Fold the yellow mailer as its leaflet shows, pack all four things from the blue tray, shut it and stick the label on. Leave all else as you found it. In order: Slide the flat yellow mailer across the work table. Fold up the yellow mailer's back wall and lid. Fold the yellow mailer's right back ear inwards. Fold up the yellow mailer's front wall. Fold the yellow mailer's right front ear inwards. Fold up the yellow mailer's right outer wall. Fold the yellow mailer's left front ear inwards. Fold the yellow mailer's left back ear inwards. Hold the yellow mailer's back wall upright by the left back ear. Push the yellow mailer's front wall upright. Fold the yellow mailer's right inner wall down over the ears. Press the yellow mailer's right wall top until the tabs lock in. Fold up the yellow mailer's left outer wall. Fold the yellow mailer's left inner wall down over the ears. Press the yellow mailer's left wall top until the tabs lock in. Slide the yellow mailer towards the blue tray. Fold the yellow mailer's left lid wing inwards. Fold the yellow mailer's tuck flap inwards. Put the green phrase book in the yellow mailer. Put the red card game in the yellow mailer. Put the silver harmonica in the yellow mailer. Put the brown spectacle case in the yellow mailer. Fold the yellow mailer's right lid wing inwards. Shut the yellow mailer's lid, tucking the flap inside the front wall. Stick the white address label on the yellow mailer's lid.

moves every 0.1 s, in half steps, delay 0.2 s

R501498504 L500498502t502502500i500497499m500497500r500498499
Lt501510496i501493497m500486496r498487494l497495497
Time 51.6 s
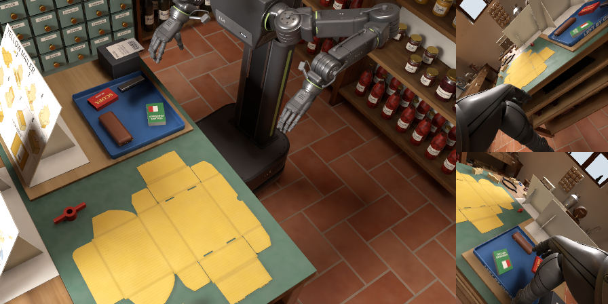C550 R474749560500600500427500432081t513490603i518589604m503590605r489590602l476588586e461688644 L573774519500600500573500568081t513510603i518411604m503411605r489410602l476412586e646721584

Lt501514494i502494498m500486496l496496498
Lt501513494i502495498m500486495r498487494l496497498
L499498504i502495497m500487493r498488492l497497497
R499500502 Lt500507496i501495497m500487493r498488492l498496497
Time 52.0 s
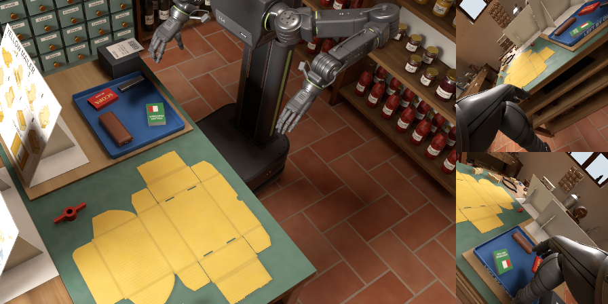C550 R474749560500600500427500432081t513490603i518589604m503590605r489590602l476588586e461688644 L573774519500600500573500568081t515519600i519405602m503395601r488396596l473408583e646721584

Li501495497m500489493r499489491l498495496
Lm501492495r499492492l498495495
Li500495497m501494496r499494494
Li500495497m500495497l499497496
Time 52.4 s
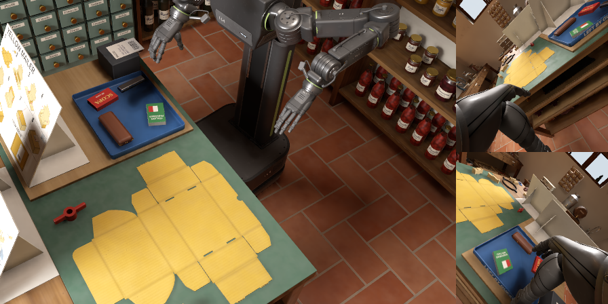C550 R474749560500600500427500432081t513490603i518589604m503590605r489590602l476588586e461688644 L573774519500600500573500568081t515525597i521402600m503380593r486382585l470403579e646721584

Li500495497m500496497
Li501495496m500496496
Li501495496m500496496l499497496
Li501495496
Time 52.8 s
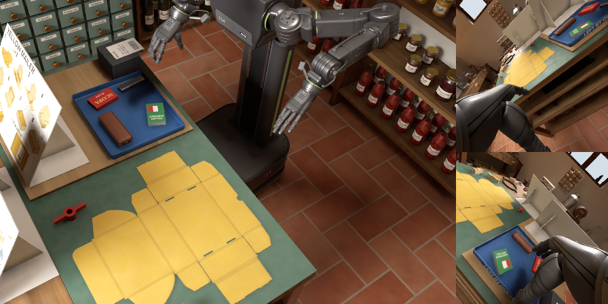C550 R474749560500600500427500432081t513490603i518589604m503590605r489590602l476588586e461688644 L573774519500600500573500568081t515525596i521398598m504374588r485378582l470402578e646721584

hold
Li500495496l499497496
Li500495496
L501498504i500495496
Li500495496l499497496
hold
L499498504i501495496l499497496
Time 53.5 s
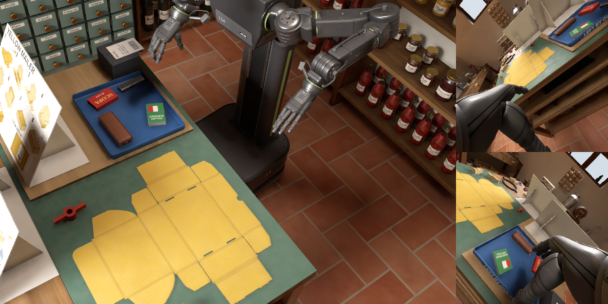C550 R474749560500600500427500432081t513490603i518589604m503590605r489590602l476588586e461688644 L573774519500600500573500568081t515525596i521393595m504372586r485378582l469400575e646721584

Li501495496l499497496
Li501495496
R501498504 L500496502i500495496l499497496
R501492504e502492500 L500490502i500495496e500494500
R500480502e502482500 L500480502i500496496l499497496e500482500
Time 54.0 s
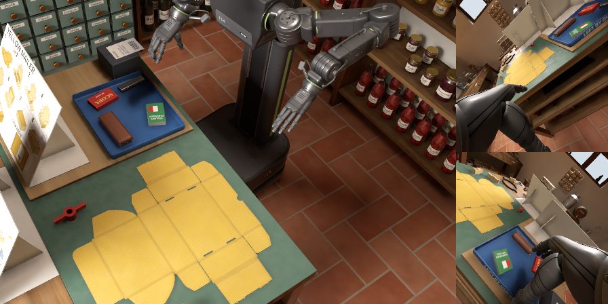C550 R474749560500600500427500432081t513490603i518589604m503590605r489590602l476588586e461688644 L573774520500600500573500568081t515525596i522389591m504372586r485378582l469398574e646721584

R500466502e500468498 L501466504i501496495e500468500
R501454504e500456498 L501454504l499497496e500456500
R499442504e500448500 L499442504i501496495e500450500
R499436504e500446502 L499436502e500448500
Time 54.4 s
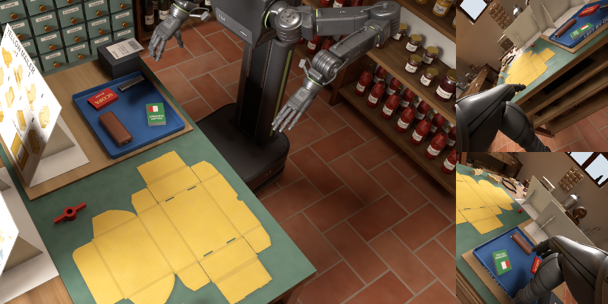C550 R474745560500600500427500432081t513490603i518589604m503590605r489590602l476588586e461683644 L573770520500600500573500568081t515525596i522385588m504372586r485378582l468397572e646717585

R500440502e502448500 L500440502i500496495e500448500
R500446502e502450500 L500446502i500496495e500450500
R500450502e501452498 L501450504e500452500
R501448504e500452500 L501450504i500496495e500452500
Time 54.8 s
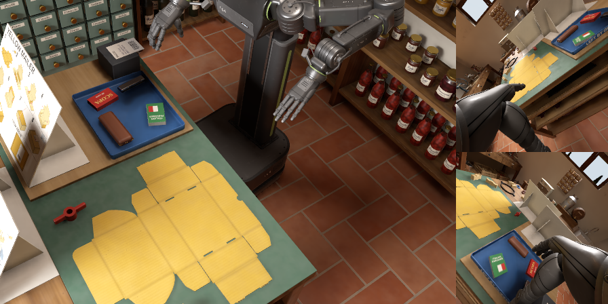C550 R474734560500600500427500432081t513490603i518589604m503590605r489590602l476588586e461673644 L573759520500600500573500568081t515525596i522384586m504372586r485378582l468395570e646707585

R501452504e500452498 L499452504e500452500
R499452504e500452498 L499450502i501496495e500452498
R499452504e500452498 L499450502i501496495e500452498
R501450504e500452498 L500450502e500452500
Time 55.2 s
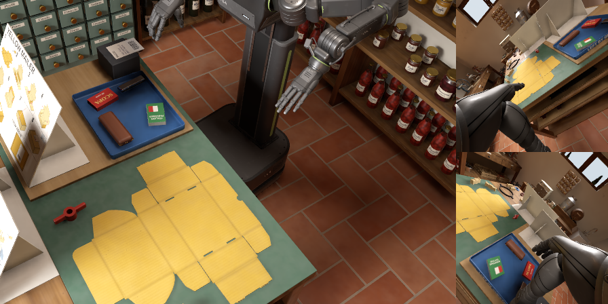C550 R474725560500600500427500432081t513490603i518589604m503590605r489590602l476588586e461664645 L573750520500600500573500568081t515525596i522382584m504372586r485378582l468395570e646698585

R501452504e501452498 L501452504i500496495e500452500
R500452502e501452498 L501450504i500497496e500452500
R499452502e501452498 L501452504i500498498e500452500
R499450504e500452500 L500450502i500501501e500452498
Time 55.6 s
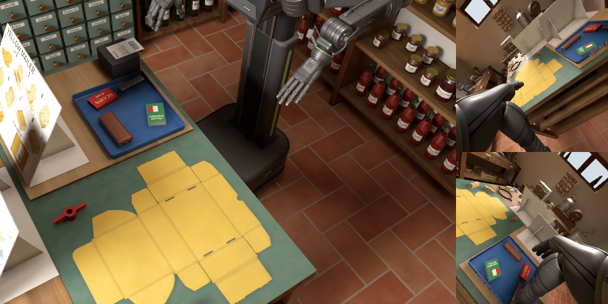C550 R474716560500600500427500432081t513490603i518589604m503590605r489590602l476588586e461656644 L573742520500600500573500568081t515525596i522378580m504372586r485378582l468395570e646689585

R501452504e500452500 L499452502e500452498
R501458504e500454498 L499458504i500499499e500452498
R501470504e501460496 L499470504e500458498
R501484504e499476496 L501482504
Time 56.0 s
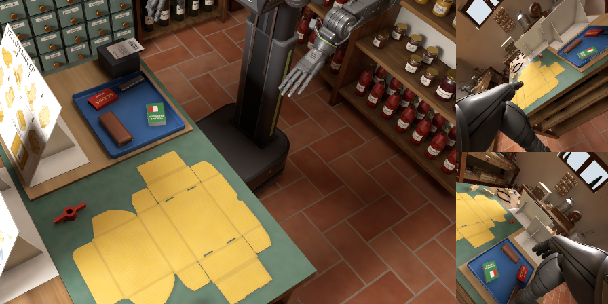C550 R474708560500600500427500432081t513490603i518589604m503590605r489590602l476588586e461647644 L573733519500600500573500568081t515525596i522380582m504372586r485378582l468395570e646681585

L500492502i500500499
R499496502
Li500502502
hold
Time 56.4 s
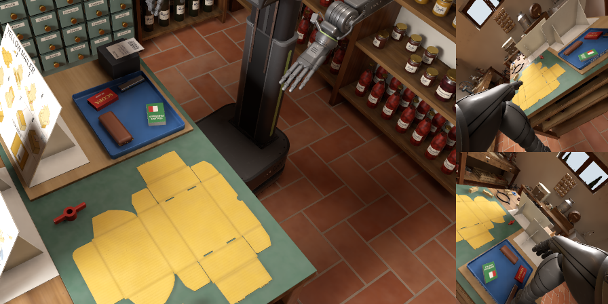C550 R474705560500600500427500432081t513490603i518589604m503590605r489590602l476588586e461644644 L573730520500600500573500568081t515525596i522378580m504372586r485378582l468395570e646677584

R501498504
hold
B501503500
B502508499
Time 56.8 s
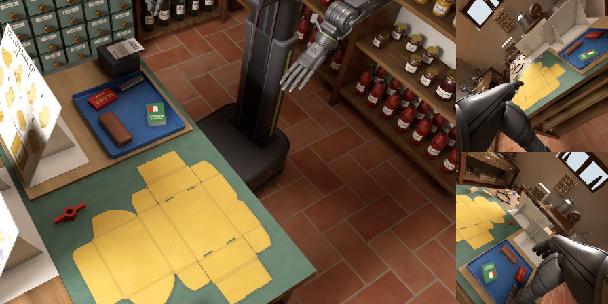C550 R474705560500600500427500432081t513490603i518589604m503590605r489590602l476588586e460644644 L573730519500600500573500568081t515525596i522380581m504372586r485378582l468395570e646677584

B503514497
B504520496
B505526496
B507531495
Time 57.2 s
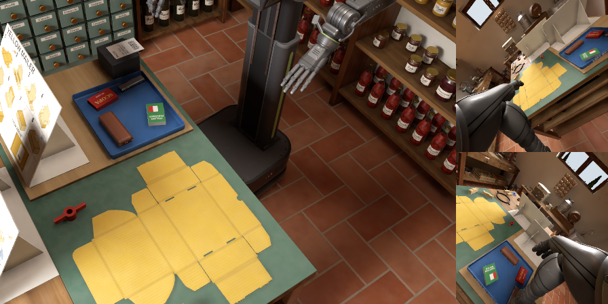C550 R476705556500600500426500432081t513490603i518589604m503590605r489590602l476588586e464644639 L575730515500600500574500568081t515525596i522380581m504372586r485378582l468395570e648677579

B508536494
B509540493
B510545493
B511549492
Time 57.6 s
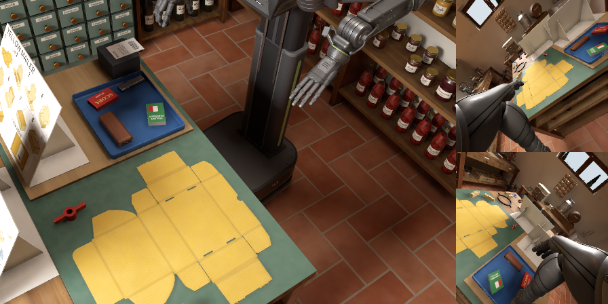C550 R483705543500600500425500434081t513490603i518589604m503590605r489590602l476588586e471644627 L581730500500600500575500566081t515525596i522380581m504372586r485378582l468395570e655677563

B512552491
B512554491
B512557491
B513559490
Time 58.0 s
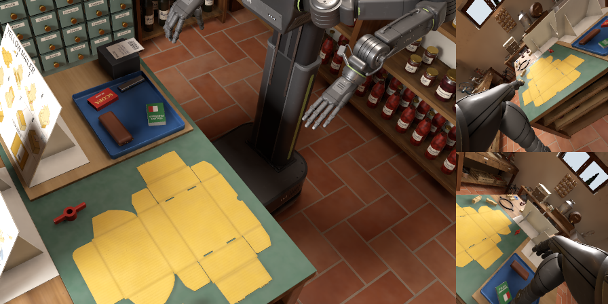C550 R492705524500600500424500436081t513490603i518589604m503590605r489590602l476588586e482644609 L589730479500600500576500564081t515525596i522380581m504372586r485378582l468395570e664677540

B514560490
B513560490
B513560490
B513559490
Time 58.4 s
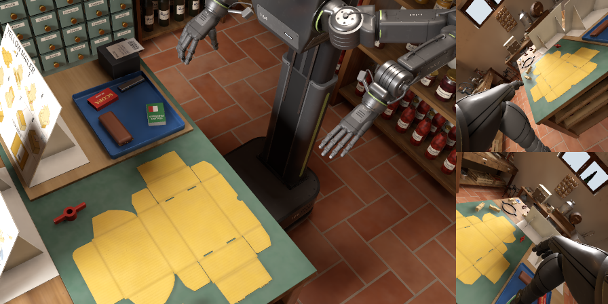C550 R502705503500600500422500438081t513490603i518589604m503590605r489590602l476588586e495644588 L597730455500600500578500562081t515525596i522380581m504372586r485378582l468395570e674677513

B513558490
B513556490
B512553491
B511550492
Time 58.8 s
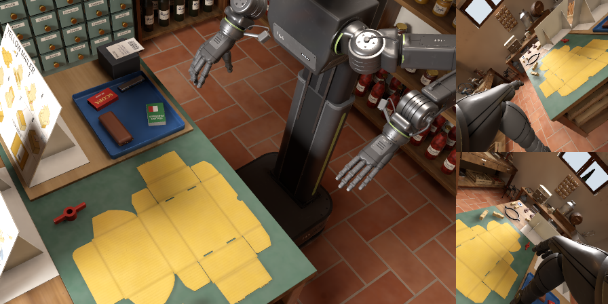C550 R510705482500600500420500440081t513490603i518589604m503590605r489590602l476588586e506644567 L604730430500600500580500560081t515525596i522380581m504372586r485378582l468395570e683677487

B510547492
B510542493
B509538494
B507533495
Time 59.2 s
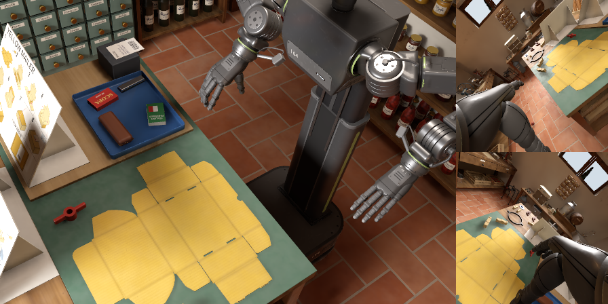C550 R517705464500600500418500442081t513490603i518589604m503590605r489590602l476588586e515644550 L610730411500600500582500558081t515525596i522380581m504372586r485378582l468395570e690677465

B506528495
B505522496
B504517497
B502511498
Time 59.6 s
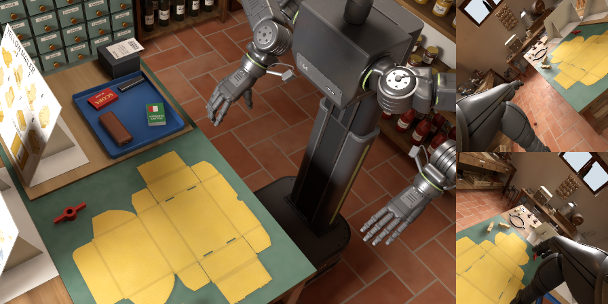C550 R521705453500600500417500444081t513490603i518589604m503590605r489590602l476588586e520644539 L613730398500600500583500556081t515525596i522380581m504372586r485378582l468395570e694677452

hold
hold
hold
hold
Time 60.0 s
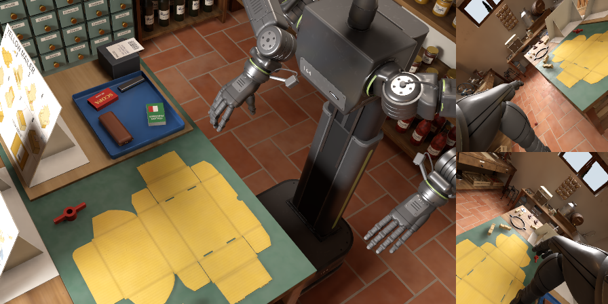C550 R522705451500600500417500444081t513490603i518589604m503590605r489590602l476588586e521644537 L613730396500600500583500556081t515525596i522380581m504372586r485378582l468395570e695677449

hold
hold
hold
hold
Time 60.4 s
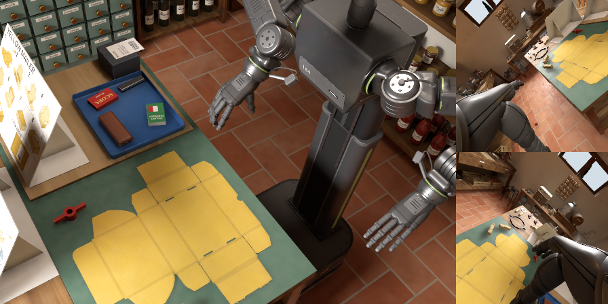C550 R522705451500600500417500444081t513490603i518589604m503590605r489590602l476588586e521644537 L613730396500600500583500556081t515525596i522380581m504372586r485378582l468395570e695677449

hold
Rt502501500i500501500
Rt523515502i501505498m500505499r500502500
Rt545540494i502519490m500516497r499509496l499503498
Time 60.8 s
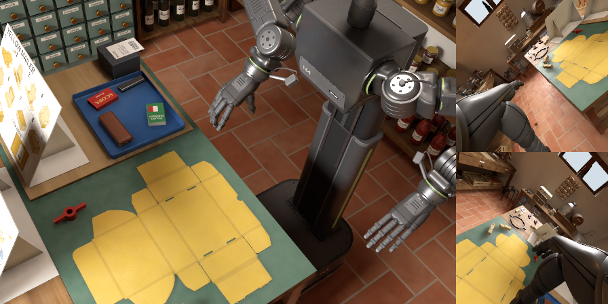C550 R522705451500600500417500444081t513490603i518589604m503590605r489590602l476588586e521644537 L613730396500600500583500556081t515525596i522380581m504372586r485378582l468395570e695677449

Rt546563477i504527482m500526491r498520490l496506496
Rt519574463i504522483m500530484r497522487l492511491
Rt491560465i502512489m500521485r497521484l492512488
Rt481534480m500511490l495508492
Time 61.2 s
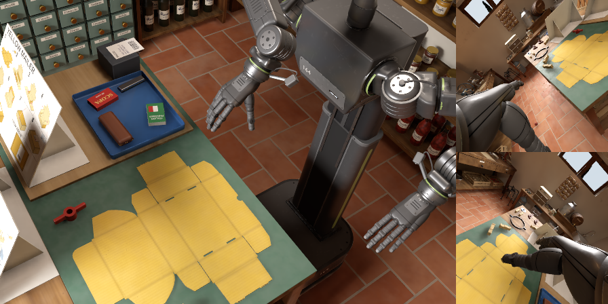C550 R522705451500600500417500444051t567552583i521614589m503617596r487609593l472594582e521644537 L613730396500600500583500556081t515525596i522380581m504372586r485378582l468395570e695677449

Ri500503496
Rt492505498i500503497l499502497
R499498502l499502498
R484492496496504499500t498501500l499502498
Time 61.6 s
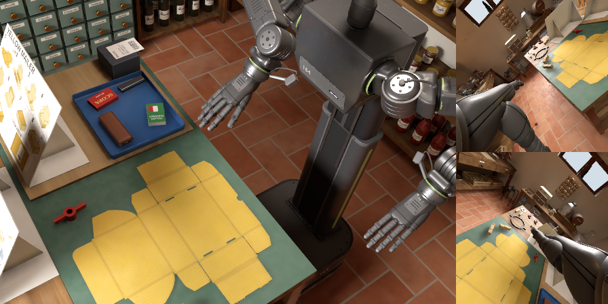C550 R522705451500600500417500444024t549586563i522618585m503628586r486621582l467601574e521644537 L613730396500600500583500556081t515525596i522380581m504372586r485378582l468395570e695677449

R452478483488512501500t499500500i501502497
R406458470478522502500t501500500l499502498
R355440464468532504500t500500499l500502498
R303424473460542506500t500501500
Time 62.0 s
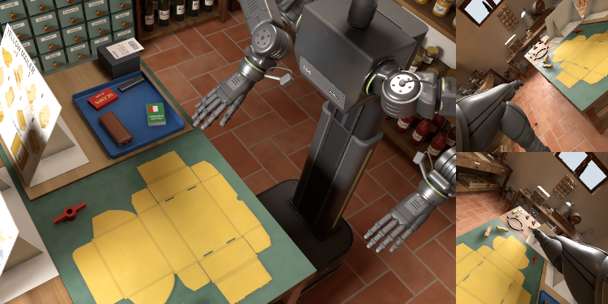C550 R514701448500600494414497449024t547587563i522619583m503628586r486621582l466603572e520645537 L614730396500600500583500556081t515525596i522380581m504372586r485378582l468395570e695677449

R257414495457552511500l500501498e467530506
R224406533455560518500l500500499e465532507
R206404578457564525500t500499500l500499501e465536509
R208408625463568532500
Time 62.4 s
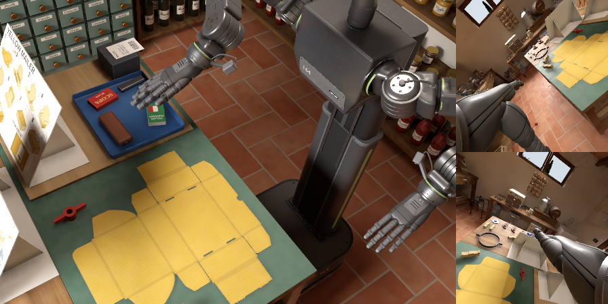C550 R473687444490595471404484479024t547588562i523619584m503628586r486621582l467604570e513651538 L613730396500600500583500556081t515525596i522380581m504372586r485378582l468395570e695677449

R229414661468568535500t500500501
R266420683476564535500
R312432686482556534500
R360444672489548530500
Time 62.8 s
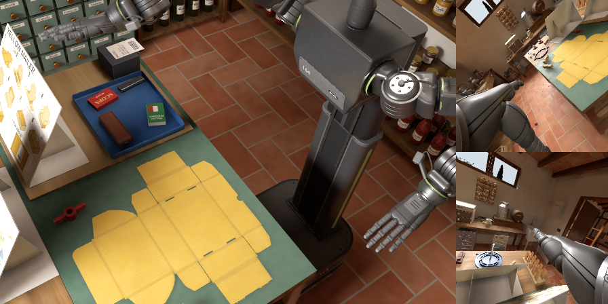C550 R423671469460584463409467523024t547587563i523619584m503628586r486621582l467603571e507658540 L613730396500600500583500556081t515525596i522380581m504372586r485378582l468395570e695677449

R404458636494536524500
R444472590498524517500
R476486545
R494494516499506504500
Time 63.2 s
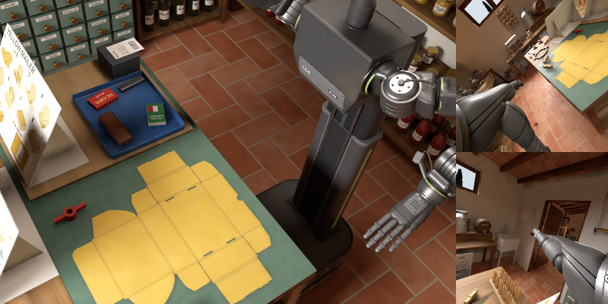C550 R401663494440575470422456545024t546587563i523619584m503628586r486621582l467603571e503662542 L613730396500600500583500556081t515525596i522380581m504372586r485378582l468395570e695677449

hold
hold
hold
hold
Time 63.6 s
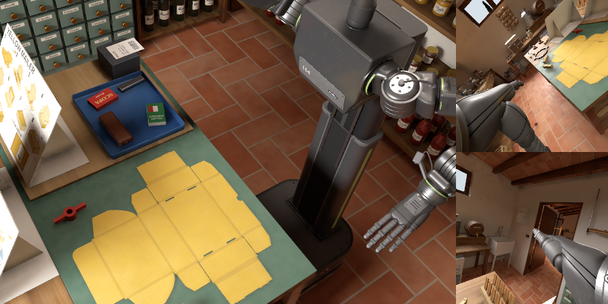C550 R400662496438574472424455547024t546587563i523619584m503628586r486621582l467603571e503663542 L613730396500600500583500556081t515525596i522380581m504372586r485378582l468395570e695677449

hold
R503498505
R504498507
hold
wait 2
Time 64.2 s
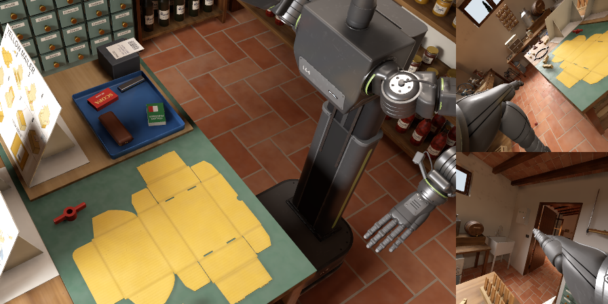C550 R401662496438573472424455547024t546587563i523619584m503628586r486621582l467603571e503662543 L613730396500600500583500556081t515525596i522380581m504372586r485378582l468395570e695677449

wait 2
R503504497498498499500
R506520482490492494500
R510546456478486485500
R516572426463478476500e490522492
R527594396448470468500e487528491
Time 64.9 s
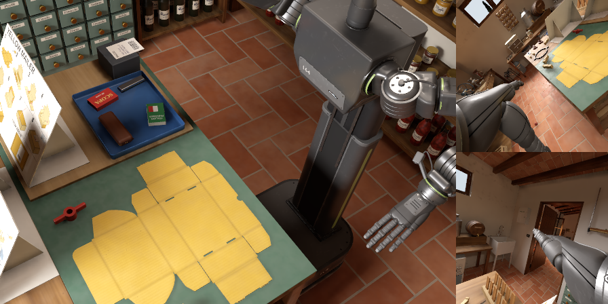C550 R401664494441574468422458547024t546587563i523619584m503628586r486621582l467603571e502663543 L613730396500600500583500556081t515525596i522380581m504372586r485378582l468395570e695677449

R546608371433466457500e483538492
R565612356418466446500e478548495
R583606347403468434500e476558496
R596592350389474421500e477564498
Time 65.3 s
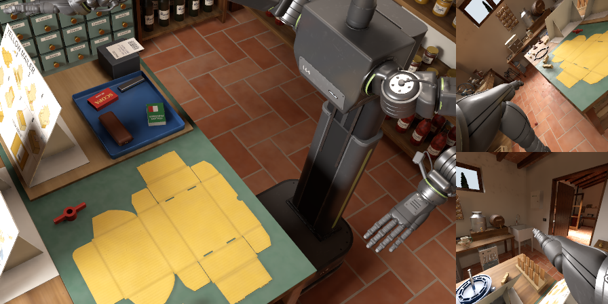C550 R407682472466568435409492540024t546587563i523619584m503628586r486621582l467603572e500670541 L613730396500600500583500556081t515526596i522380581m504372586r485378582l468395570e695677449

R599570362378484407500e477574500
R591548386372498394500e476582502
R572534416369510381500e479586505
R545530449370524368500e482590509
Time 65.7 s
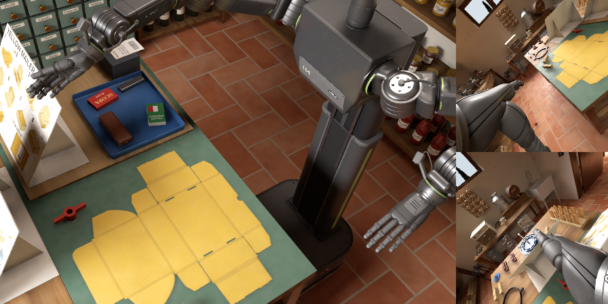C550 R425696444499516401418556509024t546587563i523619583m503628586r486621582l467603572e496682541 L613730396500600500583500556081t515526596i522380581m504372586r485378582l468395570e695677449

R513542484375536356500e485594512
R487566516385548346500 Le499500496
R475602539399556338500
R478642553412560332500
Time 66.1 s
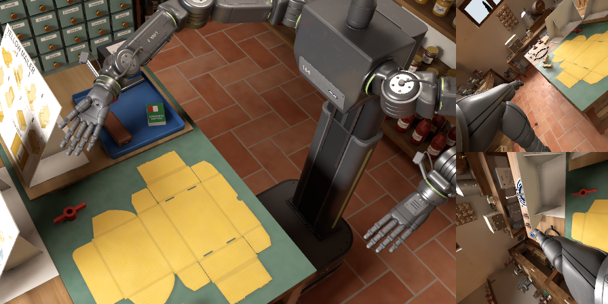C550 R431700435466450420481587454024t546587563i523619583m503628586r486621582l467603572e493697543 L613730396500600500583500556081t515526596i522380581m504372586r485378582l468395570e695676449

R496666559427562333500e503588520
R526686562442560335500e506586525
R560690557455556340500e511582528
R591676551468550347500e513572528
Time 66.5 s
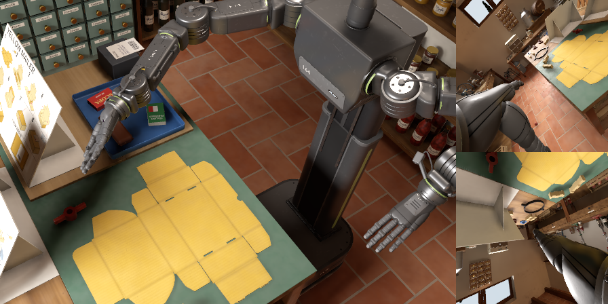C550 R426727445406492467527541413024t546587563i523619583m503628586r486621582l467603572e493714547 L613730396500600500583500556081t515526596i522380581m504372586r485378582l468395570e695678449

R612654544478542357500e515564527
R627624538486532370500e515556525
R630592533491524385500e514548523
R623564529495518400500e514540521
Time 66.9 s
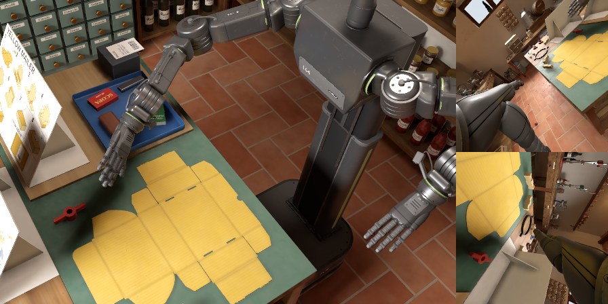C550 R443761455431571488516499401024t546587563i523619583m503628586r486621582l467603572e495726553 L613730396500600500583500556081t515526596i522380581m504372586r485378582l468395570e695678449

R607540524500512418500e512532515
R585522520500506434500e511526512
R562510515500504452500
R537504509499502471500
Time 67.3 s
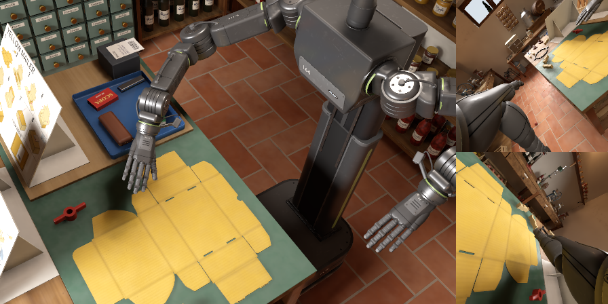C550 R466774460483598491501491400024t546587563i523619583m503628586r486621582l467603572e498733557 L613730396500600500583500556081t515526596i522380581m504372586r485378582l468395570e695677449

R518502506
hold
hold
hold
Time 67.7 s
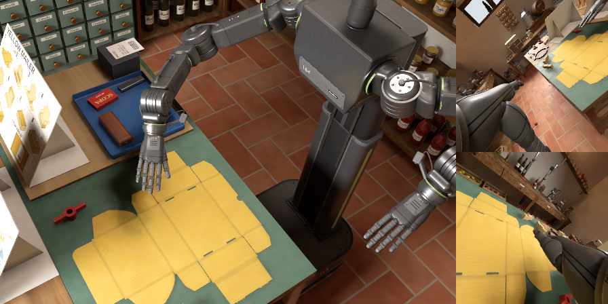C550 R473775461500600491498491400024t546587563i523619583m503628586r486621582l467603572e499735558 L613730396500600500583500556081t515526596i522380581m504372586r485378582l468395570e695677449

hold
hold
R498498500
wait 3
R500504502 L456508505512512499500
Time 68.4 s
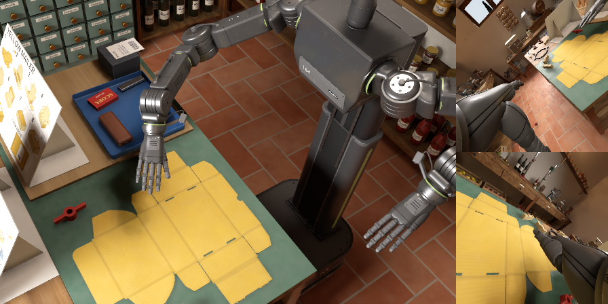C550 R473775461500600491498491400024t546587563i523619583m503628586r486621582l467603572e498734557 L613730396500600500583500556081t515526596i522380581m504372586r485378582l468395570e695677449

R500512502 L411516506524522496500
R500518502 L380524506532530494500
R500520500 L372528508533532494500
R500518502 L376532515530532497500
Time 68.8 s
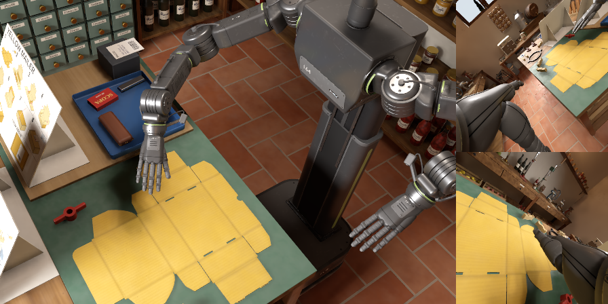C550 R473777461500600491498491400024t546587563i523619583m503628586r486621582l467603572e499735557 L601733397503599512588492546081t515526596i522380581m504372586r485378582l468395570e688681433

R501518504 L380536524527532499500
R501518506 L385542533521530501500
R503518503 L388548537516530504500
R502518501 L390554540512530505500
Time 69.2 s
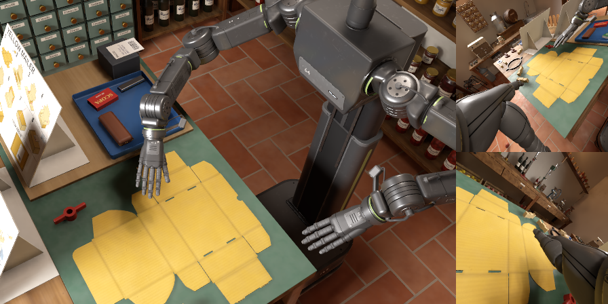C550 R473780461500600491498491400024t546587563i523619583m503628586r486621582l467603572e500737557 L579739400509595529595483525081t515526596i522380581m504372586r485378582l468395570e669695412

R500518502 L393560543508528508500
R501518504 L399564550502526510500
R501516504 L407566555499526511500
R501514504 L412570559495524514500
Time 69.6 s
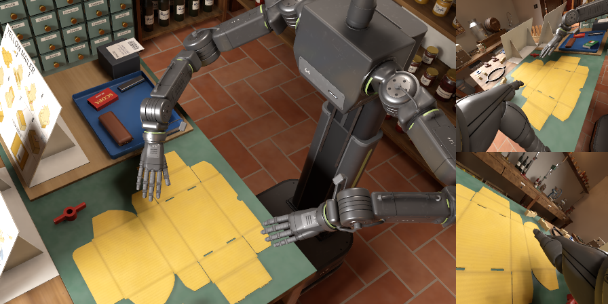C550 R473784461500600491498491400024t546587563i523619583m503628586r486621582l467603572e500738556 L559750408512594533599486506081t515526596i522380581m504372586r485378582l468395570e651710403

R501512504 L414572561494524516500e420556495
R501512504 L419576564492522517500
R500512502 L422576565490522517500
R500512502 L428580568486520520500
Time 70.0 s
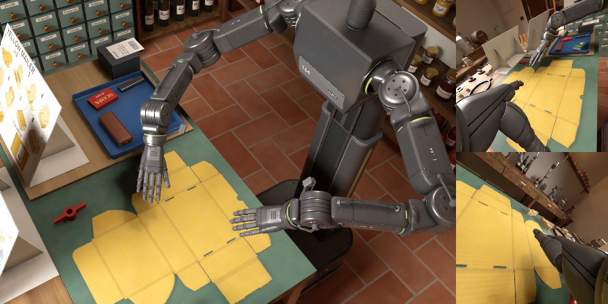C550 R473787461500600491498491400024t546587563i523619583m503628586r486621582l467603572e501739556 L543763418509595529599494491081t515526596i522380581m504372586r485378582l468395570e636720402

R502510501 L431582569485518522500
R502510501 L436584572481518523500
R502510501 L440584573479516524500
R500512502 L442584572479516524500
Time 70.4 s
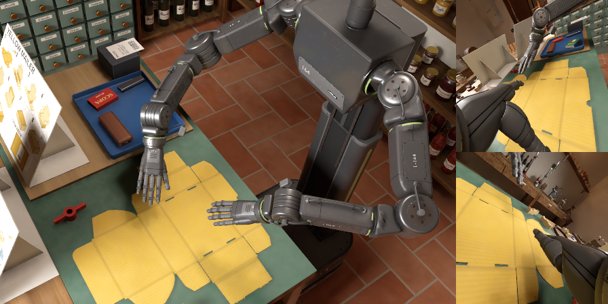C550 R473789461500600491498491400024t546587563i523619583m503628586r486621582l467603572e502740556 L529778430500598521598504479081t515526596i522380581m504372586r485378582l468395570e625731405

R501512504 L445582570481516523500
R501512504 L452572562483514521500
R502510501 L461560551486512518500
R502506501 L477536533491506513500
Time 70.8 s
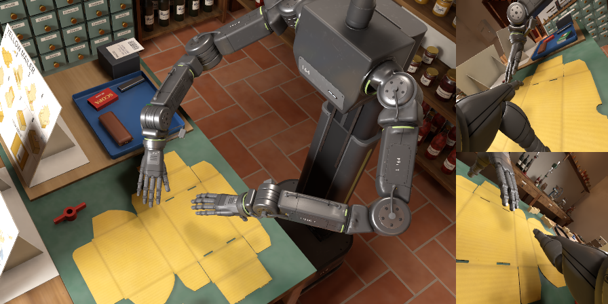C550 R473792461500600491498491400024t546587563i523619583m503628586r486621582l467603572e502741555 L518793442489599510594514469081t515526596i522380581m504372586r485378582l468395570e616742412

hold
hold
hold
hold
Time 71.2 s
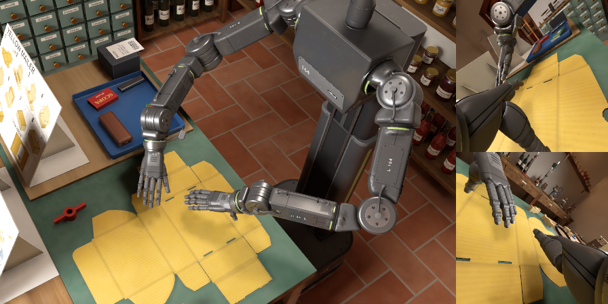C550 R473793461500600491498491400024t546587563i523619583m503628586r486621582l467603572e503741555 L515798446484599507592517465081t515526596i522380581m504372586r485378582l468395570e614746415

hold
L502500500
hold
hold
L502498500
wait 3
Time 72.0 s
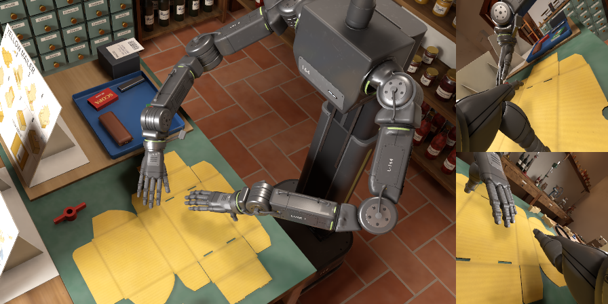C550 R473793461500600491498491400024t546587563i523619583m503628586r486621582l467603572e503741555 L515798445484598506592517465081t515526596i522380581m504372586r485378582l468395570e614745415

R500530502 L502516501495500487500
R500562502 L502530501489500474500
R500580502 L502538501488500468500
R502576501 L500534502489500474500
R502560501 L502530501492500484500
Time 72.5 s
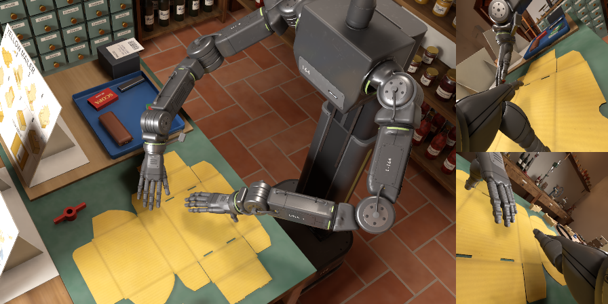C550 R472799461500600491498491400024t546587563i523619583m503628586r486621582l467603572e505744552 L515802445494600503593507465081t515526596i522380581m504372586r485378582l468395570e609746416

R503544503 L502524501496500491500
R502524501
Rm501500500 L504514501
Ri500501498 Lt501498502
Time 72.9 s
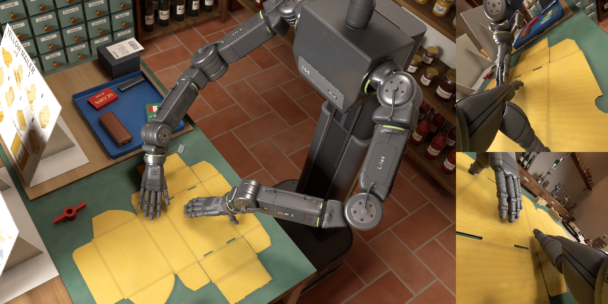C550 R472810462500600491498491400025t546587563i523619583m503630585r486621582l467603572e508747549 L515806445505600498593495465081t514527595i522380581m504371585r485378582l468395570e605746417

Lt501497502m500501502
R502504500i500501498m500498503 Lt502496503m501503505
R507504502 L509512502t502496503
R530506519i500501498m501497503 L532510519t500495503m501505505
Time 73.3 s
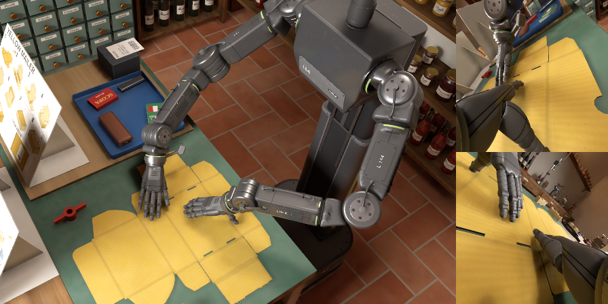C550 R472810462499599490498490401026t546587563i523620582m503630584r486622582l467603572e508748549 L516806445506600498593494465081t514527595i522380581m504370585r485378582l468395570e604746418

R557508537i500501497m501497504 L559508539t499496502m501500499e547506490
R579506552504498499500i501500497 L582510554
R589504560i501497501m503495506e501506586 L591510559t496500499m502496494
R589504560i502499499 L589508560t494499500m503496495
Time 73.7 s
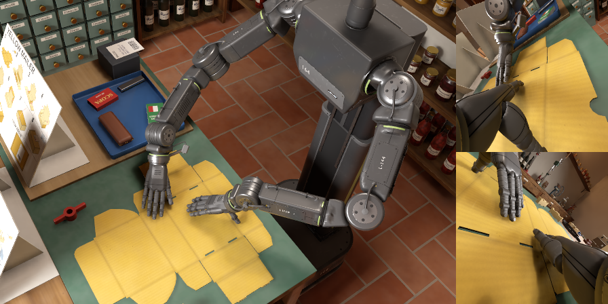C550 R478811465499599489498489401027t546587563i521621581m502632582r485623581l467603572e509750559 L521806449506600498593494465081t508525596i522380581m502371586r485378582l468395570e611746416

R587504558i501499499m504494506 L587508558t494498500m504496494
R584504555r500499502 L582506556t497498500m503496494
R580504554i500501500 L579506552502500501500t499497501m500498498
R569504546i500500502m504495506 L567504545t503498502m498500499
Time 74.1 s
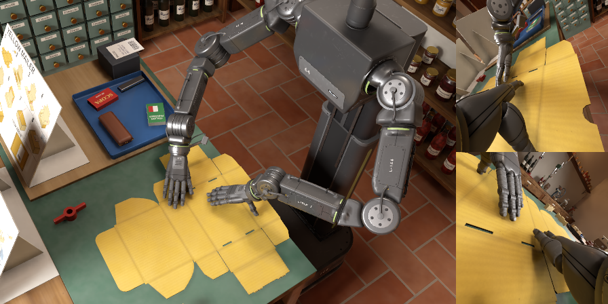C550 R493811475499599489498489401026t546587563i523620579m502631582r485623581l467603572e510751574 L536806459505600497593494465081t495524593i522380581m506368582r485378582l468395570e621749416

R545504530i500499503r501497504 L544502528t506499502m498502502
Ri500498503r501496504 Lt506501502m498503504
Ri499498503m503493507r501496504 Lt506501502
Ri499499501m503493508r501497503 Lt504499502m499503504
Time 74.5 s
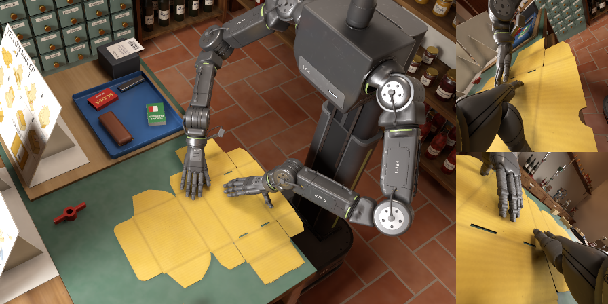C550 R503811482499599489498489401026t546587563i523621580m504631582r485622581l467603572e513752581 L546807466505600497593494465081t494524592i522380581m504369582r485378582l468395570e627750417

R500500500500500500500i499499502r501498501 L500500500500500500500t501497502m499505506
Lm499506506
R502500501m502492508 Lt502498502
Ri500500499 Lt504499502
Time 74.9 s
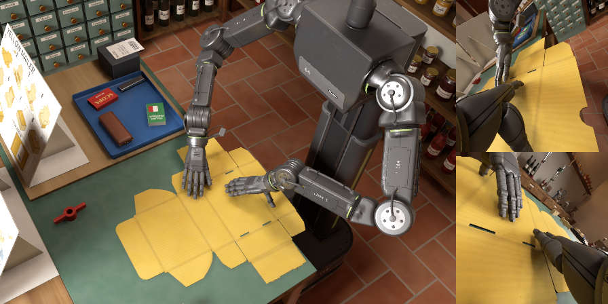C550 R503810482499599488498488401025t546587563i522620582m505630584r486621582l467603572e513752581 L546806466505600497593494464081t495524593i522380581m504370584r485378582l468395570e627750417

Ri500501499m501493507r500501499 Lm498506506
R500504502m501493508r499502499 L502502500t502499501m498506507
R496506499506500499500 L495504497
R496506499508498498500 L495506497502500501500
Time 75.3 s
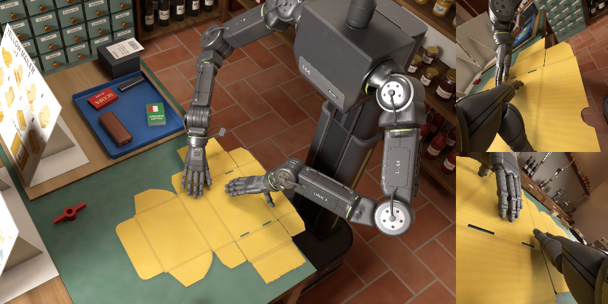C550 R503810482499599488498488401025t546587563i522621581m505629585r486621582l467603572e513752581 L546806466505600497593494464081t496523594i522380581m504371585r485378582l468395570e627750417

R510506508m499493507 L510506506t493498499m499500499
R519498518m498492508 L522506513t489498498m499498498
R504472524504496501500 L522504513t490497498m499498497
R474452527502492500500 Lt493497499
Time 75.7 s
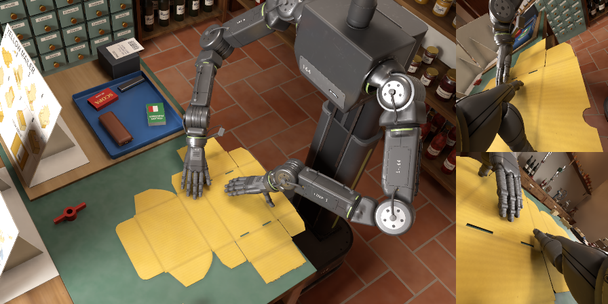C550 R503810482500599489499489401026t546587563i522621581m504630584r485622581l467603572e513751582 L546806466504600498593496464081t493523593i522380581m503371585r485378582l468395570e628750417

R435456535500486500500 Lt496497500m502497496
R407472542498482499500m500503497 Lm503496494
R394486547496480499500m500506494 Lt497497500m505496494
R390490548494480500500m500506494 Lm501499499
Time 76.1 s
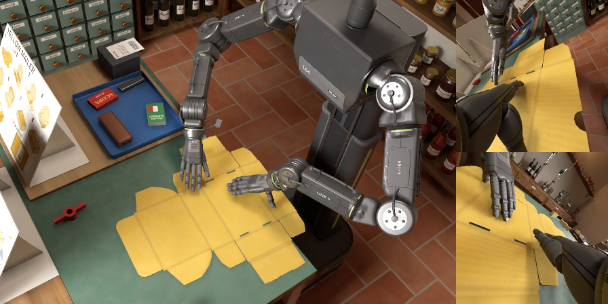C550 R496804487500599490505490401022t546587563i522621581m504622592r485622582l467603572e508744585 L548807467504600498593495465081t485520591i522380581m503368582r485378582l468395570e629750417

R394492545494480500500 Lm499501501
R422494534496486499500 Lt500499500m498502503
R459496519498492500500 Lt501500500m499503504
L502500501500500500500t501500500m499503504
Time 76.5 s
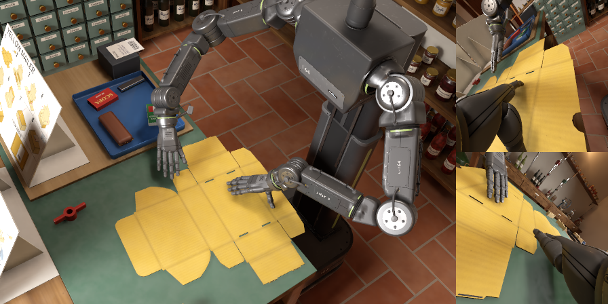C550 R477803496503599487517486402025t546587563i522621581m504629586r485622582l467603572e506741584 L548807467505600498593495464081t482519591i522380581m505368582r485378582l468395570e629750417

Lt501501500m499502502
R502498500 Lt501502499
L502502500m499501501
Lt501501500m499504504
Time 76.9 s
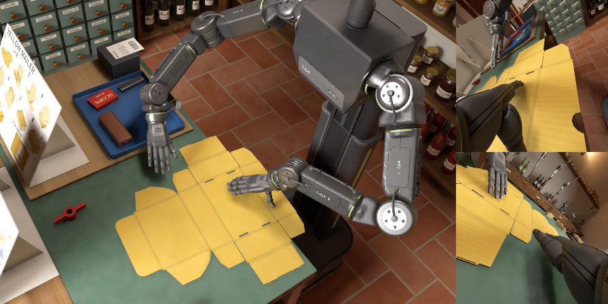C550 R473802497503599486519486403025t546587563i522621581m504629586r485622582l467603572e506741584 L548807467505600498593495464081t483520590i522380581m504369583r485378582l468395570e629750417

Lt505502502m499506506
R515500494500502500500 Lt506502502m499507508
R543502483502508500500 Lt504500502m499508509
Lt503498503m499507508
R489498507498498500500 Lt500498502m499508509
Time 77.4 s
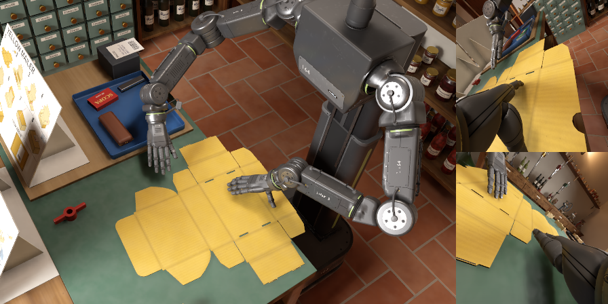C550 R475803497503599486518486403025t546587563i522621581m504629586r485622582l467603572e506741584 L548807467504600498593495464081t487523591i522380581m503370585r485378582l468395570e629750417

R442494525496488501500 Lt499498501m500508508
R423494532496486499500 Lt499498501
R438496526496488499500
R467496515
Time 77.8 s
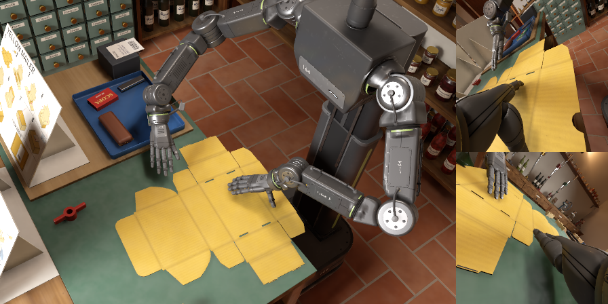C550 R472802498503599486520486403025t546587563i522621581m504629586r485622582l467603572e505741582 L548806467504600498593496464081t487520592i522380581m503371586r485378582l468395570e629750417

hold
R500498502
hold
hold
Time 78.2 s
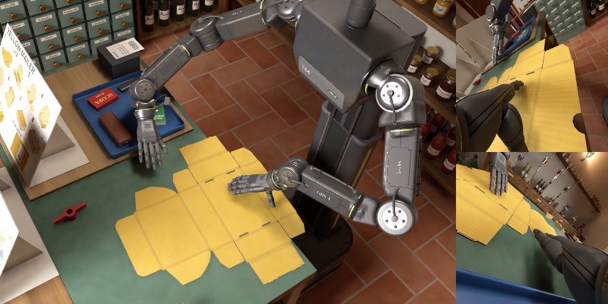C550 R466802500504599484524484404025t546587563i522621581m504629586r485622582l467603572e505741580 L548806467504600498593496464081t486520593i522380581m504372586r485378582l468395570e629750417

hold
hold
R501500498
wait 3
L511506512501494498500
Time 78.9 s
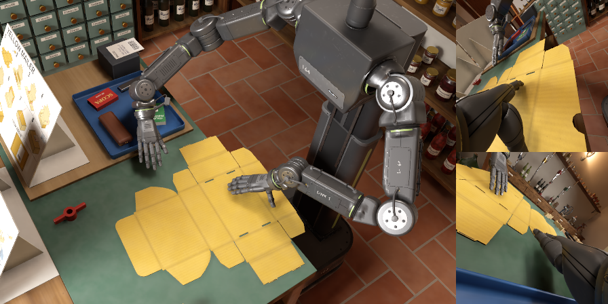C550 R466802500504599484524484404025t546587563i522621581m504629586r485622582l467603572e505741580 L548806467504600498593496464081t486520592i522380581m504372586r485378582l468395570e629750417

L518508524501488498500
L522508531500484498500
L522506531500484498500
L516506523t504504500m503500500
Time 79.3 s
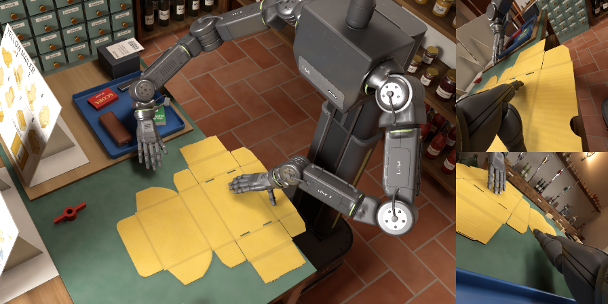C550 R465802500504599485524484404025t546587563i522621581m504629586r485622582l467603572e504741580 L550807470504600498595496470081t483518592i522380581m502371586r485378582l468395570e631753419

Lt505504500m504500500
Lt507505500m506501501
Lt509505501m506503503
Lt508503501m506504505
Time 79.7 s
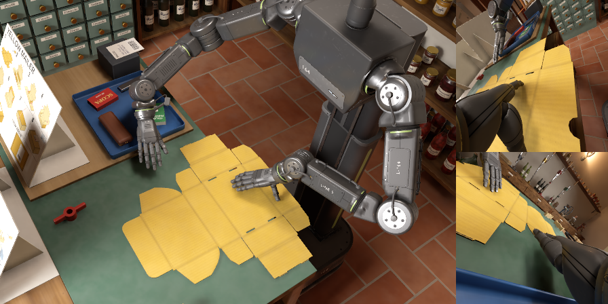C550 R466802500504599484524484404025t546587563i522621581m504629586r485622582l467603572e505741580 L552807473504600498597495474081t485520591i522380581m504369583r485378582l468395570e631755421

L504502501t507501502m504506507
L498490490500506500500
L491480480500510500500
L481480464500516498500t498498500m496501500
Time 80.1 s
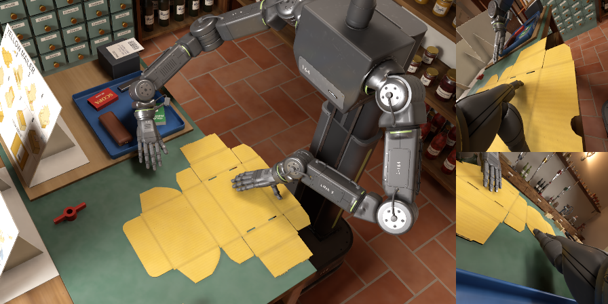C550 R466802500504599484524484404025t546587563i522621581m504629586r485622582l467603572e505741580 L552806472504600499596496473081t492523592i522380581m507371585r485378582l468395570e632754421

L476490454500520498500t497499500m492498497
L481506464500516500500m496497497
L491510480
hold
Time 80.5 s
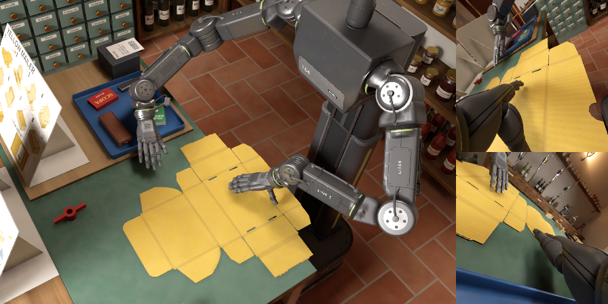C550 R465802500504599485524484404025t546587563i522621581m504629586r485622582l467603572e505741580 L548805466505600498593495463081t490521593i522380581m502371586r485378582l468395570e629749416

Lm501500500
hold
L502494501
L501488504
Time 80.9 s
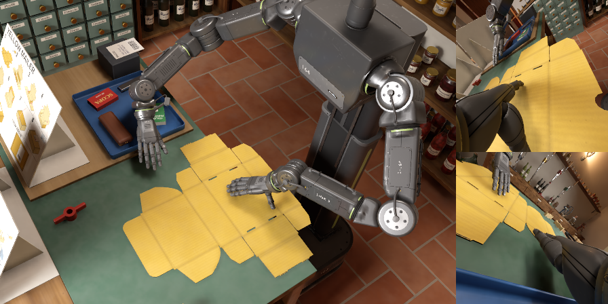C550 R466802500504599484524484404025t546587563i522621581m504629586r485622582l467603572e505741580 L548806465504600498593495463081t490521593i522380581m503371586r485378582l468395570e629749416

L500496502
L500514500
L501520498
L502512500500502500500
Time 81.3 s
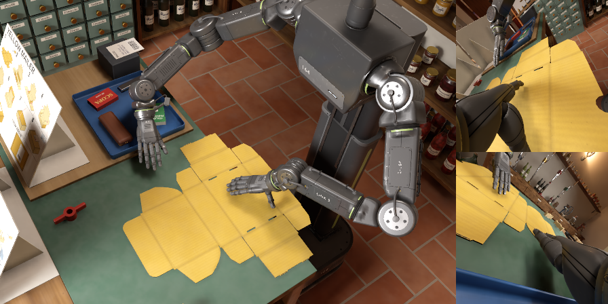C550 R465802500504599484524484404025t546587563i522621581m504629586r485622582l467603572e505741580 L547805465504600498593495463081t490521593i522380581m503371586r485378582l468395570e629749416

L502506500
Lt501501500m500501502
Lm501502502
L502504500502500500500m502502502
L502500501499500496500t502500500m502500499
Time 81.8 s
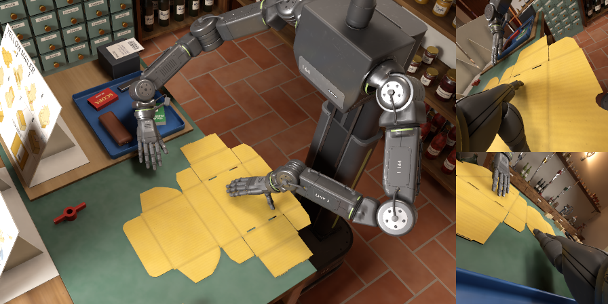C550 R466802500504599484524484404025t546587563i522621581m504629586r485622582l467603572e505741580 L547806465504600497592495462081t490522593i522380581m503370585r485378582l468395570e628749416

L503494505497500488500m502502501
L504490507494500483500t497499499m500501501
L501486506493500481500t495498500m499502504
L501488504494500485500m500504506
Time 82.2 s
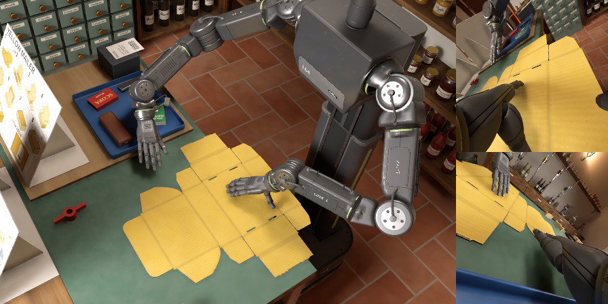C550 R465802500504599485524484404025t546587563i522621581m504629586r485622582l467603572e504741580 L547806465510599496592489463081t491522592i522380581m503370583r485378582l468395570e626749416

Lm501505506
Lt500504497m503507507
Lt500505497m504505505
L502500500500500500500m505505504
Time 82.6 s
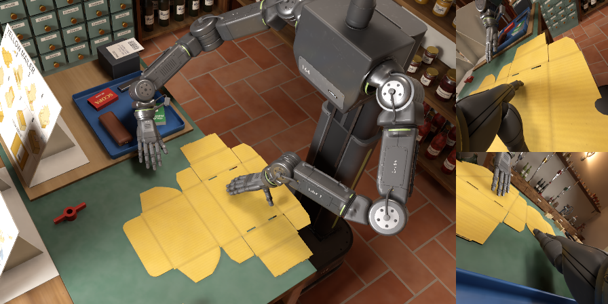C550 R465802500504599484524484404025t546587563i522621581m504629586r485622582l467603572e505741580 L547804466515599494591483463081t487518594i522380581m502371586r485378582l468395570e623749416

Lm506505505
Lm505504504
Lm503502503
Lm500501501
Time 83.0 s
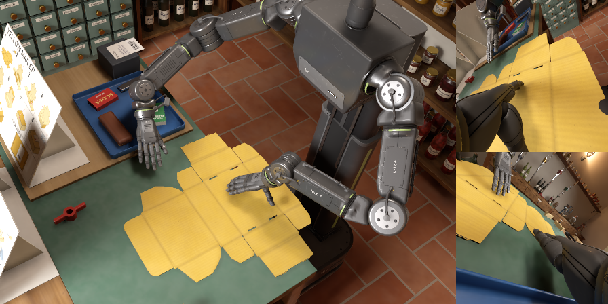C550 R465802500504599484524484404025t546587563i522621581m504629586r485622582l467603572e505741580 L547804466515599494592484463081t487521592i522380581m506373587r485378582l468395570e623749416

Lm497500500
L504508501501502504500m495499499
L504512501504502507500m494499498
L502508500500500502500m494499499
L502498500496500493500m496500500
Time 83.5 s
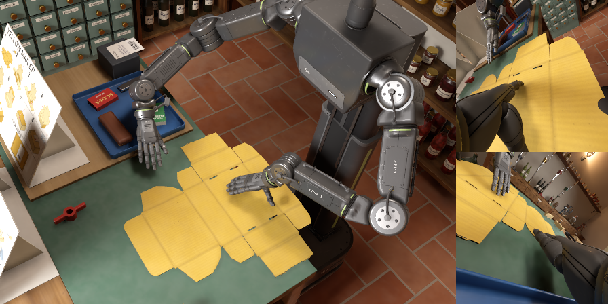C550 R466802500504599484524484404025t546587563i522621581m504629586r485622582l467603572e505741580 L548805466512599495592487462081t487521592i522380581m502370585r485378582l468395570e624749416

L500494500m499502503
Lm503503504
Lm506502502
Lm509499498
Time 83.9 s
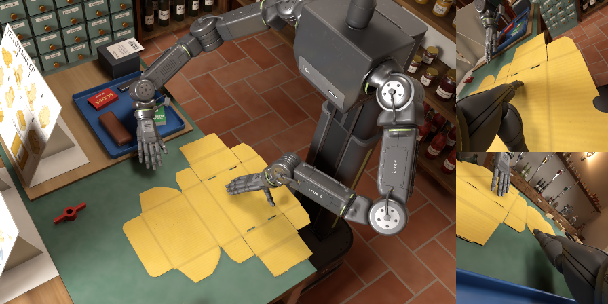C550 R465802500504599484524484404025t546587563i522621581m504629586r485622582l467603572e505741580 L547804466515599493591484462081t487521592i522380581m501369584r485378582l468395570e623749417

Lm510498497
L502500501500500498500m507501500
Lt513503503m500502503
Lm493503504
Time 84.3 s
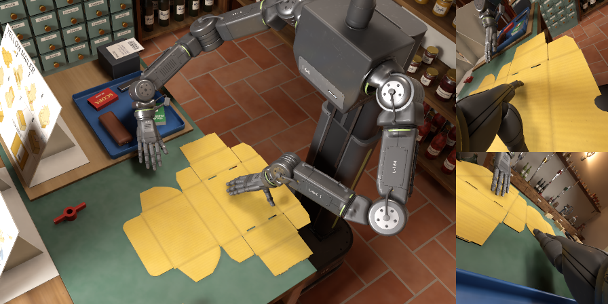C550 R465802500504599484524484404025t546587563i522621581m504629586r485622582l467603572e505741580 L547804466516599493591483463081t487521592i522380581m511368582r485378582l468395570e623750417

Lt514503502m489506506
Lt514503501m489504505
Lt513502501m489507507
Lt510501501m492508507
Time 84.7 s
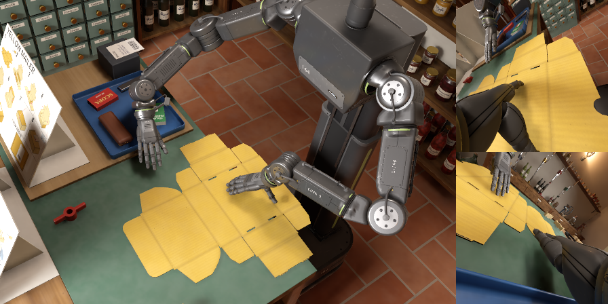C550 R466802500504599484524484404025t546587563i522621581m504629586r485622582l467603572e505741580 L547804466515599493591483462081t504525595i522380581m502370584r485378582l468395570e623749417

Lm496505505
Lm503505505
Lm509504504
Lm511504504
Lm511503503
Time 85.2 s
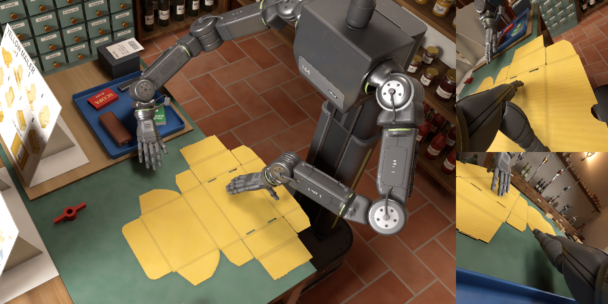C550 R465802500504599484524484404025t546587563i522621581m504629586r485622582l467603572e505741580 L547804466515599493591484462081t514526596i522380581m499372586r485378582l468395570e623749416

Lm511503503
Lm508503504
Lm502504505
Lm495503504
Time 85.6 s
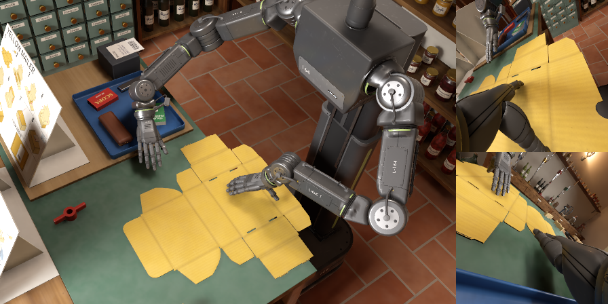C550 R466802500504599484524484404025t546587563i522621581m504629586r485622582l467603572e505741580 L547804466515599494592484463081t514526596i522380581m509371585r485378582l468395570e623749416

L504504501500500500500m489503503
L504510499503500505500m489500500
L504514499505500511500m489499498
L503518497506500515500m490499497
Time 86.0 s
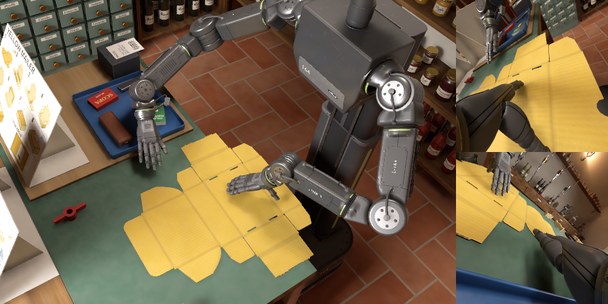C550 R466802500504599484524484404025t546587563i522621581m504629586r485622582l467603572e505741580 L548804466514599494592485463081t514526596i522380581m505371585r485378582l468395570e624749416

L504516499506500515500m495497494
Lm502496494
L502508500m510496495
Lm511496494
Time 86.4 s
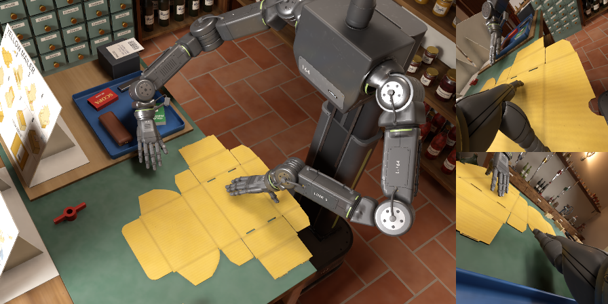C550 R466802500504599484524484404025t546587563i522621581m504629586r485622582l467603572e505741580 L548806466505600498592494462081t515526596i522380581m496369582r485378582l468395570e628750417

Lm511497494r501501501
Lm503501501
L502504500499500504500t500499501m497502503r500502502
L504506499493500514500t500498501r500503503
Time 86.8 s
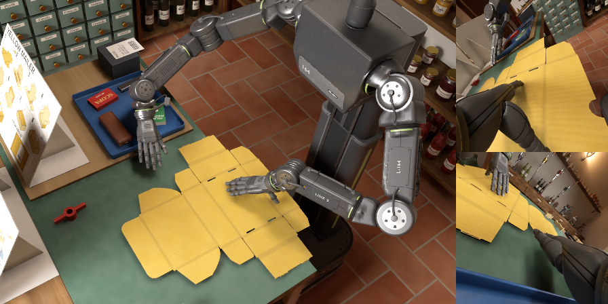C550 R466802500504599484524484404025t546587563i522621581m504629586r485622582l467603572e505741580 L547807466505600498592494462081t515527595i522380581m509366578r485378581l468395570e628750417

L504508501486500524500
L504510501479500532500
L504510501478500534500t491497501m496500500r499499499
L506510499478500534500t489496501m493498497r500499500
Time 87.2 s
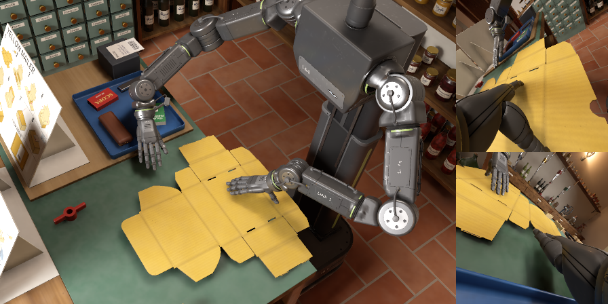C550 R466802500504599484524484404025t546587563i522621581m504629586r485622582l467603572e505741580 L547807466496600492593501462081t515527595i522380581m507368582r485379582l468395570e632752419

R504502491498498500500 L503510497481500532500m492497495r500501501
R518516456489492497500 L501508496484500525500t492497501m492497494r501501502
R531530420478486495500 L501508496488502517500t494498501m498499498r502502503
R544536398473484492500 L500508494492502510500m504502503r502504504
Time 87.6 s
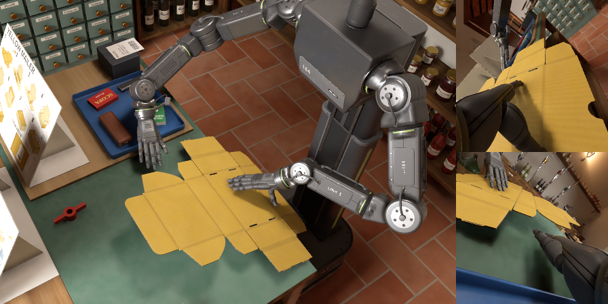C550 R466802500504599483524483405025t546587563i522621581m504629586r485622582l467603572e505743577 L547807466477595479591514462081t510527594i522380581m499366579r484377581l468395570e639755424

R550532395473484492500
R550522403480486493500
R546514414486488495500 L499506496502502500500t490496501m505500500r499500500
R535506435491492498500 L499506496508502490500t486494501m508499498
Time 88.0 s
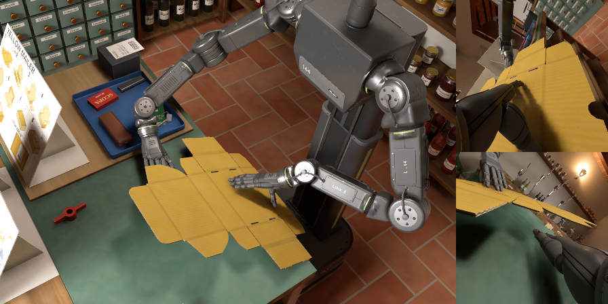C550 R474808482512594469532467411025t546587563i522621581m504629586r485622582l467603572e508750561 L547807466471592475591518461081t510528594i522379581m500368581r486378582l468395570e641756425

R523504459494494500500 L499504494514502480500t486493501m511497495r499500501
R510502481 L499504494518502473500m511497494r500502502
R505502488498498499500 L497502495521502470500t493495501m506497494r500503504
R512502481493498498500 L497500495521502470500t496497501m496501501r501504504
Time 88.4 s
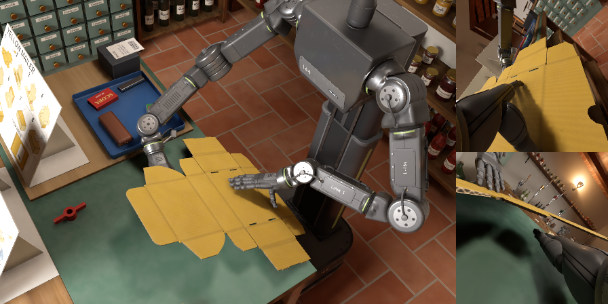C550 R480810471515592464536461415025t546587563i522621581m504629586r485622582l467603572e510751553 L547807466478596480592513463081t502526593i522379581m509366579r485377580l468395570e637755422

R520500466488496495500 L499502496523504467500
R524502455486494493500 L499510496523502467500
R524492457483492492500i500499500 L499518496521502468500t487497499m490501502r501503503e456482482
R525464475488486495500t500500499 L501518498514502476500t487497498i501501501m489501501r503505506
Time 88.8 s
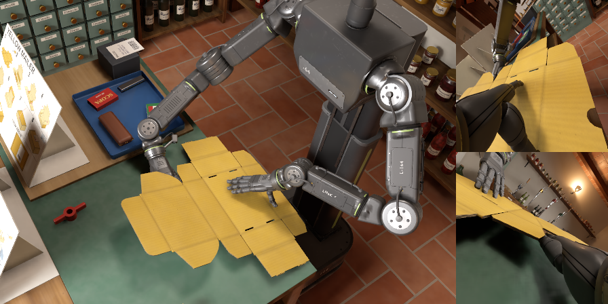C550 R482810466518590460537456418025t546587563i522621581m504629586r485622582l467603572e512751546 L547807466496600493593501463081t501526593i522379581m509367580r484377580l468395570e631751418

R524434498495480497500i500500499e482492535 L502518500t487496498i502502502m489502502r505507508
R527418516500480500500e474494570 Lt488495499i503503504m489503504r506506508
R534416527502484500500t502501498 Li503504505m489504505r508507509
R546424536504490501500t504501497 Lt493495500i503504505m490505506r509507509
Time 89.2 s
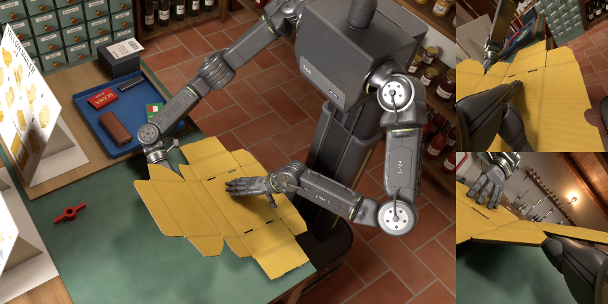C550 R487803462524587456543450425025t544587564i522620581m504629586r485622582l467603572e510750548 L547807466505600502593496463081t494525592i522379580m504365577r483375577l468395570e628749416

R556434544509494504500t502501497
R566452549512496507500t504500497 Lt491494500i499500500m507506509r500507508
R573468554515496509500t505500497 Lt489491500i498497495m511508510r496506507
R576484555515498511500t504500498 Lt487490500m511509511r494506506
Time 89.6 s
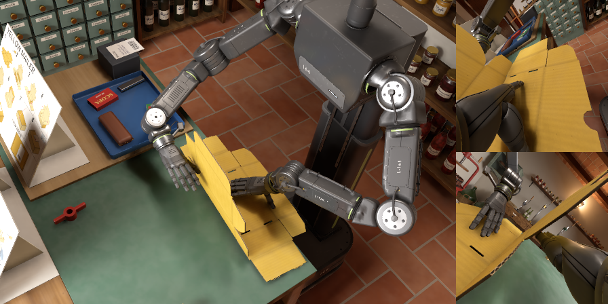C550 R494791469524589462548455425024t543588563i522620581m504629586r485622582l467603572e508749566 L547807466506600501593494463081t490525590i523379582m498366579r488376580l468395570e627749417

R573500552517498510500t505499499e497480569 Lt487488499i498497495m511510511r494507506
R563512544519498512500t505498499 Lt490488500i500501501r493506506
R548516535517498510500 Lt494489503i501503504m509511512r495508508
R528510522512500507500t505498500 L506514499
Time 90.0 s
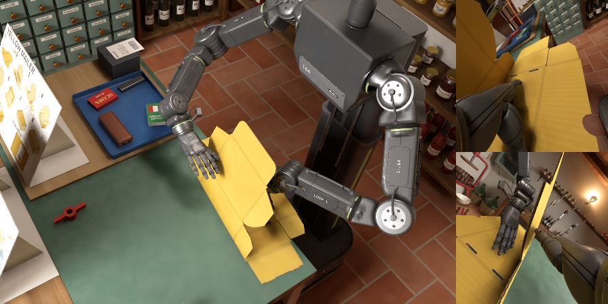C550 R507788480518594472551466421023t545589561i522620581m504629586r485622582l467603572e507746579 L547808466507600501593494463081t480521588i521376576m505367580r484377580l468395570e627750417

R505504505502500501500
R469496477493498496500t506498501 Lt507502503m496505506r502501501
R436492452483498490500t507497502 Lt510502504m492506507r503501502
R414492437478500487500t504497502 Lt511501505i500501501m491508509r504502503
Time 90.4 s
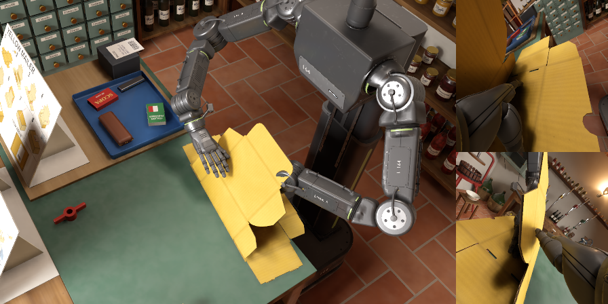C550 R511790483515596477552473419023t546589560i522620581m504629586r485622582l467603572e507745580 L547807466506600500593494463081t478518589i522379580m507367581r484378581l468395570e627749416

R408500439478502487500t502498502 Lt511500505i501502502m491511511r504505505
R406522456486506493500t501499502 Lt511500505i501504505m491511511r504503503
R406540478493512498500 Lt511501504m492511511
R407540499500518502500t499500501
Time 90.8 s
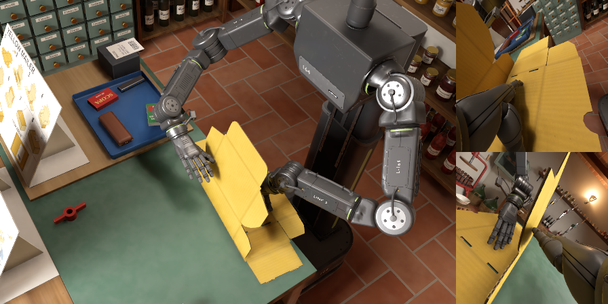C550 R496790472523591466550459423026t550586562i522620581m504629586r485622582l467603572e507748565 L547807466506600500592494461081t482521589i522380581m503368581r485378581l468395570e627749416

R411520516505522505500t498501500 Lt503500502i500499499m501504506r499501501
R428480535512524507500e480470528 Lt501500501i501498498m502506507r499501502
R447442553517528510500t498501499 Lt500499501i501498498m502508509r498502503
R460420564519530510500t500500499 Lt499498502m501510512r499504505
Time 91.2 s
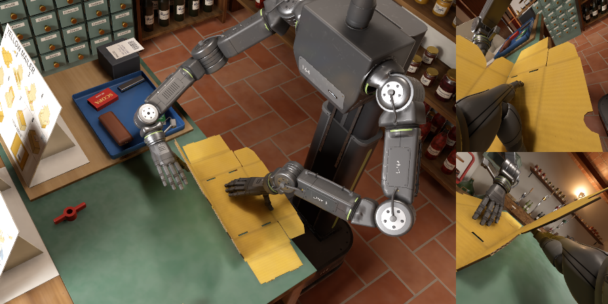C550 R480795472519592465541460418026t549586563i522620581m504629586r485622582l467603572e505746561 L547807466506600501592495461081t483523588i522379581m504367581r485377580l468395570e627749416

R462424569518532508500t499501499 Li501500499m500510512r499503503
R453454576514536505500 Lt501498502r500500499
R446484582507538502500 L504506499
R444508580502538500500 L504462499t503499502i499496495m500503503r501502503
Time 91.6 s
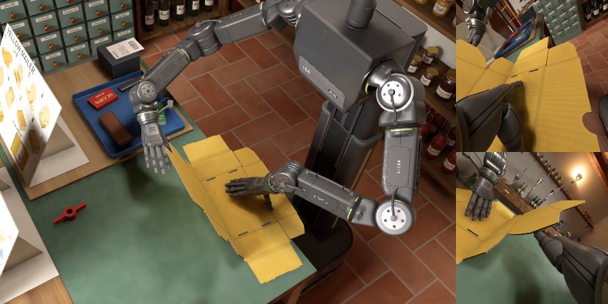C550 R471783484507596473526472408025t547587562i522620581m504629586r485622582l467603572e502738578 L547807466507600501592494462081t481520589i523379580m504367581r484377580l468395570e627749416

R452518572502534500500 L506424500t504497504m499503503r502504505
R472512546500522500500 L504426501t502499502m499502502r501502503
Lt499500500i500501500r500500499
Li500502502r499499499
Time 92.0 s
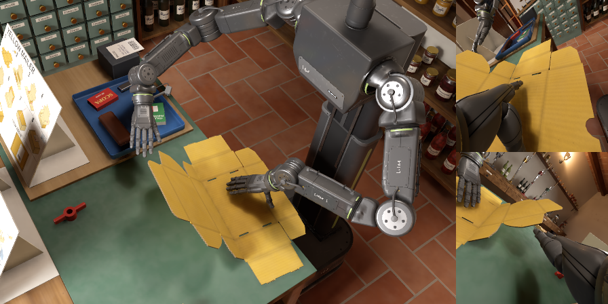C550 R461784498502597474504474403024t546588562i522620581m504629586r485622582l467603572e504736588 L547799466508600501592493462081t484519591i522376577m504371585r486379583l468395570e627746414

R502500500
hold
R502498501t500499501i500500501 Li501498497
Rt500497504i501497504m500486511r501496504
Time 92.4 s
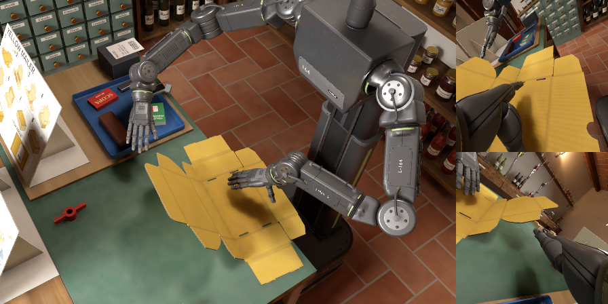C550 R460784499501597474502474404024t546588562i522620581m504629586r485622582l467603572e504736588 L548797466509600501592492462081t483518592i522379582m503372586r485378582l468395570e626746413

Rt498491510i502487513m500440519r502468519l501489509
Rt492486514i502477518m500411491r505425509l507452515
Rt484483512m500428458r506418470l513431490
Rt485489507m500467454r504449448l512446464
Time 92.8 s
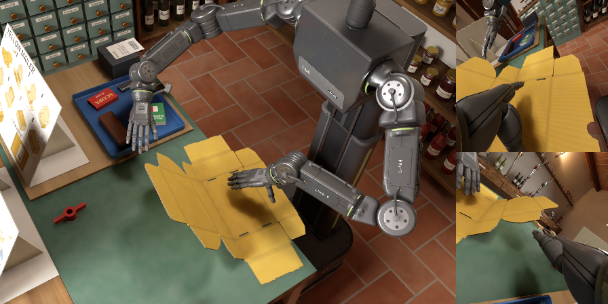C550 R460784499501597474502474403005t545582570i524612590m504587606r486600597l468595579e504736589 L548797466509600501592492462081t483518592i523380582m503372586r485378582l468395570e626746414

Rt490494502i500492503m500494476l509479463
Rt496497500r500500485l503498481
Rt499497501m500500495
B497501500
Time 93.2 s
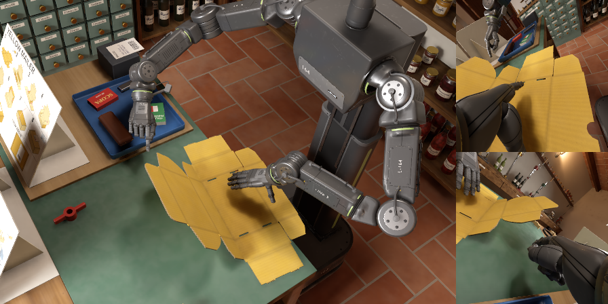C550 R460784499501597474502474403000t528568579i524594601m504533558r491532551l481531550e504736589 L548797466509600501592492462081t483518592i523379582m503372586r485378582l468395570e626746414

Rt500498501l500500498 B488507500
Rt500499500 L504498501 B475514500
B467519499
B467519499
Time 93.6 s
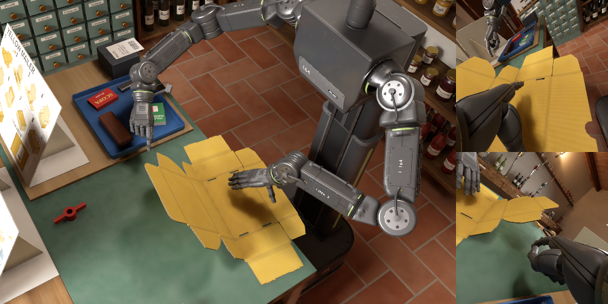C550 R463785500501597474502474404000t527566580i524592601m504533554r491531549l481531546e511736590 L550797466510600501592491462081t483518592i523379581m503372586r485378582l468395570e633746414

B477513500
hold
hold
hold
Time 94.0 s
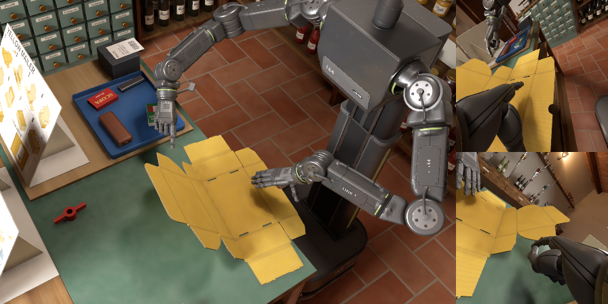C550 R480783501500597474502474404000t528565580i524592601m504533554r491531549l481531545e522736590 L568796467508600501592493462081t483518592i523379581m503372586r485378582l468395570e644746415

hold
R511492501
hold
hold
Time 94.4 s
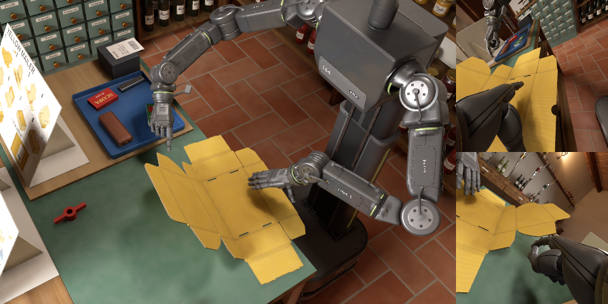C550 R476785501501597474502474403000t528565580i524592601m504533554r491531549l481531545e522736590 L564797467510600501592492462081t483518592i523379581m503372586r485378582l468395570e643746415

hold
hold
hold
hold
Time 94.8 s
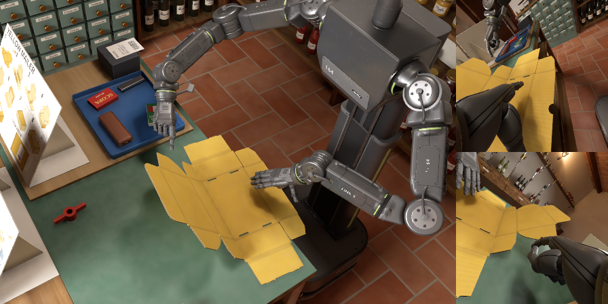C550 R477784501501597474502474403000t528565580i524592601m504533554r491531549l481531545e522736590 L565797467509600501592492462081t483518592i523379581m503372586r485378582l468395570e643746415

hold
R508516508500508500500 L471504468500526502500
R514536515500516500500 L438506435499550502500
R518548520500522500500 L413506410499566504500
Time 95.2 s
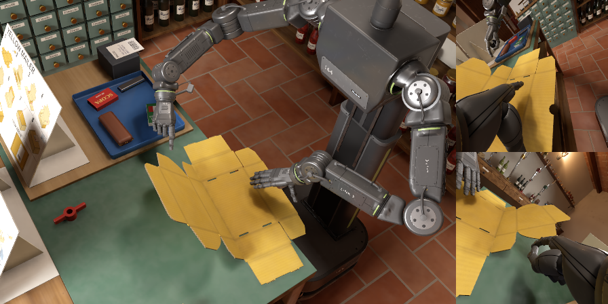C550 R478784501501597474502474404000t528565580i524592601m504533554r491531549l481531545e522737591 L565797467509600501592492461081t483518591i523379581m503372586r485378582l468395570e642745414

R518548520500522500500 L408504406500568506500
R517542518500520500500 L410504405500570508500
R517538516500518500500 L415506410500566508500
R514532515500514500500 L433522430500554506500
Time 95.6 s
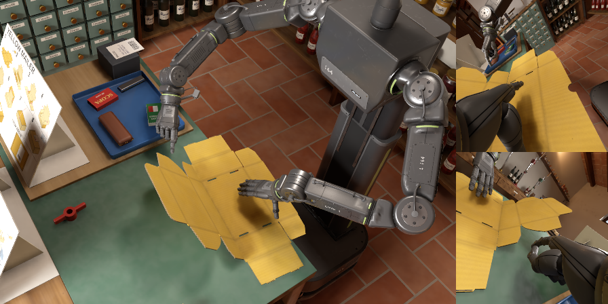C550 R480793504498597474489474404000t528565580i524592601m504533554r491531549l481531545e525738596 L549799451507600497569493428081t483518591i523379581m503372586r485378582l468395570e628739412

R512526514500512500500 L455542454499538504500
R509520510500510500500 L478552477499522504500
R510516508500510500500 L493548489
R507510504 L501532498
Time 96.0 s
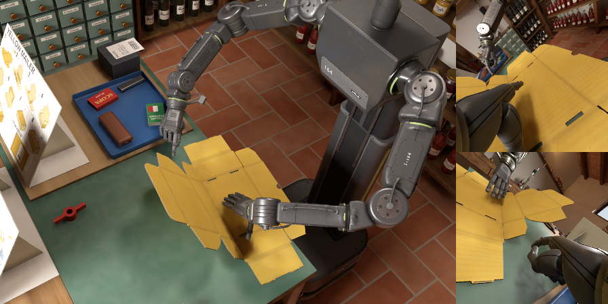C550 R482799507495597474481474405000t528565580i524592601m504533554r491531549l481531545e527739598 L537804440503600497544496410081t483518591i523378580m503372586r485378582l468395570e615740418

R505504503 Lt500501499
Lt501501500
L503514497m502503504
Lt504500502m503504505
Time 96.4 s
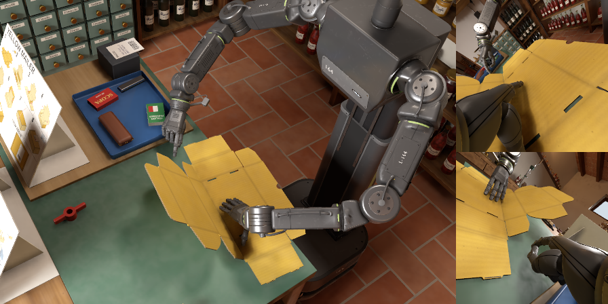C550 R483800508494597475477474406000t528565580i524592601m504533554r491531549l481531545e528739598 L537807439500600496542496409081t481520589i523378580m502370584r485378582l468395570e614741419

Lt505499503m503506507
Lm503507508
hold
R501498496
hold
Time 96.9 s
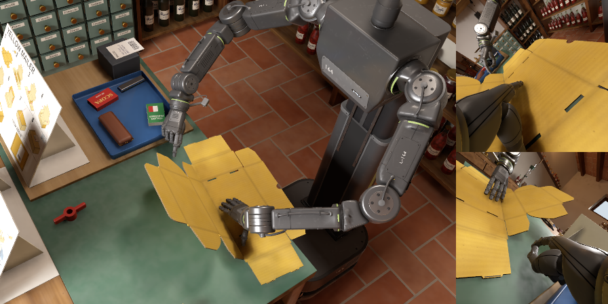C550 R483801508494597475477474406000t528565580i524592601m504533554r491531549l481531545e528739598 L536807439500600496542497409081t484520590i523378580m505371585r485378582l468395570e614741419

hold
hold
L519514503499490496500
L529514507499482496500
L538514511501476496500
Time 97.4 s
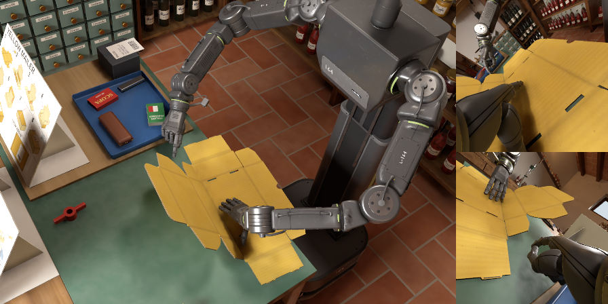C550 R482800508494597475477474406000t528565580i524592601m504533554r491531549l481531545e528740598 L536807439500600496542497409081t484520590i523378580m505371585r485378582l468395570e615741418

L543514514501476496500
L545514515501474496500
L541514516501476496500
R502500500 L532514511501482496500
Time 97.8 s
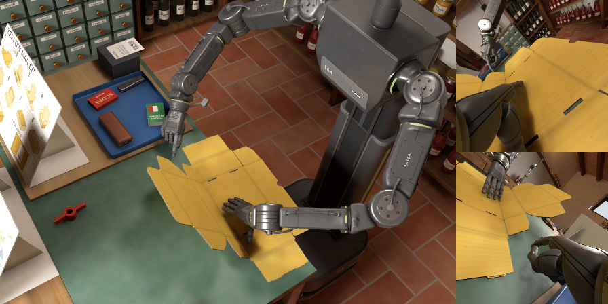C550 R482800508495597475477474406000t528565580i524592601m504533554r491531549l481531545e528739598 L541807441500600496554497416081t482520590i523378580m506370585r485378582l468395570e623742415

hold
hold
hold
hold
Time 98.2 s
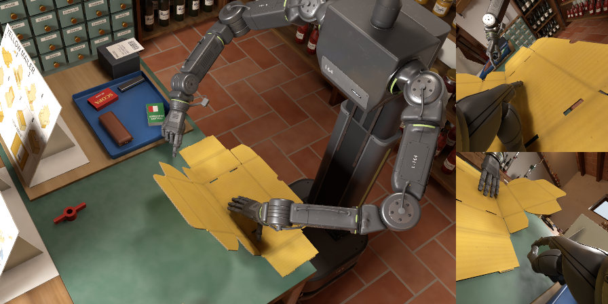C550 R482801508494597475477474406000t528565580i524592601m504533554r491531549l481531545e528740598 L545807443501600497561497421081t482520590i523378580m506370585r485378582l468395570e627742414

R505506470500484502500
R510512440500468502500
R514516418500456500500
R521516420500456500500
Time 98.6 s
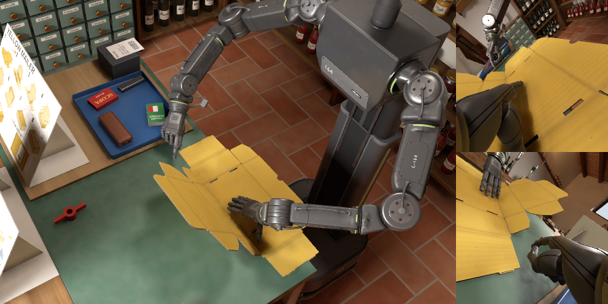C550 R483802503496597474486474404000t528565580i524592601m504533554r491531549l481531545e527742593 L545807443501600497561497421081t482520590i523378580m506370585r485378582l468395570e627742414

R541510450500464500500
R561502487500476500500
R571484513i500499501e504486542
R574470516
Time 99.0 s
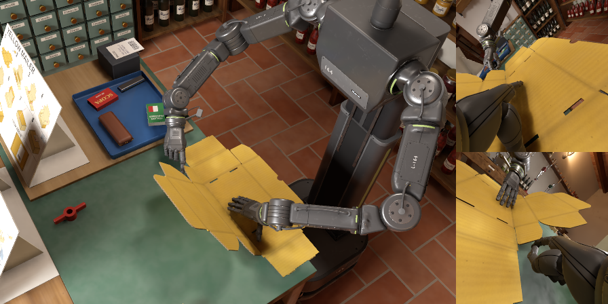C550 R489804493502597474508474404000t528565580i523592602m504533554r491531549l481531545e526747584 L545807443501600497561497421081t482520590i523378580m507370585r485378582l468395570e627742414

R573464502i501500500
R572468484i501501500
R566480461i501502499
R556490445
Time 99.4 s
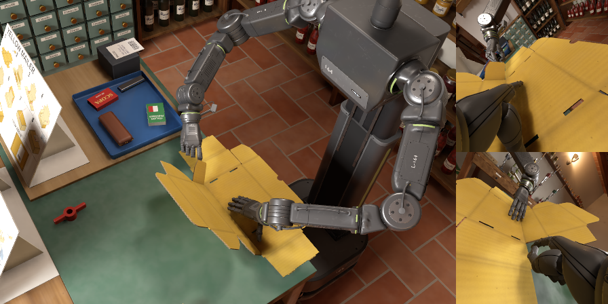C550 R502799494503597474509474404000t528565580i524591602m504533554r491531549l481531545e527743592 L545807443501600497561497421081t482520590i523378580m506370585r485378582l468395570e627742414

R541504432
R523514426
R507522430i501503499
R496526443
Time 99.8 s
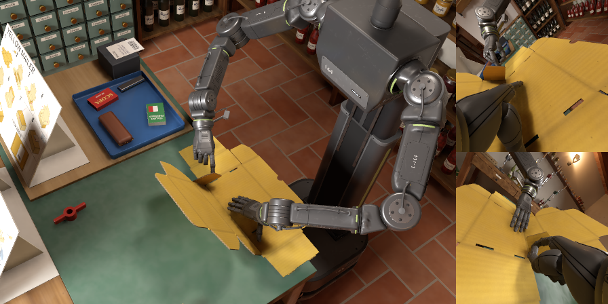C550 R510799483503597474510474404000t528565580i524591602m504533554r491531549l481531545e526746585 L545807443501600497561497421081t482520590i523378580m506370585r485378582l468395570e627742414

R493518465
hold
hold
R505498503
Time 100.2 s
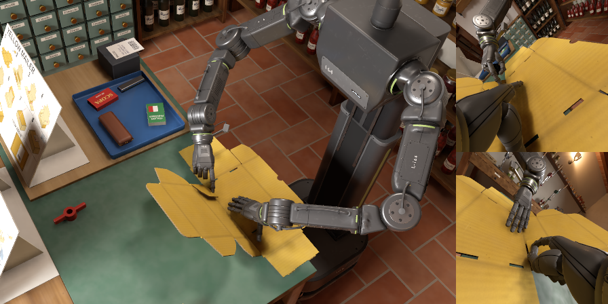C550 R509802476503597474510474404000t528565580i525593601m504533554r491531549l481531545e526749577 L545807443501600497561497421081t482520590i523378580m506370585r485378582l468395570e627742414

R533486525500504502500
R564476550500510502500i500500501
R589472568498514500500i500499501
R600478570494516500500
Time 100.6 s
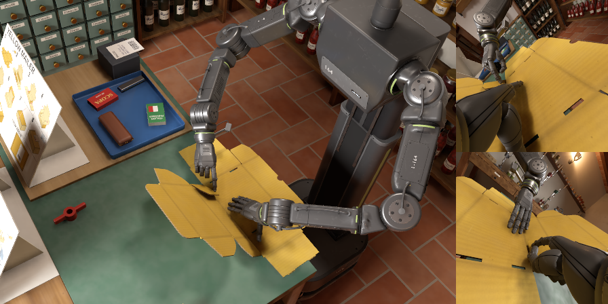C550 R514801480502597474507474404000t528565580i525594601m504533554r491531549l481531545e527748583 L545807443501600497561497421081t482520590i523378580m507370585r485378582l468395570e627742414

R607488564489518499500i499498500
R610500561485520500500
R614506558482522501500
R614510558480522501500
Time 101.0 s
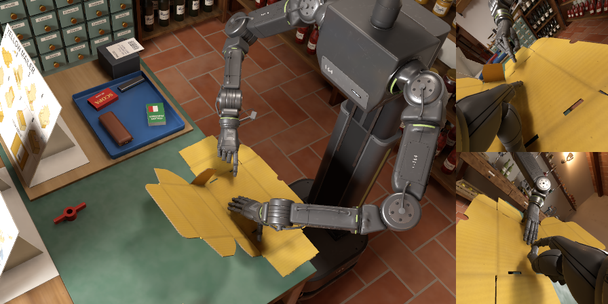C550 R532798492498595469497469405000t528565580i524592602m504533554r491531549l481531545e538750600 L545807443501600497561497421081t482520590i523378580m506370585r485378582l468395570e627742414

R613516556482522501500
R613524554482522502500
R612534550483522504500
R604544546483520504500
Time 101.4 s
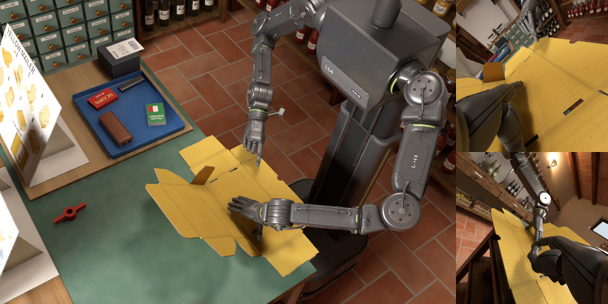C550 R552800502493590458484457411000t528565580i524592602m504533554r491531549l481531545e565756613 L545807443501600497561497421081t482520590i523378580m506370585r485378582l468395570e627742414

R579568526483516504500
R549590500483510504500
R514586476487504505500
R488562462490500502500
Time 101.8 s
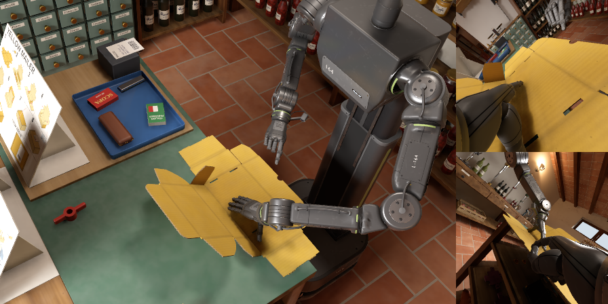C550 R567811507486585449477447419000t528565580i524592602m504533554r491531549l481531545e594758614 L545807443501600497561497421081t482520590i523378580m506370585r485378582l468395570e626742415

R469520458494500501500
R464482462498500500500
R465452470502498500500
R471436476506496499500
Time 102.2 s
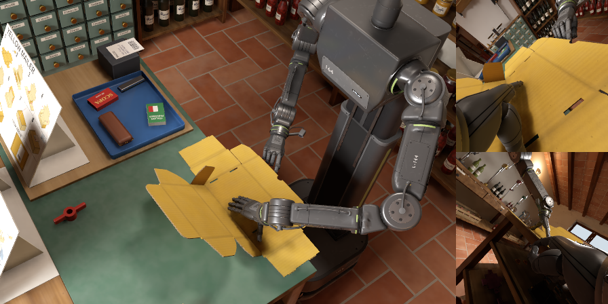C550 R563817500484582445477442421000t528565580i524592602m504533554r491531549l481531545e592764607 L545807443501600497561497421081t482520590i523378580m506370585r485378582l468395570e627742414

R472426480508496498500
R470426481510494498500i499504499
R461432475517490496500i499504498
R451442469525488494500i499504498
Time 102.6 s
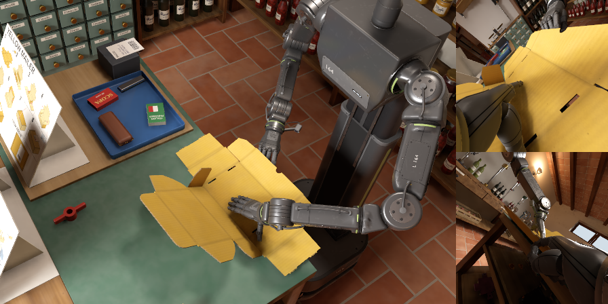C550 R558805496486584448479446419000t528565580i525590603m504533554r491531549l481531545e582763608 L545806443500600497562497421081t482520590i522378579m503369583r485378582l468395570e627742414

R441454463535486491500l500501501
R436466460543488491500i500502500
R438480460547490490500i499503499
R446490464543496491500i498506498
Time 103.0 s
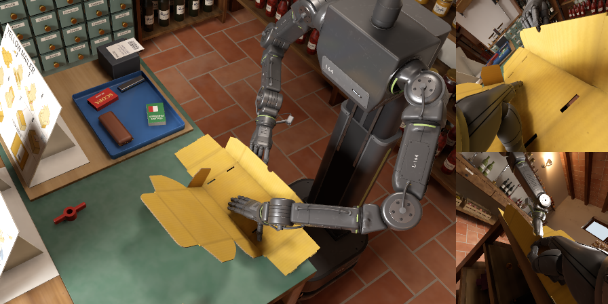C550 R549797491493593463484463409000t528565580i526587603m504533554r491531549l481532546e559762602 L545807443501600496562497421081t482520590i523378580m502369584r485378582l468395570e627742414

R465494474530498495500i498507498
Ri498508498
Ri497509497
Ri497511496
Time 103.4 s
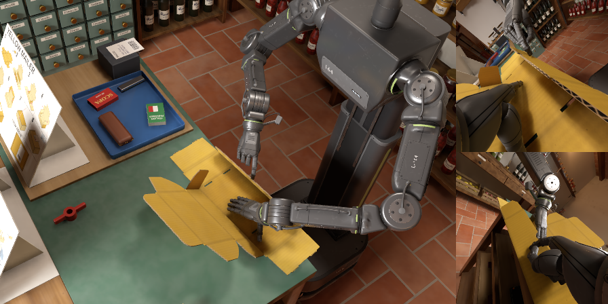C550 R542796487498598482485482403000t528565580i526587604m504533554r491531549l481532546e547762592 L545807443501600496562496422081t483520590i523378580m501370584r485378582l468395570e627742414

Ri497511496
Ri496510496
hold
Ri497507497
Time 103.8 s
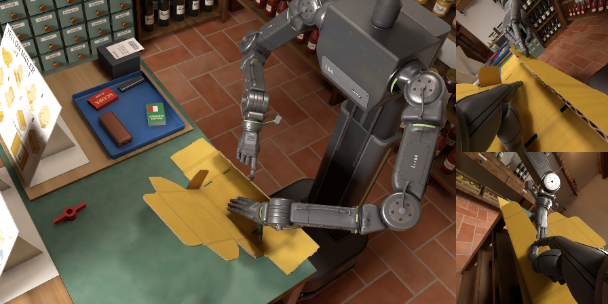C550 R542796487498598482485482403000t528565580i525593602m504533554r491531549l481532546e547761591 L545807443501600496562496422081t483520590i523378580m501370584r485378582l468395570e627742414

Ri497505497
hold
Ri498503498
Ri498504498 L511516501499500496500
R498500500 L511520501497500495500
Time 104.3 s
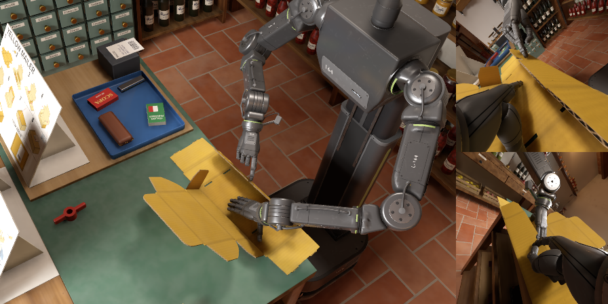C550 R542796487498598482485482403000t528565580i524596600m504533554r491531549l481532546e547762591 L545807443501600496562496422081t483520590i523378580m501370584r485378582l468395570e627742414

R487502499502496500500
R477502498502490500500i499503499
R468504496500486500500i499502500
R468502496500486500500i498500500
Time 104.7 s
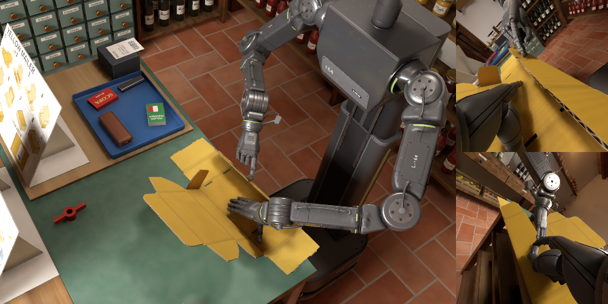C550 R541796487498598483487483402000t528565580i524597599m504533554r491531549l481532546e545760591 L545807443501600495562495422081t483520590i523378580m501369583r485378582l468395570e627742414

R479502497i497499501
Ri497497502
Ri496495502
Ri496494502
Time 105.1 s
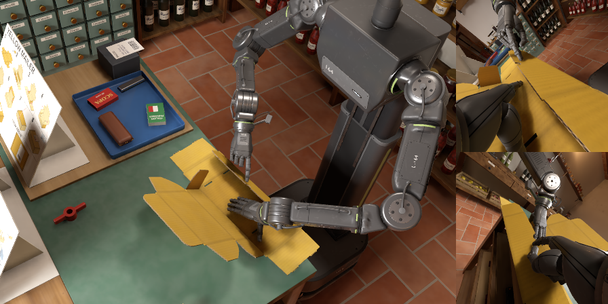C550 R536797486499598482495482402000t528565580i525598600m504533554r491531549l481532546e540757591 L545807443501600495562495422081t483520590i523378580m501369583r485378582l468395570e627742414

R498502500i496494502
R496502507500498500500
R492496543496492501500i497495502
R488492583492482500500i497495502
R481498612490476501500i498496502
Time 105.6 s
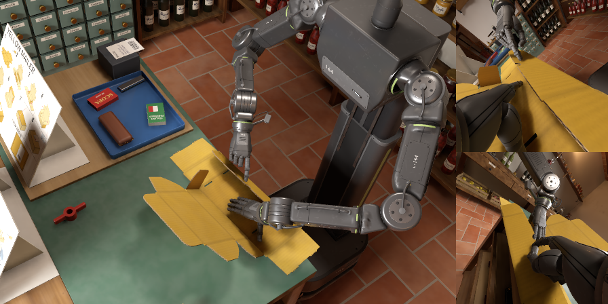C550 R536796486499598481496481402000t528565580i524594601m504533554r491531549l481532546e540756593 L545807443501600495562495422081t483520590i523378580m501369583r485378582l468395570e627742414

R470510619491474498500
R456526610493478498500i500499500e478402569
R443534599498480499500i501501499e489430546
R439538575502482501500i502503499
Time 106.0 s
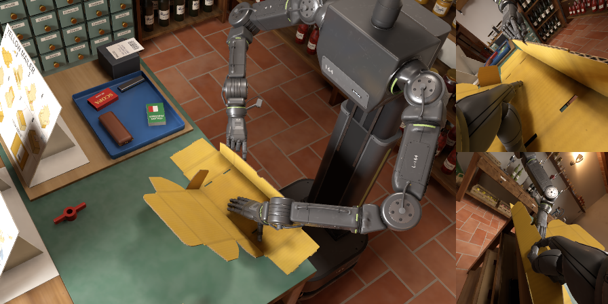C550 R532797505503597476511475404000t528565580i522589603m504533554r491531549l481532546e535737610 L545807443501600495562495422081t483520590i523378580m501369583r485378582l468395570e627742414

R439532546507480502500i502503499
R441514505509478502500
R443496471509476502500
R449482447507474502500
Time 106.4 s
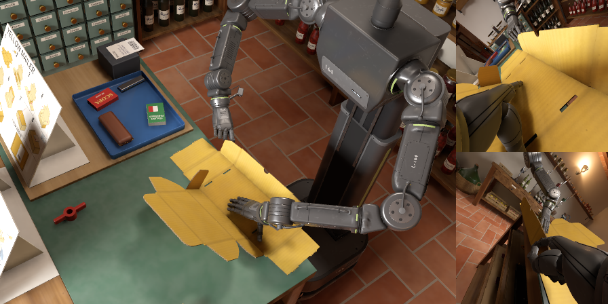C550 R521803518505597477522477405000t528565580i524592602m504533554r491531549l481532546e534735610 L545807443501600495562495422081t483520590i523378580m501369583r485378582l468395570e627742414

R459480436507472502500
R474480428507470504500
R489482424507470504500
R511486423507470504500
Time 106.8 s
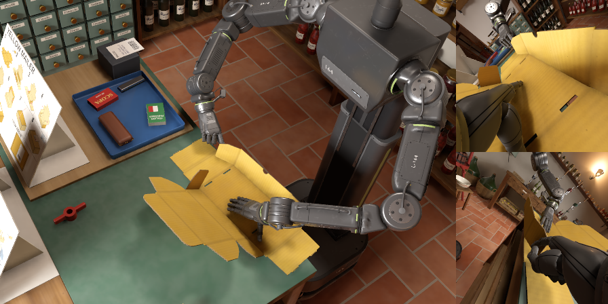C550 R513801509508598483539481410000t528565580i525591602m504533554r491531549l481532546e528741597 L545807443501600495562495422081t483520590i523378580m501369583r485378582l468395570e627742414

R531492428507472504500i499502499
R552500444507478504500
R565506463505484503500e497508470
R568510483e503506495
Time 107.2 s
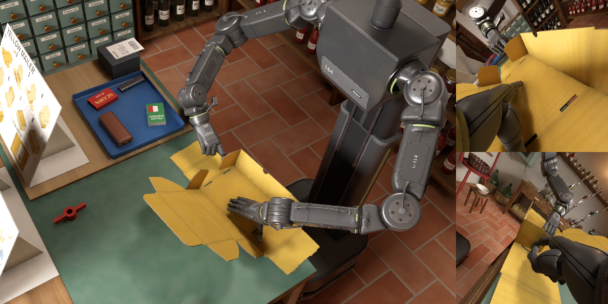C550 R515799496508599489555486418000t528565580i524591602m504533554r491531549l481532546e524744584 L545807443501600495562495422081t483520590i523378580m501369583r485378582l468395570e627742414

R561512497
R540510504
hold
Ri501501500
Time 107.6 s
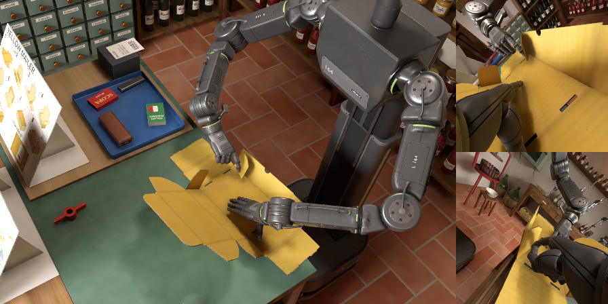C550 R526801493507599490559488421000t528565580i523592602m504533554r491531549l481532546e525745584 L545807443501600495562495422081t483520590i523378580m501369583r485378582l468395570e627742414

R496498499500502500500
R462488503498510499500i501501500
R427480514495520497500
R419488547490536494500
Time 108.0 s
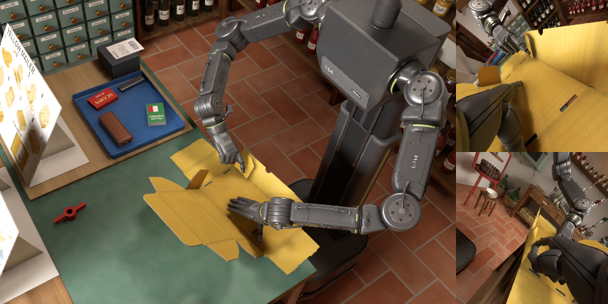C550 R526801493508599490559488420000t528565580i524593602m504533554r491531549l481532546e525745584 L545807443501600495562495422081t483520590i523378580m501369583r485378582l468395570e627742414

R436502580484548494500i500499500
R476520603477554491500 L511518501
R512530606471554493500
R532540601471548493500
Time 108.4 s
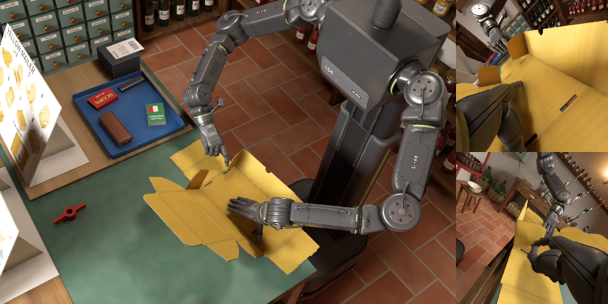C550 R514799502508598481538479410000t528565580i524593602m504533554r491531549l481532546e529741598 L545807443501600495562495422081t483521590i523378580m501369583r485378582l468395570e627742414

R534544593474540494500
R528542578479530497500
R520538561483522498500
R512524538490514501500
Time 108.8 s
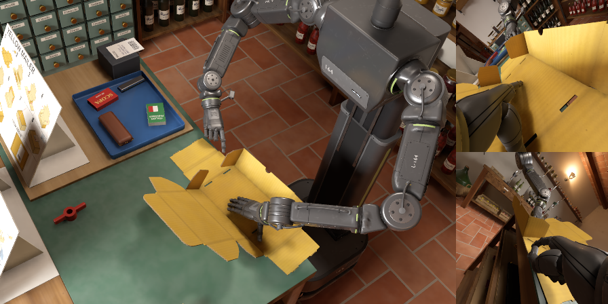C550 R518806520505593462510462408000t528565580i524593602m504533554r491531549l481532546e543740616 L545807443501600495562495422081t483520590i523378580m501369583r485378582l468395570e627742414

R506512517
R503502503498502500500
hold
hold
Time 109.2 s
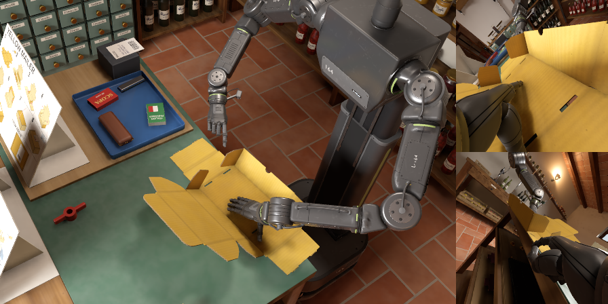C550 R520810526501590456503456410000t528565580i524593602m504533554r491531549l481532546e550742618 L545807443501600495562495422081t483521590i523378580m501369583r485378582l468395570e627742414

R524500504500508500500e507490513 L508518500499508494500
R544500510500516500500 L508518500499516494500
R561500513500520500500 L507518502499522494500
R563500513500520500500 L507518502499524494500
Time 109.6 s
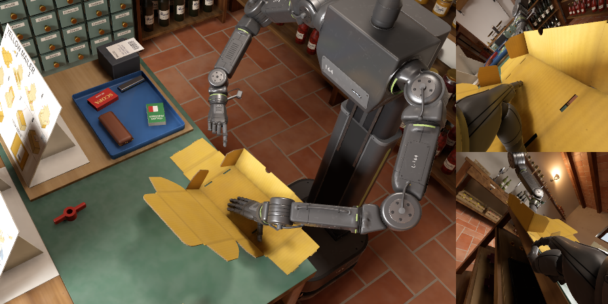C550 R522810527500590456500456410000t528565580i524593602m504533554r491531549l481532546e552741621 L544807442501600495561495421081t484521590i523378580m500369583r485378582l468395570e626742415

R563500511500520500500 L505518503499526494500
R558500508500520500500 L503518503500526494500
R538500505500514500500
R517500502
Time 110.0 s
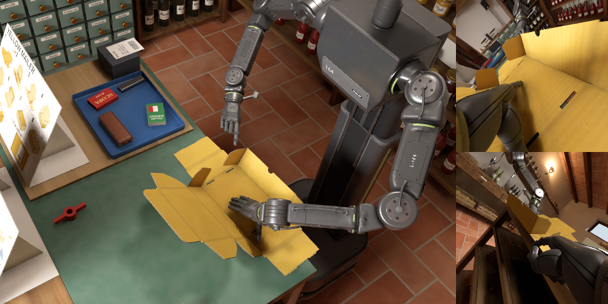C550 R533810529495590456489456411000t528565580i524593602m504533554r491531549l481532546e561740626 L544807443500600494551495414081t487522591i523378580m498369583r484378582l468395570e623742415

L504520501499508494500
hold
hold
Lt493497499m508501502
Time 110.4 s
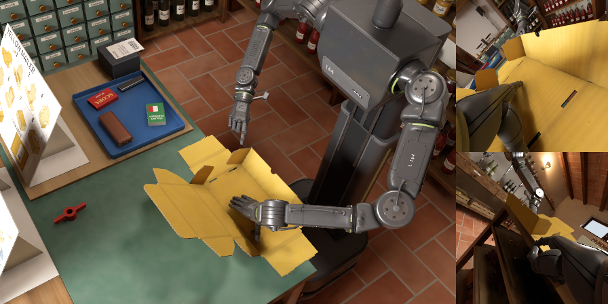C550 R536810530493590456485456412000t528565580i524593602m504533554r491531549l481532546e564741626 L544807443500600495547495412081t489523591i523378580m497370584r485378582l468395570e623742416

Lt489496497m511500500
Lt488495497m511500499r501499499
R498502499 Lt488493497i500499498m511498497r501498497
Lt493494499i499497495m511497495r501497495
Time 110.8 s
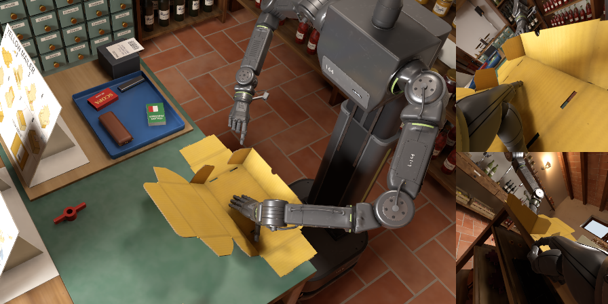C550 R536810530493590456485456412000t528565580i524593602m504533554r491531549l481532546e564741626 L544808443501600494547495412081t482522588i523377579m500367580r485377580l468395570e622742416

Lt499496503i499496495m511498496r500496495
hold
Lt510500506i500501502m489508511r500501500
Lt511500506i500505507m489509513r500504505
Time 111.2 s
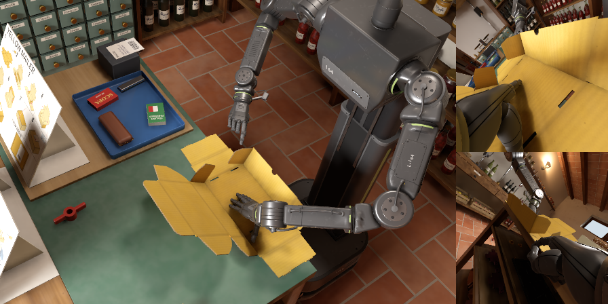C550 R536810530493590456485456412000t528565580i524593602m504533554r491531549l481532546e564741626 L544808443501600493545493411081t478520587i523374575m512364575r485373576l468395570e622742416

R491520496494500501500 Lt511499506m489509513r500505507
R473556490481498505500e562582453 L506514500499498496500t511498506i501505506m489510512r500506508
R460572479474498504500 L508516498497498495500t511498506m489510512r501507509
R454560466478500503500 Li502504505m489508510r501509510
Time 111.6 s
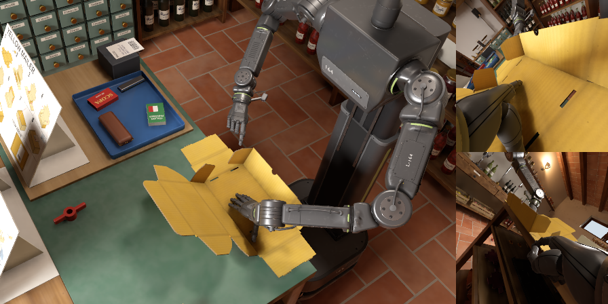C550 R534814529492588453486452413000t528565580i524593602m504533554r491531549l481532546e569746624 L544808443501600494543494410081t483523588i522377579m507366580r484377580l468395570e621742416

R456526457486500501500 Lt506498504i502505505m489506507r502506507
R463490460
R474460471500500500500
R488436485504498501500 L507518496
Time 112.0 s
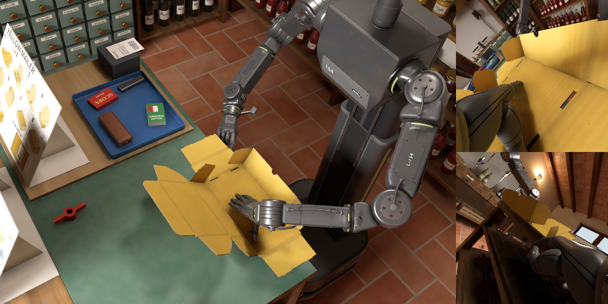C550 R526820522491582443487442419000t528565580i524593602m504533554r491531549l481532546e571758613 L544808443500600495543495410081t486523589i523379581m504367581r484378582l468395570e621742416

R493422487514490499500
R493414479526478498500e354386535
R492416475532474498500i500501500 L507520496494496493500
R494428477532478498500
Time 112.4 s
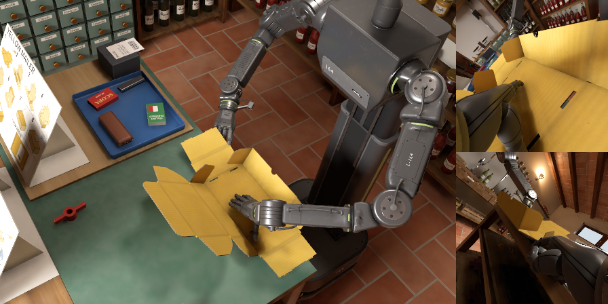C550 R524808519495586449492449415000t528565580i524590602m504533554r491531549l481532546e557747618 L544807443500600494543495410081t486524589i522380581m503368581r483379582l468395570e621742416

R495438481531484498500i500503499e383386476
R501438473529484499500
R508438459531484498500i500503499
R513442447531486500500i500503499
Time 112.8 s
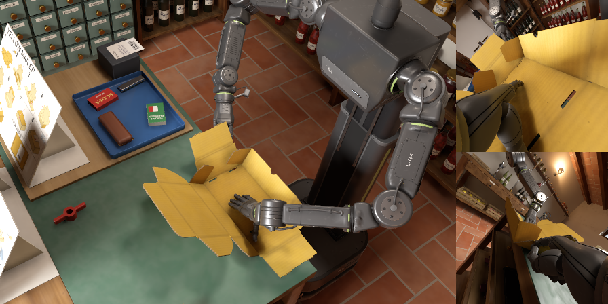C550 R524796515501594466504466406000t528565580i524591603m504533554r491531549l481532546e533726615 L544808443500600494544495410081t487524589i523380581m503368581r483378582l468395570e622742416

R519454444528490503500i500504499
R517468454519494503500i500504498
R512484472511496501500i500504498
R516492498504502499500
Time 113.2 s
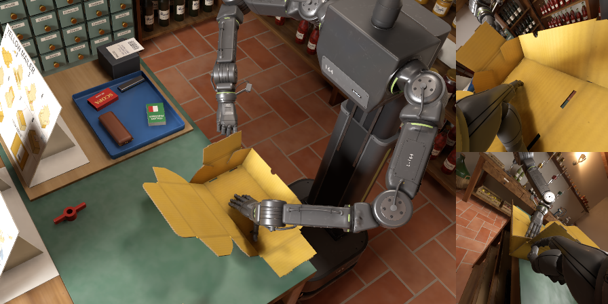C550 R527788507502598483511483402000t528565580i524591603m504533554r491531549l481532546e527727608 L544808443500600494544495410081t487524589i523380581m503368581r483378582l468395570e622742416

R536496528500510500500
R554494550498514500500
R559494555498516499500i502502499
R553494548498514499500
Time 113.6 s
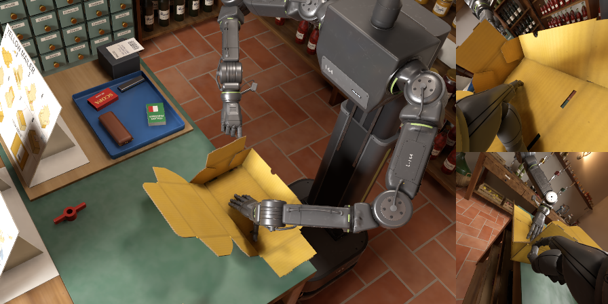C550 R532786511501599484507484402000t528565580i523594601m504533554r491531549l481532546e529726611 L544808443500600494544495410081t487524589i523380581m503368581r483378582l468395570e622742416

R543496539498512499500i500498501
R536494512502508500500
R529486460508506500500
R524480414515504500500
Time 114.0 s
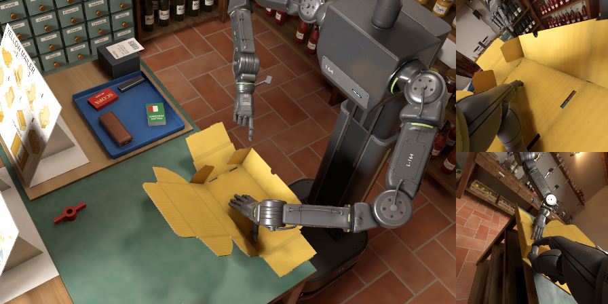C550 R540785518500598483499483402000t528565580i524593601m504533554r491531549l481532546e534721618 L544808443500600494544495410081t487524589i523380581m502368581r483379582l468395570e622742416

R515478387518502499500i500499500
R496488386522502498500
R469504394527500499500
R447516404529498499500e454526367
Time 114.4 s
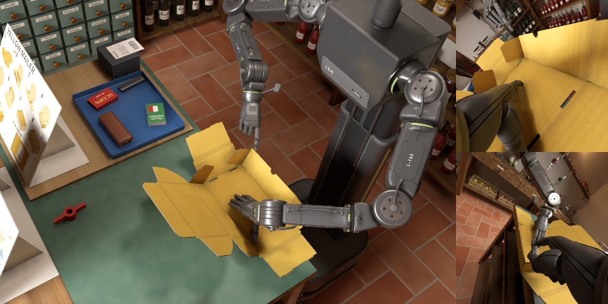C550 R543782501500600493496493400000t528565580i524592602m504533554r491531549l481532546e528739601 L544808443500600494544495410081t487524589i523380581m503368581r483378582l468395570e622742416

R435520413529498499500e457502377
R436524425525498500500 L507512496
R448528441519498501500 L510494498
R464536457513498501500 L511470495
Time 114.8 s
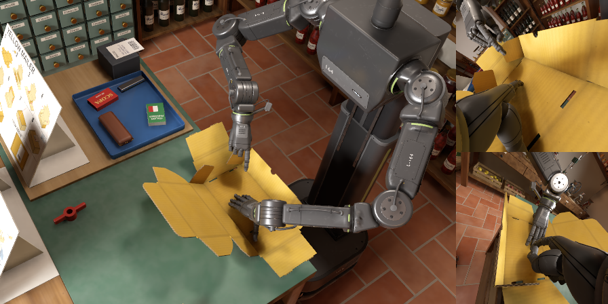C550 R532786486501599511498511401000t528565580i524592602m504533554r491531549l481532546e521742578 L544807443500600494544495410081t487524589i523380581m502368582r483379583l468395570e622742416

R480544478507500502500 L516436492t495499499i499499499m505499499r502496495e512464472
R494540493 L516426492m511496495r501496495
R502526501 L514448497t496499499m507496495r500496495
L508478500t500499501m501500500r499498497
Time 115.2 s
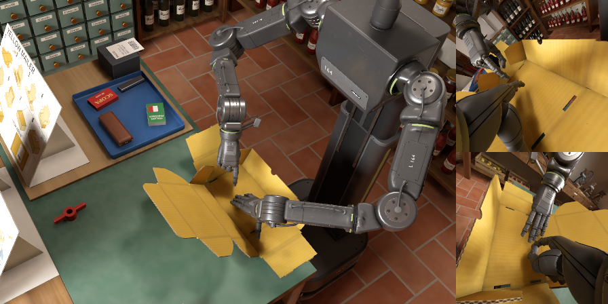C550 R527793480501598518498518402000t528565580i524592602m504533554r491531549l481532546e521744570 L546799442503600492544492411081t485522590i523380582m504369583r486378582l468395570e624737412

R500502502 L502494501m498501501r499497496
R500500502500500500500
hold
Lm499498497
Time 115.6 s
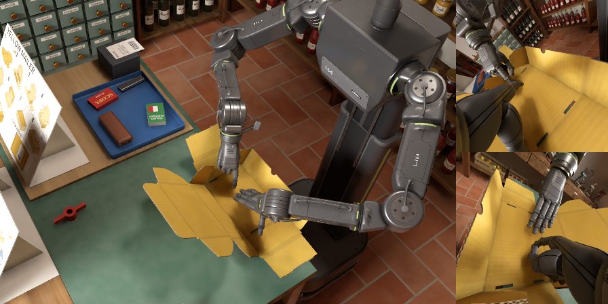C550 R527795480500598517498517402000t528565580i524592602m504533554r491531549l481532546e522744570 L547796441503600492545491411081t485520591i522380581m504371585r485377581l468395570e625736411

L502498501t501500500
Lt518492510
Lt549473515m500499498
Lt567451504m500498497l499499499
Lt559432481m500501500r500501501
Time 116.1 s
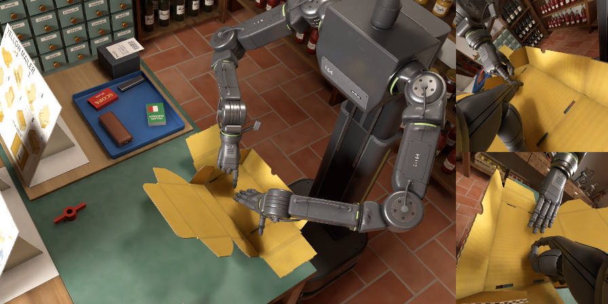C550 R527795480500598517498517402000t528565580i524592602m504533554r491531549l481532546e522744570 L547796441503600492545491411081t496516598i522380581m504371586r485377580l468395570e625736411

Lt525426463l499502501
Lt491439464m500501500
Lt484467480i500500501m500501500r500500499l500501501
Lt486489496i501504505m500506504r500500499
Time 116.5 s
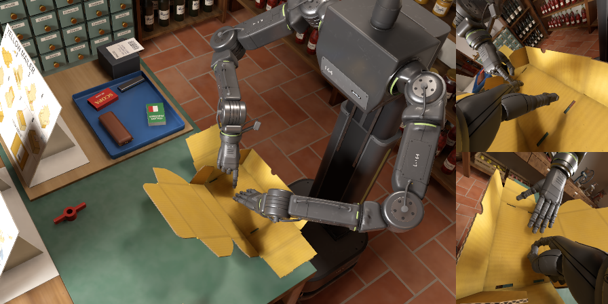C550 R527795480500598517498517402000t528565580i524592602m504533554r491531549l481532546e522744570 L547796441503600492545491411047t566437577i522380581m504374590r485379584l467396571e625736411

Lt492503507i502510510m500548516r501525515l500507506
Lt489511512i502519515m501582493r504569509l506543517
Lt483515511i502518513m501576457r506584474l513569496
Lt482512507i501514509m496538448r505556451l513558467
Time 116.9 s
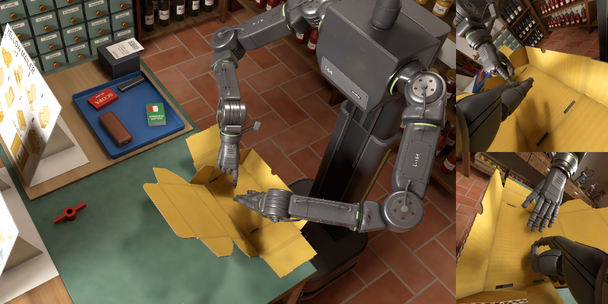C550 R527795480500598517498517402000t528565580i524592602m504533554r491531549l481532546e522744570 L547796441503600492545491411009t547419570i524387589m505408608r486397597l467402576e625736411

Lt488507504i500508504m500508471l512527462
Lt495502499i499507503m501500490
Lt499502500m501499496r500500495
R500504500 L509498496500496502500r500499496l500499496
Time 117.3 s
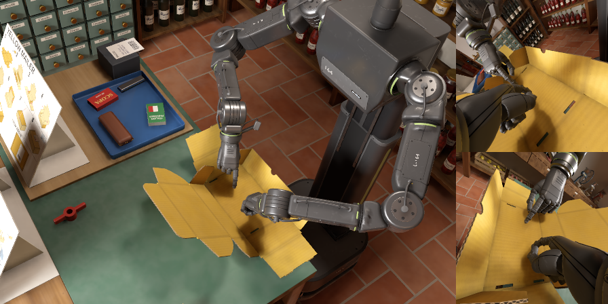C550 R527795480500598517498517402000t528565580i524592602m504533554r491531549l481532546e522744570 L547796441503600492545491411000t528432580i525404601m504467557r492469555l482469551e625736411

R500522498500498500500 L540498471505482505500
R499540496500496500500 L573496446510466508500
R499544496500496500500 L597496428513454509500t500501500
R501538498 L605496426515452509500
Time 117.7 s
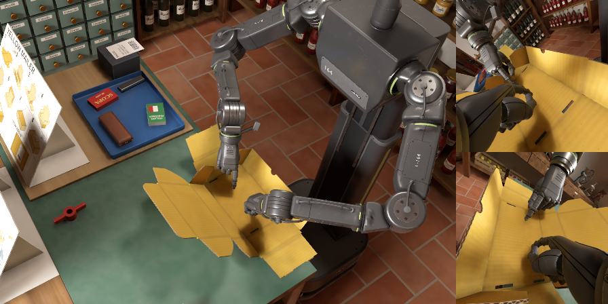C550 R527797480500598517499517402000t528565580i524592602m504533554r491531549l481532546e522745569 L550796438502600494550494414000t527434579i524408602m505466554r492468550l482469546e634735409

L608500431513454509500
R501518504i500501500 L611506441511458510500
Ri501500500 L614514453508464508500
L615520467508468506500
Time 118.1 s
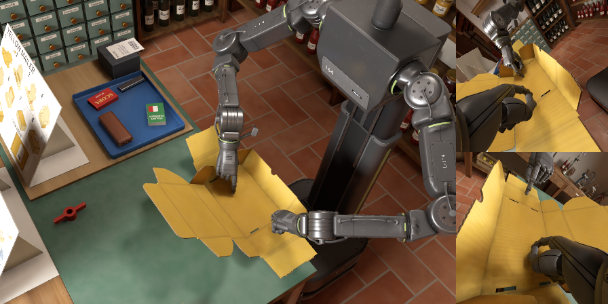C550 R527801479500599515500515401000t528565580i523591602m504533554r491531549l481532546e523747569 L569795426496600502573504432000t527435579i524408602m505466554r492468550l482469546e659728407

L612528494506472507500
Ri501500501 L601534524506476509500
L571536552507482511500
Ri501501500 L534532568507486513500
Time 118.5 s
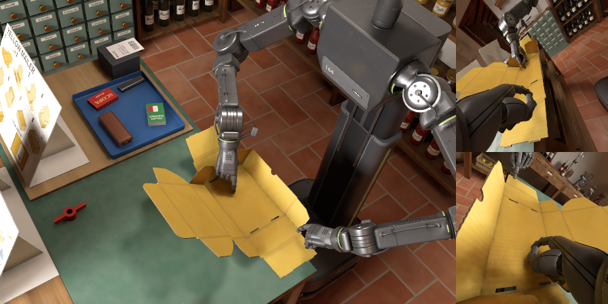C550 R527801479500599514500514401000t528565580i524590602m504533554r491531549l481532546e523747570 L590799422490599505585511449000t527435579i524408602m505466554r492468550l482469546e676718409

R501516504i501503499 L496522567507490513500
Ri501503499 L474512554507494511500
Ri501503499 L475504531506498507500
Ri501503499
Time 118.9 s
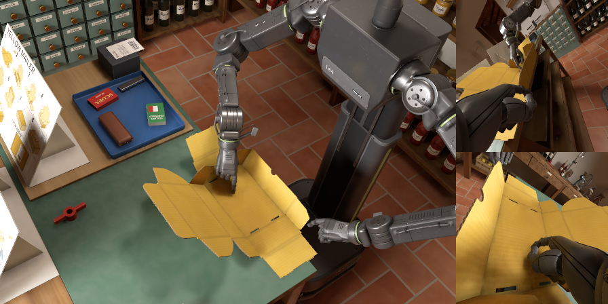C550 R527801479500599514500514401000t528565580i524591602m504533554r491531549l481532546e523747570 L595804433482598508588520457000t527435579i524408602m505466554r492468550l482469546e678719411

Ri501504499
hold
hold
hold
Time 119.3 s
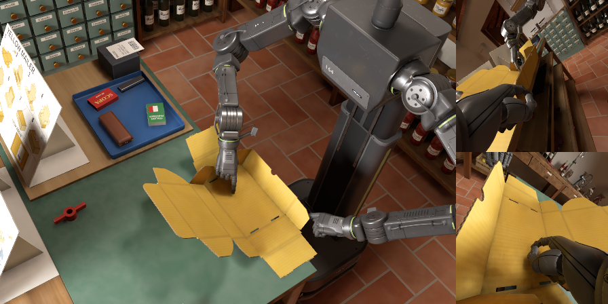C550 R527801479500599514500514401000t528565580i524591603m504533554r491531549l481532546e523747570 L592805436480597510588523458000t527435579i524408602m505466554r492468550l482469546e677721411

Ri501504498
Ri501505498 L498502499
L497502497
Le497496497
hold
Ri502505498
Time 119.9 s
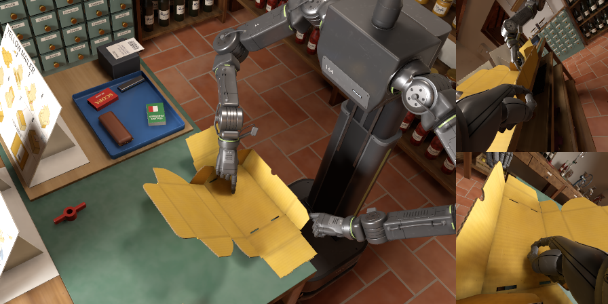C550 R527801479500599514500514401000t528565580i524592602m504533554r491531549l481532546e523747570 L592805436480597510588523458000t527435579i524408602m505466554r492468550l482469546e677721411

hold
hold
L485494489498506499500
Ri500498501 L465486474497514497500
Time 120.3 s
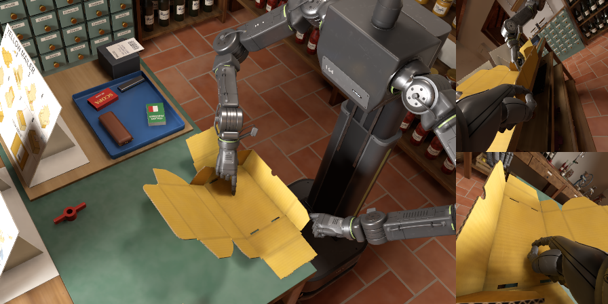C550 R527802479500599514500514401000t528565580i526598600m504533554r491531549l481532546e523747570 L592805435480597510588523458000t527435579i524408602m505466554r492468550l482469546e676721411

Ri499496501 L443478463497522497500
Ri499495502 L433476463497526495500
L426474475497530495500
Ri499494503 L422476493496532493500
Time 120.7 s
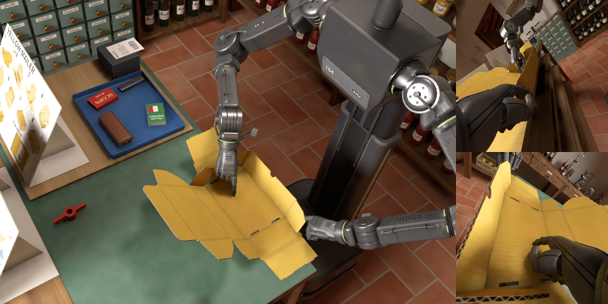C550 R527802479500599514500514401000t528565580i525598599m504533554r491531549l481532546e523747569 L584802430483598511583520447000t527435579i524409602m505466554r492468550l482469546e671724409

Ri499493503 L423480515494532493500i499498499
Ri499495502 L429484537492532494500i499497499e418526492
Ri499494503 L444494555495526495500i499496499
Ri499493503 L464504569495520497500i500496499
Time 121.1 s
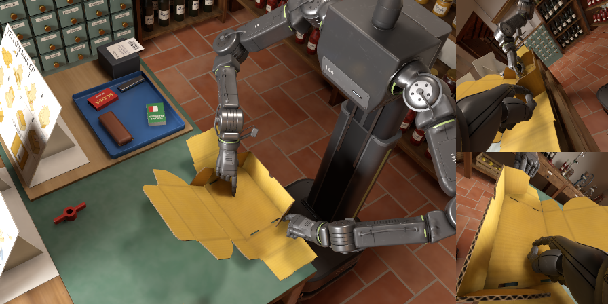C550 R527802479500599514500514401000t528565580i525598599m504533554r491531549l481532546e523747569 L570798431490599510571515431000t527435579i524410603m505466554r492468550l482469546e657730407

Ri499492503 L488512573498512499500
L507516568i501497499
Ri499491504 L514514548i501497499
Ri498490504 L511508528i501497499
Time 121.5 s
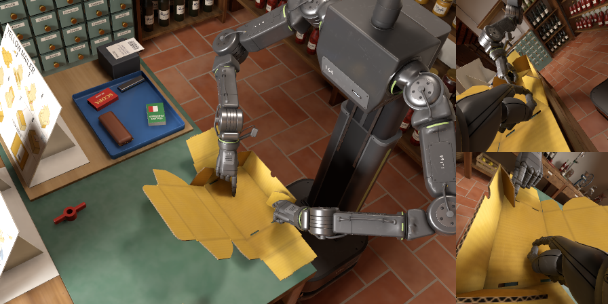C550 R527802479500599514500514401000t528565580i525598599m504533554r491531549l481532546e523747569 L566800443492599509564512424000t527435579i524407602m505466554r492468550l482469546e651733408

Ri498489504 Li501500499
Ri498488504
Ri498485505 L488482486500496500500
Ri498485505 L468452465502488501500i502501500
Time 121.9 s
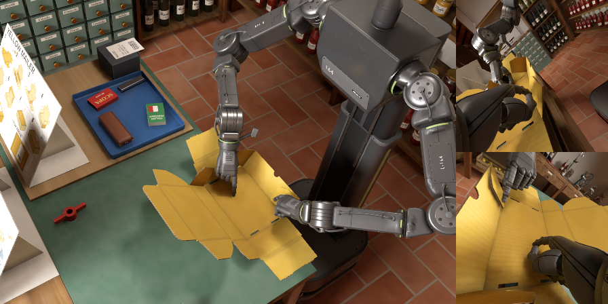C550 R527802479500599514500514401000t528565580i525597600m504533554r491531549l481532546e523747569 L568801447492599509564512424000t527435579i523405601m505466554r492468550l482469546e651734408

Ri498484505 L467426442502480501500i502500500
L482418428500472502500i501501501
Ri498483506 L501434415500466502500i499501501
Ri498483506 L516458401500464502500i499502501
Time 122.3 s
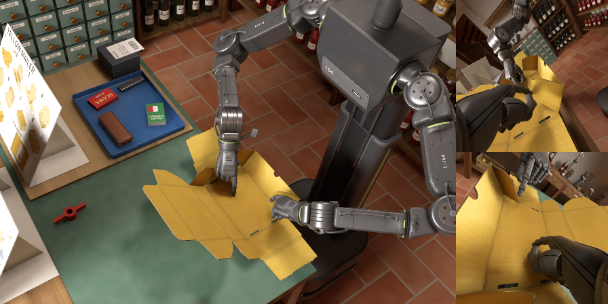C550 R527802478500599514500514401000t528565580i525596600m504533554r491531549l481532546e523747569 L563790438490599510572514432000t527435579i525406601m505466554r492468550l482469546e653729406

Ri498484505 L521490394503464503500
Ri498483505 L518516390503466505500
Ri498483505 L506536391504468507500
Ri498482505 L488550396502470510500
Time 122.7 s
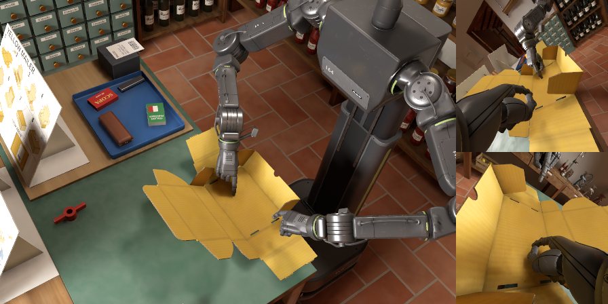C550 R527802478500599514500514401000t528565580i524595601m504533554r491531549l481532546e523747569 L566787419486599509585516450000t527435579i524408602m505466554r492468550l482469546e660724406

L472558406502474510500e469538508
L459560420502478510500
L452554440502484508500
Ri498482504 L449544461500492506500
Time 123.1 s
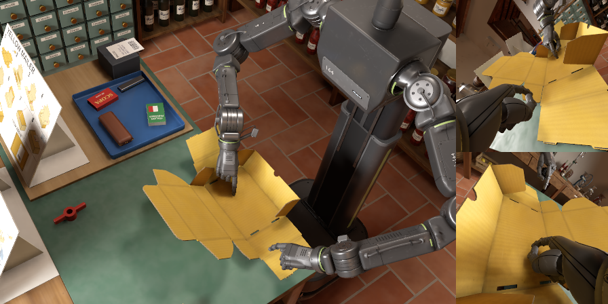C550 R527802478500599514500514401000t528565580i524594602m504533554r491531549l481532546e523747569 L562796400479597509591523465000t527435579i524408602m505466554r492468550l482469546e656730407

L460530481499496504500
L476514494
Ri498481504
Ri497481504
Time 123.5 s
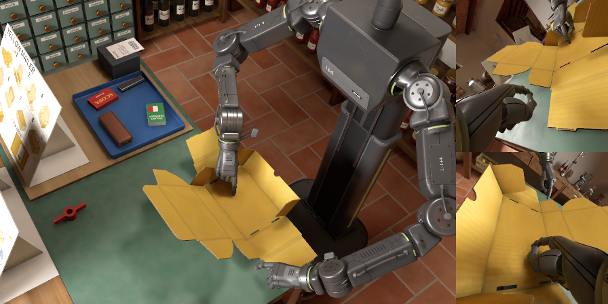C550 R527802478500599514500514401000t528565580i525593602m504533554r491531549l481532546e523747569 L555802395476597509592526469000t527435579i524408602m505466554r492468550l482469546e648737409

L499500504
hold
L486504518500506500500
L466510537500514500500
Ri498481505 L472512554500518500500
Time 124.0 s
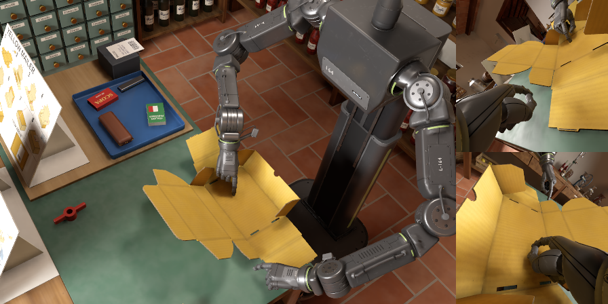C550 R527802478500599514500514401000t528565580i524593601m504533554r491531549l481532546e523747569 L555803395475597508591526469000t527435579i524408602m505466554r492468550l482469546e647738410

Ri498480505 L499510562500516500500
L524492564500512500500
L534472562e548470486
Ri498483504 L526458562i501498499
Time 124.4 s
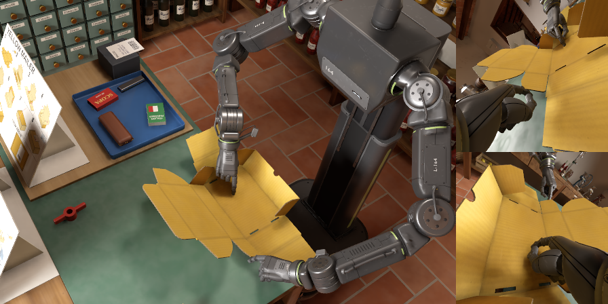C550 R527801478500599514500514401000t528565580i524591603m504533554r491531549l481532546e523747569 L552805404476597511588526460000t527435579i523409602m505466554r492468550l482469546e647739411

L511458567
Ri499483503 L491470572i501499500
L471482573i501499500
Ri499484503 L455500565500500500500
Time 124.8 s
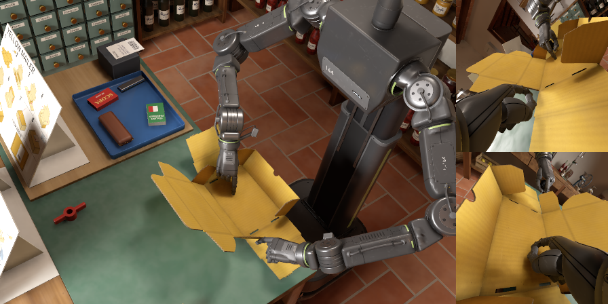C550 R527801478500599514500514401000t528565580i524591603m504533554r491531549l481532546e523747569 L556798415476597511587526459000t527435579i524408602m505466554r492468550l482469546e653733408

L443514554
L441526538
L444530522
Ri499485504 L457526511
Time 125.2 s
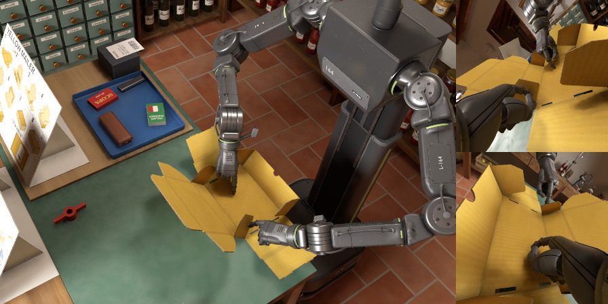C550 R527801478500599514500514401000t528565580i524591602m504533554r491531549l481532546e523747569 L548799426477597511587526459000t527435579i524408602m505466554r492468550l482469546e645736409

hold
Li500499499
hold
L521490511
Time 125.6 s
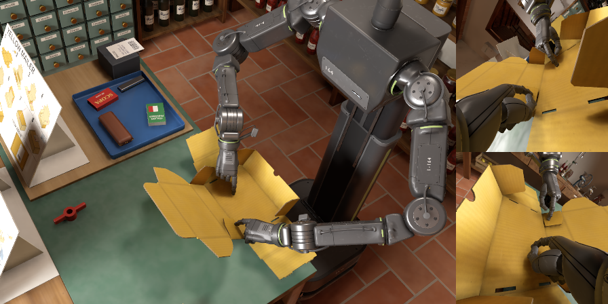C550 R527801478500599514500514401000t528565580i524592602m504533554r491531549l481532546e523747569 L541803427477597511587526459000t527435579i525407602m505466554r492468550l482469546e639739411

L556472525e548464480
Ri498485503 L579452534e570446474
L583434535502502501500
Ri498486503 L565416527506506507500i499501501
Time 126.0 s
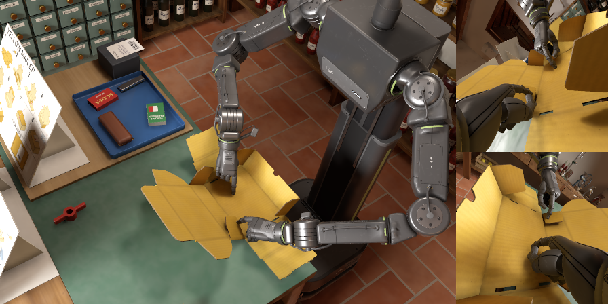C550 R527801478501599514500514401000t528565580i524591602m504533554r491531549l481532546e523747570 L547800430476597511587526459000t527435579i525406601m505466554r492468550l482469546e647734408

L542404518509510510500
L498416507516514513500
L452442498520520514500
L426468494524520514500
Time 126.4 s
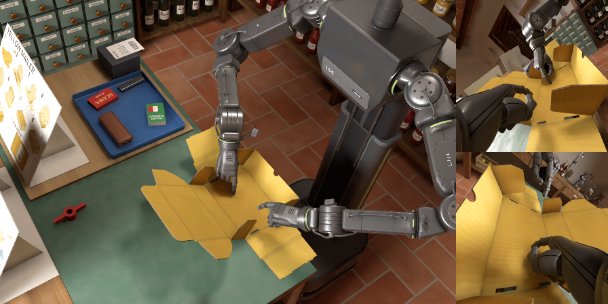C550 R527801478500599514500514401000t528565580i524592602m504533554r491531549l481532546e523747569 L557785434472595515585531457000t527435579i524407602m505466554r492468550l482469546e657726406

Ri499486504 L424480494522518515500
L446488497517512510500
L473494499508506506500
Ri499487503 L492498500
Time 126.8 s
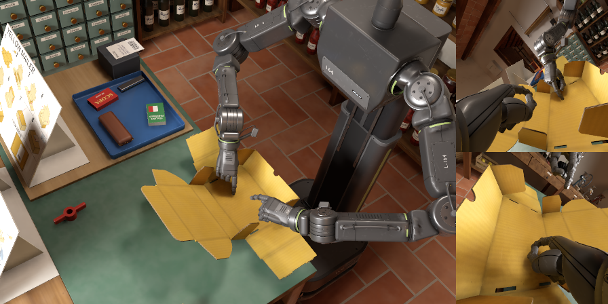C550 R527801478500599514500514401000t528565580i524591602m504533554r491531549l481532546e523747569 L545779433467589531576544453000t527435579i524407602m505466554r492468550l482469546e647734408

hold
hold
hold
hold
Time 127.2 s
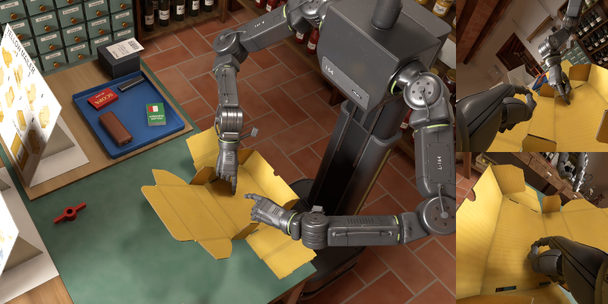C550 R527801478500599514500514401000t528565580i524592602m504533554r491531549l481532546e523747569 L543778433466588533574547452000t527435579i524407602m505466554r492468550l482469546e646735408

L499500504
L500498506
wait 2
Ri499487504 L500500502
hold
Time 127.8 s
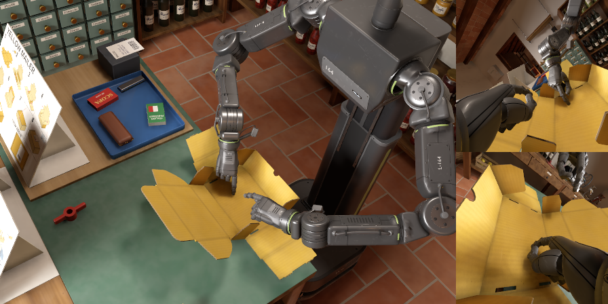C550 R527801478500599514500514401000t528565580i524592602m504533554r491531549l481532546e523747569 L543778433466588533575547452000t527435579i524407602m505466554r492468550l482469546e646735408

hold
Lt502499500i500498499m500501501
Ri499488503 Lt510496500i500493497m499501518r500502506l500500501
Lt515489494i499482489m499477547r499495533l499501516
Lt516484488i498479486m499428544r496457551l493482538
Lt511483483i499481484m499411514r492418530l486442533
Lt504488487m500431484r492418496l483430508
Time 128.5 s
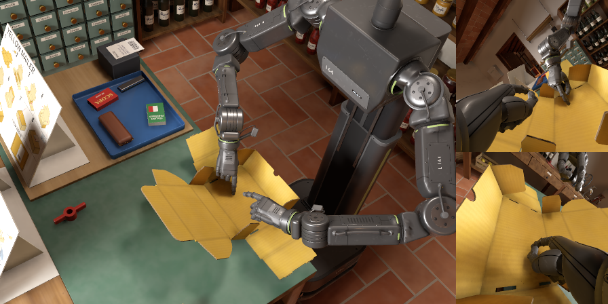C550 R527801478500599514500514401000t528565580i524592602m504533554r491531549l481532546e523747570 L543778433466588533575547452000t540428577i523394595m504458592r493469573l482471556e646735408

Lt499493492i500495494r499452480l491452490
Li500496495m500489490l499480486
Lt502502501i500497496m500498497r502498499l502497497
Lt521512498i500496495m500499498r500498498l500496496
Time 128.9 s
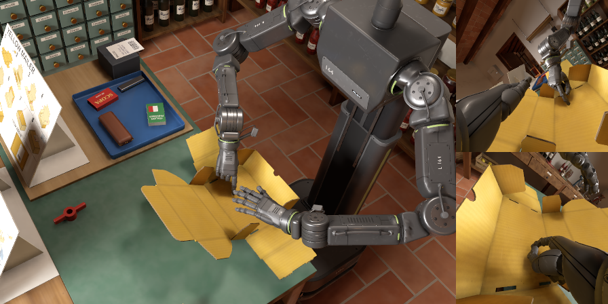C550 R527801478500599514500514401000t528565580i524592602m504533554r491531549l481532546e523747570 L543778433466588533575547452023t548413562i522381584m504373588r485382585l466402577e646735408

Lt525515496
Lt526518494i500498497m500499499
Lt524521492r500499499l500499499
Lt522523491l500499499
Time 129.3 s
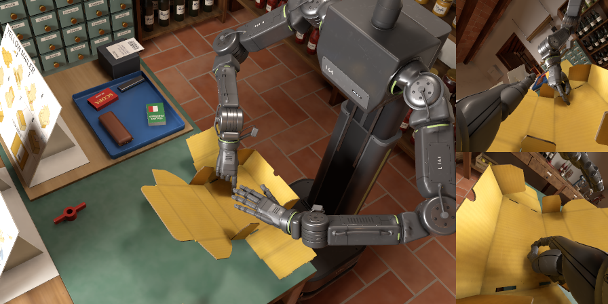C550 R527801478500599514500514401000t528565580i524592602m504533554r491531549l481532546e523747570 L543778433466588533575547452037t568424560i522378579m504371586r485379582l466397572e646735408

Lt518526490i501498497
Lt514527489
Lt511529487
Lt507530486
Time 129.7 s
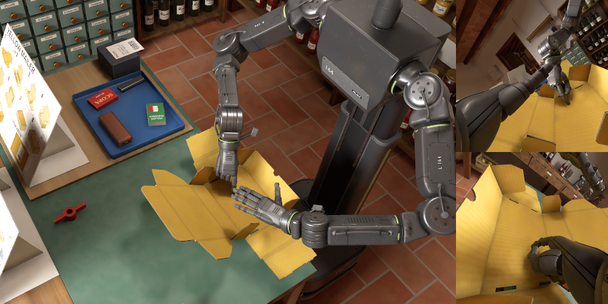C550 R527801478500599514500514401000t528565580i524592602m504533554r491531549l481532546e523747570 L543778433466588533575547452064t594452549i523379582m504371586r485378582l466396571e646735408

Lt504529485i500498497
Lt500524488
Lt499515492
Ri499489503
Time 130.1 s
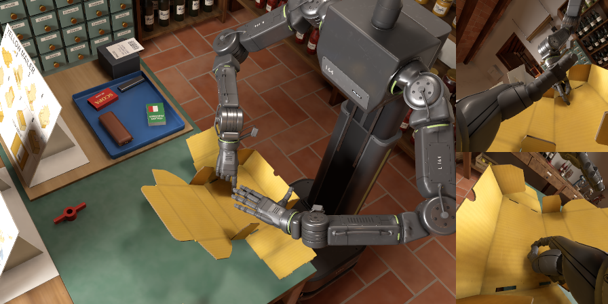C550 R527801478500599514500514401000t528565580i524592602m504533554r491531549l481532546e523747570 L543778433466588533575547452081t604488532i523379581m504371586r485378582l466396571e646735408

hold
L491514504513500493500
L476540510530500480500
L467558515540500471500e427536522
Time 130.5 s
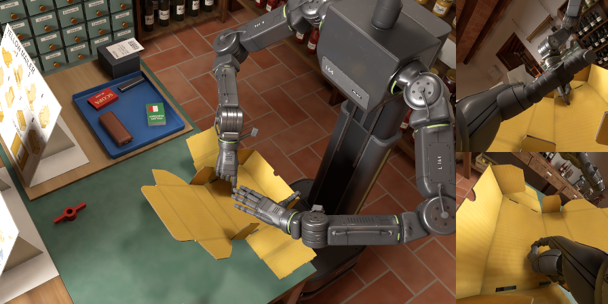C550 R527801478500599514500514401000t528565580i524592602m504533554r491531549l481532546e523747570 L543778433466588534575547453081t602499526i523379581m504371586r485378582l466396571e645736409

L465560517542500469500
L478552518531500476500
L496544516519500485500
Ri498489502 L513538517
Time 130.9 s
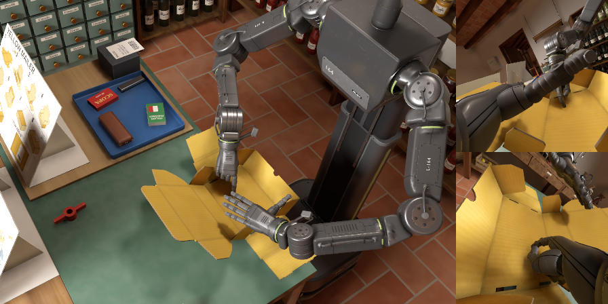C550 R527801478500599514500514401000t528565580i524592602m504533554r491531549l481532546e523747570 L538788436481582554582544463081t602499526i523379581m504371586r485378582l466396571e633742413

L521530519503500497500
L529520524503500497500
Ri499487503 L535506530505500497500
L540504537509500494500l500498497
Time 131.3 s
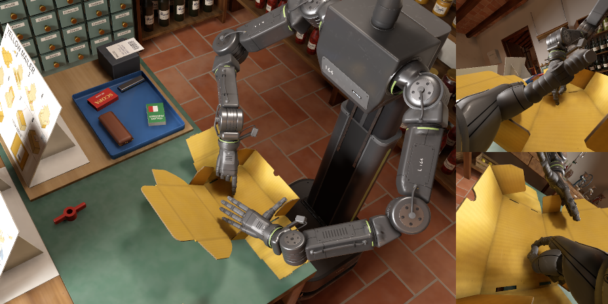C550 R527802478500599514500514401000t528565580i524592601m504533554r491531549l481532546e523747569 L540794440485579559584542466081t602499526i523379581m504371586r485378582l466396571e634745415

Ri499488503 L543506541510500491500l500497496
L541512541512500491500l499497496
Ri499486504 L541518539511500493500l499498496e527504501
L535524532509500494500l498498496
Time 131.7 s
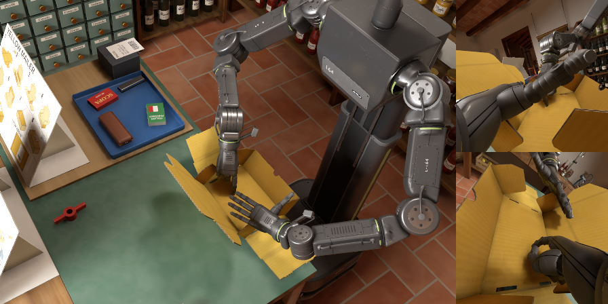C550 R527802479500599514500514401000t528565580i524593601m504533554r491531549l481532546e523747569 L547794446486578562585541467081t602499526i523379581m504371586r485378582l466394568e641745414

L527526524
Ri499487504 L514524513l498498496
L499518502l498499498
Ri499487505 L490516494l499500500
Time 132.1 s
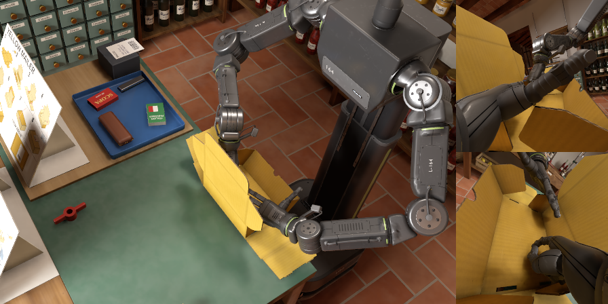C550 R527802479500599514500514401000t528565580i524593601m504533554r491531549l481532546e523747569 L553797451488576563586540468081t602499526i523379581m504371586r485378582l465392565e645746415

L485516491l500502503
Ri500486505 L485516491l502504506
Ll503506509
L492514494511502493500l502508509
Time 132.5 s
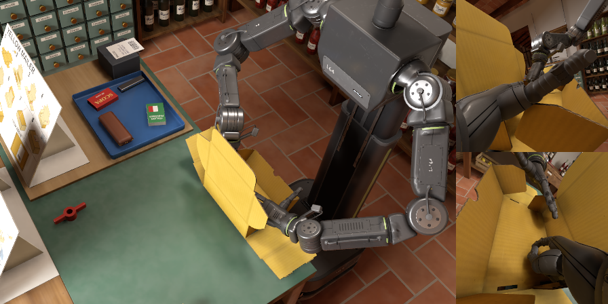C550 R527801479500599514500514401000t528565580i523594602m504533554r491531549l481532546e524747569 L552797451487577562585541468081t602499526i523379581m504371586r485378582l465393566e644746415

Ri501484504 L494514493l501508509
Ll499505504
Ll497501500
R506490507500502500500 Ll495496495
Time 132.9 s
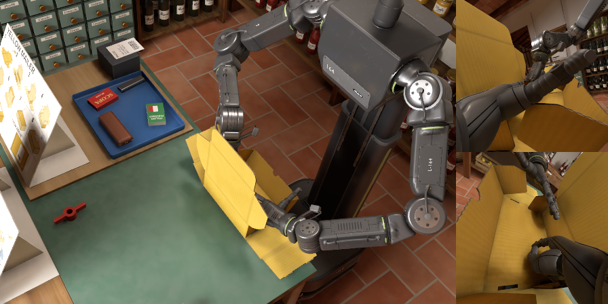C550 R527801479500599514500514401000t528565580i524593602m504533554r491531549l481532546e523747569 L552797451486578562585541467081t602499526i523379581m504371586r485378582l469401576e643746415

R519452510486506501500i501487503 Ll494493492
R543430514468512502500i500489502 Ll496493491
R573428519452516504500i500508498 Ll498494491
R597448525448518505500i500512497 Ll502497496
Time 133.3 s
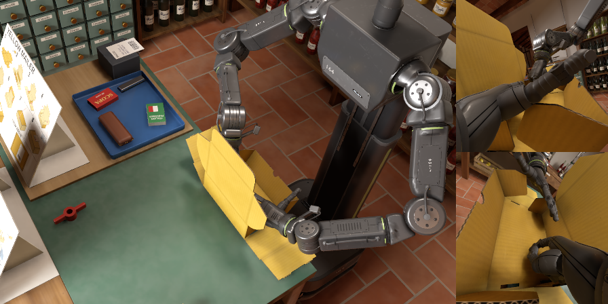C550 R529797480500600508497508400000t528565580i525580605m504533554r491531549l481532546e524747575 L551797450486578562585541467081t602499526i523378580m504371586r485378582l464395570e643746415

R612468525450518504500i500512497 Ll504498497
R615488523456516505500 Ll506501502
R616502520464514503500 L500514498511500493500l504502504
R616516518470514503500 Ll501502503
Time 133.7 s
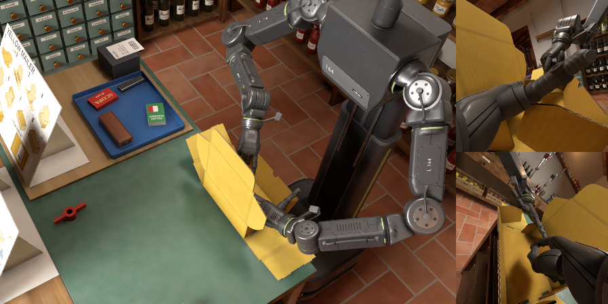C550 R546788484496597477487477404000t528565580i525591603m504533554r491531549l481532546e537755590 L551797450487577562585541467081t602499526i523378580m504371586r485378582l467392564e643746415

R615524512472514505500 Ll495502502
R592544497476512504500 Li500499499l492503502
R560566475483508504500 Ll492504504
R529574460486506503500e575534477 Ll494507506
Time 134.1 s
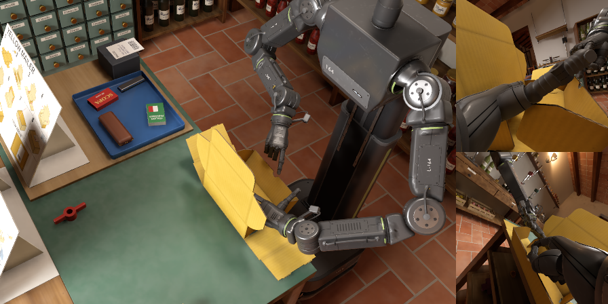C550 R567791486490591460479458411000t528565580i524592602m504533554r491531549l481532546e560765598 L551797450486577562585541468081t602499526i523378580m504371586r485378582l467394569e643746415

R512566456490504502500 Ll498507507
R497540455 Ll503503504
R483512457498502500500 Ll508499500
R471490458502502500500 Li500501501l507495496
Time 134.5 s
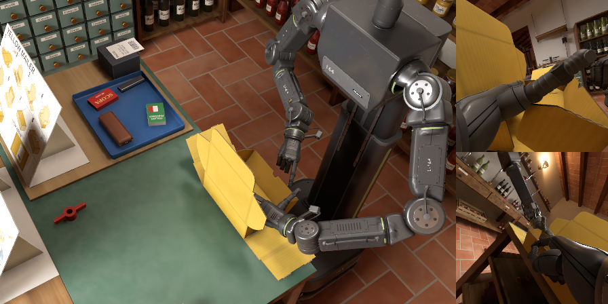C550 R573802480487587452477451416000t528565580i524592602m504533554r491531549l481532546e571771593 L551797450487577562585541467081t602499526i523377579m504371586r485378582l462401575e643746415

R464478464508502498500 Ll507494494
R460474471513500495500 Li500501501l504495494
R455476476515500494500i500501499 Li500501501l499497496
R463484483514500497500 L498518499505500497500l492498496
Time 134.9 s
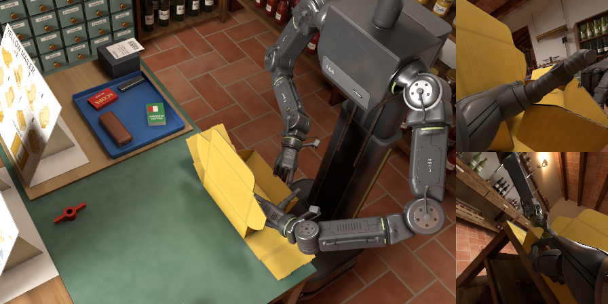C550 R568801473487588454476452415000t528565580i525592602m504533554r491531549l481532546e565772585 L551797450487577562585541467081t602499526i523378580m504371586r485378582l472395570e643746415

L498524499497500503500l491499496
Ri498502499 L498530499488500509500l491499497
R496500499 L498532499486502510500l491500497
Ri497502499 L498528499491502506500l494500498
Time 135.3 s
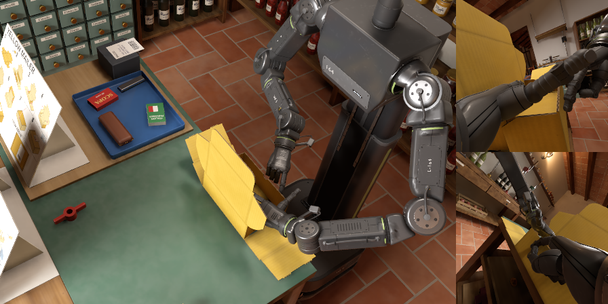C550 R563798470489591461475459412000t528565580i526591602m504533554r491531549l481532546e559771582 L551798450484580558584542466081t602499526i523379581m504371586r485378582l465393566e644747415

Ri497502500 L500522500498500500500l500501501
Ri497503499 L500520502l507501504
Ri497502500 Ll509502506
Ri497503499 Ll509502504
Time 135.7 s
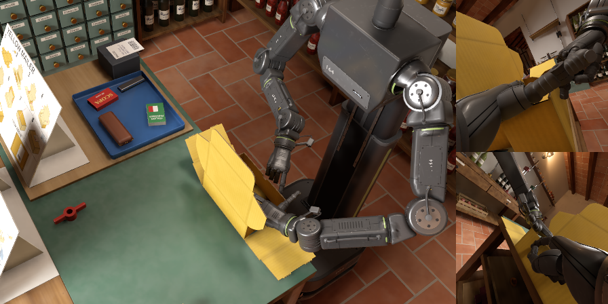C550 R563798470489591461476459412000t528565580i525591602m504533554r491531549l481532546e559771582 L550800449478584550581544461081t602499526i523379581m504371586r485378582l461393565e645747416

Ll507503504
Ri497503499 Ll504503504
Ll498503504
R495500497i497503499 Ll492503503
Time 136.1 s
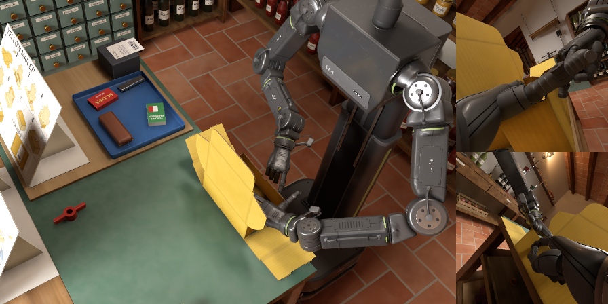C550 R563798470489591461476459412000t528565580i524591602m504533554r491531549l481532546e559771582 L550800449478584550581544461081t602499526i523379581m504371586r485378582l472396571e645747416

R490500494 Ll491499498
Ri497504499 Ll491499496
Ri497505498 Ll492499496
Ll496498496
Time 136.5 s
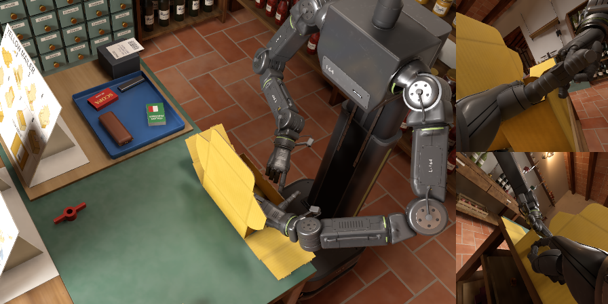C550 R563798470489591461476459412000t528565580i525590603m504533554r491531549l481532546e558771582 L550800449478584549581544461081t602499526i523379581m504371586r485378582l465397572e645747416

Ri496505498 L500518502509500496500l502497496
Ri496507497 Ll508496496
Ll508496495
Ri496508497 Ll508496495
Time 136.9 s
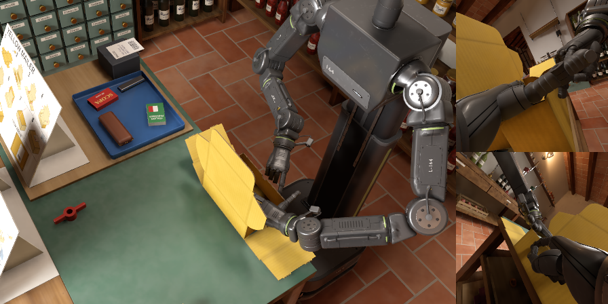C550 R563798470489591460476459412000t528565580i525590603m504533554r491531549l481532546e558770582 L550800449478584550581544461081t602499526i523379581m504371586r485378582l462395569e645747416

Lt501495503
Lt501487507l500498496
Ri496509497 Lt500484508l493501500
Ri496509496 Lt498482509l492503503
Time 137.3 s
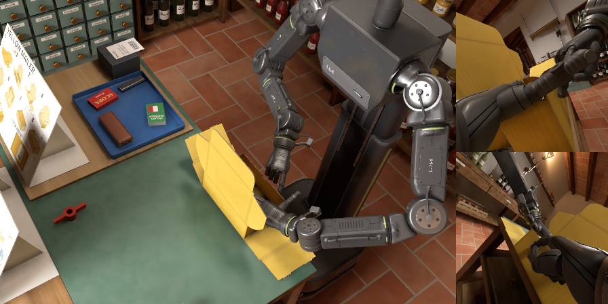C550 R563798470489591460476459412000t528565580i525590603m504533554r491531549l481532546e558770582 L550800449478584550581544461081t603496528i523379581m504371586r485378582l472391564e645747416

Ri495508496 Lt496481509l492503503
Ri495509496 Lt495483508l492503502
Ri495510496 Lt495487506l494500499
Lt496490502l499498496
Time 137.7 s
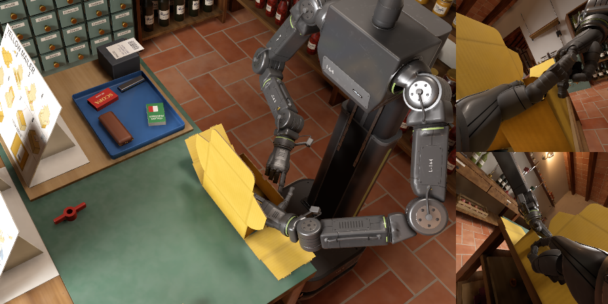C550 R563798470489591460476459412000t528565580i524590602m504533554r491531549l481532546e558770582 L550800449478584550581544461081t601473539i523379581m504371586r485378582l463395568e645747416

Lt497495500l505496496
Ri497510495 Lt498498500l508499500
Ri497511495 Lt499500499l509504507
Lt500500499l508507509
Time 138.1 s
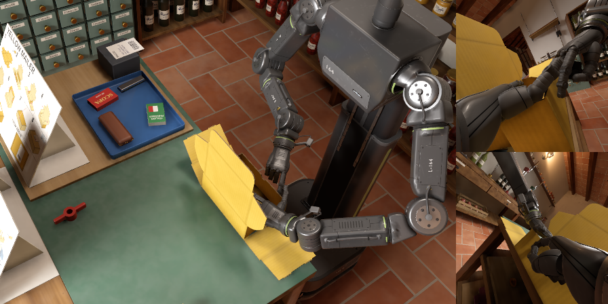C550 R563798470489591460476459412000t528565580i523591603m504533554r491531549l481532546e558770582 L550800449478584550581544461073t596462542i523379581m504371586r485378582l463392564e645747416

L501516504l506507509
hold
Ri498511495 Lt500494489l492499498
L500522502502500500500l491497495
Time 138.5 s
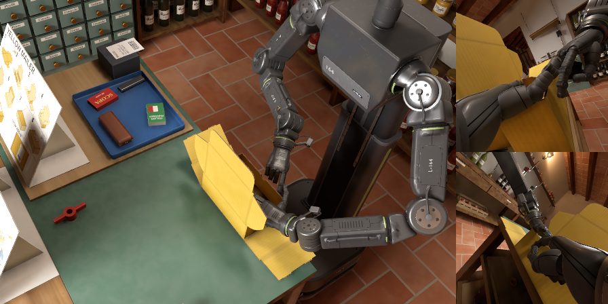C550 R563798470489591460476459412000t528565580i523591602m504533554r491531549l481532546e558770582 L550800449478584550581544461073t596461541i523379581m504371586r485378582l473398574e645747416

L498528499495500505500l491498496
L498528499495500505500l491498495
Ri498512495 Ll494500498
Lt500500501l499501501
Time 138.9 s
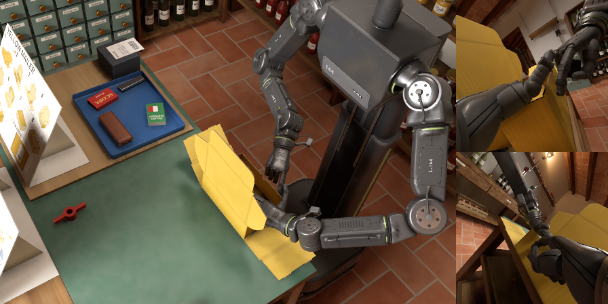C550 R563798470489591461476459412000t528565580i523591602m504533554r491531549l481532546e558770582 L550801448475585546579545459068t596456530i523379581m504371586r485378582l464396569e646747416

Lt500501502l506501504
Lt500501503l509501504
Ri499512494 Lt500502504l509502504
L500522502502500500500t500502504l508505506
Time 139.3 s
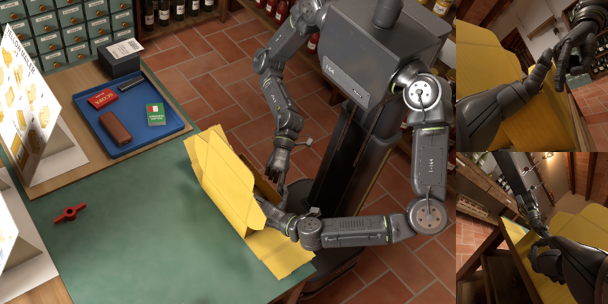C550 R563798470489591461476459412000t528565580i524591603m504533554r491531549l481532546e558770582 L550801448474586544579545458067t595455530i523379581m504371586r485378582l464395569e646747416

Ri499513494 L498526500497502503500l505506506
L498526500t500500499l494500499
L500526502500500502500l491496494
Ri498513493 Lt500501502l490494492
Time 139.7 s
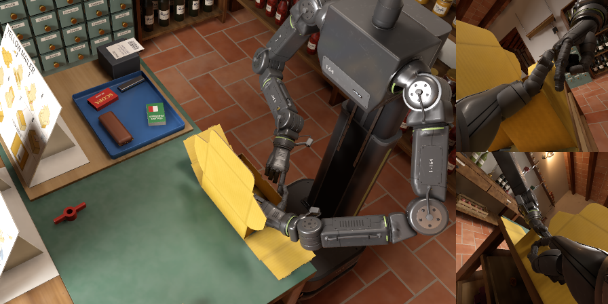C550 R563798470489591461476459412000t528565580i524592602m504533554r491531549l481532546e558770582 L550802448474587542578545456066t595455529i523379581m504371586r485378582l473400575e645747416

Lt501503506l491496492
Lt501505509l494499497
R495500497501500498500i498511494 Lt501506511l500502503
R509484520511496495500
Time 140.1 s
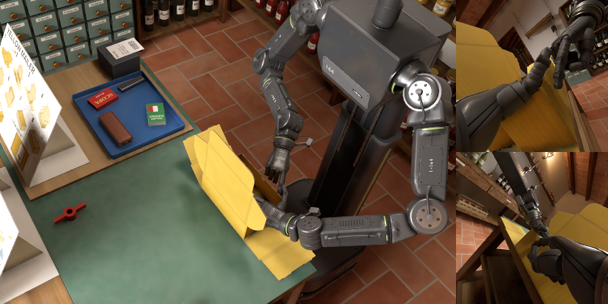C550 R563798470489591461476459412000t528565580i525594601m504533554r491531549l481532546e558770582 L549802447474588541578544456066t595454528i523379581m504371586r485378582l460393565e645747416

R525466551523492494500i498509495
R511454578531486492500i498502499e438460532
R479452588535482493500i501494503
R445462592533478494500i502493504 L499524504
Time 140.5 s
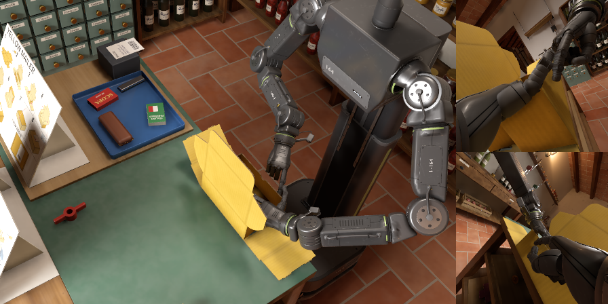C550 R565794476492594468478467408000t528565580i523603596m504533554r491531549l481532546e553767585 L550802447474588541579543456067t596455531i523379581m504371586r485378582l462395568e645746415

R431474594532478494500i501492504
R426488597526478496500i500494503 L501524504505500505500
R424500598522480497500
R424508598518480498500
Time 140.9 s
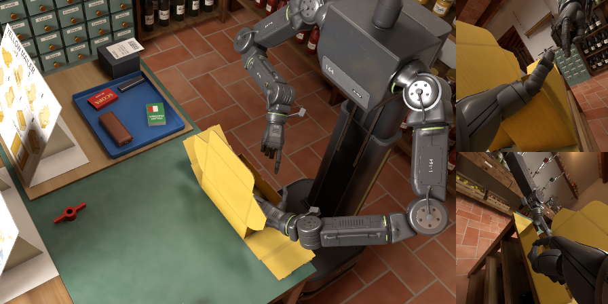C550 R556788494498599486490486401000t528565580i524595601m504533554r491531549l481532546e536751596 L549802447474588541579543456068t596456531i523379581m504371586r485378582l462395568e645747415

R423512596516480498500
R423518594510480499500
R418524591502480500500
R417528589496480499500
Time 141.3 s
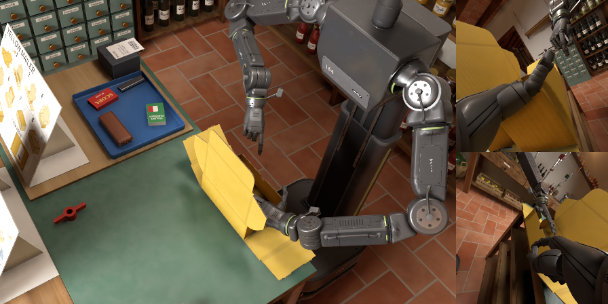C550 R543790512500600497503497400000t528565580i524592602m504533554r491531549l481532546e531732610 L549802447474588541579543456068t596456532i523379581m504371586r485378582l462395568e646747415

R412530584491482498500
R403524557489480499500
R393516525487478499500
R391502486487478497500
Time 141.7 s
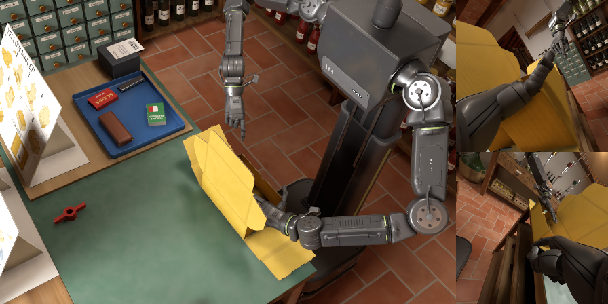C550 R528795528501600494515494401000t528565580i524592602m504533554r491531549l481532546e532718618 L549802447474588541579543456068t596456531i523379581m504371586r485378582l462395568e646747415

R398494462487478497500
R412490454489482497500
R430492458491484498500
R456494472 L501524504
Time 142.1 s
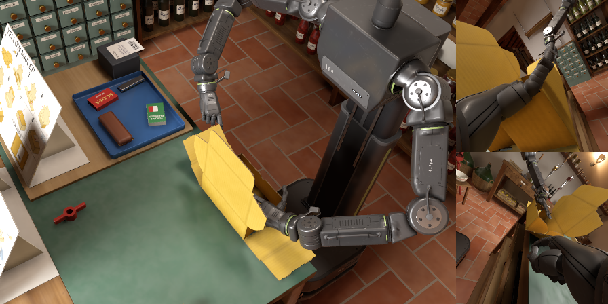C550 R509795526504599486528486405000t528565580i524592602m504533554r491531549l481532546e528725611 L549802447474588541579543456068t596456531i523379581m504371586r485378582l462395568e646747415

hold
R494500493
hold
hold
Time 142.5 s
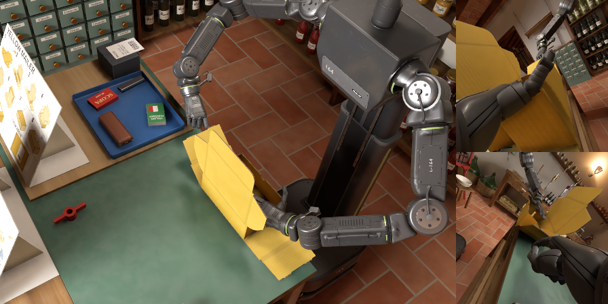C550 R501794522506598484533483407000t528565580i524592602m504533554r491531549l481532546e526729606 L549802447474588541579543456068t596456532i523379581m504371586r485378582l462395568e646747415

hold
R500500498
Rt500499501i500501499
Rt500487513i499505497m500500507r500499502
Rt499457526i497511493m500513530r500502521l501497509
Rt489422517i495515490m499544542r498527545l499508533
Rt488423500i495513491m499573527r497564541l495544540
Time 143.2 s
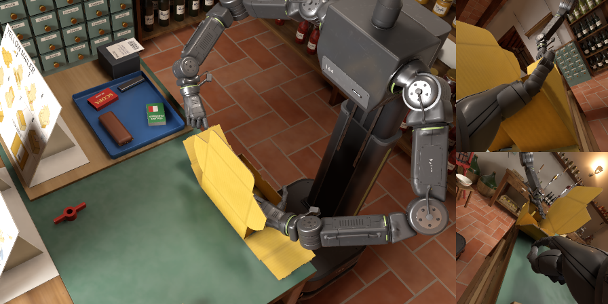C550 R501794522506599484533483407000t528558588i523595600m504533559r492531551l481532546e526729606 L549802447474588541579543456068t596456531i523379581m504371586r485378582l462395568e646747415

Rt489446486i497507494r497575514l490573514
Rt495474485r500552493l494561492
Rt497490492m500513494l498529484
Rt499496496m500506497r501508495l501508492
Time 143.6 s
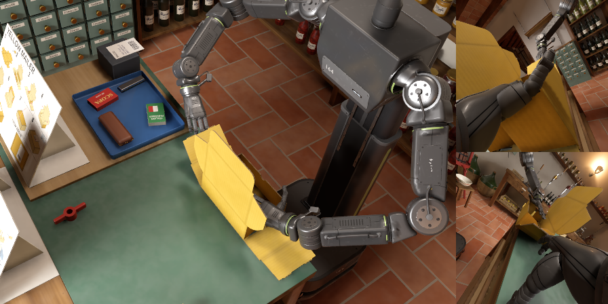C550 R501794522506599484533483407081t515475595i518609590m503603595r488598595l475587585e526729606 L549802447474588541579543456068t596456531i523379581m504371586r485378582l462395568e646747415

Rl500505494
Rt501499499l500503496
R501498496t499502501i500498502m500497502r500497502l501499501
R509480479498498499500t499505504i500495504m500495504r500495504l501497504
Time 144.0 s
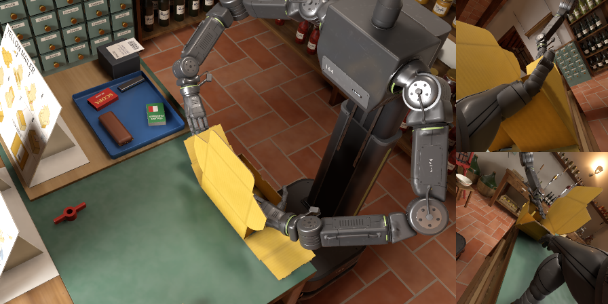C550 R501794522506599484533483407081t514469590i518610590m503610591r489611588l474605570e526729606 L549802448474588541579543456068t596456532i523379581m504371586r485378582l462395568e646747415

R519460460496496499500m500495504r500495504
R525446444496494499500i500496503m500495504r500495504l501497503
R528442439498492499500t500502501i500496503m500495504r500495504l501496504e482490480
R530446432500488500500t500502501i500497503m500495504r500495504l501496504e475494467
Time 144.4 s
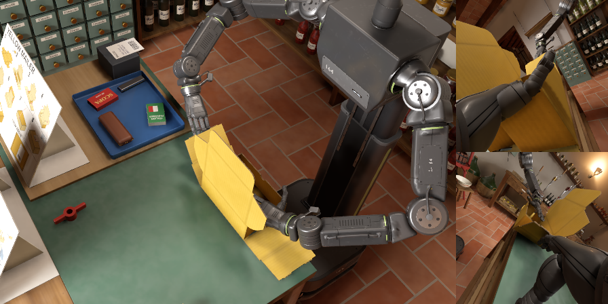C550 R503790518506598482535481408081t513473593i518605593m503605595r490606592l475602574e525728605 L549802448474588541579543456068t596456531i523379581m504371586r485378582l462395568e646747415

R533452428504482501500t500502502i500497503m500495504r500495503
R536460423509478502500t500503502i500496503m500494503r500495503l500496503
R540466420512476505500t499503502i500495503m501495503r500495503l500496504
R543474417514478507500t499504503i500495504m501496503r500496503l500496504
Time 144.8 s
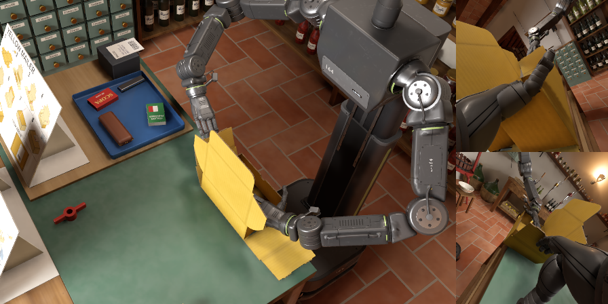C550 R509780506507598484542482411081t513475595i518600597m503597601r490600596l476598578e521728597 L549802447474588541579544456069t596457531i523379581m504371586r485378582l462395568e646747415

R545480418515480511500t500504503i500495503m501496502r500496503l500495504
R546492420517484510500t500505503i500493504m500496501r500495503
R547504424515488511500t500505502i500493503m500497499r500494503l500494504 Lt499496499l506500501
R545530433512492507500t500505503m500498499r500496501 Lt498495500l508499500
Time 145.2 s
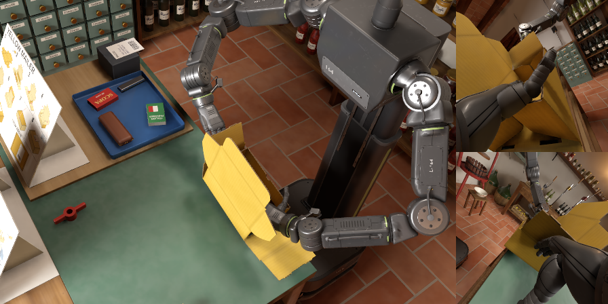C550 R516775493505600492554491416081t513480599i517592603m503585606r490594600l476592583e516729584 L550801446473587541578545456071t597459530i523379581m504371586r485378582l461395568e646747416

R541556440510494506500t500505502i501500499m501499498r500497499l500496502 Ll508497497
R534580454509496504500t500506503i501504498m501500499r500501498l500498501 Lt499499509l506497495
R527588468t500506502i501504498m501497500r500500499e510530465 Lt500502513l502497496
R521586484509490504500i501502499m501495500r500497499l500501500 Ll497500500
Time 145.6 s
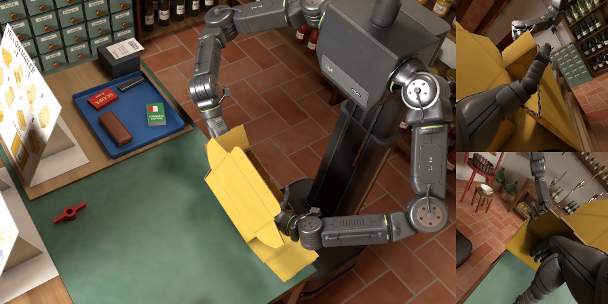C550 R520780485501600496556496417073t513487602i517575607m502569605r490578603l476585587e515733575 L549801448473587541578545456067t596455521i523379581m504371586r485378582l470394568e646747416

R514574497510486506500t500504501i501500499m501495500r500497499 Ll495501501
R510552498t500506501i501499499m501495500r500496500 Lt499501513l496502503
R509534496t500508501i500497500m501496501r500495500l501500500 Lt499502512l498503503
R511520493i500495500m501496500r500495500l501498501 Lt499503512
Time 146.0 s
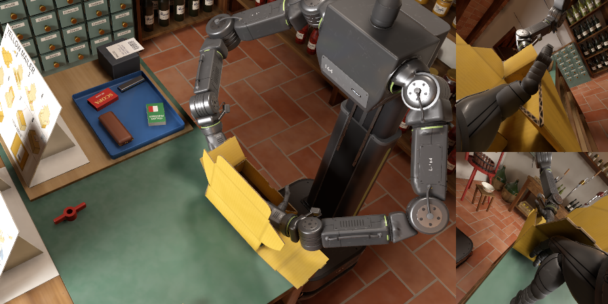C550 R521793484502600497558496419060t513492604i517572606m502558605r489573602l475583589e517738573 L550802447475587542579544457068t596456525i523379581m504371586r485378582l468394568e646747416

R510516491t500505500i500495500m500495500r500495500l501498501 Lt500504512l500502502
R508514492t500504500i500495500m500495500r500495500l501497501 Lt500504512
R509514494t500504500i500495500m500495500r500495500l501496502
R509510494503496503500t500504500i500495500m500495500r500494500 Lt499503509
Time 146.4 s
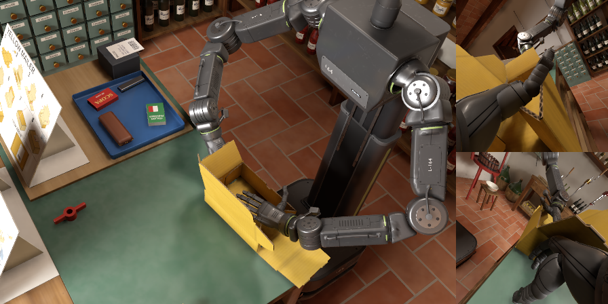C550 R521797484501600498559498419046t513501605i517565605m503552605r489565602l476580590e518739572 L550802447475588542579543457069t596457530i523379581m504371586r485378582l467397571e646747415

Rt500504500i500494500m500495500r500494500l500494501 Lt499502506
Rt500505500i501494500m500495500r500495500l500493501 Lt500501504
Rt500505500i501495500m500495500r500495500 Lt500501502
R503500497t500505500i500494500r500495500l500496500 Lt500501501
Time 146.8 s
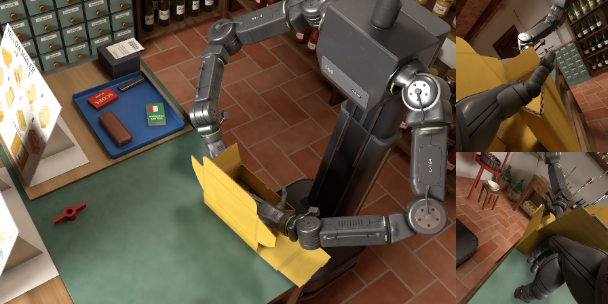C550 R521799484501600499560499420033t513506605i517557605m503546605r489555602l477573592e518739571 L549802448476588541580542457068t595456532i523379581m504371586r485378582l467397572e645747415

Rt500507500i500494500r500495500l500496500
Rt500507500i500494500r500495500l500496500
Rt500507500i500494500r500495500l500496500 Lt501503505
Rt500507500i500494500r500495500l500496500 Lt501504507
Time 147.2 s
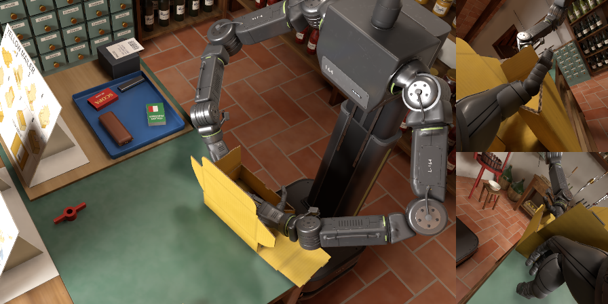C550 R522798483500600499560499420021t513513605i518550606m503542605r489548602l477567592e518739571 L549802448476588541579542457066t595454529i523379581m504371586r485378582l467397572e645747415

Rt500507500i500495500r500496500l500496500 Lt501504508
Rt500507500l500496500 Lt500505509
Rt500507500l500495500 Lt500505509
Rt500507500i500502500m500506500r500505500l500491500
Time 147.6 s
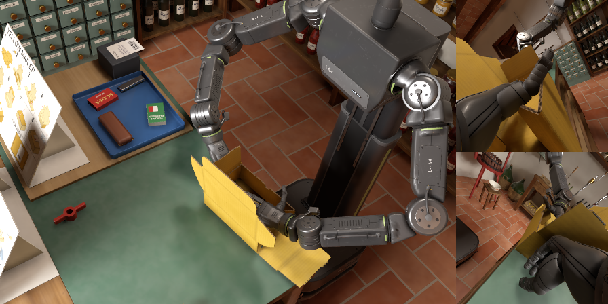C550 R522799483500600499561499420009t513521605i518543606m503542605r489543602l476562592e518739571 L549802447476588541579543457067t596455531i523379581m504371586r485378582l467397572e645747415

R491492504t500499500i500513500m500513500r500511500l501498500 Lt500504507
R480480511t500491500i500517501m500524501r500514500l501506500 Lt500503506
R471470516t500485499i500521499m501526498r501515500l501512500 Lt500502504
R468468519498502499500t500483500i500520499m501526496r501516500l500516500 Lt500501502
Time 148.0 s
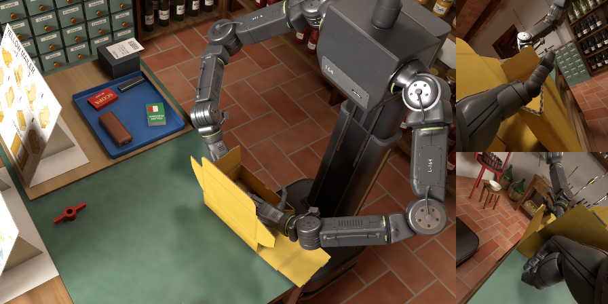C550 R521798484500600500561500420011t513525605i518548606m503550605r489550602l477556592e518738572 L549802447476588541580542457068t596456533i523379581m504371586r485378582l467397572e645746415

R466470521495504497500t500482499i500519499m501525494r500518500l500514499 Lt500501502
R465472523492506494500t500482500i500518500m501526495r500520500l500513497 Lt500501502
R465472525490508492500t500483499i500517499m501526495r500520500l500514494
R467472525487508491500t500483496i500517496m501523492r500517498l499516491 Lt501503504
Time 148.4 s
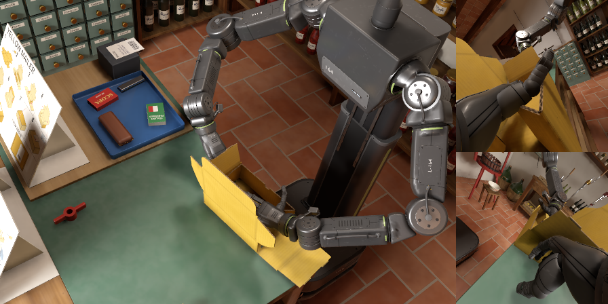C550 R515792488501600497559497420062t513505605i518574606m504583601r490571603l477575592e517736576 L549802447476588541579542457067t595455530i523379581m504371586r485378582l467397572e645747415

R467472525487510491500t500484493i500515493m500520488r500516495l499517489 Lt501504506
R468472527487510491500t501487493i500511493m499513489r500514493l500511491 Lt500505509
R467474525487510491500t499492495i500508495m499507494r500510494 Lt500505510
R469476524488508493500t500496497m499503497l500503497 Lt500505510
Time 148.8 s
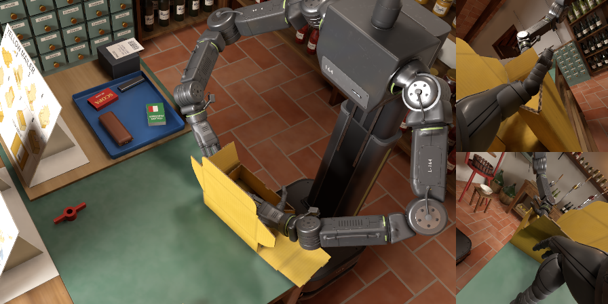C550 R509787492507599490554488417081t513483600i518595601m505612591r490595599l476594582e518734583 L549802448475588541579543457067t596455529i523379581m504371586r485378582l467397572e645747415

R479484516490506494500m499500500 Lt500504508
R490492509m499497502 Lt500503505
Rm500496504 Lt500502503
Rm500495505 Lt500501502
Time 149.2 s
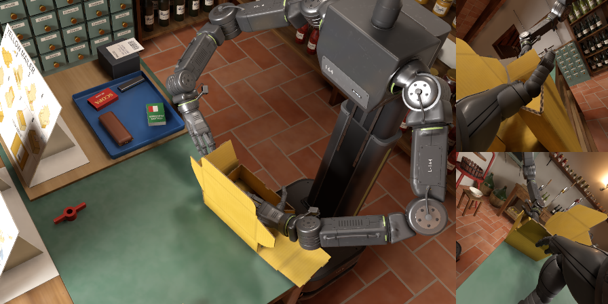C550 R504783496510598482550479416081t513477596i518601597m504615588r490602595l477596580e519734587 L549802447476588541580542457068t596456532i523379581m504371586r485378582l467397572e645746415

R501500498m500494505 Lt500501501
Rm500494504
Rm500492505 Lt500502504
Lt501503506
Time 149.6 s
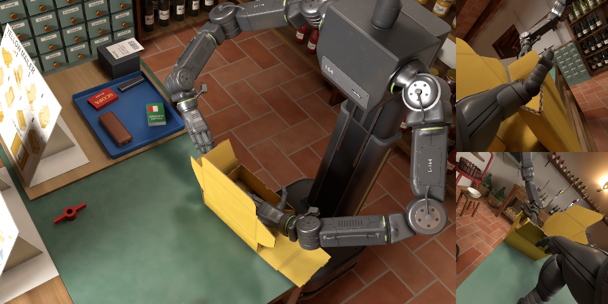C550 R504783496511598482549479416081t513477596i518601597m503608594r490602595l477596580e519734587 L549802447476588541579542456067t595455529i523379581m504371586r485378582l467397572e645747415

R503500497l499503498 Lt501504508
Lt500504509
R503500497 Lt500504510
Rl500501499 Lt500504509
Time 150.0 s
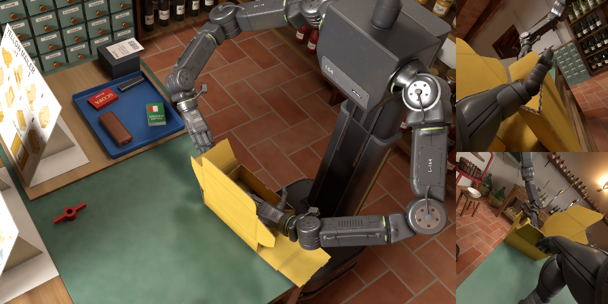C550 R504783496511598482549479416081t513477596i518601597m503602598r490602595l476597578e519734587 L549802448476588541579543456067t596455530i523379581m504371586r485378582l467397572e645747415

hold
Lt500503506
Lt500502504
Lt500501502i498505506m500510510r502510510
Lt500501501i497504505m499511510
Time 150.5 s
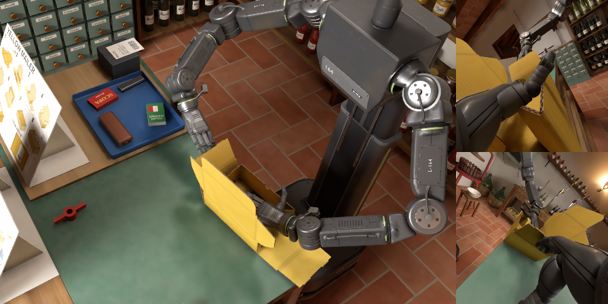C550 R504783496511598482549479416081t513477596i518601597m503601598r490602595l476599577e519734587 L549802447476588541579542457068t596456532i523379581m504371586r485378582l467397572e645746415

Li497505506m499512510r503511509
Lt500502504i498507507m499513509r502512508
Lt500503506i499509508m500513508r502512508
Lt500504508i499510508m500513507r501513507
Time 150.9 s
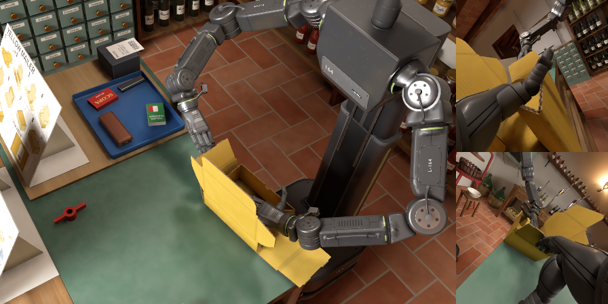C550 R504783496511598482549479416081t513477596i518601597m503601598r490602595l476599577e519734587 L549802448476588541579543456056t596455529i519386589m503386599r488392594l467397572e645747415

Lt500505509i499510507m500510504r501512505
Lt500505510i499511507m500507502
Li499511506m500505501r500505501
Lt500504507i500511505m500505501
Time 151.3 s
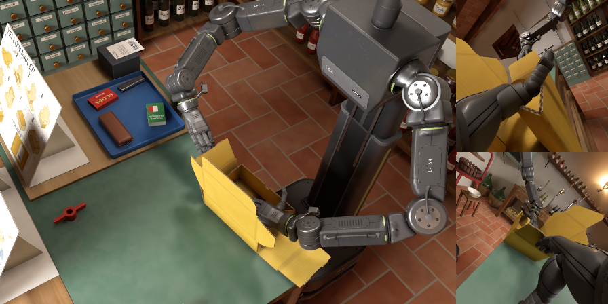C550 R504783496511598482549479416081t513477596i518601597m503601598r490602595l476599577e519734587 L549802447476588541579542457043t596456532i518399599m503401606r490407602l467397572e645746415

Lt500502504i500511504m500505500
Lt500501502i500507503m500504500
Lt500500501m500504500
Lt500501501m500504500
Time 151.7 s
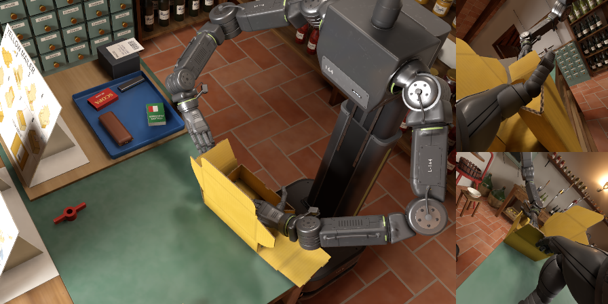C550 R504783496511598482549479416081t513477596i518601597m503601598r490602595l476599577e519734587 L549802447476588541580542457033t595455531i518412605m503407606r489410602l467397572e645746415

R501498498t500501501i500497502m500498501r500499501l500499501 Lm500504499
R514488480502494501500t500507505i500491505m500493505r500493505l500494505e490490484 Lt501502504m500504499
R529476458505486503500t500512507i500487507m500488507r500488507l500489508 Lt501503506
R540468438508480506500i500488506m500488505r500487506l500490508 Lt501504509
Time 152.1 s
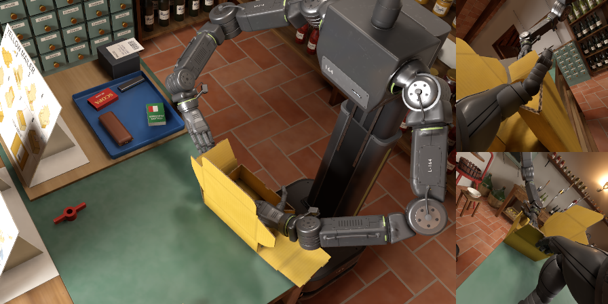C550 R505782495511598482550479416081t513479598i518598599m503599600r490600596l476597579e518733586 L549802448476588541579542456029t595454528i518413605m503412605r489410602l467397572e645747415

R547468432512478507500t500507503i500489503m500487502r500488503l500490506 Lt500505510
R548472430513480509500t500507502i500490501m500490500r500489501l501493504 Lt500505510
R551478431513482511500t500510501i500494500r500495500l501495503
R548482438513484511500t500504501i500498500m500499500r500497500 Lt500504507
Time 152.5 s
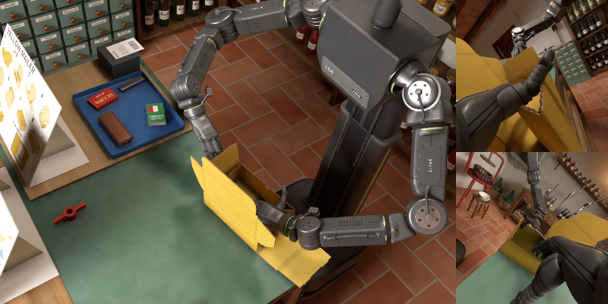C550 R512777484508599490561487422078t513491604i518582605m503582605r490583602l476584588e515732575 L549802447476588541579542457030t596456532i518414605m503413605r489410602l467397572e645746415

R545486443511486510500t500517502i500491501m500495500l500498501 Lt500502505
R531490461508492506500t500502500i499500500m500501500 Lt500502503
R517496479503496503500i500502500 Lt500501502
Rm500505501 Lt500501502
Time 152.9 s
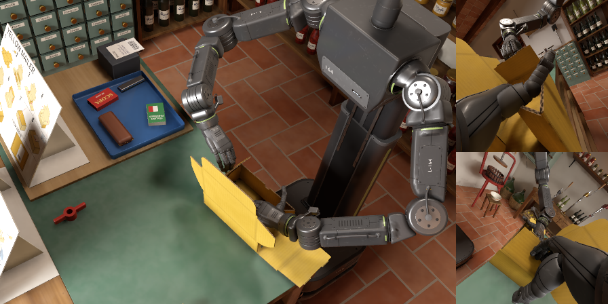C550 R520774475503600497568496427059t513504606i518575606m503576605r490580602l477581589e514731563 L549802447476588541580542457029t596456531i518414605m503413605r489410602l467397572e645746415

hold
Ri500503499m500503500 Lt500502504
Rt500502500i500501500m500500499r500499500 Lt500503506
R513514486502500501500t500506500i500496500m500496500r500496500l500497501 Lt500504507
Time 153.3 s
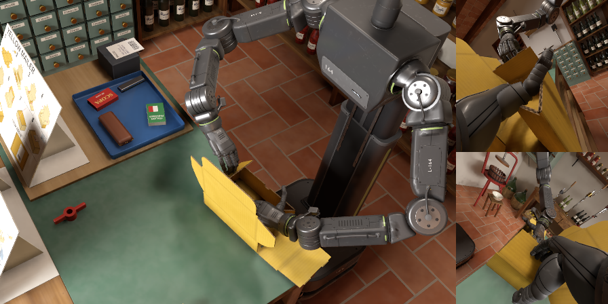C550 R520774474502600497569496427067t513499604i518578606m503579606r490580602l477581590e514730563 L549802448476588541579542456028t596454529i518414605m503413605r489410602l467397572e645747415

R526530473505500503500m500495500r500496500 Lt500504508
R530548470505500505500t500505500i500497500m500495500r500495500l500497501e508514467 Lt500505508
R525560475t500505500i500496500m500495500r500495500l500493501e510518473 Lt500504508
R511568487t500505500i500496500m500495500r500495500l500492501
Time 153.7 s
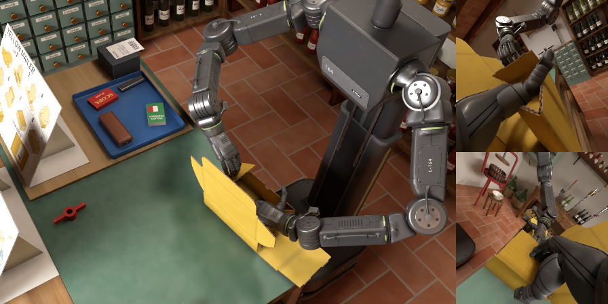C550 R524778471501600499569499427056t513505604i517573606m503574605r490576602l477577591e514732559 L549802447476588541579542457029t595455531i518414605m503413605r489410602l467397572e645746415

R502570500t500505500i500496500m500495500r500495500l500493501 Lt501503505
R493566506500498500500t500505500i500496500m500495500r500495500l500494500 Lt501503504
R488558509500494502500t500505500i500495500m500496501r500495500l500495500 Lt500502503
R488542509502494501500t500504500i500501500m500501501r500495500l500496500 Lt500501502
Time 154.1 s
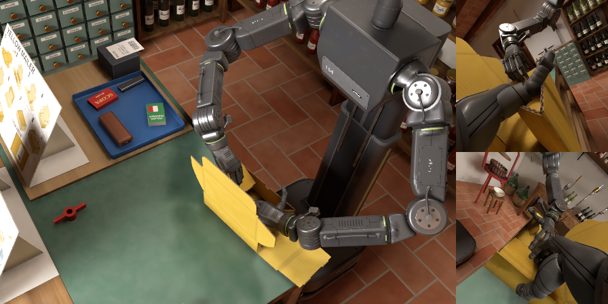C550 R525790470500600499569499428045t513510604i517568606m503568605r490569602l477568592e517736557 L550802447476588541580542457030t596456532i518414605m503413605r489410602l467397572e645746415

R491528506t500504500i500501500r500495500l500495500
R495522503t500504500r500495500l500495500
R497520503t500504500i501500500r499500500l500495500 Lt500503505
R497520503t500504500i501500500l500495500 Lt500504507
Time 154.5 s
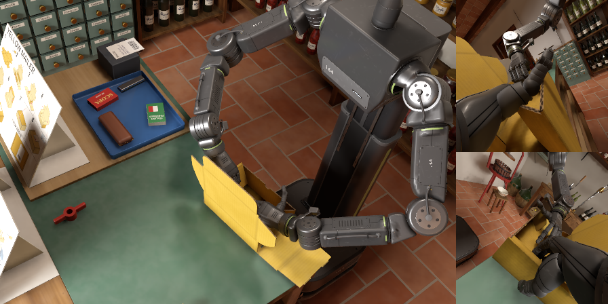C550 R524795470500600500571500430041t513516604i517569605m503569606r490565602l477561592e518739556 L550802447476588541579542457028t596455529i518414605m503413605r489410602l467397572e645747415

R497520503t500504500i500499500l501500500 Lt500505508
Rt500504500i499500500 Lt500505509
Rt500504500r501500500
hold
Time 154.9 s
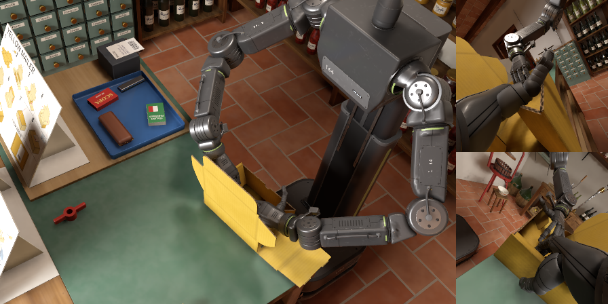C550 R524798470500600499571500430037t513520604i518570605m503570606r489567602l477561592e519740556 L550802447476588541580542457029t595456532i518414605m503413605r489410602l467397572e645746415

Rt499503500l499500500 Lt501503506
Rt499503500i501500500 Lt501503505
Rt500503500 Lt500502504
R495506503t500503500r500499500l500499500 Lt500501502
Lt500501501
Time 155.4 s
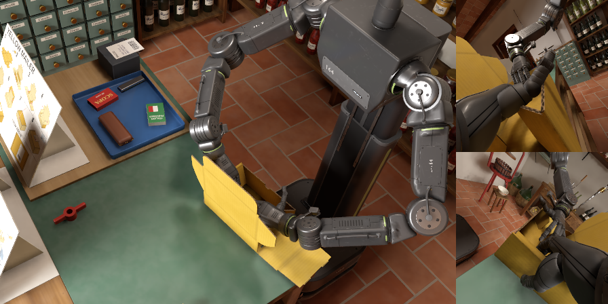C550 R524798470500600500571500430034t512525604i518571605m503570606r490568602l477562592e519740556 L550802447476588541580542457030t596456532i518414605m503413605r489410602l467397572e645746415

Rt500503500 Lt500501502
Rt500502499i499498500r500499500l500504500
Rt501510499i499492500m500492500r500491500l500506500 Lt500503505
Rt502519496i500490500m500491500r499491501l501508499 Lt500504507
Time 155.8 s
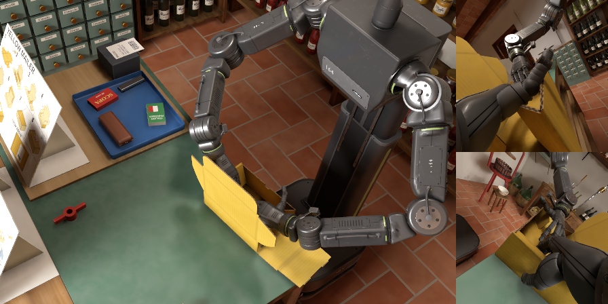C550 R524798470500600500571500430032t513527605i518571605m503571606r490568602l477563592e519740556 L549802447476588541579542456028t596454529i518414605m503413605r489410602l467397572e645747415

Rl500505500 Lt500505510
Ri500494500l499501500 Lt500505510
Lt500505510
Lt500504508
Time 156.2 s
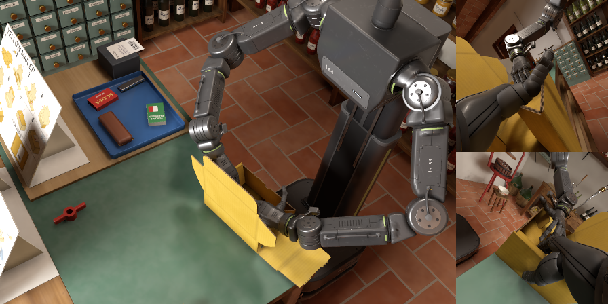C550 R524798471500600500571500430025t513530606i518568606m503567606r489565603l477570592e519740556 L549802447476588541580542457030t595456532i518414605m503413605r489410602l467397572e645746415

Rr501494499l500499500 Lt500503505
Lt500501503
Lt500500501
Lt501500500
Lt501500500
Lt500501502
Lt500503506
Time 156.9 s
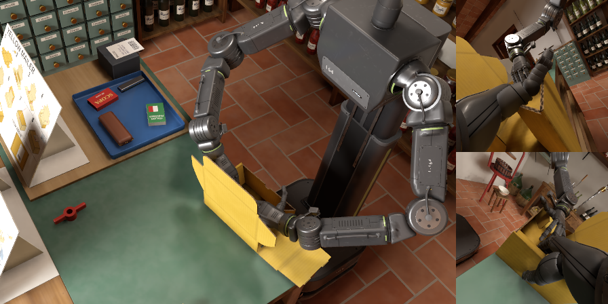C550 R524798471500600500571500430025t513530606i518568606m503567606r489565603l476569592e519740556 L550802447476588541579542457028t596454528i518414605m503413605r489410602l467397572e645747415

Lt500505509
R498504500500500498500 Lt500506511
R497502503497500497500 Lt500506511
R497500503494500493500 Lt500505510
R495500503494502493500 Lt500504508
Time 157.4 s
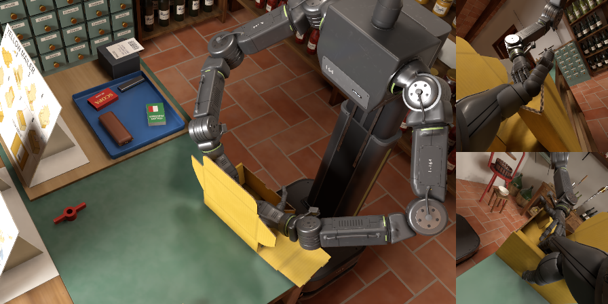C550 R523798471501600499571499430025t513530606i518568606m503567606r489565603l476569592e519740556 L549802447476588541580542457030t596456532i518414605m503413605r489410602l467397572e645746415

R495498503494502493500 Lt500502505
Lt500501502
Lt500500499
R498498500498500499500 Lt500500499
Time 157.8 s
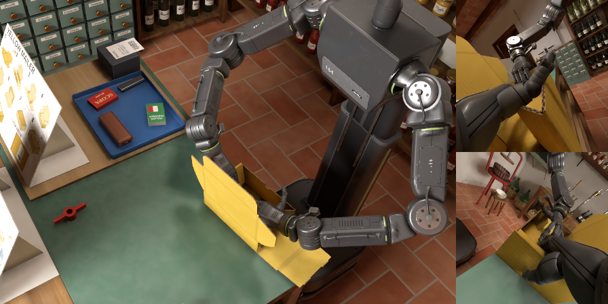C550 R523798471504600496571494430024t513531605i518568606m503568607r489566604l476569592e519741557 L549802447476588541580542457030t596456532i518414605m503413605r489410602l467397572e645746415

Lt500500501
Lt500502504
Lt501504508
Lt501505510
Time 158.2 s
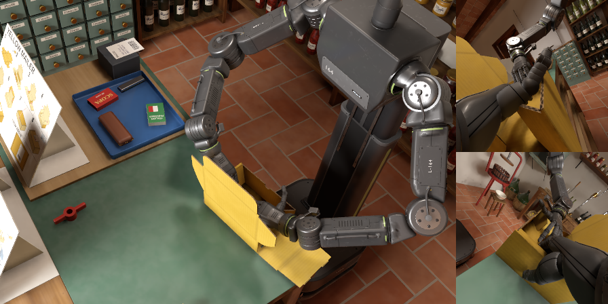C550 R523798471505600495571493430024t513532605i518568606m503568607r489566604l476569592e519741557 L549803447475588541579543456027t595454527i518414605m503413605r489410602l467397572e645747415

Rt503518492i500492499m500492498r500492499l500491500 Lt500505511
Rt504522490i500489500m500489499r500489499l499488500 Lt500505511
Rl500488500 Lt500505509
Rt503521490l500488499 Lt500503506
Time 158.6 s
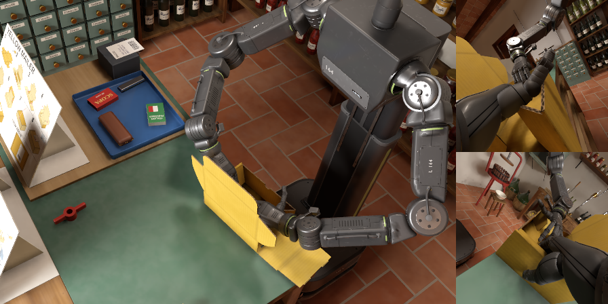C550 R523798471505600495571493430022t513532605i518567606m503567607r489565604l476562592e519741557 L550802447476588541580542457030t596456532i518414605m503413605r489410602l467397572e645746415

Ri500492499m500492499l501488498 Lt500501503
Rt503522490m500493499r501493499l501488498 Lt499500500
Ri500494499m500494499l501488498 Lt500500499
hold
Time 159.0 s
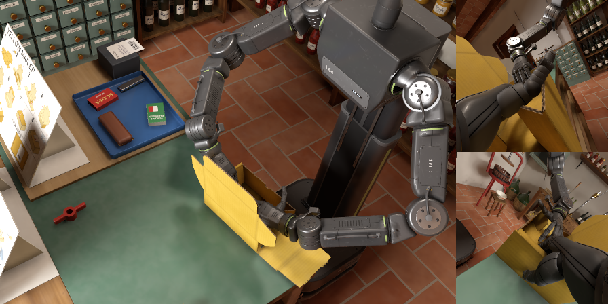C550 R523798471505600495572493431020t513531605i518564607m503564608r489562604l475558592e519741557 L550802447476588541580542457029t596455531i518414605m503413605r489410602l467397572e645746415

Lt501502503
Lt500503506
Lt500504509
Lt500506511
Lt500506510
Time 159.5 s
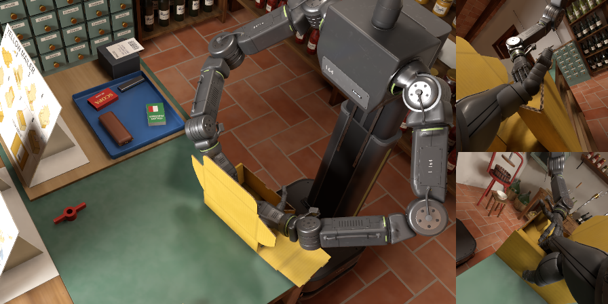C550 R523798471505600495572493431020t513531605i518564607m503564608r489562604l475557592e519741557 L549802447476588541579543457028t596454530i518414605m503413605r489410602l467397572e645747415

Lt500505509
Lt500504507
Lt500503505
Lt500501503
R495500503 Lt501500500
R493500506497506497500 Lt500499499
R494500508497506495500
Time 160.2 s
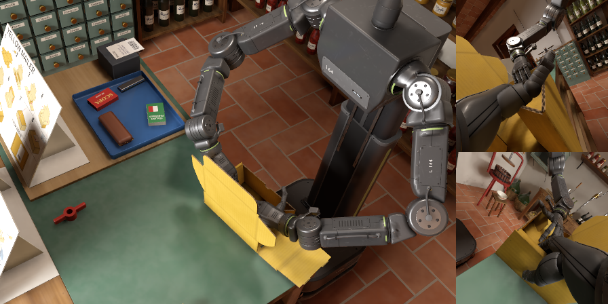C550 R523798471505600495572493431020t513531605i518564607m503564608r489562604l475557592e519741557 L550802447476588541580542457029t596455531i518414605m503413605r489410602l467397572e645746415

R492500508497504495500 Lt500501503
R490500509497504497500 Lt500504506
R489500507495504497500 Lt501505510
R488500509495506495500 Lt500506511
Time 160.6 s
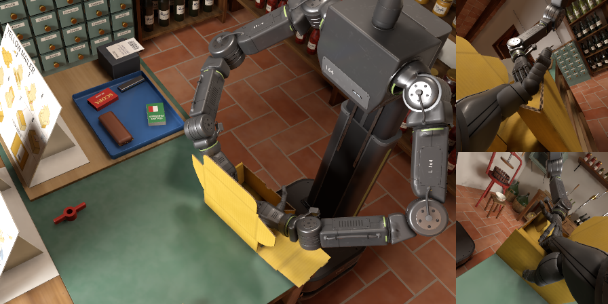C550 R523798472507600493572490431019t514532604i518564607m503564608r489562604l475557592e520742558 L550802447475588541579543456027t595453528i518414605m503413605r489410602l467397572e645747415

R486502510 Lt500506510
R486502510497506495500 Lt500505509
R484502510 Lt500504507
R484502510497506497500 Lt500503504
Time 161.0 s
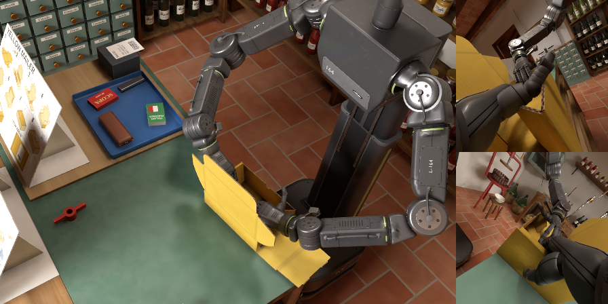C550 R523798472509599491572487432018t514534604i518565607m503564608r489563604l475558592e520742559 L550802447476588541580542457030t596456533i518414605m503413605r489410602l467397572e645746415

R484502510497506497500t502519491 Lt500502502
Lt501501499
Rt502518492 Lt501500498
hold
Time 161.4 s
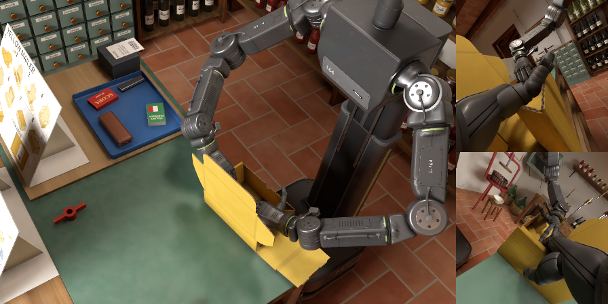C550 R523798473511599490572485432017t514535604i518565607m503565608r489563604l475559592e520743560 L549802447476588541580542456029t595455532i518414605m503413605r489410602l467397572e645746415

Lt500502502
Lt500503505
Lt501505508
Lt501506510
Rt501515493i499490499m501490498r500490498l497505500 Lt500506510
Rt502519490i499489499m501488497r500488498l498506500 Lt500506509
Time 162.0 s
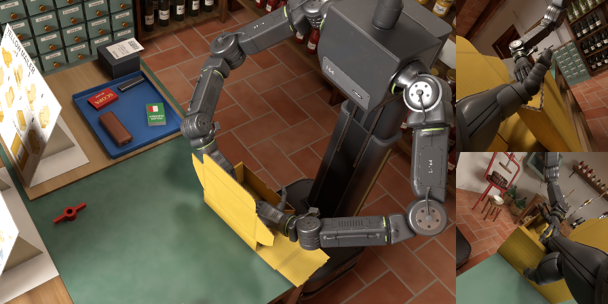C550 R523798473511599489572485432017t514535604i518565607m503565608r489563604l475559592e520743560 L549802447476588541579542456028t596454531i518414605m503413605r489410602l467397572e645746415

Rl499507500 Lt500505506
Rt502517491l501505500 Lt501503503
Rt502516492l499503500 Lt501501501
Rl497502500 Lt500500499
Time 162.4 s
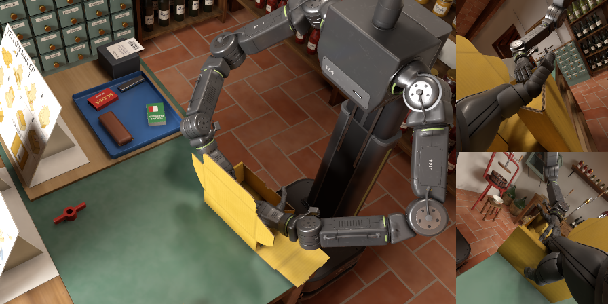C550 R522798473511599489571484431016t514537603i518566607m503566608r489564605l474567593e520743560 L549802447476588541580542456030t595456534i518414605m503413605r489410602l467397572e645746415

Lt500499498
hold
Lt500502502
Lt501504506
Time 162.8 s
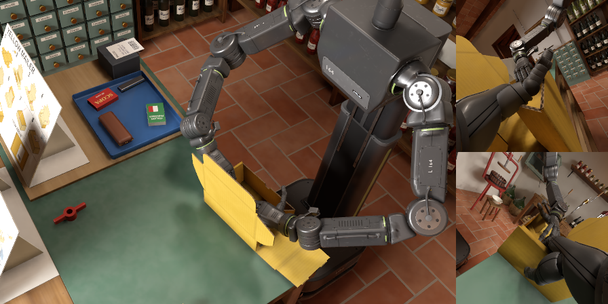C550 R522798473511599489571484431016t514537603i518566607m503566608r489564605l471569593e520743560 L549802447476588541579542456027t595453528i518414605m503413605r489410602l467397572e645746415

Lt501506510
Lt501507511
Lt500507511
Lt500505508
Lt500504505
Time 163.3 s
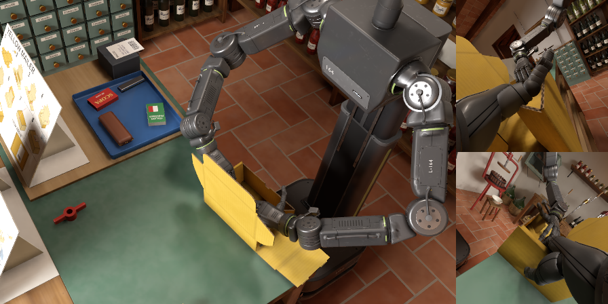C550 R522798473511599489571484431016t514537603i518566607m503566608r489564605l471569593e520743560 L549802447476588541579542456029t596455532i518414605m503413605r489410602l467397572e645746415

Lt500502502
R492500502505502505500 Lt500501499
R498500500512504514500 Lt500500498
R501502498519506518500 Lt501500498
R505504497522506521500
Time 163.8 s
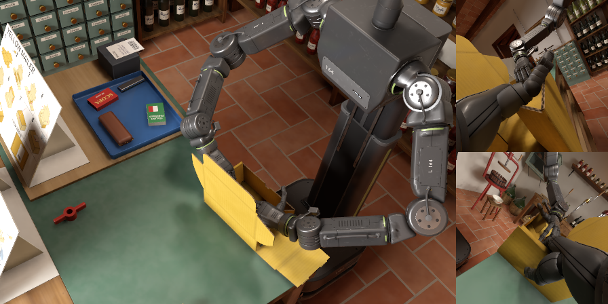C550 R522798473509599491571488431017t514537603i518566607m503565608r489564605l471569593e520742560 L549802447476588541579542456028t595454530i518414605m503413605r489410602l467397572e645746415

R505506497522504521500e487474481 Lt501503504
R504508499519504518500 Lt500504508
R502512500518502516500 Lt500506511
R502514500518502514500 Lt500506510
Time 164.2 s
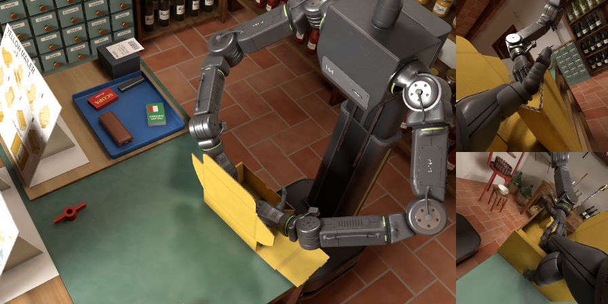C550 R523798472496600503570504429017t513533604i518563607m503562607r489561604l471569593e518738557 L549802447475588541579542456027t595454529i518414605m503413605r489410602l467397572e645747415

R500516500513502511500 Lt500506510
R499516502510502508500l499502500
Rt503522490i500494499m500493499r500493499 Lt501504506
Rl499502500 Lt501502503
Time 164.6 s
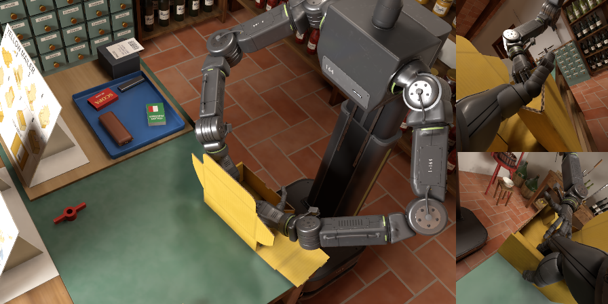C550 R524798472490599509569514429017t513531604i518561606m503560606r489558603l471570593e517737554 L549802447476588541580542456030t595456534i518414605m503413605r489410602l467397572e645746415

Rl499502500 Lt500501500
Rr501494499l498503500 Lt500500498
R495512505501502498500l498504499 Lt500500498
R492510508496502493500
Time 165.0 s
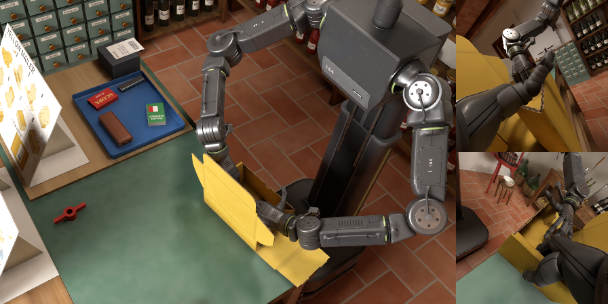C550 R524798472489599510569514429017t513531604i518561606m503560606r488558603l469574592e517736554 L549802447476588541579542456028t595454531i518414605m503413605r489410602l467397572e645746415

R490508511491502490500 Lt501502503
R489504513491502488500 Lt501504507
R487504514491500490500 Lt501506510
R488504511494502493500 Lt500506511
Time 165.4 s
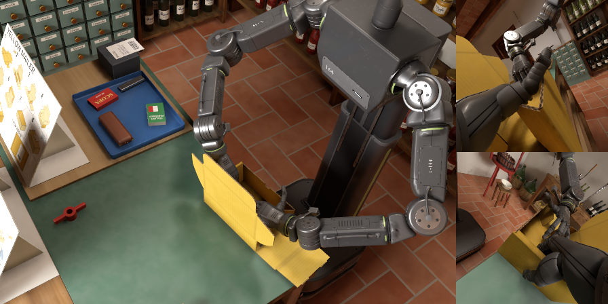C550 R523798473495600504570506429016t513533604i518562607m503562607r489560604l468576591e518738557 L549802447475588541579542456027t596454528i518414605m503413605r489410602l467397572e645747415

R488504511497502495500 Lt500506511
R488504511499502496500 Lt500505508
R489504513499502496500l500501500 Lt500504505
R487504514500502498500 Lt500502502
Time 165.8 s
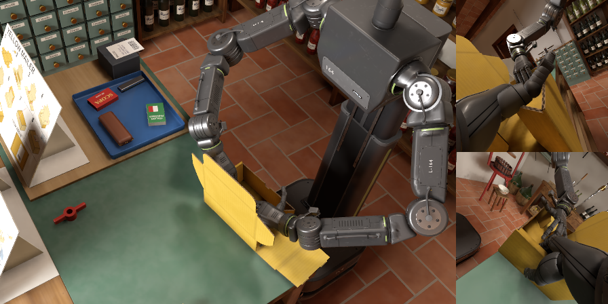C550 R523798473500600500570500429015t513536603i518565607m503564608r489562604l468577591e518739558 L549802447476588541580542457030t596456534i518414605m503413605r489410602l467397572e645746415

R487504514498502499500t502516492 Lt500500499
R485502514497502497500 Lt500499497
R485502514t502514492i500488498m500487497r501488498 Lt500499497
R485502514499502496500
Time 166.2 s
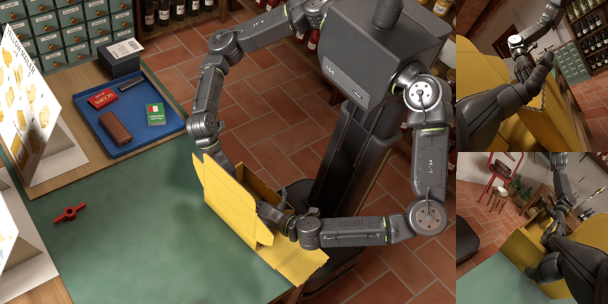C550 R522798474502600497571497429015t514538602i518566607m503565608r489564605l468577591e518740560 L549802447476588541579542456027t595454530i518414605m503413605r489410602l467397572e645746415

R486502512497502497500 Lt501503503
R486502512 Lt501506509
R485502512498504499500 Lt501507510
Lt501507511
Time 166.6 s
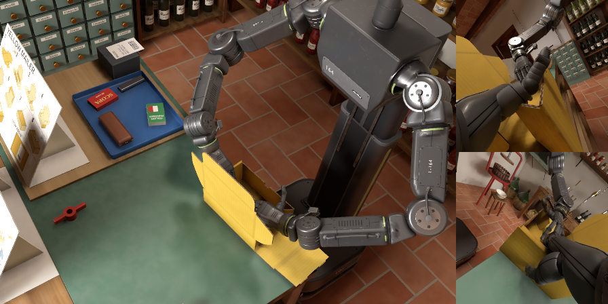C550 R521798475505600495571493430013t514540601i519566607m503565608r489564605l468577591e519740561 L549802447475588540579542456027t595453528i518414605m503413605r489410602l467397572e645746415

Lt501507510
R490500509 Lt500505508
Lt500503504
Lt500501500
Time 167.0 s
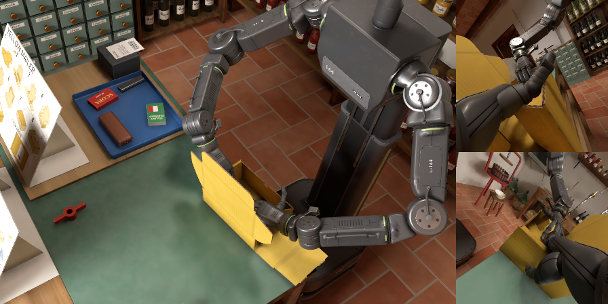C550 R521799475505600494570492429013t514541601i519566607m503565608r489564605l468577591e519741562 L549802447476588541580542456029t595456535i518414605m503413605r489410602l467397572e645746415

Lt501500497
Lt501499496
Lt500500497
Lt500501500
Rt501507497l502501500 Lt501504505
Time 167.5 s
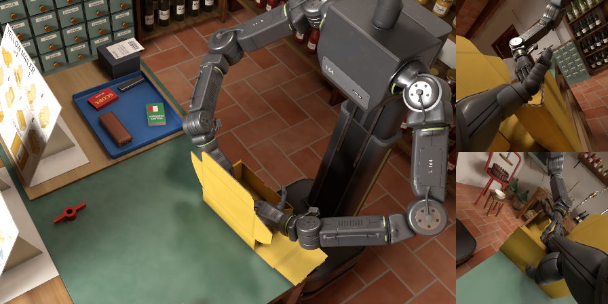C550 R521799475505600494570492429013t514541601i519566607m503565608r489564605l468577591e519741562 L549802447475588540579542456026t595452528i518414605m503413605r489410602l467397572e645746415

Rt504519488l505500500 Lt501506509
Rl503489503 Lt501506510
Rl499487503 Lt500506510
R491500506t503517489l499487502 Lt500506509
Rl500487501 Lt500505507
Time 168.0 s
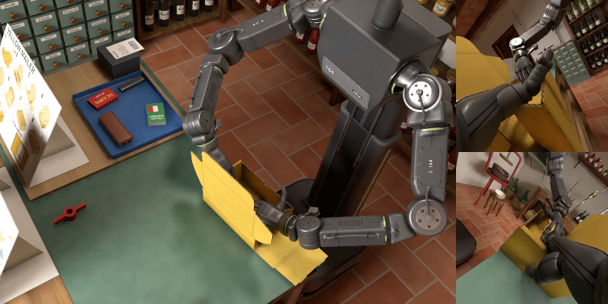C550 R521799475505600494570492429012t514542600i519566607m503565608r489564605l472571593e519741562 L549802447475588540579542456029t596455532i518414605m503413605r489410602l467397572e645746415

Rl501487500 Lt501503504
Rl502488500 Lt501502501
Rl503489499 Lt501500499
Lt500499497
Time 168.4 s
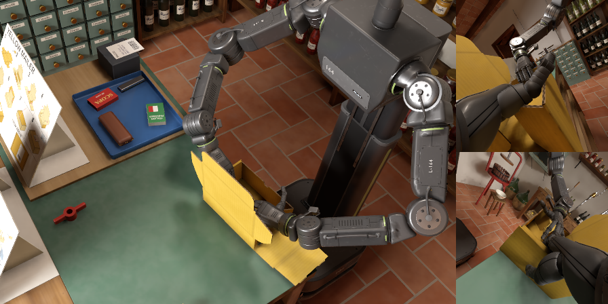C550 R521799475505600494571493430012t514541601i519565607m503564608r489563605l470561594e519740561 L549802447476588541579542456029t596455533i518414605m503413605r489410602l467397572e645746415

Lt500500497
hold
Lt501503502
Lt501505506
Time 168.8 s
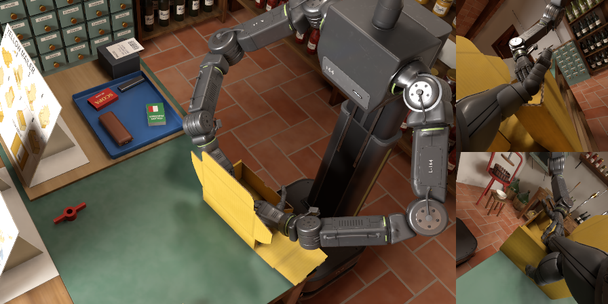C550 R521799475505600494571493430011t514541601i519565607m503564608r489563605l470560594e519740561 L549802447475588540579542456026t595452527i518414605m503413605r489410602l467397572e645746415

Lt501506510
R491500506 Lt501506510
R495500503 Lt500506510
R496500501 L501510506t500505509
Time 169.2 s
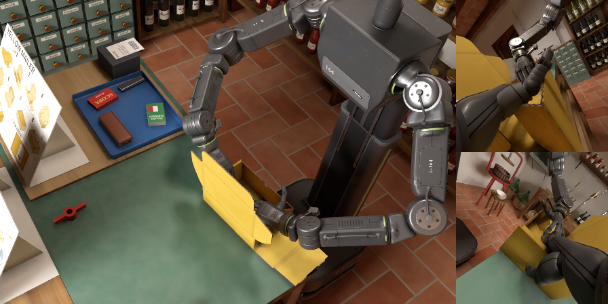C550 R521799475505600494571493430011t514541601i519565607m503564608r489563605l470560594e519740561 L549802447475588540579542456029t596455532i518414605m503413605r489410602l467397572e645746415

R498500500502504500500 L501496506t500504507e507506504
L501480506t500502503
L501466506t500499497
L499456504496500499500t500496490
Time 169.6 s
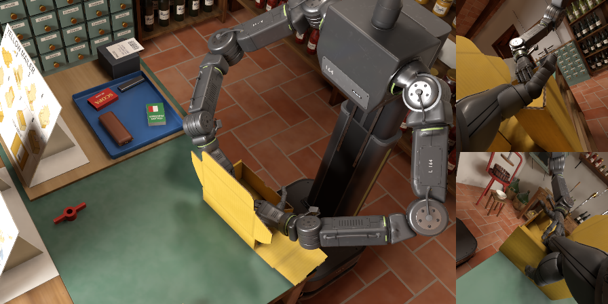C550 R521799475505600495571493430011t515539601i519563606m503562607r489561604l471558594e519740561 L549801447475588541579543456032t596458538i518414605m503413605r489410602l467397572e645745414

Rl502494499 L498456500481500488500t499494489
Rt499518489i500488498m500493498r500497499l501497499 L497466497478500485500t500498496
Rr500496499 Lt500500502
Rt498518490m501493498r500495499l501496499 Lt500502503
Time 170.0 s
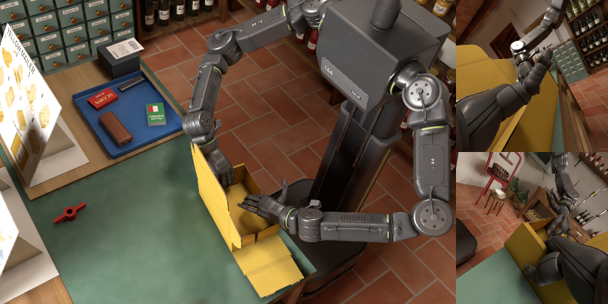C550 R521799475505600495570493429010t518540601i518565606m502561607r489556604l473550593e519740562 L549794447480592534581535453027t595453527i518414605m503413605r489410602l467397572e644737409

Rt497517490r501494499l502495499 Lt500501502
hold
hold
R502500500
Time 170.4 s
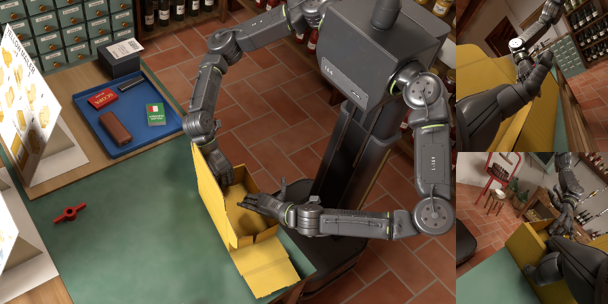C550 R521799475505600495570493429010t518540601i518565606m503560607r489555604l473548593e519740562 L549793447481593533581533452028t595455531i518414605m503413605r489410602l467397572e644736409

L500496500495500495500
L498488499480500485500
L495482495466498473500
L492478492459498469500
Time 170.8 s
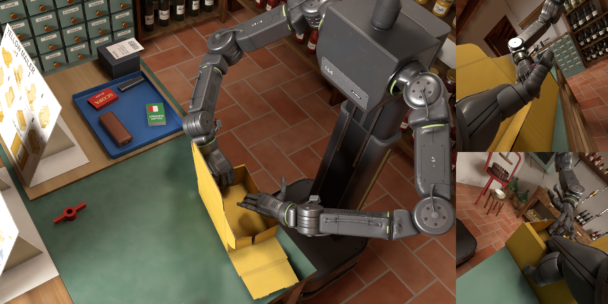C550 R521799475505600495570493429010t518540601i518565606m503560607r489555604l473547593e519740562 L549793446484595529582528451028t596455531i518414605m503413605r489410602l467397572e642734408

L489478490456498466500
L489478490456498466500
L492482492462498472500
L497488495477498483500
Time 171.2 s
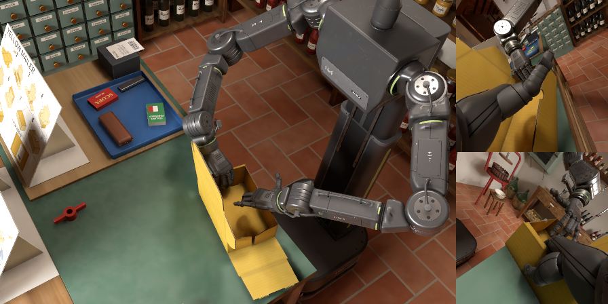C550 R521799475505600495570493429010t518540601i518565606m503560607r489555604l473547593e519740562 L548790444505600503586498448028t596455531i518414605m503413605r489410602l467397572e632725405

hold
hold
hold
hold
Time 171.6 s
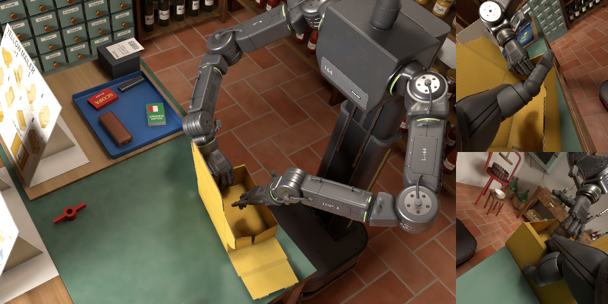C550 R521799475505600495570493429010t518540601i518565606m503560607r489555604l473547593e519740562 L548788443512599493585486450028t596455531i518414605m503413605r489410602l467397572e628723405

hold
R501498504
R501498506 L500498502
hold
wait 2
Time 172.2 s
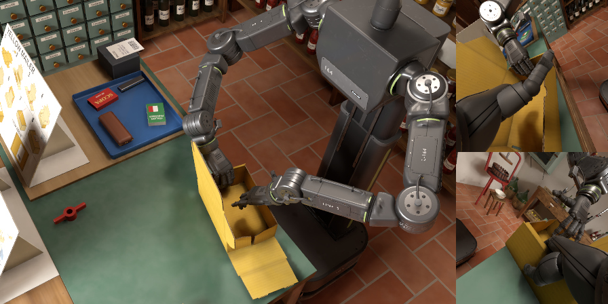C550 R521799475505600495570493429010t518540601i518565606m503560607r489554604l473547593e519740562 L547788443512599493585486450029t596455531i518414605m503413605r489410602l467397572e628723405

hold
Lt498500510i501499500m500505500r500501500
Lt485500536i503497499m501525496r500518502l500505505
Lt463494548i504499499m501549473r501549487l504535516
Lt445485538i505495497m501544455r502556461l512565501
Lt448481515i504495498m500522457r502535449l514561470
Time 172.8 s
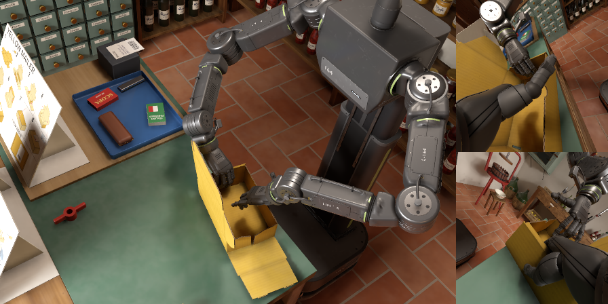C550 R521799475505600495570493429010t518540601i518565606m503560607r489554604l473547593e519740562 L547788443512599493585486450021t588456556i520413605m504432603r489423603l467401576e628723405

Lt467486500m500505479r501510466l504533461
Lt485492495i501496498m500500494l505507473
Lt495496496m500500496r500499495l503499491
Li500497498r500499496l501500497
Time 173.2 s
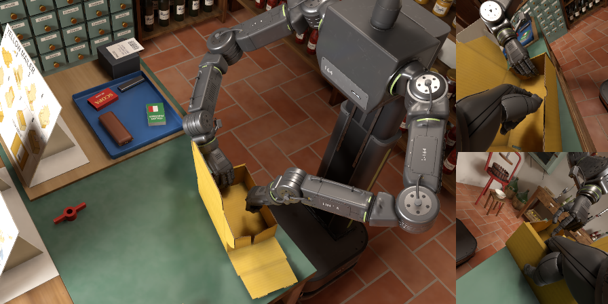C550 R521799475505600495570493429010t518540601i518565606m503560607r489554604l473547593e519740562 L547788443512599493585486450000t530438583i524410604m504466557r491470554l480469551e628723405

R503498505500494500500 L501504506500502500500r500499497
R507498511500488500500 L501508512500504500500l500500499
R510498514500484500500 L501512514498506500500
R510500516500482500500 L501512514498508500500
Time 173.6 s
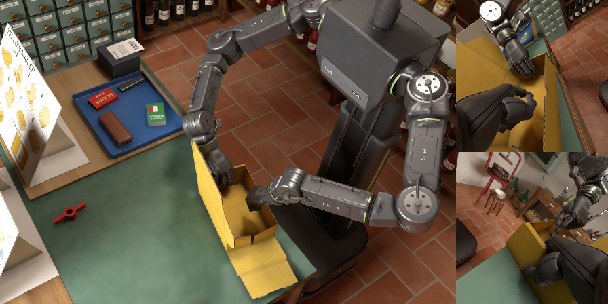C550 R521799476505600495571493430010t518540601i518565606m503560607r489554604l474547592e519740562 L547788443512599493585486449000t528435580i524411604m504466554r492469550l482469546e627724405

R512500515500482500500r500495499l502497499 L503512512500508500500
R512500515500482500500r500493498l503495498 L503512512500508500500
R512498514500482500500l503495498 L504512509500508500500
R510498514500482500500r501493498l503495498 L504512507500508500500
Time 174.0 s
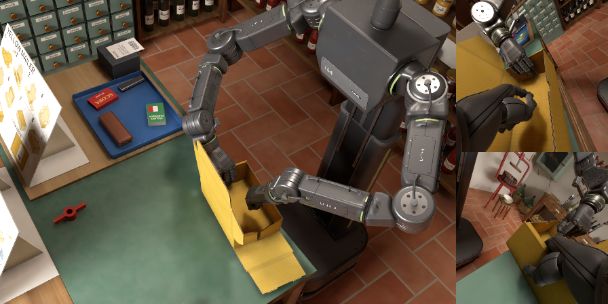C550 R523799478505600495578493438010t518540601i517565606m503559607r489553604l474545592e519740562 L547791445512599492583486445000t528435580i524411604m504466554r492469549l481469546e626725406

L503508503
R505498505t495516490r501494498l503496498
hold
hold
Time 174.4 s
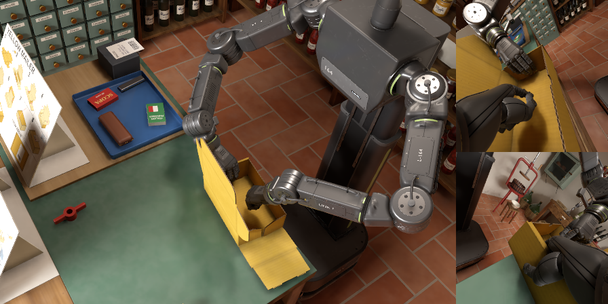C550 R524799480506600496584493446009t519540600i517565606m503558607r489550603l476542591e519740562 L548793446512599492580486442000t528435580i524411604m504466554r492469549l481469546e626726406

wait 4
L502498501
hold
hold
L491514498500510500500
L482530494500520500500
R500500502 L480542495500524500500
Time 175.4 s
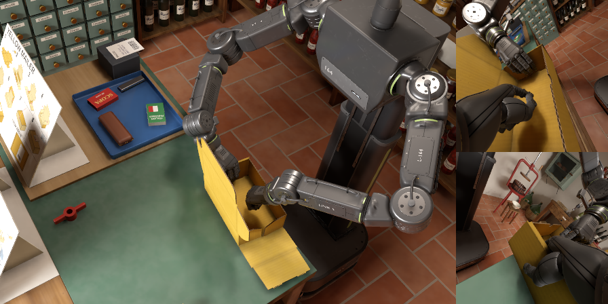C550 R524799480506600496584493446009t519540600i517565606m503558607r489550603l476541590e519740562 L547794446511599492579486441000t528435580i524411604m504466554r492469549l481469546e625726407

L483544496500522502500
L489538499
L496532499
L502520500498502500500i500497498
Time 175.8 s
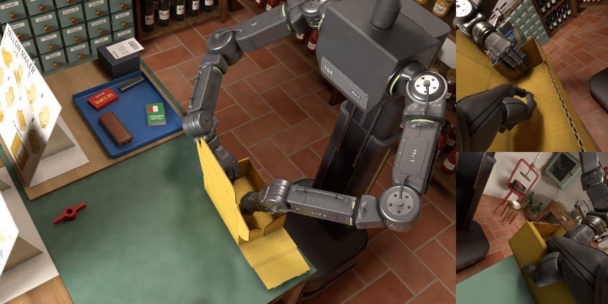C550 R524799480506600496584493446009t519540600i517565606m503558607r489550603l476541590e519740562 L544801445510599491571486431000t528435580i524410604m504466554r492469549l481469546e621730409

Li500497498
L502516501i500497498
Li500497497
hold
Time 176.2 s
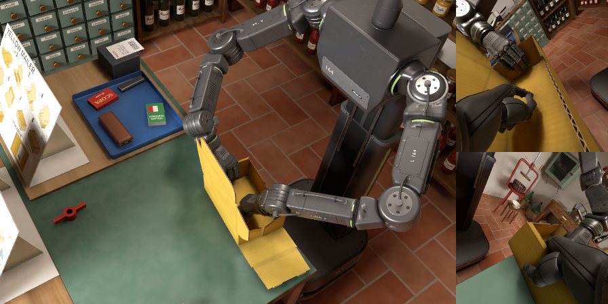C550 R524799480506600496584493446009t519539600i517564606m503558606r490550603l476541590e519740562 L544802444508599492570489430000t528435580i524410604m504466554r492469549l481469546e621730410

Rt497513493i501491499m500497499r500496499l502498499 Li499497497
Rt498504498i500497500m500499500r500499500l501499500 Li499498497
Rt500499500i500501500m500501500r500501500l500501500 Li499499498
Ri500501500m500501500r500501500l500502500
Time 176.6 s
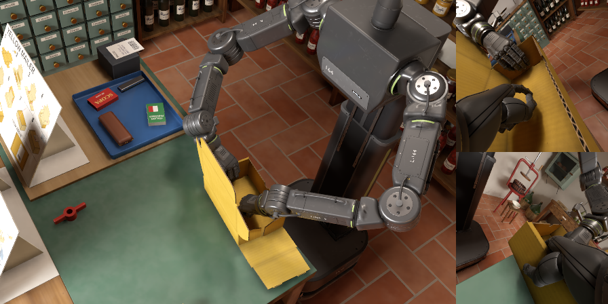C550 R524799480506600496584493446010t520539601i517565606m502558607r489550603l475540590e519740562 L544802444508599493570490430000t528435580i525408600m504466554r492469549l481469546e621731410

Rt499499500i501502500m500502500r500502499
Rt499499500i501502500m500502500r500502499l500502500
Rt498492501i501504499m501505499r501504499l500506500 Li499499501
Rt495483503r500509499l500512501 Li499500502
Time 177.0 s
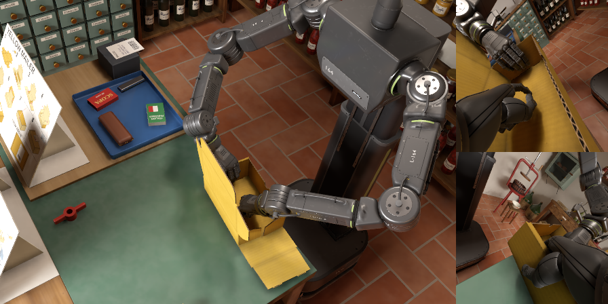C550 R524799480506600496584493446016t520536601i517568606m502561607r489553603l475543590e519740562 L544802444508599492570489430000t528435580i524407599m504466554r492469549l481469546e621731410

Rt494483503i501501499m501503498r501509499l501514502
Ri501498499m501500499r500507500l501514501
R500500502502502500500t497495501r500502500l501509500 Li499500502
R502500501503514503500i501497500m500498500l501506500
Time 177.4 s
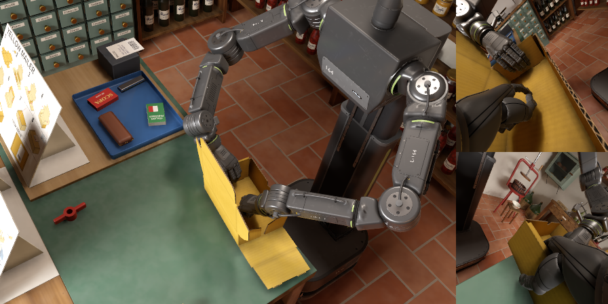C550 R524799480506600496584493446036t514519604i517571605m503565605r490562602l475558592e519740562 L544802444508599492570489430000t528435580i524408600m504466554r492469549l481469546e621731410

R504500499506526507500i501496500 Li499500501
R504502499508536508500l501501500 Li499501501
R502504500508540508500
R504504499508542508500i500498500
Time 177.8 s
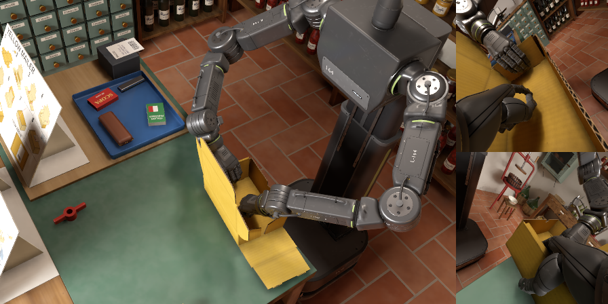C550 R525799480502600499576498435036t513517605i518569605m503563605r490563602l476564592e518740564 L544802444507599493570490430000t528435580i524408602m504466554r492469549l481469546e621731410

R503504497508540508500m500499500 Li499500501
R503504497508540508500e494490510
R503504497508538506500i499500500
R502502500505526505500i499499500 Li499499500
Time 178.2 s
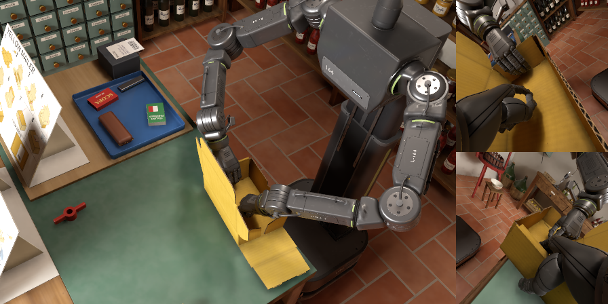C550 R526799479497600505556506418035t513517605i518567605m503564605r490563602l477564592e518739567 L544802444507599493570490430000t528435580i524408603m504466554r492469549l481469546e621731410

R500500500502514501500i500498500
Ri500497500m500498500
R499500502i500496500 Li499501500
hold
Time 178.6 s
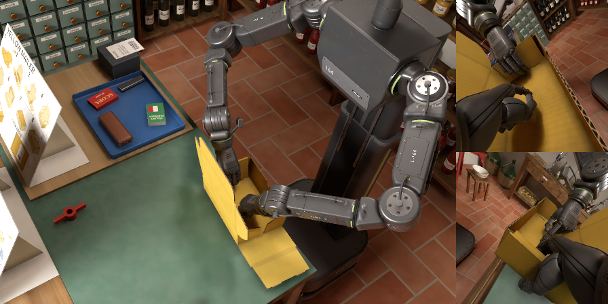C550 R526800479496600508546509411034t513517605i518565605m504563605r490563602l477564592e518739568 L543802444508599493570489430000t528435580i524404601m504466554r492469549l481469546e621731410

hold
Li499505502
Li500506503
Li500507503
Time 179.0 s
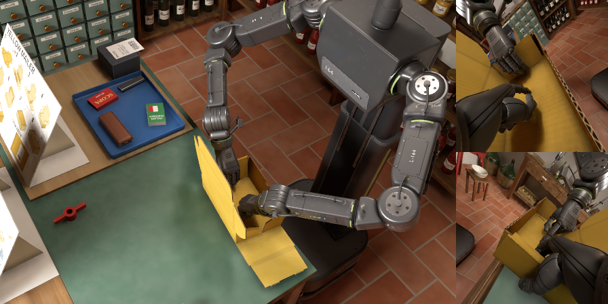C550 R526800479496600508546508411032t513517605i518562605m503562605r490563602l477564592e518739568 L543802445508599492570489430000t528435580i524401599m504466554r492469549l481469546e621731410

Li500508503
Rm500500501 Li499510504
hold
Li499510504
Li499511504
Rt500501500i500499500m500501499r500499500l500502500 Li499512504
Rt501514500i501494501r499494502l502501501 Li499513504
Rt503523496i500496500r499488496 Li499514504
Rt504528490i500493500m500492501r500487496l501501500 Li499516505
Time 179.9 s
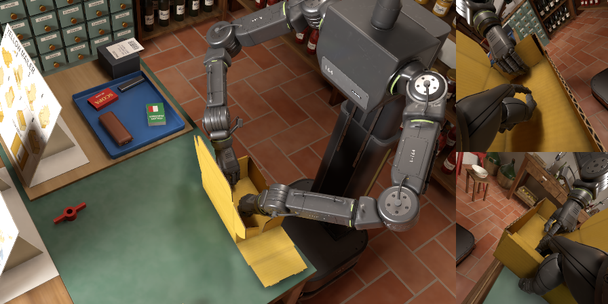C550 R526800479496600507546508411029t513521605i518562605m503563605r489561602l477565592e518739568 L543802445508599492571489430000t528435580i525403600m504466554r492469549l481469546e621731410

Rt504530487i500489498m500488496r501488496l500504500 L506512499i499516505
Rt503530485i500487496m500488495r501488495 Li499515505
Rt503529484i501487496m500488495 Li499512504
Rt502528483i500487496m501488494r501490495l501504500 Li499513504
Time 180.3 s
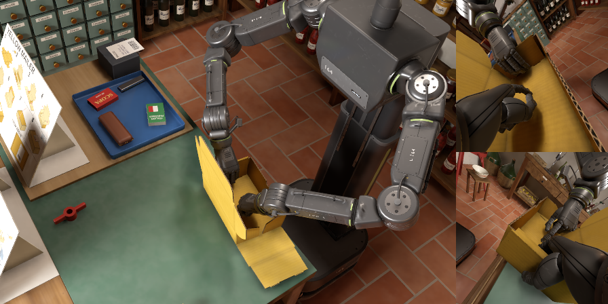C550 R525800480496600508546509412011t515531603i518554605m503554603r489553601l477568593e518739568 L543802445507599492571489430000t528435580i524408601m504466554r492469549l481469546e621731410

Rt502527483i499488495m501489494
Ri498488495m501489494l500505499
Rm500489493
Li499510503
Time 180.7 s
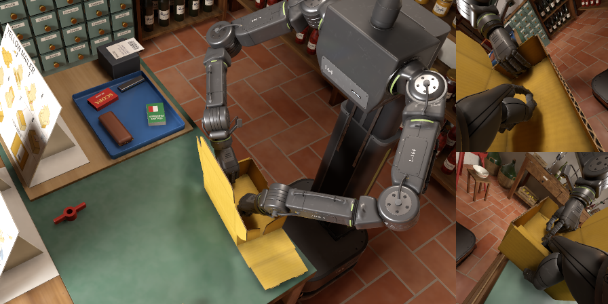C550 R526801480496600508546509412004t515533602i520550604m504550601r489549599l477573592e518739568 L543802445507599493571490430000t528435580i524410603m504466554r492469549l481469546e621731410

Li499509503
hold
Li500508502
R503494495
R501498496
R501502498 Li500507502
R501504498
R501506498 Li500507502
R500508498 Li500506502
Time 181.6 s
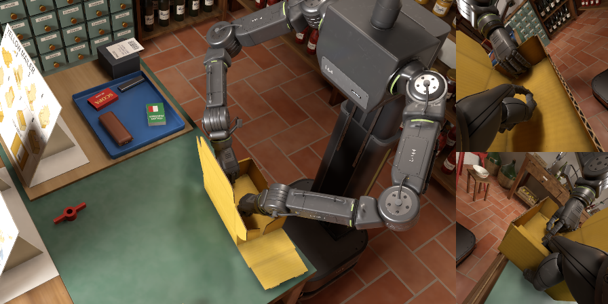C550 R526801480496600508546508412004t515533602i520549604m504549601r489549598l476574592e518739568 L543802445507599493571490430000t528435580i524410603m504466554r492469549l481469546e621731410

hold
hold
hold
L508482498494502493500i501506502e494480493
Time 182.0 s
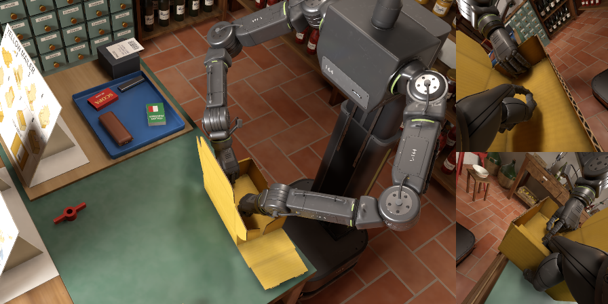C550 R526801480496600507546508412004t515533601i520549603m504549600r489548598l476574592e518739568 L543802445507599493571490430000t528435580i523409602m504466554r492469549l481469546e621731410

L510446499e502464485
L512416507497498497500e511454479
L520410522500490502500i500496499e521458478
L528422546503478505500i500494498
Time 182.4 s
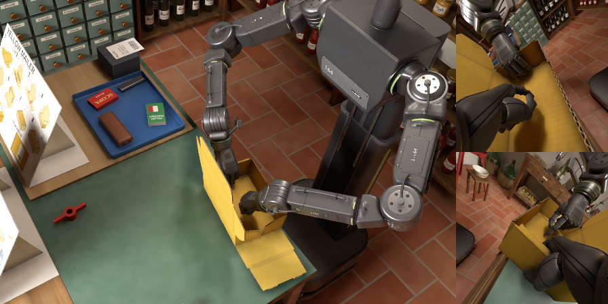C550 R526801479496600507546508412004t515533601i520549603m504549600r489548598l476574592e518739568 L544794445509599491570487430000t528435580i524414604m504466554r492469549l481469546e622726407

L531436564506468507500
L526450578506464507500i500497499
L520464586506464507500
L502480588505470505500
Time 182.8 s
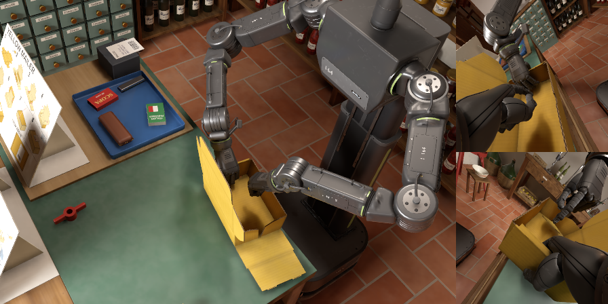C550 R526801480496600507546508412004t515533601i520549603m504549600r489548598l476574592e518739568 L549782455506600494582492443000t528435580i524408602m504466554r492469549l481469546e627722405

L487496586505476503500
L479506573502484501500
L482506558500488500500
L490504535
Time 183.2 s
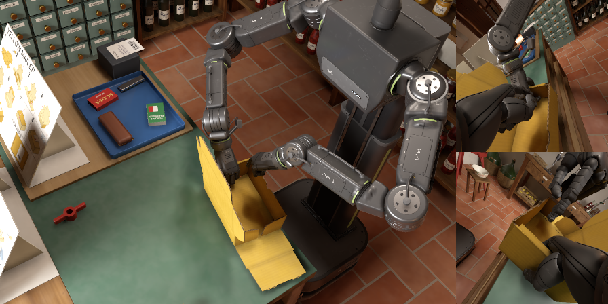C550 R526801480496600507546508412004t515533601i520549603m504549600r489548598l476574592e518739568 L548780470505600498590495456000t528435580i524407602m504466554r492469549l481469546e620728409

hold
L501500504
hold
hold
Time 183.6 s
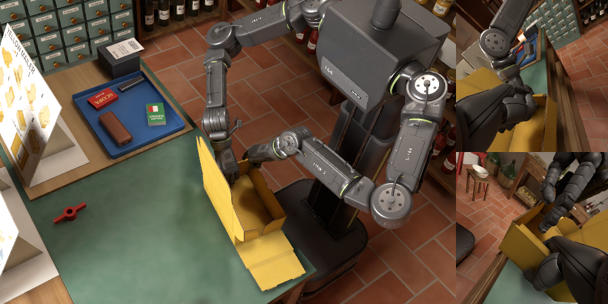C550 R526801480496600507546508412004t515533601i520549603m504549600r489548598l476574592e518739568 L546780475505600497591494459000t528435580i524407602m504466554r492469549l481469546e617730411

L498506499
L497512497500502500500
L497514497
L497512497
L500510498
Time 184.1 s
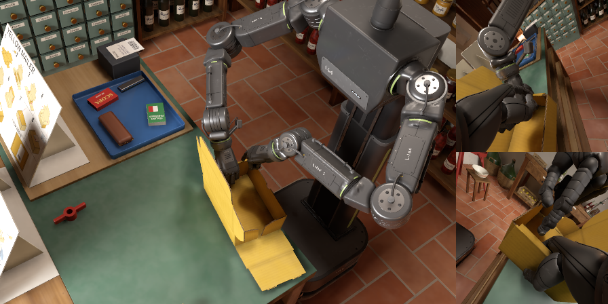C550 R526801480496600507546508412004t515533601i520549603m504549600r489548598l476574592e518739568 L546782474505600497591494458000t528435580i524407602m504466554r492469549l481469546e617730411

L500510500
L502510500
L500510500i500499500
L500514500500502500500i500499499
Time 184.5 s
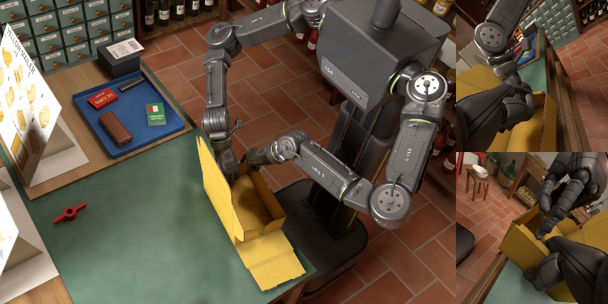C550 R526801480496600507546508412004t515533601i520549603m504549600r489548598l476574592e518739568 L546784474505600498591495458000t528435580i524407602m504466554r492469549l481469546e617731411

L500516500i500499499
L500516500
Li499503501
Li498503501
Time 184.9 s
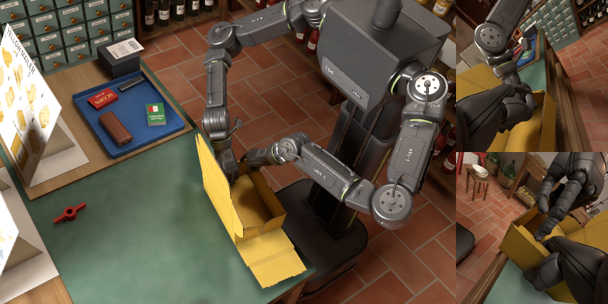C550 R525801480496600507546508412004t515533601i520549603m504549600r489548598l476574592e518739568 L546784474503600499590497457000t528435580i526404600m504466554r492469549l481469546e618732411

hold
L501512498497498495500
hold
Li498504502
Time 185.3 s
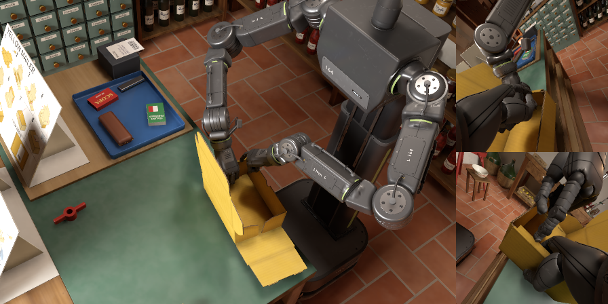C550 R525801480496600507546508412004t515533601i520549603m504549600r489548598l476574592e518739568 L546785474502600499590498457000t528435580i526404600m504466554r492469549l481469546e618732411

Li497505502
L500512498496498493500i497505503
L500514498494498491500
L500518498493498489500i497506503
L500520498493500489500i496509504
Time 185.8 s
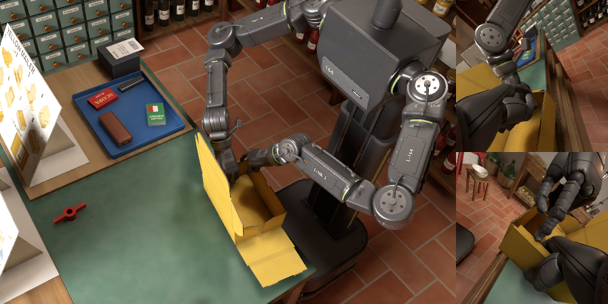C550 R525801480496600507546508412004t515533601i520549603m504549600r489548598l476574592e518739568 L546785474503600500590497457000t528435580i525404600m504466554r492469549l481469546e618732411

L499522496493500487500
L499522496493498487500
Li494512505
L501522496i493514505
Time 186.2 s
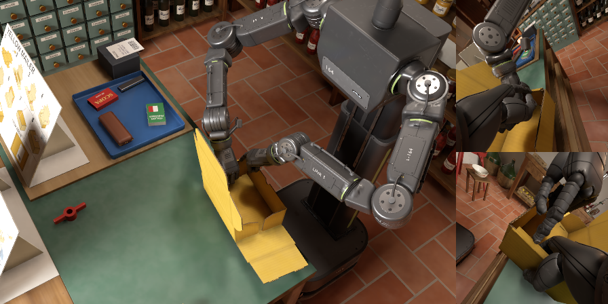C550 R525801480496600507546508411004t514532601i520549603m504549600r489547598l476574592e518739568 L546785474504600499590496457000t528435580i527401599m504466554r492469549l481469546e617732412

Li493515506
Li493516506
Li492516506
Li492517506
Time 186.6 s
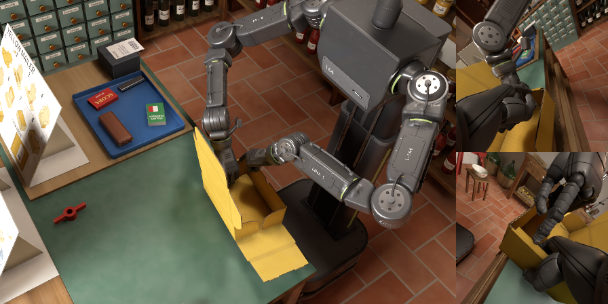C550 R525801480496600507546508411004t514532601i520549603m504549600r489547598l476574592e518739568 L546785474504600499590496457000t528435580i527401599m504466554r492469549l481469546e617732412

Li492518506
Rt500514495i498505502m500508505r500508505l501499500 L500522494i492519506
R504506499t499500502i498503502m500507505r500507504l501493500 Li492520506
R503504497t499499502r501504503l500488500 L502524491i493520505
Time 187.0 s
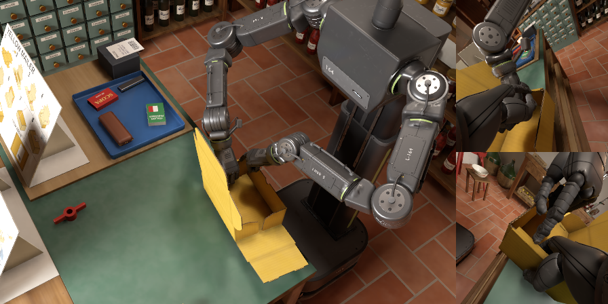C550 R525801480496600507546508411004t514532601i519549603m504549600r489547598l476574592e518739568 L546785474504600499590496457000t528435580i526402600m504466554r492469549l481469546e617732412

Ri499498499r500501501l500485499 L503524489i494520504
R499500496t500503499m500499500l500485499 L503526489i496519504
R500498498 L505524488
R500496498t500503499r500499500 L505524488i496520504
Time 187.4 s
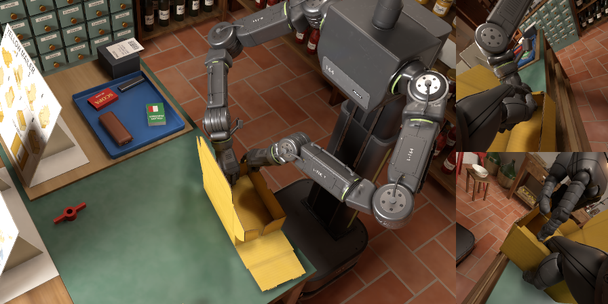C550 R526801480496600507546508411011t513530604i517552605m504555605r489554602l477559592e518740567 L546784474504600499590496457000t528435580i522407601m504466554r492469549l481469546e618731411

R501496498i500498500 L507524488i497520504
R501496496t500502500 L507524486
R501496498r500499500
Li496521505
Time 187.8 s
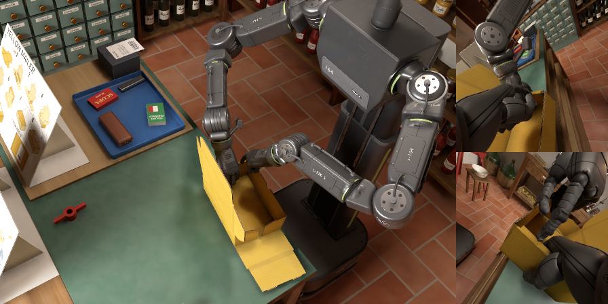C550 R526801479496600507546508411010t513531603i517552605m504554605r489553602l477552591e518739567 L546784473504600499590496457000t528435580i523406601m504466554r492469549l481469546e618731411

Rt500503499l500499500
Rr500499500
hold
Li495522506
Rr500499500
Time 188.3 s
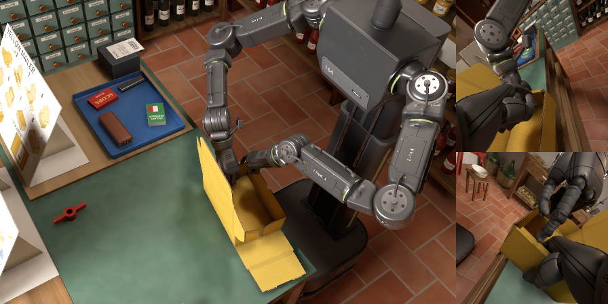C550 R526801479496600507546508411010t513531604i517552605m504554605r489551602l477551591e518739567 L546784472504600499590496457000t528435580i525405601m504466554r492469549l481469546e618731411

Li495523506
Li495525506
Rr500499500
hold
R500500498
R499500496r500499500
Li495525505
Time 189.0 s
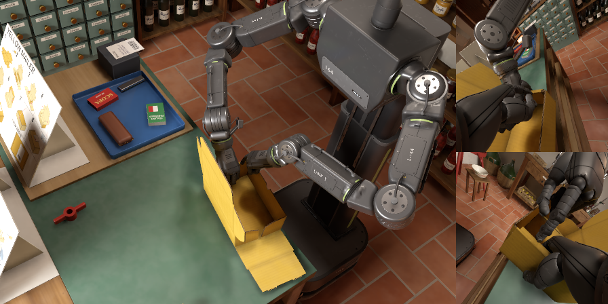C550 R526801479496600507546508411009t513531604i517551605m504554605r489550602l477551591e518739567 L546784472504600499590496457000t528435580i525405601m504466554r492469549l481469546e618731411

hold
Rt500504499r500499500 Li495526505
hold
Li495527505
Rr500498499 L507524494
L506526492
L506530492
L506532492i494527505
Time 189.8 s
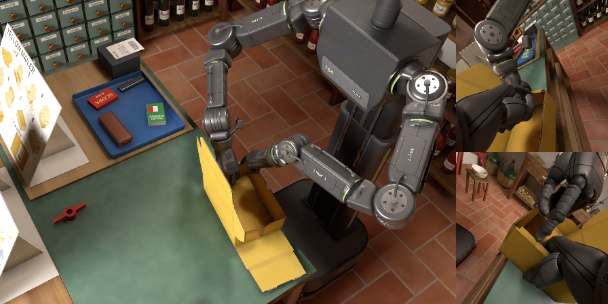C550 R526801479496600507546508411009t513531604i517551605m504554605r489549602l477551591e518739567 L546784473504600499590496457000t528435580i524406601m504466554r492469549l481469546e618731411

L508534492i494528504
L506534492
L506534492
L506534492i494530505
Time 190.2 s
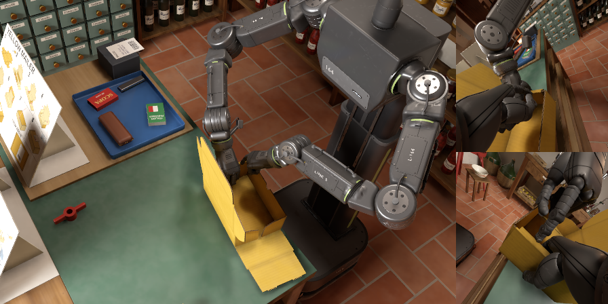C550 R526801479496600507546508411009t513531604i517551605m504554605r489549602l477551591e518739567 L546785472503600500590497457000t528435580i524405601m504466554r492469549l481469546e619731411

L506534492490498484500
hold
Li495531505
hold
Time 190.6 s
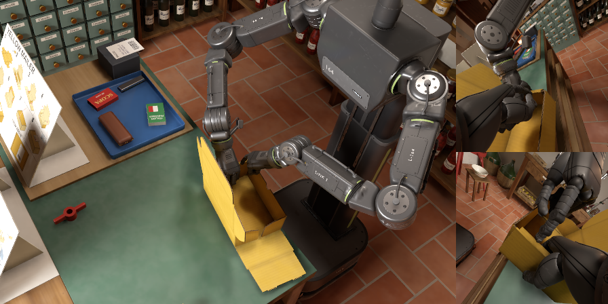C550 R526801479496600507546508411009t513531604i517551605m504554605r489549602l477551591e518739567 L546785472503600500590498457000t528435580i524405601m504466554r492469549l481469546e619732411

Li495532505
hold
Rt501511496i500495498m500497499 Li494532505
Rt502521490i500490496m500495498r501497499
Rt504528485i500486494m500493497r501496499
Rm500495498
Rt503526486r501495498
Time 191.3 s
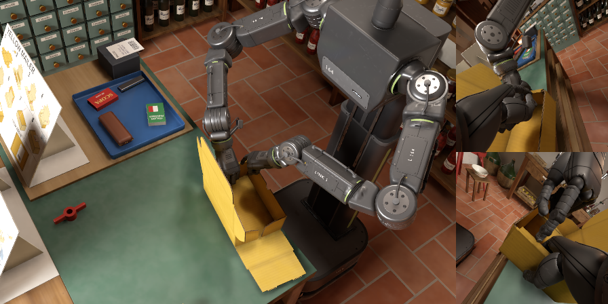C550 R526801479496600507546508411005t513533603i518550604m504550603r490549602l477551591e518739567 L546785472502600500590498457000t528435580i524405601m504466554r492469549l481469546e619732411

Rm500497499
hold
Rr500495498
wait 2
L506520492
L508504490e480484501
L511478477493500489500e495470489
L516456459498502499500
L522448433505508513500i502495500
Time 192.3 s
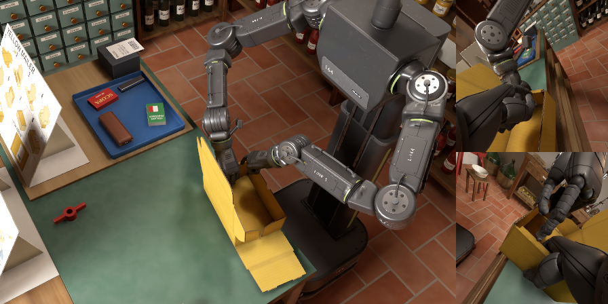C550 R526801479496600507546508412004t514534603i519550604m503550603r489549602l477551591e518739567 L546784472505600499590495457000t528435580i521418605m504466554r492469549l481469546e619730410

L530464406512514524500i503481498
L531484385520520530500i503481497
L525496378523522533500i503489498
L502508386527522534500i503491497e574502498
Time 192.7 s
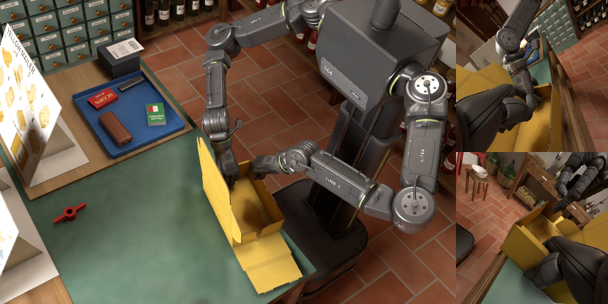C550 R526801479496600507546508411004t514534603i519550604m504550603r489549602l477551591e518739567 L550777458496600503587505451000t528435580i521420605m504466554r492469549l481469546e636722403

L480518398531522531500i502494498e533544514
L466524414534524529500
L462526431534524527500
Rt502524487i498485494m500496498 L470518456526520522500
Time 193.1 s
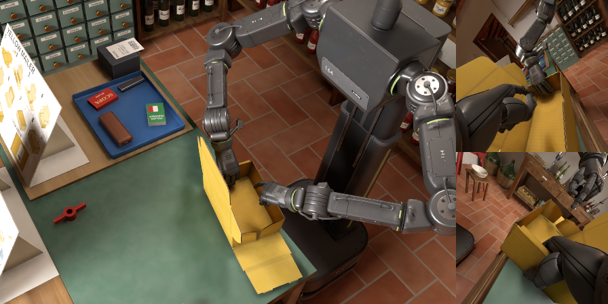C550 R526800479496600507546508411004t514534603i519550604m504550603r489549602l477551591e518739567 L549779438480595523576530443000t528435580i524408602m504466554r492469549l481469546e645727405

L484510479
L497502495
hold
hold
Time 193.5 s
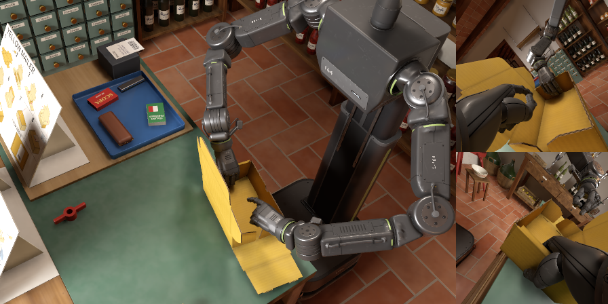C550 R526801478496600507546508412004t513534603i517550604m503550603r489549602l477551591e518739567 L544782431472588539566547441000t528435580i524408602m504466554r492469549l481469546e640734408

hold
hold
hold
Lt505497499i500494497m500502507r500500501
Lt513491497i499486493m500495532r500501517l500501505
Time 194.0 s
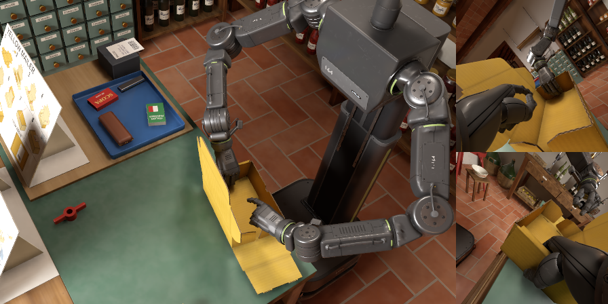C550 R526801479496600507546508412004t513534603i517550604m503550603r489549602l477551591e518739567 L544782431472588539565547441000t528435580i524408602m504466554r492469549l481469546e640734408

Lt517486491i498478485m500457551r498479546l497494529
Lt514483485i498482487m499414531r495432544l489462541
Lt507486485i499489491m499417501r494414515l481434522
Lt502491489i500494494l487440499
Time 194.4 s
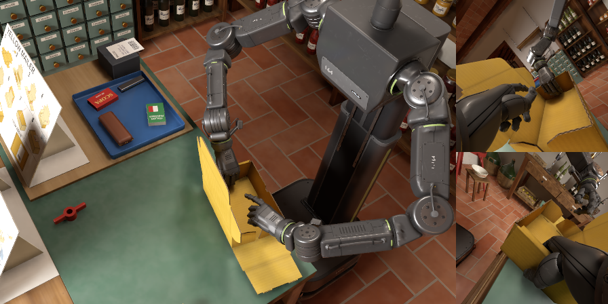C550 R526801479496600507546508412004t513534603i517550604m503550603r489549602l477551591e518739567 L544782431472588538565547441003t546422572i523387589m504424608r489446598l478462577e640734408

Lt498496496m500484488r499475486l498464484
Li500498497m500492492r500492493l501490492
Lt506504502i500499499m500497497r500497498l501501501
Lt506504501i500499498m500497497r500497497l501498498
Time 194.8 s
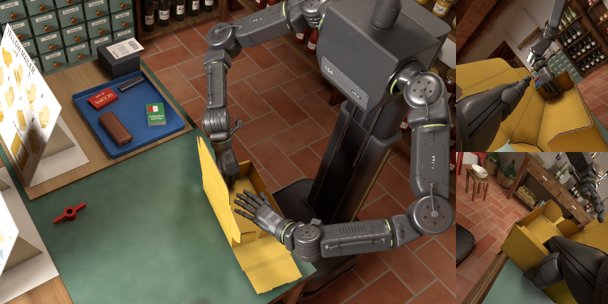C550 R526801479496600507546508412004t513534603i517550604m503550603r489549602l477551591e518739567 L544782431472588538565547441022t547413562i523381583m503375589r486383587l466400575e640734408

Lt507503500i500499499r500499499l501498498
Lt507503498r500499499
Lt507503498m500499499r500499499l500498498
Lt507503498
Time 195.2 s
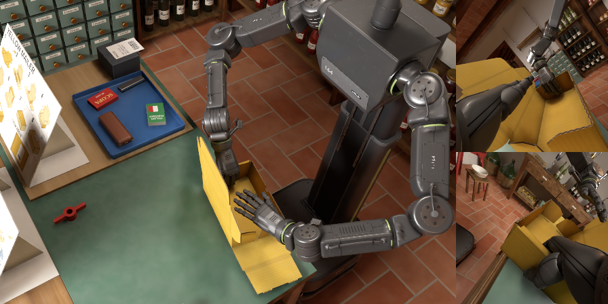C550 R526801479496600507546508412004t513534603i517550604m503550603r489549602l477551591e518739567 L544782431472588538565547441029t555417563i523379581m503372587r486382586l467399574e640734408

Rt502524488r501494498 Lt507503498i500500499r500499499l500498498
Lt507504499
Lt506504499i499500500l500499499
Lt506504499i500501501r500499499
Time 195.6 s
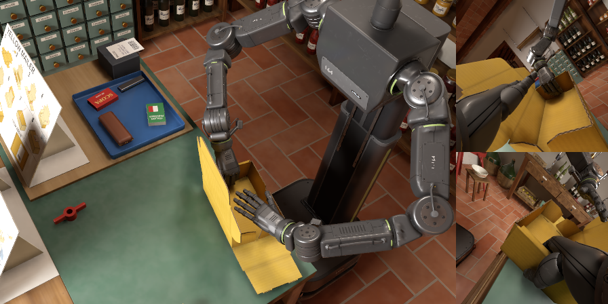C550 R526801479496600507546508412004t513533603i517550604m503550603r490548602l477551591e518739567 L544782431472588538565547441033t564421560i523380581m503371586r486380585l467397572e640734408

Lt506504499i500501501l499499499
Lt506504498r500499499
Lt506505498i500500501
Lt506505498i500501501r500499499l500499499
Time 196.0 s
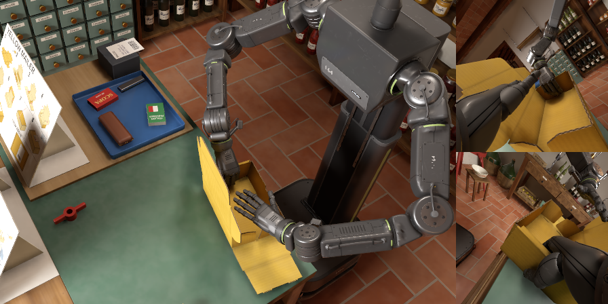C550 R526801479496600507546508412004t513533603i517550604m503550603r490548602l477551591e518739567 L544782431472588538565547441038t571426559i523380582m503371586r485379584l466396570e640734408

Rt501521490i500487495m501497499 L501500504503500497500t510509497i500499500r500498498l500499498
Rt500517493i500490497m501498500r500495498 L507510511516502483500t509509497
Rt499514494i500491497m500499500r500496498 L513520519530502470500t509510497
Rt499512495i499492497 L517528525538504462500t508510496i500499499r500498498
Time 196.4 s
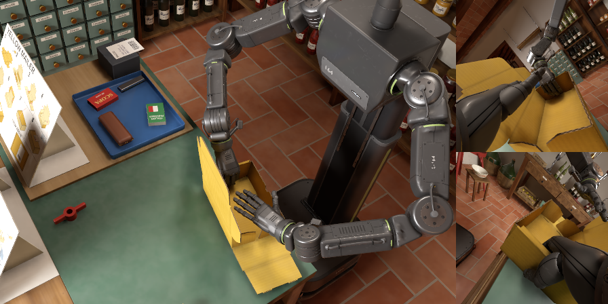C550 R526801479496600507546508412005t513533603i518550604m504550603r490548602l477551591e518739567 L545782432475587542567547442047t581435556i523379581m503371586r485378582l466396570e639735408

Rt499510496i499493497m499500500 L517530527537504460500t508510496i500499498l500499498e460516512
Rt499509497i500494498m501500500r501497499 L512532524532504465500t507511496e458516515
Rt499509497m501500500 L508532516524502473500t507511496i500498498r500499499
Rt499508497i500495499 L502534510515502484500t506511495i500498498l500499498
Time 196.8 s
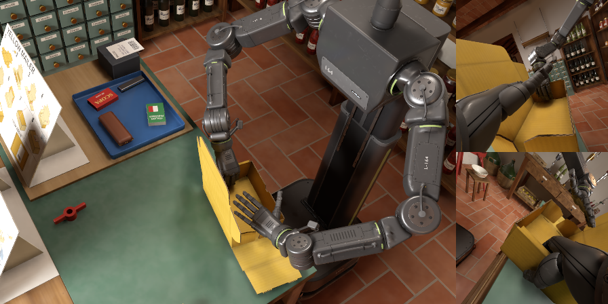C550 R526801479496600508546508412006t513532604i517550604m504550603r489548602l477551591e518739567 L548788436496579561576542451059t591447551i522379582m503371586r485377580l467396571e633738410

Rt499509497l500499500 L499536504t506511495
Rt499508497 L499534504t505512495i500499499r500499499
Ri500494498r500498499 L501530510t504512495i500499498l499499498
L504524516t504511495
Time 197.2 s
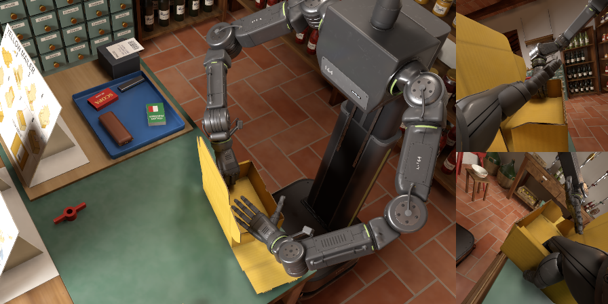C550 R526801479496600508546508411006t513532604i517550605m504551604r490548602l477550591e518739567 L548794438502575567579540453074t598461546i523378580m503371586r485376579l467397572e628741413

L504522517t503512494
Rt500508498 L498520509t503512493l499499498
Rm499500501 L490514502t502511494i500498498
L487512497t501511495l500499498
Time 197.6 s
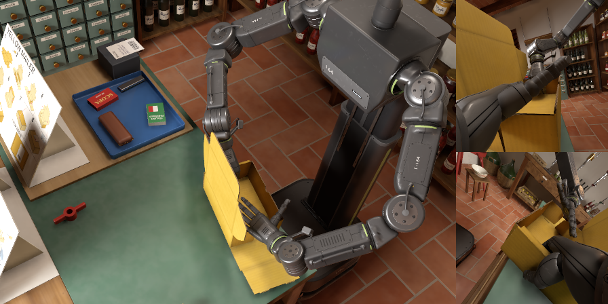C550 R526801479496600507546508411006t513532604i518550605m504551604r490548602l477550591e518739567 L548797440501576565578540452081t602475539i522379581m503371586r485375579l466398573e628743414

L484510496t500512495
Rt500509497i500493498m500499500l500498500 L489508499t500512494l501498498
Rr500500501 Lt500510494l501498498
Lt500507495
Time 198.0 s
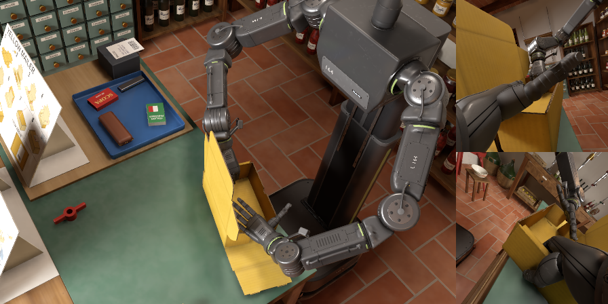C550 R526801479496600508546508411006t514532604i518550605m503550604r490547601l476549591e518739567 L546798439501576565578540452081t603489532i522377579m503371586r485375578l467398573e626743416

Lt499505497i500501501l500499498
Rr500499499 Lt499505498l499499498
L500506502503500497500t499506497i500502502r500501502l498497496
L500512500499500504500l497497496
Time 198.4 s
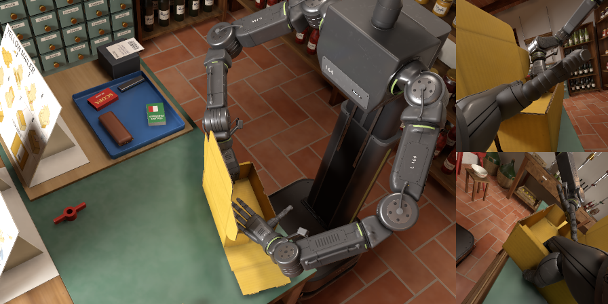C550 R526800479496600507546508411006t514532604i518551605m504550604r490547602l476548591e518739567 L546798439500576565578540452081t603496528i522378580m503371586r485375578l467397572e626743416

L498516499492500510500
L498520500487502514500r500502502l498498496
L498522500485502516500l500497496
L498522500485502516500l501497496e504504501
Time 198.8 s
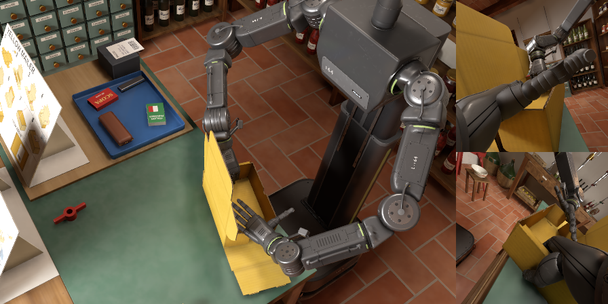C550 R526800479496600507546508411006t514532604i518550605m504550604r490547601l476548591e518739567 L545800438495580560575542450081t603498526i522379581m503371586r485377581l464394568e627744416

L498520500487502516500l503497496
L500516500492500508500t499502500l503498497
L501514504t499505503l503500501
Lt498508509l501502504
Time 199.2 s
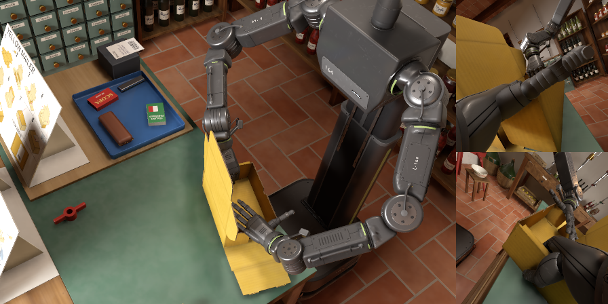C550 R526800479496600507546508411006t514532604i518551605m504550604r490547601l476548591e518739567 L544802437487585551571544445081t603496522i522379581m503371586r485379582l467391564e629744415

Lt496511514l499503505
Lt495512514l496505506
Lt496507514l495505505
L503514503t498499514l496502501
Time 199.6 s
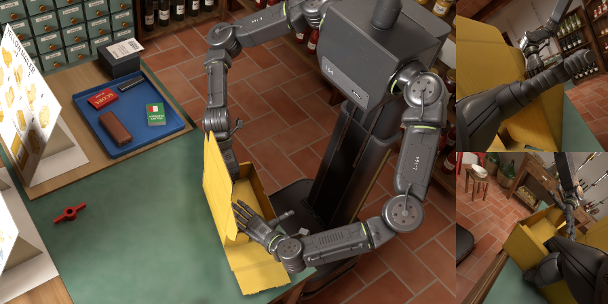C550 R526800479496600507546508411006t514532604i518551605m504550604r490547601l476548591e518739567 L544802437488585551571543445081t602502528i522379581m503371586r485379582l467395570e629743415

Lt499497512l500497496
Lt500497508l502496496
Lt501497502l502496496
Lt501496496
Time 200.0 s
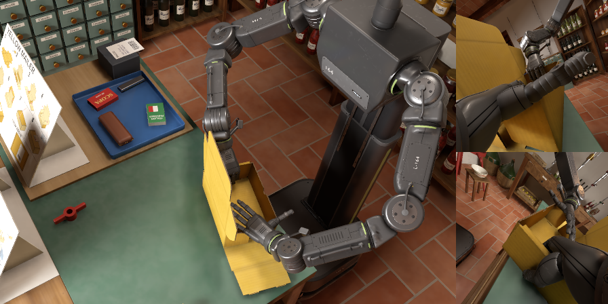C550 R526800479496600507546508411006t514532604i518551605m504550604r490547601l476548591e518739567 L544801437489585551572542445081t603496529i522379581m503371586r485379582l465397572e629743414

Rt498509497i499492498r500500501 Lt501496493l501498497
Lt500497495l501497496
Lt500499501
Rt499509497r500498499 Lt499503509l500497496
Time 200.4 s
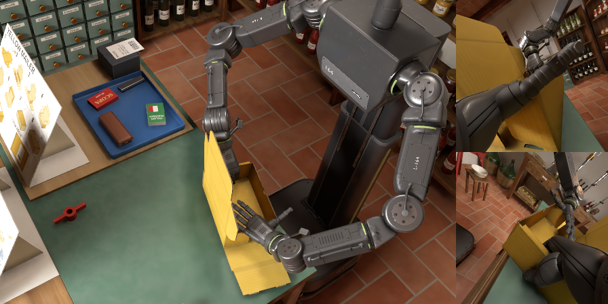C550 R526800479496600507546508411006t513532604i517550605m504550604r490547602l476548591e518739567 L544802437487585551571543445081t604487521i522379581m503371586r485379582l467395569e629744415

Lt499505516l499498496
Lt498505516
hold
hold
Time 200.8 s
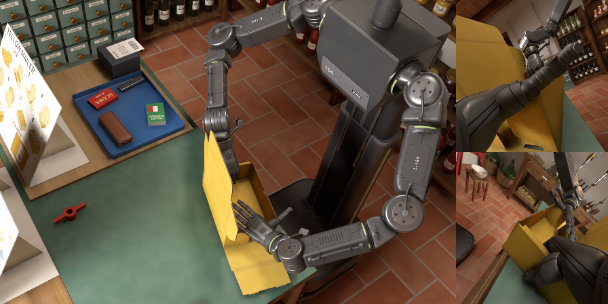C550 R526800479496600507546508411006t513532604i517550605m504550604r489547602l476548591e518739567 L544802437488585551571543445081t604488528i522379581m503371586r485379582l466393566e629743415

L499514504t500498496l500502503
L497516505505500503500t500497495
L497514503t500497496
L495514503506500500500t500498500l499499498
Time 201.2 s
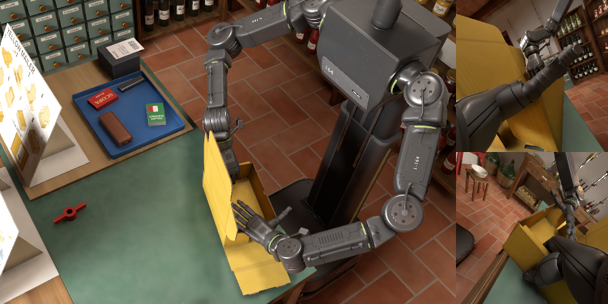C550 R526800479496600507546508411006t513532604i517550605m504550604r489547602l476548591e518739567 L544802437488585551572543445081t604484522i522379581m503371586r485379582l466395569e628743415

Lt500499504l499497496
Lt500501508
Lt499503512l499497496
Rt498510497i500492497r500500501 Lt499504513l500498496
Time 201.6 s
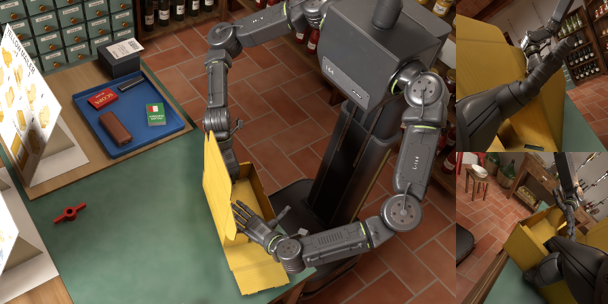C550 R526800479496600507546508411006t513532604i517550605m504550604r489546602l476548591e518739567 L543802437487585551572544446081t604481521i522379581m503371586r485379582l465394567e628744415

hold
Rt499507498i500494498 Lt500499501l502506508
Rt500502499i500498500r500500499
Rt500499500i500501500m500501500l500501500 L499514504504502501500t500498500l502506508
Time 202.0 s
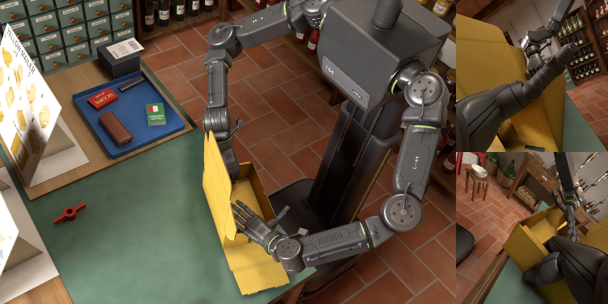C550 R526800479496600507546508411006t513532605i517550605m504550604r489547603l476548591e518739567 L544802437488585552572543446081t604482525i522379581m503371586r485379582l466393566e628744415

R498500500t500499500i500501500m500502500r500501499l500502500 Lt500499503l501506507
Rt500498500i500502500m500503500r500503500l500503500 Lt500500506
Rt500498500i500502500m500503500r500503500l500503500 Lt499501509l499501501
Rt500493500i500505500m500506501r500508500l500507500
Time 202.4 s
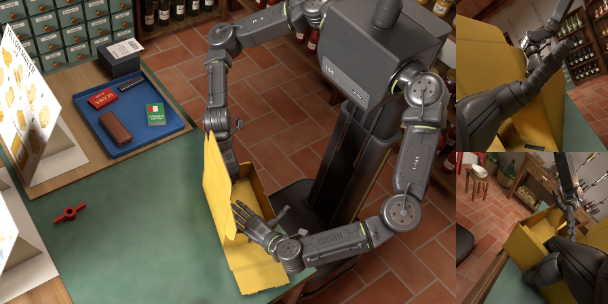C550 R526800479496600508546508411010t513530605i517552606m504552604r489548602l476550591e518739567 L543802437487585551571544446081t604479522i522379581m503371586r485379582l468401577e628744415

Rt500491500i500507500m500507501r500508500l500508500 L501514504
Ri500504500m500504501r500508500l500508500 Lt500499500l500495494
Rm500501500 Lt500498502
Ri501500500 Ll501495494
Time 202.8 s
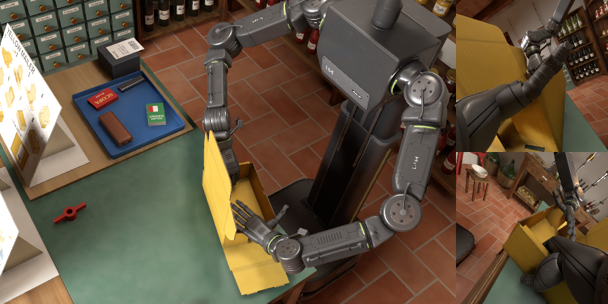C550 R526800479496600507546508411025t513521605i517559606m504559605r489557602l476558591e518739567 L543802437488585552572543446081t603477523i522379581m503371586r485379582l467399575e628744415

Lt499499506l500495494
Lt499501508
Lt499502511l499500500
R500494500
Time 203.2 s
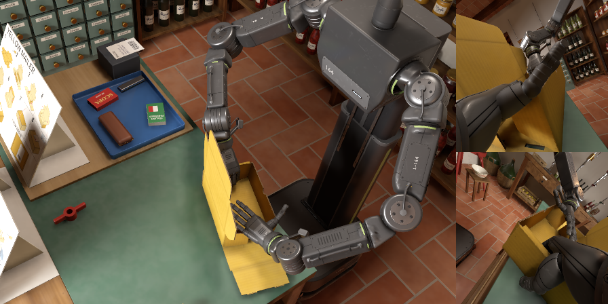C550 R526800479496600508546508411026t513520605i518558606m504558605r489559602l476560591e518739567 L543802437488585552572544445081t603474522i522379581m503371586r485379582l467393566e628744415

R498462500496508499500
R496426501491516496500
R494408501488522495500
R495412505488522495500
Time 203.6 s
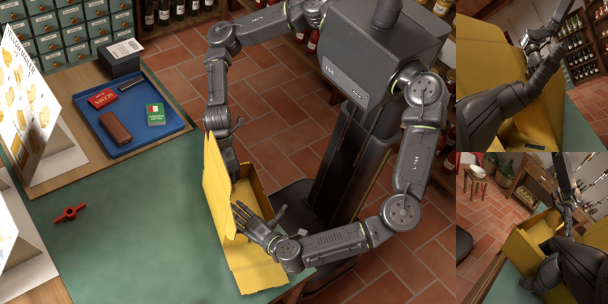C550 R526794479497600505542506409026t513520605i518558606m504558605r489559602l476560591e517737569 L544802437489585552572543445081t602474524i522379581m503371586r485379582l466394568e627744415

R494436516488518495500
R492462527490514494500
R494492524493508496500
R495514514
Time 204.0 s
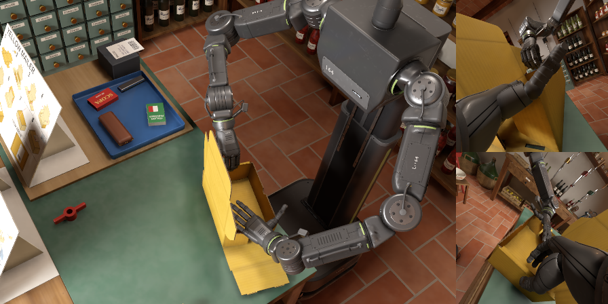C550 R525781481500600498531498405026t513520605i518558606m504558605r489559602l476560591e516733577 L544802437489585552572543445081t602474525i522379581m503371586r485379582l466394568e627744415

R497524505
R498524500
R500520500
R500522502m500501501
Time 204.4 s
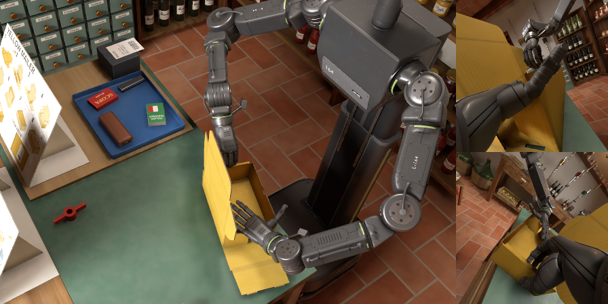C550 R525784482501600496529496404025t513520605i518558605m504558605r489559602l476560591e517734579 L544802437489585552572543445081t602474525i522379581m503371586r485379582l466394568e627744415

R500522502m500502501
hold
Ri500502501m500503502
Ri500503501m500504502
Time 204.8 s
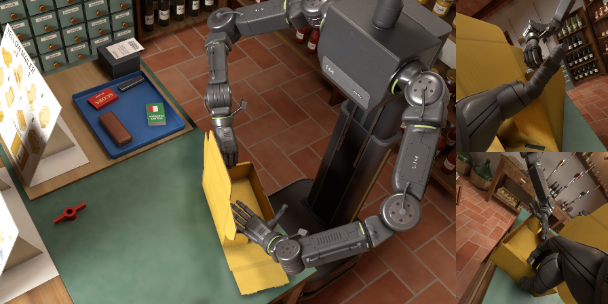C550 R525784482501600494529494404024t513520605i518557605m503556604r489559602l476560591e517735579 L544802437489585552572543445081t602473525i522379581m503371586r485379582l466394568e627744415

hold
Ri500504501m500505503
hold
Rm500506503 L500516506
R499520504504498501500i500504501 L502516508506498500500
R499518504504496501500 L507514511508496498500
R497516505506492500500i500504502m500506504 L512514515508492498500
R498514507506490499500 L518514520508490498500
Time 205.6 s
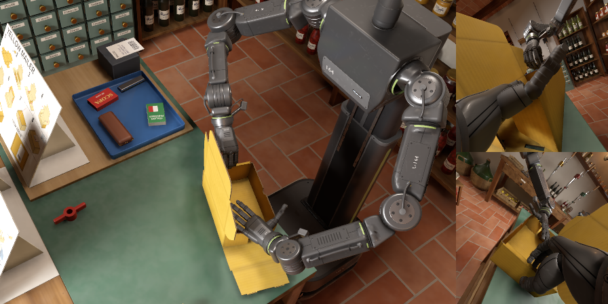C550 R525784482501600494530494405025t513520605i518558605m503558604r489559602l476560591e517735580 L544801437490584553573543447081t602474526i522379581m503371586r485379582l466394568e627744415

R498516509504486499500m500506503 L525514525506486499500t500497495l500503504
R498516509504484501500 L530514528504482501500t499494490
R498516509504482501500 L530512530503480503500t498492488
R500516508504480501500i500501500e496494491 L530508528503480505500t498494494
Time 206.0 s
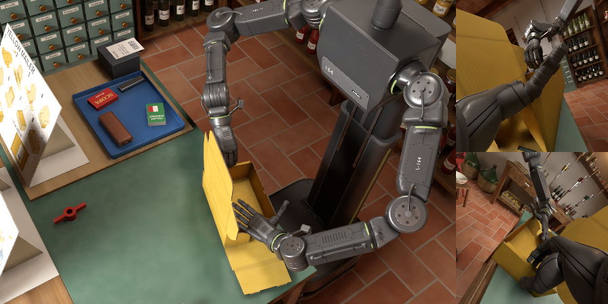C550 R524784483502600495537494407028t513520605i517560606m503560605r489559602l476560591e517734580 L547802440489583554578541453081t602470520i522379581m503371586r485379582l466396571e634744414

R501518510504480501500 L530504528501480506500t500499503
R501516510504480501500 L530504528501478504500t501504513
R501516510504482501500i500498499m500502502 L525504527500480502500t501504513
R500516508504488501500i501497499m500501502 L518506520t500504513
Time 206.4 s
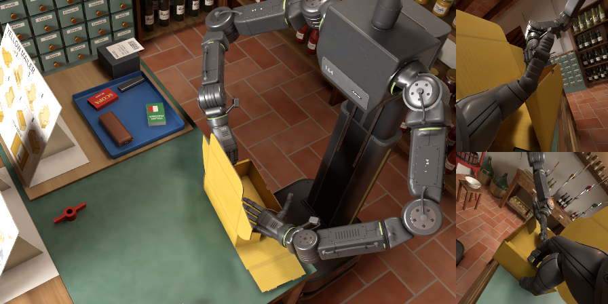C550 R524784484502600495548495412030t513520605i517563606m503561606r489559602l476560591e516733578 L552802444481583553583543463077t601465516i522379581m503371586r485379582l466397572e644744413

R500500500500504500500i501495499 L495500497500504500500t500504514
Rm501500502 Lt500504513
Ri500494499 Lt499504512
Ri500498500m500499501 Lt499501507
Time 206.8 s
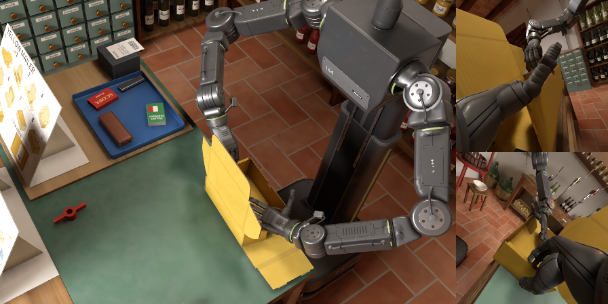C550 R524784484502600494549494413028t513520605i518560605m504561607r489559602l476560591e516733578 L553802445482583553584541465080t601468528i522379581m503371586r485379582l466397572e645743413

Lt499498502
Rm499498500 Lt499495497
Ri500501500m499498499 Lt499493493
R499508504502498500500 L501508504500498506500t498493493
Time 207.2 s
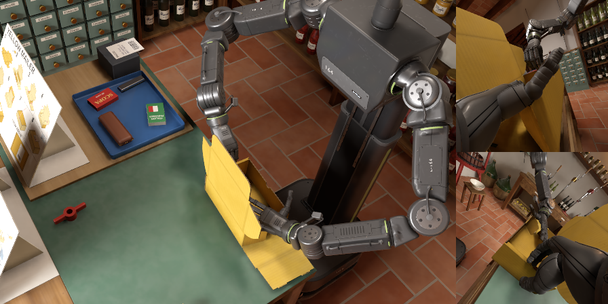C550 R524783484502600495549494413027t513520605i518558605m504560607r489559602l476560591e516733578 L552802445482583553584541464077t600465528i522379581m503371586r485379582l466397572e644743413

R502516508504496501500m500499499 L504508509500496506500t498495496
R504516509504492501500 L512508514501494504500t499498502
R504512507502490501500 L517508518501490504500t500502509
R504512507502488500500 L519506520501488504500t500504512
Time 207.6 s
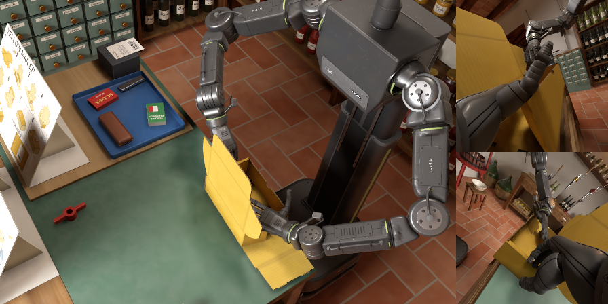C550 R523784484502600496551495414025t513520605i517558605m503557605r489559602l476560591e516733578 L553802445480583552584542466069t598457521i522379581m503371586r485379582l466397572e646744413

R501514506502488500500 L518506520500488502500t500504513
R501514504502490500500m500502500 L513508517500488502500t499504512
R499514502502492501500 L510510514t499504512
Ri500500501 L505510511499494504500t499503510
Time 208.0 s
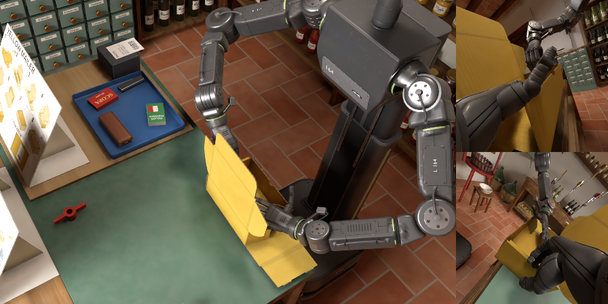C550 R524784485503600496556495417026t513520605i518559605m503557605r489559602l476560591e516733577 L556802448477583551586542472072t598460530i522379581m503371586r485379582l466397572e650743413

Rm500503501 Lt499502507
R497514503 Lt500500503
Ri500500501 Lt500498499
Rm500503501 Lt499497497
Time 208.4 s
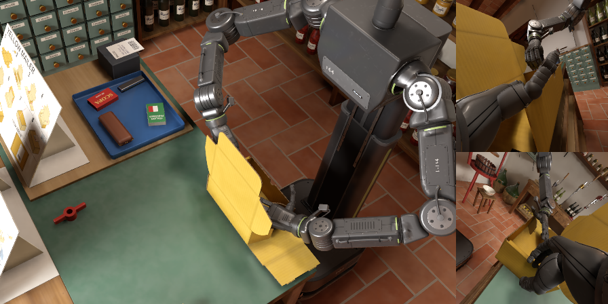C550 R524784485503600496558495419026t513520605i518559605m503557605r489559602l476560591e516733577 L557802448476583551587541474072t597460533i522379581m503371586r485379582l466397572e651743413

Rm500503501 Lt499497497
Rm500503501 Lt499498500
Lt499500505
R501514504 Lt499502510
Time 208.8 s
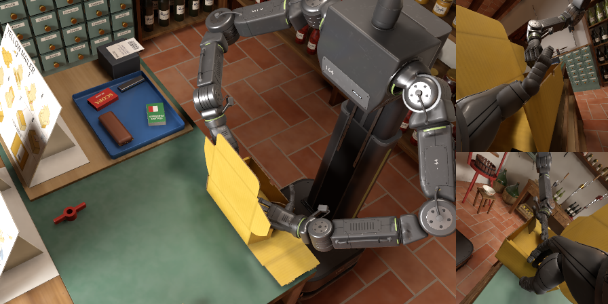C550 R524784485503600496558495419026t513520605i518559605m503559605r489559602l476560591e516733577 L556802448476583551587542473067t596455525i522379581m503371586r485379582l466397572e651743413

Lt499503512
R506500492505504503500t500495500i500505501m500509501r500505500l501506500 L500494506t499503512
R518474473505512503500t500489500i500512501m500514500r500511500l501510500 L500474506t499503512
R533460444505520503500t500485500i500521500m500523500r500515500l501512500 L504454499497500505500t499501508
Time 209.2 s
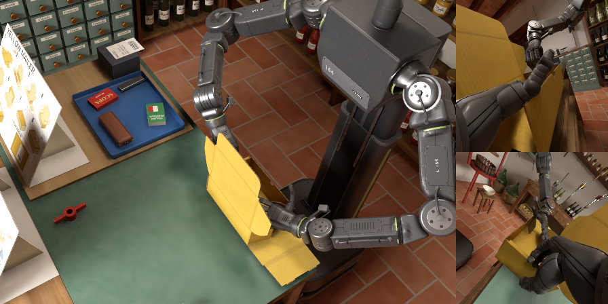C550 R524784485503600496557496418028t513519605i518559606m503559605r489560602l476562591e516733577 L557802448476583551587542473069t596457533i522379581m503371586r485379582l466397572e652743413

R552464419503526503500t500483500i500524498m500521499r500516501l500512499 L513440486492502502500t499497499e518448473
R562490410503526503500t500486499i500513498m500512499r500514500l500510498 L534438463481506497500t499495493
R559520415503522503500i500504500m500503500 L555448439469510491500t499495492
R542552438502516501500t500496500l500505498 L568458419460512489500
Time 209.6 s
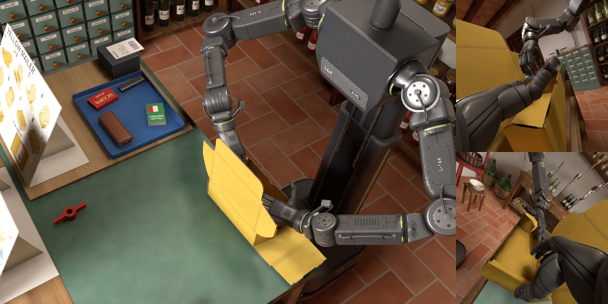C550 R531779472501600499545499411071t513500605i518584605m503584605r489580603l477578591e515733566 L559793446476585547586541470068t594456537i522379581m503371586r485379582l466397572e655734409

R523584467 L574462409457514486500
R510598491i500499500m500499500e523538484 L576464409455514485500
R503596503 L578466410455514485500
R500578506 L586478425460510487500
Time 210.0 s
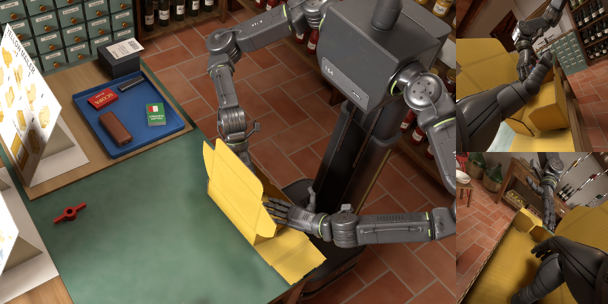C550 R537792464501600501539500408075t513496605i518583606m503583605r489583602l477583589e518740558 L572786429486596525586524455065t594453532i522379581m503371586r485379582l466397572e664719405

R501558504 L599500450471500491500
R500538502 L602522480483492496500
L596534505494488500500
L569532513500490502500
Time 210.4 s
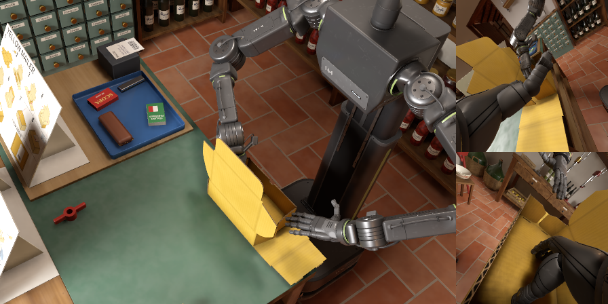C550 R537802463500600499539499408074t513496605i518583606m503582604r489583602l477583588e521744557 L589785418492600505586510450065t594453532i522379581m503371586r485379582l466397572e676709408

L535520510
Rm501502502 L512508505500496500500
hold
hold
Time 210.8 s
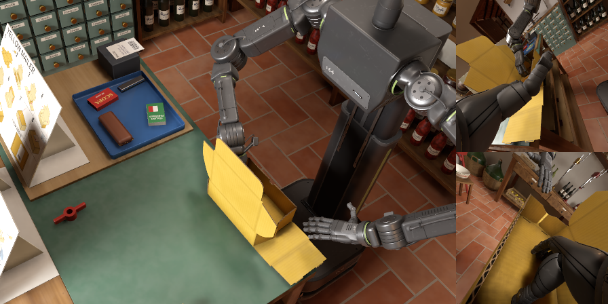C550 R537802463500600499539499408074t513495605i518583606m503581604r489583602l477583588e521744557 L598789420490599505588511454065t594453532i522379581m503371586r485379582l466397572e681705410

Rt500502500m500503502
Lt500501503i500501502m500501501l500500499
Lt493501524i501507508m500522516r500508507l500501500
Rm500503502 L498500500t473498544i502513512m501568516r502546520l502520513
Rm499504502 Lt453490544i502522516m501589482r505582499l510556511
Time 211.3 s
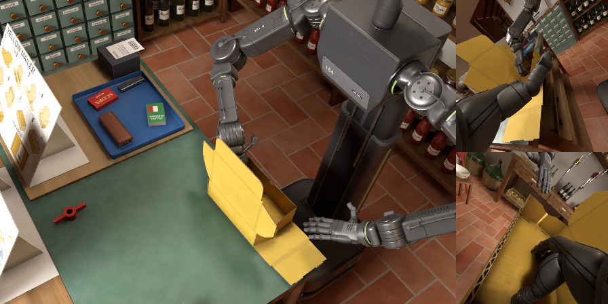C550 R537802463500600498539499408074t513495604i518583606m504582605r489583602l477583588e521744557 L598789420490599504589511455065t594454534i522380582m503373587r485379582l466397572e681705410

Rt499502500 Lt444483525i501516510m501565451r506575463l515567482
Lt460485506i501510506m500526457r504540452l510546462
Lt479490497i500507503m500503482l507514466
Rm500504502 Lt492495497i500506503m500500494
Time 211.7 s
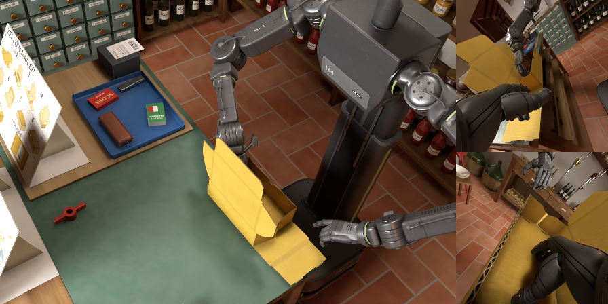C550 R537802464500600498539498408074t513495604i518583606m503582605r489583602l477583588e521744557 L598789420491599504589510455000t541443585i524401599m504466566r491467570l477465571e681705410

Rt500503501 Lt497497497m500499496r500500495l501500495
Rm500505502 Lt499498498r500499496
Ll500500499
hold
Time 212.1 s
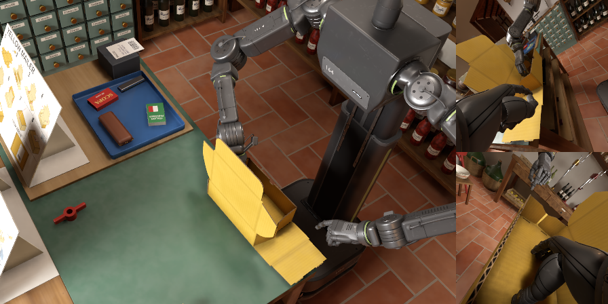C550 R537802464500600498539498408074t513496604i518583606m503582605r489583602l477583588e521744557 L598789420490599504589510455000t528435580i525408602m504466555r492469551l482469547e681705410

hold
hold
Rm499505501
Rm499506501
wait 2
Le498502499
Le498502499
Rt499502500m499506500 L498500500500502500500e498502499
Le498502499
Le524542521
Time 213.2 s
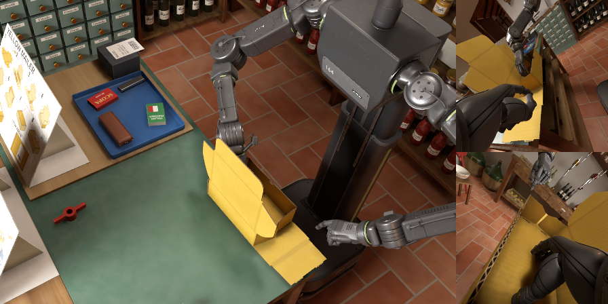C550 R537802464500600498539498408074t513496605i518583606m503582606r489583602l477583588e521744557 L598789420490599504589510455000t527435580i525408602m504466554r492468549l481469546e681705410

Le540572535
Le555606556
Rt500502501m500506501 Le572630579
Le579648602
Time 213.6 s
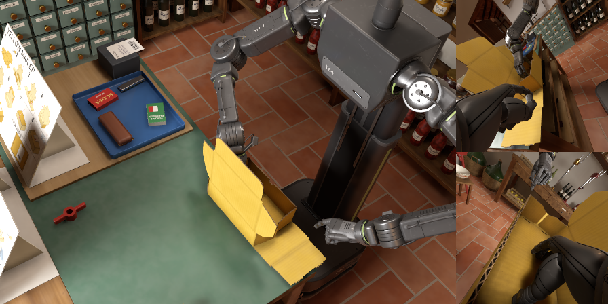C550 R537802464500600498539498408074t512496604i518583605m503582605r489583602l477583588e521744557 L595789423490599506586511450000t527435580i525408602m504466554r492468549l481469546e680711410

Le572620597
Rm499507501
Rt499502500
hold
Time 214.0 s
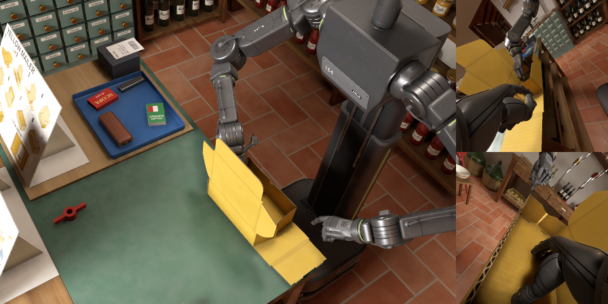C550 R537802464500600499539499408074t513496605i518583605m503582605r489583602l477583588e521744557 L597789421490599506588511453000t527435580i525408602m504466554r492468549l481469546e690731424

hold
hold
L510540514509486518500
L521580528513472536500
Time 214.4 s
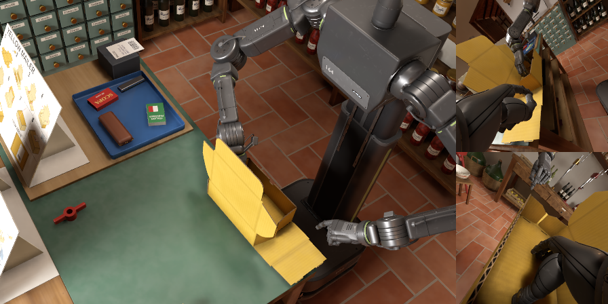C550 R537802464500600498539499408074t513496605i518583605m503582605r489583602l477583588e521744557 L598789420491599505588510454000t527435580i525408602m504466554r492468549l481469546e690731424

L532608535518462547500
L531614533517462549500
L516616523514470546500
Rm500507501 L498610509510478541500
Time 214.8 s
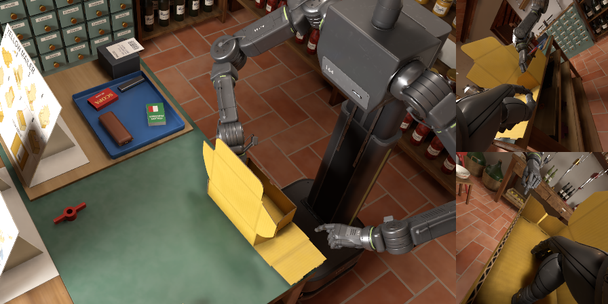C550 R537802464500600498539498408074t512496604i518583605m503582605r489583602l477583588e521744557 L601803425468594510590533471000t527435580i525408602m504466554r492468549l481469546e696748447

Rt500501500 L470582495505486530500
L451548488502492518500
Rt500501500 L450506484
L461472485500500502500
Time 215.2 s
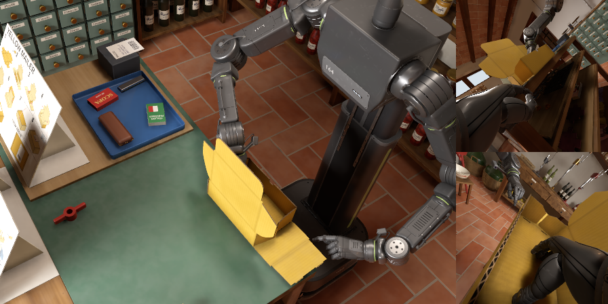C550 R537802464500600498539498408074t512497604i518583605m503583605r489583602l477583588e521744557 L599820426445583510582556485000t527435580i525408602m504466554r492468549l481469546e685763462

L477444489500502498500
L488430495499506494500
Rt500501501 L488420495496514483500e540446428
Rm500507501 L480416495493522471500
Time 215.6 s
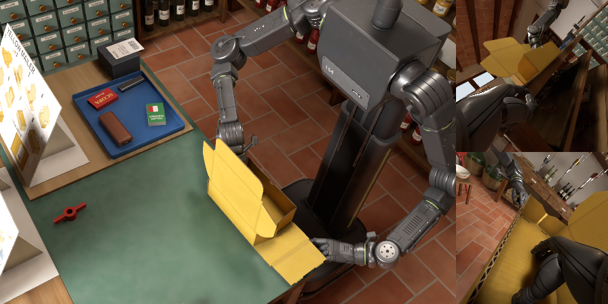C550 R537802464500600498539498408074t513497604i518583605m503583605r489583602l477583588e521744557 L593815424444583510581556485000t527435580i525408602m504466554r492468549l481469546e686762458

L471416501491526465500i500497499
Rt501500500 L465416507491526463500i499496499
Rt500499500m501504501 L456422515489524466500i498496498
Rt500504501i500497501m501500501 L452428522488522468500i499497498
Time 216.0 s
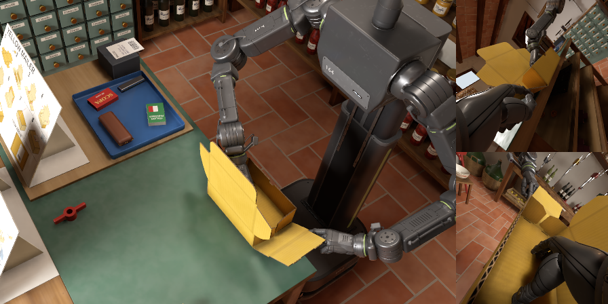C550 R537802464500600498539498408073t513497605i518583605m503583605r489583602l477583588e521744557 L590800424461591512587541472000t527435580i525410603m504466554r492468549l481469546e689748437

Rt500509501i500495501m501497500 L450442523489522472500i499496498
Rt500513501i500493501m500497500 L456452515490522478500
Rt500514502m500496501 L478462479493520487500i500496499
L504470441497520495500i501497499
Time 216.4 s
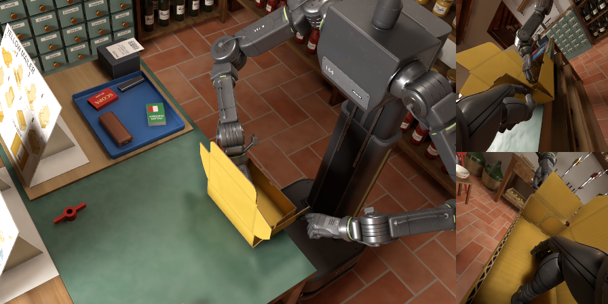C550 R537802463500600499539499408072t513496605i518580606m503582605r489583602l477583588e521744557 L582789427482598509588520457000t527435580i523409602m504466554r492468549l481469546e680741422

Rt500510501i500496500m500497501 L525492417500518498500
Rt500509501 L532514414502516501500i501499499
L532534424502514501500i501499500
Rt500507501i500498501m501498501 L531544434500510502500i501500500
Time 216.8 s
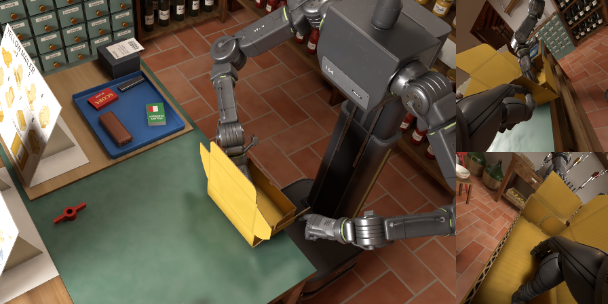C550 R537802463500600499539499408070t513498605i518580606m503582605r489583602l477583588e521744557 L583785417487599509583516446000t527435580i524406601m504466554r492468549l481469546e677738419

Rt500505501i500500501m501499501 L526544448500508502500i500502501
Rt500503500 L521536460500506500500
Rt500504500 L513522478
Rt500508501i500498500m500497501 L506510490
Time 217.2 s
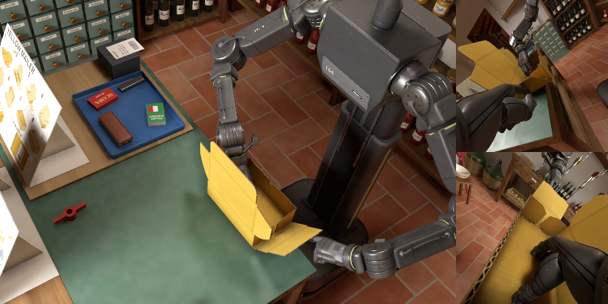C550 R537802463500600499539499408070t513498605i518579606m503582605r489583602l477583588e521744557 L588792405486598511578518441000t527435580i524407602m504466554r492468549l481469546e674741419

hold
Rt500507501i500499500m500498501
Rt500505501i500499500
hold
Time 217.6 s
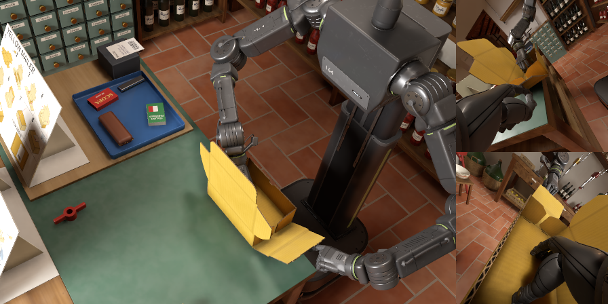C550 R537802463500600499539499408071t513498605i518579606m503582605r489583602l477583588e521744557 L590794403487598511578517440000t527435580i524408602m504466554r492468549l481469546e674742419

hold
L498500500
Rt500504501i500500499m501499501
L498500500
Rt500504500
Rt500503500i500501501
Rt500502500m500500501
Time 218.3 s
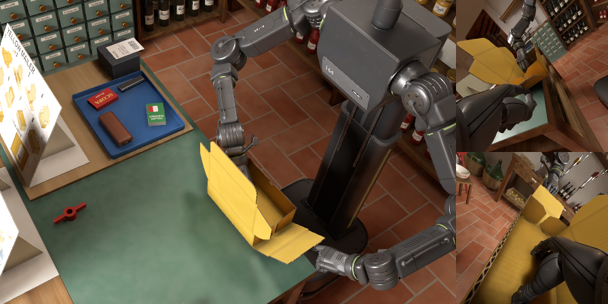C550 R537802463500600499539499408071t513497605i518579605m503582605r489583602l477583588e521744557 L589794403487598511578517440000t527435580i524408602m504466554r492468549l481469546e673742419

Ri500501500
Rt500501500 Lt500502502i500499499
Lt500518517i498494497m500499512r499501505l500500501
Lt496552527i496488493m500483534r499496527l501501514
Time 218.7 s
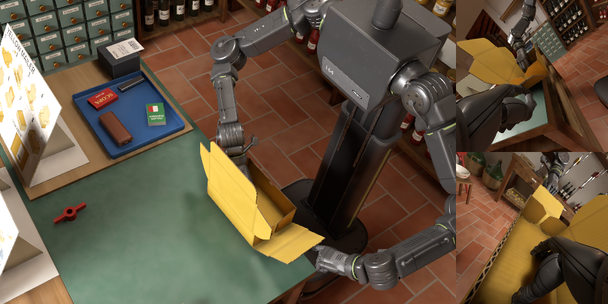C550 R537802463500600499539499408071t513497605i517580606m503582605r489583602l477583588e521744557 L589794403487598511578517440000t527435580i524408602m504466554r492468549l481469546e673742419

Lt490579514i495486491m499449541r498465546l497484538
Lt487573495i496488491m499428523r497429534l493447536
Lt490547485m499444503r498428509l492429510
Lt494523486i499497497m500475494r500456492l493445486
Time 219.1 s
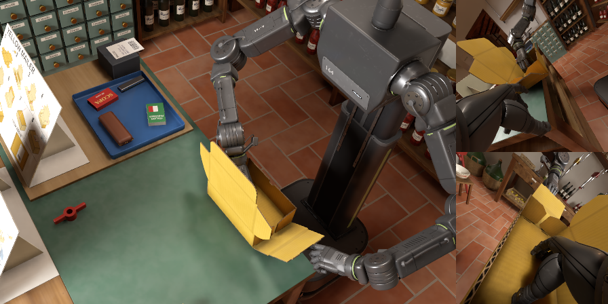C550 R537802463500600499539499408071t513497605i517580606m503582605r489583602l477583588e521744557 L589794403487599511578517440081t519509603i519393593m504420599r489435597l478452586e673742419

Lt499509493m500489495l499475483
Lm500494497r501494496l501492492
Lt500501498
Ri500502500 L499498502t499499500i500502501m500502501r500502501l502502502
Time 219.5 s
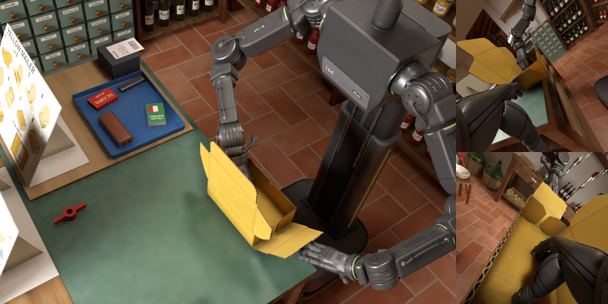C550 R537802463500600499539499408071t513497605i517580606m503582605r489583602l477583588e521744557 L589794403487599511578517440081t514531590i518390590m503391592r489391589l474397572e673742419

Rt500501500 L487482514500502502500t499496503i500505504m500505504r500505504l502505505
L472460528501504504500t499496504m500505504l501505505
L458444539503506503500t499496504i500504504m500505504r500504504l500505505
L452438545503508503500i500504504m500505504r500504504l500505504
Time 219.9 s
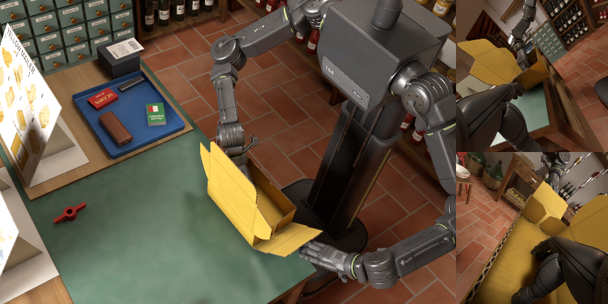C550 R537802463500600499539499408072t513497604i517581606m503582604r489583602l477583588e521744557 L587791405486598511577518439081t513528592i518394593m503394595r490394591l477403579e673742419

Rt500501500 L446444549500512500500t500498502i500505504m500505504r500505504l500507505
L443450554498518499500t500497502i500507505m500505504r500506504l500507505e457490476
L440458558495522495500t500496502i500508504m500505503r500506504e447480468
Rm501501501 L441464560492522492500t500495502i500508504m500505503r500506503l500503502e438476466
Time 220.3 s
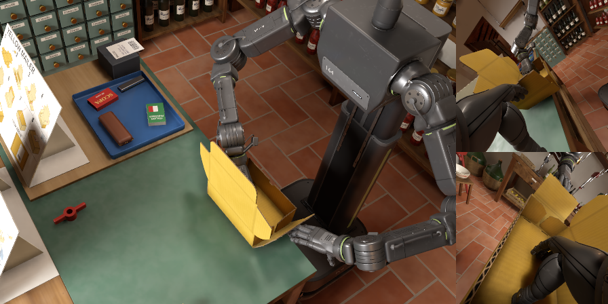C550 R537802463500600499539499408072t513497604i517581606m503582604r489583602l477583588e521744557 L578781413486598512572518434081t513524596i518400598m503401600r490399596l476411585e668741416

L442472564489522490500t500495503i500506504m500505503r500506503l500503502e432478470
Rt500500501 L442478566487520489500t500495503m500504503r500506503l500503502e430482474
L444488566487516489500t500496502i500506503m500504502l500504502e429484479
L446502565487510491500t500495502i500505502m500505501r500504502l500504502e431494489
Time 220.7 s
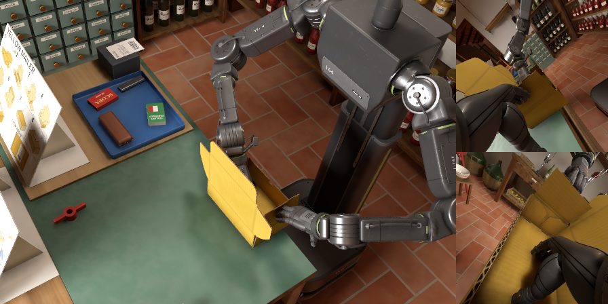C550 R537802463500600499539499408072t513497605i518581606m503582604r489583602l477583588e521744557 L568776424494600507563509423081t513518599i518409604m503408604r490407600l476415587e656737410

Rt500501500m500501501 L455524559490506492500t500495503i500504501m500505500r500504501e442510500
Rt500505500i500498500m500500501 L463548549t500496503i500504500m500504500r500505500
Rt500507500i500497500m500499501 L479566530t500495502m500505500r500505500l501502501
Rt500506500i500498500 L491576513498500499500t500494502i500503499m500505500r500505500l501503501
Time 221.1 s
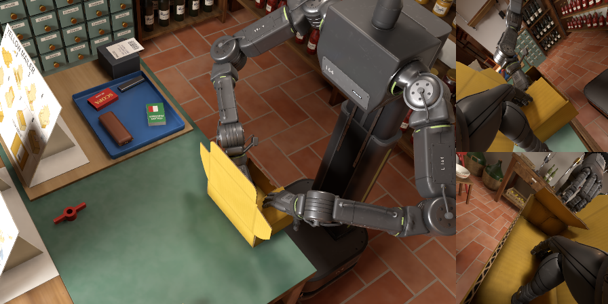C550 R537802463500600499539499408072t513497605i517581606m503582604r489583602l477583588e521744557 L559779434500600501560501420081t512513602i518418606m503418605r490413602l476419589e645738410

Rt500504501i500499500 L501574498498504500500i500504500m500505500r500505500
Rt500503501m500499501 L507566488498506500500t500492501i500505500m500505500r500505500l500503501
Rt500502500 L508546490500506500500i500505500m500505500r500505500l500506501
Ri500501500 L504530493t500495500i500505500m500500501r500505500l500509501
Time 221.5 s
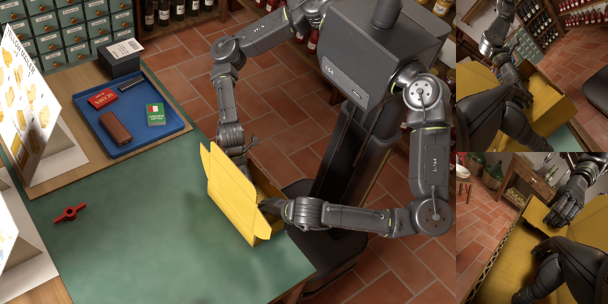C550 R537802463500600499539499408072t513497605i517581605m503582604r489583602l477583588e521744557 L559792435500600500558500419070t512506605i518422605m503424605r490420602l477422590e643743413

Rt500501500m501500501 L501520498t500496500i500499500m500499500r500505500l500507501
L501516498t500496500r499505500l500506500
L501516498t500496500r499505500l500505500
L502514500t500496500r500501500l500505500
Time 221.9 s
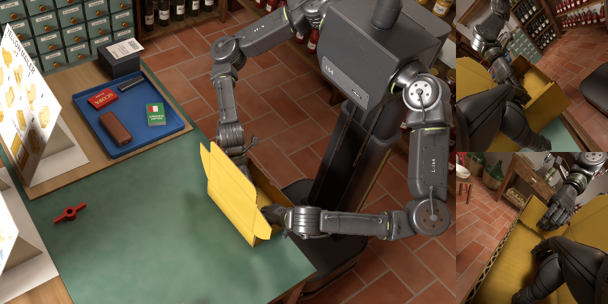C550 R537802463500600499539499408073t513497604i517582605m503582604r489583602l477583588e521744557 L559797434500600501557501418063t513499605i518423605m503424605r490426602l477432592e643744413

L500510500t500496500r500499500l500501500
L500506500t500496500r500499500
Rt499500500m500500501 Lt500496500l500499500
Lt500496500
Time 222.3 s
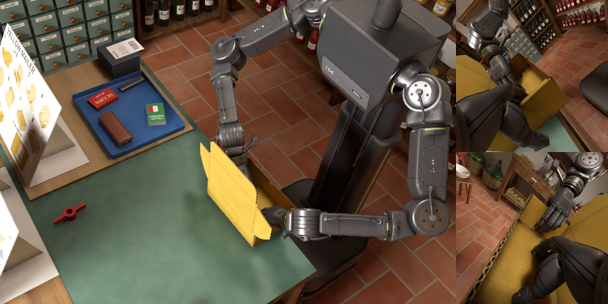C550 R537802463500600499539499408073t513497604i517582605m503582604r489583602l477583588e521744557 L559798434500600500557500418058t513494605i518423605m503424605r489426602l477434591e643745414

Lt500496500
Lt500496500l500501500
Lt500496500
Lt500496500
Lt500496500
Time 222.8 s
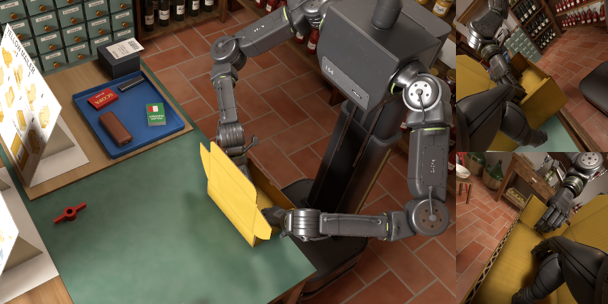C550 R537802463500600499539499408073t513497604i517582605m503582604r489583602l477583588e521744557 L559798434500600500557500418052t513488605i518423605m503424605r489426602l477433591e643745414

Lt500496500
Lt500497500
Lt500497500
Lt500497500
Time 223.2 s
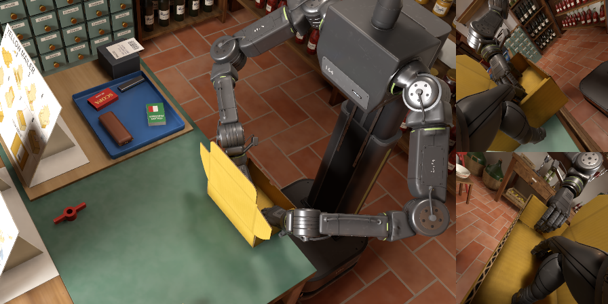C550 R537802463500600499539499408073t513497604i517582605m503582604r489583602l477583588e521744557 L559798434500600500557500418047t513483605i518423605m503424605r489426602l477433591e643745414

Lt500497500
Lt500497500
Lt500497500
Lt500497500
Lt500497500
Lt499501500i500508500m500500501r500507500l500497500
Lt500489500i500513501r499510501l501497500
Lt503478495i500503500m500505500r500503500
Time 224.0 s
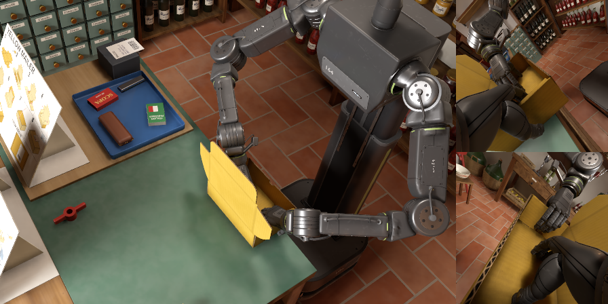C550 R537802463500600499539499408073t513497604i517582605m503582604r489583602l477583588e521744557 L559798434500600500557500418042t513478605i518423605m503424605r489426602l477433591e643745414

Lt503478494i500512499m500510500r500510500l500497500
Lt504477491i502506502m499507502r499510500l499498500
Lt504474489i501511500m500513497r499512498
Lt503475489m500513497
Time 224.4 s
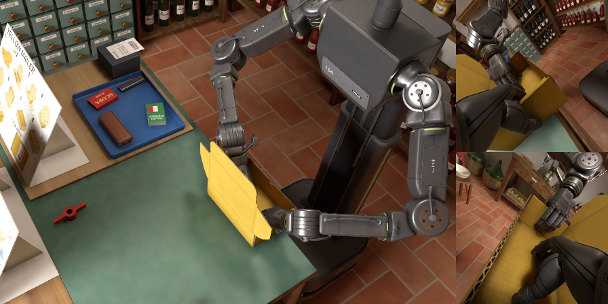C550 R537802463500600499539499408073t513496604i517582606m503582604r489583602l477583588e521744557 L560799433500600500557500418024t514468604i518431606m503430606r489433603l478429591e643745414

hold
Lt502475489m500509499
Lt502474489
hold
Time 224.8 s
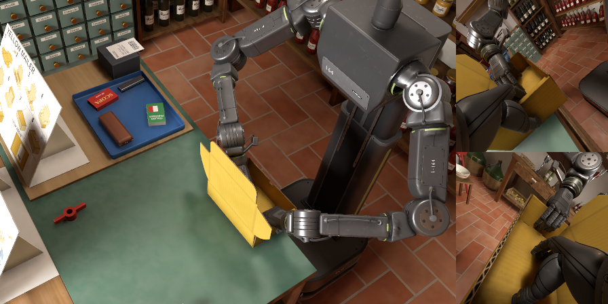C550 R537802463500600499539499408073t513496604i517581606m503582604r489583602l477583588e521744557 L560799433500600500557500418020t514468605i519434606m503435605r488436602l476429591e643745414

hold
hold
hold
hold
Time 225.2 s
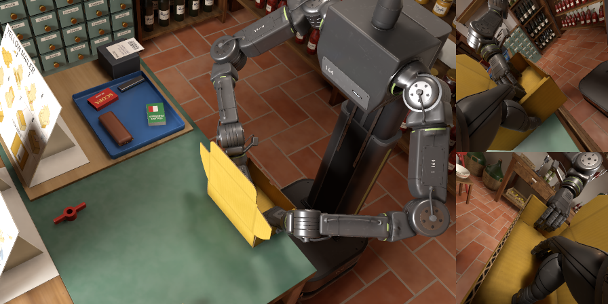C550 R537802463500600499539499408073t513496604i517581606m503582604r489583602l477583588e521744557 L560799433500600500557500418020t513467605i519434606m503435606r488437602l476429591e643744414

hold
hold
hold
hold
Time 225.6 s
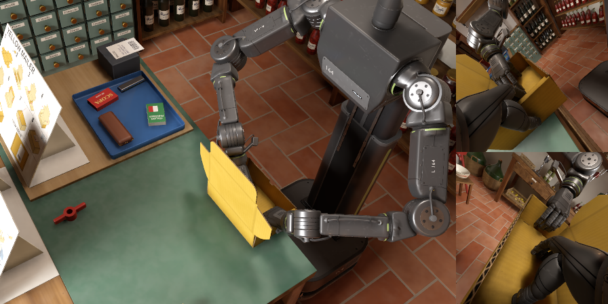C550 R537802463500600499539499408073t513496604i517581606m503582604r489583602l477583588e521744557 L560799433500600500557500418019t513467605i519435606m503436606r488437602l476429591e643744414

hold
hold
hold
hold
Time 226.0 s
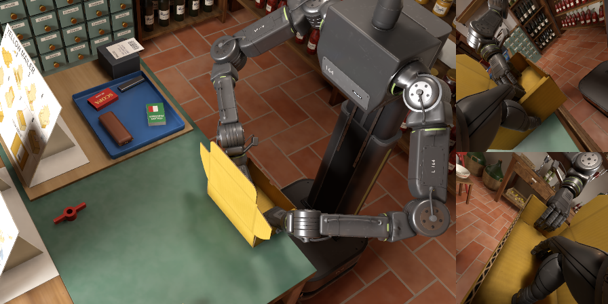C550 R537802463500600499539499408073t513496604i517581606m503582604r489583602l477583588e521744557 L560799433500600500557500418018t513467605i519435606m503436606r488438602l476429591e643744414

hold
hold
hold
hold
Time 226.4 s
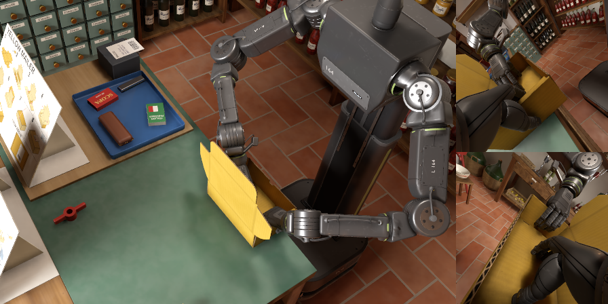C550 R537802463500600499539499408073t513496604i517581606m503582604r489583602l477583588e521744557 L560799433500600500557500418018t513467605i519435606m503436606r488438602l476429591e643744414

hold
hold
Lt502478491i499504499m500503499r501504499l501502500
Lt500488495i499510498m501505499r502501500l501507500
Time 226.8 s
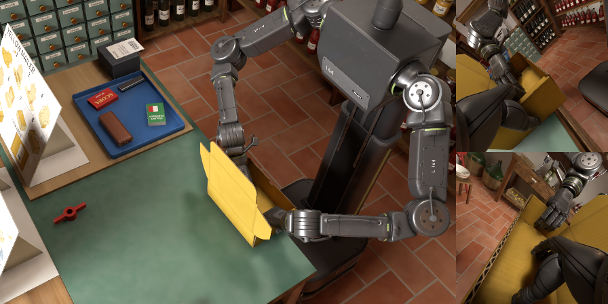C550 R537802463500600499539499408073t513496604i517581606m503582604r489583602l477583588e521744557 L560799433500600500557500418018t513466605i519436606m503437606r488438602l476429591e643744414

L497498505t502476488i499516496m501508497r502503500l500512500
Lt504467481i499520494m501511496r501504499l500511500
L499498502i499518495m500509497
L499496502r500504499
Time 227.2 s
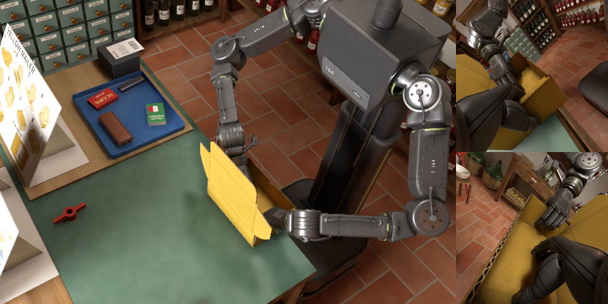C550 R537802463500600499539499408073t513496604i517581606m503582604r489583602l477583588e521744557 L560799433500600500557500418014t513466605i518439605m504439605r489439602l477440592e643744414

hold
Rt501502501 Lt504474484m500504499r500502500l500501500
hold
Lt503475485i500513496r500502500
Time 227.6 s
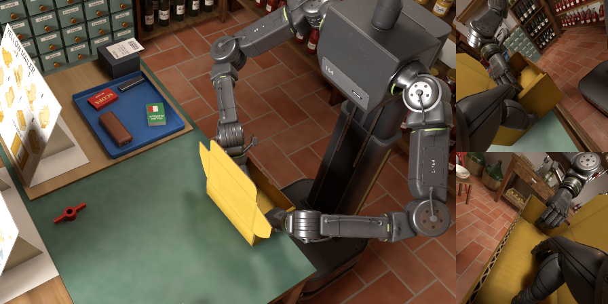C550 R537802463500600499539499408076t512494604i517582605m503581604r489583602l477583588e521744557 L560799433500600500557500418004t514460603i518443604m503443604r489443601l477443592e644744414

hold
Lr500502500
hold
Lr500503499
hold
hold
L500500502500500500500
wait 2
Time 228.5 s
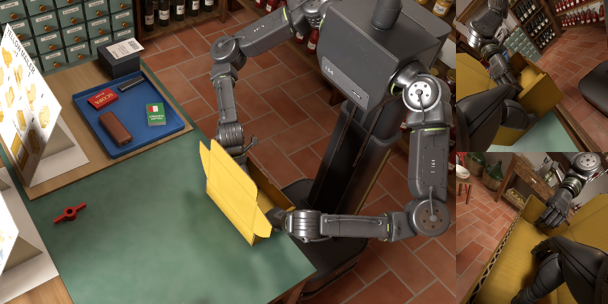C550 R537802463500600498539499408076t512493604i517582605m503581604r489583602l477583588e521744557 L560799433500600500557500418004t514460603i518443605m503443604r489444601l477443592e644744414

hold
hold
hold
hold
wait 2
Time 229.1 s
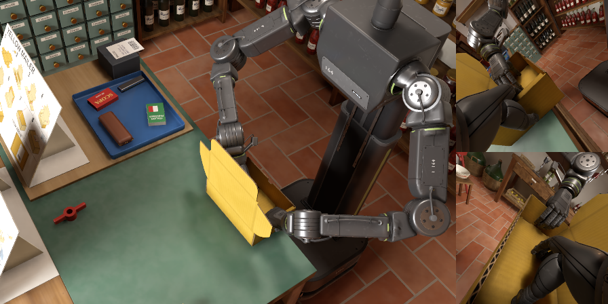C550 R537802464500600499539499408076t512493604i517582605m503581604r489583602l477583588e521744557 L560799433500600500557500418004t513460603i518443605m503443604r489444601l477443592e644744414

Lt502486493i499507498m500502500r500502500
L499494502t500499500i500501500m500501500r500501500
L499492502t500501500i500499500m500499500r500499500l500499500
Lt500501500i500498500m500498500r500498500l500498500
L498496500t500501499i500498500m500497500r500497500l500497500
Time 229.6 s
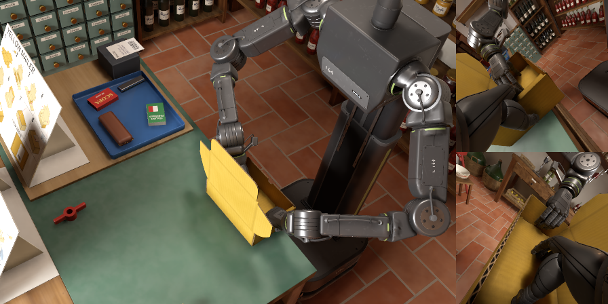C550 R537802464500600499539499408076t512493604i517582605m503581604r489583602l477583588e521744557 L560799433500600500557500418007t513462604i518442605m503443604r489443601l477443592e644744414

Lt500501499i500498500m500497500r500497500l500496500
Lt500510500i500495500m500495500r500495500l500496500
Lt500517500i500497500m500497500r500497500l500498500
Lt500514501m500499501r500500501l500501500
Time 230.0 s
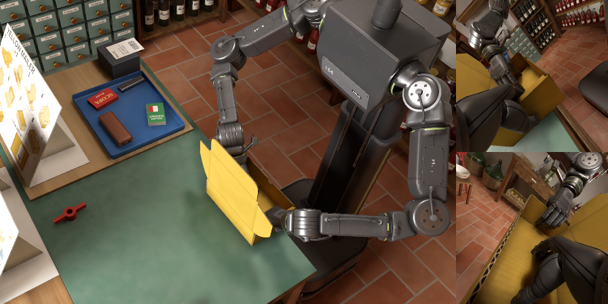C550 R537802464500600499539499408076t512493604i517582605m503581604r489583602l477583588e521744557 L560798433500600500557500418015t513466603i518439605m503438604r489439601l476439592e644744414

Li500502501m500502501r500503501
Li500503501m500503501
Li500504500m500504500
L500480502
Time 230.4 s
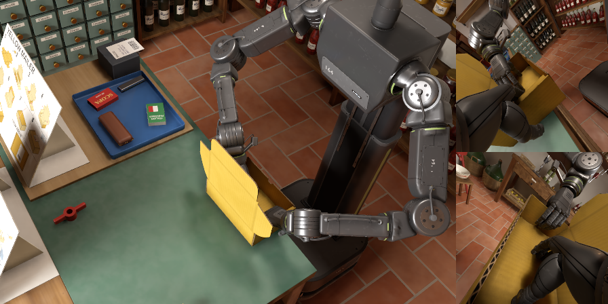C550 R537802464500600499539499408076t512493604i517582605m503581604r489583602l477583588e521744557 L560798433500600500557500418028t513480604i518439606m503439605r489440602l476439592e644744414

L499438504
L500410502500498502500
L507412494502496501500
L512438489505496503500
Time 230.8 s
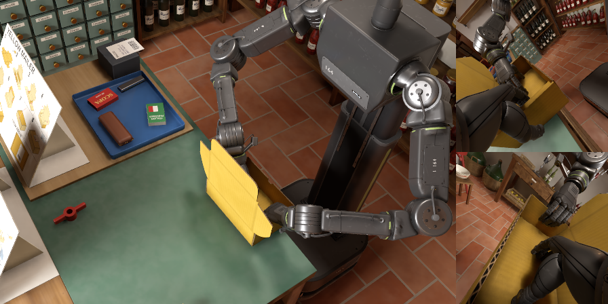C550 R537802464500600499539499408076t512493604i517582605m503581604r489583602l477583588e521744557 L560789434500600500557500418026t513480604i518441605m503441605r489441602l476439592e644741412

L513474486505496503500
L509504487
L504518493502498501500
L501522498
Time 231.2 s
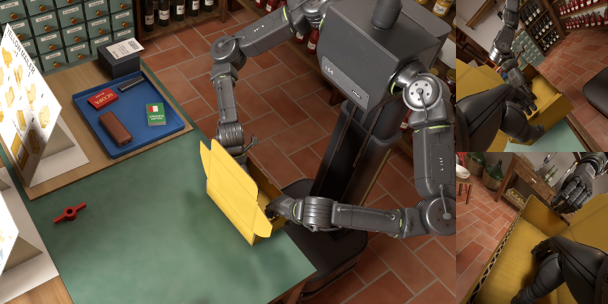C550 R537802464500600499539499408076t512493604i517582605m503581604r489583602l477583588e521744557 L562782431498600502559503419026t513480604i518442605m503441605r489441602l476439592e648738410

L500522502
L502524500
hold
Li499498501
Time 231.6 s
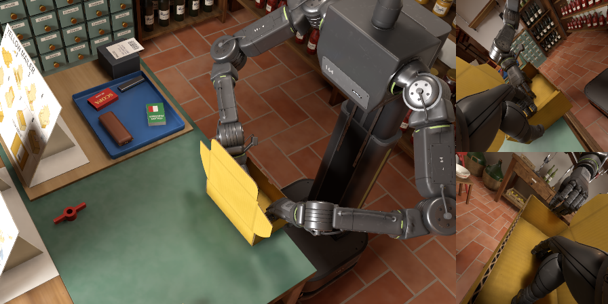C550 R537802464500600499539499408076t511494604i517583605m503582604r489583602l477583588e521744557 L562784431497600503560505420025t513480604i518443604m503443604r489441602l476439592e648739411

Lm500498501
Li499498502m500498502
hold
Li500497502m501498502
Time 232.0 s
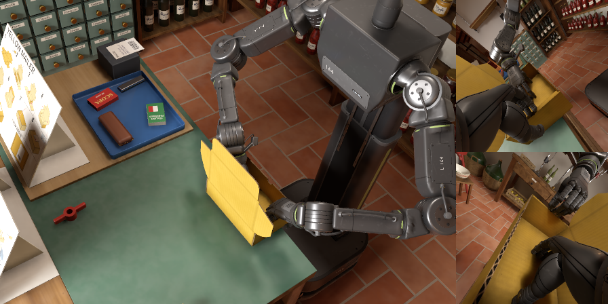C550 R537802464500600499539499408076t511494604i517583605m503582604r489583602l477583588e521744557 L562784431496600504560505420025t513480604i518442604m503442604r489441602l476439592e648739411

hold
L495512505495500495500
L485490520492504494500
L478494528492506494500i500496501
L483526521i500497500
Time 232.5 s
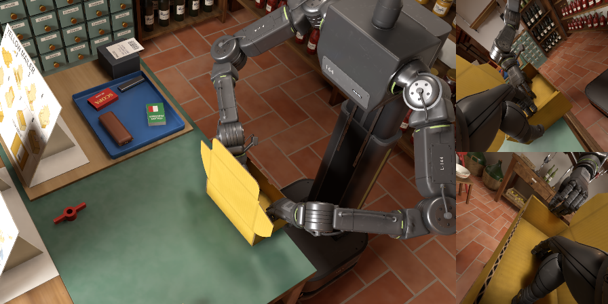C550 R537802464500600499539499408076t511494604i517582605m503582604r489583602l477583588e521744557 L561784432497600503559504420024t513480604i518444605m504442605r489441602l476439592e647739411

R501506506 L494560510i500501499m500500499
R501488506 L500570502m499501499
R503478503 L502556501
R502478501t501503500i500499500 L501530504
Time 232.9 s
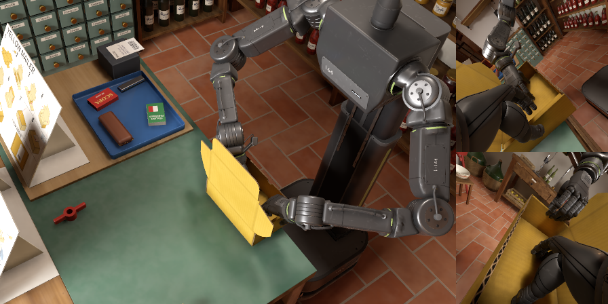C550 R537802464500600499539499408075t512495604i517582605m503582604r489583602l477583588e521744557 L559790435500600501558501418027t513480604i518440605m504441606r489441602l476439592e644743413

Rt500500499i500501500
Rt500499500i500501500 L503500503
hold
hold
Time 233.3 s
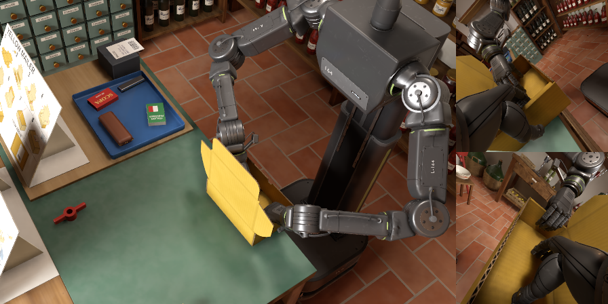C550 R537799464500600500539500408073t513497604i517583605m503583605r489583602l477583588e520742557 L559795435500600501558501418026t513480604i518441605m503441605r489441602l476439592e644744414

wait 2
R501500504
hold
L500500502
hold
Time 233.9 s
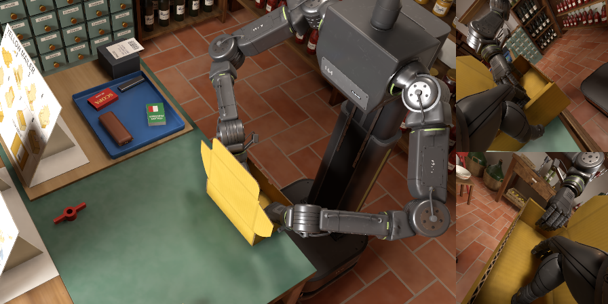C550 R537799464500600500539500408074t513496605i517583605m503582605r489583602l477583588e520742557 L559795435500600500558501418026t513480604i518441605m503441605r489441602l476439592e644744414

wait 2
Lt500496500i500505500m500505500r500506500l501505500
hold
Li500505500m500505500r501506500l500505500
Lt499497500i500505500m500505500r501506500l500505500
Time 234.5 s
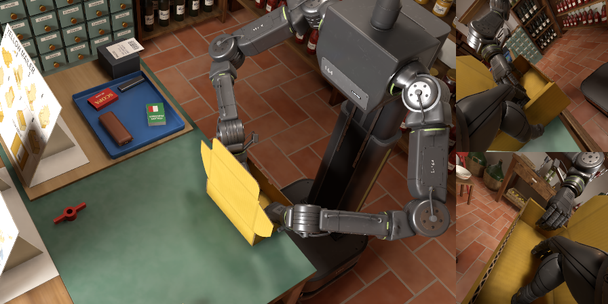C550 R537800464500600500539500408074t513496605i517583605m503582605r489583602l477583588e520742558 L559795435500600500558501418020t513477604i518445605m503445605r489445603l477443592e644744414

Lt499497500i500505500m500505500r500506500l500505500
Lt500497500i500505500m500506500r500506500l500505500
Lt500496500i500505500m500506500r500506499l500505500
Lt500496500i500505500m500506500r500506499l500505500
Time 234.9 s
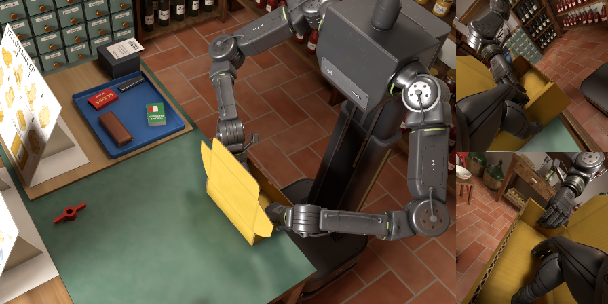C550 R537800464500600500539500408074t513496605i517583605m503582605r489583602l477583588e520742558 L559796435500600500558501418010t513474604i518450605m503451606r489452603l477449592e644744414

Lt500501500i500506500m500501500r500501499l500505500
Lt500495499i500503499m501502499r500501499l500506500
Lt502485495i499506497m501504498r500502499
Lt503475490i499510494m501507496
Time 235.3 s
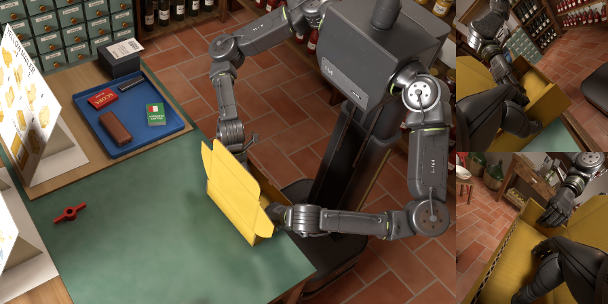C550 R537800464500600500539500408074t513496605i517583605m503582605r489583602l477583588e520742558 L559795435500600500558501418007t512474605i518455606m503454606r489455602l476456592e644744414

Lt503472488i499512494m500507496r501503499l501502499
Li499513494m500508496r501503499
Li499514494
hold
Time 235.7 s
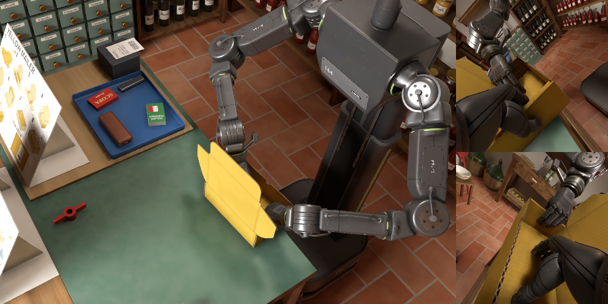C550 R537800464500600500539500408074t513496605i517583605m503582605r489583602l477583588e520742558 L559796435500600500557500418004t513471604i517454605m503455605r490456602l476458592e644744414

R489498497500502500500 L486498493500504500500
R462498481500504500500 L455498478500510500500
R438498468500506500500 L430500466500516500500e411494506
R426500461500506500500 L415500459500518500500e393478502
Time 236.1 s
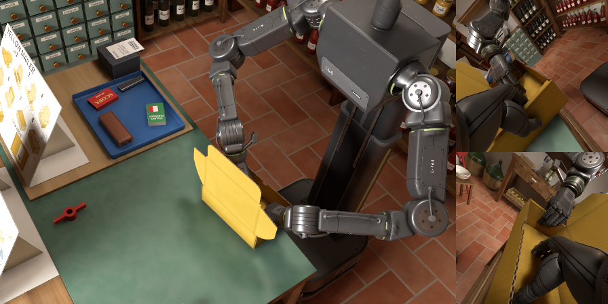C550 R534799463500600500538500408074t513496605i517583605m503582605r489583602l477583588e520742556 L556796433500600501555501417004t513470604i516453605m503455605r490456602l476458591e640745414

R429500464498506500500 L422498462498518500500t501476489i501516493e397468501
R441498472 L436498469498514500500e412468504
R460496481499504502500 L457498478498510500500e436474506
R481496490 L477498489
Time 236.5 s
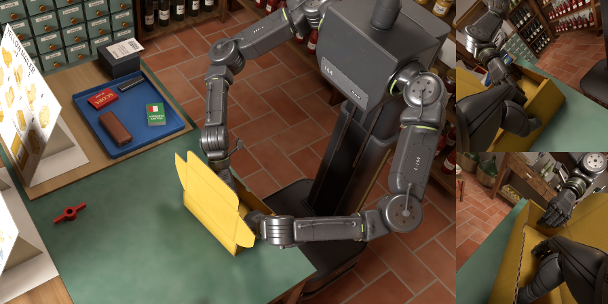C550 R522800456501600500535500406074t513496605i517583605m503582605r489583602l477583588e520741549 L542796426500600501546501411003t514470604i515453605m503455605r490457601l477459591e622740414

hold
hold
hold
Lt499476489
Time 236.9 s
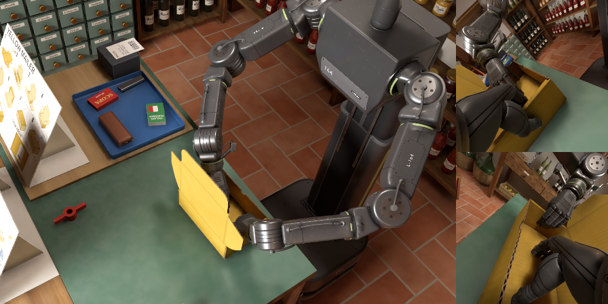C550 R519799454500600500534500406074t513496605i517583605m503582605r489583602l477583588e521740547 L539796424500600501544500410003t514470604i515453605m503455605r490457601l477459591e618738415

hold
R500500502 L503498503
L505498503
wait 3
B501497500
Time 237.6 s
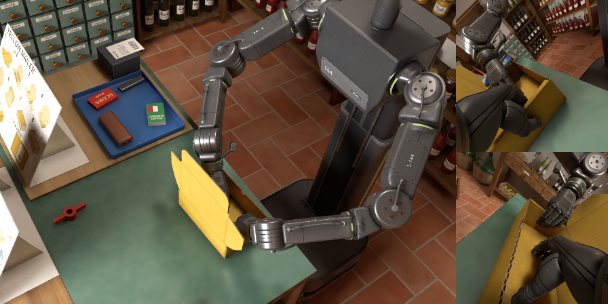C550 R519800454500600500534500406074t513496605i517583605m503582605r489583602l477583588e521740547 L539796424500600500544500410003t513470604i515453605m503455605r490457601l477459591e618738415

B503488500
L499498504 B505474500
B508461500
B510451500
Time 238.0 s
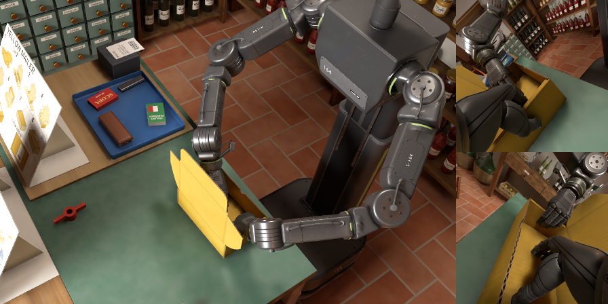C550 R516799457499600500534501406074t513496605i517583605m503582605r489583602l477583588e516740551 L536796427500600501544501410003t513470604i515453605m503455605r490457601l477459591e614738419

B511445500
Lt498476489i501517492 B512443500
B512446500
B510452500
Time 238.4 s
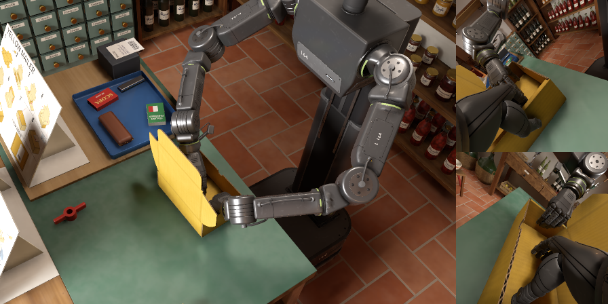C550 R497800475500600500534500406074t513496605i517583605m503582605r489583602l477583588e499740568 L517795445500600500544500410003t513470604i516453605m503455605r490457601l477459591e597738435

Li499515494 B508461500
B505474500
B502488500
hold
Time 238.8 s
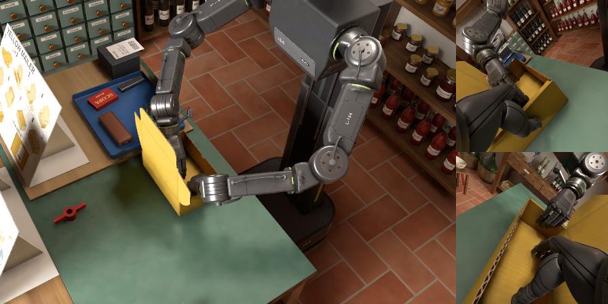C550 R484800488500600499534499406074t513496605i517583605m503582605r489583602l477583588e487740580 L504795458500600500544500410004t513471604i518454606m503455605r490457602l477458591e585738448

hold
R504498499
hold
hold
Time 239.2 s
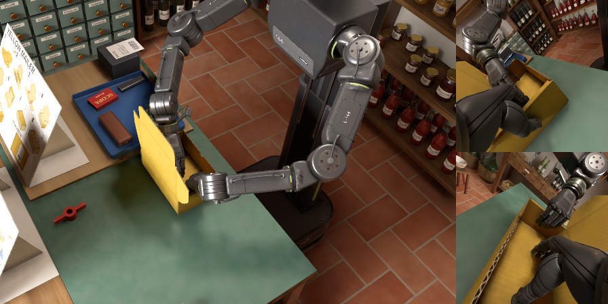C550 R485799487500600500534500406074t513496605i517583605m503582605r489583602l477583588e486740581 L505796457500600501544501410004t513471604i518454606m503455605r490456602l477458591e584738448

hold
hold
hold
hold
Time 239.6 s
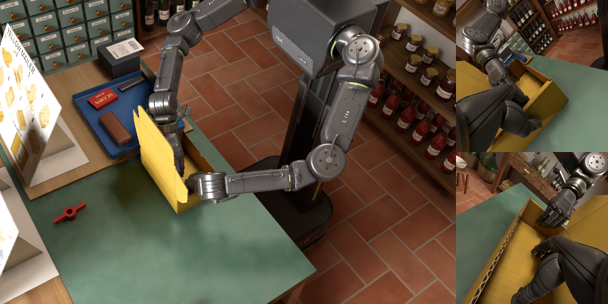C550 R484799488500600500534500406074t513496605i517583605m503582605r489583602l477583588e486740581 L505796458500600500544500410004t513471604i518454606m503455605r490456602l477458591e584738448

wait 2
Lt498485494i499509496m501504498r500501500
Lt500497500i500502500m500501500r500501500
Lt500501500i500499500m500499500r500499500l500499500
Lt500501500i500498500m500498500r500498500l500498500
Lt500501499i500498499m500498499r500497500l500497500
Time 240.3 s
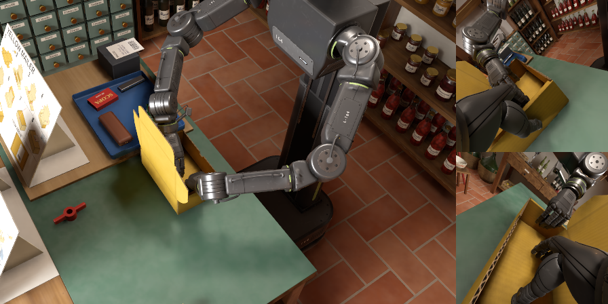C550 R485799488500600500534500406074t513496605i517583605m503582605r489583602l477583588e486740581 L505795458500600500544500410007t513473605i519453606m503454606r490456602l477458591e584738448

Lt500502500i500497500m500497500r500497500l500497500
Lt499506500i500492500m500491500r500493500l499491500
Lt499509500i500489500m500489500r500490500l499484500
Lt500506500m500491500
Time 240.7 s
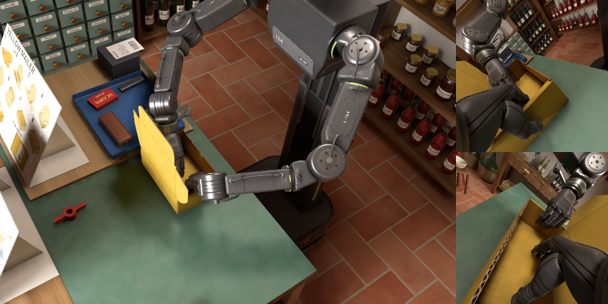C550 R485799488500600500534500406074t513496605i517583605m503582605r489583602l477583588e486740581 L505796458500600500544500410014t513476605i519448606m503450605r490452602l477453591e584738448

Lt500502500i499496500r500492500l500491500
Ll501496500
hold
hold
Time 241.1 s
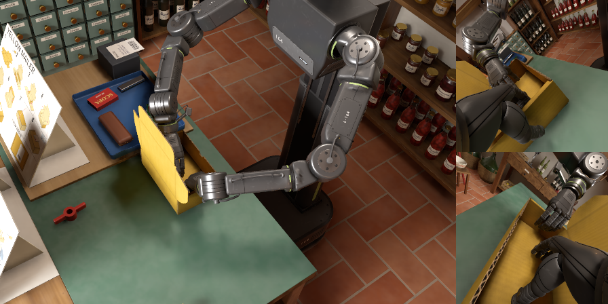C550 R485799488500600500534500406074t513496605i517583605m503582605r489583602l477583588e486740581 L505796458500600500544500410028t513481605i518440606m503441605r490441602l476439591e584738448

hold
R500502502500498500500 L500496502
R500508502500490500500
R500516502500486500500 L500478502e498482490
R500520502500488500500 L502438501e504458474
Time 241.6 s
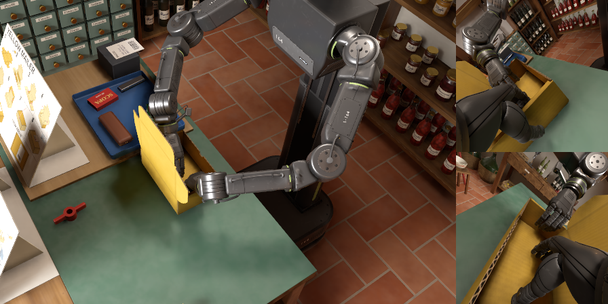C550 R485800488500600500536500407074t513496605i517583605m503582605r489583602l477583588e487740580 L505795458500600500544500410028t513481605i518440606m503441605r490440602l477438591e584738448

R501518504 L507404496500494502500e517440463
R503512503 L519400479503480503500e540444461
L531416461508466506500
Rm501500501 L542440444511452510500
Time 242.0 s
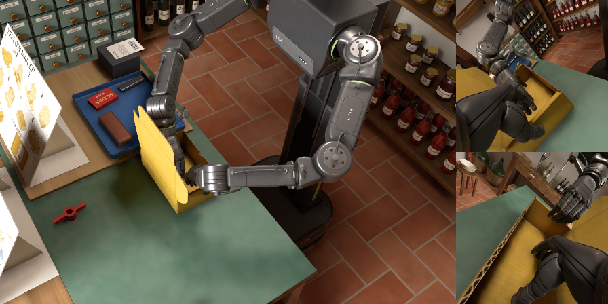C550 R484802488500600499541499409075t513496605i517583605m503583604r489583602l477583588e488741579 L506782457499600500548501412028t513481605i518440606m503441605r490440602l477438591e588729442

Rt500501499 L547458432513442511500
Rm501501502 L550466428513438511500
Rm501501502 L536468423513440511500
L506464418512448514500
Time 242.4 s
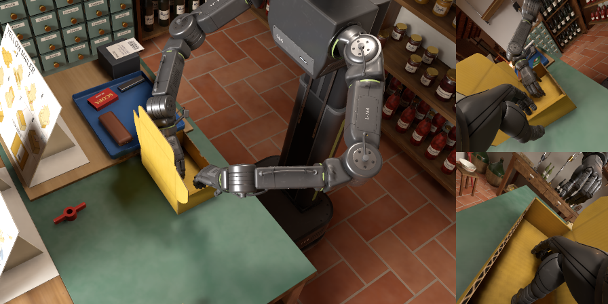C550 R484802488500600499541499409075t512495604i517583605m503582604r489583602l477583588e488741579 L514773445491599506574510433028t513481605i518440606m503441605r490440602l477438591e605725438

R501510504m502502502 L471462419510460514500
Rt500501501 L439466429509478510500
L426472444504492509500
Rt500500501 L430478460502498508500
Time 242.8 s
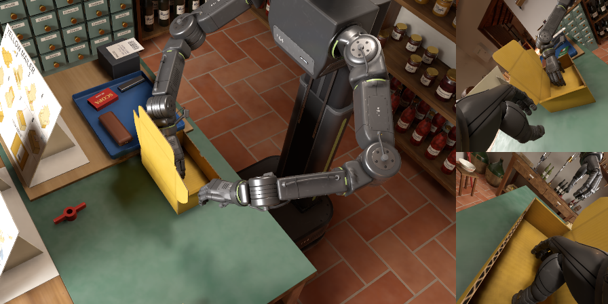C550 R484802488500600498540498409074t512496604i517583605m503582605r489583602l477583588e488741579 L511766431482598509588521456028t513481605i518440606m503441605r490440602l477438591e608724437

L448484474
Rm501503501 L472490486500500502500
hold
Rt500500499
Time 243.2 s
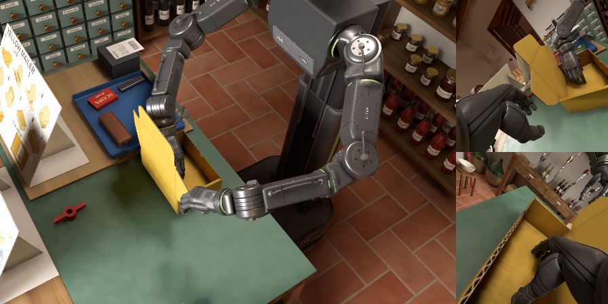C550 R484802488500600498540498409073t513496605i517583605m504582605r489583602l477583588e488741579 L500763425478597511587524458028t513481605i518440606m503441605r490440602l477438591e596725439

hold
Rm501504501
hold
Rt500499500
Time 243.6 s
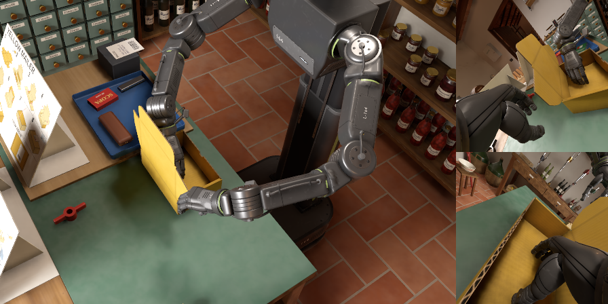C550 R484802488500600498540498409074t513496604i517583605m503582605r489583602l477583588e488741579 L500763425478597511587524457028t513481605i518440606m503441605r490440602l477438591e596725439

L498500500
hold
hold
L500500502
Rt499500500m501504500
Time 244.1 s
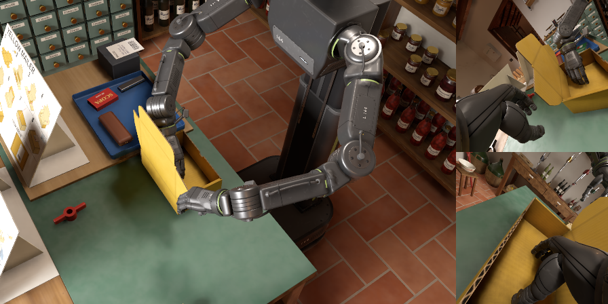C550 R484802488500600498540498409074t513496604i517583605m503582605r489583602l477583588e488741579 L500763425478597511587524457028t513481605i518440606m503441605r490440602l477438591e595725439

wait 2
Rm501505501 Le495510503
Le492522510
Le487532514
Rt500500501 Le486536518
L500500500e484534518
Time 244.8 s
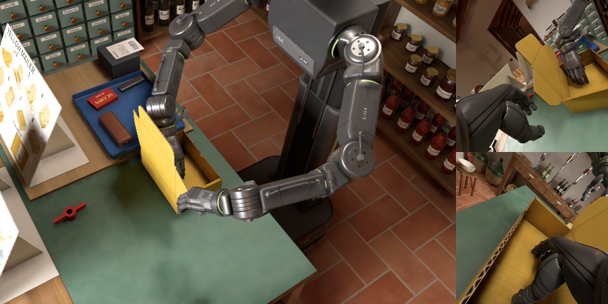C550 R484802488500600498540499409074t512496604i517583605m503582605r489583602l477583588e488741579 L500763425478597511587524457028t513481605i518440606m503441605r490440602l477438591e595728440

Le489522513
hold
Rt500499499
hold
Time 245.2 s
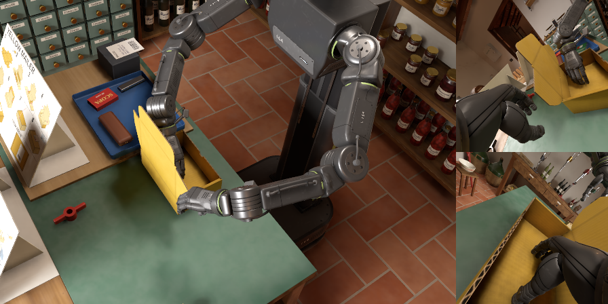C550 R484802488500600498540498409074t512497605i517583605m503582605r489583602l477583588e488742579 L500763424478597511587524457028t513481605i518440606m503441605r490440602l477438591e593733442

hold
Rm501505501
R503512503 L492500510500504502500
R503516503 L470502535504510507500
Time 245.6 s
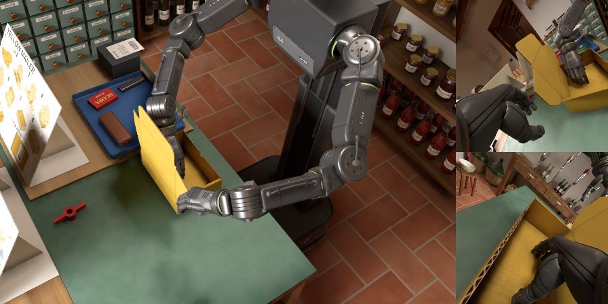C550 R484802488500600498540498409074t513496604i517583605m503582605r489583602l477583588e488742579 L500763425478597511587524457028t513481605i518440606m503441605r490440602l477438591e593733442

R503518503 L462504555505516511500
Rm501506501 L489506561504514509500
L524508556504508507500
L551510547503502505500
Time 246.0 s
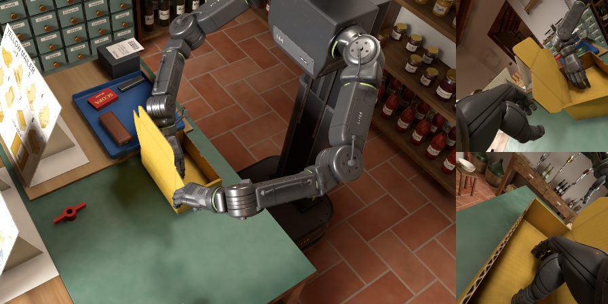C550 R484802488500600498540498409075t513496604i517583605m503582605r489583602l477583588e488742579 L495764431475596514583529452028t513481605i518440606m503441605r490440602l477438591e590735444

L557516545506494509500
L546518552508480515500i500500499
L527516559511468520500
L503506559510456522500i501500500
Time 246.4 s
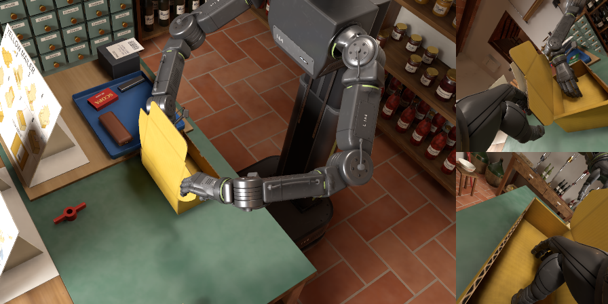C550 R484802488500600498540498409075t513495604i517583605m504582605r489583602l477583588e488742579 L503766440470594516582534454028t513481605i517440606m503441605r490440602l477438591e605740445

Rt500501500m500507501 L481498556508450523500
L462492553506448525500i502497501
L448492548505450530500
Rt500501501 L435494543503452530500i502496500
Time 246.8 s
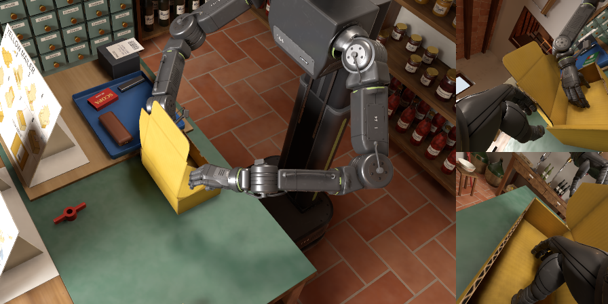C550 R484802488500600498540498409075t512495604i517583605m503582605r489583602l477583588e488742579 L503767449454588510586547480026t513481605i517443605m503441605r490440602l477438591e616745448

L428500533501454529500
Rt500502501m501508501 L424508519499458527500i501496501m501499500
L426516508498464523500
L435520502497470519500i499498500
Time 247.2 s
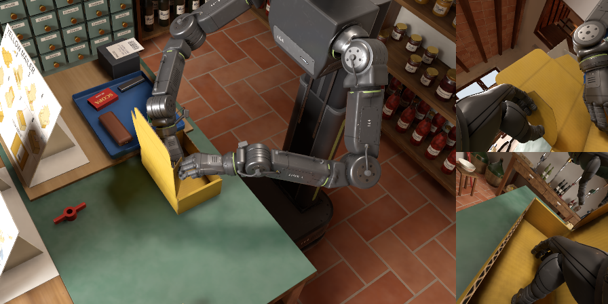C550 R484802488500600498540498409074t512496605i517583605m503582605r489583602l477583588e488742579 L491766456438579496579562505027t512481605i519441605m503442605r490440602l477438591e607762465

L448520499497478513500i499498500m500498500
Li499500500
Rt500500499 L485508498i500502500m500498501
Rm501507500 Li500502500m500497501
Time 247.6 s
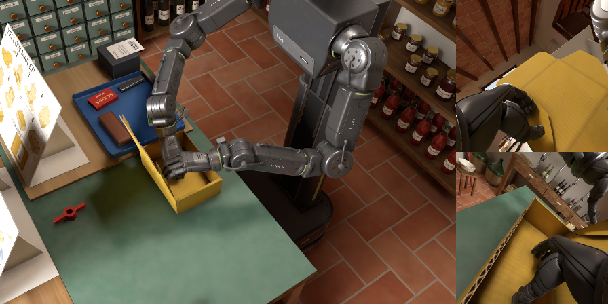C550 R484802488500600498540498409074t512497605i517583605m503583605r489583602l477583588e488742579 L481768456431571484569570517028t512481605i518438605m504441605r490441602l477438591e598770479

hold
Lr500498501
Rt501500500
hold
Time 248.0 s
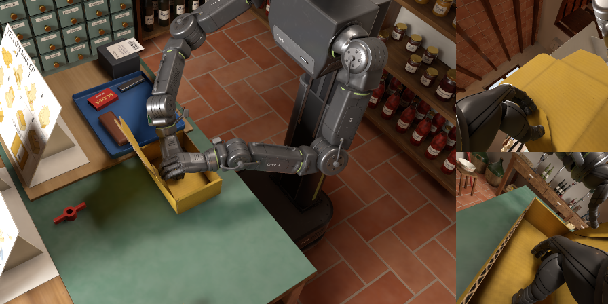C550 R484802488500600498540498409074t512496604i517583605m503583605r489583602l477583588e488742579 L480768456431571483568571517028t512481605i518440605m503441605r490441602l477438591e597770480

L512502507501500498500t500504500i500496500m500493501r499493501l500496500
L548500527502502491500t500510500i500490500m500486501r499488500l500492500
Rm500506501 L584498547502504485500t500515500i500486500m500480500r500480499l500489500
L603496556503506481500t500517500i500483500m500477498r500479499l500485498
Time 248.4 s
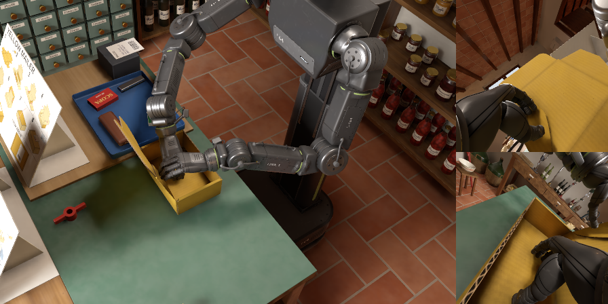C550 R484802488500600498540498409074t513496604i517583605m504583605r489583602l477583588e488742579 L481769457432571483569570517033t512483605i518438605m503437605r489438602l477436592e600771481

Rt500500501 L600488559504502483500t500517500i500486500m501474496r501483499l499485495
L577470559502490491500t500515498i500488499m501476495r500489500l499488495
L547450554499478502500l500494497e511524586
L511434543495468512500i500495499m500499501r500499500l500495497e475522589
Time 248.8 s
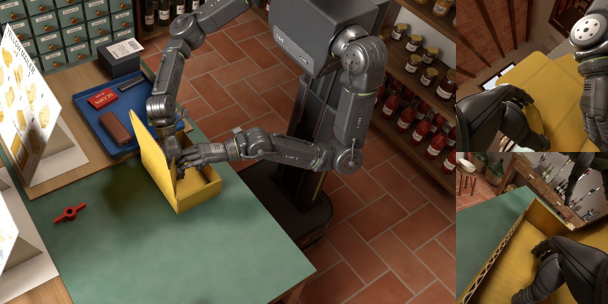C550 R484802488500600498541498409074t512496605i517583605m503583605r489583602l477583588e488742579 L499767467439578485576563518079t512504605i518418606m504408603r489413602l477418589e614773487

Rt500499500 L486426533492464518500m499510504r500500501l500498499e449516577
L471422526491462521500m499511504r501500500e434510566
L461422516491464521500r501500500e423502538
Rt500499499 L443420494494472516500m500503501r500500499e407488484
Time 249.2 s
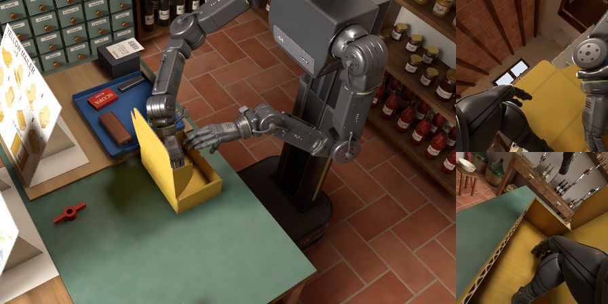C550 R484802488500600498540498409074t512497605i517583605m503583605r489583602l477583588e488742579 L501755474437572471566569529081t512510603i518411604m504405604r489410602l477413586e607777501

L424428470496482509500r499500500e397472427
L410442446501492498500m500501500e393450387
Rt501499499 L406466437509498487500e400434375
Rm500505500 L412494436516500475500e411424384
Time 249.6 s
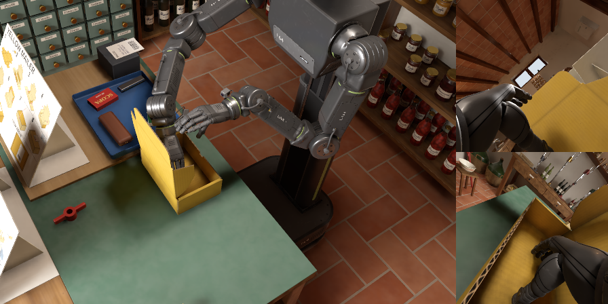C550 R484802488500600498540498409074t512496605i517583605m503583605r489583602l477583588e488742579 L490741472437565458554576536081t512510603i518411604m503410605r489410602l476412586e589773492

L429518446521500468500e428426405
Rt500499500 L453532460524500465500e448438435
L475536475521500470500e466458463
Rm500505501 L491524490514502480500
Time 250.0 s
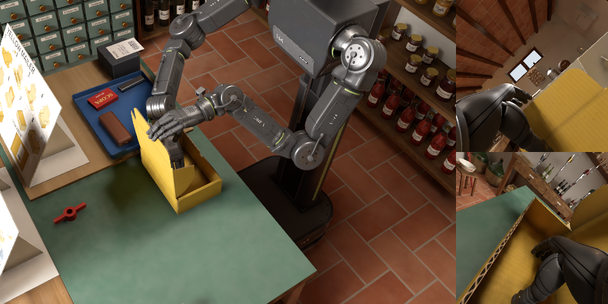C550 R484802488500600498541498409075t513495604i517583605m504583605r489583602l477583588e488742579 L475741462448578465564563544081t512510603i518411604m503410605r489410602l476412586e575760475

L497512497
Rt500500501
hold
hold
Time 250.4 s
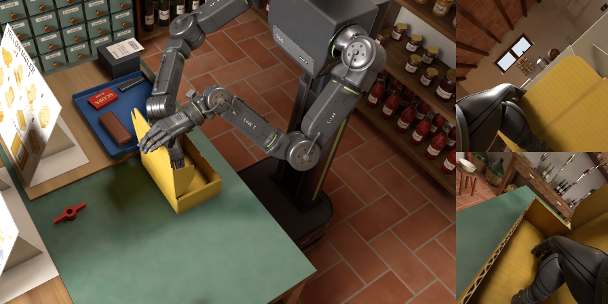C550 R484802488500600498541498409075t512495604i517583605m503583605r489583602l477583588e488742579 L473745460457586471571552548081t512510603i518411604m503410605r489410602l476412586e573757473

Rm500506502
hold
Rt501500499 L501500498
hold
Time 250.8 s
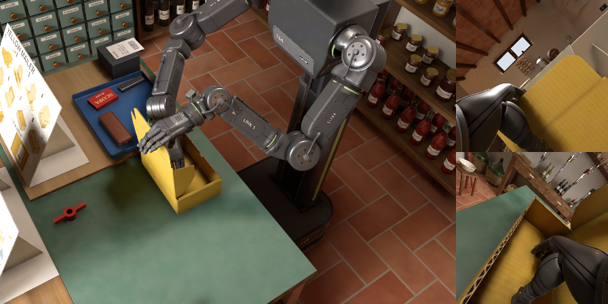C550 R484802488500600498541498409074t512496605i517583605m503583605r489583602l477583588e488742579 L473745460457586471571552548081t512510603i518411604m503410605r489410602l476412586e573757473

hold
Rm500505501
hold
hold
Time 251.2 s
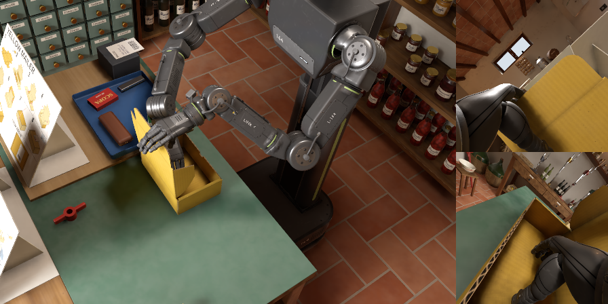C550 R484802488500600498541498409075t513495604i517583605m503583606r489583602l477583588e488742579 L473745460457586471571552548081t512510603i518411604m503410605r489410602l476412586e573757473

hold
hold
Rt500501501
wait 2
Rm500505500 L514508507503500497500
L526514514505500495500
L536518520506500492500
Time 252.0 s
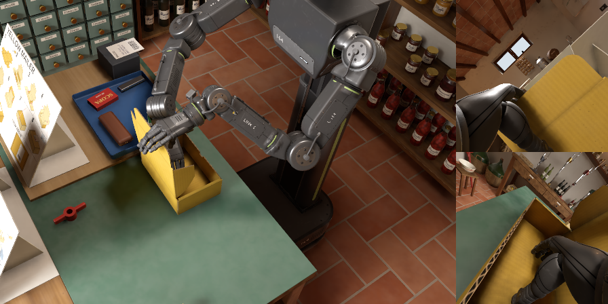C550 R484802488500600498541498409075t513496605i517583605m503583605r489583602l477583588e488742579 L473745461458586472571551548081t512510603i518411604m503410605r489410602l476412586e574757473

Rt501501500 L538520521506500490500
L538524521506498490500
R502518501t501501500m501504501 L536526522506498492500i499500500
L537526524502500500500
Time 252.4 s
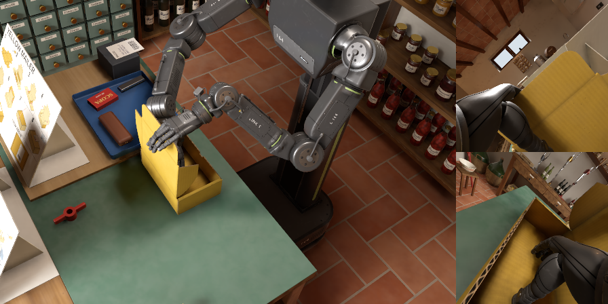C550 R484802488500600498541499409075t512496605i517583605m503583605r489583602l477583588e488742579 L480748465462589474574546549081t512510603i518411604m503410605r489410602l476411585e577760474

L536526522496500507500
L527526516486500520500
L514528507481500530500l500501501
L502530500478500536500
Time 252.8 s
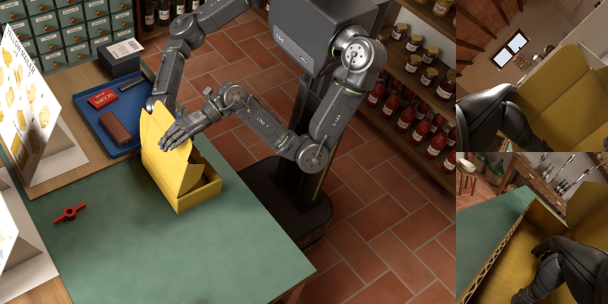C550 R484802488500600498541499409075t512496604i517583605m503583605r489583602l477583588e488742579 L486751469459586471572550548081t512510603i517411604m503410605r489410602l476412585e584764476

Rm501503501 L495534495477500539500e558526518
Rt502501500 L489542490475500541500e554526526
L484548487474500544500e546526534
Rm502503502 L482544486474502544500e534524543
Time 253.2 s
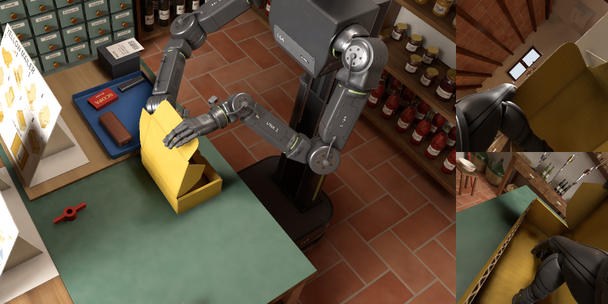C550 R484802488500600498540499409075t512496604i517583605m503584605r489583602l477583588e488742578 L486754469441569459557572539081t512510603i517411604m503410605r489410602l476412586e594769479

L480538485473502542500e517518541
Rm501502502 L477534483473502540500e499508527
L475532484476502537500
L481522488484504527500
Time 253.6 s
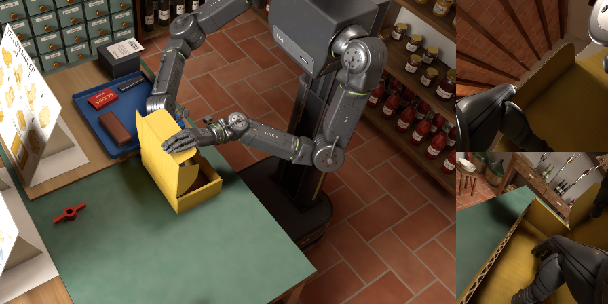C550 R484802488500600498540498409075t513496604i517583605m504584605r489583602l477583588e488742579 L482760466426544448536590525081t512510603i517411604m503410605r489410602l476412586e597772486

L493510498i501501500l500499500
Rt501502501 L525492516503502497500
Rm500502501 L554478536511502485500i501503501
L576470549515500480500
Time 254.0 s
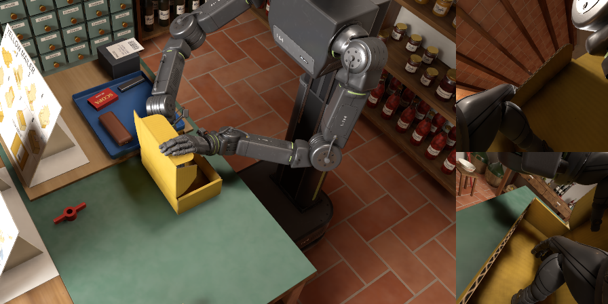C550 R484802488500600498541498409075t513495604i517583605m504583605r489583602l477583588e488742579 L481761465422533447527594518081t512510603i518410604m503410605r489410602l476413586e597772486

L584472553515500478500e569514528
L584484555516500475500i500499500e564506517
L582496556518500473500i500499500l500498499
L577502551518500473500
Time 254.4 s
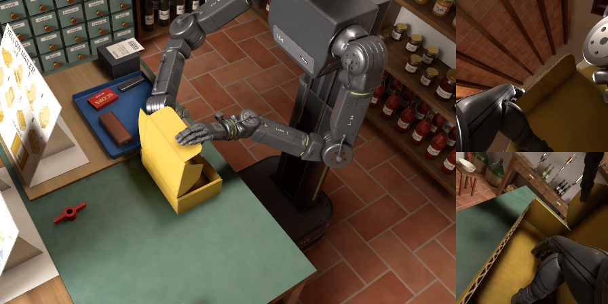C550 R484802488500600498541498409075t513496605i517583605m503583605r489583602l477583588e488742579 L496757475427548451540588527081t512510603i518411604m503410605r489410602l477413586e609775491

L567504545516500475500l500499500
Rt501503501 L544504528512500483500
hold
Rm500502501 L505502503
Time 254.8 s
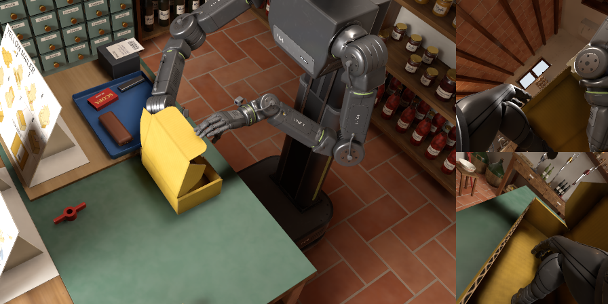C550 R484802488500600498541498409075t513496605i517583605m503583605r489583602l477583588e488742579 L508758483436563457552577536081t512510603i518410604m503410605r489410602l477412586e617775494

hold
Rt501503500
hold
hold
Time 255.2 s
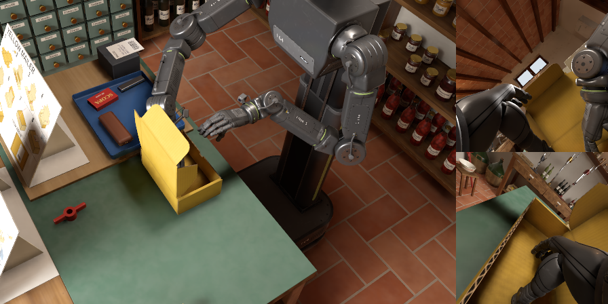C550 R484802488500600498541498409075t513496605i517583605m503583605r489583602l477583588e488742579 L509758484437565457553576536081t512511603i518410604m503410605r489410602l477412586e618775495

hold
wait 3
R505472503t501502501i500501500m500503502r500501500l500501500 L506504484502508491500t500490502i500504501m500505500r500505500l500502501
R509428504 L514508472504516483500t500489502i500505501
R511384501t500499500m501500500 L522508464505522478500m500505500r500505500
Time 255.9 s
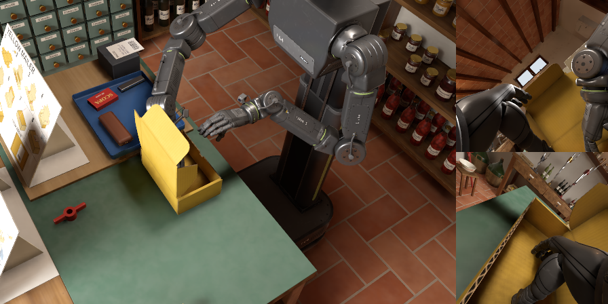C550 R484802488500600498541499409075t513496604i517583605m503583605r489583602l477583588e487741579 L509758484437565457554576536081t512510603i518411604m503411605r489410602l477412586e618775493

R511374510502502500500m500498499 L526508465504524476500t500495500i500506500m500505500r500505500
R494386534500506500500t499498500e465448542 L525508467504524476500t500496500i500506500m500505500r500505500
R476406562500512500500m500499499 L522508466506522476500t500496500i500505500m500505500r500505500
R458430587500516500500 L520510464506522474500t500495500i500505500m500505500r500505500l500496498
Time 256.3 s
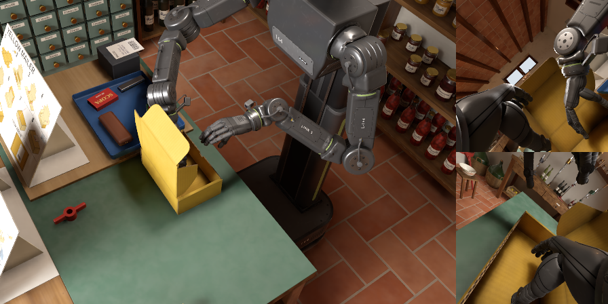C550 R486784489500600500540500408075t513496605i517584605m503584606r489584602l477582589e482733584 L512760477441574468568567530068t512499605i518419605m503418605r489418602l477414587e623769478

R447444600501520498500 L520510466506522474500t500495500i500506500m500505500r500505500e520432408
R438454606501520498500 L520510466506522474500t500496500i500505500m500505500r500505500
R431460604502520500500 L522510466506522476500t500496500i500505500m500505500r500505500
R422466598500516500500 L522510464506522476500i500505500m500505500r500505500
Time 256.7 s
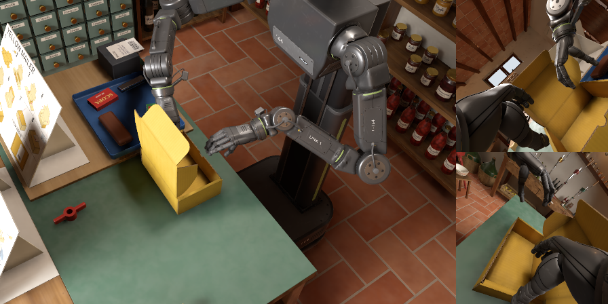C550 R478771504500600500530500405076t513495605i517584605m504584605r489584602l477582589e478727601 L516763471450584478581554521056t512493605i518426605m503424605r489424602l477410585e627757462

R413470590500514500500 L522512464506522476500t500497500i500505500m500505500r500505500
R404472584500512500500 L520512464506524474500t500497500i500505500m500505500r500505500
R401474581502512500500 L520512464506524474500t500497500i500505500m500505500r500505500
R400476579502512500500e502474531 L520510464506522476500t500497500i500505500m500505500r500505500
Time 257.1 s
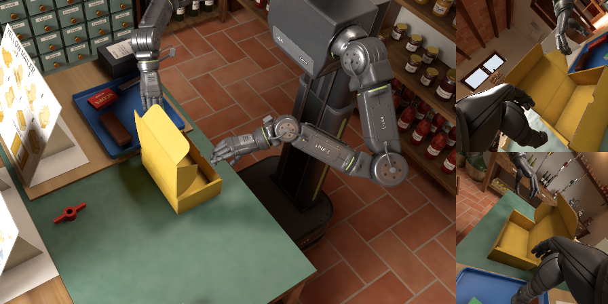C550 R463765521500600499521499402076t513495605i517584605m504584605r489584602l477582589e478723615 L520765465461591487591540511046t512490605i518432605m503430605r489430602l477410584e630744450

R400476577500512500500 L520510464506522476500t500497500i500505500m500505500r500505500
R402476576500512500500 L520510466506520476500t500497500i500505500m500505500r500505500
R407478573500512500500 L519510468507520478500t500497500i500505500m500505500r500505500
R418480566500510502500 L519510468505520478500t500497500i500505500m500505500r500505500
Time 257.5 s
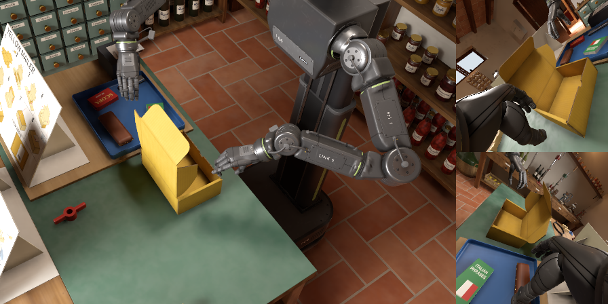C550 R444760535501600500513500401076t512495605i517584605m504584605r489584602l477582589e479719620 L524767458475597495597525498036t512486605i518438605m503437605r489437602l476410584e630732444

R433484554500508502500 L517508471505520480500t500496500i500505500m500505500r500505500
R459490533 L512506481t500496500i500505500m500505500r500505500
R481494515 L506502492502506493500t500496500i500505500m500505500r500505500
R497496505 Lt500496500i500505500m500505500r500505500
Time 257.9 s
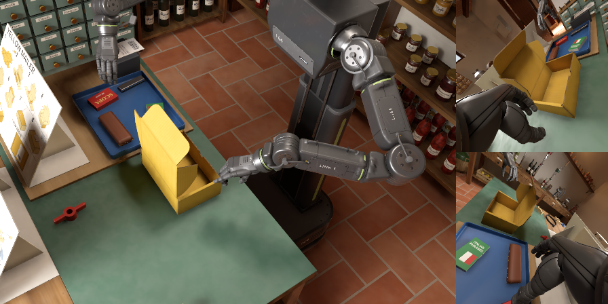C550 R430757546500600499507499400076t512495605i517584605m504584605r489584602l477582589e479717620 L527769453488599501598512487026t513482605i518445605m504443605r490443602l476410584e629728441

Lt500496500i500505500m500505500r500505500
Lt500495500i500504500m500505500r500505500
Lt500496500i500503500m500504500r500504500
Lt500496500
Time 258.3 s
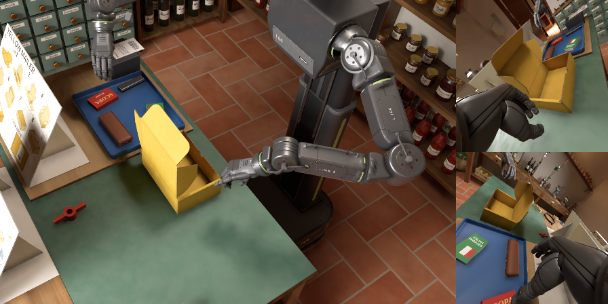C550 R428757547500600500507500400076t512495605i517584605m504584605r489584602l477582589e478717620 L527770452490599502598510486015t513478605i518451605m504449605r490449602l477410584e629728441

L502498501t500495500
Lt500495500
L503498503t500499500i500501500m500501500l500502501
Lt500495498i500503499m500502499
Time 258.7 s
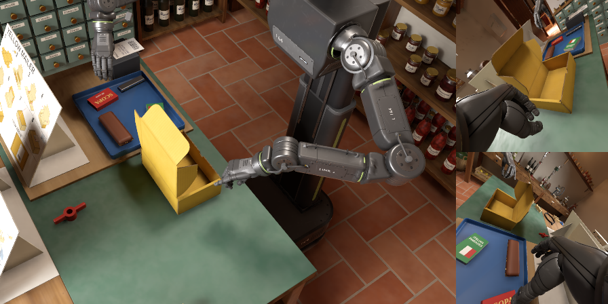C550 R428757547500600500507500400076t512495605i517584605m504584605r489584602l477582589e478717620 L527769452490599502598510486007t513472605i518453605m504452605r490452602l477410584e629728441

Lt500498500i500499500m499500500l498515507
Li500499500m500499500l499534507
hold
R512506499500514500500t500499500i500501500m500501500r500501500l500502499 Ll501517501
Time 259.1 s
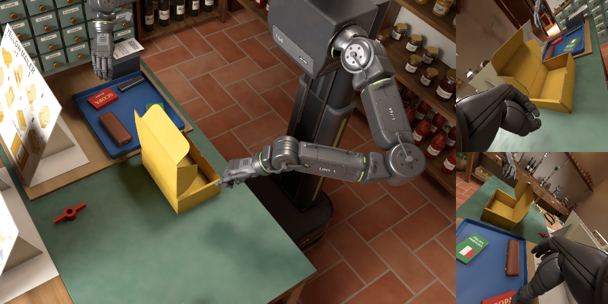C550 R428757547500600500507500400076t512495605i517584605m504584605r489584602l477582589e478717620 L527769453490599502598510486002t513468604i518454605m503453605r490452602l475421590e629728441

R532518494502536500500 Ll502510499
R549526492500556500500
R560530491500564500500 Ll501504499
R561530489498566500500
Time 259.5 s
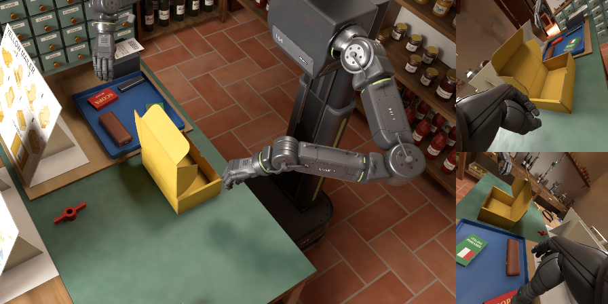C550 R431759546500600501493501400078t512494605i517585605m504584605r489585602l477584588e481717626 L527769453490599502598510486003t513469605i518453605m504452605r490452602l476448593e629728441

R561534487498566500500
R561538487498566499500e511506518
R561542487498568499500e505514505
R561544487498568500500
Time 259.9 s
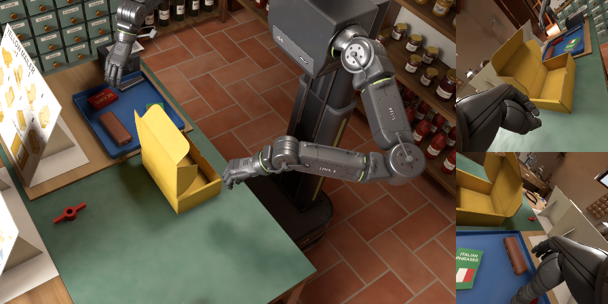C550 R442765544500600501454501411078t512494605i517585605m504584605r489585602l477584588e484718633 L527769453490599502598510486003t513469605i518453605m504452605r490452602l477451592e629728441

R559546487498568500500
R559548487500568500500
R557552490500568500500
R555550490500564500500e498548451
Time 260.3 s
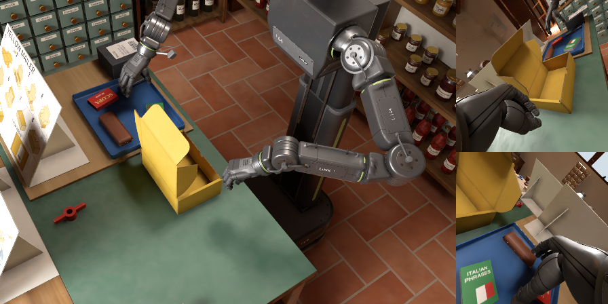C550 R453774542500600500421500438078t512494605i517585605m504584605r489585602l477584588e484723630 L527769453490599502598510486003t513469605i518453605m504452605r490452602l477451592e629728441

R549544490500554500500e482510447
R543538489500546500500e461456434
R526524496500532502500e459438444
Re475456467
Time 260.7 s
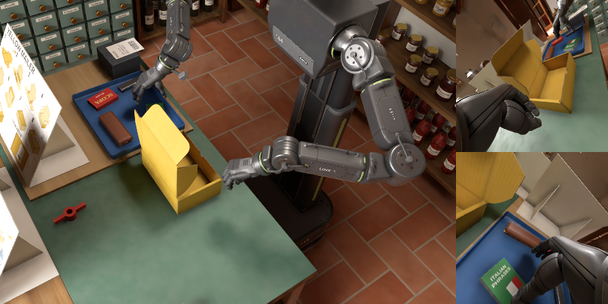C550 R462783540501600500404500471078t512494605i517585605m504584605r489585602l477584588e481726621 L527769453490599502598510486003t513469605i518453605m504452605r490452602l477451592e629728441

L502498501
hold
hold
R499524502e498498490
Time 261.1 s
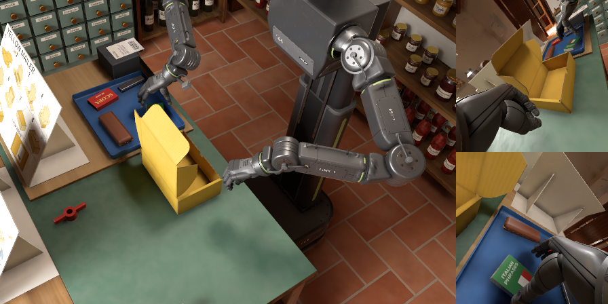C550 R464785539499600500402499482078t512494605i517585605m504584605r489585602l477584588e478721617 L527769452490599502598510486003t513469605i518453605m504452605r490452602l477451592e629728441

R497548503e496500484
R495556503
R495550503
R499540502
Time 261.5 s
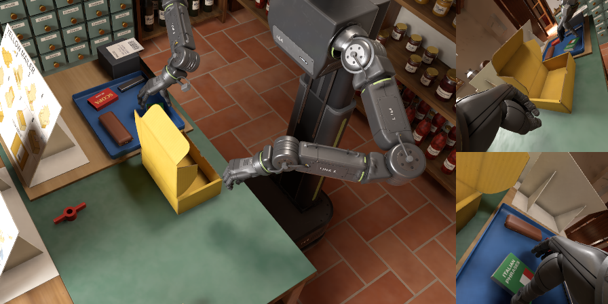C550 R464790539500600500402500482078t512494605i517585605m504584605r489585602l477584588e478721615 L528769452490599502598510486003t513469605i518453605m504452605r490452602l477451592e629728441

R500530502
R500518502
hold
hold
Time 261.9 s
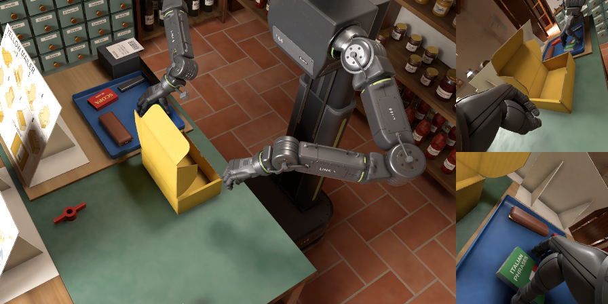C550 R463797540500600500402500482078t512494605i517585605m504584605r489585602l477584588e479724614 L527769452490599502598510486003t513469605i518453605m504452605r490452602l477451592e629728441

hold
Rt500502500i500497500m500497500r500497500l500498501
Rt500504500i500495500m500495500r500495500l500496502
Rm500495500r500495500l500496502
Rt500503500i500496500m500495500r500495500l500496502
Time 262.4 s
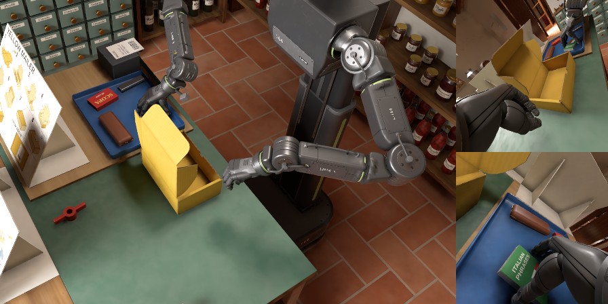C550 R463798540500600500402500482072t513497605i517582606m504582605r489582602l477582589e479724614 L527769452490599502598510486003t513469605i518453605m504452605r490452602l477451592e629728441

Rt500503500i500496500m500495500r500495500l500496502
Rt500504500i500496500m500495500r500495500l500496502
Ri500496500m500495500r500495500l500496501
Rt500503500i500496500m500495500r500495500l500495501
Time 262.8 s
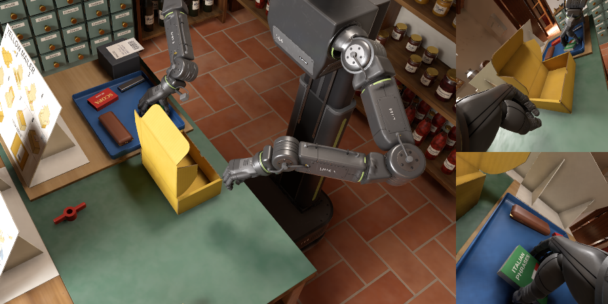C550 R463798540500600500402500482062t513501605i517577605m504575605r489576602l477577591e479724614 L527769452490599502598510486003t513469605i518453605m504452605r490452602l477451592e629728441

Rt500503500i500496500m500495500r500495500l500496500
Rt500503500i500496500m500495500r500495500l500499499
Rt500498500i500495500m500501500r500498500l499501499
Ri500495500m500501500r500501500l499503498
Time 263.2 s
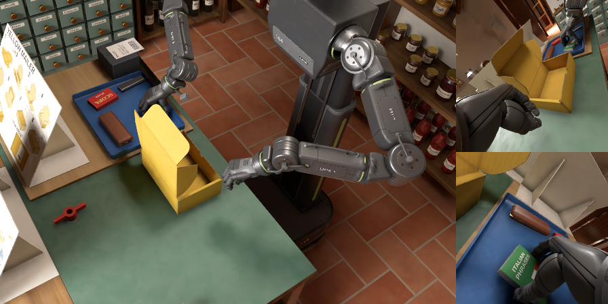C550 R463798540500600500402500482056t513503605i517572605m504571605r489570602l478568593e479724614 L527769452490599502598510486003t513469605i518453605m504452605r490452602l477451592e629728441

Ri500501500m499500500r501500500l499502498
Rt500508500i500499500m500497500r500499500l499499498
Rt500514500i500495499m500496499
Rt500517499i500492499m500496499r500498500
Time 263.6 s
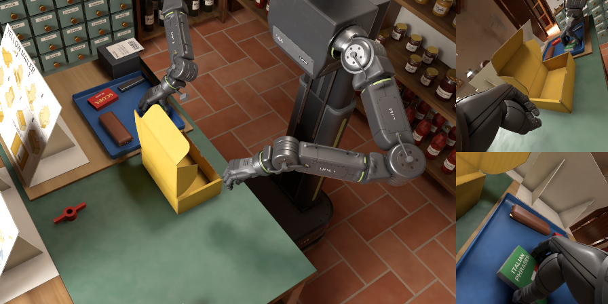C550 R463798540500600500402500482056t513501605i517570605m503570605r490570602l477568592e479724614 L527769452490599502598510486003t513469605i518453605m504452605r490452602l477451592e629728441

Rt500515500r500497500
Ri500491500m500494500l500499500
hold
R502496501t500515499
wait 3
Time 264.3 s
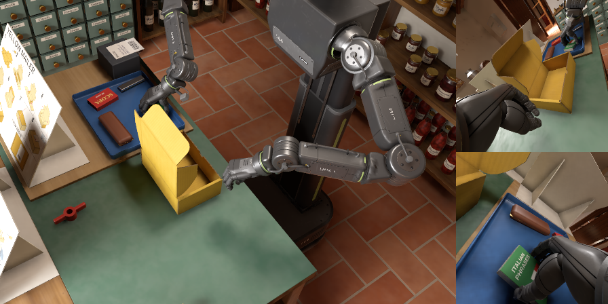C550 R463798540500600500402500482053t513503605i517569606m503569606r489569602l477566592e479724614 L527769452490599502598510486003t513469605i518453605m504452605r490452602l477451592e629728441

R500498502
R500496502
R500488502
R502474501
R502440500500496500500
R503410495500486500500
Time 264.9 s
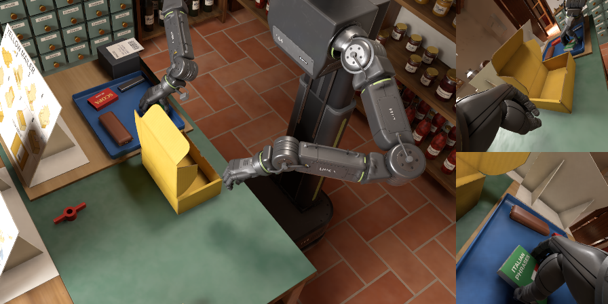C550 R463796540500600500402500482053t513503604i517569606m503569606r489569602l477566592e478723614 L527769452490599502598510486003t513469605i518453605m504452605r490452602l477451592e629728441

R503414487502466501500e493452520
R503438481505446503500e494456518
R504462476507434504500e497466513
R506474474507430504500e499474511
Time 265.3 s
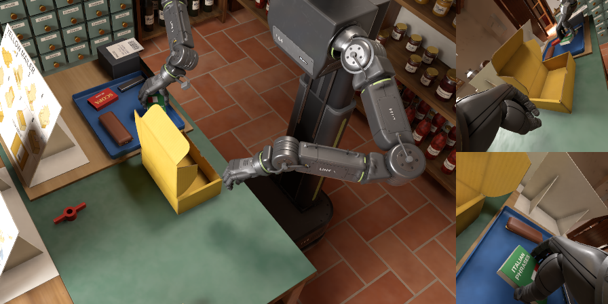C550 R464783538499600501405499469053t513503604i517569606m503569606r489569602l477566592e477716618 L528769452490599502598510486003t513469605i518453605m504452605r490452602l477451592e629728441

R506478474505430505500e499474513
R506480476505430505500e498474509
R506482476506428507500e497474505
R506486476504428507500e497478497
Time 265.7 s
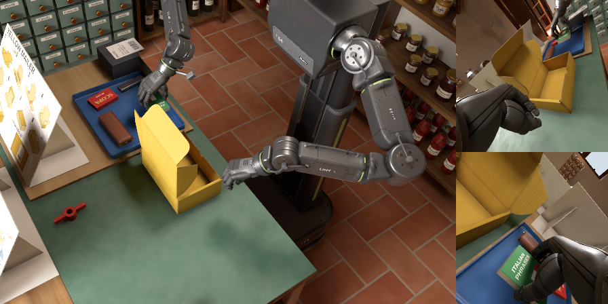C550 R464778533495600504427499431053t513503604i517569606m503569606r489569602l477566592e477711620 L527769452490599502598510486003t513469605i518453605m504452605r490452602l477451592e629728441

R506488476502428508500t499516500r501497500e496476493
R504490476502430508500
R504492474502430508500
R508492473500428508500
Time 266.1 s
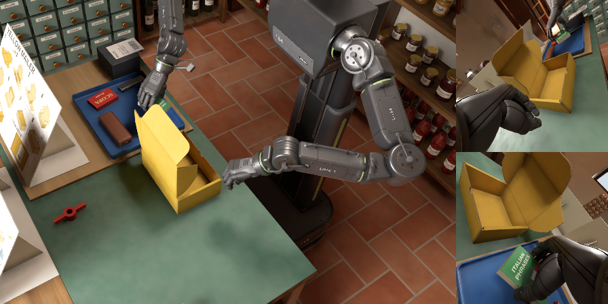C550 R465776528489599504465499406054t513503605i517569606m503569606r490569602l477566592e476706619 L527769452490599502598510486003t513469605i518453605m504452605r490452602l477451592e629728441

R513494464500428508500
R522496449500430508500
R537500427500440508500
R552504411500450506500e488502404
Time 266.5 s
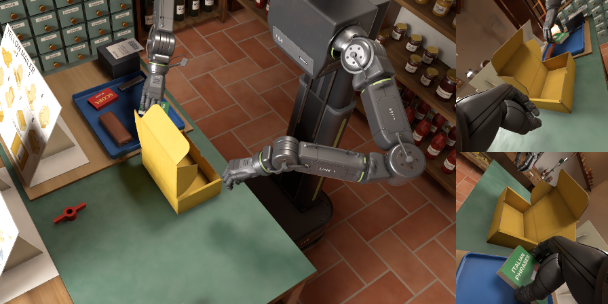C550 R466775522483599498509500400053t513503605i517569606m503569606r490569602l477566592e475701613 L527769453490599502598510486003t513469605i518453605m504452605r490452602l477451592e629728441

R562506402499462504500e493506399
R565506399499472502500e500514393
R567508398499480502500e506516393
R567508398497482503500e513520396
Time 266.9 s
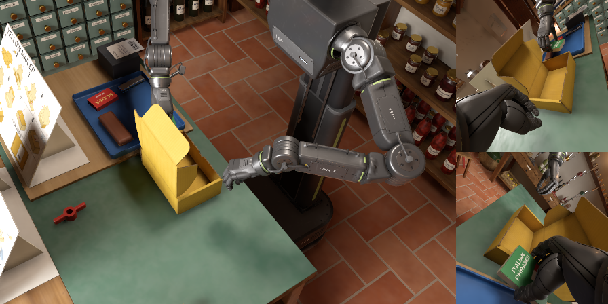C550 R475776506481598493538500408053t513503605i517569606m503569606r490569602l477566592e473702595 L527769452490599502598510486003t513469605i518453605m504452605r490452602l477451592e629728441

R566510403497482503500e519522396
R563506406499482502500e525524403
R554506418498484500500e526524417
R545504433498488500500
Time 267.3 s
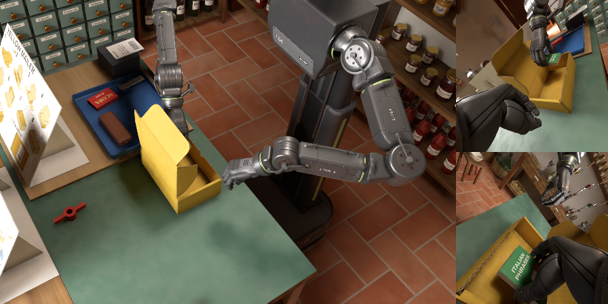C550 R487778487481598490549500413053t513503605i517569606m503569606r490569602l477566592e476705576 L528769452490599502598510486003t513469605i518453605m504452605r490452602l477451592e629728441

R527502460498492500500
R515500484
hold
hold
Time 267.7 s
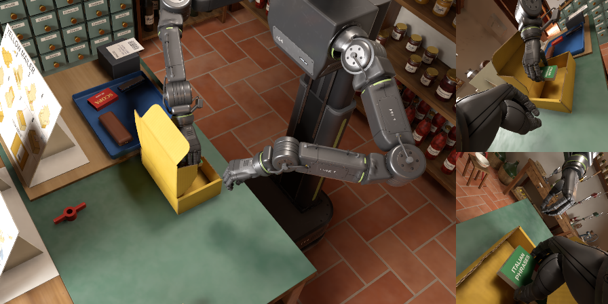C550 R494779475482598488555500417053t513503605i517569606m503569606r490569602l477566592e480708567 L528769452490599502598510486003t513469605i518453605m504452605r490452602l477451592e629728441

hold
hold
hold
hold
R499496504
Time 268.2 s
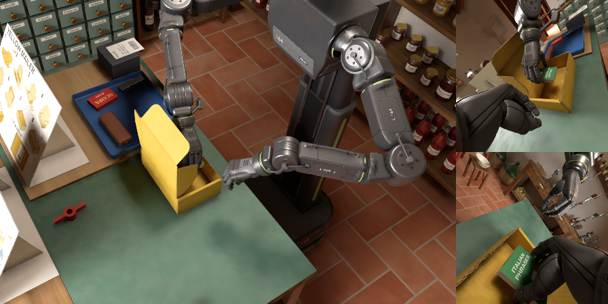C550 R494779475482598488556500417053t513503605i517569606m503569606r490569602l477566592e480708567 L528769452490599502598510486003t513469605i518453605m504452605r490452602l477451592e629728441

hold
hold
hold
R501528504
R503558503
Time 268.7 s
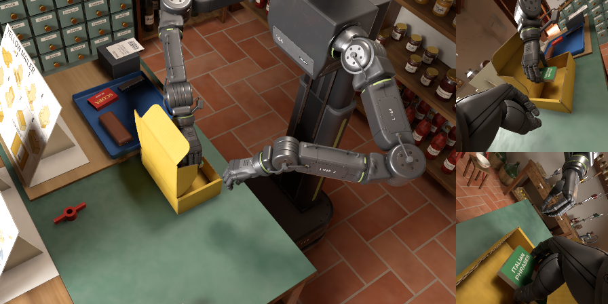C550 R494779475482598488556500417053t513503605i517569606m503569606r490569602l477566592e479708568 L528769452490599502598510486003t513469605i518453605m504452605r490452602l477451592e629728441

R503578503501500498500
R502578500504500493500
R501570496512500483500
R504558491516500475500
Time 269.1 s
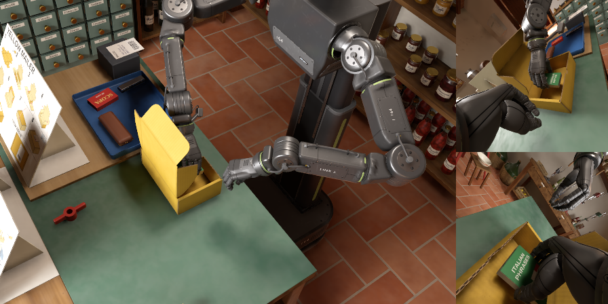C550 R494791475483598489556500417053t513503605i517569606m503569606r490569602l477566592e482717566 L528769452490599502598510486003t513469605i518453605m504452605r490452602l477451592e629728441

R504542491514500476500
R505528495512500481500
R504514499
hold
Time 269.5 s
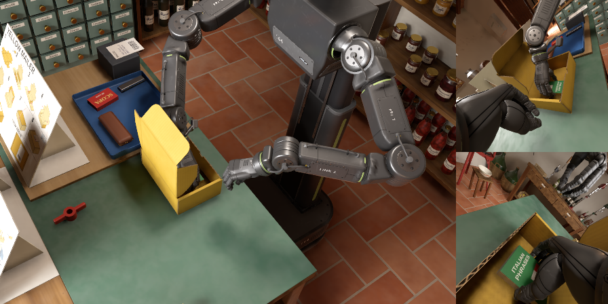C550 R495800473498600499556500417053t513503605i517569606m503569606r490569602l477566592e488728560 L528769452490599502598510486003t513469605i518453605m504452605r490452602l477451592e629728441

hold
hold
R500498502t500508500i500496499m500498499r500499500
Rt500501500i500499500m500499500r500499500
Rt500499500i500501500m500501500r500501500l500501500
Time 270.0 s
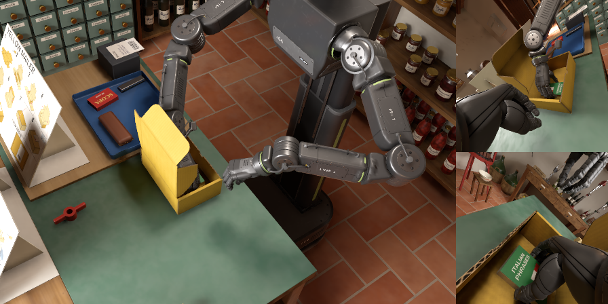C550 R495801473499600500556500417054t513503605i517569605m503569606r490569602l477566592e489729559 L528769452490599502598510486003t513469605i518453605m504452605r490452602l477451592e629728441

Rt500499500i500502500m500502500r500502500l500502500
Rt500499500i500502500m500503500r500503500l500503500
Rt500498500i500503500m500503500r500503500l500504500
Rt500493500i500510500m500511500r500511500l500511499
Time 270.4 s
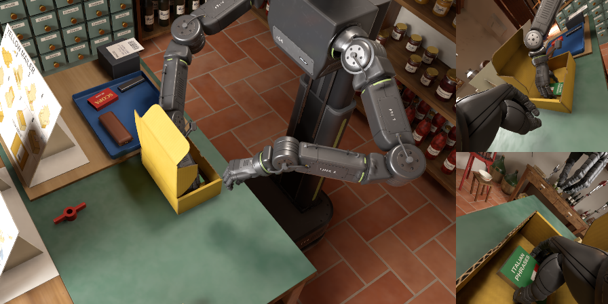C550 R495801473499600500556500417058t513500605i518571605m503571605r490571602l477568592e489729559 L528769452490599502598510486003t513469605i518453605m504452605r490452602l477451592e629728441

Rt500495500i500510500l500513497
Rt500499500
Rt500502500l500504498
hold
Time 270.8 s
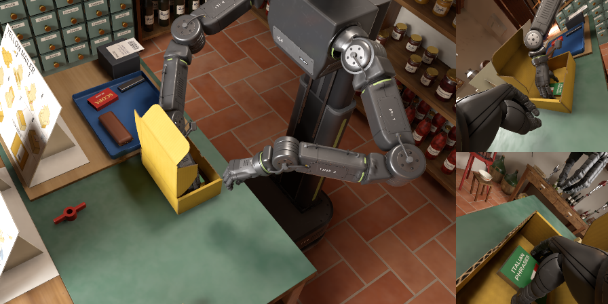C550 R495801473499600500556500417073t513496605i518582606m503582606r490582602l477579590e489729559 L528769452490599502598510486003t513469605i518453605m504452605r490452602l477451592e629728441

hold
R500484506494500508500
R497460513486500524500e462446530
R497434519479500530500e450418539
R501418518482500525500
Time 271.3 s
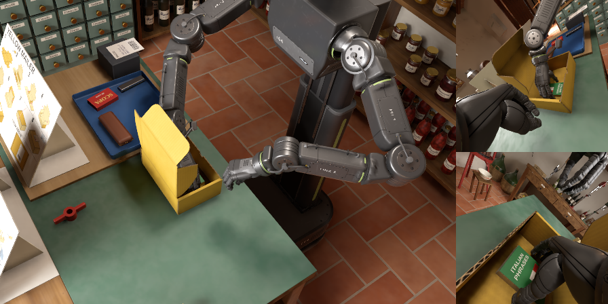C550 R495798473493600496556501417073t513497605i518582605m503582605r490582602l477580590e487725562 L528769452490599502598510486003t513469605i518453605m504452605r490452602l477451592e629728441

R501410514489500515500
R502408508
R487422524498506500500
R466452560501518496500e474450560
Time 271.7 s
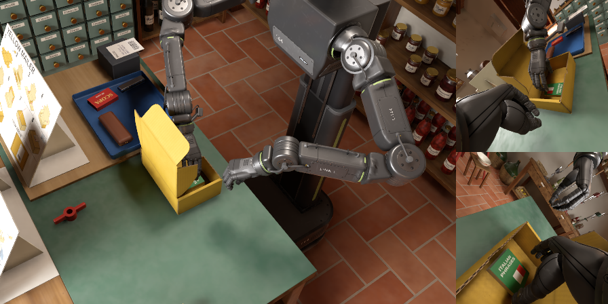C550 R494783475481597488555500417073t513497605i518582605m503582605r490582602l477580590e480710567 L528769452490599502598510486003t513469605i518453605m504452605r490452602l477451592e629728441

R445476592501528496500
R435488609503532495500
R431492612502534493500
R433492610502536493500
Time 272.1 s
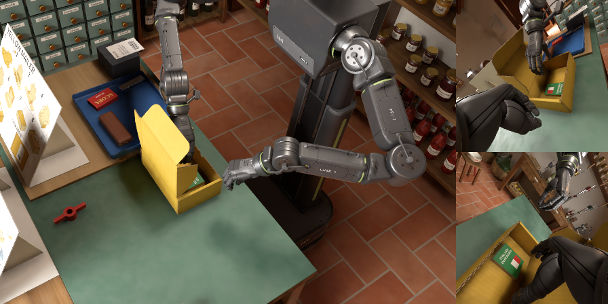C550 R485776489481598491543499410073t513497605i518582605m503582605r490582602l477580590e475702580 L527769452490599502598510486003t513469605i518453605m504452605r490452602l477451592e629728441

R430494608502536493500e492484601 Le498502499
R428494607502538493500
R423496604502540493500
R418498599502546493500
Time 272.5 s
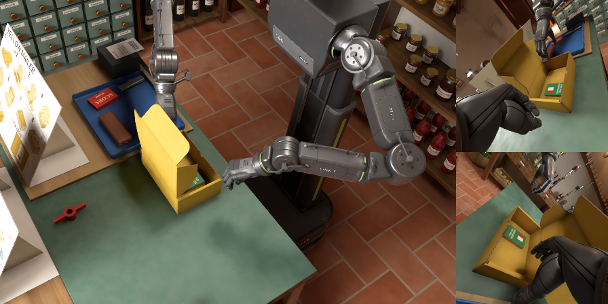C550 R472775508484599495521499402073t513497605i518582605m503582605r490582602l477580590e473699600 L528769452490599502598510486003t513469605i518453605m504452605r490452602l477451592e629728441

R411500590502550491500
R404502584502554491500e511502559
R401506581499556490500e512504547
R398510577498556492500e510506539
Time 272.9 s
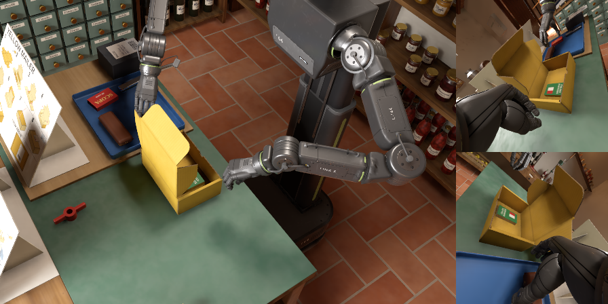C550 R457775525489599500491499400073t513497605i518582605m503582605r490582602l477580590e475699614 L527769453490599502598510486003t513469605i518453605m504452605r490452602l477451592e629727441

R398518577498554492500e507510527
R397522575498552492500e507512519
R399526575499548494500e501516506
R403528572497544495500e500518500
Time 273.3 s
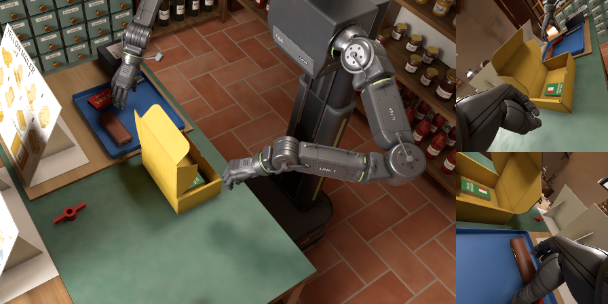C550 R438778539496600502458500409073t513497605i518582605m503582605r490582602l477580590e477701621 L527769452490599502598510486003t513469605i518453605m504452605r490452602l477451592e629728441

R409528566497540497500
R422526557497534497500
R444518541498526499500
R471510524
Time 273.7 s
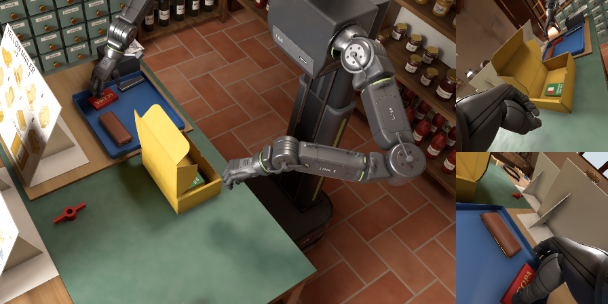C550 R421783551500600500436500423073t513497605i518582605m503582605r490582602l477580590e477704621 L527769453490599502598510486003t513469605i518453605m504452605r490452602l477451592e629728441

hold
hold
hold
hold
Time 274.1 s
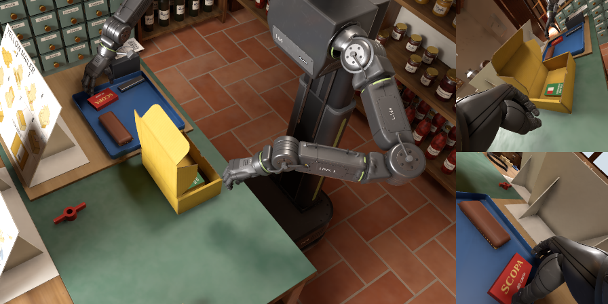C550 R417785554500600500431500427073t513497605i518582605m503582605r490582602l477580590e477705621 L527769453490599502598510486003t513469605i518453605m504452605r490452602l477451592e629728441

hold
R503498497
hold
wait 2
R504510499t500497500i500504500m500503500r500504500l500505498
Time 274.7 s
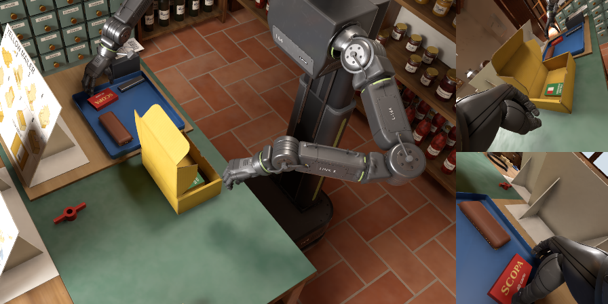C550 R417785554500600500431500427073t513497605i518582605m503582605r490582602l477580590e477705620 L527769453490599502598510486003t513469605i518453605m504452605r490452602l477451592e629728441

R503522497t500491498i500509498m500509499r500508499l500506497
R503532497t500487495i500512495m500514496r500514496l500512492
R503532497500502500500t500486493i500512493m500514494r500511496l499514490
R502532500i500507496r500509495
R504532499i500506496r500506497
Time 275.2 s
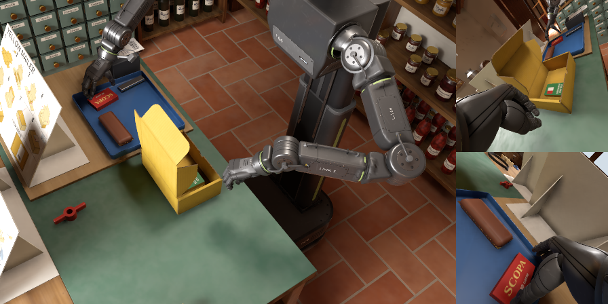C550 R418789553500600500431500427081t513486602i518591604m503594603r490593600l477588586e476708618 L527769453490599502598510486003t513469605i518453605m504452605r490452602l477451592e629728441

R502528500i500506496l499505496
R502524500i500506496l500503498
R502520500i500505496l500502498
R502518501i500503497
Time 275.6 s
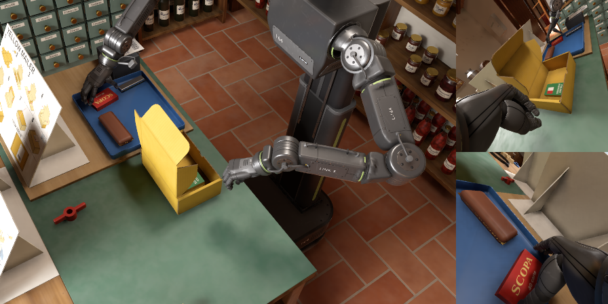C550 R418795553500600500431500428081t513479597i517596601m503600599r490601596l476596579e476711616 L527769453490599502598510486003t513469605i518453605m504452605r490452602l477451592e629728441

Ri500503497
R502504501i501503497
Ri501503497
Ri500503497
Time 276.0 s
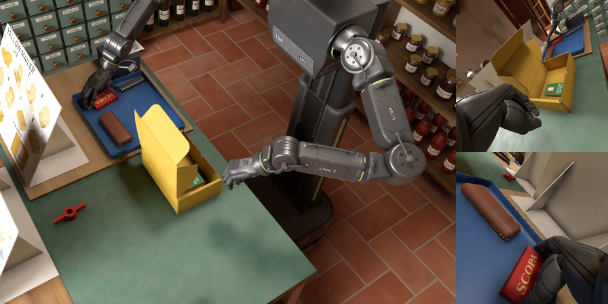C550 R417798553500600500431500428081t513479597i517597601m503600599r490601596l476597578e476713615 L527769452490599502598510486003t513469605i518453605m504452605r490452602l477451592e629728441

Ri500503497
Rt500502502i500497502m500497502r500495503l500498502
Rt500505503i500488505m500495504r500493504l500496504
Rm500495503r500493504
Rm500494503r500493503l500496503
Rt500502501i500501500m500493503r500494502l500494504
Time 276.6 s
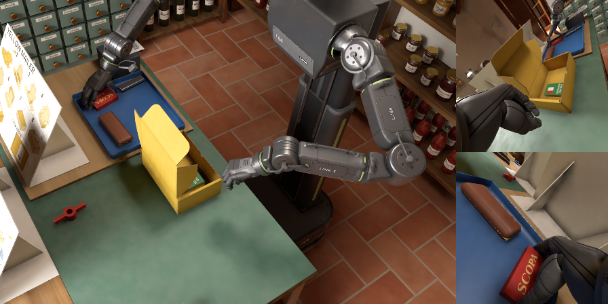C550 R418798553500600500431500428081t513482600i517590604m503596602r490595600l476595581e476713615 L527769453490599502598510486003t513469605i518453605m504452605r490452602l477451592e629728441

R502498501t500497498r500494501l500493505
Rm500495501r500496500
Rm500495500r500495500
Rm500496500r500495500l500498501
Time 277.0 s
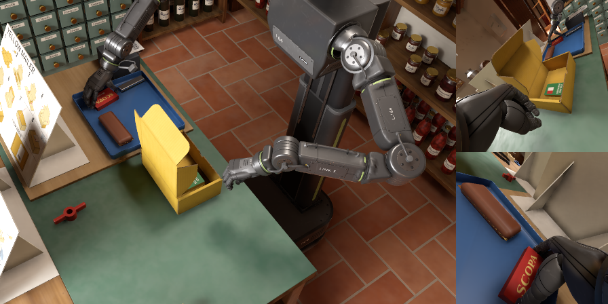C550 R417798553500600500431500428081t513482599i517588605m503589605r490588602l476588586e476713615 L527769453490599502598510486003t513469605i518453605m504452605r490452602l477451592e629728441

Rm500495500r500494500l500497502
Rt500499500m500495500r500494500
Rm500495500r500494500l500499500
Rt500499499m500495500r499500500l501496502
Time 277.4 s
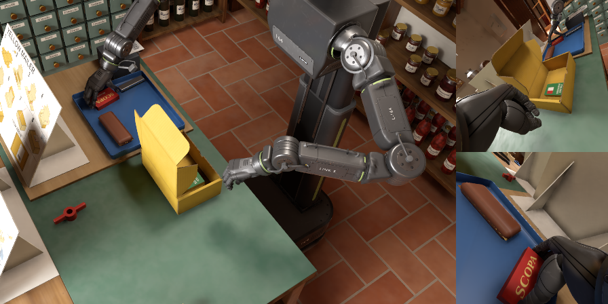C550 R417798553500600500431500428081t513480598i517588605m503583605r490581602l476584588e476713615 L527769453490599502598510486003t513469605i518453605m504452605r490452602l477451592e629728441

Rt500498498m500495500r500501500l500495502
Rt500497497m500499500l500495502
Rt500502501i500497501r500498500l500499500
Rt500507504i500494502m500498500l500502499
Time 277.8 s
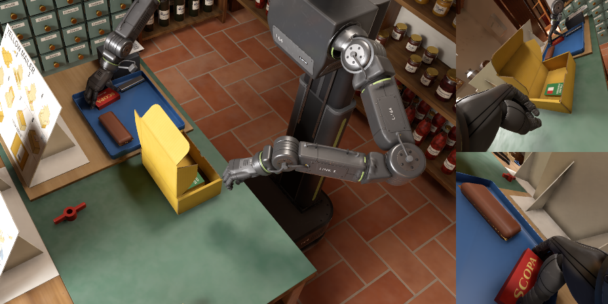C550 R417798553500600500431500428081t513476596i517588605m503578605r489580602l477578590e476713615 L527769452490599502598510486003t513469605i518453605m504452605r490452602l477451592e629728441

Rt500511505i500492502m500497500r500497501l500502499
hold
Rm500496500r500497500
R502498500m500495500r500498500
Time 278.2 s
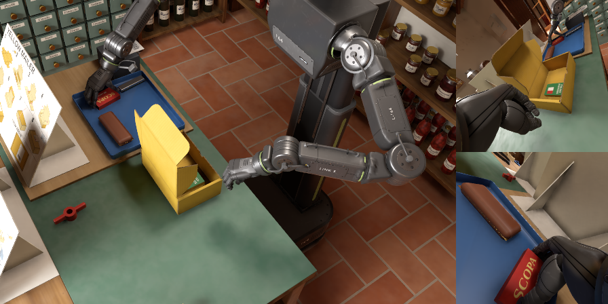C550 R418798553500600500431500428081t513479597i517581607m503578605r489578602l477579590e476713615 L527769453490599502598510486003t513469605i518453605m504452605r490452602l477451592e629728441

Ri500497501m501494500
Rt499508504i500496501m501493500r500497500l500499501
Rt499509504
R502496501l500498501
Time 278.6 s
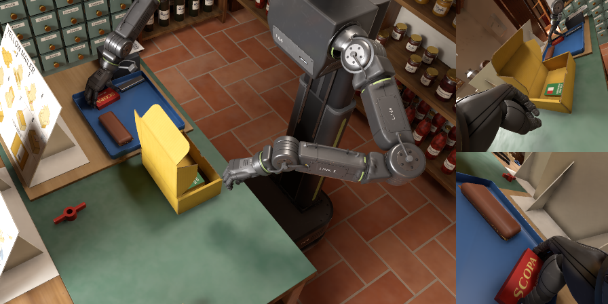C550 R417798553500600500431500428081t514480597i517581607m503578606r489578602l477579590e476712615 L527769452490599502598510486003t513469605i518453605m504452605r490452602l477451592e629728441

R502488501t498507503i500495501
R502472501e497480503
R508438498m500492499
R518410489500502500500
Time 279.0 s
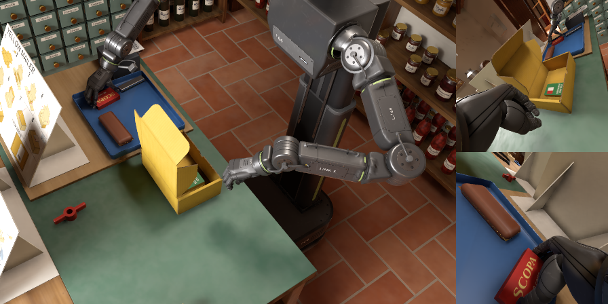C550 R417797553500600500431500428081t514481598i517581607m503579606r489579602l477577591e476711616 L527769452490599502598510486003t513469605i518453605m504452605r490452602l477451592e629728441

R544412470500506500500
R572432451502508500500
R592454438500510500500t497506502r501496500
R598466432500510500500
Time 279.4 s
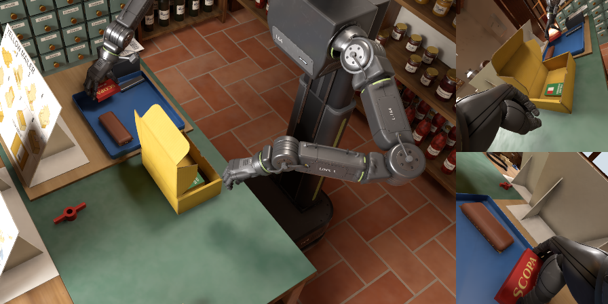C550 R422783549500600500429500429081t514481599i517581607m503579605r489579602l477577591e477703620 L527769453490599502598510486003t513469605i518453605m504452605r490452602l477451592e629728441

R600472429500512500500
R600478429500512500500e489496464
R602482429500512498500
R601486427500510498500t498505502
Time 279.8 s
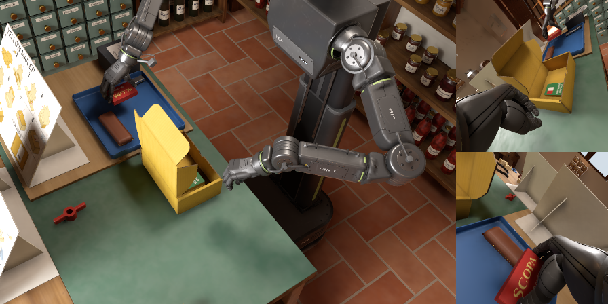C550 R439777537499600500424500435081t513480598i517581607m503578605r490578602l477577591e476702618 L527769452490599502598510486003t513469605i518453605m504452605r490452602l477451592e629728441

R598492424500510498500
R595496420500508500500
R588500414500508500500e492514403
R582504407e497512391
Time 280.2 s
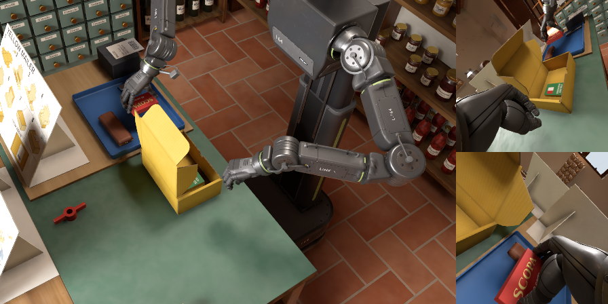C550 R457775523500600500420500440081t513480598i517580607m503578605r490578602l477577591e474703607 L527769452490599502598510486003t513469605i518453605m504452605r490452602l477451592e629728441

R574508401498504499500e505516387
R567512398e512518385
R563512399498504500500
R562510404
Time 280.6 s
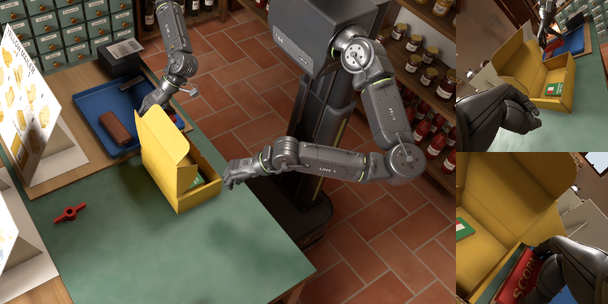C550 R472776506500600500418500443081t513480598i517580607m503578605r490578602l477577591e474706587 L528769452490599502598510486003t513469605i518453605m504452605r490452602l477451592e629727441

R555508416500502500500
R544506431
R527504460e520506450
R513500484
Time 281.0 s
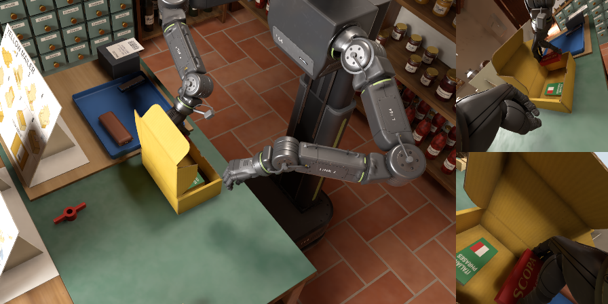C550 R482778489500600500417500444081t513480598i517580607m503578605r490578602l477577591e479710569 L528769452490599502598510486003t513469605i518453605m504452605r490452602l477451592e629728441

R504498499
hold
hold
hold
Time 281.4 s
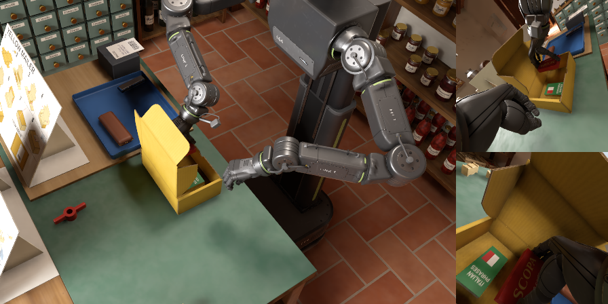C550 R485779485500600500417500444081t513480598i517580607m503578605r490578602l477577591e480709566 L528769452490599502598510486003t513469605i518453605m504452605r490452602l477451592e629728441

hold
R499498504
R498498507
hold
hold
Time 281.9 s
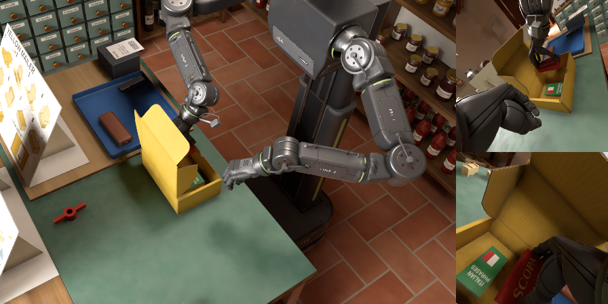C550 R484779485500600500417500444081t513480598i517580607m503578605r490578602l477577591e480709567 L528769452490599502598510486003t513469605i518453605m504452605r490452602l477451592e629728441

R500498502500502500500
hold
hold
R500528502
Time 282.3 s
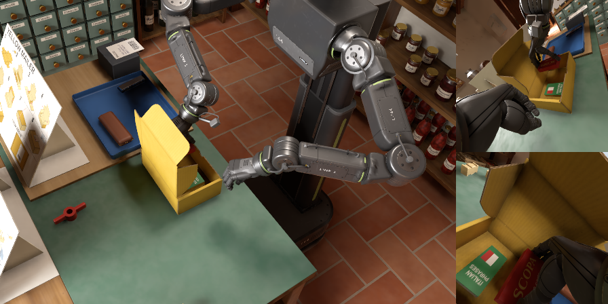C550 R484779485500600500417500445081t513480598i517580607m503578605r490578602l477577591e480710567 L528769452490599502598510486003t513469605i518453605m504452605r490452602l477451592e629728441

R500556502t499505501m501493500r499496501
R500576502
R500578502
R503570503m500494500r500498500e515540488
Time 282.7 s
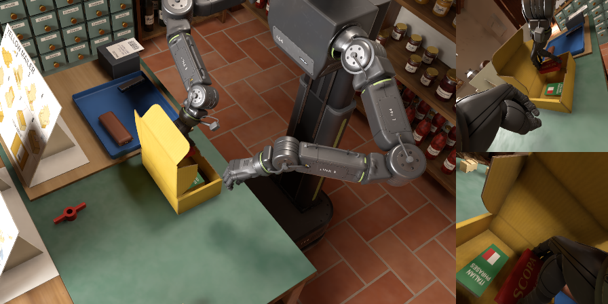C550 R484785485500600501417500445081t513480597i517580607m503578605r489578602l477577591e481715566 L528769452490599502598510486003t513469605i518453605m504452605r490452602l477451592e629728441

R503560503e514532490
R501544504e512524491
R501530504
R500516502
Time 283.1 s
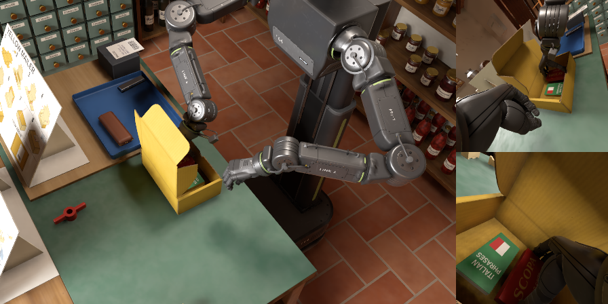C550 R484798485500600500417501445081t513480597i517580607m503578606r489578602l477577591e484721564 L528769452490599502598510486003t513469605i518453605m504452605r490452602l477451592e629728441

R500506502
hold
hold
Rt499502501i500498500m500497500r500499500
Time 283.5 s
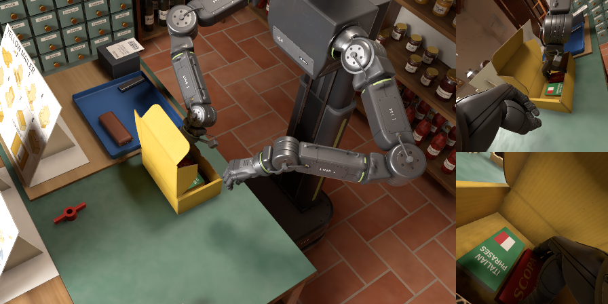C550 R484801485500600500417500445081t513480597i517580607m503578606r489578602l477577591e485723564 L528769452490599502598510486003t513469605i518453605m504452605r490452602l477451592e629728441

Rt499500500i500499500m500499500r500499500
Rt500499499i500501500m500501500r500501500l500501500
Rt500499499i500502500m500502500r500502500l500502499
Rt500498498i500503499m500503500r500503500l500503499
Rt501496498i500503499m500503500r500503500l500504499
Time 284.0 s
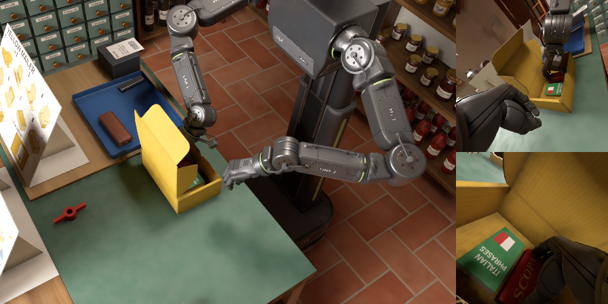C550 R484801485500600500417500445081t512478596i517581607m503579606r489579602l477577591e485723564 L528769452490599502598510486003t513469605i518453605m504452605r490452602l477451592e629728441

Rt502495497i500503499
Rt502495497i500505498
Rt501501500i500505498
Ri500503499
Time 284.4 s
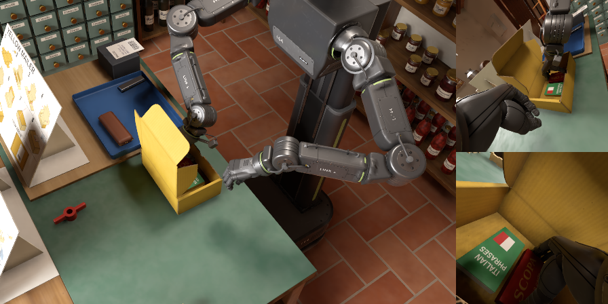C550 R484801485500600500417500445081t513474594i517582606m503582606r489582602l477579590e485723564 L528769452490599502598510486003t513469605i518453605m504452605r490452602l477451592e629728441

Ri500505498m500501500r500502500l499503499
Rt500502502i500509496m500507500r500508500l500506497
R501474504t499502502i500509496m500513497r500513497l500508496
R500430502t500503503i500509496m500512496r500512496l500510494
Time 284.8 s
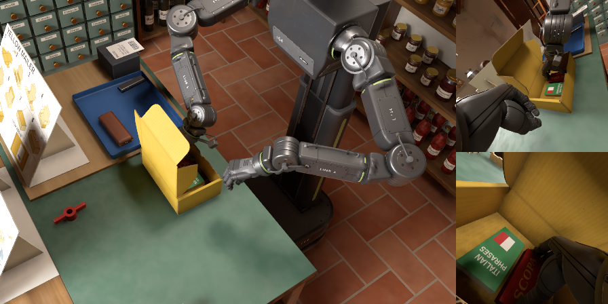C550 R484801485500600500417500445081t513476595i517584606m503583606r489584602l477581590e485723564 L528769452490599502598510486003t513469605i518453605m504452605r490452602l477451592e629728441

R500392502t502503502i501508495l500508495e477438514
R501374504t500504503i501507496e477426514
R490392525500488500500r501501499l500503498e472430536
R471432563500468500500t499502501i500502499l500503498e462448586
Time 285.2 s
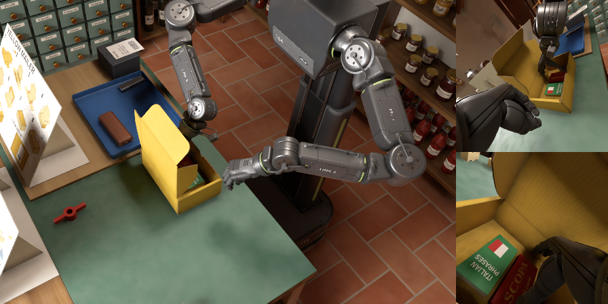C550 R484788485500600500417500445081t514479598i517593602m503596602r489597599l477590584e481714566 L528769452490599502598510486003t513469605i518453605m504452605r490452602l477451592e629728441

R452468597500450500500t500501500l499503498e458462628
R443484616500442500500l499503498e466466645
R442490620500438500500e480466648
R441492618501436498500e492460638
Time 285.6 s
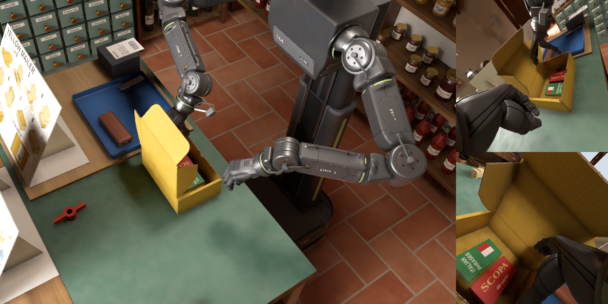C550 R478776496500600500430500429081t513483600i518596600m503597602r490597598l477593582e474705585 L528770452490599502598511486003t513469605i518453605m504452605r490452602l477451592e629728441

R445496615501436498500e503454619 Le498506500
R445496609501438498500e511454600
R445498602500440500500e515474585
R446500596498442500500e517508582 Le498504500
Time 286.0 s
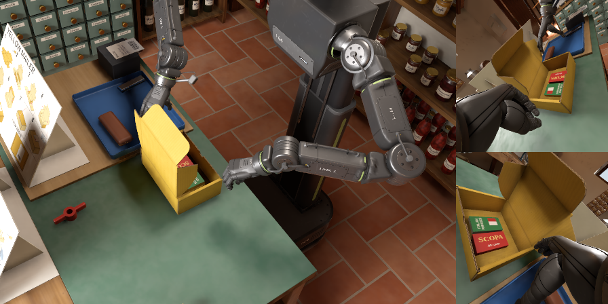C550 R468775517500600501463501407081t513483600i518596600m503597602r490597598l476595581e474697608 L528769452490599502598511486003t513469605i518453605m504452605r490452602l477451592e629728441

R447502592498442500500e520544580 Le498500500
R444506599500438500500
R445512609500434500500
R444516611498432499500
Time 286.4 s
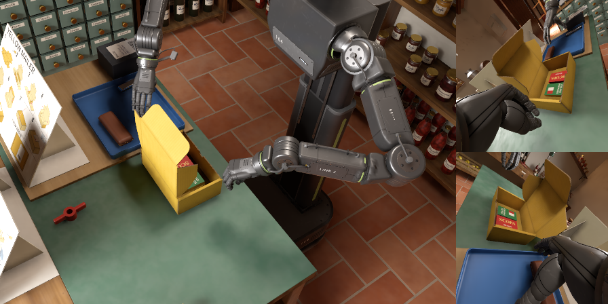C550 R458776534500600501499501400081t513483600i518596600m503597602r490597598l476595581e477702623 L527769452490599502598511486003t513469605i518453605m504452605r490452602l477451592e629728441

R444522611498434499500
R443526607498440500500
R444530605500444500500e497522480
R450530595500450502500e490514468
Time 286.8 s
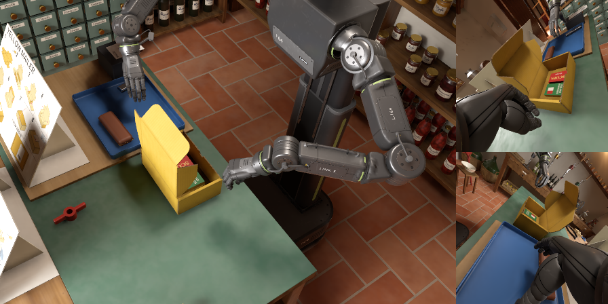C550 R447779554500600500539500408081t513483600i518596600m503597602r490597598l476595581e480709627 L527769453490599502598510486003t513469605i518453605m504452605r490452602l477451592e629728441

R458526581502458501500e488512462
R473518556502470501500
R486508528
hold
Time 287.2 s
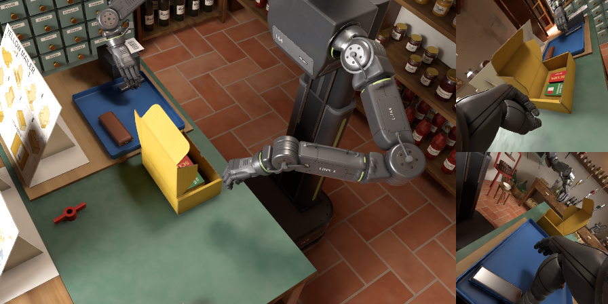C550 R438784570500600499564499423081t513483600i518596600m503597602r490597598l476595581e478712623 L527769453490599502598510486003t513469605i518453605m504452605r490452602l477451592e629728441

Rt499498499
Rt499496499
Rt499498499i500499501m500498501r500499501l500497502
R500504502t499504503i500493504m500492504r500493504l501490507
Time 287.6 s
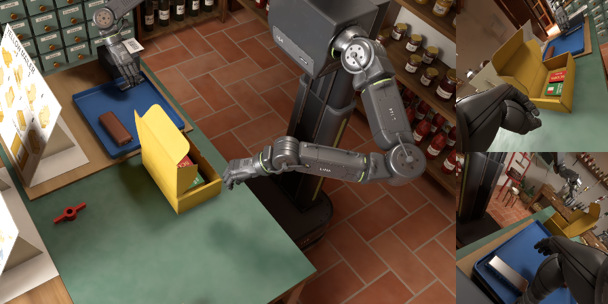C550 R437785572500600500567500426081t514485601i518596600m503597602r490597598l476595581e478712622 L528769452490599502598510486003t513469605i518453605m504452605r490452602l477451592e629728441

R500510502t499509503i500488505m500487503r500488504l501489507
R500512502t499511503i500486504m500487502r500487503l500490506
R502512501t500510501i500489501m500489500r500489501l500492504
R502512501t500505501i500490500m500488500r500488500l500490503
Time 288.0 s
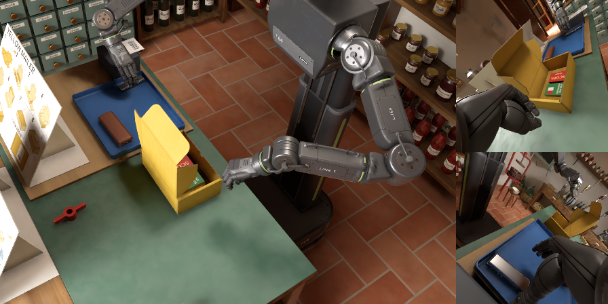C550 R437786573500600500567500426079t513493604i518584605m503584605r490586602l477583588e478713621 L527769453490599502598510486003t513469605i518453605m504452605r490452602l477451592e629728441

R504512501500498500500i500489500m500488500r500489500l500489502
R502512500i500488500m500488500r500489500
R502512500t500504500i500495500m500495500r500495500l500495500
R502512500t500509500i500496500m500496500r500495500
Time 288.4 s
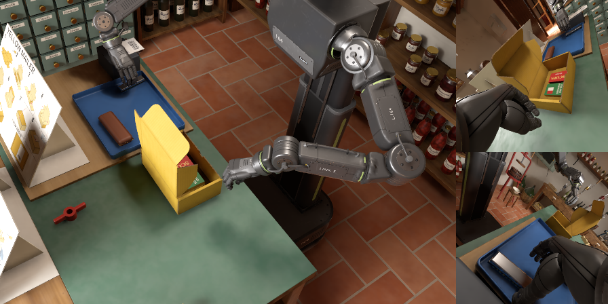C550 R437789573500600500568500426059t513498605i518570605m503569605r490572602l477570592e478715620 L527769453490599502598510486003t513469605i518453605m504452605r490452602l477451592e629728441

R502512501t500511500
R502512501t500511500
R502514501t500503500i500496500m500498500
R502514500i500499500m501500500
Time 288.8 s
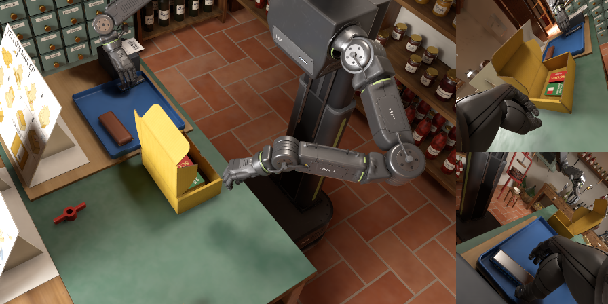C550 R437791573500600500568500426044t513509605i518566605m503566605r490567602l477568592e478716619 L527769453490599502598510486003t513469605i518453605m504452605r490452602l477451592e629728441

R502512500t500501500m500501500
R502514501500498500500t500503500m500501500
R502518501i500501500
R502520501
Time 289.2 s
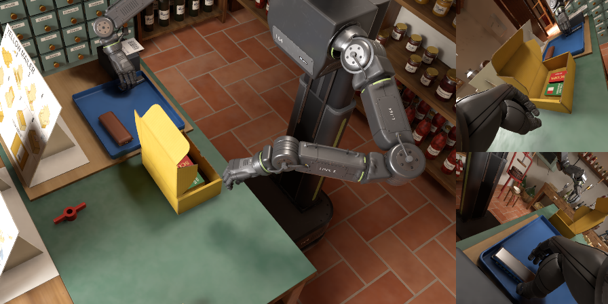C550 R437794573500600500568500427042t513511605i518565605m503566605r490567602l477568592e478718617 L527769453490599502598510486003t513469605i518453605m504452605r490452602l477451592e629728441

R502520500
R502514501
hold
hold
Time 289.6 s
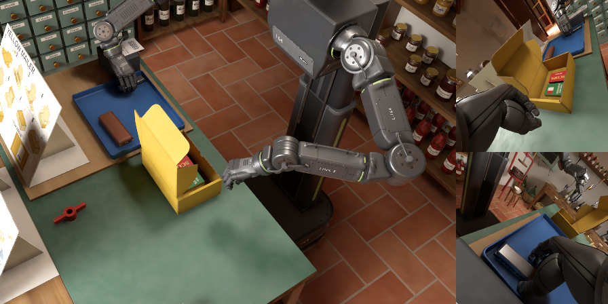C550 R437798573501600500568499427041t513512605i518566605m503566605r490567602l477568592e478720615 L527769453490599502598510486003t513469605i518453605m504452605r490452602l477451592e629728441

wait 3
R502498500
hold
R504498499
hold
hold
Rt500501500i500498500m500499500r499499500l500498500
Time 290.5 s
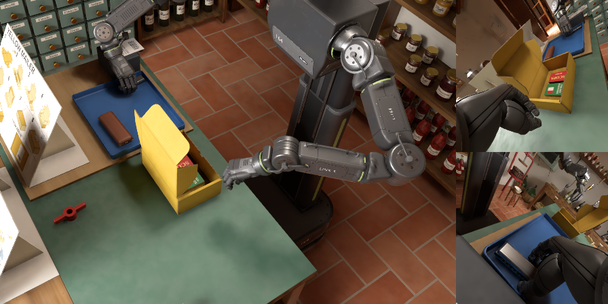C550 R437798572500600500568500427041t513512605i518566605m503566605r490567602l477568592e478720615 L527769453490599502598510486003t513469605i518453605m504452605r490452602l477451592e629728441

Rt500505500i500495500m500495500r499495500l500494500
Ri500495500r500495500l500494500
Rt500505500i500494500m500495500r500494500l500494500
Rt500505500i500494500m500495500r500494500l500494500
Rt500505500i500494500m500495500r500494500l500495500
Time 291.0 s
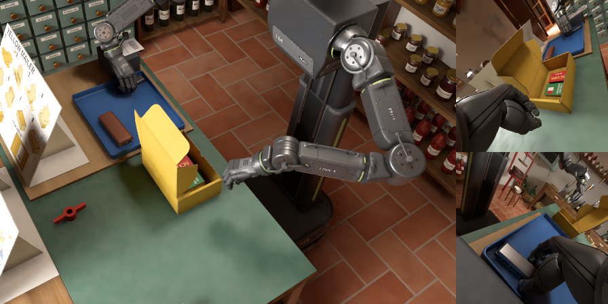C550 R437798572500600500568500427032t513517605i518561605m503561605r489562603l477562592e478720615 L527769453490599502598510486003t513469605i518453605m504452605r490452602l477451592e629728441

Rt500505500i500494500m500495500r500494500l500495500
Rt500501500i500499500m500495500r500494500l500495500
Rm500497500r500496500l500495500
Rt500509498i500495499m500500499r500498499
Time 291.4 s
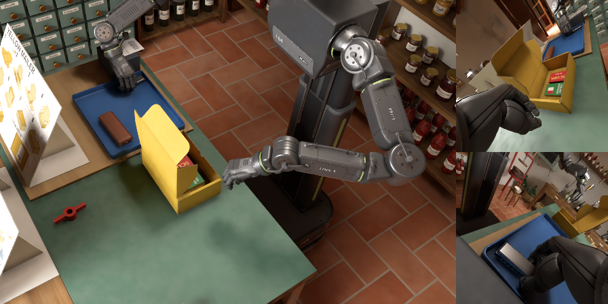C550 R437798572500600500568500427024t513519605i518555606m503556605r489555603l476555592e478720615 L527769453490599502598510486003t513469605i518453605m504452605r490452602l477451592e629728441

Rt500516496i500492498m500499499r500498499
Rt501520494i500490497m500498498r500497499
Rt501518495m500497499r501497499
R502496500t500517495
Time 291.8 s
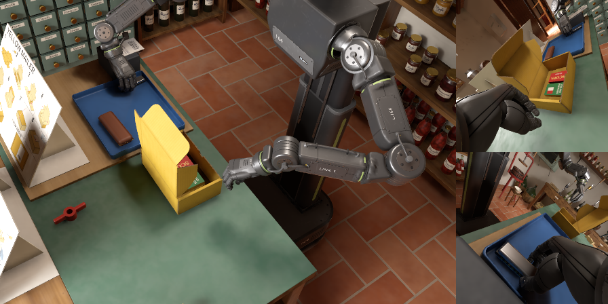C550 R437798572500600500568500427022t513521605i518555606m503555605r489554603l476551592e478720615 L527769453490599502598510486003t513469605i518453605m504452605r490452602l477451592e629728441

Ri499490497
hold
hold
hold
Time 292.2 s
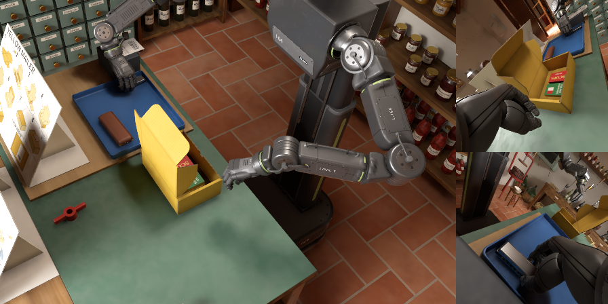C550 R437798572500600500568500427021t514521605i518555606m503555605r490554603l476551592e478720615 L527769453490599502598510486003t513469605i518453605m504452605r490452602l477451592e629728441

R502496501
R502490501
R502478501
R506450499500504500500e498466523
R508416492500508500500
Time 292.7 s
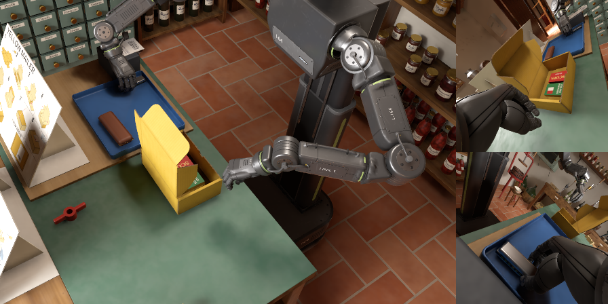C550 R437797572500600500568500427021t514521605i518555606m503555605r490554603l476551592e478719616 L527769453490599502598510486003t513469605i518453605m504452605r490452602l477451592e629728441

R524410471500526500500
R542428446500546500500
R556452426500564500500
R561466416500572500500e515468542
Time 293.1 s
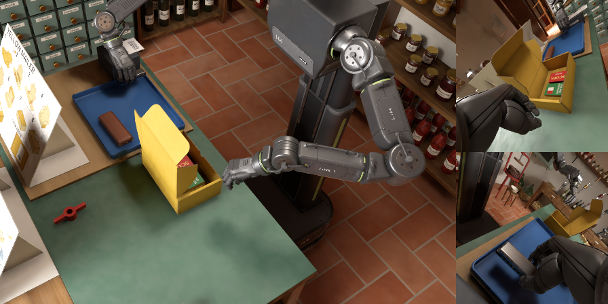C550 R439784569500600500561500420021t514521605i518555606m503555605r490554603l476551592e479710626 L527769453490599502598510486003t513469605i518453605m504452605r490452602l477451592e629728441

R562474412498574500500
R564478412498574499500
R563482416498570499500
R560484421498566499500
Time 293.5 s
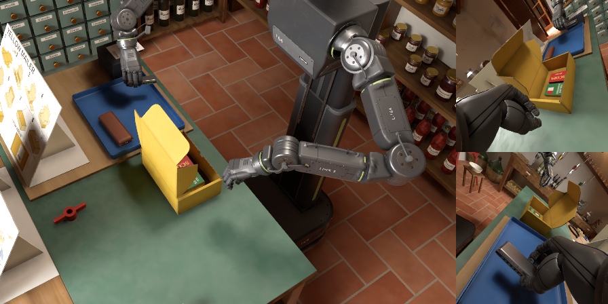C550 R449778554499600502521502402021t514521605i518555606m503555605r490554603l476551592e481704632 L527769453490599502598510486003t513469605i518453605m504452605r490452602l477451592e629728441

R559486423496564501500
R562488420496566501500t499516496e480500455 Le500502500
R563492414498568500500
R563494406496568501500
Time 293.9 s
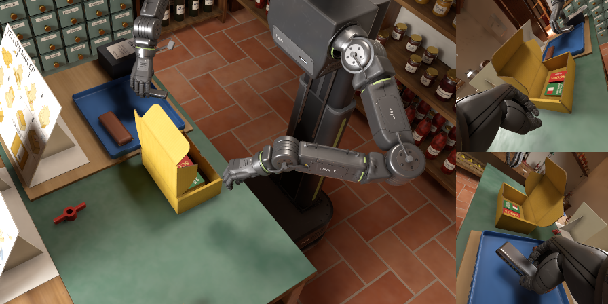C550 R460776540500600502480502402021t514521605i518555606m503555605r490554603l476551592e479700627 L527769453490599502598510486003t513469605i518453605m504452605r490452602l477451592e629728441

R563496397496562501500
R564500395496552501500
R566504395496542501500e485530368
R567508397498532500500e496524361
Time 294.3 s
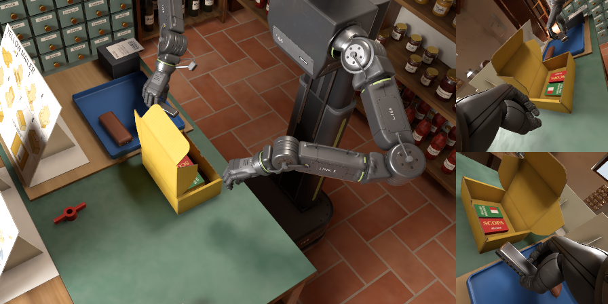C550 R472775523500600501443501418021t513521605i518555606m503555605r490554603l476551592e474707610 L527769453490599502598510486003t513469605i518453605m504452605r490452602l477451592e629728441

R565508397498526500500e506516360
R563510399498522500500e518520366
R559510407498520500500e524512376
R552508419500516500500e529500387
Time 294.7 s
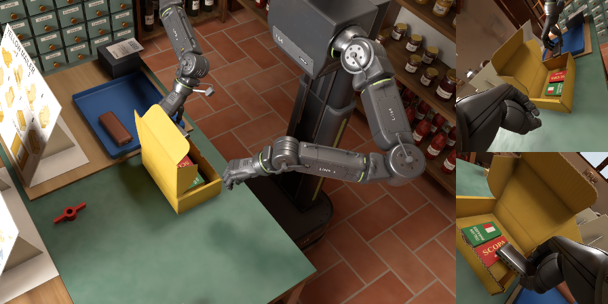C550 R483777503500600500428500431021t513521605i518555606m503555605r490554603l476551592e475711585 L527769452490599502598510486003t513469605i518453605m504452605r490452602l477451592e629728441

R540506438500512500500e527486411
R523502467e517484446
hold
R500498502
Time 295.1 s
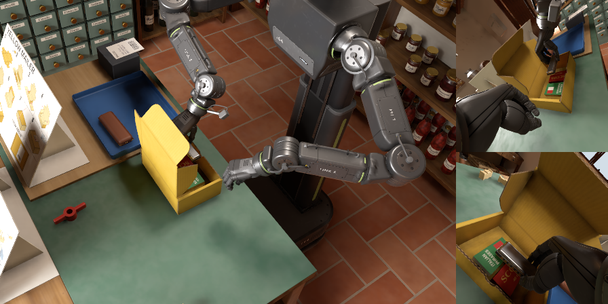C550 R492779489500600501421501438021t513521605i518555606m503555605r490554603l476551592e479710568 L528769452490599502598510486003t513469605i518453605m504452605r490452602l477451592e629728441

R501498504498500500500
hold
hold
R500530502
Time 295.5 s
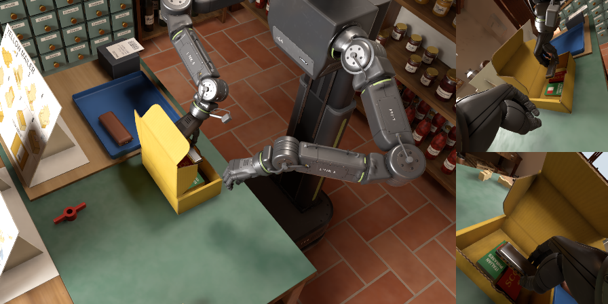C550 R492779488500600500421500439021t513521605i518555606m503555605r490554603l476551592e479709568 L527769452490599502598510486003t513469605i518453605m504452605r490452602l477451592e629728441

R499562502
R499580502e514546488
R499574504
R501556504
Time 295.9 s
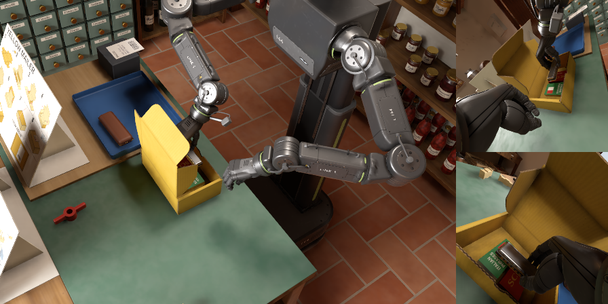C550 R492786488500600500421500439021t513521605i518555606m503555605r490554603l476551592e481715567 L528769452490599502598510486003t513469605i518453605m504452605r490452602l477451592e629728441

R501538504
R502520501
hold
hold
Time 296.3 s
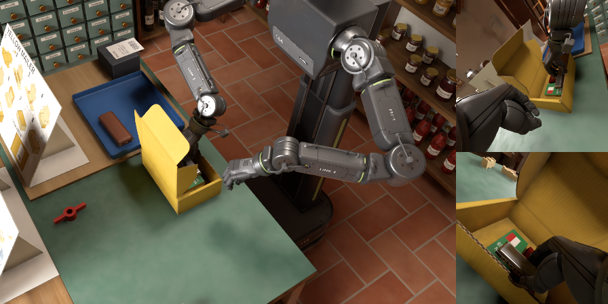C550 R492796488500600500421500439021t513521605i518555606m503555605r490554603l476551592e482720566 L528769452490599502598510486003t513469605i518453605m504452605r490452602l477451592e629728441

hold
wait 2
R500500506
hold
hold
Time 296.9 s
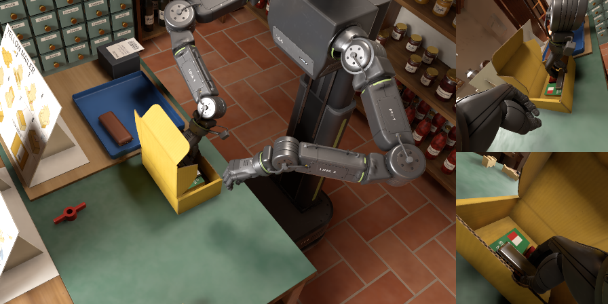C550 R492796488500600500421500439021t513521605i518555606m503555605r490554603l476551592e482720566 L528769452490599502598510486003t513469605i518453605m504452605r490452602l477451592e629728441

hold
Rt499512497i500492498r500498499
R500498502t500504499i500497499m500499500r500499500
Rt500499500i500501500m500501500r500501500l500501500
Rt500499500i500502500m500502500r500501500l500502500
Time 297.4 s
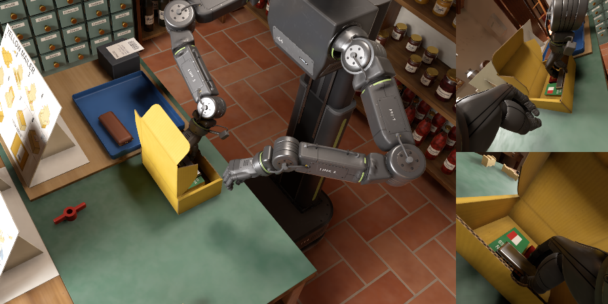C550 R492796488500600500421500439022t513520605i518555606m503555605r489554603l476551592e482720566 L528769452490599502598510486003t513469605i518453605m504452605r490452602l477451592e629728441

Rt500499500i500502500m500502500r500502500l500503500
Rt500498500i500502500m500503500r500503500l500503500
Rt500495500i500506500m500505500r500507500l500507500
Rt500491499i500509499m500508500r500509500l500511500
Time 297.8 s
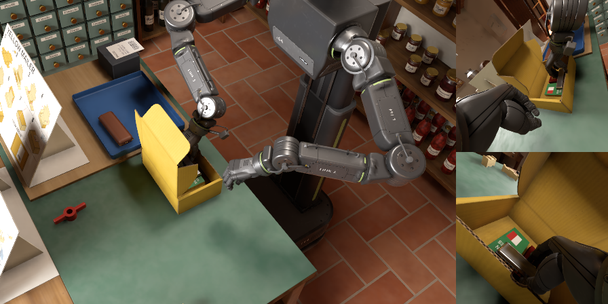C550 R492796488500600500421500439027t513519605i518557606m503558605r489557603l476554592e482720566 L528769452490599502598510486003t513469605i518453605m504452605r490452602l477451592e629728441

Ri500507499m500506500l500511500
Rt499494499i500503500
hold
hold
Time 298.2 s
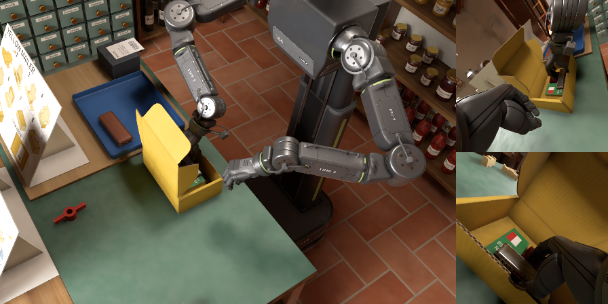C550 R492796488500600500421500439042t513511604i518566605m503565605r489565603l476566592e482720566 L528769452490599502598510486003t513469605i518453605m504452605r490452602l477451592e629728441

R501492504t500499500
R501462504t500501500
R500426502e487456505
R500402502t500503501e485442506
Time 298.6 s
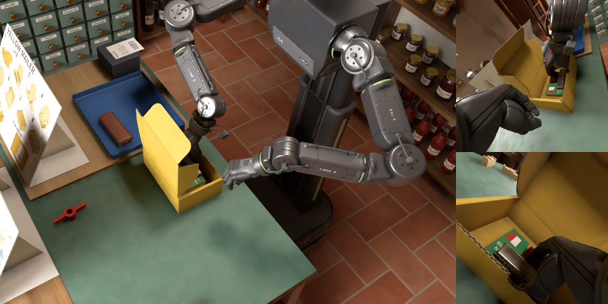C550 R492794488500600500421500439043t512510604i518565606m503565605r489566603l476567592e482719567 L528769452490599502598510486003t513469605i518453605m504452605r490452602l477451592e629728441

R496400507e485424506
R474428535e480426528
R447460567e472444567
R428484590t500501500e471466590
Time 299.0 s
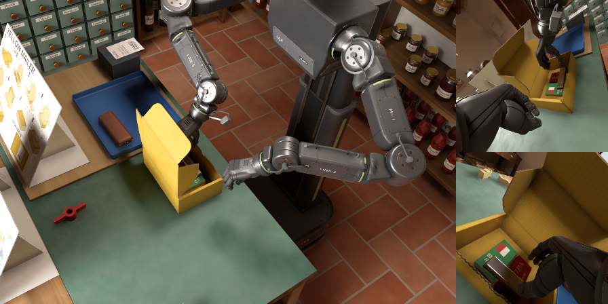C550 R491778490500600499421499439041t513512605i518565606m503565605r489566603l476567592e479707569 L528769452490599502598511486003t513469605i518453605m504452605r490452602l477451592e629728441

R422490598e474490610
R421490596
R420492592
R410494578
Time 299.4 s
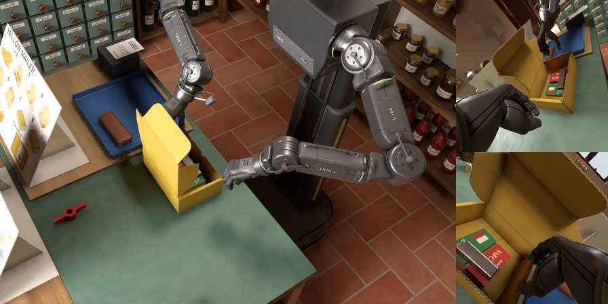C550 R477776506500600499421500439040t513513605i518565606m503565605r489566603l476567592e474703588 L527769453490599502598510486003t513469605i518453605m504452605r490452602l477451592e629728441

R400498562e498486566
R390504540
R386514523
R387526512500502500500
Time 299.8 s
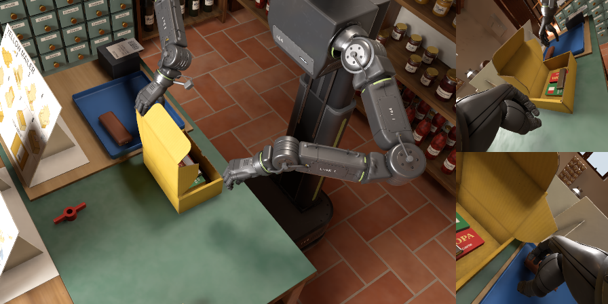C550 R459775518500600500421500439040t513513605i518565606m503565605r489566603l476567592e473701602 L528769453490599502598510486003t513469605i518453605m504452605r490452602l477451592e629728441

R395536510
R409538508
R425534506
R456522505
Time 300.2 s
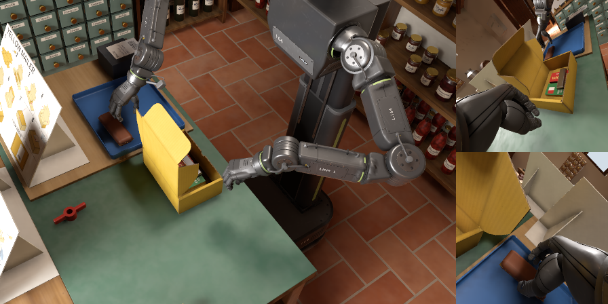C550 R440781520501600500421501439040t513513605i518565606m503565605r489566603l476567592e473703601 L527769452490599502598510486003t513469605i518453605m504452605r490452602l477451592e629728441

hold
R498502500
R502500500500500502500
hold
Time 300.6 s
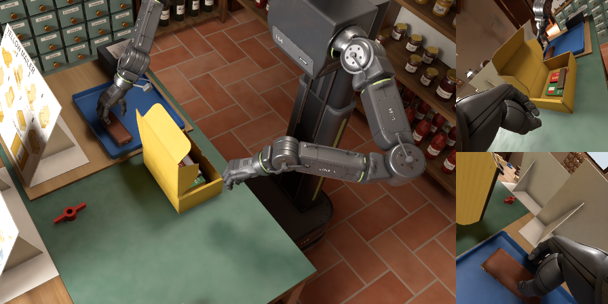C550 R434784520501600500421500439040t513513605i518565606m503565605r489566603l476567592e473705599 L527769452490599502598510486003t513469605i518453605m504452605r490452602l477451592e629728441

Rt500498500i500502500m500503500r500503499l501503500
R500508502t500492500i500508500m500508500r500508499l501509500
R500518502t500487500i500513500m500513500r500513500l500512498e501504489
R499524502t500488500i500512500m500511500r500511500
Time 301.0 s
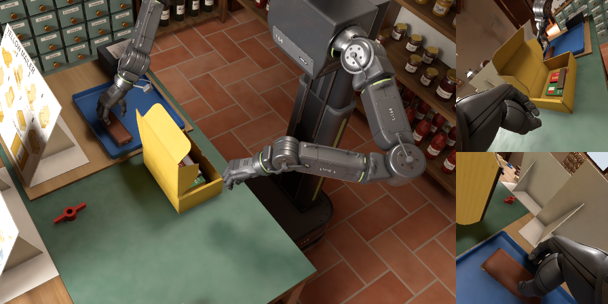C550 R434784520500600500421500439046t513510605i518568606m503569605r489569602l477572592e473706598 L527769452490599502598510486003t513469605i518453605m504452605r490452602l477451592e629728441

R499526502500502500500l500504498
R498526500
R498526500r500501500
R500526502
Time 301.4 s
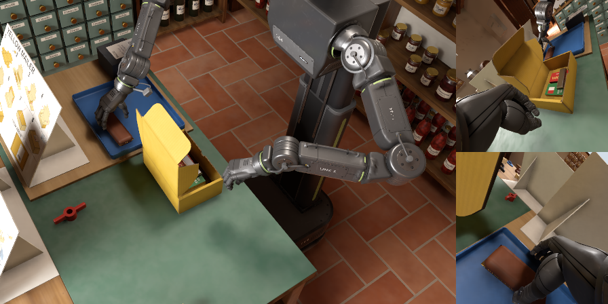C550 R433789520500600500420500440069t512499605i518580606m503579605r489580602l477578591e473708596 L527769452490599502598510486003t513469605i518453605m504452605r490452602l477451592e629728441

R500528502
R500530502
R500526502
R503518503
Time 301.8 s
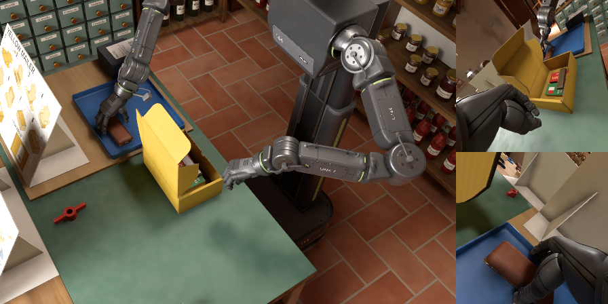C550 R433795520500600500420500440069t512498605i518580606m503580605r489580602l477578591e474711595 L527769452490599502598510486003t513469605i518453605m504452605r490452602l477451592e629728441

hold
hold
hold
Rt500501500i500499500m500497500r500497500l500497501
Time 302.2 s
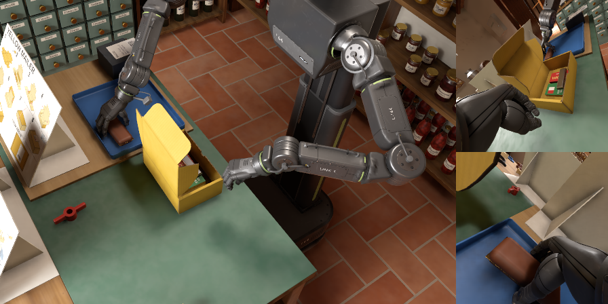C550 R433797520500600500420500440069t512498605i518580606m503580605r489580602l477578590e474713594 L527769452490599502598510486003t513469605i518453605m504452605r490452602l477451592e629728441

R500498502t500503500i500497500m500495500r500495500l500494501
Ri500497500m500495500r500495500
Rt500503500i500497500m500495500r500495500l499497500
Rt500503500i500497500m500495500r500495500l499500499
Ri500497500m500495500r500495500l499501499
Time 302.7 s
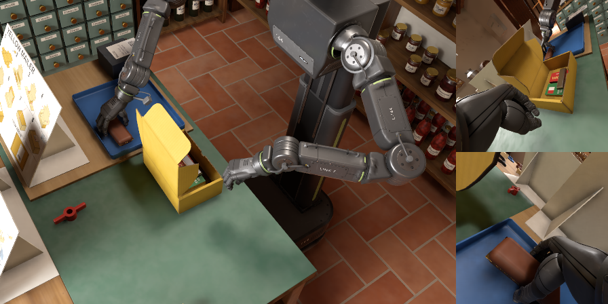C550 R433797520500600500420500440061t513501605i518577606m503574605r489574602l478569593e474713594 L527769452490599502598510486003t513469605i518453605m504452605r490452602l477451592e629728441

Rt500503500i500497500m500495500r500495500l499502498
Ri500497500m500495500r500495500l499503498
Rt500503500i500497500m500495500r500495500
Ri500496500m500499500r500495500l500498499
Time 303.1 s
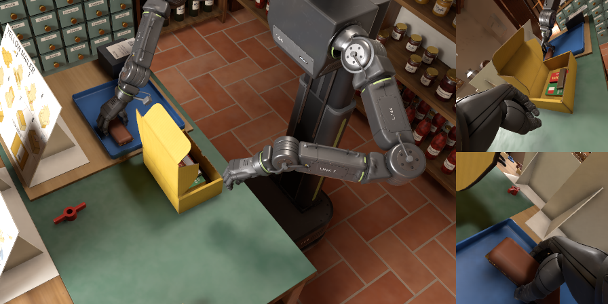C550 R433797520500600500420500440054t513504605i518573606m503568605r489568602l477569592e474713594 L527769452490599502598510486003t513469605i518453605m504452605r490452602l477451592e629728441

Rt500498500i500496500m500501500r500495500l500495500
Ri500496500r500501500l500494500
Ri500496500r500501500l500494500
Rt500498500i500495500l500495500
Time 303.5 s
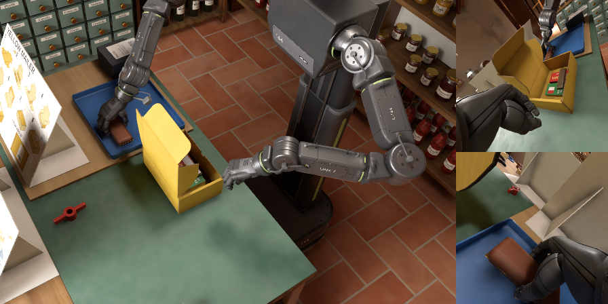C550 R433797520500600500420500440053t513503605i518568606m503567605r489565602l477565592e474713594 L527769452490599502598510486003t513469605i518453605m504452605r490452602l477451592e629728441

Ri500495500l500495500
Ri500494500l500501500
Rt499499500i500494500l500502500
Rt500503500i500498499m500499499r500499500l501500500
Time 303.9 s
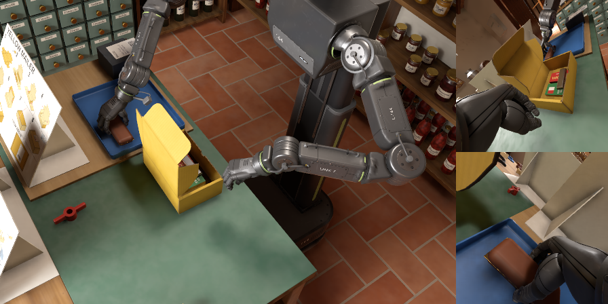C550 R433797520500600500420500440053t513500605i518563606m503568605r489566602l477561592e474713594 L527769452490599502598510486003t513469605i518453605m504452605r490452602l477451592e629728441

Rt500511501i500497499m500497500l500499500
Rt501517500i500494498m500496499r500498500
Ri500492498r500498500
Rt501514500i499490498m500497499r500498500l500499500
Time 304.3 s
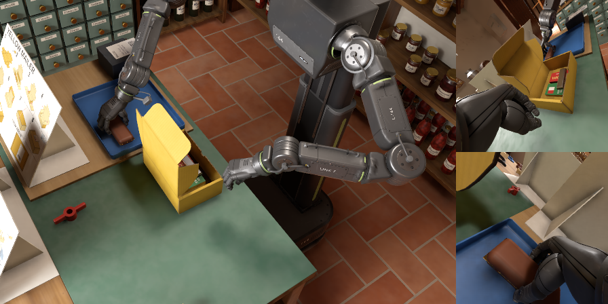C550 R433797520500600500420500440049t513503605i518563605m503565605r489565602l477562592e474713594 L527769452490599502598510486003t513469605i518453605m504452605r490452602l477451592e629728441

Ri499488498r500498500
Rr500498499
Rt500514500r500498499l500498500
R502496501r500498500
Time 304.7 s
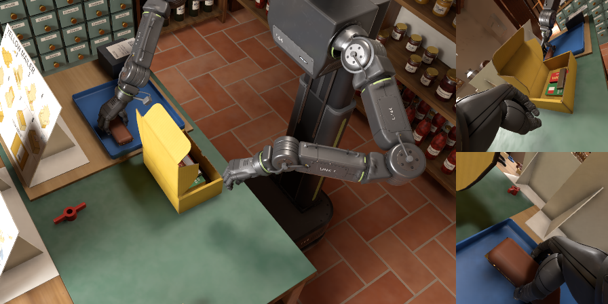C550 R433797520500600500420500440048t513503605i517563605m503564604r489563602l477561592e474713594 L527769452490599502598510486003t513469605i518453605m504452605r490452602l477451592e629728441

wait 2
R500496502
R500488502
R502472501
R509436502e494462516
R521404503499500502500e493442529
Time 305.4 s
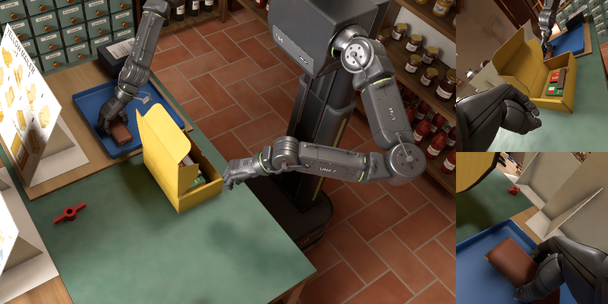C550 R433796520500600500420500440048t513503605i517563605m503564604r489562602l477561592e474712595 L527769452490599502598510486003t513469605i518453605m504452605r490452602l477451592e629728441

R555402505497500505500
R590418506494500508500
R615444508492500508500
R625462504492500508500
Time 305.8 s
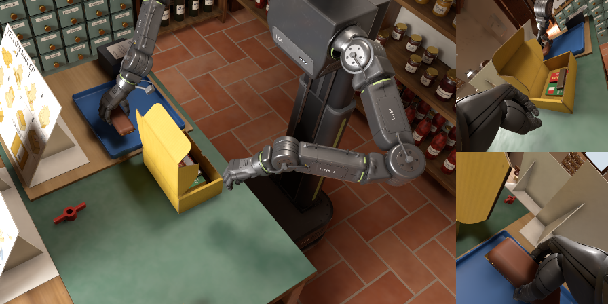C550 R438781520498600499420498440048t513503605i517563605m503564604r489562602l477561592e473703603 L527769452490599502598510486003t513469605i518453605m504452605r490452602l477451592e629728441

R624476485492498508500e500506500
R618488462494498508500e497508462
R598498430e496514420
R576506402499500502500t499515499m500499500l501498500e501522390
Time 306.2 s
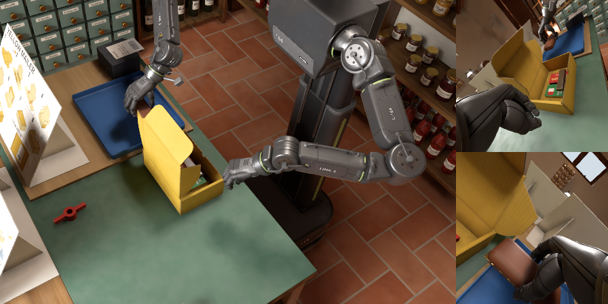C550 R460774519492599494421490440048t513503605i517563605m503563604r489562602l477561592e473703604 L527769453490599502598510486003t513469605i518453605m504452605r490452602l477451592e629728441

R562510385498500500500e509520374
R557512382498500500500e518522376
R555508385e527522380
R553508390499500502500e537524383
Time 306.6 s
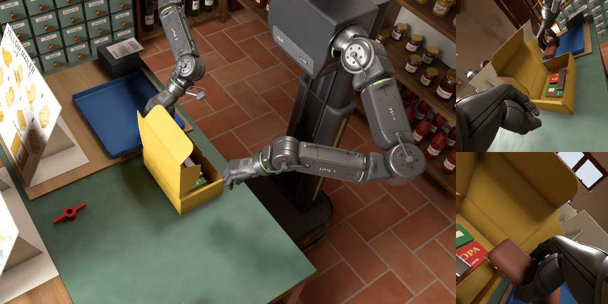C550 R473776501490599493421488440048t513503605i517563605m503563604r489562602l477560592e475707583 L527769452490599502598510486003t513469605i518453605m504452605r490452602l477451592e629728441

R545506402e539520399
R538506420e537518418
R523504453
R510500481
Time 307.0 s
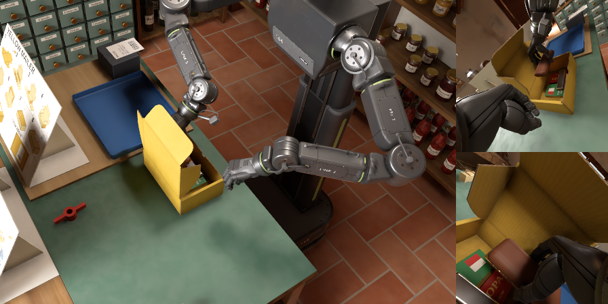C550 R482778481489599493421487440048t513503605i517563605m503563604r489562602l477560592e481711565 L528769452490599502598510486003t513469605i518453605m504452605r490452602l477451592e629728441

R501498498
hold
R501498504498500500500
hold
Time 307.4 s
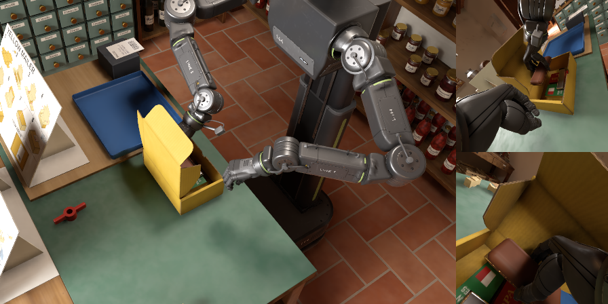C550 R484778477489599492421487440048t513503605i517563605m503563604r489562602l477560592e483711562 L528769452490599502598510486003t513469605i518453605m504452605r490452602l477451592e629728441

hold
R503528497500498500500
R507556494500496500500
R507574494
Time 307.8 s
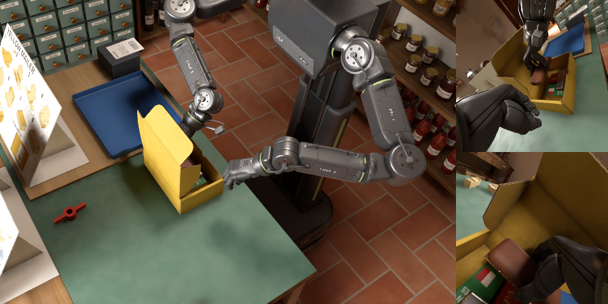C550 R484778477489599492421486440048t513503605i517563605m503563604r489562602l477560592e483712562 L528769452490599502598510486003t513469605i518453605m504452605r490452602l477451592e629728441

R504572499e519542485
R501558504
R501538504
R501520504
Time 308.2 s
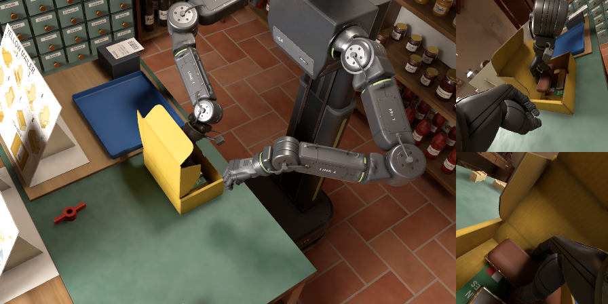C550 R485791475489599492422487439048t513503605i517563605m503563604r489562602l477560592e486720560 L528769452490599502598510486003t513469605i518453605m504452605r490452602l477451592e629728441

hold
hold
R503500503
hold
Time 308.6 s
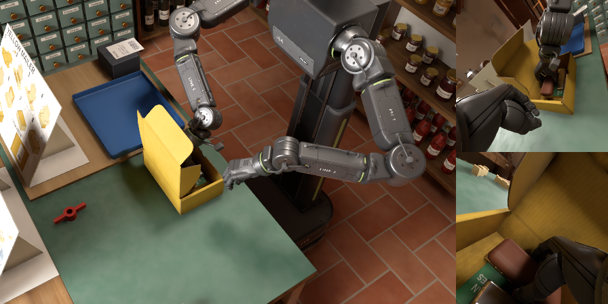C550 R485795476489599492422486439048t513503604i517563605m503563604r489562602l477561592e487722559 L528769452490599502598510486003t513469605i518453605m504452605r490452602l477451592e629728441

Rt500519499i501488498m500498500r500498499l500499500
Rt501530497i500483496m500495500r500496499e503528512
Rt501533495i500481495m500494499l500498500e507556527
Rt501535494i499478495m501492499e515576533
R500500502498500500500i499478494m501492498e523582533
R499500502r501496499e530582530
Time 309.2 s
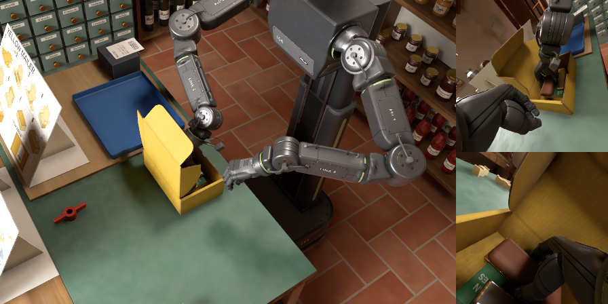C550 R486795476490599492422487439047t513504605i518562605m503563605r489562602l477561592e488729563 L528769452490599502598510486003t513469605i518453605m504452605r490452602l477451592e629728441

Rt500520499i500488498m500496499r500498500l500499500e529568524
R497500505t500502500i501499500m499500500r499500500l500501500
Rt500499500i500501500m500501500r500501500
Rt500499500i500502500m500502500r500502500l500502500
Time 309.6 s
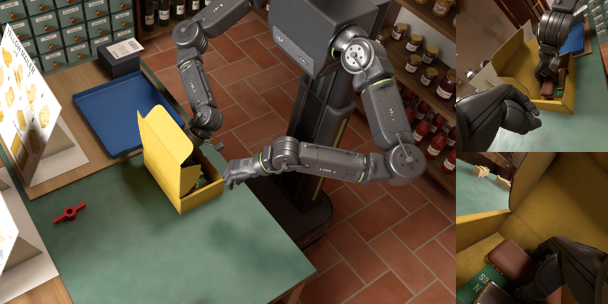C550 R486795475490599492422487439047t513503605i518563606m503562605r489562602l477561592e492741567 L528769452490599502598510486003t513469605i518453605m504452605r490452602l477451592e629728441

Rt499499500i500502500m500502500r500503500l500503500
Rt499498500i500502500m500503500r500503500l500503500
Rt499494500i500510499m500510500r500510500l500510500
Ri500511499m500511500r500512500l500512499
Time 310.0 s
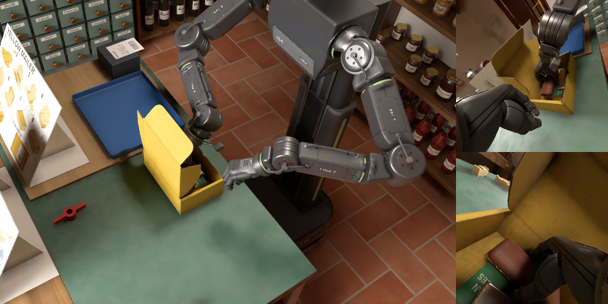C550 R485795476489599491422486439052t513500605i518565606m503565605r489564602l477564592e492741568 L528769452490599502598510486003t513469605i518453605m504452605r490452602l477451592e629728441

Rt500497500r501509500l500509499
R500498502m500506500
Rt500501500m501505500
Rl500502500
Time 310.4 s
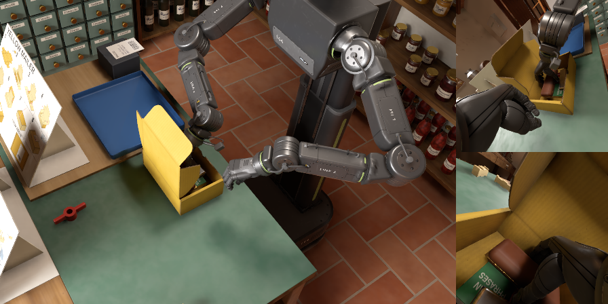C550 R485795476489599491422486439068t512495605i518576605m503575605r489576602l477576591e492741568 L528769452490599502598510486003t513469605i518453605m504452605r490452602l477451592e629728441

Rm501503499
hold
Rm500501499
hold
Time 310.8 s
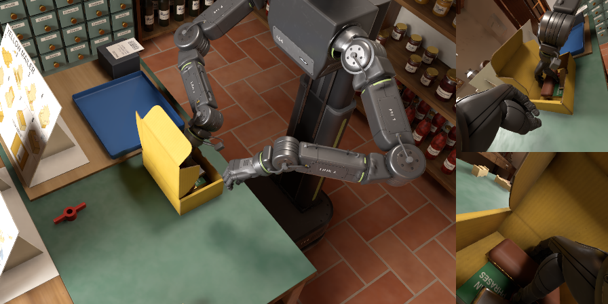C550 R485795476489599491422486439068t513497605i518576605m504578605r490576602l477577591e492741568 L528769452490599502598510486003t513469605i518453605m504452605r490452602l477451592e629728441

Rm499500500
hold
hold
Rm500499500
hold
hold
Rt500502500
Rt500503500
Rt500504500
Rt500504500m500500501
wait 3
Rm500500499
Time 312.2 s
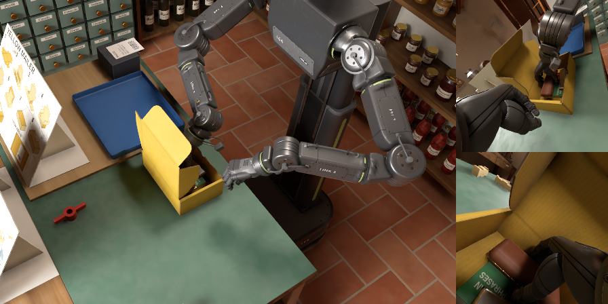C550 R485795476489599491422486439062t513502605i518576605m503577606r490576602l477577591e492741568 L528769452490599502598510486003t513469605i518453605m504452605r490452602l477451592e629728441

R500480502
R498440500
R492410510500494500500 L490500519500496502500
R483404531500482500500 L472502551499488504500
R471420557500468500500 L453504582500482506500
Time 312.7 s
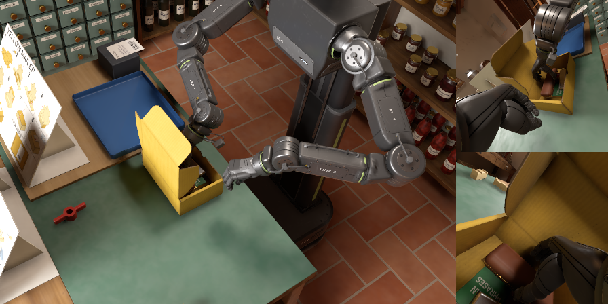C550 R485787476489599491423486438062t513502605i518576605m503576605r490576602l477577591e490739569 L527769453489599502598511486003t513469605i518453605m504452605r490452602l477451592e629729441

R459444583498454500500e444454613 L443504599500478508500
R451464601498444500500e450450636 L433506593501476510500
R449474610498440500500e460444644 L422516575499478513500
R450478612498438500500e473438639 L410524552499482513500
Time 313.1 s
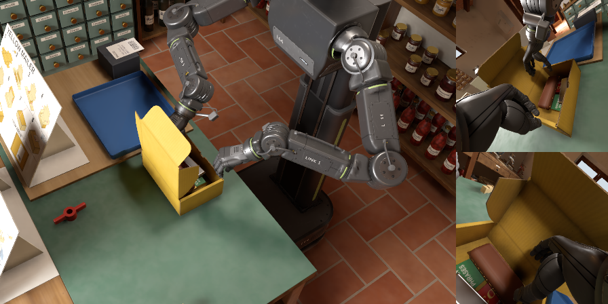C550 R478776488491599488441485421062t513502605i518576605m503577605r490576602l477577591e480731587 L517771468485599500599515499003t513469605i518453605m504452605r490452602l477451592e618741446

R449478610498436500500 L402532529499486513500
R449478608498436499500 L403542510499488513500
R444476607498438499500 L415558497497490513500
R435472587496446499500 L435566489497494513500
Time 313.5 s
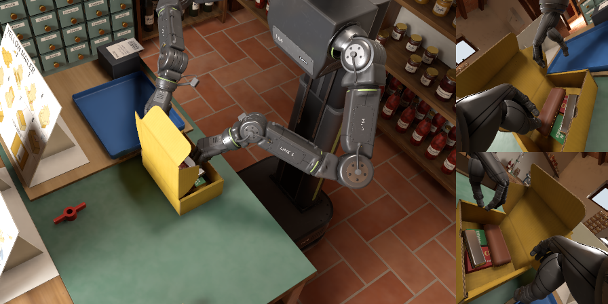C550 R469772507496599485476485404062t513502605i518576605m503577605r490576602l477577591e476719610 L500776474478597498597522509003t513469605i518453605m504452605r490452602l477451592e603753454

R419464547492456500500 L458568488499496511500
R413462506490470501500 L478560487
R419466473490484501500 L491548490499498504500
R431474457490494501500 L500534494
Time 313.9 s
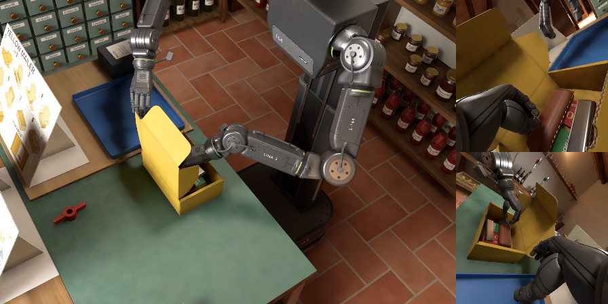C550 R456767518501598481504481402062t513502605i518576605m503577605r490576602l477577591e477713617 L490788473472596497595528512003t513469605i518453605m504452605r490452602l477451592e598758460

R448480459492498500500
R464488470
R479494483 Lt499507502
Lt499509502
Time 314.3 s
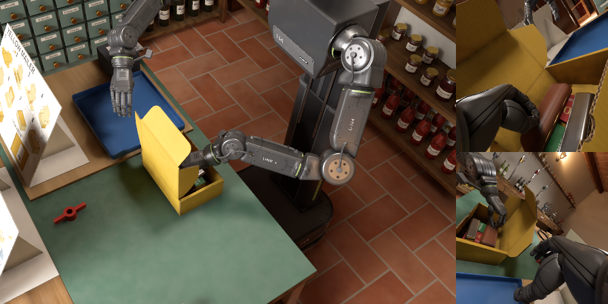C550 R445763511502597476507476403062t513502605i518576605m503577605r490576602l477577591e475716608 L490791473471596497595529512000t513462603i518453605m504452605r490452602l477451592e598759462

Lt499510503
R500498502 Lt499511503
Lt499512503
Lt500513504
Lt500515504
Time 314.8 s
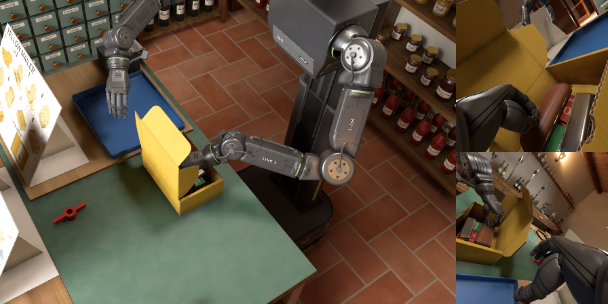C550 R444763510502597476507476403062t513502605i518576605m503577605r490576602l477577591e475716607 L489791473471596497595530512000t513463602i518453605m504452605r490452602l477451592e598759462

Lt500516504
R501498498e505526495 Lt500516504
Re514550497 Lt499517504
R502500500e516562492 Lt499518504
Re520562489 Lt499519504
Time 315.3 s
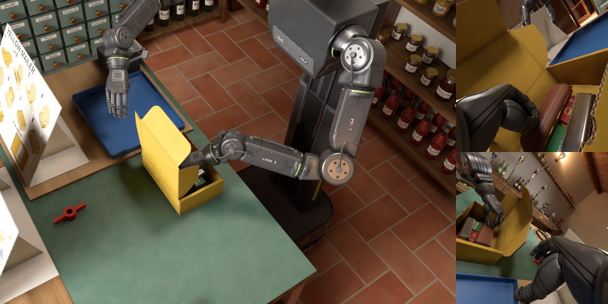C550 R444762510502597476507476403062t513502605i518576605m503577605r490576602l477577591e476720607 L489791472471595497595530512000t513464603i518453605m504452605r490452602l477451592e598759462

Re521562484 Lt499520504
Re523562478 Lt500521503
Re526562473
Re528558470 Lt500522503
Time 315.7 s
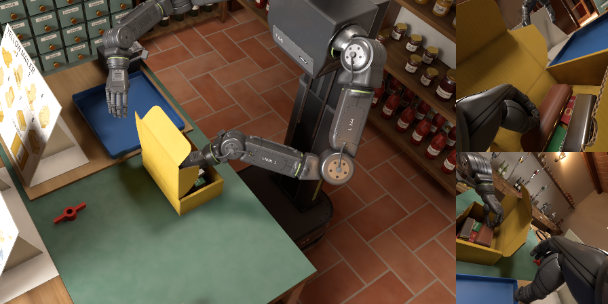C550 R444762510502597476507476403062t513502605i518576605m503577605r490576602l477577591e480731604 L489790473470595496595530512000t513464604i518453605m504452605r490452602l477451592e598759462

Lt499522504
Lt499523504
hold
Lt499524503
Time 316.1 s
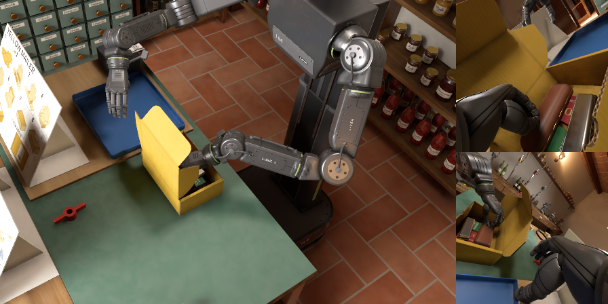C550 R444763510502597476507476403062t513502605i518576605m503577605r490576602l477577591e483739601 L489790472470595497595530512000t513465603i518453605m504452605r490452602l477451592e598759462

hold
hold
Lt500521503
Lt500520503
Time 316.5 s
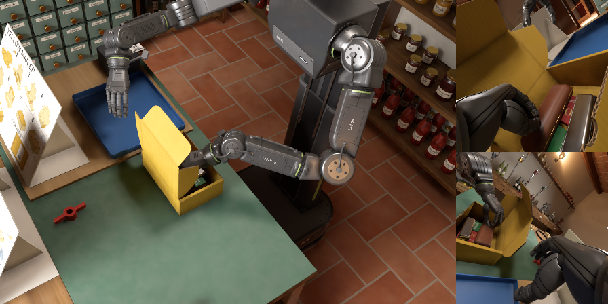C550 R444762510502597476507476403062t513502605i518576605m503577605r490576602l477577591e483739601 L489790473470595497595530512004t512469604i518453605m504452605r490452602l477451592e598759461

Lt500519503
hold
R501500496t500501500i500497500m500498500r500498500l500498501 Lt500518503
R511504468494492500500t500507500i500491500m500492500r500492500l500492501 L504520499
R522508441487484499500t500511500i500487500m500488500r500488500l500488501 L503522497t500517503
R539508451487484499500t500511500i500487500m500488500r500488500l499490500
R552508487492488500500t500510500i500495500m500493500r500495500l499497499
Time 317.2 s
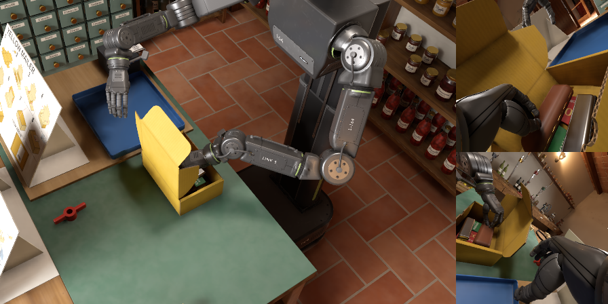C550 R445763507503597474510474404052t513506605i518570605m503572605r490571602l478571592e484739596 L489790473470595496595530512004t512469604i518453605m504452605r490452602l477451592e598759461

R559510522494496500500t500503500i500496500m500495500r500495500l500498499 Lt500518503
R563516536493502498500t500503500m500497500l500498500 Lt499518503
R563518527487514497500t500503499m500499500
R565518511479528497500t501513498i500493499m500497500 Lt499517503
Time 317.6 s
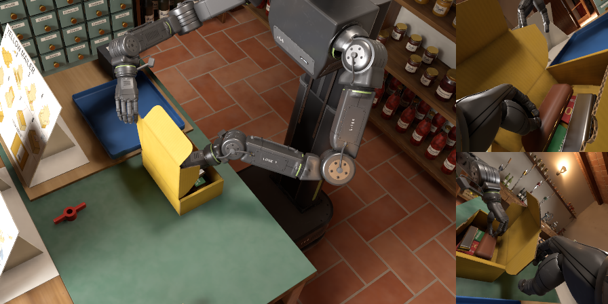C550 R454764505505595469515468406033t513516605i518561605m503561605r490562602l477564591e487744602 L489790472471595497595530512003t514468604i518453605m504452605r490452602l477451592e598759461

R559510487475540498500t502521494i500488497m500495498e553552548
R550502469475548500500t501519495i500489498m500494499e557556521
R539494451474552502500t499491502i501505501m500502501e563566486 L501522498
R530492439472552505500i501512503e577576454
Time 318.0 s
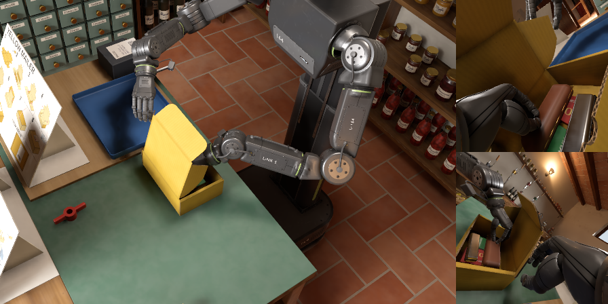C550 R465767506498590457498457410010t514532601i517552604m503557604r490560602l477562592e495753611 L489790473471596497595530512003t513468604i518453605m504452605r490452602l477451592e598759461

R517494428473550507500i501514503 Lt500516503
R505498422473548509500i501510501m500501500 Lt501516503
R493508421478544510500i502508501
R485516423480538511500e584538400
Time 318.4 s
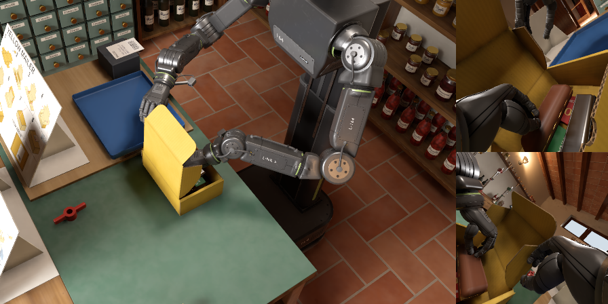C550 R469765496480582446472443423026t513520604i517559605m503560605r490560602l477562592e511766601 L489790473471596496595530512003t512468605i518453605m504452605r490452602l477451592e598759461

R479520433484530510500i501504500e565520413
R478520446486524510500e552510427
R483516465i500502500 Lt500517502
R496510484i500501500
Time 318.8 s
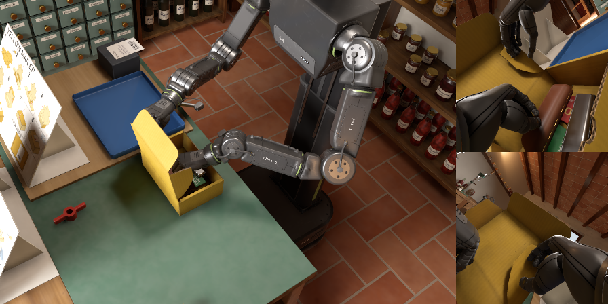C550 R466767483463573442460432439030t513519605i518563606m503559605r490560602l477562592e523771585 L490790472470595497595530512002t513467605i518453605m504452605r490452602l477451592e598759461

R527504518504500499500i500499500e515510519
R560500549511498493500e509512562 L502516500
R586498571516496490500i500498500e500510591 L512482507500500494500
R590494580517494487500e497504596 L526442514499500490500
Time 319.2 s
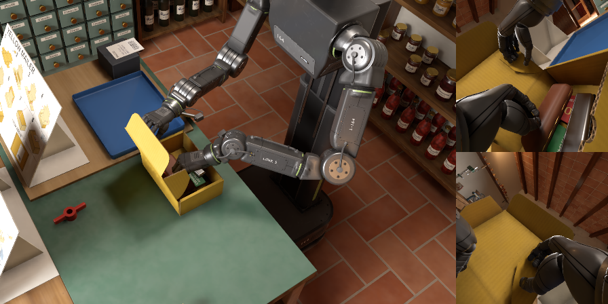C550 R467768482460572443459430441030t513519605i518563605m503559605r490560602l477562592e527773587 L490790472471595497595530512002t513468604i518453605m504452605r490452602l477451592e598759461

R567482586520482489500i499498500e456484604 L551414514499504490500t499513502
R534464593522466488500 L577410510500508492500t499494499
R485450588525448492500 L595424501500514492500t500487498
R446442580525438492500 L601440491500520494500t500488498
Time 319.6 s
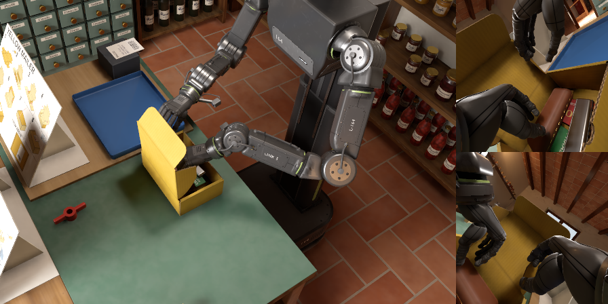C550 R481766497469580449459440431028t513519605i518561605m503559605r490560602l477562592e520771606 L495780474475597497596525511017t513483607i518453605m504452605r490453602l477451592e601755456

R414434561523434492500e337336574 L596458465500530494500t500493499
R398428538520436491500e372352522 L589472436501538496500
R398426495513444495500 L579482412501544496500
R408430453503452497500 L565488397501546498500
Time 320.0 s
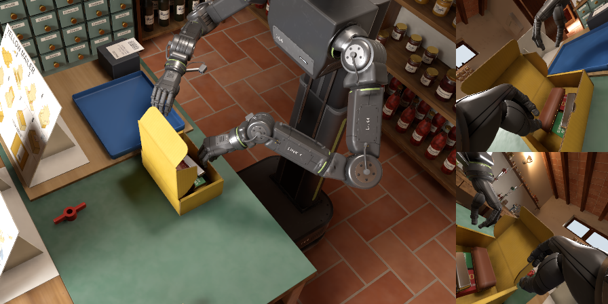C550 R472757509491588454486453413028t513519605i517560605m503559605r490560602l477562592e492746619 L512771471479598500598521498004t512470605i518453605m504452605r490453602l477451592e617742446

R425440422500458498500 L527496394500546500500
R442448408498462500500 L487502398500544502500
R484466403498470500500 L460506422500538502500
R525484405500478500500 L451506446500530502500
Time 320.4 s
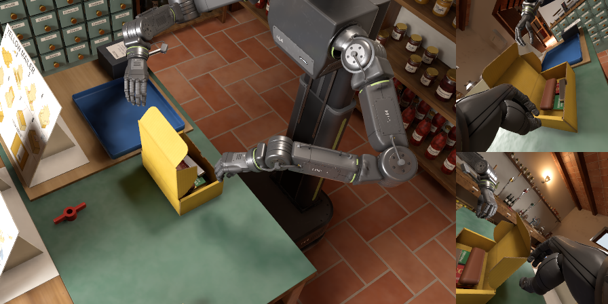C550 R456746501507590457512456411028t513519605i517560605m503559605r490560602l477562592e482736599 L521769453481598506593520470003t512469605i518453605m504452605r490453602l477451592e623730441

R550496419500486502500 L466502471
R550498438500492502500
R536498464 L498498500498502500500
hold
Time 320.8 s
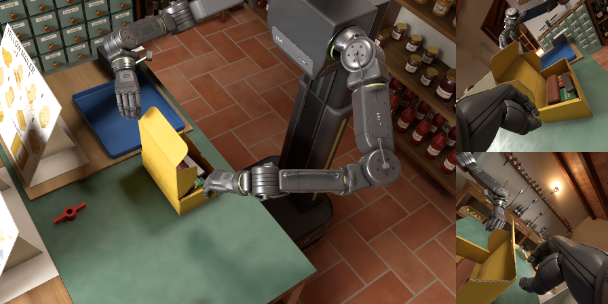C550 R459743484512590458525456413028t513519605i517560605m503559605r490560602l477562592e482733583 L513771444482598510587521456003t512469605i518453605m504452605r490453602l477451592e614734441

R504500499498500500500
hold
hold
hold
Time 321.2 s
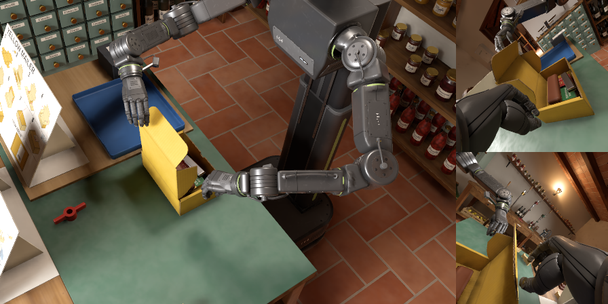C550 R462743480513590458526456414028t513519605i517560605m503559605r490560602l477562592e482733581 L513771444482598510587521455003t512469605i518453605m504452605r490453602l477451592e613734441

R502498501
L503498503
hold
hold
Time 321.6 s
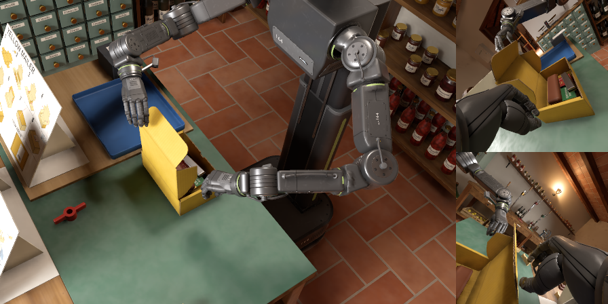C550 R462743480513590458526456414028t513519605i517560605m503559605r490560602l477562592e482733581 L513771444482598509587521455003t512469605i518453605m504452605r490453602l477451592e613734441

R529508509502500500500t500503500i500497500m500498500r500497500l500498500
R555516515504500501500t500505500i500495500m500495500r500495500l500495500
R573520521507500502500t500505500i500495500r500495500
R578520522509500504500t500504500i500494500m500495500r500495500l500495500e503514534
R576524524513500503500t501504500i500494500m500495500r500495500l500495500
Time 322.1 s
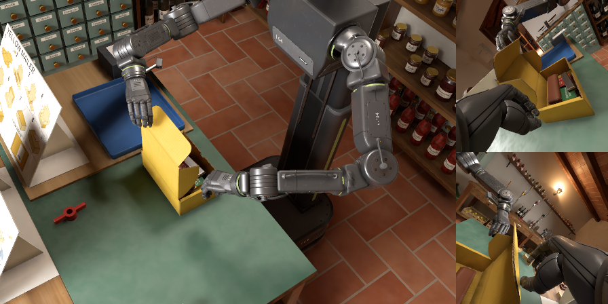C550 R468745482512591459526458413021t512523604i517556605m503556605r490556602l477559592e483736585 L513771444482598510587521455003t512469605i518453605m504452605r490453602l477451592e613734441

R576528522516502504500t501504500i500494500m500495500r500495500l500495500
R573534521519504503500t502504500i500495500m500495500r500495500l500494500
R570542515522508505500t502503500m500496500
R561548505526514504500t502506498i500495498m500498499
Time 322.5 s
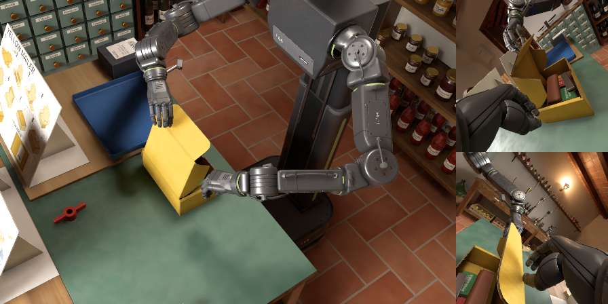C550 R481749486509594467526466410008t511529604i517549606m503550605r490550602l477553592e483738591 L513771444482598509587521455003t512469605i518453605m504452605r490453602l477451592e613734441

R550554496528520505500t503515494i500491496m500496498
R531552486528520505500t503518493i500490496m500495498
R515544480524518504500t502513495
R504528484515512502500t502507497i499495498m500499500
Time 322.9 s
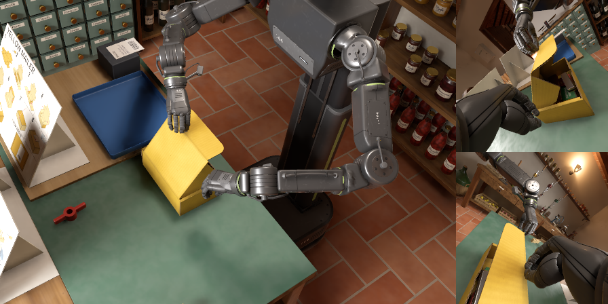C550 R492758487503598482518482403000t513538601i518544604m503546604r490548602l477549592e484739587 L514771444482598509587521455003t512469605i518453605m504452605r490453602l477451592e613734441

Rt500492503i500503501m500503501
R500502502502500501500i500503501
Ri500502501m500502501
Rt501495502
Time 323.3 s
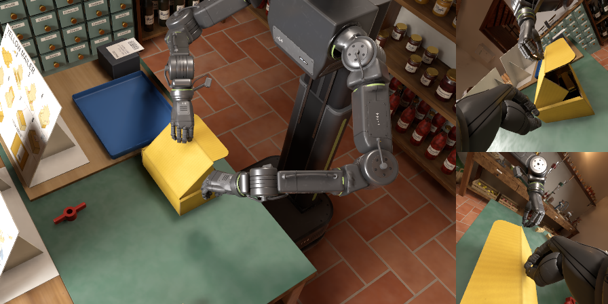C550 R492763484501600491511491401000t512536603i518545605m503546604r490548602l477549592e485739583 L513771443482598510587521455003t512469605i518453605m504452605r490453602l477451592e613734441

Rt501492502i500504500m500503501r500503500l500503500 L495498505500502502500
R503500503501502498500t502485501i500509499m500509500r500507500l499508500 L459504517500514506500
R505500503503506497500t502477501i500514500m500511500r500512500l500513500 L419508531501526510500
R507500504503506497500t502472499i500517500m500514500r500515500l499512501 L391512542500534515500
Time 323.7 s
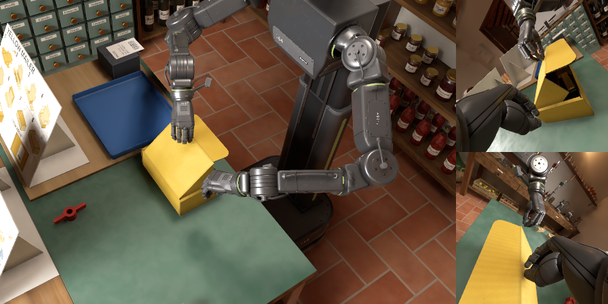C550 R493763484501600492512492401005t512532604i518549605m503549605r490549602l477551592e485739583 L513771444481598510586521454003t512469605i518453605m504452605r490453602l477451592e611735442

R507500504503506497500t502470497i500517500m500516500r500517500l500517500 L384514546500536515500
R508498506503506497500t502470495i500517500m500518500r500518500l500517498 L387516549498532515500
R509498504506506499500t503472494i500516500m500520500r500519500l500515496 L390520555497528513500
R509498504506506499500t501480495i500514500m500518500r500518499l501511495 L396526563498518509500
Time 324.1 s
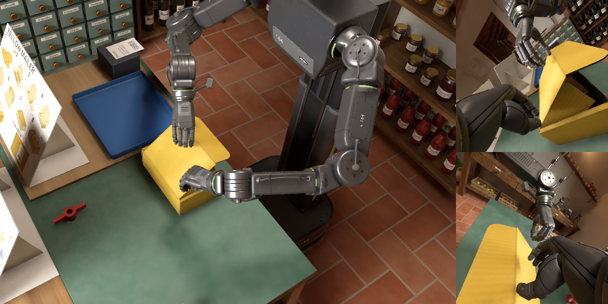C550 R494763484503600494508494401056t514500603i518570605m503567605r490568603l476571593e485739582 L493773450476596515573528438003t512469605i518453605m504452605r490453602l477451592e588740448

R509498504505506497500t502489496r500511499l501507496 L405532572
R509498504503506497500t499496498i500505499l500506497e497494495 L425544571
R509498504503506497500t499499499e493488496 L446554563
R509500504503506497500t498503501r500501500e491484496 L471558547
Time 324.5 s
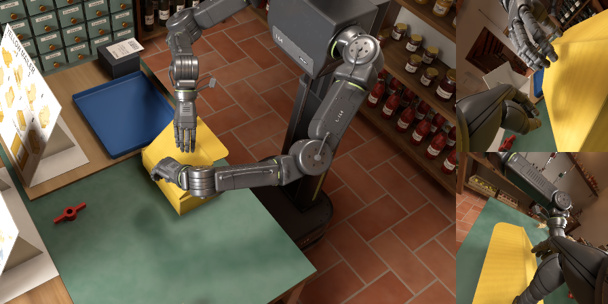C550 R495763485504600497504497400081t516478599i518587605m503588606r490588602l478582589e485738581 L475779462473595518565531430003t512469605i518453605m504452605r490452602l477451592e569740458

R509500504505506497500t499506503e491482496 L489552532
R509498502505508497500t499508504e493482496 L501534518
R511498501t499508504e494484493
R511498501504506499500t500508503e493484496
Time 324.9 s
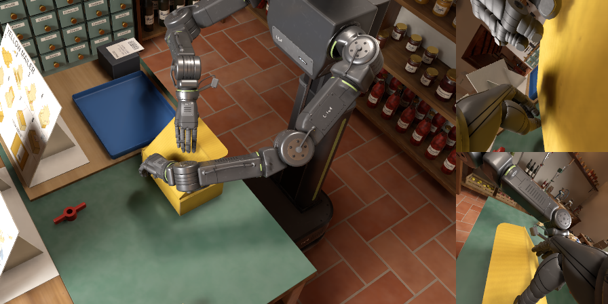C550 R497763485506600500500500400081t513480599i518588605m503588605r490589602l477587586e484735581 L469789469473595517565531430003t512469605i518453605m504452605r490453602l477451592e565743464

R509500504504506499500e493484496 Lt501500500
R507498504505506497500t500505502
R509498502505506497500 Lt502500500
R511498501505506497500t500503501
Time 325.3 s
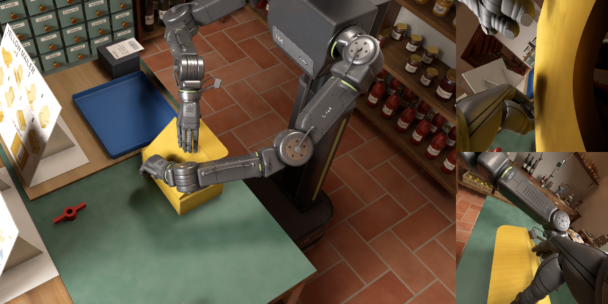C550 R498763486507600503496503400081t512488603i518588605m503588605r490589602l477587586e482733580 L469790470473595517565531430003t512468604i518453605m504452605r490453602l477451592e564743464

R509498502504506499500t500501500e496488493
R509498504503506497500t500499500e493482496
R509498504502506500500e491480498 Lt502501500
R509504504491504515500
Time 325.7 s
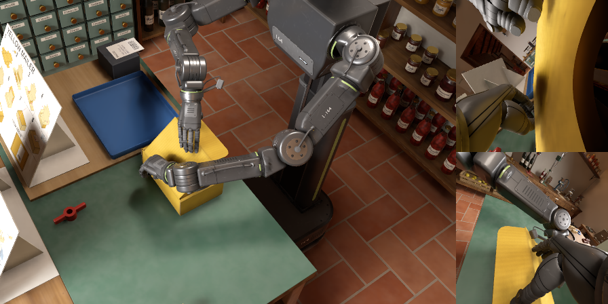C550 R499763486509599506492506401081t513492604i518588605m503588605r490589602l477587586e482731579 L469790470473595517565531430003t512468604i518453605m504452605r490453602l477451592e564743464

R507508504479502532500
R508512506470500545500
R508512506467500548500
R507514504467500548500
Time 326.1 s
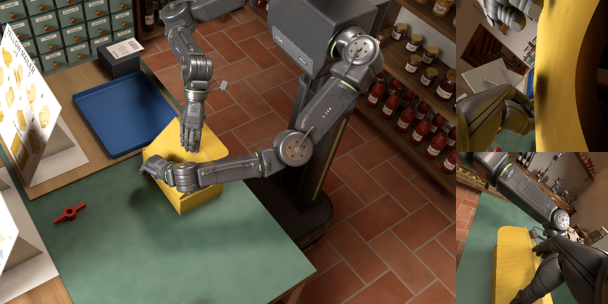C550 R500764486497600498489498401081t513490603i518588604m503588605r490589602l477587586e481731582 L469790470473595517565531430003t513468604i518453605m504452605r490453602l477451592e565743464

R505518503467500548500t500501500e524554529
R502520501465500550500
R500522502465500550500t499503501 Lt501501501
R500522502465500550500
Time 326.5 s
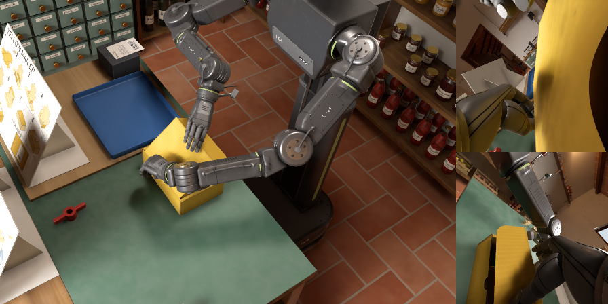C550 R500766486468592478493475403081t513488603i518588605m503588605r490589602l477587586e485740587 L469790470473595517565531430003t513468604i518453605m504452605r490453602l477451592e565743464

R500524502465500550500t499504501
R500528502465500550500
R500530502469498547500t499504501e539546523 Lt502501500
R502522501477498533500t499504501
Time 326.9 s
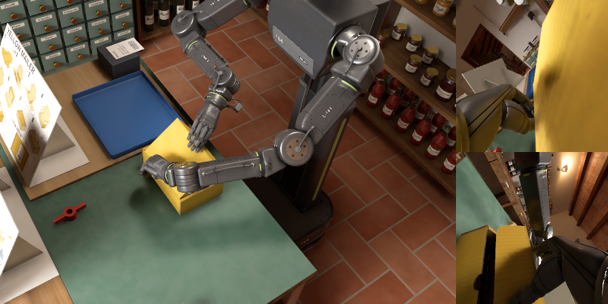C550 R499769485443572461504454411081t513489603i518588605m503588605r490589602l477587586e492750593 L469790470473595517565531430003t512469605i518453605m504452605r490453602l477451592e564743464

R502512500488498517500t499504501
Rt500504501
hold
Rt502504501
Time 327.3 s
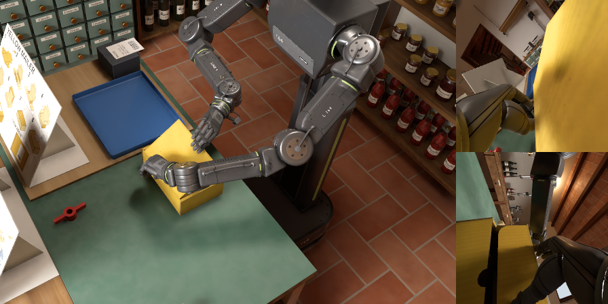C550 R500772485432555452513445417081t511490603i518588605m503588605r490589602l477587586e495754595 L469790470473595517565531430003t512469605i518453605m504452605r490453602l477451592e564743464

R498504500 Lt503500500
R500514502
R502526501502500500500t503504501
R504530501508500490500
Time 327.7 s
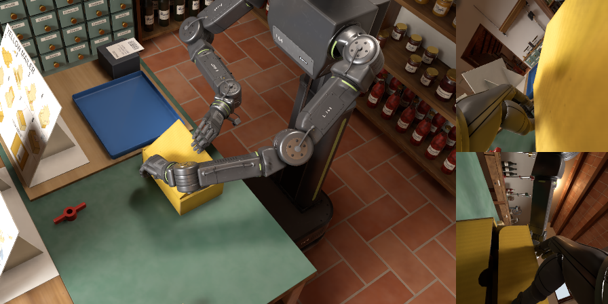C550 R500773486431555452514445418081t511491603i518588605m503588605r490589602l477587586e495755595 L469790470473595517565531430003t513468604i518453605m504452605r490453602l477451592e564743464

R504526501513500478500
R505516503521500468500t503502500
R507508504526500463500t503502500e474472486 L501492498
R508502506529498460500e469464483 L500458484
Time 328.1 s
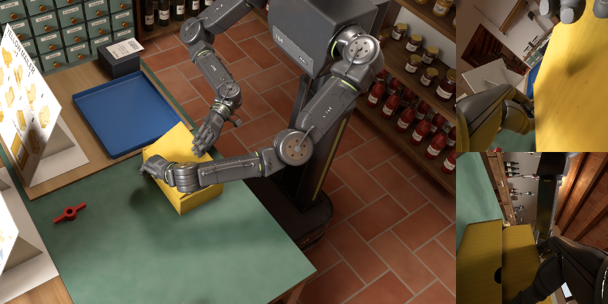C550 R501777486438565457508450414081t513492603i518588605m503588605r490589602l477587586e495754594 L469790470473595517565531430003t513468604i518453605m504452605r490453602l477451592e564743464

R510500506529498460500t501500500e468462481 L499420465
R510502508529500460500t499498501e472464480 L520404448t499500500
R510504506529500458500t498498501i501498501 L544412437500498500500t498500500e543468442
R510506506529500458500t498498500i501497501 L567426440499490496500e568478435
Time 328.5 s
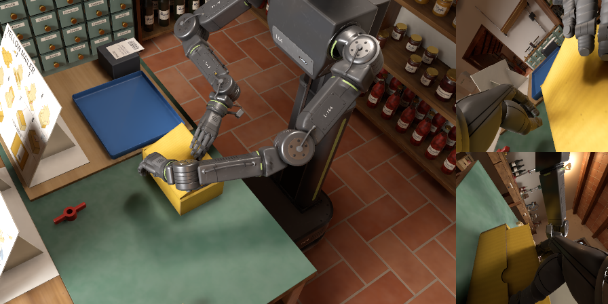C550 R502779488457585470498465406081t514493604i517590604m503588605r490589602l477587586e490748591 L470779464473595517565531430003t515469605i518453605m504452605r490453602l477451592e566739459

R509508504529500460500 L575438452499480488500
R508512506529500460500 L568458485498464478500
R508514506529500460500i502496502 L553476515497454472500
R503518505524500465500 L531490523499464480500
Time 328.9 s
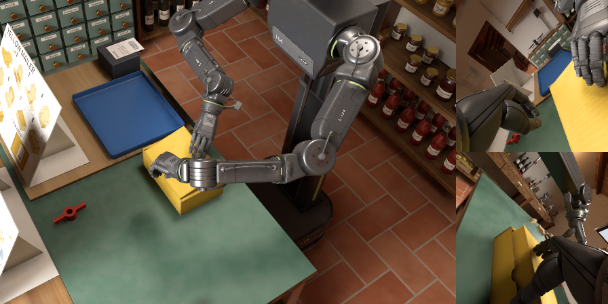C550 R505781489481597486491484402081t513491604i517589604m503588605r490589602l477587586e487743588 L482768455478597513575525438003t513469605i518453605m504452605r490453602l477451592e580735448

R501520504520500472500 L512494515
R500518502512500483500
hold
Ri500503499
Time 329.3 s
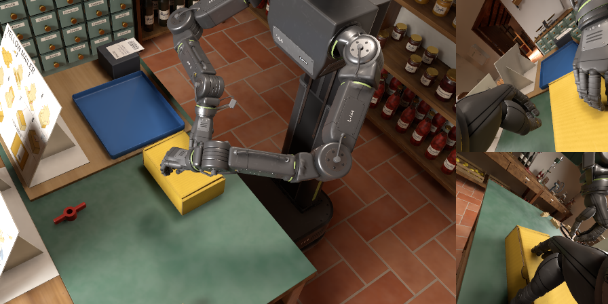C550 R506784489499600499489499401081t513491604i518585606m503590605r490589602l477587586e486741585 L486766458485598509585518451003t513469605i518453605m504452605r490453602l477451592e585734445

Ri499504499m501499500 L503498503
hold
hold
hold
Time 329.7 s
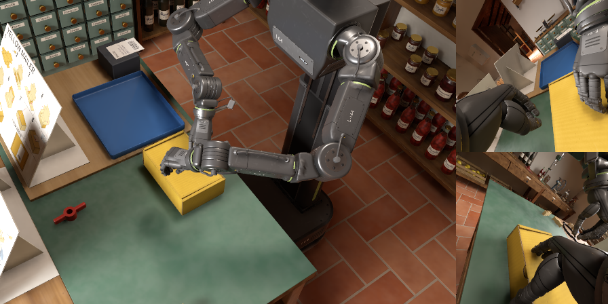C550 R506785489500600500489500401081t513491604i518588605m503589605r490589602l477587586e486741585 L486766458485598509585518451003t513469605i518453605m504452605r490453602l477451592e585734445

R500500502
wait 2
R501458504t500504501i500496501m500494500r500494500l500496502
R497418511496500501500t500509501i500491501m500488500r500488500l500492504
R485406539486502501500t500511500i500488500m500488500r500488500
R471424571472506503500t500511500i500489500m500488500r500488500
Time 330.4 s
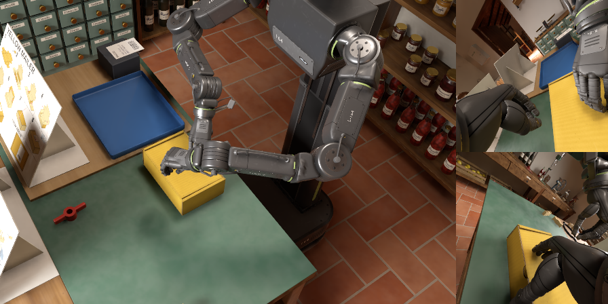C550 R505781490500600500489500401080t513493604i517585605m504585605r490585602l477585588e484738585 L486767458485598509585518451003t513469605i518453605m504452605r490453602l477451592e585734445

R459450599462510503500t500511500i500489500m500488500r500488500l500494502
R453468615455510503500t500512500i500488500m500488500r500488500l500491502e512488677
R450480620453510504500t500512500i500489500m500488500r500488500l500489501
R450484620454512505500t500510500i500495500m500495500r500495500l500487500
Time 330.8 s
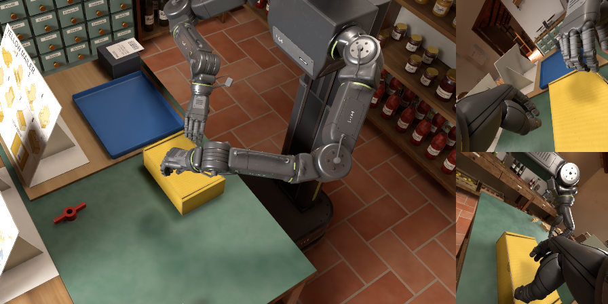C550 R500768501498598482485482403049t513508605i517570606m504569605r490569602l477576591e483736608 L486767458485598509585518451003t513469605i518453605m504452605r490453602l477451592e585734445

R450486620458512504500t500503500i500495500m500496500r500496500
R451486618462514505500t500503500i500496500
R452486613466514504500t500503499l500498500
R455488608470514503500t500501500
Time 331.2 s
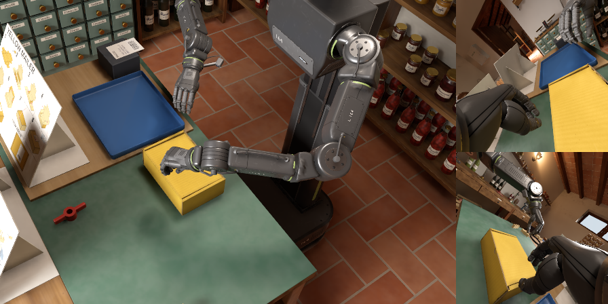C550 R490764522493589456479455413030t513517605i517561606m504560605r490560602l477562592e492729639 L486766458485598509585518451003t513469605i518453605m504452605r490453602l477451592e585734446

R460490597476512504500t500504499i500497499m500499500e566458582
R465494583482510502500t500501500i501500500e563476562
R469496574486510501500i500501500e571502552
R463494584486512501500t500499500
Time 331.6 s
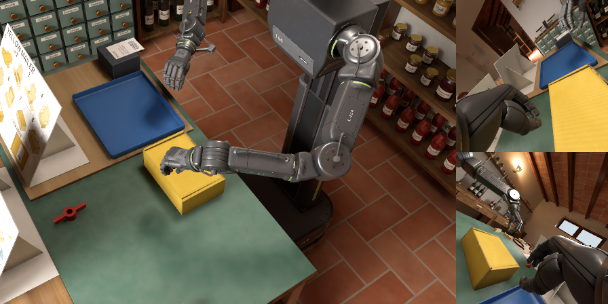C550 R481761540486579441473440425025t513521604i517557605m504559605r490559602l477561592e505722656 L486766458485598509585518451003t513469605i518453605m504452605r490453602l477451592e585734446

R455492600486518501500
R448490614490522502500
R445492617494524501500
R442490614496526499500e580506523
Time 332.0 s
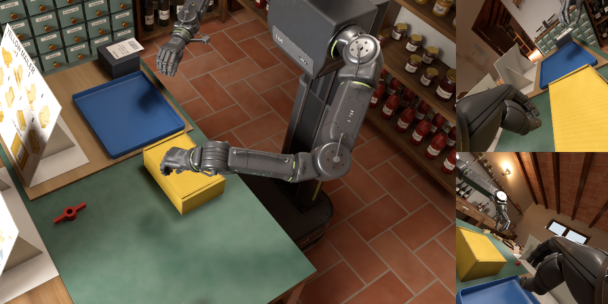C550 R473760554481574435467433433026t513520604i517559605m504558605r490559602l477561592e522726665 L486766458485598509585518451003t513469605i518453605m504452605r490453602l477451592e585734446

R441490610500526498500e565498519
R441490608503528497500
R443490607509528496500
R442490605515530494500e517452518
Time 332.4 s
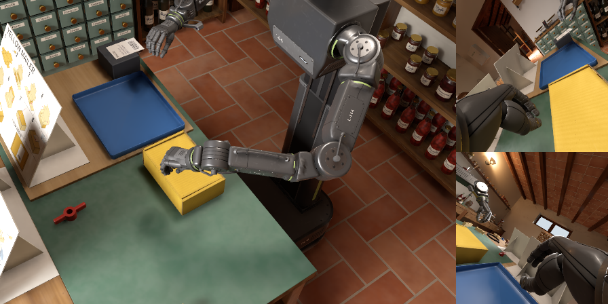C550 R462758575472573437458432440026t513520604i517559605m504558605r490559602l477561592e535726669 L486766458485598509585518451003t513469605i518453605m504452605r490453602l477451592e585734446

R441490602519530493500e512462514
R440490598523532492500e510480508
R440490598526532489500e505490503
R443490593526532489500e499490502
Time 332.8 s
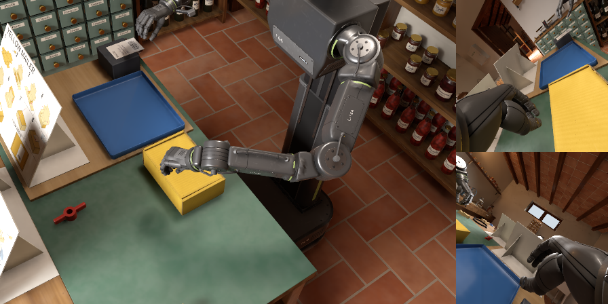C550 R451756593465579450445439443026t513520604i517559605m504558605r490559602l477561592e538720671 L486766458485598509585518451003t513469605i518453605m504452605r490453602l477451592e585734446

R450492581522528490500e494496500
R465496558517522494500e494500500
R482498534e498504499
hold
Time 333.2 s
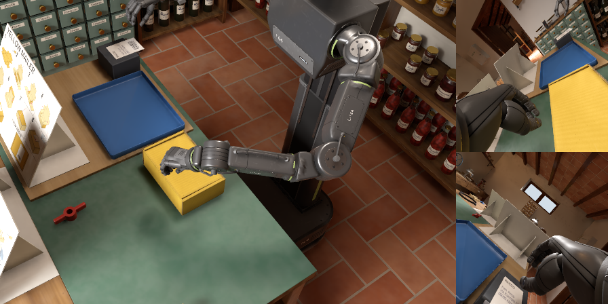C550 R441755609463587468432451446026t513520604i517559605m504558605r490559602l477561592e537719671 L486766458485598509585518451003t513469605i518453605m504452605r490453602l477451592e585734446

R501498506
hold
hold
hold
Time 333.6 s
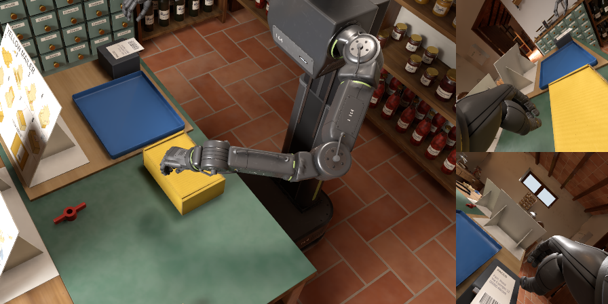C550 R440755612462588472429453447026t513520604i517559605m504558605r490559602l477561592e538720671 L486766458485598509585518451003t513469605i518453605m504452605r490453602l477451592e585734446

hold
R504498499
R505496497
hold
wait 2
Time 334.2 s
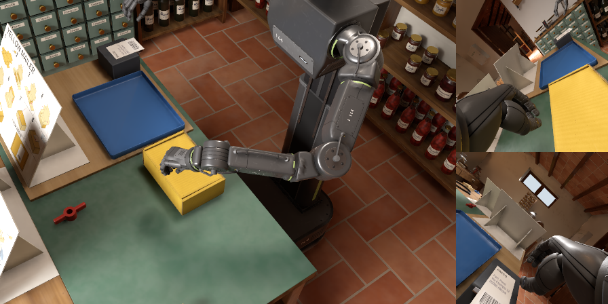C550 R440755612462588472429453447026t513520604i517559605m504558605r490559602l477561592e538720671 L486766458485598509585518451003t513469605i518453605m504452605r490453602l477451592e585734446

R531528525489500515500e560572483
R555560546477500533500e619660441
R566590549468500543500e635720381
R558600533464498546500e600710341
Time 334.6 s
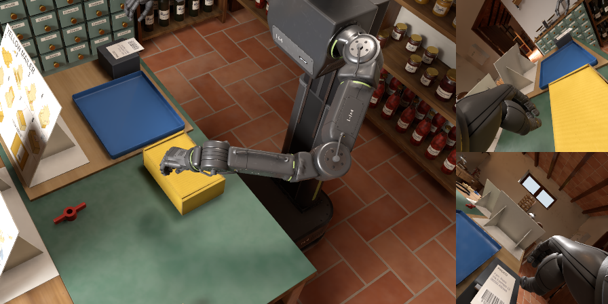C550 R444759616456583467433445450026t513520604i517559605m504558605r490559602l477561592e548731668 L485767458485598509585518451003t513469605i518453605m504452605r490453602l477451592e585734446

R539602515470498543500
R519594503474498537500
R496574491484500525500
R479552481491500515500
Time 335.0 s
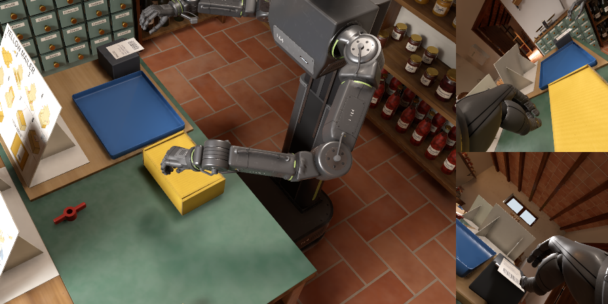C550 R451776620437560452452420464026t513520604i517559605m504558605r490559602l477561592e561763640 L486766458485598509585518451003t513469605i518453605m504452605r490453602l477451592e584734446

R469526475
R467510475
R469500477
R472498480
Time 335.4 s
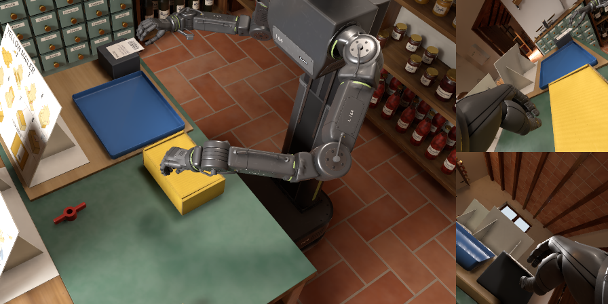C550 R445783616433554449457416467026t513520604i517559605m504558605r490559602l477561592e555769633 L486766458485598509585518451003t513469605i518453605m504452605r490453602l477451592e585734446

R482496486
hold
hold
hold
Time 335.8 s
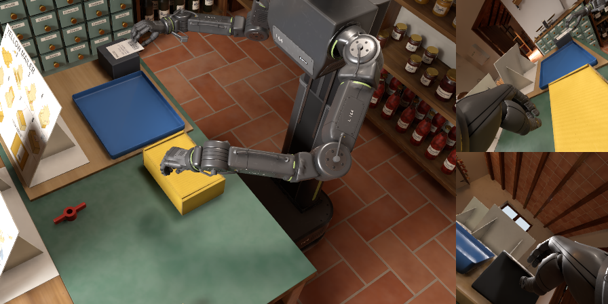C550 R441783613433554450457416467026t513520604i517559605m504558605r490559602l477561592e551769633 L486767458485598509585518451003t513469605i518453605m504452605r490453602l477451592e585734446

hold
Rt500502500i500497500m499498500r500497500l500497500
Rt500504500i500495500m499495500r500495500l500495500
Ri500495500m500495500r500495500l500495500
Rt500503500i500495500m500495500r500495500l500495500
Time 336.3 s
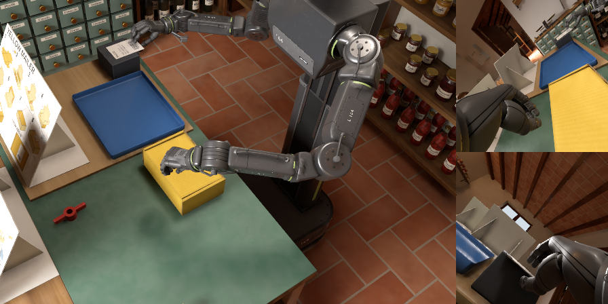C550 R442783613433555450457416467022t513522604i517556605m503556605r490557602l477558592e551769633 L486766458485598509585518451003t513469605i518453605m504452605r490453602l477451592e585734446

Rt500503500i500495500m500495500r500495500l500495500
Rt500503500i500495500m500495500r500495500l500495500
Rt500503500i500495500m500495500r500495500l500495500
Rt500503500i500495500m500495500r500495500l500495500
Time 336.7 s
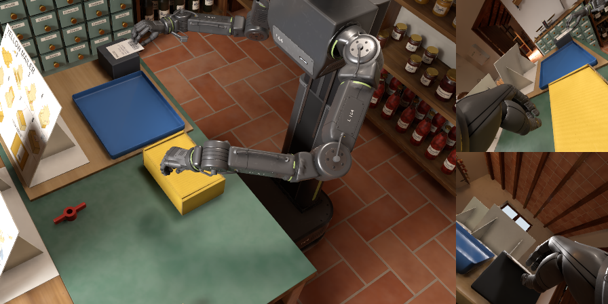C550 R442783613433555450457416467012t513526604i517550605m503550605r490550602l477552592e551769633 L486766458485598509585518451003t513469605i518453605m504452605r490453602l477451592e585734446

Rt500504500i500494500m500495500r500495500l500495500
Rt500504500i500495500m500495500r500495500l500495500
Rt500504501
Rt500505500m500499499
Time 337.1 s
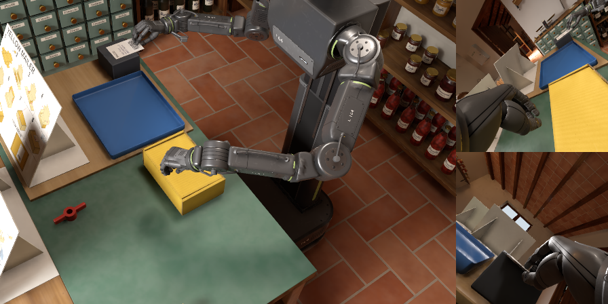C550 R442783613433555450457416467003t513529604i517544606m503544606r490544602l477545592e551769633 L486766458485598509585518451003t513469605i518453605m504452605r490453602l477451592e585734446

Rt500504499i500496499m500498499r500496500l500497500
Rt501509496i500494497m501496498r500496500l500496500
Rt501514495i499491497m501495498
Rt501516494r500498499
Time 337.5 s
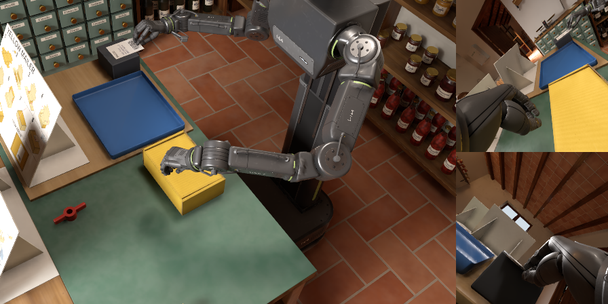C550 R442782613433554450457416467001t513529605i518542606m503543605r489541603l476542592e551769633 L486766458485598509585518451003t513469605i518453605m504452605r490453602l477451592e585734446

R502498500t501516494i499492497m500495498r500497499
R500480498r501497498
R497462497r501496498
R495448495e501488520
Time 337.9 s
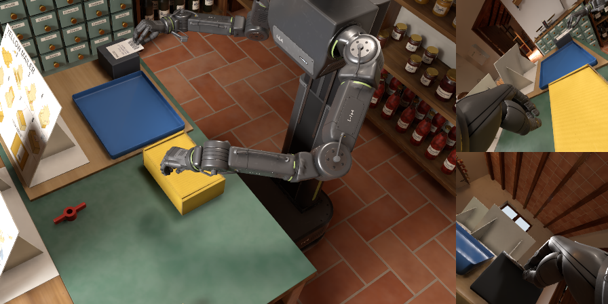C550 R442781613433554450457416467000t513532604i517541605m503542605r489540603l477540592e551769633 L486766458485598509585518451003t513469605i518453605m504452605r490453602l477451592e585734446

R497440497e500486523
R497434497e499484527
R500430498e498480533
R497428497
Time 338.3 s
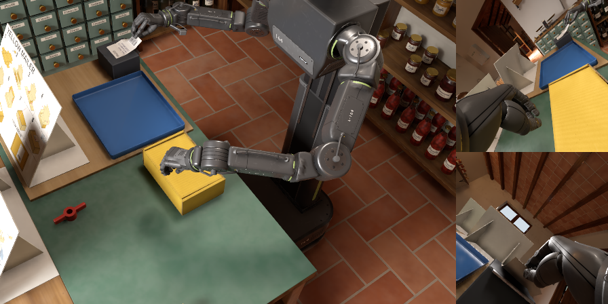C550 R440771612433555450456416467000t513533603i517542605m503542605r490537601l477540592e552766637 L486766458485598509585518451003t513469605i518453605m504452605r490453602l477451592e585734446

R500428498t502511496i499491496
R500430498
R500434498
R500456498
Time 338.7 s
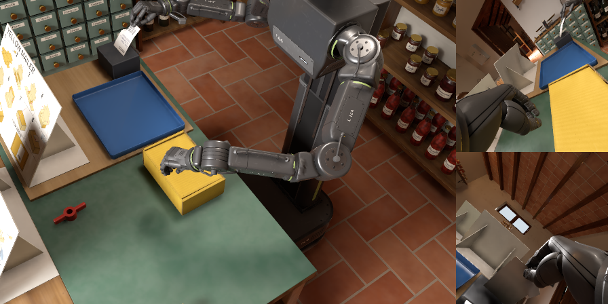C550 R440759611433555450456416467000t513533603i516542605m503542605r490537601l477540592e551761645 L486766458485598509585518451003t513469605i518453605m504452605r490453602l477451592e585734446

hold
R502494500
hold
hold
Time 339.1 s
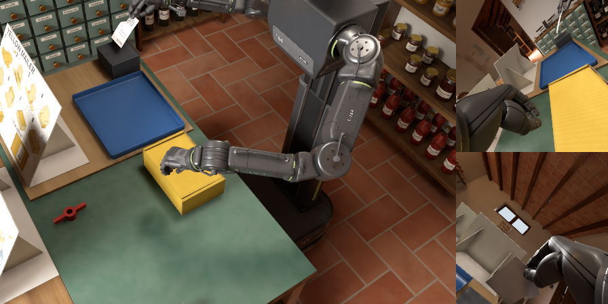C550 R439753611433555450456416467000t513533603i516542605m503542605r490537601l477540592e550758648 L486766458485598509585518451003t513469605i518453605m504452605r490453602l477451592e585734446

R520502458498500500500
R539504416499500502500
R550504388497500503500e530508488
R555504381497500505500e523502494
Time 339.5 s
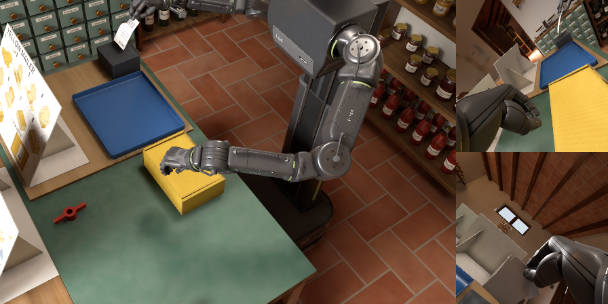C550 R442754605433554449457416467000t513533603i516542605m503542605r490537601l477540592e553759648 L486766458485598509585518451003t513469605i518453605m504452605r490453602l477451592e585734446

R552506380e508492508
R552506380497500503500e478468536
R553504382497500503500e442448556
R555506381497500503500e421452545
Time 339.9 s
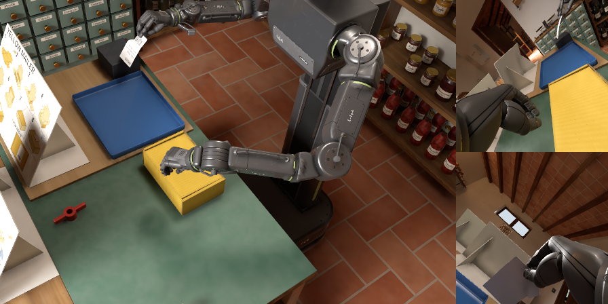C550 R451755583431552449458415469000t513533603i516542605m503542605r490537601l477540592e554757650 L486766458485598509585518451003t513469605i518453605m504452605r490453602l477451592e585734446

R553508383e420482512
R553508383499500502500e434516477
R553508383e450542451
R553506382499498504500e466558430
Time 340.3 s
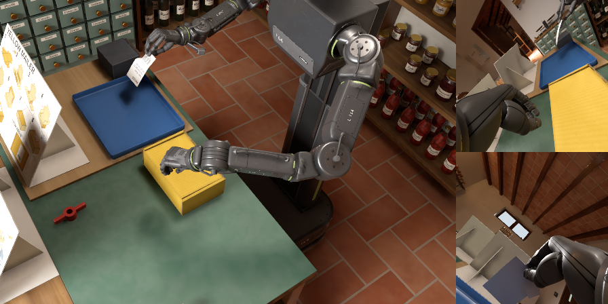C550 R460756561430550449460413471000t513533603i516542605m503542605r490537601l477540592e541753653 L486766458485598509585518451003t513469605i518453605m504452605r490453602l477451592e585734446

R551506382497498505500e480566414
R551506382e492568403
R552504380497498503500t501510496e500564395
R552504380e508558386
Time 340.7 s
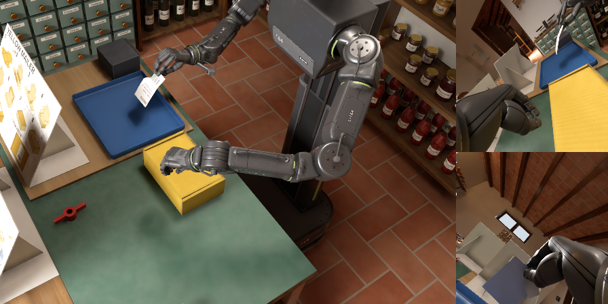C550 R469758540429548449462412472000t513533603i516542605m503542605r490537601l477540592e538764639 L486766458485598509585518451003t513469605i518453605m504452605r490453602l477451592e585734446

R552504380497498503500e514550383
R552504380e520542382
R552504380497500505500e520534382
R550504380e505522387
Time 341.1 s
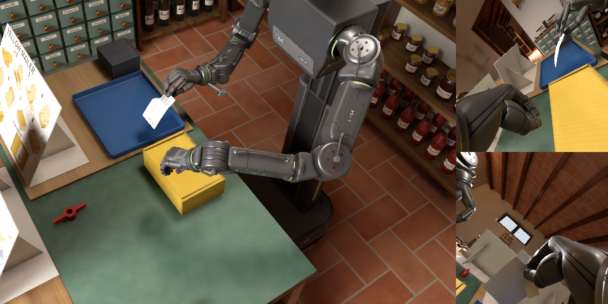C550 R479759518428546448463411473000t513533603i516542605m503542605r490537601l477540592e540774619 L486766458485598509585518451003t513469605i518453605m504452605r490453602l477451592e585734446

R549506382e474510397
R546504387497498503500e465502404
R540504403e478498413
R532502422e496496427
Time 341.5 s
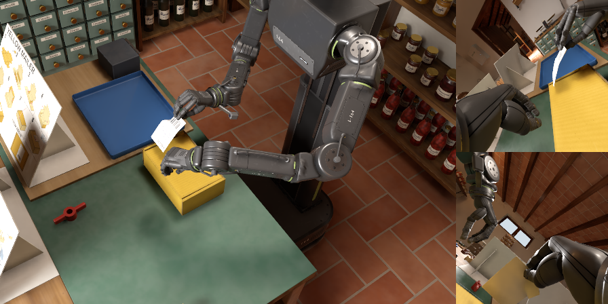C550 R488760497427544448465410475000t513533603i516542605m503541605r490537601l477540592e539776600 L486767458485598509585518451003t513469605i518453605m504452605r490453602l477451592e585734446

R521500453
R511500479
hold
hold
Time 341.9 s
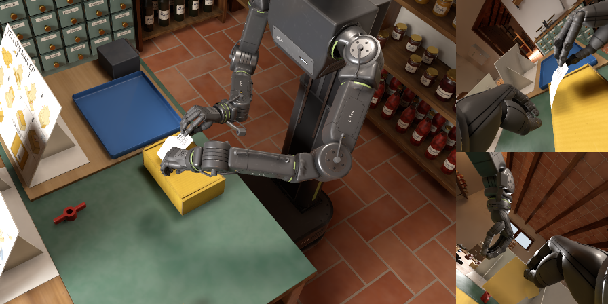C550 R492761486427543447465410475000t513533603i516542605m503541605r490537601l477540592e538776590 L486767458485598509585518451003t513469605i518453605m504452605r490453602l477451592e585734446

hold
hold
R501498504
R498498507
hold
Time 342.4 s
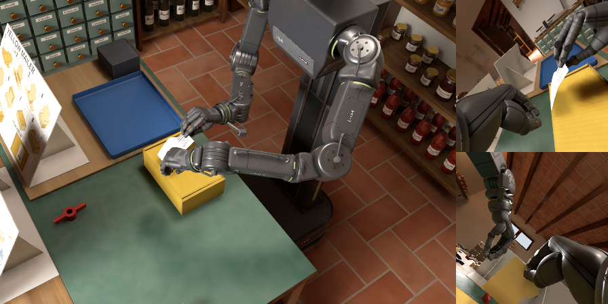C550 R492761486427543447465410475000t513533603i516542605m503541605r490537601l477540592e538776590 L486767458485598509585518451003t513469605i518453605m504452605r490453602l477451592e585734446

hold
hold
hold
R503518503t501510497m500495497
R506538507
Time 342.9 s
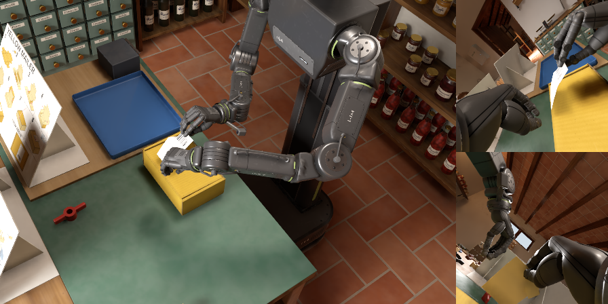C550 R492761486427543447465410475000t513533603i516542605m503541605r490537601l477540592e538776590 L486767458485598509585518451003t513469605i518453605m504452605r490453602l477451592e585734446

R508548508
R511546510m501497498 L500500506
R511544512 L493512522
R513542511 L486528543498498499500
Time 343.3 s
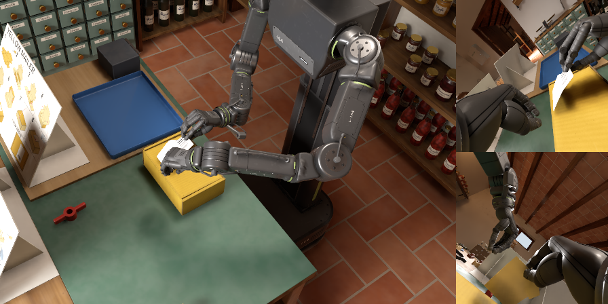C550 R493767487427543447465410475000t512533604i516542605m502541605r490537601l477540592e538776592 L486766458485598509585518451003t513469605i518453605m504452605r490453602l477451592e585734446

R513540511 L481538556
R513538511 L478540559500498500500
R511536512 L478542559
R511532510 L475542556
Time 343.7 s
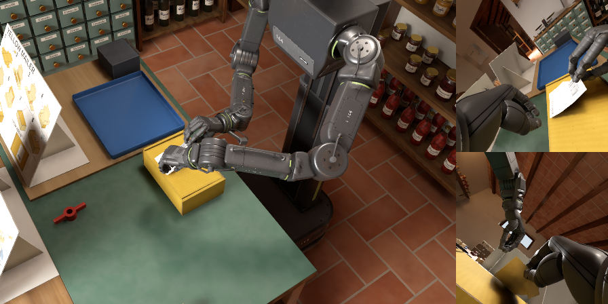C550 R495775488427543447465410475000t512533604i516542605m503542605r490537601l477540592e539776594 L483772465485599508586517451003t513469605i518453605m504452605r490453602l477451592e582737449

R508522508 L477544549
L481544540
L488538526
L495528514
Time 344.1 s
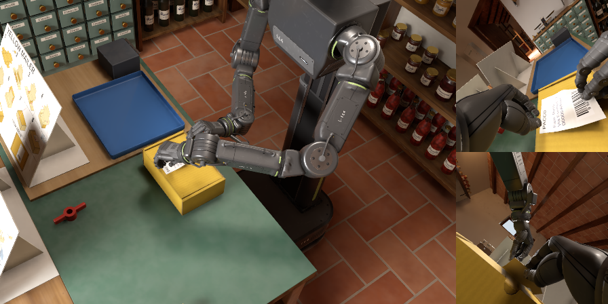C550 R497780490427543447465410475000t513533604i516542605m503542605r490538601l477540592e539776595 L479780474485598509586517452003t513469605i518453605m504452605r490453602l477451592e578741453

L501518504
hold
hold
Lt499502501
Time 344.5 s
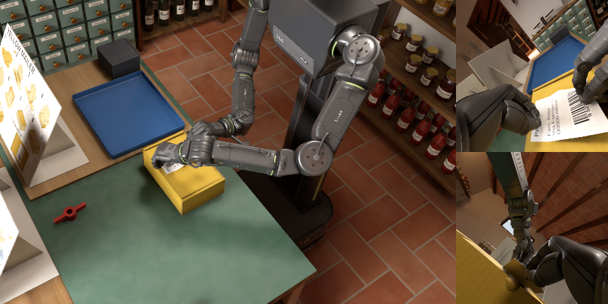C550 R497780490427543447466410475000t513533604i516541605m503542605r490538602l477540592e539776595 L478784476485598509586518452002t513467604i518453605m504452605r490453602l477451592e577743455

hold
Rt500508497i501493497m500497499 Lt499503501
R500496500t500503499i500498499m500499499r500499500
R498494500t500499500i500501500m500501500r500501500l500501500 Lt499504501
R499492502t500499500i499502500m500502500r500502500l500502500
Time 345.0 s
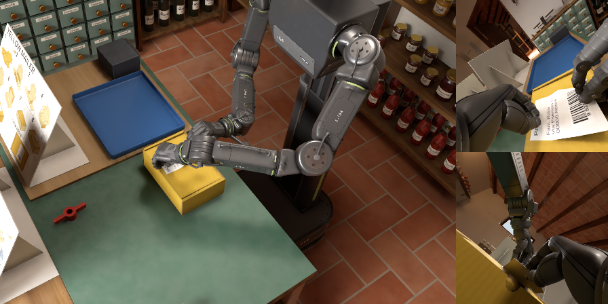C550 R497780490427543447465410475000t513532604i517541605m503542605r490538602l477540592e539776595 L478784476485598509586518452001t513467604i518453605m504452605r490453602l477451592e577743455

R500492502t500498500i500502500m500502500r500503500l500503500 Lt499504501
R500494502t500498500i499503500m500503500r500503500l500503500
R503494503t500494500i499507500m500507500r500506500l500507500 Lt499505501
R516494513t500492500i500509500m500509500r500510500l499511500
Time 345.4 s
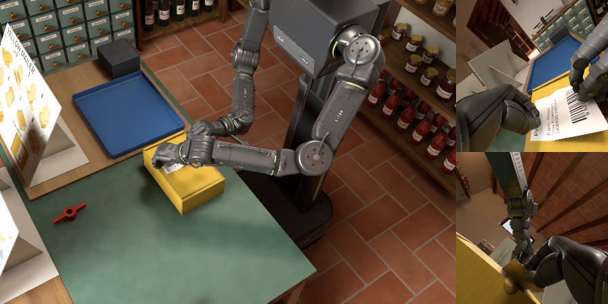C550 R497779490427543447465410475001t512530604i516543605m503544605r489540602l477542592e539776595 L478783476485598509586518452002t513467604i518453605m504452605r490453602l477451592e577743455

R531492525t500493499i501508500r500508500l500508500 Lt498505502
R543492532t500496499i502504500r500508501l500506500
R549488537502500500500t500498499l500504500 Lt493506502
R554472550506500492500t500500499l500503500 Lt492507502
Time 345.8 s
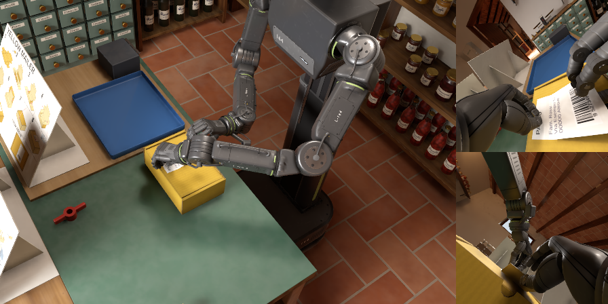C550 R499779492427543447465410475020t513520605i516553605m503553605r489550602l477552592e541777598 L477784476485598509586518452001t518466604i518453605m504452605r490453602l477451592e577743455

R547458564511500485500t500502500 Lt494508501
R514458579511500485500t500504500r500501500 Lt494509501
R479466590509500487500t500505500 Lt494510502
R456474594506500490500t500504500 Lt494511502
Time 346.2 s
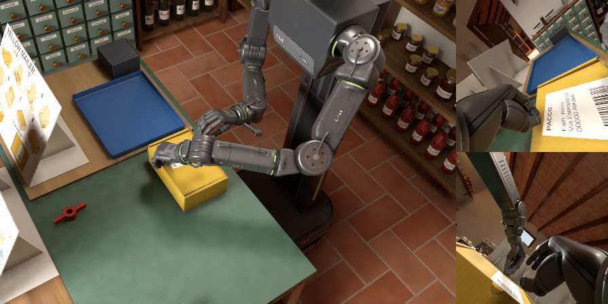C550 R508773501430549449460413471020t513521604i518553605m503553605r489553602l477556592e549776609 L478784477485598509586518452000t514465604i518453605m504452605r490453602l477451592e577743455

R453478590504502493500e470476586
R458480579505502495500e469474574 Lt494512502
R466484562
R479490538503500497500 Lt494512503
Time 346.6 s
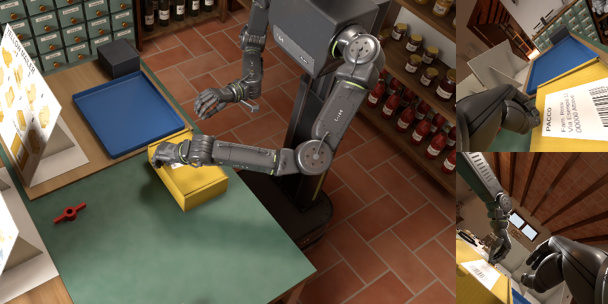C550 R501769518433556451455417467016t513525604i518553605m503553605r489554602l477556592e544772624 L477784477485598509586518452000t513466603i518453605m504452605r490453602l477451592e577743455

Lt494513503
hold
Lt494514502
hold
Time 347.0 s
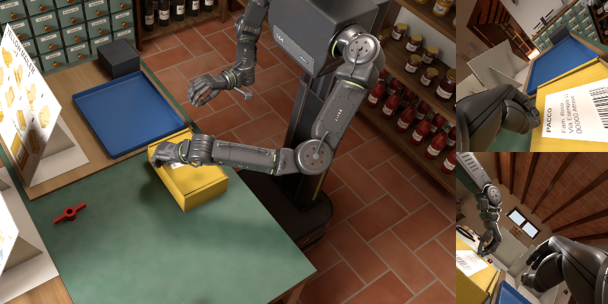C550 R497767525434558452453418466015t513525604i518553605m503553605r489554602l477556592e542770629 L477784477485598509586518452001t513466604i518453605m504452605r490453602l477451592e576743455

Lt494515502
hold
R501500498 Lt494515502
R503500495 Lt494516502
hold
R501500496
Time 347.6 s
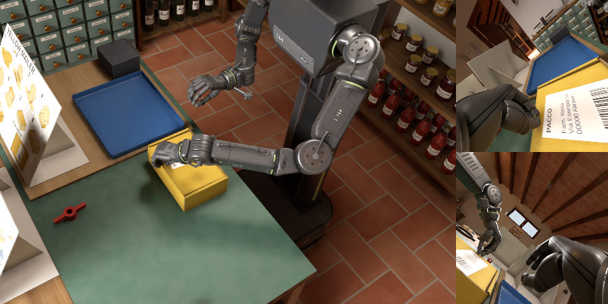C550 R497767525434558452453418466015t513525604i518553605m503553605r489554602l477556592e543770629 L477784477485598509586518452001t513467604i518453605m504452605r490453602l477451592e576743455

Lt493516503
Lt493517503
hold
R495510489t500503500i500497500m501496500r500494500l500495500 L503504495
R483530465503498495500 L503490497
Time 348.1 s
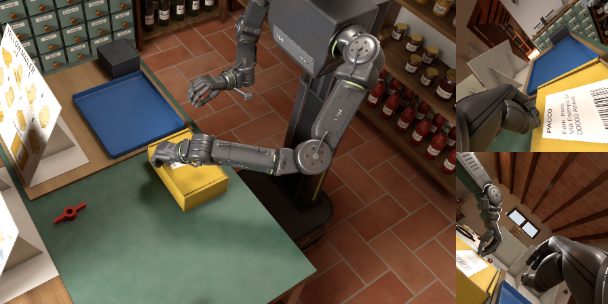C550 R497767524434558452453418466015t513525604i518553605m503553605r489554602l477556592e543770628 L477783477485598509586518452002t513467604i518453605m504452605r490453602l477451592e576743455

R472546447506496492500t500503500i500496500m500496500r500495500l500495500 L506482507
R468552440508496490500t500503500i500496500m500497500 L507486521500504500500t497511500
R476550453506496490500 L509492535t503495499
R485548473504496493500t499500500i500501500m500500501 L510502541500506500500t505488499
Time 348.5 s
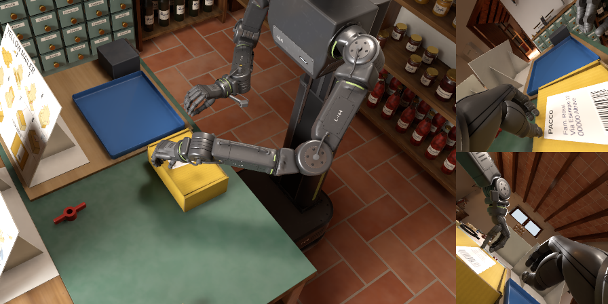C550 R493775516437561453451421463007t513529604i518549605m503548605r489548602l477550592e540773621 L477782478485598509586517452017t507483606i518453605m504452605r490453602l477451592e577742454

R495544489t500509497i500496498m500497499 L508512533t505488499
R499536496t500502500i500499500m500499500 L505522519t503492499
R501524498t501506498i500497499m500498499 L502522508
R500512500t502513495i499493498m500496498
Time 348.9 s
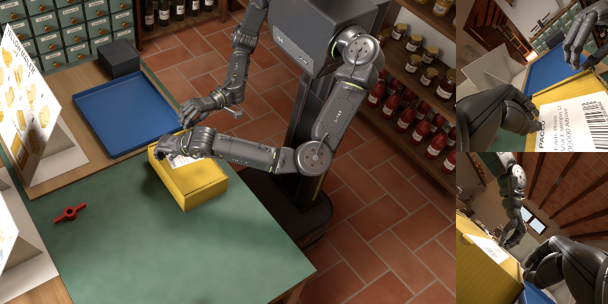C550 R491783512440564453449423461000t513534603i518546604m503546605r489548602l477550592e540774617 L479783484485598509584518449005t512470605i518453605m504452605r490453602l477451592e577744456

Rt502516492i499490496m500495497 L505516505
Rt501511495i500493497m500497498 L516516513t502500500
Rt501501500i500497499m500501501 L528516520
R500500502t500491503i501503501m500504502 L537514526t505502501
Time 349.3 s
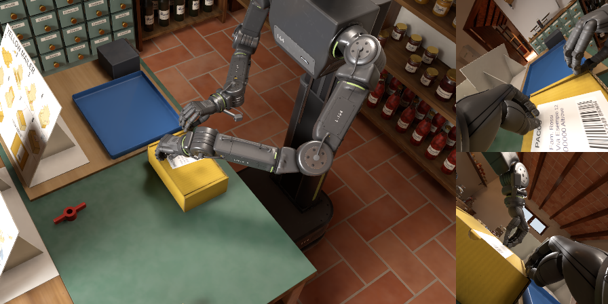C550 R491784512440564453449423460000t513540601i517545604m503543603r489548602l477550592e540774617 L480784484485598509584518449001t509466604i518453605m504452605r490453602l477451592e578744455

Ri500502501 L544512526t507505502
Rt499492503 L546510526t507508503
Rt499491504i500499500 L545510524t506510503m500501500e532506490
Rt499490504 L543510522t505511503e531504490
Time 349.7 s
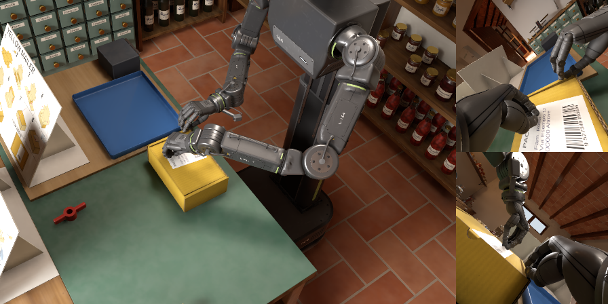C550 R491784512440564453449423461000t513538602i518548605m503547605r489548602l477550592e540774617 L486784488485598509584518449000t512462602i518453605m504452605r490453602l477451592e584746454

Rt499489504 L543510522t505512503
Rt499488504 L543510524t504513504
Rt499486504 L543510524t504513504
Rt499485503 L543510522t503514504
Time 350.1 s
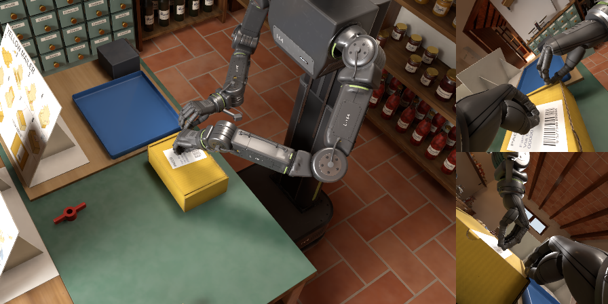C550 R491784512440564453449423461000t513538603i518548606m503547605r489548602l477550592e540774617 L494785492484598509584518449000t514464603i518453605m504453605r490453602l477451592e589747452

Rt499484503 L536510520t503515504
Rt499483503 L524510513t503515504
Rt499482503 Lt503516504
Rt500481503 Lt503516503
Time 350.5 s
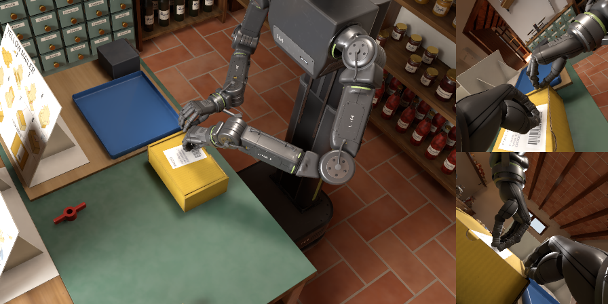C550 R491784512440564453449423461000t513537603i518548605m503547605r489548602l477550592e540774617 L499784495484598509584518449000t514465603i518453605m504453605r490453602l477451592e594748451

Rt499480504 Lt503517503
Rt499479504 Lt503518503
Rt499479504 L500512508
Rt499478504 L493514520t502518503
Rt499477504 L482514527t502517503
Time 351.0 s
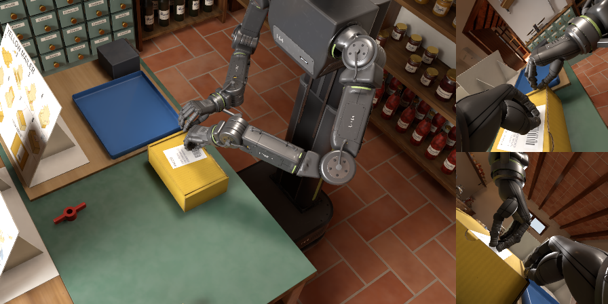C550 R491784512439564453450423461000t513536603i518547605m503547605r489548602l477550592e540774617 L499784496485598509584518449001t513467604i518453605m504453605r490453602l477451592e594748452

Rt499476503 L472516521
L465518509t506510502
Rt499476503 L459520494t507503501
L453522485t506496501
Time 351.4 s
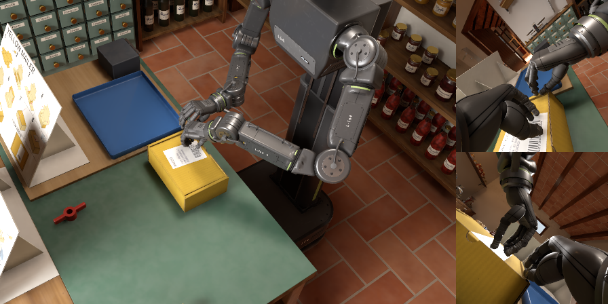C550 R491783512439564452450423461001t513534604i518547605m503547605r489548602l477550592e540774617 L496783498485599509584517449018t511483606i518453605m504453605r490453602l477451592e589748454

Rt498476503 L451522479t502489500
L449524476t497481499
L448522474501502504500t493474498
Rt497476502 L448522474t488469497
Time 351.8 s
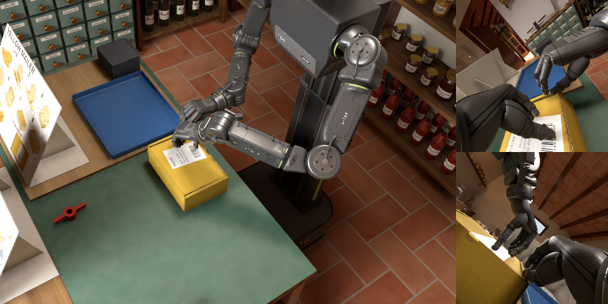C550 R492783512439564452450423461002t514533604i518547605m503547605r489548602l477550592e540774617 L489783496487599509585515449027t527493606i518453605m504453605r490453602l477451592e582747455

Rt496476502 L448522474t486469495
L450520473t487471494
L454520474t488471492
Rt497477503 L468516471t491481492
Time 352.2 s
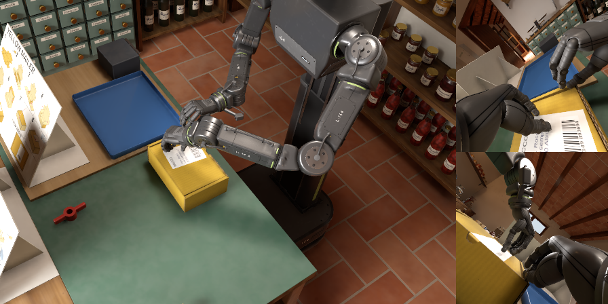C550 R492783512439564452450423461003t513532604i518547605m503547605r489548602l477550592e540774617 L481783491488599509584515448004t518470605i518453605m504453605r490453602l477451592e576745457

Rt496477503 L493508463t493492496
L510508456t498505502m500497502
Rt494477502 L518508450t500511504i499505499
Rt493477502 L523508453i498510498
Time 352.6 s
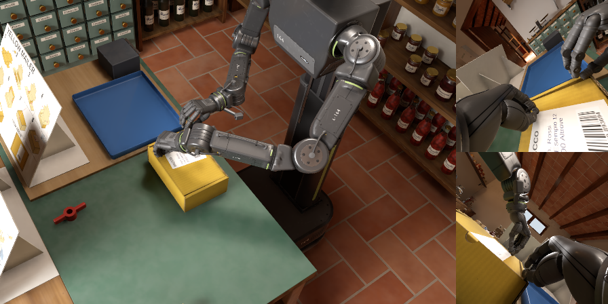C550 R491783512440564452449423461002t515532604i518547605m503547605r489548602l477550592e540774617 L478784486485598510584518448000t512457601i519445607m504453604r490453602l477451592e576744457

L530510465t500510503i498511497
Rt492475503 L537510484t498511502i498512496m499498501
L542512504t498512503i499508497
L545512515t499513503i500501499
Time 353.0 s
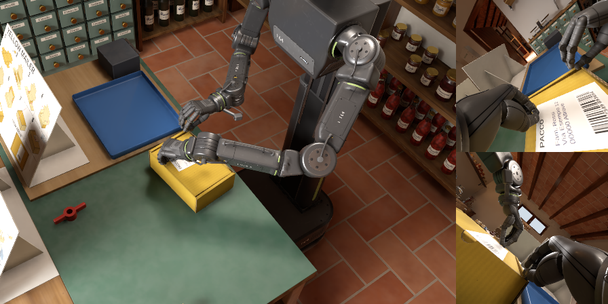C550 R491783512440564452449423461001t514533604i518547605m503547605r489548602l477550592e540774617 L483784480484598510584518449000t513462602i517453605m503451606r490453602l477451592e581744454

Rt493475502 L547514523t499512503i501499500m501503499
Rt496475502 L546514528t499513503m501503499e538504488
Rt500475502 L547514529t498512503i500499500
Rt504480502 L547516529t498503501i500502499m501503499
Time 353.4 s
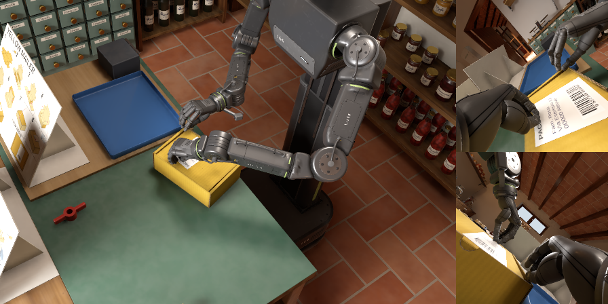C550 R491783512439564453450423461004t505531604i518547605m503547605r489548602l477550592e540774617 L491784483484598509584518449000t515464602i518453605m502451606r490453602l477451592e588745451

Rt506481502 L546516526t501497499i500504498m501503498
Rt508481502 L545516524t504492498i500507498m501504499
Rt509481503 L545514522t504492497i499507498m500503499
Rt509482503 L538514519t503492497
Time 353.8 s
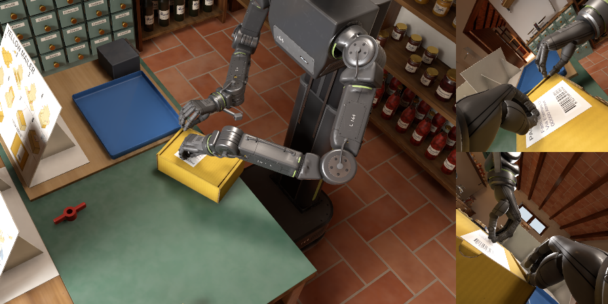C550 R491783512439564453450423461004t507531603i518547605m503547605r489548602l477550592e540774617 L498785487484598509584518449000t511460601i518455604m503454604r490453602l477451592e595746450

Rt509484503 Lt503494498
Rt510484503 L512512505t501509503i501498501m500499501
Rt510485503 Li501498501m501498502
Rt510486503
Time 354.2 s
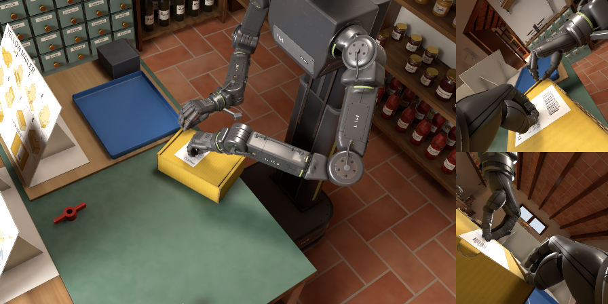C550 R491783513439564453450423461005t510530604i518547605m503547605r489548602l477550592e540774617 L503785490484598509584518449000t511460602i517454605m503454604r490453602l477451592e598746449

Rt509486503 Lt502509504
R502492501t508479502i500507500m500507500r500506500l500506500e493498504 L504496499t502517504i500492501m500492502r500494500l500495500
R504462509501498498500t507471500i500512500m500512500r500512500l500510500e485494514 L505460497500498498500t503526503i500486500m500489501r500493500l500491500
R509436527503496497500t505469499i500512500m500512500e481486532 L516436482500494498500t503531501m500485500r500489500l500491500
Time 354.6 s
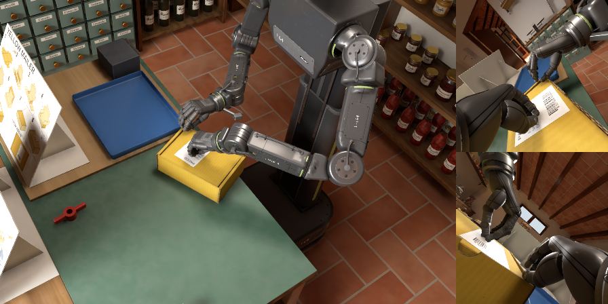C550 R491783513440564453449423461007t516529605i518549605m503549605r489549602l477551592e539774618 L503784490485598509584518449000t512462603i518451606m504452605r490451602l477449592e598746449

R516428554505492495500t501476498r500507500l500508500e478474559 L539438457500486498500t501515499m500491499r500491500l500492500
R521434575505490495500t496497499e474464579 L560458437499478496500t499500500m500496500l500495500
R522442579505490495500t493514500e474456585 L570474427499474496500t498494500l500497500
R520450571505490495500t494517500 L571482420497472495500m500501500
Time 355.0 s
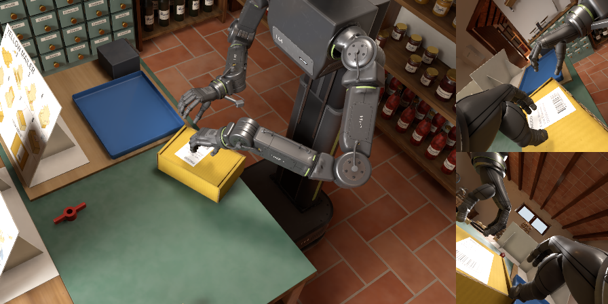C550 R493772520444567452449426456048t519500604i518560605m503561605r489560602l477562592e536770627 L509775483486599508588516455036t514488604i518439605m504438605r490440602l477439592e605740445

R515460560505492495500t496512500 L570484418499472494500t499497500
R511472545503494497500t498506500 L570486418499472494500
R506484525 L569486421499474494500t500499500
L562486429497476497500
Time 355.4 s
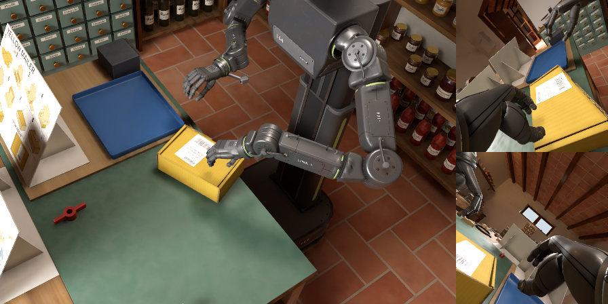C550 R496764532448570451449429451032t513517605i518561605m503561605r489561603l477563592e531762640 L521772468487599505595513472031t512483605i518439605m504439605r489439602l477438592e621732441

L555486439497480497500
L540490455499486496500
L523494476500492498500
hold
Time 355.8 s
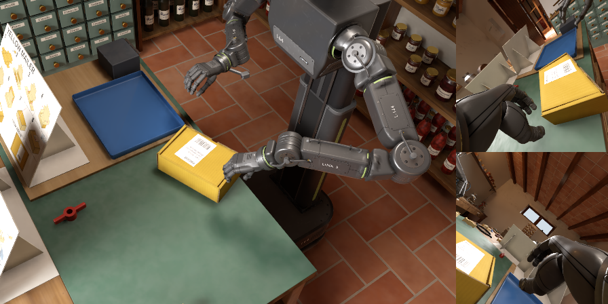C550 R496763533449570451449429451031t512518605i518561605m503561605r489561603l477563592e531761641 L532769456489599502598511484030t512482604i518439605m504439605r490439602l477438592e632722440

hold
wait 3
R501500504 L500500502
R501500506
hold
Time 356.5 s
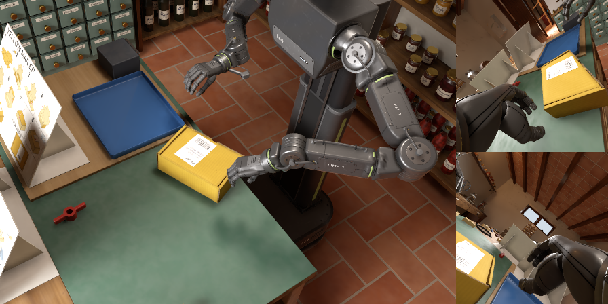C550 R496763533449570451449429451030t512518605i518561605m503561605r489561603l477563592e531761641 L533769455489599502598511485030t512482604i518439605m504439605r490439602l477438592e633721440

L500500502
hold
hold
L472512530501506504500t500495500i500505500m500505500r500505500l500505500
L442524558501510506500t500489500i500511500m500511500r500511500l500510500
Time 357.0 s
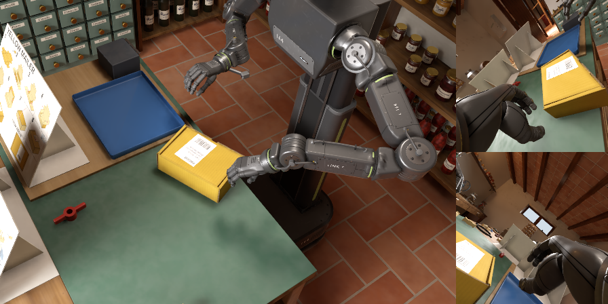C550 R496764533449570451449429451030t512518605i518561605m503561605r489561603l477563592e531761641 L532769455489599502598511485030t512482604i518439605m504439605r489439602l477438592e633721440

L425532577502514510500t500495499i500503499m500501499r500506500l500505500
L425534577501514510500t501485496i500508498m500504499r500506500l500505500
L446544557500510508500t500498500i500504500m500504500
L470554536t500500501i500502501m500504501
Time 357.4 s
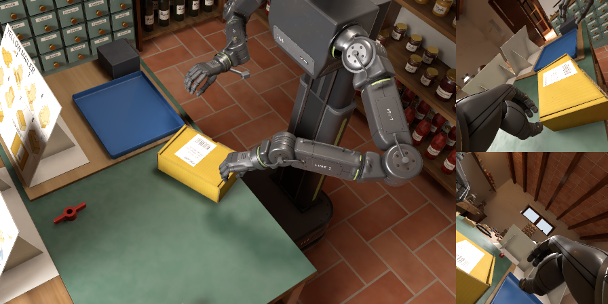C550 R496764533449571451449429451030t512518605i518561605m503561605r489561603l477563592e531761641 L522774464486599504597515479016t513474604i518446605m504445605r489447602l476445592e622733442

R502498501 L490552517500502502500t500503501i500499500m499500500
L495544505500502502500t501487496i499507498m500503499
L485526491500506502500t500500501i500501500m500502500
L473510484500512500500t500496499i500502500m500502500
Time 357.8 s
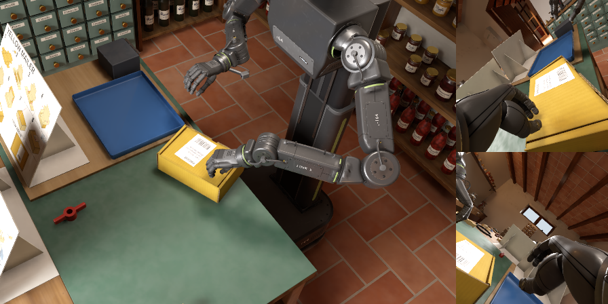C550 R496763533449570451449429451030t512518605i518561605m503561605r489561603l477563592e531761641 L517783470484599504596517476009t513471604i518450605m503448605r489450602l476448592e618740445

L463506476500514500500t500491497i500506498m500504499
L458508473500516500500t496507502i500498500m500499500
L458506471500516500500t496511503i500497501
L460506473498516500500t496514504m500496502
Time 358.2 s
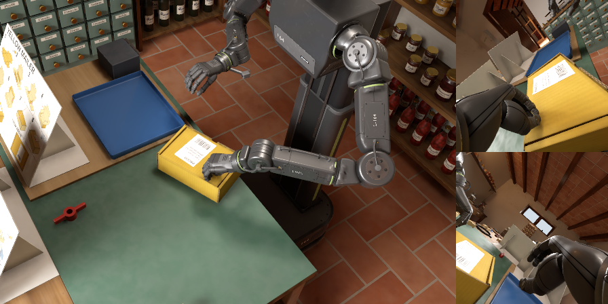C550 R497763533448570451449429451030t512518605i518561605m503561605r489561603l477563592e531761641 L512784468483598506594518469000t515462601i518453604m503454603r489450602l476448592e612740444

L460508471498516500500t493514504
L459510469498516500500t491513503
L460514471500514500500t489512502m500501500
L465510476500512500500t488510502
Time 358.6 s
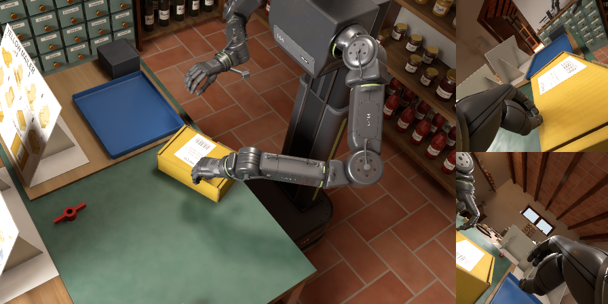C550 R497763534448570451449429451030t512518605i518561605m503561605r489561603l477563592e531761641 L505783463484598507590518460006t519469604i518450605m503450606r489450602l476448592e604739444

L480474485t491509501e480484493
L499434490498498500500
L534422489498476499500t503498500
R507496504500500500500 L564440486499456496500t506493499
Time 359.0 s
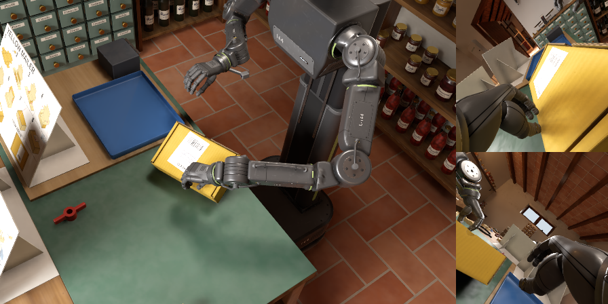C550 R496764533449571451449429451030t512518605i518561605m503561605r489561603l477563592e531761641 L499782459485599509587517454016t506479605i518450605m503451605r489450602l476448592e599737443

R505498503 L580460482501442496500t506492499
L583472479500438494500
L581476477500438494500
L579478478500438494500
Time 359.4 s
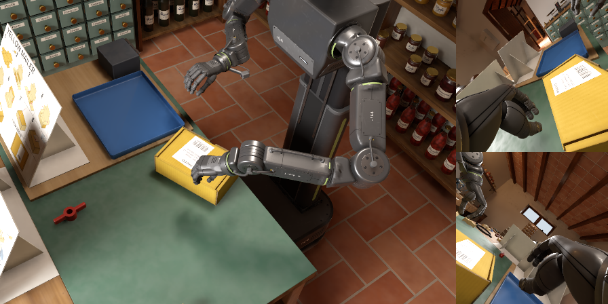C550 R497763533449571451449429451030t512518605i518561605m503561605r489561603l477563592e531761641 L510771456486599503597515479009t512473605i518450605m503451605r489450602l476448592e614731440

L575478479499442496500
L567480481499448496500
L545486489499466496500
hold
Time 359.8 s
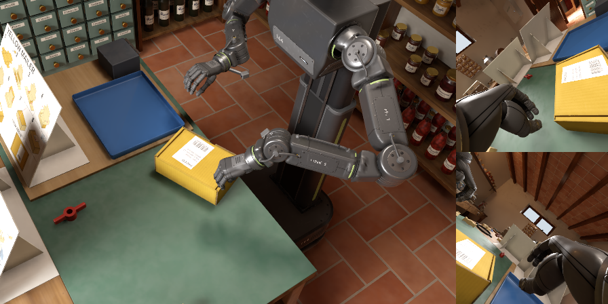C550 R496764533449571451449429451030t512518605i518561605m503561605r489561603l477563592e531761641 L524767452488599498598512516008t512471604i518450605m503451605r489450602l476448592e627725440

hold
hold
L500500502500500500500
hold
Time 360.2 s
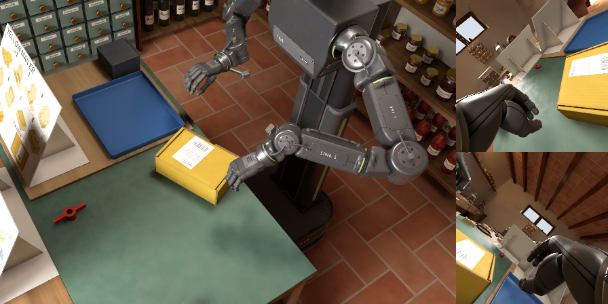C550 R496764533449571451449429451030t512518605i518561605m503561605r489561603l477563592e531761641 L528766450490599497596510527008t512471604i518450605m503451605r489450602l476448592e628724440

hold
hold
hold
hold
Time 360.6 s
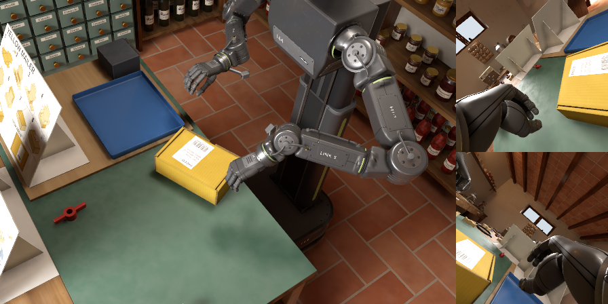C550 R496763533449571451449429451030t512518605i518561605m503561605r489561603l477563592e531761641 L528766450490599497596511527008t512471604i518450605m503451605r489450602l476448592e629724440

hold
hold
hold
hold
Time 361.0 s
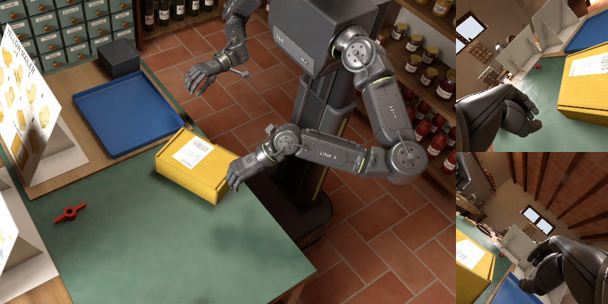C550 R496764533449571451449429451030t512518605i518561605m503561605r489561603l477563592e531761641 L528766450490599497596510527008t512471604i518450605m503451605r489450602l476448592e629724440

hold
hold
hold
hold
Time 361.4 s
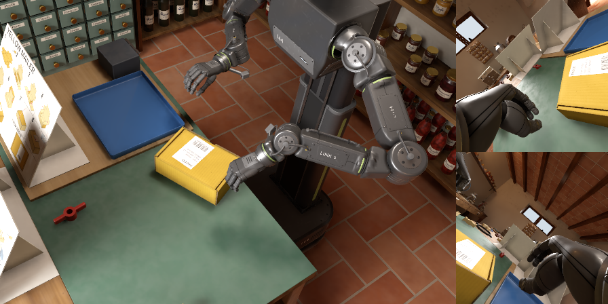C550 R496764533449571451449429451030t512518605i518561605m503561605r489561603l477563592e531761641 L528766450490599497596510527008t512471604i518450605m503451605r489450602l476448592e629724440

done
